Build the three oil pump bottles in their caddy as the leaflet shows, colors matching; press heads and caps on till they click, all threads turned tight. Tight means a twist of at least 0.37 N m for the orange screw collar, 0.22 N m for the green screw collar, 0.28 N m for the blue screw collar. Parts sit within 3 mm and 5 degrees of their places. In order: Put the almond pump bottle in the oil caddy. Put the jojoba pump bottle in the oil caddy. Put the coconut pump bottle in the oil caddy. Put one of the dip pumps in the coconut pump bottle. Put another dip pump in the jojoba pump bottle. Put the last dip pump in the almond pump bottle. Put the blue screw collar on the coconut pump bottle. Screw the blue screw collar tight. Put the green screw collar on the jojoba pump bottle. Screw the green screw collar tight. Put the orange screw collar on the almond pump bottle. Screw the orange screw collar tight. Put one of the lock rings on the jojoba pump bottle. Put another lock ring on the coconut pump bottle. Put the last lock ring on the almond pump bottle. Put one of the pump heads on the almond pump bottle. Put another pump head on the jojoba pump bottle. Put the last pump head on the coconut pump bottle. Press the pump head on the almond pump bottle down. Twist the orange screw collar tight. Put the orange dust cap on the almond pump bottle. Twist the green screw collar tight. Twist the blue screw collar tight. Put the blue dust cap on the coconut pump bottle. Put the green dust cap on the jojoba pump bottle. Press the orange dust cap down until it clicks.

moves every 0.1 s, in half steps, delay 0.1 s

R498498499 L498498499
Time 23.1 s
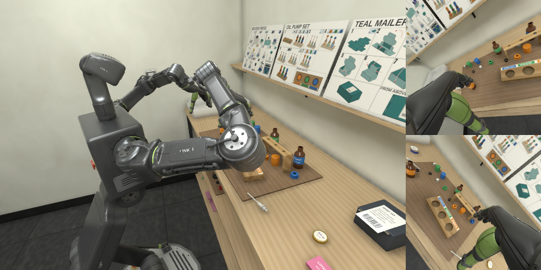C526 R521578434501600500583499555096t515488623i521606624m504606625r487607622l472604602e515560351 L489588502500600500417500444096t515512623i521394624m504394625r487393622l472396602e414562539

hold
Li501500500r500511501l500502501
Li502500500m501500500r500542494l502524507
Li502500500m502500500r502563467l506554496
Lr503550448l507560468
Ll505537455
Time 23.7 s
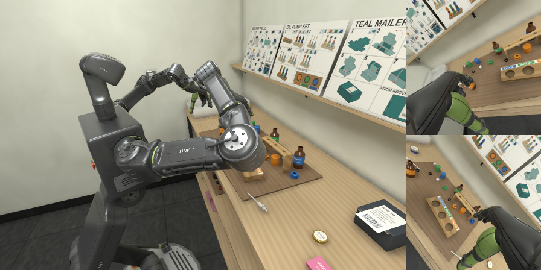C526 R521579434501600500583499555096t515488623i521606624m504606625r487607622l472604602e515560351 L489588502500600500417500444096t515512623i523395624m505394625r488439613l474425609e414562539

Ll501510465
Ll500500486
Lt500499500i501501500m500501500r500499495l500499494
L500496500t500488501i500515501m500512500
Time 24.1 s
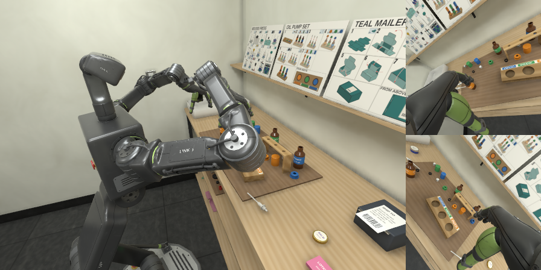C526 R521578434501600500583499555096t515488623i521606624m504606625r487607622l472604602e515560351 L489588502500600500417500444096t515512623i523394624m506394625r490461570l478462563e414562539

L508494503i500515501
L513496511t500486501i500513500m500512500
L513502524500498500500t500488500i500511500m500512500
L516512538500494500500t500487500i500512500m500512500
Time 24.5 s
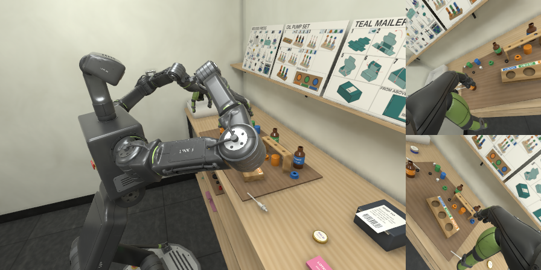C526 R521578434501600500583499555096t515488623i521606624m504606625r487607622l472604602e515560351 L491588503500600500417500444076t515499624i523410625m506406625r490460566l479461560e415562539

R496498501 L521522548500492500500t500488500i500512500m500512500
L523530555500490500500t500489500i500506500m500512500
L526534558501488498500t500491500i500505500m500505500
L527536561501488498500t500498500i500504500m500505500
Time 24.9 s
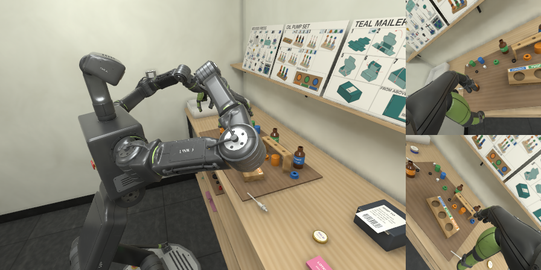C526 R521579434501600500583499555096t515488623i521606624m504606625r487607622l472604602e515560351 L496592513500600500420500439047t515484624i523424625m506422625r490460566l479461560e414566540

L527536562500490500500t500498500
L527536562500488500500t500493499i500504500m500506499r500500499l500500499
L529536561501488498500t500499500i500501500m500501500r499500500l501500500e507512498
L529538561501488498500t500501500i500499500r499500500
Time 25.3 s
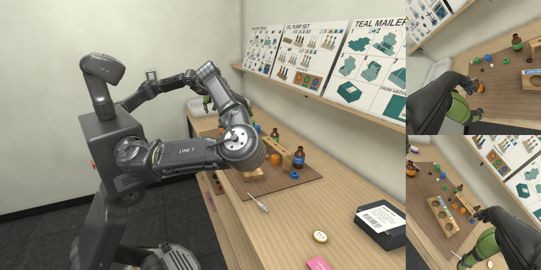C526 R521579434501600500583499555096t515488623i521606624m504606625r487607622l472604602e515560351 L503600526500600499426499433036t515479624i523428625m506427625r490460566l479461559e415570541

L527534561501488498500t500502500r500500501
L528536559501490498500
L528536559501490498500
L529536563500488500500
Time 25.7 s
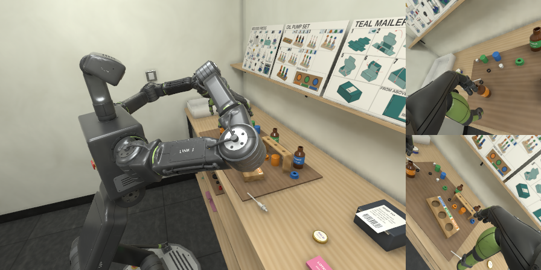C526 R521579434501600500583499555096t515488623i521606624m504606625r487607622l472604602e515560351 L510609540500600499432500427037t515479624i523427625m506427625r490460567l479461560e417574540

L527536561500488500500r500500499
L526536558503488499500
L524536551503490499500
L518534540501492498500
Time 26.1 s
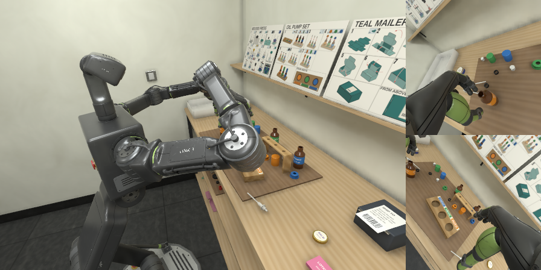C526 R521579434501600500583499555096t515488623i521606624m504606625r487607622l472604602e515560351 L516617553500600499438500421037t515479624i523427625m506427625r490460566l479461560e423578537

L510532527
L504526512
L501518504
L498510499
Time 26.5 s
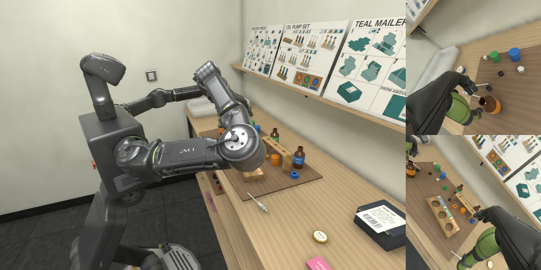C526 R521579434501600500583499555096t515488623i521606624m504606625r487607622l472604602e515560351 L519624559501600499441500419037t515479624i523427625m506427625r490460566l479461560e426581535

hold
hold
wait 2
L496496501
L494494500
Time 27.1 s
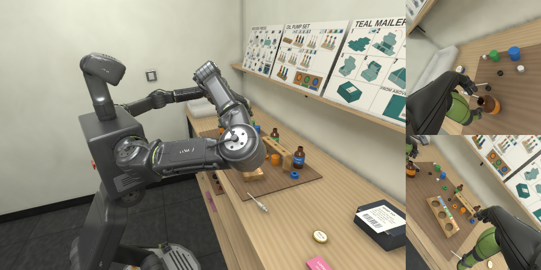C526 R521579434501600500583499555096t515488623i521606624m504606625r487607622l472604602e515560351 L519626559501600500441500419037t515479624i523427625m506427625r490460566l479461560e426582535

hold
hold
hold
L499504497
L501512498e508498496
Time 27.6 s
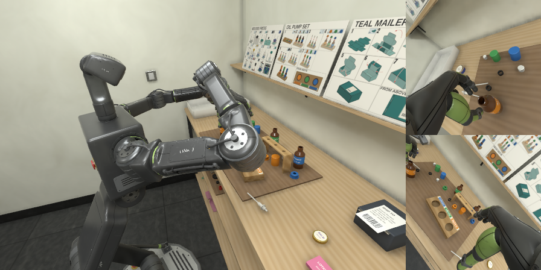C526 R521579434501600500583499555096t515488623i521606624m504606625r487607622l472604602e515560351 L519625559501600500441500419037t515479624i523427625m506427625r490460566l479461560e426582535

L501526498
L499532497500498500500
L499530497
L498518499
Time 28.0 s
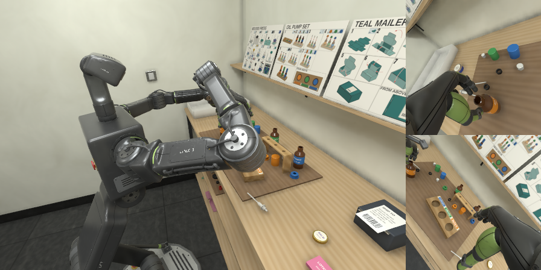C526 R521579434501600500583499555096t515488623i521606624m504606625r487607622l472604602e515560351 L520631559501600500442500419037t515479624i523427625m506427625r490460566l479461560e426583535

L496508499
hold
hold
Lt500495500i500506500m500506500
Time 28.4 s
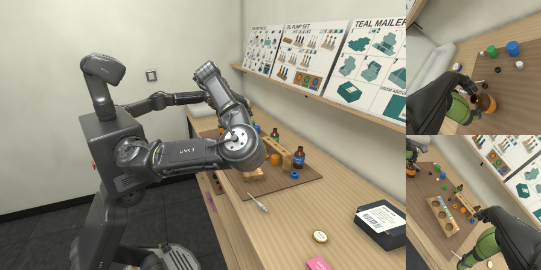C526 R521579434501600500583499555096t515488623i521606624m504606625r487607622l472604602e515560351 L520633559501600500442500419037t515479624i523427625m506427625r490460566l479461560e427585535

Lt500489500i500512500m500512500
Lt500489500i500512500m501512500
L498498499t500490500i500506500m500506500
Lt500503500i500501500m500505500
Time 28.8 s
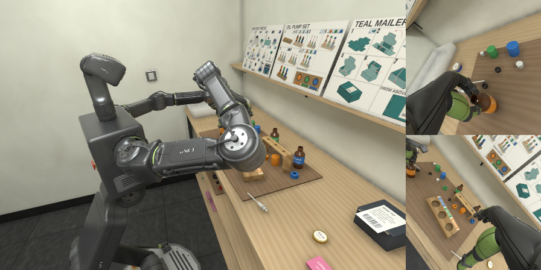C526 R521579434501600500583499555096t515488623i521606624m504606625r487607622l472604602e515560351 L520633559501600500442500419018t515471625i524437626m506438626r490460566l479461560e427585535

Lt501490497i499507498m500505498r500500499l500500499
Lt503478492i498513495m500510495r500500497l500500497
Lt503476492
Lt502479493i498511496r500500497l501500497
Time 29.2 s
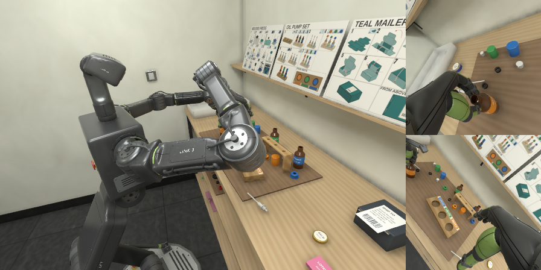C526 R521579434501600500583499555096t515488623i521606624m504606625r487607622l472604602e515560351 L520633559501600500442500419016t515470624i524438625m507440625r490460564l479461558e427585534

Lr500500497
Lr500500497l501499498
Lr500500497l500500498
hold
L498496499r500499497l500500498
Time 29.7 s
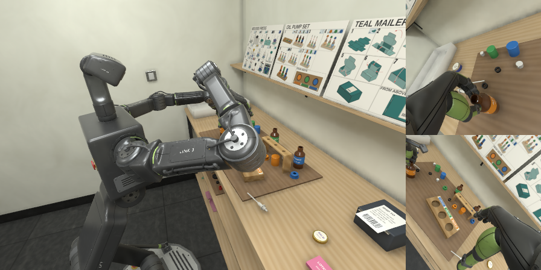C526 R521579434501600500583499555096t515488623i521606624m504606625r487607622l472604602e515560351 L520633559501600500442500419016t515470624i524438625m507440625r490460561l479460555e427585534

L498488499
L498478499
L498462499r499499499l500499499
L496450499
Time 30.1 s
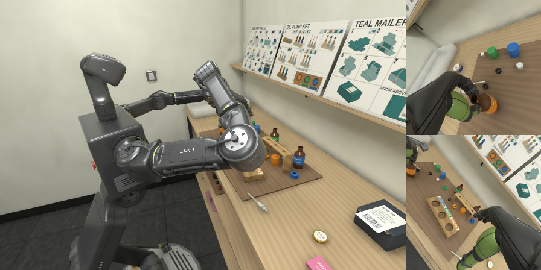C526 R521579434501600500583499555096t515488623i521606624m504606625r487607622l472604602e515560351 L520631559500600500442500419015t515470624i524438625m507440625r490459558l479460552e427584534

L496454499t504476491i498513495m499509495r500499499l500499499
L498468499t504474490i498514495m499510495r500499499l500499499
L498484499t505471488i497516494m499512494
Lr500498499
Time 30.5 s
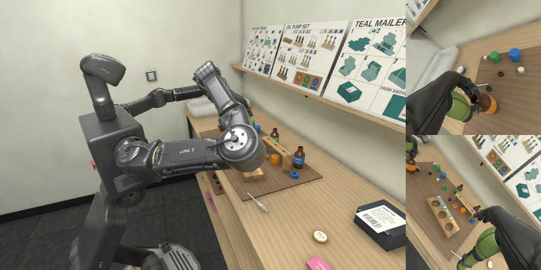C526 R521578434501600500583499555096t515488623i521606624m504606625r487607622l472604602e515560351 L520623559501600500442500419015t515469624i525438625m506440625r490458556l478459551e427580534

hold
Lt504472488i497517494
B501500499
B506502491
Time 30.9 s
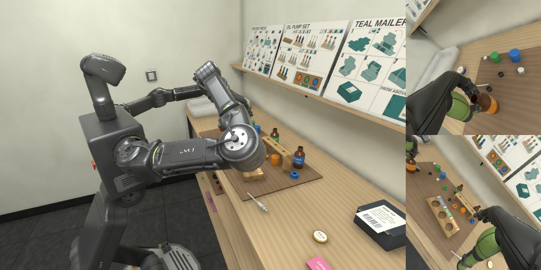C526 R521579434501600500583499555096t515488623i521606624m504606625r487607622l472604602e515560351 L520623559501600500442500419014t516468624i524437626m506440625r490457556l478458551e427580534

B515506475
B525510457
B534513444
B540514436
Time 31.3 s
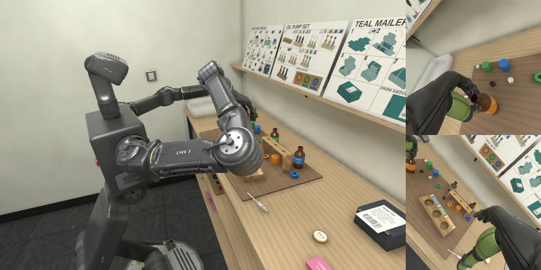C526 R525578430501600500587499550096t515488623i521606624m504606625r487607622l472604602e514560349 L532622555501600500436500423014t516468623i525437626m506440625r490457556l478458551e439580537

B541514434
Lt502473489i496518493 B539513437
B533512445
L491490495 B525509458
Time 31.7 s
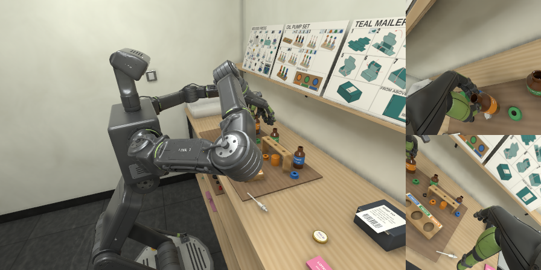C526 R539579421500600500595500530096t515488623i521606624m504606625r487607622l472604602e510560343 L573624541500600499421500438014t516468624i524437626m506440625r490457556l478458551e472580543

B514505475
hold
hold
hold
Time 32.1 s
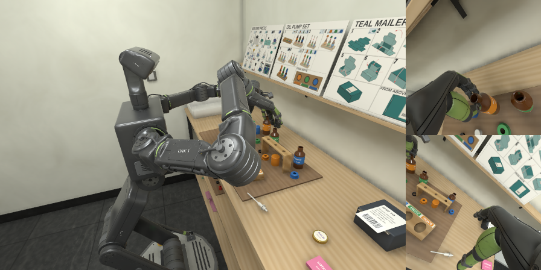C526 R542579417501600500597499524096t515488623i521606624m504606625r487607622l472604602e508560340 L583623535500600500418500443015t516468624i523437626m506440625r490457556l478458551e487580544

hold
hold
hold
hold
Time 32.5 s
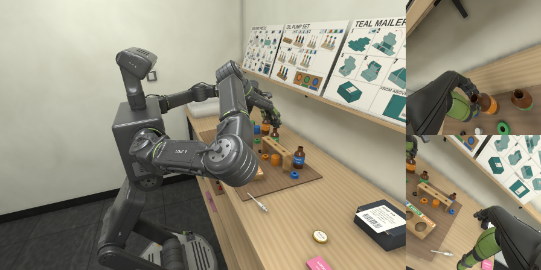C526 R541579417501600500597499524096t515488623i521606624m504606625r487607622l472604602e508560340 L582623535500600499418500443015t516468624i523437626m506440625r490457556l478458551e487580543

hold
hold
hold
hold
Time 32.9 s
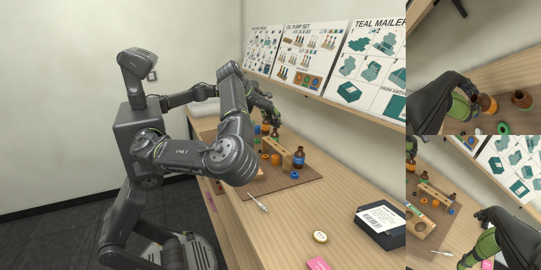C526 R541578417501600500597499524096t515488623i521606624m504606625r487607622l472604602e508560340 L582623535500600500418500443015t516468624i523437626m506440625r490457556l478458551e487580543

R499500504504500501500
R494502511509502505500
R488504517514502509500
R483504524521504512500
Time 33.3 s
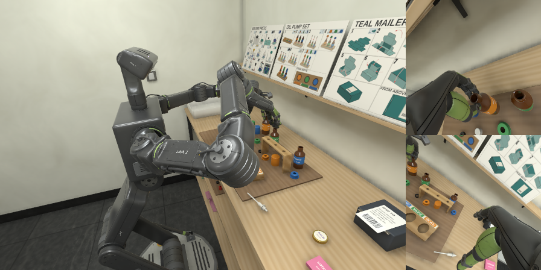C526 R541579418498600504597501523096t515488623i521606624m504606625r487607622l472604602e508560340 L582623535500600499418500443015t516468624i523437626m506440625r490457556l478458551e487580543

R481504531528506516500e496508492
R476504538534508523500e495508490
R470500544543510528500e495514490
R466496548548514534500e494518487
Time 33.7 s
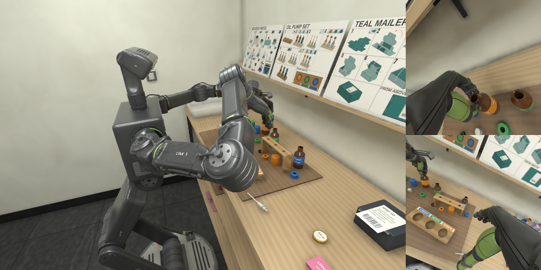C526 R537580425488597523598508521096t515488623i521606624m504606625r487607622l472604602e507562339 L582623535500600499418500443015t516468624i523437626m506440625r490457556l478458551e487580543

R463488551553516542500e492518487 Lt501473489m500511495
R462476553557520550500e492518487
R463464551560522557500e491522484
R467452546564526565500e489526483
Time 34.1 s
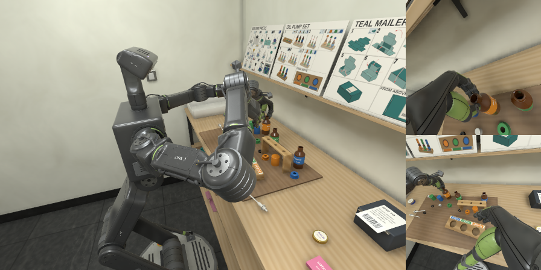C526 R528576439464568564593534516096t515488623i521606624m504606625r487607622l472604602e506566336 L582623535500600499418500443015t514468623i523437626m507440625r490457556l478458551e487580543

R473440539565530574500e487524483
R483428530568530585500e484524479
R498418516569532592500 Lt505474489m499512494
R518414502569532600500
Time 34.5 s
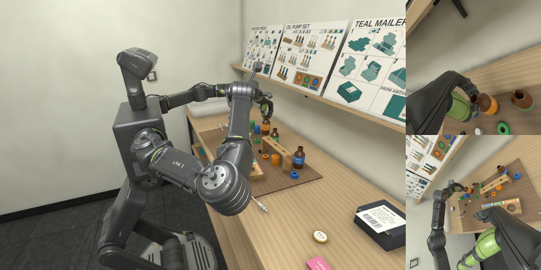C526 R524560448460504592566571525096t515488623i521606624m504606625r487607622l472604602e503570332 L582623535500600499418500443015t513468623i523437626m507440625r490457556l478458551e487580543

R536416487568532607500
R555422471570530614500
R570432452573528617500
R583448440576526620500
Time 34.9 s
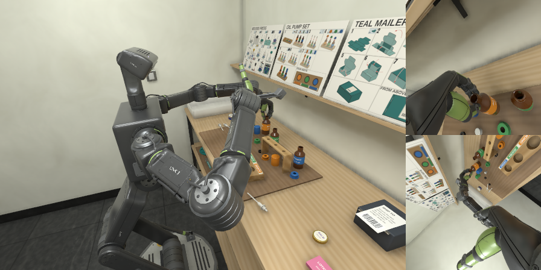C526 R535541443506441580509580559096t515488623i521606624m504606625r487607622l472604602e498575328 L582623535500600499418500443015t514468623i523437626m506440625r490457556l478458551e487580543

R590468432577522618500
R592488431580520617500
R592504433581518613500
R592520437579518606500
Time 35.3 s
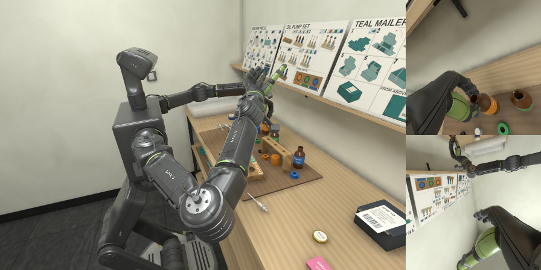C526 R557535427573442535472522594096t515488623i521606624m504606625r487607622l472604602e493578324 L582623535500600500418500443015t514468623i523437626m506440625r490457556l478458551e487580543

R592536437575522601500
R591548434569528592500
R584560430563532586500 Lt505473489
R573574430556536581500
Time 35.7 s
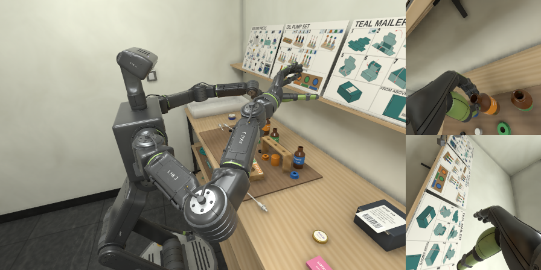C526 R579546411600498501498455589096t515488623i521606624m504606625r487607622l472604602e495580325 L582623535500600500418500443015t514468623i523437626m506440625r490457556l478458551e487580543

R557584433551536579500
R538588441545536577500
R517590451542534574500
R501586462537532568500
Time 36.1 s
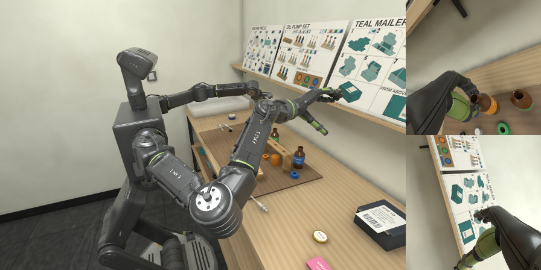C526 R590568396582556487551440562096t515488623i521606624m504606625r487607622l472604602e498580327 L582623535500600500418500443015t514468624i523437626m506440625r490457556l478458551e487580543

R487582470531532564500
R476574477526528560500
R470564483523524555500
R466554488519522549500
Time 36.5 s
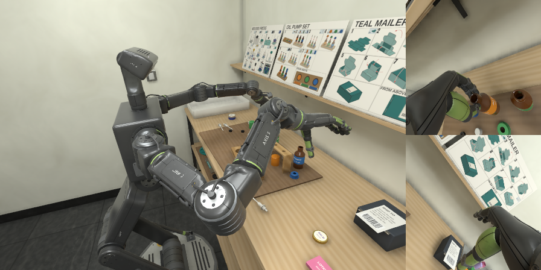C526 R586587390544589491585461535096t515488623i521606624m504606625r487607622l472604602e500580329 L582623535500600500418500443015t514468624i523437626m506440625r490457556l478458551e487580543

R465544492514518545500
R465534496512514538500
R468524499508512530500
R473518499506510525500
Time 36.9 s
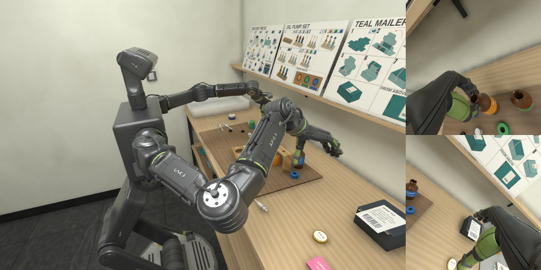C526 R578597388513599498597487520096t515488623i521606624m504606625r487607622l472604602e501580330 L582623535500600500418500443015t514468624i523437626m506440625r490457556l478458551e487580543

R479510499504506518500
R485506501502504511500 Lt506473489
Re499496502
R496498501
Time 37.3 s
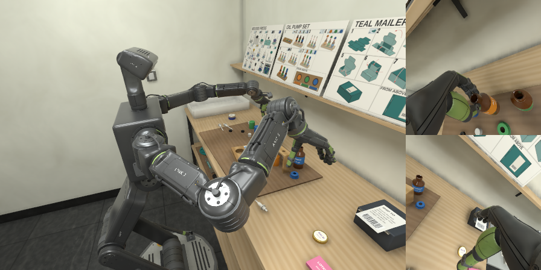C526 R574600388501600500599499515096t515488623i521606624m504606625r487607622l472604602e502580330 L582623535500600500418500443015t515468624i523437626m506440625r490457556l478458551e487580543

R497496501500500500500
R497498501
hold
hold
hold
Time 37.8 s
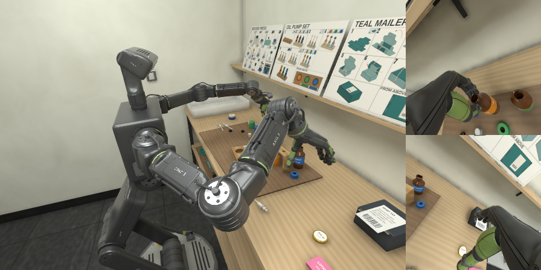C526 R574600388501600501599499515096t515488623i521606624m504606625r487607622l472604602e502579330 L582623535500600500418500443015t516468624i523437626m506441625r490457556l478458551e487580543

R495494502 Lt503473489i498519493
hold
hold
hold
L496488501
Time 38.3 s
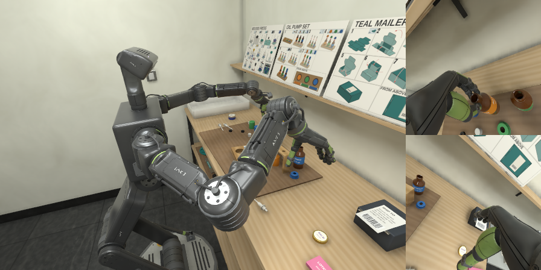C526 R573599389501600500599499515096t515488623i521606624m504606625r487607622l472604602e502579330 L582623535500600500418500443014t516468624i526438626m506441625r490457556l478458551e487580543

R496498501 L494474498
L491450488500502500500
L485434476500506500500
L474428455500508500500
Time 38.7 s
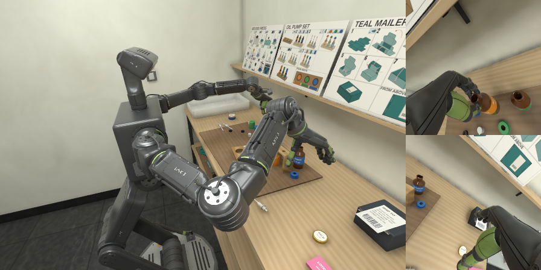C526 R573599389501600500599499515096t515488623i521606624m504606625r487607622l472604602e502579330 L582618534500600500418500443014t516468624i526438626m506441625r490457556l478458551e487578543

L464434434500508500500
L456446419500510500500
L453462411500510500500e502478494
L450474406500510500500t503473489m499510496e503480492
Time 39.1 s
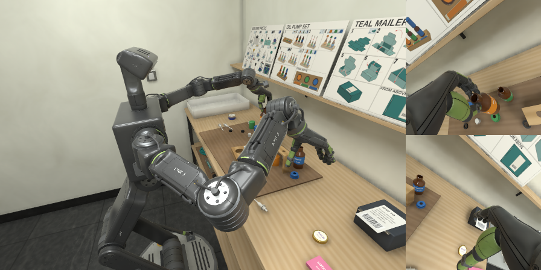C526 R573599388501600501599499515096t515488623i521606624m504606625r487607622l472604602e502579330 L574604518501600500414501450014t516468624i526438626m506441625r490457556l478458551e486572544

L449484404499510502500
L449490404499510502500
L449494404499510502500
L449494404498510499500
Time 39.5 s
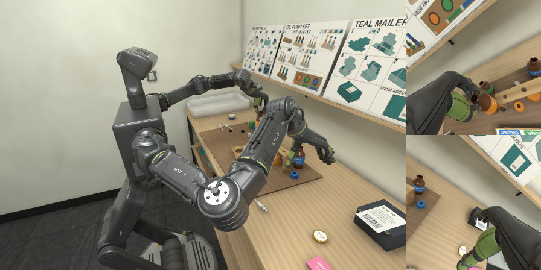C526 R573599388501600501599499515096t515488623i521606624m504606625r487607622l472604602e502579330 L563601497501600500410501456014t515468624i526438626m506440625r490457556l478458551e487569541

L449496404498510499500e521492465
L448500406499510502500e523492459
L448504406499508502500e525494454
L448512406500508500500e524496451
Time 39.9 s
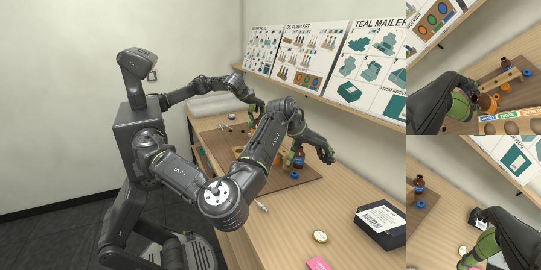C526 R573600388501600500599499515096t515488623i521606624m504606625r487607622l472604602e502579330 L554601478501600500408500462014t515468624i526438626m506440625r490457556l478458551e491568535

L451524409500510500500
L455542416500510500500
L462558427499510502500
L473568450497508501500
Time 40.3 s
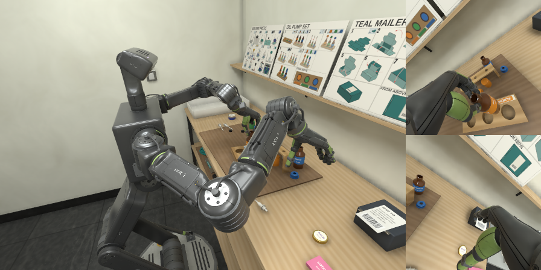C526 R573599388501600501599499515096t515488623i521606624m504606625r487607622l472604602e502580330 L543608456501600500405501469014t515468624i526438626m506440625r490457556l478458551e496569524

L482566473498506499500
L491550490t504473489i495519492
L494530498
L496512501
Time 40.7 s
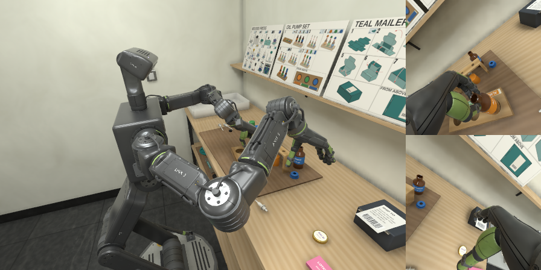C526 R573599389501600500599499515096t515488623i521606624m504606625r487607622l472604602e502580331 L541621451501600500404500472014t515468624i525438626m506441625r490457556l478458551e498577520

hold
hold
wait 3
L499498504
hold
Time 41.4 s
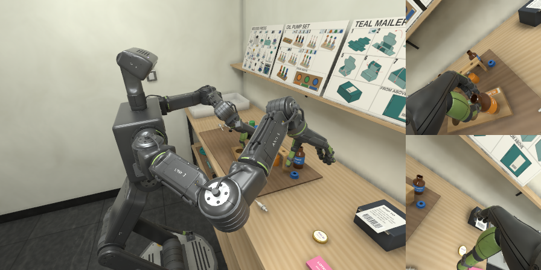C526 R573599388501600501599499515096t515488623i521606624m504606625r487607622l472604602e502580330 L540622451501600499404500472014t515468624i525438625m506441625r490457556l478458551e498578520

hold
hold
L497500503501500498500
L498502506504500495500
L497506508505500493500
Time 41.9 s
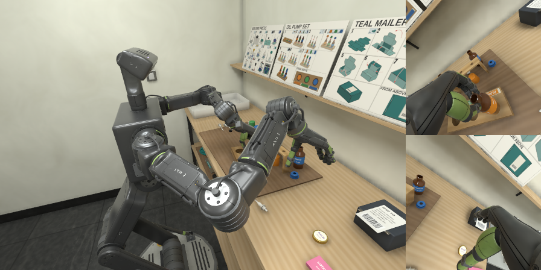C526 R573599388501600501599499515096t515488623i521606624m504606625r487607622l472604602e502580331 L540623451501600500404501472014t515468624i525438625m506441625r490457556l478458551e498578520

L497508503502500494500
L497510503
L497508501e501500498
L497508501e501498498
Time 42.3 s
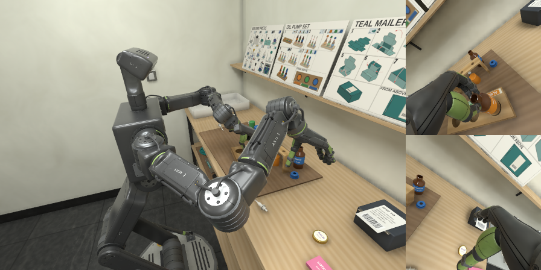C526 R573599388501600501599499515096t515488623i521606624m504606625r487607622l472604602e502580331 L541625452504600502404505472014t515468624i525438625m506441625r490457556l478458551e498579521

L497508501
R497498501 L496510501
L496508501
L497508501
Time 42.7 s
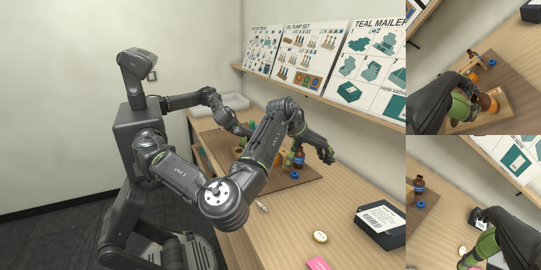C526 R573600388501600501599499515096t515488623i521606624m504606625r487607622l472604602e502579330 L541627452504600502404505472014t515468624i525438625m506441625r490457556l478458551e498580521

L497510503
L497510503
L497508501
L497506501
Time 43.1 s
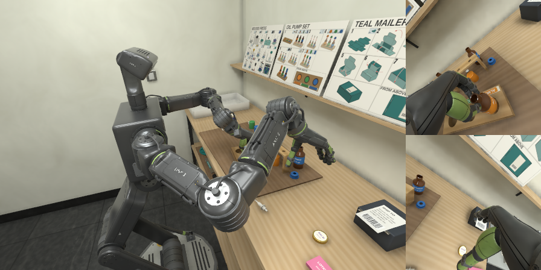C526 R573599388501600501599499515096t515488623i521606624m504606625r487607622l472604602e502579330 L541630452504600502404505472014t515468624i525438625m506441625r490457556l478458551e498581521

L497502501
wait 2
Lt502483495i497512496m500506498
Lt500497499i499502499m500501499
Lt500502500i500498500m500498500
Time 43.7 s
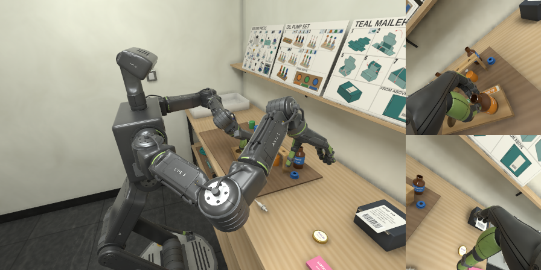C526 R573599388501600501599499515096t515488623i521606624m504606625r487607622l472604602e502579331 L541631452505600502404505472015t515469624i524438626m506441625r490457556l478458551e498582521

Lt500503500i501497500m500496500
L497500501t500507500i500493500m500491500r500501501l500501501
Lt500511500i500490500m500487500r500501502l501502503
Lt500507500i499493500m500491500r500502506l501502505
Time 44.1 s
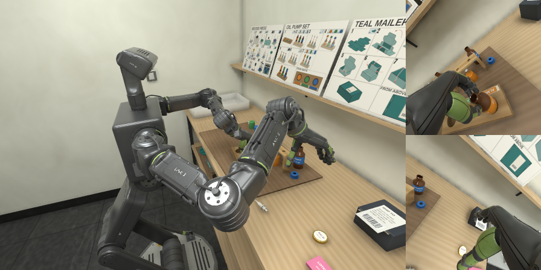C526 R573599388501600501599499515096t515488623i521606624m504606625r487607622l472604602e502579331 L541631452504600502404505472027t515474624i525431626m506433625r490457556l478459552e498582521

Lt500503500i499498500m501496500r500501504
Lm501500500r500503504
Lr500502503l500500502
Lr500501503
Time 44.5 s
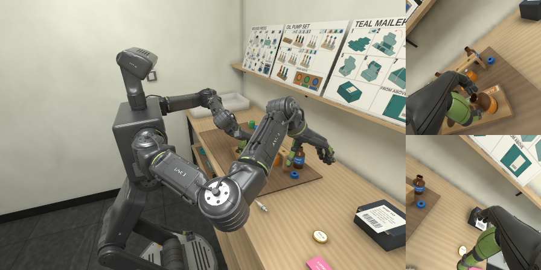C526 R573599388501600501599499515096t515488623i521606624m504606625r487607622l472604602e502579331 L541631452504600502404505472038t515480624i524427626m506427625r490460562l479461556e498582521

Ll500500502
Lr500500502l500500502
L497494501r500500502
L497484501r500499501
L500472506
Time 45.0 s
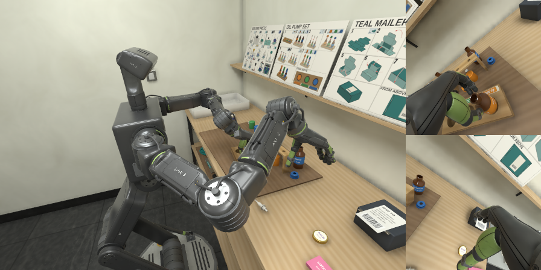C526 R573599388501600501599499515096t515488623i521606624m504606625r487607622l472604602e502579330 L541631452504600502404505472037t515480624i524427626m507427625r490461566l478461559e498582521

L507458515
L519454530500498500500
L538462554499496502500
L554476574499494502500e484488541
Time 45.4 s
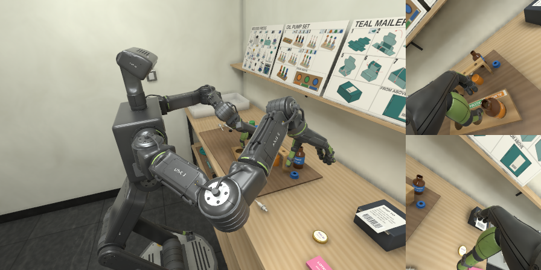C526 R573599388501600501599499515096t515488623i521606624m504606625r487607622l472604602e502579330 L544622456504600502404505472037t515480624i524427626m507427625r490460566l478461559e497578523

L561488585497494501500e480490546
L561496585498494499500
L561500585500494500500
L562498583500494500500
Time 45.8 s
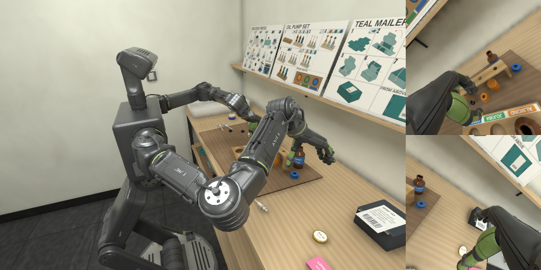C526 R573600389501600500599499515096t515488623i521606624m504606625r487607622l472604602e502579330 L556621471503600501405503468037t515480624i524427626m507427625r490460566l478461559e493576532

L562498583499494502500
L564500584
L563500586498494499500
L561500585498494499500e500500500
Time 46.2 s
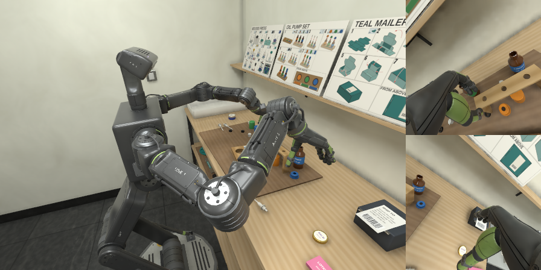C526 R573599388501600501599499515096t515488623i521606624m504606625r487607622l472604602e502579330 L572621491501600501407501464037t515480624i524427626m507427625r490460566l478461559e491578536

L562500583500494500500
L558502577500494500500
L547512565
L533518545501498498500
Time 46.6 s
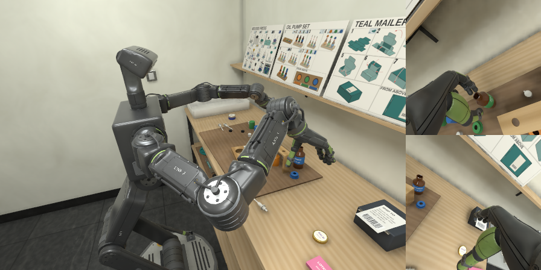C526 R573600388501600500599499515096t515488623i521606624m504606625r487607622l472604602e501579330 L584621507500600500408500460037t515480624i524427626m507427625r490460566l478461559e492578534

L515522522
L504516508
L497508501
hold
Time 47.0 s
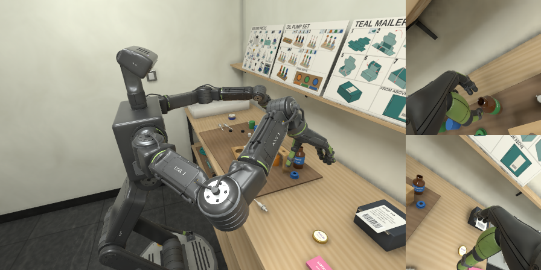C526 R573600388501600500599499515096t515488623i521606624m504606625r487607622l472604602e501579330 L589626513500600500409500459037t515480624i524427626m507427625r490460566l478461559e493581532

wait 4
L496498501
hold
hold
L496504501
L496512501
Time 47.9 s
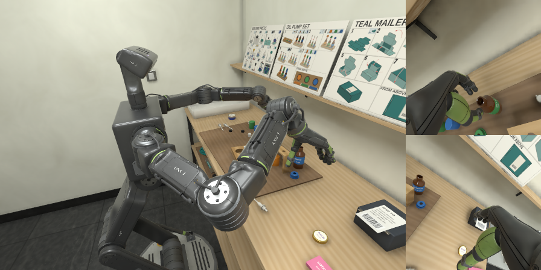C526 R573599388501600501599499515096t515488623i521606624m504606625r487607622l472604602e501579330 L589626513501600500409501459037t515480624i524427626m507427625r490460566l478461559e493581532

L496522501
L498528499
L498526499
L496518501
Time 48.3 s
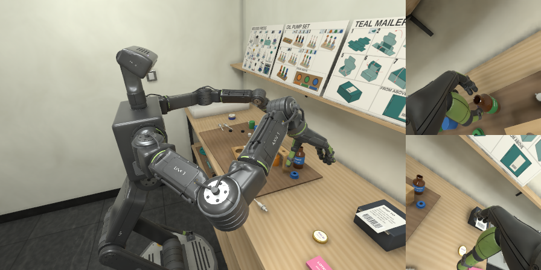C526 R573599388501600500599499515096t515488623i521606624m504606625r487607622l472604602e501579330 L589631513501600500409501459037t515480624i524427626m507427625r490460566l478461559e493583532

hold
L497500501
L497498501
Lt500489500i500513499m500512500
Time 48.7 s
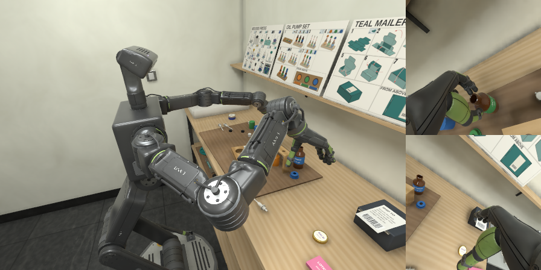C526 R573599388501600500599499515096t515488623i521606624m504606625r487607622l472604602e502579330 L589633513501600500409501459037t515480624i524427626m507427625r490460566l478461559e493585532

Li500513499
Lt500489500i500512500m500512500
Lt500497500i500502500m500505500
Lt501496499i499502499m500502499
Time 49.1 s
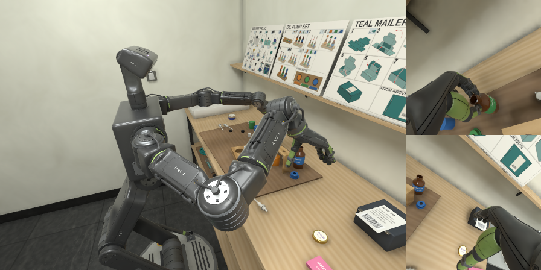C526 R573599388501600501599499515096t515488623i521606624m504606625r487607622l472604602e501579330 L589633513501600500409501459018t515471625i524438626m507438626r490460566l478461559e493585532

Lt502484495i498507497m499507496r500500498l501500498
Lt503473489i498513495m499512493r500500497
Lt503471488i498514494m499513493l501500497
Lt503471488i498516494m499515493r500500497
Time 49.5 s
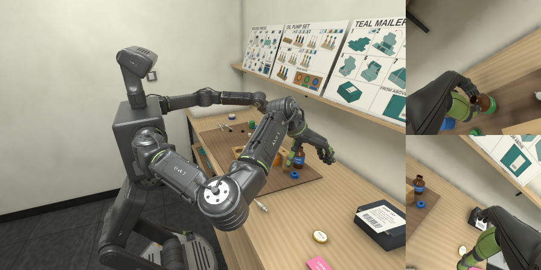C526 R573599388501600500599499515096t515488623i521606624m504606625r487607622l472604602e501579330 L589634513501600500409501459016t515470624i524439625m506439625r490460564l479461558e493585532

Lr500500497l500500498
Ll500500498
Lr499500497l500499498
hold
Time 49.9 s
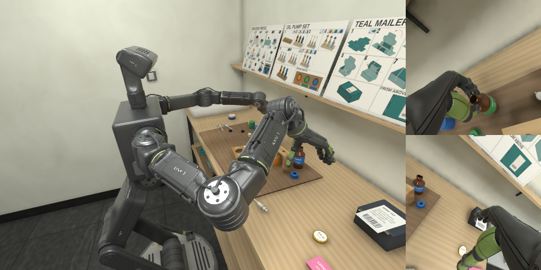C526 R573599388501600501599499515096t515488623i521606624m504606625r487607622l472604602e501579330 L589633513501600500409501459015t515469624i525439625m506439625r491460561l479461555e493585532

L497492501r500499497l500499498
L497482501
L496464501
L496444501i496516494r500499499l500499499e503468499
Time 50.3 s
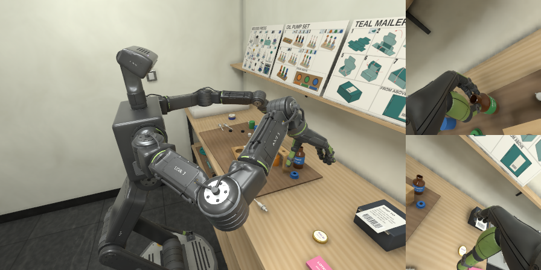C526 R573599388501600500599499515096t515488623i521606624m504606625r487607622l472604602e501579330 L589631513501600500409501459015t515469624i525439625m506439625r490459557l479459552e493584532

L492422497498502499500
L486406493500504500500
L476400485500504500500t502472489r499499499
L466404477500504500500
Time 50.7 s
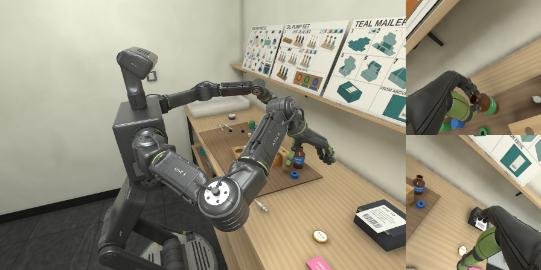C526 R573599388501600501599499515096t515488623i521606624m504606625r487607622l472604602e502579330 L587615511501600500408501461015t515469624i524439625m506439625r490458557l478458552e493576533

L451420466499504502500
L436442452499506502500e486466516
L426470444500506500500e484480522
L419496440500504500500e483496524
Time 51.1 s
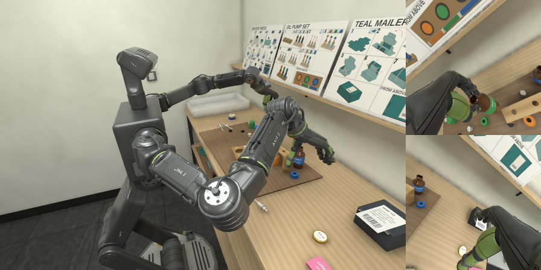C526 R573600388501600501599499515096t515488623i521606624m504606625r487607622l472604602e502579330 L576600502501600500407501464015t515469624i524439625m506439625r490458556l478458551e490568537

L417516439499504502500e490506518
L420528438499506502500e493510513
L420536438e497514508
L419538440499504502500e502514501
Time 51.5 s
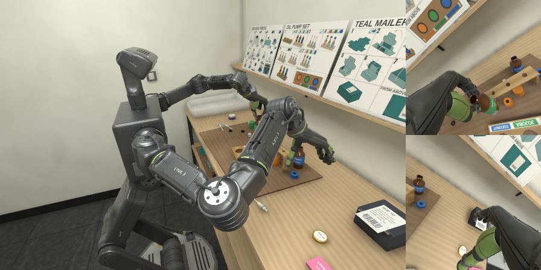C526 R573599388501600501599499515096t515488623i521606624m504606625r487607622l472604602e502579330 L559604489501600500405501468015t514469624i524439625m506439625r490458556l478458551e487568541

L421538441499506502500e506516496
L425542442e510518489
L436548452499504502500e510520489
L453554464e510526489
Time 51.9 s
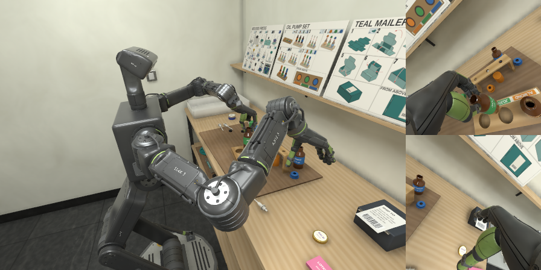C526 R573600388501600501599499515096t515488623i521606624m504606625r487607622l472604602e502579330 L543613476501600500404501471015t514469624i524439625m506439625r490458556l478458551e488571541

L469546479500502500500e506522496
L486534493500502500500
L494518500
hold
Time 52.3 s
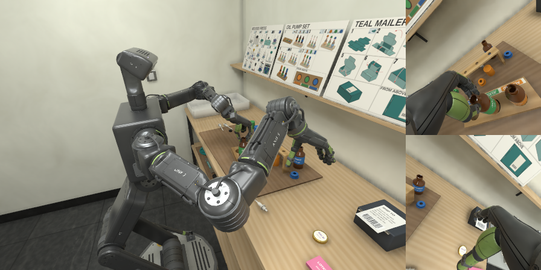C526 R573599388501600500599499515096t515488623i521606624m504606625r487607622l472604602e502580331 L538622472501600500404501472015t514469624i524439625m506439625r490458556l478458551e489576540

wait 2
L499500502
L503502503499500496500
L503506503
L501508504
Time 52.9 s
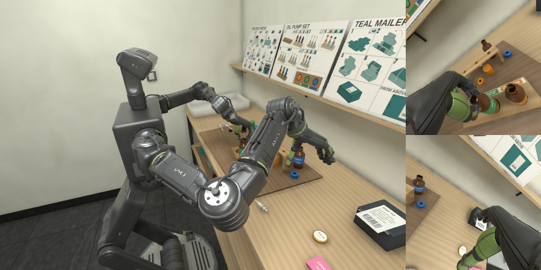C526 R573599388501600501599499515096t515488623i521606624m504606625r487607622l472604602e502580330 L539623472502600500404502472015t514469624i524439625m506439625r490458556l478458551e489577540

L497508501
L497508501
L496510501
L497510501
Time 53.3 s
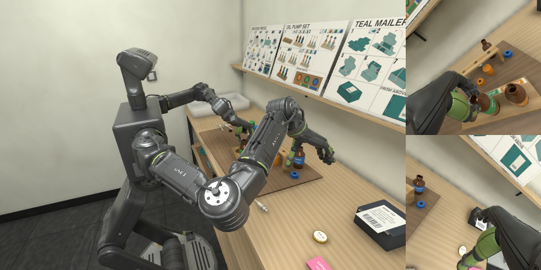C526 R573599388501600500599499515096t515488623i521606624m504606625r487607622l472604602e502580330 L539625473502600500404502472015t514469624i524439625m506439625r490458556l478458551e489578540

L497508501501500498500
L497508501
L497510501
L497510501
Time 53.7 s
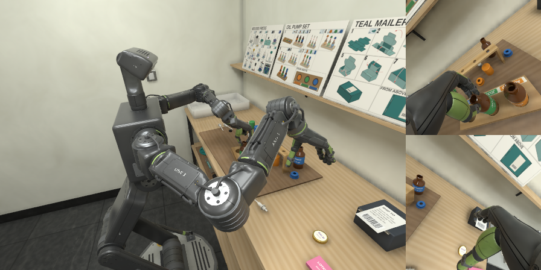C526 R573599388501600501599499515096t515488623i521606624m504606625r487607622l472604602e502580330 L539628473503600500404503472015t514469624i524439625m506439625r490458556l478458551e489580540

L497508501
L497508501
L497506501
Li497517494m500514494r500499500l500500499
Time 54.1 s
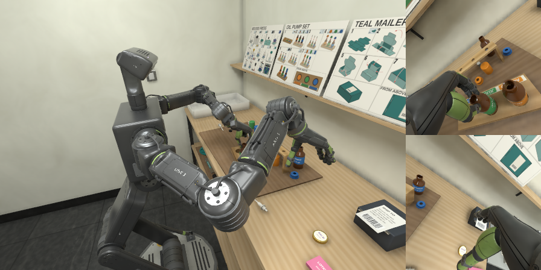C526 R573599388501600501599499515096t515488623i521606624m504606625r487607622l472604602e502580330 L539631473503600500404503472015t514469624i524439625m506439625r490458556l478458551e489581540

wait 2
Lt503473490i497516493m499513494
Lt501486496i498508497m500507497
Lt500500499i500499500m500499500
Lt500502500i500497500m500497500
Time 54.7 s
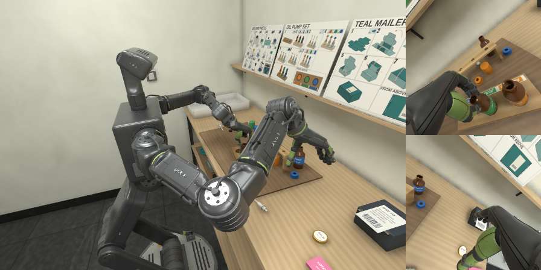C526 R573599388501600501599499515096t515488623i521606624m504606625r487607622l472604602e502580331 L539631473503600500404503472016t514470624i524439625m506439625r490457556l478458551e489582540

Lt500504500i500496500m500496500
Lt500510500i500489500m500489500r500502502l501501502
Lt501509500r500501503l501502505
Lt501504500i500494500m500494500r500502507l500501504
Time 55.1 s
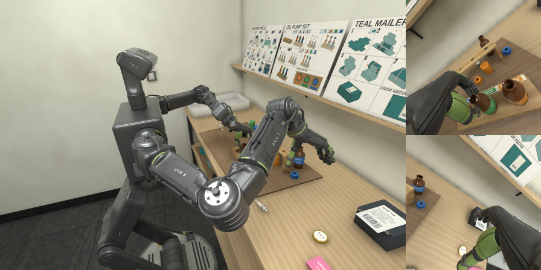C526 R573599388501600501599499515096t515488623i521606624m504606625r487607622l472604602e502580331 L539631473503600500404503472032t514477624i524431625m506431625r490458557l478459552e489582540

Ll500501506
Lr500500504
Lr500500502l501501503
Lr500500502
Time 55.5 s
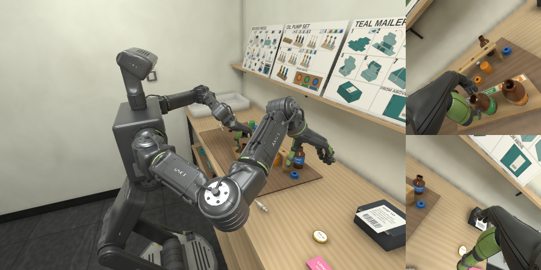C526 R573599388501600501599499515096t515488623i521606624m504606625r487607622l472604602e502580330 L539631473503600500404503472037t515479624i524427625m506427625r490459563l478461558e489582540

Ll501500501
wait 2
Ri501500500r500489501l500498501 Lr500501501
Ri502500500m501500500r500458494l502476507
Ri502500500m502500500r502437467l506446496
Rm502500500r503450448l507440468
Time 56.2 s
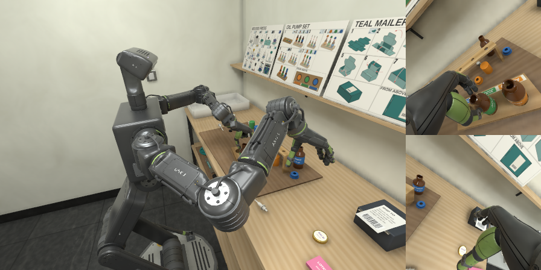C526 R573599388501600501599499515096t515488623i522605624m504606625r487589622l472597606e502580330 L539631473503600500404503472037t515479624i524427625m506427625r490460566l479461559e489582540

Rl505463455
Rl501490465
Rl500500486
Rt500501500i500499500m500499500r500501495l500501494
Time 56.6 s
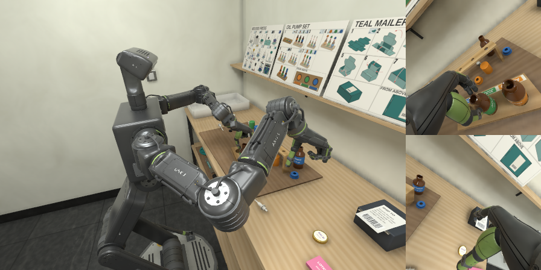C526 R573599388501600501599499515096t515488623i523606624m506606625r490539571l479538566e502580330 L539631473503600500404503472037t515479624i524427625m506427625r490460566l479461559e489582540

R499494504t500512501i500485501m500488500 L497492503
R499488504 L497482503
R503488516t500514501i501487500m500488500 L497468514
R510494533500496500500t500511500i501489500m500488500 L495456532
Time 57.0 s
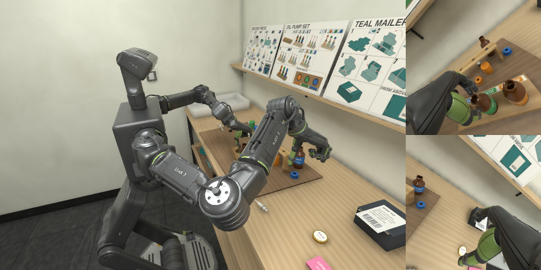C526 R574599389501600501599499515082t515497624i523593625m506597625r490540566l479539560e502579331 L539630473503600500404503472037t515479624i524427625m506427625r490460566l479461559e489581540

R516504550497492501500t500512500i500488500m500488500 L493454561e464474547
R521512562498490499500t500513500i500488500m500488500 L493458587499498502500e448476562
R524518572500488500500t500512500i500494500m500488500 L490462600e439484565
R524522576500486500500t500509500i500495500m500495500 L489464602e434490562
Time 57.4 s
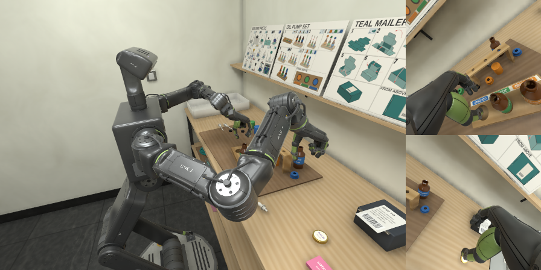C526 R577600398500600500598500520053t515512624i524579625m506582625r490540566l479539560e509579337 L538621484503600500404502472037t515479624i524427625m506427625r490460566l479461559e482576549

R526522577501486498500t500502500i500496500m500495500 L490464600500498500500e431488556
R527524575501486498500t500502500m500497500 L490466600
R527520575501486498500t500507499i500496500m500494499r500500499l500500499 L492462601500498500500
R525522574500486500500t500501500i500499500m500499500r500500499l501500500 L491464603
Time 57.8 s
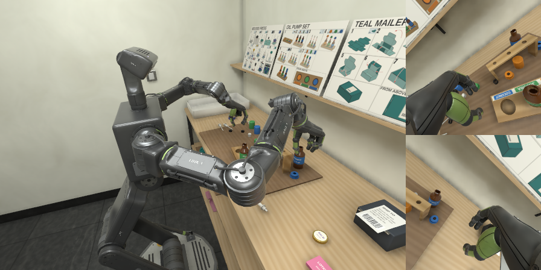C526 R584605414500600500595500530039t515519625i524573625m506574625r490540566l479539560e517581348 L537613506502600500404502471037t515479624i524427625m506427625r490460566l479461559e466574562

R527522575500486500500t500499500i500501500r500501500 L491464603499498502500
R527522575501486498500t500498500r500500501 L491464603
R527522575501486498500i500501500e526500566 L492464601500498500500
R527522575501486498500 L491464599e450490516
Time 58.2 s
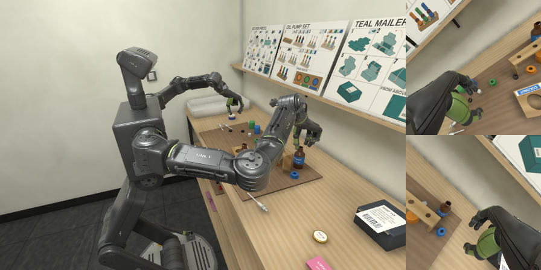C526 R590610431500600500592500540037t515521624i524573625m506573625r490540566l479539560e523583362 L536606529501600499405501470037t515479624i524427625m506427625r490460566l479461559e452574570

R527520573501486498500 L492468590500498500500
R527522573503486499500 L493474580500498500500
R526526571502488501500 L494490559
R525526568500488500500 L496502535
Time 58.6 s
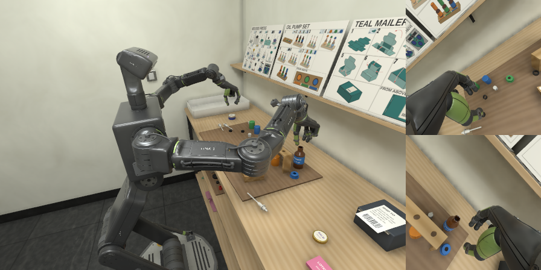C526 R596615447500600500587500550037t515521624i524573625m506573625r490540567l479539560e528583377 L534600549501600499405500469037t515479624i524427625m506427625r490460566l479461559e442573573

R519526553501490498500 L498504512
R513528536501494498500 L497502501
R507526517
R501518504
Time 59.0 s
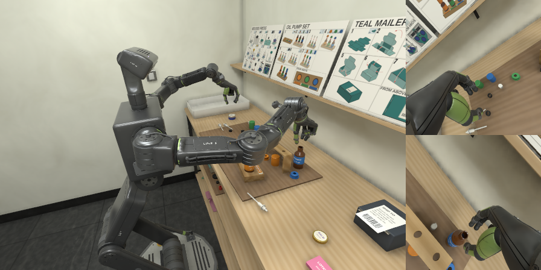C526 R601621459500600500583500555037t515521624i524573625m506573625r490540567l479539560e529585391 L534600554501600499405500468037t515479624i524427625m506427625r490460566l479461559e440574573

R499510497
hold
hold
hold
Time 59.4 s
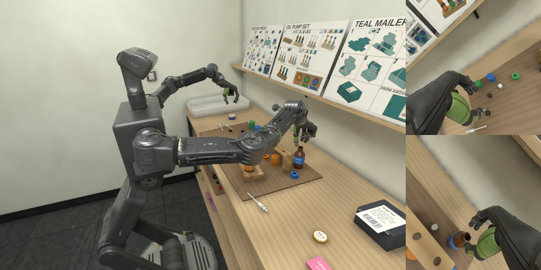C526 R601625460500600500583500556037t515521624i524573625m506573625r490540567l479539560e528586392 L534601554501600499405500468037t515479624i524427625m506427625r490460566l479461559e440574573

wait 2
R498498493 L500496494
hold
R498498495
hold
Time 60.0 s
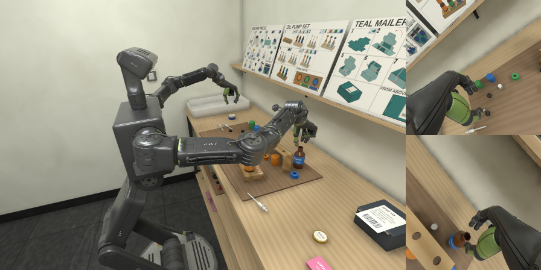C526 R602625460500600500583500556037t515521624i524573625m506573625r490540567l479539560e528587392 L534601554501600499405500468037t515479624i524427625m506427625r490460566l479461559e441574573

hold
R499504497
R499514496
R501528496
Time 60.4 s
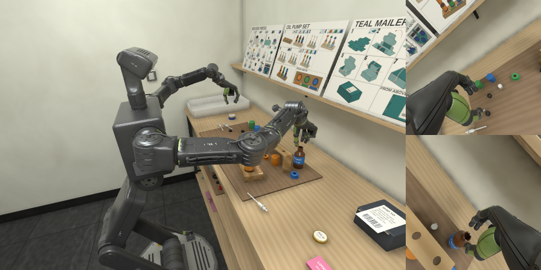C526 R602625460500600500583500556037t515521624i524573625m506573625r490540567l479539560e528587392 L534600554501600499405500468037t515479624i524427625m506427625r490460566l479461559e441574573

R501536496501500498500
R499532497
R499520497
R497508497
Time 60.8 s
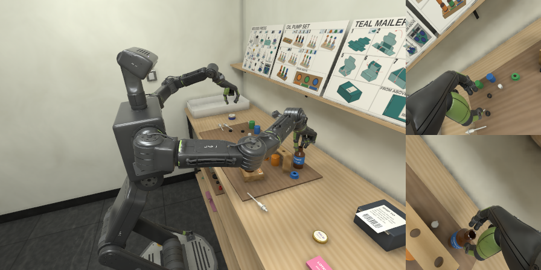C526 R602633460501600500583499556037t515521624i524573625m506573625r490540567l479539560e528590392 L534600554501600499405500468037t515479624i524427625m506427625r490460566l479461559e441574573

hold
hold
Rt500505500i500494500m500494500
R499498497t500511500i500488500m500488500
Rt500511500i500488500m500488500
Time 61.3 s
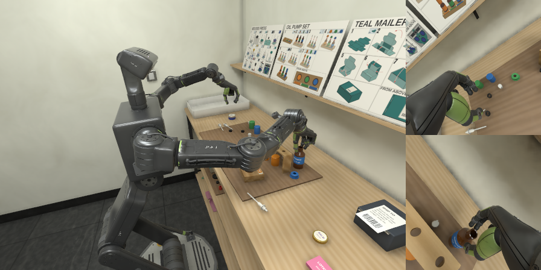C526 R602634460501600500583499556034t515522624i524571625m506572625r490540567l479539560e528591392 L534600554501600499405500468037t515479624i524427625m506427625r490460566l479461559e441574573

Rt500510500i500494500m500494500
Rt500500499i500499499m500499499
Rt501511497i499494498m500494497r500500498l500500499
Rt502522492i498488496m500488495r500500497l500500497
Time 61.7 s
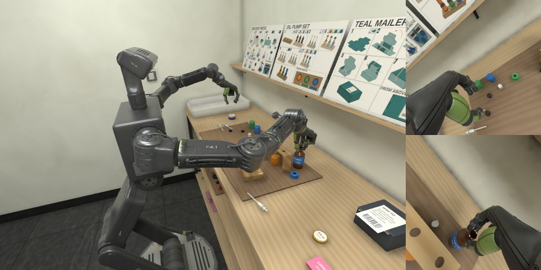C526 R602634460501600500583499556019t515529624i524563626m506563626r490540567l479539560e528591392 L534600554501600499405500468037t515479624i524427625m506427625r490460566l479461559e441574573

Rt503529488i497485494m499485493r500500497
Rr500500497l501500497
Rt503529488i497485495m499484493r500500497
Ri497484495r500500497l500500498
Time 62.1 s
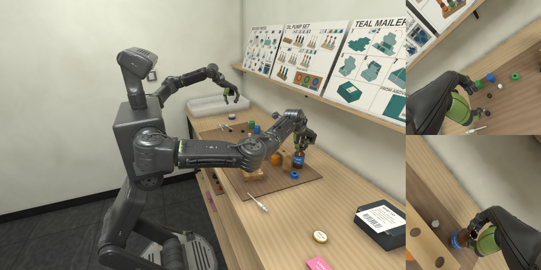C526 R602634460501600500583499556014t515532624i524561625m505562625r490540563l479539556e528591392 L534600554501600499405500468037t515479624i524427625m506427625r490460566l479461559e441574573

Rr500500497l500500498
hold
R499496497r500501497l500501498
R499488497
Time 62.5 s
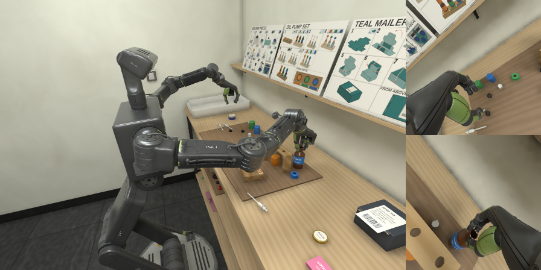C526 R602634460501600500583499556014t515532624i524561626m505561625r491540559l479539554e528591392 L534600554501600499405500468037t515479624i524427625m506427625r490460566l479461559e441574573

R496474499
R494452498500498500500r499501499l500501498
R494432498500494500500
R489412502500490500500e502456507
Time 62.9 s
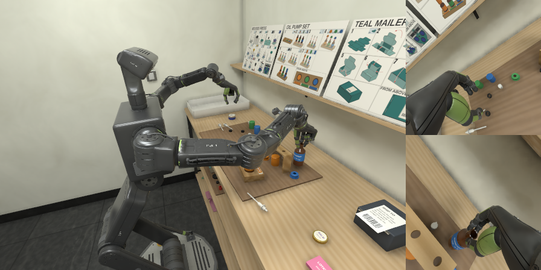C526 R602627460501600500582499557014t515532624i524561626m505561625r490541557l479541552e528589392 L534601554501600499405500468037t515479624i524427625m506427625r490460566l479461559e441574573

R478402507500486500500r500501499l500501499e504448508
R466402513500482500500e502452507
R453410519500482500500e497462501
R435426528500482500500e499470497
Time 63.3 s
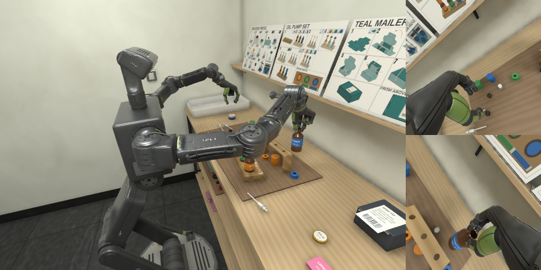C526 R597607463501600500576499565014t515532624i524561626m505561625r490542556l478542551e529579392 L534600554501600499405500468037t515479624i524427625m506427625r490460566l479461559e441573573

R420446534499484502500
R412468539500484500500
R406488543500482500500
R406506543501482503500
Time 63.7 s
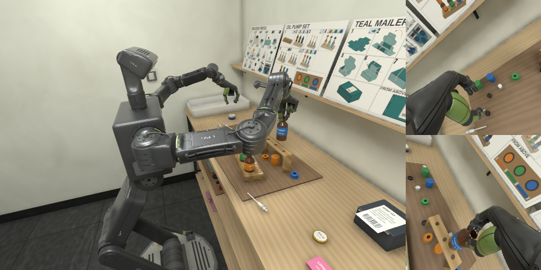C526 R582598470501600500568499573014t515532624i524561626m505561625r490542556l478542550e529575390 L534600554501600499405500468037t515479624i524427625m506427625r490460566l479461559e441573573

R406514543501484503500
R407520542500484500500e500514506
R407522542500482500500t502528488i497484494r500501499e501510515
R409526542499482502500e500514519
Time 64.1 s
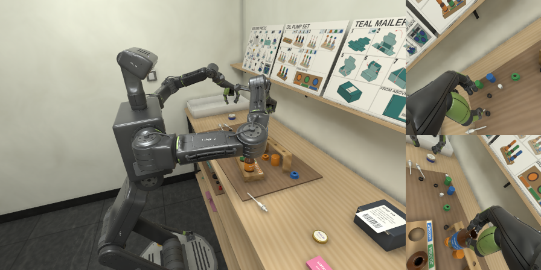C526 R560602481501600500557499582014t515532624i524561626m505561625r490542556l478542550e529578390 L534601554501600499405500468037t515479624i524427625m506427625r490460566l479461559e441574573

R411530543502482501500e500516523
R417548539500484500500
R425554533500484500500
R445558523501486503500
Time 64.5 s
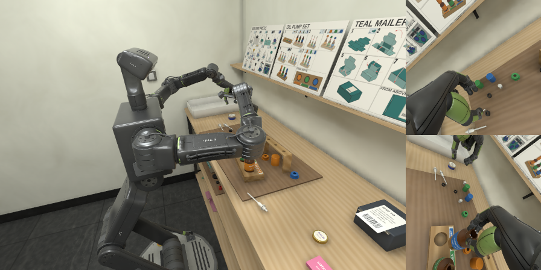C526 R542610491501600500546499589014t515532624i523561626m505561625r490543555l478542550e529582394 L534601554501600499405500468037t515479624i524427625m506427625r490460566l479461559e441574573

R468558512501492503500
R486546504500496500500
R494528500
R497510497
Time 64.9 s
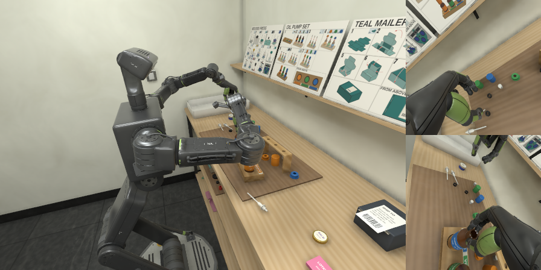C526 R536621494501600500541500591014t515532624i523561626m505561625r490543555l478542550e528589396 L534600554501600499405500468037t515479624i524427625m506427625r490460566l479461559e441574573

hold
hold
Rt501528489
hold
R501498496
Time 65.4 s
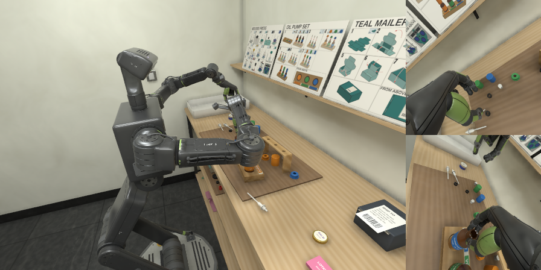C526 R536623494501600500541500591014t515532624i523561626m505561625r490543555l478542550e528590396 L534600554501600499405500468037t515479624i524427625m506427625r490460566l479461559e441574573

hold
hold
R499496497
hold
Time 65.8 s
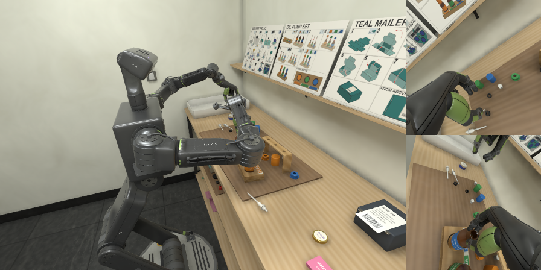C526 R536623494501600500541500591014t513531624i523560626m505562625r490543555l478542550e528590396 L534600554501600499405500468037t515479624i524427625m506427625r490460566l479461559e441574573

hold
R498500499503500499500
R499502502505500498500
R500506500505500498500
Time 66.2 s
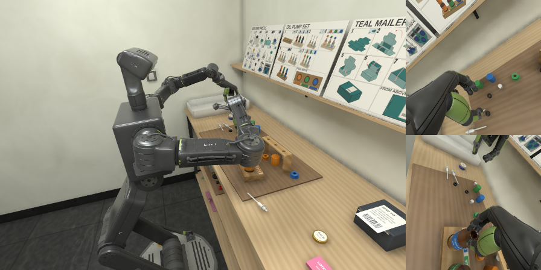C526 R536623494501600501541499591014t513531624i523560626m505562625r490543555l478542550e528590396 L534600554501600499405500468037t515479624i524427625m506427625r490460566l479461559e441574573

R499508497
R499510497502500501500t504529488
R499510497
R499508497
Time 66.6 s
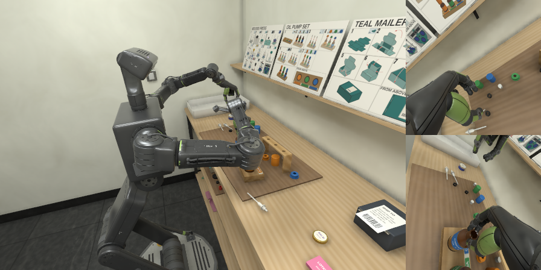C526 R536625494501600503541496591014t513531624i523560626m505562625r490543555l478542550e528592395 L534600554501600499405500468037t515479624i524427625m506427625r490460566l479461559e441574573

R499508497
R497508497
R497510497
R499508497
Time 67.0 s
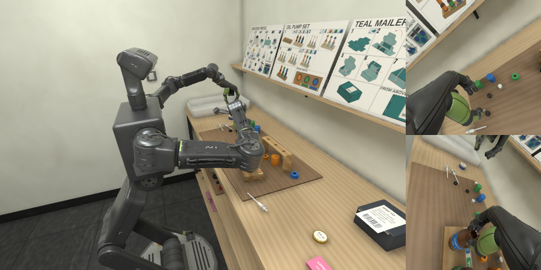C526 R536628494502600503541496591014t513531624i523560626m505562625r490543555l478542550e527594395 L534600554501600499405500468037t515479624i524427625m506427625r490460566l479461559e441574573

R499508497
R499508497
R498508499
R499504497
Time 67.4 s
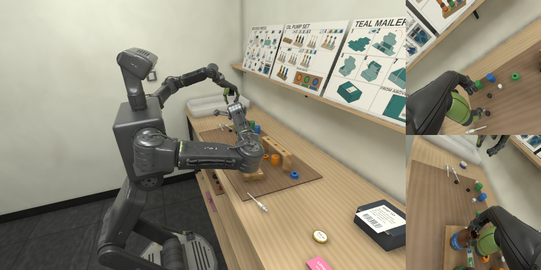C526 R537630494501600503541496591014t513531624i523560626m505562625r490543555l478542550e527595394 L534600554501600499405500468037t515479624i524427625m506427625r490460566l479461559e441574573

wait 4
R499500497t503519493i499490496m501490495
Rt501505499i500497499m500497499
Rt500499500i500502500m500501500
Rt499497500i499504500m499504500
Rt500494500i500507500m500507500r500500501l500500501
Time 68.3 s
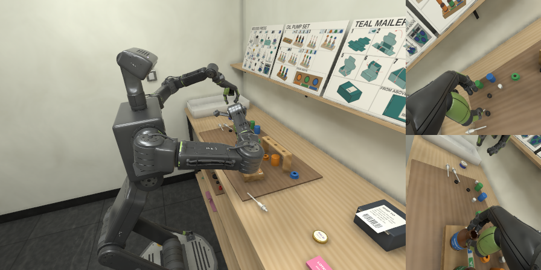C526 R537631494502600503541496591017t514530624i524562626m505562626r490543555l478542550e527596394 L534600554501600499405500468037t515479624i524427625m506427625r490460566l479461559e441574573

Rt501489500i500512500m500512500r500499504l500498503
Rt501493500i500509500m501508500r500497505l501497504
Rt501497500i500504500m501503500r500498506l500499504
Rr500499503l500499503
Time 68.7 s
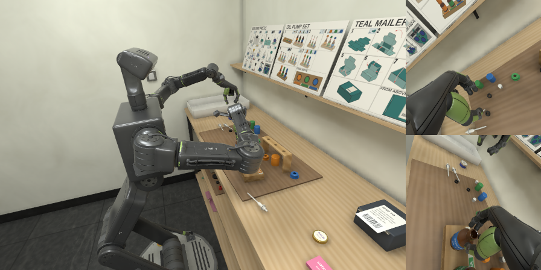C526 R537631494501600503541496591035t514522624i523571626m505572626r490542558l478541552e527596394 L534601554501600499405500468037t515479624i524427625m506427625r490460566l479461559e441574573

Rm501499500r500500502l500500502
Rr500500502l501500502
hold
Rr500500502l500500502
Rr500500502l500500502
hold
R497496497
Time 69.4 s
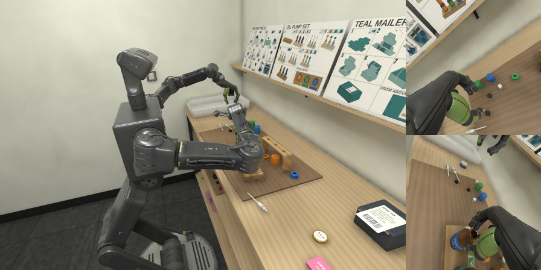C526 R537631494501600503541496591037t514521624i523573626m506573626r490540564l478539558e527596394 L534600554501600499405500468037t515479624i524427625m506427625r490460566l479461559e441574573

R497488497
R499478497
R498464499
R498452499
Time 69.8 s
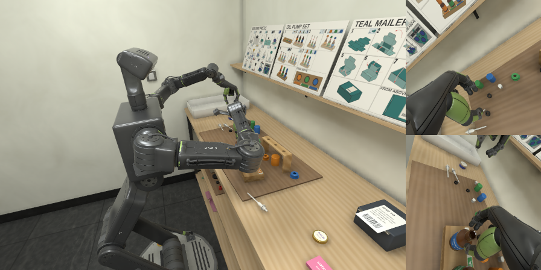C526 R536628494501600503541496591037t514521624i523573626m506573626r490540566l478540559e527595395 L534600554501600499405500468037t515479624i524427625m506427625r490460566l479461559e441574573

R499446497e504464506
R499450497
R499464497
R499478497
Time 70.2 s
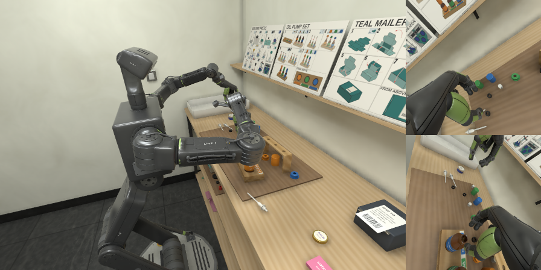C526 R536618494502600503541496591037t514521624i523573626m506573626r490540566l478540559e528588395 L534600554501600499405500468037t515479624i524427625m506427625r490460566l479461559e441573573

hold
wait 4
R497498497
hold
hold
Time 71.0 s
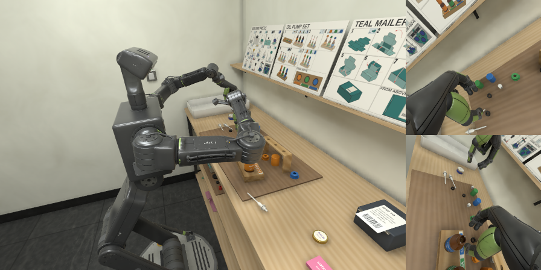C526 R536616494501600503541496591037t514521624i523573626m506573626r490540566l478540559e528587396 L534600554501600499405500468037t515479624i524427625m506427625r490460566l479461559e441574573

hold
B500502500
B500507500
B500514500
B500521500
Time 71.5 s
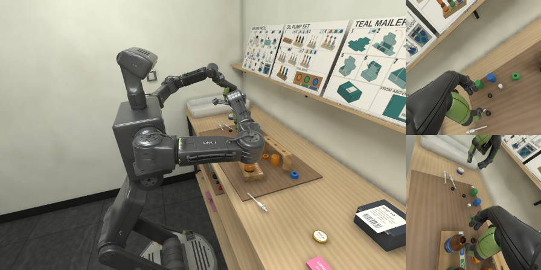C526 R536616495501600504541496591037t514521624i523573626m506573626r490540566l478540559e528587397 L534600555501600500405500468037t515479624i524427625m506427625r490460566l479461559e441574574

B500527500
B500533500
B500538500
B500543499
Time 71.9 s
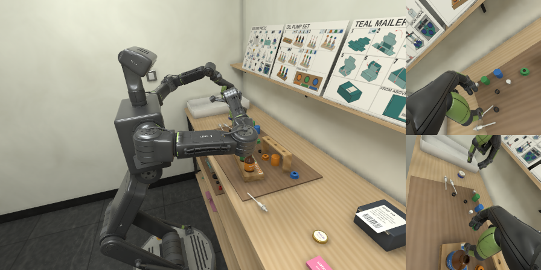C526 R533616508501600503541496591037t514521624i523573626m506573626r490540566l478540559e525587408 L531600567501600499405500468037t515479624i524427625m506427625r490460566l479461559e438574585

B500548499
B500552499
B501555500
B501558500
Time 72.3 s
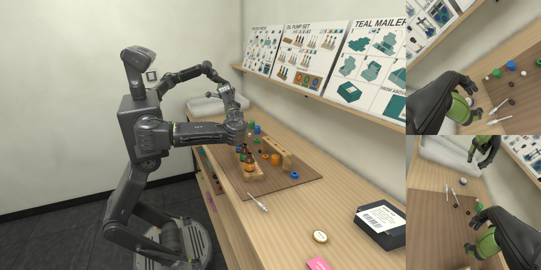C526 R529616525501600503541496591037t514521624i523573626m506573626r490540566l478540559e520587427 L527600585501600499405500469037t515479624i524427625m506427625r490460566l479461559e433574605

L499498497 B500560500
B500561499
R497498497 B500561499
B500562500
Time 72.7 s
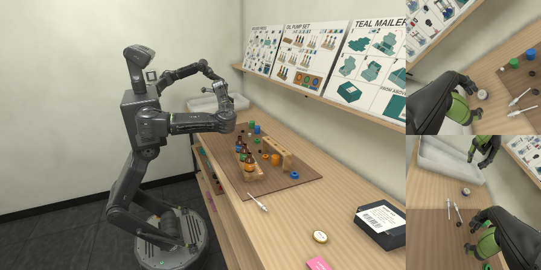C526 R522616554501600503541496591037t514521624i523573626m506573626r490540566l478540559e514587452 L520601613501600499405500469037t515479624i524427625m506427625r490460566l479461559e427574629

B500561500
B500560500
B500557499
B500554499
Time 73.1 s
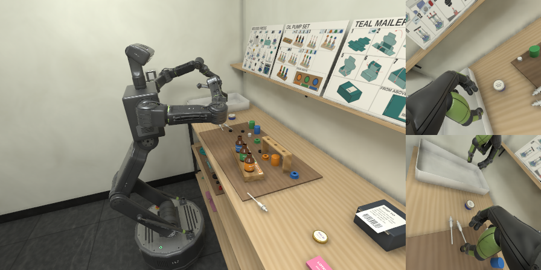C526 R516616576501600503541496591037t514521624i523573626m506573626r490540566l478540559e508587477 L514601635501600499405500469037t515479624i524427625m506427625r490460566l479461559e421574655

B500551500
B500547500
B500542500
B501537499
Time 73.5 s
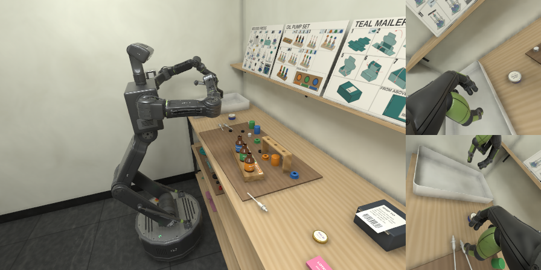C526 R511616597501600503541496591037t514521624i523573626m506573626r490540566l478540559e502587498 L509601657501600499405500469037t515479624i524427625m506427625r490460566l479461559e416573677

B501532500
B500525500
B500519500
B500513500
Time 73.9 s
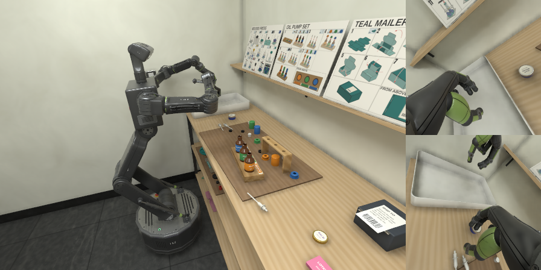C526 R508617612501600503541497591037t514521624i523573626m506573626r490540566l478540559e499587512 L506601672501600499405500469037t515479624i524427625m506427625r490460566l479461559e413573690

hold
hold
hold
hold
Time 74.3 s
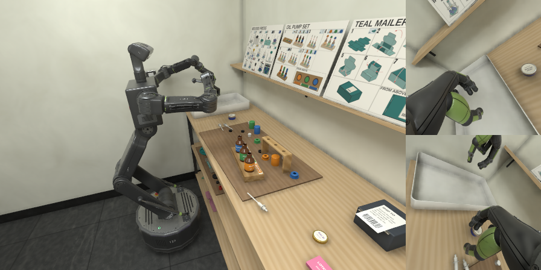C526 R507616614501600503541496591037t514521624i523573626m506573626r490540566l478540559e498587515 L505600673501600499405500469037t515479624i524427625m506427625r490460566l479461559e412573693

hold
hold
hold
hold
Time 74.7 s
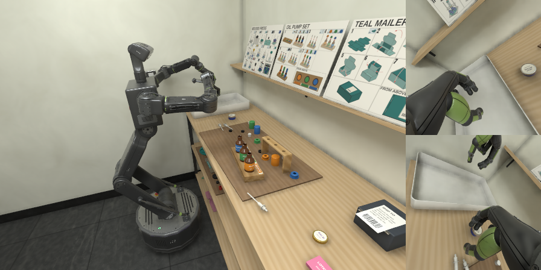C526 R507616614501600503541496591037t514521624i523573626m506573626r490540566l478540559e498587516 L505601673501600499405500469037t515479624i524427625m506427625r490460566l479461559e412574693

hold
hold
hold
Rt501498501i500502501m500498499
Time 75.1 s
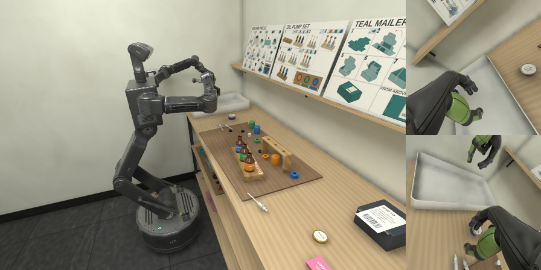C526 R507616614501600503541496591037t514521624i523573626m506573626r490540566l478540559e498587515 L505600673501600499405500469037t515479624i524427625m506427625r490460566l479461559e412574693

Rt500490502i498512502m499486491
Rt500479501i496523501m499475475
Rt500473499i495527498m500477462
Rt501477497i494519496m502487461
Rm501496476
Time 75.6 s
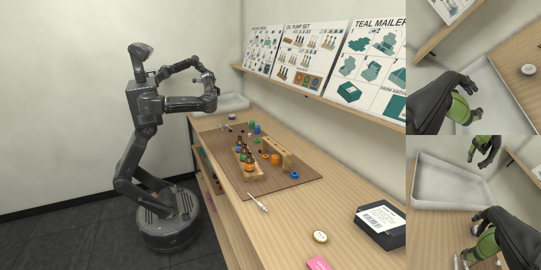C526 R507616614501600503541496591056t515501626i520597627m505548599r490540566l478540559e498587516 L505600673501600499405500469037t515479624i524427625m506427625r490460566l479461559e412574693

hold
Rm500499497
Rt500505501i499498501
R499496497t499516501i499489501m500500499
R499494496t500516501i500489501
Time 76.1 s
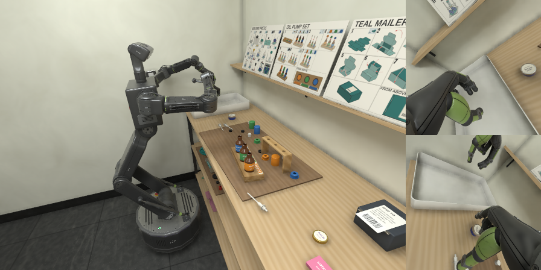C526 R507616614501600503541496591070t515489623i516605624m506543575r490540566l478540559e498587516 L505600673501600499405500469037t515479624i524427625m506427625r490460566l479461559e412574693

R505496493498502499500t500512500i500487500
R510502489496506501500t500512500i500487500
R513508488494508500500t500514500i500487500
R514514486492510499500t500513500i500487500
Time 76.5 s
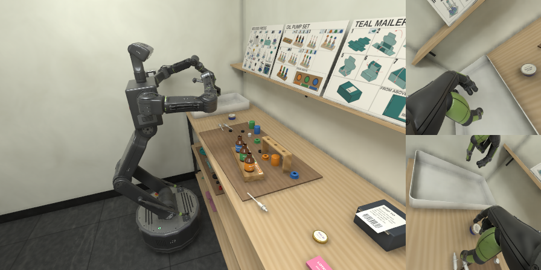C526 R508616613501600502543498590043t515507624i515587625m506544574r490540566l478540559e498587515 L505600673501600499405500469037t515479624i524427625m506427625r490460566l479461559e412574693

R514518486489512500500t500511500i500488500
R514520486487514500500t500509500i500488500
R516522484487516500500t500507500i500495500
R516526484487516500500t500502500i500496500
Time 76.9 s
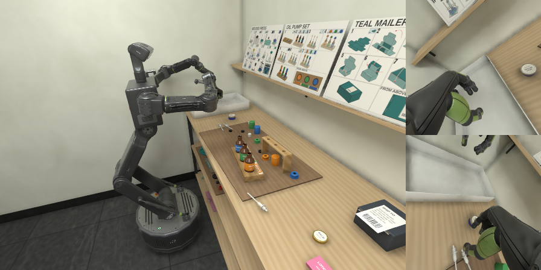C526 R512620610501600494551505586020t515522624i515571625m506544574r490540566l478540559e498586517 L505600673501600499405500469037t515479624i524427625m506427625r490460566l479461559e412574693

R516526484485516499500
R519526483485516499500t501508498i501489498m500500498r500500499l501500499
R519526483485516499500t500503499i500498499m499500500r500500501l500500501
R516528484485516499500t500500501i500501500m500500501r500500501
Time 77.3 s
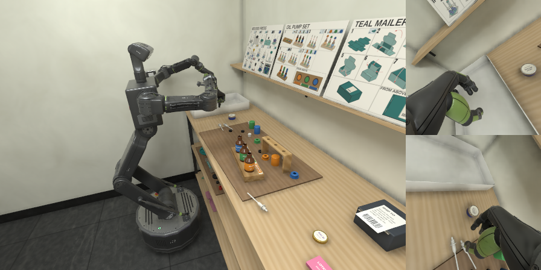C526 R516626607500599484561513578013t515526624i516566625m506544574r490540565l479540559e498586519 L505601673501600499405500469037t515479624i524427625m506427625r490460566l479461559e412574693

R516526484485518499500t499497501
R516526484487518500500i499502501
R516528484487516500500
R516528484485516499500
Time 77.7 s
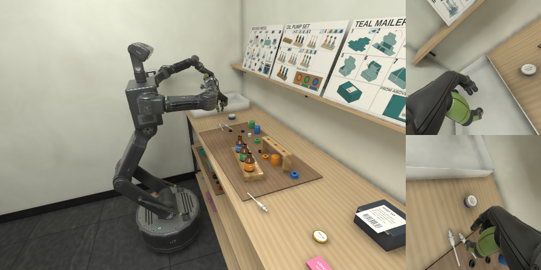C526 R520633604497596474570521568013t515527624i516567625m506544575r490540566l478540560e498587523 L505600673501600499405500469037t515479624i524427625m506427625r490460566l479461559e412574693

R515528486485516499500
R515530488485516499500
R513530488485516499500
R510530489487516500500
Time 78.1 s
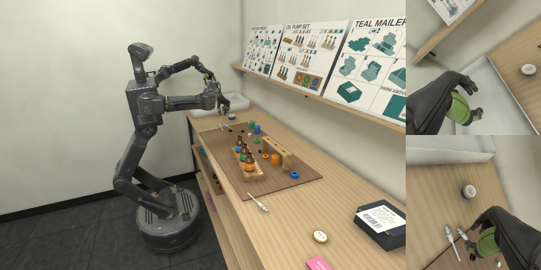C526 R523639601493593464578528556014t515526624i515567625m506544575r490540566l478540560e496588528 L505600673501600499405500469037t515479624i524427625m506427625r490460566l479461559e412574693

R507528492489514500500
R506526494489512500500
R504524495492508499500e492504523
R501524496496504499500
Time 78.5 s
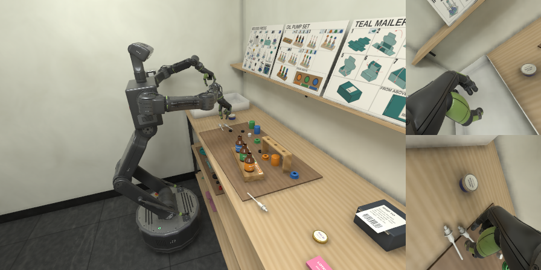C526 R525646599488589457583533545014t515526624i515567625m506544575r490540566l478540560e495591533 L505600673501600499405500469037t515479624i524427625m506427625r490460566l479461559e412574693

R499518497
R497512497
hold
R499500497
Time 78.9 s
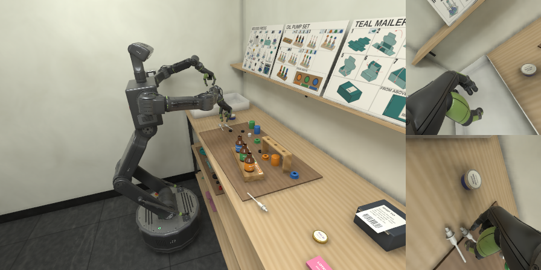C526 R526650599488588455584533543014t515526624i515567625m506544575r490540566l478540560e494592535 L505600673501600499405500469037t515479624i524427625m506427625r490460566l479461559e412574693

hold
hold
R498504499500502500500
R498512499
R497522501
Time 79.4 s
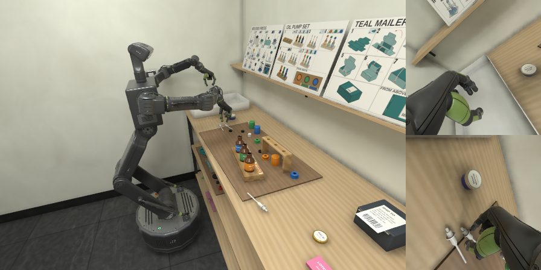C526 R526651599488589455584533543014t515526624i515567625m506544575r490540566l478540560e494592535 L505600673501600499405500469037t515479624i524427625m506427625r490460566l479461559e412574693

R496528501
R496526499
R499516497
R499506497
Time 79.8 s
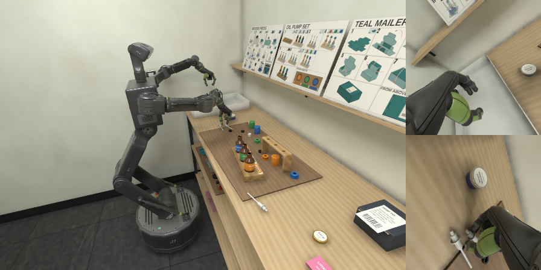C526 R525657599487588455584534542014t515526624i515567625m506544575r490540566l478540560e493595536 L505601673501600499405500469037t515479624i524427625m506427625r490460566l479461559e412574693

hold
Rt500506500i500495500
hold
Rt500505500i500494500
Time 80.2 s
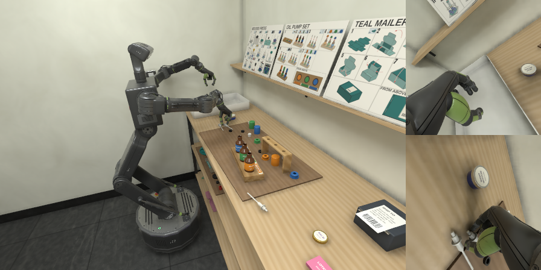C526 R525658599487588455584533542012t515528624i515566626m506544575r490540566l478540560e493596536 L505600673501600499405500469037t515479624i524427625m506427625r490460566l479461559e412574693

R499498497t500505500i501494500
Rt500504500i501494500
Rt500505500i501494500
Rt500503499i500496499r500500499
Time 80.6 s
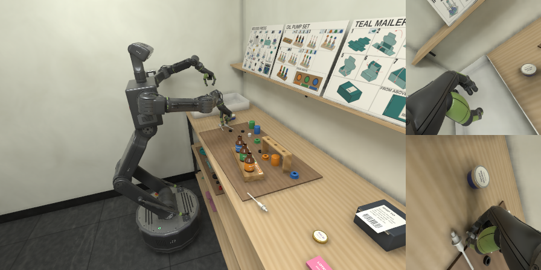C526 R525658599487588455584534542002t515534625i516559626m506544575r490540566l478540560e493596536 L505600673501600499405500469037t515479624i524427625m506427625r490460566l479461559e412574693

Rt501507497i501493497m500500497r500500497l501500498
Rt501509496i501491496
Rt501511497i501490497m500500497r500500497l501500497
Rm500500497r500500497
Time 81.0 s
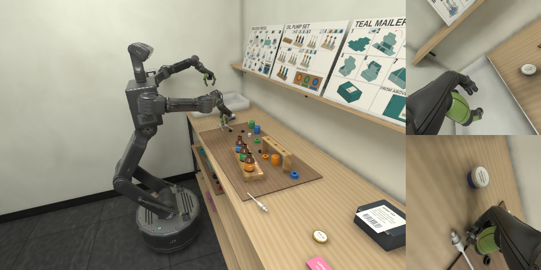C526 R525658599487588455584534542001t515534624i516558625m506544572r490540564l479540558e493596536 L505600673501600499405500469037t515479624i524427625m506427625r490460566l479461559e412574693

Rt501510498m500500497r500500497l500500498
Ri502490497m500500497r500500497l500500498
R499496497
R499486497m500500497r500500497l500501498
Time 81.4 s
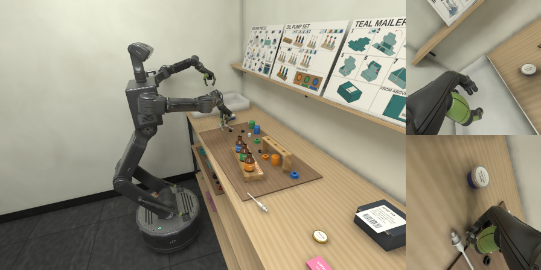C526 R525658599487588455584534542001t515535625i516558626m506544568r491540560l479540555e493596536 L505600673501600499405500469037t515479624i524427625m506427625r490460566l479461559e412574693

R498474493502500501500
R500458475506500502500t501509497m500500497r500501498l500501498
R505446449513502507500
R509444425524504511500m500500497r499501499l500501498e525482392
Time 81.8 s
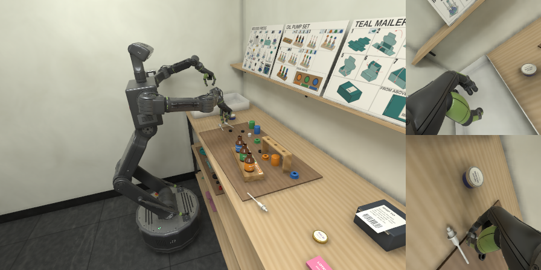C526 R526652596486590458584533543001t515535625i516558626m507544565r491540558l479541553e494594533 L505601674501600499405500469037t515479624i524427625m506427625r490460566l479461559e412574693

R510448412531504513500e518488371
R510450406535504514500e504498362
R510450406537504515500m500501499r500501499e491504368
R509452408535502514500e479508374
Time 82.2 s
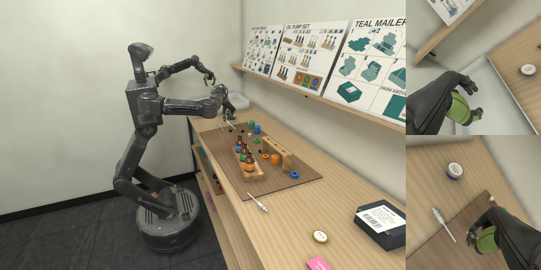C526 R528642581478595477583530547001t515535624i516558626m507544563r490541557l478542552e498592506 L505600673501600499405500469037t515479624i524427625m506427625r490460566l479461559e412573693

R511452408535502514500e470504381
R511454408537504515500t502509497r500502499
R512452407537504515500
R510454406535504514500
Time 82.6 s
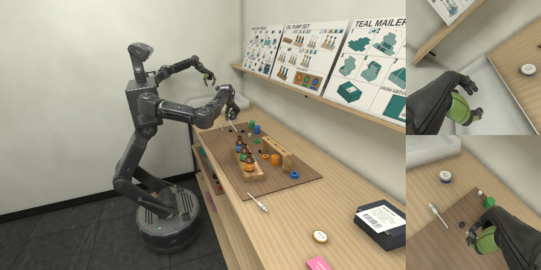C526 R530632563468595504581525553002t515535624i516558626m507545562r490542556l478542551e492593479 L505601673501600499405500469037t515479624i524427625m506427625r490460566l479461559e412574693

R509454408535504514500
R509454408535504514500
R511454408537502515500
R510456410537502515500
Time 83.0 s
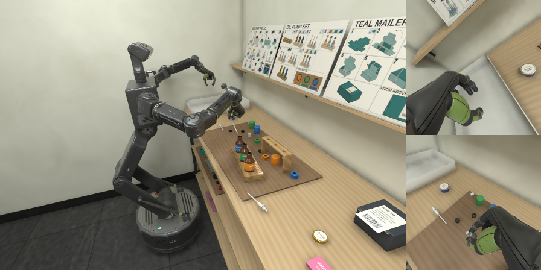C526 R532622544460587529580518557002t516534624i516557626m507545562r490543556l478542551e481594461 L505600673501600499405500469037t515479624i524427625m506427625r490460566l479461559e412574693

R508456410537504515500
R508456410535504514500
R508456410535502514500
R508456412537502515500e483496483
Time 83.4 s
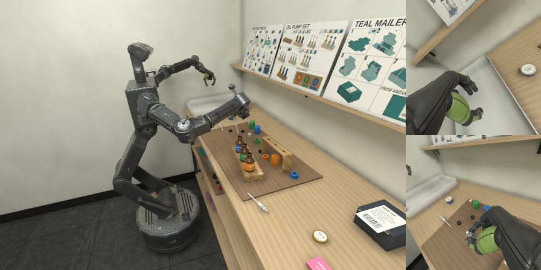C526 R534611522452569554580510559002t516534624i516557626m507545562r490543556l478542551e472594452 L505600673501600499405500469037t515479624i524427625m506427625r490460566l479461559e412574693

R508456412537504515500
R508458412535504514500
R507460413533502514500
R506466422528500512500
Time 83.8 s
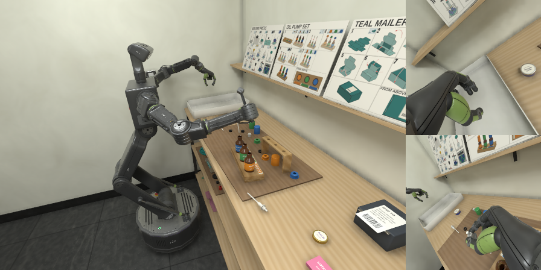C526 R536601504447546571581502559002t516534624i516557626m507545562r490543556l478542551e468594449 L505600673501600499405500469037t515479624i524427625m506427625r490460566l479461559e412574693

R505476436518500509500
R503494461509500503500
R500510483504500501500
R497512497
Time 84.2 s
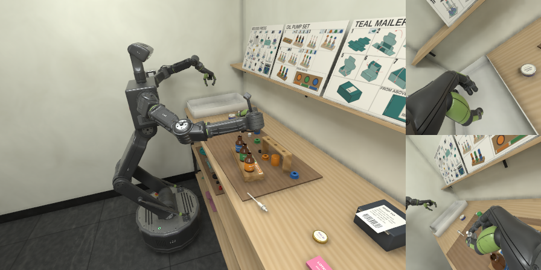C526 R537598492446535576581499558002t516534624i516557626m507545562r490543556l478542551e471594451 L505600673501600499405500469037t515479624i524427625m506427625r490460566l479461559e412574693

hold
hold
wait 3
R497496503
R496496505
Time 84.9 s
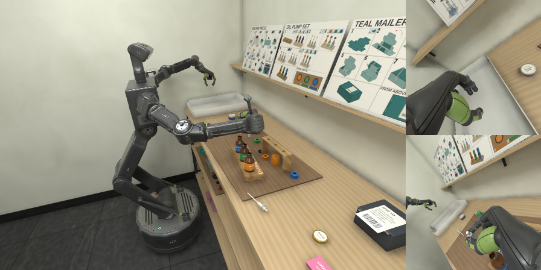C526 R537599492445534576581499558002t516534624i516557626m507545562r490543556l478542551e471595451 L505600673501600499405500469037t515479624i524427625m506427625r490460566l479461559e412574693

hold
hold
hold
R499504502499500504500
R501510504497500508500
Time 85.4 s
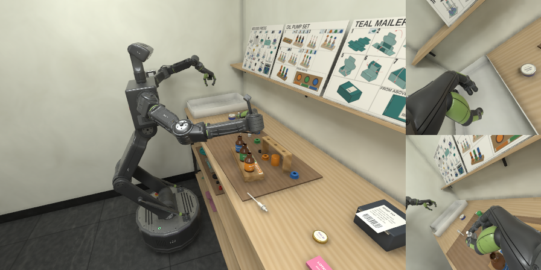C526 R537599492445534576581499558002t516534624i516557626m507545562r490543556l478542551e471595451 L505600673501600499405500469037t515479624i524427625m506427625r490460566l479461559e412574693

R501512504497500508500
R499514502
R497524501
R496536501
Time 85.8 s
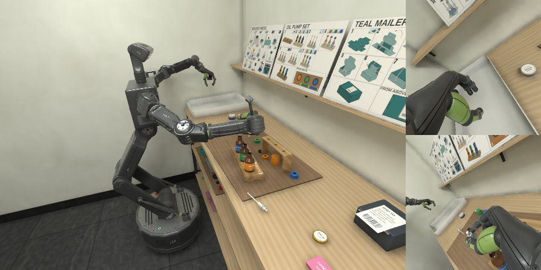C526 R537602493444533576581504558002t516534624i516557626m507545562r490543556l478542551e472596452 L505600673501600499405500469037t515479624i524427625m506427625r490460566l479461559e412574693

R497546501
R498550499
R498548499
R497540501e504510508
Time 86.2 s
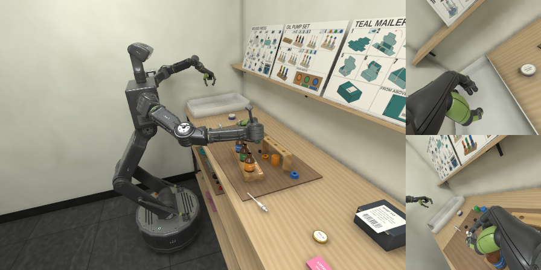C526 R537610493444533576581504558002t516534624i516557626m507545562r490543556l478542551e471599453 L505600673501600499405500469037t515479624i524427625m506427625r490460566l479461559e412574693

R497528503e502504505
R496516501
hold
R498500499
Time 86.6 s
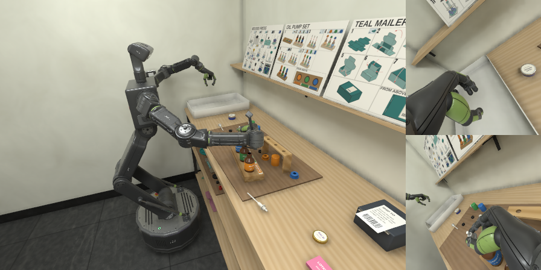C526 R537619493444533576581504558002t516534624i516557626m507545562r490543556l478542551e472601454 L505600673501600499405500469037t515479624i524427625m506427625r490460566l479461559e412574693

hold
hold
hold
R497498503
R495500502
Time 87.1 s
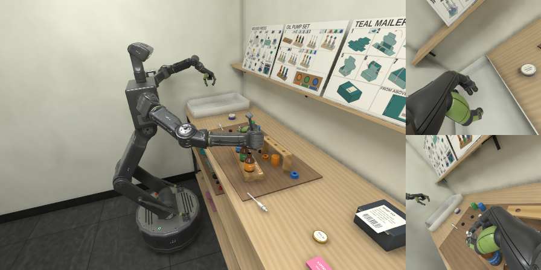C526 R537619493444533576581504558002t516534624i516557626m507545562r490543556l478542551e472601454 L505600673501600499405500469037t515479624i524427625m506427625r490460566l479461559e412574693

R496506501
R497508501
R497510501
R497510501
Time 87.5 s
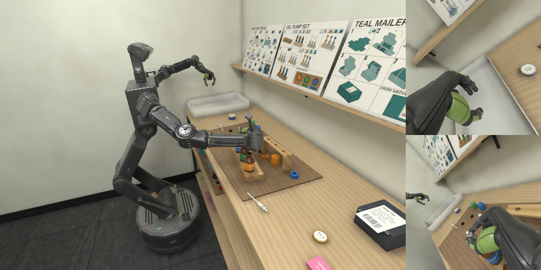C526 R537621493444533576581504558002t516534624i516557626m507545562r490543556l478542551e472602454 L505600673501600499405500469037t515479624i524427625m506427625r490460566l479461559e412574693

R497508501
R497508501
R497510501
R497510501
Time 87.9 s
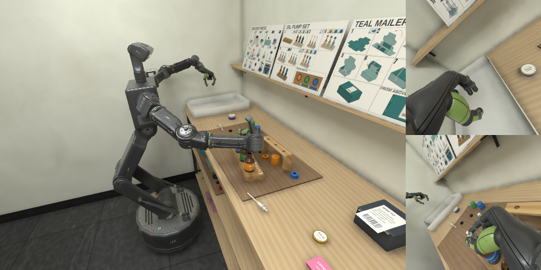C526 R537623493444533576581504558002t516534624i516557626m507545562r490543556l478542551e472603455 L505600673501600499405500469037t515479624i524427625m506427625r490460566l479461559e412574693

R497510501
R498510499
R498508499
R497508501
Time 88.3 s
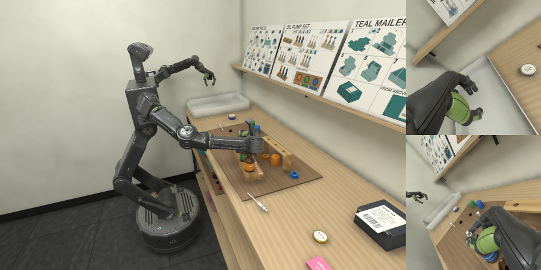C526 R537626493444533576581504558002t516534624i516557626m507545562r490543556l478542551e472604456 L505600673501600499405500469037t515479624i524427625m506427625r490460566l479461559e412574693

hold
hold
R496498501501500498500
hold
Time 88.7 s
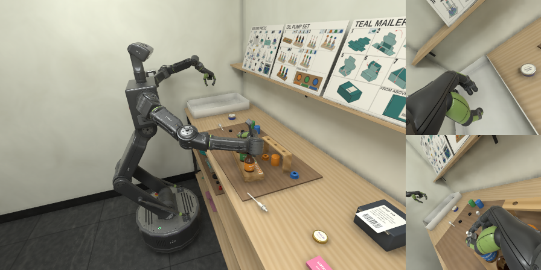C526 R537627493444533576581504558002t516534624i516557626m507545562r490543556l478542551e473604456 L505600673501600499405500469037t515479624i524427625m506427625r490460566l479461559e412574693

hold
Rt501506498i501492497
Rt500502499i500497499
Rt500499500i500501500
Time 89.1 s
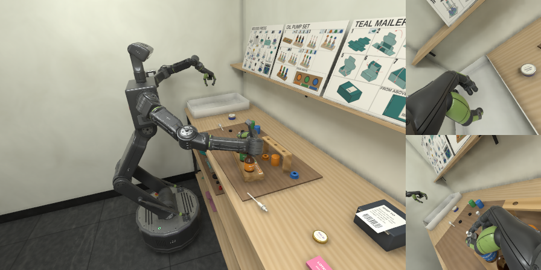C526 R537627493444533576581503558002t516534624i516557626m507545562r490543556l478542551e472604456 L505600673501600499405500469037t515479624i524427625m506427625r490460566l479461559e412574693

Rt500498500i500504500
Rt500496500i500506500
Rt500491500i499511500m500499505r500498504l501498502
Rt500495500i499507500m500499504l501498503
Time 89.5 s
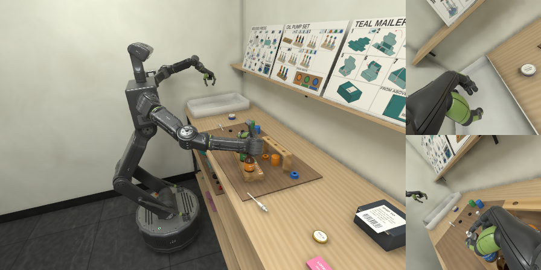C526 R537627493444533576581503558007t516531624i516561626m507545562r490543556l478542551e472604456 L505600673501600499405500469037t515479624i524427625m506427625r490460566l479461559e412574693

Rm500499508r500498507l500498506
Rm500499507r500500504
Rt499500500r500500502
Rr500500502l501500502
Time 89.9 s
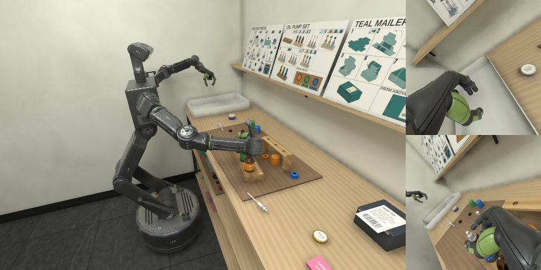C526 R537627493444533576581503558014t516526624i516568626m507543571r490541562l478539557e472604456 L505600673501600499405500469037t515479624i524427625m506427625r490460566l479461559e412574693

Rm500501502
Rr500500502l501500502
R498496499r500500502l500500501
R497486501
R497474503r500499501
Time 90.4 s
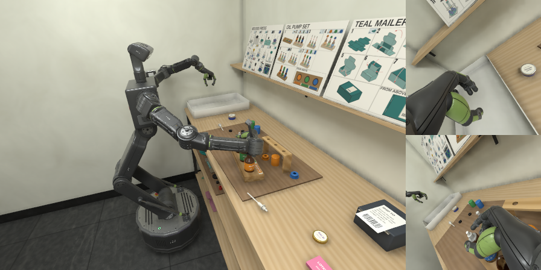C526 R537627493444533576581503558015t515526624i516568626m507544574r490541565l479539559e472604456 L505600673501600499405500469037t515479624i524427625m506427625r490460566l479461559e412574693

R495456509496502499500
R493442521492502497500
R487448548484504492500
R482464574476506489500e466472465
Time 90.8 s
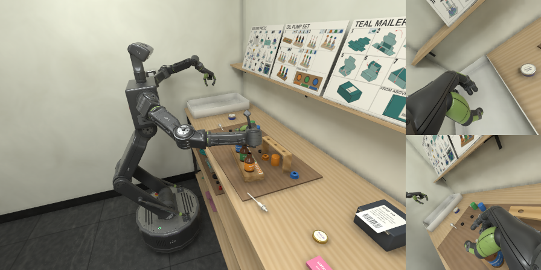C526 R537618496445537575582504557015t515526624i516568626m507544574r490540566l479539560e470601452 L505600673501600499405500469037t515479624i524427625m506427625r490460566l479461559e412574693

R476484591470508488500e469470468
R476500600469510485500
R475514601467510484500
R476520600467510484500
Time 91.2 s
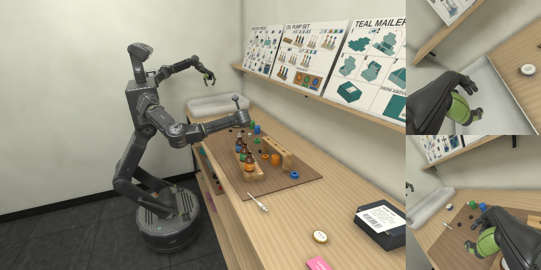C526 R533617516454558567586508551015t515526624i516568626m507544574r490540566l479539560e464596446 L505600673501600499405500469037t515479624i524427625m506427625r490460566l479461559e412574693

R476522600467510484500
R476524600467510484500
R476522600467510484500
R478522600467508484500
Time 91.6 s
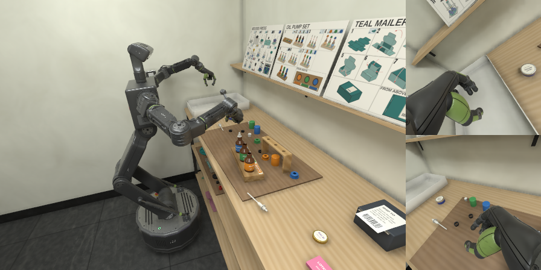C526 R529623537466578553590510543015t515526624i516568626m507544574r490540566l479539560e466595448 L505600673501600499405500469037t515479624i524427625m506427625r490460566l479461559e412574693

R478524600467508484500
R478524600465510484500
R478524598465512484500e573502594
R478522598467512484500
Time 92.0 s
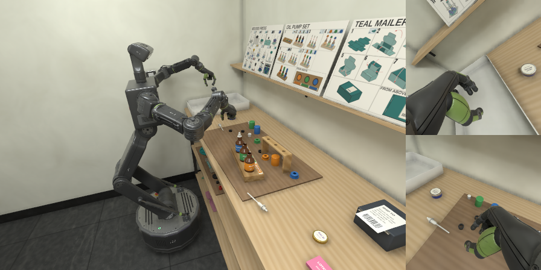C526 R525629558479591534593509535015t515526624i516568626m507544574r490540566l479539560e479597461 L505600673501600499405500469037t515479624i524427625m506427625r490460566l479461559e412574693

R478522598467510484500
R478524600467510484500
R478526600467510484500
R476528600467508484500
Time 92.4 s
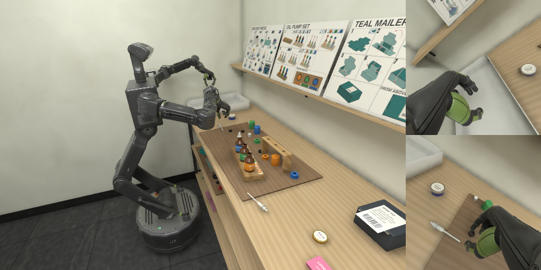C526 R521634579491599512597506526015t515526624i516568626m507544574r490540566l479539560e493597486 L505600673501600499405500469037t515479624i524427625m506427625r490460566l479461559e412574693

R476532598467508484500e514490653
R476538591469508485500
R482546570477506488500
R487552548484504492500
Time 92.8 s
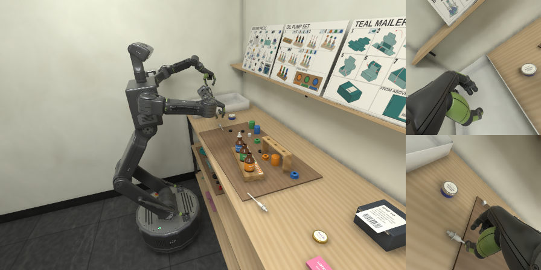C526 R517642599501599489598501519015t515526624i516568626m507544574r490540566l479539560e497596519 L505601674501600499405500469037t515479624i524427625m506427625r490460566l479461559e412574693

R493542521
R496528505
R499514497
hold
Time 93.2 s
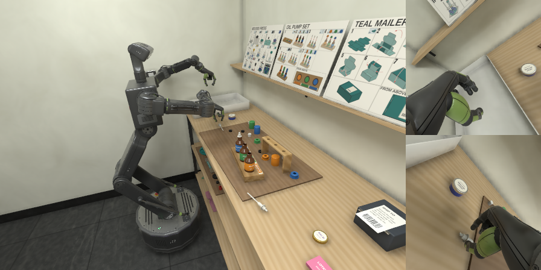C526 R516651603503599484598499517015t515526624i516568626m507544574r490540566l479539560e494600529 L505600673501600499405500469037t515479624i524427625m506427625r490460566l479461559e412574693

hold
hold
hold
hold
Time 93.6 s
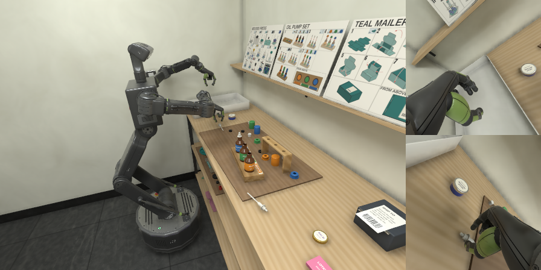C526 R516651604503599484598499517015t515526624i516568626m507544574r490540566l479539560e494600529 L505600673501600499405500469037t515479624i524427625m506427625r490460566l479461559e412574693

R500496494
hold
hold
hold
R499504497
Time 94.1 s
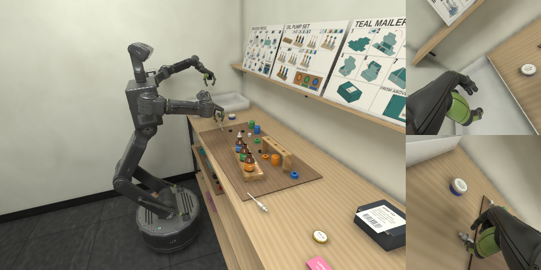C526 R516651603503599484598499517015t515526624i516568626m507544574r490540566l479539560e494600529 L505600673501600499405500469037t515479624i524427625m506427625r490460566l479461559e412574693

R498512499
R498524499
R498532499
R497528497e497508503
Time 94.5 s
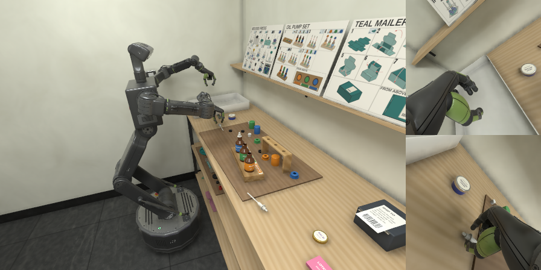C526 R516654603503599484598500517015t515526624i516568626m507544574r490540566l479539560e494602529 L505600673501600499405500469037t515479624i524427625m506427625r490460566l479461559e412574693

R497518497
hold
hold
hold
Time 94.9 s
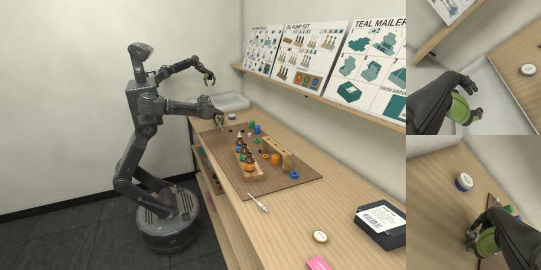C526 R516659603503599484598499517015t515526624i516568626m507544574r490540566l479539560e493603529 L505600673501600499405500469037t515479624i524427625m506427625r490460566l479461559e412574693

Rt500505500i500494500
hold
Rt500505500i500493500
Rt500504500i500493500
Rt500504500i500493500
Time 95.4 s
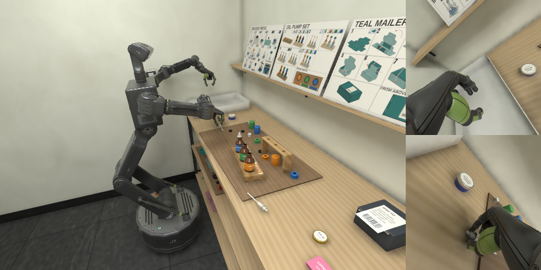C526 R516658603503599484598499517006t515531624i516561626m507544574r490540566l479539560e493603529 L505600673501600499405500469037t515479624i524427625m506427625r490460566l479461559e412574693

Rt500504500i501493499
Rt500501500i500496499
Rt501506498i501493497m500500499r500500499l500500499
Rt501510497i502491497m500500497r500500497l501500497
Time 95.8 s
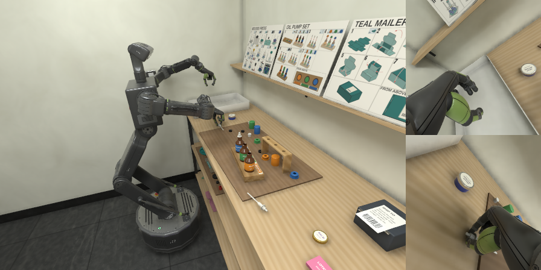C526 R516658603503599484598499517003t515532625i516557626m507544574r490540566l479539559e493603529 L505600673501600499405500469037t515479624i524427625m506427625r490460566l479461559e412574693

hold
R499498497t501510497i502491497m500500497r500500497l501501497
Ri501490497m500500497r500500497l501500497
Rm500500497r500500497l500500498
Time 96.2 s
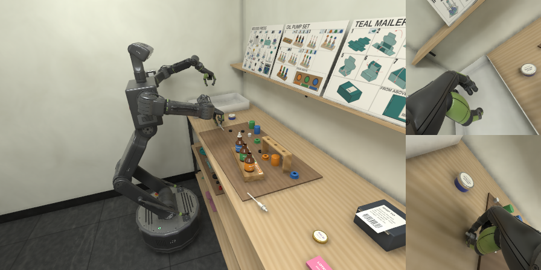C526 R516658603503599484598499517002t515533624i517556626m507544571r490540562l479540556e493603529 L505600673501600499405500469037t515479624i524427625m506427625r490460566l479461559e412574693

Rt501509498m500500497r500500497l500500498
hold
R499494497m500500497r500501497l500501498
R499486497
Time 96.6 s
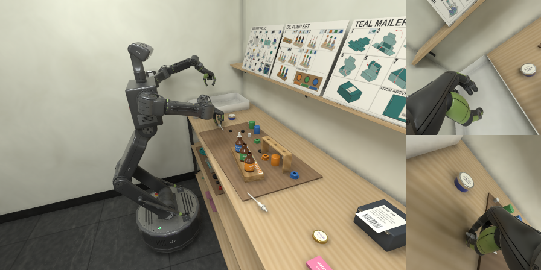C526 R516658603503599484598499517002t515533625i516556626m507544567r491540559l479540553e493603529 L505600673501600499405500469037t515479624i524427625m506427625r490460566l479461559e412574693

R499468497m500500497l500501498
R499450497500498500500m500500497r499501499
R499438497
R499434497
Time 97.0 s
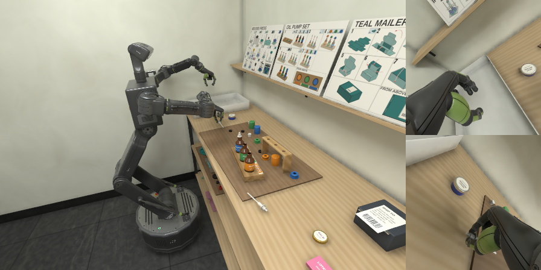C526 R516651603504599484598499518002t515533625i516556626m507544563r490541557l479541551e494601529 L505601673501600499405500469037t515479624i524427625m506427625r490460566l479461559e412574693

R498444499m500501499r500501499l500501499
R498462499
R499478497
hold
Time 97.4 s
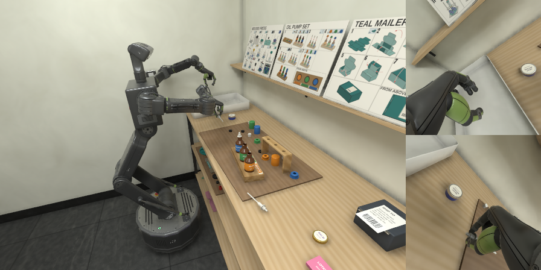C526 R516641603504599484598499518003t515533625i516556626m507545562r490542556l478542551e495596529 L505600673501600499405500469037t515479624i524427625m506427625r490460566l479461559e412574693

hold
hold
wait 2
B500494500
B500483500
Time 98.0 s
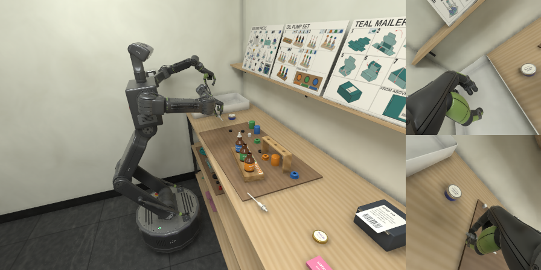C526 R516641603503599484598500518003t515533625i516556626m507545562r490542556l478542550e495595529 L505600673501600499405500469037t515479624i524427625m506427625r490460566l479461559e412574693

B500470500
B500459500
B500449500
B500442500
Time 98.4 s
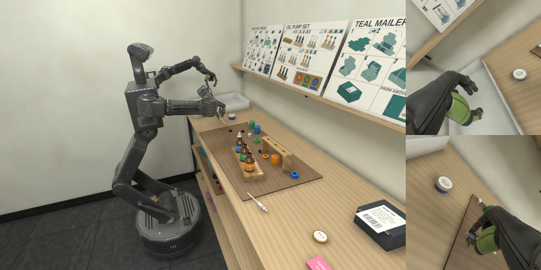C526 R519641590504599484598500518003t515533625i516556626m507545562r490542556l478542550e498595517 L509600660501600499405500469037t515479624i524427625m506427625r490460566l479461559e415573682

B500437500
B500435500
B500435501
B500438501
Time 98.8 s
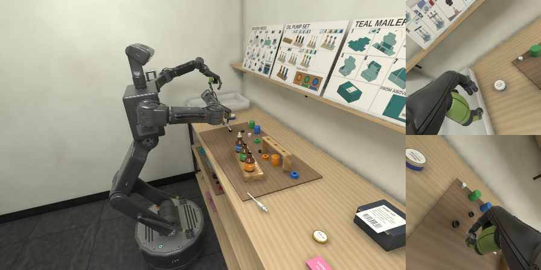C526 R526641563503599484598500518003t515533625i516556626m507545562r490542556l478542550e504595492 L515600633501600499405500469037t515479624i524427625m506427625r490460566l479461559e421573657

B500442500
B500449500
B500459500
B500470500
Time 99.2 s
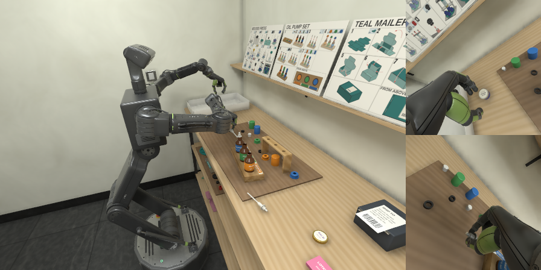C526 R531641542503599484598500518003t515533625i516556626m507545562r490542556l478542550e510595468 L520600612501600500405500469037t515479624i524427625m506427625r490460566l479461559e427574632

B500481500
hold
hold
R497496503 B500500500
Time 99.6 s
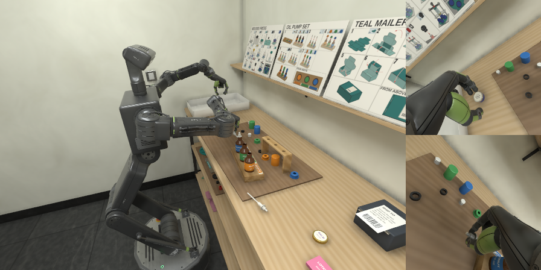C526 R533640533503599484598500518003t515533625i516556626m507545562r490542556l478542550e512595459 L522600603501600500405500469037t515479624i524427625m506427625r490460566l479461559e429574623

R498488499502500501500
R501474492503498503500
R503460486510494508500
R502450488517490512500
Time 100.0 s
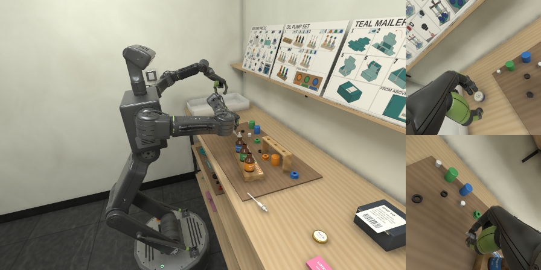C526 R533637533502599486598501520003t515533625i516556626m507545562r490542556l478542550e513594458 L522600604501600499405500469037t515479624i524427625m506427625r490460566l479461559e429574624

R501442485522488516500
R502440484525484519500
R504440478526484522500
R504442472528484523500t502510497i501491497r500501500
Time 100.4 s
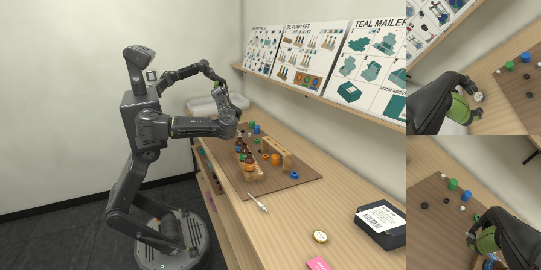C526 R533627531492600500595508529003t515533625i516556626m507545562r490542556l478542550e515592448 L522600604501600499405500469037t515479624i524427625m506427625r490460566l479461559e429574623

R506446466528484523500e500502432
R505450461528484523500
R506452458526484522500
R506456453526484522500
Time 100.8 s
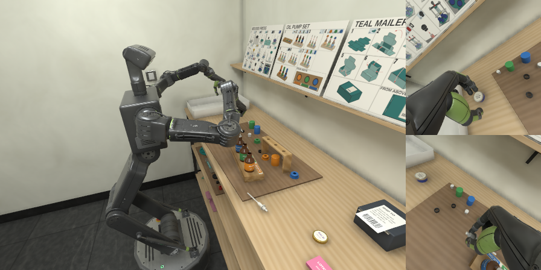C526 R534614525473594520588516544002t515533624i516556626m507545562r490543556l478542550e515593434 L522600603501600499405500469037t515479624i524427625m506427625r490460566l479461559e429574623

R507460450528484523500
R508464448528484523500
R508468446527484520500
R507472443527484520500
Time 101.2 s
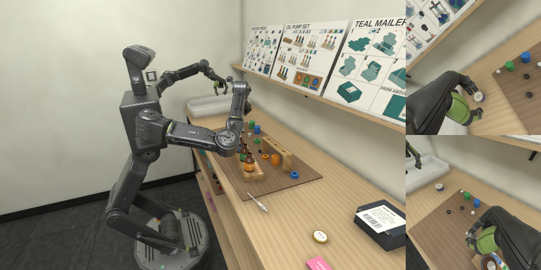C526 R535607516457585532580519556002t515533624i516556626m507545562r490543556l478542550e512597422 L522600604501600499405500469037t515479624i524427625m506427625r490460566l479461559e429574623

R507476443528484523500
R508480441528484523500
R508482441526484522500
R507482439526482522500
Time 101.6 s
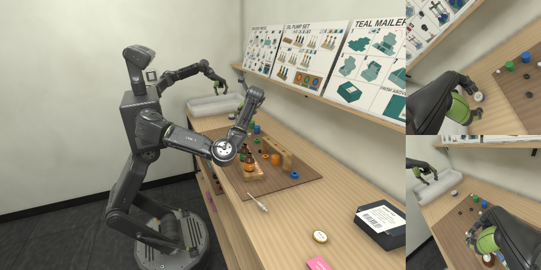C526 R536601504441569542570518569002t515533624i516556626m507545562r490543556l478542550e509602414 L522600603501600499405500469037t515479624i524427625m506427625r490460566l479461559e429574623

R506482441526482522500
R508484441526484522500
R508486441526484522500
R506486441526484522500
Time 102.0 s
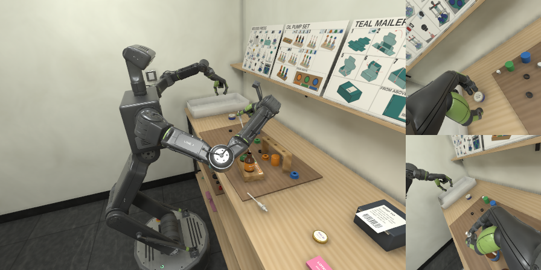C526 R538596490424547545557513581002t515533624i516556626m507545562r490543556l478542550e506606410 L522600603501600499405500469037t515479624i524427625m506427625r490460566l479461559e429574623

R505488443527484520500
R505494443527484520500
R506508447523484519500
R503522455518488515500
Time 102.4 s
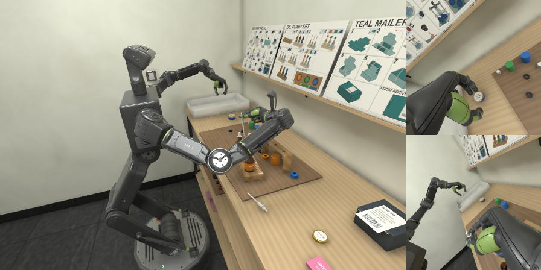C526 R539594478414526543545504589002t515533624i516556626m507545562r490543556l478542550e504610410 L522600603501600499405500469037t515479624i524427625m506427625r490460566l479461559e429574623

R501526473510492508500
R500522489503496503500
R497514497
R496504499500500500500
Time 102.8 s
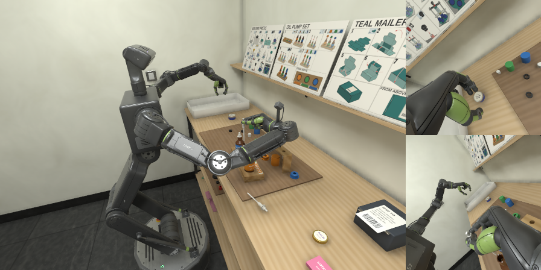C526 R540599473410518540541500591002t515533624i516556626m507545562r490543556l478542550e504612412 L522600603501600499405500469037t515479624i524427625m506427625r490460566l479461559e429574623

R498498499
hold
hold
R498498499494500498500
R501500498487500493500e506482496
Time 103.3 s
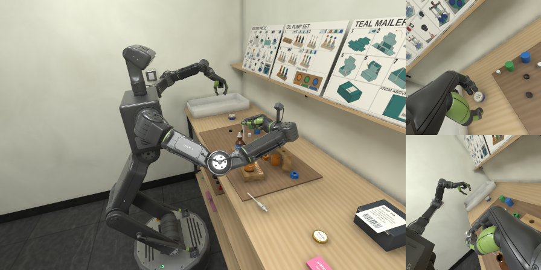C526 R540600473410518540541500591002t515533624i516556626m507545562r490543556l478542550e504613412 L522600603501600499405500469037t515479624i524427625m506427625r490460566l479461559e429574623

R501500496486500493500
R501502498487502493500
R500506500491500495500
R498512499
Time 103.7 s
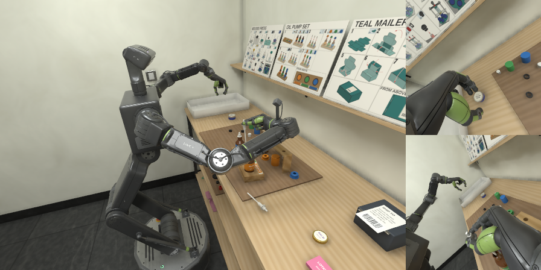C526 R540601473412526538542507591002t515533624i516556626m507545562r490543556l478542550e505609411 L522600603501600499405500469037t515479624i524427625m506427625r490460566l479461559e429574623

R498524499500500500500
R498536499
R496546499
R496552499
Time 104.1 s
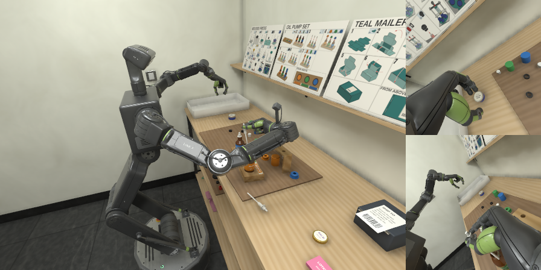C526 R540606473411527538541508591002t517533625i516556626m507545562r490543556l478542550e504611411 L522600603501600499405500469037t515479624i524427625m506427625r490460566l479461559e429574623

R498548499
R498540499
R498528499t499509497
R498516499
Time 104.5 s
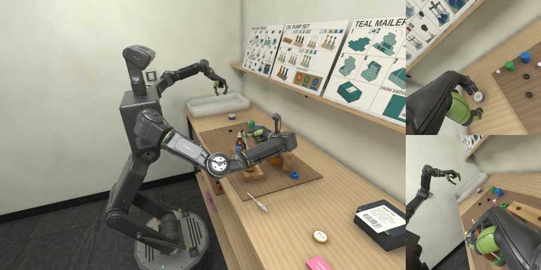C526 R540617473411527538541508591002t517533624i516556626m507545562r490543556l478542550e502615412 L522600603501600499405500469037t515479624i524427625m506427625r490460566l479461559e429574623

R498506499
R496502499
hold
R499498497
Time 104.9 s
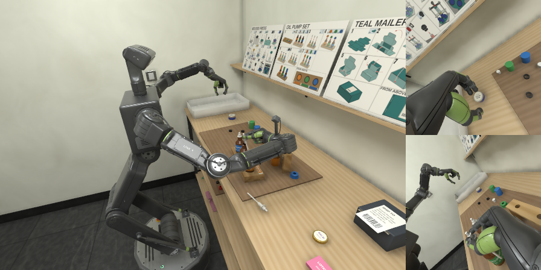C526 R540619473411527538541508591002t516533624i516556626m507545562r490543556l478542550e502616412 L522600603501600499405500469037t515479624i524427625m506427625r490460566l479461559e429574623

hold
hold
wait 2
R496498501
hold
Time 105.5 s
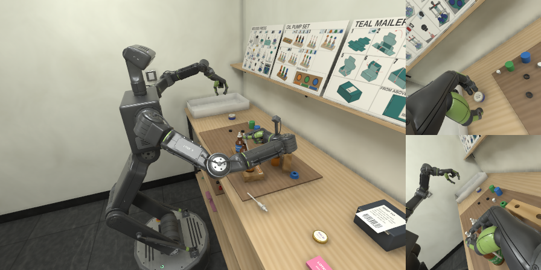C526 R541619473411527538541508591002t516533624i516556626m507545562r490543556l478542550e502616412 L522600603501600499405500469037t515479624i524427625m506427625r490460566l479461559e429574623

hold
hold
hold
R498502495499500502500
R498506495
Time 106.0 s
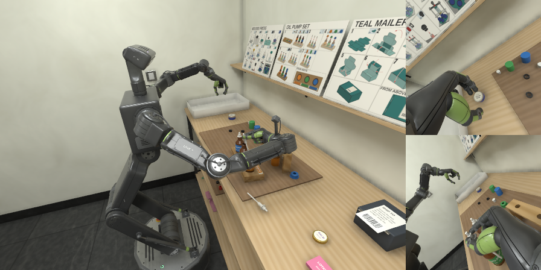C526 R540619473411527538541508591002t516533624i516556626m507545562r490543556l478542550e502616412 L522600603501600499405500469037t515479624i524427625m506427625r490460566l479461559e429574623

R499508497
R498510499
R496510499
R496510499
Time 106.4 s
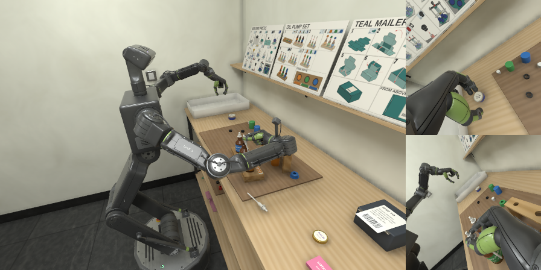C526 R540621473411526538541508591003t516533624i516556626m507545562r490543556l478542550e502616412 L522600603501600499405500469037t515479624i524427625m506427625r490460566l479461559e429574623

R498510499t498509497
R498512499
R498510499
R498508499
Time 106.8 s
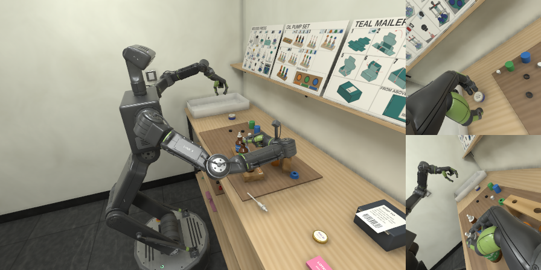C526 R540624472411526538541509591002t514533624i516556626m507545562r490543556l478542550e502617413 L522600603501600499405500469037t515479624i524427625m506427625r490460566l479461559e429574623

R496508499t502509498
R496510499
R498510499
R498508499
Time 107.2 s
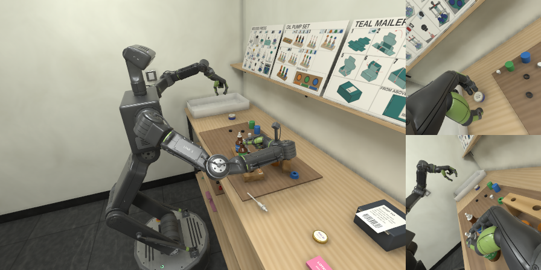C526 R540626472411526538541508591002t514533624i516556626m507545562r490543556l478542550e501618413 L522600603501600499405500469037t515479624i524427625m506427625r490460566l479461559e429574623

hold
hold
R496494499
R496482499e503490492
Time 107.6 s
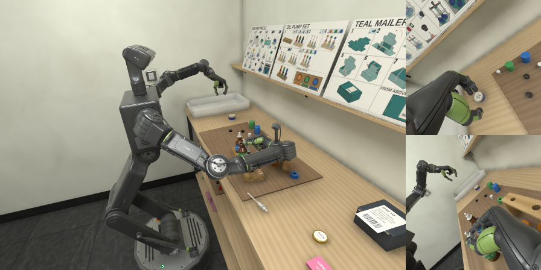C526 R541627472411526538541508591003t516533624i516556626m507545562r490543556l478542550e502618414 L522600603501600499405500469037t515479624i524427625m506427625r490460566l479461559e429574623

R496468499
R498458499
R498456499
R496454499
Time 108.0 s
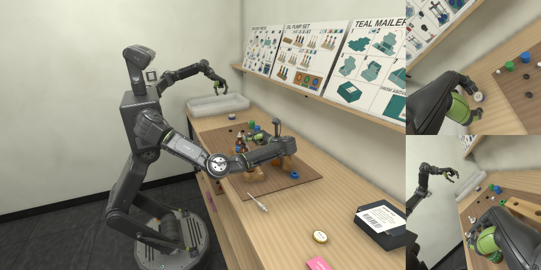C526 R540621473411526538541508591003t514533624i516556626m507545562r490543556l478542550e502616412 L522600603501600499405500469037t515479624i524427625m506427625r490460566l479461559e429574623

R496454499
R499456497
R498456499
R498456499
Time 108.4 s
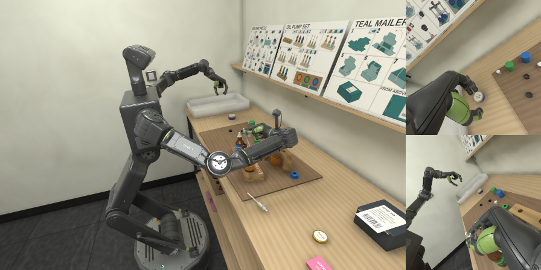C526 R540612473411526538541508591003t514533624i516556626m507545562r490543556l478542550e503613411 L522600603501600499405500469037t515479624i524427625m506427625r490460566l479461559e429574623

R496454499
R496456499
R498464499
R499474497
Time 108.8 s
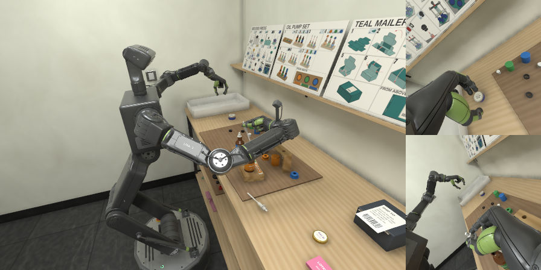C526 R540602473411526538541508591003t514533624i516556626m507545562r490543556l478542550e504610411 L522600603501600499405500469037t515479624i524427625m506427625r490460566l479461559e429574623

R498486499
hold
R496498499
Rt502510497i501492497
hold
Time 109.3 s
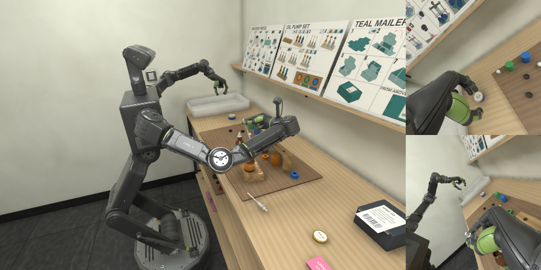C526 R540599473411526538541508591003t514533624i516556626m507545562r490543556l478542550e505609411 L522600603501600499405500469037t515479624i524427625m506427625r490460566l479461559e429574623

R498494499501500503500
R498492499504500508500
R499486497505500517500
R499486497505500521500
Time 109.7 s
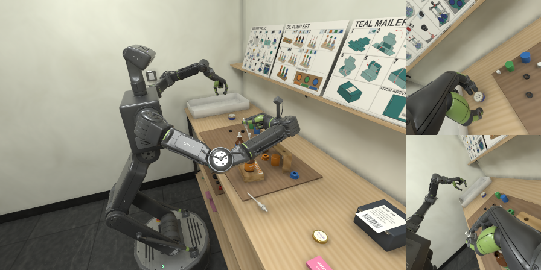C526 R540599473411523538541508591002t515534624i516557626m507545562r490543556l478542550e505609411 L522600603501600499405500469037t515479624i524427625m506427625r490460566l479461559e429574623

R498498499507500524500
R498514499507500524500
R499520497505500517500
R497514497503500510500
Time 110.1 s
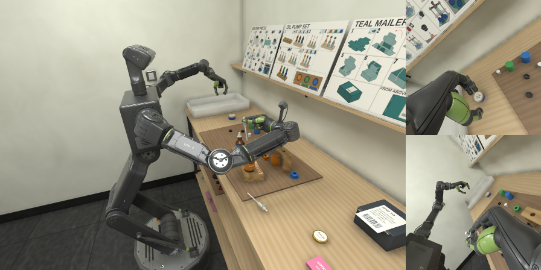C526 R540598473408509539540511591002t515534624i516557626m507545562r490543556l478542550e504612413 L522600603501600499405500469037t515479624i524427625m506427625r490460566l479461559e429574623

R496508499
hold
hold
hold
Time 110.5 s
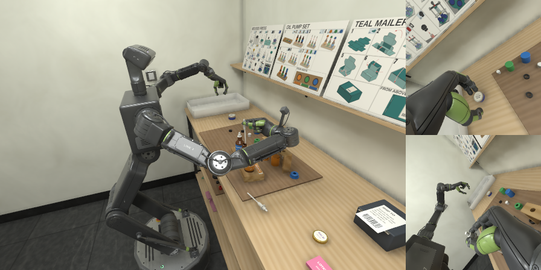C526 R540600473408502539539512591002t515534624i516557626m507545562r490543556l478542550e504613413 L522600603501600499405500469037t515479624i524427625m506427625r490460566l479461559e429574623

R496502501508500501500
R494508500516500503500
R494514500511500504500
R496516499e499504502
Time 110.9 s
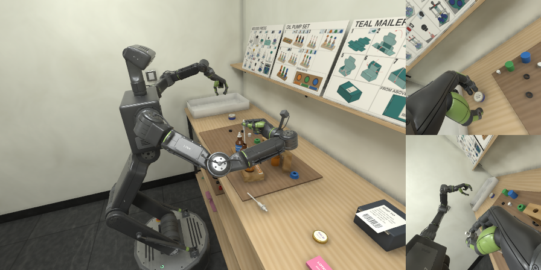C526 R540602473408498539539506592002t515534624i516557626m507545562r490543556l478542550e503615414 L522600603501600499405500469037t515479624i524427625m506427625r490460566l479461559e429574623

R498524499502500501500e499502502
R499534497
R498546499
R498550499
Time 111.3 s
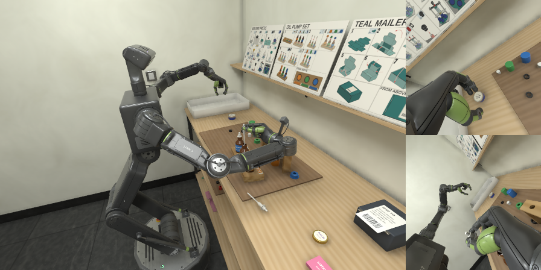C526 R540607473408497539539505592002t515534624i516557626m507545562r490543556l478542550e502617414 L522600603501600499405500469037t515479624i524427625m506427625r490460566l479461559e429574623

R496548499
R496542499
R498530499
R498516499
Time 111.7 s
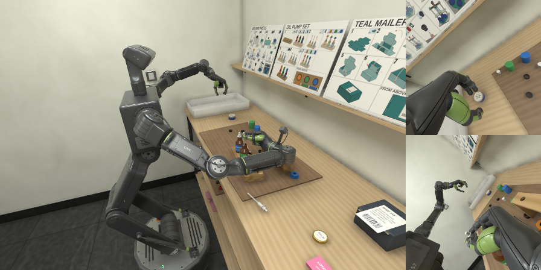C526 R540618473408497539539505592002t515534624i516557626m507545562r490543556l478542550e501620416 L522600603501600499405500469037t515479624i524427625m506427625r490460566l479461559e429574623

hold
R496500499
hold
hold
hold
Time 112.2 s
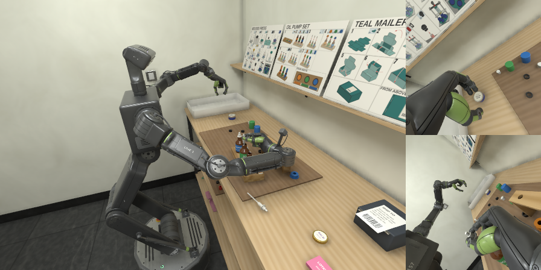C526 R540620473408497539539505592002t515534624i516557626m507545562r490543556l478542550e501620417 L522600603501600499405500469037t515479624i524427625m506427625r490460566l479461559e429574623

R499500497
R498504499
R498506499
R498508499
R498510499
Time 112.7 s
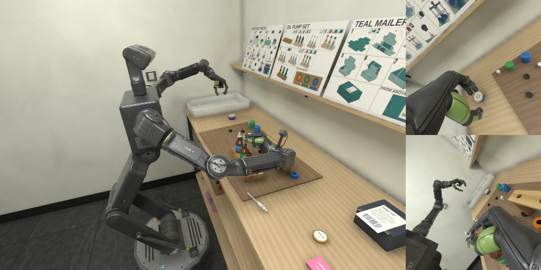C526 R540621473408497539539505592002t515534624i516557626m507545562r490543556l478542550e501620417 L522600603501600499405500469037t515479624i524427625m506427625r490460566l479461559e429574623

R496510499
R496510499
R498510499
R498510499
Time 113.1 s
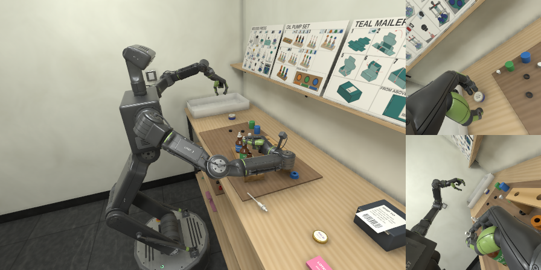C526 R540624473408497539539505592002t515534624i516557626m507545562r490543556l478542550e501621418 L522600603501600499405500469037t515479624i524427625m506427625r490460566l479461559e429574623

R499508497
R497510497
R496510499
R496510499
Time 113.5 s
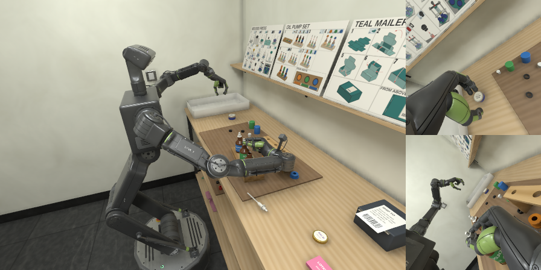C526 R540626473408497539539505592002t515534624i516557626m507545562r490543556l478542550e502621419 L522600603501600499405500469037t515479624i524427625m506427625r490460566l479461559e429574623

R498508499
R498504499
Rt503509497
hold
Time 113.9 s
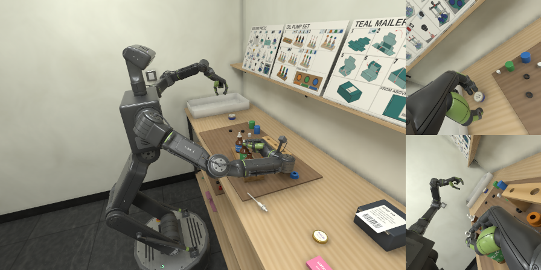C526 R540628473408497539538505592002t515534624i516557626m507545562r490543556l478542550e502621420 L522600603501600499405500469037t515479624i524427625m506427625r490460566l479461559e429574623

hold
Rt501505499i501495499
Rt499500500i500501500
Rt500498500i500502500
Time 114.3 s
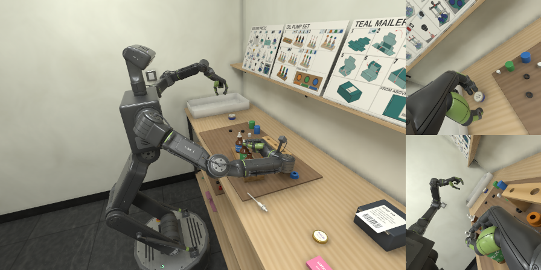C526 R540628473408497539539505592003t516533624i516557626m507545562r490543556l478542550e502621420 L522600603501600499405500469037t515479624i524427625m506427625r490460566l479461559e429574623

Rt499496500i499504500
Rt500491500i499511499m500500502r500499502l500499501
Rt500493500i499509499m500497504r500497503l500499503
Rt500498500m500499505r500498506l501498506
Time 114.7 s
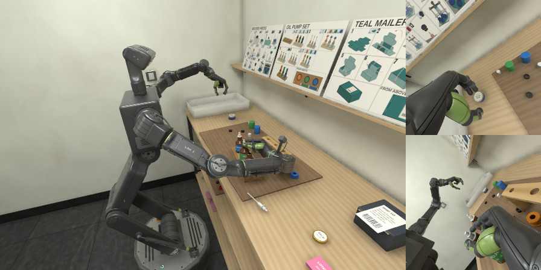C526 R540628473408497539539505592013t515527624i515565626m507545563r490542557l478541551e502621420 L522600603501600499405500469037t515479624i524427625m506427625r490460566l479461559e429574623

Ri500501500m500498505r500499504
Rm500500503
Rm499500506r500500502l500500502
hold
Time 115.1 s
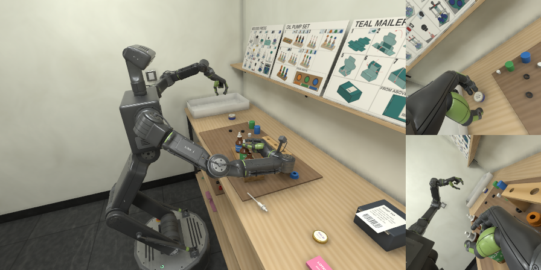C526 R540628473408497539539505592014t515526624i515568625m507543569r490540562l479539556e502621420 L522600603501600499405500469037t515479624i524427625m506427625r490460566l479461559e429574623

Rm499501504r500500502l500500502
Rm500501502r500500502l500500502
R496494499r500500502
R496488499r500500502
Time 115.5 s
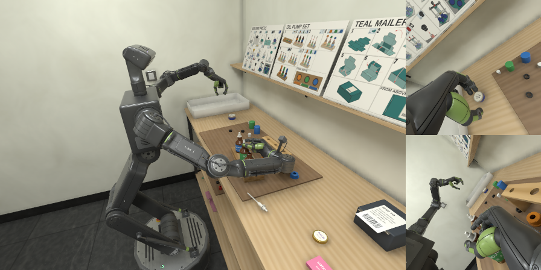C526 R540628473408497539539505592014t515526624i515568625m506544574r490540565l478539559e502621420 L522600603501600499405500469037t515479624i524427625m506427625r490460566l479461559e429574623

R498474499
R498460499
R497450497
R497446497
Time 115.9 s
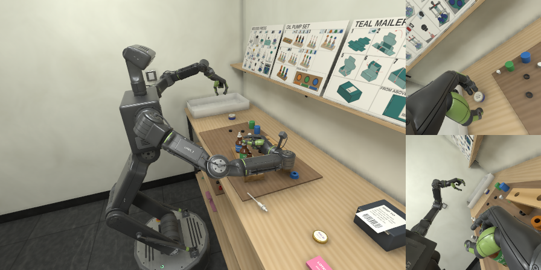C526 R540622473408497539538505592014t515526624i515568625m506544574r490540566l478539559e501621418 L522600603501600499405500469037t515479624i524427625m506427625r490460566l479461559e429574623

R498452499
R498468499e505488491
R498482499
hold
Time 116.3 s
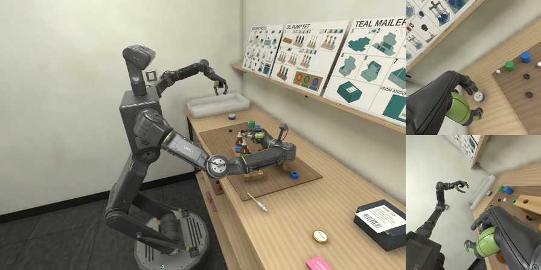C526 R540614473408497539539505592014t515526624i515568625m506544574r490540566l478539559e502619416 L522601603501600499405500469037t515479624i524427625m506427625r490460566l479461559e429574623

hold
hold
B500497500
B500488500
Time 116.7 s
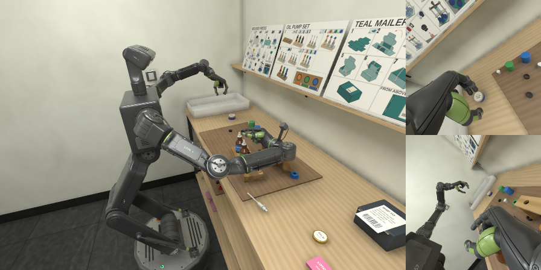C526 R540613473408497539539505592014t515526624i515568625m506544574r490540566l478539559e502619415 L522600603501600499405500469037t515479624i524427625m506427625r490460566l479461559e429574623

B499474500
B499461500
B499451499
B499444499
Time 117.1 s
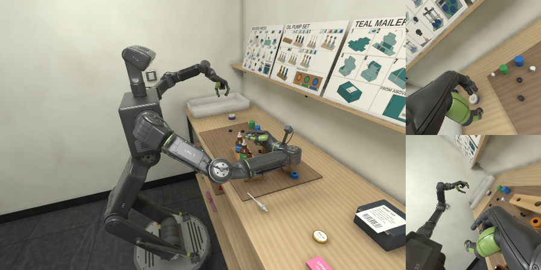C526 R542613462408497539539506592014t515526624i515568625m506544574r490540566l478539559e504619406 L525601592501600499405500469037t515479624i524427625m506427625r490460566l479461559e431574614

R499498497 B498440499
B498441500
B499445500
B499452499
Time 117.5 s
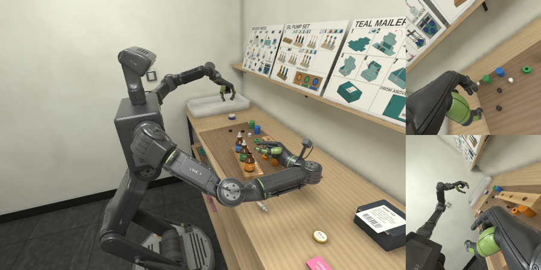C526 R548613435408497539539505592014t515526624i515568625m506544574r490540566l478539559e509619381 L531600566501600500405500469037t515479624i524427625m506427625r490460566l479461559e437574589

B499462499
B499474500
B500487500
hold
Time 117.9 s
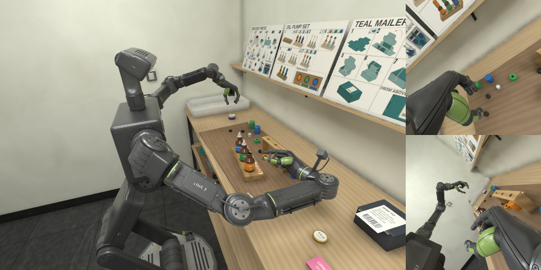C526 R551614420408497539539505592014t515526624i515568625m506544574r490540566l478539559e513619364 L534600550500600500405500469037t515479624i524427625m506427625r490460566l479461559e440574573

hold
hold
hold
hold
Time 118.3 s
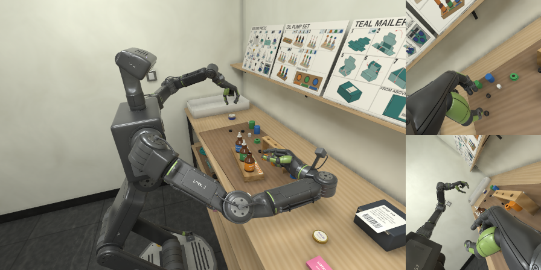C526 R551613422408497539539506592014t515526624i515568625m506544574r490540566l478539559e513619363 L534601553501600499405500469037t515479624i524427625m506427625r490460566l479461559e441574572

hold
hold
hold
R495496496497500497500
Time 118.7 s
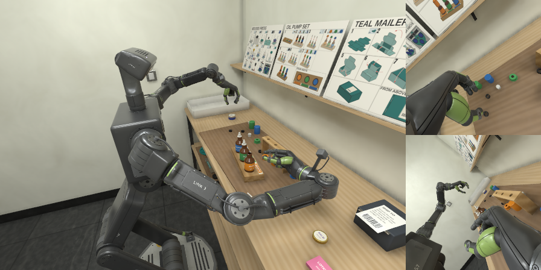C526 R551613421408497539539505592014t515526624i515568625m506544574r490540566l478539559e513619363 L534600551501600499405500469037t515479624i524427625m506427625r490460566l479461559e441574572

R493498491494502494500
R492504487489504488500
R491510484485506482500
R491512484479506476500
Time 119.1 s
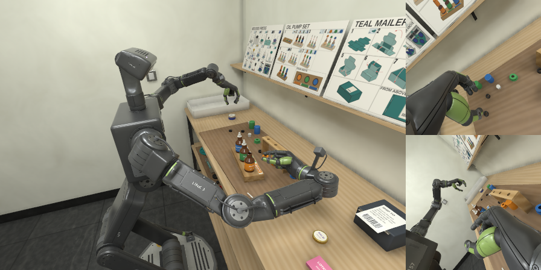C526 R550614419409505541541508591014t515526624i515568625m506544574r490540566l478539559e512618360 L534600552501600499405500469037t515479624i524427625m506427625r490460566l479461559e441574572

R491514484476506472500
R491514484475508470500
R491516484475508470500
R490516486475508470500
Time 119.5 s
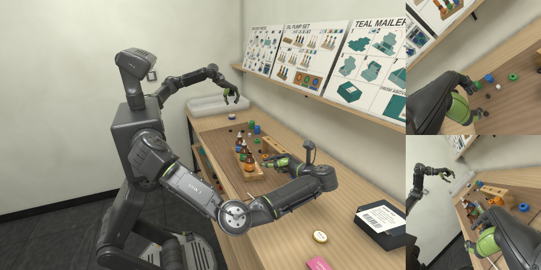C526 R549619416415531542548515586014t515526624i515568625m506544574r490540566l478539559e509616352 L534600552501600499405500469037t515479624i524427625m506427625r490460566l479461559e441574572

R490516486474508472500
R490516486474508472500
R489516488476508471500
R488516487476508471500
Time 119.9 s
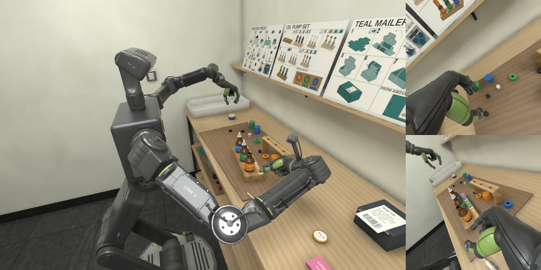C526 R548623413425553539556520581014t515526624i515568625m506544574r490540566l478539559e505613344 L534600551501600499405500469037t515479624i524427625m506427625r490460566l479461559e441574572

R488518487474508472500
R489518488474508472500
R489518490475508470500
R489518490475508470500
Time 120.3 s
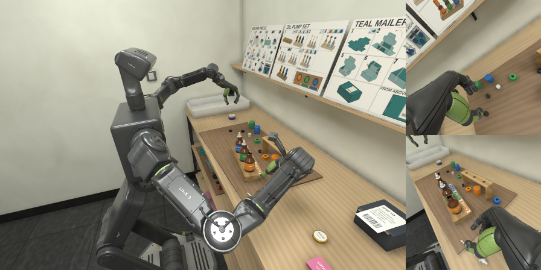C526 R547629410443577530566521572014t515526624i515568625m506544574r490540566l478539559e500610337 L534600551501600499405500469037t515479624i524427625m506427625r490460566l479461559e441574572

R487518489476508472500
R489518490476508472500
R489520490474508472500
R488520492475508470500
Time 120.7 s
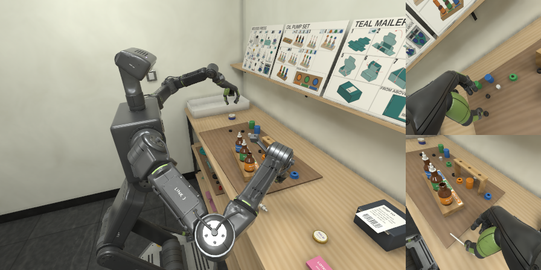C526 R545633408460590518574519565014t515526624i515568625m506544574r490540566l478539559e496607331 L534600551501600499405500469037t515479624i524427625m506427625r490460566l479461559e441574572

R488520492475508470500
R490522492474508472500
R490524492474506472500
R489522494474506472500
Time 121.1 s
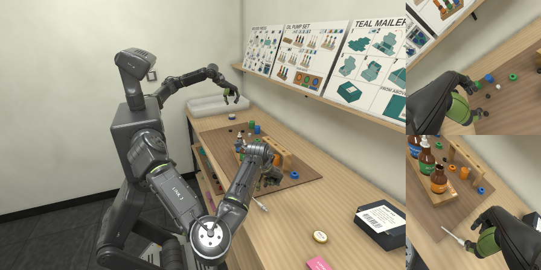C526 R544639405484599499582513556014t515526624i515568625m506544574r490540566l478539559e493606328 L534600551501600499405500469037t515479624i524427625m506427625r490460566l479461559e441574572

R489522494475508470500
R489524494476508471500
R491526497476508472500
R492526497477508475500
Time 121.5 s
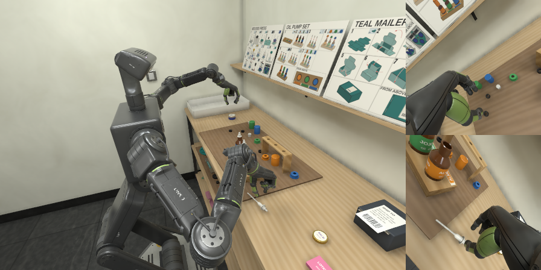C526 R543644403505598481587505550014t515526624i515568625m506544574r490540566l478539559e493608329 L534600552501600499405500469037t515479624i524427625m506427625r490460566l479461559e441574572

R494526498480506478500
R497524497488504485500
R498522499
R498514499
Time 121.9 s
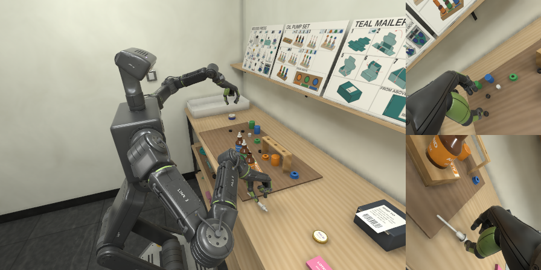C526 R543650403517594470589499546014t515526624i515568625m506544574r490540566l478539559e493613332 L534600552501600499405500469037t515479624i524427625m506427625r490460566l479461559e441574572

hold
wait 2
R499498497
R499500497498500499500e503494497
R499504497
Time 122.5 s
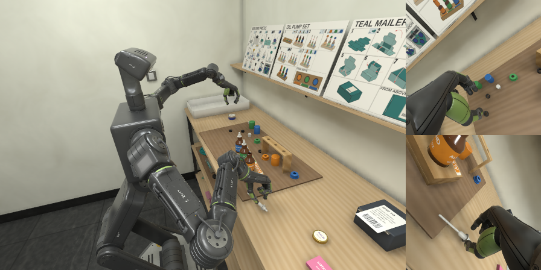C526 R543651403517594470589499546014t515526624i515568625m506544574r490540566l478539559e493614332 L534600552501600499405500469037t515479624i524427625m506427625r490460566l479461559e441574572

R501512498500498500500
R501524498
R499532496
R499528497
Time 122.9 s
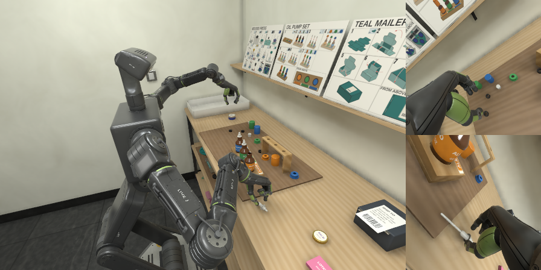C526 R543654402517594469588500547014t515526624i515568625m506544574r490540566l478539559e492614332 L534600552501600499405500469037t515479624i524427625m506427625r490460566l479461559e441574572

R498518499
R498508499
hold
hold
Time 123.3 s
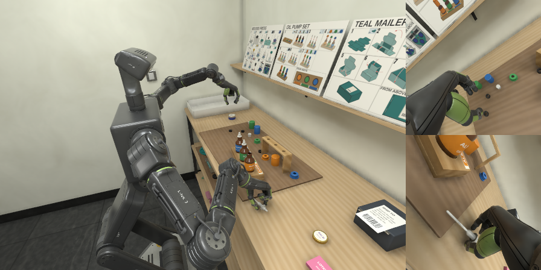C526 R543659402517594469588499547014t515526624i515568625m506544574r490540566l478539559e491616332 L534600552501600499405500469037t515479624i524427625m506427625r490460566l479461559e441574572

Rt500504500i500495500
hold
Rt500504500i500495500
Rt499504500i500495500
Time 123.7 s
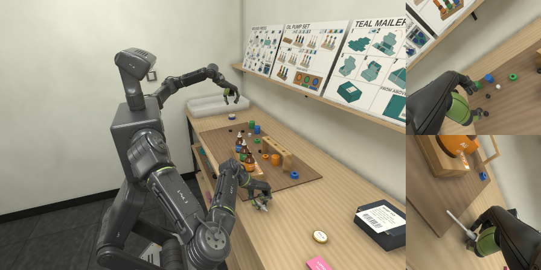C526 R543659402517594469588499547009t515530624i515564625m506544574r490540566l478539559e491616332 L534600552501600499405500469037t515479624i524427625m506427625r490460566l479461559e441574572

Ri500495500
Rt500504500i501495500
Rt500504500i501494500
Rt500501500i500498500
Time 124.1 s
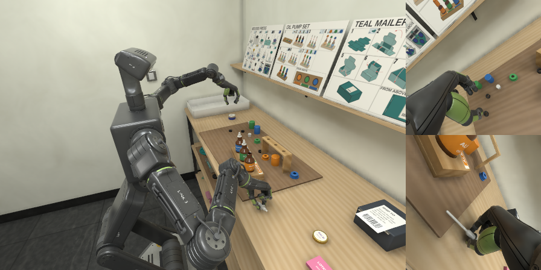C526 R543659402517594469588499547003t515533624i516559626m506544574r490540566l478539559e491616332 L534600552501600499405500469037t515479624i524427625m506427625r490460566l479461559e441574572

Rt501504499i501494498m500500499r500500499l501500499
Rt501508497i501491496m500500497r500500497l501500497
hold
Rt501510497i501491497m500500497r500500497l501500497
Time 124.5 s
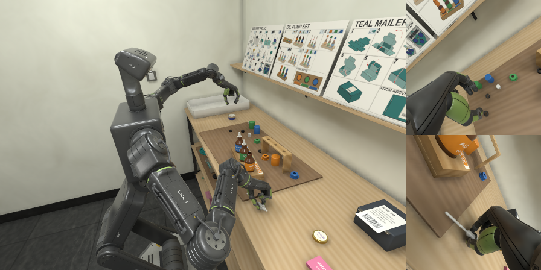C526 R543659402517594469588499547002t515533624i516557625m506544572r490540564l479539557e491616332 L534600552501600499405500469037t515479624i524427625m506427625r490460566l479461559e441574572

Ri501492498m500500497r500500497l500500498
Rm500500497r500500497l500500498
Rm500500497r500500497l500500498
R498496499
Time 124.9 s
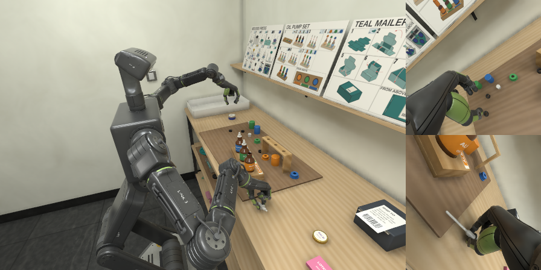C526 R543659402517594469588499547002t515534624i516557626m506544569r490540561l479540555e491616332 L534600552501600499405500469037t515479624i524427625m506427625r490460566l479461559e441574572

R498486499m500500497r500501497l500501498
R498472499
R496450505500498500500m500500497l500501498
R493428513500492500500m500500497r499501499
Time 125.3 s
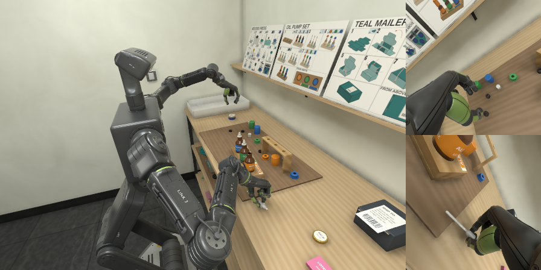C526 R543655402517594469588499547002t515534624i516557626m506544566r491541558l479541552e492615332 L534600552501600499405500469037t515479624i524427625m506427625r490460566l479461559e441574572

R489412530499484497500
R483408549499478497500
R475418570499474497500m500501499r500501499l500501499
R472434586499474497500
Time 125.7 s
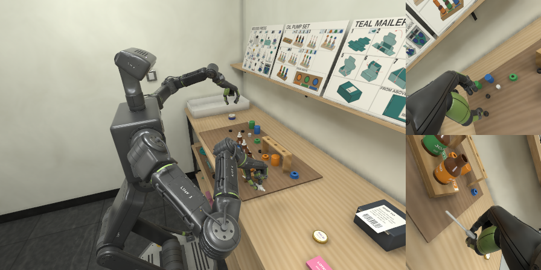C526 R541637411522593471582498557002t515534624i516557626m506544563r490542557l478541551e498612336 L534600551501600499405500469037t515479624i524427625m506427625r490460566l479461559e441574572

R469450595497474497500e568502590
R467460601497474497500
R466470603499474497500
R465480604501474498500
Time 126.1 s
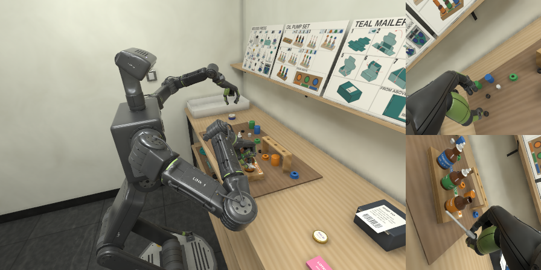C526 R535628429529592474571498571002t515534624i516557626m507545563r490542556l478542551e512612354 L534601552501600499405500469037t515479624i524427625m506427625r490460566l479461559e441574572

R465486604499474497500
R465490604499474497500
R465494604499472497500
R467494605501472496500
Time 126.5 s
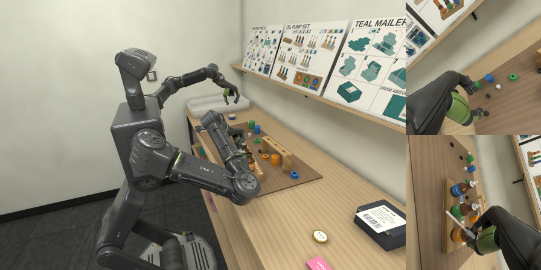C526 R528624455535591480553498584002t515534624i516557626m507545563r490542556l478542551e520613377 L534601552501600499405500469037t515479624i524427625m506427625r490460566l479461559e441574572

R467496605501474496500e508484586
R465496604501474498500e511462578
R466502603499474497500e505464576
R466506603501474498500e494482576
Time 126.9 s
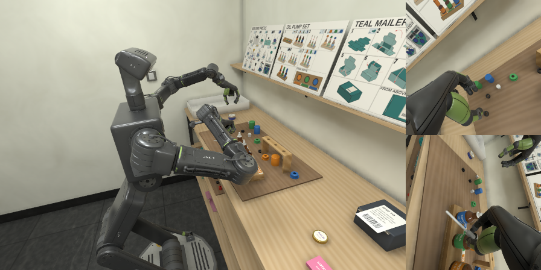C526 R522624476540590485538498592002t515534624i516557626m507545563r490542556l478542551e522608396 L534600552501600499405500469037t515479624i524427625m506427625r490460566l479461559e441574572

R466514603501474498500
R467520601501472498500e486484569
R468532597501472496500e492462559
R472546592501474496500e485478556
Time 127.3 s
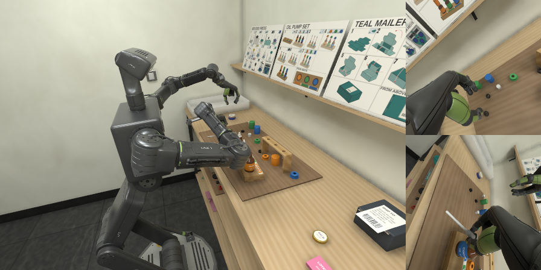C526 R515627499544590492519499598002t515534624i516557626m507545563r490542556l478542551e520604412 L534601552501600499405500469037t515479624i524427625m506427625r490460566l479461559e441574572

R477564579501474498500
R480580563500474500500
R486584540501480498500
R491578520503486499500
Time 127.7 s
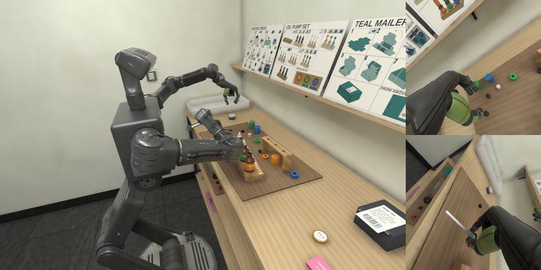C526 R509643519547588500498501600002t515534624i516557626m507545563r490542556l478542551e516604423 L534601552501600499405500469037t515479624i524427625m506427625r490460566l479461559e441574572

R496558505
R501536498
R499516497500500500500
hold
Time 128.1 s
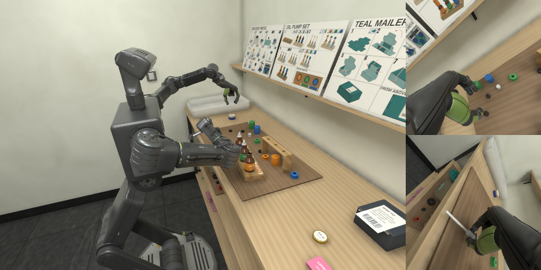C526 R509654521547588503494500600002t515534624i516557626m507545563r490542556l478542551e513611423 L534600552501600499405500469037t515479624i524427625m506427625r490460566l479461559e441574572

hold
hold
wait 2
R501498496
hold
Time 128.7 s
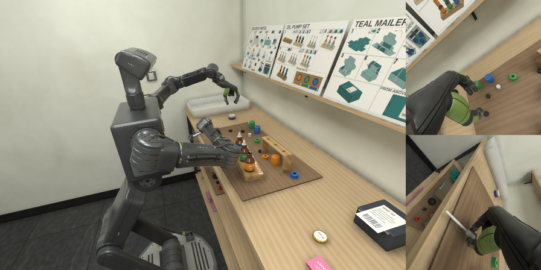C526 R509654521547588503493500600002t515534624i516557626m507545563r490542556l478542551e513611423 L534600552501600499405500469037t515479624i524427625m506427625r490460566l479461559e441574572

hold
R499496497
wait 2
R499502497
R499506497
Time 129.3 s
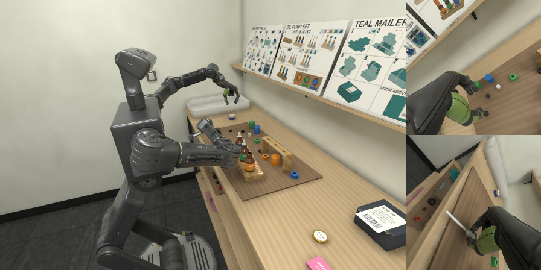C526 R509654521547588503493500600002t515534624i516557626m507545563r490542556l478542551e513611423 L534600552501600499405500469037t515479624i524427625m506427625r490460566l479461559e441574572

R499508497
R499506497
hold
hold
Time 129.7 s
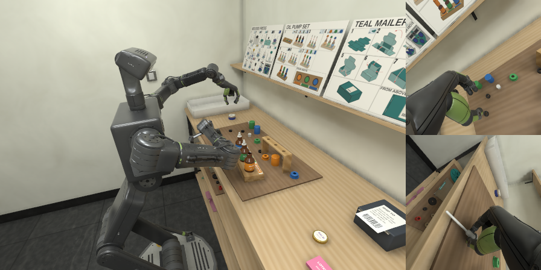C526 R509656521547588503493500600002t515534624i516557626m507545563r490542556l478542551e512612423 L534600552501600499405500469037t515479624i524427625m506427625r490460566l479461559e441574572

hold
Rt500505499i501495499
Rt499500500i500499500
Rt500498500i500502500
Rt500496500i499504500
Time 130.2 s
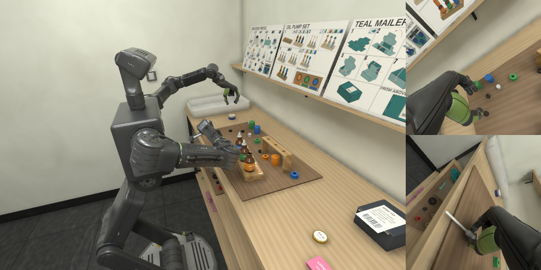C526 R509656521547588503493500600003t515533624i516558626m507545563r490542556l478542551e512612423 L534600552501600499405500469037t515479624i524427625m506427625r490460566l479461559e441574572

Rt501492500i499511499m500500502r500499502l500499501
Ri499509499m500498506r500497503l501498505
Rt500497500m500499504r500499506l500499504
Ri500501500m500499507r500499504l501498504
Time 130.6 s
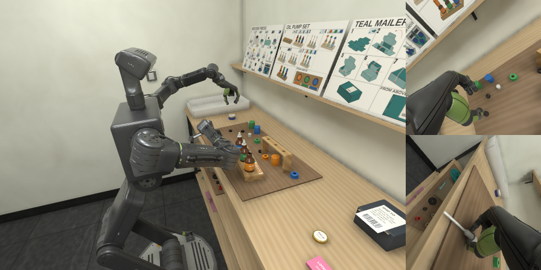C526 R509656521547588503493500600013t515527624i515565626m507545564r490542557l478541551e512612423 L534600552501600499405500469037t515479624i524427625m506427625r490460566l479461559e441574572

Rr500500503l500499504
Rm500500505r500500502l501499504
Rr500500502
Rm500500502r500500502
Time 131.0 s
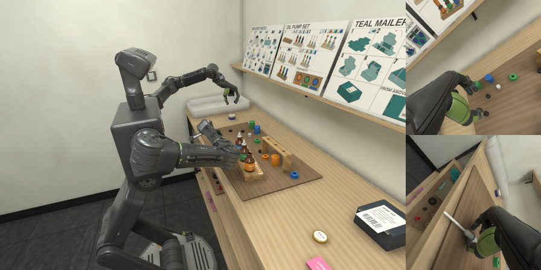C526 R509656521547588503493500600015t515526624i515568625m507544572r490540563l479539558e512612423 L534600552501600499405500469037t515479624i524427625m506427625r490460566l479461559e441574572

Rr500500502l500500501
R499494497r500500502
R499484497
R497468497
R497454497e511470506
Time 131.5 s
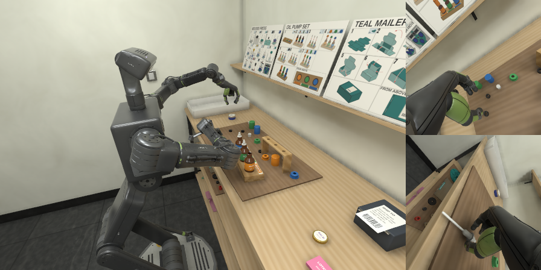C526 R509654521547588503494500600015t515526624i515568625m507543574r490540566l479539560e513612423 L534601552501600499405500469037t515479624i524427625m506427625r490460566l479461559e441574572

R499452497e511470506
R499462497
R499476497
hold
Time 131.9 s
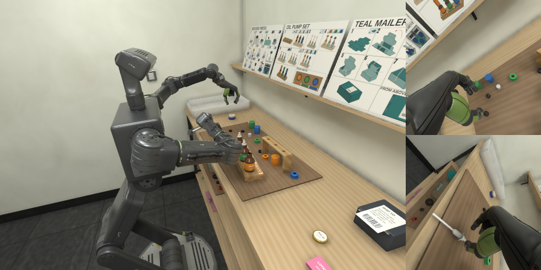C526 R509646521547588503493500600015t515526624i515568625m507543574r490540566l479539560e515607423 L534601552501600499405500469037t515479624i524427625m506427625r490460566l479461559e441574572

hold
hold
B500502500
B500508500
B500517500
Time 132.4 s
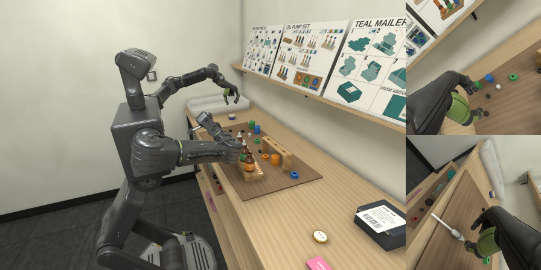C526 R509645521547588503493500600015t515526624i515568625m507543574r490540566l479539560e515606424 L534600552501600499405500469037t515479624i524427625m506427625r490460566l479461559e441574572

B500527500
B500536500
B500543500
B500548500
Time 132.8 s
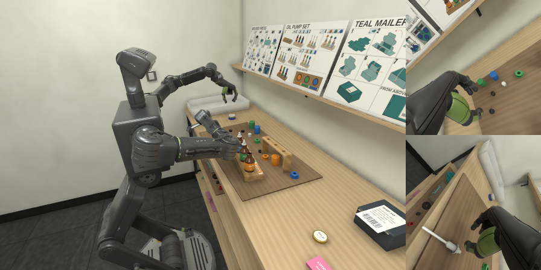C526 R507645530547588503493500600015t515526624i515568625m507543574r490540566l479539560e512606434 L532600561501600500405500469037t515479624i524427625m506427625r490460566l479461559e439574582

B500551500
B501554500
B501555501
B500554501
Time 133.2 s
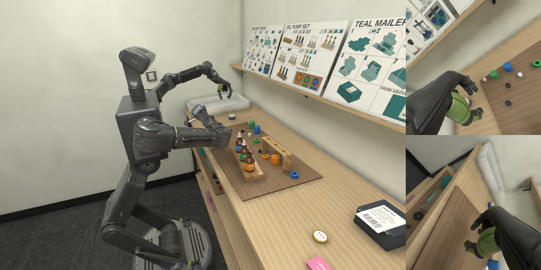C526 R501645552547588503493500600015t515526624i515568625m507543574r490540566l479539560e507606455 L526601584501600499405500469037t515479624i524427625m506427625r490460566l479461559e434574604

B500552500
B500549500
B500543500
B500536500
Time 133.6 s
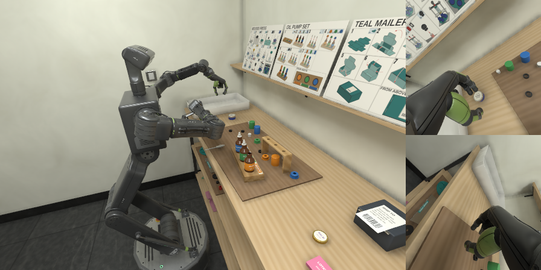C526 R497645572547588503493500600015t515526624i515568625m507543574r490540566l479539560e502606477 L522601603501600499405500469037t515479624i524427625m506427625r490460566l479461559e428574626

B500528500
B500519500
B500510500
hold
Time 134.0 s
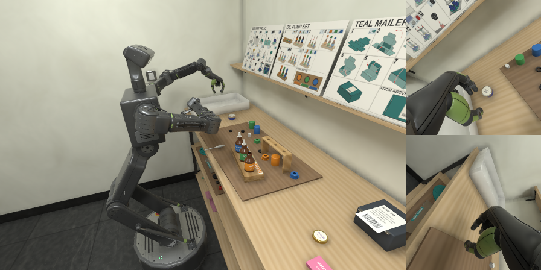C526 R493645587547588503493500600015t515526624i515568625m507543574r490540566l479539560e499606489 L518601618501600499405500469037t515479624i524427625m506427625r490460566l479461559e426574638

hold
hold
hold
hold
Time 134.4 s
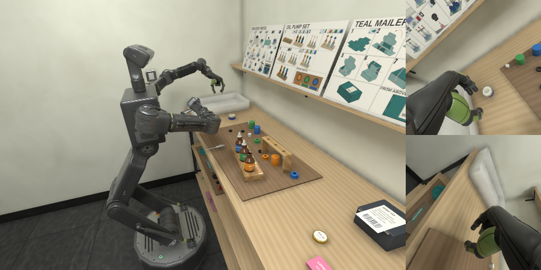C526 R493645587547588503493500600015t515526624i515568625m507543574r490540566l479539560e499606490 L518600618501600500405500469037t515479624i524427625m506427625r490460566l479461559e425574639

hold
hold
hold
hold
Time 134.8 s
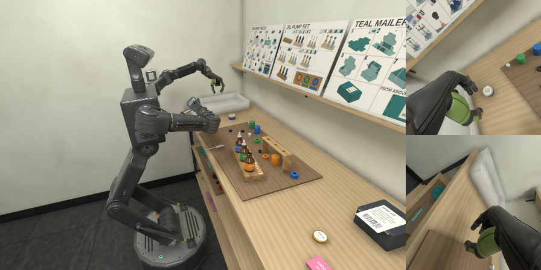C526 R493645588547588503493500600015t515526624i515568625m507543574r490540566l479539560e499606490 L518601619501600499405500469037t515479624i524427625m506427625r490460566l479461559e425574639

hold
R500492494500504500500
R503486486502508501500
R505484479504516501500
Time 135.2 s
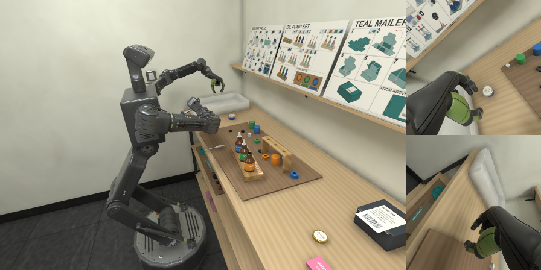C526 R493645587547588502494500600015t515526624i515568625m507543574r490540566l479539560e499606490 L518600619501600499405500469037t515479624i524427625m506427625r490460566l479461559e425574639

R507488475504524501500
R507492473503532503500e500498500
R507496473503536503500e505482504
R509496474503538503500e502486505
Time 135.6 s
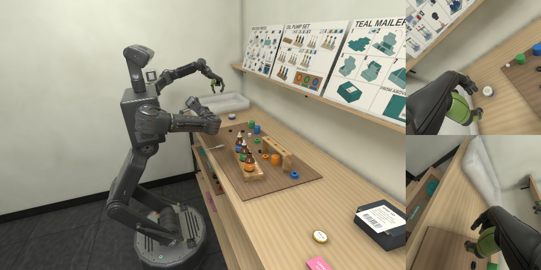C526 R495643582545589497511497599015t515526624i515568625m507543574r490540566l479539560e499606489 L518600619501600499405500469037t515479624i524427625m506427625r490460566l479461559e425574639

R509496474505538504500e498500506
R508496471505538504500
R508498471505538504500
R508498471506538502500
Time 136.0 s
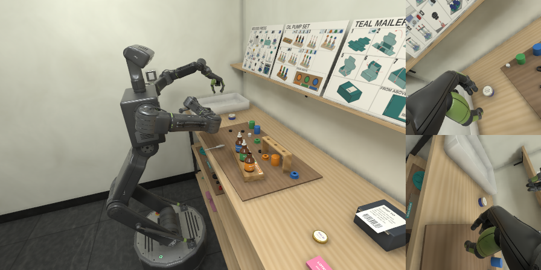C526 R497642576540591488539495592015t515526624i515568625m507543574r490540566l479539560e500606489 L518601619501600499405500469037t515479624i524427625m506427625r490460566l479461559e425574639

R508500471504538501500e497494509
R507498473503538503500e500482511
R509496474505538504500e499490510
R510498472505538504500e497498508
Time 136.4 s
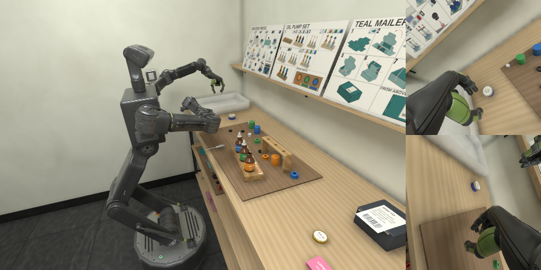C526 R499642570534592481563493577015t515526624i515568625m507543574r490540566l479539560e499605490 L518600619501600499405500469037t515479624i524427625m506427625r490460566l479461559e425574639

R510498472503538503500e499488508
R510498472503538503500e501480509
R508498471505538504500e504476508
R508498471505538504500e502484507
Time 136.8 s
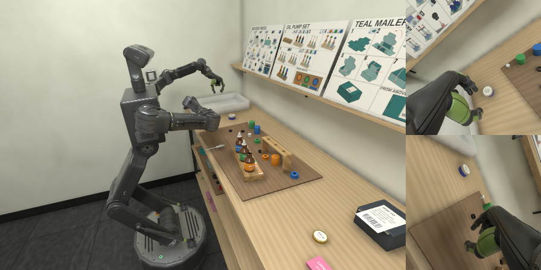C526 R500642565526594477580492559015t515526624i515568625m507543574r490540566l479539560e499603492 L518600619501600499405500469037t515479624i524427625m506427625r490460566l479461559e425574639

R511498470505538504500e502482507
R510498472505538504500e504472506
R511498470503538503500e504472506
R508496471503538503500e503478503
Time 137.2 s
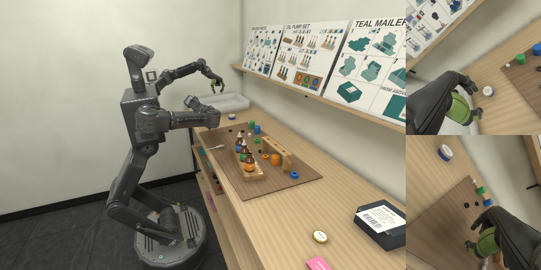C526 R502643559515596475595493530015t515526624i515568625m507543574r490540566l479539560e500598492 L518600619501600499405500469037t515479624i524427625m506427625r490460566l479461559e425574639

R508498471505538504500e502488501
R509498469505538504500e504480501
R509498469505538504500e508470496
R511498470505538504500e507466498
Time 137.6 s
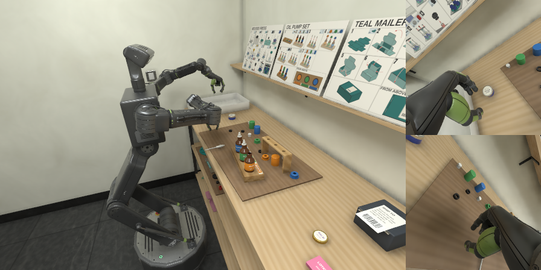C526 R504643554506597475600495506015t515526624i515568625m507543574r490540566l479539560e501594492 L518600619501600499405500469037t515479624i524427625m506427625r490460566l479461559e425574639

R511498470505538504500e505472498
R509498469505538504500e506472494
R509498469505538504500e506474496
R509498469503538503500e506486489
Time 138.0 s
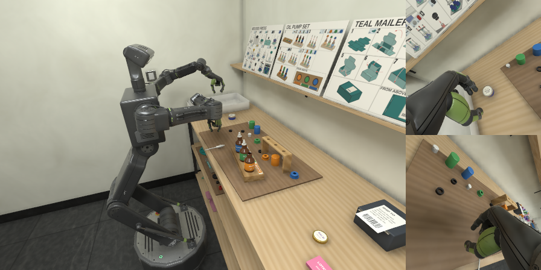C526 R506643548496598479597498477015t515526624i515568625m507543574r490540566l479539560e503588490 L518600619501600499405500469037t515479624i524427625m506427625r490460566l479461559e425574639

R509496469505538504500e506488489
R509498469505538504500e506486489
R509500469505538504500e507490487
R509498469505538504500e507492486
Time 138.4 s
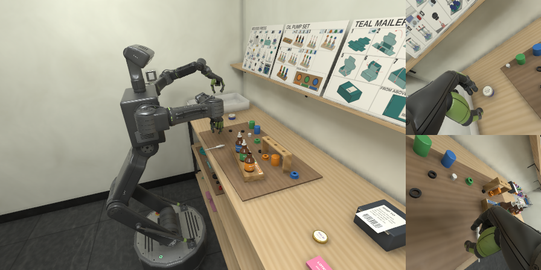C526 R508643542488598485587503450015t515526624i515568625m507543574r490540566l479539560e505584487 L518600619501600499405500469037t515479624i524427625m506427625r490460566l479461559e425574639

R509498469505538504500e507498481
R509498469505538504500e507500479 Le500496500
R507500468505538504500e508492477
R507502467503538503500e509482480
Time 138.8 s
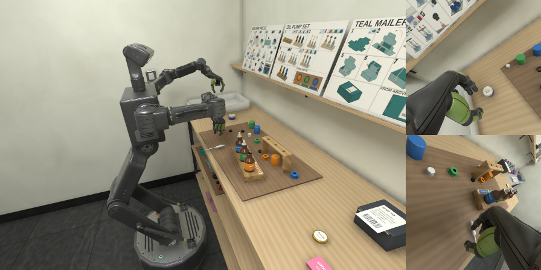C526 R510643535482598494566508426015t515526624i515568625m507543574r490540566l479539560e507583482 L518600619501600499405501469037t515479624i524427625m506427625r490460566l479461559e425573639

R509496469505538504500e507464481 Le503500499
R507500468505538504500e505462479
R507498468505538504500e505466480
R509500469505538504500e504468478
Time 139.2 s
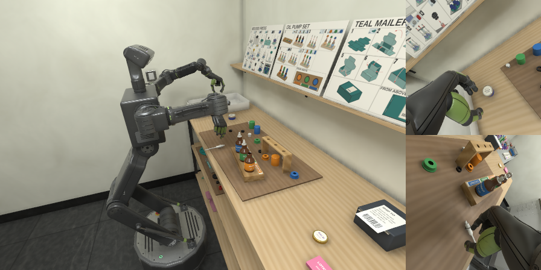C526 R512644529479598503542512410015t515526624i515568625m507543574r490540566l479539560e508577477 L518600619501600499405500469037t515479624i524427625m506427625r490460566l479461559e425574639

R509504469505538504500e502470475
R507506467505534504500e505486474
R507510468503528503500e506504470
R504518478501516503500e504512482
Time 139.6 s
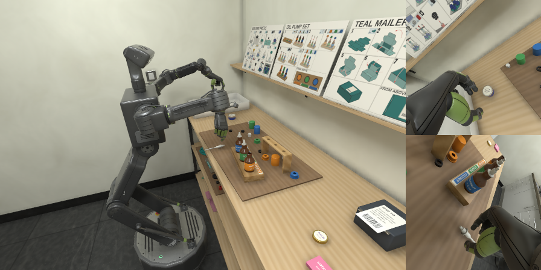C526 R514645523478597513516517403015t515526624i515568625m507543574r490540566l479539560e509571471 L518601619501600499405500469037t515479624i524427625m506427625r490460566l479461559e425574639

R501522490
R499514496
hold
hold
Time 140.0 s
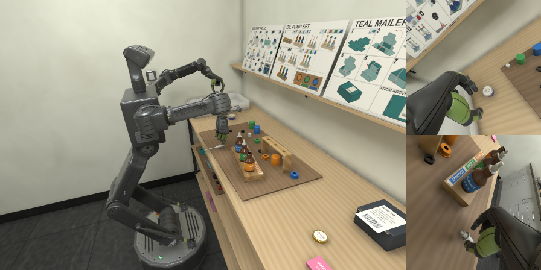C526 R515649521478596515509517402015t515526624i515568625m507543574r490540566l479539560e510574469 L518600619501600499405500469037t515479624i524427625m506427625r490460566l479461559e425574639

hold
R497504497
R496512499501498498500
R496524499501496498500
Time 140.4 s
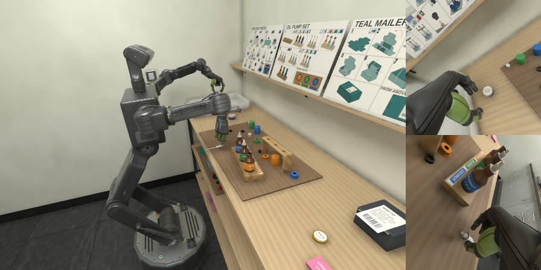C526 R514649521478596515509517402015t515526624i515568625m507543574r490540566l479539560e510574469 L518600619501600499405500469037t515479624i524427625m506427625r490460566l479461559e425574639

R496532499
R499528497500498500500
R499518497
R499508497
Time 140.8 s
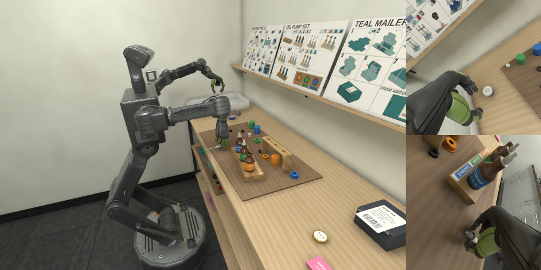C526 R514656521478597515511517402015t515526624i515568625m507543574r490540566l479539560e510577470 L518601619501600499405500469037t515479624i524427625m506427625r490460566l479461559e425574639

hold
Rt500505500i500496500
hold
Rt500505500i500496500
Rt500504500i501495500
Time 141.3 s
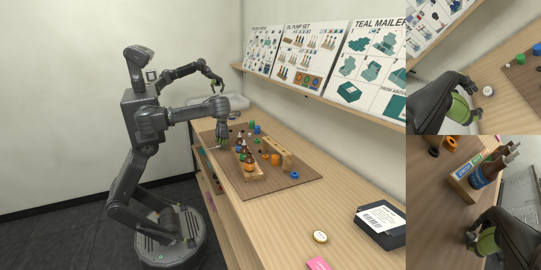C526 R514656521479597514511517402010t515529624i515566625m507543574r490540566l479539560e510578470 L518600619501600499405500469037t515479624i524427625m506427625r490460566l479461559e425574639

Rt500504500i501494500
Rt500504500i501494500
Rt500504500i501494500
Rt500504500i501493500
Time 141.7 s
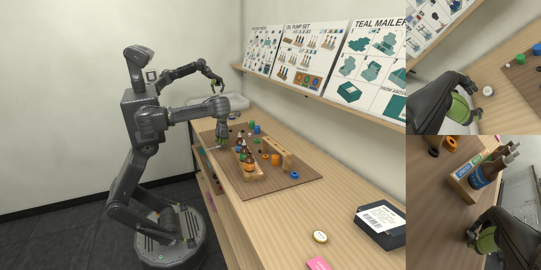C526 R514656521479597514511517402005t515534624i515563626m507543574r490540566l479539560e510578470 L518600619501600499405500469037t515479624i524427625m506427625r490460566l479461559e425574639

Rt500501500i500497499
Rt500505498i501493497m500500499r500500499l500500499
Rt501509497i502490496m500500497r500500497l501500497
hold
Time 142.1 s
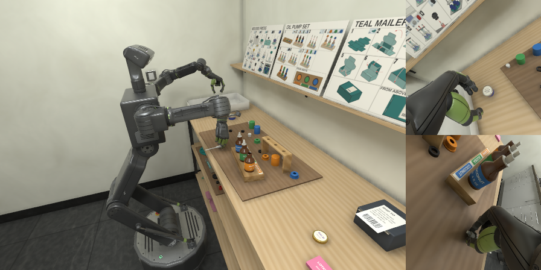C526 R514656521478597514511517402001t515535625i516559626m507544574r490540566l479539559e510578470 L518601619501600499405500469037t515479624i524427625m506427625r490460566l479461559e425574639

Rt501507498i501494499m500500497r500500497l501501497
Ri501493498m500500497r500500497l500500497
Rt500505499i500496499m500500497r500500497l500500498
Rm500500497r500501498l500501499
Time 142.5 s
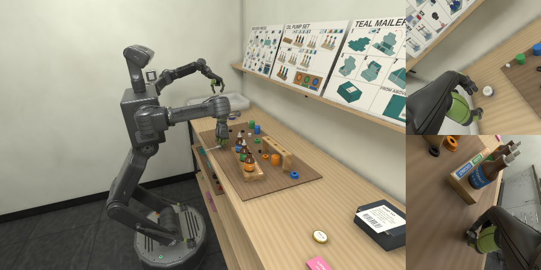C526 R514656521478597514511517402001t515535624i516559626m507544570r490540562l479539556e510578470 L518600619501600499405500469037t515479624i524427625m506427625r490460566l479461559e425574639

hold
Rt501506498
Rm500500501
R497500497
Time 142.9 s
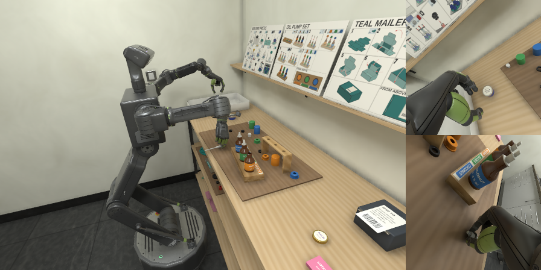C526 R514656521478597515511517402001t515535625i516559626m507544567r490541560l479540554e510578470 L518600619501600499405500469037t515479624i524427625m506427625r490460566l479461559e425574639

hold
hold
R496488499
R497474497503498499500t501508498i501495499m500500499
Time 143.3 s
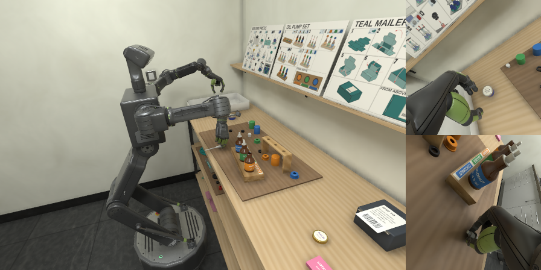C526 R514656521478597514511517402001t515535624i516559626m507544568r490541560l479540554e510578470 L518600619501600499405500469037t515479624i524427625m506427625r490460566l479461559e425574639

R499454496508494496500t501506498r499501499l500500499
R501440492513486494500t501505499i501495499r499501500
R500438487520480492500l500500501
R502444484522474491500r500500501l500500501e499456442
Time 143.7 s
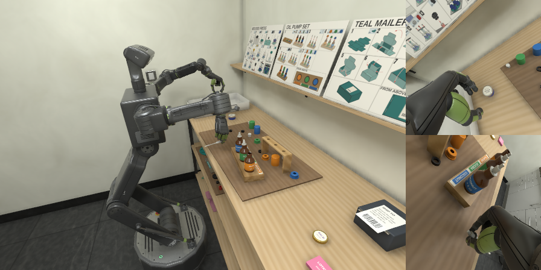C526 R514648520480596518517522404001t515536624i516559626m507544567r490541559l479540554e510573465 L518601619501600499405500469037t515479624i524427625m506427625r490460566l479461559e425574639

R505446480525472490500t500506498i500494498
R505448479525472490500i501493498r500500499l501500499
R507452475525474490500t501507497i501492497m500500499
R508452471525474488500t501508497m500501498r500501498l500501498
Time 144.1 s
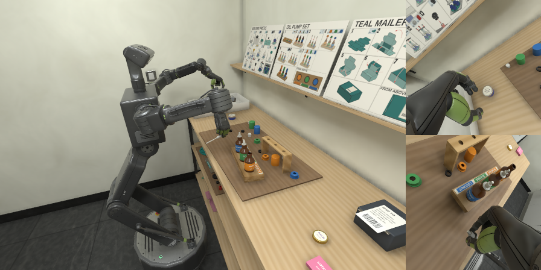C526 R516635517482593533540537416001t515535624i516559626m507544567r490541560l479540554e510564451 L518600619501600499405500469037t515479624i524427625m506427625r490460566l479461559e425573639

R509454467525472488500t501506498i501495498
R511458463525472490500t501505499i501496499m499500500l501500500
R511460462525472490500r500500501l501499501
R512462460525474490500t500505499m500499502
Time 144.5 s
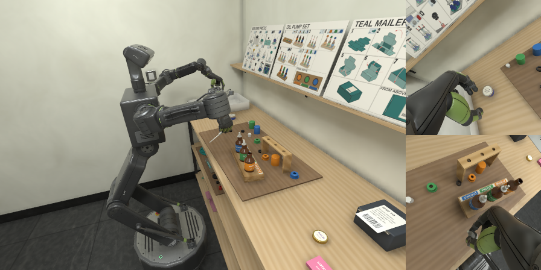C526 R518626510482587546559547435001t516535624i516559626m506544566r490542558l479541553e506562432 L518600619501600499405500469037t515479624i524427625m506427625r490460566l479461559e425573639

R513464458525474488500l500500501
R515468457525472488500r500499501l500500501
R516470455525472488500
R517472453525474490500
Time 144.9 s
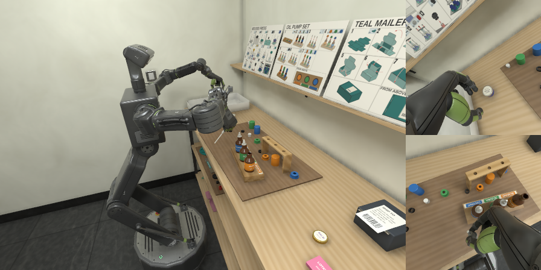C526 R521619503480580556573551454001t515535624i516559626m507544567r490542560l478541554e497565412 L518600619501600499405500469037t515479624i524427625m506427625r490460566l479461559e425573639

R517474453525472490500e440520428
R517476453525472488500e440522436
R517476453525472488500
R517478453525472490500
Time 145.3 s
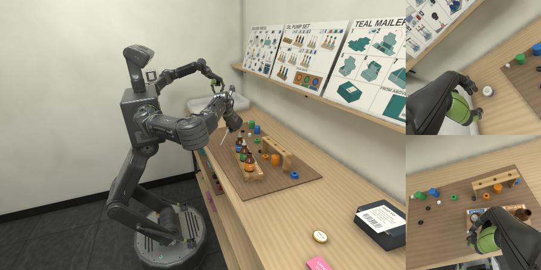C526 R525612492473570566585549483001t515535624i516559626m507544568r490541560l478540555e484571397 L518600618501600499405500469037t515479624i524427625m506427625r490460566l479461559e425574639

R519480452525472490500
R519482452525472488500
R519482452525472488500
R519480452525472488500
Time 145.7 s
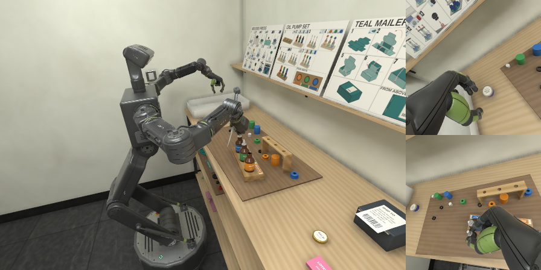C526 R528609483465561571590544507001t515535624i516559626m507544568r490541560l478540555e474576388 L518600618501600499405500469037t515479624i524427625m506427625r490460566l479461559e425574639

R518480453525472488500
R517480453525472488500
R517480453525472488500
R518480453525472488500
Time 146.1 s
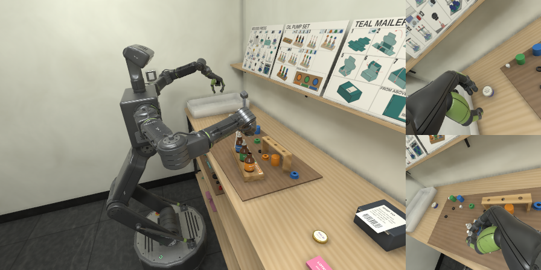C526 R533604472454550573588531535001t515535624i516559626m507544568r490541560l478540555e470579386 L518600618501600499405500469037t515479624i524427625m506427625r490460566l479461559e425574639

R518480455525472488500
R518480455525472488500
R518480455525472488500
R518480455524472487500
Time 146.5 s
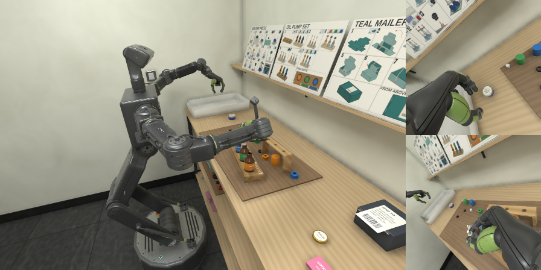C526 R537600461442541571581515557001t515535624i516559626m507544568r490541560l478540555e473581387 L518600618501600499405500469037t515479624i524427625m506427625r490460566l479461559e425574639

R518484453521476488500t502505499
R517490453518480491500e536522530
R509504467510488495500e526526522
R503516484
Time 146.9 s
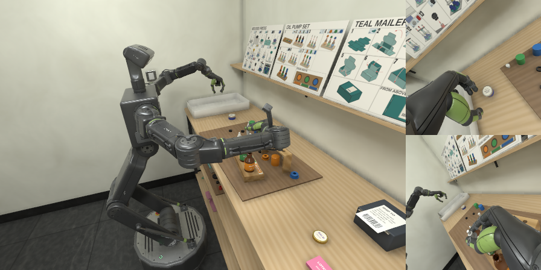C526 R541598451434535566571500570001t516535624i516559626m507544568r490541560l478540555e481585393 L518600618501600499405500469037t515479624i524427625m506427625r490460566l479461559e425574639

R499510496t500505499
hold
hold
hold
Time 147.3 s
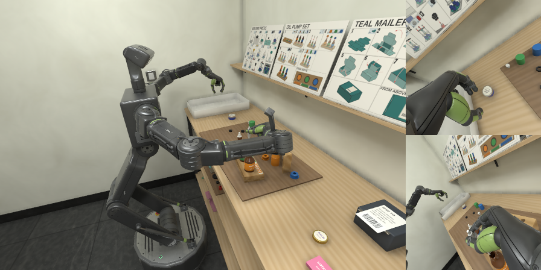C526 R541600450434535566570499571001t516535625i516559626m507544568r490541560l478540555e482587394 L518600618501600499405500469037t515479624i524427625m506427625r490460566l479461559e425574639

hold
hold
R497498503
hold
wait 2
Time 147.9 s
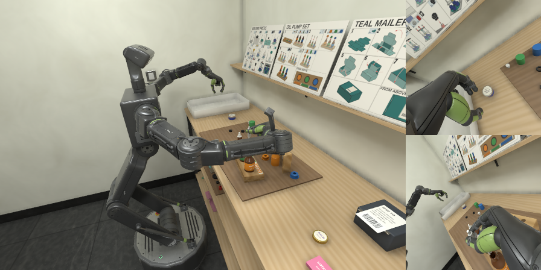C526 R541600451434535566570500571001t516535625i516559626m507544568r490541560l478540555e482587394 L518600618501600499405500469037t515479624i524427625m506427625r490460566l479461559e425574639

R500502500502500501500
R502506501
R499510502e504516506
R497512501
R497524501
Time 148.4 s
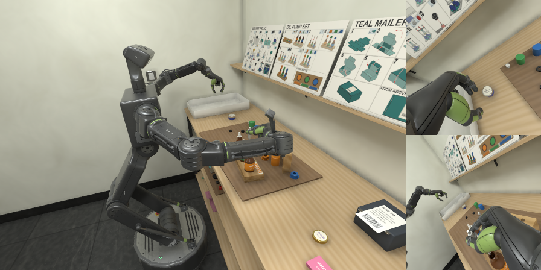C526 R542601451434534566570499571001t516535625i516559626m507544568r490541560l478540555e483588395 L518600618501600499405500469037t515479624i524427625m506427625r490460566l479461559e425573639

R497534501e506524506
R497546501e504532508
R498552499501500498500e503534510
R498546499e503532510
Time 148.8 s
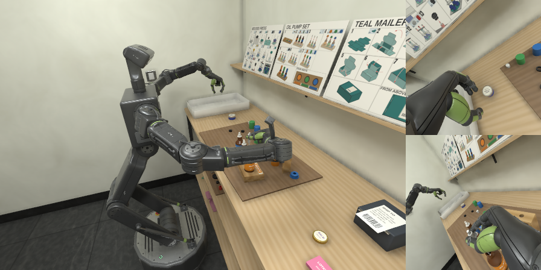C526 R541609451433534566570500571001t516535625i516559626m507544568r490541560l478540555e483593396 L518601618501600499405500469037t515479624i524427625m506427625r490460566l479461559e425574639

R497540501e503528510
R497530501e501524509
R498516499
R497506501
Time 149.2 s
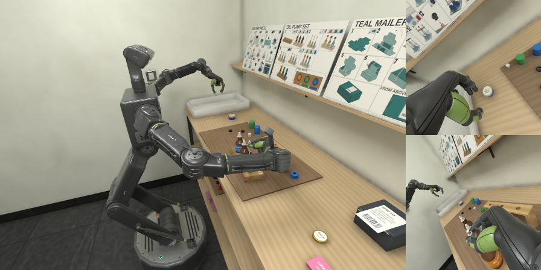C526 R542618451434535566570499571001t516535625i516559626m507544568r490541560l478540555e483599397 L518600618501600499405500469037t515479624i524427625m506427625r490460566l479461559e425574639

hold
hold
hold
R496498499
R496502499
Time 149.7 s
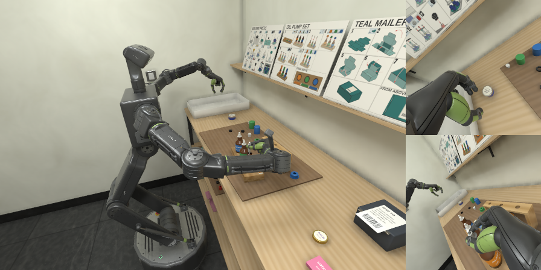C526 R542619451434535566570499571001t516535625i516559626m507544568r490541560l478540555e483600398 L518600618501600499405500469037t515479624i524427625m506427625r490460566l479461559e425574639

R496506499e502512505
R497508501e502516507
R497508501e500516506
R498508499e502508505
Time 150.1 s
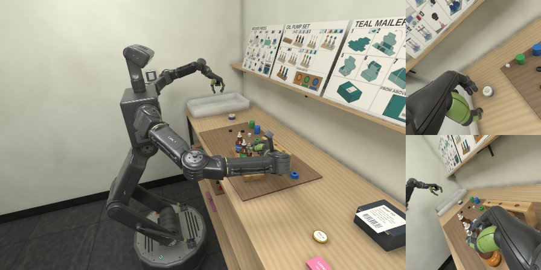C526 R541621451434535566570499571001t516535625i516559626m507544568r490541560l478540555e483602398 L518600618501600499405500469037t515479624i524427625m506427625r490460566l479461559e425574639

R496508499
R497510501
R497510501
R497508501
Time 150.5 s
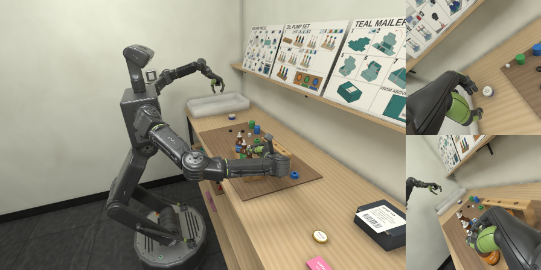C526 R541624451434535566570499571001t516535625i516559626m507544568r490541560l478540555e483603398 L518600618501600499405500469037t515479624i524427625m506427625r490460566l479461559e425574639

R497508501
R497508501t499505498
R498508499
R496510499
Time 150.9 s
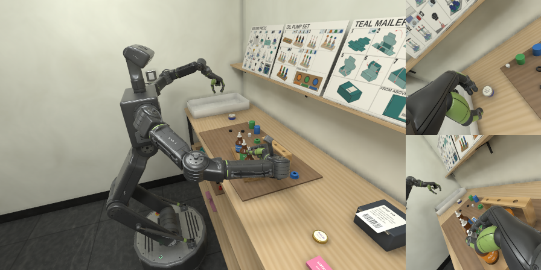C526 R541626451434535566570499571001t515536624i516559626m507544568r490541560l478540555e483604399 L518600618501600499405500469037t515479624i524427625m506427625r490460566l479461559e425574639

R496510499
hold
R497500501
hold
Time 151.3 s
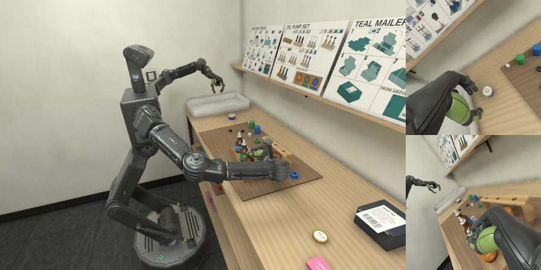C526 R541628450434535566570499571001t515536624i516559626m507544568r490541560l478540555e483605399 L518600618501600499405500469037t515479624i524427625m506427625r490460566l479461559e425574639

hold
Rt500504499i500496499
Rt500501500i500499500
Rt500499500i500501500
Rt500497500i500503500
Rt500495500i500505500
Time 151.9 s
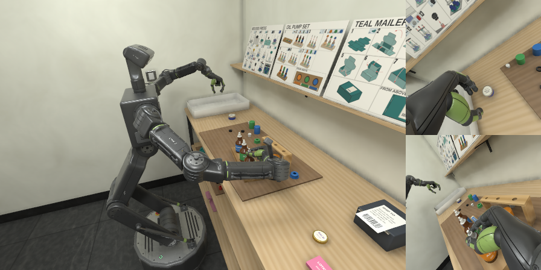C526 R541628451434535566570499571002t516535624i516561626m507544568r490541560l478540555e483605399 L518600618501600499405500469037t515479624i524427625m506427625r490460566l479461559e425574639

Rt499491500i499507500m500500502r500500502l500500502
Rr500500503
Rt499496500m500500502r500501503
Ri500500499m500500502r500500502l500500502
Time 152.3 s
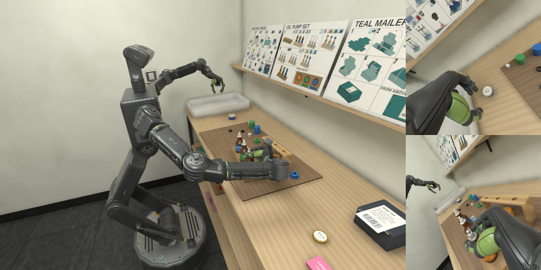C526 R541628451434535566570499571014t515526624i515567626m507544569r490541562l478540556e483605399 L518600618501600499405500469037t515479624i524427625m506427625r490460566l479461559e425574639

Rm500500502r500500502
Rm499500502
Rm499500502r500500502l501500501
Rm500500502r500499501
Rm500500502r500499501l500499501
Rl500499501
R498496499
R498490499
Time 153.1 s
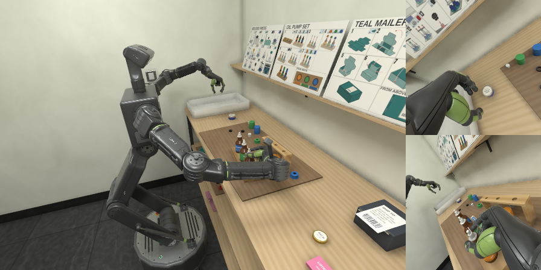C526 R541628451434535566570499571014t515526624i515567625m506543574r490540566l478539559e483605399 L518600618501600499405500469037t515479624i524427625m506427625r490460566l479461559e425574639

R497478501
R497460501
R498444499
R498434499
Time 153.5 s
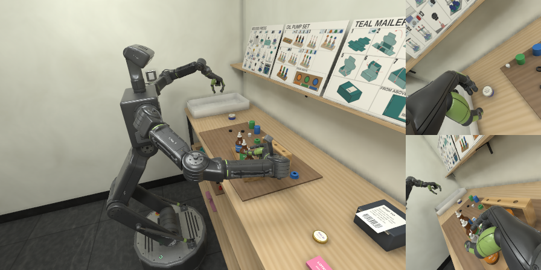C526 R541625451434535566570499571014t515526624i515567625m506543574r490540566l478539559e483603399 L518600618501600499405500469037t515479624i524427625m506427625r490460566l479461559e425574639

R497434501
R497450501
R496468501
R497482501
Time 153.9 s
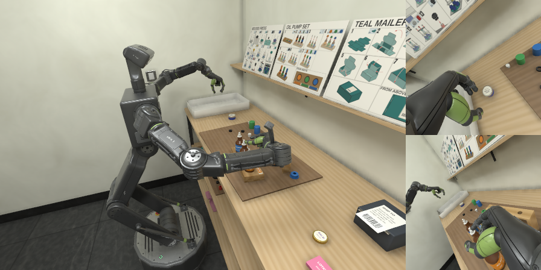C526 R541612451434535566570499571014t515526624i515567625m506543574r490540566l478539559e482599397 L518600618501600499405500469037t515479624i524427625m506427625r490460566l479461559e425574639

R498492499
hold
hold
hold
Rt500497501i500505502m500500504
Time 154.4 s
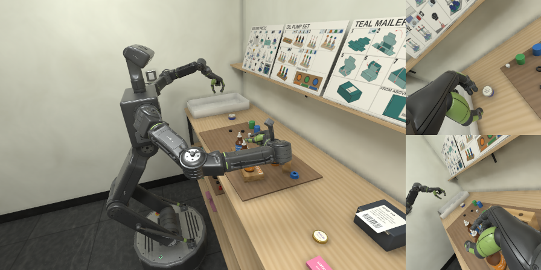C526 R541609450434535566570499571014t515526624i515567625m506543574r490540566l478539559e482599397 L518600618501600499405500469037t515479624i524427625m506427625r490460566l479461559e425574639

Rt500486502i501514502m499503519
Rt500473501i504527501m498524541
Rt501468498i504530498m499547545
R497498501t501476497i506522497m500551529
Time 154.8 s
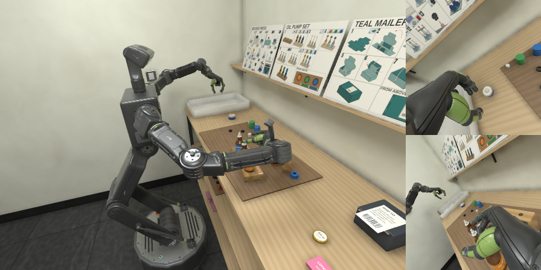C526 R541609450434535566570499571051t515506626i518589628m505555608r490540566l478539559e482599397 L518600618501600499405500469037t515479624i524427625m506427625r490460566l479461559e425574639

Ri505511497m502539509
Rm502521500
hold
hold
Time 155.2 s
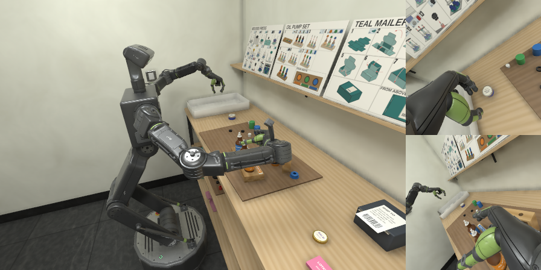C526 R541609451434535566570499571096t516488623i523602625m506605626r490540566l478539559e482599397 L518600618501600499405500469037t515479624i524427625m506427625r490460566l479461559e425574639

Rm500501500
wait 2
Re504490499
hold
Re501484496
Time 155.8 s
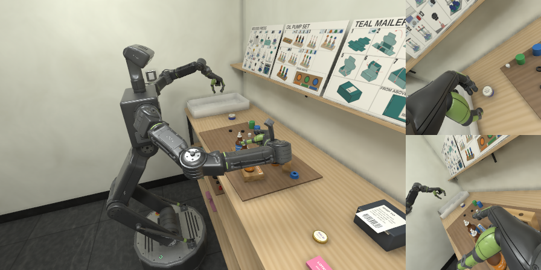C526 R541609451434535566570499571096t516488623i523602626m506607625r490540566l478539559e482598397 L518600618501600499405500469037t515479624i524427625m506427625r490460566l479461559e425573639

R498498499t499510501i501497500m500494500
R505490498t499516501i501491500m500488500
R516486497497500497500t500515501m500488500
R534490495489502490500t500512500i500495498m500488500
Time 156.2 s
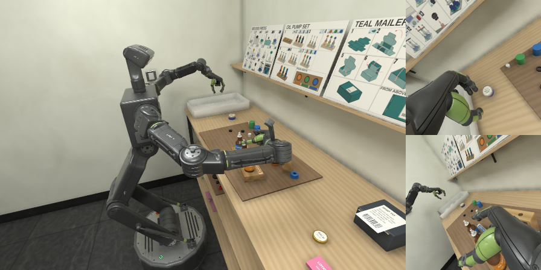C526 R541609450434535566570499571091t515494624i524598627m506603625r490540566l478539559e483596396 L518600618501600499405500469037t515479624i524427625m506427625r490460566l479461559e425574639

R549496494482504485500t500513500i500493499m500488500
R560502493475504481500t500506500i500490500m500488500e546472544
R565506491473504476500t500505500i500488500m500489500e549464549
R567508490471506475500t500503500i500496500m500495500
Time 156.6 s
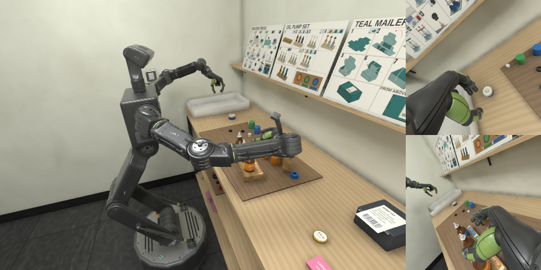C526 R552609449439549563572500569058t515512624i524586626m506584625r490540566l478539559e491592403 L518600618501600500405500469037t515479624i524427625m506427625r490460566l479461559e425574639

R567510492469506474500i500495500m500497500
R567512492469506474500t500499500i500499500
R565516491471506475500t500504499i500496499m500496499r500500499l501500499
R555518494474506478500t500502500i500499500m500499500r499500500l501500500
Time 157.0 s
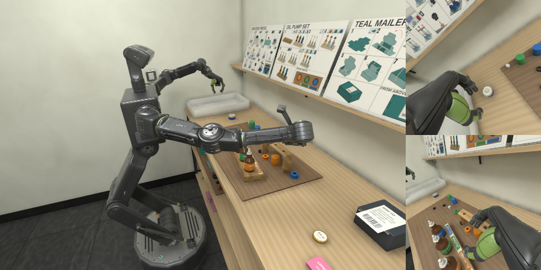C526 R568612446452571552575502566049t515515624i524579626m506578625r490540566l478539559e501585416 L518600618501600499405500469037t515479624i524427625m506427625r490460566l479461559e425574639

R541520498478504479500t500506500i500497500m500497500r500500499l500500499e533466586
R533522497479504482500t500499500i500501500m500501500r500500501l500500501e520482558
R529526495479504482500m500501500e500508500
R530532494479504482500i500501500e493520476
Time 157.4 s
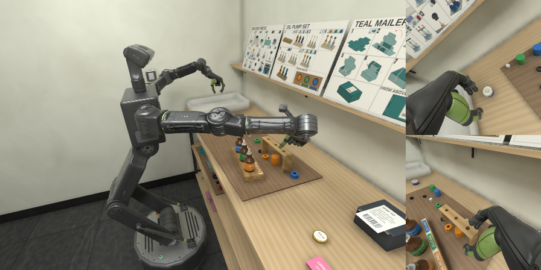C526 R578616444464584541577502564043t515518624i524576625m506576625r490540565l479539559e508578432 L518600618501600499405500469037t515479624i524427625m506427625r490460566l479461559e425573639

R530538494479504482500e496518488
R527540497479504482500
R522544499479504482500
R515546501479506482500
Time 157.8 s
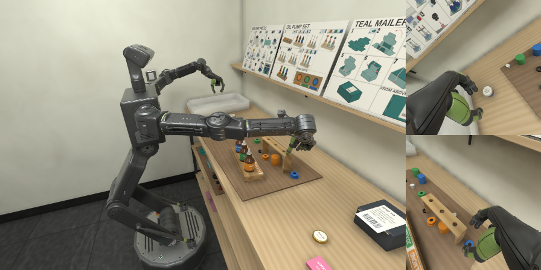C526 R586626443478594525579502561046t515516624i524577625m506577625r490540567l479539560e506582427 L518600618501600499405500469037t515479624i524427625m506427625r490460566l479461559e424573639

R512556502476506479500
R508564501474506476500
R503566503476504479500
R499560504483504483500
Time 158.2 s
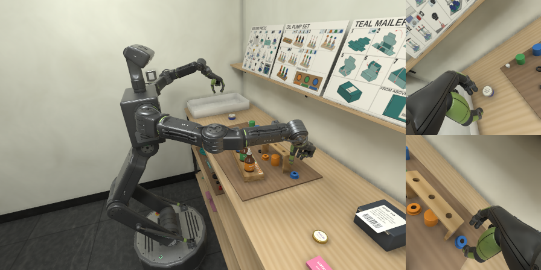C526 R590636442491599511582501558046t515516624i524577625m506577625r490540567l479539560e501589416 L518600618501600499405500469037t515479624i524427625m506427625r490460566l479461559e424574639

R499544502491502490500
R498528499
hold
hold
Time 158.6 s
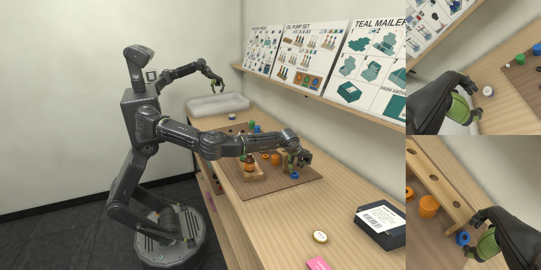C526 R591648442501600500583500556046t515516624i524577625m506577625r490540567l479539560e498593413 L518600618501600499405500469037t515479624i524427625m506427625r490460566l479461559e425574639

hold
hold
R497504501
R496512499
R496524499
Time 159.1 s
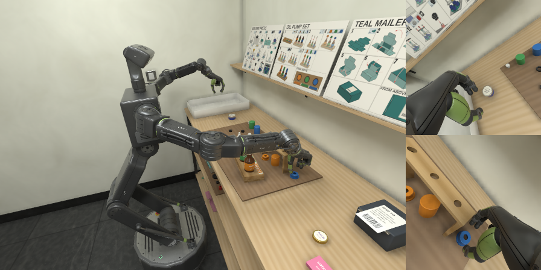C526 R591649442501600500583499556046t515516624i524577625m506577625r490540567l479539560e498593414 L518600618501600499405500469037t515479624i524427625m506427625r490460566l479461559e425573639

R498530499
R497526501
R497518501
R498506499
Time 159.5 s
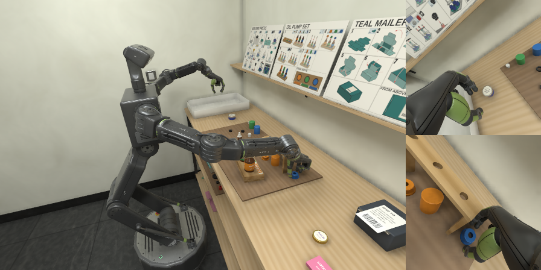C526 R591655442501600500583500556046t515516624i524577625m506577625r490540567l479539560e498596415 L518600618501600499405500469037t515479624i524427625m506427625r490460566l479461559e425574639

hold
hold
Rt500512500i500488500m500488500
hold
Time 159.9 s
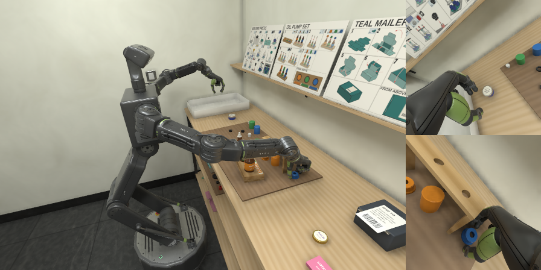C526 R591656442501600500583499556046t515516624i524577625m506577625r490540567l479539560e498597415 L518600618501600499405500469037t515479624i524427625m506427625r490460566l479461559e425574639

Rt500511500i500488500m500488500
Rt500502500i500499500m500498500
Rt501508498i499497499m500496498r500500498l500500499
Rt502519495i498492497m499492496r500500497l500500497
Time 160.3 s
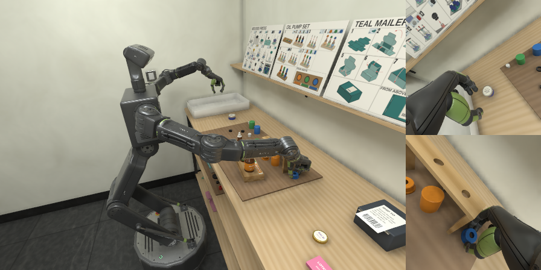C526 R591656442501600500583499556029t515523625i524567626m506567626r490540567l479539560e498597415 L518600618501600499405500469037t515479624i524427625m506427625r490460566l479461559e425574639

Rt503525492i498488496m499488495r500500497l501500497
Rr500500497
Rt502525492i498487496m500486494r500500497l501501498
Rm500485494r500500497l501500498
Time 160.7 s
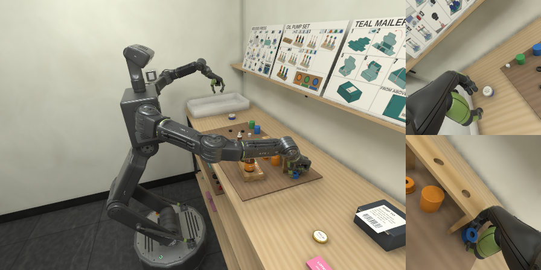C526 R591656442501600500583499556026t515526624i524567625m506568626r490540563l479539557e498597415 L518600618501600499405500469037t515479624i524427625m506427625r490460566l479461559e425574639

Rr500500497l500500498
R496498499500502500500r500500497l500500498
hold
Rr500501497l500501498
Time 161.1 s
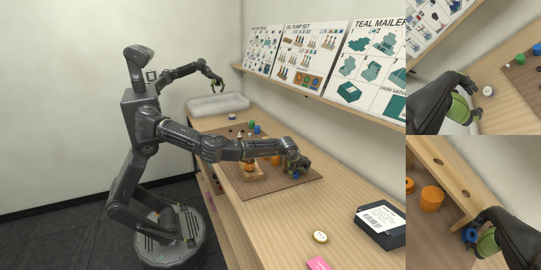C526 R591656442501600500583499555026t515526624i523567625m506568626r490540559l479540554e498597415 L518600618501600499405500469037t515479624i524427625m506427625r490460566l479461559e425574639

R497498501
hold
Rr500501499l500501499 Le496482499
Re503494503 Le494472498
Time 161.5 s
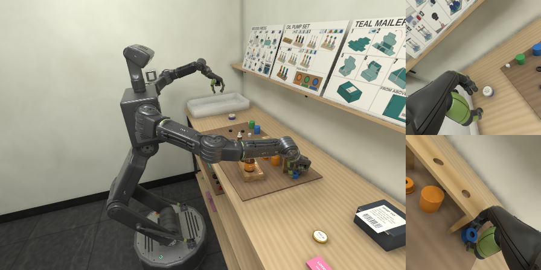C526 R591656442501600500583499555026t514526624i523567625m506568626r490541557l479541552e498597415 L518600618501600499405500469037t515479624i524427625m506427625r490460566l479461559e425574639

Le492468497
Rr499501499 L498500499e495470496
Le495472496
Le498472495
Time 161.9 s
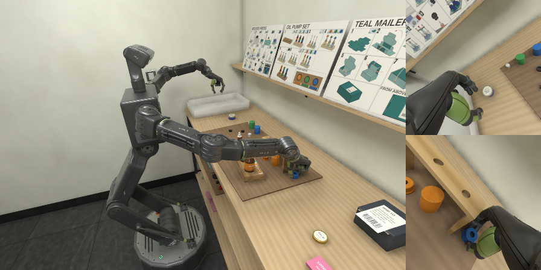C526 R591656442501600500583499555026t515526624i523567625m506568626r490542556l478541551e498596415 L518601619501600500405500469037t515479624i524427625m506427625r490460566l479461559e423567638

Le496468494
L497498497e496466492
Le497464490
hold
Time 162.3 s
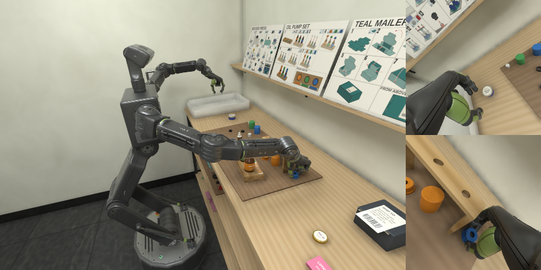C526 R591656442501600500583499555026t515526624i523567625m506568626r490542556l478542551e498596415 L518600618501600500405501469037t515479624i524427625m506427625r490460566l479461559e421561637

L498498499498500499500
R498498499
hold
hold
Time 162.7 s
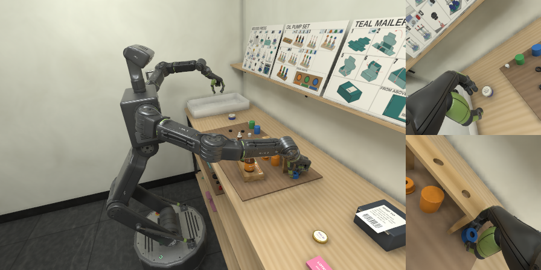C526 R591656442501600500583499555026t514526624i523567625m506568626r490542556l478542551e498596415 L518601618501600499405501469037t515479624i524427625m506427625r490460566l479461559e421558637

R498488499 L499492491t500511500i500489500m500489500
R496474499 L501490479498500499500t500512500i500488500
R496450499500496500500 L503498455492500497500m500491500
R496428501500490500500 L505512432484500497500
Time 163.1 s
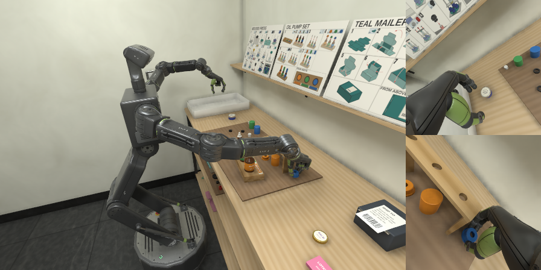C526 R591653442501600500583500556026t514526624i523567625m506568626r490542556l478542551e498595414 L518600615501600498405501469056t515489624i524417625m506417625r490460566l479461559e421558636

R494406504500482500500 L508524416475500493500e518500496
R494394506500474500500 L510530406470502489500e518506498
R490390509500472500500 L509534401468502489500e522510497
R485390512500470500500 L510536400465500490500e527514497
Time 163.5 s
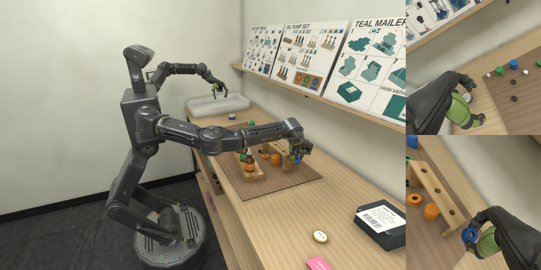C526 R590636442501600500576500565026t514526624i523567625m506568626r490542556l478542551e499588413 L521604598506598482405500469060t515491624i524416625m506416625r490460566l479461559e425558636

R479392518500470500500 L510538400465500490500e531516496
R473394522500470500500 L510536400466500488500e536518494
R466400530500470500500 L512536400466500488500
R456410542500470500500 L512536400465500490500
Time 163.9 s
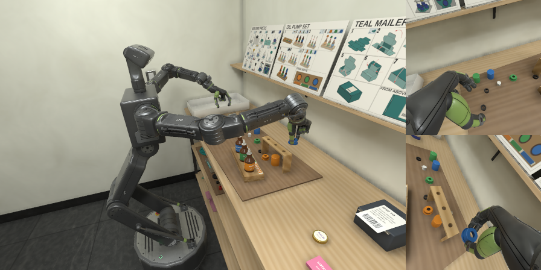C526 R587613446501600500560499580026t514526624i523567625m506568626r490542556l478542551e501578416 L524612576513590459405500470060t515491624i524416625m506416625r490460566l479461559e431561634

R443428554500470500500 L511538402465500490500
R432450561499470502500e486484485 L509538401466500488500
R423478568499470502500 L510538400466500488500
R420502571500470500500t502525492m500484493r500501500 L512536400466500488500
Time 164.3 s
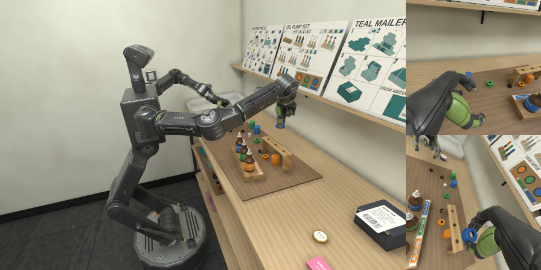C526 R576598457501600500540500592026t514526624i523567625m506568626r490542556l478542551e500573415 L527621553519576438404500471060t515491624i524415625m506416625r490460566l479461559e442571632

R422522572502470501500 L514538401466500488500
R422530572501472503500 L514538401466500488500e544612458
R422536572501472503500 L514540401466500488500e537616449
R422536572500470500500 L515538403468500489500
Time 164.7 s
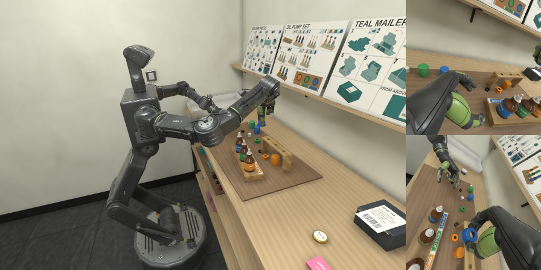C526 R557602474501600500516500599026t514526624i523567625m506568626r490543556l478542551e497576410 L530630527524554419404500472060t515491624i524416625m506416625r490460566l479461559e453592625

R424534571500470500500e503514503 L515534414474498491500
R425536569502472501500e507512509 L515532427483498494500
R435538560502478501500 L512522449491498497500
R449538548500484500500 L509512469
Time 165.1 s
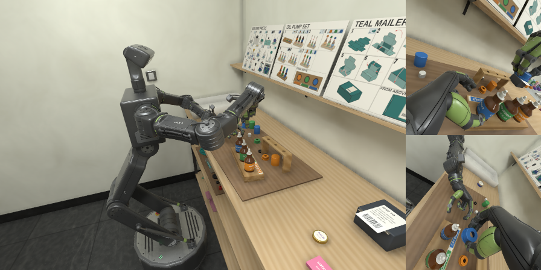C526 R543609487502600500497500600026t514526624i523567625m506568626r490543556l478542551e497580410 L533636511526539411404500472060t515491624i524416625m506416625r490460566l479461559e458614612

R469528529 L504502489
R485524512 L499500497
R495512502 L497498501
hold
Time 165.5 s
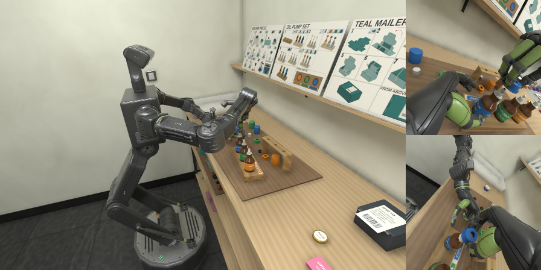C526 R536617494502600500490500600026t514526624i523567625m506568626r490543556l478542551e498583411 L535638506527537411404500472060t515491624i524416625m506416625r490460566l479461559e459618608

hold
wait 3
L498498506
hold
Rt504525492
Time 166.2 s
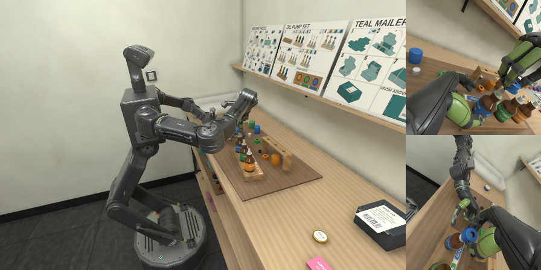C526 R536617494502600500490500600026t514526624i523567625m506568626r490543556l478542551e498583411 L535638506527537411404500471060t515491624i524415625m506416625r490460566l479461559e459618608

L497498503
hold
hold
R499500502503498499500t503522493i499488497m499485493 L499500497
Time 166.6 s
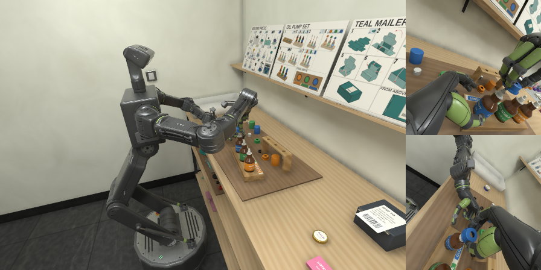C526 R536617494502600500490500600026t515526624i523567625m506568626r490543556l478542551e498583411 L535638507527537411404500471060t515491624i524415625m506416625r490460566l479461559e459618608

R499504502506498494500t503521494i499489498m499486494 L498502493
R497508501506500494500t502520494i499490498 L500504483
R497510501t502519495m500487495 L500506475
R497514501t501517496i499491498m500488495 L502510469
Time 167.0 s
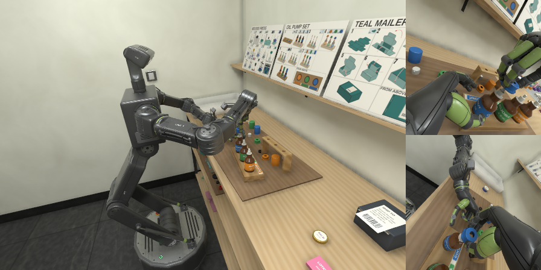C526 R537618494504600503490497599026t515526624i524567626m505567626r490543556l478542551e497585410 L535639505527537411404500471060t515491624i524415625m506416625r490460566l479461559e459619607

R497520501t501515496i499492498 L505512468
R497524501t501515496i499493498m500489495 L507512468503500499500e517506470
R497522501t501514497m500490496 L506510470
R497516501 L504506476
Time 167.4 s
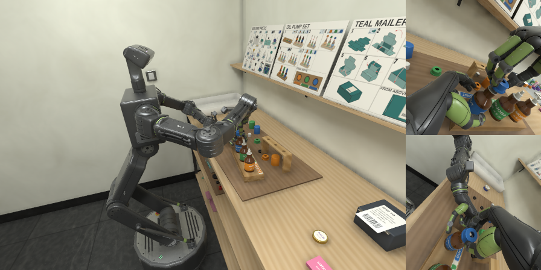C526 R537623494504600504490497599027t515525624i524566626m505567626r490543556l478542551e496587409 L536641498527538411404501472060t515491624i524415625m506416625r490460566l479461559e462622600

R497512501t501516496 L503504486t500496501i500502500m500503500
R497510503 L499502496t500486501i500512500m500512500
R497510503 L498500499t500487500m500512500
Lt500498500i500512500m500512500
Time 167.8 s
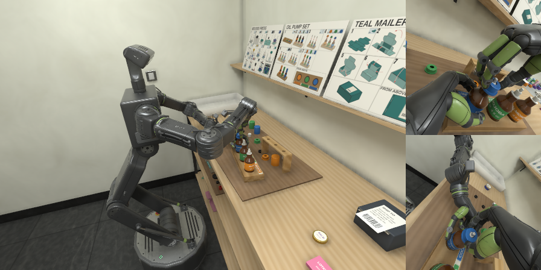C526 R537626494504600504490497599027t515525624i524566626m505567625r490543556l478542551e496588409 L537643494527538411404501472052t515486625i524419626m506420626r490460566l479461559e463623597

Lt500496499i499501500m500501499
R497498501 Lt501480496i499505499m499506497r500499498l500500498
Lt503466491i498510497m499511495r500500497
Lt503464489i499514496m499515495r500500497l501500497
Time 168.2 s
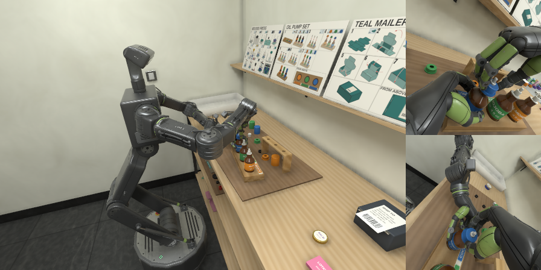C526 R537627494505600504489497599026t515525624i524566626m505566625r490543556l478542551e496588409 L537643494527538411404501472042t515484625i524427626m506426625r490460566l479461559e464623596

Rt501513497i498494498m501493497l500500499 Lt504463488i498517495m500518494r500500497
R497498501500506500500 Lr500500497l501499497
R497500501500522500500t501514497m500492497 Li498516496r500500497
R496502501500542500500m500492497 Lr500500497l500500498
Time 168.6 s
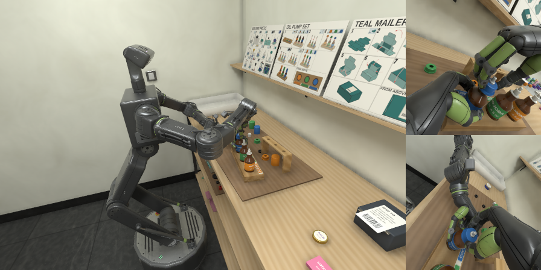C526 R537627494505600504491497600026t515525624i524567625m506566625r490543556l478542551e496588409 L537643494527538411404501472039t515481624i523427625m507426625r490460562l479461556e464623596

R496502501500564500500t502516496i499492498m500491496 Lr500499497l500500498
R496504501500578500500t503519495i499491498m500489496e483482477
R496504501500582500500t504522493i499489497m499487495 L499496504498500499500
R496502501500584500500 Lt503465489r500499498l500499498
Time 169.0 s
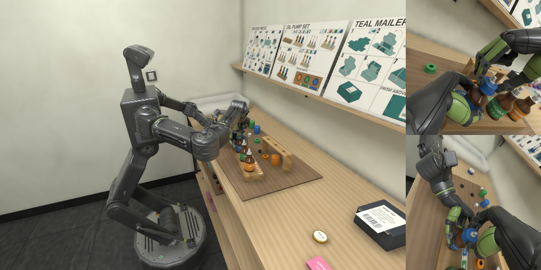C526 R537627494506600502526496597026t513525624i524566625m506567625r490543556l478542550e492586404 L537643494526538411404501472039t515481624i523427625m507426625r490460559l479460553e464623596

R497504501497586501500t505521494e514506520
R497504501497592501500
R497504501498596499500 L499496504500500500500r499499499l500499499
R497504501498600499500t503519495m500488496
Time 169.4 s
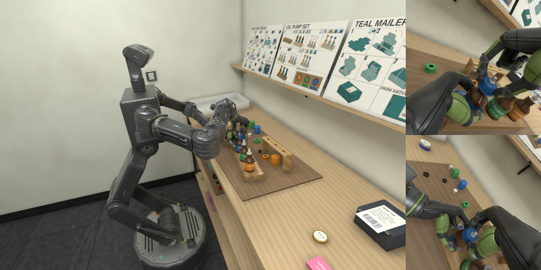C526 R537627494505600499582496557025t514526624i525566625m505567625r490543556l478542550e495586407 L537643494526538411404501472039t515481624i523427625m507426625r490459557l478459551e463623596

R497502501497602501500e551502584
R498502499497602501500
R497504501497602501500t502519495i498491498m500489496e543476596
R496504501497600501500t502519495m500490497e535440593 L499496504e500496500
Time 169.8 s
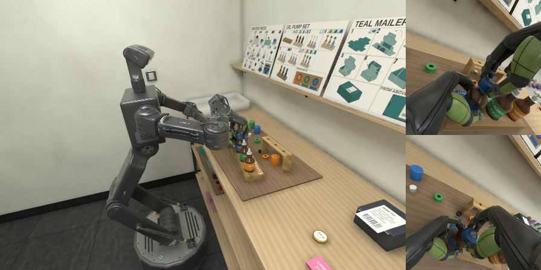C526 R537627494504600497600496496025t515526624i525566625m506566625r490543556l478542550e504587423 L537643494526538411404501472039t515481624i523427625m507426625r490458556l478458551e464623596

R496504501497600501500t502518495e525424591
R496504501497602501500m500491497e516430588
R496502499497602503500t502517496e507434583
R496502499497602503500i498492498e500438578
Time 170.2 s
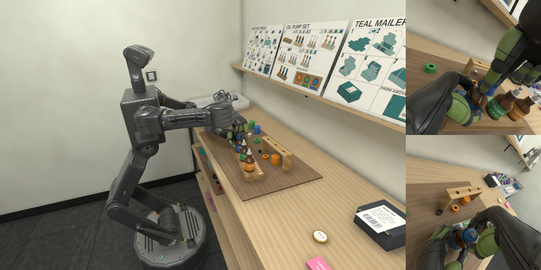C526 R537628495500600497564497423025t515525624i525566625m506566625r490543556l478542550e510573441 L537643494526538411404501472039t515481624i523427625m507426625r490458556l478458551e464623596

R496502499497596501500t502516496e494444570
R496500501499584502500m500492497e492456559
R496498501499566502500t501510498i499496499m500495499e491468544
R496498501500548500500t500502500i500499500m500499500e494482530
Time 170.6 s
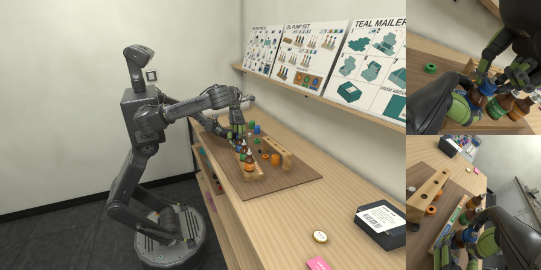C526 R537628495497600497501497400026t514525624i524566625m506566625r490543556l478542550e509561455 L537643494526538411404501472039t515481624i523427625m507426625r490458556l478458551e464623596

R496498501500526500500t500498500i500502500m500502500
R496500501500498500500t501497500i500504500m500504500
R496500499500472500500t501494500i500509500m500508500r500499501l500499501
R498498499500448500500t501494500r500498504l501497503
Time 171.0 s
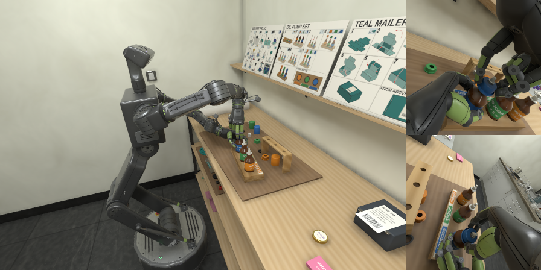C526 R537628495496600498482498402031t514522625i524568625m506568625r490543556l478542550e508558459 L537643494526538411404501472039t515481624i523427625m507426625r490458556l478458551e464623597

R497496501500428500500l500499504
R496496501503410499500t500499500r500499507l501499503e489470464
R496498499503398499500t500502500m500501500l501500505
R496498499500394500500r500500504
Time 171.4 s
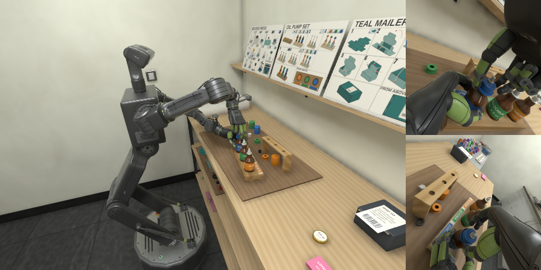C526 R537628495498600497532498405044t515516625i524575626m506574625r490541561l478540554e507554453 L537643494526538411404501472039t515481624i523427625m507426625r490458556l478458551e463623597

R498498499500394500500r500500502l500500503e483482426
R498498499502392501500r500500502l500500502
R496498499502392501500i499500500e473498402
R496498499502394501500
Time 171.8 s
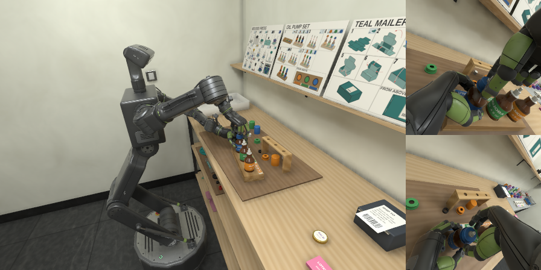C526 R537628495501600497590498457042t515518625i524575626m506575625r490540565l478539559e503550437 L537643494526538411404501472039t515481624i523427625m507426625r490458556l478458551e463623597

R498496499502396501500e464518398
R500498500502398501500
R500498500502404501500e466520429
R501498498502420501500
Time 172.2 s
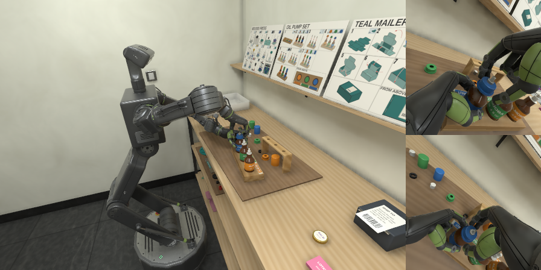C526 R536627494503600498594498533042t515518625i523575626m506575625r490541566l478539559e496553417 L537643494526538411404501472039t515481624i523427625m507426625r490458556l478458551e463623597

R500496500502434501500
R501498503502440501500
R501498503502440501500e500532483
R500498500500440500500e506556483
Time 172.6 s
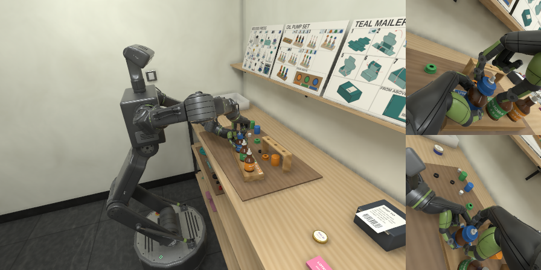C526 R537628494503600500564499577042t515518625i523575626m506575625r490541566l478539559e491556409 L537643494526538411404501472039t515481624i523427625m507426625r490458556l478458551e463623597

R498498499500438500500e511568487
R498498499500436500500e516570497
R499496502501426498500e523574512
R497498501500414500500e533570533
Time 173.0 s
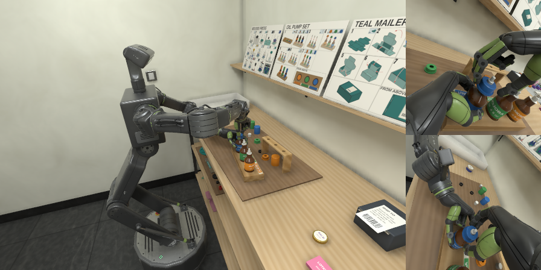C526 R537628494502600501530499595042t515518625i523575626m506575625r490541566l478539559e493568407 L537643494526538411404501472039t515481624i523427625m507426625r490458556l478458551e463623597

R497498503500404500500
R498496506500398500500
R499498504500392500500e547510591
R497498503500390500500
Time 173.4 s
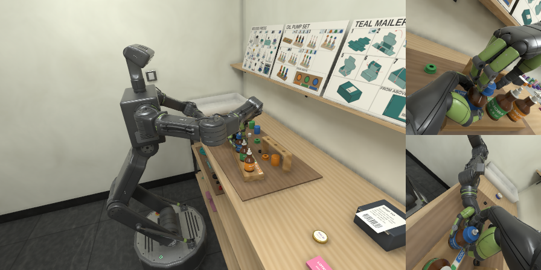C526 R537628494501600501458499591042t515518625i523575626m506575625r490541566l478539559e501579417 L537643494526538411404501472039t515481624i523427625m507426625r490458556l478458551e463623597

R497496503499392497500e538490604
R497496503497392497500
R497496501497390497500e520480600
R496498501497390497500e514462594
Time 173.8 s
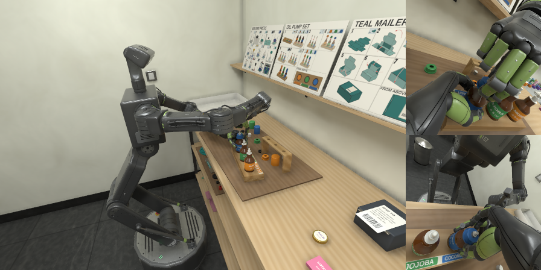C526 R537628495500600502406499533042t515518625i523575626m506575625r490541566l478539559e509579437 L537643494526538411404501472039t515481624i523427625m507426625r490458556l478458551e464623597

R498496499497404497500e505452576
R498496499497424497500e500458555 Lt502465489i499516496r500499500
R498496499499452497500
R498496499498480499500
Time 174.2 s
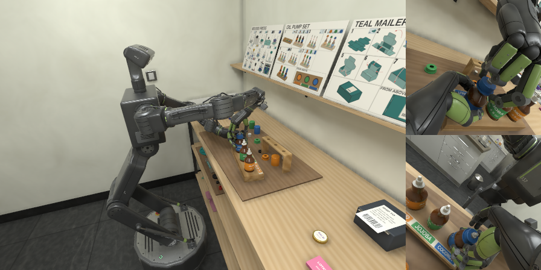C526 R537628495500600501407501464042t515518625i523575626m506575625r490541566l478539559e511570452 L537643494526538411404501472039t515481624i524427625m507426625r490458556l478458551e464623597

hold
hold
R498500499
R497502503499500497500
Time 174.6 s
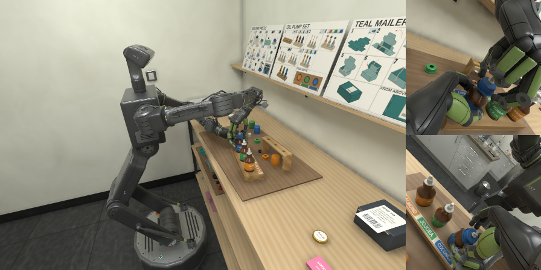C526 R537627495500600500410500456042t515518625i523575626m506575625r490541566l478539559e511570454 L537643494526538411404501472039t515481624i524428625m507426625r490457556l478458550e463623597

R495504507499504497500t500505500i500495500m500495500
R496502505499512497500
R497500501501524498500t500505500i500494500m500495500
R498498499501540498500t500500499i500495500m500495500e499498485
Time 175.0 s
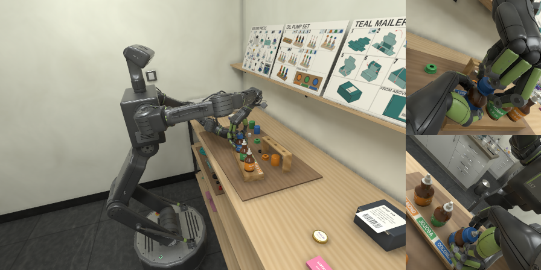C526 R537628496501600499409501460035t515522625i523572626m506571625r490541566l478539559e511570454 L537643494526538411404501472039t515481624i524428625m507426625r490457556l478458550e463623597

R499498497500558500500t501508498i500496499m500497499r500500499l500500499
R499498497502580501500m500499499r500500498
R499498497503596499500t502509499i500497499m500498499r500500497l501500498e493504430
R499498496503604499500t502506499m500497499
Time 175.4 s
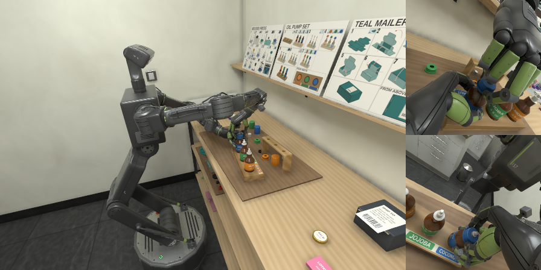C526 R537628495502600499400502492031t514523624i524569625m506569625r490541566l478539559e510571447 L537643494526538411404501472039t515481624i524428625m507426625r490457556l478458550e464623597

R499498496502606501500i499496499m500496499e476494407
R499498497502606501500
R499496497500606500500
R497496497501606498500e458480415
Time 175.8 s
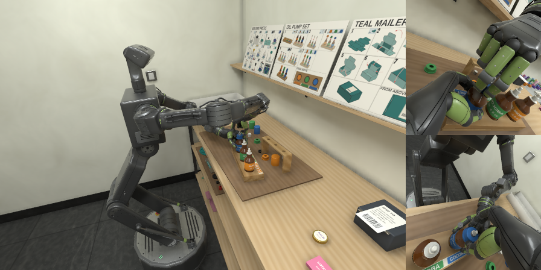C526 R537628495501600500423501563029t514525624i524569625m506570625r490540563l479539557e506569428 L537643494526538411404501472039t515481624i524428625m507426625r490457556l478458550e464623597

R499496497501604498500t502506499i499496499m500495498r500500499l500501499
R499498497501598498500t502508499m500494498e458464445
R498498499501590498500t502509498i499495499r500501498
R496496499501578498500t501510498i499494499m500493498l500500499
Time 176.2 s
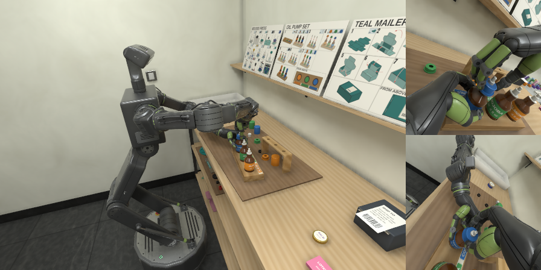C526 R537628494501600500497500600028t516526624i523569625m506570625r490541563l479540556e496564412 L537643494526538411404501472039t515481624i524427625m507426625r490457556l478458550e464623597

R498498499501562498500t501511498m500492498e480444502
R498498499500552500500t501512498i499493499r500500499 Lt504465489
R498498499498550499500t501514496i499492498m499490497l500500499
R496498499498550499500t501515496i499491498m499489497r500500499e492448529
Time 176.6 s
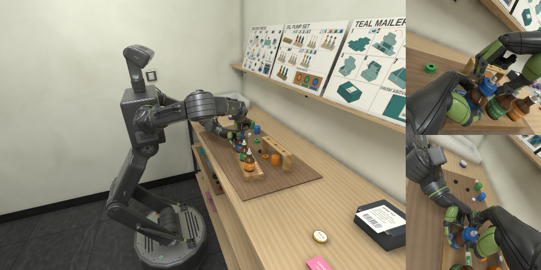C526 R537628494501600501544499590028t516526624i523568625m507570625r490541561l479540556e491552411 L537643494526538411404501472039t515481624i524427625m507426625r490457556l478458550e464623597

R494500500497552501500t501517495i499490497m499488496r500500498l500501499e499478515
R496500501499552502500r500501498l500501499e508510503
R498500499500554500500t502519495i499489498m500487496r500501498l501501498e514528496
R498500499498560499500t502520494m500487495r500501498e522540499
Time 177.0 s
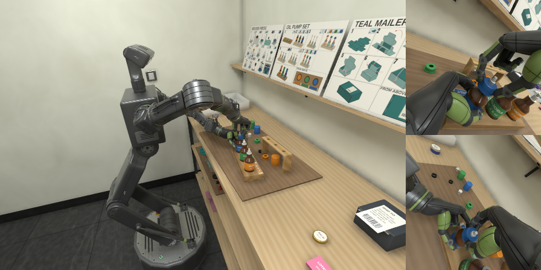C526 R537628494501600500570499571027t516527624i524568625m506569625r490541560l478540554e491547414 L537643494526538411404501472039t516481624i525427625m507426625r490457556l478458550e464623596

R496500501498580499500i499489497r500501498l500500498e533542520
R496500501500598500500t502518495i498490497m499489496
R497500501500606500500t502515496i498492498m499490496r499501498l500501499
R497500503499608502500t502514496i499493498l500501499e540484599
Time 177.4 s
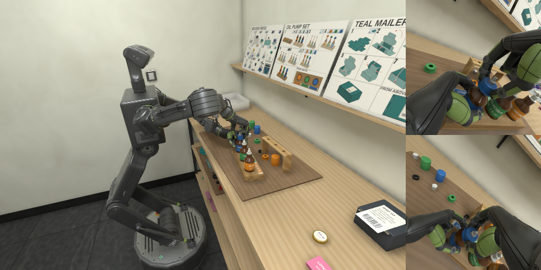C526 R537628494502600501598498518026t515527624i524567625m507569626r490543557l478541552e497553418 L537643494526538411404501472039t516481624i525427625m507426625r490457556l478458550e464623597

R495500502499608502500t501513497
R496498501498606499500
R496498499498606499500t501515496e523506586
R496498499500606500500e515502584
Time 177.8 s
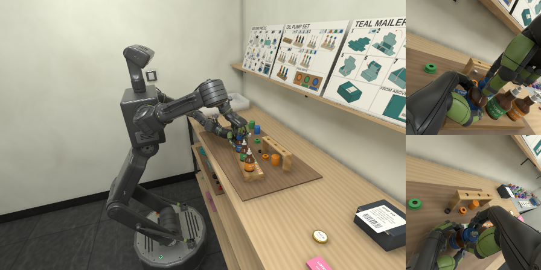C526 R537628494501600501587499451027t516526624i524567625m506569625r489543556l478542551e504552438 L537643494526538411404501472039t515481624i525428625m507426625r490457556l478458550e464623596

R497498501500606500500
R497498501500600500500
R497500501500586500500e504510548
R498500499500570500500t502511498i499496499m500494498e499498540
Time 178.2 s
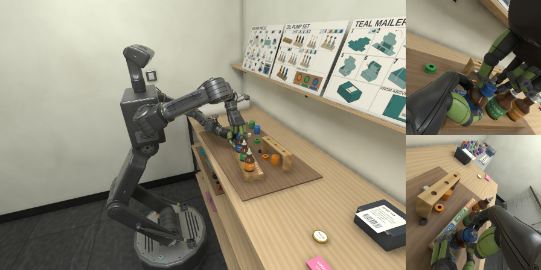C526 R537628495501600501518500402027t515526624i524566625m506568625r489543556l478542551e507555453 L537643494526538411404501472039t515481624i525428625m507426625r490457556l478458550e464623596

R498498499500550500500t500503500i500499500m500499500
R498498499500530500500t500499500i500502500m500502500
R498498499500500500500t501497500i500504500m500504500
R496498499500474500500t501494500i500507500m500507500r500499501l500500501
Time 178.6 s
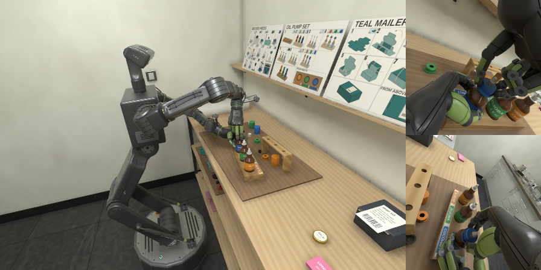C526 R537628495501600500479500402028t514524625i525567625m506568625r489543556l478542551e507555458 L537643494526538411404501472039t515481624i525428625m507426625r490457556l478458550e464623597

R496498499500452500500i500506500r500498503l501498503
R498498499500434500500t501496499r501497504l501497504
R499498497500414500500i499502500r500499506l500499504e490472469
R499498497500402500500t500499500r500500504l500500503
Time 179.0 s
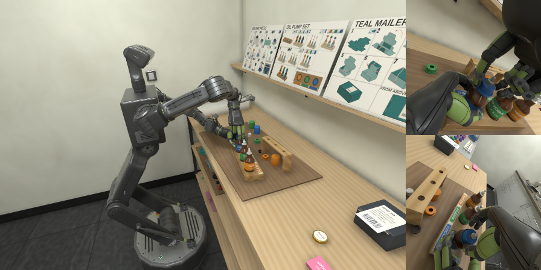C526 R536628495501600500503500400041t515518625i524574625m506575625r490542558l478541553e506553455 L537643494526538411404501472039t515481624i525428625m507426625r490457556l478458550e464623597

R497498497500398500500t500501500r500500503l500500503
R496498499500396500500r500500502e482482430
R498498499500396500500r500500502l501500502 L498498499
R498498499500398500500r500500502
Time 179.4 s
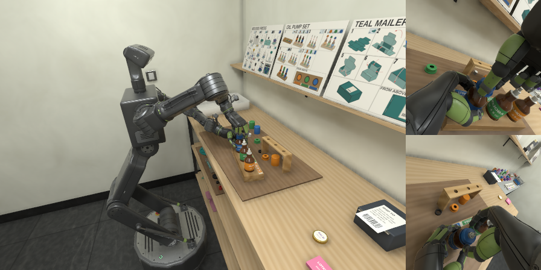C526 R537628494501600500569500427043t515517624i524575625m506575625r490541563l478540557e503548443 L537643494526538411404501472039t515481624i525428625m507426625r490457556l478458550e463623597

R498496499500398500500l501500501e478530393
R498498499500396500500
R500498500500396500500e470552398
R500498500500402500500
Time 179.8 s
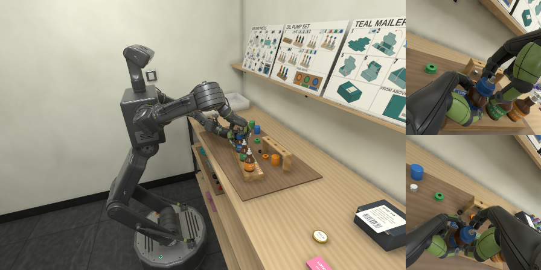C526 R537628494501600500600499506042t515518624i523575625m506575625r490541565l479539559e498552422 L537643494526538411404501472039t515481624i525428625m507426625r490457556l478458550e464623597

R500498500502414501500
R499498502502426501500
R499498502500432500500
R499498502500434500500
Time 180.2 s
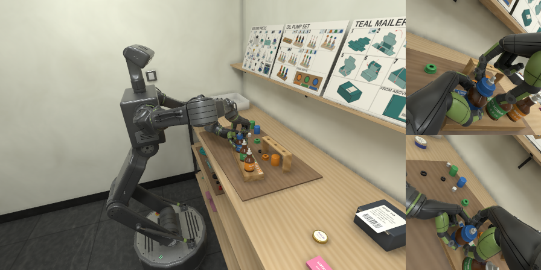C526 R537628494501600500576499565042t515518624i523575625m506575625r490541565l479539559e492559409 L537643494526538411404501472039t515481624i525428625m507426625r490457556l478458550e463623597

R501496503501434498500e505548487
R499498502501432498500e512570491 Lt505465489i498516496m498518495
R498500499500426500500e520578505
R497498501500420500500e525572519
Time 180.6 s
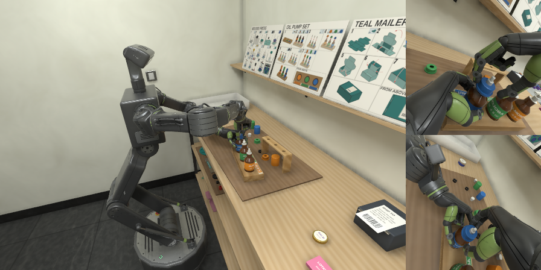C526 R537628494502600500537500593042t515518624i523575625m506575625r490541565l479539559e493567406 L537643494526538411404501472039t516481624i525428625m506426625r490457556l478458550e463623597

R497498503500412500500
R497498503498402499500
R497496503501408498500
R497498503500424500500
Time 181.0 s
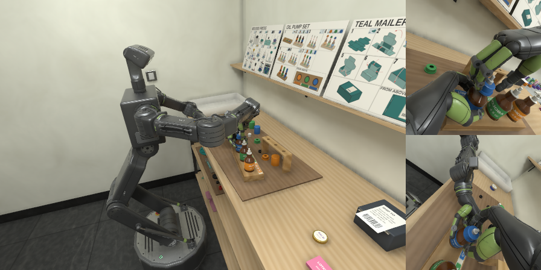C526 R538629494501600500483500599042t515518624i523575625m506575625r490541565l479539559e500579414 L537643494526538411404501472039t517481624i524428625m505426625r490457556l478458550e464623597

R497498503498450499500 Lt502465489
R497498501498476499500
hold
hold
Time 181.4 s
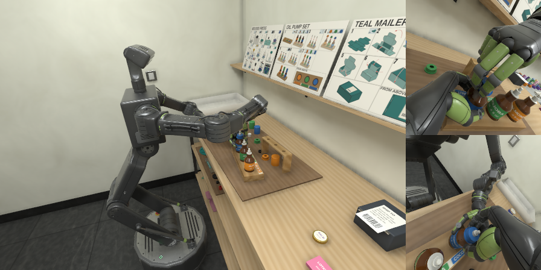C526 R537629494501600500439501579042t515518624i523575625m506575625r490541565l479539559e504581423 L537643494526538411404501472039t517481624i524428625m505427625r490457556l478458550e464623597

hold
R498498506500502500500
R499496508
R499496510500502500500
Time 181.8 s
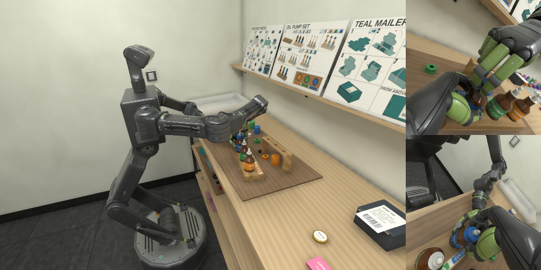C526 R537629494501600500439501579042t515518624i523575625m506575625r490541565l479539559e504581423 L537643494526538411404501472039t516481624i524428625m505426625r490457556l478458550e464623597

R497496508501504498500t500504500i500496500m500496500 Lt501465489
R498496506501512498500
R497496501500524500500t500504500i500496500m500496500
R496498499500542500500t499503500i500496500m500496500e484494467
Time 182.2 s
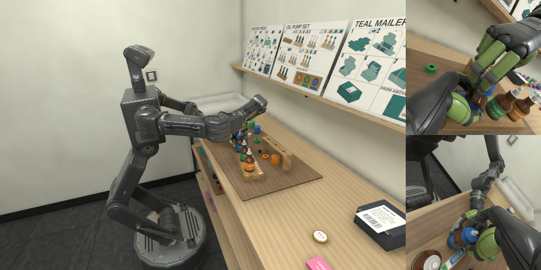C526 R538628496502600500441501581038t515520624i523573625m506573625r490541565l479539559e504581423 L537643494526538411404501472039t516481624i524428625m505427625r490457556l478458550e464623597

R497498497500558500500t499503500i500496500m500496500
R496496499500560500500t500503500i500496500
R496498499500556500500t500503500m500498500
R497498501501554498500t501504499m500498499e478486467
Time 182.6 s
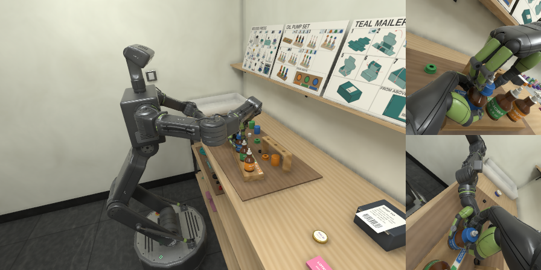C526 R538628495501600500476501597030t515524624i524568625m506568625r490541565l479539559e500579414 L537643494526538411404501472039t516481624i524428625m505426625r490457556l478458550e463623597

R498498499501556498500t502518496i499493498m500492497r500500498l500500498
R496498499500562500500t504529490i498487496m500486494r500500497e476470471
R496498499500570500500t504529490i498486496m499484494l501500497
R494498498500574500500t504527491i498485496m499483494r500500497
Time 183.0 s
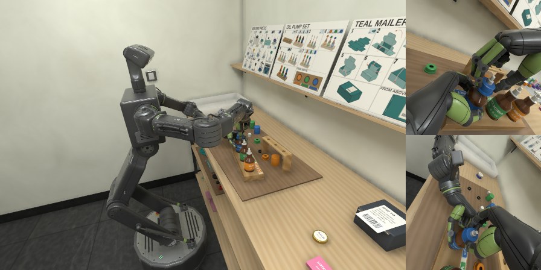C526 R538628495502600500518500598026t514527624i524567625m506569625r490541564l479540558e495575407 L537643494526538411404501472039t516481624i524428625m505426625r490457556l478458550e464623597

R494498498502576501500t503524492i498486496r500500497l501501498e491472495
R496498499499576502500t503519494i498489497m500487495l500500498 Lt501465489i498517495m501518494
R496500499499578502500t503517495i498491497m500489496r500500497l500500498
R496500499499584502500t503513497i499493498m500491497l500500498e520486533
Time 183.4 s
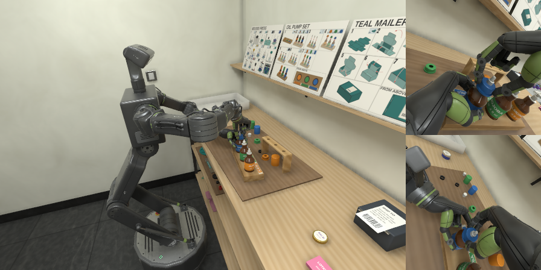C526 R537628494502600501566499575026t514527624i524567625m506569625r490540561l479540555e493569406 L537643494526538411404501472039t515481624i524428625m506426625r490457556l478458550e464623597

R496498499498590499500t502510498i499494499m500492498r500501497l500501498
R496498499498598499500t501510498l500501498
R496498501499606502500t501510498e545484582
R497500501499610502500t500509498i499495499m500493498r500501499l500501499
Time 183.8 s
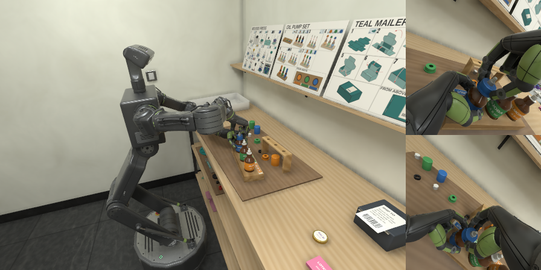C526 R537628494502600500598498519027t515526624i524567625m506568626r490541557l478541552e498567414 L537643494526538411404501472039t514481624i525428625m507426625r490457556l478458550e464623597

R496500501500610500500t500508498i499496499m500495498e541492601
R496500501500610500500t500507498i499497499r499501499e531492598
R496500501499610502500e518466600
R496498501499610502500t500508498e507454600
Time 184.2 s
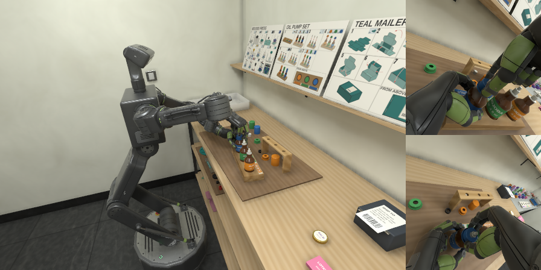C526 R536628494502600501581499442027t515525624i524567625m506568625r490542556l478542551e507564434 L537643494526538411404501472039t514481624i525428625m507426625r490457556l478458550e464623597

R496498501500608500500t501513497i499494499m500493498r500501500e500456591
R497498501500596500500t502519495i499492498m500491497e496470573
R497498501500580500500t501517496i499493498m500492497e498488554 Lt504465489i497516496
R497498501500560500500t501507499i500498499m500497499e499498534
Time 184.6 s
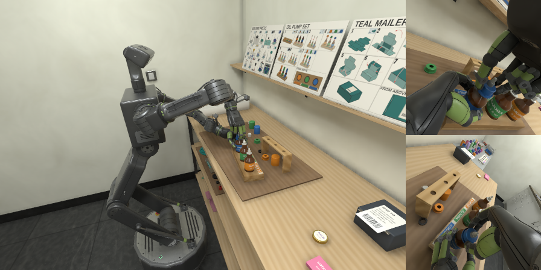C526 R536629495502600500518500402027t515525624i524566625m506567625r490543556l478542551e507555453 L537643494526538411404501472039t514481624i525428625m507426625r490457556l478458550e464623597

R498498499500540500500t500499500i500501500m500501500r500499500e498496523
R498498499502512501500t501497500i500504500m500503500
R496498499502484501500t501495500i500505500m500505500
R496498499500458500500t501495500i500507500m500507500r500499502l501498502e493484489
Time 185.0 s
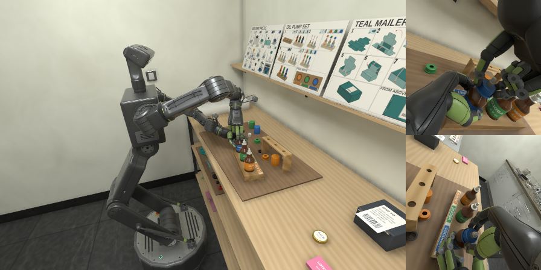C526 R536629495501600500487500401030t514522624i524567625m506568625r490542556l478542551e507554458 L537643494526538411404501472039t514481624i524428625m507426625r490457556l478458550e464623597

R496498499500438500500t500496500r500499506l501498503
R496496499500416500500t500499500r500499506l500498506
R499498497500400500500r500499503l500499505
R499498497500392500500t500501500i500501500r500500502
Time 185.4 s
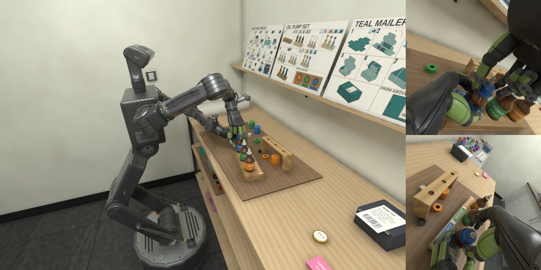C526 R536629495501600501531500405042t515517624i524574625m506575625r490541561l479539555e505550453 L537643494526538411404501472039t515481624i524428625m507426625r490457556l478458550e464623597

R499498497500392500500r500500502l501500502
R498498499500392500500r500500502l501500502
R498498499500392500500r500500502 Lt504465489
R498498499500390500500r500500502l500500501
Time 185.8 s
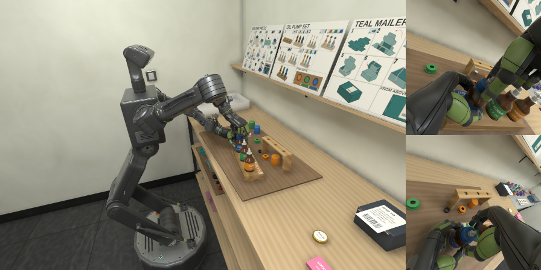C526 R536629494501600501590500456042t515518624i524575625m506575625r490540564l479539559e502548436 L537643494526538411404501472039t515481624i524428625m507426625r490457556l478458550e464623597

R500498500501390498500e469546389
R500498500501400498500
R501498498500410500500
R500498500500418500500
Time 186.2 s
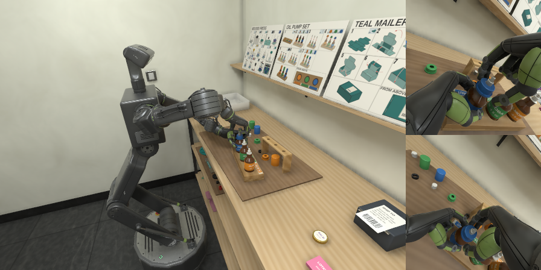C526 R536629494501600500594499533042t515518624i524575625m506575625r490540566l479539560e495555415 L537643494526538411404501472039t515481624i524428625m507426625r490457556l478458550e464623597

R501498503500426500500
R501498503500434500500
R501498503500438500500
R501498503501438498500e507540492
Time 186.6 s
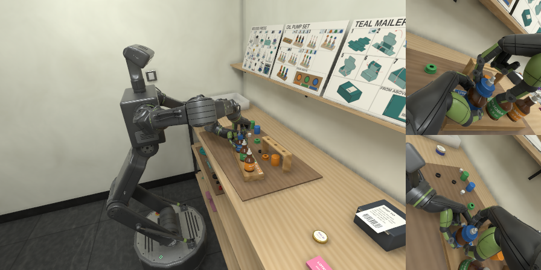C526 R537629494501600499562500578042t515518624i524575625m506575625r490540566l479539560e492558408 L537643494526538411404501472039t515481624i524428625m507426625r490457556l478458550e463623597

R499498502501440498500
R497498501502456501500
hold
hold
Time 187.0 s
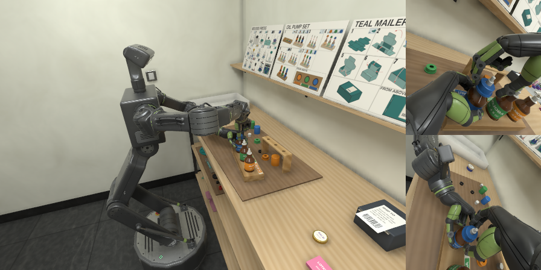C526 R538629494501600500527499596042t515518624i524575625m506575625r490540566l479539560e494566407 L537643494526538411404501472039t515481624i524428625m507426625r490457556l478458550e463623597

hold
hold
R499498504498498499500
R499498508t500506500i500495500m500494500
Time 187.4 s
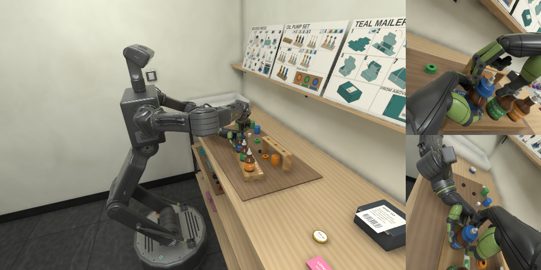C526 R537629494501600501526499597042t515518624i524575625m506575625r490540566l479539560e494566407 L537643494526538411404501472039t515481624i524428625m507426625r490457556l478458550e463623597

R497498508498498499500t500512500i500489500m500488500
Rt500512500i500489500m500488500
Rt500502500i500492500m500495500
Rt501507498i499499499m500497498r500500499l500500499
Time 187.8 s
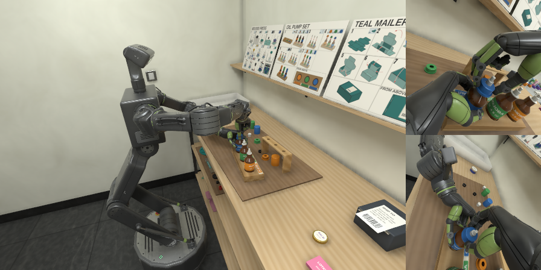C526 R538629495502600500524500597029t515524625i524568626m506568626r490540566l479539560e494566409 L537643494526538411404501472039t515481624i524428625m507426625r490457556l478458550e463623597

Ri499501499m500498498r500500498l500500498
R497498501500502500500t501513497i499497499m500494498
R497498501500516500500t501511498i499494499r500500498l501501498
R497498501500532500500
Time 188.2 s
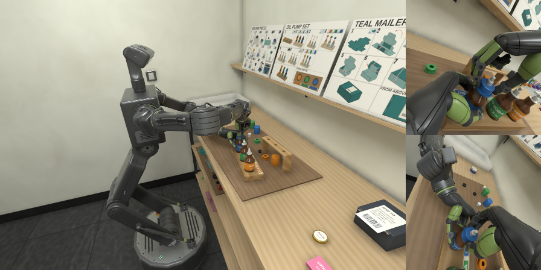C526 R537629495501600500525500597028t515525624i524569625m506568626r490540564l478539558e494566409 L537643494526538411404501472039t515481624i524428625m507426625r490457556l478458550e463623597

R496498499500548500500t502512498m500491497
R496500499500558500500
R494500500500562500500t502514497i499493499m500490497r500501499l500500499e498484506
R494500500500566500500t502515496r500501498
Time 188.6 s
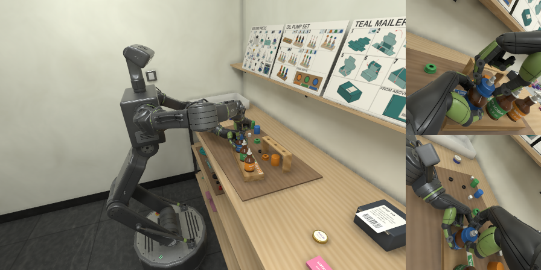C526 R537629495501600500554499584028t515525625i524568625m506568626r490540563l479540557e493561408 L537643494526538411404501472039t515481624i524428625m507426625r490457556l478458550e463623597

R496500501500566500500t502517496i499493498m499489496l500500499
R497500501500556500500
R497500501498542499500t503518495i499491497m499488495r500500499l500500499
R496498501498522499500t503519495
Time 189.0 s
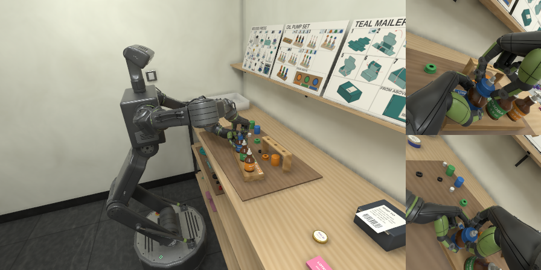C526 R537629495502600501585498552027t514526625i524567625m506568626r490541561l479540556e494560411 L537643494526538411404501472039t515481624i524428625m507426625r490457556l478458550e464623597

Rt503520494m500487495r500500499l500500499
Rt503522494i499490498
hold
Rt503523493i498488497m500485494r500501499l500501499
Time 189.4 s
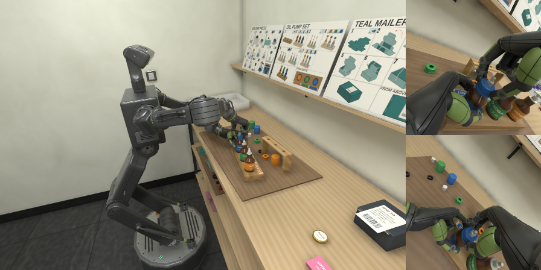C526 R537629495502600500590498544026t515526625i524567626m506568626r490541560l478540555e495559412 L537643494526538411404501472039t515481624i524428625m507427625r490457556l478458550e464623597

Rt503524492
Rt503525492i498487496m499484494r500501499
Rt503526491m499483493r499500499l501500499
Rt503527491i498486496
Rt504528490m499482493r500500499
Rt504529489i498485495m499482492l500500499
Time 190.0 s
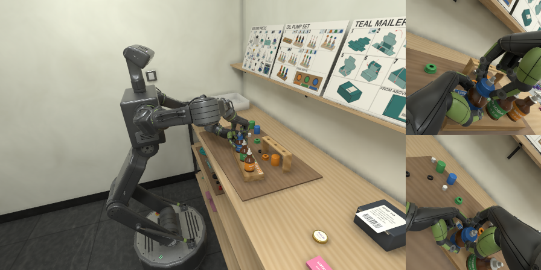C526 R537629495502600500590498544026t515526625i524567626m506568626r490542559l479541553e495559412 L537643494526538411404501472039t515481624i524428625m507427625r490457556l478458550e464623597

R497498501499500502500t504530489m499481492r500501499
Rt504531489i498484495
Rt504532488i498483495m500480492r500501499l500501499
Rt504533487m500480491r500500499
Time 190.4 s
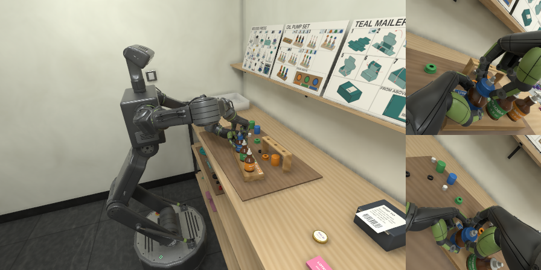C526 R537629495502600500590498544026t515527625i524567625m506568626r490543558l478541552e495559412 L537643494526538411404501472039t515481624i524428625m507427625r490457556l478458550e464623597

Rt504534486i497482494r500500499
Rt504535485m499479490
hold
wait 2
R495502502499516502500
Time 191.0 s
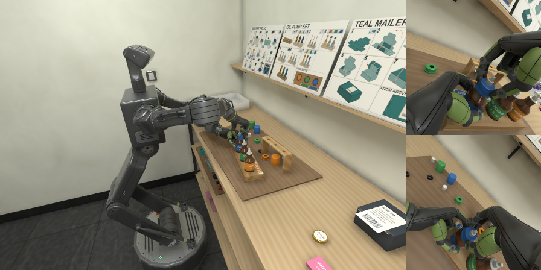C526 R537629495502600500590498544025t515527624i524567626m506568626r490543557l478542552e495559412 L537643494526538411404501472039t516481624i524428625m507427625r490457556l478458550e464623597

R495504502499532502500
R493506502499538502500
R494508500499538502500
R494508500499538502500
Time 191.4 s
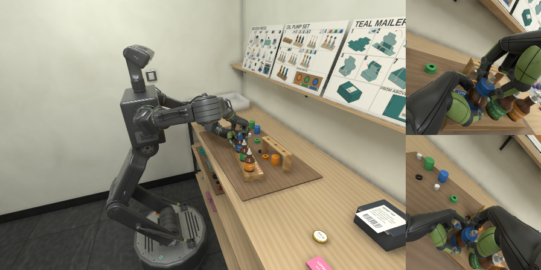C526 R537629495502600500596498527025t514527624i524567625m507568626r490543557l478542552e497559416 L537643494526538411404501472039t516481624i524428625m507427625r490457556l478458550e464623597

R494508500497538501500t508535486m499477490r500501499l500500499e518492538
R496508501497540503500e518490538
R495508502499540504500e518494540
R493508502499540504500e516498538
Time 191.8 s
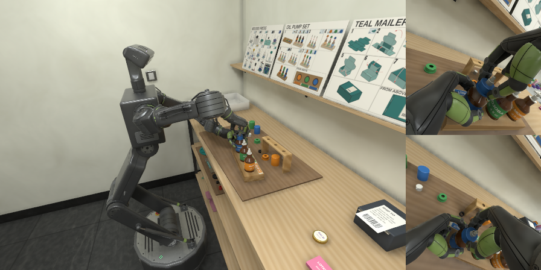C526 R537629495502600500600498499025t512527624i525566625m508569626r490543556l478542551e500557423 L537643494526538411404501472039t515481624i524428625m507427625r490457556l478458550e464623597

R493508502499540504500t512536485e516500539
R494508500499540502500e515502541
R494508500499538502500t514536485m496476489
R494508500499528504500
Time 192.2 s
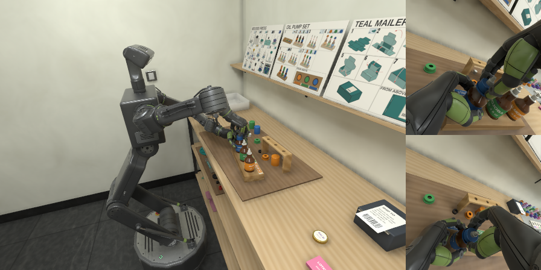C526 R537629495503600499596497471025t509527624i525565625m510569626r490543556l478542551e503556430 L537643494525538411404501473039t515481624i524428625m507427625r490457556l478458550e464623597

R494508500501520504500t517536485m496475488
R494508500501516504500
R494508500499516504500
R497498501500498500500t519536484 L497498501500500500500t505465489i498517495
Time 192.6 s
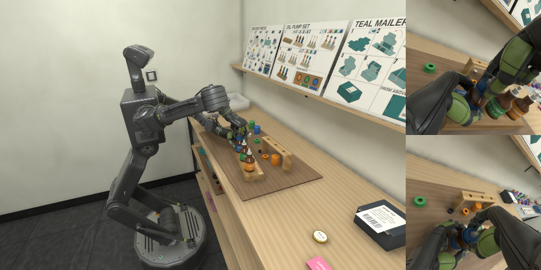C526 R537629495502600499591498458024t509527624i525565625m509569626r490543556l478542551e505556434 L537643494525538411404501473039t514481624i524428625m507427625r490457556l478458550e464623597

hold
hold
Rt519537484
hold
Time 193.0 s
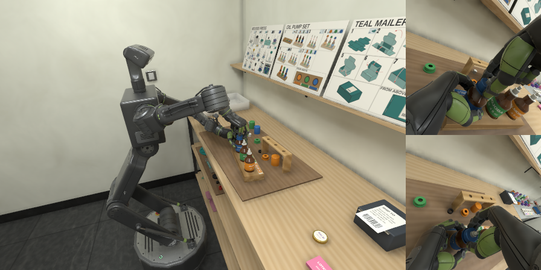C526 R537629495503600499591497459025t511527624i525565625m509569626r490543556l478542551e504556434 L537643494524538411403500474038t515481624i525428625m507426625r490457556l478458550e464622597

Rt513527491i497489497m496481493 Lt504475494i498512497m499513496
Rt504508498i499497499m499495498 Lt501493499i499504499m500504499
Rt500499500i500501500m501501500 Lt500501500i500499500m500499500
Rt500497500i500503500m502504500 Lt500503500i500497500m500497500
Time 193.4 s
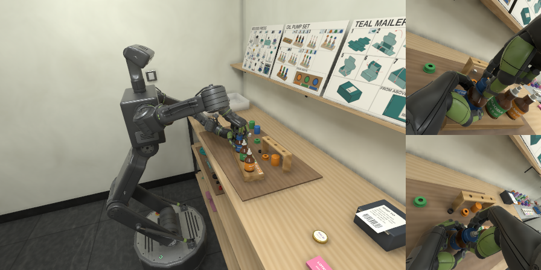C526 R537629495503600499591497459026t510526624i525565625m508568626r490543556l478542551e504556434 L537643494524538411403500474039t515481624i525428625m507426625r490457556l478458550e464622597

Rt501494500i500505500m501506500 Lt500505500i500495500m500495500
Rt504488500i500513500m499513500r500500503l500499501 Lt500511500i499488500m500488500r500500503l500501501
Rt504490500i499512500m498508500r500498506l501498505 Lt500508500i499490500m500492500r500501504l501502505
Rt503496500i498506500m498502499r500497507l501499504 Lt500504500i499495500m500496500r500502507l500501504
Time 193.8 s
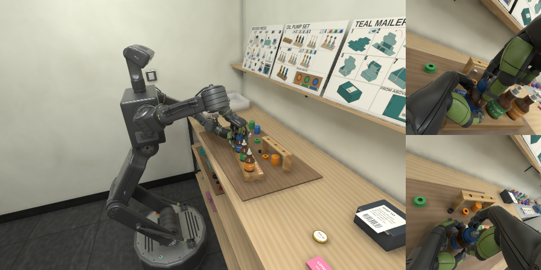C526 R537629495502600499591498458040t511519624i526572625m509576626r490543557l478541551e504556434 L537643494525538411404501473053t515488624i524421625m507419625r490457557l478459551e464623597

Ri499500500m498498499r500499504l501499506 Lr500501504l501501506
Ri499498500m499498500r500500502 Lt500499500r500500503
Rt501501500r500500502l500499504 Lr500500502l501501504
Rr500499503 Lr500500502l500500502
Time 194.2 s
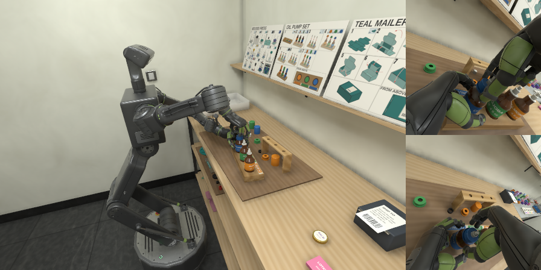C526 R537629495502600499591498458048t514515624i524578625m507578625r490541563l479539558e504556434 L537643494525538411404501473061t515492624i524416625m507415625r490459563l479461557e464623597

Rr500500502
Rr500499501 Lr500501501
hold
Lr500501501
hold
R497490501 L495496507
R497480501 L495492515
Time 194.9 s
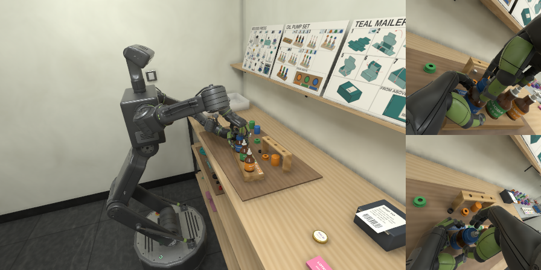C526 R537629495502600499591498458047t515516624i524577625m507578626r490540566l478539560e504556434 L537643494525538411404501473061t515491624i523416625m507415625r490460566l478461559e464623597

R502470505500496500500 L491484533
R512462515500490500500 L483476553
R525474530500480500500 L479466573504500501500e479456567
R538494547500470500500 L477462589509500503500e481428578
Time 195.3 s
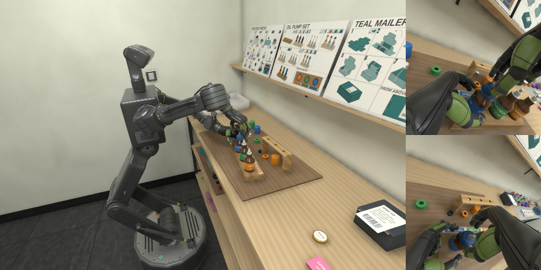C526 R538624496502600500592498461047t515516624i524577625m507578626r490540566l478539560e504554433 L535640500525538411404500473061t515491624i523416625m507415625r490460566l479461559e461621603

R548514555500466500500 L479460596520500505500
R550526556500462500500e513518528 L482460600527500507500
R549530553500462500500 L484458598528500510500
R548532551501462498500 L484458598530500511500
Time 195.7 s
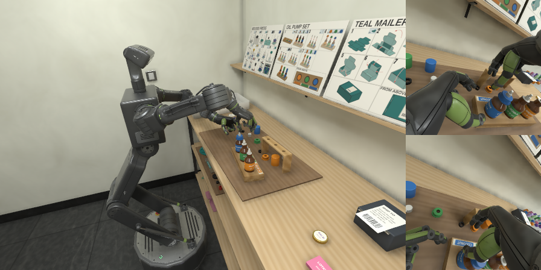C526 R548625507502600499599498484047t515516624i524577625m507578626r490540566l478539560e506557439 L531633521524550417404501472061t515491624i523416625m507415625r490460566l479461559e457602619

R548534551503462499500 L485460597531500509500e464384542
R548534551502460501500 L485460597531500509500
R546538550502460501500 L487460597530500511500
R544544549503462499500 L487460597530500511500
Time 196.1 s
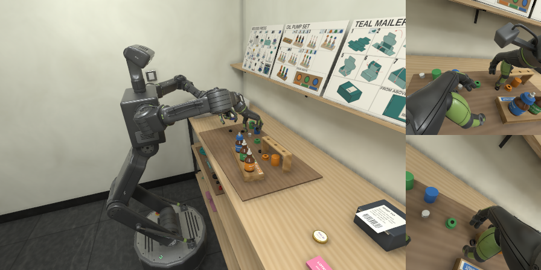C526 R559633518501600499599499513047t515516624i524577625m507578626r490540566l478539560e509563445 L528625543521568430404501472061t515491624i523416625m507415625r490460566l479461559e448579629

R539550541503466499500e510540537 L487460597531500509500
R528552529501472498500 L485462597531500509500
R516546516501480498500 L486462595532500511500
R504536506 L485462592532500511500e459466507
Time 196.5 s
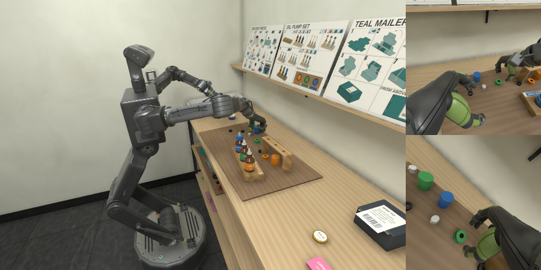C526 R568643527501600500593499537047t515516624i524577625m507578626r490540566l478539560e511572452 L526618565517583447404501471061t515491624i523416625m507415625r490460566l479461559e436564633

R501520498 L486460593531498509500e462472506
L486460593531498509500e469480504
R497500497 L486462593531500509500e473484503
L486464595530500511500e476486502
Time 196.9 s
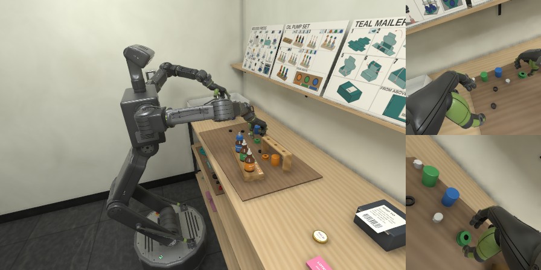C526 R568649528501600500591499541047t515516624i524577625m507578626r490540566l478539560e511575453 L523610587511594468405500469061t515491624i523416625m507415625r490460566l479461559e427558635

L486464595532500511500
L486462593533500509500
L487466585527500507500
L489476574521498505500
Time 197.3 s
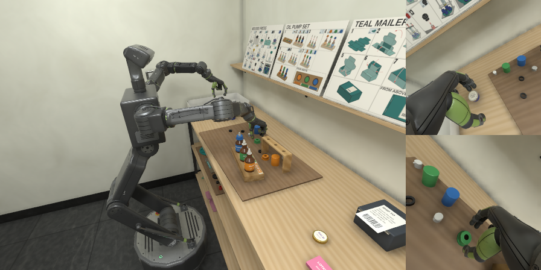C526 R568649528501600500591499541047t515516624i524577625m507578626r490540566l478539560e511576453 L520603609504599490405500469061t515491624i523416625m507415625r490460566l479461559e422556636

L492488554514498503500
L495500532e496498501
L497504514502500501500
L497502501
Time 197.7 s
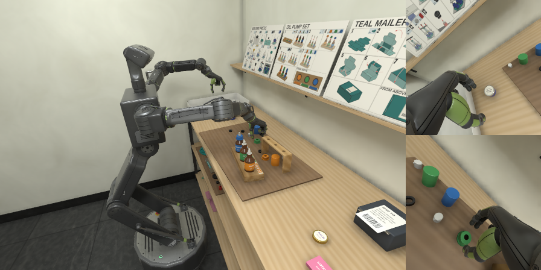C526 R568649528502600500591499541047t515516624i524577625m507578626r490540566l478539560e511575453 L518600621501600500405501468061t515491624i523416625m507415625r490460566l479461559e420557636

hold
hold
hold
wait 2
L498496493
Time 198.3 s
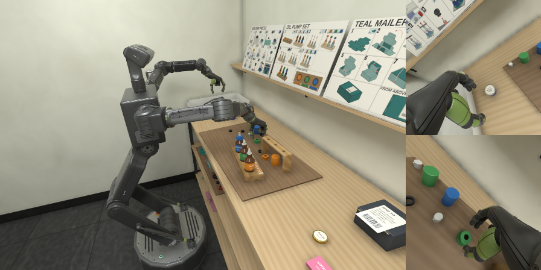C526 R568649528501600500591499541047t515516624i524577625m507578626r490540566l478539560e511575453 L518601623501600500405501468061t515491624i523416625m507415625r490460566l479461559e419556636

R499498496
hold
hold
hold
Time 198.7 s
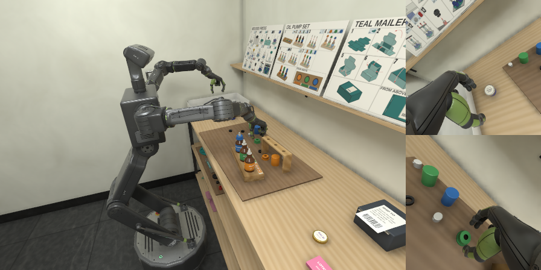C526 R568649528502600500591499541047t515516624i524577625m507578626r490540566l478539560e511575453 L518601622501600500405501468061t515491624i523416625m507415625r490460566l479461559e420556636

R497504497
R497512497 L499498496
R497522497
R497528497
R497526497
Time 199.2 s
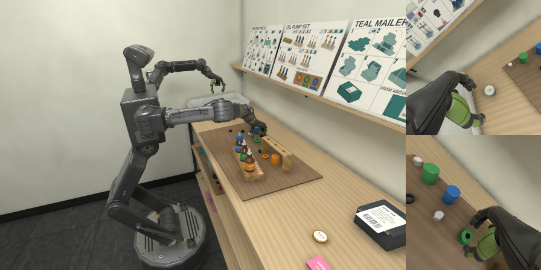C526 R568651528501600500591499541047t515516624i524577625m507578626r490540566l478539560e511577453 L518601622501600500405501468061t515491624i523416625m507415625r490460566l479461559e420556636

R497518497
R498506499
hold
hold
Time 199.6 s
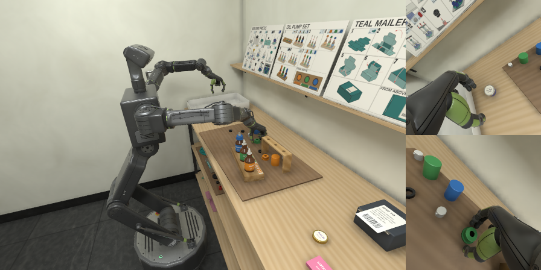C526 R568656528501600500591499541047t515516624i524577625m507578626r490540566l478539560e511580454 L518601622501600500405501468061t515491624i523416625m507415625r490460566l479461559e420556636

Rt500506500i500494500m500494500
Rt500512500i500488500m500488500
Rt500511500i500488500m500487500
Rt500510500i500493500m500494500
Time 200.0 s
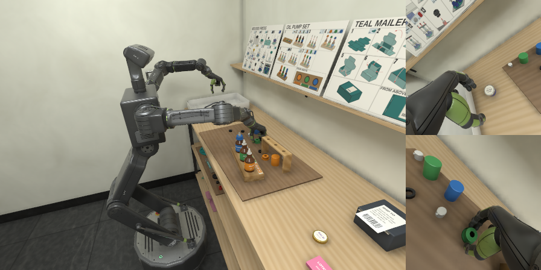C526 R568656528501600500591499541031t515523624i524569625m507569626r490540566l478539560e511580454 L518601622501600500405501468061t515491624i523416625m507415625r490460566l479461559e420556636

Rt500502500i500499500m499498499
Rt502513496i499495498m499494496r500501498l501501498
Rt503522493i498490497m499489495r500500497
Rt503525492i498489497m500487495r500500497l501500497
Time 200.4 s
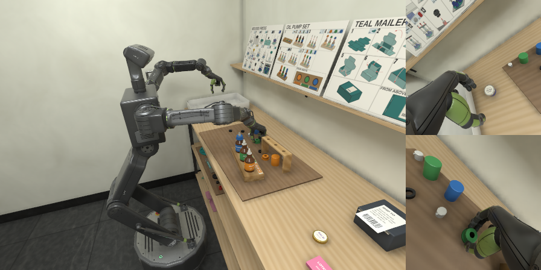C526 R568656528501600500591499541027t515525624i524567625m506568625r490540565l479539559e511580454 L518601622501600500405501468061t515491624i523416625m507415625r490460566l479461559e420556636

Ri499487496m500485494r500500497l500500498
Rt502524492m500487495r500500497l500500498
Rr500500497l500500498
Rm499488496r500500497l501501498
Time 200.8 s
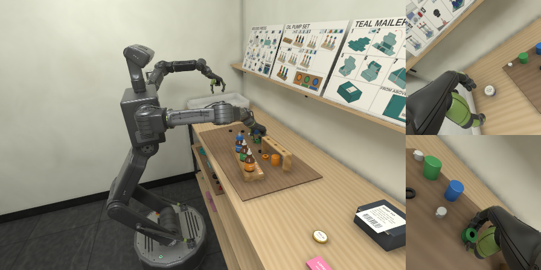C526 R568656528501600500591499541025t515526624i524566625m507566625r490540561l479540556e511580454 L518601622501600500405501468061t515491624i523416625m507415625r490460566l479461559e420556636

hold
R499496497r500501497l500501498
R499488497
R499474497
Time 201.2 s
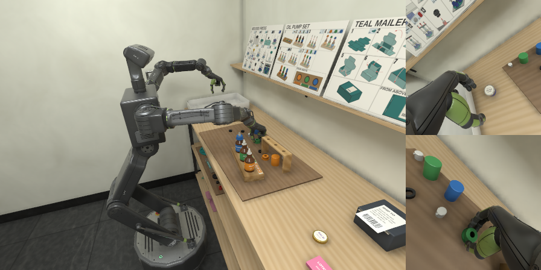C526 R568656528501600500591499541025t515526624i525566625m506566625r491541558l479541553e511580454 L518601622501600500405501468061t515491624i523416625m507415625r490460566l479461559e420556636

R497452497t503524492m500487495r499501499l500501498
R497430497e498458495
R499410497
R499400497i497487496r500501499
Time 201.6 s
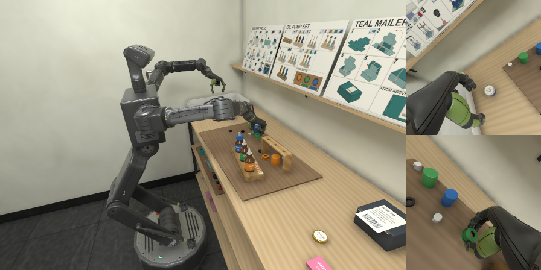C526 R568644528502600500591498541025t515526624i525566625m507566625r490542557l478542551e511574452 L518601622501600500405501468061t515491624i523416625m507415625r490460566l479461559e420556636

R498404499
R499420497
R499444497e496474501
R499464497e497482503
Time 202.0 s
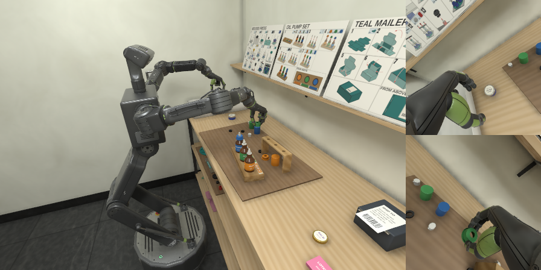C526 R568626528502600500591498541025t515526624i524566625m507566625r490542556l478542551e510565450 L518601622501600500405501468061t515491624i523416625m507415625r490460566l479461559e420556636

R499482497e499492504
Re499500502
hold
hold
hold
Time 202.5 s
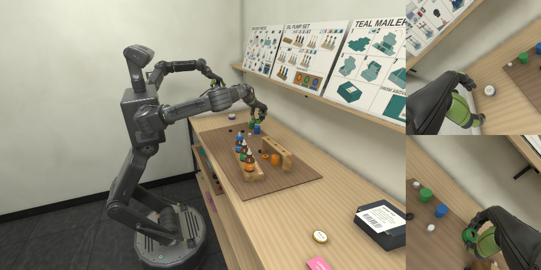C526 R568623528501600500591499541025t515526624i524566625m507566625r490542556l478542551e509563450 L518601622501600500405501468061t515491624i523416625m507415625r490460566l479461559e420556636

B500495500
B500485500
B500473500
R500500487502500501500 B501463500
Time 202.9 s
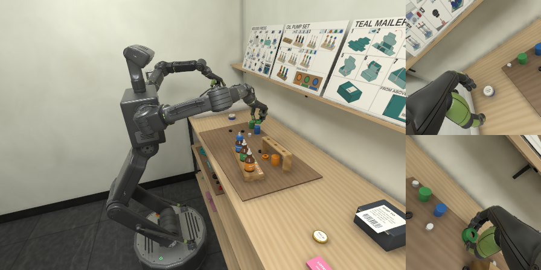C526 R568623527502600500591499541025t515526624i524566625m507566625r490542556l478542551e510563447 L518601621501600499405501468061t515491624i523416625m507415625r490460566l479461559e420556634

B501455500
R500498494 B501447500
L497498501 B500441500
B501436500
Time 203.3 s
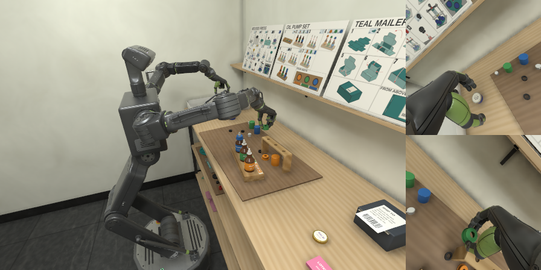C526 R574623504501600500591499541025t515526624i524566625m507566625r490542556l478542551e514563429 L524601598501600500405501468061t515491624i523416625m507415625r490460566l479461559e426556615

B501434500
B501433500
B500434499
B501437499
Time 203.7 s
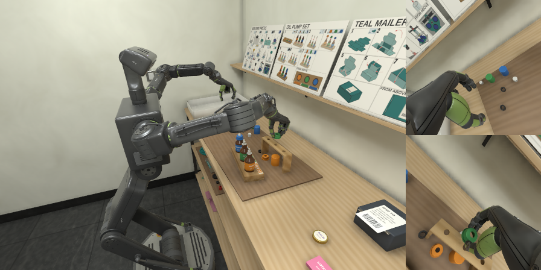C526 R580623480501600500591499541025t515526624i524566625m507566625r490542556l478542551e521563402 L530600574501600500405501468061t515491624i523416625m507415625r490460566l479461559e432556588

B501441500
B501448500
B500455500
B500464500
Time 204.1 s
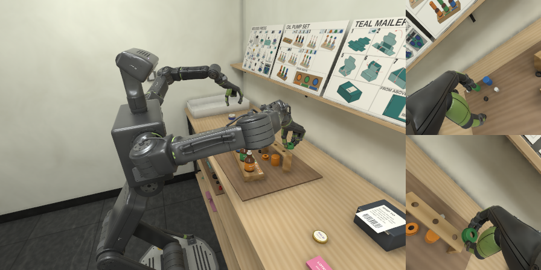C526 R588623452501600501591499541025t515526624i524566625m507566625r490542556l478542551e528563377 L538600546501600500405501468061t515491624i523416625m507415625r490460566l479461559e439556564

B500474500
B500485500
hold
hold
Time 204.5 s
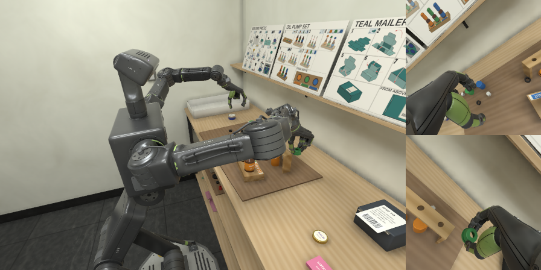C526 R590623442501600501591499541025t515526624i524566625m507566625r490542556l478542551e531563365 L540600536501600500405501468061t515491624i523416625m507415625r490460566l479461559e441556552

hold
hold
hold
hold
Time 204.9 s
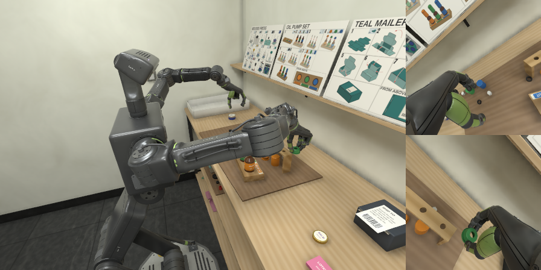C526 R589623444501600500591499541025t515526624i524566625m507566625r490542556l478542551e531563366 L539601538501600500405501468061t515491624i523416625m507415625r490460566l479461559e441556552

hold
hold
hold
R494490500t504525491r500501500
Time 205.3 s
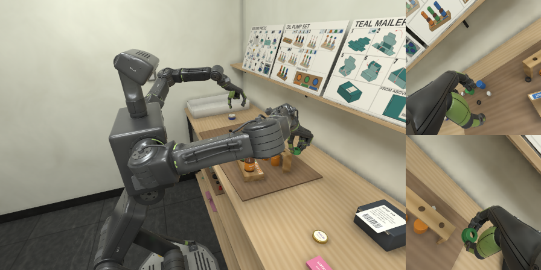C526 R590623443501600500591499541025t515526624i524566625m507566625r490542556l478542551e531563365 L540601537501600500405501468061t515491624i523416625m507415625r490460566l479461559e442556552

R486484504500498500500
R468478512500494500500
R449478524500488500500 L498496495
R431480539500484500500
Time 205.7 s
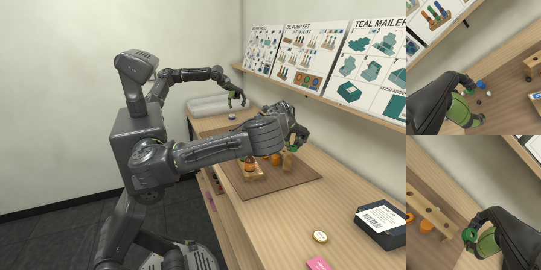C526 R585620446501600500590499543025t516526624i524566625m507566625r490543556l478542551e530561365 L540601537501600500405501468061t515491624i523416625m507415625r490460566l479461559e441556552

R418482547500482500500
R411484549500480500500e494478517
R411484549500478500500e495478521
R411484549500478500500e495482526
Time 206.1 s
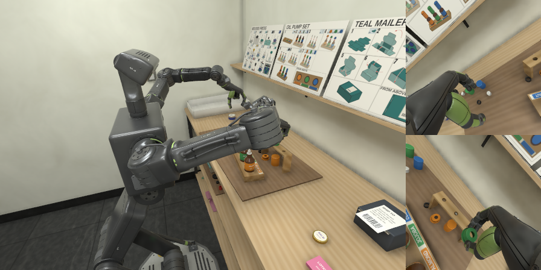C526 R568617456502600500583498556025t516526624i524566625m507566625r490543556l478542551e529557367 L540601537501600500405501468061t515491624i523416625m507415625r490460566l479461559e441556552

R411484547501478503500e494484528
R411486547499478502500t502526492i498486496
R416488547500480500500
R427496540500484500500
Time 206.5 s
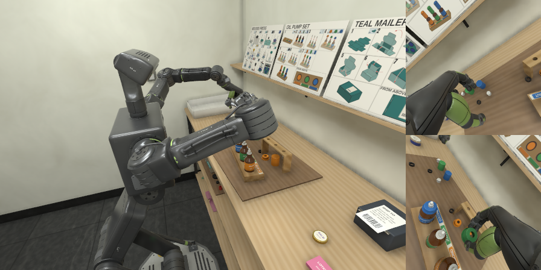C526 R549614467501600500573499568025t516526624i524566625m507566625r490543556l478542551e528553373 L540601537501600500405501468061t515491624i523416625m507415625r490460566l479461559e442556552

R443504531502488501500
R467512516
R486516504
hold
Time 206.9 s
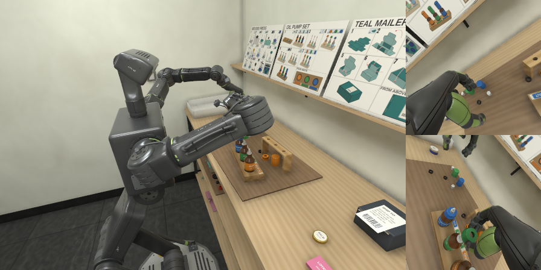C526 R539615474501600501568498573025t515526624i524566625m507566625r490543556l478542551e527553379 L540600537501600500405501468061t515491624i523416625m507415625r490460566l479461559e442556552

R499504497
R499498497
hold
hold
R499492497
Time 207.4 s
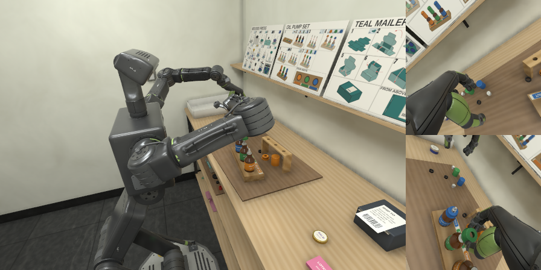C526 R539617474501600501568499573025t515526624i524566625m507566625r490543556l478542551e528554379 L540601537501600500405501468061t515491624i523416625m507415625r490460566l479461559e442556552

R499484497
R499472497
R499464497
R499468497
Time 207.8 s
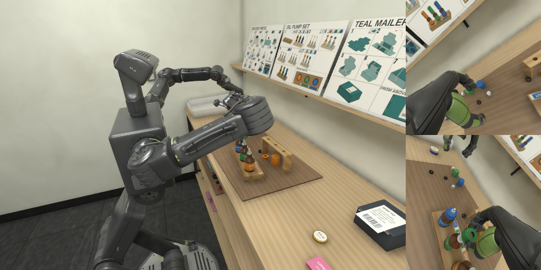C526 R539614474501600501568499573025t515526624i524566625m507566625r490543556l478542551e527552379 L540601537501600500405501468061t515491624i523416625m507415625r490460566l479461559e442556552

R499478497e495486502
hold
hold
hold
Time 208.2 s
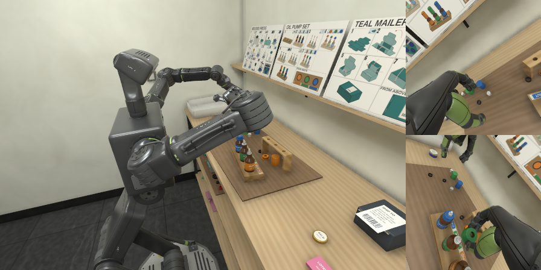C526 R539609474501600501568498573025t515526624i524566625m507566625r490543556l478542551e526549378 L540600537501600500405501468061t515491624i523416625m507415625r490460566l479461559e442556552

hold
B500500501
B499495508
B497487523
B496477540
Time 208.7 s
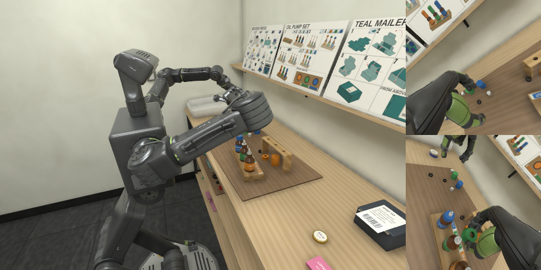C526 R539609474501600501567499574025t515526624i524566625m507566625r490543556l478542551e527550378 L539601538501600500405501468061t515491624i523416625m507415625r490460566l479461559e441556551

B495470553
Rt501526491m499488496 B495464563
B494461569
B494460570
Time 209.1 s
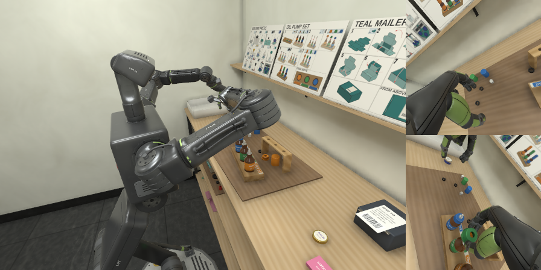C526 R531609477501600501556498583025t515526624i524566625m507566625r490543556l478542551e533550380 L522600540501600500411501454061t515491624i523416625m507415625r490460566l479461559e423556539

B494462566
B495467558
B496473547
Rt505526492m500487495 B497482533
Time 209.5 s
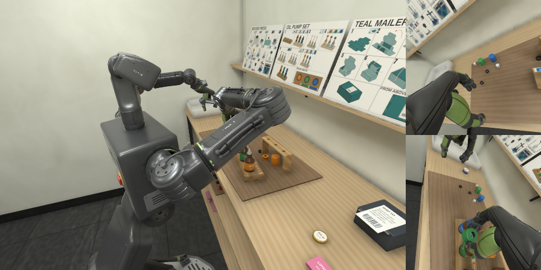C526 R520609479501600501538498592025t513526624i523566625m506567626r490543556l478542551e541550386 L499600539501600500422501437061t515491624i523416625m507415625r490460566l479461559e402556519

R498498499 B498491517
hold
hold
hold
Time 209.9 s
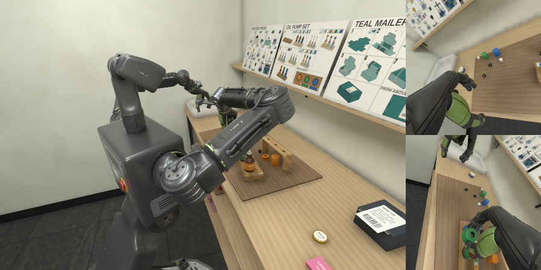C526 R517609479500600501532499595025t514526624i524566625m507567626r490543556l478542551e544550388 L492600538501600500426501433061t515491624i523416625m507415625r490460566l479461559e396556512

hold
R503496492500500500500
hold
hold
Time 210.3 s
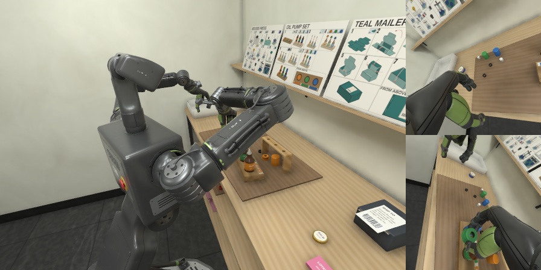C526 R517609480501600501533499595025t514526624i524566625m507567626r490543556l478542551e544550387 L492601538501600500426501433061t515491624i523416625m507415625r490460566l479461559e396556512

hold
R503492497 L503494491
R513488494500498500500 L507492479499498496500
R532492486501496498500 L513498464498492489500
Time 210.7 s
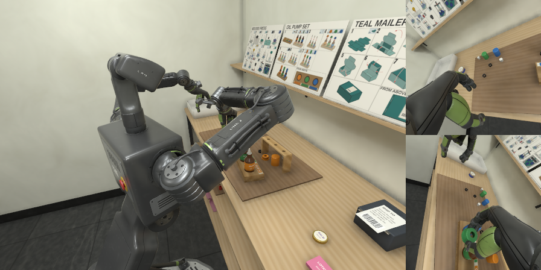C526 R517609480501600501533499595025t514526624i524566625m507567626r490543556l478542551e544550387 L492600538501600500426501433061t515491624i523416625m507415625r490460566l479461559e396556512

R551500482503494499500 L518510453493486483500
R567512477503490499500 L521522446491484478500
R576520476501490498500 L522530444488480473500
R567526479501490498500 L522532444489478471500
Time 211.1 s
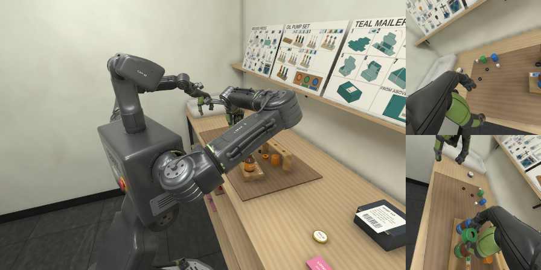C526 R527609477502600502528498596025t514526624i524566625m507567626r490543556l478542551e548553381 L496603529513599497432506427061t515491624i523416625m507415625r490460566l479461559e395557512

R548528485501492498500e516522478 L522532444489478471500
R527526490e508514490 L520532443489478471500
R508518494t505526491 L520532443488478468500
R499510496 L522532442488478468500e526516509
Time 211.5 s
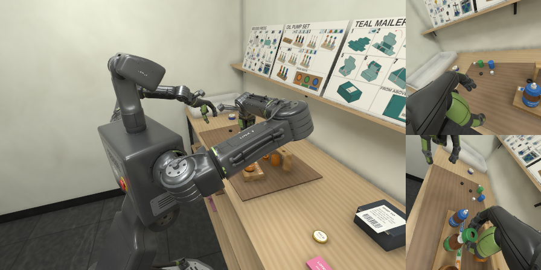C526 R539615474503600502523497597025t514526624i524566625m507567626r490543556l478542551e552557375 L502610517535593493447513416061t515491624i523416625m507415625r490460566l479461559e395562513

R499502497 L522530442489478471500e537512511
L523530440489480471500e545516511
L524532443487478470500
L524532443487478470500
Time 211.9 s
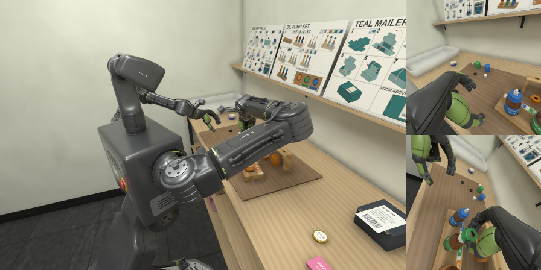C526 R539617474503600502523497597025t516526624i524566625m507566626r490543556l478542551e552558375 L507617505556583492464516408061t515491624i523416625m507415625r490460566l479461559e403565516

L522532442489478471500e575550509
L523532440490478469500e578574506
Re499498502 L523534440488478468500e579592498
L523534440488478468500e576604489
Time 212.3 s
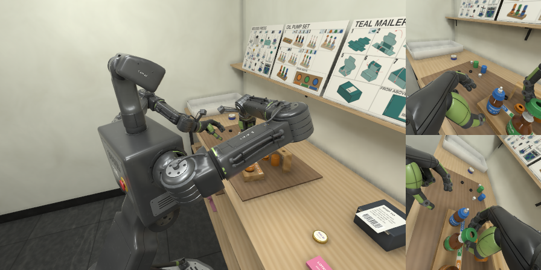C526 R539617474503600502523497597025t516526624i524566625m507566626r490543556l478542551e552558375 L513624493574567496482514403061t515491624i523416625m507415625r490460566l479461559e418576518

L525532441489478471500e571612478
L525534441489478471500e568618464
Rt502526491m499487495 L524536443489480471500e557616452
L529536449492482476500e546606446
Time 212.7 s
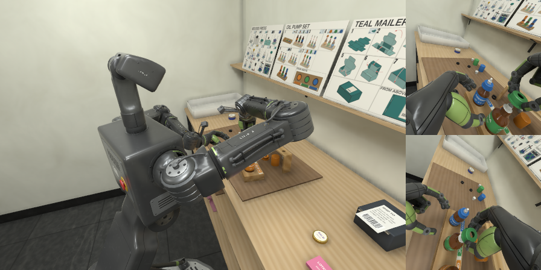C526 R539617474503600502523497597025t516526624i524566625m507566626r490543556l478542551e552558375 L519631481587549504501506400061t515491624i523416625m507415625r490460566l479461559e434600513

L534530459494486481500e536590447
L532522475e520560460
L524512492499498496500e507530479
L513504500
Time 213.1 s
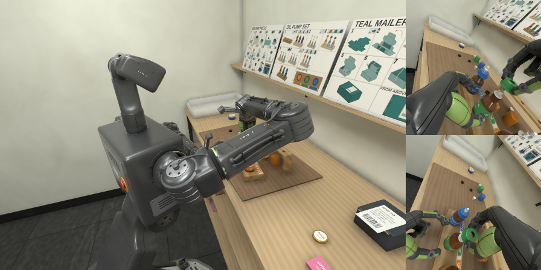C526 R539617474503600502523497597025t515526624i524566625m506566626r490543556l478542551e552558375 L526637473592537511512500401061t515491624i523416625m507415625r490460566l479461559e441619502

L502502501500500500500
L498498499
hold
hold
hold
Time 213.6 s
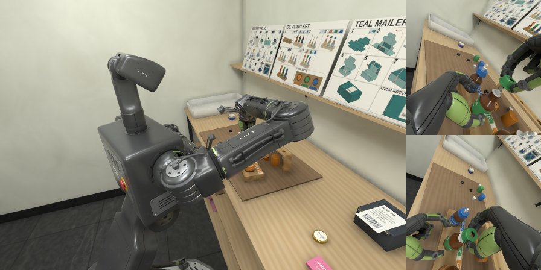C526 R539617474503600502523497597025t515526624i524566625m506566626r490543556l478542551e552558375 L528638473592537511512500401061t515491624i523416625m507415625r490460566l479461559e442620501

L498498499
L497498501
hold
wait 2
R499500497t501513497i499493498m500493498 L505500498
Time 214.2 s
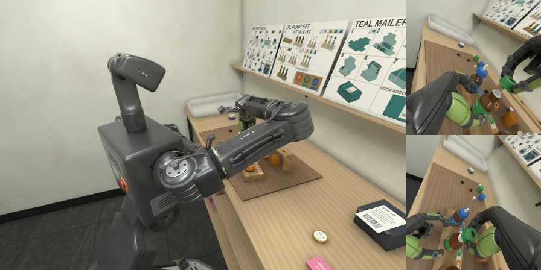C526 R539617474503600502523497597025t515526624i524566625m506566626r490543556l478542551e552558375 L528638473592537511512500401061t515491624i523416625m507415625r490460566l479461559e441620502

R499504497503500499500t500501500i500499500m500499500 L512504496e501516490
R499508497t500501500 L523510495e502528482
R499510497i500499500m500499500 L533514497e504532476
R498514499 L536514500e507530475
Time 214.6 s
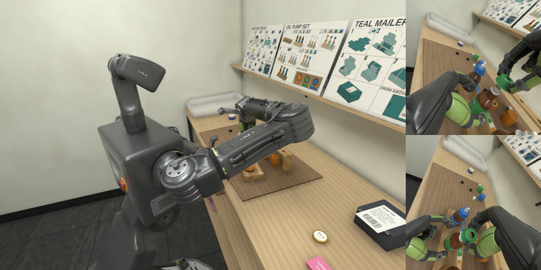C526 R539618474503600503523496597028t515524625i524567626m506567626r490543556l478542551e553558375 L531639473592537511512500401061t515491624i523416625m507415625r490460566l479461559e442623500

R498520499t500506499i500497499m500497498r500497510l501497508 L535514504e504528476
R498522499t501511498i499495499m500494498r500497508l501497507 L525510502e503522480
R497520497t501515497i499493498m500492497r500499503l500499503 L516504502t500494500i500506500m499506500e503514486
R497518497t502518496i499492498m500491497r500500497l500500498 L507500498t500488500i500512500m499512500e501508492
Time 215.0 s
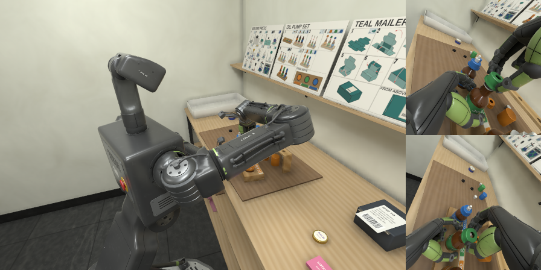C526 R539622474503600503523496597027t515524625i524567625m506567626r490540563l479539557e553560376 L538643474592537511512500401061t515491624i523416625m507415625r490460566l479461559e443629495

R498514499 Lt500488500i500512500m500512500
R498510499t501515496r500500497l501501498 Lt500489500i500512500m500512500
R498508499t501514496i499493498m499493497r500500497l501501498 Lt501495499i500501499m500502499
Rt501512497i499494499m499494498l500501498 Lt502481496i499506498m500507497r500500497l500500498
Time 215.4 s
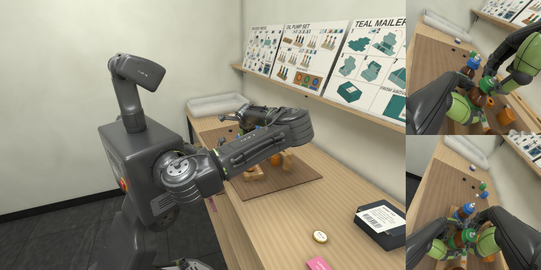C526 R539626474503600503523496597026t515525625i524566625m507566626r490540560l479540554e553562376 L539643474592537511512500401042t515484625i524428626m506426626r490460566l479461559e443630494

Rt501511498r500501498l500501498 Lt503467490i498512496m499513494l501500497
Rt501513497m500493498 Lt503466489i498515496m499516494r500500497
Rt501512497r499501499l500501499 Lt503465489i498518496m499519494r500500497l501499498
R499498497500502500500t500510498m500494498r499501499l500501499 Lr500500497l501500498
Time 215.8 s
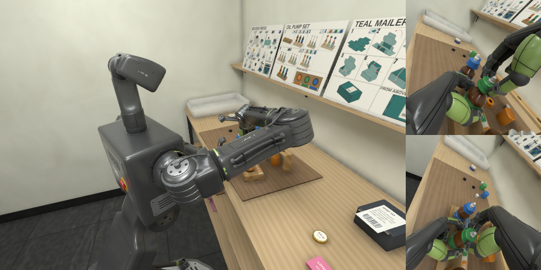C526 R539626474503600503523496597026t515525625i524567626m506566626r490541557l479541552e553563376 L540643473592537511512500401039t515480624i523427625m506425625r490460563l479461557e443630494

R499498497500518500500t500509498i499495498m500495498 Lr500500497l500500498
R499500497500534500500r500501499 Lr500500497l500500498
R499502497501544498500t501509498
R499502497499548497500t501511498i499494499m500494498 Li499516496r500499498l500499498
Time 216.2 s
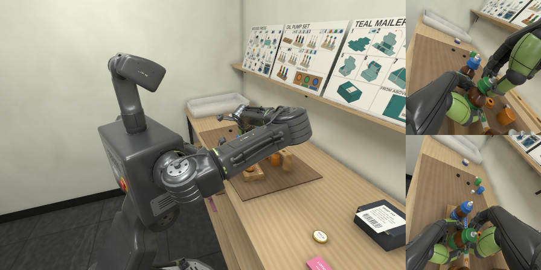C526 R539627474503600503539496592026t515525624i524567625m506567626r490542556l478542551e553562378 L540643473592537511512500401039t515481624i523428625m506426625r490460559l479460554e443630494

R497502497498548499500t502515496i498492498m500492497
R499502497500550500500t502517496i498491498m500491497r500501500
R499504497500568500500e471492553 Lt503465488r500499498l500499498
R497504497500586500500t502516496
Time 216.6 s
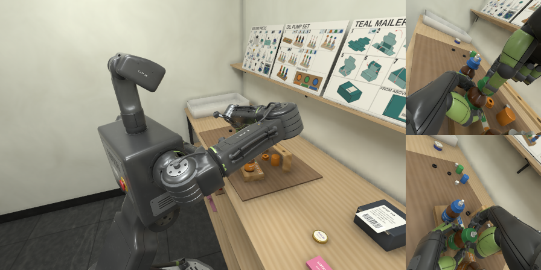C526 R539627474504600502565496576026t515526624i524566625m506566625r490543556l478542551e550561385 L539643473592537511512500401039t515481624i524428625m506426625r490459558l479459552e443630494

R497502497498594499500i499492498 Lt503468490i498515496m500516495
R497504497497596501500e448512577 Lt503473493i498512497m500514496r499498499
R497502497500596500500t502515496m499493498e448528575 Lt503470491i498514496m500516495
R496502499500596500500i499493498e458566566 Lt503466489i498515496m499517494
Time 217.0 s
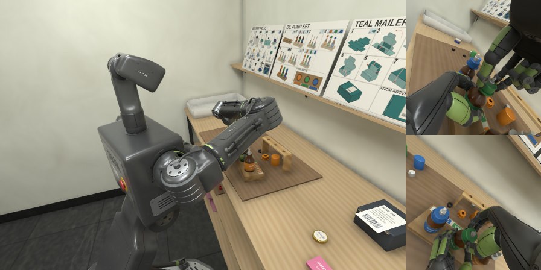C526 R539627474504600500599496511026t515525624i524566625m507566625r490543556l478542551e540561399 L539643473592537511512500401039t515481624i523428625m506426625r490458556l478458551e443630494

R499502497499596502500t502514497 Lt503464488i498516496m499518494
R499502496497594501500 Lt503468490i499514496m500516495
R498500495497584501500 Lt503466489i499515496m500517494
R498500495499568502500t501511498i499495499m500495499e445504542 Lt504465488i499516496m500518494
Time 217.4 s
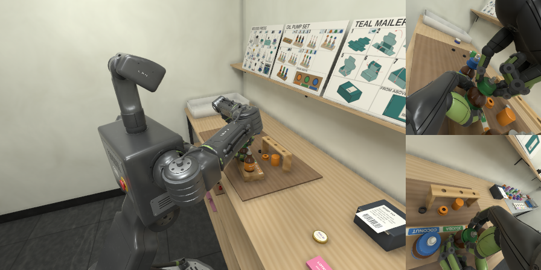C526 R539627474502600498587497451026t515525624i524566625m506566625r490543556l478542551e530572413 L539643474592537511512500401039t515481624i523428625m506426625r490457556l478458551e443630494

R499500496500550500500t500504500i500498500m500498500e451488530
R499498497500532500500t500499500i500501500m500501500
R499500497500506500500t501497500i500504500m500504500
R499500496502480501500t501496500i500506500m500505500 Lt503468491i498514497m499516495
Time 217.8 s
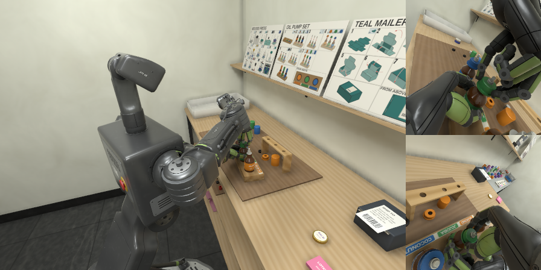C526 R538627473501600497562497421029t514523625i524567625m506567626r490543556l478542551e521572419 L539643474592537511512500401039t515481624i524428625m507426625r490457556l478458551e443630494

R499498496502456501500t501494500i500508500m500508500r500498503l501498502e541498474 Lt502471492i498513497m499515496
R499496496500438500500t500495499r500499503l501497503 Lt501475494i498511498m499513497
R499498496502418501500t500498500i499503500r500498506l500498505e561496454
R499498496502404501500t500501500r500499505e570500440
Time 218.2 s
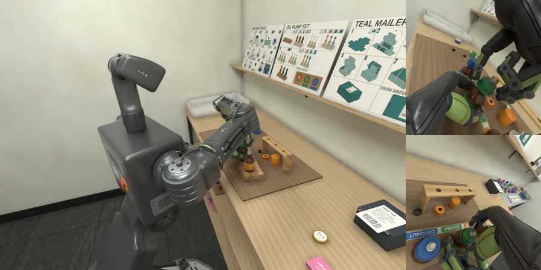C526 R538627473502600498586497449043t515517624i524575625m506575626r490542559l479539554e528571414 L539643474592537511512500401039t515481624i524428625m506426625r490457556l478458551e443630494

R499498496502398501500r500500504l500500502
R499498497500398500500r500500502l500500502
R499498497499398502500r500500502
R499498497499396502500
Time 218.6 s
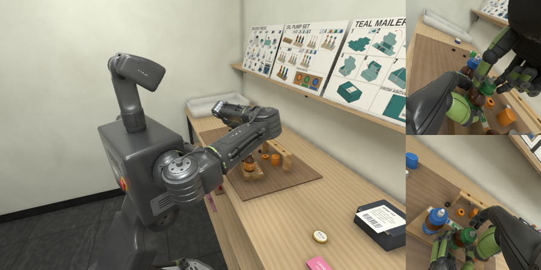C526 R539627473503600500599497512042t515518625i524575625m506575626r490541564l478539557e542569400 L539643474592537511512500401039t515481624i523428625m506426626r490457556l478458551e443629494

R501496496499396502500r500500502l501500502
R501498496499398502500
R501498498501400503500
R500498500501402503500e521504446
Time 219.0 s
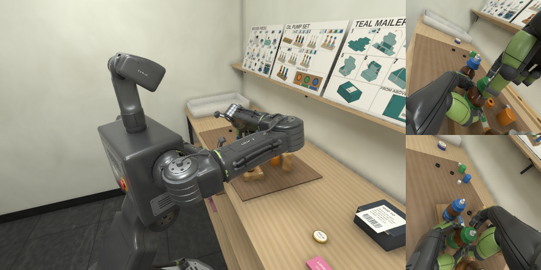C526 R539627473503600500555498583042t515518625i524575625m506575626r490541566l479539559e552571383 L539643474592537511512500401039t515481624i523428625m506426626r490457556l478458551e443629494

R502498501501412503500e509484467
R500496500501422503500 L498498499
R500498500500426500500
R500500500500426500500
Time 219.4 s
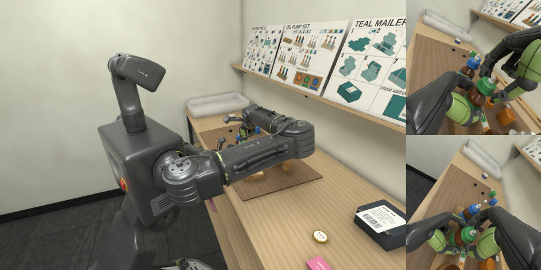C526 R539627473502600501502499600042t515518625i524575625m506575626r490541566l479539559e555571375 L539643473592537511512500401039t515481624i523428626m506426626r490457556l478458551e443630494

R498498499500426500500e496544524
R498498499500420500500
R496498499500410500500
R496500499498404499500e465520581
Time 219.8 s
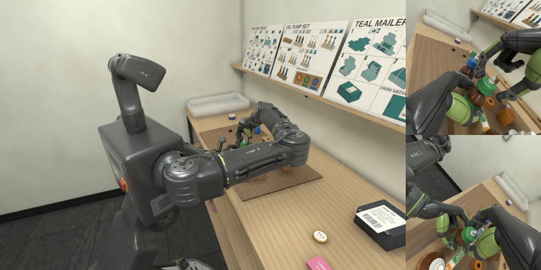C526 R540627473501600501449500586042t515518625i524575625m506575626r490541566l479539559e555580378 L540643473592537511512500401039t515481624i523428626m506426626r490457556l478458551e443630494

R496500501498400499500
R497498501501406498500
R496498499500422500500
R497496497500442500500
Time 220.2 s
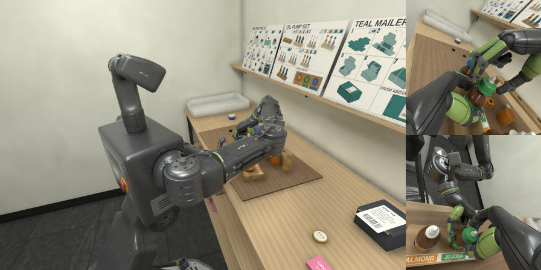C526 R539628474500600501403500526042t515518625i524575625m506575626r490541566l479539559e545583397 L539643474592537511512500401039t515481624i523428626m506426626r490457556l478458551e443630494

R499498497499470497500
R499498496
hold
hold
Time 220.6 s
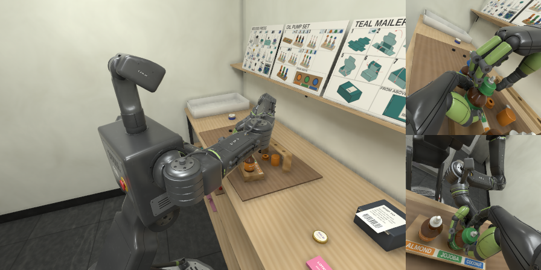C526 R538628474500600500400500506042t515518625i524575625m506575626r490541566l479539559e537582407 L539643474592537511512500401039t515481624i523428626m506426626r490457556l478458551e443630494

hold
R498500499
R497500501501502498500t500506500i500495500m500494500
R497498501501510498500
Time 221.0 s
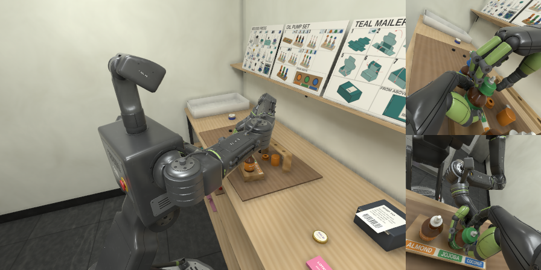C526 R539628474501600500400501507041t515519625i524575625m506575626r490541566l479539559e537582407 L539643474592537511512500401039t515481624i523428626m506426626r490457556l478458551e443630494

R499498497500522500500t500506500i500495500m500494500
R499498496502540501500t500501500i500499500m500499500e543504451
R499500496502556501500t501509498i500495499m500495498r500500499l500500499 Le500498500
R500498494502574501500t501513497i499493499m500493498r500500497l500500498e558502414
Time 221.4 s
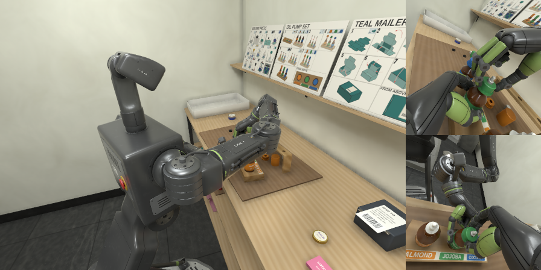C526 R539628474502600500403501523030t515524625i524570625m506569626r490541566l479539559e542582401 L539643474592537511512500401039t515481624i523428626m506426626r490457556l478458551e443629493

R498502493499590502500t501513497m500493498l500500497 Lt502473493i499513497m500515495
R498498495500596500500t502515496i499494498m500492497r500500497 Lt503470491i499514496m499516494
R497498497502596501500t503516496i499492498m500490497r500500497l501501498e530458426 Lt504465489i498517495m499519493
R499498496502588501500t504517496m500489497r500500497l501501498 Lt503471492i498513497m499515495
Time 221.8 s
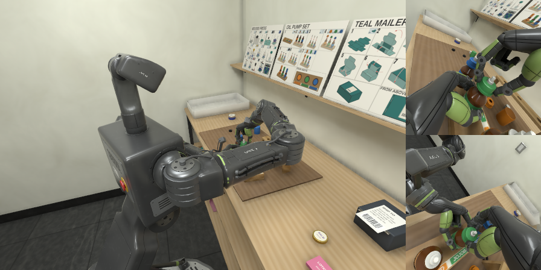C526 R539628474502600500441501581027t513526624i524568625m506569625r490541563l479539556e553581383 L539643473592537511512500401039t515481624i524429625m506426625r490457556l478458551e443630494

R499498496500578500500t504518495i499491498m500489496r500500497l500501498 Lt503473493i498511497
R499500497500572500500t504518495i499490498m499488496r500500497l500500498 Lt503470492i498513497m499516495
R497500497500572500500m499489496l500500498 Lt503466489i498515496m500517494
R497500497498572499500t503516496i499492498m500490497r500501498l500501498e494482511 Lt504465489i499516496m500518494
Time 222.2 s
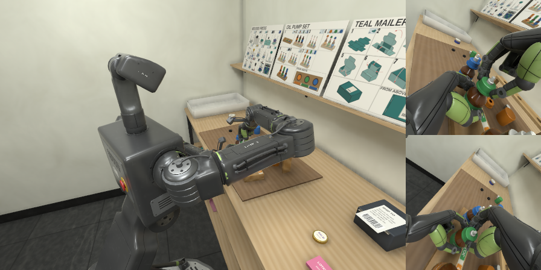C526 R539627473500600501494499600027t514527624i524568625m506569626r490541559l479540554e555570375 L539643473592537511511500401039t515481624i523429625m506426625r490457556l478458551e443630494

R497500497498576499500t503513497i499493498m500491497r499501498l500501498e497520520
R499500497498588499500t503511497m500492497 Lt503467490i498515496m499517494
R501500498498598499500i499494498r500501498l500501499 Lt503473493i498511497m499514495
R498500499499602497500t503510498i499494499 Lt503470491i498513497m499516495
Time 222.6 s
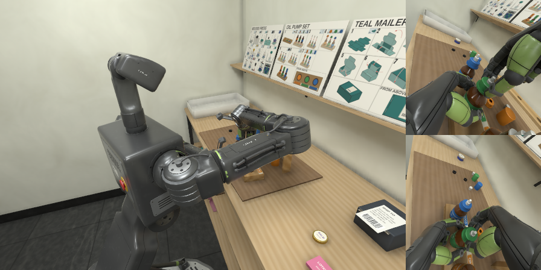C526 R539627473500600501551499586027t514526624i524568625m506569626r490542557l478541552e554569378 L539643473592537511512500401038t515481624i524429625m506426625r490457556l478458551e443629494

R496500499497602497500t503512497m500491497r500501499 Lt504466489i498515496m499517494
R496498499496602499500t503516496i499492498m500490497e452498583 Lt504465489m499518494
R499498497498602499500t502516496 Lt503468491i498514497m500516495
R499498497498602499500t502515496 Lt503465489i498516496m500518494
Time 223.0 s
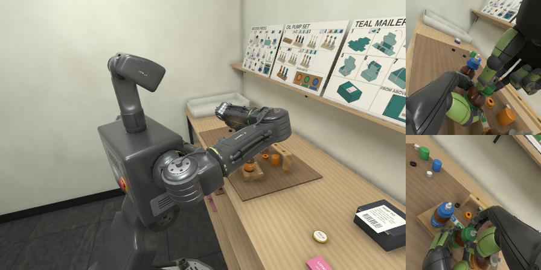C526 R538628473500600502596499528027t516526624i524568625m506569626r490542556l478542551e546568393 L539643474592537511512500401038t515481624i523429625m506426625r490457556l478458551e443629494

R496498499498602499500m499491497r500501500e439520576
R496498499498600499500
R496498499498594499500t502514497i498493499 Lt503470492i499513497m499515496
R497498497500582500500m500492497e444516550 Lt503473493i499511497m499514496
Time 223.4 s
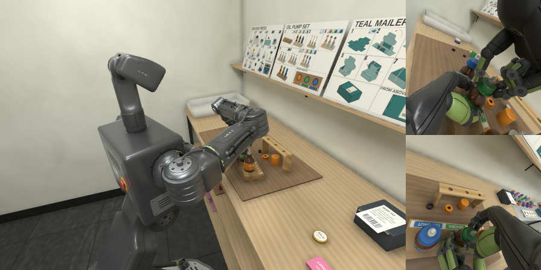C526 R538628473500600501590500456027t516526624i524568625m506568626r490543556l478542551e534572409 L539643474592537511512500401038t515481624i523429625m506426625r490457556l478458551e443629494

R499498497500564500500t501508498i499496499m500495498e451500538 Lt503470491i499513496m499516495
R499498497500546500500t500501500i501499500m500499500e458492528 Lt503466490i498515496m500517494
R501498496500526500500t500498500i501502500m500502500 Lt504465489i498516496m500518494
R499498496500498500500t500497500i500504500m500504500
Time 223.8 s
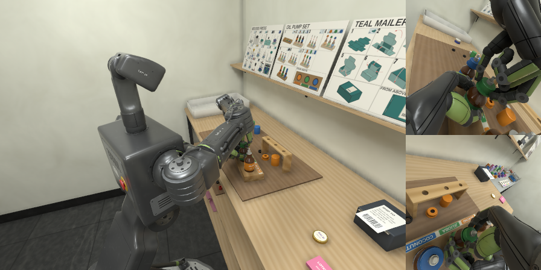C526 R538628473500600500565500424028t516525625i524568625m506568626r490543556l478542551e524573417 L539643474592537511512500401038t515481624i524429625m506426625r490457556l478458551e443629494

R501498496500472500500t500494500i500507500m500507500r500499501l500499501
R501498496500450500500t500494500r500500503l500500503 Lt502471492i499513497m499515495
R502498494500432500500t500496500i500503500r500498506l501498505e549494462 Lt501475494i499511498m499513496
R500498494502414501500t500499500r500499503l500499503
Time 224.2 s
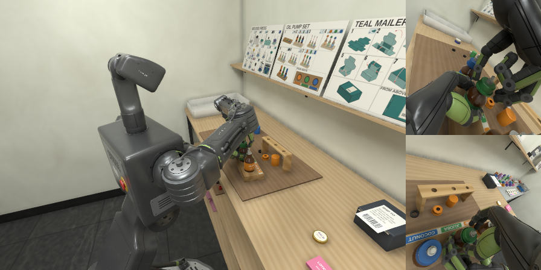C526 R538628473501600500580499440041t515519625i524575626m506575626r490543558l478541553e527571415 L539643474592537511512500401039t515481624i524428625m506426625r490457556l478458551e443630494

R499498496502402501500r500497504l501498504e564496440
R501498496500398500500r500498504
R499496497500396500500l501499503
R499496497500398500500 Lt502471492i499513496m500515495
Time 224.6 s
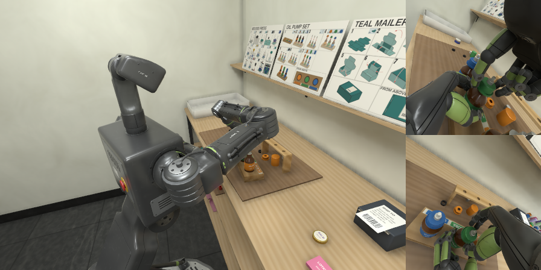C526 R538628473501600500600499508042t515518625i524575626m506575626r490539564l479539558e540570402 L539643474592537511512500401039t515481624i524428625m506426625r490457556l478458551e443630494

R499498497500398500500r500501501l500500501 Lt502475494i499511497m500513496
R501498498500398500500r500501501l500500501
R501498498499398502500
R501500498501400503500e530514434
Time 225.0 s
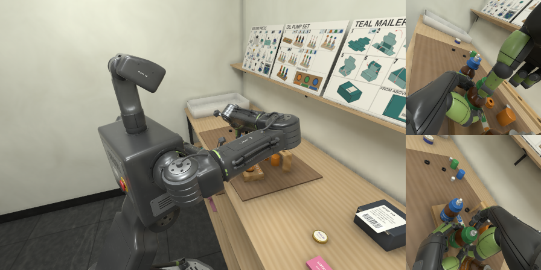C526 R538628473501600500566499575042t515518625i524575626m506575626r490540566l479539559e551570386 L539643474592537511512500401039t515481624i524429625m506426625r490457556l478458551e443630494

R501500498501404503500e518500453
R501498498502414501500e509486469
R501496503502424501500
R501498503500428500500
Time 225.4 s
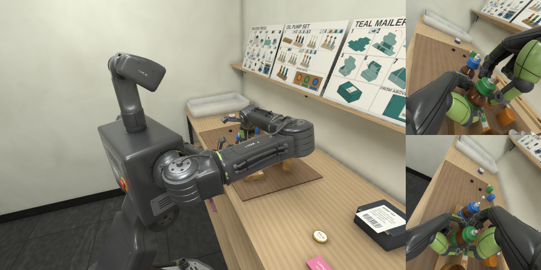C526 R539628473501600501505499600042t515518625i524575626m506575626r490540566l479539560e555570375 L540643474592537511512500401039t515481624i524428625m506426625r490457556l478458551e443629494

R499498502500426500500
R498500499500422500500
R498498499500416500500
R500498500500408500500e474532563
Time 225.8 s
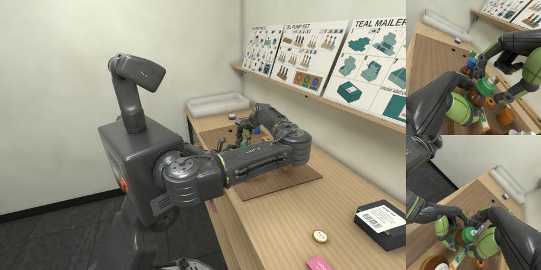C526 R539628473501600501452500588042t515518625i524575626m506575626r490540566l479539560e555578377 L539643474592537511512500401039t515481624i524428625m506426625r490457556l478458551e443630494

R499498502500402500500
R499498502501402498500
R497500501501410498500
R498498499501426498500
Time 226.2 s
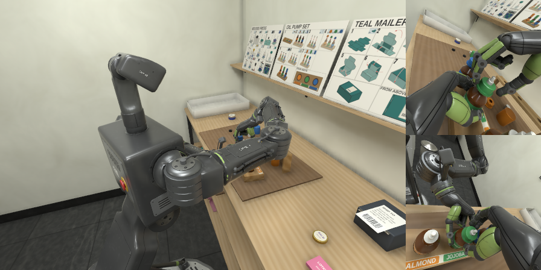C526 R539628474501600501407500536042t515518625i524575626m506575626r490540566l479539560e547583394 L539643474592537511512500401039t515481624i524428625m506426625r490457556l478458551e443630494

R497496497499452497500
R499496497499478497500
R499498496
hold
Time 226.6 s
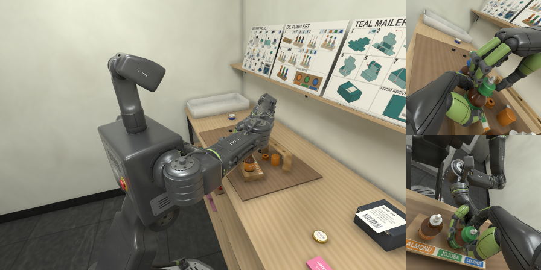C526 R539628474501600500400501506042t515518625i524575626m506575626r490540566l479539560e537582407 L539643474592537511512500401039t515481624i524429625m506426625r490457556l478458551e443630494

hold
R495498496
R493498495500504500500t500506500i499494500m500494500
R493498495500512500500
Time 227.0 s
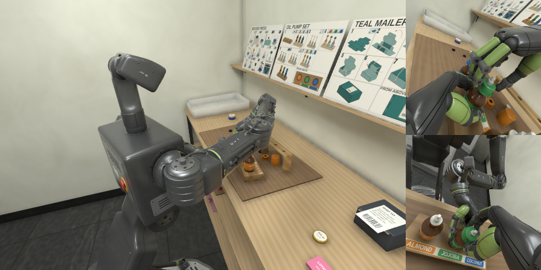C526 R539628474501600500400501507041t515519625i524575626m506575626r490540566l479539560e537582407 L539643474592537511512500401039t515481624i524428625m506426625r490457556l478458551e443630494

R498498495500522500500t500505500i500494500m500494500e525500471
R499498496500538500500t500501500i500499500m500499500
R501498496500556500500t500510498i500495499m500495498r500500499l500500499
R499500496502576501500t501521494i499489497m500490496r500500497l500500497
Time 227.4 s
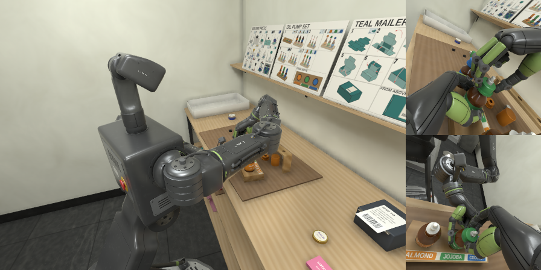C526 R538628474501600500404501528030t515524625i524569626m506569626r490540566l479539560e543582401 L539643474592537511512500401039t515481624i524429625m506426625r490457556l478458551e443630494

R499498496502590501500t503528491i498486496m500486495l501500497e553492409
R500498494502596501500t504525492i498488497r500500497
R499498496500596500500t504523493i498490497r500500497l501501497e529460430
R499498497500586500500t504520494m500488496
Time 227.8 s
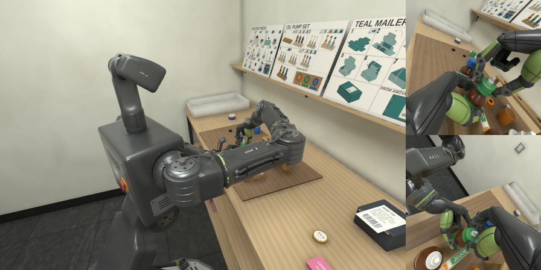C526 R539628473501600501441500581026t514527624i524567625m506569625r490540562l479539557e553581382 L539643473592537511511500401039t515481624i524429625m506426625r490457556l478458551e443630494

R499500497500578500500t504517495i499492498m500490496r500500497l500500498e505442474
R499500497500574500500t503514496i499493498m500491497r500500497l500500498 Lt502473493m500514496
R499500496500572500500t503513497i499494499l500500498 Lt502474494m500513496
R499500497498572499500t503512497m499492498r499501498l500501498e495488509 Lt502471492i498512497m500515495
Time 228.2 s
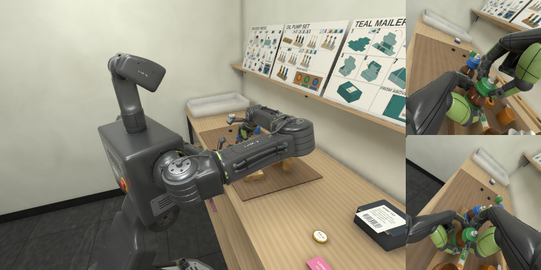C526 R539628473500600501495499600027t514527624i524567625m506569625r491540559l479540553e555569375 L539643473592537511511500401039t515481624i524429625m506426625r490457556l478458551e443630494

R499500497498576499500e498524516 Lt503466489i498515496m499517494
R501500498498588499500t503511497l500501499e491526537 Lt503464488i498516496m499518494
R501500498499598497500i499494498r500501499l500501499
R498500499497602497500t502510497 Lt504465489i498515496
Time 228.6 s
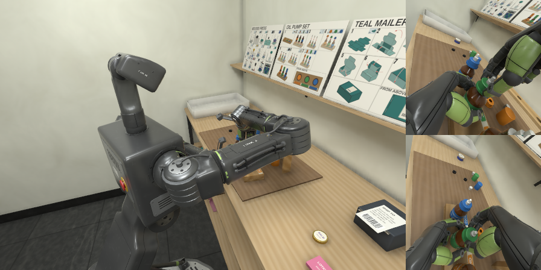C526 R539628473500600502552499586027t516527624i524568626m506569626r490541557l478541552e554570378 L540643473592537511511500401038t515481624i524429625m506426625r490457556l478458551e443630494

R496500499496602499500t501511497i499493498m500492497r500501499l500501499e460492579
R498500499498602499500t501514497i499492498m500491497r500502499
R499500497498602499500t502518495i499491498m500489496e446498583
R497498497498602499500
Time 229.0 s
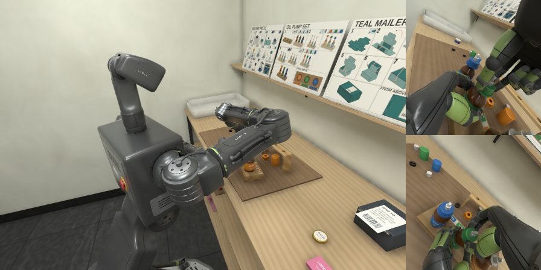C526 R538628473500600502596499528027t516526624i524567625m506568625r490543556l478542551e547569393 L539643473592537511512500401038t515481624i524429625m506426625r490457556l478458551e443630493

R496498499498602499500t501518495
R496498499498600499500t501517496m500490497
R498498499500594500500
R499498497500582500500t501516496i498493498m500491497e445518547
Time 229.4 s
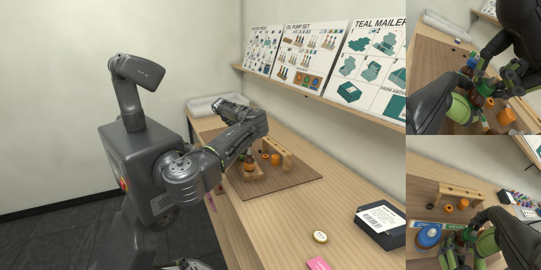C526 R538628473501600501590499456026t516526624i524567625m506568625r490543556l478542551e534572409 L539643473592537511512500401038t515481624i524429625m507426625r490457556l478458551e443630493

R499498497500564500500t501510498i499496499m500494498e451500538
R499498497500546500500t500502500i500499500m500499500e458490528
R499498497500526500500t500498500i500502500m500502500
R499498496500498500500t500497500i500504500m500504500
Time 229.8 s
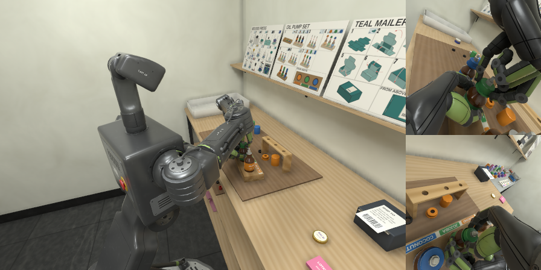C526 R538628473501600500562500422028t515525625i524567625m506568626r490543556l478542551e524573417 L539643474592537511512500401038t515481624i524429625m507426625r490457556l478458551e443629493

R499498496502472501500t500494500i500507500m500507500r500499501l500499501
R501498496502450501500t500494500i500507500r500499502 Lt502470491i498512497m499515495
R501498496500434500500t500496500i500504500r500498506l501498505e545490463 Lt501475494i499510498m499513497
R501498496500416500500t500499500r500499504l501499504e557500452
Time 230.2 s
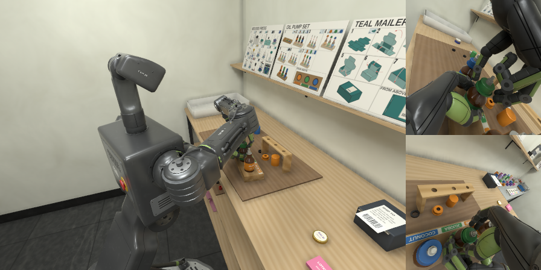C526 R538628474501600501576500435040t515519625i524574625m506574626r490542557l478541551e527572415 L539643474592537511512500401038t516481624i524429625m506426625r490457556l478458551e443630494

R499498496500404500500r500499506l501499506
R501498496500400500500r500499505
R501498496500400500500r500499503l500499503
R499496496500400500500r500500502e551482427
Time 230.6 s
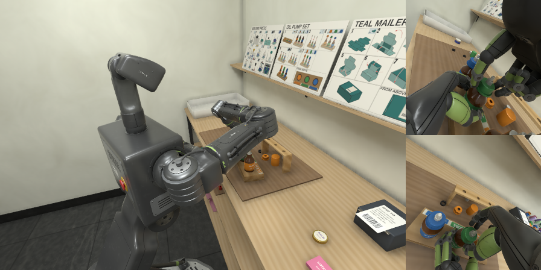C526 R538628473501600501600499506042t515518625i524575625m506575626r490540565l479539558e540570403 L539643474592537511512500401039t515481624i524428625m506426625r490457556l478458551e443630494

R499496496500400500500l500500501
R499498496499400502500
R501498498499402502500e539512427
R501498498502402501500
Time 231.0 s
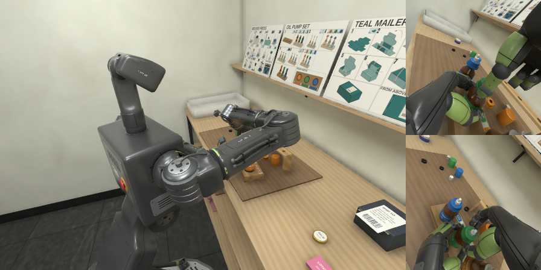C526 R538628473501600500569499572042t515518625i524575625m506575626r490541566l478539559e550568387 L539643474592537511512500401039t515481624i524428625m506426626r490457556l478458551e443630494

R500498500502406501500
R502498501500416500500e514518467
R502498501500424500500
R500498500500424500500
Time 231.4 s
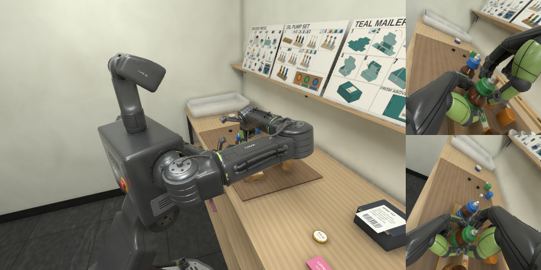C526 R539628473502600500510499599042t515518625i524575625m506575626r490541566l479539559e555571376 L539643474592537511512500401039t515481624i524428625m506426626r490457556l478458551e443630494

R499498502500424500500
R499498502500424500500e495554521
R498498499502430501500
R496498499502440501500
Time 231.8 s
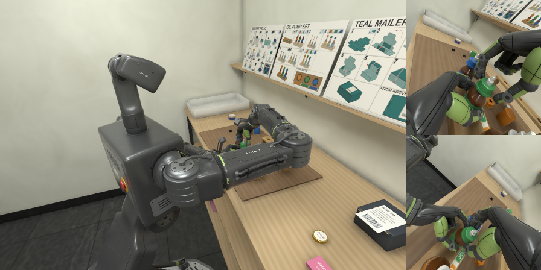C526 R539628473501600500457500590042t515518625i524575625m506575626r490541566l479539559e555580377 L539643474592537511512500401039t515481624i524428625m506426626r490457556l478458551e443630494

R498496499500462500500
hold
hold
hold
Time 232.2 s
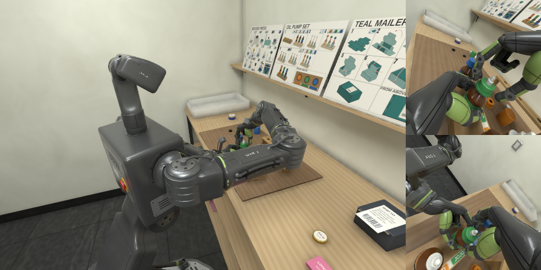C526 R539628473501600501438500578042t515518625i524575625m506575626r490541566l479539559e554584382 L539643474592537511512500401039t515481624i524428625m506426626r490457556l478458551e443630494

R498498499501502498500
R497498501501504498500t500506500i500495500m500494500
R497498501501512498500
R498498499501524498500t500506500i500495500m500494500
R499498497500540500500t500504500i500495500m500496500
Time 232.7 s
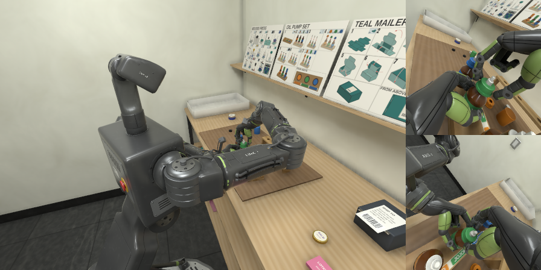C526 R539628474501600501440500580036t515521625i524573625m506572626r490541566l479539559e554584381 L539643474592537511512500401039t515481624i524428625m506426626r490457556l478458551e443630494

R499500497500556500500t500505499i499498500m500497499
R499500496500568500500t501516496i499493499m500492497r500500498l500500498
R498498495502576501500t503526492i498489497m500488495r500500497l501500497
R497498497501580503500t503521493i499490497m500489495e501478498
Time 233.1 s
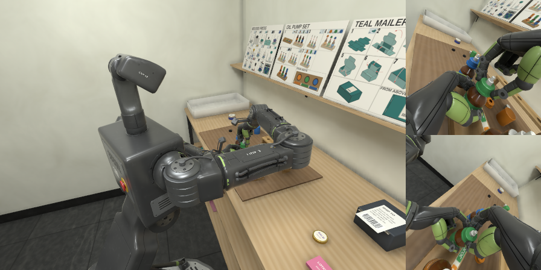C526 R539628474502600500476500597028t514526624i524569625m506569626r490541565l478539559e556579376 L539643473592537511512500401039t515481624i524428625m506426626r490457556l478458551e443630494

R497498497499580502500t503517495i499492498m500489496r500500497l501501497 Li498511497m500514495
R497500497500582500500t503513496i499493498m500490496r500500497
R497502497500590500500l500500498
R496498499500600500500t504513497r500500497l500500498e472482562 Lt502472492i499512497
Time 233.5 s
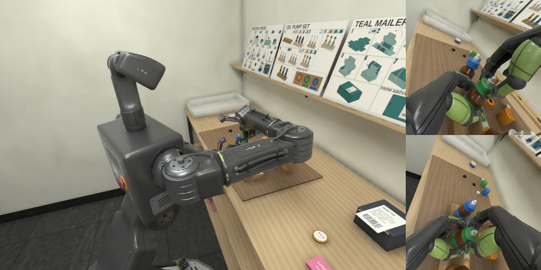C526 R539628473501600501533499594027t514527624i524568625m507569626r490541561l479540555e555575377 L540643473592537511512500401039t515481624i523429625m506426625r490457556l478458551e442629493

R496498499500606500500t504515496l500500498 Lt503470491m500515495
R496498499498610499500t504517495i498492498m499489496r500501497l500501498 Lt502475494i499510498m500513496
R496498501497610501500t503518495l500501498 Lt502472493i498512498m499514496
R497498501499608502500e443508584 Lt502475494i498511498m499513496
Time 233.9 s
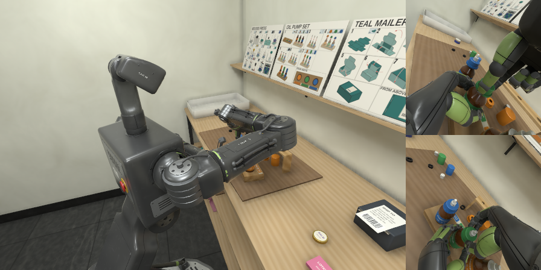C526 R538628473501600502584498554027t515526624i524568625m507569625r491540559l479540553e548573391 L539643473592537511511500401038t515481624i524429625m507426625r490457556l478458551e443630494

R496498499500608500500t503519494r499501499l500501499
R497498497500606500500r499501499 Lt502474493m500514496
R497498497500596500500e438516561 Lt502475494i499511497m500513496
R499498497500580500500t502517495i499492498r500501499e442492552 Lt502472493i499512497m500515496
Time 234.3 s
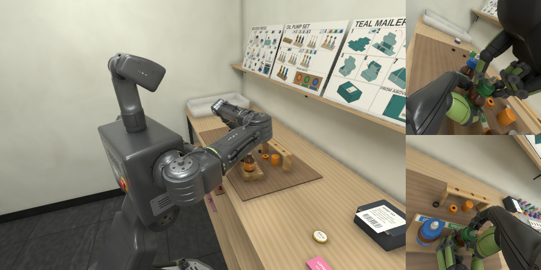C526 R538629473500600501595500468027t515527624i524568625m506569625r490542557l478542551e536576408 L539643474592537511512500401039t515481624i523429626m506426625r490457556l478458551e443630494

R499496497500560500500t501508498i500496499m500495498e453484537 Lt503469491i499514496m499516495
R499496497500542500500t500499500i500501500m500501500r500499500e464486525 Lt502473493i499512497m499514496
R501496498500516500500t500498500i500503500m500503500r500499501
R501498496500486500500t501496500i499505500m500505500 Lt502475494i498510498m500513496
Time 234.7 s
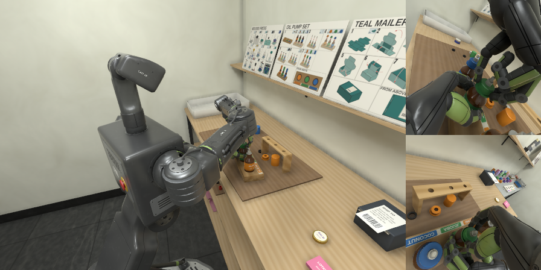C526 R538629473501600501572500430027t515526624i524568625m506568625r490543556l478542551e526574416 L539643474592537511512500401038t515481624i524429625m506426625r490457556l478458551e443630494

R500498494500458500500t501494500i500506500m500506500r500500503l500499501
R500498494500440500500i500503500r500499504l501498505
R501498496502420501500i500501500l500499504e555494453
R501498496500402500500r500499506l500499503
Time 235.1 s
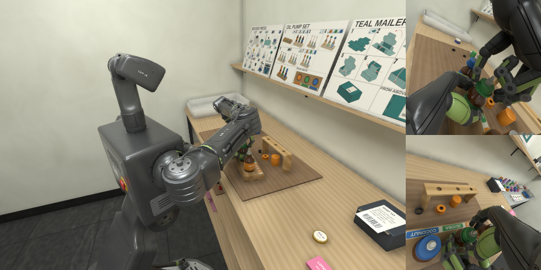C526 R538629473501600500585499448040t515520624i524575625m506575625r490541559l478540553e530572412 L539643474592537511512500401039t515481624i523428625m506426625r490457556l478458551e443630494

R501500496500392500500l500500502
R499498496500392500500r500500504e564502421
R499498496499392502500l500500502
R501498498499390502500
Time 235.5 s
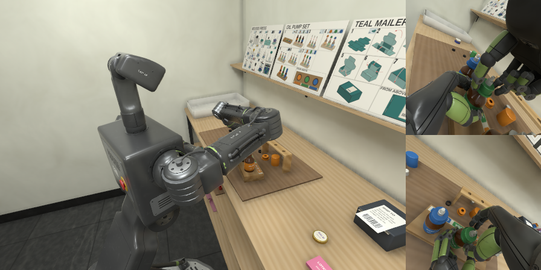C526 R538629473501600501598499521041t515519624i523575625m506575625r490540565l478540557e544571398 L539643474592537511512500401039t515481624i523428625m506426625r490457556l478458551e443630494

R501498498502392501500l500500502e544502416
R501498498502394501500
R501496498500402500500l501500501
R500498500500414500500
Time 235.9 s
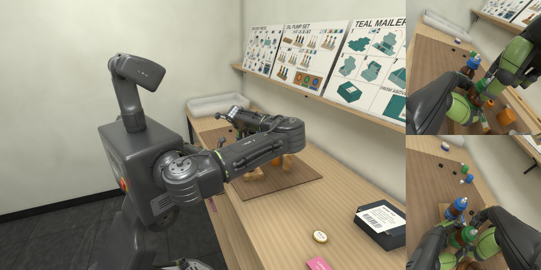C526 R539629473501600500552499585041t515519624i523575625m506575625r490540566l478540559e554572380 L539643474592537511512500401039t515481624i523428625m506426625r490457556l478458551e443629494

R499498502502420501500l501499501 Lt502472492i499513496m499515495
R501498503502422501500 Lt503469491i499515496m499517495
R501496503500424500500 Lt502474493i499511497m500514496
R499498502500424500500 Lt502476494
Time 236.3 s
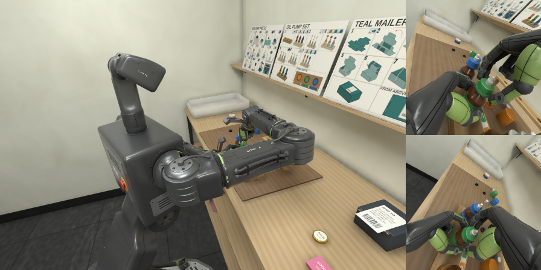C526 R539629473501600501494499600041t515519624i523575625m506575625r490540566l479539560e556577375 L539643474592537511512500401038t515480624i523429625m506426625r490457556l478458551e443630494

R497498501500428500500
R496498501501438498500
R496498499501462498500e491506526
hold
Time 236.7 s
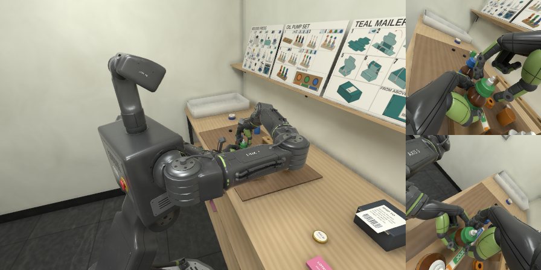C526 R539629474501600501446500584041t515519624i523575625m506575625r490540566l479539560e554584380 L539643474592537511512500401038t515481624i524428625m507426625r490457556l478458551e443630494

hold
hold
hold
R498498499t500505500i500495500m500494500
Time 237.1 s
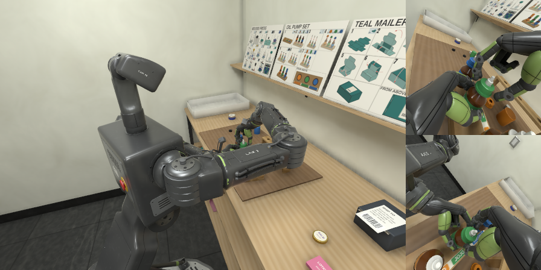C526 R539629474502600501441500581041t515519624i523575625m506575625r490540566l479539560e554583381 L539643473592537511512500401038t515481624i524429625m507426625r490457556l478458551e443630494

Rt500511500i500489500m500488500
Rt499511500i500489500m500488500
Rt499510500i500492500m500489500
Rt501511497i499496498m500496497r500500499l500500499
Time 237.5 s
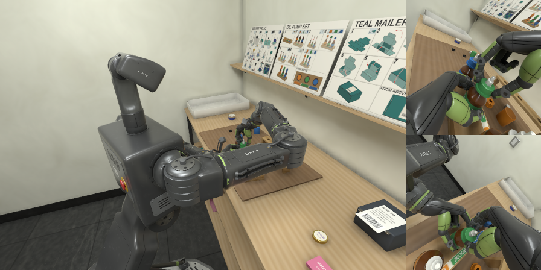C526 R539629474502600501441500581028t515524625i524568626m506567626r490540566l479539560e554583381 L539643474592537511512500401038t515481624i524429625m507426625r490457556l478458551e443630494

Rt503524491i498490496m500491494r500500497l500500497
R499500497498504499500t504535485i498484494m500485491l501500497
R499498497500516500500t504532487r500500497
R499498497500528500500t504532487i498481494m499481492r500500497l501501497
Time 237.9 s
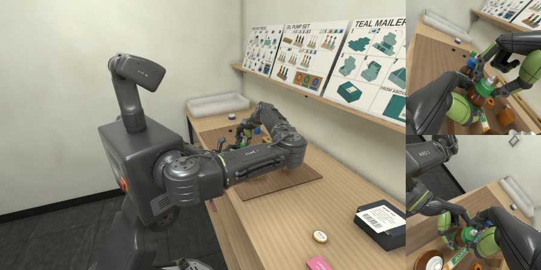C526 R539629474502600500443501582026t515527624i524568625m507568625r490540563l479539557e554583381 L539643474592537511512500401038t515481624i524429625m507426625r490457556l478458551e443630494

R499498496500532500500
R499498496500530500500m498480492r500500497l500500498
R499498497500526500500t506532487r500500497l500500498
R499498497500526500500
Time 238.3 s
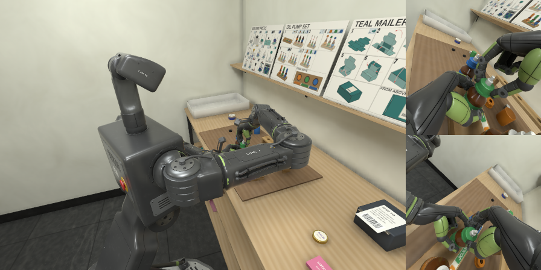C526 R539629474501600501463500593025t514527624i525567625m505568626r490540560l479539554e555581377 L539643473592537511512500401038t515481624i524428625m507426625r490457556l478458551e443630494

R499500497500526500500
R499498497500526500500t506532487i496482494r500501498l500501498
R499498497500526500500
R499498497498524499500e499480497
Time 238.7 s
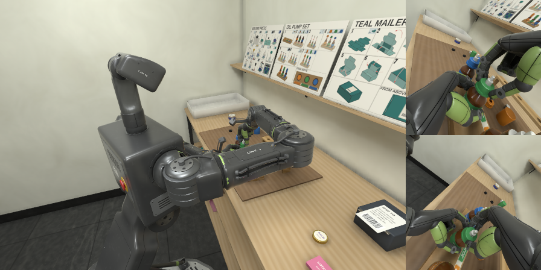C526 R539629474501600501481499598025t515527624i524567625m505568626r491540557l479540552e556578375 L539643473592537511512500401038t515481624i524428625m507426625r490457556l478458551e443630494

R499498497498522499500r499501499l500501499
R499498497500522500500
R499498497500524500500 Lt502474493
R499500497500524500500r500502500 Lt501475494m499513496
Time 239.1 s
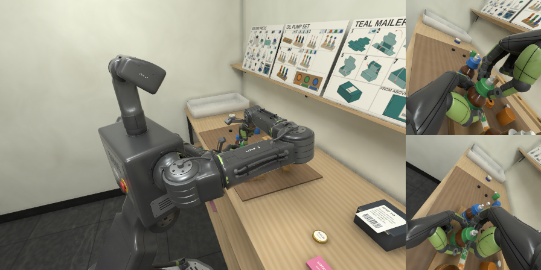C526 R539629474501600502497498600025t515527624i524567625m505568626r490541556l478541551e556575374 L539643473592537511511500401038t515481624i524428625m507426625r490457556l478458551e443630494

R499498497498520499500 Lt502474493m499514495
R499498497498518499500 Lt502475494m499513496
R499498497498516499500 Lt503472492i499512497m499515495
R498498499500494500500 L498498499500500500500
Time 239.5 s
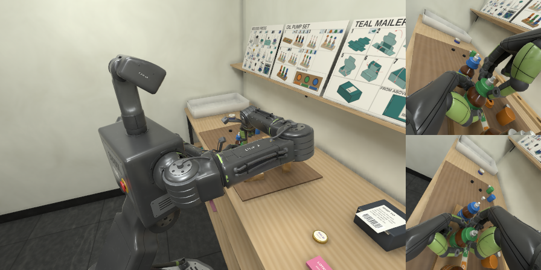C526 R539629474501600501512498599025t513527624i524567625m505568626r490543556l478541551e555573375 L540643473592537510511500401038t515480624i523429625m506426625r490457556l478458551e443630494

R498498499t509532487m500480491
hold
hold
hold
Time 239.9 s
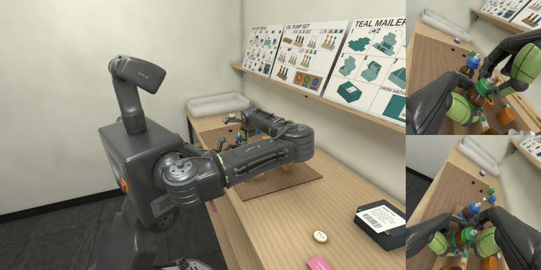C526 R539629474501600502508498600025t515527624i524567625m505567626r490543556l478541551e556574375 L540643473592537510511500401038t515480624i524429625m506426625r490457556l478458551e443630494

R499504497e501496503 Lt503468490i498515496m500518494e499490497
R499508497 Lt503466489i498516496
hold
R497508497500502500500 Lt503469491i499514497m500517495
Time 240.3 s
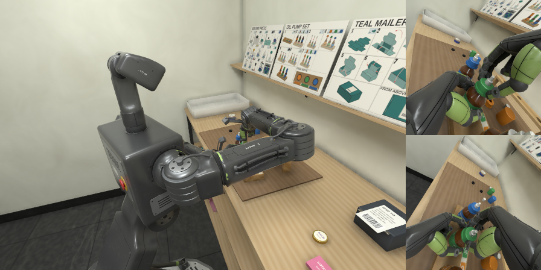C526 R539629474501600502508498600025t515527624i524567625m505567625r490543556l478541551e556573375 L540643473592537510511500401037t515480624i523429625m506426625r490457556l478458551e443629494

R497508497498516499500 Lt502477494i499511497m500514496
R497508497497530501500
R496508499497524501500
hold
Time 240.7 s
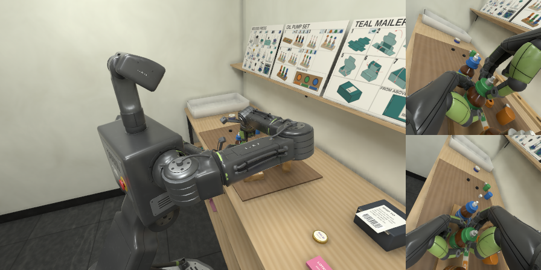C526 R539629474501600503520497598025t513527624i524567625m505567625r490543556l478541551e555572375 L540643473592537510511500401038t515480624i524429625m507426625r490457556l478458551e443629494

R499508497498502499500
hold
R499508497498504499500
R497508497497518501500
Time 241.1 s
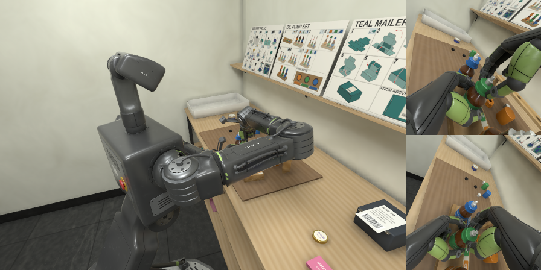C526 R539629474501600503522497598025t513527624i524566625m505567625r490543556l478541551e555572376 L540643473592537510511500401038t515480624i524429625m507426625r490457556l478458551e443629494

R497510497497530501500t510533486
R499510497498524499500
Lt503475493m499515495
Lt503476495m499514496
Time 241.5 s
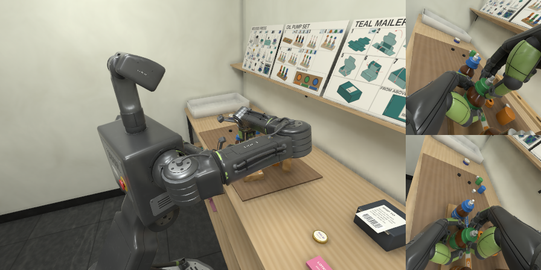C526 R539629474501600503535497594025t512527623i524566625m505567625r490543556l478541551e555572377 L540643473592537510511500401038t514480624i524429625m507426625r490457556l478458551e443629494

Rt513533487 Lt504473493i498512497m499516495
R499510497497504501500 Lt504468490i498515496m499518494
R497510497497514501500 Lt505466489i498516496m499519493
R497512497497524501500
R497512497498520499500
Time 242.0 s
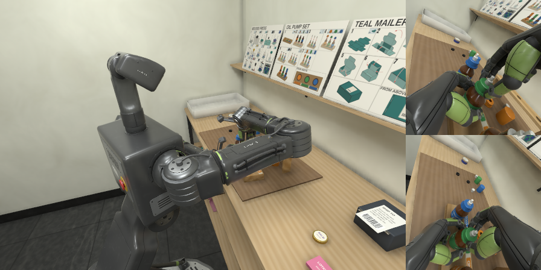C526 R539629474501600503539497592025t512527624i524566625m505567625r490543556l478541551e555572378 L540643473592537510511500401037t514479624i524429625m506426625r490457556l478458551e443629494

hold
R499512497497504501500t515534486
hold
hold
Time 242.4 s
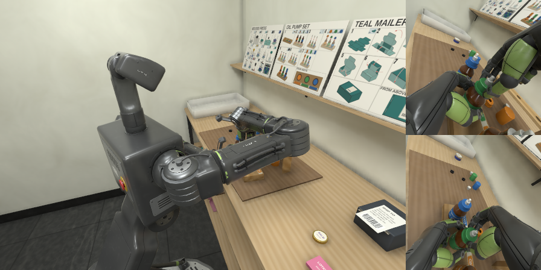C526 R539629474501600503546497589025t512527623i524566625m505567625r490543556l478541551e554572379 L540643473592537510510500401037t514479624i524429625m506426625r490457556l478458551e443629494

R499506497 Lt503475493i499512497m500515495
R499500497t512526491i497487496m500486494 Lt501491499i500504499m500505499
R499498497t504509498i499495499m500495498 Lt500501500i500499500m500499500
Rt499499500i500501500m500501500 Lt500503500i500497500m500497500
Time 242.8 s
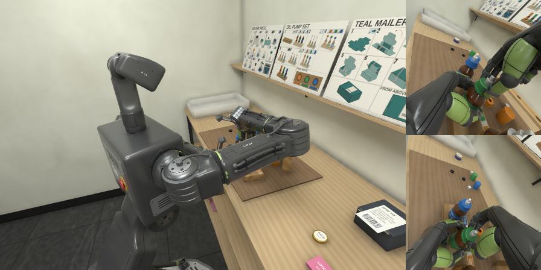C526 R539629473501600502546497589025t513527624i524566625m505567625r490543556l478541551e554571379 L540643473592537509510500401037t514480624i524429625m506426625r490457556l478458551e442629494

Rt499497500i500503500m500503500 Lt500504500i500495500m500495500
Rt500495500i500504500m500506500 Lt500510500i499487500m500489500r500502504l500501504
Rt502489500i499511500m500511500r500498503l500500503 Lt501510500i499489500m500493500l500501503
Rt503491501m501508500r500499503l500499503 Lt501506500i500494500r500502507l501502505
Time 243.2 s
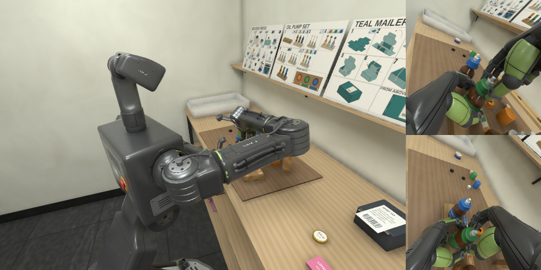C526 R539629473501600502547498588031t512523624i525570625m505570625r490543556l478541551e554571379 L539643474592537510511500401050t514486624i524422625m506419625r490458556l478459551e443629494

Rt502495501i499505500r500498506l501498506 Lt500501500l500501502
Rr500500504l500499503 Lr500500504l500500502
Rt501501500r500500504 Lt500499500r500500502l500500502
Rr500500502l500500502 Lr500500502
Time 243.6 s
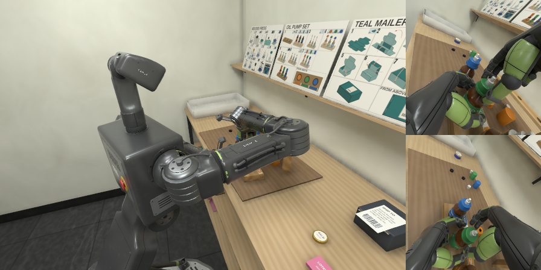C526 R539629473501600502547498588048t514515625i524578625m506578625r490541562l478540556e554571379 L540643473592537511511500401061t515492624i524416625m506416625r490460563l478460556e443629494

Rr500500502 Lr500500502l501500502
Rr500500502
Rl500500502 Ll501500501
Rr500499501 Ll500500501
Rr500499501l501500501
R499492497 L491494497l500501501
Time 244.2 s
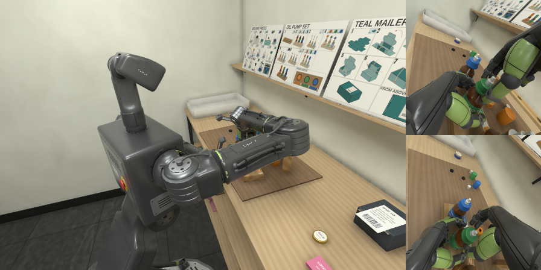C526 R539629473501600502547498588047t515516624i524578625m506578625r490541566l478540559e554571379 L540643473592537510511500401061t515491624i524416625m506416625r490459566l479460559e443629494

R499482497e497484501 L478488496e482512498
R498466499 L461480495e462526493
R496452499 L450470493e453532490
R496446499 L458442494e465530484
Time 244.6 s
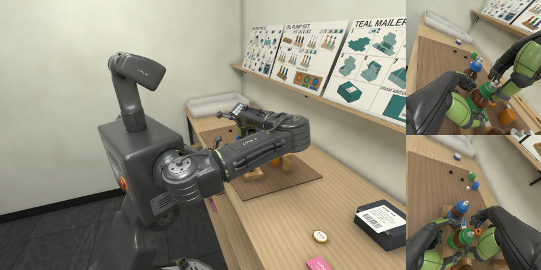C526 R539624473501600502547498588047t515516624i524578625m506578625r490540566l479540559e554568379 L534640473592537510511500401061t515491624i524416625m506416625r490460566l478461560e439632493

R499448497 L475416498e487528476
R501462498 L490404499e512524470
R501476498 L498404499e532506482
R499488497 L501414498e542486496
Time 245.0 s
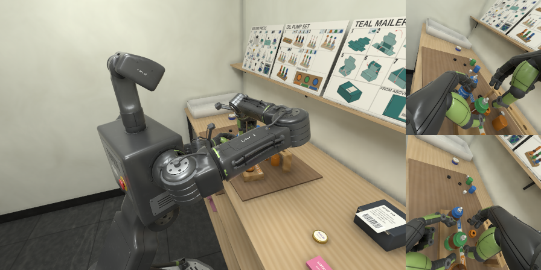C526 R539615473501600502547498588047t515516624i524578625m506578625r490540566l479540559e553563378 L529625473592537510511500401061t515491624i524416625m506416625r490460566l478461560e435638488

L501428498e539478503
R498498499 L499450497
L499466497
L498482499501500498500
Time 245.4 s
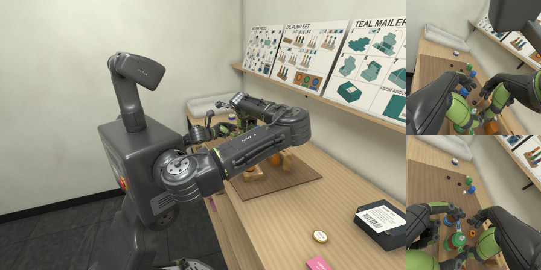C526 R539614473501600502547498588046t514516624i524578625m506578625r490540566l479540559e553562378 L529610472592538510511500401061t513491624i524416625m506416625r490460566l478461560e443634488

Lt503499501
Lt504499501
Rt502499500
Lt505498501 B500500499
Lt505498500 B500500492
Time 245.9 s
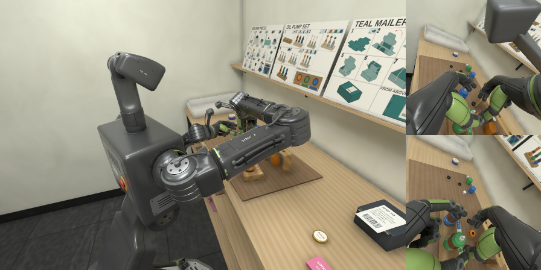C526 R539614473501600502547498588046t514517624i524578625m506578625r490540566l479540559e553563378 L529609472592537510511500401061t512492624i524416625m506416625r490460566l478461560e444634488

Lt506498500 B500500478
Rt503497501 B500500462
L501496496t506498500 B500500448
B500500438
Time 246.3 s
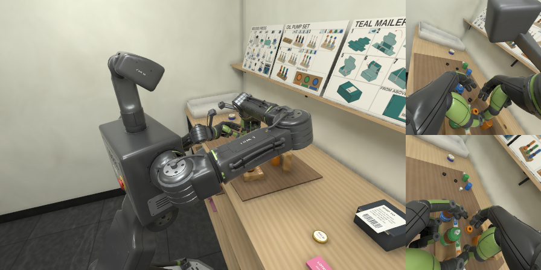C526 R544614467501600501552498585045t514517624i524578625m506578625r490540566l479540559e552562371 L534609467593537504505500400060t514491624i524416625m506416625r490460566l478461560e450634488

Lt506498500 B500500432
B500500429
Rt502498500 B499500431
Lt506498501 B499500436
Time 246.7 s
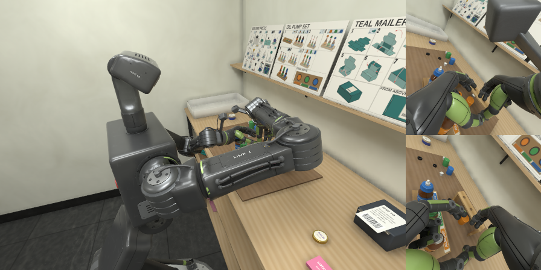C526 R557614445501600501568498574046t515516625i524578625m506578625r490540566l479540559e546562349 L547609446592537486485500401060t514491624i524416625m506416625r490460566l478461560e469634483

Rt502498499 B500500445
Lt507498500 B500500457
B500500472
Rt503497500 B500500488
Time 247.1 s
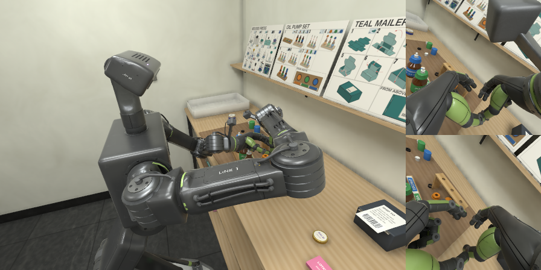C526 R565614424501600501579498561046t515517624i524578625m506578625r490540566l479540559e538562331 L555609427588537471469500405060t514491625i524416625m506416625r490460566l478461560e484634477

Rt503496500
hold
hold
Rt503497501
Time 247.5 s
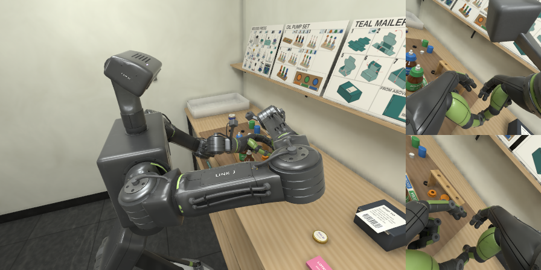C526 R566614421501600501580498560046t515517624i524578625m506578625r490540566l479540559e537562329 L556609425587537469466500406060t515491624i524416625m506416625r490460566l478461560e486634476

hold
hold
R498498499500500500500 L498498499500500500500t500500501i499499500
Rt502497500 Lt500504501i498494501m500509498
Lt500512501i495486501m499527484
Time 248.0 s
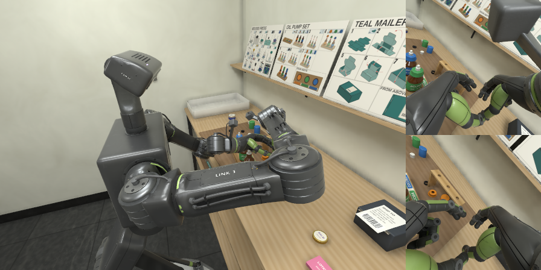C526 R566614421500600501580499560048t516515625i524578625m506578625r490540566l479540559e537562329 L556609425587537469466500406061t515491625i523415626m506416625r490460566l478461560e486634476

Lt501517499i494483499m499535465
Rt502499500 Lt502517498i494487497m501528455
Rt499502500 Lt501510498m501513468
hold
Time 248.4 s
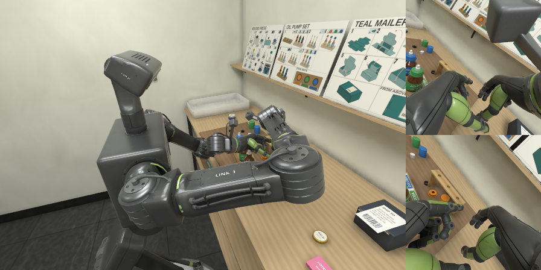C526 R566614422501600501580499560050t517513625i524578625m506578625r490540566l479540559e537563329 L556609425587537469466500406068t515508624i517398625m505453590r490460566l478461560e486634476

Lm500501495
Rt499502500 Lm500500498
Rt499501500 Le507488511
Le520464528
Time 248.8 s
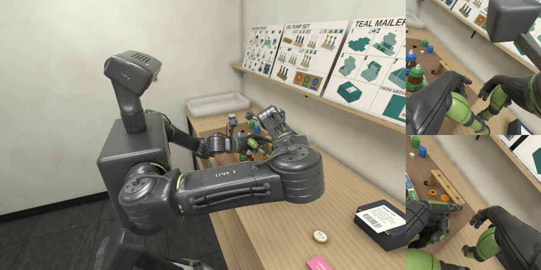C526 R566614422501600501580499560047t516515625i524578625m506578625r490540566l479540559e537563329 L556609425587537469466500406070t515512623i516397625m506457574r490460566l478461560e486634476

Le528442540
Le530432540
Le530430536
Le528430529
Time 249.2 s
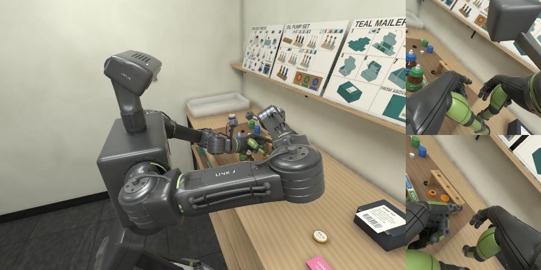C526 R566614422501600501580499560047t515516625i524578625m506578625r490540566l479540559e537562329 L556609425588537469467500406071t515512623i516397625m506456574r490460566l478461560e491623483

L496498499e527428524
Le524428521
Le522426516
L498498499e520426509
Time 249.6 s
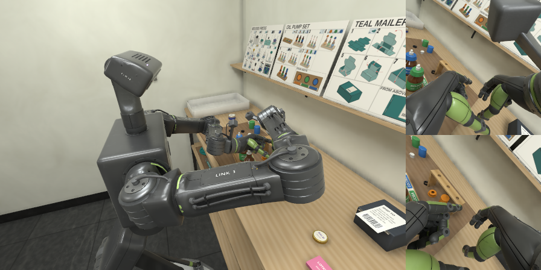C526 R566614422501600501580499560047t515516625i524578625m506578625r490540566l479540559e537563329 L556609425588537469466501406071t515512623i516397625m506456574r490460566l478461560e497608488

L498498499499500502500e516434508
L498498499e509460503
L498498499
hold
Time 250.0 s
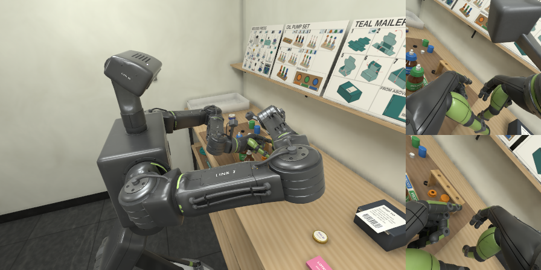C526 R566614422501600501580499560047t515516625i524578625m506578625r490540566l479540559e537562329 L556609425588537469467500406071t515512623i516397625m506456574r490460566l478461560e501595490

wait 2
R498490493
R500482481500502500500 L498496499t500495501i500505501
R506476460500506500500 L497488501t500489501i500512501
R510476436500510500500 L498482506501498503500t499485501i499511500e497504503
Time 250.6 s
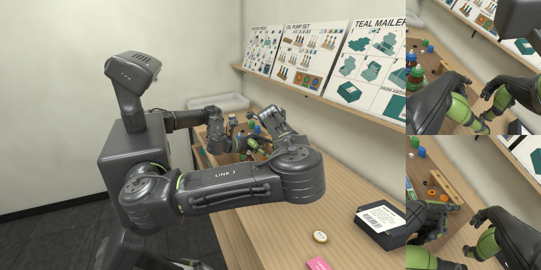C526 R566612420501600501581498559047t515516625i524578625m506578625r490540566l479540559e536562328 L556609425587537469466500406068t515511623i516399625m506456574r490460566l478461560e501595490

R516478412500514500500 L501480522502494507500t499487500i499507499
R519480398500516500500 L502484541500490513500t500488500i500508499
R520482395500518500500e473494420 L507498560500484519500t500487500i500511500
R520482395498520499500 L508512573500480525500t500489500i500511500
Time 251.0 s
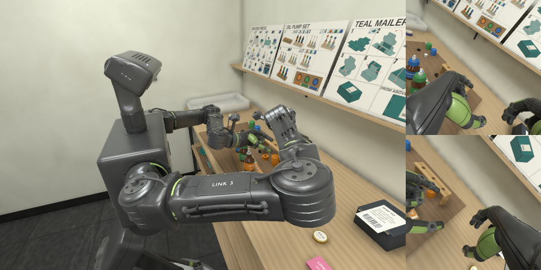C526 R569608403501600501586498551047t515516625i524578625m506578625r490540566l479540559e533561313 L556606430587542472470499405045t515494624i515412625m506456574r490460566l478461560e499595492

R520482395498520499500 L509522577501480528500t500495500i500504500e474492531
R520482395500518500500 L509528577501480528500t501485498i501514498m500500498r500500498l501499498e476494527
R518482394500518500500 L510528575501478528500t500502500i500501500m500500501r500501500l501500500e479498522
R518480394498518499500 L510530575501478528500t501489498i501514498m500500499r500500499l501500499e480500521
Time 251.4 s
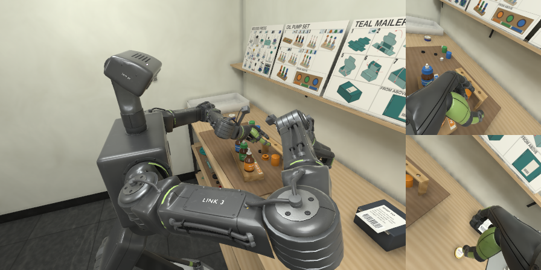C526 R574604380502600501592498538047t515516625i524578625m506578625r490540566l479540559e525561297 L559611447580558485485494401026t515481624i515424625m506456574r490460566l478461559e493593499

R520480395498520499500 L510532574501478528500t500504501i500496501m500500501r500500501l500500501e483500517
R520482395500520500500 L510536574501478528500e490498509
R519482397499518502500 L512540570501478528500i499493501e494502506
R519482398497518501500 L511544565501480528500t500503500e497504501
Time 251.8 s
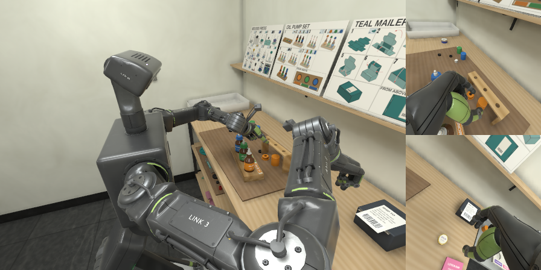C526 R579601356502600501597498524047t515516625i524578625m506578625r490540566l479540559e516563283 L561619463567574497503493400023t515480624i516427625m506457574r490460566l479461559e490593503

R517486409498516499500 L513552560499480527500e505508493
R515494422500512500500 L512560555501478528500e511512487
R509502450500506500500 L514564545501478528500e518516479
R505508474498504499500 L513568534500480525500e525518471
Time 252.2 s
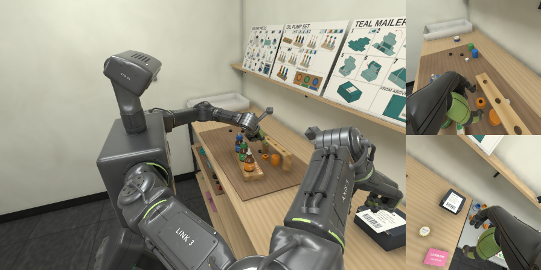C526 R582599338502600500599498514047t515516625i524578625m506578625r490540566l479540559e508565276 L563629475552585505517495402027t515482624i515424626m506457574r490460566l478461559e490595502

R499508491 L511566523501484522500
L507558515501490515500
L504540508500494506500
L501524504
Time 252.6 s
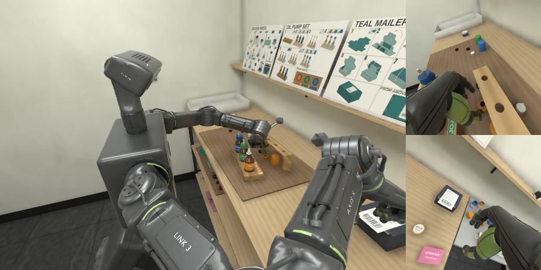C526 R584600333502600500599498512047t515516625i524578625m506578625r490540566l479540559e506567274 L566646482534593511531500405027t515483624i515424626m506457574r490460566l478461559e495599496

L499510502
R497496501
hold
hold
hold
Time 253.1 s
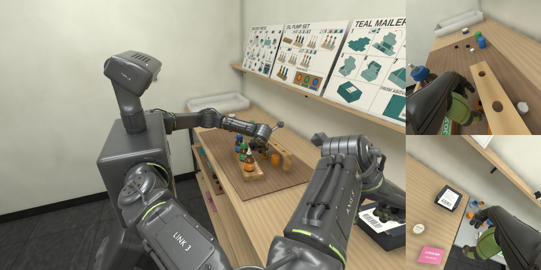C526 R583600333502600500599498512047t515516625i524578625m506578625r490540566l479540559e507567274 L566649483533594512533500405027t515483624i515424626m506457574r490460566l478461559e495601495

hold
R497498503
R498498506 L497498503
hold
R497496503
hold
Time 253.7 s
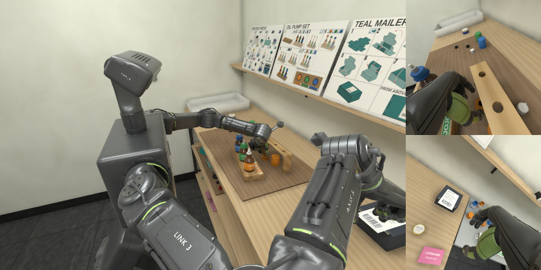C526 R584600333502600500599498512047t515516625i524578625m506578625r490540566l479540559e507566275 L566649483533594512533500405027t515483624i515424626m506457574r490460566l478461559e495601495

hold
L500504500
L503512499
L504524499
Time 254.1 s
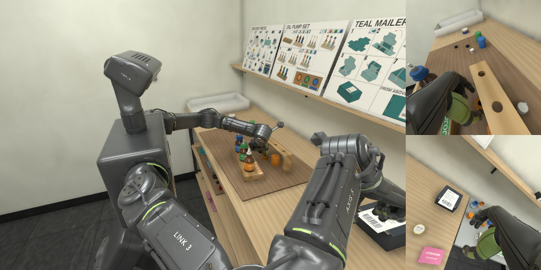C526 R583600333502600500599498512047t515516625i524578625m506578625r490540566l479540559e507566275 L567650483533594511533500405027t515483624i515424626m506457574r490460566l478461559e495601495

L506532502
L504530501
L500520500
hold
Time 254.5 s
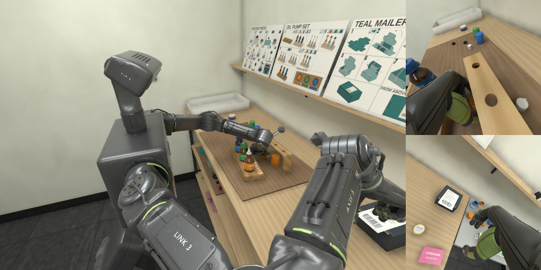C526 R583600333502600500599498512047t515516625i524578625m506578625r490540566l479540559e507566275 L568656483533594512533500405027t515483624i515424626m506457574r490460566l478461559e495604493

hold
Lt500493500i500507500
Lt500487500i500513500
hold
Lt499496500
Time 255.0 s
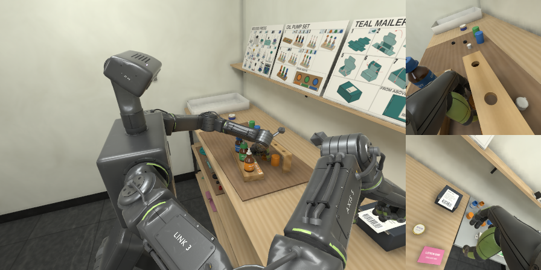C526 R583600333502600500599498512047t515516625i524578625m506578625r490540566l479540559e507566275 L568657482533594511533500405020t515478625i515430626m506457574r490460566l479461559e495604493

L499502502t500498499i501507498
Lt500493498i501510497m500500498r500500498l500500498
Lt501492498m500500497r500500497
Lt501488498i501511498m500500497r500500497l501500497
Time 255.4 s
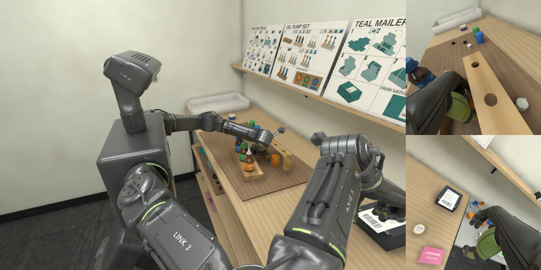C526 R583600333502600500599498512047t515516625i524578625m506578625r490540566l479540559e507566275 L568657483534593512533500405017t515477625i515433626m506457574r490460566l478461559e495604493

Lt501487497i502512497m500500497r500500497
Li502513497m500500497r500500497l501499498
Lt501486497i502514496m500500497r500500497l501499498
L497500501
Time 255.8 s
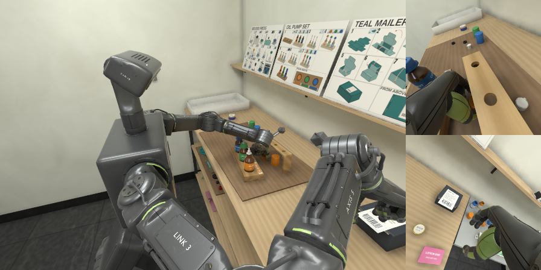C526 R583600333502600500599498512047t515516625i524578625m506578625r490540566l479540559e507566275 L568657483534593512533500405016t515476624i515433626m506456569r490460561l479460555e495604493

L496490501t501487497m500500497r500499497l500500498
L494478500
L492452499500502500500t501488497i501511497m500500497r500499497l500500498e500474511
L489430500500504500500t501492498i501508498l500499498e501464515
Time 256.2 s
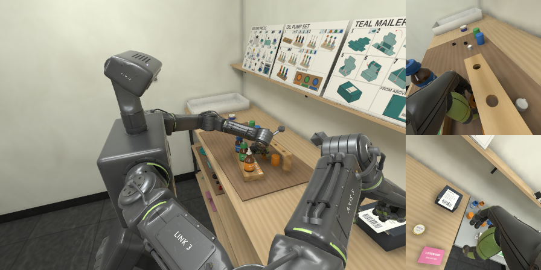C526 R584600333502600500599498512047t515516625i524578625m506578625r490540566l479540559e507566275 L568654482533594511532500405016t515476624i515433626m506456566r490459558l479460553e495603493

L485410499500506500500t501493499i501507499m500499499r500499499l500499499e498460518
L483398500500508500500m500499501r500499501l500500501e495458520
L482392504500510500500t501492499e495442521
L481392506499512502500t500491498i501509497m500500501e489424526
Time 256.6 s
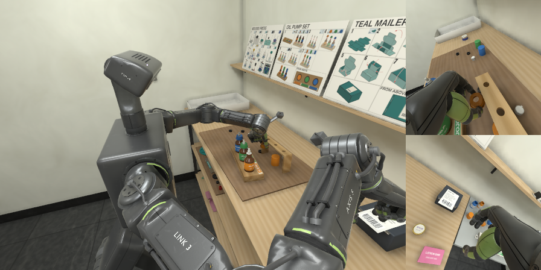C526 R583600333502600500599498512047t515516625i524578625m506578625r490540566l479540559e507566275 L565634482534593510527500404017t515476625i515433626m506456565r490458558l478459552e494595498

L480392510499512502500t500492499i501508498e488412523
Re505500504 L480394514500510500500e480414521
L478396520500510500500i501507499m500500501r500500501e474422520
L476398526500512500500e467428520
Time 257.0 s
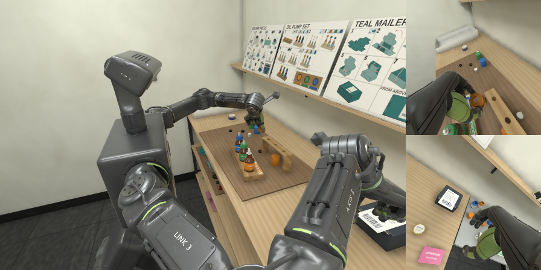C526 R583600333502600500599499511047t515516625i524578625m506578625r490540566l479540559e507567275 L561611484535594507519500402017t515476625i515433626m506456566r490458558l478459553e491578503

R497498501 L475402536500512500500t501493498l501500501e456428523
L473408548499512502500e445424523
L470426566499510502500e438444527
L469446582500510500500e433476534
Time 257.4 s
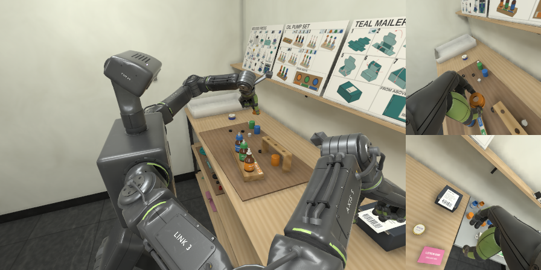C526 R583600333502600500599498512047t515516625i524578625m506578625r490540566l479540559e507567275 L556591493534594504510501401017t516476624i515432626m506456566r490458559l479460554e481562508

L469480593500510500500e432504537
L473510596500512500500
L476546585500512500500
L480572569501510498500
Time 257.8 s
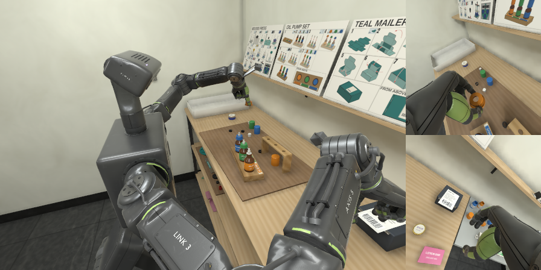C526 R583600333502600500599498512047t515516625i524578625m506578625r490540566l479540559e507567275 L550589512534594501502500400017t516476624i515432626m506456566r490458559l479460554e466561516

L483588549501510498500
L487596536501510498500
L489600526500512500500
L491602520500512500500e471528509
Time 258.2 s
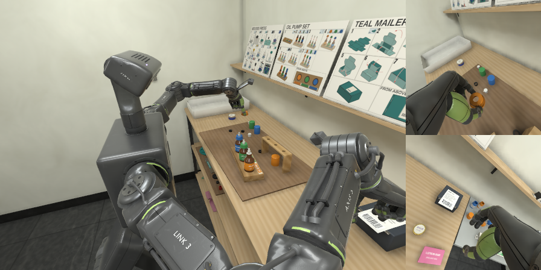C526 R583600333502600500599498512047t515516625i524578625m506578625r490540566l479540559e507567275 L547609523535594498494501400017t516476624i515432626m506456566r490458559l479460554e456570521

L493602514500510500500t500493499i501509498e481524506
L494604511501510498500e488526504
L495604507501510498500t500492499i501510498
L495602507500510500500t500490498i501511497m500500499r500500499l500499499
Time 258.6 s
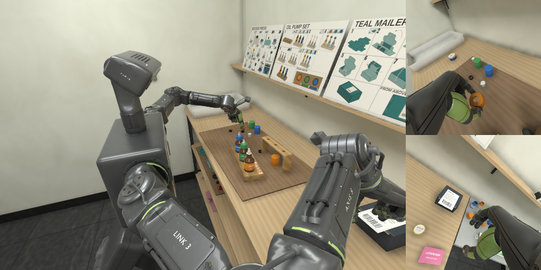C526 R583600333502600500599498512047t515516625i524578625m506578625r490540566l479540559e507567275 L547632526535594496486501401017t515476624i515433626m506456566r490458559l479460554e452576523

L497590503500508500500t501488498i502512497m500500498r499500498l500499498
L497574501t501487497m500499498r499499497
L498550499500502500500t501488497i502511497m500499498l500500498
L498530499t500492498i501507498m500500499l500500499
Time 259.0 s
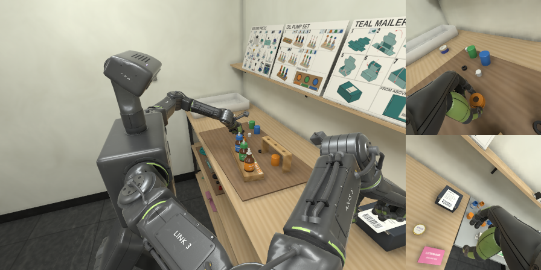C526 R583600334502600500599498512047t515516625i524578625m506578625r490540566l479540559e507567275 L546651527534594494481501402017t515476625i515433626m507455564r490457557l478459552e453582522

Lt500494499m500501501r500501501l500500501
L496502499t500493499m500501502r500501502
Lm500500502l501501502
Lm500500502
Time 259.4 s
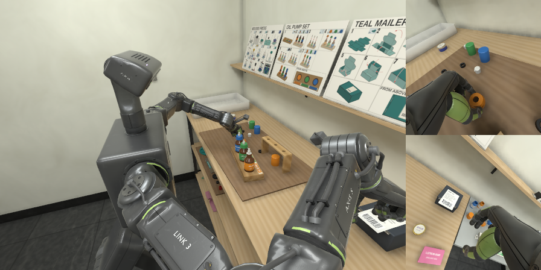C526 R583600333502600500599498512047t515516625i524578625m506578625r490540566l479540559e507567275 L546654527534594494481500402017t515477625i515433626m507456565r490458558l478459552e454583522

hold
hold
L500496500
L501496498
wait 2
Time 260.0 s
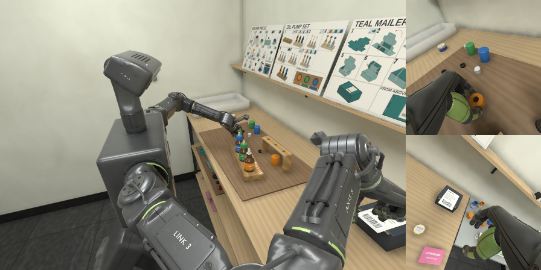C526 R583600333502600500599498512047t515516625i524578625m506578625r490540566l479540559e507567275 L546654527534594494481501402017t515476625i515433626m507456566r490458559l479460553e454583522

hold
L499502502501500498500
L498506506499500496500
L499510504499500496500
L497510501
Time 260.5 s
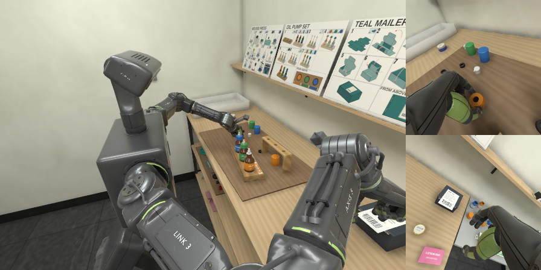C526 R583600333502600500599498512047t515516625i524578625m506578625r490540566l479540559e507567275 L547654527535594494481501402017t515476625i515433626m507456566r490458559l479460553e454584522

hold
L498500499
hold
hold
Lt501494499i500505499r500500501
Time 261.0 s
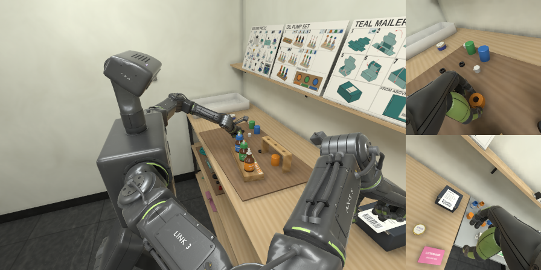C526 R583600333502600500599498512047t515516625i524578625m506578625r490540566l479540559e507567275 L547656527536593494481501402017t515476625i515433626m507456566r490458559l479460553e454584522

Lt500498500i500502500r500500501
Lt500501500i500499500r500500499
Lt500503500i501497500r500500499
Lt500505500i500495500
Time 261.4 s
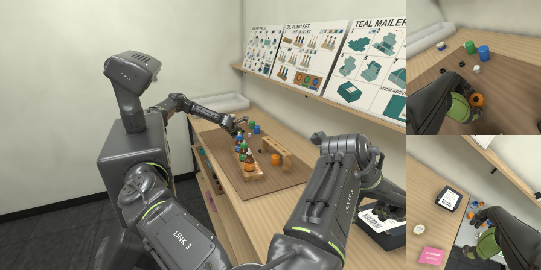C526 R583600333502600500599498512047t515516625i524578625m506578625r490540566l479540559e507567275 L547656527536593494481501402019t515478625i515432626m507456566r490458559l479460553e454584522

Lt500507500i500491500m500501503r500501503l500500502
Lt500504500i500494500m500501505r500502503l500500503
Lt500501500m500500506r500502504l500500503
Lr500501503l500500503
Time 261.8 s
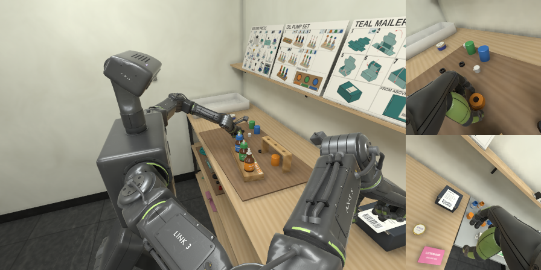C526 R583600333502600500599498512047t515516625i524578625m506578625r490540566l479540559e507567275 L547656527536593494481501402028t515483625i515424626m507457569r490459561l478460555e454584522

Lm500500503
Li500501500r500500502
Lr500500502
Ll501501501
Lr500499501
hold
L498496499l500500501
L498488499
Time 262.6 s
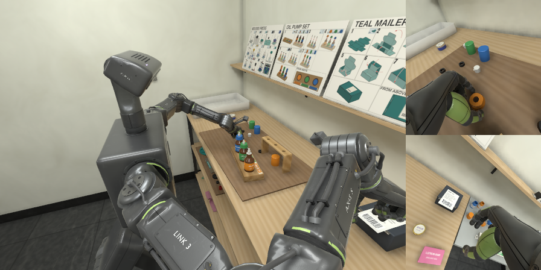C526 R583600333502600500599498512047t515516625i524578625m506578625r490540566l479540559e507567275 L547656527536593494481501402027t515483625i515424626m507457574r490460566l479461559e454584522

L498476499e497490501
L498460499e495482502
L498450499
L499458497
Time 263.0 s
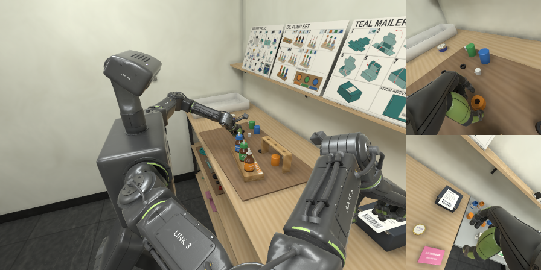C526 R583600334502600500599498512047t515516625i524578625m506578625r490540566l479540559e507567275 L547651528536593494481501402027t515483625i515424626m507457574r490460566l479461560e453582522

L500470500
L500484500
hold
hold
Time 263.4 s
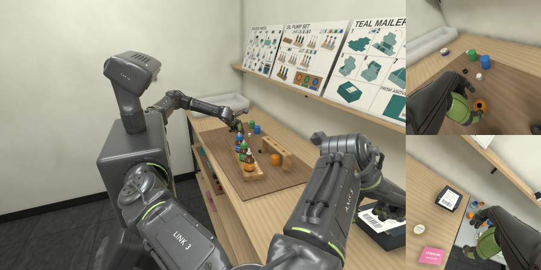C526 R583600333502600500599498512047t515516625i524578625m506578625r490540566l479540559e507567275 L547645527536593494481501402027t515483625i515424626m507457574r490460566l479461560e451581523

hold
Lt500501500i500498500m500500501
Lt500507501i501491501m499499512
Lt500517501i504484501m498489532
Lt500524499i505476499m499461546
Lt500522497i506480497m501441535
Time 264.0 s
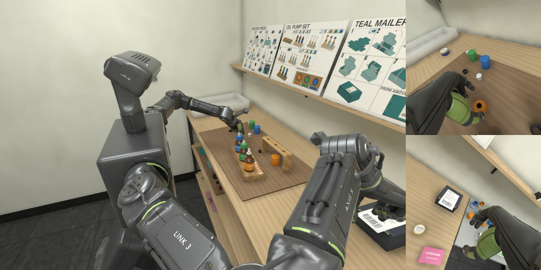C526 R583600334502600500599498512047t515516625i524578625m506578625r490540566l479540559e507567275 L547645527536593494481501402040t515491626i517415627m506456590r490460566l479461560e451581523

Li505488497m502456516
Lm501475502
Lm500490500
hold
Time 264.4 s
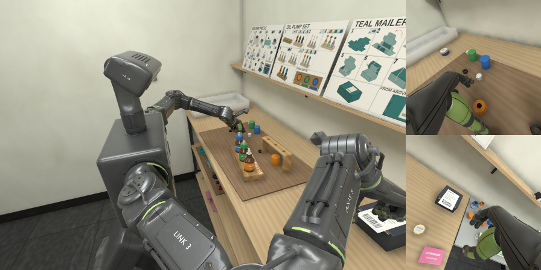C526 R583600333502600500599498512047t515516625i524578625m506578625r490540566l479540559e507567275 L547645527536593494481501402096t515512623i523399626m506400625r490460566l479461560e451581523

Lm500497500
hold
Lt500487502i501505500m500508500
L498496499t500483502i501509500m500512500
L498494499501502503500t500486501m500511500
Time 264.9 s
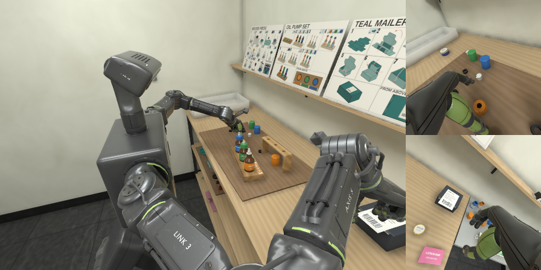C526 R583600333502600500599498512047t515516625i524578625m506578625r490540566l479540559e507567275 L547645527536593494481501402096t515509624i523401626m506396625r490460566l479461560e451581523

L498492499502502505500t500491500i500503498m500512500
L499492497502502507500t500491500i500506499m500512500
L499490497503502510500t500489500i500510500m500512500
L501490498504502514500i500511500m500506500
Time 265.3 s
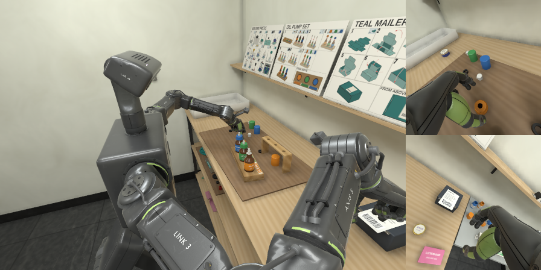C526 R583600333502600500599498512047t515516625i524578625m506578625r490540566l479540559e507567275 L547644527533594494480501402066t515492625i524410626m506413626r490460566l479461560e452580523

L503492499503504516500t500498500i500505500m500505500
L503494499505504517500t500499500i500504500m500504500
L501500496504504518500t500499499i500501499m500502499
L501506496504504518500t500501500i500502500m500502500
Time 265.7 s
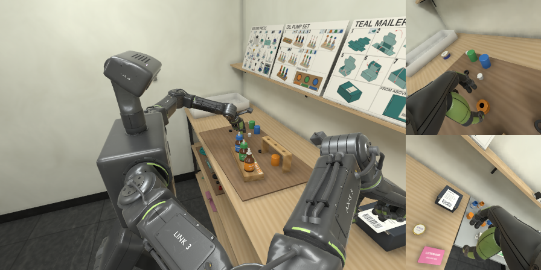C526 R583600333502600500599498512047t515516625i524578625m506578625r490540566l479540559e507567275 L547643527522597496477502403050t515486625i524420626m506421626r490460566l479461560e456579522

L501508498506504519500t500498500i500502500m500502500
L501510498504504518500t500499500i500501500m500501500
L501508498503504516500i500501500
L500506500504502512500
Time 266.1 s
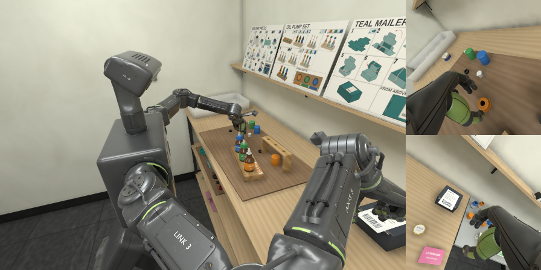C526 R583600333502600500599498512047t515516625i524578625m506578625r490540566l479540559e507567275 L547645527508600499474501403047t515484625i524422625m506423625r490460566l479461560e462579520

L498508499504502508500
L498510499
L498510499
L498506499500500500500
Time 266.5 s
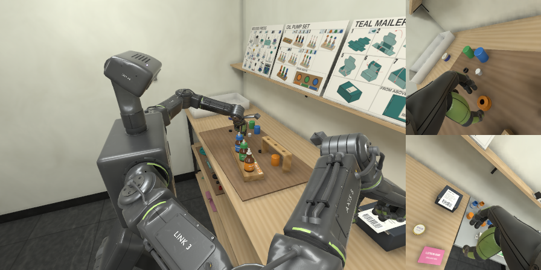C526 R583600333502600500599498512047t515516625i524578625m506578625r490540566l479540559e507567275 L547647527502600501472501404046t515484625i524422625m506423625r490460566l479461560e465579519

hold
hold
L498504499
L498512499
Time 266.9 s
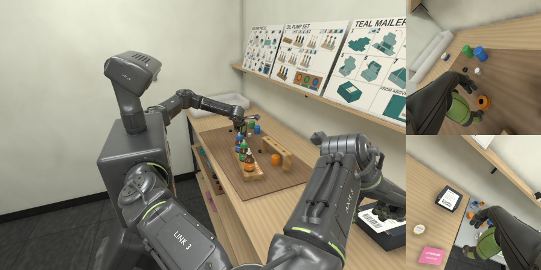C526 R583600333502600500599498512047t515516625i524578625m506578625r490540566l479540559e507567275 L547649527501600501472501404046t515484625i524422625m506423625r490460566l479461560e466580519

L498522499e510502497
L500530500
L500526500
L498518499
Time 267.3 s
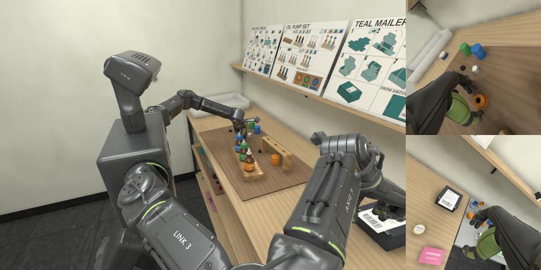C526 R583600333502600500599498512047t515516625i524578625m506578625r490540566l479540559e507566275 L547653527501600501472501404046t515484625i524422625m506423625r490460566l479461560e467580518

L498506499500500500500
hold
hold
Lt500494500i500506500m500506500
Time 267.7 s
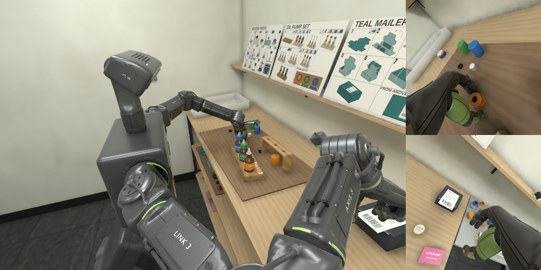C526 R583600333502600500599498512047t515516625i524578625m506578625r490540566l479540559e507566275 L547656527501600501472501404046t515484625i524422625m506423625r490460566l479461560e468582518

Lt500488500i500512500m500512500
Lt500488500i500512500m500512500
Lt500495500i500502500m500504500
Lt501493498i499503499m500502499r500500499l500500499
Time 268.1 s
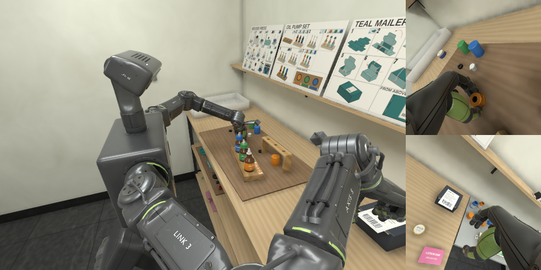C526 R583600333502600500599498512047t515516625i524578625m506578625r490540566l479540559e507566275 L547656527501600501472501404028t515476625i524432626m506432626r490460566l479461560e468582518

Lt502483495i499507498m500506497r500500497l500500497
Lt502475491i498513496m500512495l501500497
Lt502477492r500500497
Lt502477492i498515496m500515494r500500497l501499498
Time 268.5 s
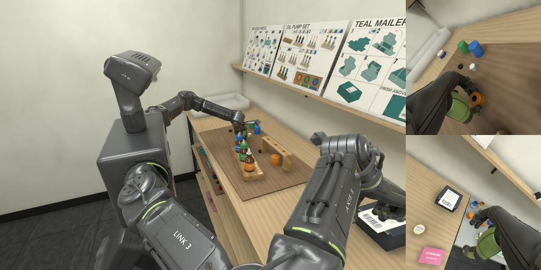C526 R583600333502600500599498512047t515516625i524578625m506578625r490540566l479540559e507566275 L547656527501600501472501404026t515473624i524432625m506431626r490460563l479460557e468582518

Li498514496l501500498
Lr500500497l500500498
Lt504476492m499515494l500500498
Lr500499497l500500498
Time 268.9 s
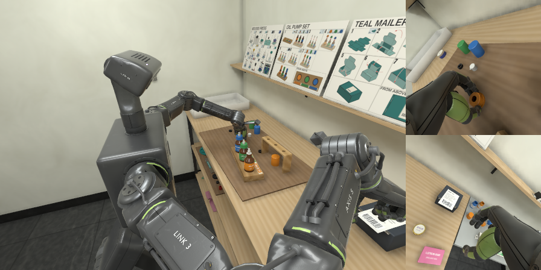C526 R583600333502600500599498512047t515516625i524578625m506578625r490540566l479540559e507566275 L547656527501600501472501404026t514473624i524433625m507431626r490460560l479460554e468582518

R497498501t500494500i500506500m500506500 L498496499
R495492507 L498486499t504475492r500499498l500499498
R490490518504500499500i500505500m500505500 L496472499
R481498542510498501500 L496450499500504500500
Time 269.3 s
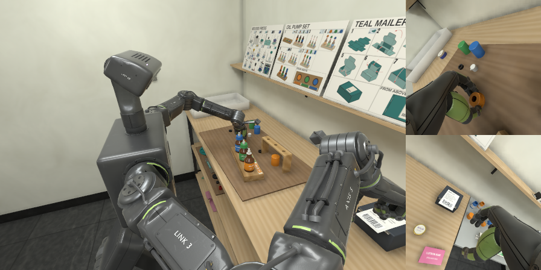C526 R583599335502600500599498512057t515511625i524583625m506583625r490540566l479540559e507566275 L547654527501600501472501404026t514473624i524433625m506432626r490459557l479459552e467581518

R474512563518498504500t500499500 L498428495500510500500r499499499l500499499
R466524579526496505500t500499500 L498408487500518500500
R463534589532496507500e512510508 L496398475499526502500e474462508
R461536594533496507500e514510509 L494396462500528500500
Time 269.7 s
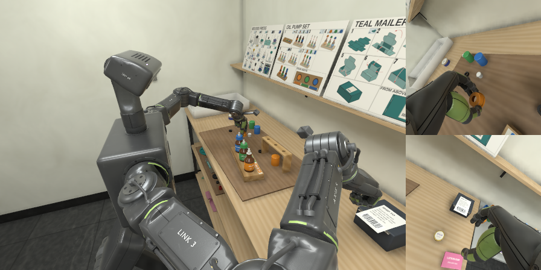C526 R577603350499599515599499514059t515510625i524584625m506584625r490540566l479540559e509567276 L547638525501600501463501407026t514473624i524433625m506432626r490458556l478458551e463577520

R462536595536496506500e516516510 L495402447500528500500
R463538593536496506500e519520513 L492416432500528500500
R463538593535494508500 L492430414500528500500
R462538595535494508500 L491450404499528502500
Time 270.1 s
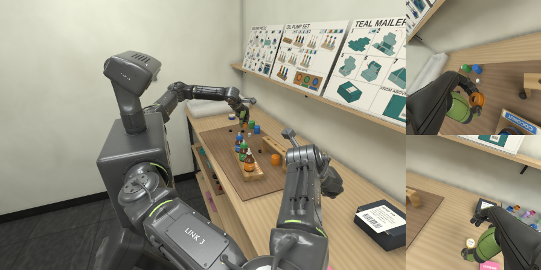C526 R570610369494593536599500517059t515509625i524584625m506584625r490540566l479540559e513570279 L546621515501600501447501415026t514473624i524433625m506432626r490458556l478458551e458570520

R462538595536496506500 L492466396499528502500
R462538595536496506500 L490480390500528500500
R460538596536496506500 L490488389500528500500e529484489
R461538594536496506500 L490496390498528499500e536480483
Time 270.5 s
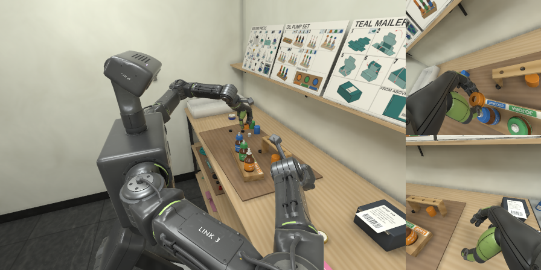C526 R561619393486578561598501521059t515509625i524584625m506584625r490540566l479540559e519578284 L544613490501600501428502430026t514473624i524433625m506432626r490458556l478458551e462567519

R462538595535494508500 L490496389498528499500
R462540595535496508500 L490498389499528502500
R464540597535496508500 L490498390499528502500t505475492m500516493r500499499
R464542597536496506500e503612565 L491506406500522500500
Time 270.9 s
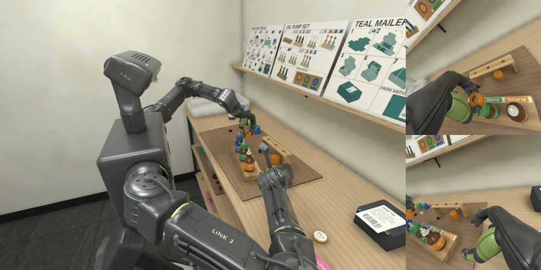C526 R553627415479559578597500526059t515509625i524584625m506584625r490540566l479540559e525593294 L542612466501600501415501447026t514473624i524433625m506432626r490458556l478458551e471563515

R465540594534498506500 L493512423498516499500
R468536586526498505500 L493516453
R474530574518500504500 L494518481
R481520553 L497512497500500500500
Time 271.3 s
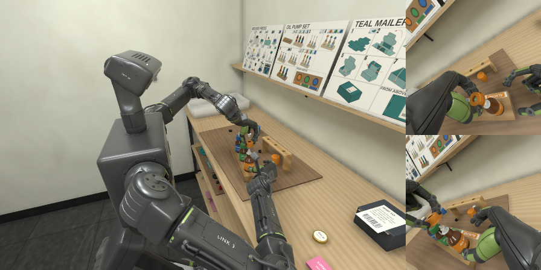C526 R546635435474539588596499529060t515509625i524584625m506584625r490540566l479540559e524616309 L541616452501600500411501455026t516473624i524433625m507432626r490457556l478458551e480563509

R489512532503500499500
R495504513 L499498497
hold
Lt502475492
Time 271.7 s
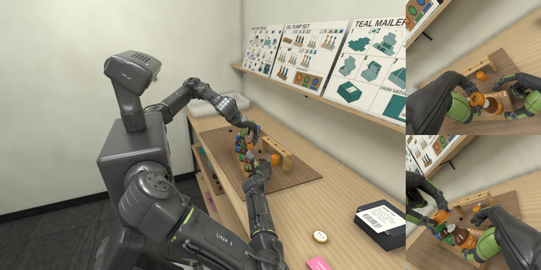C526 R544638442474537589596498529060t515509625i524584625m506584625r490540566l479540559e522624316 L541617453501600500411501455026t516473624i524433625m507432626r490457556l478458551e480564509

hold
hold
hold
R499500497
R499500496
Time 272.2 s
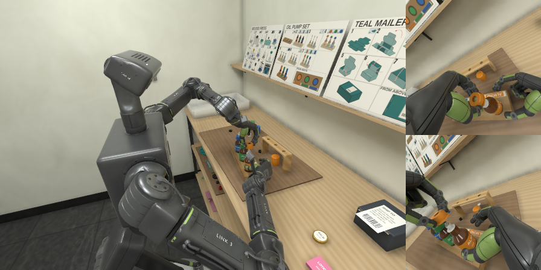C526 R544638441474537589596498529060t515509625i524584625m506584625r490540566l479540559e522624316 L541617452501600500411501455026t515473624i524433625m507432626r490457556l478458551e481564509

hold
hold
hold
R497500503 L497500497507500498500t502477493i499512497m499515493
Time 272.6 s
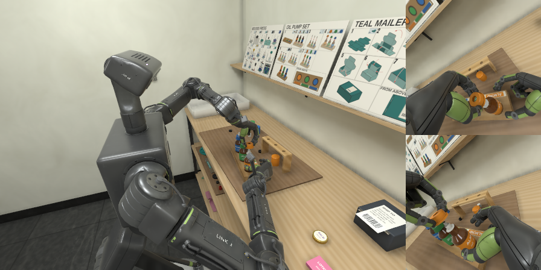C526 R544638441474537589596498529060t515509625i524584625m506584625r490540566l479540559e522624316 L541617452501600500411501455026t515473624i524433625m507432626r490457556l478458551e481564509

R494504511500502500500 L496502492512500496500t502478493i499511497
R492508523 L496504492510500497500t502479494m499514494e515494488
R489510530 L499508497t502480494i498510497m499513494
R487512536e502512537 L498516499t502481495i498510498
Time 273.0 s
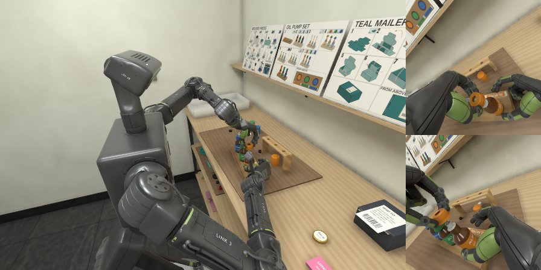C526 R543640445475537589596498528060t515509625i524584625m506584625r490540566l479540559e521626319 L541618452503600506411505455026t515474624i524433625m506432625r490457556l478458551e483563507

R488512534e500512536 L498522499
R491510526 L498522499
R494506517t500506500i500494500m500494500 L496520499i499509497
Rt500512500i500488500m500488500 L497516497t502481495m500511496
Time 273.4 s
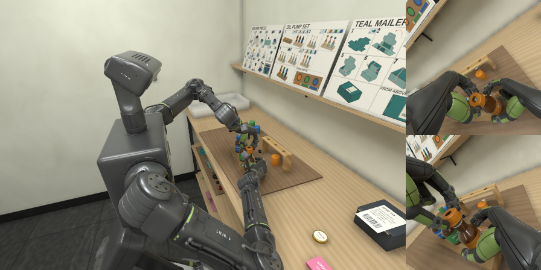C526 R542643452475537589596498528059t515510625i524584625m506584625r490540566l479540559e521629326 L541623452503600506411505455026t515474624i524433626m505433625r490457556l478458551e484565507

Ri500488500m500488500 L499514497
Rt500506500i500488500m500488500 L499510497
Rt501508498i500499499m500497498r500500499 L499508497
Rt502523495i499495498m500493496r500500497l500500498
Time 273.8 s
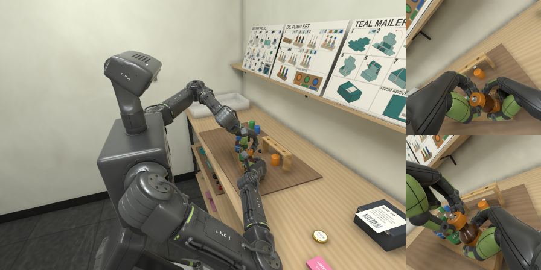C526 R542643452475538589596498528042t515515625i524572626m506573626r490540566l479540559e521630327 L541626452503600506411505455025t515474624i524433625m505435624r490457556l478458551e484567507

Rt503536489i498489496m499488494
Ri498487497m499485495r500500497l500500497
Rt504535489i499483496m499482494r500500497 Lt501482495m501508497
Ri499483496m500481494r500500497l501501498 L496498499500504500500
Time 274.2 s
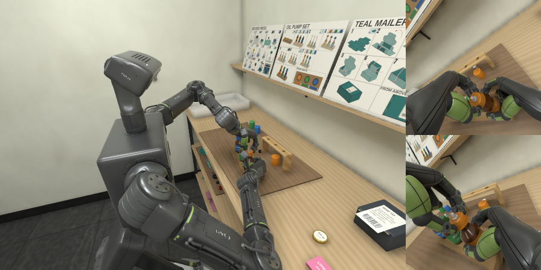C526 R541643452475537589596498528039t515519624i523573625m506575625r490540563l479540557e521630327 L541626452503600506411505455025t515474624i524433625m505435624r490457556l478458551e484567507

Rr500500497l501501498 L496500499500520500500t501483496i498509498e484498509
Rr500500497l500501498 L498500499500536500500
L498500499500544500500
Rt504536488m499483494r500501497l500500498 L498502499500548500500
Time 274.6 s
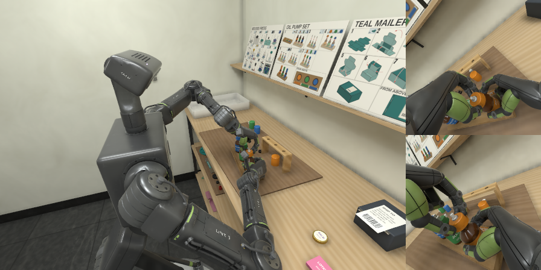C526 R541643452475538589596498528039t515518624i524572625m507573625r490540560l479541554e520630327 L541627452503600506405505468026t515474624i524433625m506434624r490457556l478458551e481567510

L498500499500550500500t500485496i499509498m500507497
Rm499483495l500501498 L496500499500552500500t499487496
L496502499500562500500t499487497i499508498m500506498e452502523
Rr499501499l500501499 L496504499500574500500e453492519
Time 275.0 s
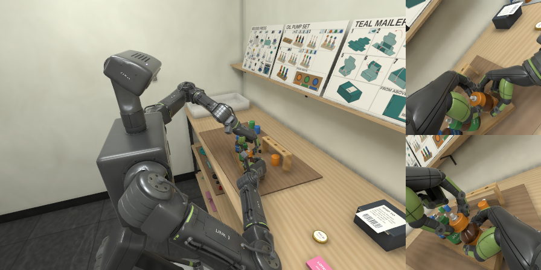C526 R541643452475538589596498528039t515518624i524572625m507573625r491541557l478541552e520630327 L541627452505600505401505509026t516474624i524432626m506434624r490457556l478458551e472569515

L496504501500578500500t500485496i498510497m500508497
L497504501499574502500t500484495
R501498498499500502500r500502500 L497504501499570502500
L497504501500570500500t500482495i499511497m500509497
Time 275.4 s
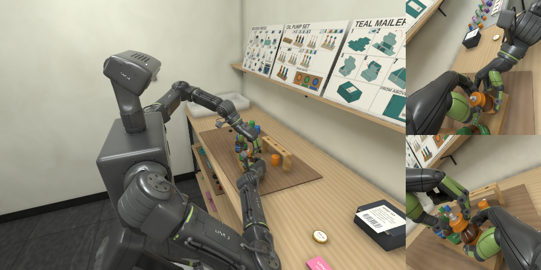C526 R541643452475538589596498528039t515518624i524572625m507573625r490542556l478542551e520630327 L541627453506600502420504559026t516473624i524432625m506434624r490457556l478458551e464568518

L498502499500572500500t500479494i498513497m500510496e513536500
L498502499502574501500t501477493m500512496e527556495
L497502501502582501500
L497504501501592503500t501479493m499511496
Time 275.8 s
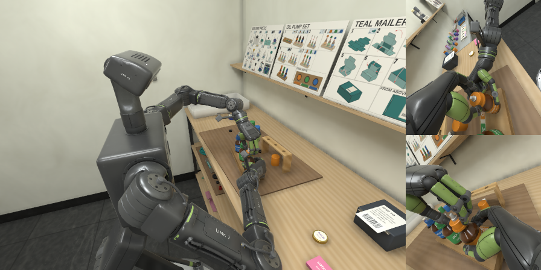C526 R541643452475538589596499527039t515519624i524572625m507574625r490543556l478542551e521630327 L541627453507600499461504592025t515473624i524432626m506434624r490457556l478458551e467575518

L498504499501600503500t501480494
L501504498501602503500t501482495i499512497m500510497
L501504498502602501500e583504444
L498502499502602501500t501483495i499511497m500509497
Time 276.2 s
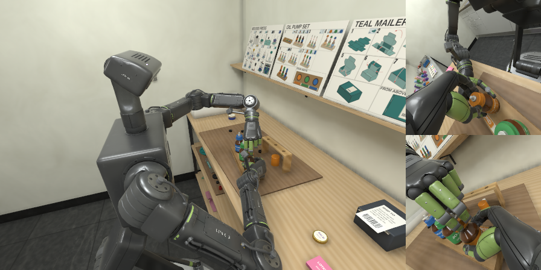C526 R541643452475538589596499527039t515519624i524572625m507574625r490543556l478542551e521630327 L542627452504600495531503595025t515473624i524432626m506434624r490457556l478458551e481580511

R498496495 L498502499502602501500i498510497e577490432
L499504497502600501500t501484495m500508497
Re501496498 L499502497504600501500e561476428
L499502497504600501500t501481495m500508497e553450427
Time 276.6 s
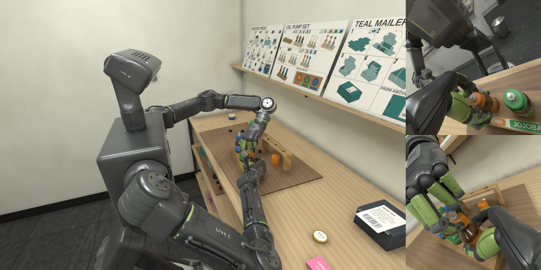C526 R542643452475538589596499527039t515519624i524572625m507574625r490543556l478542551e520629327 L542628452501600494582503557025t515474624i524433625m505434624r490457556l478458551e496579497

L499500497502590501500t502477493i498512497m500510497e539446437
L498498499502576501500t502478494i498511497m500509497e525460452
L497498501502556501500t501491498i499505499m500504499
L497498501502538501500t500501500i500499500m500499500
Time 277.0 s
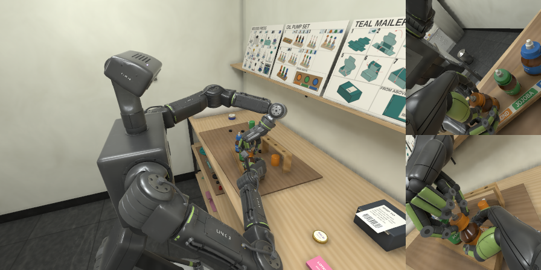C526 R542643452475538589596499527039t515519624i524572625m507574625r490543556l478542551e521630327 L542628452497600496599502490025t514474624i524433625m505434624r490457556l478458551e504569485

L496498499503512499500t500503500i500497500m500497500
L496498499503486499500t500504500i500495500m500495500e497494501
L497498501501460498500t501506500i500493500m501492501r500501504l500501503
L498498499501440498500t501505500i500495500r500501503
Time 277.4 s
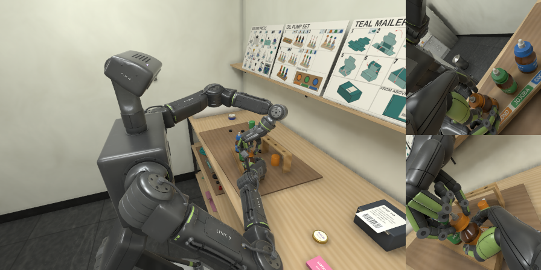C526 R542643452475538589596499527039t515519624i524572625m507574625r490543556l478542551e521629327 L541628452497600497599502488034t514478624i524429625m505430624r490457556l478458551e505568484

L498498499500422500500t501503500r500502506l501502506e477506534
L497498501500408500500r500501504l501501503
L497496501501398498500l500500503
L496496501499396497500r500500502l500500502e442502569
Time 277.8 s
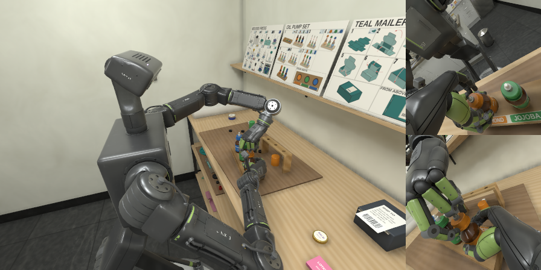C526 R542643452475538589596499528039t515519624i524572625m507574625r490543556l478542551e521629327 L542628452500600497588501547042t515482624i524425625m506425625r490459562l478460556e500569491

L494496500498396499500t500499500r500500502
L494498498500396500500r500500502e427490563
L497498497500396500500r500500502l501500501
L497496497500396500500r500500502e423484549
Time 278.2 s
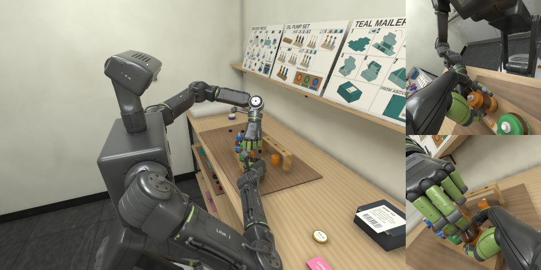C526 R541643452475538589596499528039t515519624i524572625m507574625r490543556l478542551e521629327 L541628453503600498530501595041t515481624i524425625m506425625r490459564l478460558e486568506

L496498499501400498500
L497496497501404498500l500501501e438466525
L498496495498416499500
L498496495498430499500
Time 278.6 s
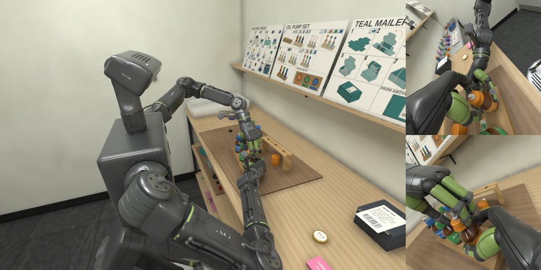C526 R541643452475538589596499528039t515519624i524572625m507574625r490543556l478542551e521629327 L541628453504600501459501591041t515481624i524425625m506425625r490460566l479461559e471563514

L498498495500438500500e487448489
L499498497500442500500
L497498497500444500500e500454483
L495498496499446502500e503486492
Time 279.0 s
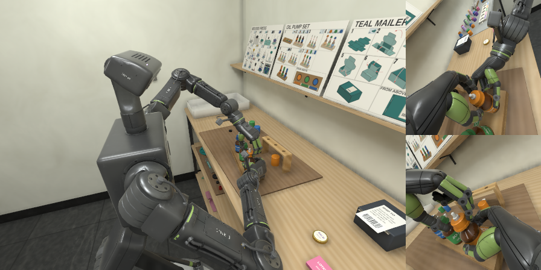C526 R541643452475538589596499528039t515519624i524572625m507574625r490543556l478542551e521629327 L541628453504600502423502564041t515481624i524425625m506425625r490460566l478461560e466552513

L497498497499448502500e505514504
L501498498500446500500e509534510
L501496498501430498500e523548506
L501496498501412498500e545540493
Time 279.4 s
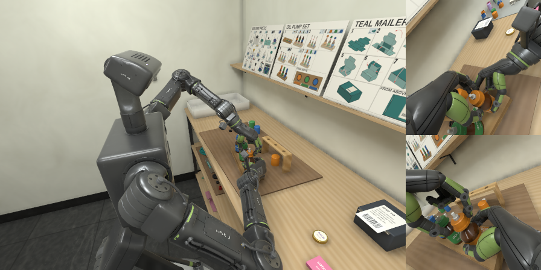C526 R541643452475538589596499528039t515519624i524572625m507574625r490543556l478542551e521629327 L541628453503600503404502529041t515481624i524425625m506425625r490460566l478461560e467553513

L501494496498402499500
L502494494498398499500e583484444
L499498496500396500500
R499498497 L499498497500396500500e583484427
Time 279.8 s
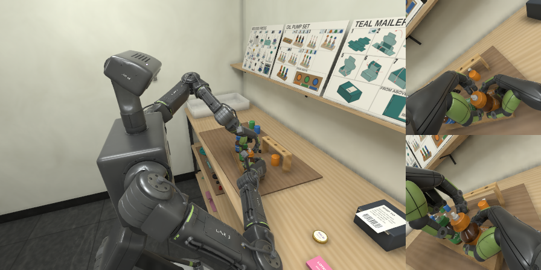C526 R541643452475538589596499528039t515519624i524572625m507574625r490543556l478542551e521629327 L541627453502600502406503467041t515481624i524425625m506425625r490460566l478461560e479557508

L497500497499396502500e574482422
L497498497499396502500
L497498497500394500500e557504433
L497500497500394500500e546494436
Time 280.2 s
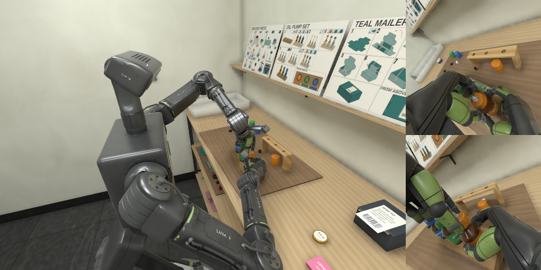C526 R541643452475538589596499528039t515519624i524572625m507574625r490543556l478542551e521630327 L541627452501600501464502407041t515481624i524425625m506425625r490459566l478461560e495555493

L499500497500396500500e534478433
L499498497500398500500e524478443
L499496497498412499500e517480453
L498498499498432499500e507454443
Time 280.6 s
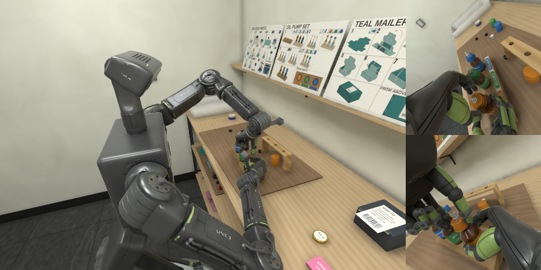C526 R541643452475538589596499528039t515519624i524572625m507574625r490543556l478542551e521630327 L541627452501600501538501408041t515481624i524425625m506425625r490459566l478461560e502552480

L498498499501460498500e501452448
hold
hold
hold
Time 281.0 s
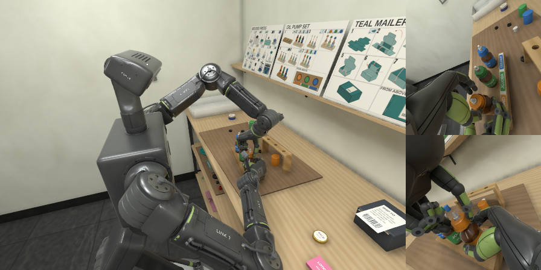C526 R541643452475538589596499528039t515519624i524572625m507574625r490543556l478542551e521629327 L541627452502600502560500420041t515481624i524425625m506425625r490459566l478461560e503544471

hold
hold
hold
L496498499
hold
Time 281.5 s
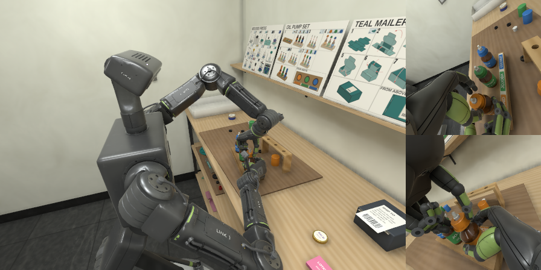C526 R541643452475538589596499528039t515519624i524572625m507574625r490543556l478542551e521629327 L541627452502600501559500419041t515481624i524425625m506425625r490459566l478461560e503544471

hold
L499498496498498499500
L500498494498500499500t500495500i500505500m500504500
L499500496500512500500
L499500497500524500500i500505500m500505500e500510511
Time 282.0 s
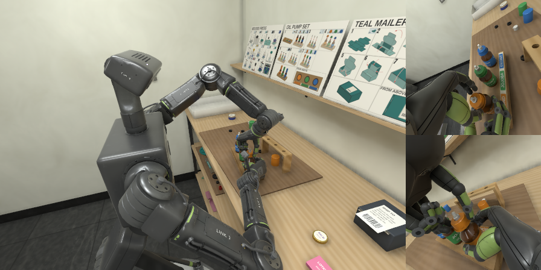C526 R541643452475538589596499528039t515519624i524572625m507574625r490543556l478542551e521629327 L541627451502600500560499420039t515480624i524426625m506426625r490459566l478461560e503544471

L498498499500542500500t500496500i500505500m500505500
L496498501500560500500i500501500
L497498501501582498500t500495499i500503499m500502499
L497498501501600498500t500494499r500500498l501499498
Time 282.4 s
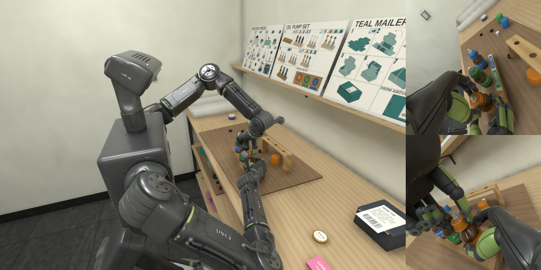C526 R542643452475538589596499528039t515519624i524572625m507574625r490543556l478542551e521629327 L541628451502600500533500406030t515476624i524430626m506432625r490459566l478461560e502544474

L497498501502608501500t500493498i499505499m500503499e465498558
L497500503502608501500t500493499r500500498
L497500503500608500500t499492498i499506499m500504499r500500498l500500498e450524588
L497500501500608500500t499491498
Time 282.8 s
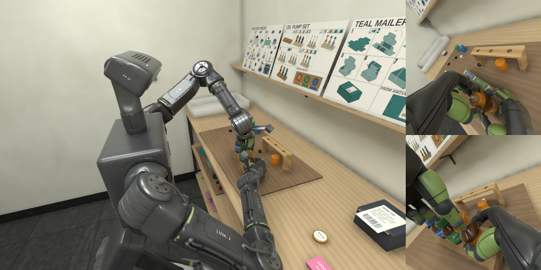C526 R541643452475538589596499528039t515519624i524572625m507574625r490543556l478542551e521630327 L541628452501600501458501409028t516475624i523431625m506432625r490459564l479460558e494542485

L497500501500608500500t499490498i500506499m500505499r500500498e426544601
L497500501500608500500t499489498i500507499l500500499
L497500501500602500500t499488497i499508498m500506498r500499498
L497500501500598500500t500487497i499509498m500508498l500499499e432524550
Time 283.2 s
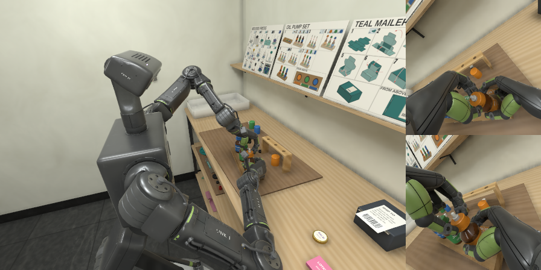C526 R541643452475538589596499528039t515519624i524572625m507574625r490543556l478542551e521630327 L541628452501600501405501467028t516474624i524431625m506432625r490460562l479460556e479550505

L498500499500584500500t500486496i499510498m500509497r500499498l500499498
L498500499499570502500t500484496m500510497
L498500499499562502500t500483495i499511497r500499498l501500498
L500500500499558502500t501482495i498512497m500511496r500499498
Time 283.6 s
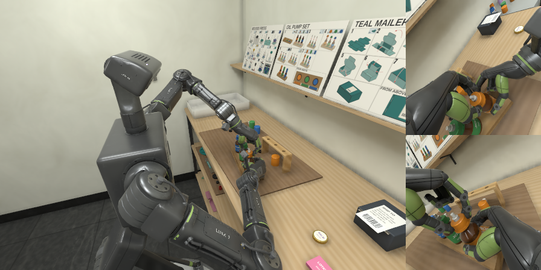C526 R541643452475538589596499528039t515519624i524572625m507574625r490543556l478542551e521630327 L541628453502600502405501530027t515473624i524432626m506432625r490458560l478459554e468554513

L500500500499558502500t501483495i498511497r500499498l500499498e495536515
L498500499499558502500t501485496m499510496r500499498e502560518
L497502501499558502500t501486497i499510498e508566513
L498500499501566503500t501487497i499509498m500509497r499500498l500500499e519568507
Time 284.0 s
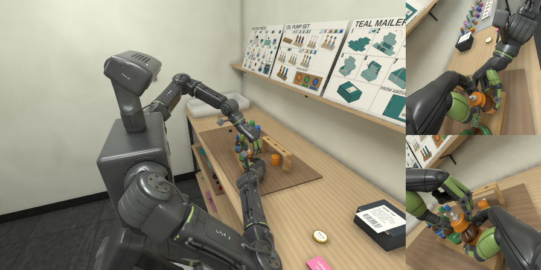C526 R541643452475538589596499528039t515519624i524572625m507574625r490543556l478542551e521630327 L541628453502600502426501568027t515473624i524432625m506432625r490457557l478459552e466560516

L498500499501578504500e538570494
L498500499501588504500t500488497i499508498m500508497
L497502497501598504500t500489497m500507497
L497502497501606503500t500490498m500507498
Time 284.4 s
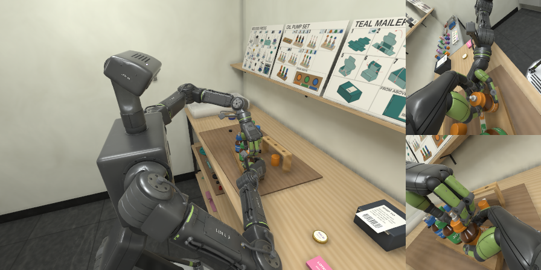C526 R541643452475538589596499528039t515519624i524572625m507574625r490543556l478542551e521630327 L542628453502600501473499596027t515474624i524432626m506432625r489457556l478459551e473573515

L497502497501610503500i499507499r500499500e586512443
L497500497501610503500t501489497
L497502497503610503500e581490427
L497502497503610503500
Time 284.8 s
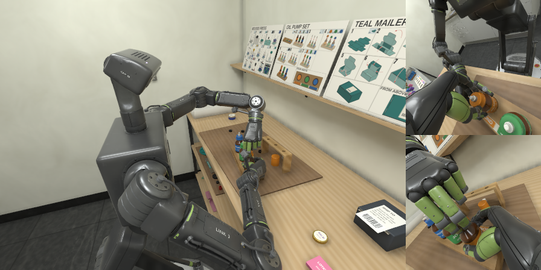C526 R541643452475538589596499528039t515519624i524572625m507574625r490543556l478542551e520629327 L541628452503600500550499587027t515474624i524432626m506432625r490457556l478459551e489576505

L496500499504610501500t501491498i499506499m500505499e564490427
L496500499504606501500t501490498m500506498e552472431
L496500499504594501500e535458442
L496500499502578501500t501492499i500504499m500504499e527466454
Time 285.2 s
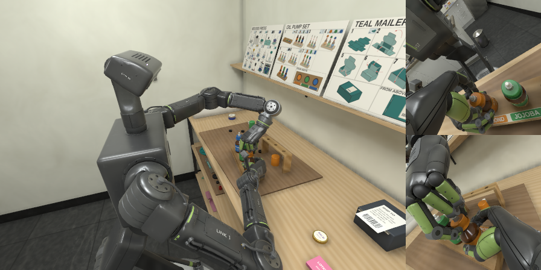C526 R541643452475538589596499527039t515519624i524572625m507574625r490543556l478542551e521630327 L541628452502600500597498524027t514475624i524433626m506432625r490457556l478459551e501572490

L498500499502556501500t500497500i500501500m500501500
L498500499502536501500t500501500i500498500m500498500e509484480
L498500499502508501500t500503499i500496500m500496500e503478486
L498500499500480500500t500504499i500494500m500494500
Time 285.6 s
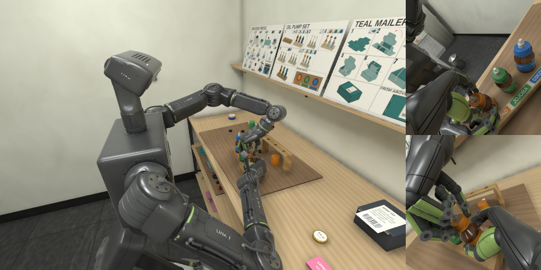C526 R541643452475538589596499527039t515519624i524572625m507574625r490543556l478542551e521629327 L541628452501600500598499480029t514476625i524432626m506433625r490457556l478459551e505566484

L498498499500456500500t501506500i500493500m500494500r500502503l500501501
L498498499500440500500r500501503l501502505
L498498499501422498500t501502500r500502507l501501504e481504531
L498496499499408497500t500499500i500500499r500500504
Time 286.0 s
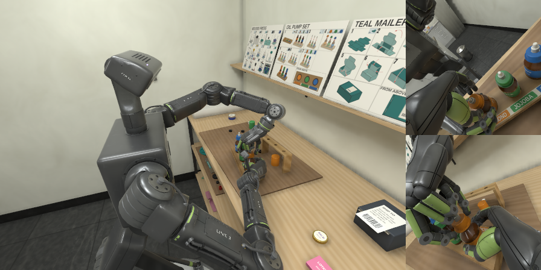C526 R542643452475538589596499528039t515519624i524572625m507574625r490543556l478542551e521629327 L541629452501600501600499507042t514482624i524425626m506426625r490458558l478460553e503566486

L498496499498402499500t500499500i500501500r500500504l500500502
L497498501498400499500r500500502
L497496501500400500500r500500502l500500502
L498496499500400500500r500500502e435490558
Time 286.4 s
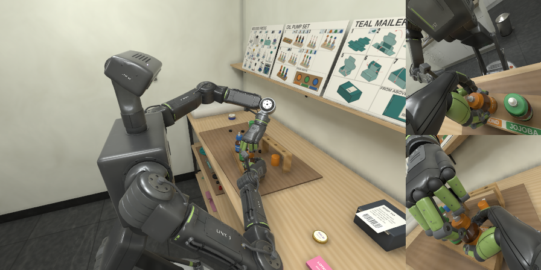C526 R541643452475538589596499528039t515519624i524572625m507574625r490543556l478542551e521629327 L541629452501600501571498571042t515482624i524425626m506425625r490459563l478460557e495567498

L498496499498400499500l501500502
L496498499499400497500r500501501
L496498499501402498500r500501501e430480541
L497496497500404500500l500501501
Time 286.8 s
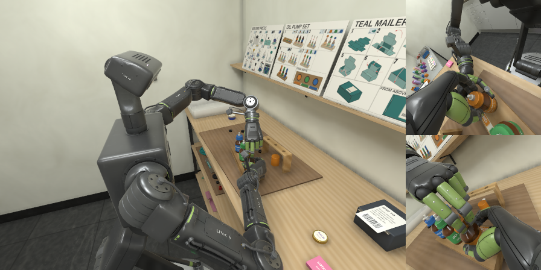C526 R541643452475538589596499528039t515519624i524572625m507574625r490543556l478542551e521629327 L541629453501600501504499600042t515482624i524425626m506425625r490459565l479460559e480566510

L499496497498412499500e453458513
L499498497498422499500
L499496497498430499500
L498496495500440500500
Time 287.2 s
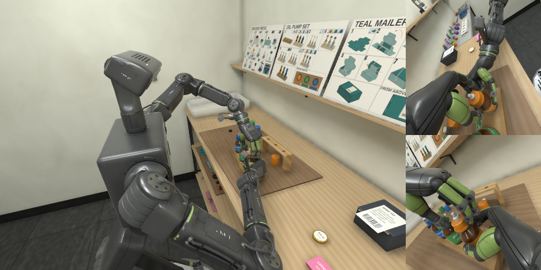C526 R541643452475538589596499528039t515519624i524572625m507574625r490543556l478542551e521629327 L541628453501600501443499582042t515482624i524425626m506425625r490460566l478461560e469557513

L498498495500448500500
L497498497500452500500e505460479
L497498497500452500500e503498497
L498500499500446500500e504530512
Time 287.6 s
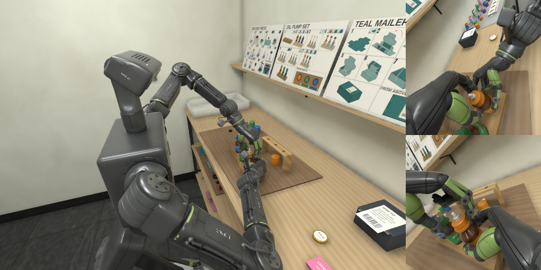C526 R541643452475538589596499528039t515519624i524572625m507574625r490543556l478542551e521629327 L541628453501600501415500553042t515482624i524425626m506425625r490460566l478461560e468545509

L498498499500436500500e511548517
L500496500501432498500e521550512
L500496500501434498500i500500499e532538499
L499496497501444498500
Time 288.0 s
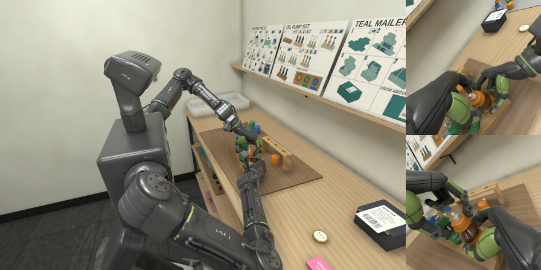C526 R541643452475538589596499528039t515519624i524572625m507574625r490543556l478542551e521629327 L541628453501600501401501512042t515482624i524425626m506425625r490460566l478461560e470553512

L499496496500468500500
L499498497500488500500
hold
hold
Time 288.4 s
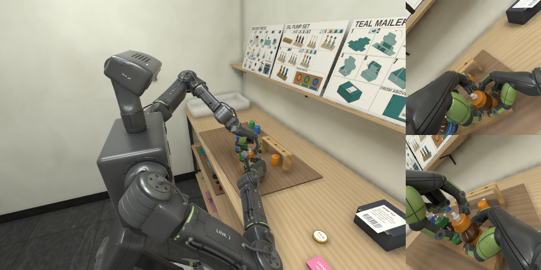C526 R542643452475538589596499528039t515519624i524572625m507574625r490543556l478542551e521629327 L541628453502600501401502485042t515482624i524425625m506425625r490460566l478461560e475555510

L502498494
L505498491500502500500t500495500i500504500m500505500
L503498492500512500500
L499498496500524500500t500495500m500505500
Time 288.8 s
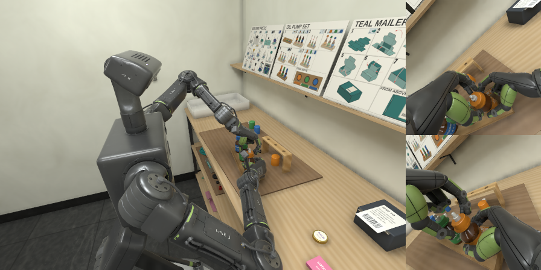C526 R541643452475538589596499528039t515519624i524572625m507574625r490543556l478542551e521629327 L542628452502600501401502485040t515481624i524426625m506426625r490460566l478461560e476555509

L498498499500540500500t500496500i500503500m500505500
L497498501500554500500t500496500i500503501e465524526
L497498501500562500500t500501500i500503501m500499500
L496500499502566501500t500495499i500501500m500503499
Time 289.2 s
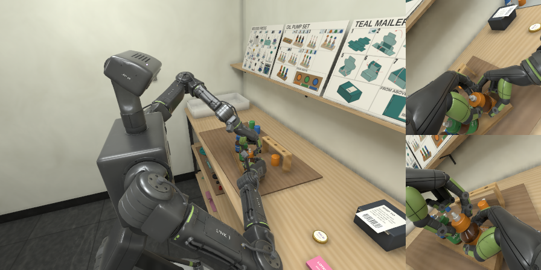C526 R541643452475538589596499528039t515519624i524572625m507574625r490543556l478542551e521629327 L542628452501600501401501513030t516476625i524430625m506432625r490460566l478461560e470558513

L498500499502566501500t500492498i499502499m500504499r500500498l501499499
L499500497500566500500i499503499m500505499r500500497l501499498
L498500499501566498500l501500498e499538510
L498500499501564498500t499492498i500504499m500506498r500499497l500500498e507556509
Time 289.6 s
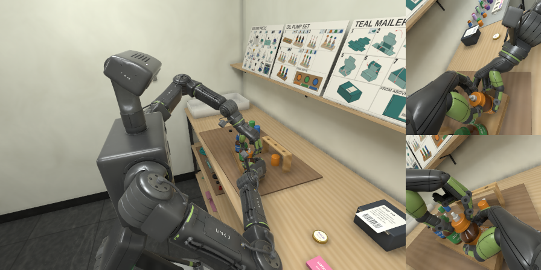C526 R541643452475538589596499528039t515519624i524572625m507574625r490543556l478542551e521629327 L542628452501600501418500557028t516474624i523431625m506432625r490460565l479460559e467560515

L496500499500570500500t499491498i500505499m500507498l500500498e520566503
L496500499502582501500t499490498e537566492
L496500499502592501500t499489498i499506499m500508498r500500499l500499498
L497500497502600501500t499488497m500509497r500500499
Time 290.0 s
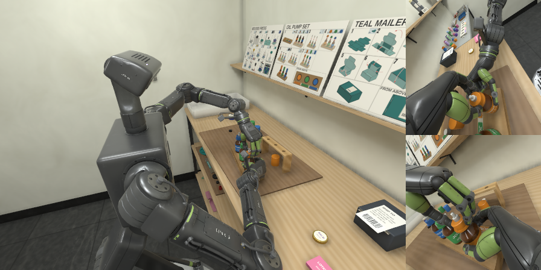C526 R541643452475538589596499527039t515519624i524572625m507574625r490543556l478542551e521630327 L542628453501600501451500587028t516474624i524431625m506432625r490459562l479460556e471573516

L497500497502606501500t499487497i499507499m500510497r500500498
L497500497502608501500t499486496i499508498m500511496r500499498
L496500499502608501500t500484496i499508498r500499498l501500499e581506437
L496500499504606501500m501512496r500499498l500499498e578486430
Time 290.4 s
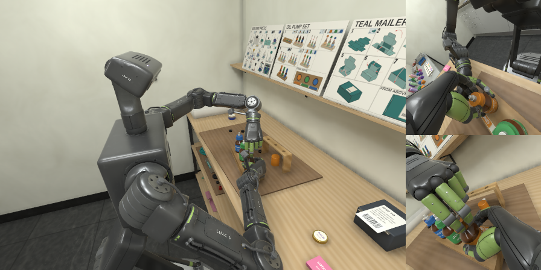C526 R541643452475538589596499528039t515519624i524572625m507574625r490543556l478542551e521630327 L542629452502600500532500595027t515473624i523432625m505432626r490459560l478460555e485578508

L497500497504606499500m501511496r500499498
L497500497504606499500t501487497i500506499m500510497r500499498l500499498e555490434
L496500499502602501500t501488497i500505499m500509497r500499498e545466437
L496500499502588501500e534454446
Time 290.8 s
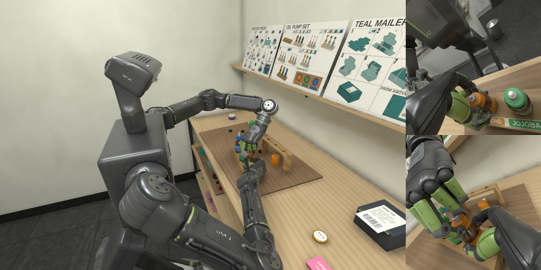C526 R541643452475538589596499527039t515519624i524572625m507574625r490543556l478542551e521630327 L541629451501600500589499545027t515474624i524432625m506432625r490457558l478458552e499576494

L496500499503570499500t500493499i500502500m500505499e523462459
L496498501503550499500t500498500i500501500m500501500r500500501
L497498501502530501500t500501500i500498500m500498500l500500501
L497500501500500500500t500503500i500496500m500495500
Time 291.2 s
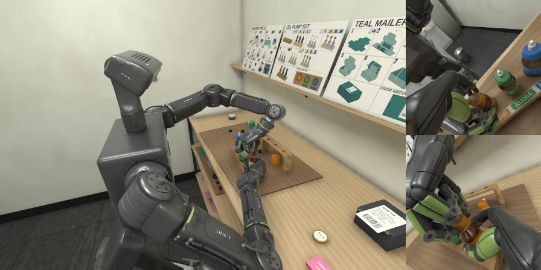C526 R541643452475538589596499527039t515519624i524572625m507574625r490543556l478542551e521630327 L541629451501600500600499493028t515475625i524432626m506433626r490457557l478458552e504568486

L498500499500472500500t500506500i500493500m500492500r500501501
L498498499501448498500t500505500r500502504l501502503e490504518
L498498499501430498500t501504500r500500504l500501503
L499498502500412500500t501501500r500500504l501502505e471502541
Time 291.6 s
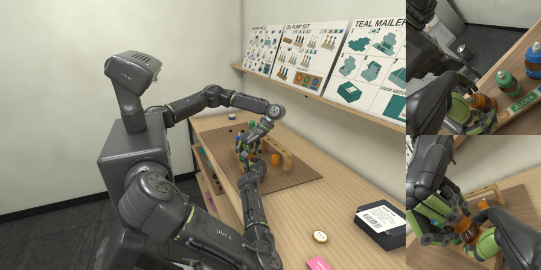C526 R542643452475538589596499528039t515519624i524572625m507574625r490543556l478542551e521629327 L541629452501600501600499508040t514481625i524426625m506425626r490458559l478459553e503569487

L497498501498398499500r499500503
L498496499499390497500m501500500l501501503
L496498499498390499500r500500502l500500502e434500568
L496498499498390499500
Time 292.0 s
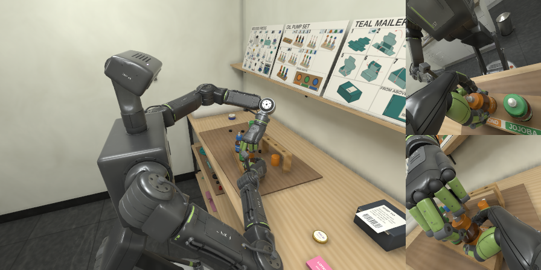C526 R542643452475538589596499528039t515519624i524572625m507574625r490543556l478542551e521629327 L541629452501600501569498572042t515482625i524425625m506425626r490458563l479461558e494570499

L498496499499390497500r500501501e422488559
L498496499501390498500r500501501
L497496497498394499500e427474538
L497496497499406497500r500501501
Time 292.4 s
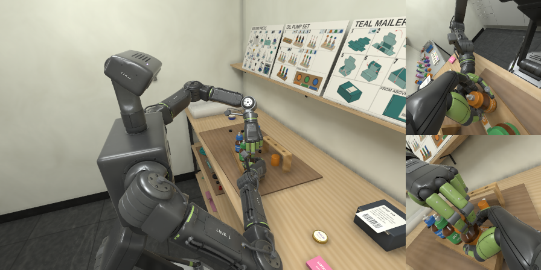C526 R541643452475538589596499528039t515519624i524572625m507574625r490543556l478542551e521629327 L541629453501600502495498600042t515482625i524425625m507424626r490459565l478461559e478567512

L497496497501414498500e459454509
L498498495500424500500e477440494
L500498494498436499500
Rt505535488i498484496 L499498496498444499500
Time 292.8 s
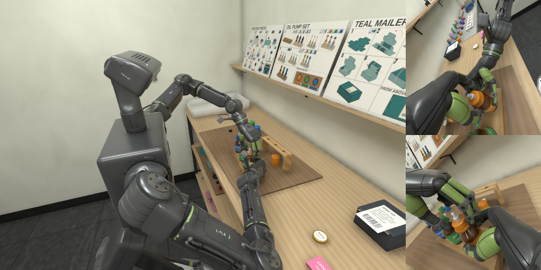C526 R541643452475538589596499528039t515519624i524572625m507574625r490543556l478542551e521629327 L541629453501600502440499580042t515482625i524425625m507424626r490460566l478461559e468558514

L497496497500446500500e499474491
L497498497500444500500e503508503
L499498497500442500500e507536511
L501496498499450497500e509538510
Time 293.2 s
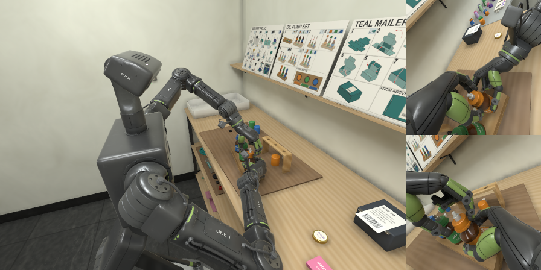C526 R541643452475538589596499528039t516519624i524572625m507574625r490543556l478542551e521629327 L541629452501600501413500549042t515482625i524425625m507424626r490460566l478461559e468552512

L501496498501472498500
hold
L499498496500500500500
hold
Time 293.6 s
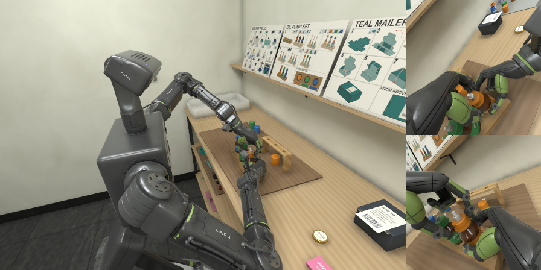C526 R541643452475538589596499528039t517519624i524573625m507574625r490543556l478542551e521629327 L541629453502600501403501523042t515482625i524425625m507424626r490460566l478461559e469557514

Rt502535489m499482494
L501498498
L503498497e504510501
L506498496t500488500i500511500m500511500e506514502
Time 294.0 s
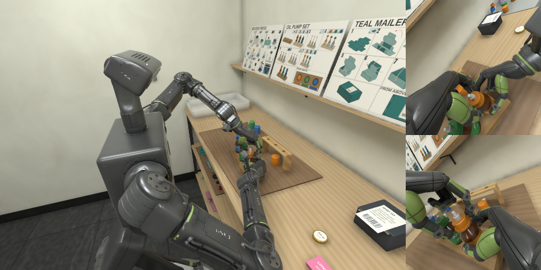C526 R541643452475538589596499528039t517519624i524573625m506574625r490543556l478542551e521629327 L541629452502600501403501523042t515482625i524425625m507424626r490460566l478461559e469557514

Lt500487500i500512500m500513500
Lt500487500i499513500m500513500
Lt500492498i499502499m499502498
L497500497500506500500t500490497r500500498l500500499
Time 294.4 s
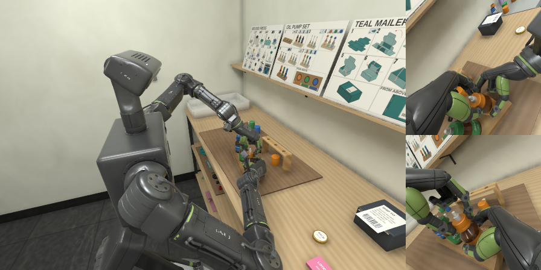C526 R541643452475538589596499528039t516519624i524572625m506574625r490543556l478542551e521629327 L542628452502600501403502523029t515478626i524434627m507434627r490460566l478461559e470558514

L499500497500522500500l500500498
L498500499500538500500t500492498i499503499m500502499r500499498e488516509
Rt501535488 L498500499502554501500r500499498
L498500499500564500500e492530512
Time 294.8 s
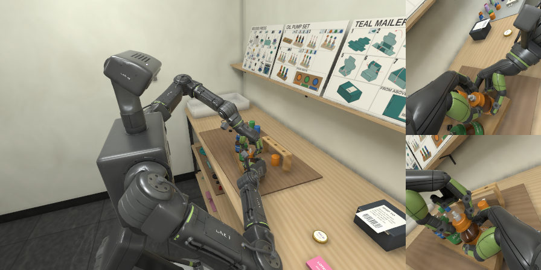C526 R541643452475538589596499528039t516519624i524573625m506574625r490543556l478542551e521629327 L542629452501600501409501542029t516476625i524431626m506431625r490460564l478461558e468560515

L498500499501566498500e499540510
L498500499501568498500t499492498i500505499m500504499l501500499
L498500499500562500500
L499500497500550500500
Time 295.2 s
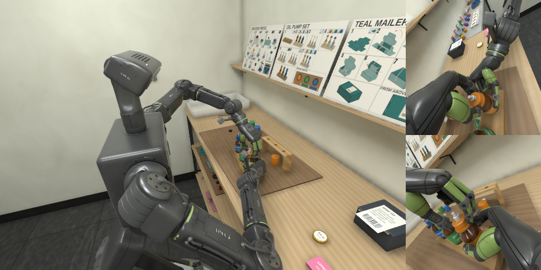C526 R541643452475538589596499527039t516519624i524572625m506574625r490543556l478542551e521629327 L542629452501600501439500579029t516475624i524432626m506432625r490459563l479461557e468566517

L497500497500532500500
Lt499490498i499507499m500505499r500500499
hold
Lt499488497i499508498m500506498l500499499
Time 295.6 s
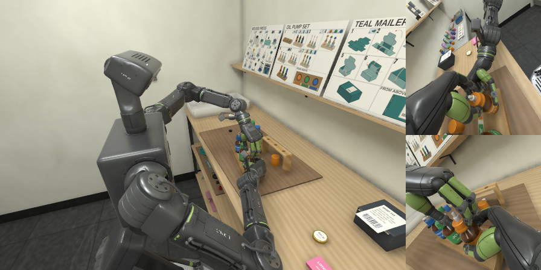C526 R541643452475538589596499527039t515519624i524572625m506574625r490543556l478542551e521629327 L542629452501600500455501589028t516475624i524432626m506432625r490459562l479461557e470570516

Lt499486497i499508498m500507498r500500499
hold
Lt499484496i499509498m500508497r500500499l500500499
Lt500483495i499510497m500509497
Lt500482495m500510497r500499499
Lt500481495i499511497r500499499l500500499
Lt500480494m500511496
Lt501479494i498512497r500500499
Lt501478493m500512495
Lt501477493i498513496r500500499l501499499
Lt501476492m500513495
Lt501475492i498514496r500499499
Lt502473491m500514494l500500499
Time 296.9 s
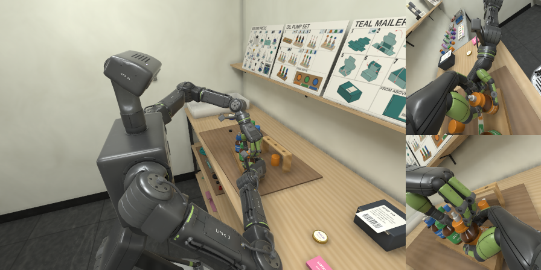C526 R541643452475538589596499527039t515519624i524572625m506574625r490543556l478542551e521630327 L542629452501600500455501589027t515474624i524433625m506432625r490458559l479459554e470570516

Li498515495m500515494r500500499
Lt502471490
hold
Lt503469489i497516495m499516494r499499499l500499499
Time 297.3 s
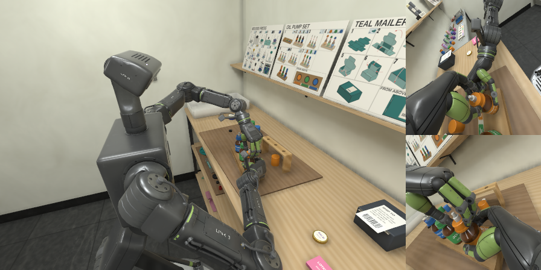C526 R541643452475538589596499527039t515519624i524572625m506574625r490543556l478542551e521630327 L542629452502600500455501589026t515474624i525433625m507432625r490458558l478459553e470570516

hold
Lt503467488i497517495m499517493r500499499
Lt504466487i497518494m499518492r500500499
L498500499
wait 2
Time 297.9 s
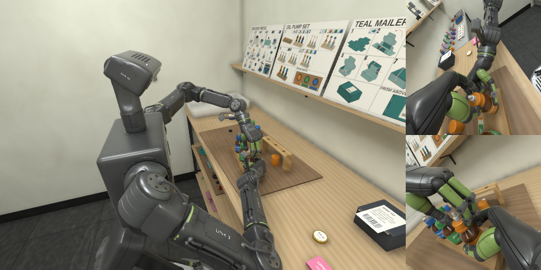C526 R541643452475538589596499527039t515519624i524572625m506574625r490543556l478542551e521629327 L542629452501600500455501589026t514473624i524433625m506432626r490457557l478458552e470570516

L498502499502516501500
L498504499502532501500
L498506499502538501500
L498508499502538501500
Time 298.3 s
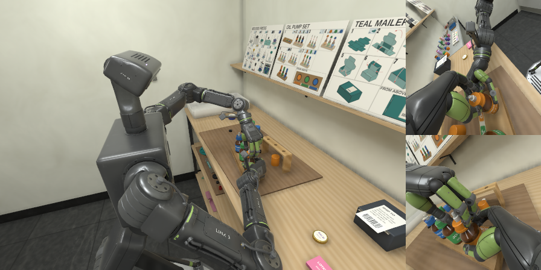C526 R541643452475538589596499527039t515519624i524572625m506574625r490543556l478542551e521629327 L542629452501600500465501594026t515473624i524433625m505432625r490457557l478458552e472571515

L498508499504540501500
L496508499504540501500e532502482
L496508499502540501500t499466486i498519493r500499499l500500499
L496506501502540501500
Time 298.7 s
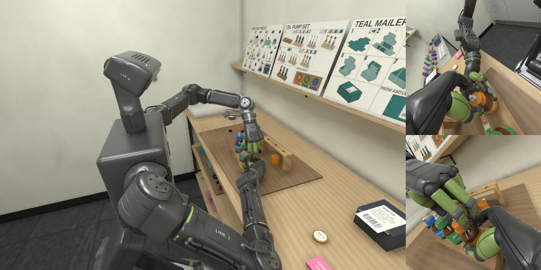C526 R541643452475538589596499527039t515519624i524572625m506574625r490543556l478542551e521630327 L542629452502600500496500600025t519474625i524433625m505434625r490457557l478458552e478573512

L496508501504540501500
L496506501504540501500t495467487
L494506500504530501500
L494506500504522501500t492467487
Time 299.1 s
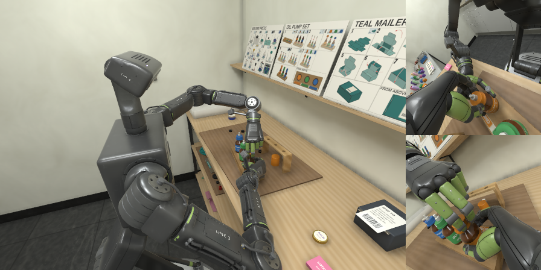C526 R541643452476538589596499527039t515519624i524572625m506573625r490543556l478542551e520630327 L542629452502600499522500598024t522473624i524433625m504434625r490457556l478458551e483574509

L496506501504518501500
R499496496500498500500t501536489m499483495 L496508501502516501500t491467487i498518495
R499498497500500500500 L499498497500500500500
Lt490467486
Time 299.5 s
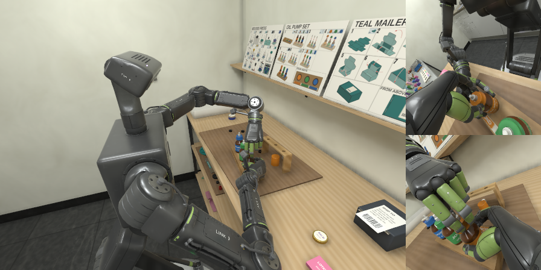C526 R541643452477538590597498526039t515518624i523572625m506573625r490543556l478542551e520631327 L542629452501600499531501595024t521473624i524433625m504434625r490457556l478458551e486575507

Lt489467486i497519494
hold
hold
Rt500535489i499486497m500484495 Lt492468487i498518494
Rt499517496i500493499m500492498 Lt495485496i499509498m501508497
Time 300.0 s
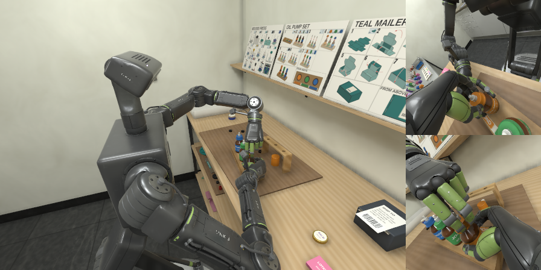C526 R542643452477538590597498525039t516519625i523572625m506573625r490543556l478542551e520631327 L542629452501600499528501596025t519473624i524433625m504434625r490457556l478458551e485575508

Rt500499500i500501500m500500501 Lt500501500i500499500m500499500
Rt500498500i500502500m500502500 Lt500502500i500498500m500497500
Rt500496500i500504500m500504500 Lt499504500i500496500m500495500
Rt500489499i500512500m500511499r500498502l500499502 Lt497511500i500489500m500489500r500502502l501501502
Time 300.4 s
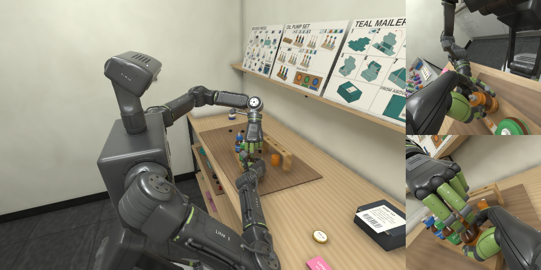C526 R541643452477538590597499526044t516516625i524574625m506575625r490543556l478542551e520631327 L542629452501600499528500596029t521475624i524430625m504432625r490457556l478458551e485575508

Rt500490499i500512500m500512500r500499503 L499498497t495512500i500488500m501491500r500501503l500501503
Rt500495500i500506500m500506500r500498506l501498505 Lt496507500i500495500m502495500r500502507l501502506
Rt499500500r500500504l500499504 Lt497501500i500501500r500500505
Rt500502500m500498500r500500504l500500503 Lm501500500r500501502l500500503
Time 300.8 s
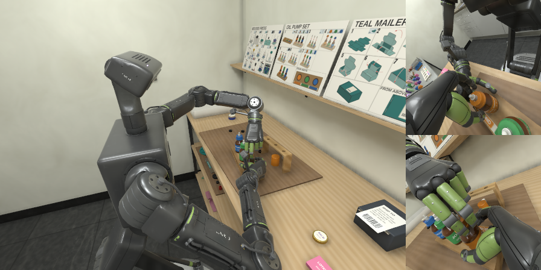C526 R541643452476538589596499526064t516507624i524585625m506586625r490542560l478541554e520631327 L542629452501600499529500596050t517486625i524420625m505423625r490458560l478460554e485575507

Rt500502500r500500502l500500502 Lt499498500r500500502l500500502
Rr500500502 Lr500500502
Rr500500502 Lr500500502l501501502
Rl501500501 Lr500500502
Rr500499501
Rr500499501 Lr500501501
Rl500499501 Lr500501501
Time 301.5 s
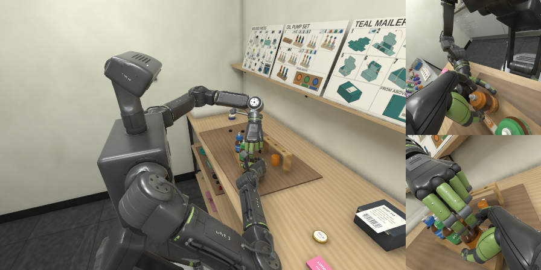C526 R541643452476538589596499526060t515509624i524584625m506584625r490541566l479540559e520630327 L542629452501600499529500596047t515484625i524422625m506423625r490459566l479461559e485575507

L499498496
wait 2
L499496497
R501494490 L497490497
R504488478 L497484497
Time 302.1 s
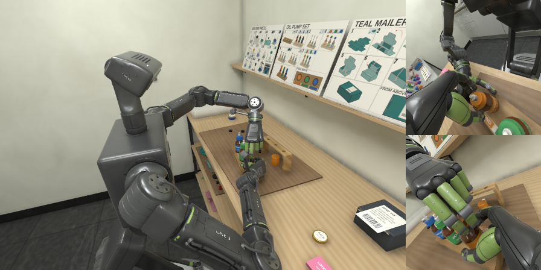C526 R541643452476538589596499526060t515509624i524584625m506584625r490540566l478539559e520630327 L542629452501600499529500596047t515484625i524422625m506423625r490460566l479461559e485575507

R511480457 L498474499
R515474440 L498466499
R522466421494500498500 L499468497
R527460412486502497500e525420422 L499478497
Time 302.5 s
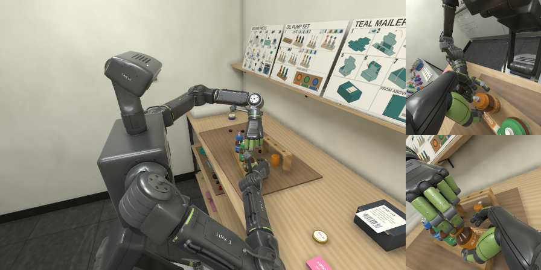C526 R544640444476538589596499526060t515509624i524584625m506584625r490540566l478539559e521627319 L542624452501600499529500596046t515484625i524422625m506423625r490460566l479461559e485573507

R531458407478502496500e529396423 L499490497
R531460407472502494500e521388427 L499496497
R531460407468502493500
R530460409468502493500
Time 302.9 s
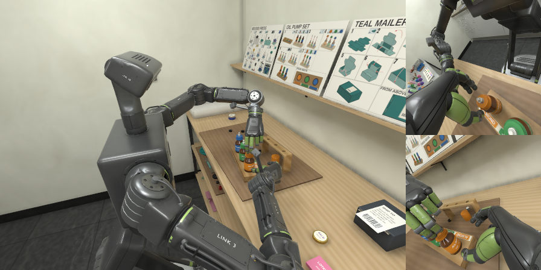C526 R550632425479551583597499524060t515509624i524584625m506584625r490540566l478539559e526608303 L542622451501600499529500596046t515484625i524422625m506423625r490460566l479461559e485572507

R530460409468502495500
R530460409468502495500
R532460409468504493500
R532460409468504493500e473434461 Le503502499
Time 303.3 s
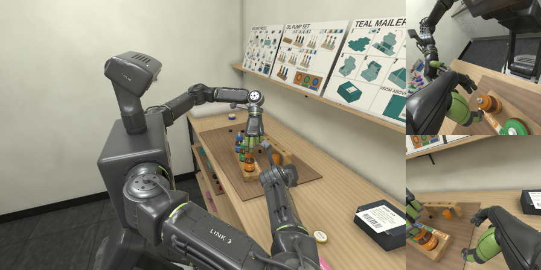C526 R557625407483568572597501522060t515509624i524584625m506584625r490540566l478539559e524587291 L542622451501600499529500596046t515484625i524422625m506423625r490460566l479461559e485572507

R532460409468502493500
R532460409468502493500
R531464411468504495500
R531462411468504495500
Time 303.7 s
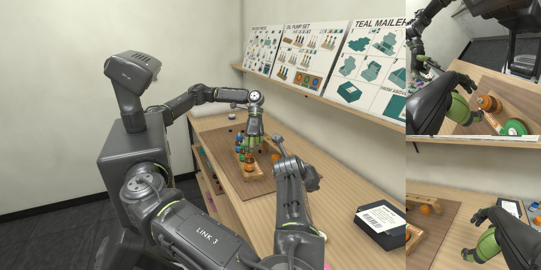C526 R564617386489583555598500519060t515509624i524584625m506584625r490540566l478539559e517576282 L542622451501600499529500596046t515484625i524422625m506423625r490460566l479461559e485572507

R531462411468502493500
R531460411468502493500
R533460412468504493500e484478490
R533462412468504493500e486476493 Le501494498
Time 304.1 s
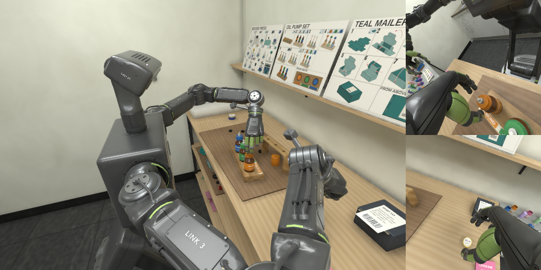C526 R572609364494595531599500516060t515509624i524584625m506584625r490540566l478539559e512571278 L542622451501600499529500596046t515484625i524422625m506423625r490460566l479461559e485572507

R531462411468504493500
R530462413468504493500
R527472423474504495500
R523482436482502496500
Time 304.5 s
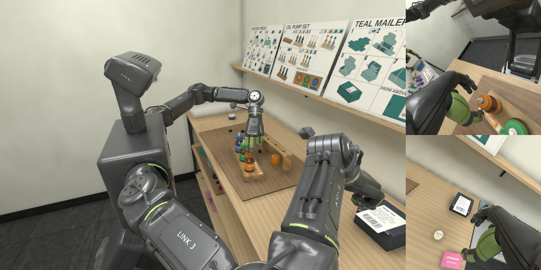C526 R580601343500600509599499513060t515509624i524584625m506584625r490540566l478539559e509567276 L542622451501600500529500596046t515484625i524422625m506423625r490460566l479461559e485571507

R515494458491502497500
R506502477
R501504492498500499500
hold
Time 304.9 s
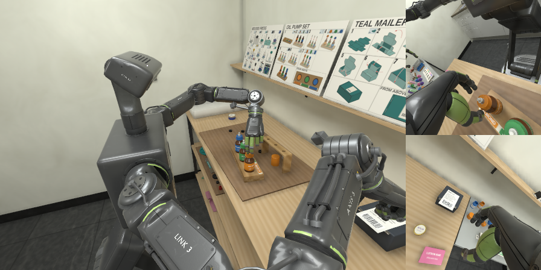C526 R583600333501600501599499512060t515509624i524584625m506584625r490540566l478539559e507568275 L542622451501600500529500596046t515484625i524422625m506423625r490460566l479461559e485571507

hold
R497498501
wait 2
L497498503
R497496503
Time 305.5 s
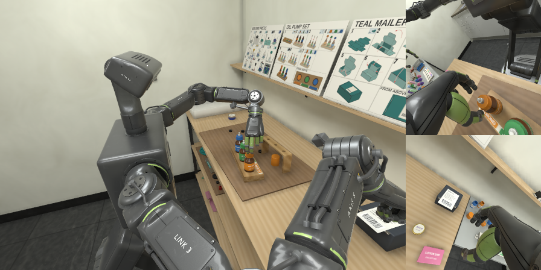C526 R584600333501600500599499512060t515509624i524584625m506584625r490540566l478539559e507568274 L542622451501600500529500596046t515484625i524422625m506423625r490460566l479461559e485571507

hold
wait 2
Lt500501500i500499500
Lt500507501i498492502m499510495
Lt500517501i495483501m499525480
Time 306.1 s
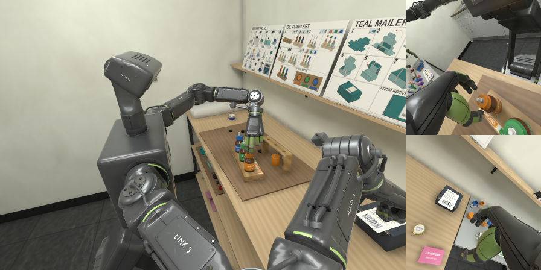C526 R584600333501600500599499512060t515509624i524584625m506584625r490540566l478539559e507568275 L542622451501600500529500596047t515484625i524422625m506423625r490460566l479461559e485571507

Lt500523499i493477498m500531460
Lt500520497i494481496m501520462
Lm501508475
Li498496499m501501489
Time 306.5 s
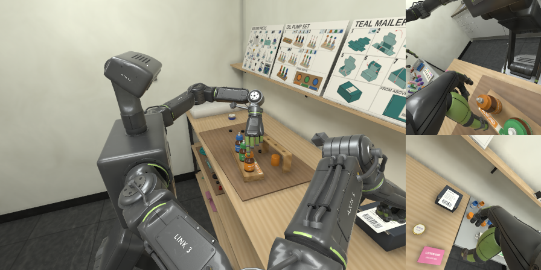C526 R584600333501600500599499512060t515509624i524584625m506584625r490540566l478539559e507568275 L542622451501600500529500596065t515507624i517398625m505455587r490460566l479461559e485571507

Lm500501494
Lt500501500m500500496
hold
hold
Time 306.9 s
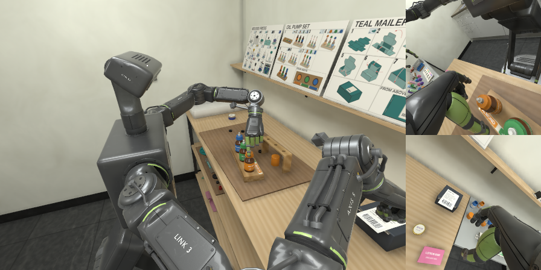C526 R584600333501600500599499512060t515509624i524584625m506584625r490540566l478539559e507568275 L542622451501600500529500596072t515512623i515394624m506456575r490460566l479461559e485571507

hold
L497488503t500485502i500510502
L499478510500496500500t500483500i500512502
L500472530500488500500t500486498i500513501
L501474551500480500500t500491492i500511493
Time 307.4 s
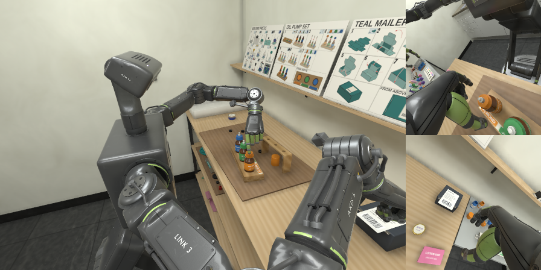C526 R584600333501600500599499512060t515509624i524584625m506584625r490540566l478539559e507568275 L542619453501600500527500596052t515497624i515405626m506456574r490460566l479461559e485571508

L503484565499472497500t501489484i500511488
L503494569499466497500t501491486i501511483e459500526
L505502572500462500500t501489490i501510488e462500523
L505506572500462500500t500496496i501508494e463504521
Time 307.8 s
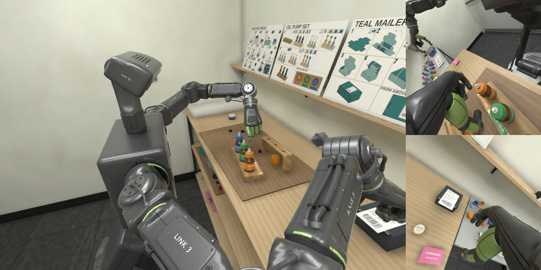C526 R584600333501600500599499512060t515509624i524584625m506584625r490540566l478539559e507568275 L543616465502600499509501600033t516486610i516420613m506456574r490460566l479461559e477570513

L503510569500462500500t500497499i500503499e464506519
L503510569501462498500t500498499i500502499e462506518
L505506570499462497500t500492498i501507498m500500498r500500498l500499498
L505506570498464499500t500499500i500503500m500501500r500500499l500499500
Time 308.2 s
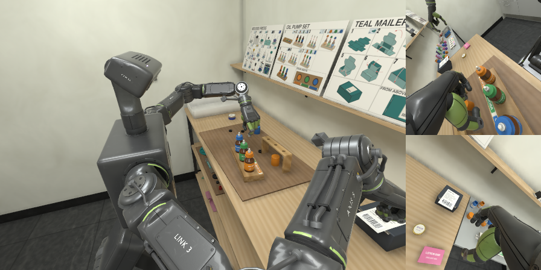C526 R584600333501600500599499512060t515509624i524584625m506584625r490540566l478539559e507568275 L545618482503600500477501597023t516480606i517427607m506456574r490460566l479461559e468571517

L503508569500464500500t500494499i501508498m500500498r500500498l500500499
L503508569501462498500t500502501i499497501m500500501r500500501l500500501
L504508567501462498500
L504508567501462498500
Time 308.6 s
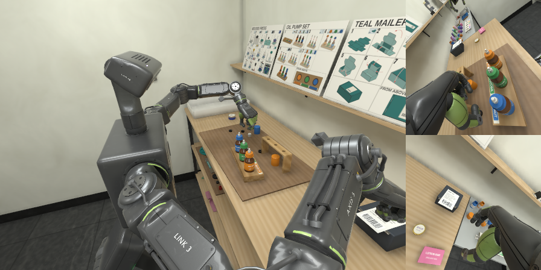C526 R584600333501600500599499512060t515509624i524584625m506584625r490540566l478539559e507568275 L546620495503600499454502589015t516475606i517433606m506457573r490460565l479461558e461573520

L505508570500462500500e483500505
L505508570498464499500e486500504
L504508567499464497500e488500504
L502510566501462498500
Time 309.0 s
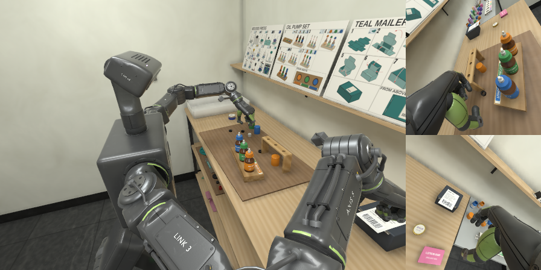C526 R584600333501600500599499512060t515509624i524584625m506584625r490540566l478539559e507568275 L548622510504600499431503572021t516478606i517428607m506457574r490460566l478460559e457574521

L503506569501462498500
L503506569500462500500
L504508567500462500500
L504510567501462498500
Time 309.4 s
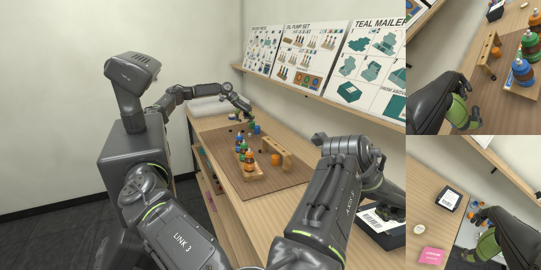C526 R583600333501600500599499512060t515509624i524584625m506584625r490540566l478539559e507568275 L549625527505600500412504547021t516478606i517428607m506457574r490460566l478460559e454575522

L504510567501464498500
L504512567500464500500
L505514565500462500500
L503518565501462498500e511500498
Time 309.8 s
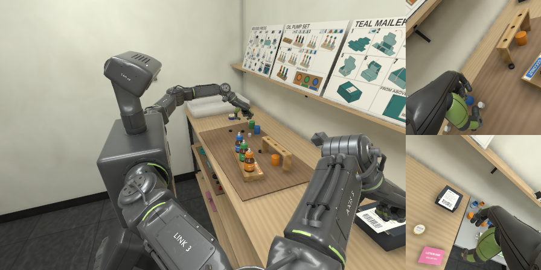C526 R583600333501600500599499512060t515509624i524584625m506584625r490540566l478539559e507568275 L550628542505600500402505521021t516478606i517428607m506457574r490460566l478460559e455576522

L503522563501462498500e514502496
L504524561501462498500e521502495
Re498496499 L503532558501462498500
L504534556501462498500
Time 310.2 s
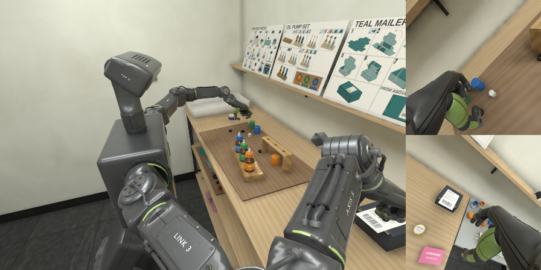C526 R583600333501600500599499512060t515509624i524584625m506584625r490540566l478539559e507568275 L552634556506600502400506493021t516478606i517428607m506457574r490460566l478460559e458577521

L502544549500464500500
L501554539500464500500
L501560528500470500500
L500560519501478498500
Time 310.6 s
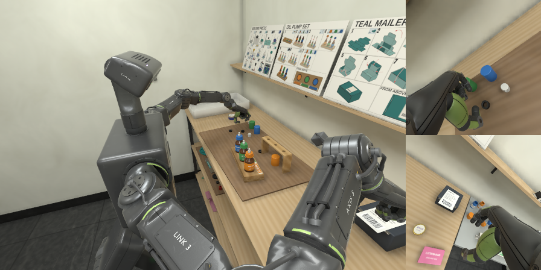C526 R584600333501600500599499512060t515509624i524584625m506584625r490540566l478539559e507567275 L553644566506600502406506466021t516478606i517428607m506457574r490460566l478460559e463580519

L499548508
L497530501502496501500
L499512497
hold
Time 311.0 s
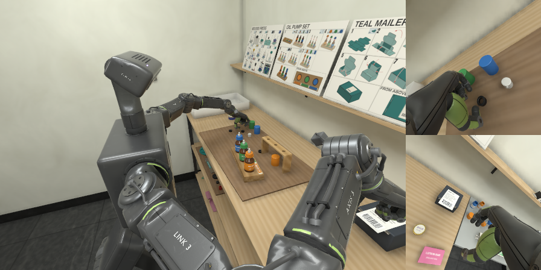C526 R584600333501600500599499512060t515509624i524584625m506584625r490540566l478539559e507567275 L553654568505600503409506459021t516478606i517428607m506457574r490460566l478460559e467585518

hold
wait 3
L499494496
hold
hold
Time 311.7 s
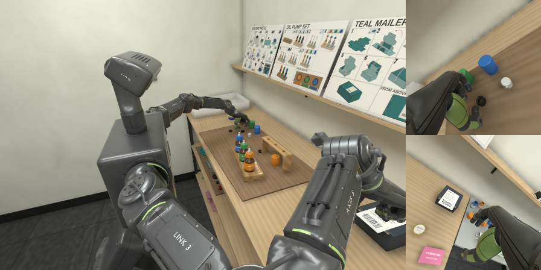C526 R584600333501600500599499512060t515509624i524584625m506584625r490540566l478539559e507567275 L553654568505600503409506459021t516478606i517428607m506457574r490460566l478460559e467585518

hold
L496504499
L496514499
L497524497
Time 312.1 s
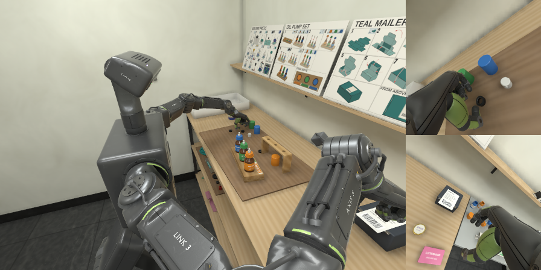C526 R584600333501600500599499512060t515509624i524584625m506584625r490540566l478539559e507567275 L553655568505600503409506459021t516478606i517428607m506457574r490460566l478460559e467585518

L499532497499500497500
L499528497
L498518499
L499506497
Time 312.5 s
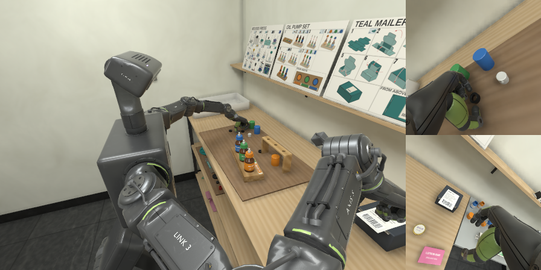C526 R584600333501600500599499512060t515509624i524584625m506584625r490540566l478539559e507567275 L553661568506600502409507459021t516478606i517428607m506457574r490460566l478460559e469590517

hold
hold
Lt501495501i500505501
Lt501489501i501511501
Li501512500
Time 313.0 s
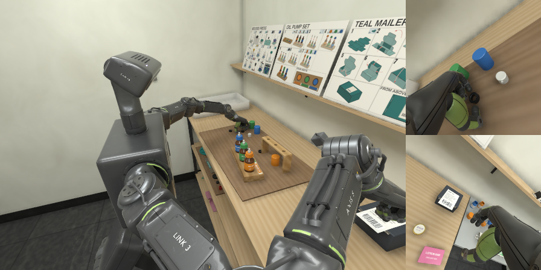C526 R583600333501600500599499512060t515509624i524584625m506584625r490540566l478539559e507567275 L553661568506600502409507459020t516478606i517429608m506457574r490460566l478460559e469590516

Lt501491500i501506499
Lt500501500i500501499
Lt501502499i501503498m500500499r500500499l501500499
Lt501500498i501506497m500500497r500500497l501500497
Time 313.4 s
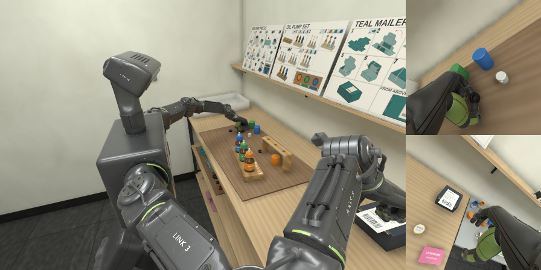C526 R583600333501600500599499512060t515509624i524584625m506584625r490540566l478539559e507567275 L553661568506600502409507459009t516471607i518437609m506457574r490460566l478460559e469590516

hold
R496498499 Lt501496499i501506498m500500497r500500497l500500497
Lm500500497r500500497
Lm500500497l500500498
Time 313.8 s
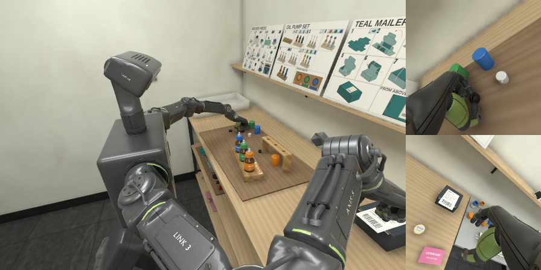C526 R583600333501600500599499512060t515509624i524584625m506584625r490540566l478539559e507567275 L553661568506600502409507459009t517472606i518438607m506457571r490460563l479460556e469590516

Lm500500497r500500497l501499498
hold
L499500497i501507497m500500497r500499497l500499498
L499490497
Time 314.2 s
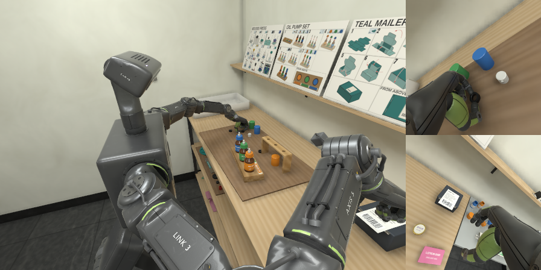C526 R583600333501600500599499512060t515509624i524584625m506584625r490540566l478539559e507567275 L553661568506600502409507459009t517471606i518438608m506457567r490460559l479459553e469590516

L498478495m500500497l500500498
L495458479502504501500t500498499i501506498m500499498r499499499l500499498
L491446454500510500500t500500499i501504498l500499499
Re500500500 L485442427500520500500t499501499m500499501r500499501l500500501e446446521
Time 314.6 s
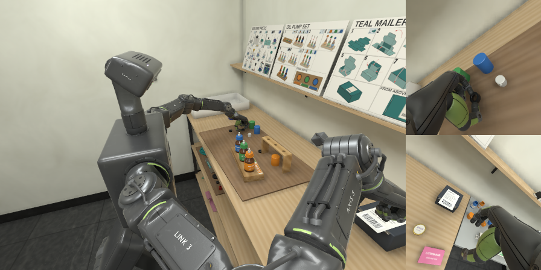C526 R584600333501600500599499512060t515509624i524584625m506584625r490540566l478539559e507567275 L553657566506600503408506461009t518471607i518438608m506456564r490459557l479459551e466587518

L483444409500528500500t499500499m500500502l500501502
L486444402500532500500t499498499
L486446400500532500500t500497499i500504499
L486446400500532500500i500505498m500500499r499499499l501499499
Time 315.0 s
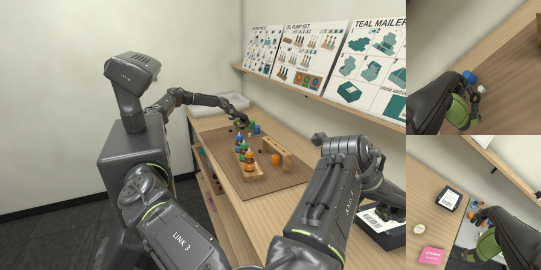C526 R583600333501600500599499512060t515509624i524584625m506584625r490540566l478539559e507567275 L550644546507600502402507481010t517472606i518438608m506456565r490458558l478459553e453577522

L485446399499532502500t500497498i501506498
L485446399497532501500t500497498m500499498r500499498l500499499e474484501
L486446400497532501500l500500499e478488501
L486446402500532500500i501507497e489492500
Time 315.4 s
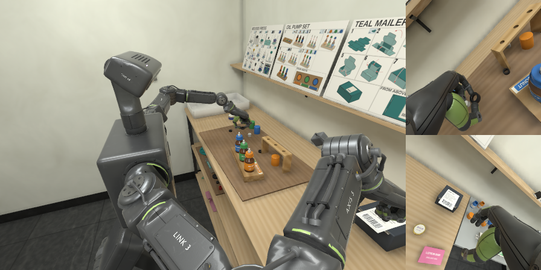C526 R583600333501600500599499512060t515509624i524584625m506584625r490540566l478539559e507567275 L547633525507600501400507503009t517471607i518438608m506455564r490457557l478458552e445574523

L486448402500532500500e494492500
L484446401499532502500e498490499
L484448401499532502500e507488498
L486450400498532499500e511486498
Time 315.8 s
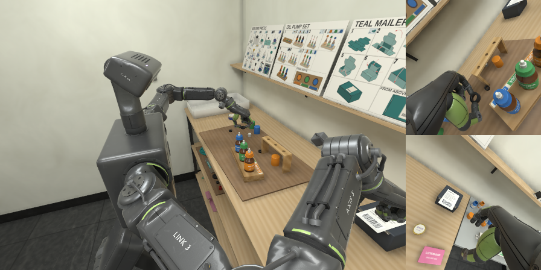C526 R583600333501600500599499512060t515509624i524584625m506584625r490540566l478539559e507567275 L543622504506600500404506527009t517471607i518438609m506455563r490457556l478458551e442573523

L486454400498532499500e516484497
L484466401500530500500t499498498e523482495
L484484407499528502500t499499498i501506497
L489512428497520501500i501505498
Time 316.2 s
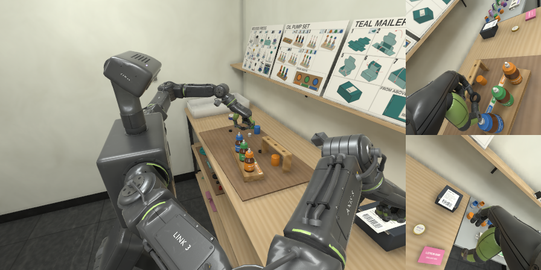C526 R583600333501600500599499512060t515509624i524584625m506584625r490540566l478539559e507567275 L541615483506600499412506548009t517471606i518438609m506455563r490457556l478458551e445569523

L493534453498514499500t500501499i501504498m500501501r500500501l500500501
L493538476m500501503r500501502l501501502
L496528492r500501503l501501503
L498514499500500500500i500503499m500500503
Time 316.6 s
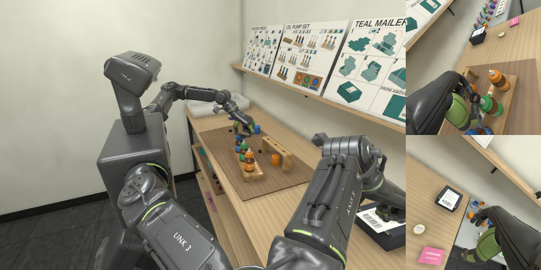C526 R584600333501600500599499512060t515509624i524584625m506584625r490540566l478539559e507567275 L539621474505600498417506555010t517473606i518439608m506456565r490458558l479459552e449570522

hold
hold
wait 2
L497498501
L499500504
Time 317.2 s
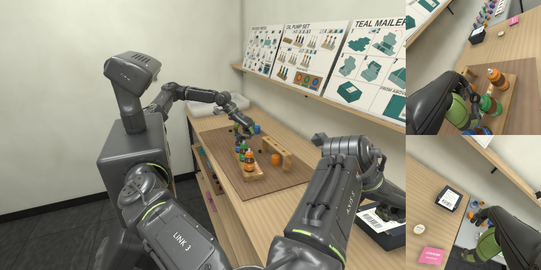C526 R583600333501600500599499512060t515509624i524584625m506584625r490540566l478539559e507567275 L540622474505600498417506556010t517473606i518439608m506456567r490458559l479459554e449570522

hold
hold
hold
L501498498499500508500
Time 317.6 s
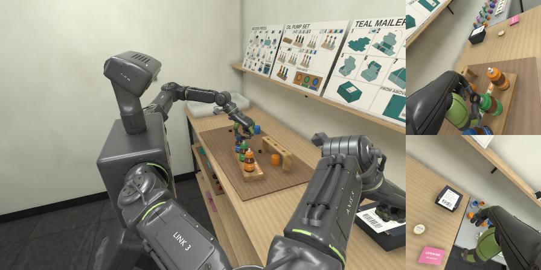C526 R583600333501600500599499512060t515509624i524584625m506584625r490540566l478539559e507567275 L540623474505600498417506556010t517473606i518439608m506456567r490458559l479459554e449570522

L503500497501500515500
L503504497502500511500
L501508498501500504500
L498512499
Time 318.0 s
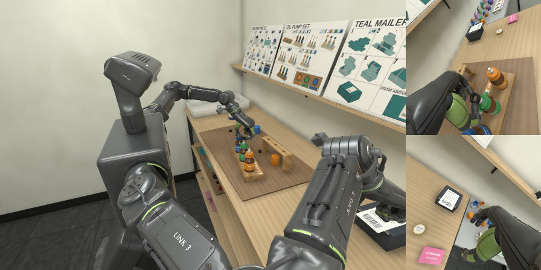C526 R584600333501600500599499512060t515509624i524584625m506584625r490540566l478539559e507567275 L540623474498600498417499555010t517473606i518439608m506456567r490458559l479459554e453569521

L497514501
L496516501
L498514499
L498510499
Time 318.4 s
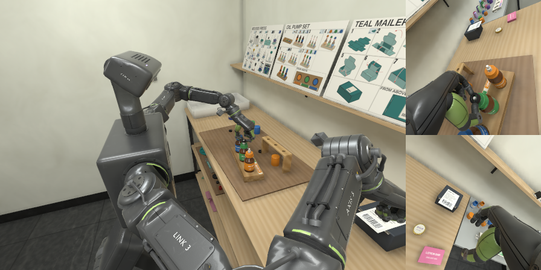C526 R583600333501600500599499512060t515509624i524584625m506584625r490540566l478539559e507567275 L540627474498600498417499556010t517473606i518439608m506456567r490458559l479459554e453570522

L498508499
hold
hold
hold
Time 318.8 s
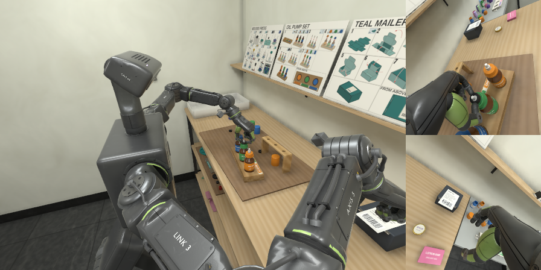C526 R584600333501600500599499512060t515509624i524584625m506584625r490540566l478539559e507567275 L540629474498600498417499556010t517473606i518439608m506456567r490458559l479459554e454570522

Li500501500
L498496499t499500500i500501500
L498492499t500502500i500498500
L498490499t500505500i500496499e501488498
Lt500508500i499489499m500500502r500501502l500501501e501488498
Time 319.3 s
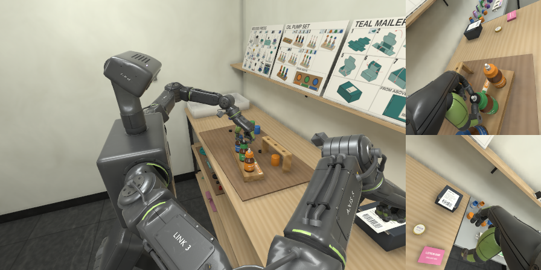C526 R584600333501600500599499512060t515509624i524584625m506584625r490540566l478539559e507567275 L540628474498600498417499556012t517473606i518438608m506456567r490458559l479459554e454570522

Lt500505500m500501504r500500502l500502503
Lt500501500i499494500m500501505r500500502l500501504
Lt500498500i500499500m500500504r500500502l500500504
L498496499m500500503l500500502
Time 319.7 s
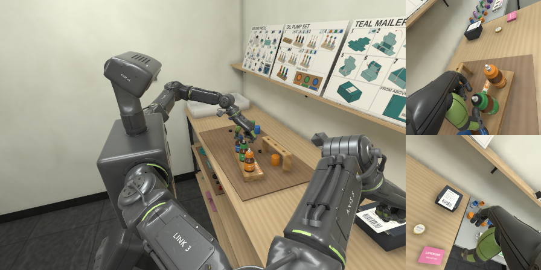C526 R583600333501600500599499512060t515509624i524584625m506584625r490540566l478539559e507567275 L540627474498600498417499555023t517480606i517428608m506456570r490458561l479461556e454569521

L498486499r500500502l500500501
L497474503r500500502
L496462518500498500500l501500501
L495458539500494500500r500501501
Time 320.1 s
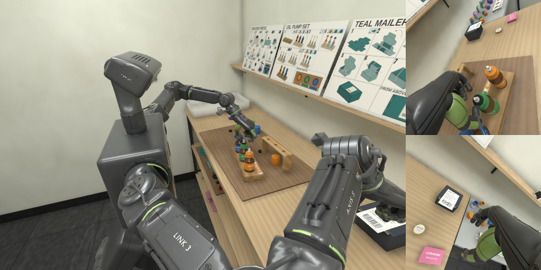C526 R584600333501600500599499512060t515509624i524584625m506584625r490540566l478539559e507567275 L540625474498600498417499556021t517478606i517428608m506457574r490459564l478461559e453568521

L493472568501486498500r500501501
L491494592501478498500
L490512607501476498500r500500501
L491520611501476498500
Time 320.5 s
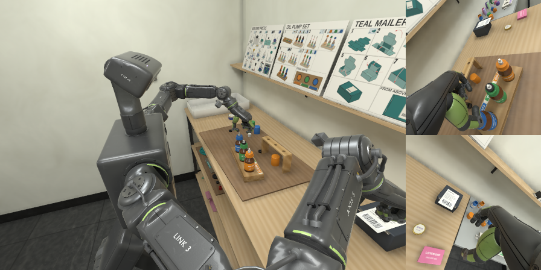C526 R583600333501600500599499512060t515509624i524584625m506584625r490540566l478539559e507567275 L539620488499600498412500547021t517478606i517428608m506457574r490460565l479461560e446570523

L491522611503474499500
L491522609503474497500
L490524607503474497500e481504500
L490522607501474498500e487506502
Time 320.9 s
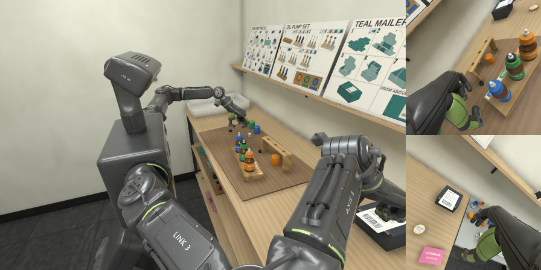C526 R583600333501600500599499512060t515509624i524584625m506584625r490540566l478539559e507567275 L538624509500600498405501532021t517478606i517428608m506457574r490459566l479461560e439575524

L489520609501474498500e494506500
L489524609501474498500
L492522607503474497500
L490524607503474497500
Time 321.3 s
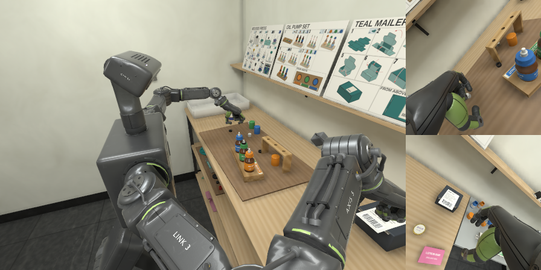C526 R583600333501600500599499512060t515509624i524584625m506584625r490540566l478539559e507567275 L536630535502600499401503511021t517478606i517428608m506457574r490459566l479461560e437576524

L491526605503474497500
L491530605503474497500
L491542599501476498500
L492554588501476498500
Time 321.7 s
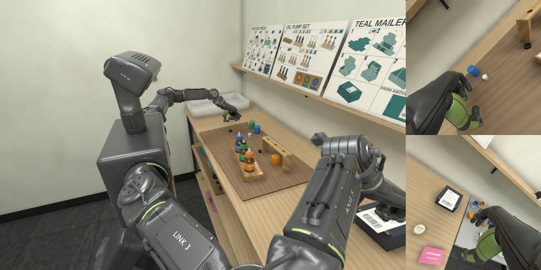C526 R583600333501600500599499512060t515509624i524584625m506584625r490540566l478539559e507567275 L534636559504600500400504491021t517478606i517428608m506457574r490459566l479461560e442577524

L494564566503480497500e544520496
L496564541503486497500
L496550518503492499500
L497532503
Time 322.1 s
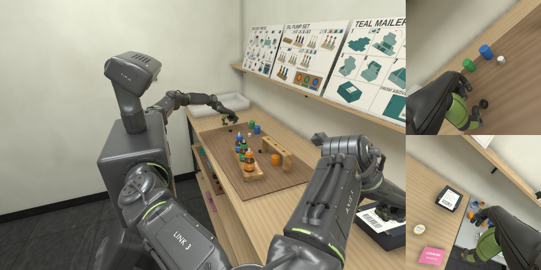C526 R584600333501600500599499512060t515509624i524584625m506584625r490540566l478539559e507567275 L533650574506600501403506478021t517478606i517428608m506457574r490459566l479461560e451582523

L499512497
hold
hold
hold
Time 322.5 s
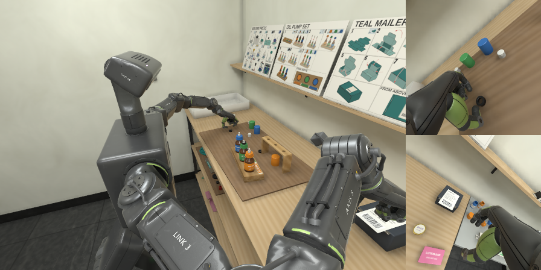C526 R583600333501600500599499512060t515509624i524584625m506584625r490540566l478539559e507567275 L533654574506600502403506476021t517478606i517428608m506457574r490459566l479461560e453584522

L499498497
L499500497
L499506497
L499516497
L499526496
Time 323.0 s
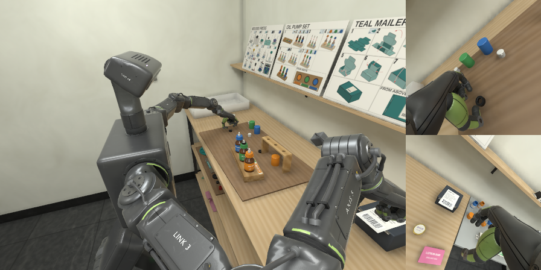C526 R583600333501600500599499512060t515509624i524584625m506584625r490540566l478539559e507567275 L533655574506600502403506476021t517478606i517428608m506457574r490459566l479461560e453585522

L499528496
L499522497
L496512499
hold
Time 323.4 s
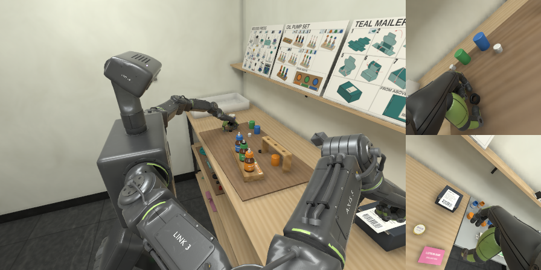C526 R583600333501600500599499512060t515509624i524584625m506584625r490540566l478539559e507567275 L534661574506600502403506476021t517478606i517428608m506457574r490459566l479461560e455588521

hold
Lt500501501
Lt501489501i501512500
hold
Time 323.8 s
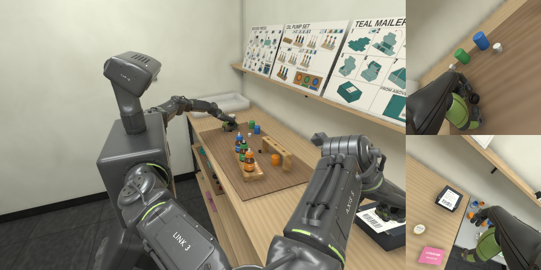C526 R583600333501600500599499512060t515509624i524584625m506584625r490540566l478539559e507567275 L533661574506600502403506476020t517478605i517428608m506457574r490459566l479461560e455588521

Li501512500
L501502498t500499500i500500499
Lt500503499i501502498m500500499r500500499l500500499
Lt500500498i501504497m500500497r500500497l500500497
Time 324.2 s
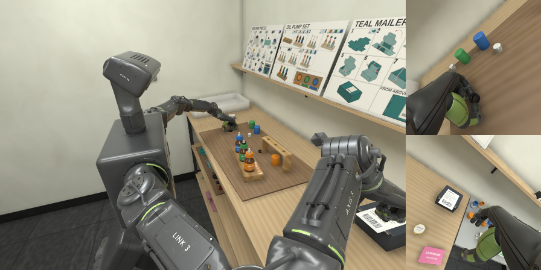C526 R583600333501600500599498512060t515509624i524584625m506584625r490540566l478539559e507567275 L533661574506600502403506476010t517472607i518437609m506457574r490459566l479461560e455588521

hold
Lt501496499i501505498m500500497r500500497l501500497
Lm500500497r499500497l501499497
Li501506499m500500497
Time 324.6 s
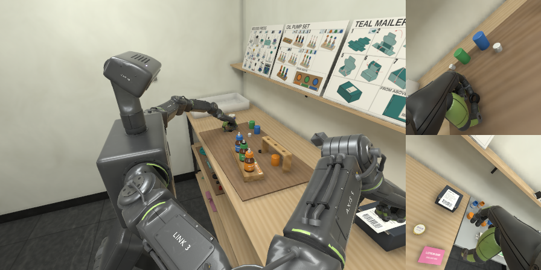C526 R583600333501600500599499512060t515509624i524584625m506584625r490540566l478539559e507567275 L533661574506600502403506476010t517472606i518438607m506457570r491459562l479461556e455588521

Lm500500497r500500497l500500498
Lm500500497l500500498
L499496497m500500497r500499497l500500498
L499486497
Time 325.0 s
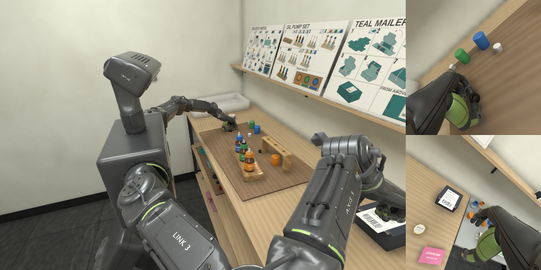C526 R583600333501600500599499512060t515509624i524584625m506584625r490540566l478539559e507567275 L533661574506600502403506476009t517471606i518438608m506456566r490460559l479460553e455588521

L499470497t500498499i500506497m500499497r500499498l500499498
L497454497t500500499i500504498m500499499r500499499l500499499
L497452497i500503498m500499501r500499501l500499501
L496462499m500500503
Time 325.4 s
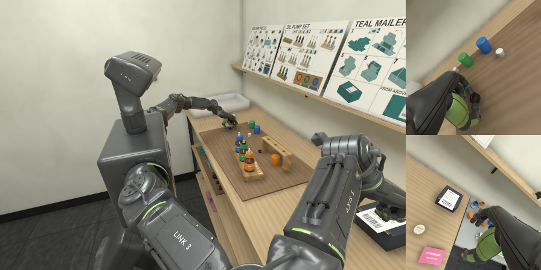C526 R583600333501600500599499512060t515509624i524584625m506584625r490540566l478539559e507567275 L534655574506600502403506476010t518472606i518438608m506456564r490458557l478459552e453585522

L499478497r500500502l500500502
hold
hold
hold
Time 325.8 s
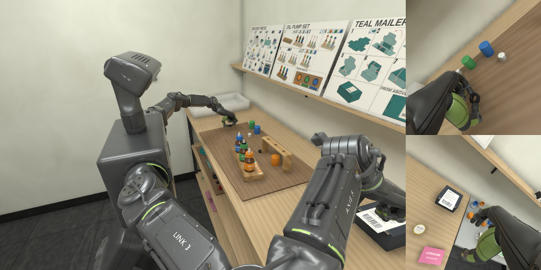C526 R583600333501600500599499512060t515509624i524584625m506584625r490540566l478539559e507567275 L533651574506600502403506476010t518472606i518438608m506456566r490458559l478459554e451583523

hold
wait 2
L499494496
hold
hold
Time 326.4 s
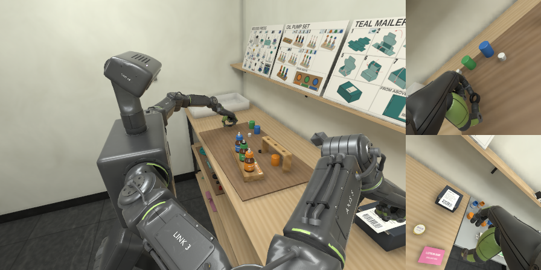C526 R583600333501600500599499512060t515509624i524584625m506584625r490540566l478539559e507567275 L534651574506600502403506476010t518472606i518438608m506456567r490458559l478459554e451583523

L497498497
hold
hold
B499505496
B497514491
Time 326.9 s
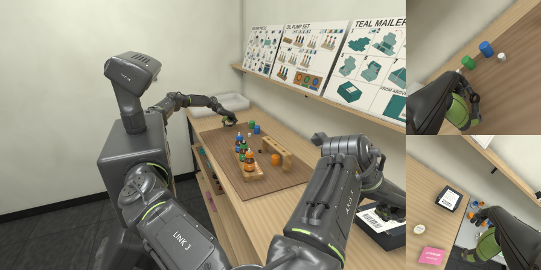C526 R583600333501600500599499512060t515509624i524584625m506584625r490540566l478539559e507567275 L533651574506600502403506476010t518472606i518438608m506456567r490458559l478459554e451583523

B495523484
B494532479
B492540473
B491547469
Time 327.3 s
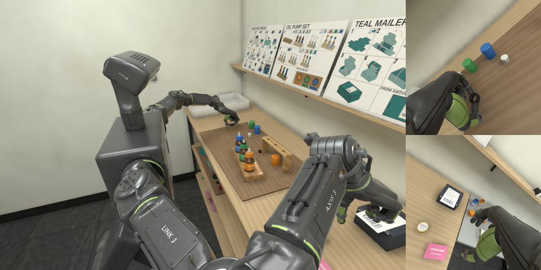C526 R579601334501600501600499508060t515509624i524584625m506584625r490540566l478539559e498567280 L537651576506600502402506480010t518472606i518438608m506456567r490458559l478459554e453583530

B490552465
B490556462
B489560459
B489562458
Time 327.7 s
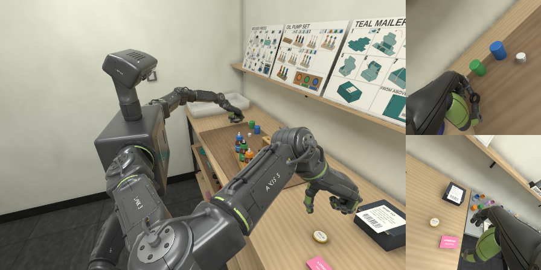C526 R563600342501600500600499497060t515509624i524584625m506584625r490540566l478539559e479567295 L548651587506600501401506490010t518472606i518438608m506456567r490458559l478459554e459583549

B489562458
Lt499499500m500500501r500501501l501501501 B490561458
B490559459
B490556462
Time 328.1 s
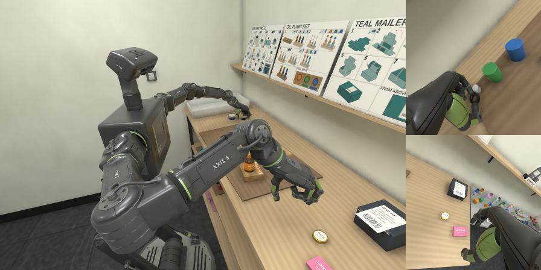C526 R548600351502600500599498486060t515509624i524584625m506584625r490540566l478539559e457567316 L561651596506600500400506501010t518472606i518438608m506456567r490458559l478459554e470583570

B490551466
B491545470
B493537474
B494530479
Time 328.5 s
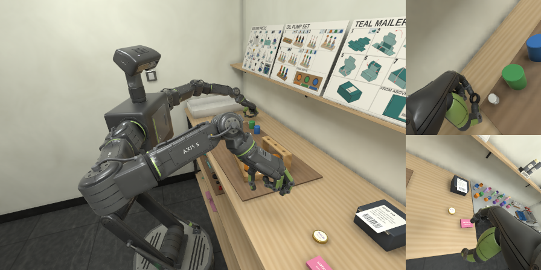C526 R534600363501600499597498474060t515509624i524584625m506584625r490540566l478539559e441567336 L576652604506600499401506514010t517472607i518438608m506456567r490459560l479460555e481583587

B496521486
B497512492
hold
hold
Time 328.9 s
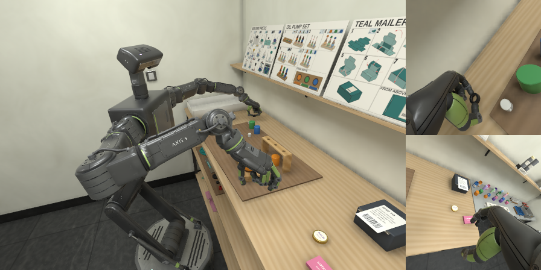C526 R529600367501600499595499470060t515509624i524584625m506584625r490540566l478539559e435567345 L582652607506600499402506518010t517472607i518438608m506456567r490459560l479460555e486583594

hold
hold
hold
hold
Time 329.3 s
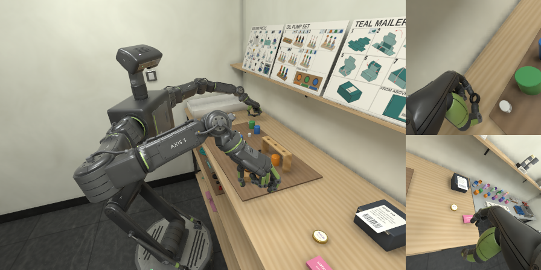C526 R529600366501600500595499470060t515509624i524584625m506584625r490540566l478539559e435567345 L582651606506600500402506518010t517472607i518438608m506456567r490459560l479460555e486583594

hold
hold
hold
L494488492
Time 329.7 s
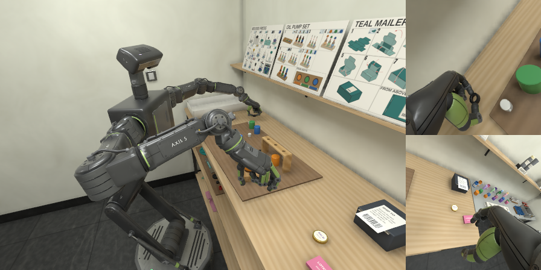C526 R529600367501600499595499470060t515509624i524584625m506584625r490540566l478539559e435567345 L582651607506600499402506518010t517472607i518438608m506456567r490459560l479460555e486583594

L491480484500502500500
L483472464500506500500
L476470443500510500500
L466468420500518500500
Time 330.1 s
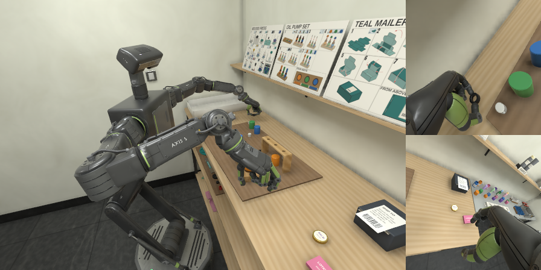C526 R529600367501600499595499470060t515509624i524584625m506584625r490540566l478539559e435567345 L580647601506600499402506521010t517472607i518438608m506456567r490459560l479460555e483581596

L461468406500522500500t500499499
L461468399500524500500t500498499i501504499r499499499l500499499
L461470399500526500500m500500499
L459470399499526502500t500497498i501505498m500500498r500499498l500499498
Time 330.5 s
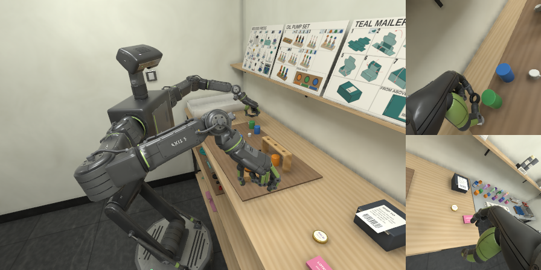C526 R529600367501600500595499470060t515509624i524584625m506584625r490540566l478539559e435567345 L572641582506600499407506537010t517472606i518438608m506456567r490459560l479460554e474579601

L459472399499526502500m500500497r500499498
L461470399498526499500t500497498i501506497m500500497r500499498l500499498
Re500502500 L460470401498524499500t500498499i501505498r500499498e500490500
L459470401499524502500t500500499i501504498r500500499
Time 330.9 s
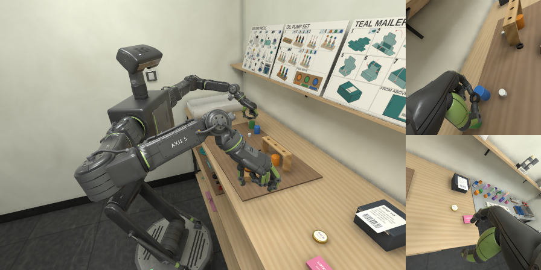C526 R529600367501600500595499470060t515509624i524584625m506584625r490540566l478539559e435567345 L565636563506600498415506552009t517471606i518438608m506456564r490457558l478459552e471579602

L459470399499526502500i500503499m500500502r500501501l501501501
L459474399500526500500m500500503r500501502l501501502
L460472401500524500500r500501502
L460472403499524502500m500500502r500500502
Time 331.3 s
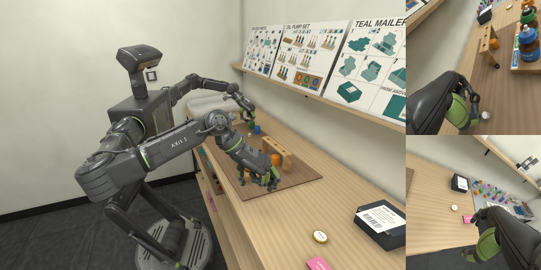C526 R529600367501600500595499470060t515509624i524584625m506584625r490540566l478539559e435567345 L557631541505600497426506567010t517472606i518438608m506456565r490458558l479459553e474577601

L460470401497526501500e534476480
L459472401498526499500
L460470401500526500500
L460472401500524500500
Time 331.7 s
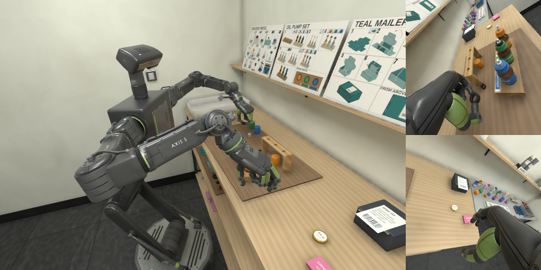C526 R529600367501600500595499470060t515509624i524584625m506584625r490540566l478539559e435567345 L547624517505600496441506581010t517472606i518438608m506456567r490458560l479459554e481573597

L460474403500524500500
L464482415500518500500e542472464
L471492432499512502500
L482506460
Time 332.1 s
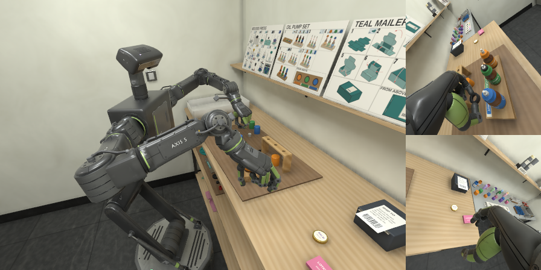C526 R529600367501600500595499470060t515509624i524584625m506584625r490540566l478539559e435567345 L540620500504600497453505588010t517472606i518438608m506456567r490458560l479459554e491567589

L493516485498502499500
L496512499
hold
hold
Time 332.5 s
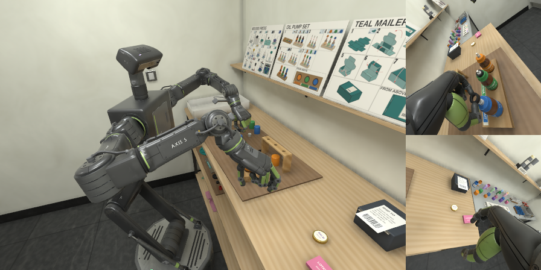C526 R529600367501600500595499470060t515509624i524584625m506584625r490540566l478539559e435568345 L538622494503600496456505589010t517472606i518438608m506456567r490458560l479459554e494567586

L499498502
hold
L499498504503500510500
L499498504507500517500
L499502502504500512500
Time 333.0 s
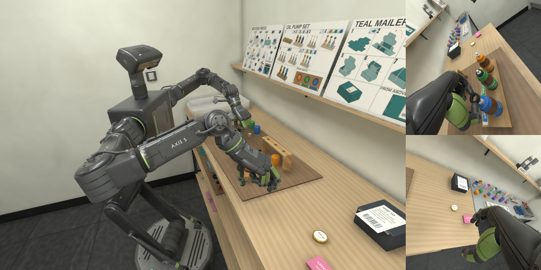C526 R529600367501600500595499470060t515509624i524584625m506584625r490540566l478539559e435568345 L538622494503600496455505589010t517472606i518438608m506456567r490458560l479459554e494566586

L497508501
L497512503
L497514503
L497516501
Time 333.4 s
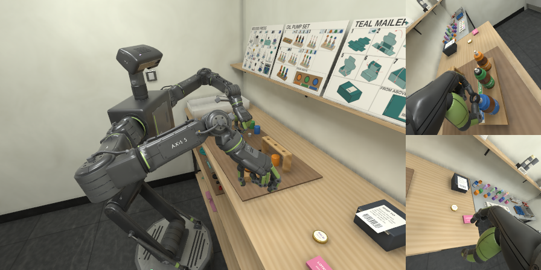C526 R529600367501600500595499470060t515509624i524584625m506584625r490540566l478539559e435568345 L538624494495600499455499589010t517472606i518438608m506456567r490458560l479459554e496567585

L498514499
L498510499
L497508501
hold
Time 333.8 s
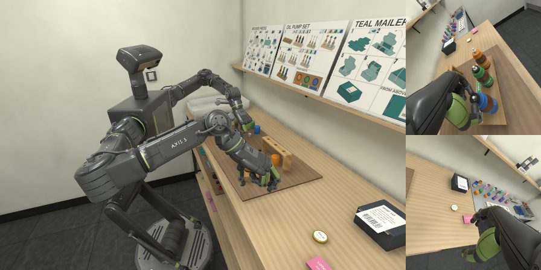C526 R529600367501600500595499470060t515509624i524584625m506584625r490540566l478539559e435568345 L538627494495600499455499589010t517472606i518438608m506456567r490458560l479459554e496568584

hold
hold
hold
L499498502
L499500504
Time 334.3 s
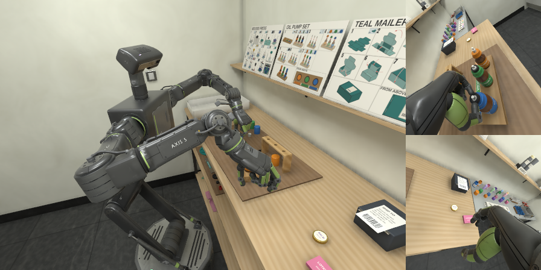C526 R529600367501600500595499470060t515509624i524584625m506584625r490540566l478539559e435568345 L538628494495600499455499589010t517472606i518438608m506456567r490458560l479459554e496568585

L499500504
Lt499500500i501504498l500501501
hold
hold
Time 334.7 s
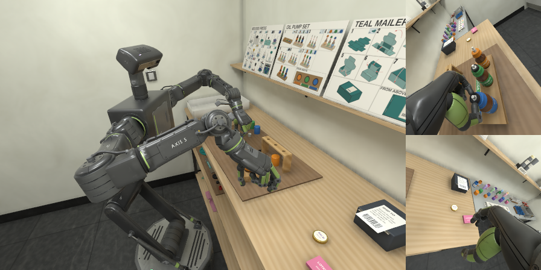C526 R529600367501600500595499470060t515509624i524584625m506584625r490540566l478539559e435568345 L538628495496600499455499589010t517472606i518438608m506456567r490458560l479459554e496568585

Li500503499
L497496501i500501500
Lt501500500i500499500
L499492502t500503500i500498500
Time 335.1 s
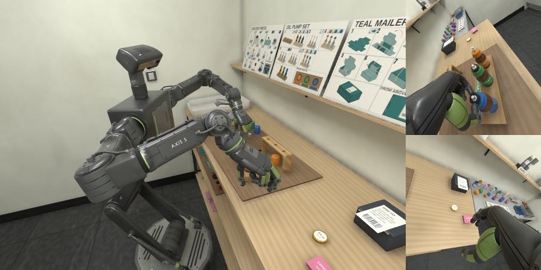C526 R529600367501600500595499470060t515509624i524584625m506584625r490540566l478539559e435568345 L538628495495600499455499589011t517473606i518439608m506456567r490458560l478460555e496568585

L499490502t500505500i500496499
Lt499508500i499490499m500500502r500500502l500500501
L497496501t500503500i499492500m500501504r500502503l500500502
Lm500501505r500502503l500500503
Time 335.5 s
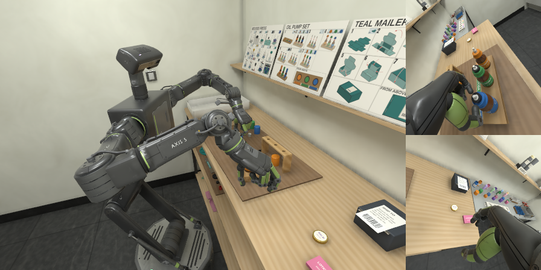C526 R529600367501600500595499470060t515509624i524584625m506584625r490540566l478539559e435568345 L538627495495600499455499589016t517477606i518435607m506456567r490458560l478460555e496568585

Lm500500504r500501503l500500502
L497496501t500499500m500500503l500500502
L497488501r500500502
L498474499
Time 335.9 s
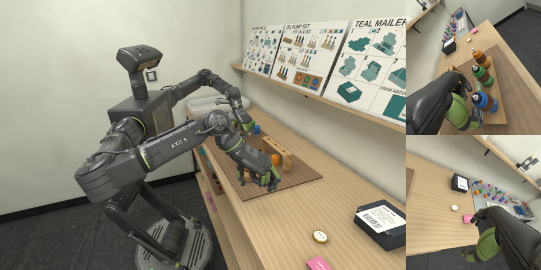C526 R529600367501600500595499470060t515509624i524584625m506584625r490540566l478539559e435568345 L538627495495600499455499589021t517479606i517428608m506456573r490460564l478460558e496568585

L500450500500496500500r500500501l501500501e496476499
L499426502499490502500l501501501e491468501
L501406503495480502500e486468504
L503394503493470502500e484466503
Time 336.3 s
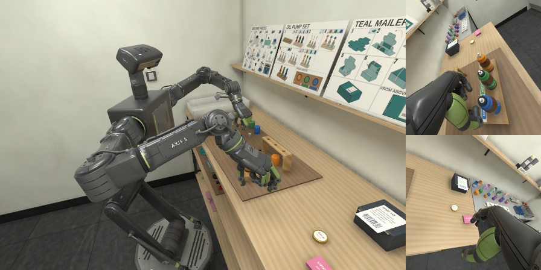C526 R529600367501600500595499470060t515509624i524584625m506584625r490540566l478539559e435567345 L538617495495600498452500588021t517478606i517428608m506457574r490460566l479460559e495564585

L508388503493464502500e485460499
L511390504492462504500e487458495
L521392505492464504500
L530400506493466502500
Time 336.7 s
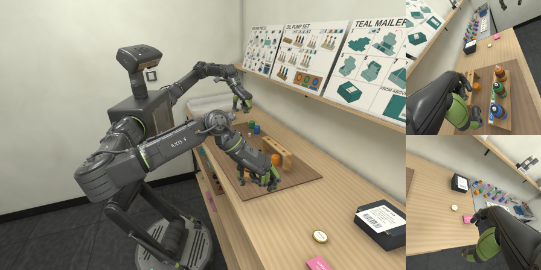C526 R529600367501600500595499470060t515509624i524584625m506584625r490540566l478539559e435567345 L540594495495599491432503573021t517478606i517428608m506457574r490460566l479461559e491556585

L542428506493470502500
L554462508495472502500
L562508511495472502500
L562548511494470500500e514506490
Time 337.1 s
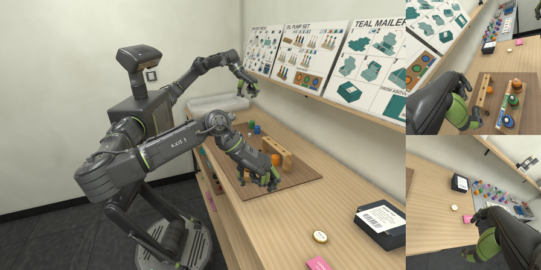C526 R529600367501600500595499470060t515509624i524584625m506584625r490540566l478539559e435567345 L549578496496599484417505555021t517478606i517428608m506457574r490460566l479461559e492550582

L551580512494468500500e511516498
L537594509493466502500e513524500
L525604509491464501500e513526498
L517608506491462501500e516528497
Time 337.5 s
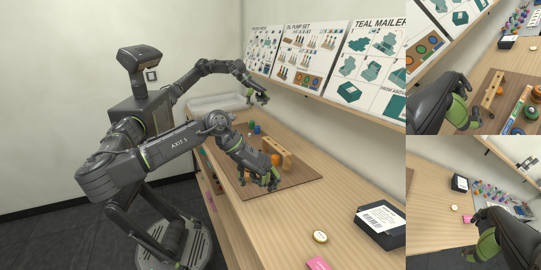C526 R529600367501600500595499470060t515509624i524584625m506584625r490540566l478539559e435567345 L561593498498598479406506534021t517478606i517428608m506457574r490460566l479461559e495553581

L511610506491462501500e520530492
L509608503493462502500e525534488
L505608504492462504500e529538483
L503608503490462503500e531544477
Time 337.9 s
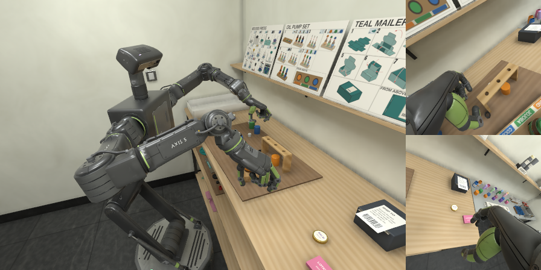C526 R529600367501600500595499470060t515509624i524584625m506584625r490540566l478539559e435567345 L564614498503596474401506510021t517478606i517428608m506457574r490460566l479461559e499560579

L503608503491464501500e532552475
L502606505493464502500e530552475
L501594504494472500500e526550473
L499582504496482501500e521546476
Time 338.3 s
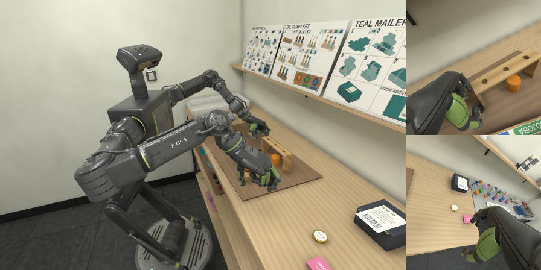C526 R529600367501600500595499470060t515509624i524584625m506584625r490540566l478539559e435567345 L566641499509595469402503480021t517478606i517428608m506457574r490460566l479461559e505570574

L499554502498490499500
L497532501
L497514501
hold
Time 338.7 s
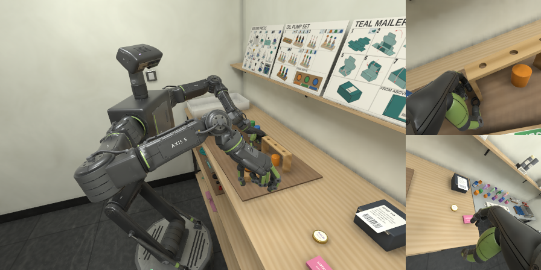C526 R529600367501600500595499470060t515509624i524584625m506584625r490540566l478539559e435567345 L566654499512594468404502471021t517478606i517428608m506457574r490460566l479461559e508577571

hold
L501502503
L502510505
L502522505
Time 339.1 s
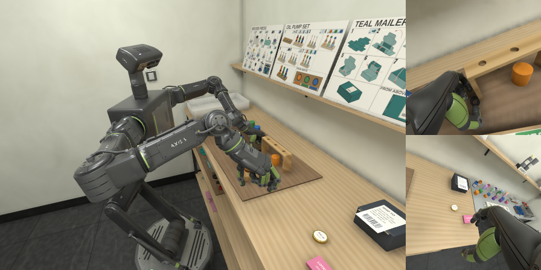C526 R529600367501600500595499470060t515509624i524584625m506584625r490540566l478539559e435567345 L566656499512594468404503471021t517478606i517428608m506457574r490460566l479461559e508578571

L502530505
L501526503
L497516501
hold
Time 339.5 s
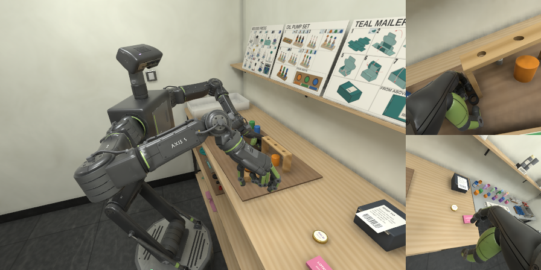C526 R529600367501600500595499470060t515509624i524584625m506584625r490540566l478539559e435567345 L567661499512594468404502471021t517478606i517428608m506457574r490460566l479461559e509581570

L497504501
Lt500495501i500506500
Lt501489500i501512500
Lt501489501i502512500
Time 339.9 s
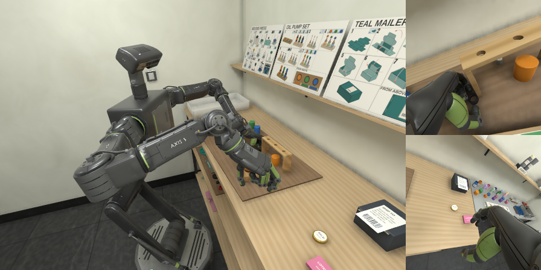C526 R528600367501600500595498470060t515509624i524584625m506584625r490540566l478539559e435567345 L567661499512594468404502471018t517477606i517432608m506457574r490460566l479461559e509581570

Li501505500
Lt499502500i500501499
Lt499502498i500503497m500500498r500499499l500500499
Lt500499498i501505497m500500497r500500497l501500497
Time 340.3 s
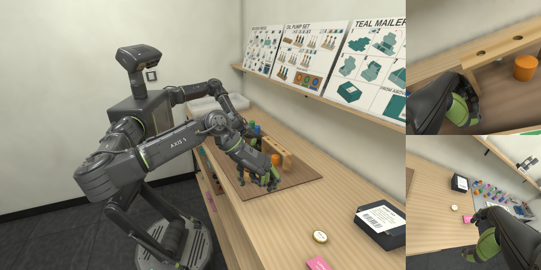C526 R528600367501600500595499470060t515509624i524584625m506584625r490540566l478539559e435567345 L567661499512594468404502471011t518473606i518437608m506457574r490460566l479461559e509581570

Lm500500497
Lt500496500i501505499m500500497r500500497l501500497
Lm500500497r500500497l500500497
Lm500500497r500500497
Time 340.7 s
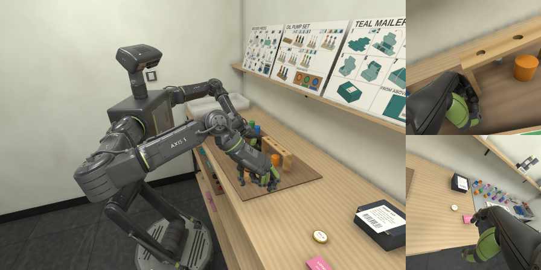C526 R528600367501600500595499470060t515509624i524584625m506584625r490540566l478539559e435567345 L567661499512594468404502471010t518472606i518438608m506457570r490460562l479461556e509582570

L501500503i501507497m500500497r500500497l500500498
L499492502m500500497r500500497l500499498
L499478502e499486504
Re500500500 L497452501i501506497m500500497r499499498l500499498e495470507
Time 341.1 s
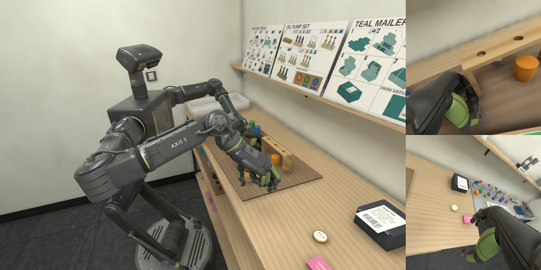C526 R529600367501600500595499470060t515509624i524584625m506584625r490540566l478539559e435567345 L567661499512594468404502471010t518472607i518438608m506457566r491460558l479460553e509581570

L496426499499502497500t499500499i500504498m500499498l500499499e492458510
L495406496t499501499m500499500r499498500l500499500
L496394494500504500500m500500502r500499502l500500502
L494392494t500499499m500500503e483448511
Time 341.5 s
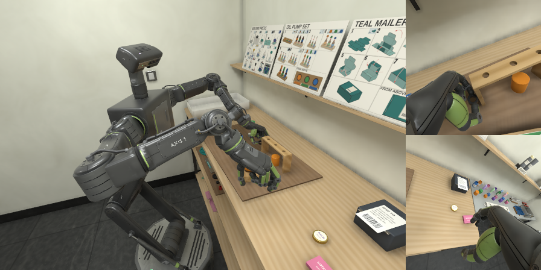C526 R529600367502600500595498470060t515509624i524584625m506584625r490540566l478539559e434567345 L567647499513594468404503472011t517472606i518438608m506456564r490459557l478459552e507573573

L495388490500506500500e483446507
L492390487500506500500i500502499e484450503
L489390483500506500500e488452498
L486394478e493456491
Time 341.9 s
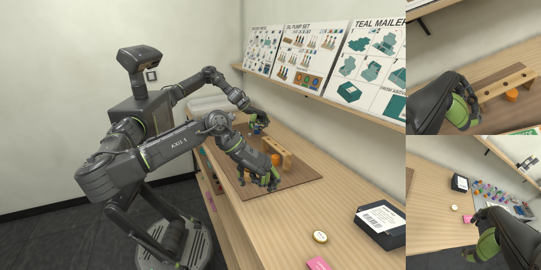C526 R529600367501600500595499470060t515509624i524584625m506584625r490540566l478539559e435568345 L565621497511594467403503476011t517473606i518438608m506456567r490459559l478460554e503562575

L487396472500504500500r500500501l501500501e495454485
L481400464500506500500e495452477
L475402455
L469416443500504500500
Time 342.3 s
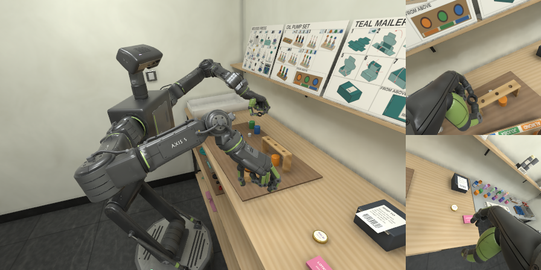C526 R529600367501600500595499470060t515509624i524584625m506584625r490540566l478539559e435567345 L562599490510594467402503479011t517472606i518438608m506456567r490459560l479460554e501552573

L464430428500506500500
L460454416e514458435
L455474410500504500500e515462427
L453504409500504500500e520476424
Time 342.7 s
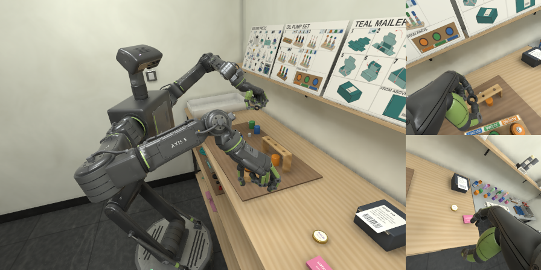C526 R529600367501600500595499470060t515509624i524584625m506584625r490540566l478539559e435567345 L554586473509594467402503482011t517472606i518438608m506456567r490459560l479460555e503543562

L456530415500504500500i500503499e524490426
L464560432500504500500e527508435
L473582450498504499500e527524448
L480598467497506501500m500500501e528536461
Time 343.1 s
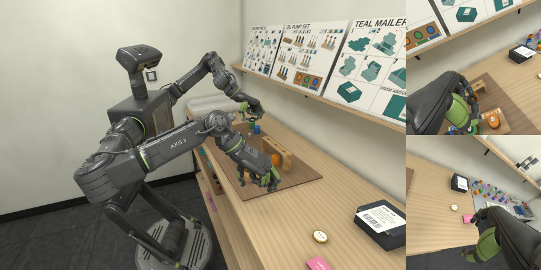C526 R529600366501600500595499470060t515509624i524584625m506584625r490540566l478539559e435567345 L545595456508594467401503485011t517472606i518438608m506456567r490459560l479460555e508540546

L485600482
L490590492500504500500
L494578498
L496554501
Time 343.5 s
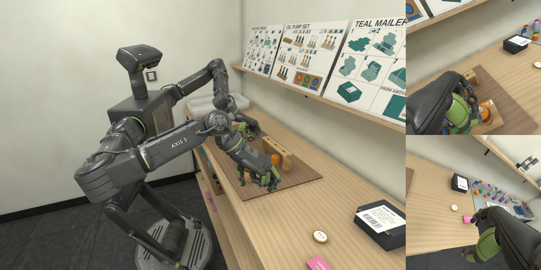C526 R529600367501600500595499470060t515509624i524584625m506584625r490540566l478539559e435567345 L543616451507594467401503488011t517472606i518438608m506456568r490459560l479460555e513549540

L497532501e507516492
L499512504e502504494
L499502504e501500498
hold
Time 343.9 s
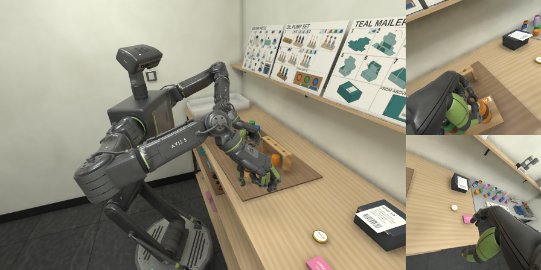C526 R529600366501600500595499470060t515509624i524584625m506584625r490540566l478539559e435567345 L543622451507594467401503488011t517472606i518438608m506456568r490459560l479460555e515553538

hold
L499494502497500503500
L499490502494500506500
L497486501490500511500
L496486501486500516500
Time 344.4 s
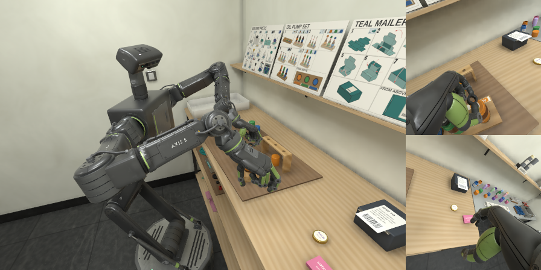C526 R529600366501600500595499470060t515509624i524584625m506584625r490540566l478539559e435567345 L543621451503593464401499488011t517472606i518438608m506456568r490459560l479460555e515553539

L497498501484500520500
L497512501484500520500
L499518502489500513500
L499514502494500506500
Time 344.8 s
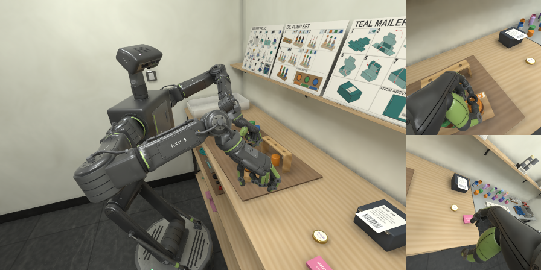C526 R529600367501600500595499470060t515509624i524584625m506584625r490540566l478539559e435567345 L542622450491588454402484489011t517472606i518438608m506456568r490459560l479460555e515557544

L497506501
hold
hold
L496500505
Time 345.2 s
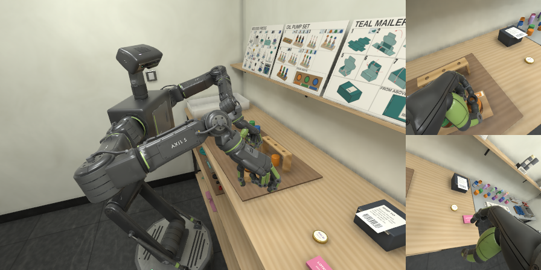C526 R529600366501600500595499470060t515509624i524584625m506584625r490540566l478539559e435567345 L542624450489587453402483489011t517472606i518438608m506456568r490459560l479460555e516559545

L496500505502500501500
L497502503
L497506501
L497512503
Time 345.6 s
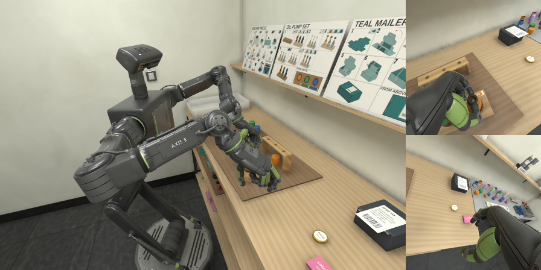C526 R529600366501600500595499470060t515509624i524584625m506584625r490540566l478539559e435567345 L542624450489588453402482489011t517472606i518438608m506456568r490459560l479460555e516559545

L497516503e502506494
L499516504t501500500e501504496
L499514502
L497510501
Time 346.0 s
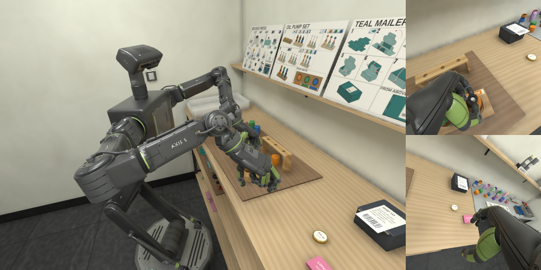C526 R529600366501600500595499470060t515509624i524584625m506584625r490540566l478539559e435567345 L541628451489588453402482489011t518473606i518438608m506456568r490459560l479460555e516560545

L497508501
Lt499498499
L497506503499500502500i500503500m500500499r500500499l500500499
Lt499497499m500500498r500499498
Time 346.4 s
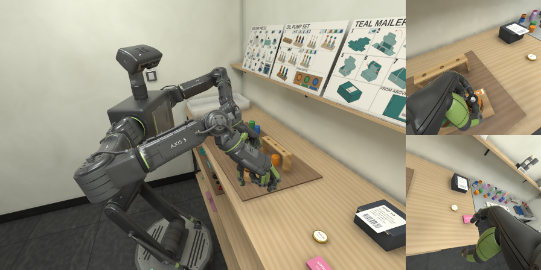C526 R528600366501600500595498470060t515509624i524584625m506584625r490540566l478539559e435567345 L542629450490588453402483489011t519473606i518439607m506456568r490459560l479460555e517561544

Li500504499m500500497l500499498
Li501503500m500500498
L497502503t500499500i500501500m500500501r500501500l500500501
L497498503t500502500i500499500m500500502r500501501
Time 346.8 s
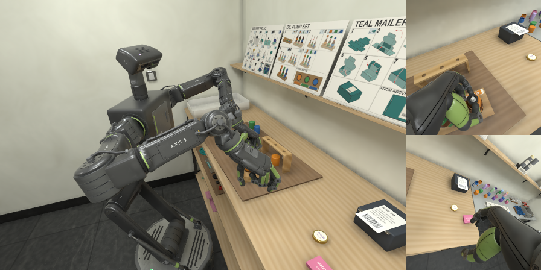C526 R528600366501600500595499470060t515509624i524584625m506584625r490540566l478539559e435567345 L542629450489588453402483490011t518473607i518438607m506456565r490458558l478459553e517561545

L499494504t499504501i499497500
L499492504t499506501i499495500
Lt499506499i499491500m500500504r500500502l500500502
L497494501t499502499i499493500m500501505r500501505
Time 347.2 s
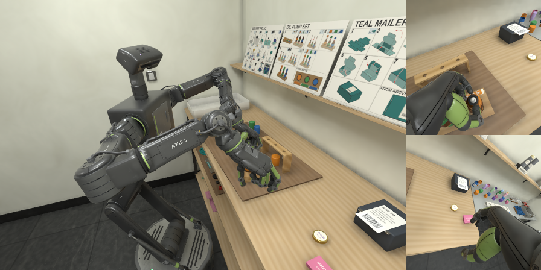C526 R529600366501600500595499470060t515509624i524584625m506584625r490540566l478539559e435567345 L542628450489588453402482489016t518477608i518435607m506456567r490459559l478459554e516561545

Lm500501505
Lm500500503r500501503l500500502
Lm500500502r500500502
L499492504
L499482504l501502502
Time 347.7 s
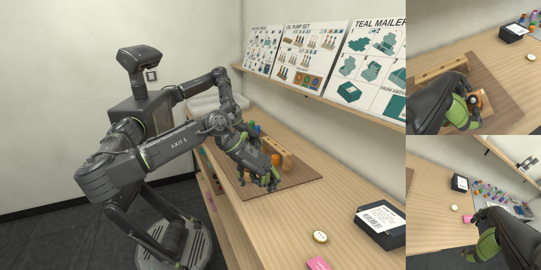C526 R529600366501600500595499470060t515509624i524584625m506584625r490540566l478539559e435567345 L541628450489588453402482489021t517479607i517428607m506457573r490460565l478459557e516560545

L497466503r500500501
L497454501
L499446502e490470503
L499448502e490470503
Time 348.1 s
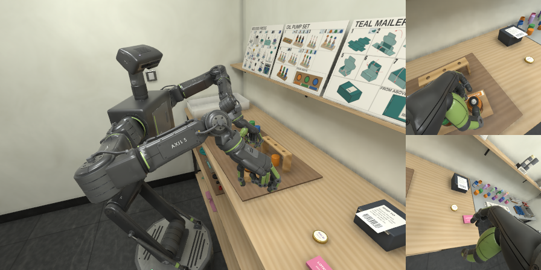C526 R529600366501600500595499470060t515509624i524584625m506584625r490540566l478539559e435567345 L541621450489588453402482490021t517479607i517428607m506457574r490460566l479461559e515557546

L499460504e493480502
L499476504
L499488502
hold
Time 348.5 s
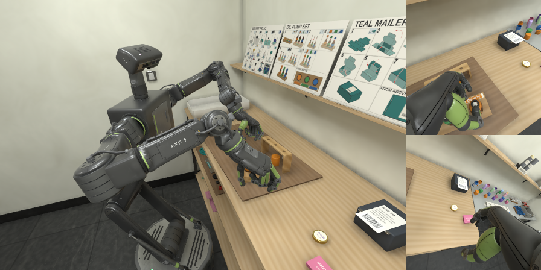C526 R529600366501600500595499470060t515509624i524584625m506584625r490540566l478539559e435567345 L541614450489588453402482489021t517479607i517428607m506457574r490460566l479461559e514553547

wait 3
L499498504
hold
L499498504
hold
hold
Lt500500501i500499502m500500501
Lt501505508i500492511m499499512
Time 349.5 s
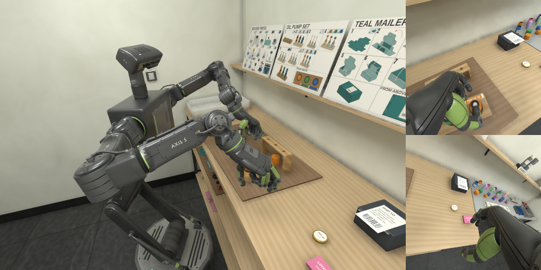C526 R529600366501600500595499470060t515509624i524584625m506584625r490540566l478539559e435567345 L542613450489588453402482489021t517479607i517428607m506457574r490460566l479461559e514553547

Lt501516516i501479517m498490532
Lt501527515i505472513m499461546
Lt497527507m501441536
Lt499516501i506492501m502456517
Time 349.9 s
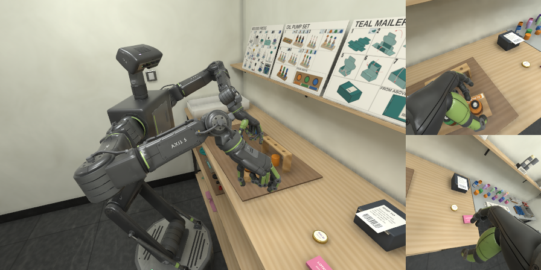C526 R529600366501600500595499470060t515509624i524584625m506584625r490540566l478539559e435567345 L542613450489588453402482489068t518500624i519401625m504434618r490460566l479461559e514553547

Lt498506499i503496499m502475501
Lt499503499i502497499m500489499
Lm500493500
hold
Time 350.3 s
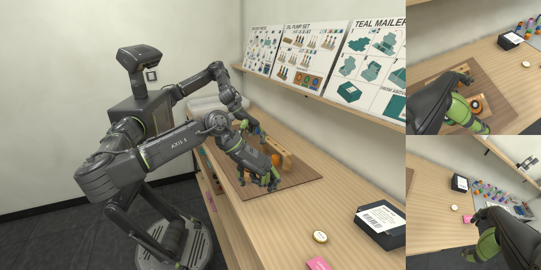C526 R529600366501600500595499470060t515509624i524584625m506584625r490540566l478539559e435567345 L542613450489588453402482489096t515512623i524395624m506395625r490460566l479461559e514553547

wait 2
L504492506t500487501i500510501m500507500
L511484510501504498500t500482502i500516501m500512500
L529482521503512497500t500484501i500514501m500512500
L545484529506518494500t500487500i500512500m500512500
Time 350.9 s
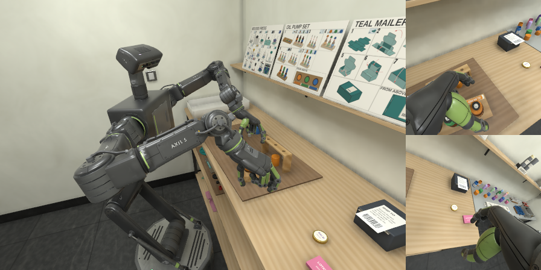C526 R529600366501600500595499470060t515509624i524584625m506584625r490540566l478539559e435567345 L543611451489588453402482490084t515501624i524405625m506400625r490460566l479461559e513552548

L558488535508526490500t500489500i500512500m500512500
L565490538508530488500t500489500i500511500m500512500
L569492539508532488500t500489500i500512500m500512500
L567494538510534489500t500491500i500505500m500512500e500516511
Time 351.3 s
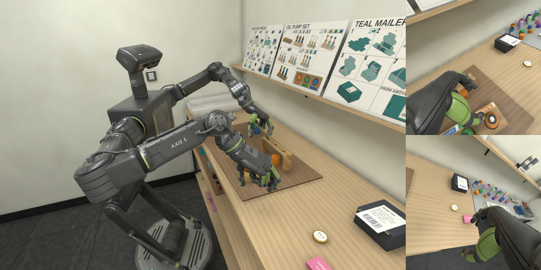C526 R529600366501600500595499470060t515509624i524584625m506584625r490540566l478539559e435567345 L553609457487591460401487504057t515488624i524418625m506414625r490460566l479461559e513555553

L566494540511534487500t500498500i500505500m500505500e502516505
L566494540511534487500t500498500m500505500e506522502
L566502540511534487500i500503500m500501500e510528497
L565516538511534487500t500493499i500504499m500504499r500500497l500499498e515536488
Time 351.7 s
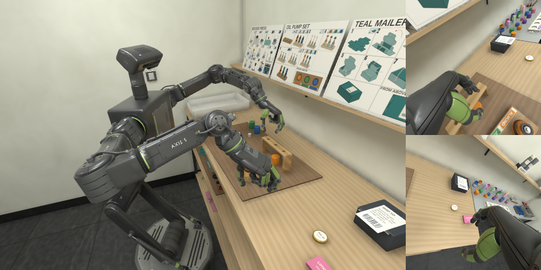C526 R529600366501600500595499470060t515509624i524584625m506584625r490540566l478539559e435567345 L570608466486595472405495531038t515479625i524428626m506426625r490460566l479461559e513559555

L560528534511534487500t500498500i500501500m500501500r499500500l500499500e514540486
L555540532510534489500t500501500i500499500m500501500r500500501l500500501e512544483
L545552529509534486500e516546480
L536562523509534486500
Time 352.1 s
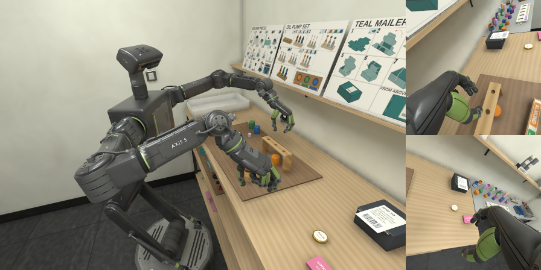C526 R529600366501600500595499470060t515509624i524584625m506584625r490540566l478539559e435567345 L583614474488598483415499553032t515476624i524430625m506428625r490460566l479461559e516567552

L526568517511534487500
L519572513511534487500
L512574508511534487500
L508576507510534489500
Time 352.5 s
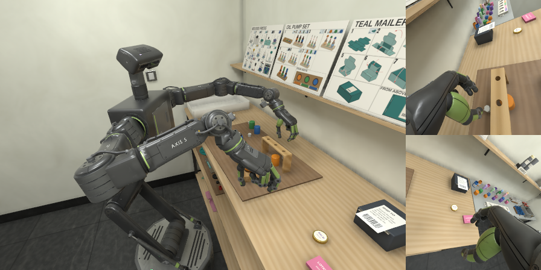C526 R529600367501600500595499470060t515509624i524584625m506584625r490540566l478539559e434567345 L590629478494600493431501573034t515478624i524429625m506428625r490460566l478461560e518578548

L503570503508528490500
L499564502505520491500
L499546502504510495500e500522483
L497528503501504498500
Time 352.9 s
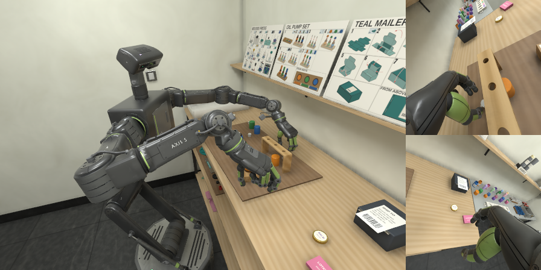C526 R529600366501600500595499470060t515509624i524584625m506584625r490540566l478539559e434567345 L592643479499600499446500584034t515478624i524429625m506428625r490460566l478461560e519588543

L499510504
hold
L497498501
hold
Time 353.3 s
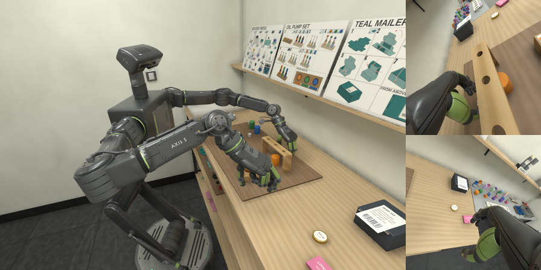C526 R529600366501600500595499470060t515509624i524584625m506584625r490540566l478539559e434567345 L592649479501600500449500586034t515478624i524429625m506428625r490460566l478461560e519589542

hold
hold
hold
L497496501
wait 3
L497504503
L499512504
L499524504
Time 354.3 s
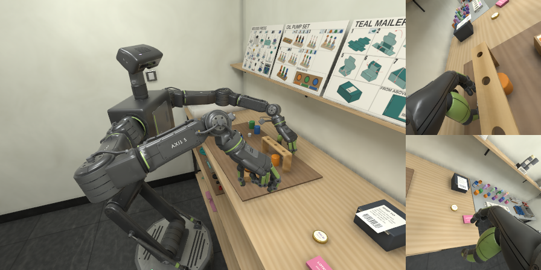C526 R529600366501600500595499470060t515509624i524584625m506584625r490540566l478539559e434567345 L592649479501600500449500586034t515478624i524429625m506428625r490460566l478461560e519589542

L499530502
L499526502
L497516501
L497506501
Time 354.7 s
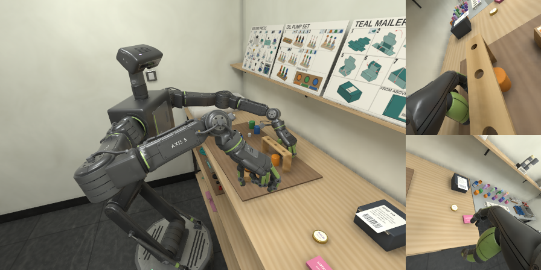C526 R529600366501600500595499470060t515509624i524584625m506584625r490540566l478539559e434567345 L592655479500600500449500586034t515478624i524429625m506428625r490460566l478461560e519593540

hold
hold
Lt500495500i500505500m500505500
hold
Li500505500m500505500
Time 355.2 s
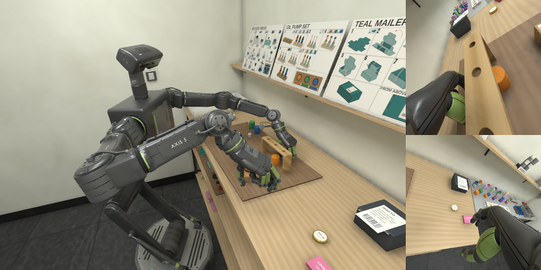C526 R529600366501600500595499470060t515509624i524584625m506584625r490540566l478539559e434567345 L592656479501600500449500586032t515477624i524430625m506430625r490460566l478461560e519594540

Lt500496500i500505500m500505500
Lt500496500i500505500m500505500
Lt500496500i500505500m500505500
Lt500496500i500505500m500505500
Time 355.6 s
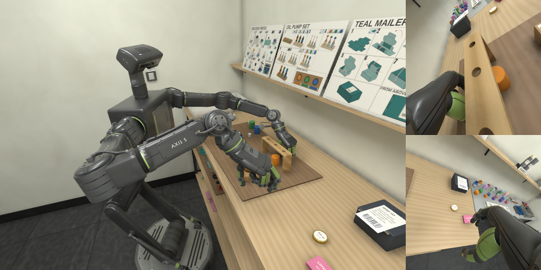C526 R529600366501600500595499470060t515509624i524584625m506584625r490540566l478539559e434567345 L592657479501600500449500586021t515472624i524436625m506436625r490460566l478461560e519594540

Lt500498500i500503500m500505500
Lt500499500i500501500m500501500
Lt500494498i499503499m500501499r500500499l500500499
Lt501489497i499505498m500503498r500500497l501500497
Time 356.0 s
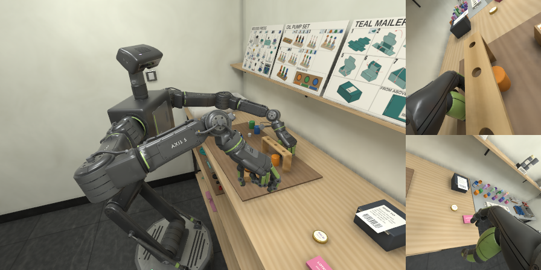C526 R529600366501600500595499470060t515509624i524584625m506584625r490540566l478539559e434567345 L592656479501600500449500586015t515470625i524439626m506441626r490460566l478461560e519594540

Lt501488497i499506498m500504498
Lr500500497l501499497
Lt501489497i499507498m500505498r500500497l501500497
Lr500500497l500500498
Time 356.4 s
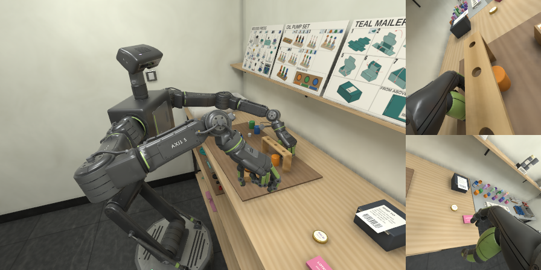C526 R529600366501600500595499470060t515509624i524584625m506584625r490540566l478539559e434567345 L592657479501600500449500586013t515468624i524440626m506441625r490460563l479461556e519594540

Lt502489497r500500497l500500498
hold
L497496503t502492498i499505499m499503499r500500497l500499498
L497486503l500499498
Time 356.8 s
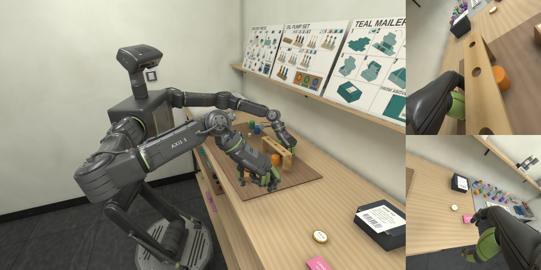C526 R529600366501600500595499470060t515509624i524584625m506584625r490540566l478539559e434567345 L592657479501600500449500586013t515468624i524440626m507441625r491460560l479460554e519594540

L499474504i499505498r499499498
L497452501500504500500l500499499
L496430499500508500500
L489410496500516500500t501492498r500498499e506454500
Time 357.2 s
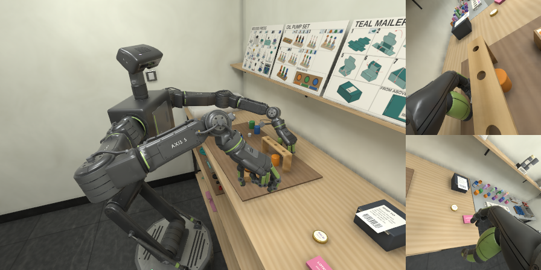C526 R529600366501600500595499470060t515509624i524584625m506584625r490540566l478539559e434567345 L592651479501600500450500587013t515468624i524439626m506441625r490459557l478459552e519591541

L483398494500520500500
L474394491500522500500i499506499
L462396482500524500500i499506498m500504498r500499499
L447410475499524502500t501491497
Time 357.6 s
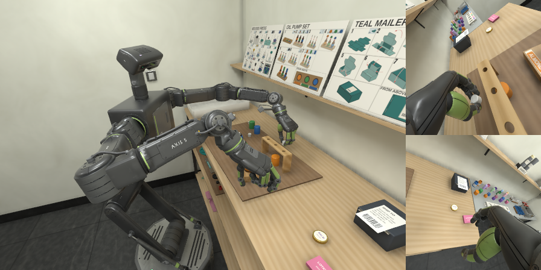C526 R529600366501600500595499470060t515509624i524584625m506584625r490540566l478539559e434568345 L589631477501600500462500592013t515468624i524439626m506441625r490458557l478459551e519581543

L433424466499524502500t501490497i498507498e494462511
L420444461500524500500t501489497e495470515
L412462456500524500500e495478513
L407482452499524502500
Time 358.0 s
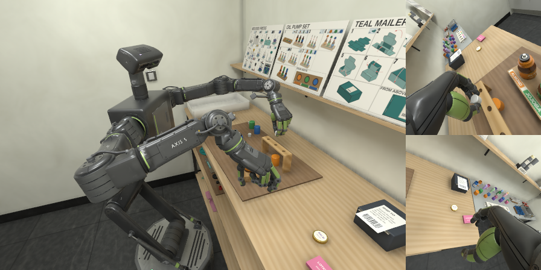C526 R529600366501600500595499470060t515509624i524584625m506584625r490540566l478539559e435567345 L576615470501600500479500598013t515468624i524440626m506441625r490457556l478459551e518573546

L403490451499524502500
L403494451499524502500
L407496452500522500500e501494492
L419504459500518500500e501496490
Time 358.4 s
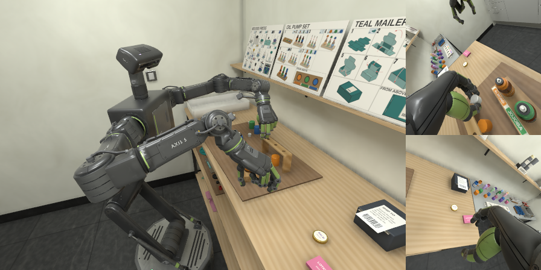C526 R529600366501600500595499470060t515509624i524584625m506584625r490540566l478539559e434567345 L555612459501600500497500600013t515468624i524440626m506441625r490457556l478459551e518571548

L435510469499514502500e501498492
L460518482e503508492
L482520496
L495512502
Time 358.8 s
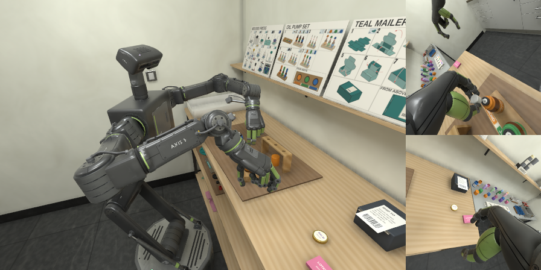C526 R528600366501600500595499470060t515509624i524584625m506584625r490540566l478539559e435567345 L542614452501600500507500600013t515468624i524440626m506441625r490457556l478459551e518571546

hold
hold
hold
L499500502496496505500t502487496i499509497m500505498
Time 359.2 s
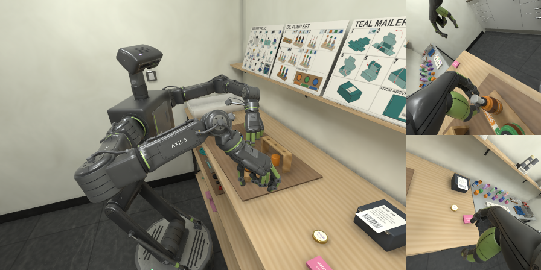C526 R529600366501600500595499470060t515509624i524584625m506584625r490540566l478539559e435567345 L541616452500600500507500600013t515468624i524440626m506441625r490457556l478459551e518572546

L499504502494492511500t502481494i498511496m500507497
L499508502497494509500i498512496
L499508502t502481494m500508497
L497508501
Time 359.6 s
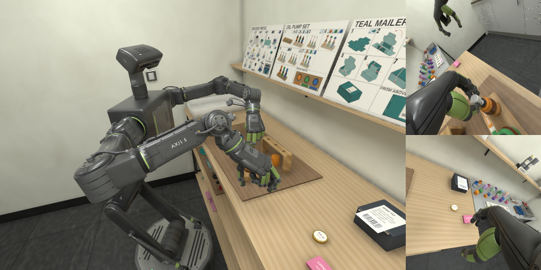C526 R529600366501600500595499470060t515509624i524584625m506584625r490540566l478539559e435567345 L541618451495600498503502600012t515468624i524440626m506441625r490457556l478459551e518574547

L497508503t502484495i498511496m500506498
L497508503t502487496i498509497m500505498l500499499
L499510504
L499512504
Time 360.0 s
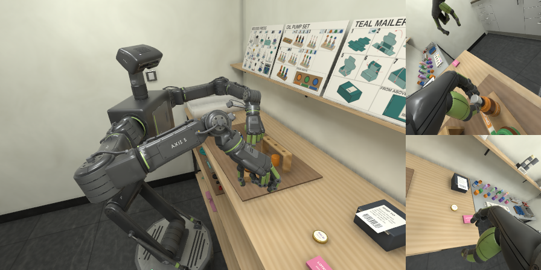C526 R529600366501600500595499470060t515509624i524584625m506584625r490540566l478539559e435567345 L541620451495600498503502600012t515468624i524440626m507441625r490457556l478458551e518575547

L499514504t502485496
L499516504t502483494i499510496m499506497
L499518504t503481494i498511496m499507497
Li498512496
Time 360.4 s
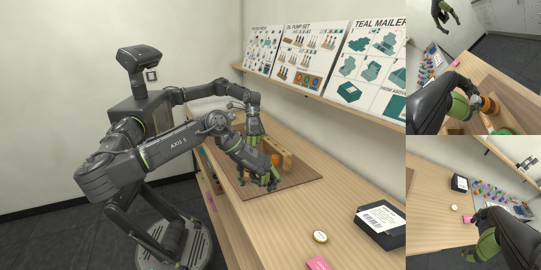C526 R528600366502600500595498470060t515509624i524584625m506584625r490540566l478539559e435567345 L541621451495600497503503600012t515468624i524440625m506442624r490457556l478458550e518576547

hold
L497514503
hold
hold
L499506504
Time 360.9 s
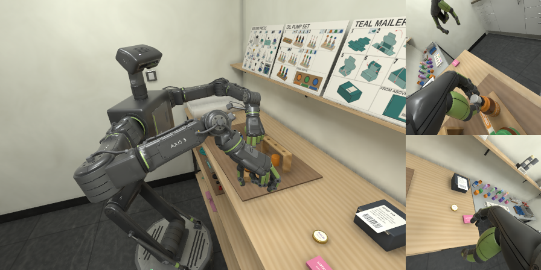C526 R528600366501600500595499470060t515509624i524584625m506584625r490540566l478539559e435567345 L541622451495600497503503600011t515468624i524440625m506442624r490457556l478458550e518576547

L499500504t502485496i498509497m500505499
L499500504t501495499i499503499m500502500
Lt500501500i500499500m500499500
Lt500503500i500497500m500497500
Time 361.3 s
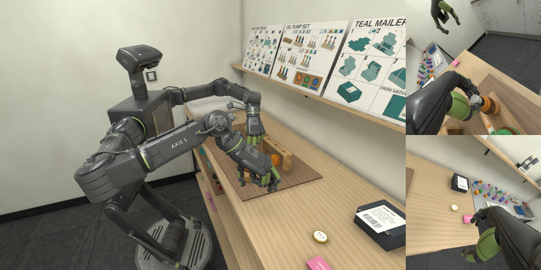C526 R529600366501600500595499470060t515509624i524584625m506584625r490540566l478539559e435567345 L541621451495600498503503600013t515469624i524440626m506442625r490457556l478458550e518576547

Lt500504500i500495500m500495500
Lt500510500i500488500m500487500r500502504l500502503
Lt500507500i500491500m500490500r500501504
Lt500504500i500495500r500502507l501502506
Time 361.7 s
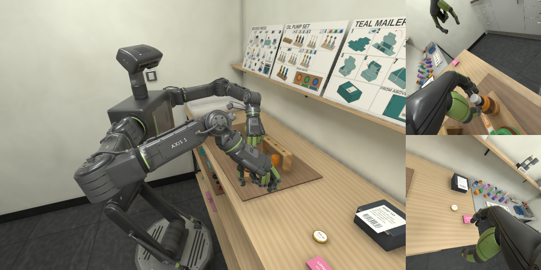C526 R529600366501600500595499470060t515509624i524584625m506584625r490540566l478539559e435567345 L541622451495600498503502600025t515474625i524433626m506435625r490458557l478458551e518576547

Ll501501503
Lr500500504
Lr500500502l500500502
Lr500500502
hold
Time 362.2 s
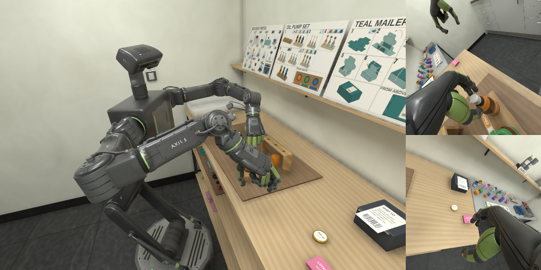C526 R529600366501600500595499470060t515509624i524584625m506584625r490540566l478539559e435567345 L541622451495600498503502600034t515478624i524428626m506429625r490459564l478461557e518576547

Lr500500501l500500502
hold
L497496503
L497486503
L499474504
L500456513e495474507
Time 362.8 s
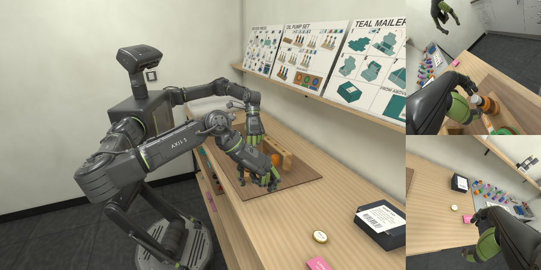C526 R529600366501600500595499470060t515509624i524584625m506584625r490540566l478539559e435567345 L541620451495600498504502600034t515478625i524428626m506429625r490460566l478461559e518576547

L503444527
L508456556
L514480581
L518506600501498498500
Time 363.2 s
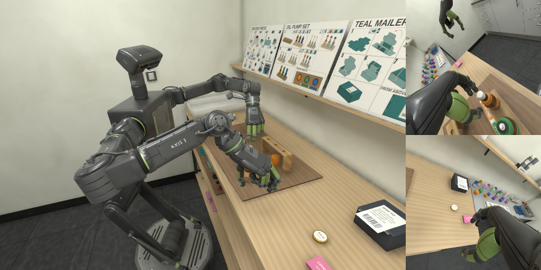C526 R528600366501600500595499470060t515509624i524584625m506584625r490540566l478539559e435568345 L543611459495600498503502600034t515478625i524428626m506429625r490460566l478461559e517571551

L518524606e470514574
L518534606501498498500
L519538604
L517540601501500498500
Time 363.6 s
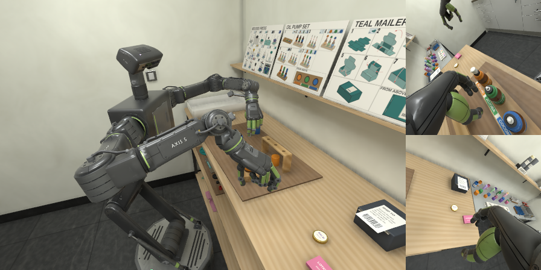C526 R529600367501600500595499470060t515509624i524584625m506584625r490540566l478539559e435567345 L547615479497600498502502600034t515478625i524428626m506429625r490460566l478461559e510575567

L517540601
L519540604503500499500e466518548
L519540604503498499500e466510541
L519540602501498498500
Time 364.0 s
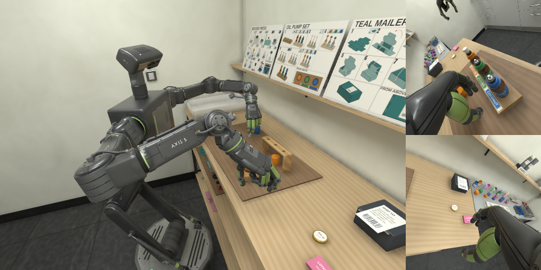C526 R529600367501600500595499470060t515509624i524584625m506584625r490540566l478539559e435567345 L552626504498600499502501600034t515478625i524428626m506429625r490460566l478461559e503580579

L517540601
L517540601503500499500
L519538602503498497500
L519538602
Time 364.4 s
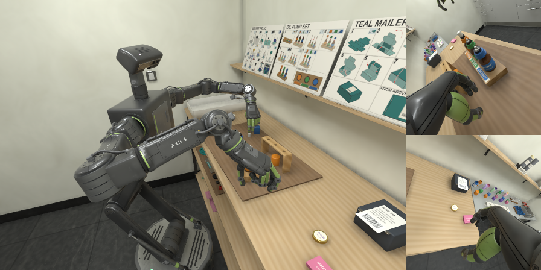C526 R529600367501600500595499470060t515509624i524584625m506584625r490540566l478539559e435567345 L556635526499600499501501600034t515478625i524428626m506429625r490460566l478461559e495584587

L516540599501500498500e488508511
L515542584501500498500
L512542568
L506536538
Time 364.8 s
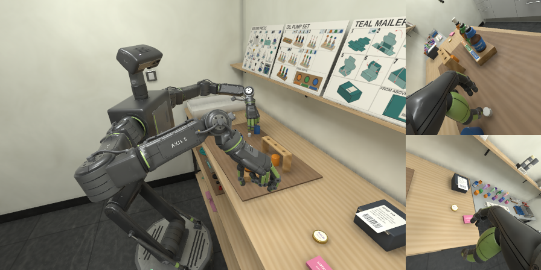C526 R529600367501600500595499470060t515509624i524584625m506584625r490540566l478539559e435567345 L560644546500600499500501600034t515478625i524428626m506429625r490460566l478461559e492586589

L500526513
L498512499
hold
hold
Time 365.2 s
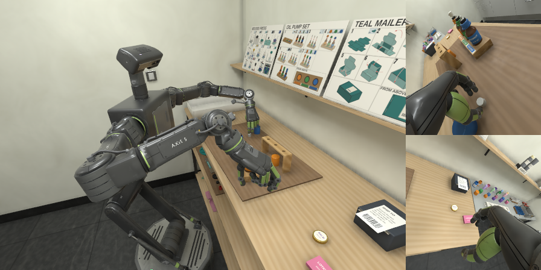C526 R529600367501600500595499470060t515509624i524584625m506584625r490540566l478539559e435567345 L561649549500600500500500600034t515478625i524428626m506429625r490460566l478461559e492588589

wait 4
L499498497
hold
hold
hold
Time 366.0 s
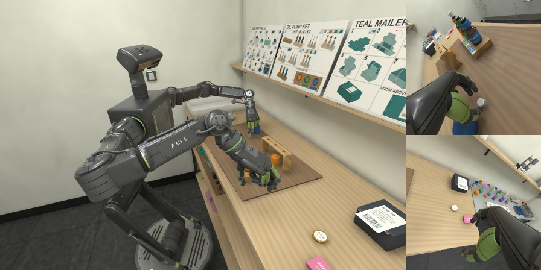C526 R529600367501600500595499470060t515509624i524584625m506584625r490540566l478539559e435567345 L561649548500600500500500600034t515478625i524428626m506429625r490460566l478461559e492588589

L500504500
L499512502501502498500
L499522502
L499528502500502500500
L498524499
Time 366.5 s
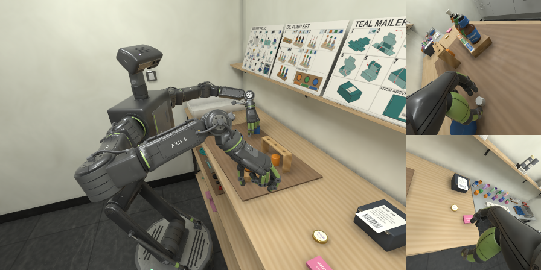C526 R529600367501600500595499470060t515509624i524584625m506584625r490540566l478539559e435567345 L561652549501600500501500600034t515478625i524428626m506429625r490460566l478461559e493589588

L498516499
hold
hold
L497498501
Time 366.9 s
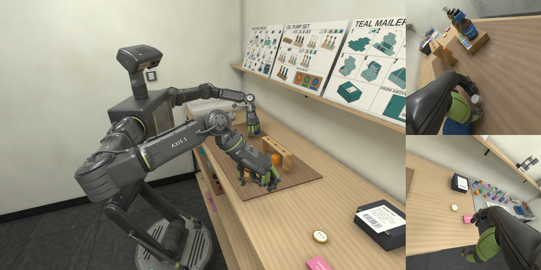C526 R529600367501600500595499470060t515509624i524584625m506584625r490540566l478539559e435567345 L561657549500600500502500600034t515478625i524428626m506429625r490460566l478461559e494591587

Lt500494500i500506500m500504501
hold
Lt500495500i500506500m500505500
Lt500495500i500506500m500506500
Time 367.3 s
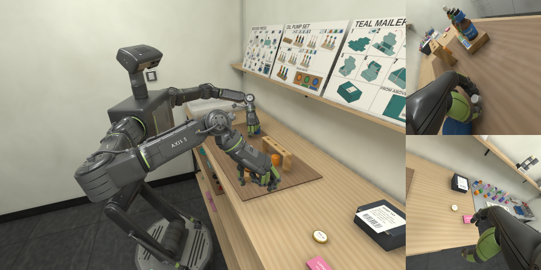C526 R529600367501600500595499470060t515509624i524584625m506584625r490540566l478539559e435567345 L561657549500600500502500600027t515474625i524433626m506432626r490460566l478461559e494591587

Lt500495500i500506500m500506500
Li500507500m500506500
Lt500500499i500502500m500506500
Lt500497499i499503499m500501499
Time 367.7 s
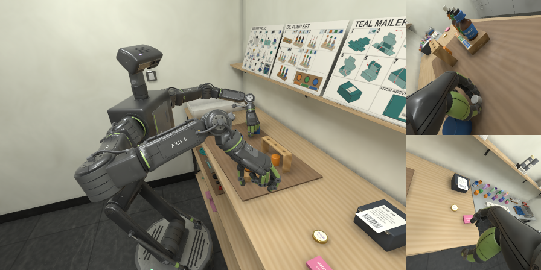C526 R529600367501600500595499470060t515509624i524584625m506584625r490540566l478539559e435567345 L561657549500600500502500600016t515470625i524439626m506439626r490460566l478461559e494591587

L498498499t501492498i499504498m500502498r500500499l501500499
Lt501489497i499505498r500500497l501500497
Lt501493498i500503499m500501499
Lt501493498i499504499m500502499r500500497l500500498
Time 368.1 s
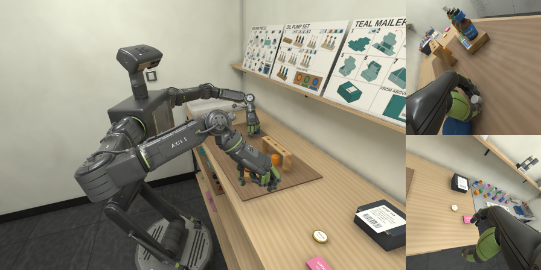C526 R529600367501600500595499470060t515509624i524584625m506584625r490540566l478539559e435567345 L561657549500600500502500600014t515469624i524440626m506440625r490460564l479460557e494591587

Lt501492498m500503499r500500497l500500498
Li499506498l500499498
Lr500500497l501499498
L498492499l500499498
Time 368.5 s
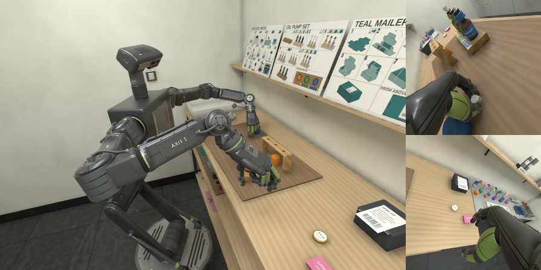C526 R529600367501600500595499470060t515509624i524584625m506584625r490540566l478539559e435567345 L561657549500600500502500600014t515469624i524440626m506440625r490460560l479460555e494591587

L498482499
L497464497501502498500i499505499r500499498l500499498
L493444489500504500500e496476505
L489428471500506500500e499470504
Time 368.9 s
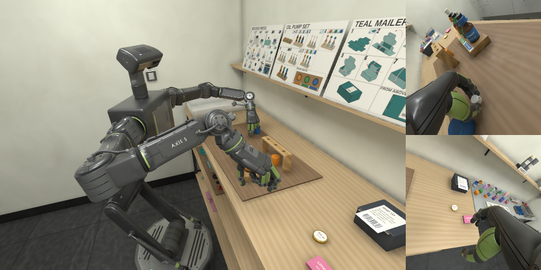C526 R529600367501600500595499470060t515509624i524584625m506584625r490540566l478539559e435567345 L561652548501600500503500600014t515469624i524440626m506440625r490459558l478459552e493590588

L484422448500510500500r499499499l500500499
L478426429500514500500
L476434417500514500500
L474444412500514500500
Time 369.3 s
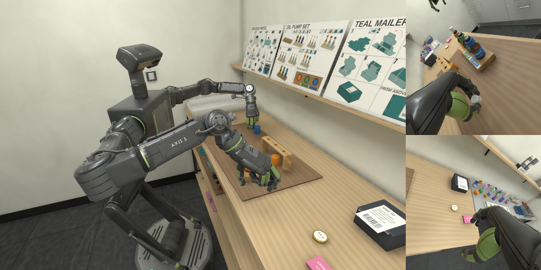C526 R529600367501600500595499470060t515509624i524584625m506584625r490540566l478539559e435567345 L558638539501600500509500600014t515469624i524440626m506440625r490458557l478458551e494584588

L471450407500514500500e524482479
L470454405500514500500e529482472
L470456405499514502500e535486466
L470458405499514502500e535486459
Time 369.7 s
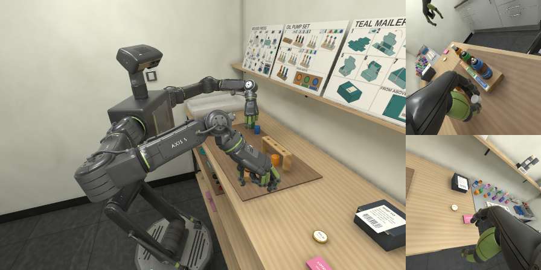C526 R529600367501600500595499470060t515509624i524584625m506584625r490540566l478539559e435567345 L552626516501600501521499598014t515469624i524440626m506440625r490458557l478459551e498581584

L472458405500514500500e537486456
L472458405498514499500e536480451
L472458405498512499500
L470462405500512500500
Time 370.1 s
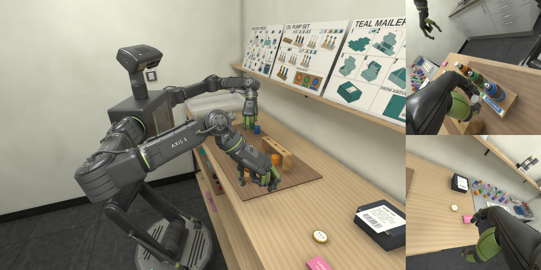C526 R529601367501600500595499470060t515509624i524584625m506584625r490540566l478539559e435567345 L546617495501600500531499595014t515469624i524440626m506440625r490458557l478459551e506577575

L471464403500514500500
L473480414500512500500
L478502435498508499500
L486518461497504501500e511502474
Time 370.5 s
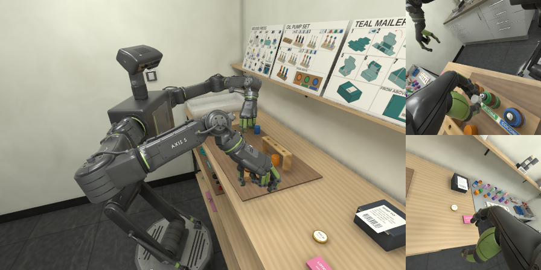C526 R529600366501600500595499470060t515509624i524584625m506584625r490540566l478539559e435568345 L540612476501600501539499592014t515469624i524440626m506440625r490458557l478459551e513574561

L493524485e507508486
L498518499e501506498
Le499506502
hold
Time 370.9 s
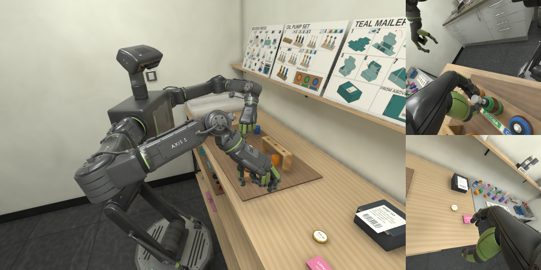C526 R529601367501600500595499470060t515509624i524584625m506584625r490540566l478539559e435568345 L539617472500600500540500592014t515469624i524440626m506440625r490458557l478459551e515575558

hold
hold
hold
hold
L498498506
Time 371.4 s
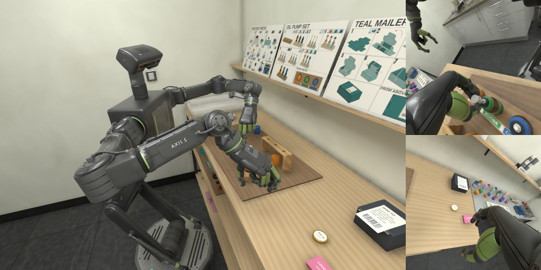C526 R529600366501600500595499470060t515509624i524584625m506584625r490540566l478539559e435567345 L539616472500600500540500592014t515469624i524440626m506440625r490458557l478459551e515576558

hold
hold
hold
L496504501502500501500t502488497i498508497m500504499r500499500
L494508498501500503500t502486496i498509497m500505498r500499499
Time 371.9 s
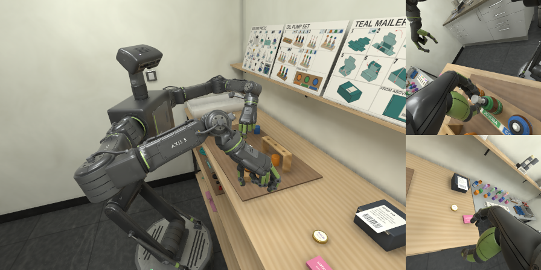C526 R529600366501600500595499470060t515509624i524584625m506584625r490540566l478539559e435567345 L539616472500600500540500592014t515469624i524440626m506440625r490458557l478459551e515576558

L494510500
L497508501t502486496
L499506502500500500500
L499506502
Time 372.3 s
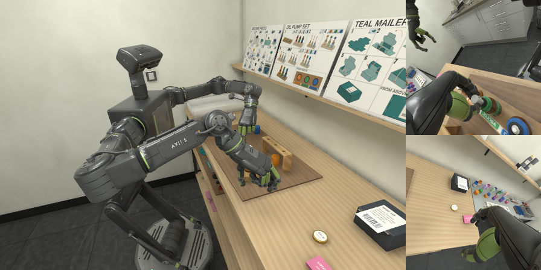C526 R529600366501600500595499470060t515509624i524584625m506584625r490540566l478539559e435567345 L539619472499600501540500592013t515468624i524440626m506441625r490457556l478459551e515577558

L497508503
L497512503
L499514502
L499514502t502484495i498510496m499505498
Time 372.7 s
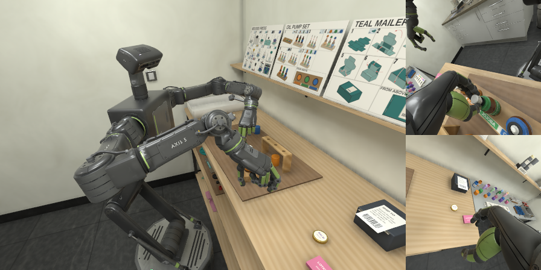C526 R529600366501600500595499470060t515509624i524584625m506584625r490540566l478539559e435567345 L539620472499600501540500592013t515468624i524440626m506441625r490457556l478459551e515578558

L499516504t502482494i498511496
L499520504t502480493i498511496m500506498
hold
hold
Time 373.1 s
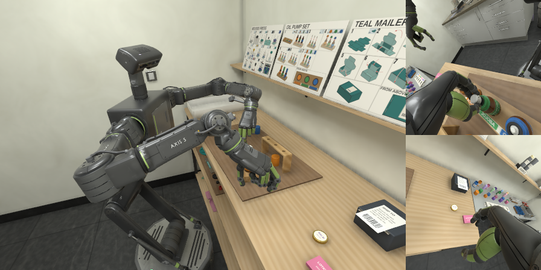C526 R528600366501600500595498470060t515509624i524584625m506584625r490540566l478539559e435567345 L539622472499600500540500592012t515468624i524441625m506442624r490457556l478459551e515579558

Lt503481494
L497510503
hold
hold
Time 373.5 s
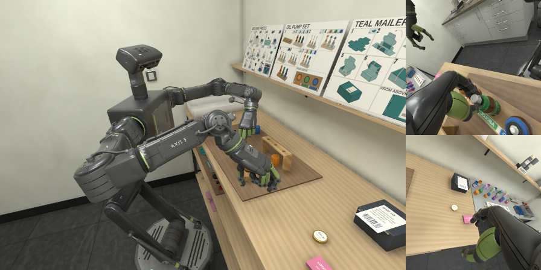C526 R529600366501600500595499470060t515509624i524584625m506584625r490540566l478539559e435567345 L539623472499600500540500592012t514468624i524441625m507442624r490457556l478459551e515579558

L499504504
L499500504t503485495i498509497m499504498
L497500501t501495499i499503499m500502500
Lt500501500i500499500m500499500
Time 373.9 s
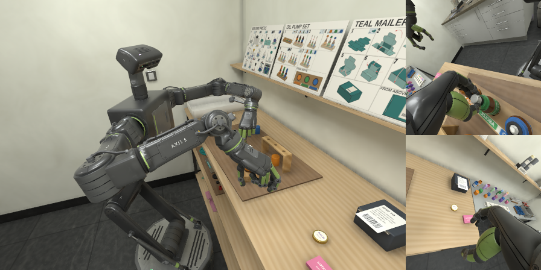C526 R529600366501600500595499470060t515509624i524584625m506584625r490540566l478539559e435567345 L539622472499600501540500592012t515468624i524440625m506441624r490457556l478459551e515579558

Lt500503500i500497500m501497500
Lt500505500i500495500m500495500
Lt500510500i500489500m500488500r500501502l500501501
Lt500507500i500491500m500490500r500502506l501502505
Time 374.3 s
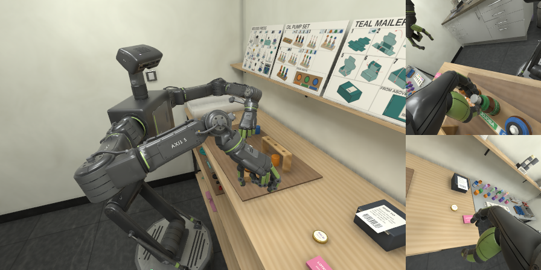C526 R529600366501600500595499470060t515509624i524584625m506584625r490540566l478539559e435567345 L539623472499600501540500592021t514472624i524436625m507437625r490457556l478459551e515579558

Li500495500r500501504l500501504
Lt501500500m500499501r500501503l500501503
Lm500500501r500500502l500500502
hold
Lr500500502l501500502
Lr500500502
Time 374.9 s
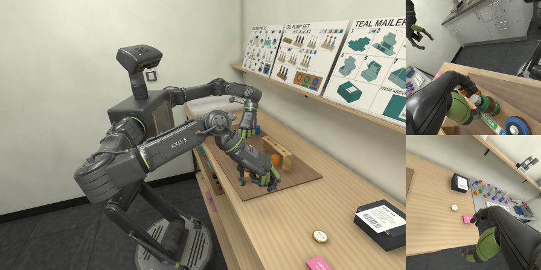C526 R529600366501600500595499470060t515509624i524584625m506584625r490540566l478539559e435567345 L539623472499600501540500592034t515478624i524429625m507429626r490459563l478460557e515579558

Lr500500502l500500502
Lr500500502l500500502
L499496504
L499488504r500501501
L499476504
L500456511500498500500
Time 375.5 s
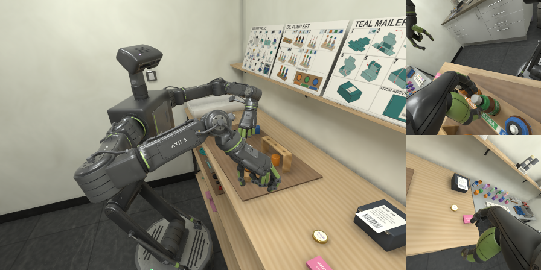C526 R529600366501600500595499470060t515509624i524584625m506584625r490540566l478539559e435567345 L539621472499600501540500592034t515478624i524429625m507429626r490460566l478461560e515579558

L503442522500496500500e494474511
L511450548500488500500e485472531
L517468574500482500500
L522488595500476500500
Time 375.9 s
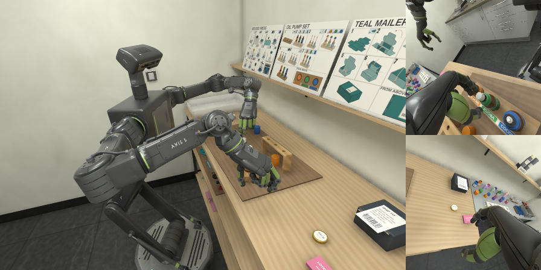C526 R529600366501600500595499470060t515509624i524584625m506584625r490540566l478539559e435567345 L541611479499600501534499594034t515478624i524429625m507429626r490460566l478461560e513574562

L523506603500474500500
L525518604500474500500
L524522602500474500500e453512562
L524524600501474498500e453506556
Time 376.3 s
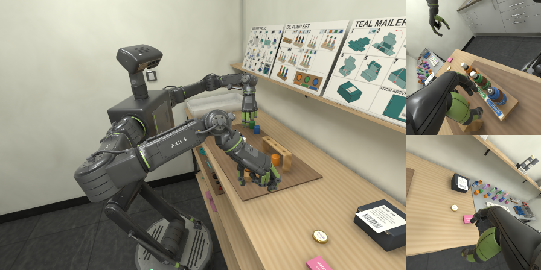C526 R529600367501600500595499470060t515509624i524584625m506584625r490540566l478539559e435567345 L545612498499600500519500598034t515478624i524429625m507429626r490460566l478461560e504576577

L524526600501474498500
L524526602501474498500
L524526602500474500500
L522526599500474500500
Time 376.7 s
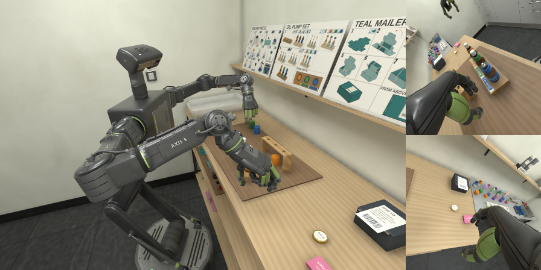C526 R529600367501600500595499470060t515509624i524584625m506584625r490540566l478539559e435567345 L552619522500600500496500600034t515478624i524429625m507429626r490460566l478461560e494578588

L522526599502474501500
L524526600503474499500
L524526600501474498500e472502520
L522526599501474498500e475502517
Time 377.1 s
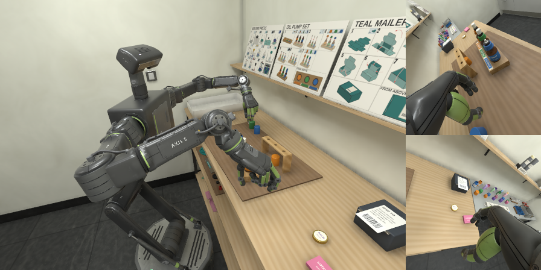C526 R529600367501600500595499470060t515509624i524584625m506584625r490540566l478539559e435567345 L557624541499600500479500598034t515478624i524429625m507429626r490460566l478461560e486580594

L522524599501474498500e481504512
L522526599500474500500e488504509
L524524600501474498500
L524524600503474499500
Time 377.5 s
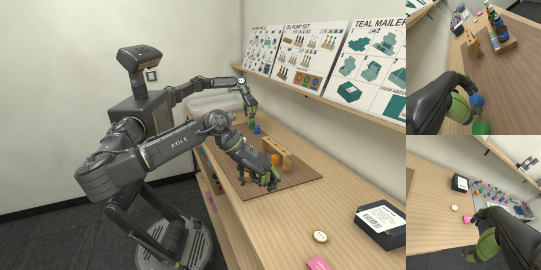C526 R529600367501600500595499470060t515509624i524584625m506584625r490540566l478539559e435567345 L563631566500600499458500591034t515478624i524429625m507429626r490460566l478461560e481581597

L523526597503474499500
L522532595501474498500
L521538590501476498500
L515546571500482500500
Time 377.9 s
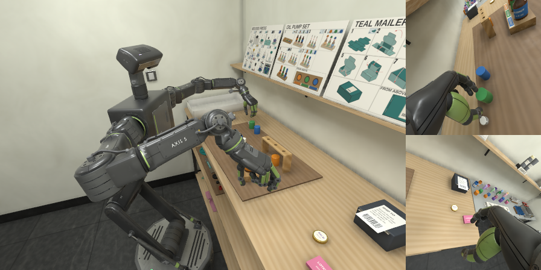C526 R529600367501600500595499470060t515509624i524584625m506584625r490540566l478539559e435567345 L568637584500600500444500583034t515478624i524429625m507429626r490460566l478461560e483583596

L511550546502488501500
L505540523503494499500
L500526506
L496510499
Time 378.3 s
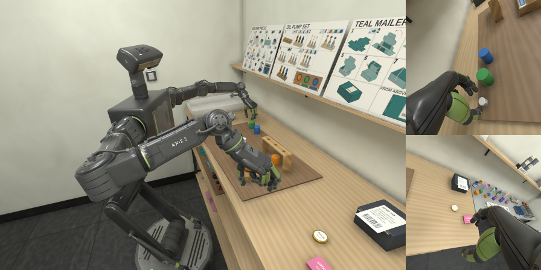C526 R529600367501600499595499470060t515509624i524584625m506584625r490540566l478539559e435567345 L571647596500600500436500577034t515478624i524429625m507429626r490460566l478461560e488587593

hold
L498496499
hold
hold
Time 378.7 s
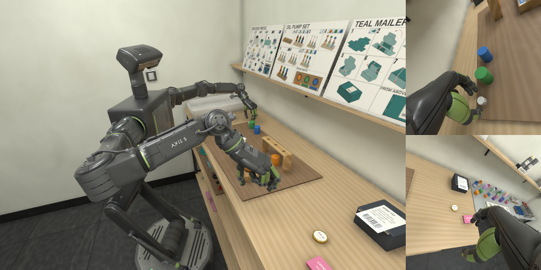C526 R529600367501600500595499470060t515509624i524584625m506584625r490540566l478539559e435567345 L571649596501600500436500577034t515478624i524429625m507429626r490460566l478461560e488588593

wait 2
L497496497
L496496494
L498496495
hold
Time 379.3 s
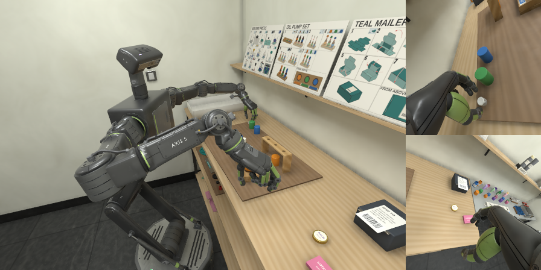C526 R529600367501600500595499470060t515509624i524584625m506584625r490540566l478539559e435567345 L571649595501600500436500576034t515478624i524429625m507429626r490460566l478461560e487588593

hold
hold
L498502499500502500500
L498510499
L498524499500502500500
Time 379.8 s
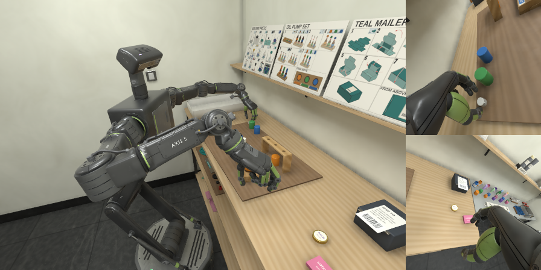C526 R529600367501600500595499470060t515509624i524584625m506584625r490540566l478539559e435567345 L571650595500600500436500577034t515478624i524429625m507429626r490460566l478461560e488588593

L498532499500504500500
L499528497
L498516499
L498506499
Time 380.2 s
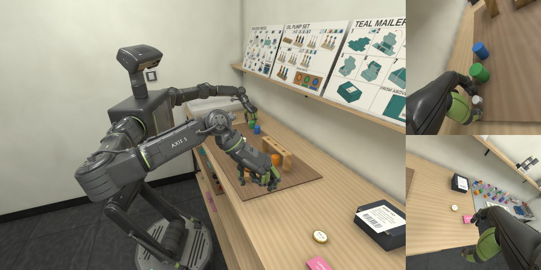C526 R529600367501600500595499470060t515509624i524584625m506584625r490540566l478539559e435567345 L571656595500600500438500578034t515478624i524429625m507429626r490460566l478461560e490591590

hold
hold
Lt500496500i500505500m500506500
hold
Lt500496500i500506500m500506500
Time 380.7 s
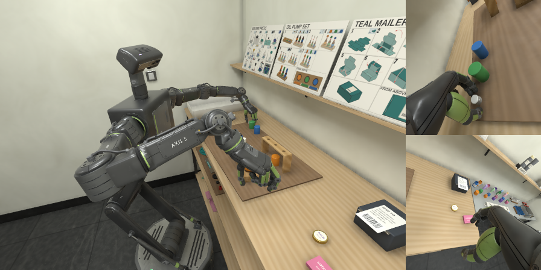C526 R529600367501600500595499470060t515509624i524584625m506584625r490540566l478539559e435567345 L571657595500600500438500578032t515477624i524430626m507430626r490460566l478461560e490592590

Lt500496500i500506500m500506500
Li500506500m500506500
Lt500497501i500506500m500506500
Lt500496501i500506500m500506500
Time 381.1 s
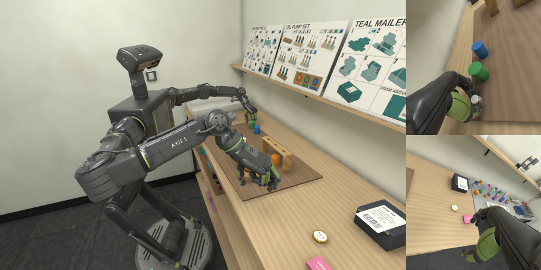C526 R529600367501600500595499470060t515509624i524584625m506584625r490540566l478539559e435567345 L571657595500600500438500578019t515472624i524438626m507439626r490460566l478461560e490592590

Lt500499499i500501499m500501499
Lt500494498i499502499m499502498r500500499l501500499
Lt501490496i499504498m499504497r500500497l501500497
Lt501488497
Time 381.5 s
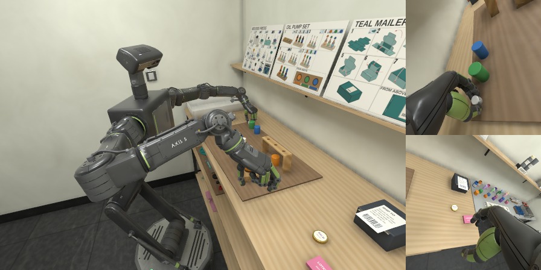C526 R529600367501600500595499470060t515509624i524584625m506584625r490540566l478539559e435567345 L571657595500600500438500578015t515471624i524440625m506441625r490460566l479461559e490592590

Lt501490497i499506498r500500497l501500497
Lt501490497m500505498r500500497
Ll500500498
Lr500500497l500500498
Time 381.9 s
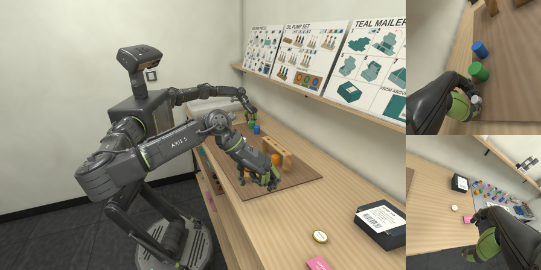C526 R529600367501600500595499470060t515509624i524584625m506584625r490540566l478539559e435567345 L571657595500600500438500578013t515469624i524440625m506442625r490460561l479461555e490592590

L498494499
L498486499r500499497l500499498
L497474497
L495454490501502498500e484472516
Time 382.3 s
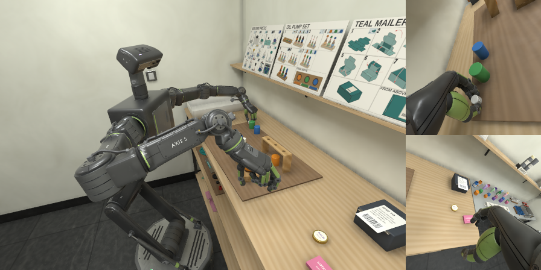C526 R529600367501600500595499470060t515509624i524584625m506584625r490540566l478539559e435567345 L571655595500600500438500578013t515469624i524440625m506442625r490460558l479460553e490591590

L492436480501506498500r500499499l500499498
L483428458500512500500
L474430434499516502500
L470438415500520500500r499499499
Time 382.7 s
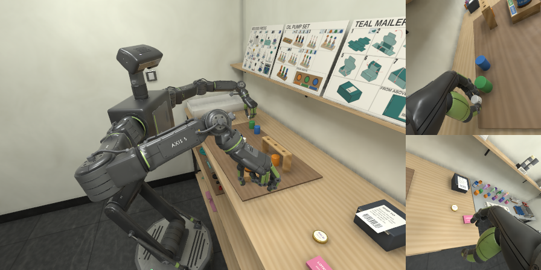C526 R529600367501600499595499470060t515509624i524584625m506584625r490540566l478539559e435567345 L569642589501600501443500582013t515469624i524440625m506442625r490459557l478459551e486585594

L469450408500522500500
L466460403498520499500
L467466401497520501500
L465470401499520502500
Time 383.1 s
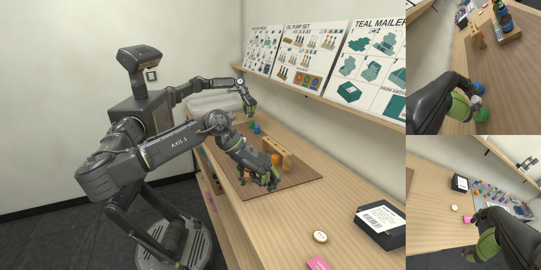C526 R529600367501600500595499470060t515509624i524584625m506584625r490540566l478539559e435567345 L562633569501600500455500589013t515469624i524440625m506442625r490458556l478459551e479582598

L465470401500522500500e504490499
L465470401498522499500e510490497
L467470401497520501500e518492491
L467472401499520502500e524496485
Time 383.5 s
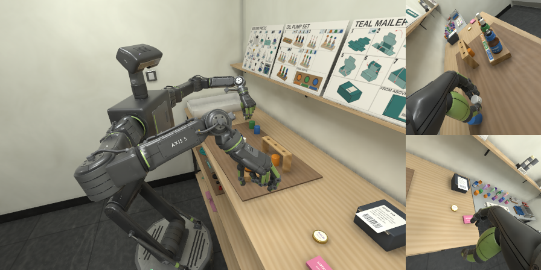C526 R529600367501600500595499470060t515509624i524584625m506584625r490540566l478539559e435567345 L555627548501600500470500595013t515469624i524440625m506442625r490458556l478459551e480580598

L467470401500520500500e526492481
L465472401500520500500e533494480
L464472403500520500500e536492475
L466470403498522499500e540490472
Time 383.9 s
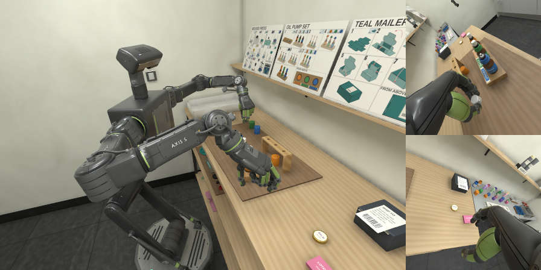C526 R529600367501600500595499470060t515509624i524584625m506584625r490540566l478539559e435567345 L548621527501600501485499599013t515469624i524440625m506442625r490458556l478459551e485579595

L466470403497522501500e544486465
L466472403497520501500
L467476406500518500500
L470482417500514500500t500490498i499507498m500504499r500499499
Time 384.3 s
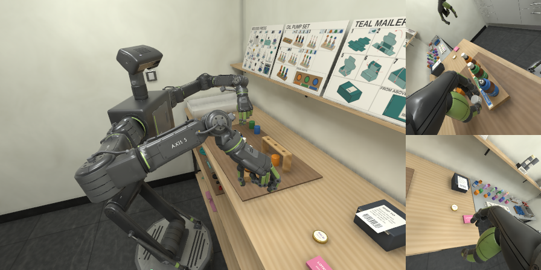C526 R529601367501600500595499470060t515509624i524584625m506584625r490540566l478539559e435568345 L542616508500600500499500600013t515469624i524440625m506442625r490458556l478459551e494576588

L476492434500510500500
L485506463
L492516487
L497512501498500499500
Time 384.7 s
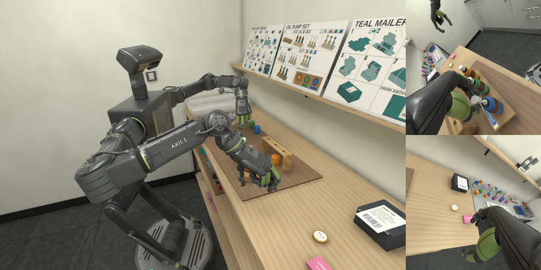C526 R529600366501600500595499470060t515509624i524584625m506584625r490540566l478539559e435568345 L537615493500600501506499600013t514470624i524441625m506442625r490457556l478459551e501575581

L499504504
hold
hold
hold
Lt502489497
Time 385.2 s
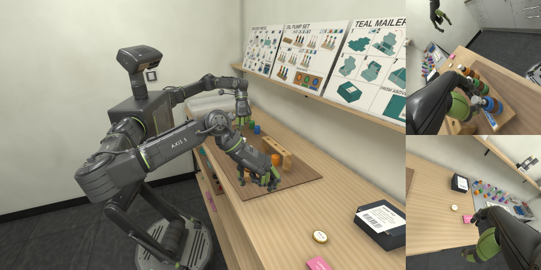C526 R529600367501600500595499470060t515509624i524584625m506584625r490540566l478539559e435568345 L537616494501600500507500600013t514470624i524441625m506442625r490457556l478459551e501576581

hold
L499500504
hold
hold
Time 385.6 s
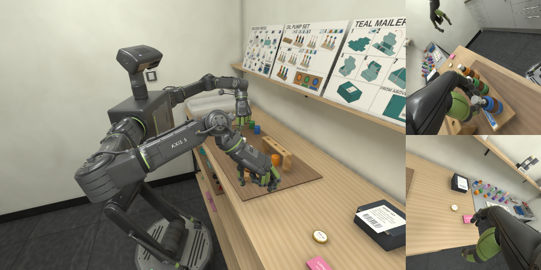C526 R529600367501600500595499470060t515509624i524584625m506584625r490540566l478539559e435568345 L537616494501600500507500600013t515470624i524441625m506442625r490457556l478459551e501576581

hold
L496502501502500501500t503484495i498509497m500507497
L492506497t503481494i498510497m499508497
L492508497501500503500t503480493i497511496m499509496
L496506501
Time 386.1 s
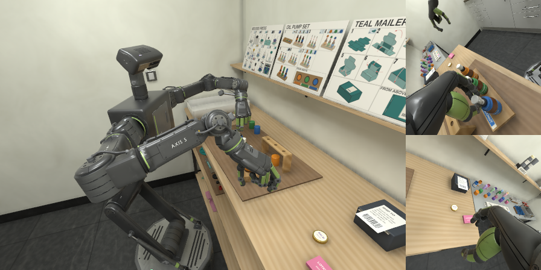C526 R529600367501600500595499470060t515509624i524584625m506584625r490540566l478539559e435568345 L537617494500600501506499600013t515469624i524441625m506442625r490457556l478459551e501577581

L497506501i498512496
L497508501
L497510501
L499510502
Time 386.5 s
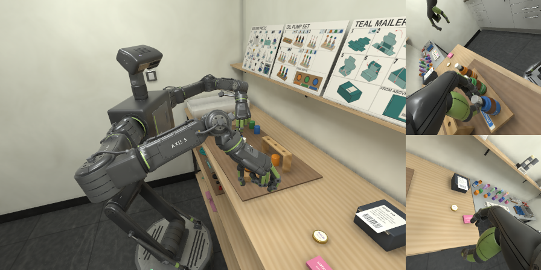C526 R529600367501600500595499470060t515509624i524584625m506584625r490540566l478539559e435568345 L536620493499600501506499600012t515469624i524441626m506442625r490457556l478459551e501577581

L499512502
L497514501
L497516501
L499518504
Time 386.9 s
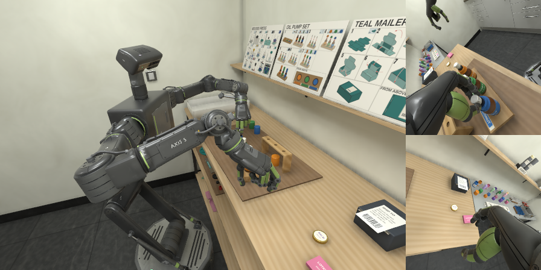C526 R528600367501600500595498470060t515509624i524584625m506584625r490540566l478539559e435568345 L536621493500600501506499600012t515469624i524441626m506443625r490457556l478459551e501578581

L499518504
Lm500507498
hold
hold
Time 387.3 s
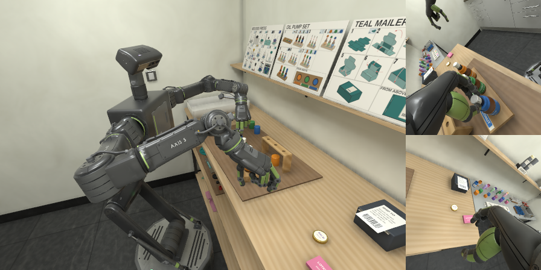C526 R528600367501600500595498470060t515509624i524584625m506584625r490540566l478539559e435568345 L536622493500600501506499600011t515469624i524442626m506443625r490457556l478459551e501579581

hold
hold
L497502503
L497498503t502485496i498509497m500505498
L497498501t501495499i499503499m500502499
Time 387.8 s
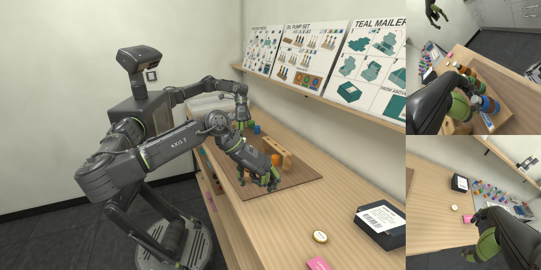C526 R529600367501600500595499470060t515509624i524584625m506584625r490540566l478539559e435568345 L537622493499600501506499600012t515469624i524442626m506443625r490457556l478459551e501579581

Lt500501500i500499500m500499500
Lt500503500i500497500m500497500
Lt500504500i500495500m500495500
Lt500511500i501487500m500485500r500500503l500500503
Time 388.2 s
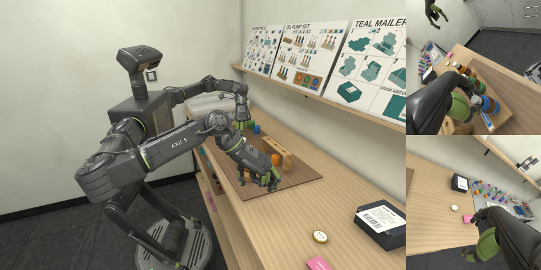C526 R529600367501600500595499470060t515509624i524584625m506584625r490540566l478539559e435568345 L536622493499600501506499600017t515472624i524439626m506441625r490457556l478459551e501579581

Lt500507500i500490500m500488500r500501503l500501503
Lt500502500i499494500m500493500r500502507l501502506
Lr500501503l500501503
Lr500500502l500500502
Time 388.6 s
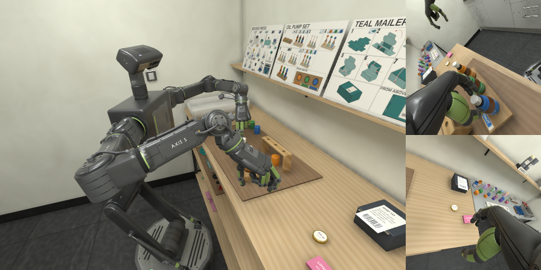C526 R529600367501600500595499470060t515509624i524584625m506584625r490540566l478539559e435568345 L536622493499600501506499600035t515479624i524429626m506428626r490459561l478460555e501579581

Lr500500502l500500502
hold
Lr500500502
Lr500500502l501500501
Ll501500501
hold
L499492502r500501501l500500501e500492500
L499484502e500490500
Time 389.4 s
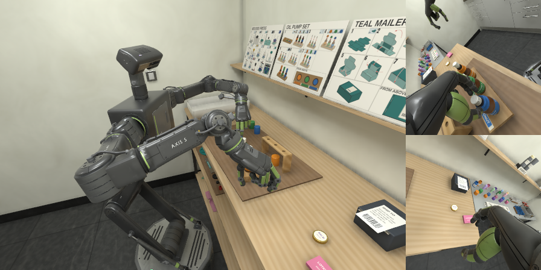C526 R529600367501600500595499470060t515509624i524584625m506584625r490540566l478539559e435568345 L536622493499600501506499600034t515477624i524428626m506428625r490459565l479460559e501579581

L497474501e501484498
L497468501e501486498
L497470501e501490498
L497478501
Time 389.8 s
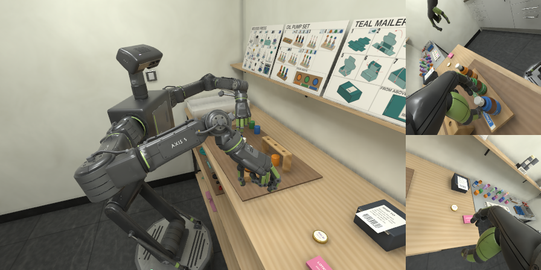C526 R529600367501600500595499470060t515509624i524584625m506584625r490540566l478539559e435567345 L536618493499600501506499600034t515477624i524428626m506428625r490460566l478461559e501576581

hold
hold
hold
Lt504498501i500496500m500499500
Lt528485498i502478499m500488502r500500505l500500501
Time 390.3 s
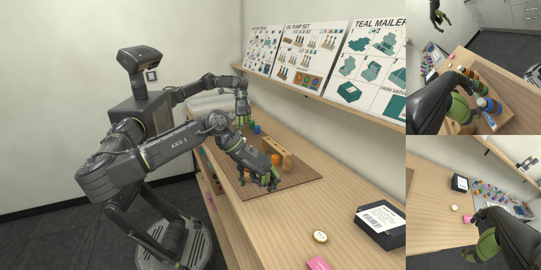C526 R529600367501600500595499470060t515509624i524584625m506584625r490540566l478539559e435568345 L536615494499600501506499600034t515477624i524428626m506428625r490460566l478461559e501575580

Lt548465485i502455492m500465503r498491535l500500516
Lt546447468i502440475m499438490r494449554l493478540
Lt519440457i501454474m498441481r492405529l482435535
Lt493451463i500477482m498458476r493413499l482424510
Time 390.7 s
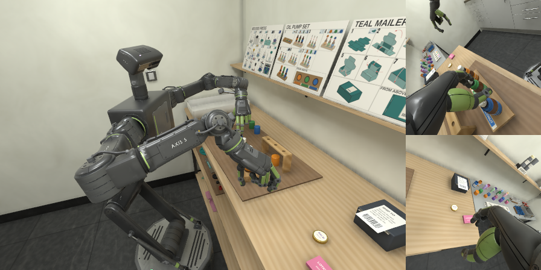C526 R529600367501600500595499470060t515509624i524584625m506584625r490540566l478539559e435568345 L536615493499600501506499600044t564445611i526382617m506390628r488449605l478459580e501575580

Lt486473480i500491491r499452482l488443485
Lt491490493m499491491r501485489l497479487
Lt494497500r501492493l500493494
L499496497r500494494l501497498
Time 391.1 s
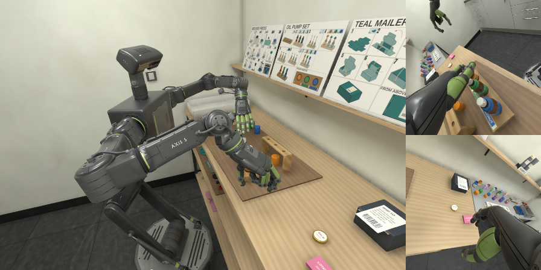C526 R529600367501600500595499470060t515509624i524584625m506584625r490540566l478539559e435568345 L536615493499600501506499600030t559398575i526357598m504348604r482362604l460382589e501575580

L497490490498502499500t497499500r500496496l501497498
L496492475496506501500t501500500r500498498l500498498
L494502458490512503500t500500499
L491514440483518505500
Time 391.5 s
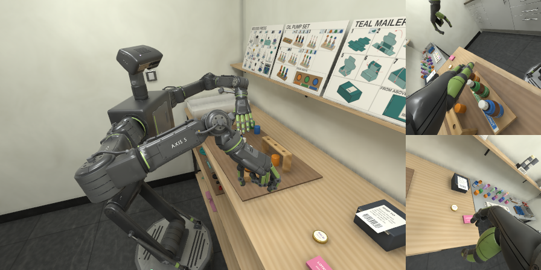C526 R529600367501600500595499470060t515509624i524584625m506584625r490540566l478539559e435568345 L536614491499600500508500600030t556397575i526357597m504347602r482355598l461378586e502575579

L491524429478524507500t497499499
L490528425476526508500t494497500
L491530423476526508500t498499500
L491530423476526507500t502501500e530544438
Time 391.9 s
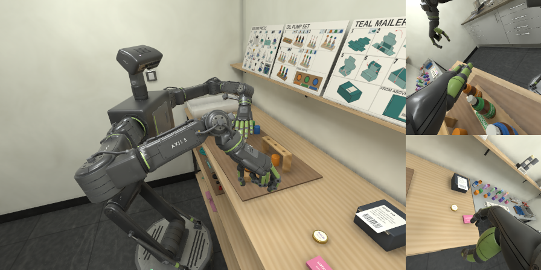C526 R529600366501600500595499470060t515509624i524584625m506584625r490540566l478539559e435568345 L534619475493599486524515596029t554395574i526357597m504347602r482355598l460377585e509582570

L491530423476528507500t502501500e529544430
L491530423475528506500e524548426
L491532423476526508500e520550420
L491530429478524507500
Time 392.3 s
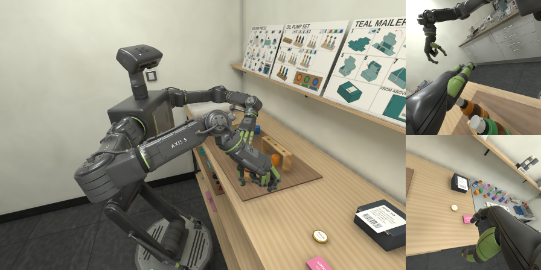C526 R529600366501600500595499470060t515509624i524584625m506584625r490540566l478539559e435567345 L532625458483594472542533585029t555396574i526357597m504347602r482355598l460377585e515592555

L493534442481520506500
L494532462486514504500
L496526482
L497516497
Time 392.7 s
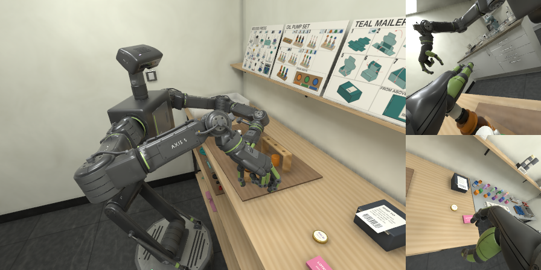C526 R529600366501600500595499470060t515509624i524584625m506584625r490540566l478539559e435567345 L531633444473589463552546572029t555396574i526357597m504347602r482355598l460377585e517601540

hold
L499500504
hold
hold
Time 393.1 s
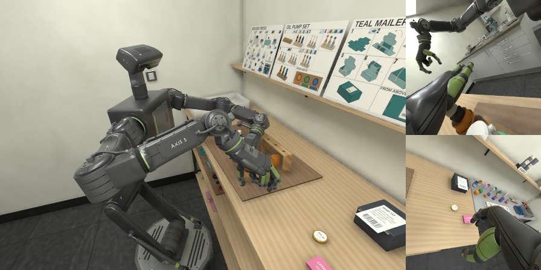C526 R529600367501600500595499470060t515509624i524584625m506584625r490540566l478539559e435567345 L530635443473588462552547572029t555396574i526357597m504347602r482355598l460377585e517602539

L499508502
L499518502
L499520502
L499516502500498500500
L497516501
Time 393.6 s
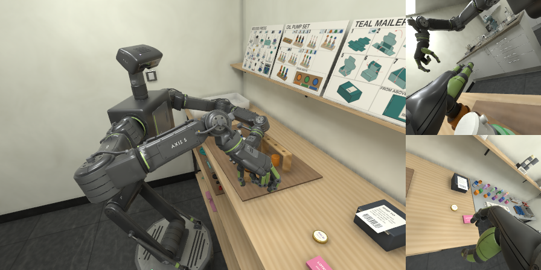C526 R529600366501600500595499470060t515509624i524584625m506584625r490540566l478539559e435567345 L531638443473589462552546572029t555396574i526357597m504347602r482355598l460377585e516604538

L497522503
L499528504
L499534504
hold
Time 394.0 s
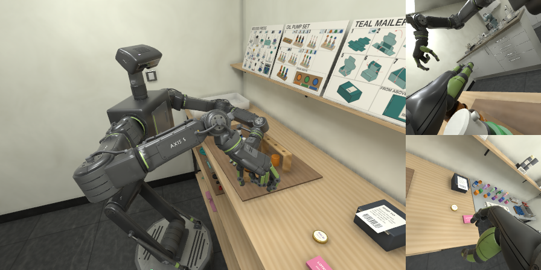C526 R528600367502600500595498470060t515509624i524584625m506584625r490540566l478539559e435567345 L531640443474589462552546572029t555396574i526357597m504347602r482355598l460377585e516605538

hold
hold
hold
L497518503
L495506502e498504499
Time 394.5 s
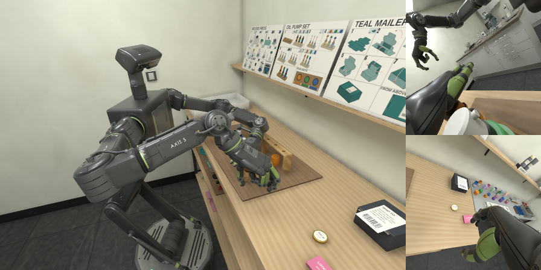C526 R528600366501600500595498470060t515509624i524584625m506584625r490540566l478539559e435567345 L531640443476590463552544573029t555396574i526357597m504347602r482355598l460377585e516605538

L495486502e501492503
L497460503e505484504
L497430503e506474506
L497410503e509462505
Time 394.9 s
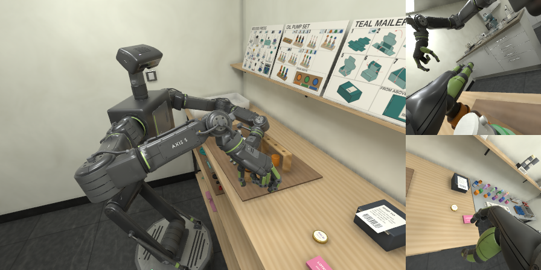C526 R529601366501600500595499470060t515509624i524584625m506584625r490540566l478539559e435567345 L531637443474589463552545573029t555396574i526357597m504347602r482355598l460377585e517602539

L497406503e510454501
L497410503
L499422502
L499438502
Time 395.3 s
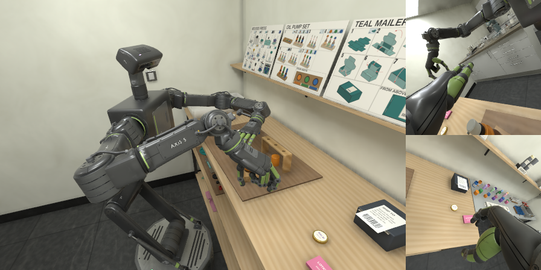C526 R528600366501600500595498470060t515509624i524584625m506584625r490540566l478539559e435567345 L531618443473589462551546572029t555396574i526357597m504347602r482355598l460377585e519594540

L499456502
L497470501
hold
hold
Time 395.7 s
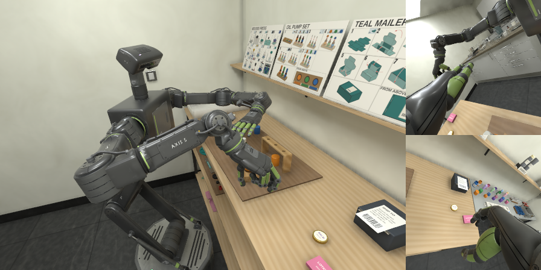C526 R529600366501600500595499470060t515509624i524584625m506584625r490540566l478539559e435567345 L531608443473589462551546572029t555396574i526357597m504347602r482355598l460377585e519589540

L499498504
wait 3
Lt504502501i500501502
Lt519519511i500509510m501506506r500509508l500501502
Lt521547530i499521519m502517515r502545523l501517513
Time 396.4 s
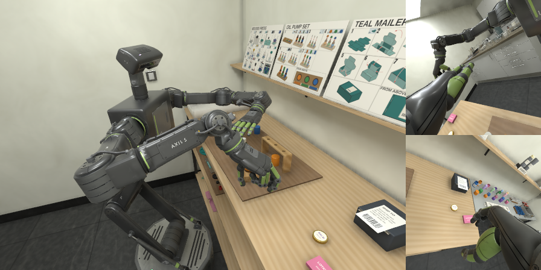C526 R529600366501600500595499470060t515509624i524584625m506584625r490540566l478539559e435567345 L531608443473589462551546572031t558398575i526357598m504347602r482356598l460377585e519589540

Lt499575543i498528521m502534520r506588506l510560516
Lt456589539i498526516m501536516r507590462l517579485
Lt446570521i498518509r505554451l514558461
Lt460539504i499509504m500514502l511521463
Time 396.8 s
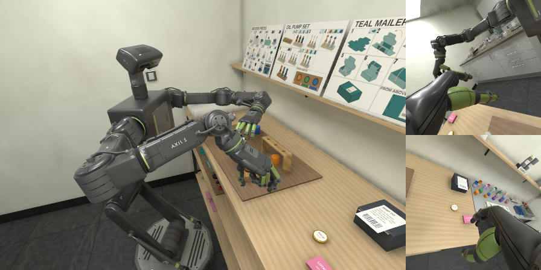C526 R529600366501600500595499470060t515509624i524584625m506584625r490540566l478539559e435567345 L531608443473589462551546572083t549484625i524388622m506385624r489456589l471454589e519589540

Lt483518497r501502491l505502485
Lt489507498r500500494l502500494
R499496508 Lt493488500i500512501m500513500r500499495l501500496
R499492515503500499500 L499494502t495489501
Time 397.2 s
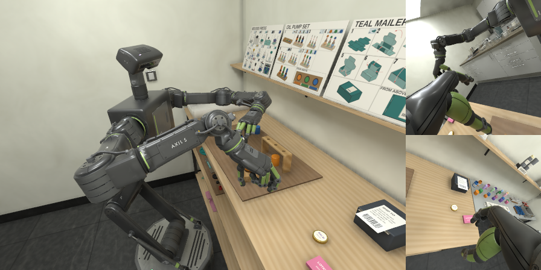C526 R529600366501600500595499470060t515509624i524584625m506584625r490540566l478539559e435567345 L531608443473589462551546572096t518511624i524395624m506394625r490460568l479461561e519589540

R500496530507500498500 L501490504503500499500t499487500i500512500m500512500
R503510546517498495500 L501490504506500496500t500490500i500511500m500512500
R505526559525498494500 L504492508506500494500t500489500i500512500m500512500
R505534565532498492500 L507496509509498493500t500489500i500512500m500512500e504474495
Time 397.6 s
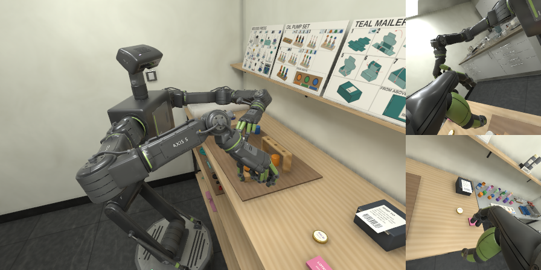C526 R530602374504600508596499470060t515509624i524584625m506584625r490540566l478539559e435568345 L531606444475590465552543573066t515493625i523413625m506412625r490460566l479461560e520588539

R507538570536498489500 L509498512512498489500t500497500i500501500m501500500
R507540570538498488500 L511500512515498488500t500491499i500503500m500503499r500500498l500500498
R505542570537500490500 L512504515517500489500t500498500i500503500m500504500r499500500l500500501
R505542572537498490500e501522498 L514506515517498489500t500498500m500505500l500500501
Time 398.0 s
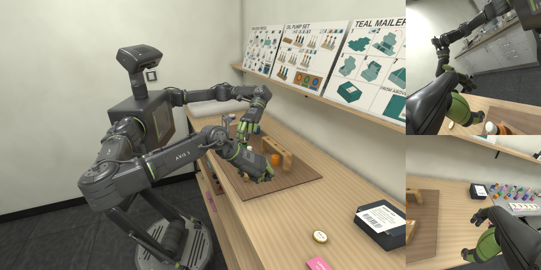C526 R532610389511593534596499472060t515509624i524584625m506584625r490540566l478539559e435573344 L534607446482595473554532578050t515484624i523420625m506419625r490460565l479461559e520582539

R506542572536498489500e506520500 L512508513517498487500t500496500m500502500l500500501
R507542570536498489500e512522502 L512508513517498487500t501487498i500506499m500504499r500500497l500500498
R506544572537498490500 L512510513517498487500t500501500i500501500m500501500r501500500l501500500
R507544570537498490500 L510510514517498487500i500499500
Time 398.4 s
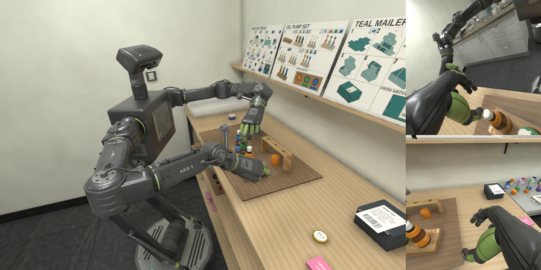C526 R534619403516582555596500473060t515509624i524584625m506584625r490540566l478539559e436577344 L537609448490598484555519581040t516479624i523424625m506423625r489460566l478461559e520578538

R506544572537498490500 L509512512517500489500m500498501
R506542572536498487500 L506510508514500490500
R506542572536500487500 L504512506509498493500
R508542575537498490500 L501514504506500494500
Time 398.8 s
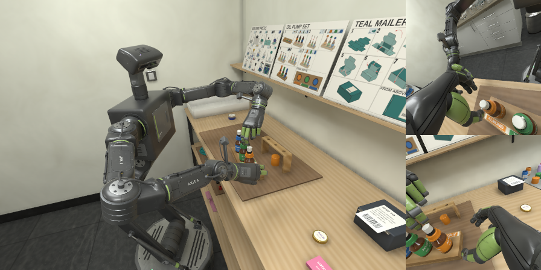C526 R536629421521560578597499475060t515509624i524584625m506584625r490540566l478539559e440586346 L540612451499600497555503583046t515483624i523423625m506423625r490460566l479461560e520575536

R508540573535498491500 L499514504505500498500
R510534567528500493500 L497510503
R509526554517500495500
R505516540507500498500 L499500504
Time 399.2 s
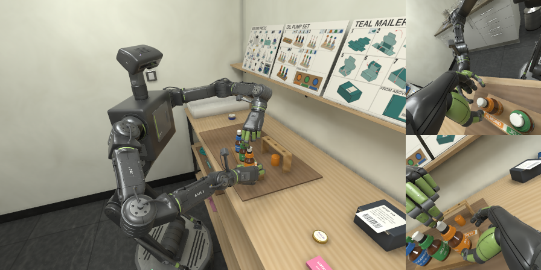C526 R538636435522540589597499476060t515509624i524584625m506584625r490540566l478539559e444607352 L541615451501600500555500583046t515484624i523423625m506422625r490460566l479461560e520575535

R502508524
hold
L497498501
R497498501
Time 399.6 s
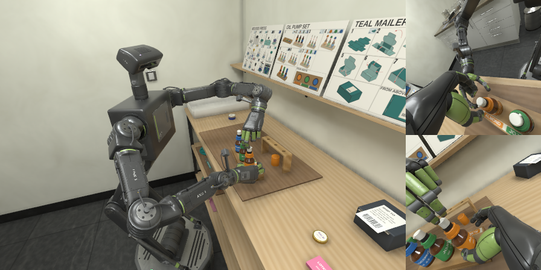C526 R539638440522537590597499476060t515509624i524584625m506584625r490540566l478539559e446613355 L541615451501600500555500583046t515484624i523423625m506422625r490460566l479461560e520575535

hold
R498500506 L497500501m500501500
R500502511 L497506501
R502506520498500499500 L497514501
R504510531 L499524504
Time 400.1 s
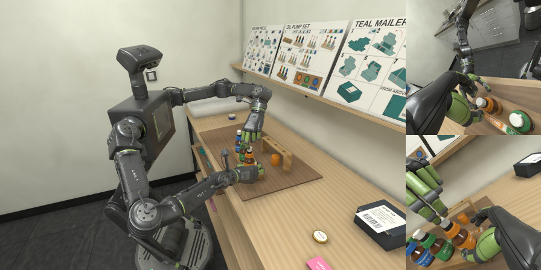C526 R539639441522537590597499476060t515509624i524584625m506584625r490540566l478539559e446614356 L540616451501600500555500583046t515484624i523423625m506423625r490460566l479461560e520575535

R506512538 L499530504t500499500e499508502
R507512541e515534529 L497534503e500510500
R504512535e512526527 L497534501501500498500
R502504524e508516520 L497532501
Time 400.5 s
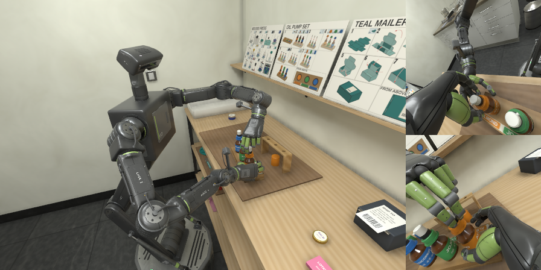C526 R541642449522538590597499476060t515509624i524584625m506584625r490540566l478539559e449621361 L540623451501600500555500583045t515483624i523423625m506423625r490460566l479461560e520578536

R500506513t500512500i500488500m500488500e505510510 L497530501
R500500506e505504504 L497518501
Rt500512500i500488500m500488500e504500501 L497506501
Rt500501500i499500500m501500500 L497502501
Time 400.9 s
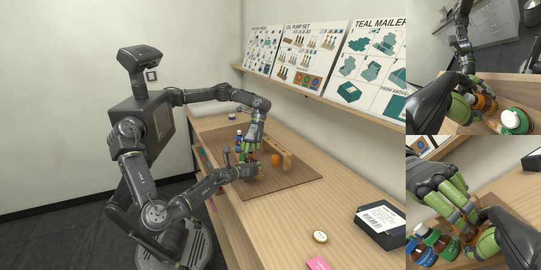C526 R541643451522538590597499476043t515517624i524574625m506575625r490540566l478539559e450623363 L541629451501600500555499583045t515483624i523423625m506423625r490460566l479461560e520581536

Rt501514497i499496499m500495498r500500498l500500499
Rt502528493i499490498m500488496r500500497l501500497 Lt500494500i500506500m500506500
Rt503534489i499485496m499484494 Lt500488500i500512500m500512500
Rt502532490i499484496r500500497l501501497 Lt500488500i500512500m500512500
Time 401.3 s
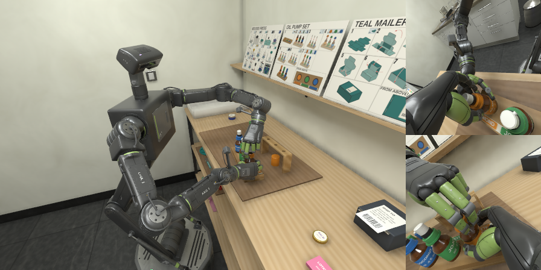C526 R541643451522538590597499476040t516520624i524574625m506575625r490540563l479539557e450623363 L541629451501600500555499583039t515480625i523426625m506427625r490460566l479461560e520581536

Rt502534489i498481495m499480493r500500497 Lt500495500i500512500m500509500
Rm500480494l500500498 Lt500493498i500501499m500504498r500500499
Rr500500497l500500498 Lt500492497i500498499r500500498l500500498
Rl500500498 Lt501487497i499502499m500507497
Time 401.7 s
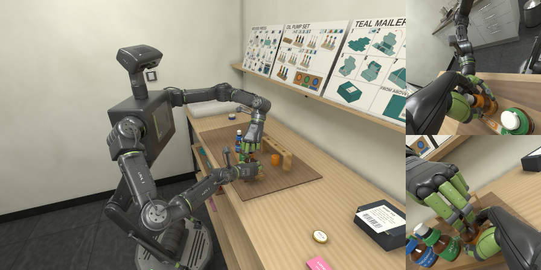C526 R541643451522538590597499476039t516520624i523573625m506574625r490540560l479540555e450623363 L540629451501600500555499583028t515476625i524434625m506432626r490460566l479461560e520581536

Li499506499m500508498r500500498l500500498
Rm499481494r500501498l500501498 Lt500488498i499507499m500509498r499500498
Lt500487498m500510498l500499498
Lt500485497r500499498
Rr499501499l500501499 Lt501484496i499506499m499510497
Lt501483495i499507498m499511496
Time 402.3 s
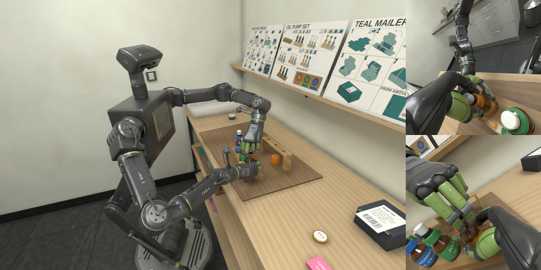C526 R541643451522538590597499476039t516520624i523573625m507574625r490541557l478541552e450623363 L540629451501600500555500583026t515475625i524435625m507432626r490459562l479460556e520581536

Lt501482495r500500499l500500499
Ri499482496r500501499 Lt501481495i499508498m500512496
Lt501480495m500513496r500500499
Lt501479494i499508498m500513495r500499499
Lt501477493i499509497m499514495l501500499
hold
Lt501475492i498510497m499515494r499500499
hold
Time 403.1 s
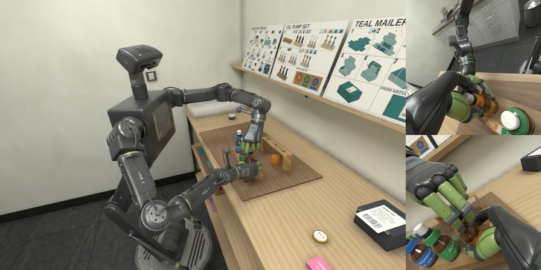C526 R541643451522538590597499476039t516520624i524573625m507574625r490543556l478542551e450623363 L540629451501600499555500583025t515474625i524436625m506432626r490458560l479460554e520581536

Lt502473491i498510497m500516494r500500499l500499499
hold
Lt502471490i498511496m500517493r500499499
hold
Lt503469489i498512496m499519492r500499499l500500499
hold
Lt503467488i498513496m499520492r500500498l500500499
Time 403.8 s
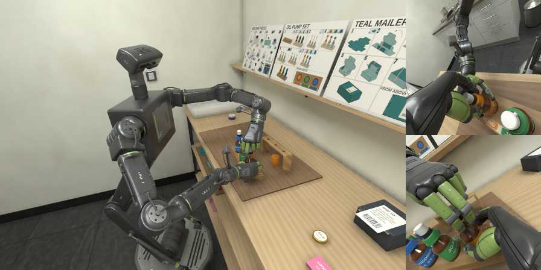C526 R541643451522538590597499476039t516520624i524573625m507574625r490543556l478542551e450623363 L540629451501600499555500583025t515474625i524436625m506432626r490457558l478459553e520581536

Lt503466487i498514496
Lt503466486i498514495m499521491
Lt503465486i497515495l500500499
Lt504464485m500522490
hold
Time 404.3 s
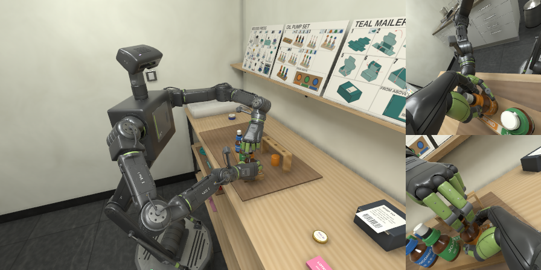C526 R541643451522538590597499476039t516520624i524573625m507574625r490543556l478542551e450623363 L540629451501600499555500583024t515473625i524436625m505432626r490458557l478459552e520581536

hold
hold
L499502504502516501500
L499504504502532501500
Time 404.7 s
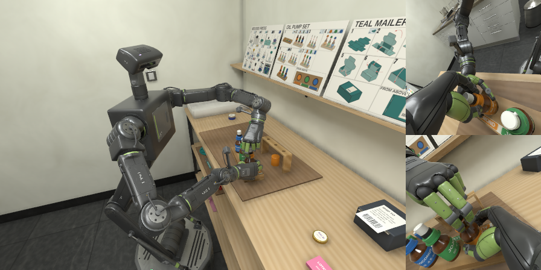C526 R541643451522538590597499476039t516520624i524573625m507574625r490543556l478542551e450623363 L540629451501600499556500583024t516473625i524436625m507432626r490458557l478459551e520581536

L499506502500540500500
L497508503503540499500
L497508503503540499500t497464485i497517494r500499499l500499499
L499508504503542499500
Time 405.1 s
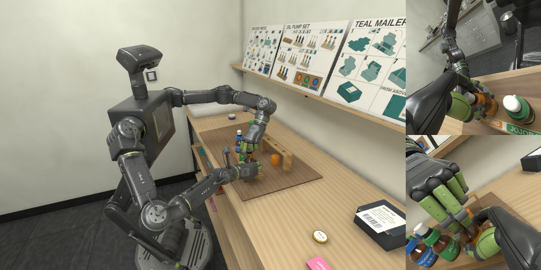C526 R541643451523538590597499476039t516519624i524572625m507574625r490543556l478542551e450624364 L540629451501600499576500565024t522473625i524435626m506433626r490458557l478459551e521582528

L498508506503542499500
L498506506503540499500t491464485l501500500
L498506506503532499500
L498506506503524499500t487464484i499517494
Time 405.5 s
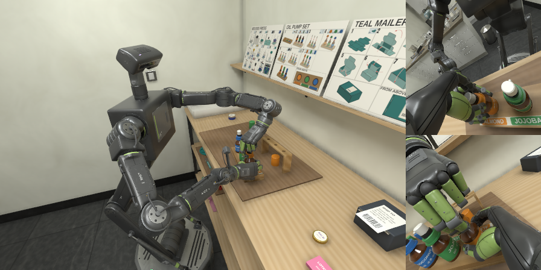C526 R541643452523538590597498475039t516519624i524572625m507573625r490543556l478542551e450624364 L540629451500600498591500542023t526473624i522435625m506434626r490457556l478458551e520583519

L498506506503518499500t485464484m500519491e495496477
L498506506503516499500
R499498502500500500500 L499498504500496500500t483464484
hold
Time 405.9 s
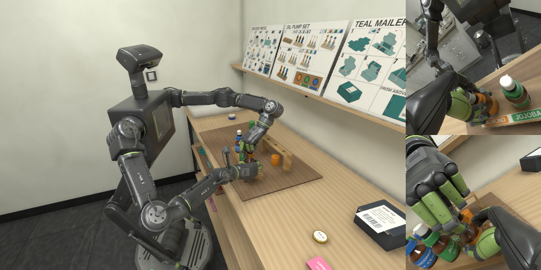C526 R542643451524538589597498475039t517518625i524572625m506573625r490543556l478542551e450625364 L540629451500600498594500534023t526473624i523435625m506434626r490457556l478458551e519582515

Lt483464484
Ri498485496m499484494r500501500
R497498503
Rt500521495i499491498m500491497 L497500503t495480494i499509497m500512495
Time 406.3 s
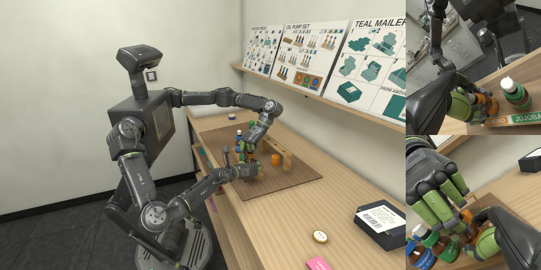C526 R542643451525538589596498474039t517518625i524571625m506572624r490543556l478542551e449626365 L541629451500600498592501538024t524473625i523435625m506433626r490457556l478458551e520582517

Rt500501500i500500501m501499501r500499500 Lt502498500i500501500m500502500
Rt500498500i500503500m501502501 Lt503502500i500498500m500499500
Rt500496500i500504500m500504501 Lt501504500i500496500m500496500
Rt500491499i500509499m500509500r500499502l500499501 Lt497509499i500492499m500491499r500501502l500501501
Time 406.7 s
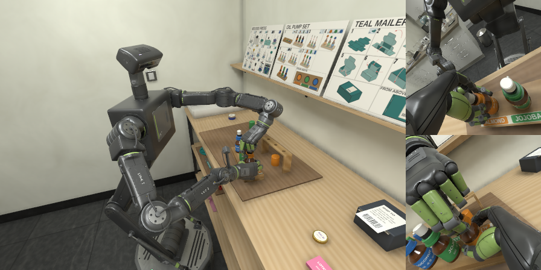C526 R542643452524538589597498475043t517516625i524573625m507574625r490542556l478542551e449625364 L540629451500600498593501537027t525474625i523433626m506432626r490457556l478458551e520582517

Rt498490499i500512500m500512500r500497503l500499504 Lt493513500i500488500m500488499r500502504l500502504
Rt498494500i500508500m500507500r500499506l500499503 Lt491510500i500492500m500493499r500503505l501503504
Rt498499500r500499504l501499505 Lt494503500i500497500m500498500r500501506l501501505
Rt499502500r500500503 Lt497499500
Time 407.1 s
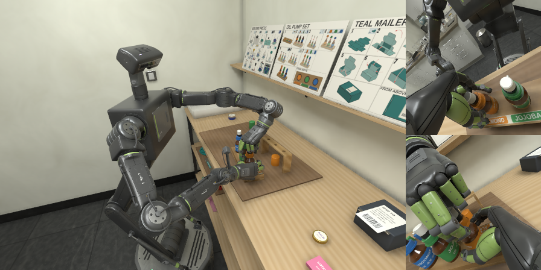C526 R542643451524538589597499475062t516507624i524584625m507585625r490540560l478540554e450625364 L540629451500600498593500537049t519486625i523422625m506421625r490459560l478460554e520582516

Ri499500500r500500502l500500503 Lt499498500r500500504l500501503
Rr500500502l500500502 Ll500500502
Rr500500502 Ll500500502
Rr500500502 Lr500500501
Rr500500502l501500501
hold
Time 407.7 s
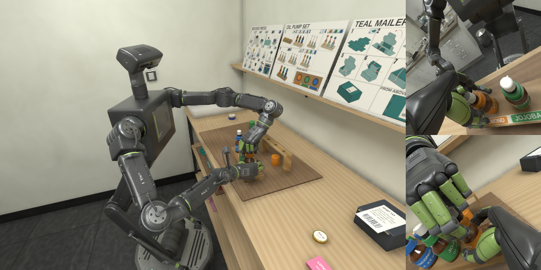C526 R542643451524538589597499475061t515509624i523584625m507585625r490540565l479540559e450625364 L540629451500600498593500537047t516484624i523422625m506422626r490460566l479461559e520582516

Rl500499501
hold
L497498503
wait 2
R497496497 L497486503
R494492487 L497472503
R490486473 L498448506500496500500
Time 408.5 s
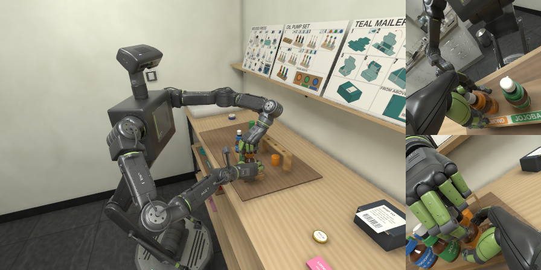C526 R541643451524538589597499475061t515509624i523584625m507585625r490540566l478539560e449624364 L540628451500600498593500537047t516484624i523422625m506422626r490460566l479461559e520582517

R490480463 L499432508500490500500
R488474462 L501434515500478500500
R490470469 L504450525500468500500
R493472485 L508462532500462500500
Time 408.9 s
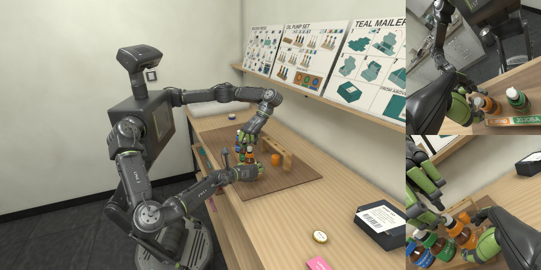C526 R540639444524538589597498475061t515509624i523584625m507585625r490540566l478539560e446618358 L541616452500600499590500545047t516484624i523422625m506422626r490460566l479461559e520577520

R496478499 L511470536500460500500
R499488502 L510474537500460500500e497488563
L509478539500462500500e495488562
L509482541498462499500e492490565
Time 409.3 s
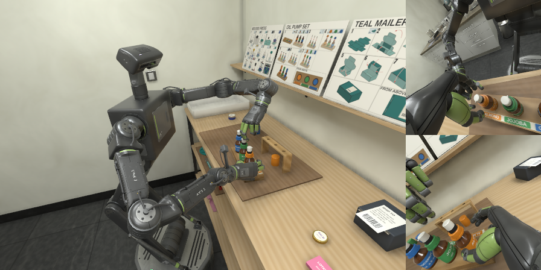C526 R539635441524538589597499475061t515509624i523584625m507585625r490540566l478539560e446615356 L543609459501600499573500568047t516484624i523422625m506422626r490460566l479461559e520574534

L511482542498462499500
L513486543499462502500
L513488543499462502500
L512490544500460500500
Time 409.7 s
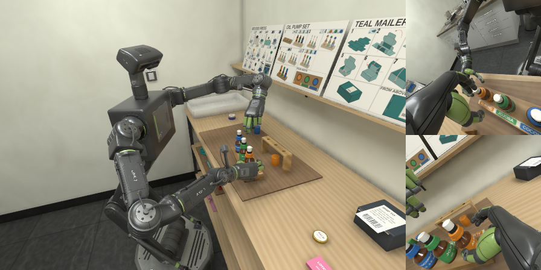C526 R539635441524538589597499475061t515509624i523584625m507585625r490540566l478539560e446615356 L546606468501600498551501586047t516484624i523422625m506422626r490460566l479461559e518572548

L510490544500460500500
L511492542500462500500
L511492542500462500500
L512492544500462500500e474490550
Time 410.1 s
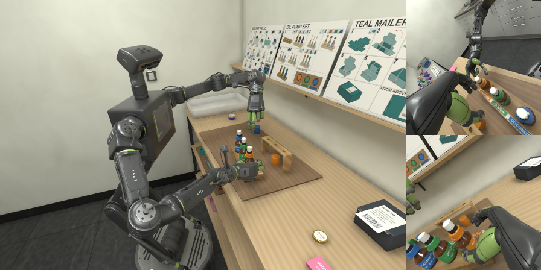C526 R539635441524538589597498475061t515509624i523584625m507585625r490540566l478539560e446615356 L549604477501600499524501597047t516484624i523422625m506422626r490460566l479461559e514572560

L512492544500462500500e473488548
L511492542500462500500
L511494542500462500500
L511492542500462500500
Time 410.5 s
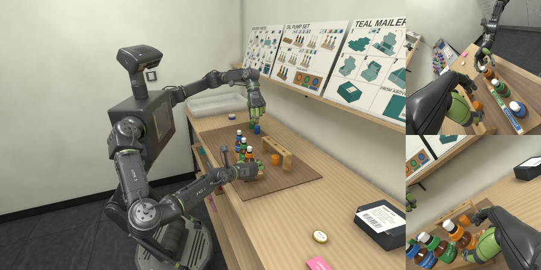C526 R539635441524538589597498475061t515509624i523584625m507585625r490540566l478539560e446615356 L552603486501600499495501600047t516484624i523422625m506422626r490460566l479461559e508570570

L510492544500462500500
L510492544500462500500
L511492542500462500500
L511492542500462500500
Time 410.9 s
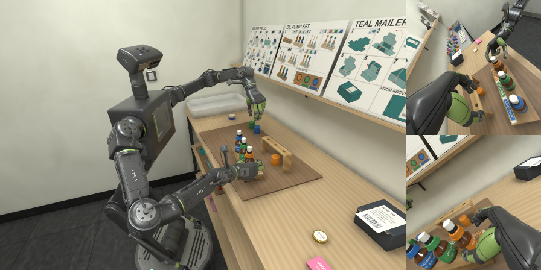C526 R539635442524538589597499475061t515509624i523584625m507585625r490540566l478539560e446615356 L555602494501600499470502595047t516484624i523422625m506422626r490460566l479461559e502569578

L511494542500462500500e477490524
L513492543500460500500
L512492544500460500500
L510494544502462501500
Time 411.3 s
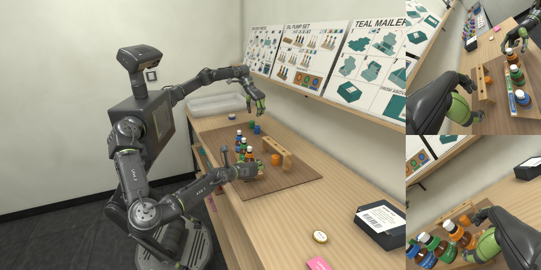C526 R539635442524538589597498475061t515509624i523584625m507585625r490540566l478539560e446614356 L558601505502600499441502581047t516484624i523422625m506422626r490460566l479461559e497568584

L511492542502462501500
L509492541500462500500
L509492541500462500500
L511492542500462500500
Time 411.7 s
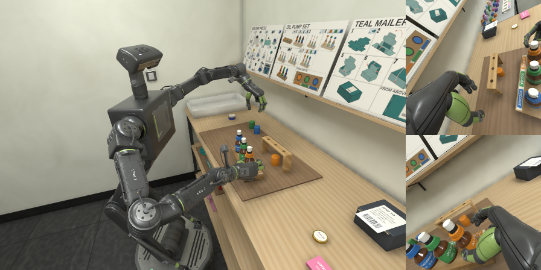C526 R539635442524538589597498475061t515509624i523584625m507585625r490540566l478539560e446614356 L561600513501600499423502563047t516484624i523422625m506422626r490460566l479461559e493567588

L511492542502462501500
L511494542502462501500e489490507
L511494542500462500500
L509496541500466500500
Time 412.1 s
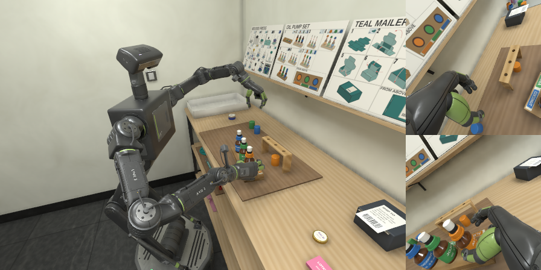C526 R539635442524538589597498475061t515509624i523584625m507585625r490540566l478539560e446614356 L563598523501600499408501539047t516484624i523422625m506422626r490460566l479461559e490567590

L509500539500472500500
L508506532502480501500
L503512520502490501500
L499508508
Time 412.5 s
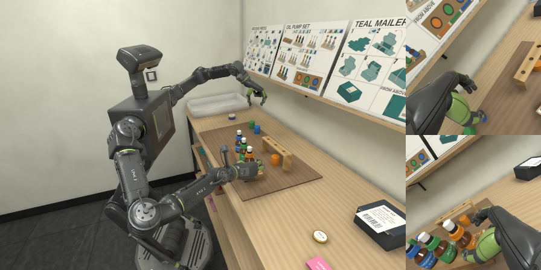C526 R539635442524538589597498475061t515509624i523584625m507585625r490540566l478539560e446614356 L566599532501600499401501515047t516484624i523422625m506422626r490460566l479461559e489567591

L497500501
hold
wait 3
L497496497
hold
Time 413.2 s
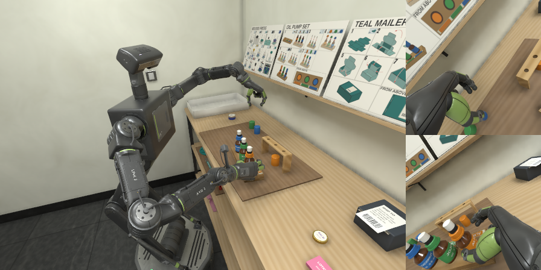C526 R539635442524538589597498475061t515509624i523584625m507585625r490540566l478539560e446614356 L566600533501600500401501514047t516484624i523422625m506422626r490460566l479461559e488567591

hold
L499498497
hold
hold
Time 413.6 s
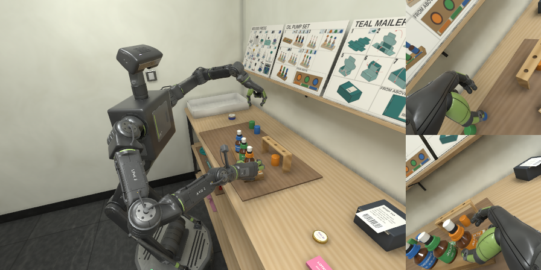C526 R539635442524538589597498475061t515509624i523584625m507585625r490540566l478539560e446614356 L566600533501600500401501514047t516484624i523422625m506422626r490460566l479461559e489567591

Rt500498501i499503501m499495499
Rt500492501i497510501m498479490
Rt500485500i494516500m499466472
Rt500483499i494514499m500468458
Rt500487498i495510497m503482466
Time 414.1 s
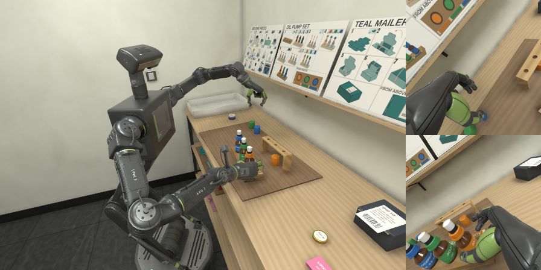C526 R539635442524538589597498475063t515500625i520596626m503562612r490540566l478539560e446614356 L567600533501600500401501514047t516484624i523422625m506422626r490460566l479461559e489567591

Rm501494483
Rm500498493
Rm500499495
R499498497t500505501i500495500m500500496
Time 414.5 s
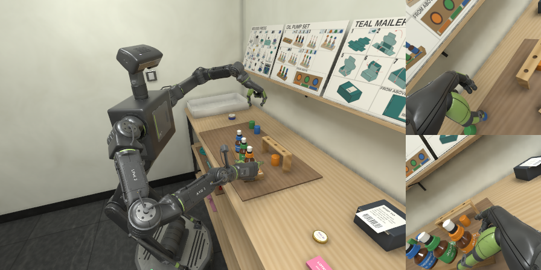C526 R539635442524538589597498475070t515488623i515602625m506544579r490540566l478539560e446614356 L567600533501600500401501514047t516484624i523422625m506422626r490460566l479461559e489567591

R499498497497498497500t500512501i500489500
R501498498494496494500t500515501
R504496501489492488500t500513500i500495498
R508494503485488482500t500512500i500491499
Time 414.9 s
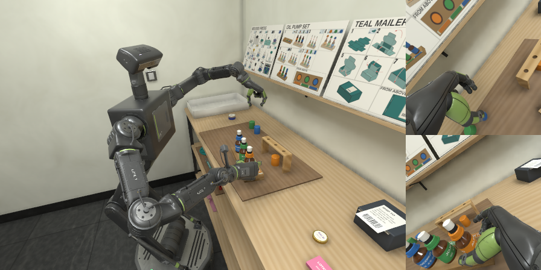C526 R539635441523540589597496477053t515499624i515590626m506544575r490540566l478539560e446614355 L566600533501600500401501514047t516484624i523422625m506422626r490460566l479461559e489567591

R510492501482484479500t500504500i500496500
R510492501479482476500t501515500i501484500m500500498r500501498l501501498
R510492501478482473500t500504500i500495500m500500499r500501500l501500500
R510492501478482473500t500503500r500500501
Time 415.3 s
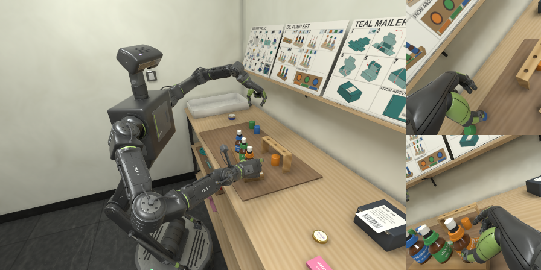C526 R542634442520548585597479489037t515511624i516582625m506544574r490540565l479539559e451607355 L567600533501600500401501514047t516484624i523422625m506422626r490460566l479461559e489567591

R512492502478482473500i499503500m500500501l500500501
R512492502478482473500
R510494501477482475500
R509492503477482475500
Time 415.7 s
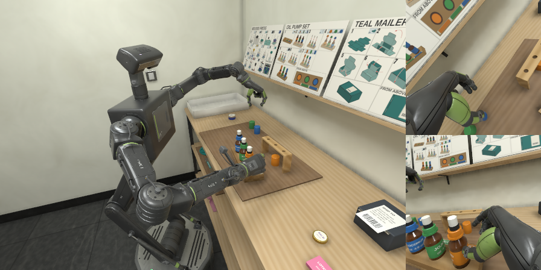C526 R545634442520558579591459507033t515514624i515579625m506544574r490540566l479539560e457600355 L567600533501600500401501514047t516484624i523422625m506422626r490460566l479461559e489567591

R509492503480482474500
R510492501480482474500
R509492503478482473500
R509492503478482473500
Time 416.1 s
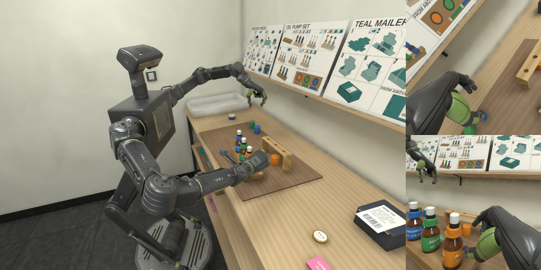C526 R547633442521566572580446527033t515514624i515580625m506544574r490540566l479539560e462593357 L567600533501600500401501514047t516484624i523422625m506422626r490460566l479461559e489567591

R509494503478482473500
R509494503477482475500
R509492503477482475500
R510492501478482473500
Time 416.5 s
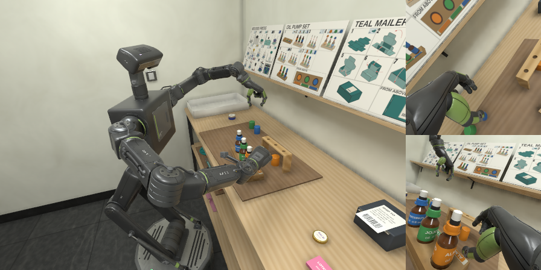C526 R550632443526574563563438547033t515514624i515580625m506544574r490540566l479539560e466588359 L567600533501600500401501514047t516484624i523422625m506422626r490460566l479461559e489567591

R512494502480482474500
R511496504480482474500
R511496506478482473500
R513496507478482473500
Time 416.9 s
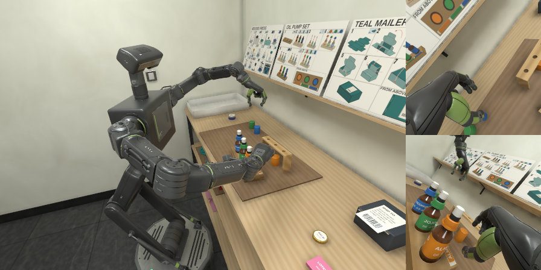C526 R553631444533577554543437564033t515514624i515580625m506544574r490540566l479539560e470585362 L567600533501600500401501514047t516484624i523422625m506422626r490460566l479461559e489567591

R516498508480484474500
R518500510480484472500
R520504516480482472500
R522508521480482472500
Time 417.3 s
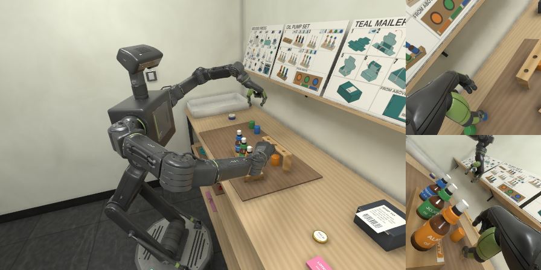C526 R557632445542578546521442579033t515514624i515580625m506544574r490540566l479539560e474584366 L567600533501600500401501514047t516484624i523422625m506422626r490460566l479461559e488567591

R524510523482482473500
R523512525482484473500
R518514527484486473500
R512514525485488478500
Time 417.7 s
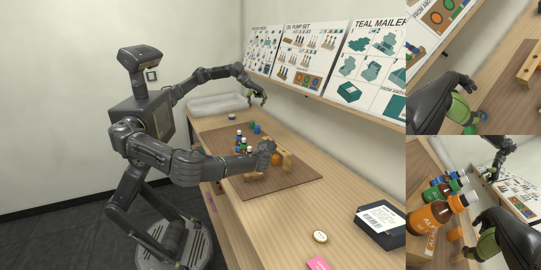C526 R563634450552575541499452588033t515514624i515580625m506544574r490540566l479539560e480586372 L567600533501600500401501514047t516484624i523422625m506422626r490460566l479461559e488567591

R509512522486490480500
R510510520488490481500
R507510517489492483500
R507508517490492486500
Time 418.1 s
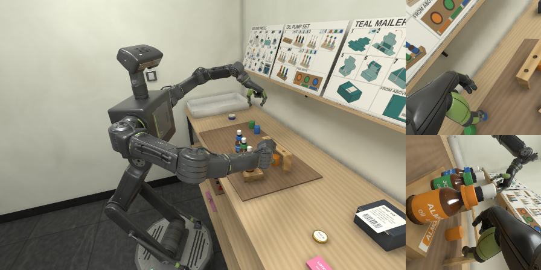C526 R567637455560570538485463592033t515514624i515580625m506544574r490540566l479539560e483588377 L567600533501600500401501514047t516484624i523422625m506422626r490460566l479461559e488567591

R507510515490492486500
R507510517490492486500
R505508517490492486500
R505508517490492486500
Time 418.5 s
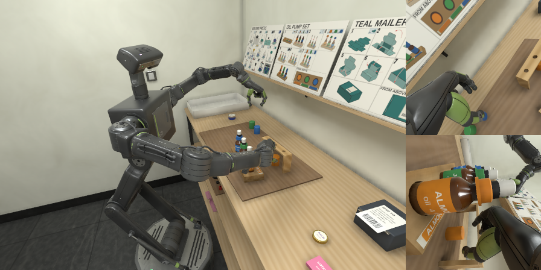C526 R569640459565566537476472593033t515514624i515580625m506544574r490540566l479539560e485589381 L567600533501600500401501514047t516484624i523422625m506422626r490460566l479461559e488567591

R505510515491492484500
R505510515491492484500
R504512512491492484500
R503512510491494484500
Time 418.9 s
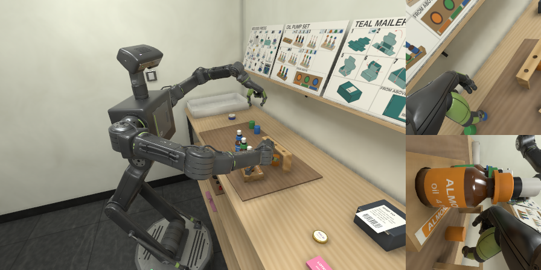C526 R571642463570562536467482593033t515514624i515580625m506544574r490540566l479539560e487591385 L567600533501600500401501514047t516484624i523422625m506422626r490460566l479461559e488567591

R502512511493494485500
R502512511493492485500
R502514507493492485500
R500514506493492485500
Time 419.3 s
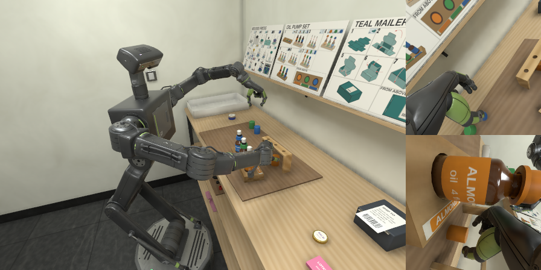C526 R572645466575556537461492592033t515514624i515580625m506544574r490540566l479539560e488594388 L567600533501600500401501514047t516484624i523422625m506422626r490460566l479461559e489567591

R498510506494494487500
R499506504495496490500
hold
hold
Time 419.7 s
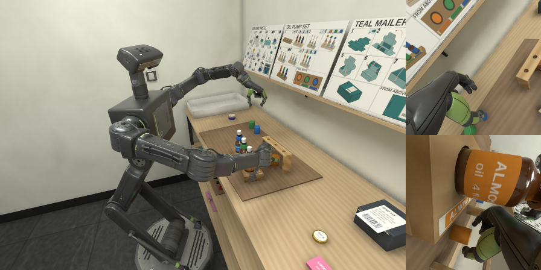C526 R573648467578550538456501590033t515514624i515580625m506544574r490540566l479539560e488596389 L567600533501600500401501514047t516484624i523422625m506422626r490460566l479461559e489567591

R499498497
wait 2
R500502500
R502510501
R507522505501500498500
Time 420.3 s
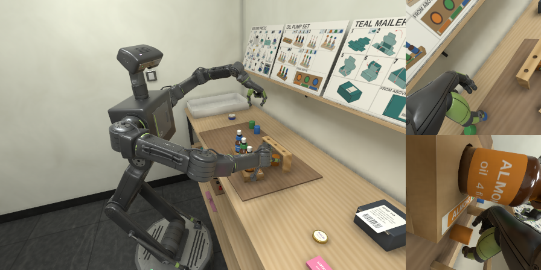C526 R574648467578550538456501590033t515514624i515580625m506544574r490540566l479539560e488597390 L567600533501600500401501514047t516484624i523422625m506422626r490460566l479461559e489567591

R511528506
R507526505
R504516501
hold
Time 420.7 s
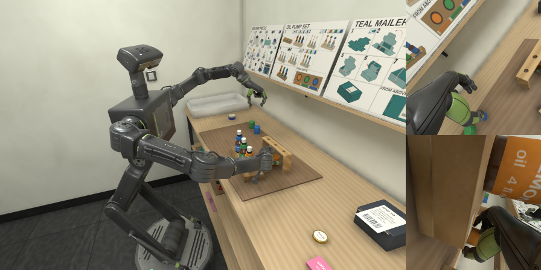C526 R576654468578549538456501590033t515514624i515580625m506544574r490540566l479539560e489602394 L567600533501600500401501514047t516484624i523422625m506422626r490460566l479461559e489567591

R498498499
hold
Rt500512500i500488500
hold
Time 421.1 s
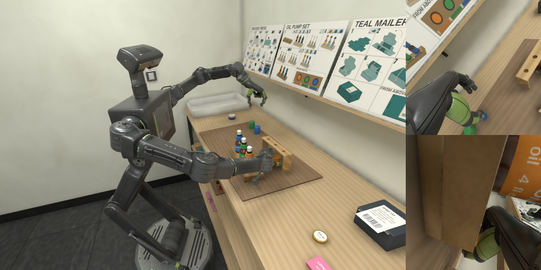C526 R576655468579549538456501590033t515514624i515580625m506544574r490540566l479539560e489603395 L567600533501600500401501514047t516484624i523422625m506422626r490460566l479461559e489567591

Rt500512500i500488500
Rt500502499i501496499r500500499
Rt501508497i502490497m500500497r500500497l500500498
Rt501515496i502484496
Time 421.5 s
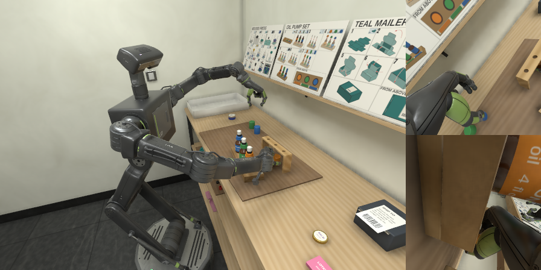C526 R576655468579549538456501590021t515521625i515572626m506544574r490540566l479539560e489602395 L567600533501600500401501514047t516484624i523422625m506422626r490460566l479461559e489567591

Rt502517496i502485496m500500497r500500497l501500497
Rt501518496i502484496m500500497r500500497
Rm500500497r500500497l501501497
Rm500500497r500500497
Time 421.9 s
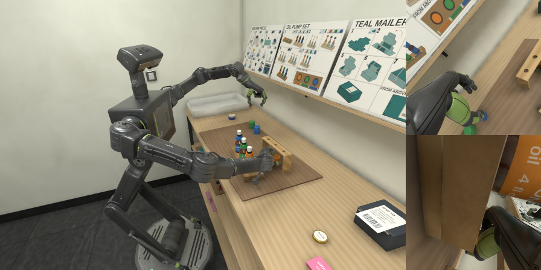C526 R576655468579549538456501590020t515522624i516570625m506544570r490540562l479539557e489602395 L567600533501600500401501514047t516484624i523422625m506422626r490460566l479461559e489567591

Rm500500497r500500497l500500498
R497496497t502522494i502480494m500500497r500500497l500500498
R496494494500496500500t502523494i502479494m500500497l500500498
R493490491499492502500i503478494m500500497r499501498l500501498
R488484485499486504500m500501498
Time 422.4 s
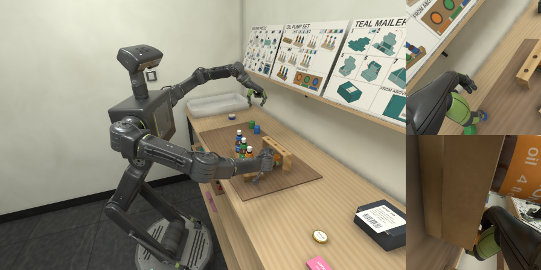C526 R576655468578549538456501590020t515522624i515570625m506544566r491540558l479540553e489602395 L567600533501600500401501514047t516484624i523422625m506422626r490460566l479461559e489567591

R483478481496480505500
R481474476494474506500t503523494m500501499r500502499l500501499
R480474474492472510500
R481476476488472515500
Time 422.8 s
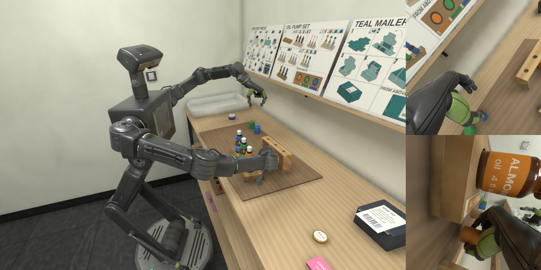C526 R573651465570553547443502582020t515522624i515570625m506545563r490541557l479541552e490598395 L567600533501600500401501514047t516484624i523422625m506422626r490460566l479461559e489567591

R482478479483472517500
R484476479481474519500
R481466481481480517500
R479450482486486514500
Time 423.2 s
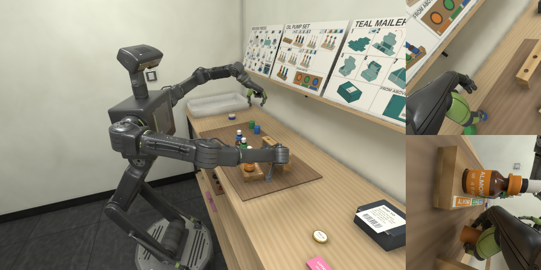C526 R569647460552566553428502569021t516522624i515570625m506545563r490542556l478542551e494593403 L567600533501600500401501514047t516484624i523422625m506422626r490460566l479461559e488567591

R480434484492494510500
R481426489497504503500
R481422493501510498500
R480422495503510497500
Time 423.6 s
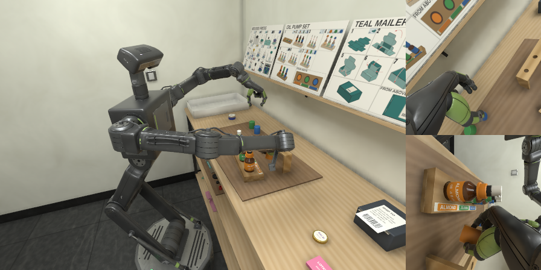C526 R565635457545574551424501565021t516522624i515570625m506545563r490542556l478542551e494583400 L567600533501600500401501514047t516484624i523422625m506422626r490460566l479461559e489567591

R473426493505508498500
R460434486506506496500
R447444481509506493500
R438454478512504489500
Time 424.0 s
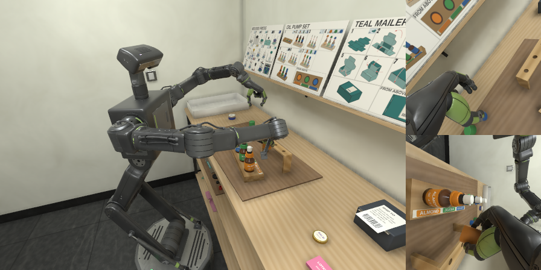C526 R560619456550571549429501570021t516522624i515570625m506545563r490542556l478542551e488573386 L567600533501600500401501514047t516484624i523422625m506422626r490460566l479461559e488567591

R433466481514504486500
R433480485517506483500
R438492489519506481500
R450500491517506483500
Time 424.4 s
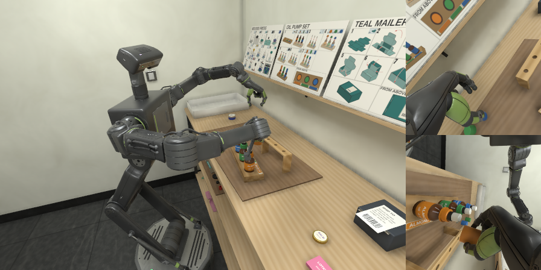C526 R547612452560560553432502574020t516522624i515570625m506545563r490542556l478542551e476571369 L566600533501600500401501514047t516484624i523422625m506422626r490460566l479461559e488567591

R466502494510504489500
R482508498506500496500
R494508498
hold
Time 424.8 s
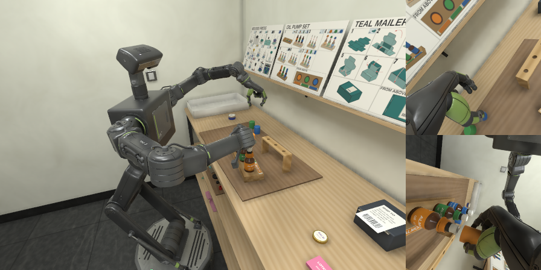C526 R540612451566550556435502576020t516522624i515570625m506545563r490542556l478542551e468575361 L566600533501600500401501514047t516484624i523422625m506422626r490460566l479461559e489567591

hold
hold
R494500500501500498500
R491504501
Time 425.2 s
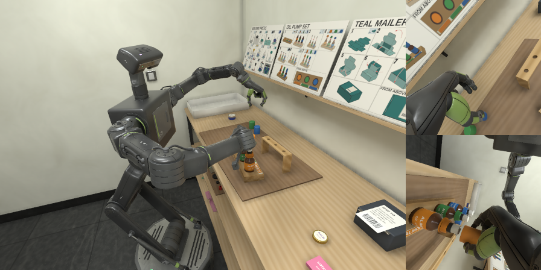C526 R540613451566550557434501575020t516522624i515570625m506545563r490542556l478542551e468576361 L567600533501600500401501514047t516484624i523422625m506422626r490460566l479461559e489567591

R492508499501500498500
R494512498
R496522499
R498530499e505514504
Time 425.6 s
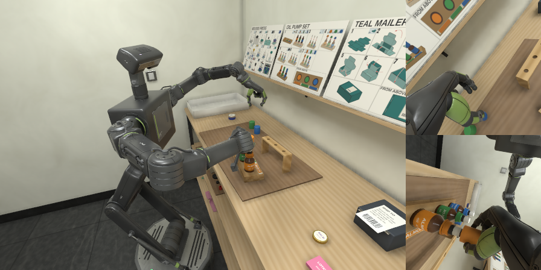C526 R539615451566549557434502575020t516522624i515570625m506545563r490542556l478542551e468577360 L566600533501600500401501514047t516484624i523422625m506422626r490460566l479461559e489567591

R498528499e505510504
R499524497
R496520499
R496518499
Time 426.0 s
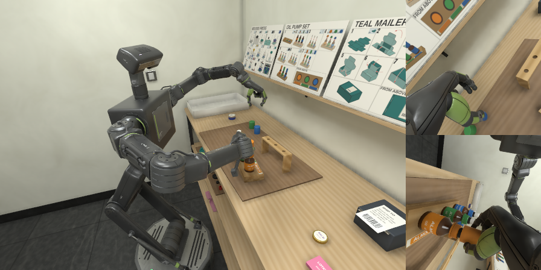C526 R540621451566549557434502575020t516522624i515570625m506545563r490542556l478542551e468580360 L567600533501600500401501514047t516484624i523422625m506422626r490460566l479461559e489567591

R498514499
R498512499
hold
hold
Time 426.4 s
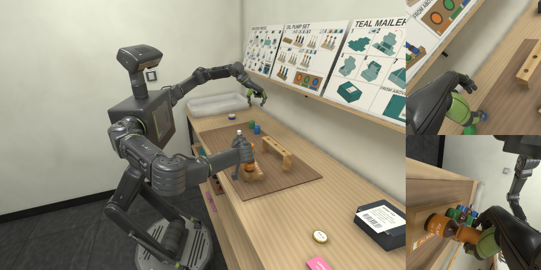C526 R540625451566549557434501575021t516522624i515570625m506545563r490542556l478542551e469582361 L567600533501600500401501514047t516484624i523422625m506422626r490460566l479461559e489567591

hold
R496502499
R496508499
R498510499
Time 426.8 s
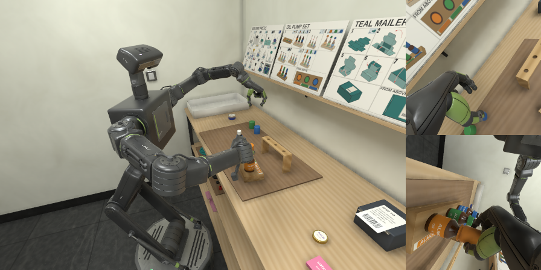C526 R539625451566549557434502575021t516522624i515570625m506545563r490542556l478542551e469582361 L567600533501600500401501514047t516484624i523422625m506422626r490460566l479461559e489567591

R498512499
R496514499
R496518499
R498516499
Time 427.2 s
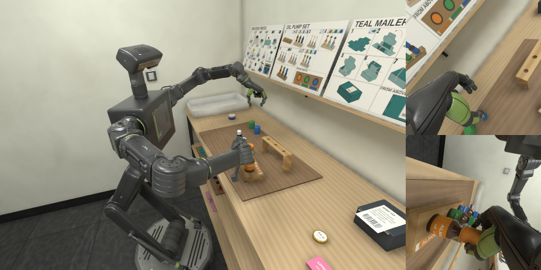C526 R539626451567548557434502575020t513522624i515570625m506545563r490542556l478542551e468583361 L566600533501600500401501514047t516484624i523422625m506422626r490460566l479461559e489567591

Rt507523494
hold
hold
L498498499
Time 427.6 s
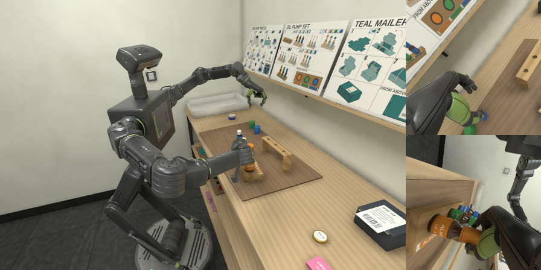C526 R539627451567548557434502576020t513522624i514570625m506545563r490542556l478542551e468584361 L566600533501600500401501514047t516484624i523422625m506422626r490460566l479461559e489567591

R498506499
R498500499t506517497i503483496
R497500501t501506499i501494499
Rt498499500i499501500
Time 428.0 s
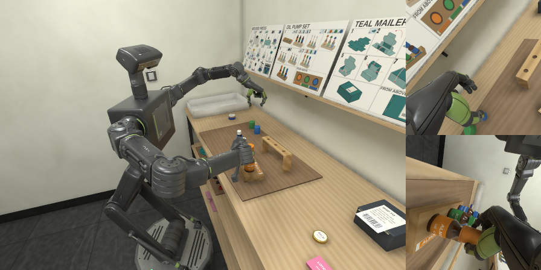C526 R540626451567548557434501575021t514522624i515570625m506545563r490542556l478542551e469583361 L566600533501600500401501514047t516484624i523422625m506422626r490460566l479461559e489567591

Rt498497500i499503500
R496502499t499496500i500505500
Rt502492500i501509500m500499505r500500503l501498502
Rt502494500i501507500m500499506r500499504l501498505
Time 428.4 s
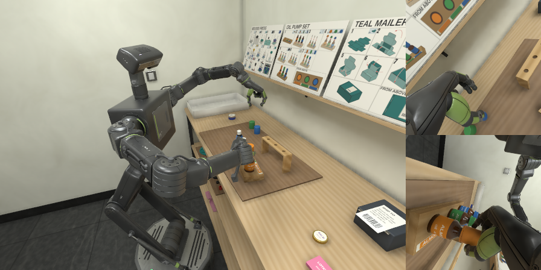C526 R539627451566549557434501575026t512518624i514573625m506545563r490542556l478542551e469583361 L567600533501600500401501514047t516484624i523422625m506422626r490460566l479461559e489567591

Rt502498500m500500506r500498507l500499504
Rm500500506l500499503
Rm500499505r500501503
Rm500499504r500500502l500500502
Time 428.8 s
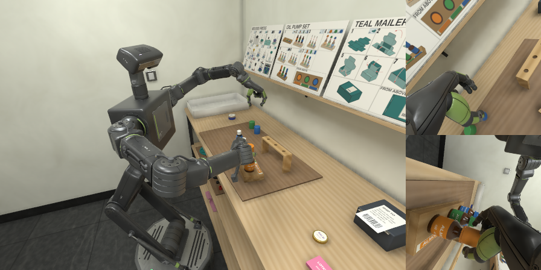C526 R539627451566549557434501575033t514514624i515580625m506544570r490540563l478540556e469583361 L566600533501600500401501514047t516484624i523422625m506422626r490460566l479461559e488567591

Rr500500502l500500502
hold
R498496499l501500502
R498488499
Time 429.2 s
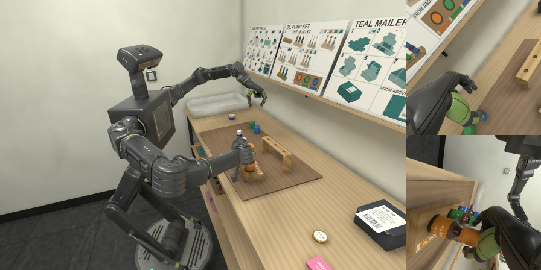C526 R539627451566549557434502575033t515514624i515580625m506543574r490541565l478539558e469583361 L566600533501600500401501514047t516484624i523422625m506422626r490460566l479461559e488567591

R498478499
R496460499
R496442499
R496434499
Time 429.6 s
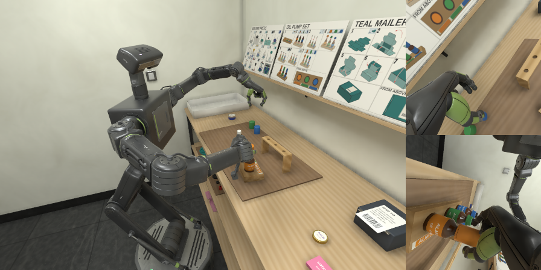C526 R539622451566549557434502575033t515514624i515580625m506543574r490541566l479539559e468581361 L567600533501600500401501514047t516484624i523422625m506422626r490460566l479461559e488567591

R498436499
R498452499
R498470499
R497486497
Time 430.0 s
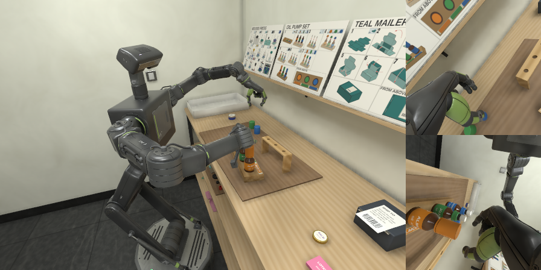C526 R539611451567549557434502576033t515514624i515580625m506543574r490541566l479539559e467574360 L566600533501600500401501514047t516484624i523422625m506422626r490460566l479461559e488567591

hold
hold
R498498499
B500501500
B496507500
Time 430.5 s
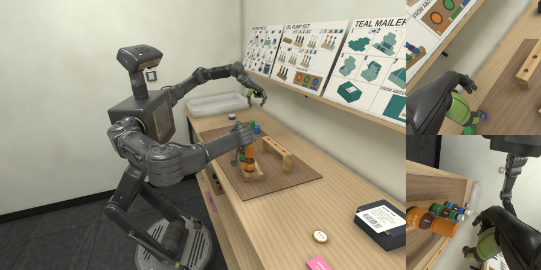C526 R539608451566549557434502575033t515514624i515580625m506543574r490541566l479539559e467573360 L566600533501600500401501514047t516484624i523422625m506422626r490460566l479461559e488567591

B490518501
B483531502
B478542503
B474549503
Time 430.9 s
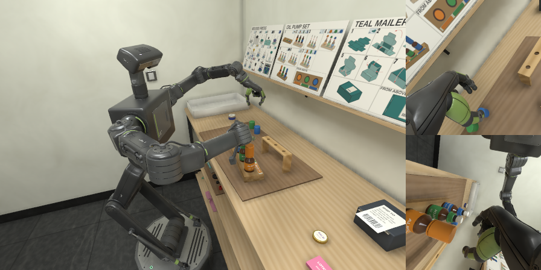C526 R538609455566548557434501575033t515514624i515580625m506543574r490541566l479539559e465573368 L565600536501600501401501514047t516484624i523422625m506422626r490460566l479461559e486567599

B472553503
B472553503
B474549503
B478541502
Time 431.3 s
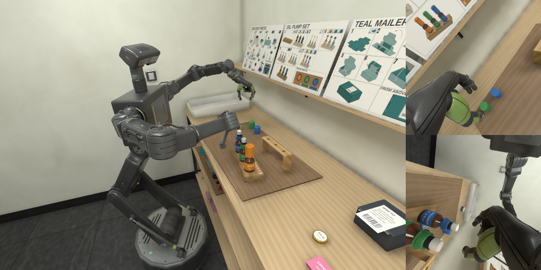C526 R531608485566549557433502575033t515514624i515580625m506543574r490541566l479539559e460573392 L557600567501600500401501512047t516484624i523422625m506422626r490460566l479461559e478567624

B484531501
R499498491 B490519501
hold
hold
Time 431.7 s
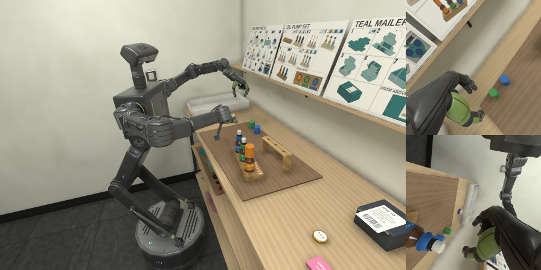C526 R526608501566549558433502574033t515514624i515580625m506543574r490541566l479539559e456574408 L552600583501600499401501512047t516484624i523422625m506422626r490460566l479461559e474567639

hold
hold
hold
hold
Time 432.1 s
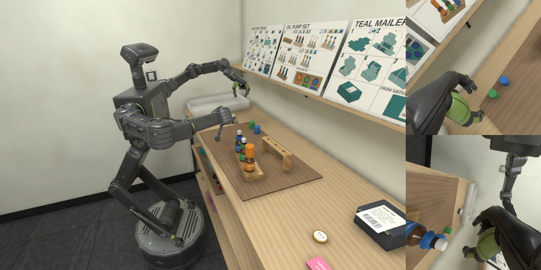C526 R527609499565549558433501574033t515514624i515580625m506543574r490541566l479539559e456573408 L553600581501600500401501512047t516484624i523422625m506422626r490460566l479461559e474567639

hold
hold
hold
hold
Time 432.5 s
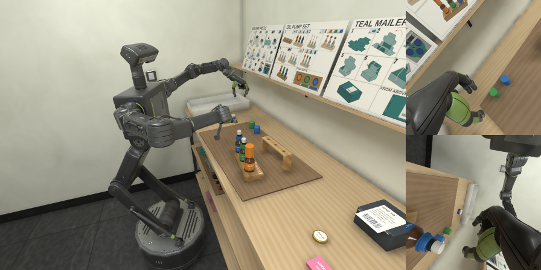C526 R526608501565549558433502574033t515514624i515580625m506543574r490541566l479539559e456573408 L552600583501600500401501512047t516484624i523422625m506422626r490460566l479461559e473567639

hold
Rt500496501i501505501m499500507
Rt500487501i504512501m499507526
Rt500479500i506520500m499532545
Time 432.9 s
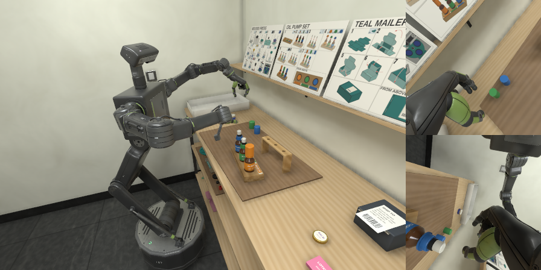C526 R526608500565549558433501574034t514513624i515581626m506543576r490541566l479539559e456573408 L552600583501600500401501512047t516484624i523422625m506422626r490460566l479461559e473567639

Rt501479498i504519498m501556541
Ri503510498m503549522
Ri503505499m500530504
Rm500514499
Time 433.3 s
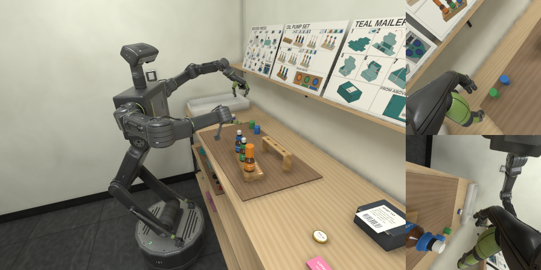C526 R526608500565549558433502574093t515490624i521604625m506592626r490541566l479539559e456573408 L552600583501600500401501512047t516484624i523422625m506422626r490460566l479461559e473567639

Rm499508500
hold
Re502478505
Re503456510
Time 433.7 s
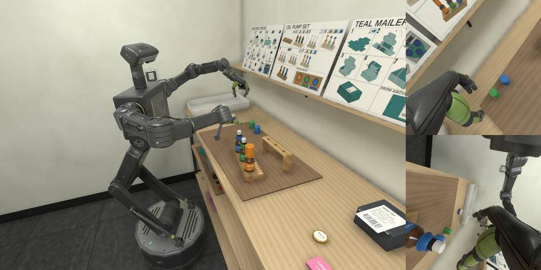C526 R526608500565549558433502574096t515488623i523604625m506606625r490541566l479539559e456573408 L552600583501600500401501512047t516484624i523422625m506422626r490460566l479461559e473567639

Re502452511
Re504454514
Re503454516
Re502454518
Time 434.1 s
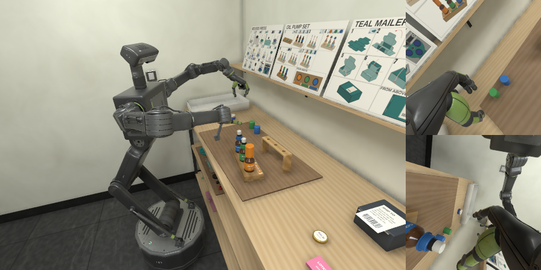C526 R526608500565549558433501574096t515488623i523604625m506607625r490541566l479539559e456564410 L552600583501600500401501512047t516484624i523422625m506422626r490460566l479461559e473567639

Re507456524
hold
R499498497
hold
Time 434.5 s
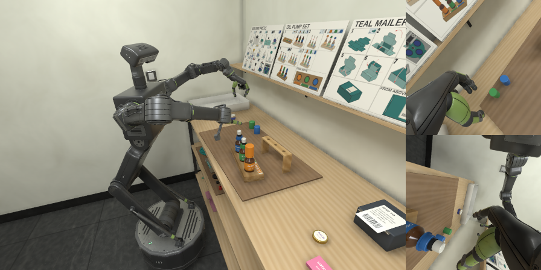C526 R526608501565548558433502574096t515488623i523604625m506607625r490541566l479539559e457555414 L552600583501600500401501512047t516484624i523422625m506422626r490460566l479461559e473567639

hold
hold
Re502494505
Re504478514
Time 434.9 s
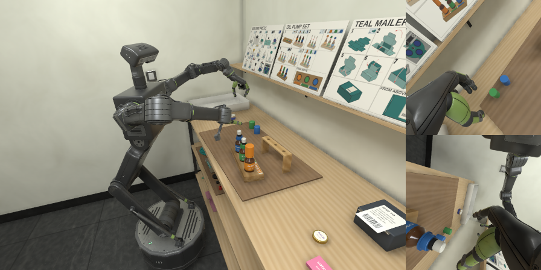C526 R527608500565549558433501574096t515488623i523604625m506607625r490541566l479539559e457556414 L552600583501600500401501512047t516484624i523422625m506422626r490460566l479461559e473567639

Re505464523
Re505458529
Re506458532
Re506460536
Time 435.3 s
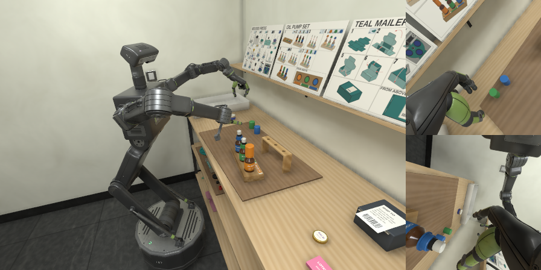C526 R526608500565548558433501574096t515488623i523604625m506607625r490541566l479539559e458549418 L552600583501600500401501512047t516484624i523422625m506422626r490460566l479461559e473567639

Re506460538
Re507468534
R497498497500502500500
hold
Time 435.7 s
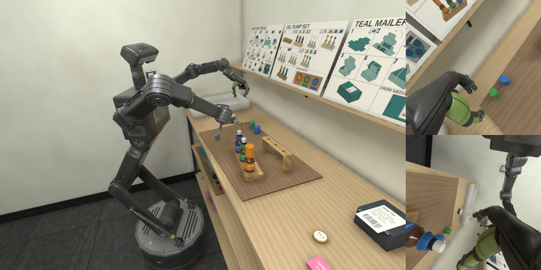C526 R526608501565548558433501574096t515488623i523604625m506607625r490541566l479539559e459541425 L552600583501600500401501512047t516484624i523422625m506422626r490460566l479461559e473567639

hold
hold
R498498499
R498496499t500510501i500489500m500489500
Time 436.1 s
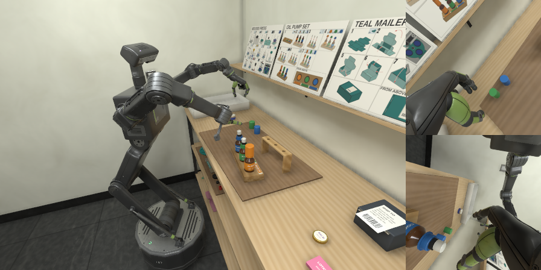C526 R526608500566549558433501575096t515488623i523604625m506607625r490541566l479539559e458540425 L552600583501600500401501512047t516484624i523422625m506422626r490460566l479461559e473567639

R496494494504502501500t500511501i500488500m500488500
R495496490509504503500t500514501i500489500m500488500e494522475
R495502485519508507500t500512500i500490500m500488500e494546458
R495506483525512509500t500505500i500494500m500490500e491564446
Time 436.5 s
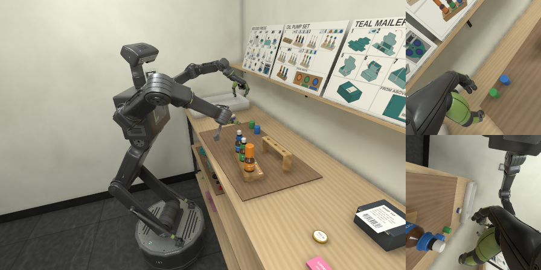C526 R526608500566548558434498576079t515500624i523592625m506595625r490541566l479539559e458542423 L552600583501600500401501512047t516484624i523422625m506422626r490460566l479461559e473567639

R495508485531514509500t500506500i500496500m500495500e487578440
R494508487535516510500e486590444
R494510487534516512500t500511500i500496500m500497500r500500499l500500499e483592452
R496510488534516512500t500502500i500498500m500498500r500499500l500499500e482582462
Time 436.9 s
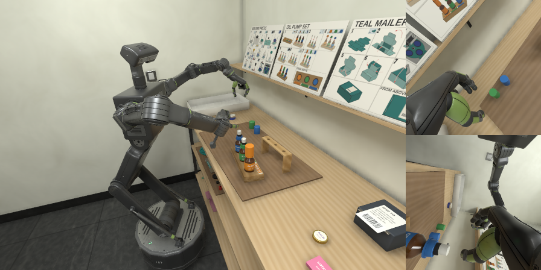C526 R526610497569539561443477579062t515508625i523586625m506586625r490541566l479539559e455558411 L552600582501600500401501512047t516484624i523422625m506422626r490460566l479461559e473567639

R496510488535516510500t500510499i500494500m500493499r500500499l500500499
R496510488535516510500t500496500i500501500m500501500r500500501l500500501
R495510490535516510500m500502500
R495510490534516512500
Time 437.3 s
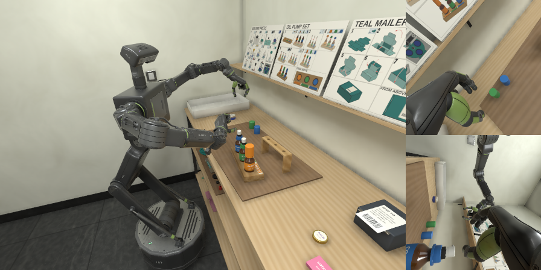C526 R526612495572531561454456577050t515516624i523581625m506581625r490540565l479539559e451574404 L552600583501600500401501512047t516484624i523422625m506422626r490460566l479461559e473567639

R493510489534514512500
R493510489535514510500
R495512490535516510500
R495512490534516512500e491548501 L497494497
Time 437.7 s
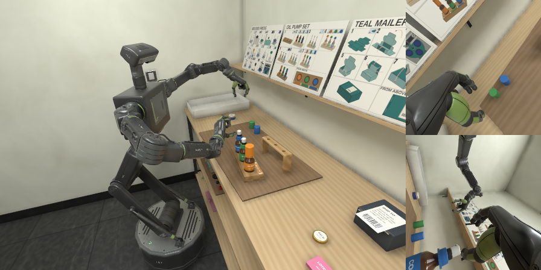C526 R525614492577523560467434567059t515510625i523584625m506584625r490540566l479539560e447586402 L552600583501600500401501512047t516484624i523422625m506422626r490460566l479461559e473567639

R495510490534516512500e494542504 L495488490
R495510490532516511500 L495486473500504500500
R494510492533516509500 L491490446500508500500
R495510490535516510500 L489498422500514500500
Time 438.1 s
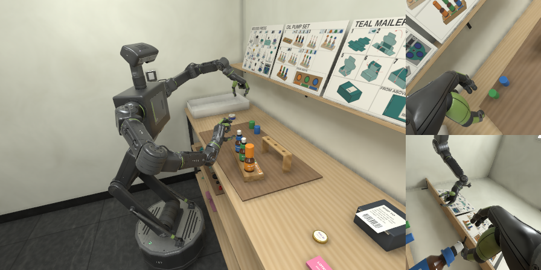C526 R525616490583514554483414549060t515510625i523584625m506584625r490540566l479539560e445596402 L552598580501600500401501513047t516484624i523422625m506422626r490460566l479461559e474566638

R495510490534516512500 L487504404500520500500
R495510490534516512500 L484508395500522500500
R494510492534516512500 L483510392500522500500e543484451
R494510492534516512500 L485510393501524498500e543482445
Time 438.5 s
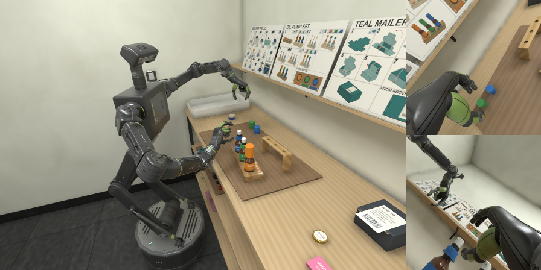C526 R524619487588508547495404527060t515510625i523584625m506584625r490540566l479539560e443605404 L549600561501600500403500526047t516484624i523422625m506422626r490460566l479461559e482564631

R494510492534516512500 L485510393501524498500
R494510492533516509500e503534520 L485510393498524499500
R496510492533516509500e505532521 L485512393498524499500
R496510492534516512500 L485510393500524500500
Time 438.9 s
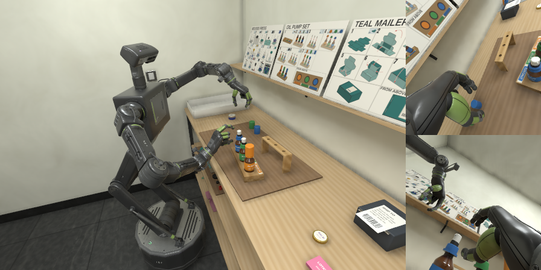C526 R524621485592506540504400505060t515510625i523584625m506584625r490540566l479539560e443613407 L547602540501600501409501540047t516484624i523422625m506422626r490460566l479461559e491561618

R494510492534516512500 L485510393500524500500
R494508492534516512500 L485510393498524499500
R496508492534516512500 L485510393498524499500e529500419
R496508494532516511500 L485510393500524500500e524498413
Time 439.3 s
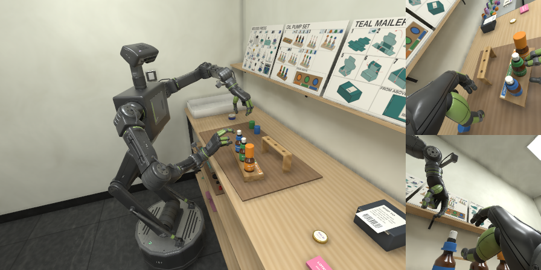C526 R523624483596505529512404475060t515510625i523584625m506584625r490540566l479539560e442621411 L543605514501600500419500558047t516484624i523422625m506422626r490460566l479461559e500562602

R496508494532516511500 L484510395501524498500
R496508492534516512500 L484512395499524497500
R496510492534516512500 L486512395498524499500
R496508494534516512500e505526529 L486512402498520499500
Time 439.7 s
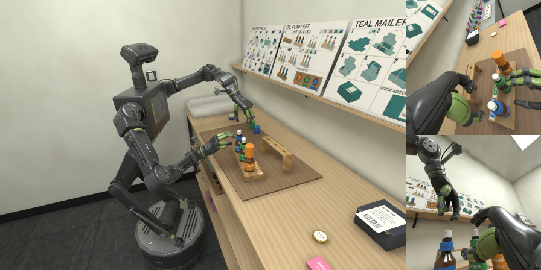C526 R523626481598507520516413453060t515510625i523584625m506584625r490540566l479539560e442628417 L541608494501600501429500570047t516484624i523422625m506422626r490460566l479461559e504563583

R496508494532516511500e506522530 L487518417498514499500
R496508492532518511500 L491520442498510499500
R496510494534516512500 L495522473
R497508497534516512500 L496518494
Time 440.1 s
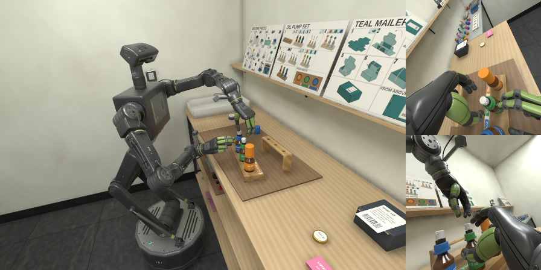C526 R523629478599513509515431429060t515510625i523584625m506584625r490540566l479539560e442633423 L538612472501600500440500580047t516484624i523422625m506422626r490460566l479461559e505566567

R498506495532516511500
R498506495532516511500e490532535 L499500504
R498508493534516512500e484536541
R498508493534516512500e479540548
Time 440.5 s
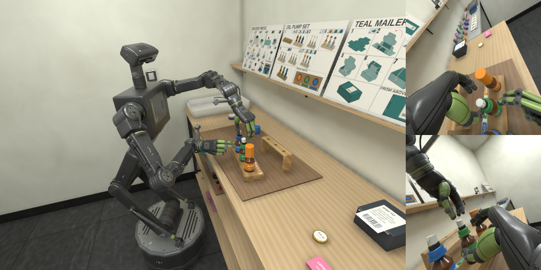C526 R522631476598520502511453412060t515510625i523584625m506584625r490540566l479539560e441639429 L538615471501600500440501580047t516484624i523422625m506422626r490460566l479461559e505568566

R500506494532516511500e474542555
R500508494532516511500e470544562
R500508494534516512500e473538565
R501508492532516511500e487524555
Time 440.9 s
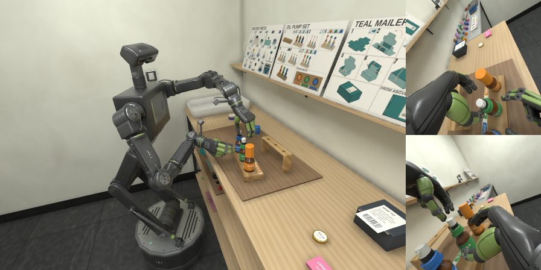C526 R522634474596528497504474404060t515510625i523584625m506584625r490540566l479539560e435648441 L538615471501600500440501580047t516484624i523422625m506422626r490460566l479461559e505568566

R505510491526514509500
R511512493521510507500
R518510496
R517506500
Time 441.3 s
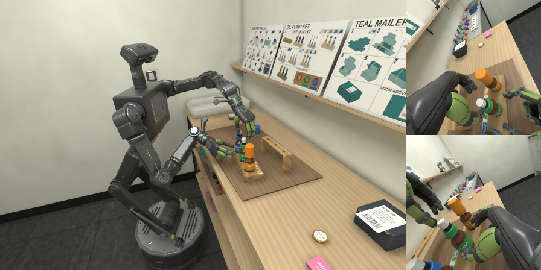C526 R523637472593536494495496400060t515510625i523584625m506584625r490540566l479539560e434652450 L538615471501600500440501580047t516484624i523422625m506422626r490460566l479461559e505568566

R508502501500500500500
hold
hold
hold
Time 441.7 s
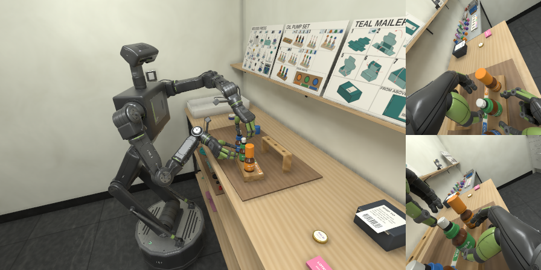C526 R526638472593537494494499400060t515510625i523584625m506584625r490540566l479539560e435651451 L538615471501600500440501580047t516484624i523422625m506422626r490460566l479461559e505568566

hold
hold
R499496504 L499498504
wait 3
R504502499 L497504501t499499500i500501500m500501500
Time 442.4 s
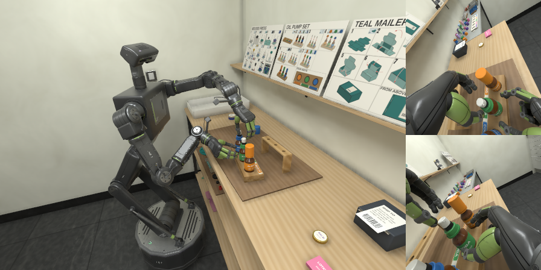C526 R526638472593537494494499400060t515510625i523584625m506584625r490540566l479539560e435651451 L538615472501600500440501580047t516484624i523422625m506422626r490460566l479461559e505568567

R513504500 L497510501
R523508500 L499520504e501502496
R530512500503502499500 L499528504e501506496
R534514499 L499532504e503516499
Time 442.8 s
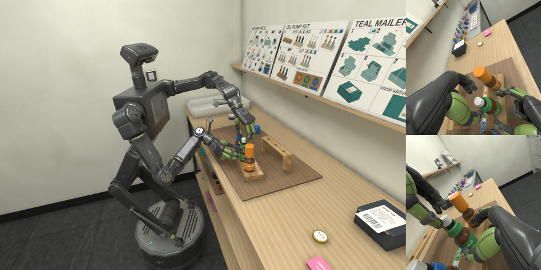C526 R529639472593537494494499400060t515510625i523584625m506584625r490540566l479539560e437651452 L538617472501600500440501580045t515484624i523423625m506423626r490460566l479461559e505569567

R534512499500500500500 L497534503
R528508499 L497532501500500500500
R515506501t500506500i500494500m500494500 L497532501
R506500502t500512500i500488500m500488500 L497522501
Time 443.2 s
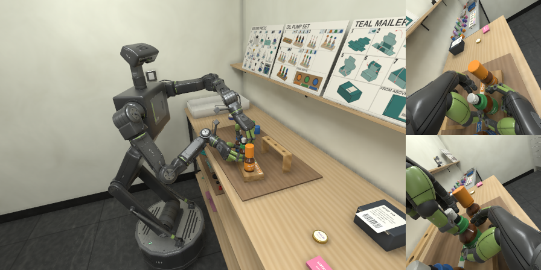C526 R537643472593537494493500400060t515510625i523584625m506584625r490540566l479539560e440650453 L538625472501600500440501580045t515483624i523423625m506423626r490460566l479461559e505572567

R500498500t500512500i500488500m500488500 L497514501
Rt500511500i500488500m500488500
Rt500507499i500498500m500498499r500500499l500500499
Rt502522495i499494498m500493497r500500497l500500497 Lt500494500i500505500m500507500
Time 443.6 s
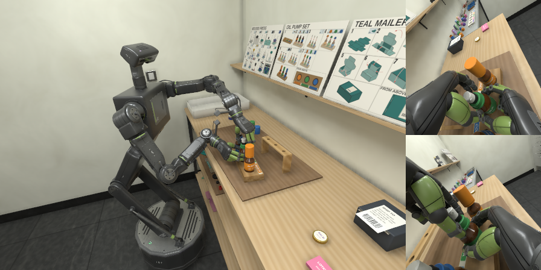C526 R538643472593537494493500400042t515516625i524572626m506574626r490540566l479539560e440650454 L538629472501600500440501580045t515483624i523423625m506423626r490460566l479461559e506574567

Rt503535489i498488496m500487494l501500497 L497498501t500488500i500511500m500513500
Rt503534489i498485496m499485495r500500497 Lt500488500i500511500m500513500
Rt502536488i498481495m499481494r500500497l501501497 Lt500489500i500512500
Lt501494498i500502499m500504498
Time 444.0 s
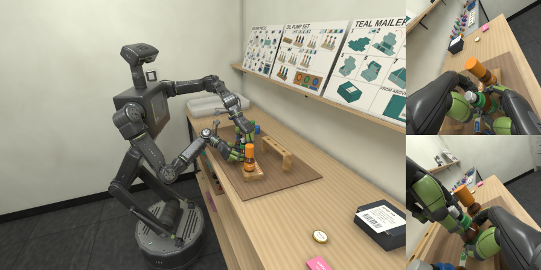C526 R538643472593537494494500400040t516519624i523573625m506575625r490540563l479539557e440650454 L538628472501600500440501580029t515476625i524431626m506433627r490460566l479461559e506574567

Rr500500497l500500498 Lt501493497r500500499l500500499
Rr500500497l500500498 Lt501487497i499506498m500509497r500500498l500500498
Li499508499r500500497
Rr500501497l500501498 Lt501487498i499509499l501499498
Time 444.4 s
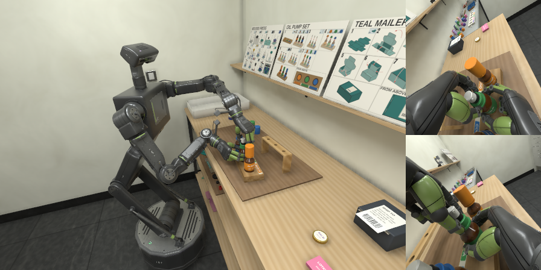C526 R538643472593537494494500400039t515519625i523572625m506574625r491540559l479540554e441650454 L538629472501600500440501580028t515475624i524431625m506432626r490460565l478461558e506574567

Lt501485497m500510497r499499498
Lt502483496m500511496
Ri499483496r499501499l500501499
Lt502481495i498509498m500512496r500500499l500500499
hold
Lt502479494i498511497m499513495r500500498l500500499
hold
Lt502477493i498512496m499514494l500500499
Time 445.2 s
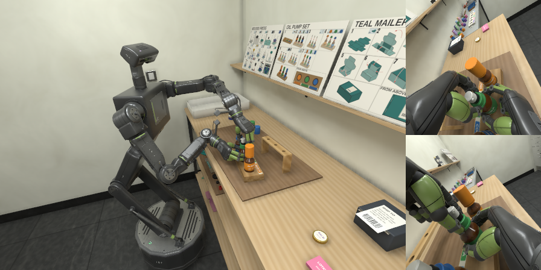C526 R538643472593537494494500400039t515519625i524572625m506574625r490542556l478541551e440650454 L538628472501600500440501580027t515474625i524433626m506433627r490459561l479460555e506574567

hold
Lt503475492i499512496m500515494r500499499
L497500501
Lt503473491i498513496m500516493r500499499l501500499
Lt503472490i498514496m500517493r500500499
Lt504471490l500499499
Lt504470490i498515496m499518493r500500499l500499499
Lt504469489m499519492r500499499
Lt504468488i497516495r500499499
Lt504467488m500520492l500500499
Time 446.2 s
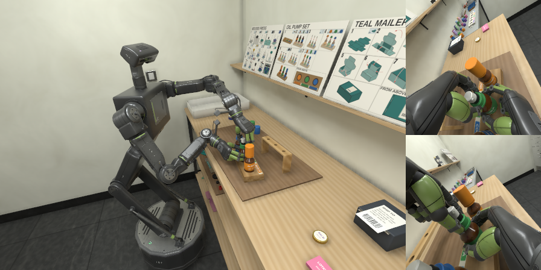C526 R538643472593537494494500400039t515519625i524572625m506574625r490542556l478541551e440650454 L538628472501600500440501580026t515474625i525434626m506433627r490458558l478459553e506574567

Lt504466487i497517495m499520491r500500499
Lt504465486i497518494m499521491
hold
Lt505463485i497519494m500522490r500499499l500500499
hold
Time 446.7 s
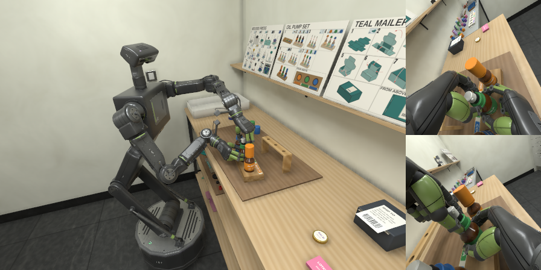C526 R538643472593537494494500400039t515519625i524572625m506574625r490542556l478541551e440650454 L538628472501600499440501580025t515474625i524433626m506433627r490458557l478459552e506574567

hold
L496502501502514501500
L496504501502530501500
L496506501502536501500
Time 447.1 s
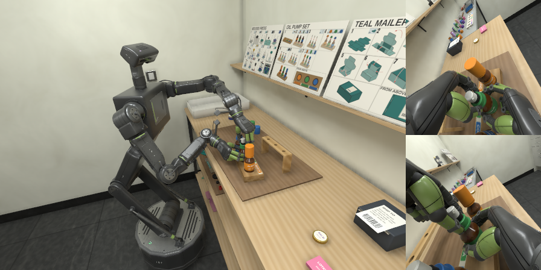C526 R538643472593537494493500400039t516519625i524572625m506574625r490542556l478541551e440650454 L538628472502600500445501584026t517474625i525433626m507434627r490457556l478459551e506575567

L494508500501536503500
L492508499501538503500
L492508499501538503500t499462484i496520493r499500499l501499500
L490508499502538501500
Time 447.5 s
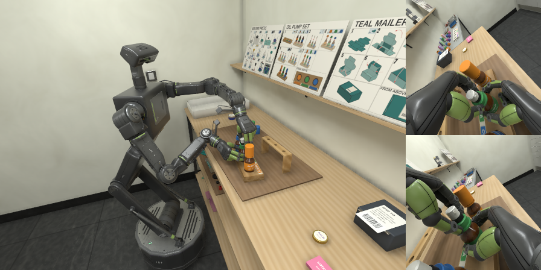C526 R537643472593537493493500400039t516519625i524572625m506574625r490542556l478541551e440650454 L539628472502600499468501595025t522474625i524433626m506436626r490457556l478459551e506579568

L490508499502538501500t495463484m499518491
L490508499501530503500t493463485i498521493
L490508499501520503500t491464485e498506487
L489508500501516503500
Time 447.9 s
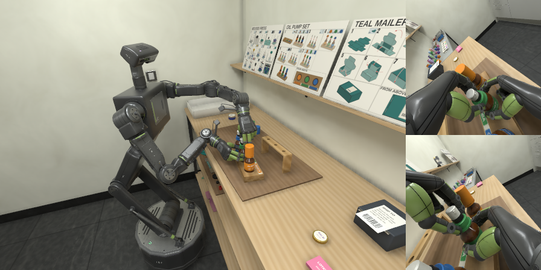C526 R537643472593537493493500400039t516519625i524572625m506574625r490542556l478541551e440650454 L539629472502600499488501599023t524473624i522432626m505437626r489457556l478458551e506583566

L489508500502516501500t489464485
L490508499504516501500
R498498499500500500500 L498498499500500500500t487464485
L497498501
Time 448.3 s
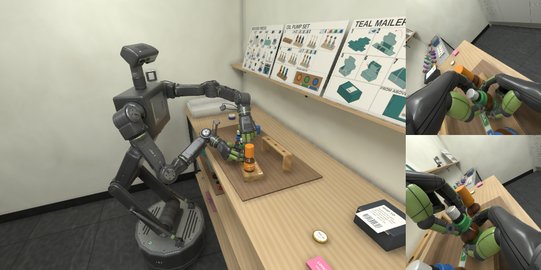C526 R537643472593537493493500400039t516519625i524572625m506574625r490542556l478541551e441650454 L539629472502600499496501600023t524473625i522432626m504437626r489457556l478458551e505583564

Lt487464484
hold
Lt487464484
Rt500534490i498485496m500485496r500501499 Lt492467487i499519494m501517492
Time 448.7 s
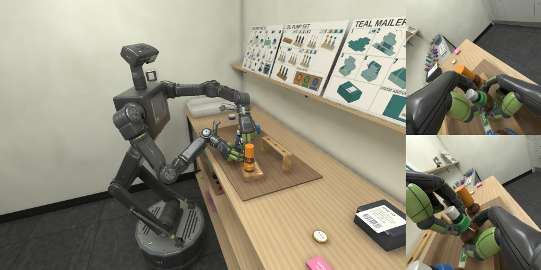C526 R537643471593537492492499400039t517518625i524572625m506573624r490542556l478541551e441650454 L539629472502600498493502600024t521473625i523432626m505436626r489457556l478458551e506583565

Rt499516497i499493499m500493499r500501500 Lt495485496i500509498m501508497
Rt500499500i500501500m500501500r500499500 Lt501501500i499500500m500499500
Rt500498500i500503500m500503500r500499500 Lt501502500i499497500m499497500
Rt500496500i500505500m500505500 Lt500504500i499496500m499495500
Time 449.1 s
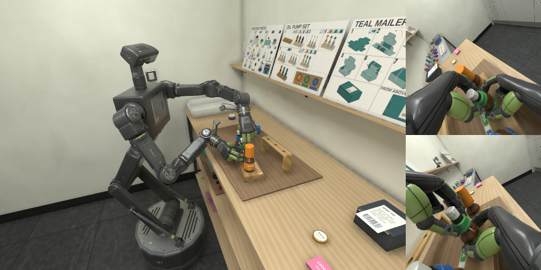C526 R537643471593537492492500400043t517516625i523573625m506574625r490542556l478541551e441650454 L539628472502600499493502600026t522474625i523430626m505436626r489457556l478458551e506582565

Rt500489499i500512500m500513500r500500503l500499501 Lt497511499i500488499m500485499r500501502l500501501
Rt499491499i500510500m500510500r500499504l501498505 Lt494512499m501488499r500502506l501502505
Rt499496499i500506500m500504500r500501505l500499504 Lt494508499i501496499r500501504l500501503
Rt499501500r500499505l500499503 Lt496501500i501502500m501499500r501503504l501501505
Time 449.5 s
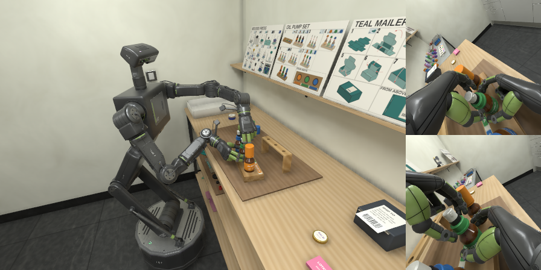C526 R537643471593537493493500400063t516507624i523584625m506586625r490541559l479540554e441650454 L539629472502600499494502600049t518485624i523419625m505423625r490459560l478460554e506583565

Rt499502500r500499505l500500502 Lm501500500r501502504l500501504
hold
Rr500500502l501500502 Lt500499500i500501500r500500502
Rt500501500r500500501 Lr500500502l501500501
Rr500500501l500500502 Lr500499502
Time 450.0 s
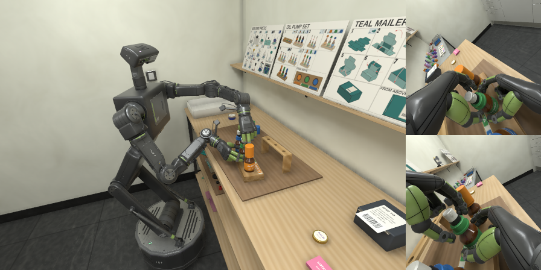C526 R537643471593537493493500400061t515508624i523584625m506584625r490540565l478540557e440650454 L539629472502600499494502600048t515485624i524422625m506422625r491461564l478461558e506583565

R491496501 L497492501
R482492502 L497482501
R465484504 L497462501
R445476506 L497446503500498500500
R441476517l501499501 L495438515500492500500
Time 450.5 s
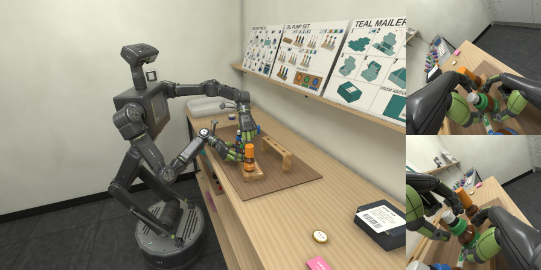C526 R534641472593537493493500400060t515509624i523584625m506584625r490540566l478540559e439651453 L539625472502600499494501600047t515484624i524422625m506422625r491460566l479461559e506581565

R448480533 L493442533500486500500
R460484560e504506535 L490454558502482501500e501464564
R470490587e514502556 L488470583502478501500e500468585
R484496588e516500563 L487486585502478501500e495480587
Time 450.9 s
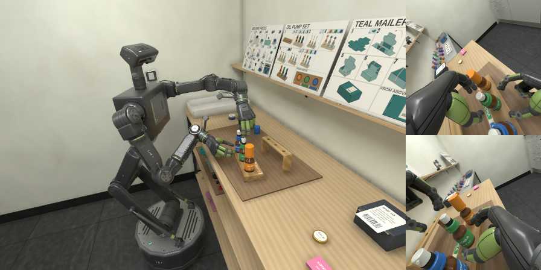C526 R523637479593537493493500400060t515509624i523584625m506584625r490540566l479539560e435653457 L538614478502600499485501599047t515484624i524422625m506422625r491460566l479461559e506574573

R498500571e514496556 L487500572501482503500e494492572
R511504542e513496534 L491512544501488503500
R517506512e512496513 L495518515
R514506496 L496514499
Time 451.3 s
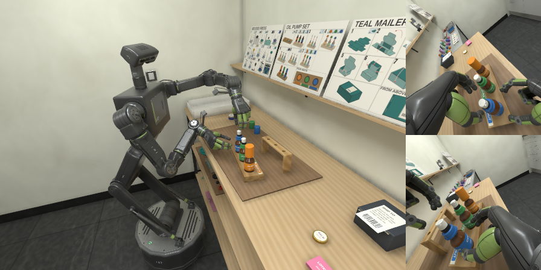C526 R521637493593537493493499400060t515509624i523584625m506584625r490540566l479539560e439653468 L536612493501600500472501596047t515484624i524422625m506422625r491460566l479461559e505571589

L497504497
hold
hold
hold
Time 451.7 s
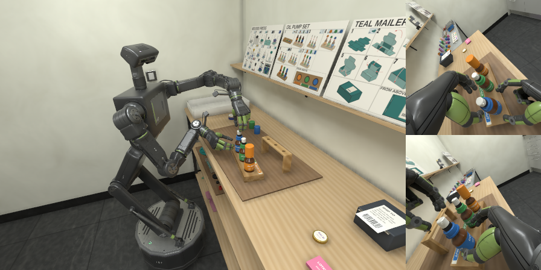C526 R524639494593537493493500400060t515509624i523584625m506584625r490540566l479539560e440652468 L536615494501600500471500596047t515484624i524422625m506422625r491460566l479461559e505572589

hold
L499498497
R499500497 L498498495
hold
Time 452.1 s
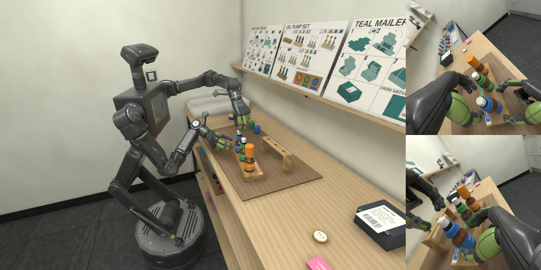C526 R524639494593537493493500400060t515509624i523584625m506584625r490540566l479539560e440652468 L536615494501600500471500596047t515484624i524422625m506422625r491460566l479461559e505572589

hold
hold
R503500499 L498504499t500498500i500501500m500501500
R511502498 L498514499t500494500i500503500m500503500r499500499l500500499
R524506498500498500500 L500528500t500498500i500501500m500501500r499500500l500500501
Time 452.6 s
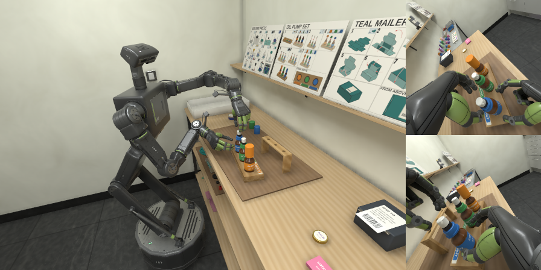C526 R525639494593537493493500400060t515509624i523584625m506584625r490540566l479539560e440652468 L536616493501600500471500596046t515483624i524423625m506423625r491460566l479461559e505572589

R532510499e522488493 L500538500t500501500l500500501
R535512497e527484490 L498544499i500499500
R535512497e529484491 L498542499
R526510499e521488495 L498532499
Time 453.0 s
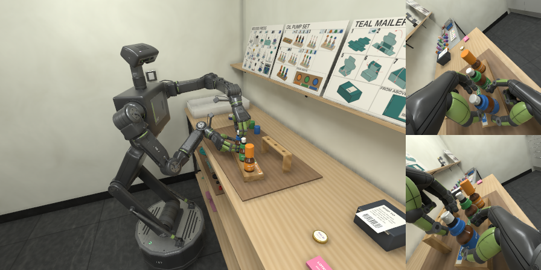C526 R532642493593537494494499400060t515509624i523584625m506584625r490540566l479539560e443650467 L536625493501600500471500596044t515483624i524424625m506423625r490460566l479461560e505576589

R515504499 L496520499
R504500499 L496508499
L496502501
hold
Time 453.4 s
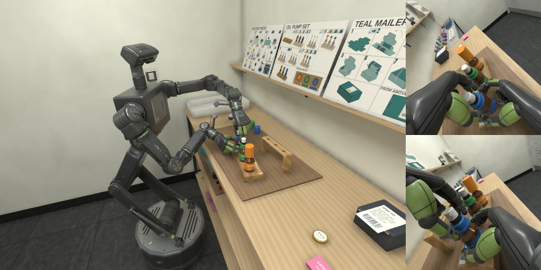C526 R535643493593537494494500400060t515509624i523584625m506584625r490540566l479539560e446649467 L536629493501600500471500596045t515483624i524424625m506423625r490460566l479461560e505579589

Rt500506500i500494500m501494500 L498498499t500494500i500506500m500506500
Rt500512500i500488500m501488500 Lt500488500i500512500m500512500
Rt500512500i500488500m500488500 Li500512500m500512500
Rt500511500i500488500m500489500 Lt500490500i500512500m500512500
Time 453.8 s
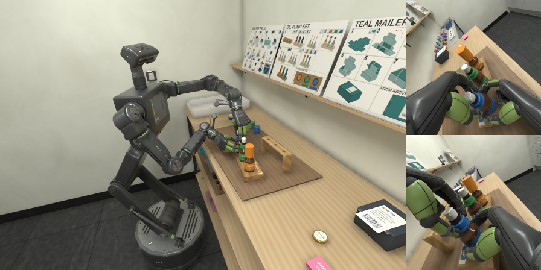C526 R535643493593537494494500400045t515516624i523576625m507576625r490540566l479539560e446649467 L536629493501600500471500596030t515476624i524431626m506431626r490460566l479461560e505579589

Rt500505499i500499499m500499499l500500499 Lt500495499i499503499m500503498r500500499l500500499
Rt501520496i499495498m499494497r500500497l500500498 Lt501493498r500500498l500500498
Rt503533490i499489496m499488495l501500497 L497500501500500500500t501491497m500502497r500500497
Rt503534489i499486496m499485495r500500497 Lt501487497i499508498m500509498l500500498
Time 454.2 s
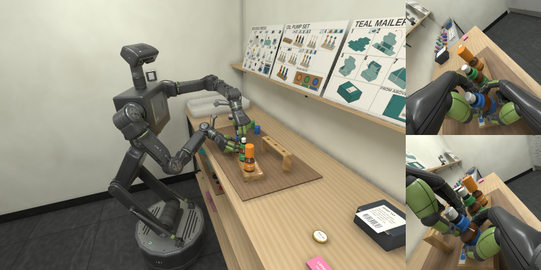C526 R535643493593537494494500400041t516518624i523573625m506575625r490540565l479539558e446649467 L536629493501600500471500596028t515475624i524433626m506432625r490460565l479461558e505579589

Rt503535489i498482496m500482495r500500497l501501497 Lt501487497i499510498r500499498l500500498
Rr500500497 Lt501486497m500511497r500499498
Ri498483496r500500497l500500498
Rt503536489r500500497l500500498 Lt502483496i499509498m499511496r500500498l501499499
Lt502482495i499510497m499512496
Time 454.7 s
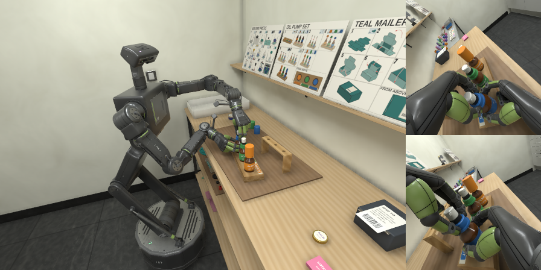C526 R535643493593537494494499400040t516518624i523572625m507574625r490540560l479539554e446649467 L536629493501600499471501596027t515475624i524434626m507432626r490459562l478460556e505579589

Rr500501498l500501498 Lt502481495l500500499
Lt502479494i498511497m500513495r500499499l500500499
hold
Rr499501498l500501499 Lt503477494i498511497m499514495r500499499
hold
Lt503475492i498513496m499515494r500500499l500500499
Rr500502499l500501499
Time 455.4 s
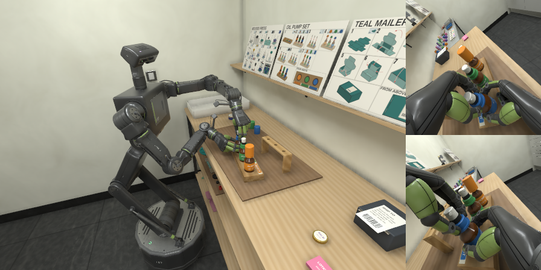C526 R535643493593537494494500400040t516518624i523572625m507574625r490541556l478541551e446649467 L536629493501600499472501596026t515474624i525435626m506432626r490458560l478460554e505579589

Lt503473492i497514496m500516494r500500499
Lt504472491m500517493l501499499
Lt504471490i497515495m499518493r500499499
hold
Lt504469489i498517495m499519492r500500499l500500499
hold
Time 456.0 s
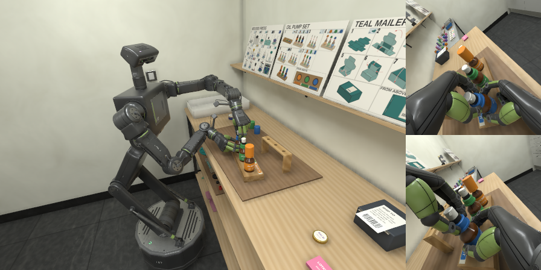C526 R535643493593537494494500400040t516518624i523572625m507574625r490543556l478542551e446649467 L536629493501600499472501596026t515474625i524435626m505432626r490458558l479459553e505579589

Lt505467487i497517494m500520491r500500499
hold
Lt505465486i497518494m500521491r500499499l500500499
hold
Lt505464485i497519493m499522490r500499499l500499499
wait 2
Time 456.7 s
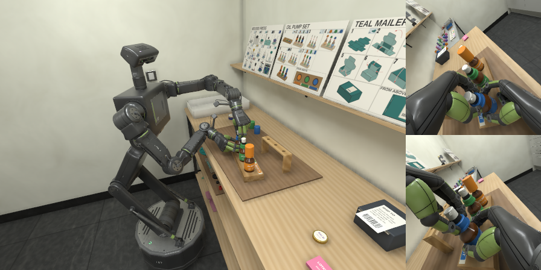C526 R535643493593537494494500400040t516518624i523572625m507574625r490543556l478542551e446649467 L536628493501600499471501596025t515474624i525435626m506432626r490457557l478459551e505579589

hold
L498502499500514500500
L498504499500530500500
L498506499502536501500
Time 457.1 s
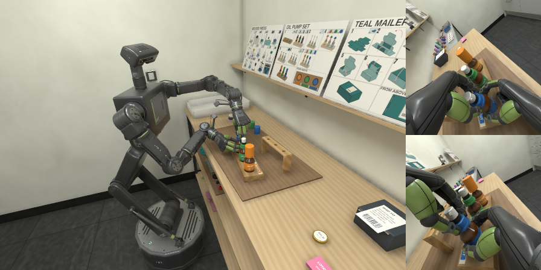C526 R535643493593537494494500400040t516518624i523572625m507574625r490543556l478542551e446649467 L536629493501600499478502598025t516474624i524434626m505433626r490457556l478458551e505580589

L496508499502536501500
L494508498502538501500
L494508500502538501500t499464486i497521493m501520491r499500499
L494508500502538501500e504510470
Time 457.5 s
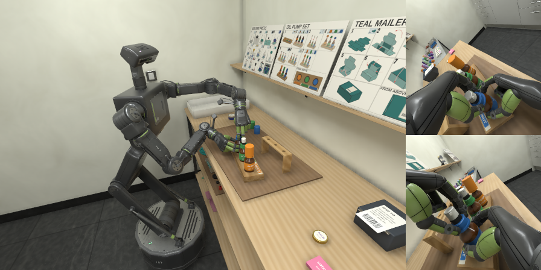C526 R535643493593537494493499400040t516518624i523572625m507574625r490543556l478542551e446649467 L536629493501600499501501600025t521474624i523434626m504434626r490457556l478458551e506584586

L494508500504540501500t494465485m501518491
Rt501536488 L491508501504540501500
L491508501502538501500t489465485
L491508501502530501500
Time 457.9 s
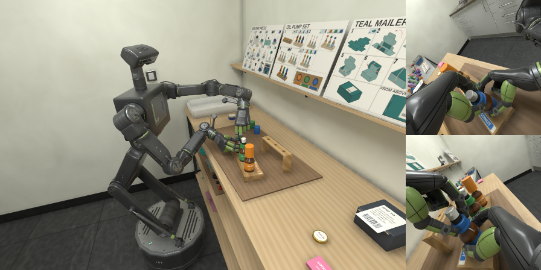C526 R535643493593537493493499400040t516518624i523572625m507573624r490543556l478542551e447650467 L536629493501600499530501595023t526473624i522433626m504436625r489457556l478458551e506585580

R497498501500500500500i499485497m499484495 L497498501500490500500t486466486i499523492
hold
Lt485465485
hold
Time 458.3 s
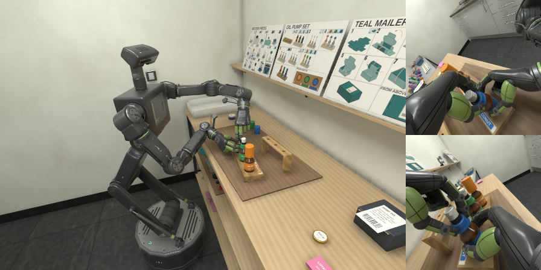C526 R535643493592537492492499400040t516518624i524572625m506573624r490543556l478542551e447649468 L536629493501600498527502596024t524473624i523433626m504435626r489457556l478458551e506586581

Lt486465485i498522493
Rt500523494i499491498m500490497 Lt493478493i499514496m501512495
Rt500504500i500498500m500498500 Lt498496499i500502499m500502499
Rt500498500i500502500m500502500 Lt500502500i499498500m500498500
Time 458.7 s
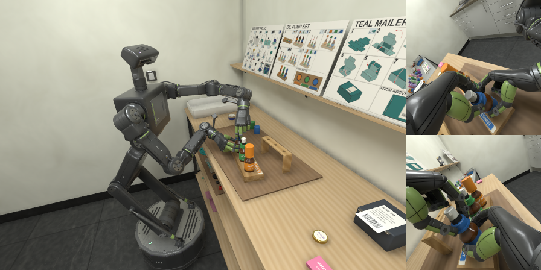C526 R535643493592537492491499400040t517517625i524572625m506573624r490543556l478542551e447649468 L536629493501600498527501596025t523473624i524432626m504435626r489457556l478458551e506586581

Rt500497500i500504500m500504500 Lt499504500i499496500m500496500
R498498499t499493499i500508500m500508500r500499501l500499501 Lt497507500i500493500m500491500r500501501l500501501
Rt499490499i500512500m500512501r500499502 Lt494512499i500490499m501488499r500500503l500500503
Rt499494500i500508500m500507501r500498506l501498505 Lt494508500i500494499m502491499r500501504l500501504
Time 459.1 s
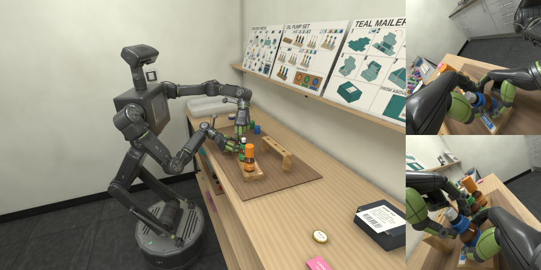C526 R535643493593537493493499400053t516511624i524578625m506580624r490542556l478541551e447649467 L536629493501600498528501596037t522479624i523426626m504428626r490458557l478458551e506586580

Rt499499500r500499504l501499504 Lt495503500r501503505l501502506
Rt499502500m500499500r500498504l501499506 Lm501499500r500502506
Rr500498503 Lt498499500l501500502
Rr500499503l500499503 Lm500501500r500499503l500500502
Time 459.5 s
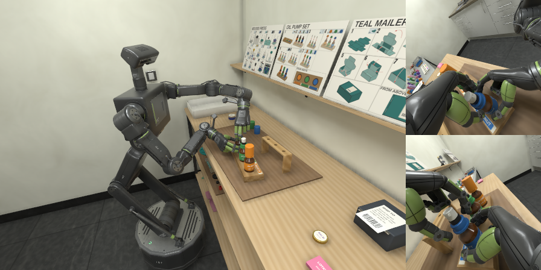C526 R535643493593537493493499400061t515508624i524584625m506585625r490540562l479540557e447650467 L536629493501600498529501596048t516485624i523422625m506422625r490460563l478460558e506586580

Rr500500502 Lr500500502
Rt500501500l500500501
Rr500501502 Ll501501501
Li501501500
R494496500e494488498 L498494499e499490496
R485492501 L498484499
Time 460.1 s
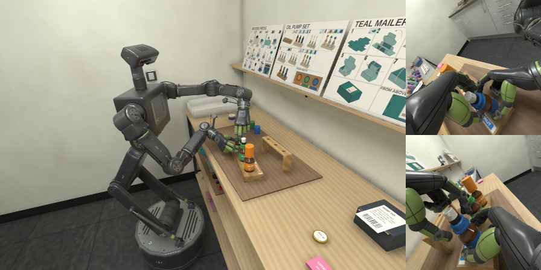C526 R535643493593537493493499400060t515509624i524584625m506584625r490540566l478539559e447650467 L536629493501600498529501596047t515484624i523422625m506423625r490460566l479461560e506586580

R468486501 L498470499
R444480502 L497452501
R432468493 L501434509500496500500t500503500i500497500m500497500
R438468470500502500500e459520490 L510438525500490500500
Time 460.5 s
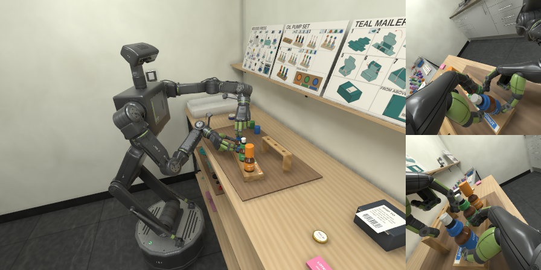C526 R527640494593537493493499400060t515509624i524584625m506584625r490540566l478539559e443650466 L537621493501600498528501596047t515484624i524423625m506422625r490460566l479461560e506582580

R456468444500506500500e456520487 L525456545502484501500
R477470415500510500500 L540478567502480501500
R492470397499512497500 L549500583500476500500
R501472390499512497500 L552516588500474500500e490506560
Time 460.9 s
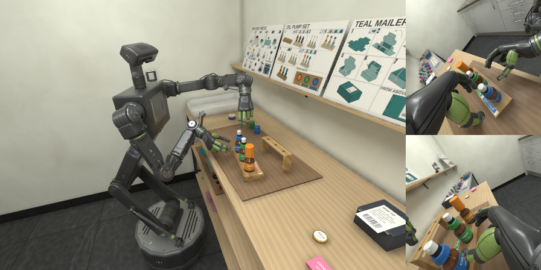C526 R519633479592538489488500401060t515509624i524584625m506584625r490540566l478539559e435653462 L543613505501600499516501599052t515487624i524420625m506420625r490460566l479461560e506578586

R504476391500512500500 L550526586500474500500e485508556
R504476391500512500500 L549530585502474501500e487510550
R502476391500512500500e485502469 L547532584502472501500
R504472391500512500500e479508493 L549530585501472498500
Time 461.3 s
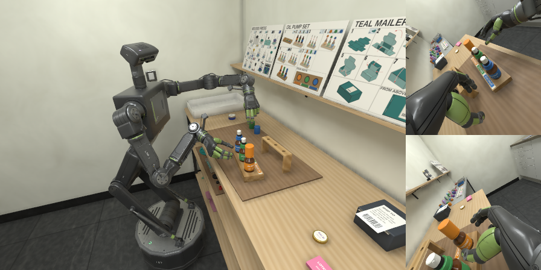C526 R520628456591537481480499402060t515509624i524584625m506584625r490540566l478539559e433651449 L555619524501600499496501600052t515487624i524420625m506420625r490460566l479461560e503580599

R504476393500514500500e485502488 L549532585501474498500
R504476391500514500500e497490467 L548532587502474501500
R505478389500512500500e501484456 L549534583502474501500
R505476389500512500500e502482452 L546540580500474500500
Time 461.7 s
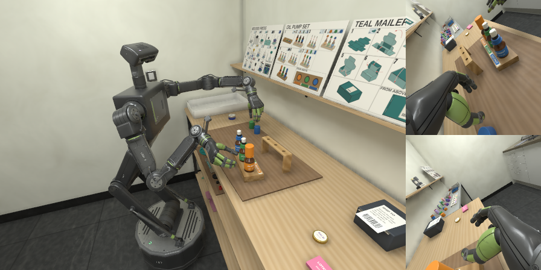C526 R521623432589538473471500404060t515509624i524584625m506584625r490540566l478539559e430651444 L566627542501600500476500597052t515487624i524420625m506420625r490460566l479461560e500582607

R502476391500512500500e503480455 L541546571500476500500
R502476392498512499500e504478457 L530550553501482498500
R502478397500512500500e506478460 L517548531501488498500
R503482406501510498500e504478465 L505538515
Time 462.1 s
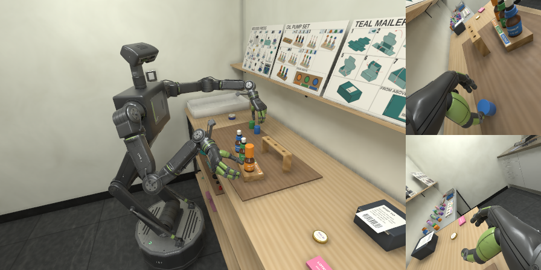C526 R522619411586538466464499407060t515509624i524584625m506584625r490540566l478539559e430647434 L574636555500600500462500593052t515487624i524420625m506420625r490460566l479461560e498587610

R503492425501508498500e501484473 L501522504
R499502453 L497508497
R498508476
hold
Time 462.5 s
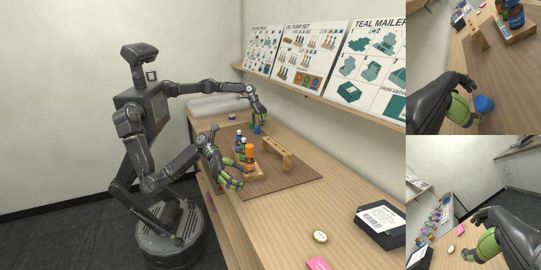C526 R523618395585537462459500409060t515509624i524584625m506584625r490540566l478539559e430643428 L575642557501600500460501592052t515487624i524420625m506420625r490460566l479461560e498590610

L497496501
hold
hold
hold
L497504501500498500500
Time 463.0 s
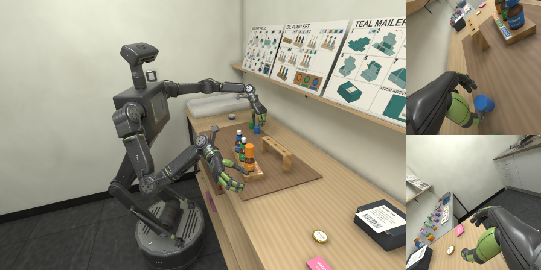C526 R523619393584537462459500409060t515509624i524584625m506584625r490540566l478539559e429644428 L575642557501600500460501592052t515487624i524420625m506420625r490460566l479461560e498590610

L497512501
L497524503
L497530501
L497528501
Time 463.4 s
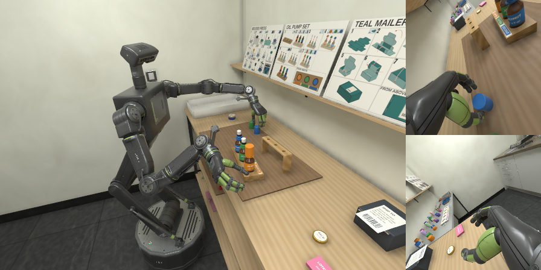C526 R523619394584537462459500409060t515509624i524584625m506584625r490540566l478539559e429644428 L575644557501600500459500591052t515487624i524420625m506420625r490460566l479461560e498591610

L498516499
L498506499
hold
hold
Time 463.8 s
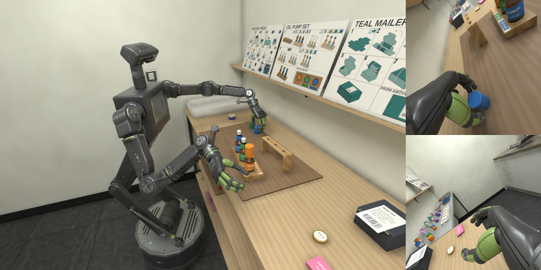C526 R523619394584537462459500409060t515509624i524584625m506584625r490540566l478539559e429644428 L575650557501600500459500591052t515487624i524420625m506420625r490460566l479461560e498593609

Lt500493500i500506500m500506500
Lt500487500i500512500m500512500
Lt500488500i500512500m500512500
Lt500496500i499501500m500504500
Lt500494499i499502499m500500499r500500499l500500499
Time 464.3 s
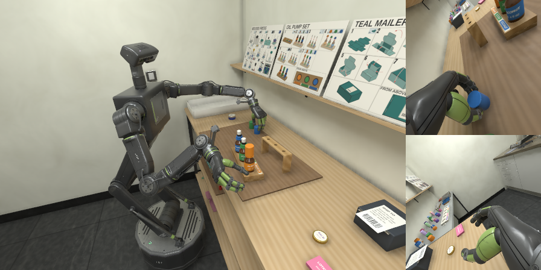C526 R523619394584537462459500409060t515509624i524584625m506584625r490540566l478539559e429644428 L575650557501600500459500591035t515479625i524429626m506429625r490460566l479461560e498593609

Lt501484496i499507498m500504497r500500497l500500497
Lt502476493i499513497m500510496l501500497
Lr500500497
Lt502477493i498515496m500512496r500500497l501499497
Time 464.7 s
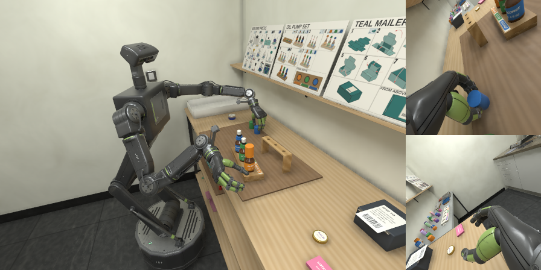C526 R523619394584537462459500409060t515509624i524584625m506584625r490540566l478539559e429644428 L575650557501600500459500591033t515476624i524428625m506429624r490460564l479461558e498593609

hold
Lr500500497l500500498
Lt503477493i498515497m500511497r500499497l500500498
hold
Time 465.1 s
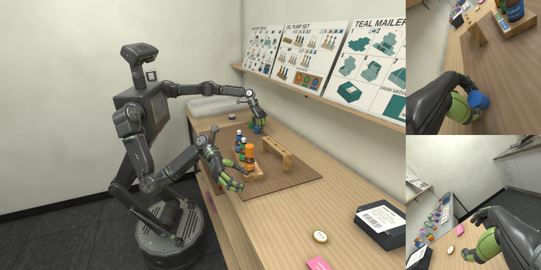C526 R523619394584537462459500409060t515509624i524584625m506584625r490540566l478539559e429644428 L575650557501600500459500591032t515476624i524429625m506430624r490460560l479461554e498593609

Lt503472491i498517496m500513496r500499498l500499498
L496488501t504468489i497519495m499515495r500499498
L494474498t504467488
L487456483500502500500i497519494r500499499l500499499
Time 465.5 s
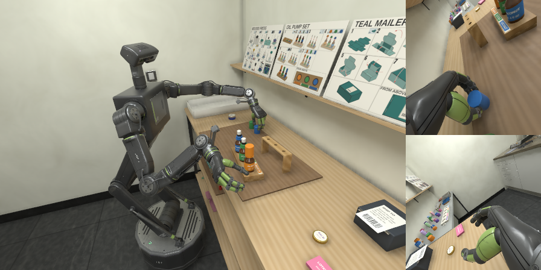C526 R523619394584537462459500409060t515509624i524584625m506584625r490540566l478539559e429644428 L575648557501600500459500591031t515476624i524429626m505431625r490459557l478460552e498593609

L475444462500504500500
L462438440500508500500e504468501
L452438426500510500500r499499499e505466498
L448438418500512500500
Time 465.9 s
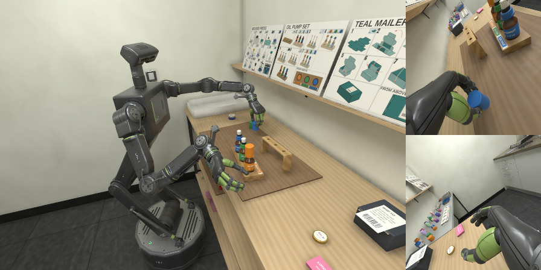C526 R523618394584537462459500409060t515509624i524584625m506584625r490540566l478539559e429643428 L569637548501600500463501593031t515476624i524429625m505431625r490458557l478459551e498588611

L446440418499512502500
L447440416499512502500
L448440418500512500500
L448440418500512500500e515468463
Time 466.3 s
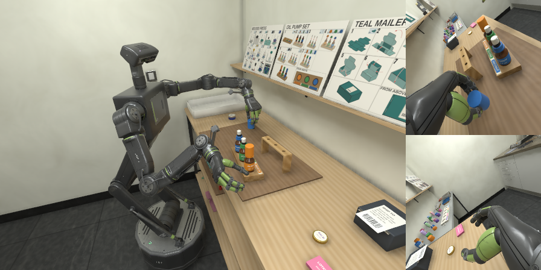C526 R523619393584537462459500409060t515509624i524584625m506584625r490540566l478539559e429644428 L558624530501600500471500596031t515476624i524429625m505431625r490457556l478459551e500582608

L448440418500512500500e514466460
L448440418500512500500e514464454
L448440418499512502500
L448442418499512502500
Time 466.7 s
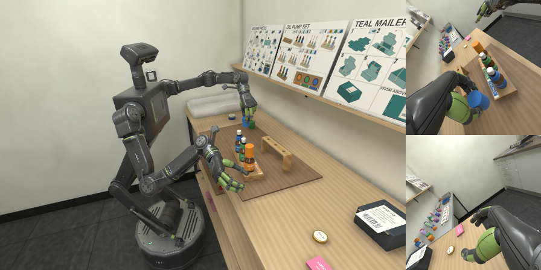C526 R523619393584537462459500409060t515509624i524584625m506584625r490540566l478539559e429644428 L547612512501600500480500598031t515476624i524429625m505431625r490457556l478459551e502575600

L449450421498510499500
L456476433498508499500
L467498450500506500500
L481516474
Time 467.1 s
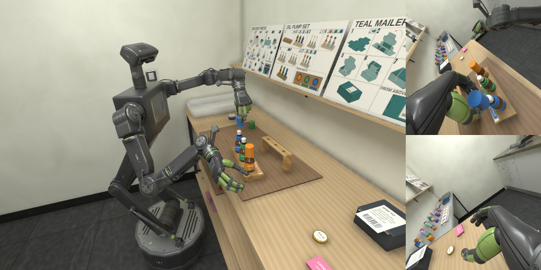C526 R523619393584537462459500409060t515509624i524584625m506584625r490540566l478539559e430644428 L537604496501600500487500599031t515476624i524429625m505431625r490457556l478459551e505570589

L492520493
L497514503498500499500
L499504504e499496502
Le501496496
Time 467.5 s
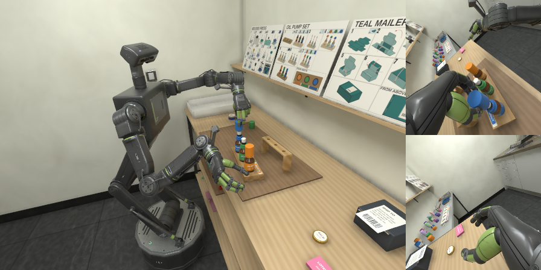C526 R523619393584537462459500409060t515509624i524584625m506584625r490540566l478539559e430644428 L536608494501600500488500599031t515476624i524429625m505431625r490457556l478459551e505572587

hold
hold
hold
hold
L498498506
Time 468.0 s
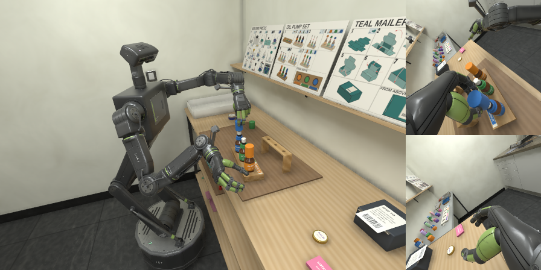C526 R523619393584537462459500409060t515509624i524584625m506584625r490540566l478539559e429643428 L536608493501600500488500599031t515476624i524429625m505431625r490457556l478459551e505571587

hold
hold
hold
L499500504499500504500
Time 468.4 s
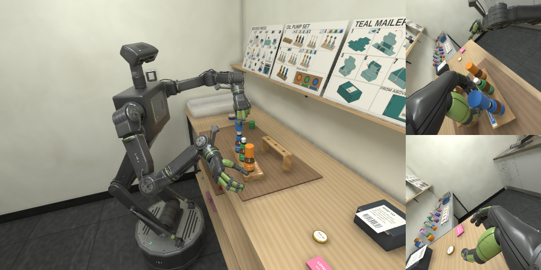C526 R523619393584537462459500409060t515509624i524584625m506584625r490540566l478539559e429643428 L536608494501600500488500599031t515476624i524429625m505431625r490457556l478459551e505571587

L501502504498500506500
L501504503
L499508502499500502500
L497516501
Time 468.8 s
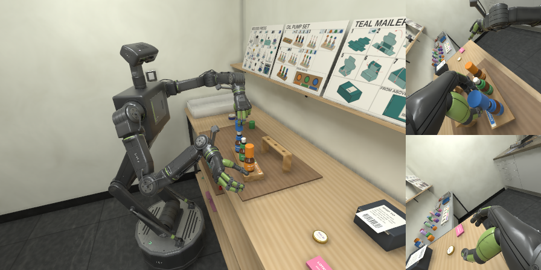C526 R523619393584537462459500409060t515509624i524584625m506584625r490540566l478539559e429643428 L536609494498600499488501599031t515476624i524429625m505431625r490457556l478459551e505572587

L497524503
L497528503
L499530504
L499526502
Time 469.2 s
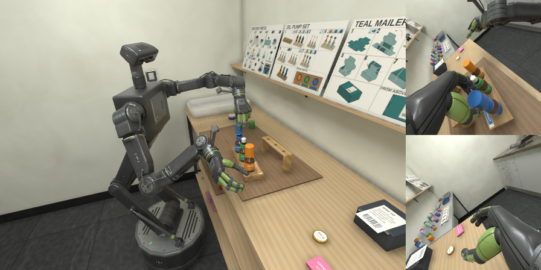C526 R523619393584537462459500409060t515509624i524584625m506584625r490540566l478539559e429643428 L536613494498600499488501599031t515476624i524429625m505431625r490457556l478459551e505575588

L497522501
L497516501
L497510501
L499502502500500500500
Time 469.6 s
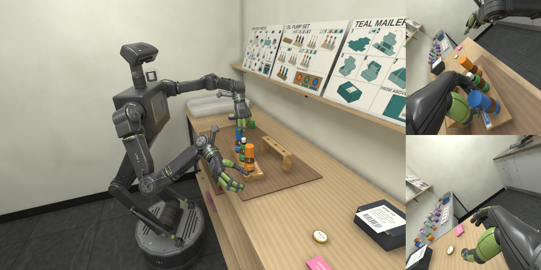C526 R523619393584537462459500409060t515509624i524584625m506584625r490540566l478539559e429643428 L536619494497600499488501599031t515476624i524429625m505431625r490457556l478459551e505578588

hold
L497498503
L497498503
hold
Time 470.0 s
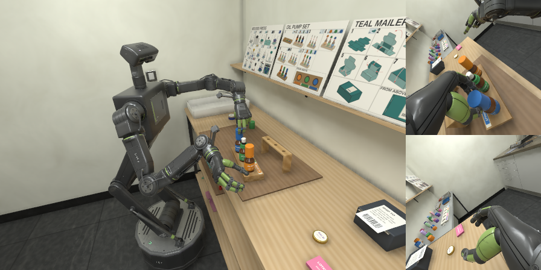C526 R523619393584537462459500409060t515509624i524584625m506584625r490540566l478539559e429643428 L536620494497600499488501599031t515476624i524429625m505431625r490457556l478459551e505578588

hold
L497504501
L497512501t503467487m501513495e501502496
L497516501e501504498
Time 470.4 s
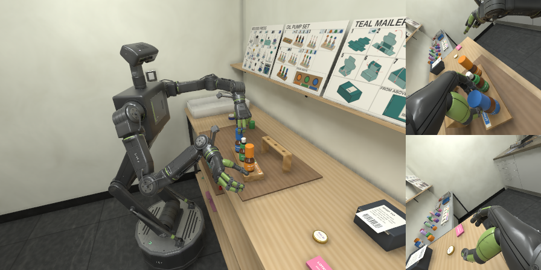C526 R523619393584537462459500409060t515509624i524584625m506584625r490540566l478539559e429643428 L536620494497600499488501599031t515476624i524429625m505431625r490457556l478459551e505578588

L499518504e503508499
L498524506e502514501
L498530506e501516498
L497534503e501512498
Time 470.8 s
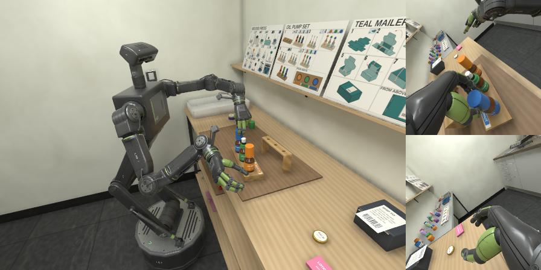C526 R522619393585537462459500409060t515509624i524584625m506584625r490540566l478539559e429643428 L536621494498600498488502599031t514476624i524430625m506431624r490457556l478459551e505579588

L496538505t504467488i498518495m500515495e501514498
L498538506
hold
hold
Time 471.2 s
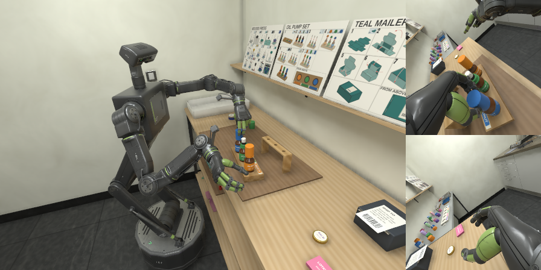C526 R522618393585537462459500409060t515509624i524584625m506584625r490540566l478539559e430644428 L536622494499600497488503599031t514477623i525430625m506432624r490457556l478459551e505579588

L495532507
L495516507
L496502505t503474492i497513497m499511497
L496500505t501491498i499505499m500504499
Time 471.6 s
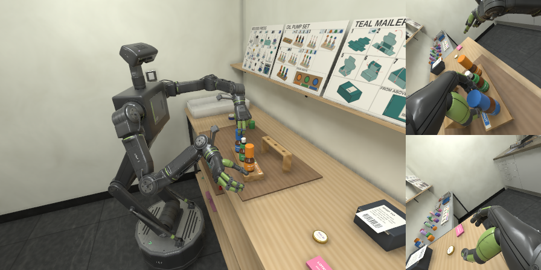C526 R523619393585537462459500409060t515509624i524584625m506584625r490540566l478539559e430644428 L537622494498600498488502599031t514476624i525430625m507431624r490457556l478459551e505579588

Lt500501500i500499500m500499500
Lt500503500i501497500m501497500
Lt500504500i500495500m500495500
Lt501510500i500490500m500489501r500500503l500501502
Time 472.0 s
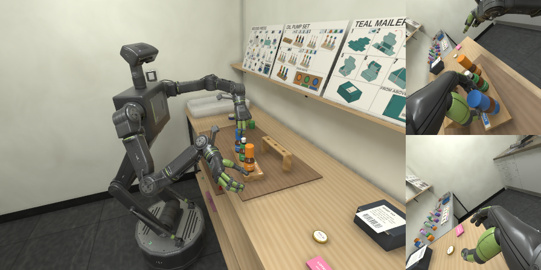C526 R523619393584537462459500409060t515509624i524584625m506584625r490540566l478539559e430644428 L536622494498600499488501599036t514479624i525427625m507429624r490457556l478459551e505579588

Lt501508500i499493500m500489501r500501504l501502505
Lm500494500r500502507l500501504
Lt500501500m500499500r500501504
Lr500499503l500500502
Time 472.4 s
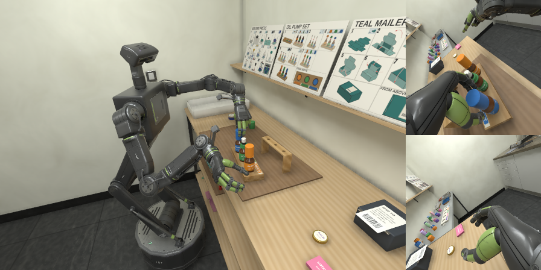C526 R523619393584537462459500409060t515509624i524584625m506584625r490540566l478539559e430644428 L536622494497600499488501599053t515487624i524420625m507418625r490459562l478460556e505579588

Lr500500502
Lr500500502l501500502
Ll501500502
Lr500500501
Lr500501501
L497496501l500501501
L497486501r500501501
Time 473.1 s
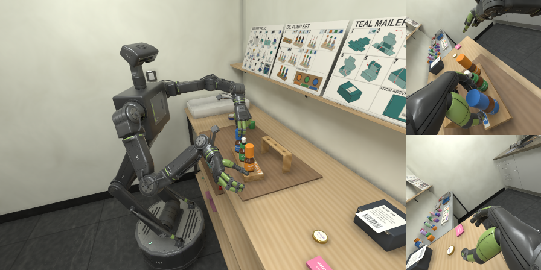C526 R523619393584537462459500409060t515509624i524584625m506584625r490540566l478539559e429644428 L536622494497600499488501599053t514488624i524420625m507419625r490459565l479460559e505579588

L499472504
L502454513500498500500
L508444526500494500500
L519456553500488500500
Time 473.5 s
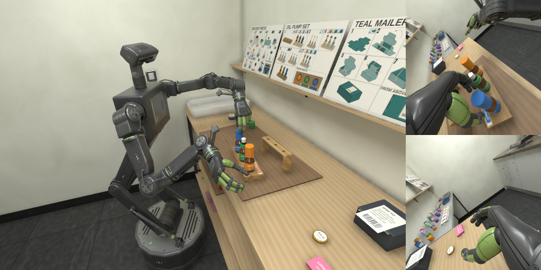C526 R523619393584537462459500409060t515509624i524584625m506584625r490540566l478539559e429644428 L537615496497600499487501599053t514488624i524420625m507419625r490460566l478461560e505576588

L531476581501482498500e486488559
L536502597501480498500e482498568
L538520602500478500500e477506570
L538532602500478500500
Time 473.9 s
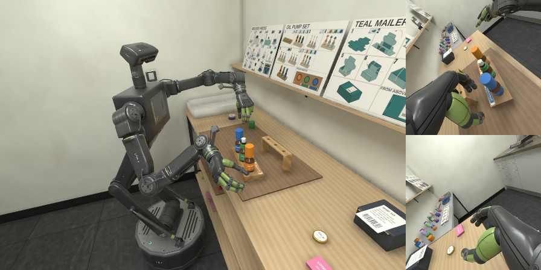C526 R523618393585537462459500409060t515509624i524584625m506584625r490540566l478539559e429643428 L544612513498600499474500597053t514487624i524420625m507419625r490460566l478461560e502574600

L539534601501478498500
L538534598503478499500
L538536598503478499500
L539536601501478498500e473514546
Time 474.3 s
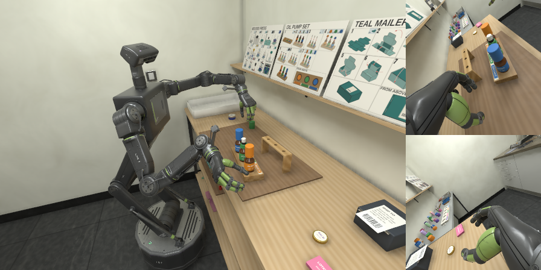C526 R523618393585537462459500409060t515509624i524584625m506584625r490540566l478539559e430644428 L553620534499600499458500591053t514487624i524420625m507419625r490460566l478461560e497577614

L539536601501478498500e475510542
L538536598501476498500
L538536598500478500500
L540536599501478498500
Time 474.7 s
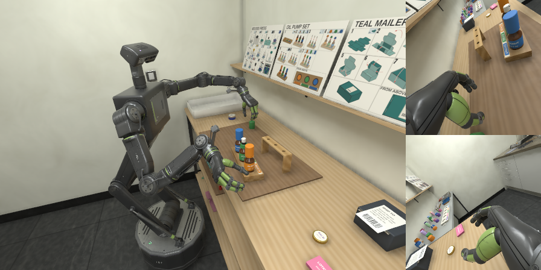C526 R523618394585537462459500409060t515509624i524584625m506584625r490540566l478539559e429643428 L562628556500600499443501582053t514487624i524420625m507419625r490460566l478461560e491581623

L536536595503478499500
L530538583503482499500
L526538566501488498500
L515534537501494498500
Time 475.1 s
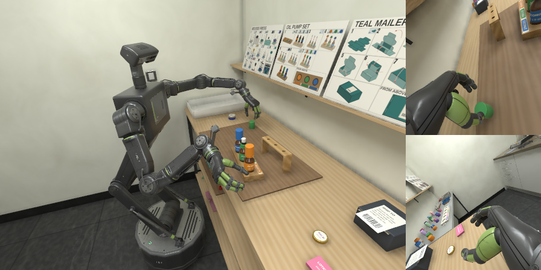C526 R523619394584537462459500409060t515509624i524584625m506584625r490540566l478539559e429644428 L570637575500600500432500574053t514487624i524420625m507419625r490460566l478461560e487585628

L504526512e501502498
L498512499e503498497
hold
hold
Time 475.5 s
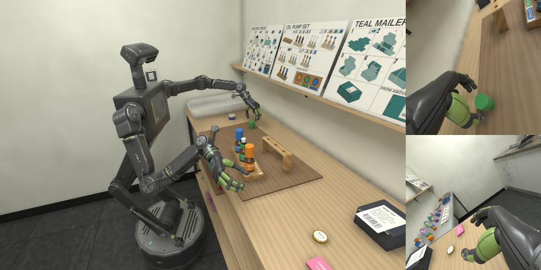C526 R523618394584537462459500409060t515509624i524584625m506584625r490540566l478539559e430644428 L571642578501600500431501572053t514487624i524420625m507419625r490460566l478461560e487586628

hold
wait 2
L497498497
L498496495
hold
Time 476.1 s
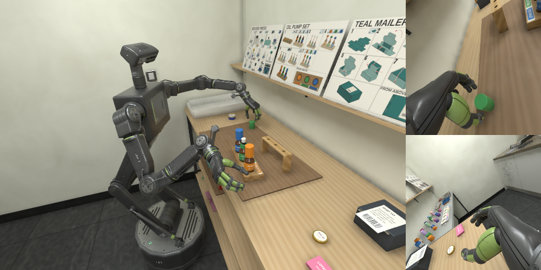C526 R523619394584537462459500409060t515509624i524584625m506584625r490540566l478539559e430644428 L571642578501600500431501572053t514487624i524420625m507419625r490460566l478461560e487586628

hold
hold
L498504499500498500500
L496512501
L496526501
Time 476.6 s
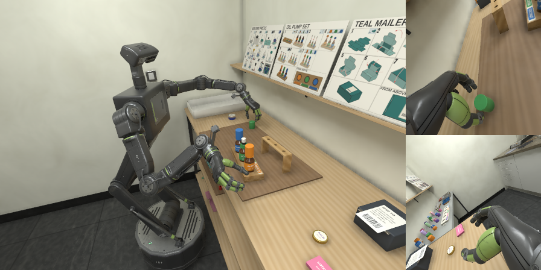C526 R523618394584537462459500409060t515509624i524584625m506584625r490540566l478539559e430644428 L571643578501600500430501572053t514487624i524420625m507419625r490460566l478461560e487586628

L497532501
L498528499
L498516499
L497506501
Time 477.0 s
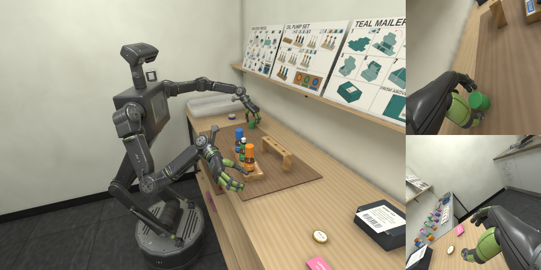C526 R523619394584537462459500409060t515509624i524584625m506584625r490540566l478539559e430644428 L571649578501600500430500572053t514487624i524420625m507419625r490460566l478461560e487589627

L497500501
hold
Lt501493500i499506500m500505500
Lt501487500i499512500m500511500
Li500512500m500511500
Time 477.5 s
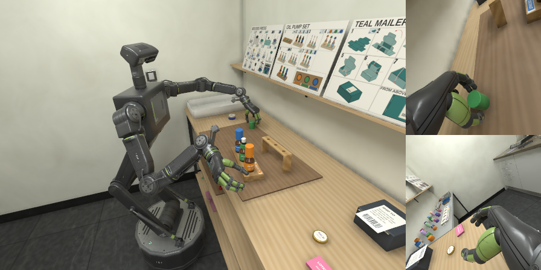C526 R523618394584537462459500409060t515509624i524584625m506584625r490540566l478539559e430644428 L571650578501600500430500572051t515486624i524421625m507420625r490460566l478461560e487590627

Lt500490500i500507500m500511500
Lt500504500i500499500m500501500
Lt501492499i499504499m500502499r500500499l501499499
Lt502482496i499509498m499506497r500500497l501499497
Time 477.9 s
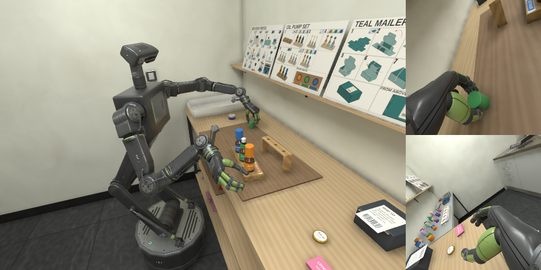C526 R523619394584537462459500409060t515509624i524584625m506584625r490540566l478539559e430644428 L571650578501600500430501572035t515479625i524429626m507430626r490460566l478461560e487589627

Lt501481496
Lt501482496i499511498m500508498r500500497l501500497
Lr500500497
Ll500500498
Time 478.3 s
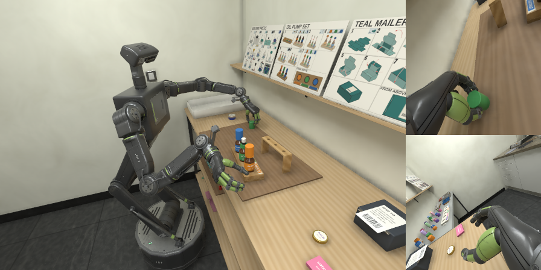C526 R523619394584537462459500409060t515509624i524584625m506584625r490540566l478539559e430644428 L571650578501600500430500572032t515477624i524430625m506430625r490460563l479460557e487590627

Lr500500497l500500498
hold
L498496499t502479494i498512497m499509497r500499497l500499498
L498486499t502476493i498513496m499511496l500499498
L497472497t502475493r500499498
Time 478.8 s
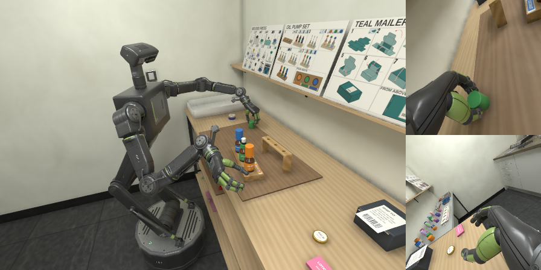C526 R523619394584537462459500409060t515509624i524584625m506584625r490540566l478539559e430644428 L571650578501600500430500572032t515477624i524430626m506431625r490460559l479460553e487589627

L491450482r500499498l500499498
L485436463
L480432436500502500500
L473438414500504500500r500498499e517472483
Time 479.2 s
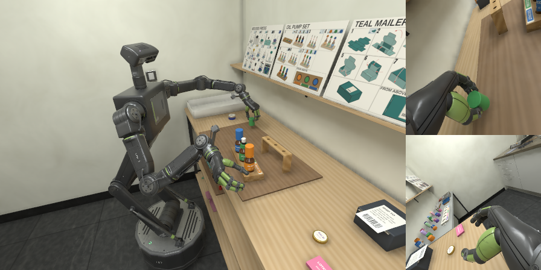C526 R523618394584537462459500409060t515509624i524584625m506584625r490540566l478539559e430644428 L570641575501600500430501572032t515477624i524430625m506431625r490459556l478459551e487586628

L469446402500504500500e524470474
L467450401499504502500e523472470
L466454399499504502500e528480463
L467452400498504499500e527476461
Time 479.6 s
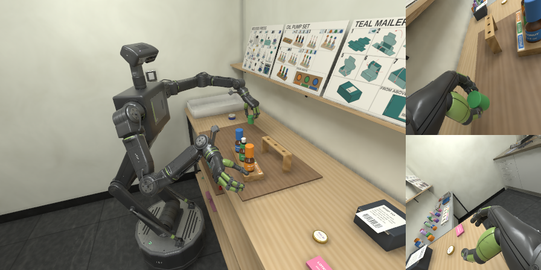C526 R523619394584537462459500409060t515509624i524584625m506584625r490540566l478539559e429644428 L564629555500600500432500574032t515477624i524430625m506431625r490457556l478459551e490580624

L467454400500504500500
L467452400500504500500
L467452400
L467454400500504500500
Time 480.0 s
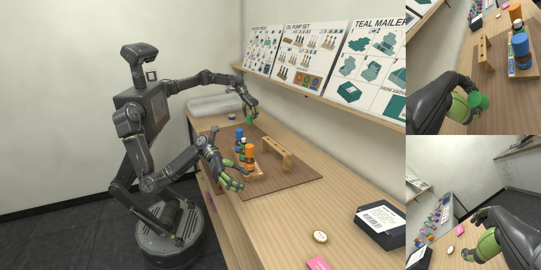C526 R523619394584537462459500409060t515509624i524584625m506584625r490540566l478539559e429643428 L557619533501600500434500576032t515477624i524430625m506431625r490457556l478459551e497575614

L467454400e527470429
L467454401500504500500e521464429
L467452401498504499500
L467454401498504499500
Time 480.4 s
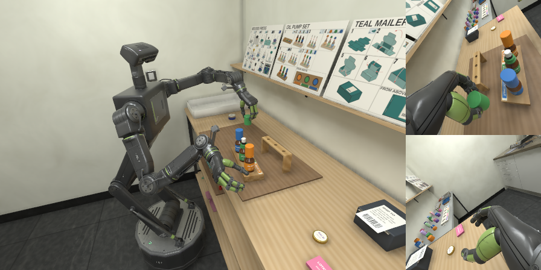C526 R523619393584537462459500409060t515509624i524584625m506584625r490540566l478539559e429643428 L550610511500600500436500577032t515477624i524430625m506431625r490457556l478459551e502568600

L467454401
L467460401501504498500
L467470401e502474405
L469488407500504500500e497484412
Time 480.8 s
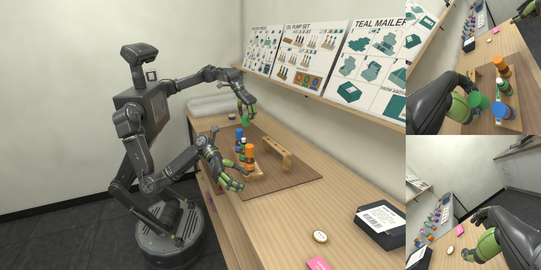C526 R523619393584537462459500409060t515509624i524584625m506584625r490540566l478539559e430644428 L544602492501600500438501578032t515477624i524430625m506431625r490457556l478459551e504563582

L475516426
L483538452498502499500
L492540480
L497530497
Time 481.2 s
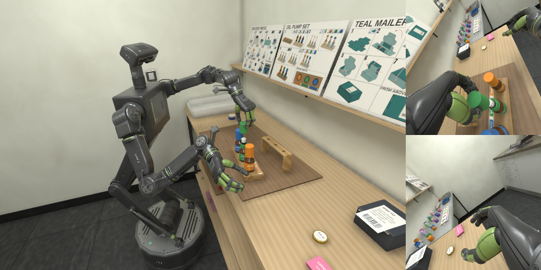C526 R523619393584537462459500409060t515509624i524584625m506584625r490540566l478539559e430644428 L538602474501600500440500580032t515477624i524430625m506431625r490457556l478459551e504563567

L499514504
hold
hold
hold
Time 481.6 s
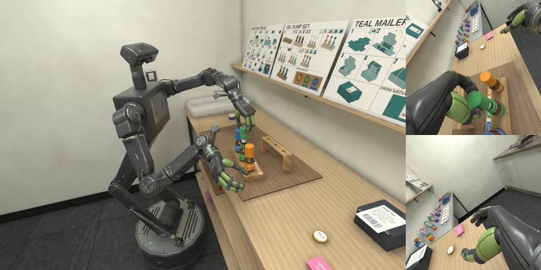C526 R523619393584537462459500409060t515509624i524584625m506584625r490540566l478539559e430644428 L538608472501600500440501580032t515477624i524430625m506431625r490457556l478459551e504565567

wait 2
L498498506
L497498508
hold
L499496504
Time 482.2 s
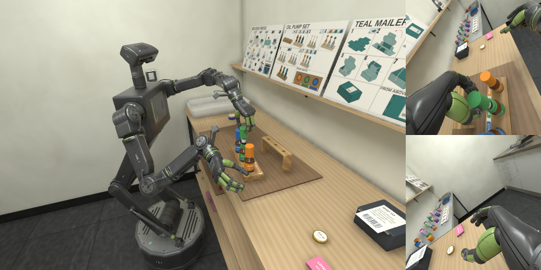C526 R523619393584537462459500409060t515509624i524584625m506584625r490540566l478539559e430644428 L538608472501600500440501580032t515477624i524430625m506431625r490457556l478459551e504565567

hold
hold
L497500501
L497502501
L497506501
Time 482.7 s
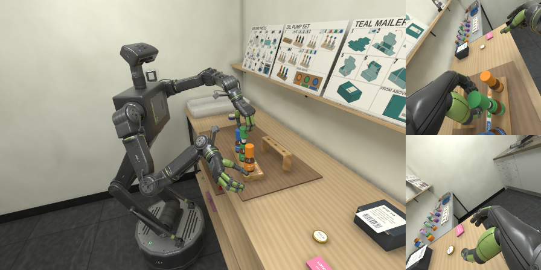C526 R523619393584537462459500409060t515509624i524584625m506584625r490540566l478539559e430644428 L538608472501600500440501580032t515477624i524430625m506431625r490457556l478459551e504565567

L497510501
L497518503
L499524504
L499528504
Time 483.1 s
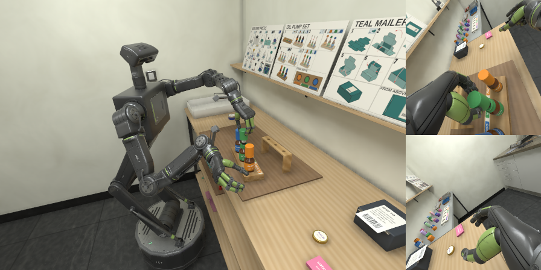C526 R523619393584537462459500409060t515509624i524584625m506584625r490540566l478539559e430644428 L538611472501600500440501580032t515477624i524430625m506431625r490457556l478459551e505566567

L497530503
L497526503
L499520504e501504498
L499514504e501502498
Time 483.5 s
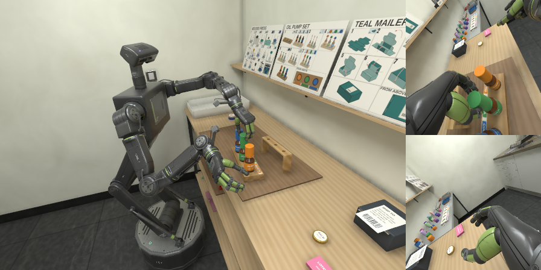C526 R523619393584537462459500409060t515509624i524584625m506584625r490540566l478539559e430644428 L538617472501600500440501580032t515477624i524430625m506431625r490457556l478459551e505570568

L497508501
L497504501
hold
hold
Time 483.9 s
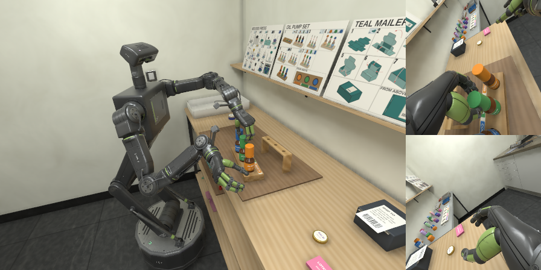C526 R523619393584537462459500409060t515509624i524584625m506584625r490540566l478539559e429643428 L538620472501600500440501580032t515477624i524430625m506431625r490457556l478459551e505570568

hold
L499504504
L499510504
L497514503
L497518503t503473491i498514496m500512496
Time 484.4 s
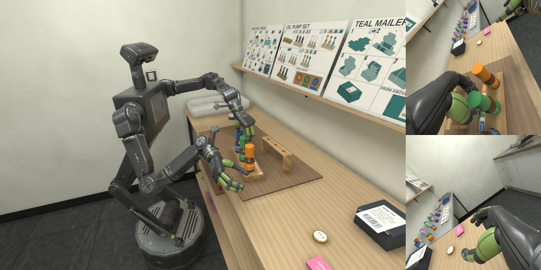C526 R523619393584537462459500409060t515509624i524584625m506584625r490540566l478539559e429643428 L538621472501600499440501580032t515477624i524431625m506431625r490457556l478459551e505571568

L499524504t504470490i498516496m500513496
L499528504t504467488i497518495m500515495
L499534504t504466487
L499538504t504466488i498518495m500516494
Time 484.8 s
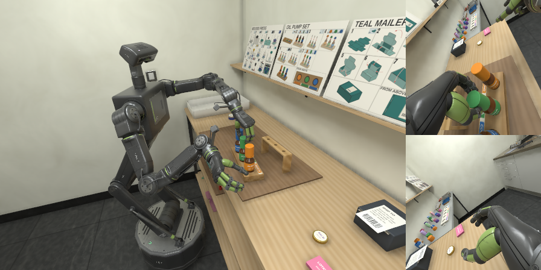C526 R522618393585537462459500409060t515509624i524584625m506584625r490540566l478539559e429643428 L538622472502600499440502580031t515477624i524431625m506431625r490457556l478459551e506572568

L499538504503500503500
hold
hold
L496516505
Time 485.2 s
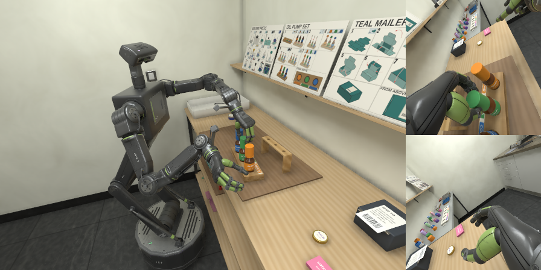C526 R522618394585537462459500409060t515509624i524584625m506584625r490540566l478539559e430643428 L538622472502600498440503580031t515477624i524432625m507432624r490457556l478459551e506573568

L496500505t503473492i498513497m499511497
L497500503t501491498i499505499m500504499
Lt500501500i500499500m500499500
Lt500503500i500497500m500497500
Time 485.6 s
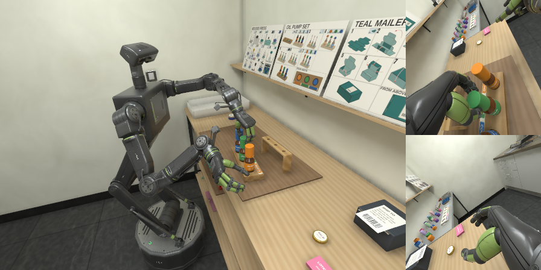C526 R523619393584538462459500409060t515509624i524584625m506584625r490540566l478539559e430643428 L538622472501600499440501580032t515478624i524431625m506431624r490457556l478459551e506572568

Lt500504500i500495500m500495500
Lt500509500i500489500m500488501r500502504l500501504
Lt500507500l500501503
Lt500504500i499495500m500495501r500502507l501502505
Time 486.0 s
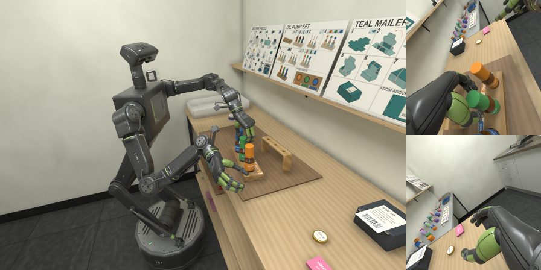C526 R523619393584537462459500409060t515509624i524584625m506584625r490540566l478539559e429643428 L538622472501600500440501580044t515484624i524425625m506425624r490458557l478459552e506572568

Ll501500503
Lr500500504l500500503
Lt500499500r500500502l500500503
Lr500500502l500500502
Lr500500502
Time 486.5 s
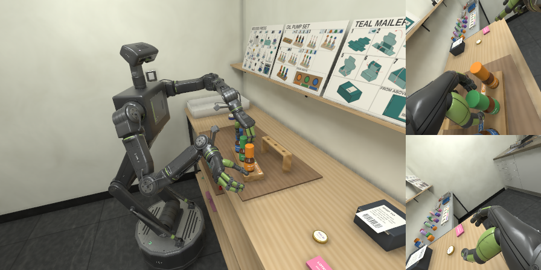C526 R523619393584537462459500409060t515509624i524584625m506584625r490540566l478539559e429643428 L538622472501600500440500580053t515487624i523420625m506420625r490460565l478460558e506572568

Ll500500501
hold
L499496504l501501501
L499488504
L499476502
L499460502
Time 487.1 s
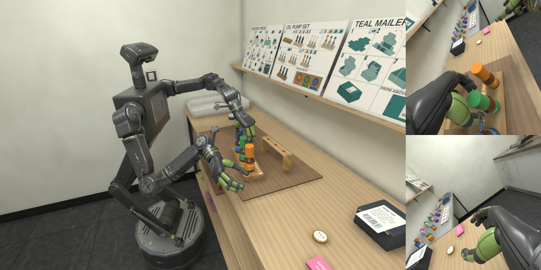C526 R523619393584537462459500409060t515509624i524584625m506584625r490540566l478539559e429643428 L538621472501600500440500580052t515487624i523420625m506420625r490460566l479461560e506572568

L497450501e495472496
L497454503
L497468503
hold
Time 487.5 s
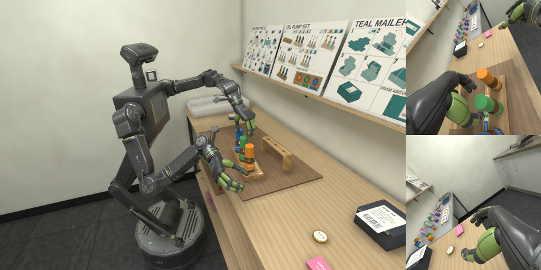C526 R523619393584538462459500409060t515509624i524584625m506584625r490540566l478539559e430644428 L538613472501600500440500580052t515487624i523420625m506420625r490460566l479461560e505567567

L499494502
hold
hold
Lt501500500i500499500
Lt516492501i501489500m500495501r500500501
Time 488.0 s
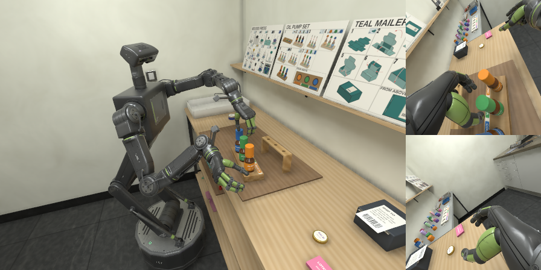C526 R523619393584537462459500409060t515509624i524584625m506584625r490540566l478539559e430644428 L538611472501600500440500580052t515487624i523420625m506420625r490460566l479461560e505566567

Lt541472494i502471495m500480502r499500517l500501504
Lt552450478i502455485m499457497r496474548l496493529
Lt536435461i502457480m498441482r492422545l487460544
Lt499434455i501471481m498456480r493403514l478425524
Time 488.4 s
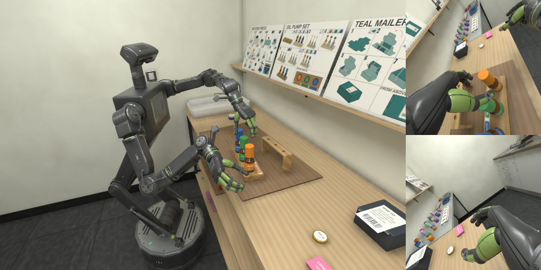C526 R523619393584537462459500409060t515509624i524584625m506584625r490540566l478539559e430644428 L538611472501600500440500580052t565451612i526381616m506386626r488449604l481459580e505566567

Lt484457470i500486488m499479486r496426483l484427496
Lt488483488i500494493m500490491r500476488l496458483
Lt498501502i497506506m500502502r501496497l501491493
Lt498515510i491536524m499537517r501521512l501504503
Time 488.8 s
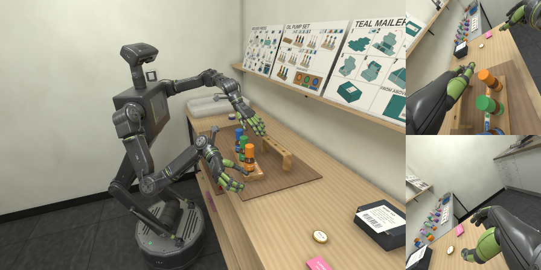C526 R523619393584537462459500409060t515509624i524584625m506584625r490540566l478539559e430644428 L538611472501600500440500580028t559398575i526360601m505351606r483362604l459382590e505566567

Lt488528513i491570527m500587506r504571509l505536515
Lt476539507i496579514m501592469r506592474l514570497
Lt469540496i499552501m502560453r506567453l516568469
Lt478528492i500521497m501519467r502525455l505540460
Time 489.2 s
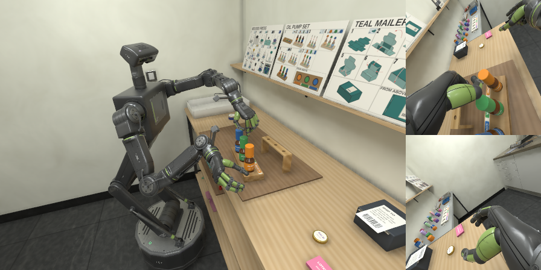C526 R523619393584537462459500409060t515509624i524584625m506584625r490540566l478539559e430644428 L538611472501600500440500580000t540432588i517437628m505448599r488450598l473440598e505566567

Lt487515496i500504499r501503480l505509472
Lt492506496i500502499m501501494r500500493l503500490
Lt497502497i500504499l501499496
L498492499498500499500t498502498i500502500l501500498
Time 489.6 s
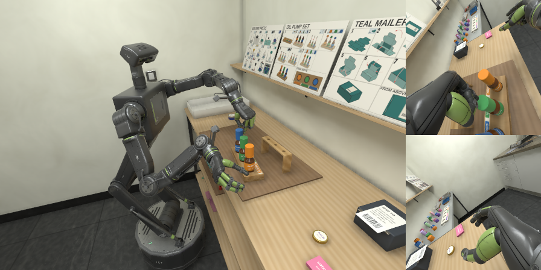C526 R523619393584537462459500409060t515509624i524584625m506584625r490540566l478539559e430644428 L538611472501600500440500580000t522454582i517450625m506456576r490460567l477461561e505566567

L498486493494500498500i500501500m500500499
L502484477485502495500
L502488463479504493500i500501500
L505494451474504491500
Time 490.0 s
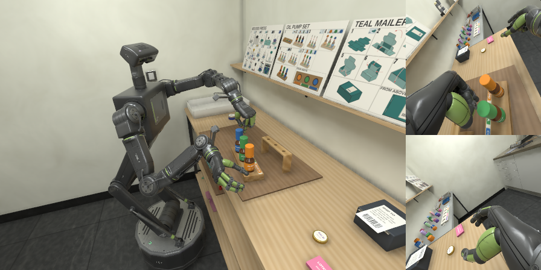C526 R523619393584537462459500409060t515509624i524584625m506584625r490540566l478539559e430644428 L539609468503600493441508581000t521456581i517452625m506457575r490459566l478461560e505566567

L505500443469504487500
L506508447470504488500
L504516459475504491500
L502518477483502494500e500522494
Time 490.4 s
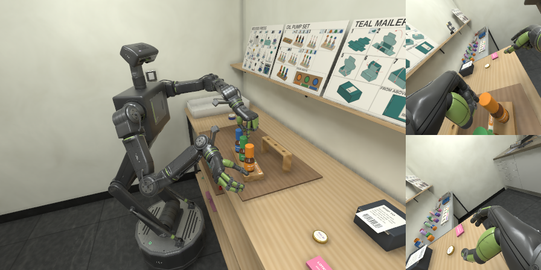C526 R523619393584537462459500409060t515509624i524584625m506584625r490540566l478539559e430644428 L540609457509596475445526579000t521456581i517453624m506457575r490459566l478461560e505573564

Re500498500 L498518493491502497500e501514498
L497510501
hold
hold
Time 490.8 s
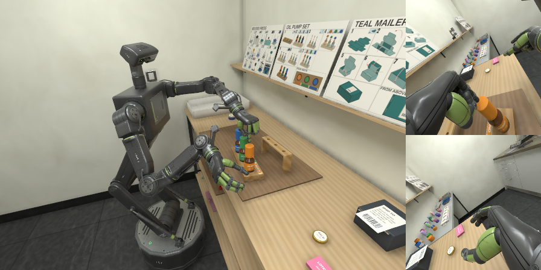C526 R523618393585537462459500409060t515509624i524584625m506584625r490540566l478539559e430643428 L541613453512594467447534578000t521456581i517453624m506457575r490459566l478461560e505576564

hold
L497508503
L497518503
L499522504
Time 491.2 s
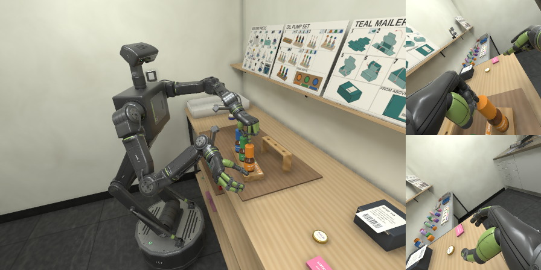C526 R523619393584537462459500409060t515509624i524584625m506584625r490540566l478539559e429643428 L541615453511594467447534578000t521456581i517453624m506457575r490459566l478461560e505577564

L499516502
L499516504
L497522503502498501500
L499530502
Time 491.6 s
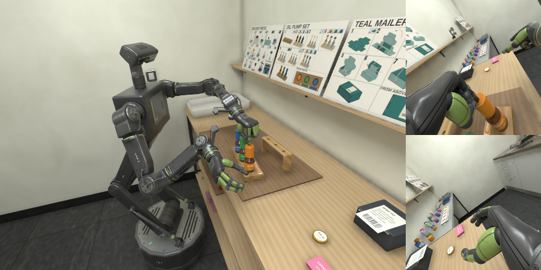C526 R522618393585537462459500409060t515509624i524584625m506584625r490540566l478539559e429643428 L541616453512593466447535577000t521456581i517453624m506457575r490459566l478461560e505579564

L499534502i500499500
L499534502i500499500
Li500498501
Li500499500
Li500498501
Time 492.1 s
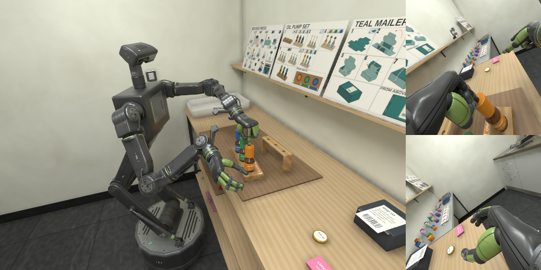C526 R522618394585537462459500409060t515509624i524584625m506584625r490540566l478539559e430643428 L541617453513593465447536577000t521456581i517453624m506457575r490459566l478461560e505580564

L499534502i499497501
L499530502
L499522502i500499500
L501508504
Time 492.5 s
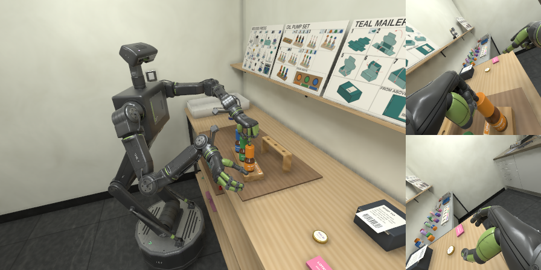C526 R522618394585537462459500409060t515509624i524584625m506584625r490540566l478539559e430643428 L540617453512593465447536577000t521456581i517450625m506457575r490459566l478461560e505580564

L501486515
L501466532503498503500i500501500
L503458563503492503500i500503499e504464550
L502466592505486504500i500502500
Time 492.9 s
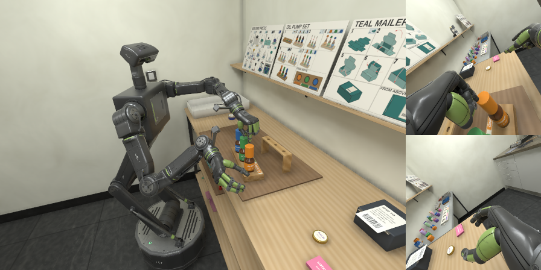C526 R523619393584538462459500409060t515509624i524584625m506584625r490540566l478539559e430643428 L541613457511594468445533577000t521456581i517451625m506457575r490459566l478461560e506577566

L502478609507480505500
L504482609506478506500
L506486608506478506500
L506486608508478507500e485482578
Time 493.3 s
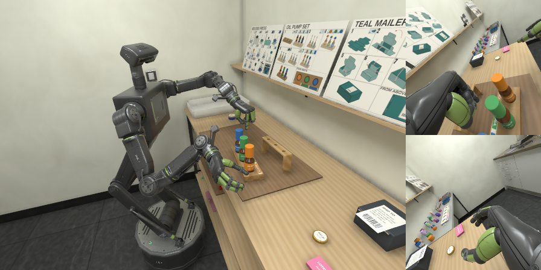C526 R523618393585537462459500409060t515509624i524584625m506584625r490540566l478539559e430644428 L543609480512596473433528569000t521456581i517454624m506457575r490459566l478461560e506572584

L506486608508478507500e480476574
L506484610508478507500
L506486610508478507500
L506484610506478506500
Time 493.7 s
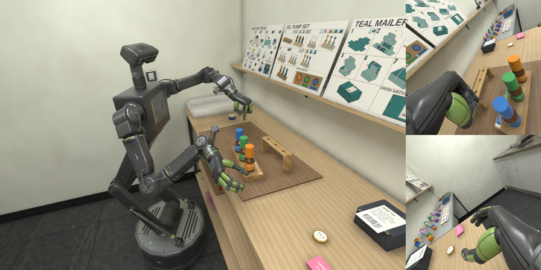C526 R523619393584537462459500409060t515509624i524584625m506584625r490540566l478539559e430644428 L545606504511597480421521558000t521456581i517454624m506457575r490459566l478461560e501568601

L508486609508478507500
L508486609508480507500e465488562
L506486608508480507500e462488561
L506486608506478506500e461494556
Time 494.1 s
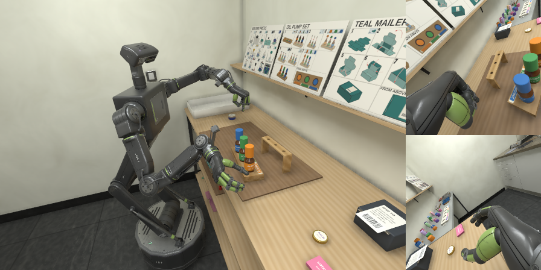C526 R523618393585537462459500409060t515509624i524584625m506584625r490540566l478539559e430644428 L546604524510599486413515547000t521456581i517454624m506457575r490459566l478461560e494567616

L506488608508478507500e460500554
L506484608508478507500e459498549
L505486608508478507500
L507484606506478506500
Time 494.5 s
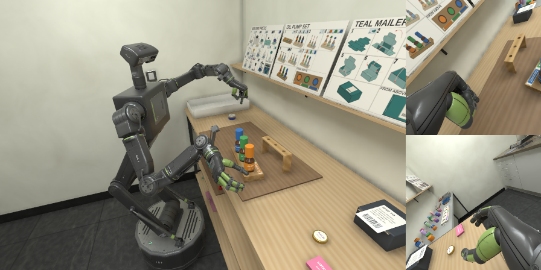C526 R523619394585537462459500409060t515509624i524584625m506584625r490540566l478539559e429644428 L548601551506600493405508531000t521456581i517454624m506457575r490459566l478461560e485566628

L507484606506478506500
L508486604509480505500
L505492593507484505500
L503498575505488504500
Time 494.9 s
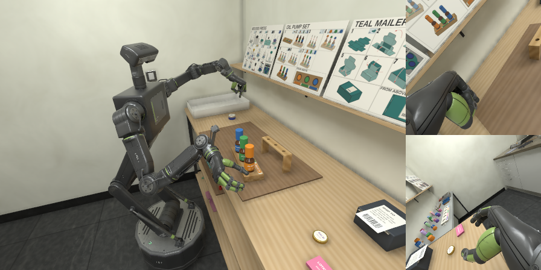C526 R523618394585537462459500409060t515509624i524584625m506584625r490540566l478539559e430644428 L550598574502600498401502516000t521456581i517454624m506457575r490459566l478461560e477568636

L502506549
L500510525502496501500
L499506508
hold
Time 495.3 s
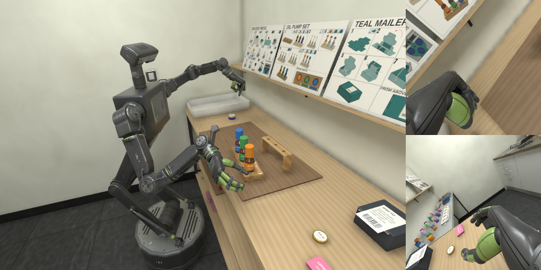C526 R523618394584537462459500409060t515509624i524584625m506584625r490540566l478539559e430644428 L551600584501600500401501511000t521456581i517454624m506457575r490459566l478461560e473570640

hold
hold
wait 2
L497498497
L498498495e497492501
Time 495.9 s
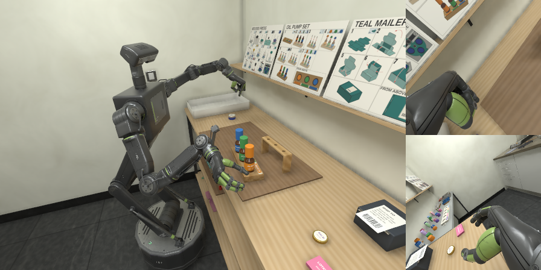C526 R523618394584537462459500409060t515509624i524584625m506584625r490540566l478539559e430644428 L551600584501600500401501511000t521456581i517454624m506457575r490459566l478461560e473570640

hold
hold
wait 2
Lt500500501i499496501
Lt499501514i498483504m499499509r500501503l500500501
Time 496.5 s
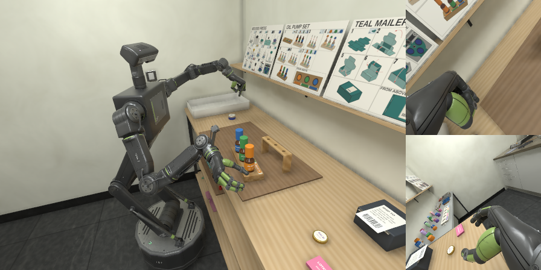C526 R523619394584537462459500409060t515509624i524584625m506584625r490540566l478539559e429643428 L551600583501600500401501511000t521456581i517454624m506457575r490459566l478461560e473569640

Lt497516536i499466505m498491529r500501521l501502512
Lt495544541i501453501m498465546r498477548l499492536
Lt495553525i503460497m498446538r498442550l495460546
Lt498537508i505476497m500453519r498441530l493439530
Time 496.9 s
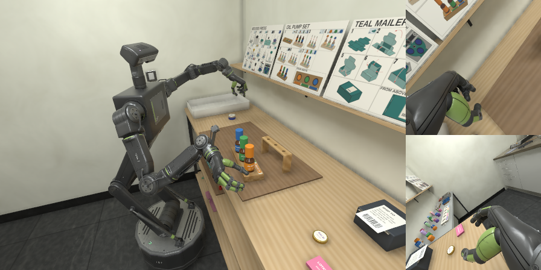C526 R523619394584537462459500409060t515509624i524584625m506584625r490540566l478539559e429643428 L551600583501600500401501511043t517483623i517415629m504436616r489451606l477461587e473569640

Lt499517499i504484496m501472504r500462506l496446505
Lt500506499m500486500r500482498l500476495
Lt500503499l500490495
Lm500497499
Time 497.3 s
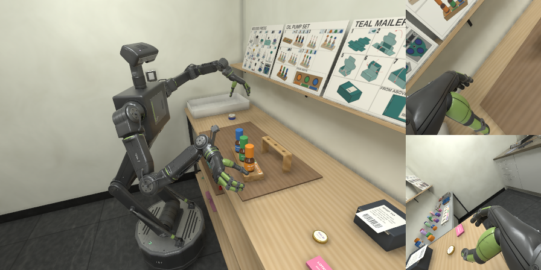C526 R523618394584537462459500409060t515509624i524584625m506584625r490540566l478539559e430643428 L551600583501600500401501511096t515511623i521394624m504395626r488396622l473403606e473569640

Lr500498500
hold
Ll500498499
hold
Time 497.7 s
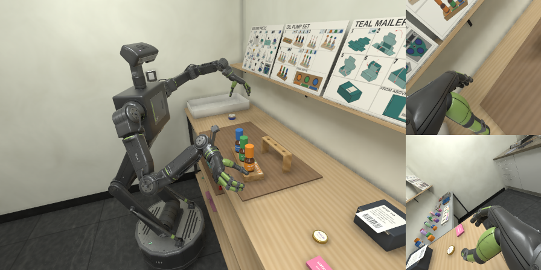C526 R523618394584537462459500409060t515509624i524584625m506584625r490540566l478539559e430643428 L551600583501600500401501511096t515512623i521394624m504394625r487393622l472397603e473569640

hold
hold
hold
hold
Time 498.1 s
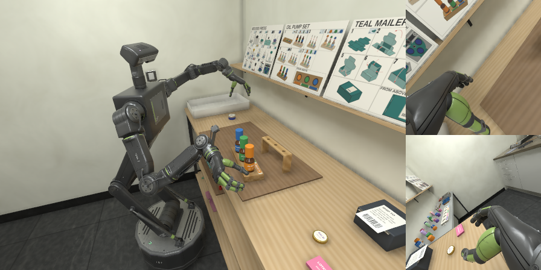C526 R523618394584537462459500409060t515509624i524584625m506584625r490540566l478539559e430643428 L551600583501600500401501511096t515512623i521394624m504394625r487393622l472396602e473569640

hold
hold
hold
hold
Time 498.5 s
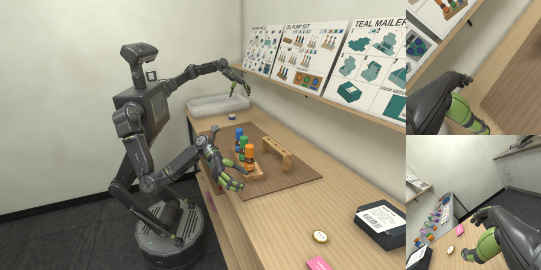C526 R523618394584537462459500409060t515509624i524584625m506584625r490540566l478539559e429643428 L551600583501600500401501511096t515512623i521394624m504394625r487393622l472396602e473569640

done
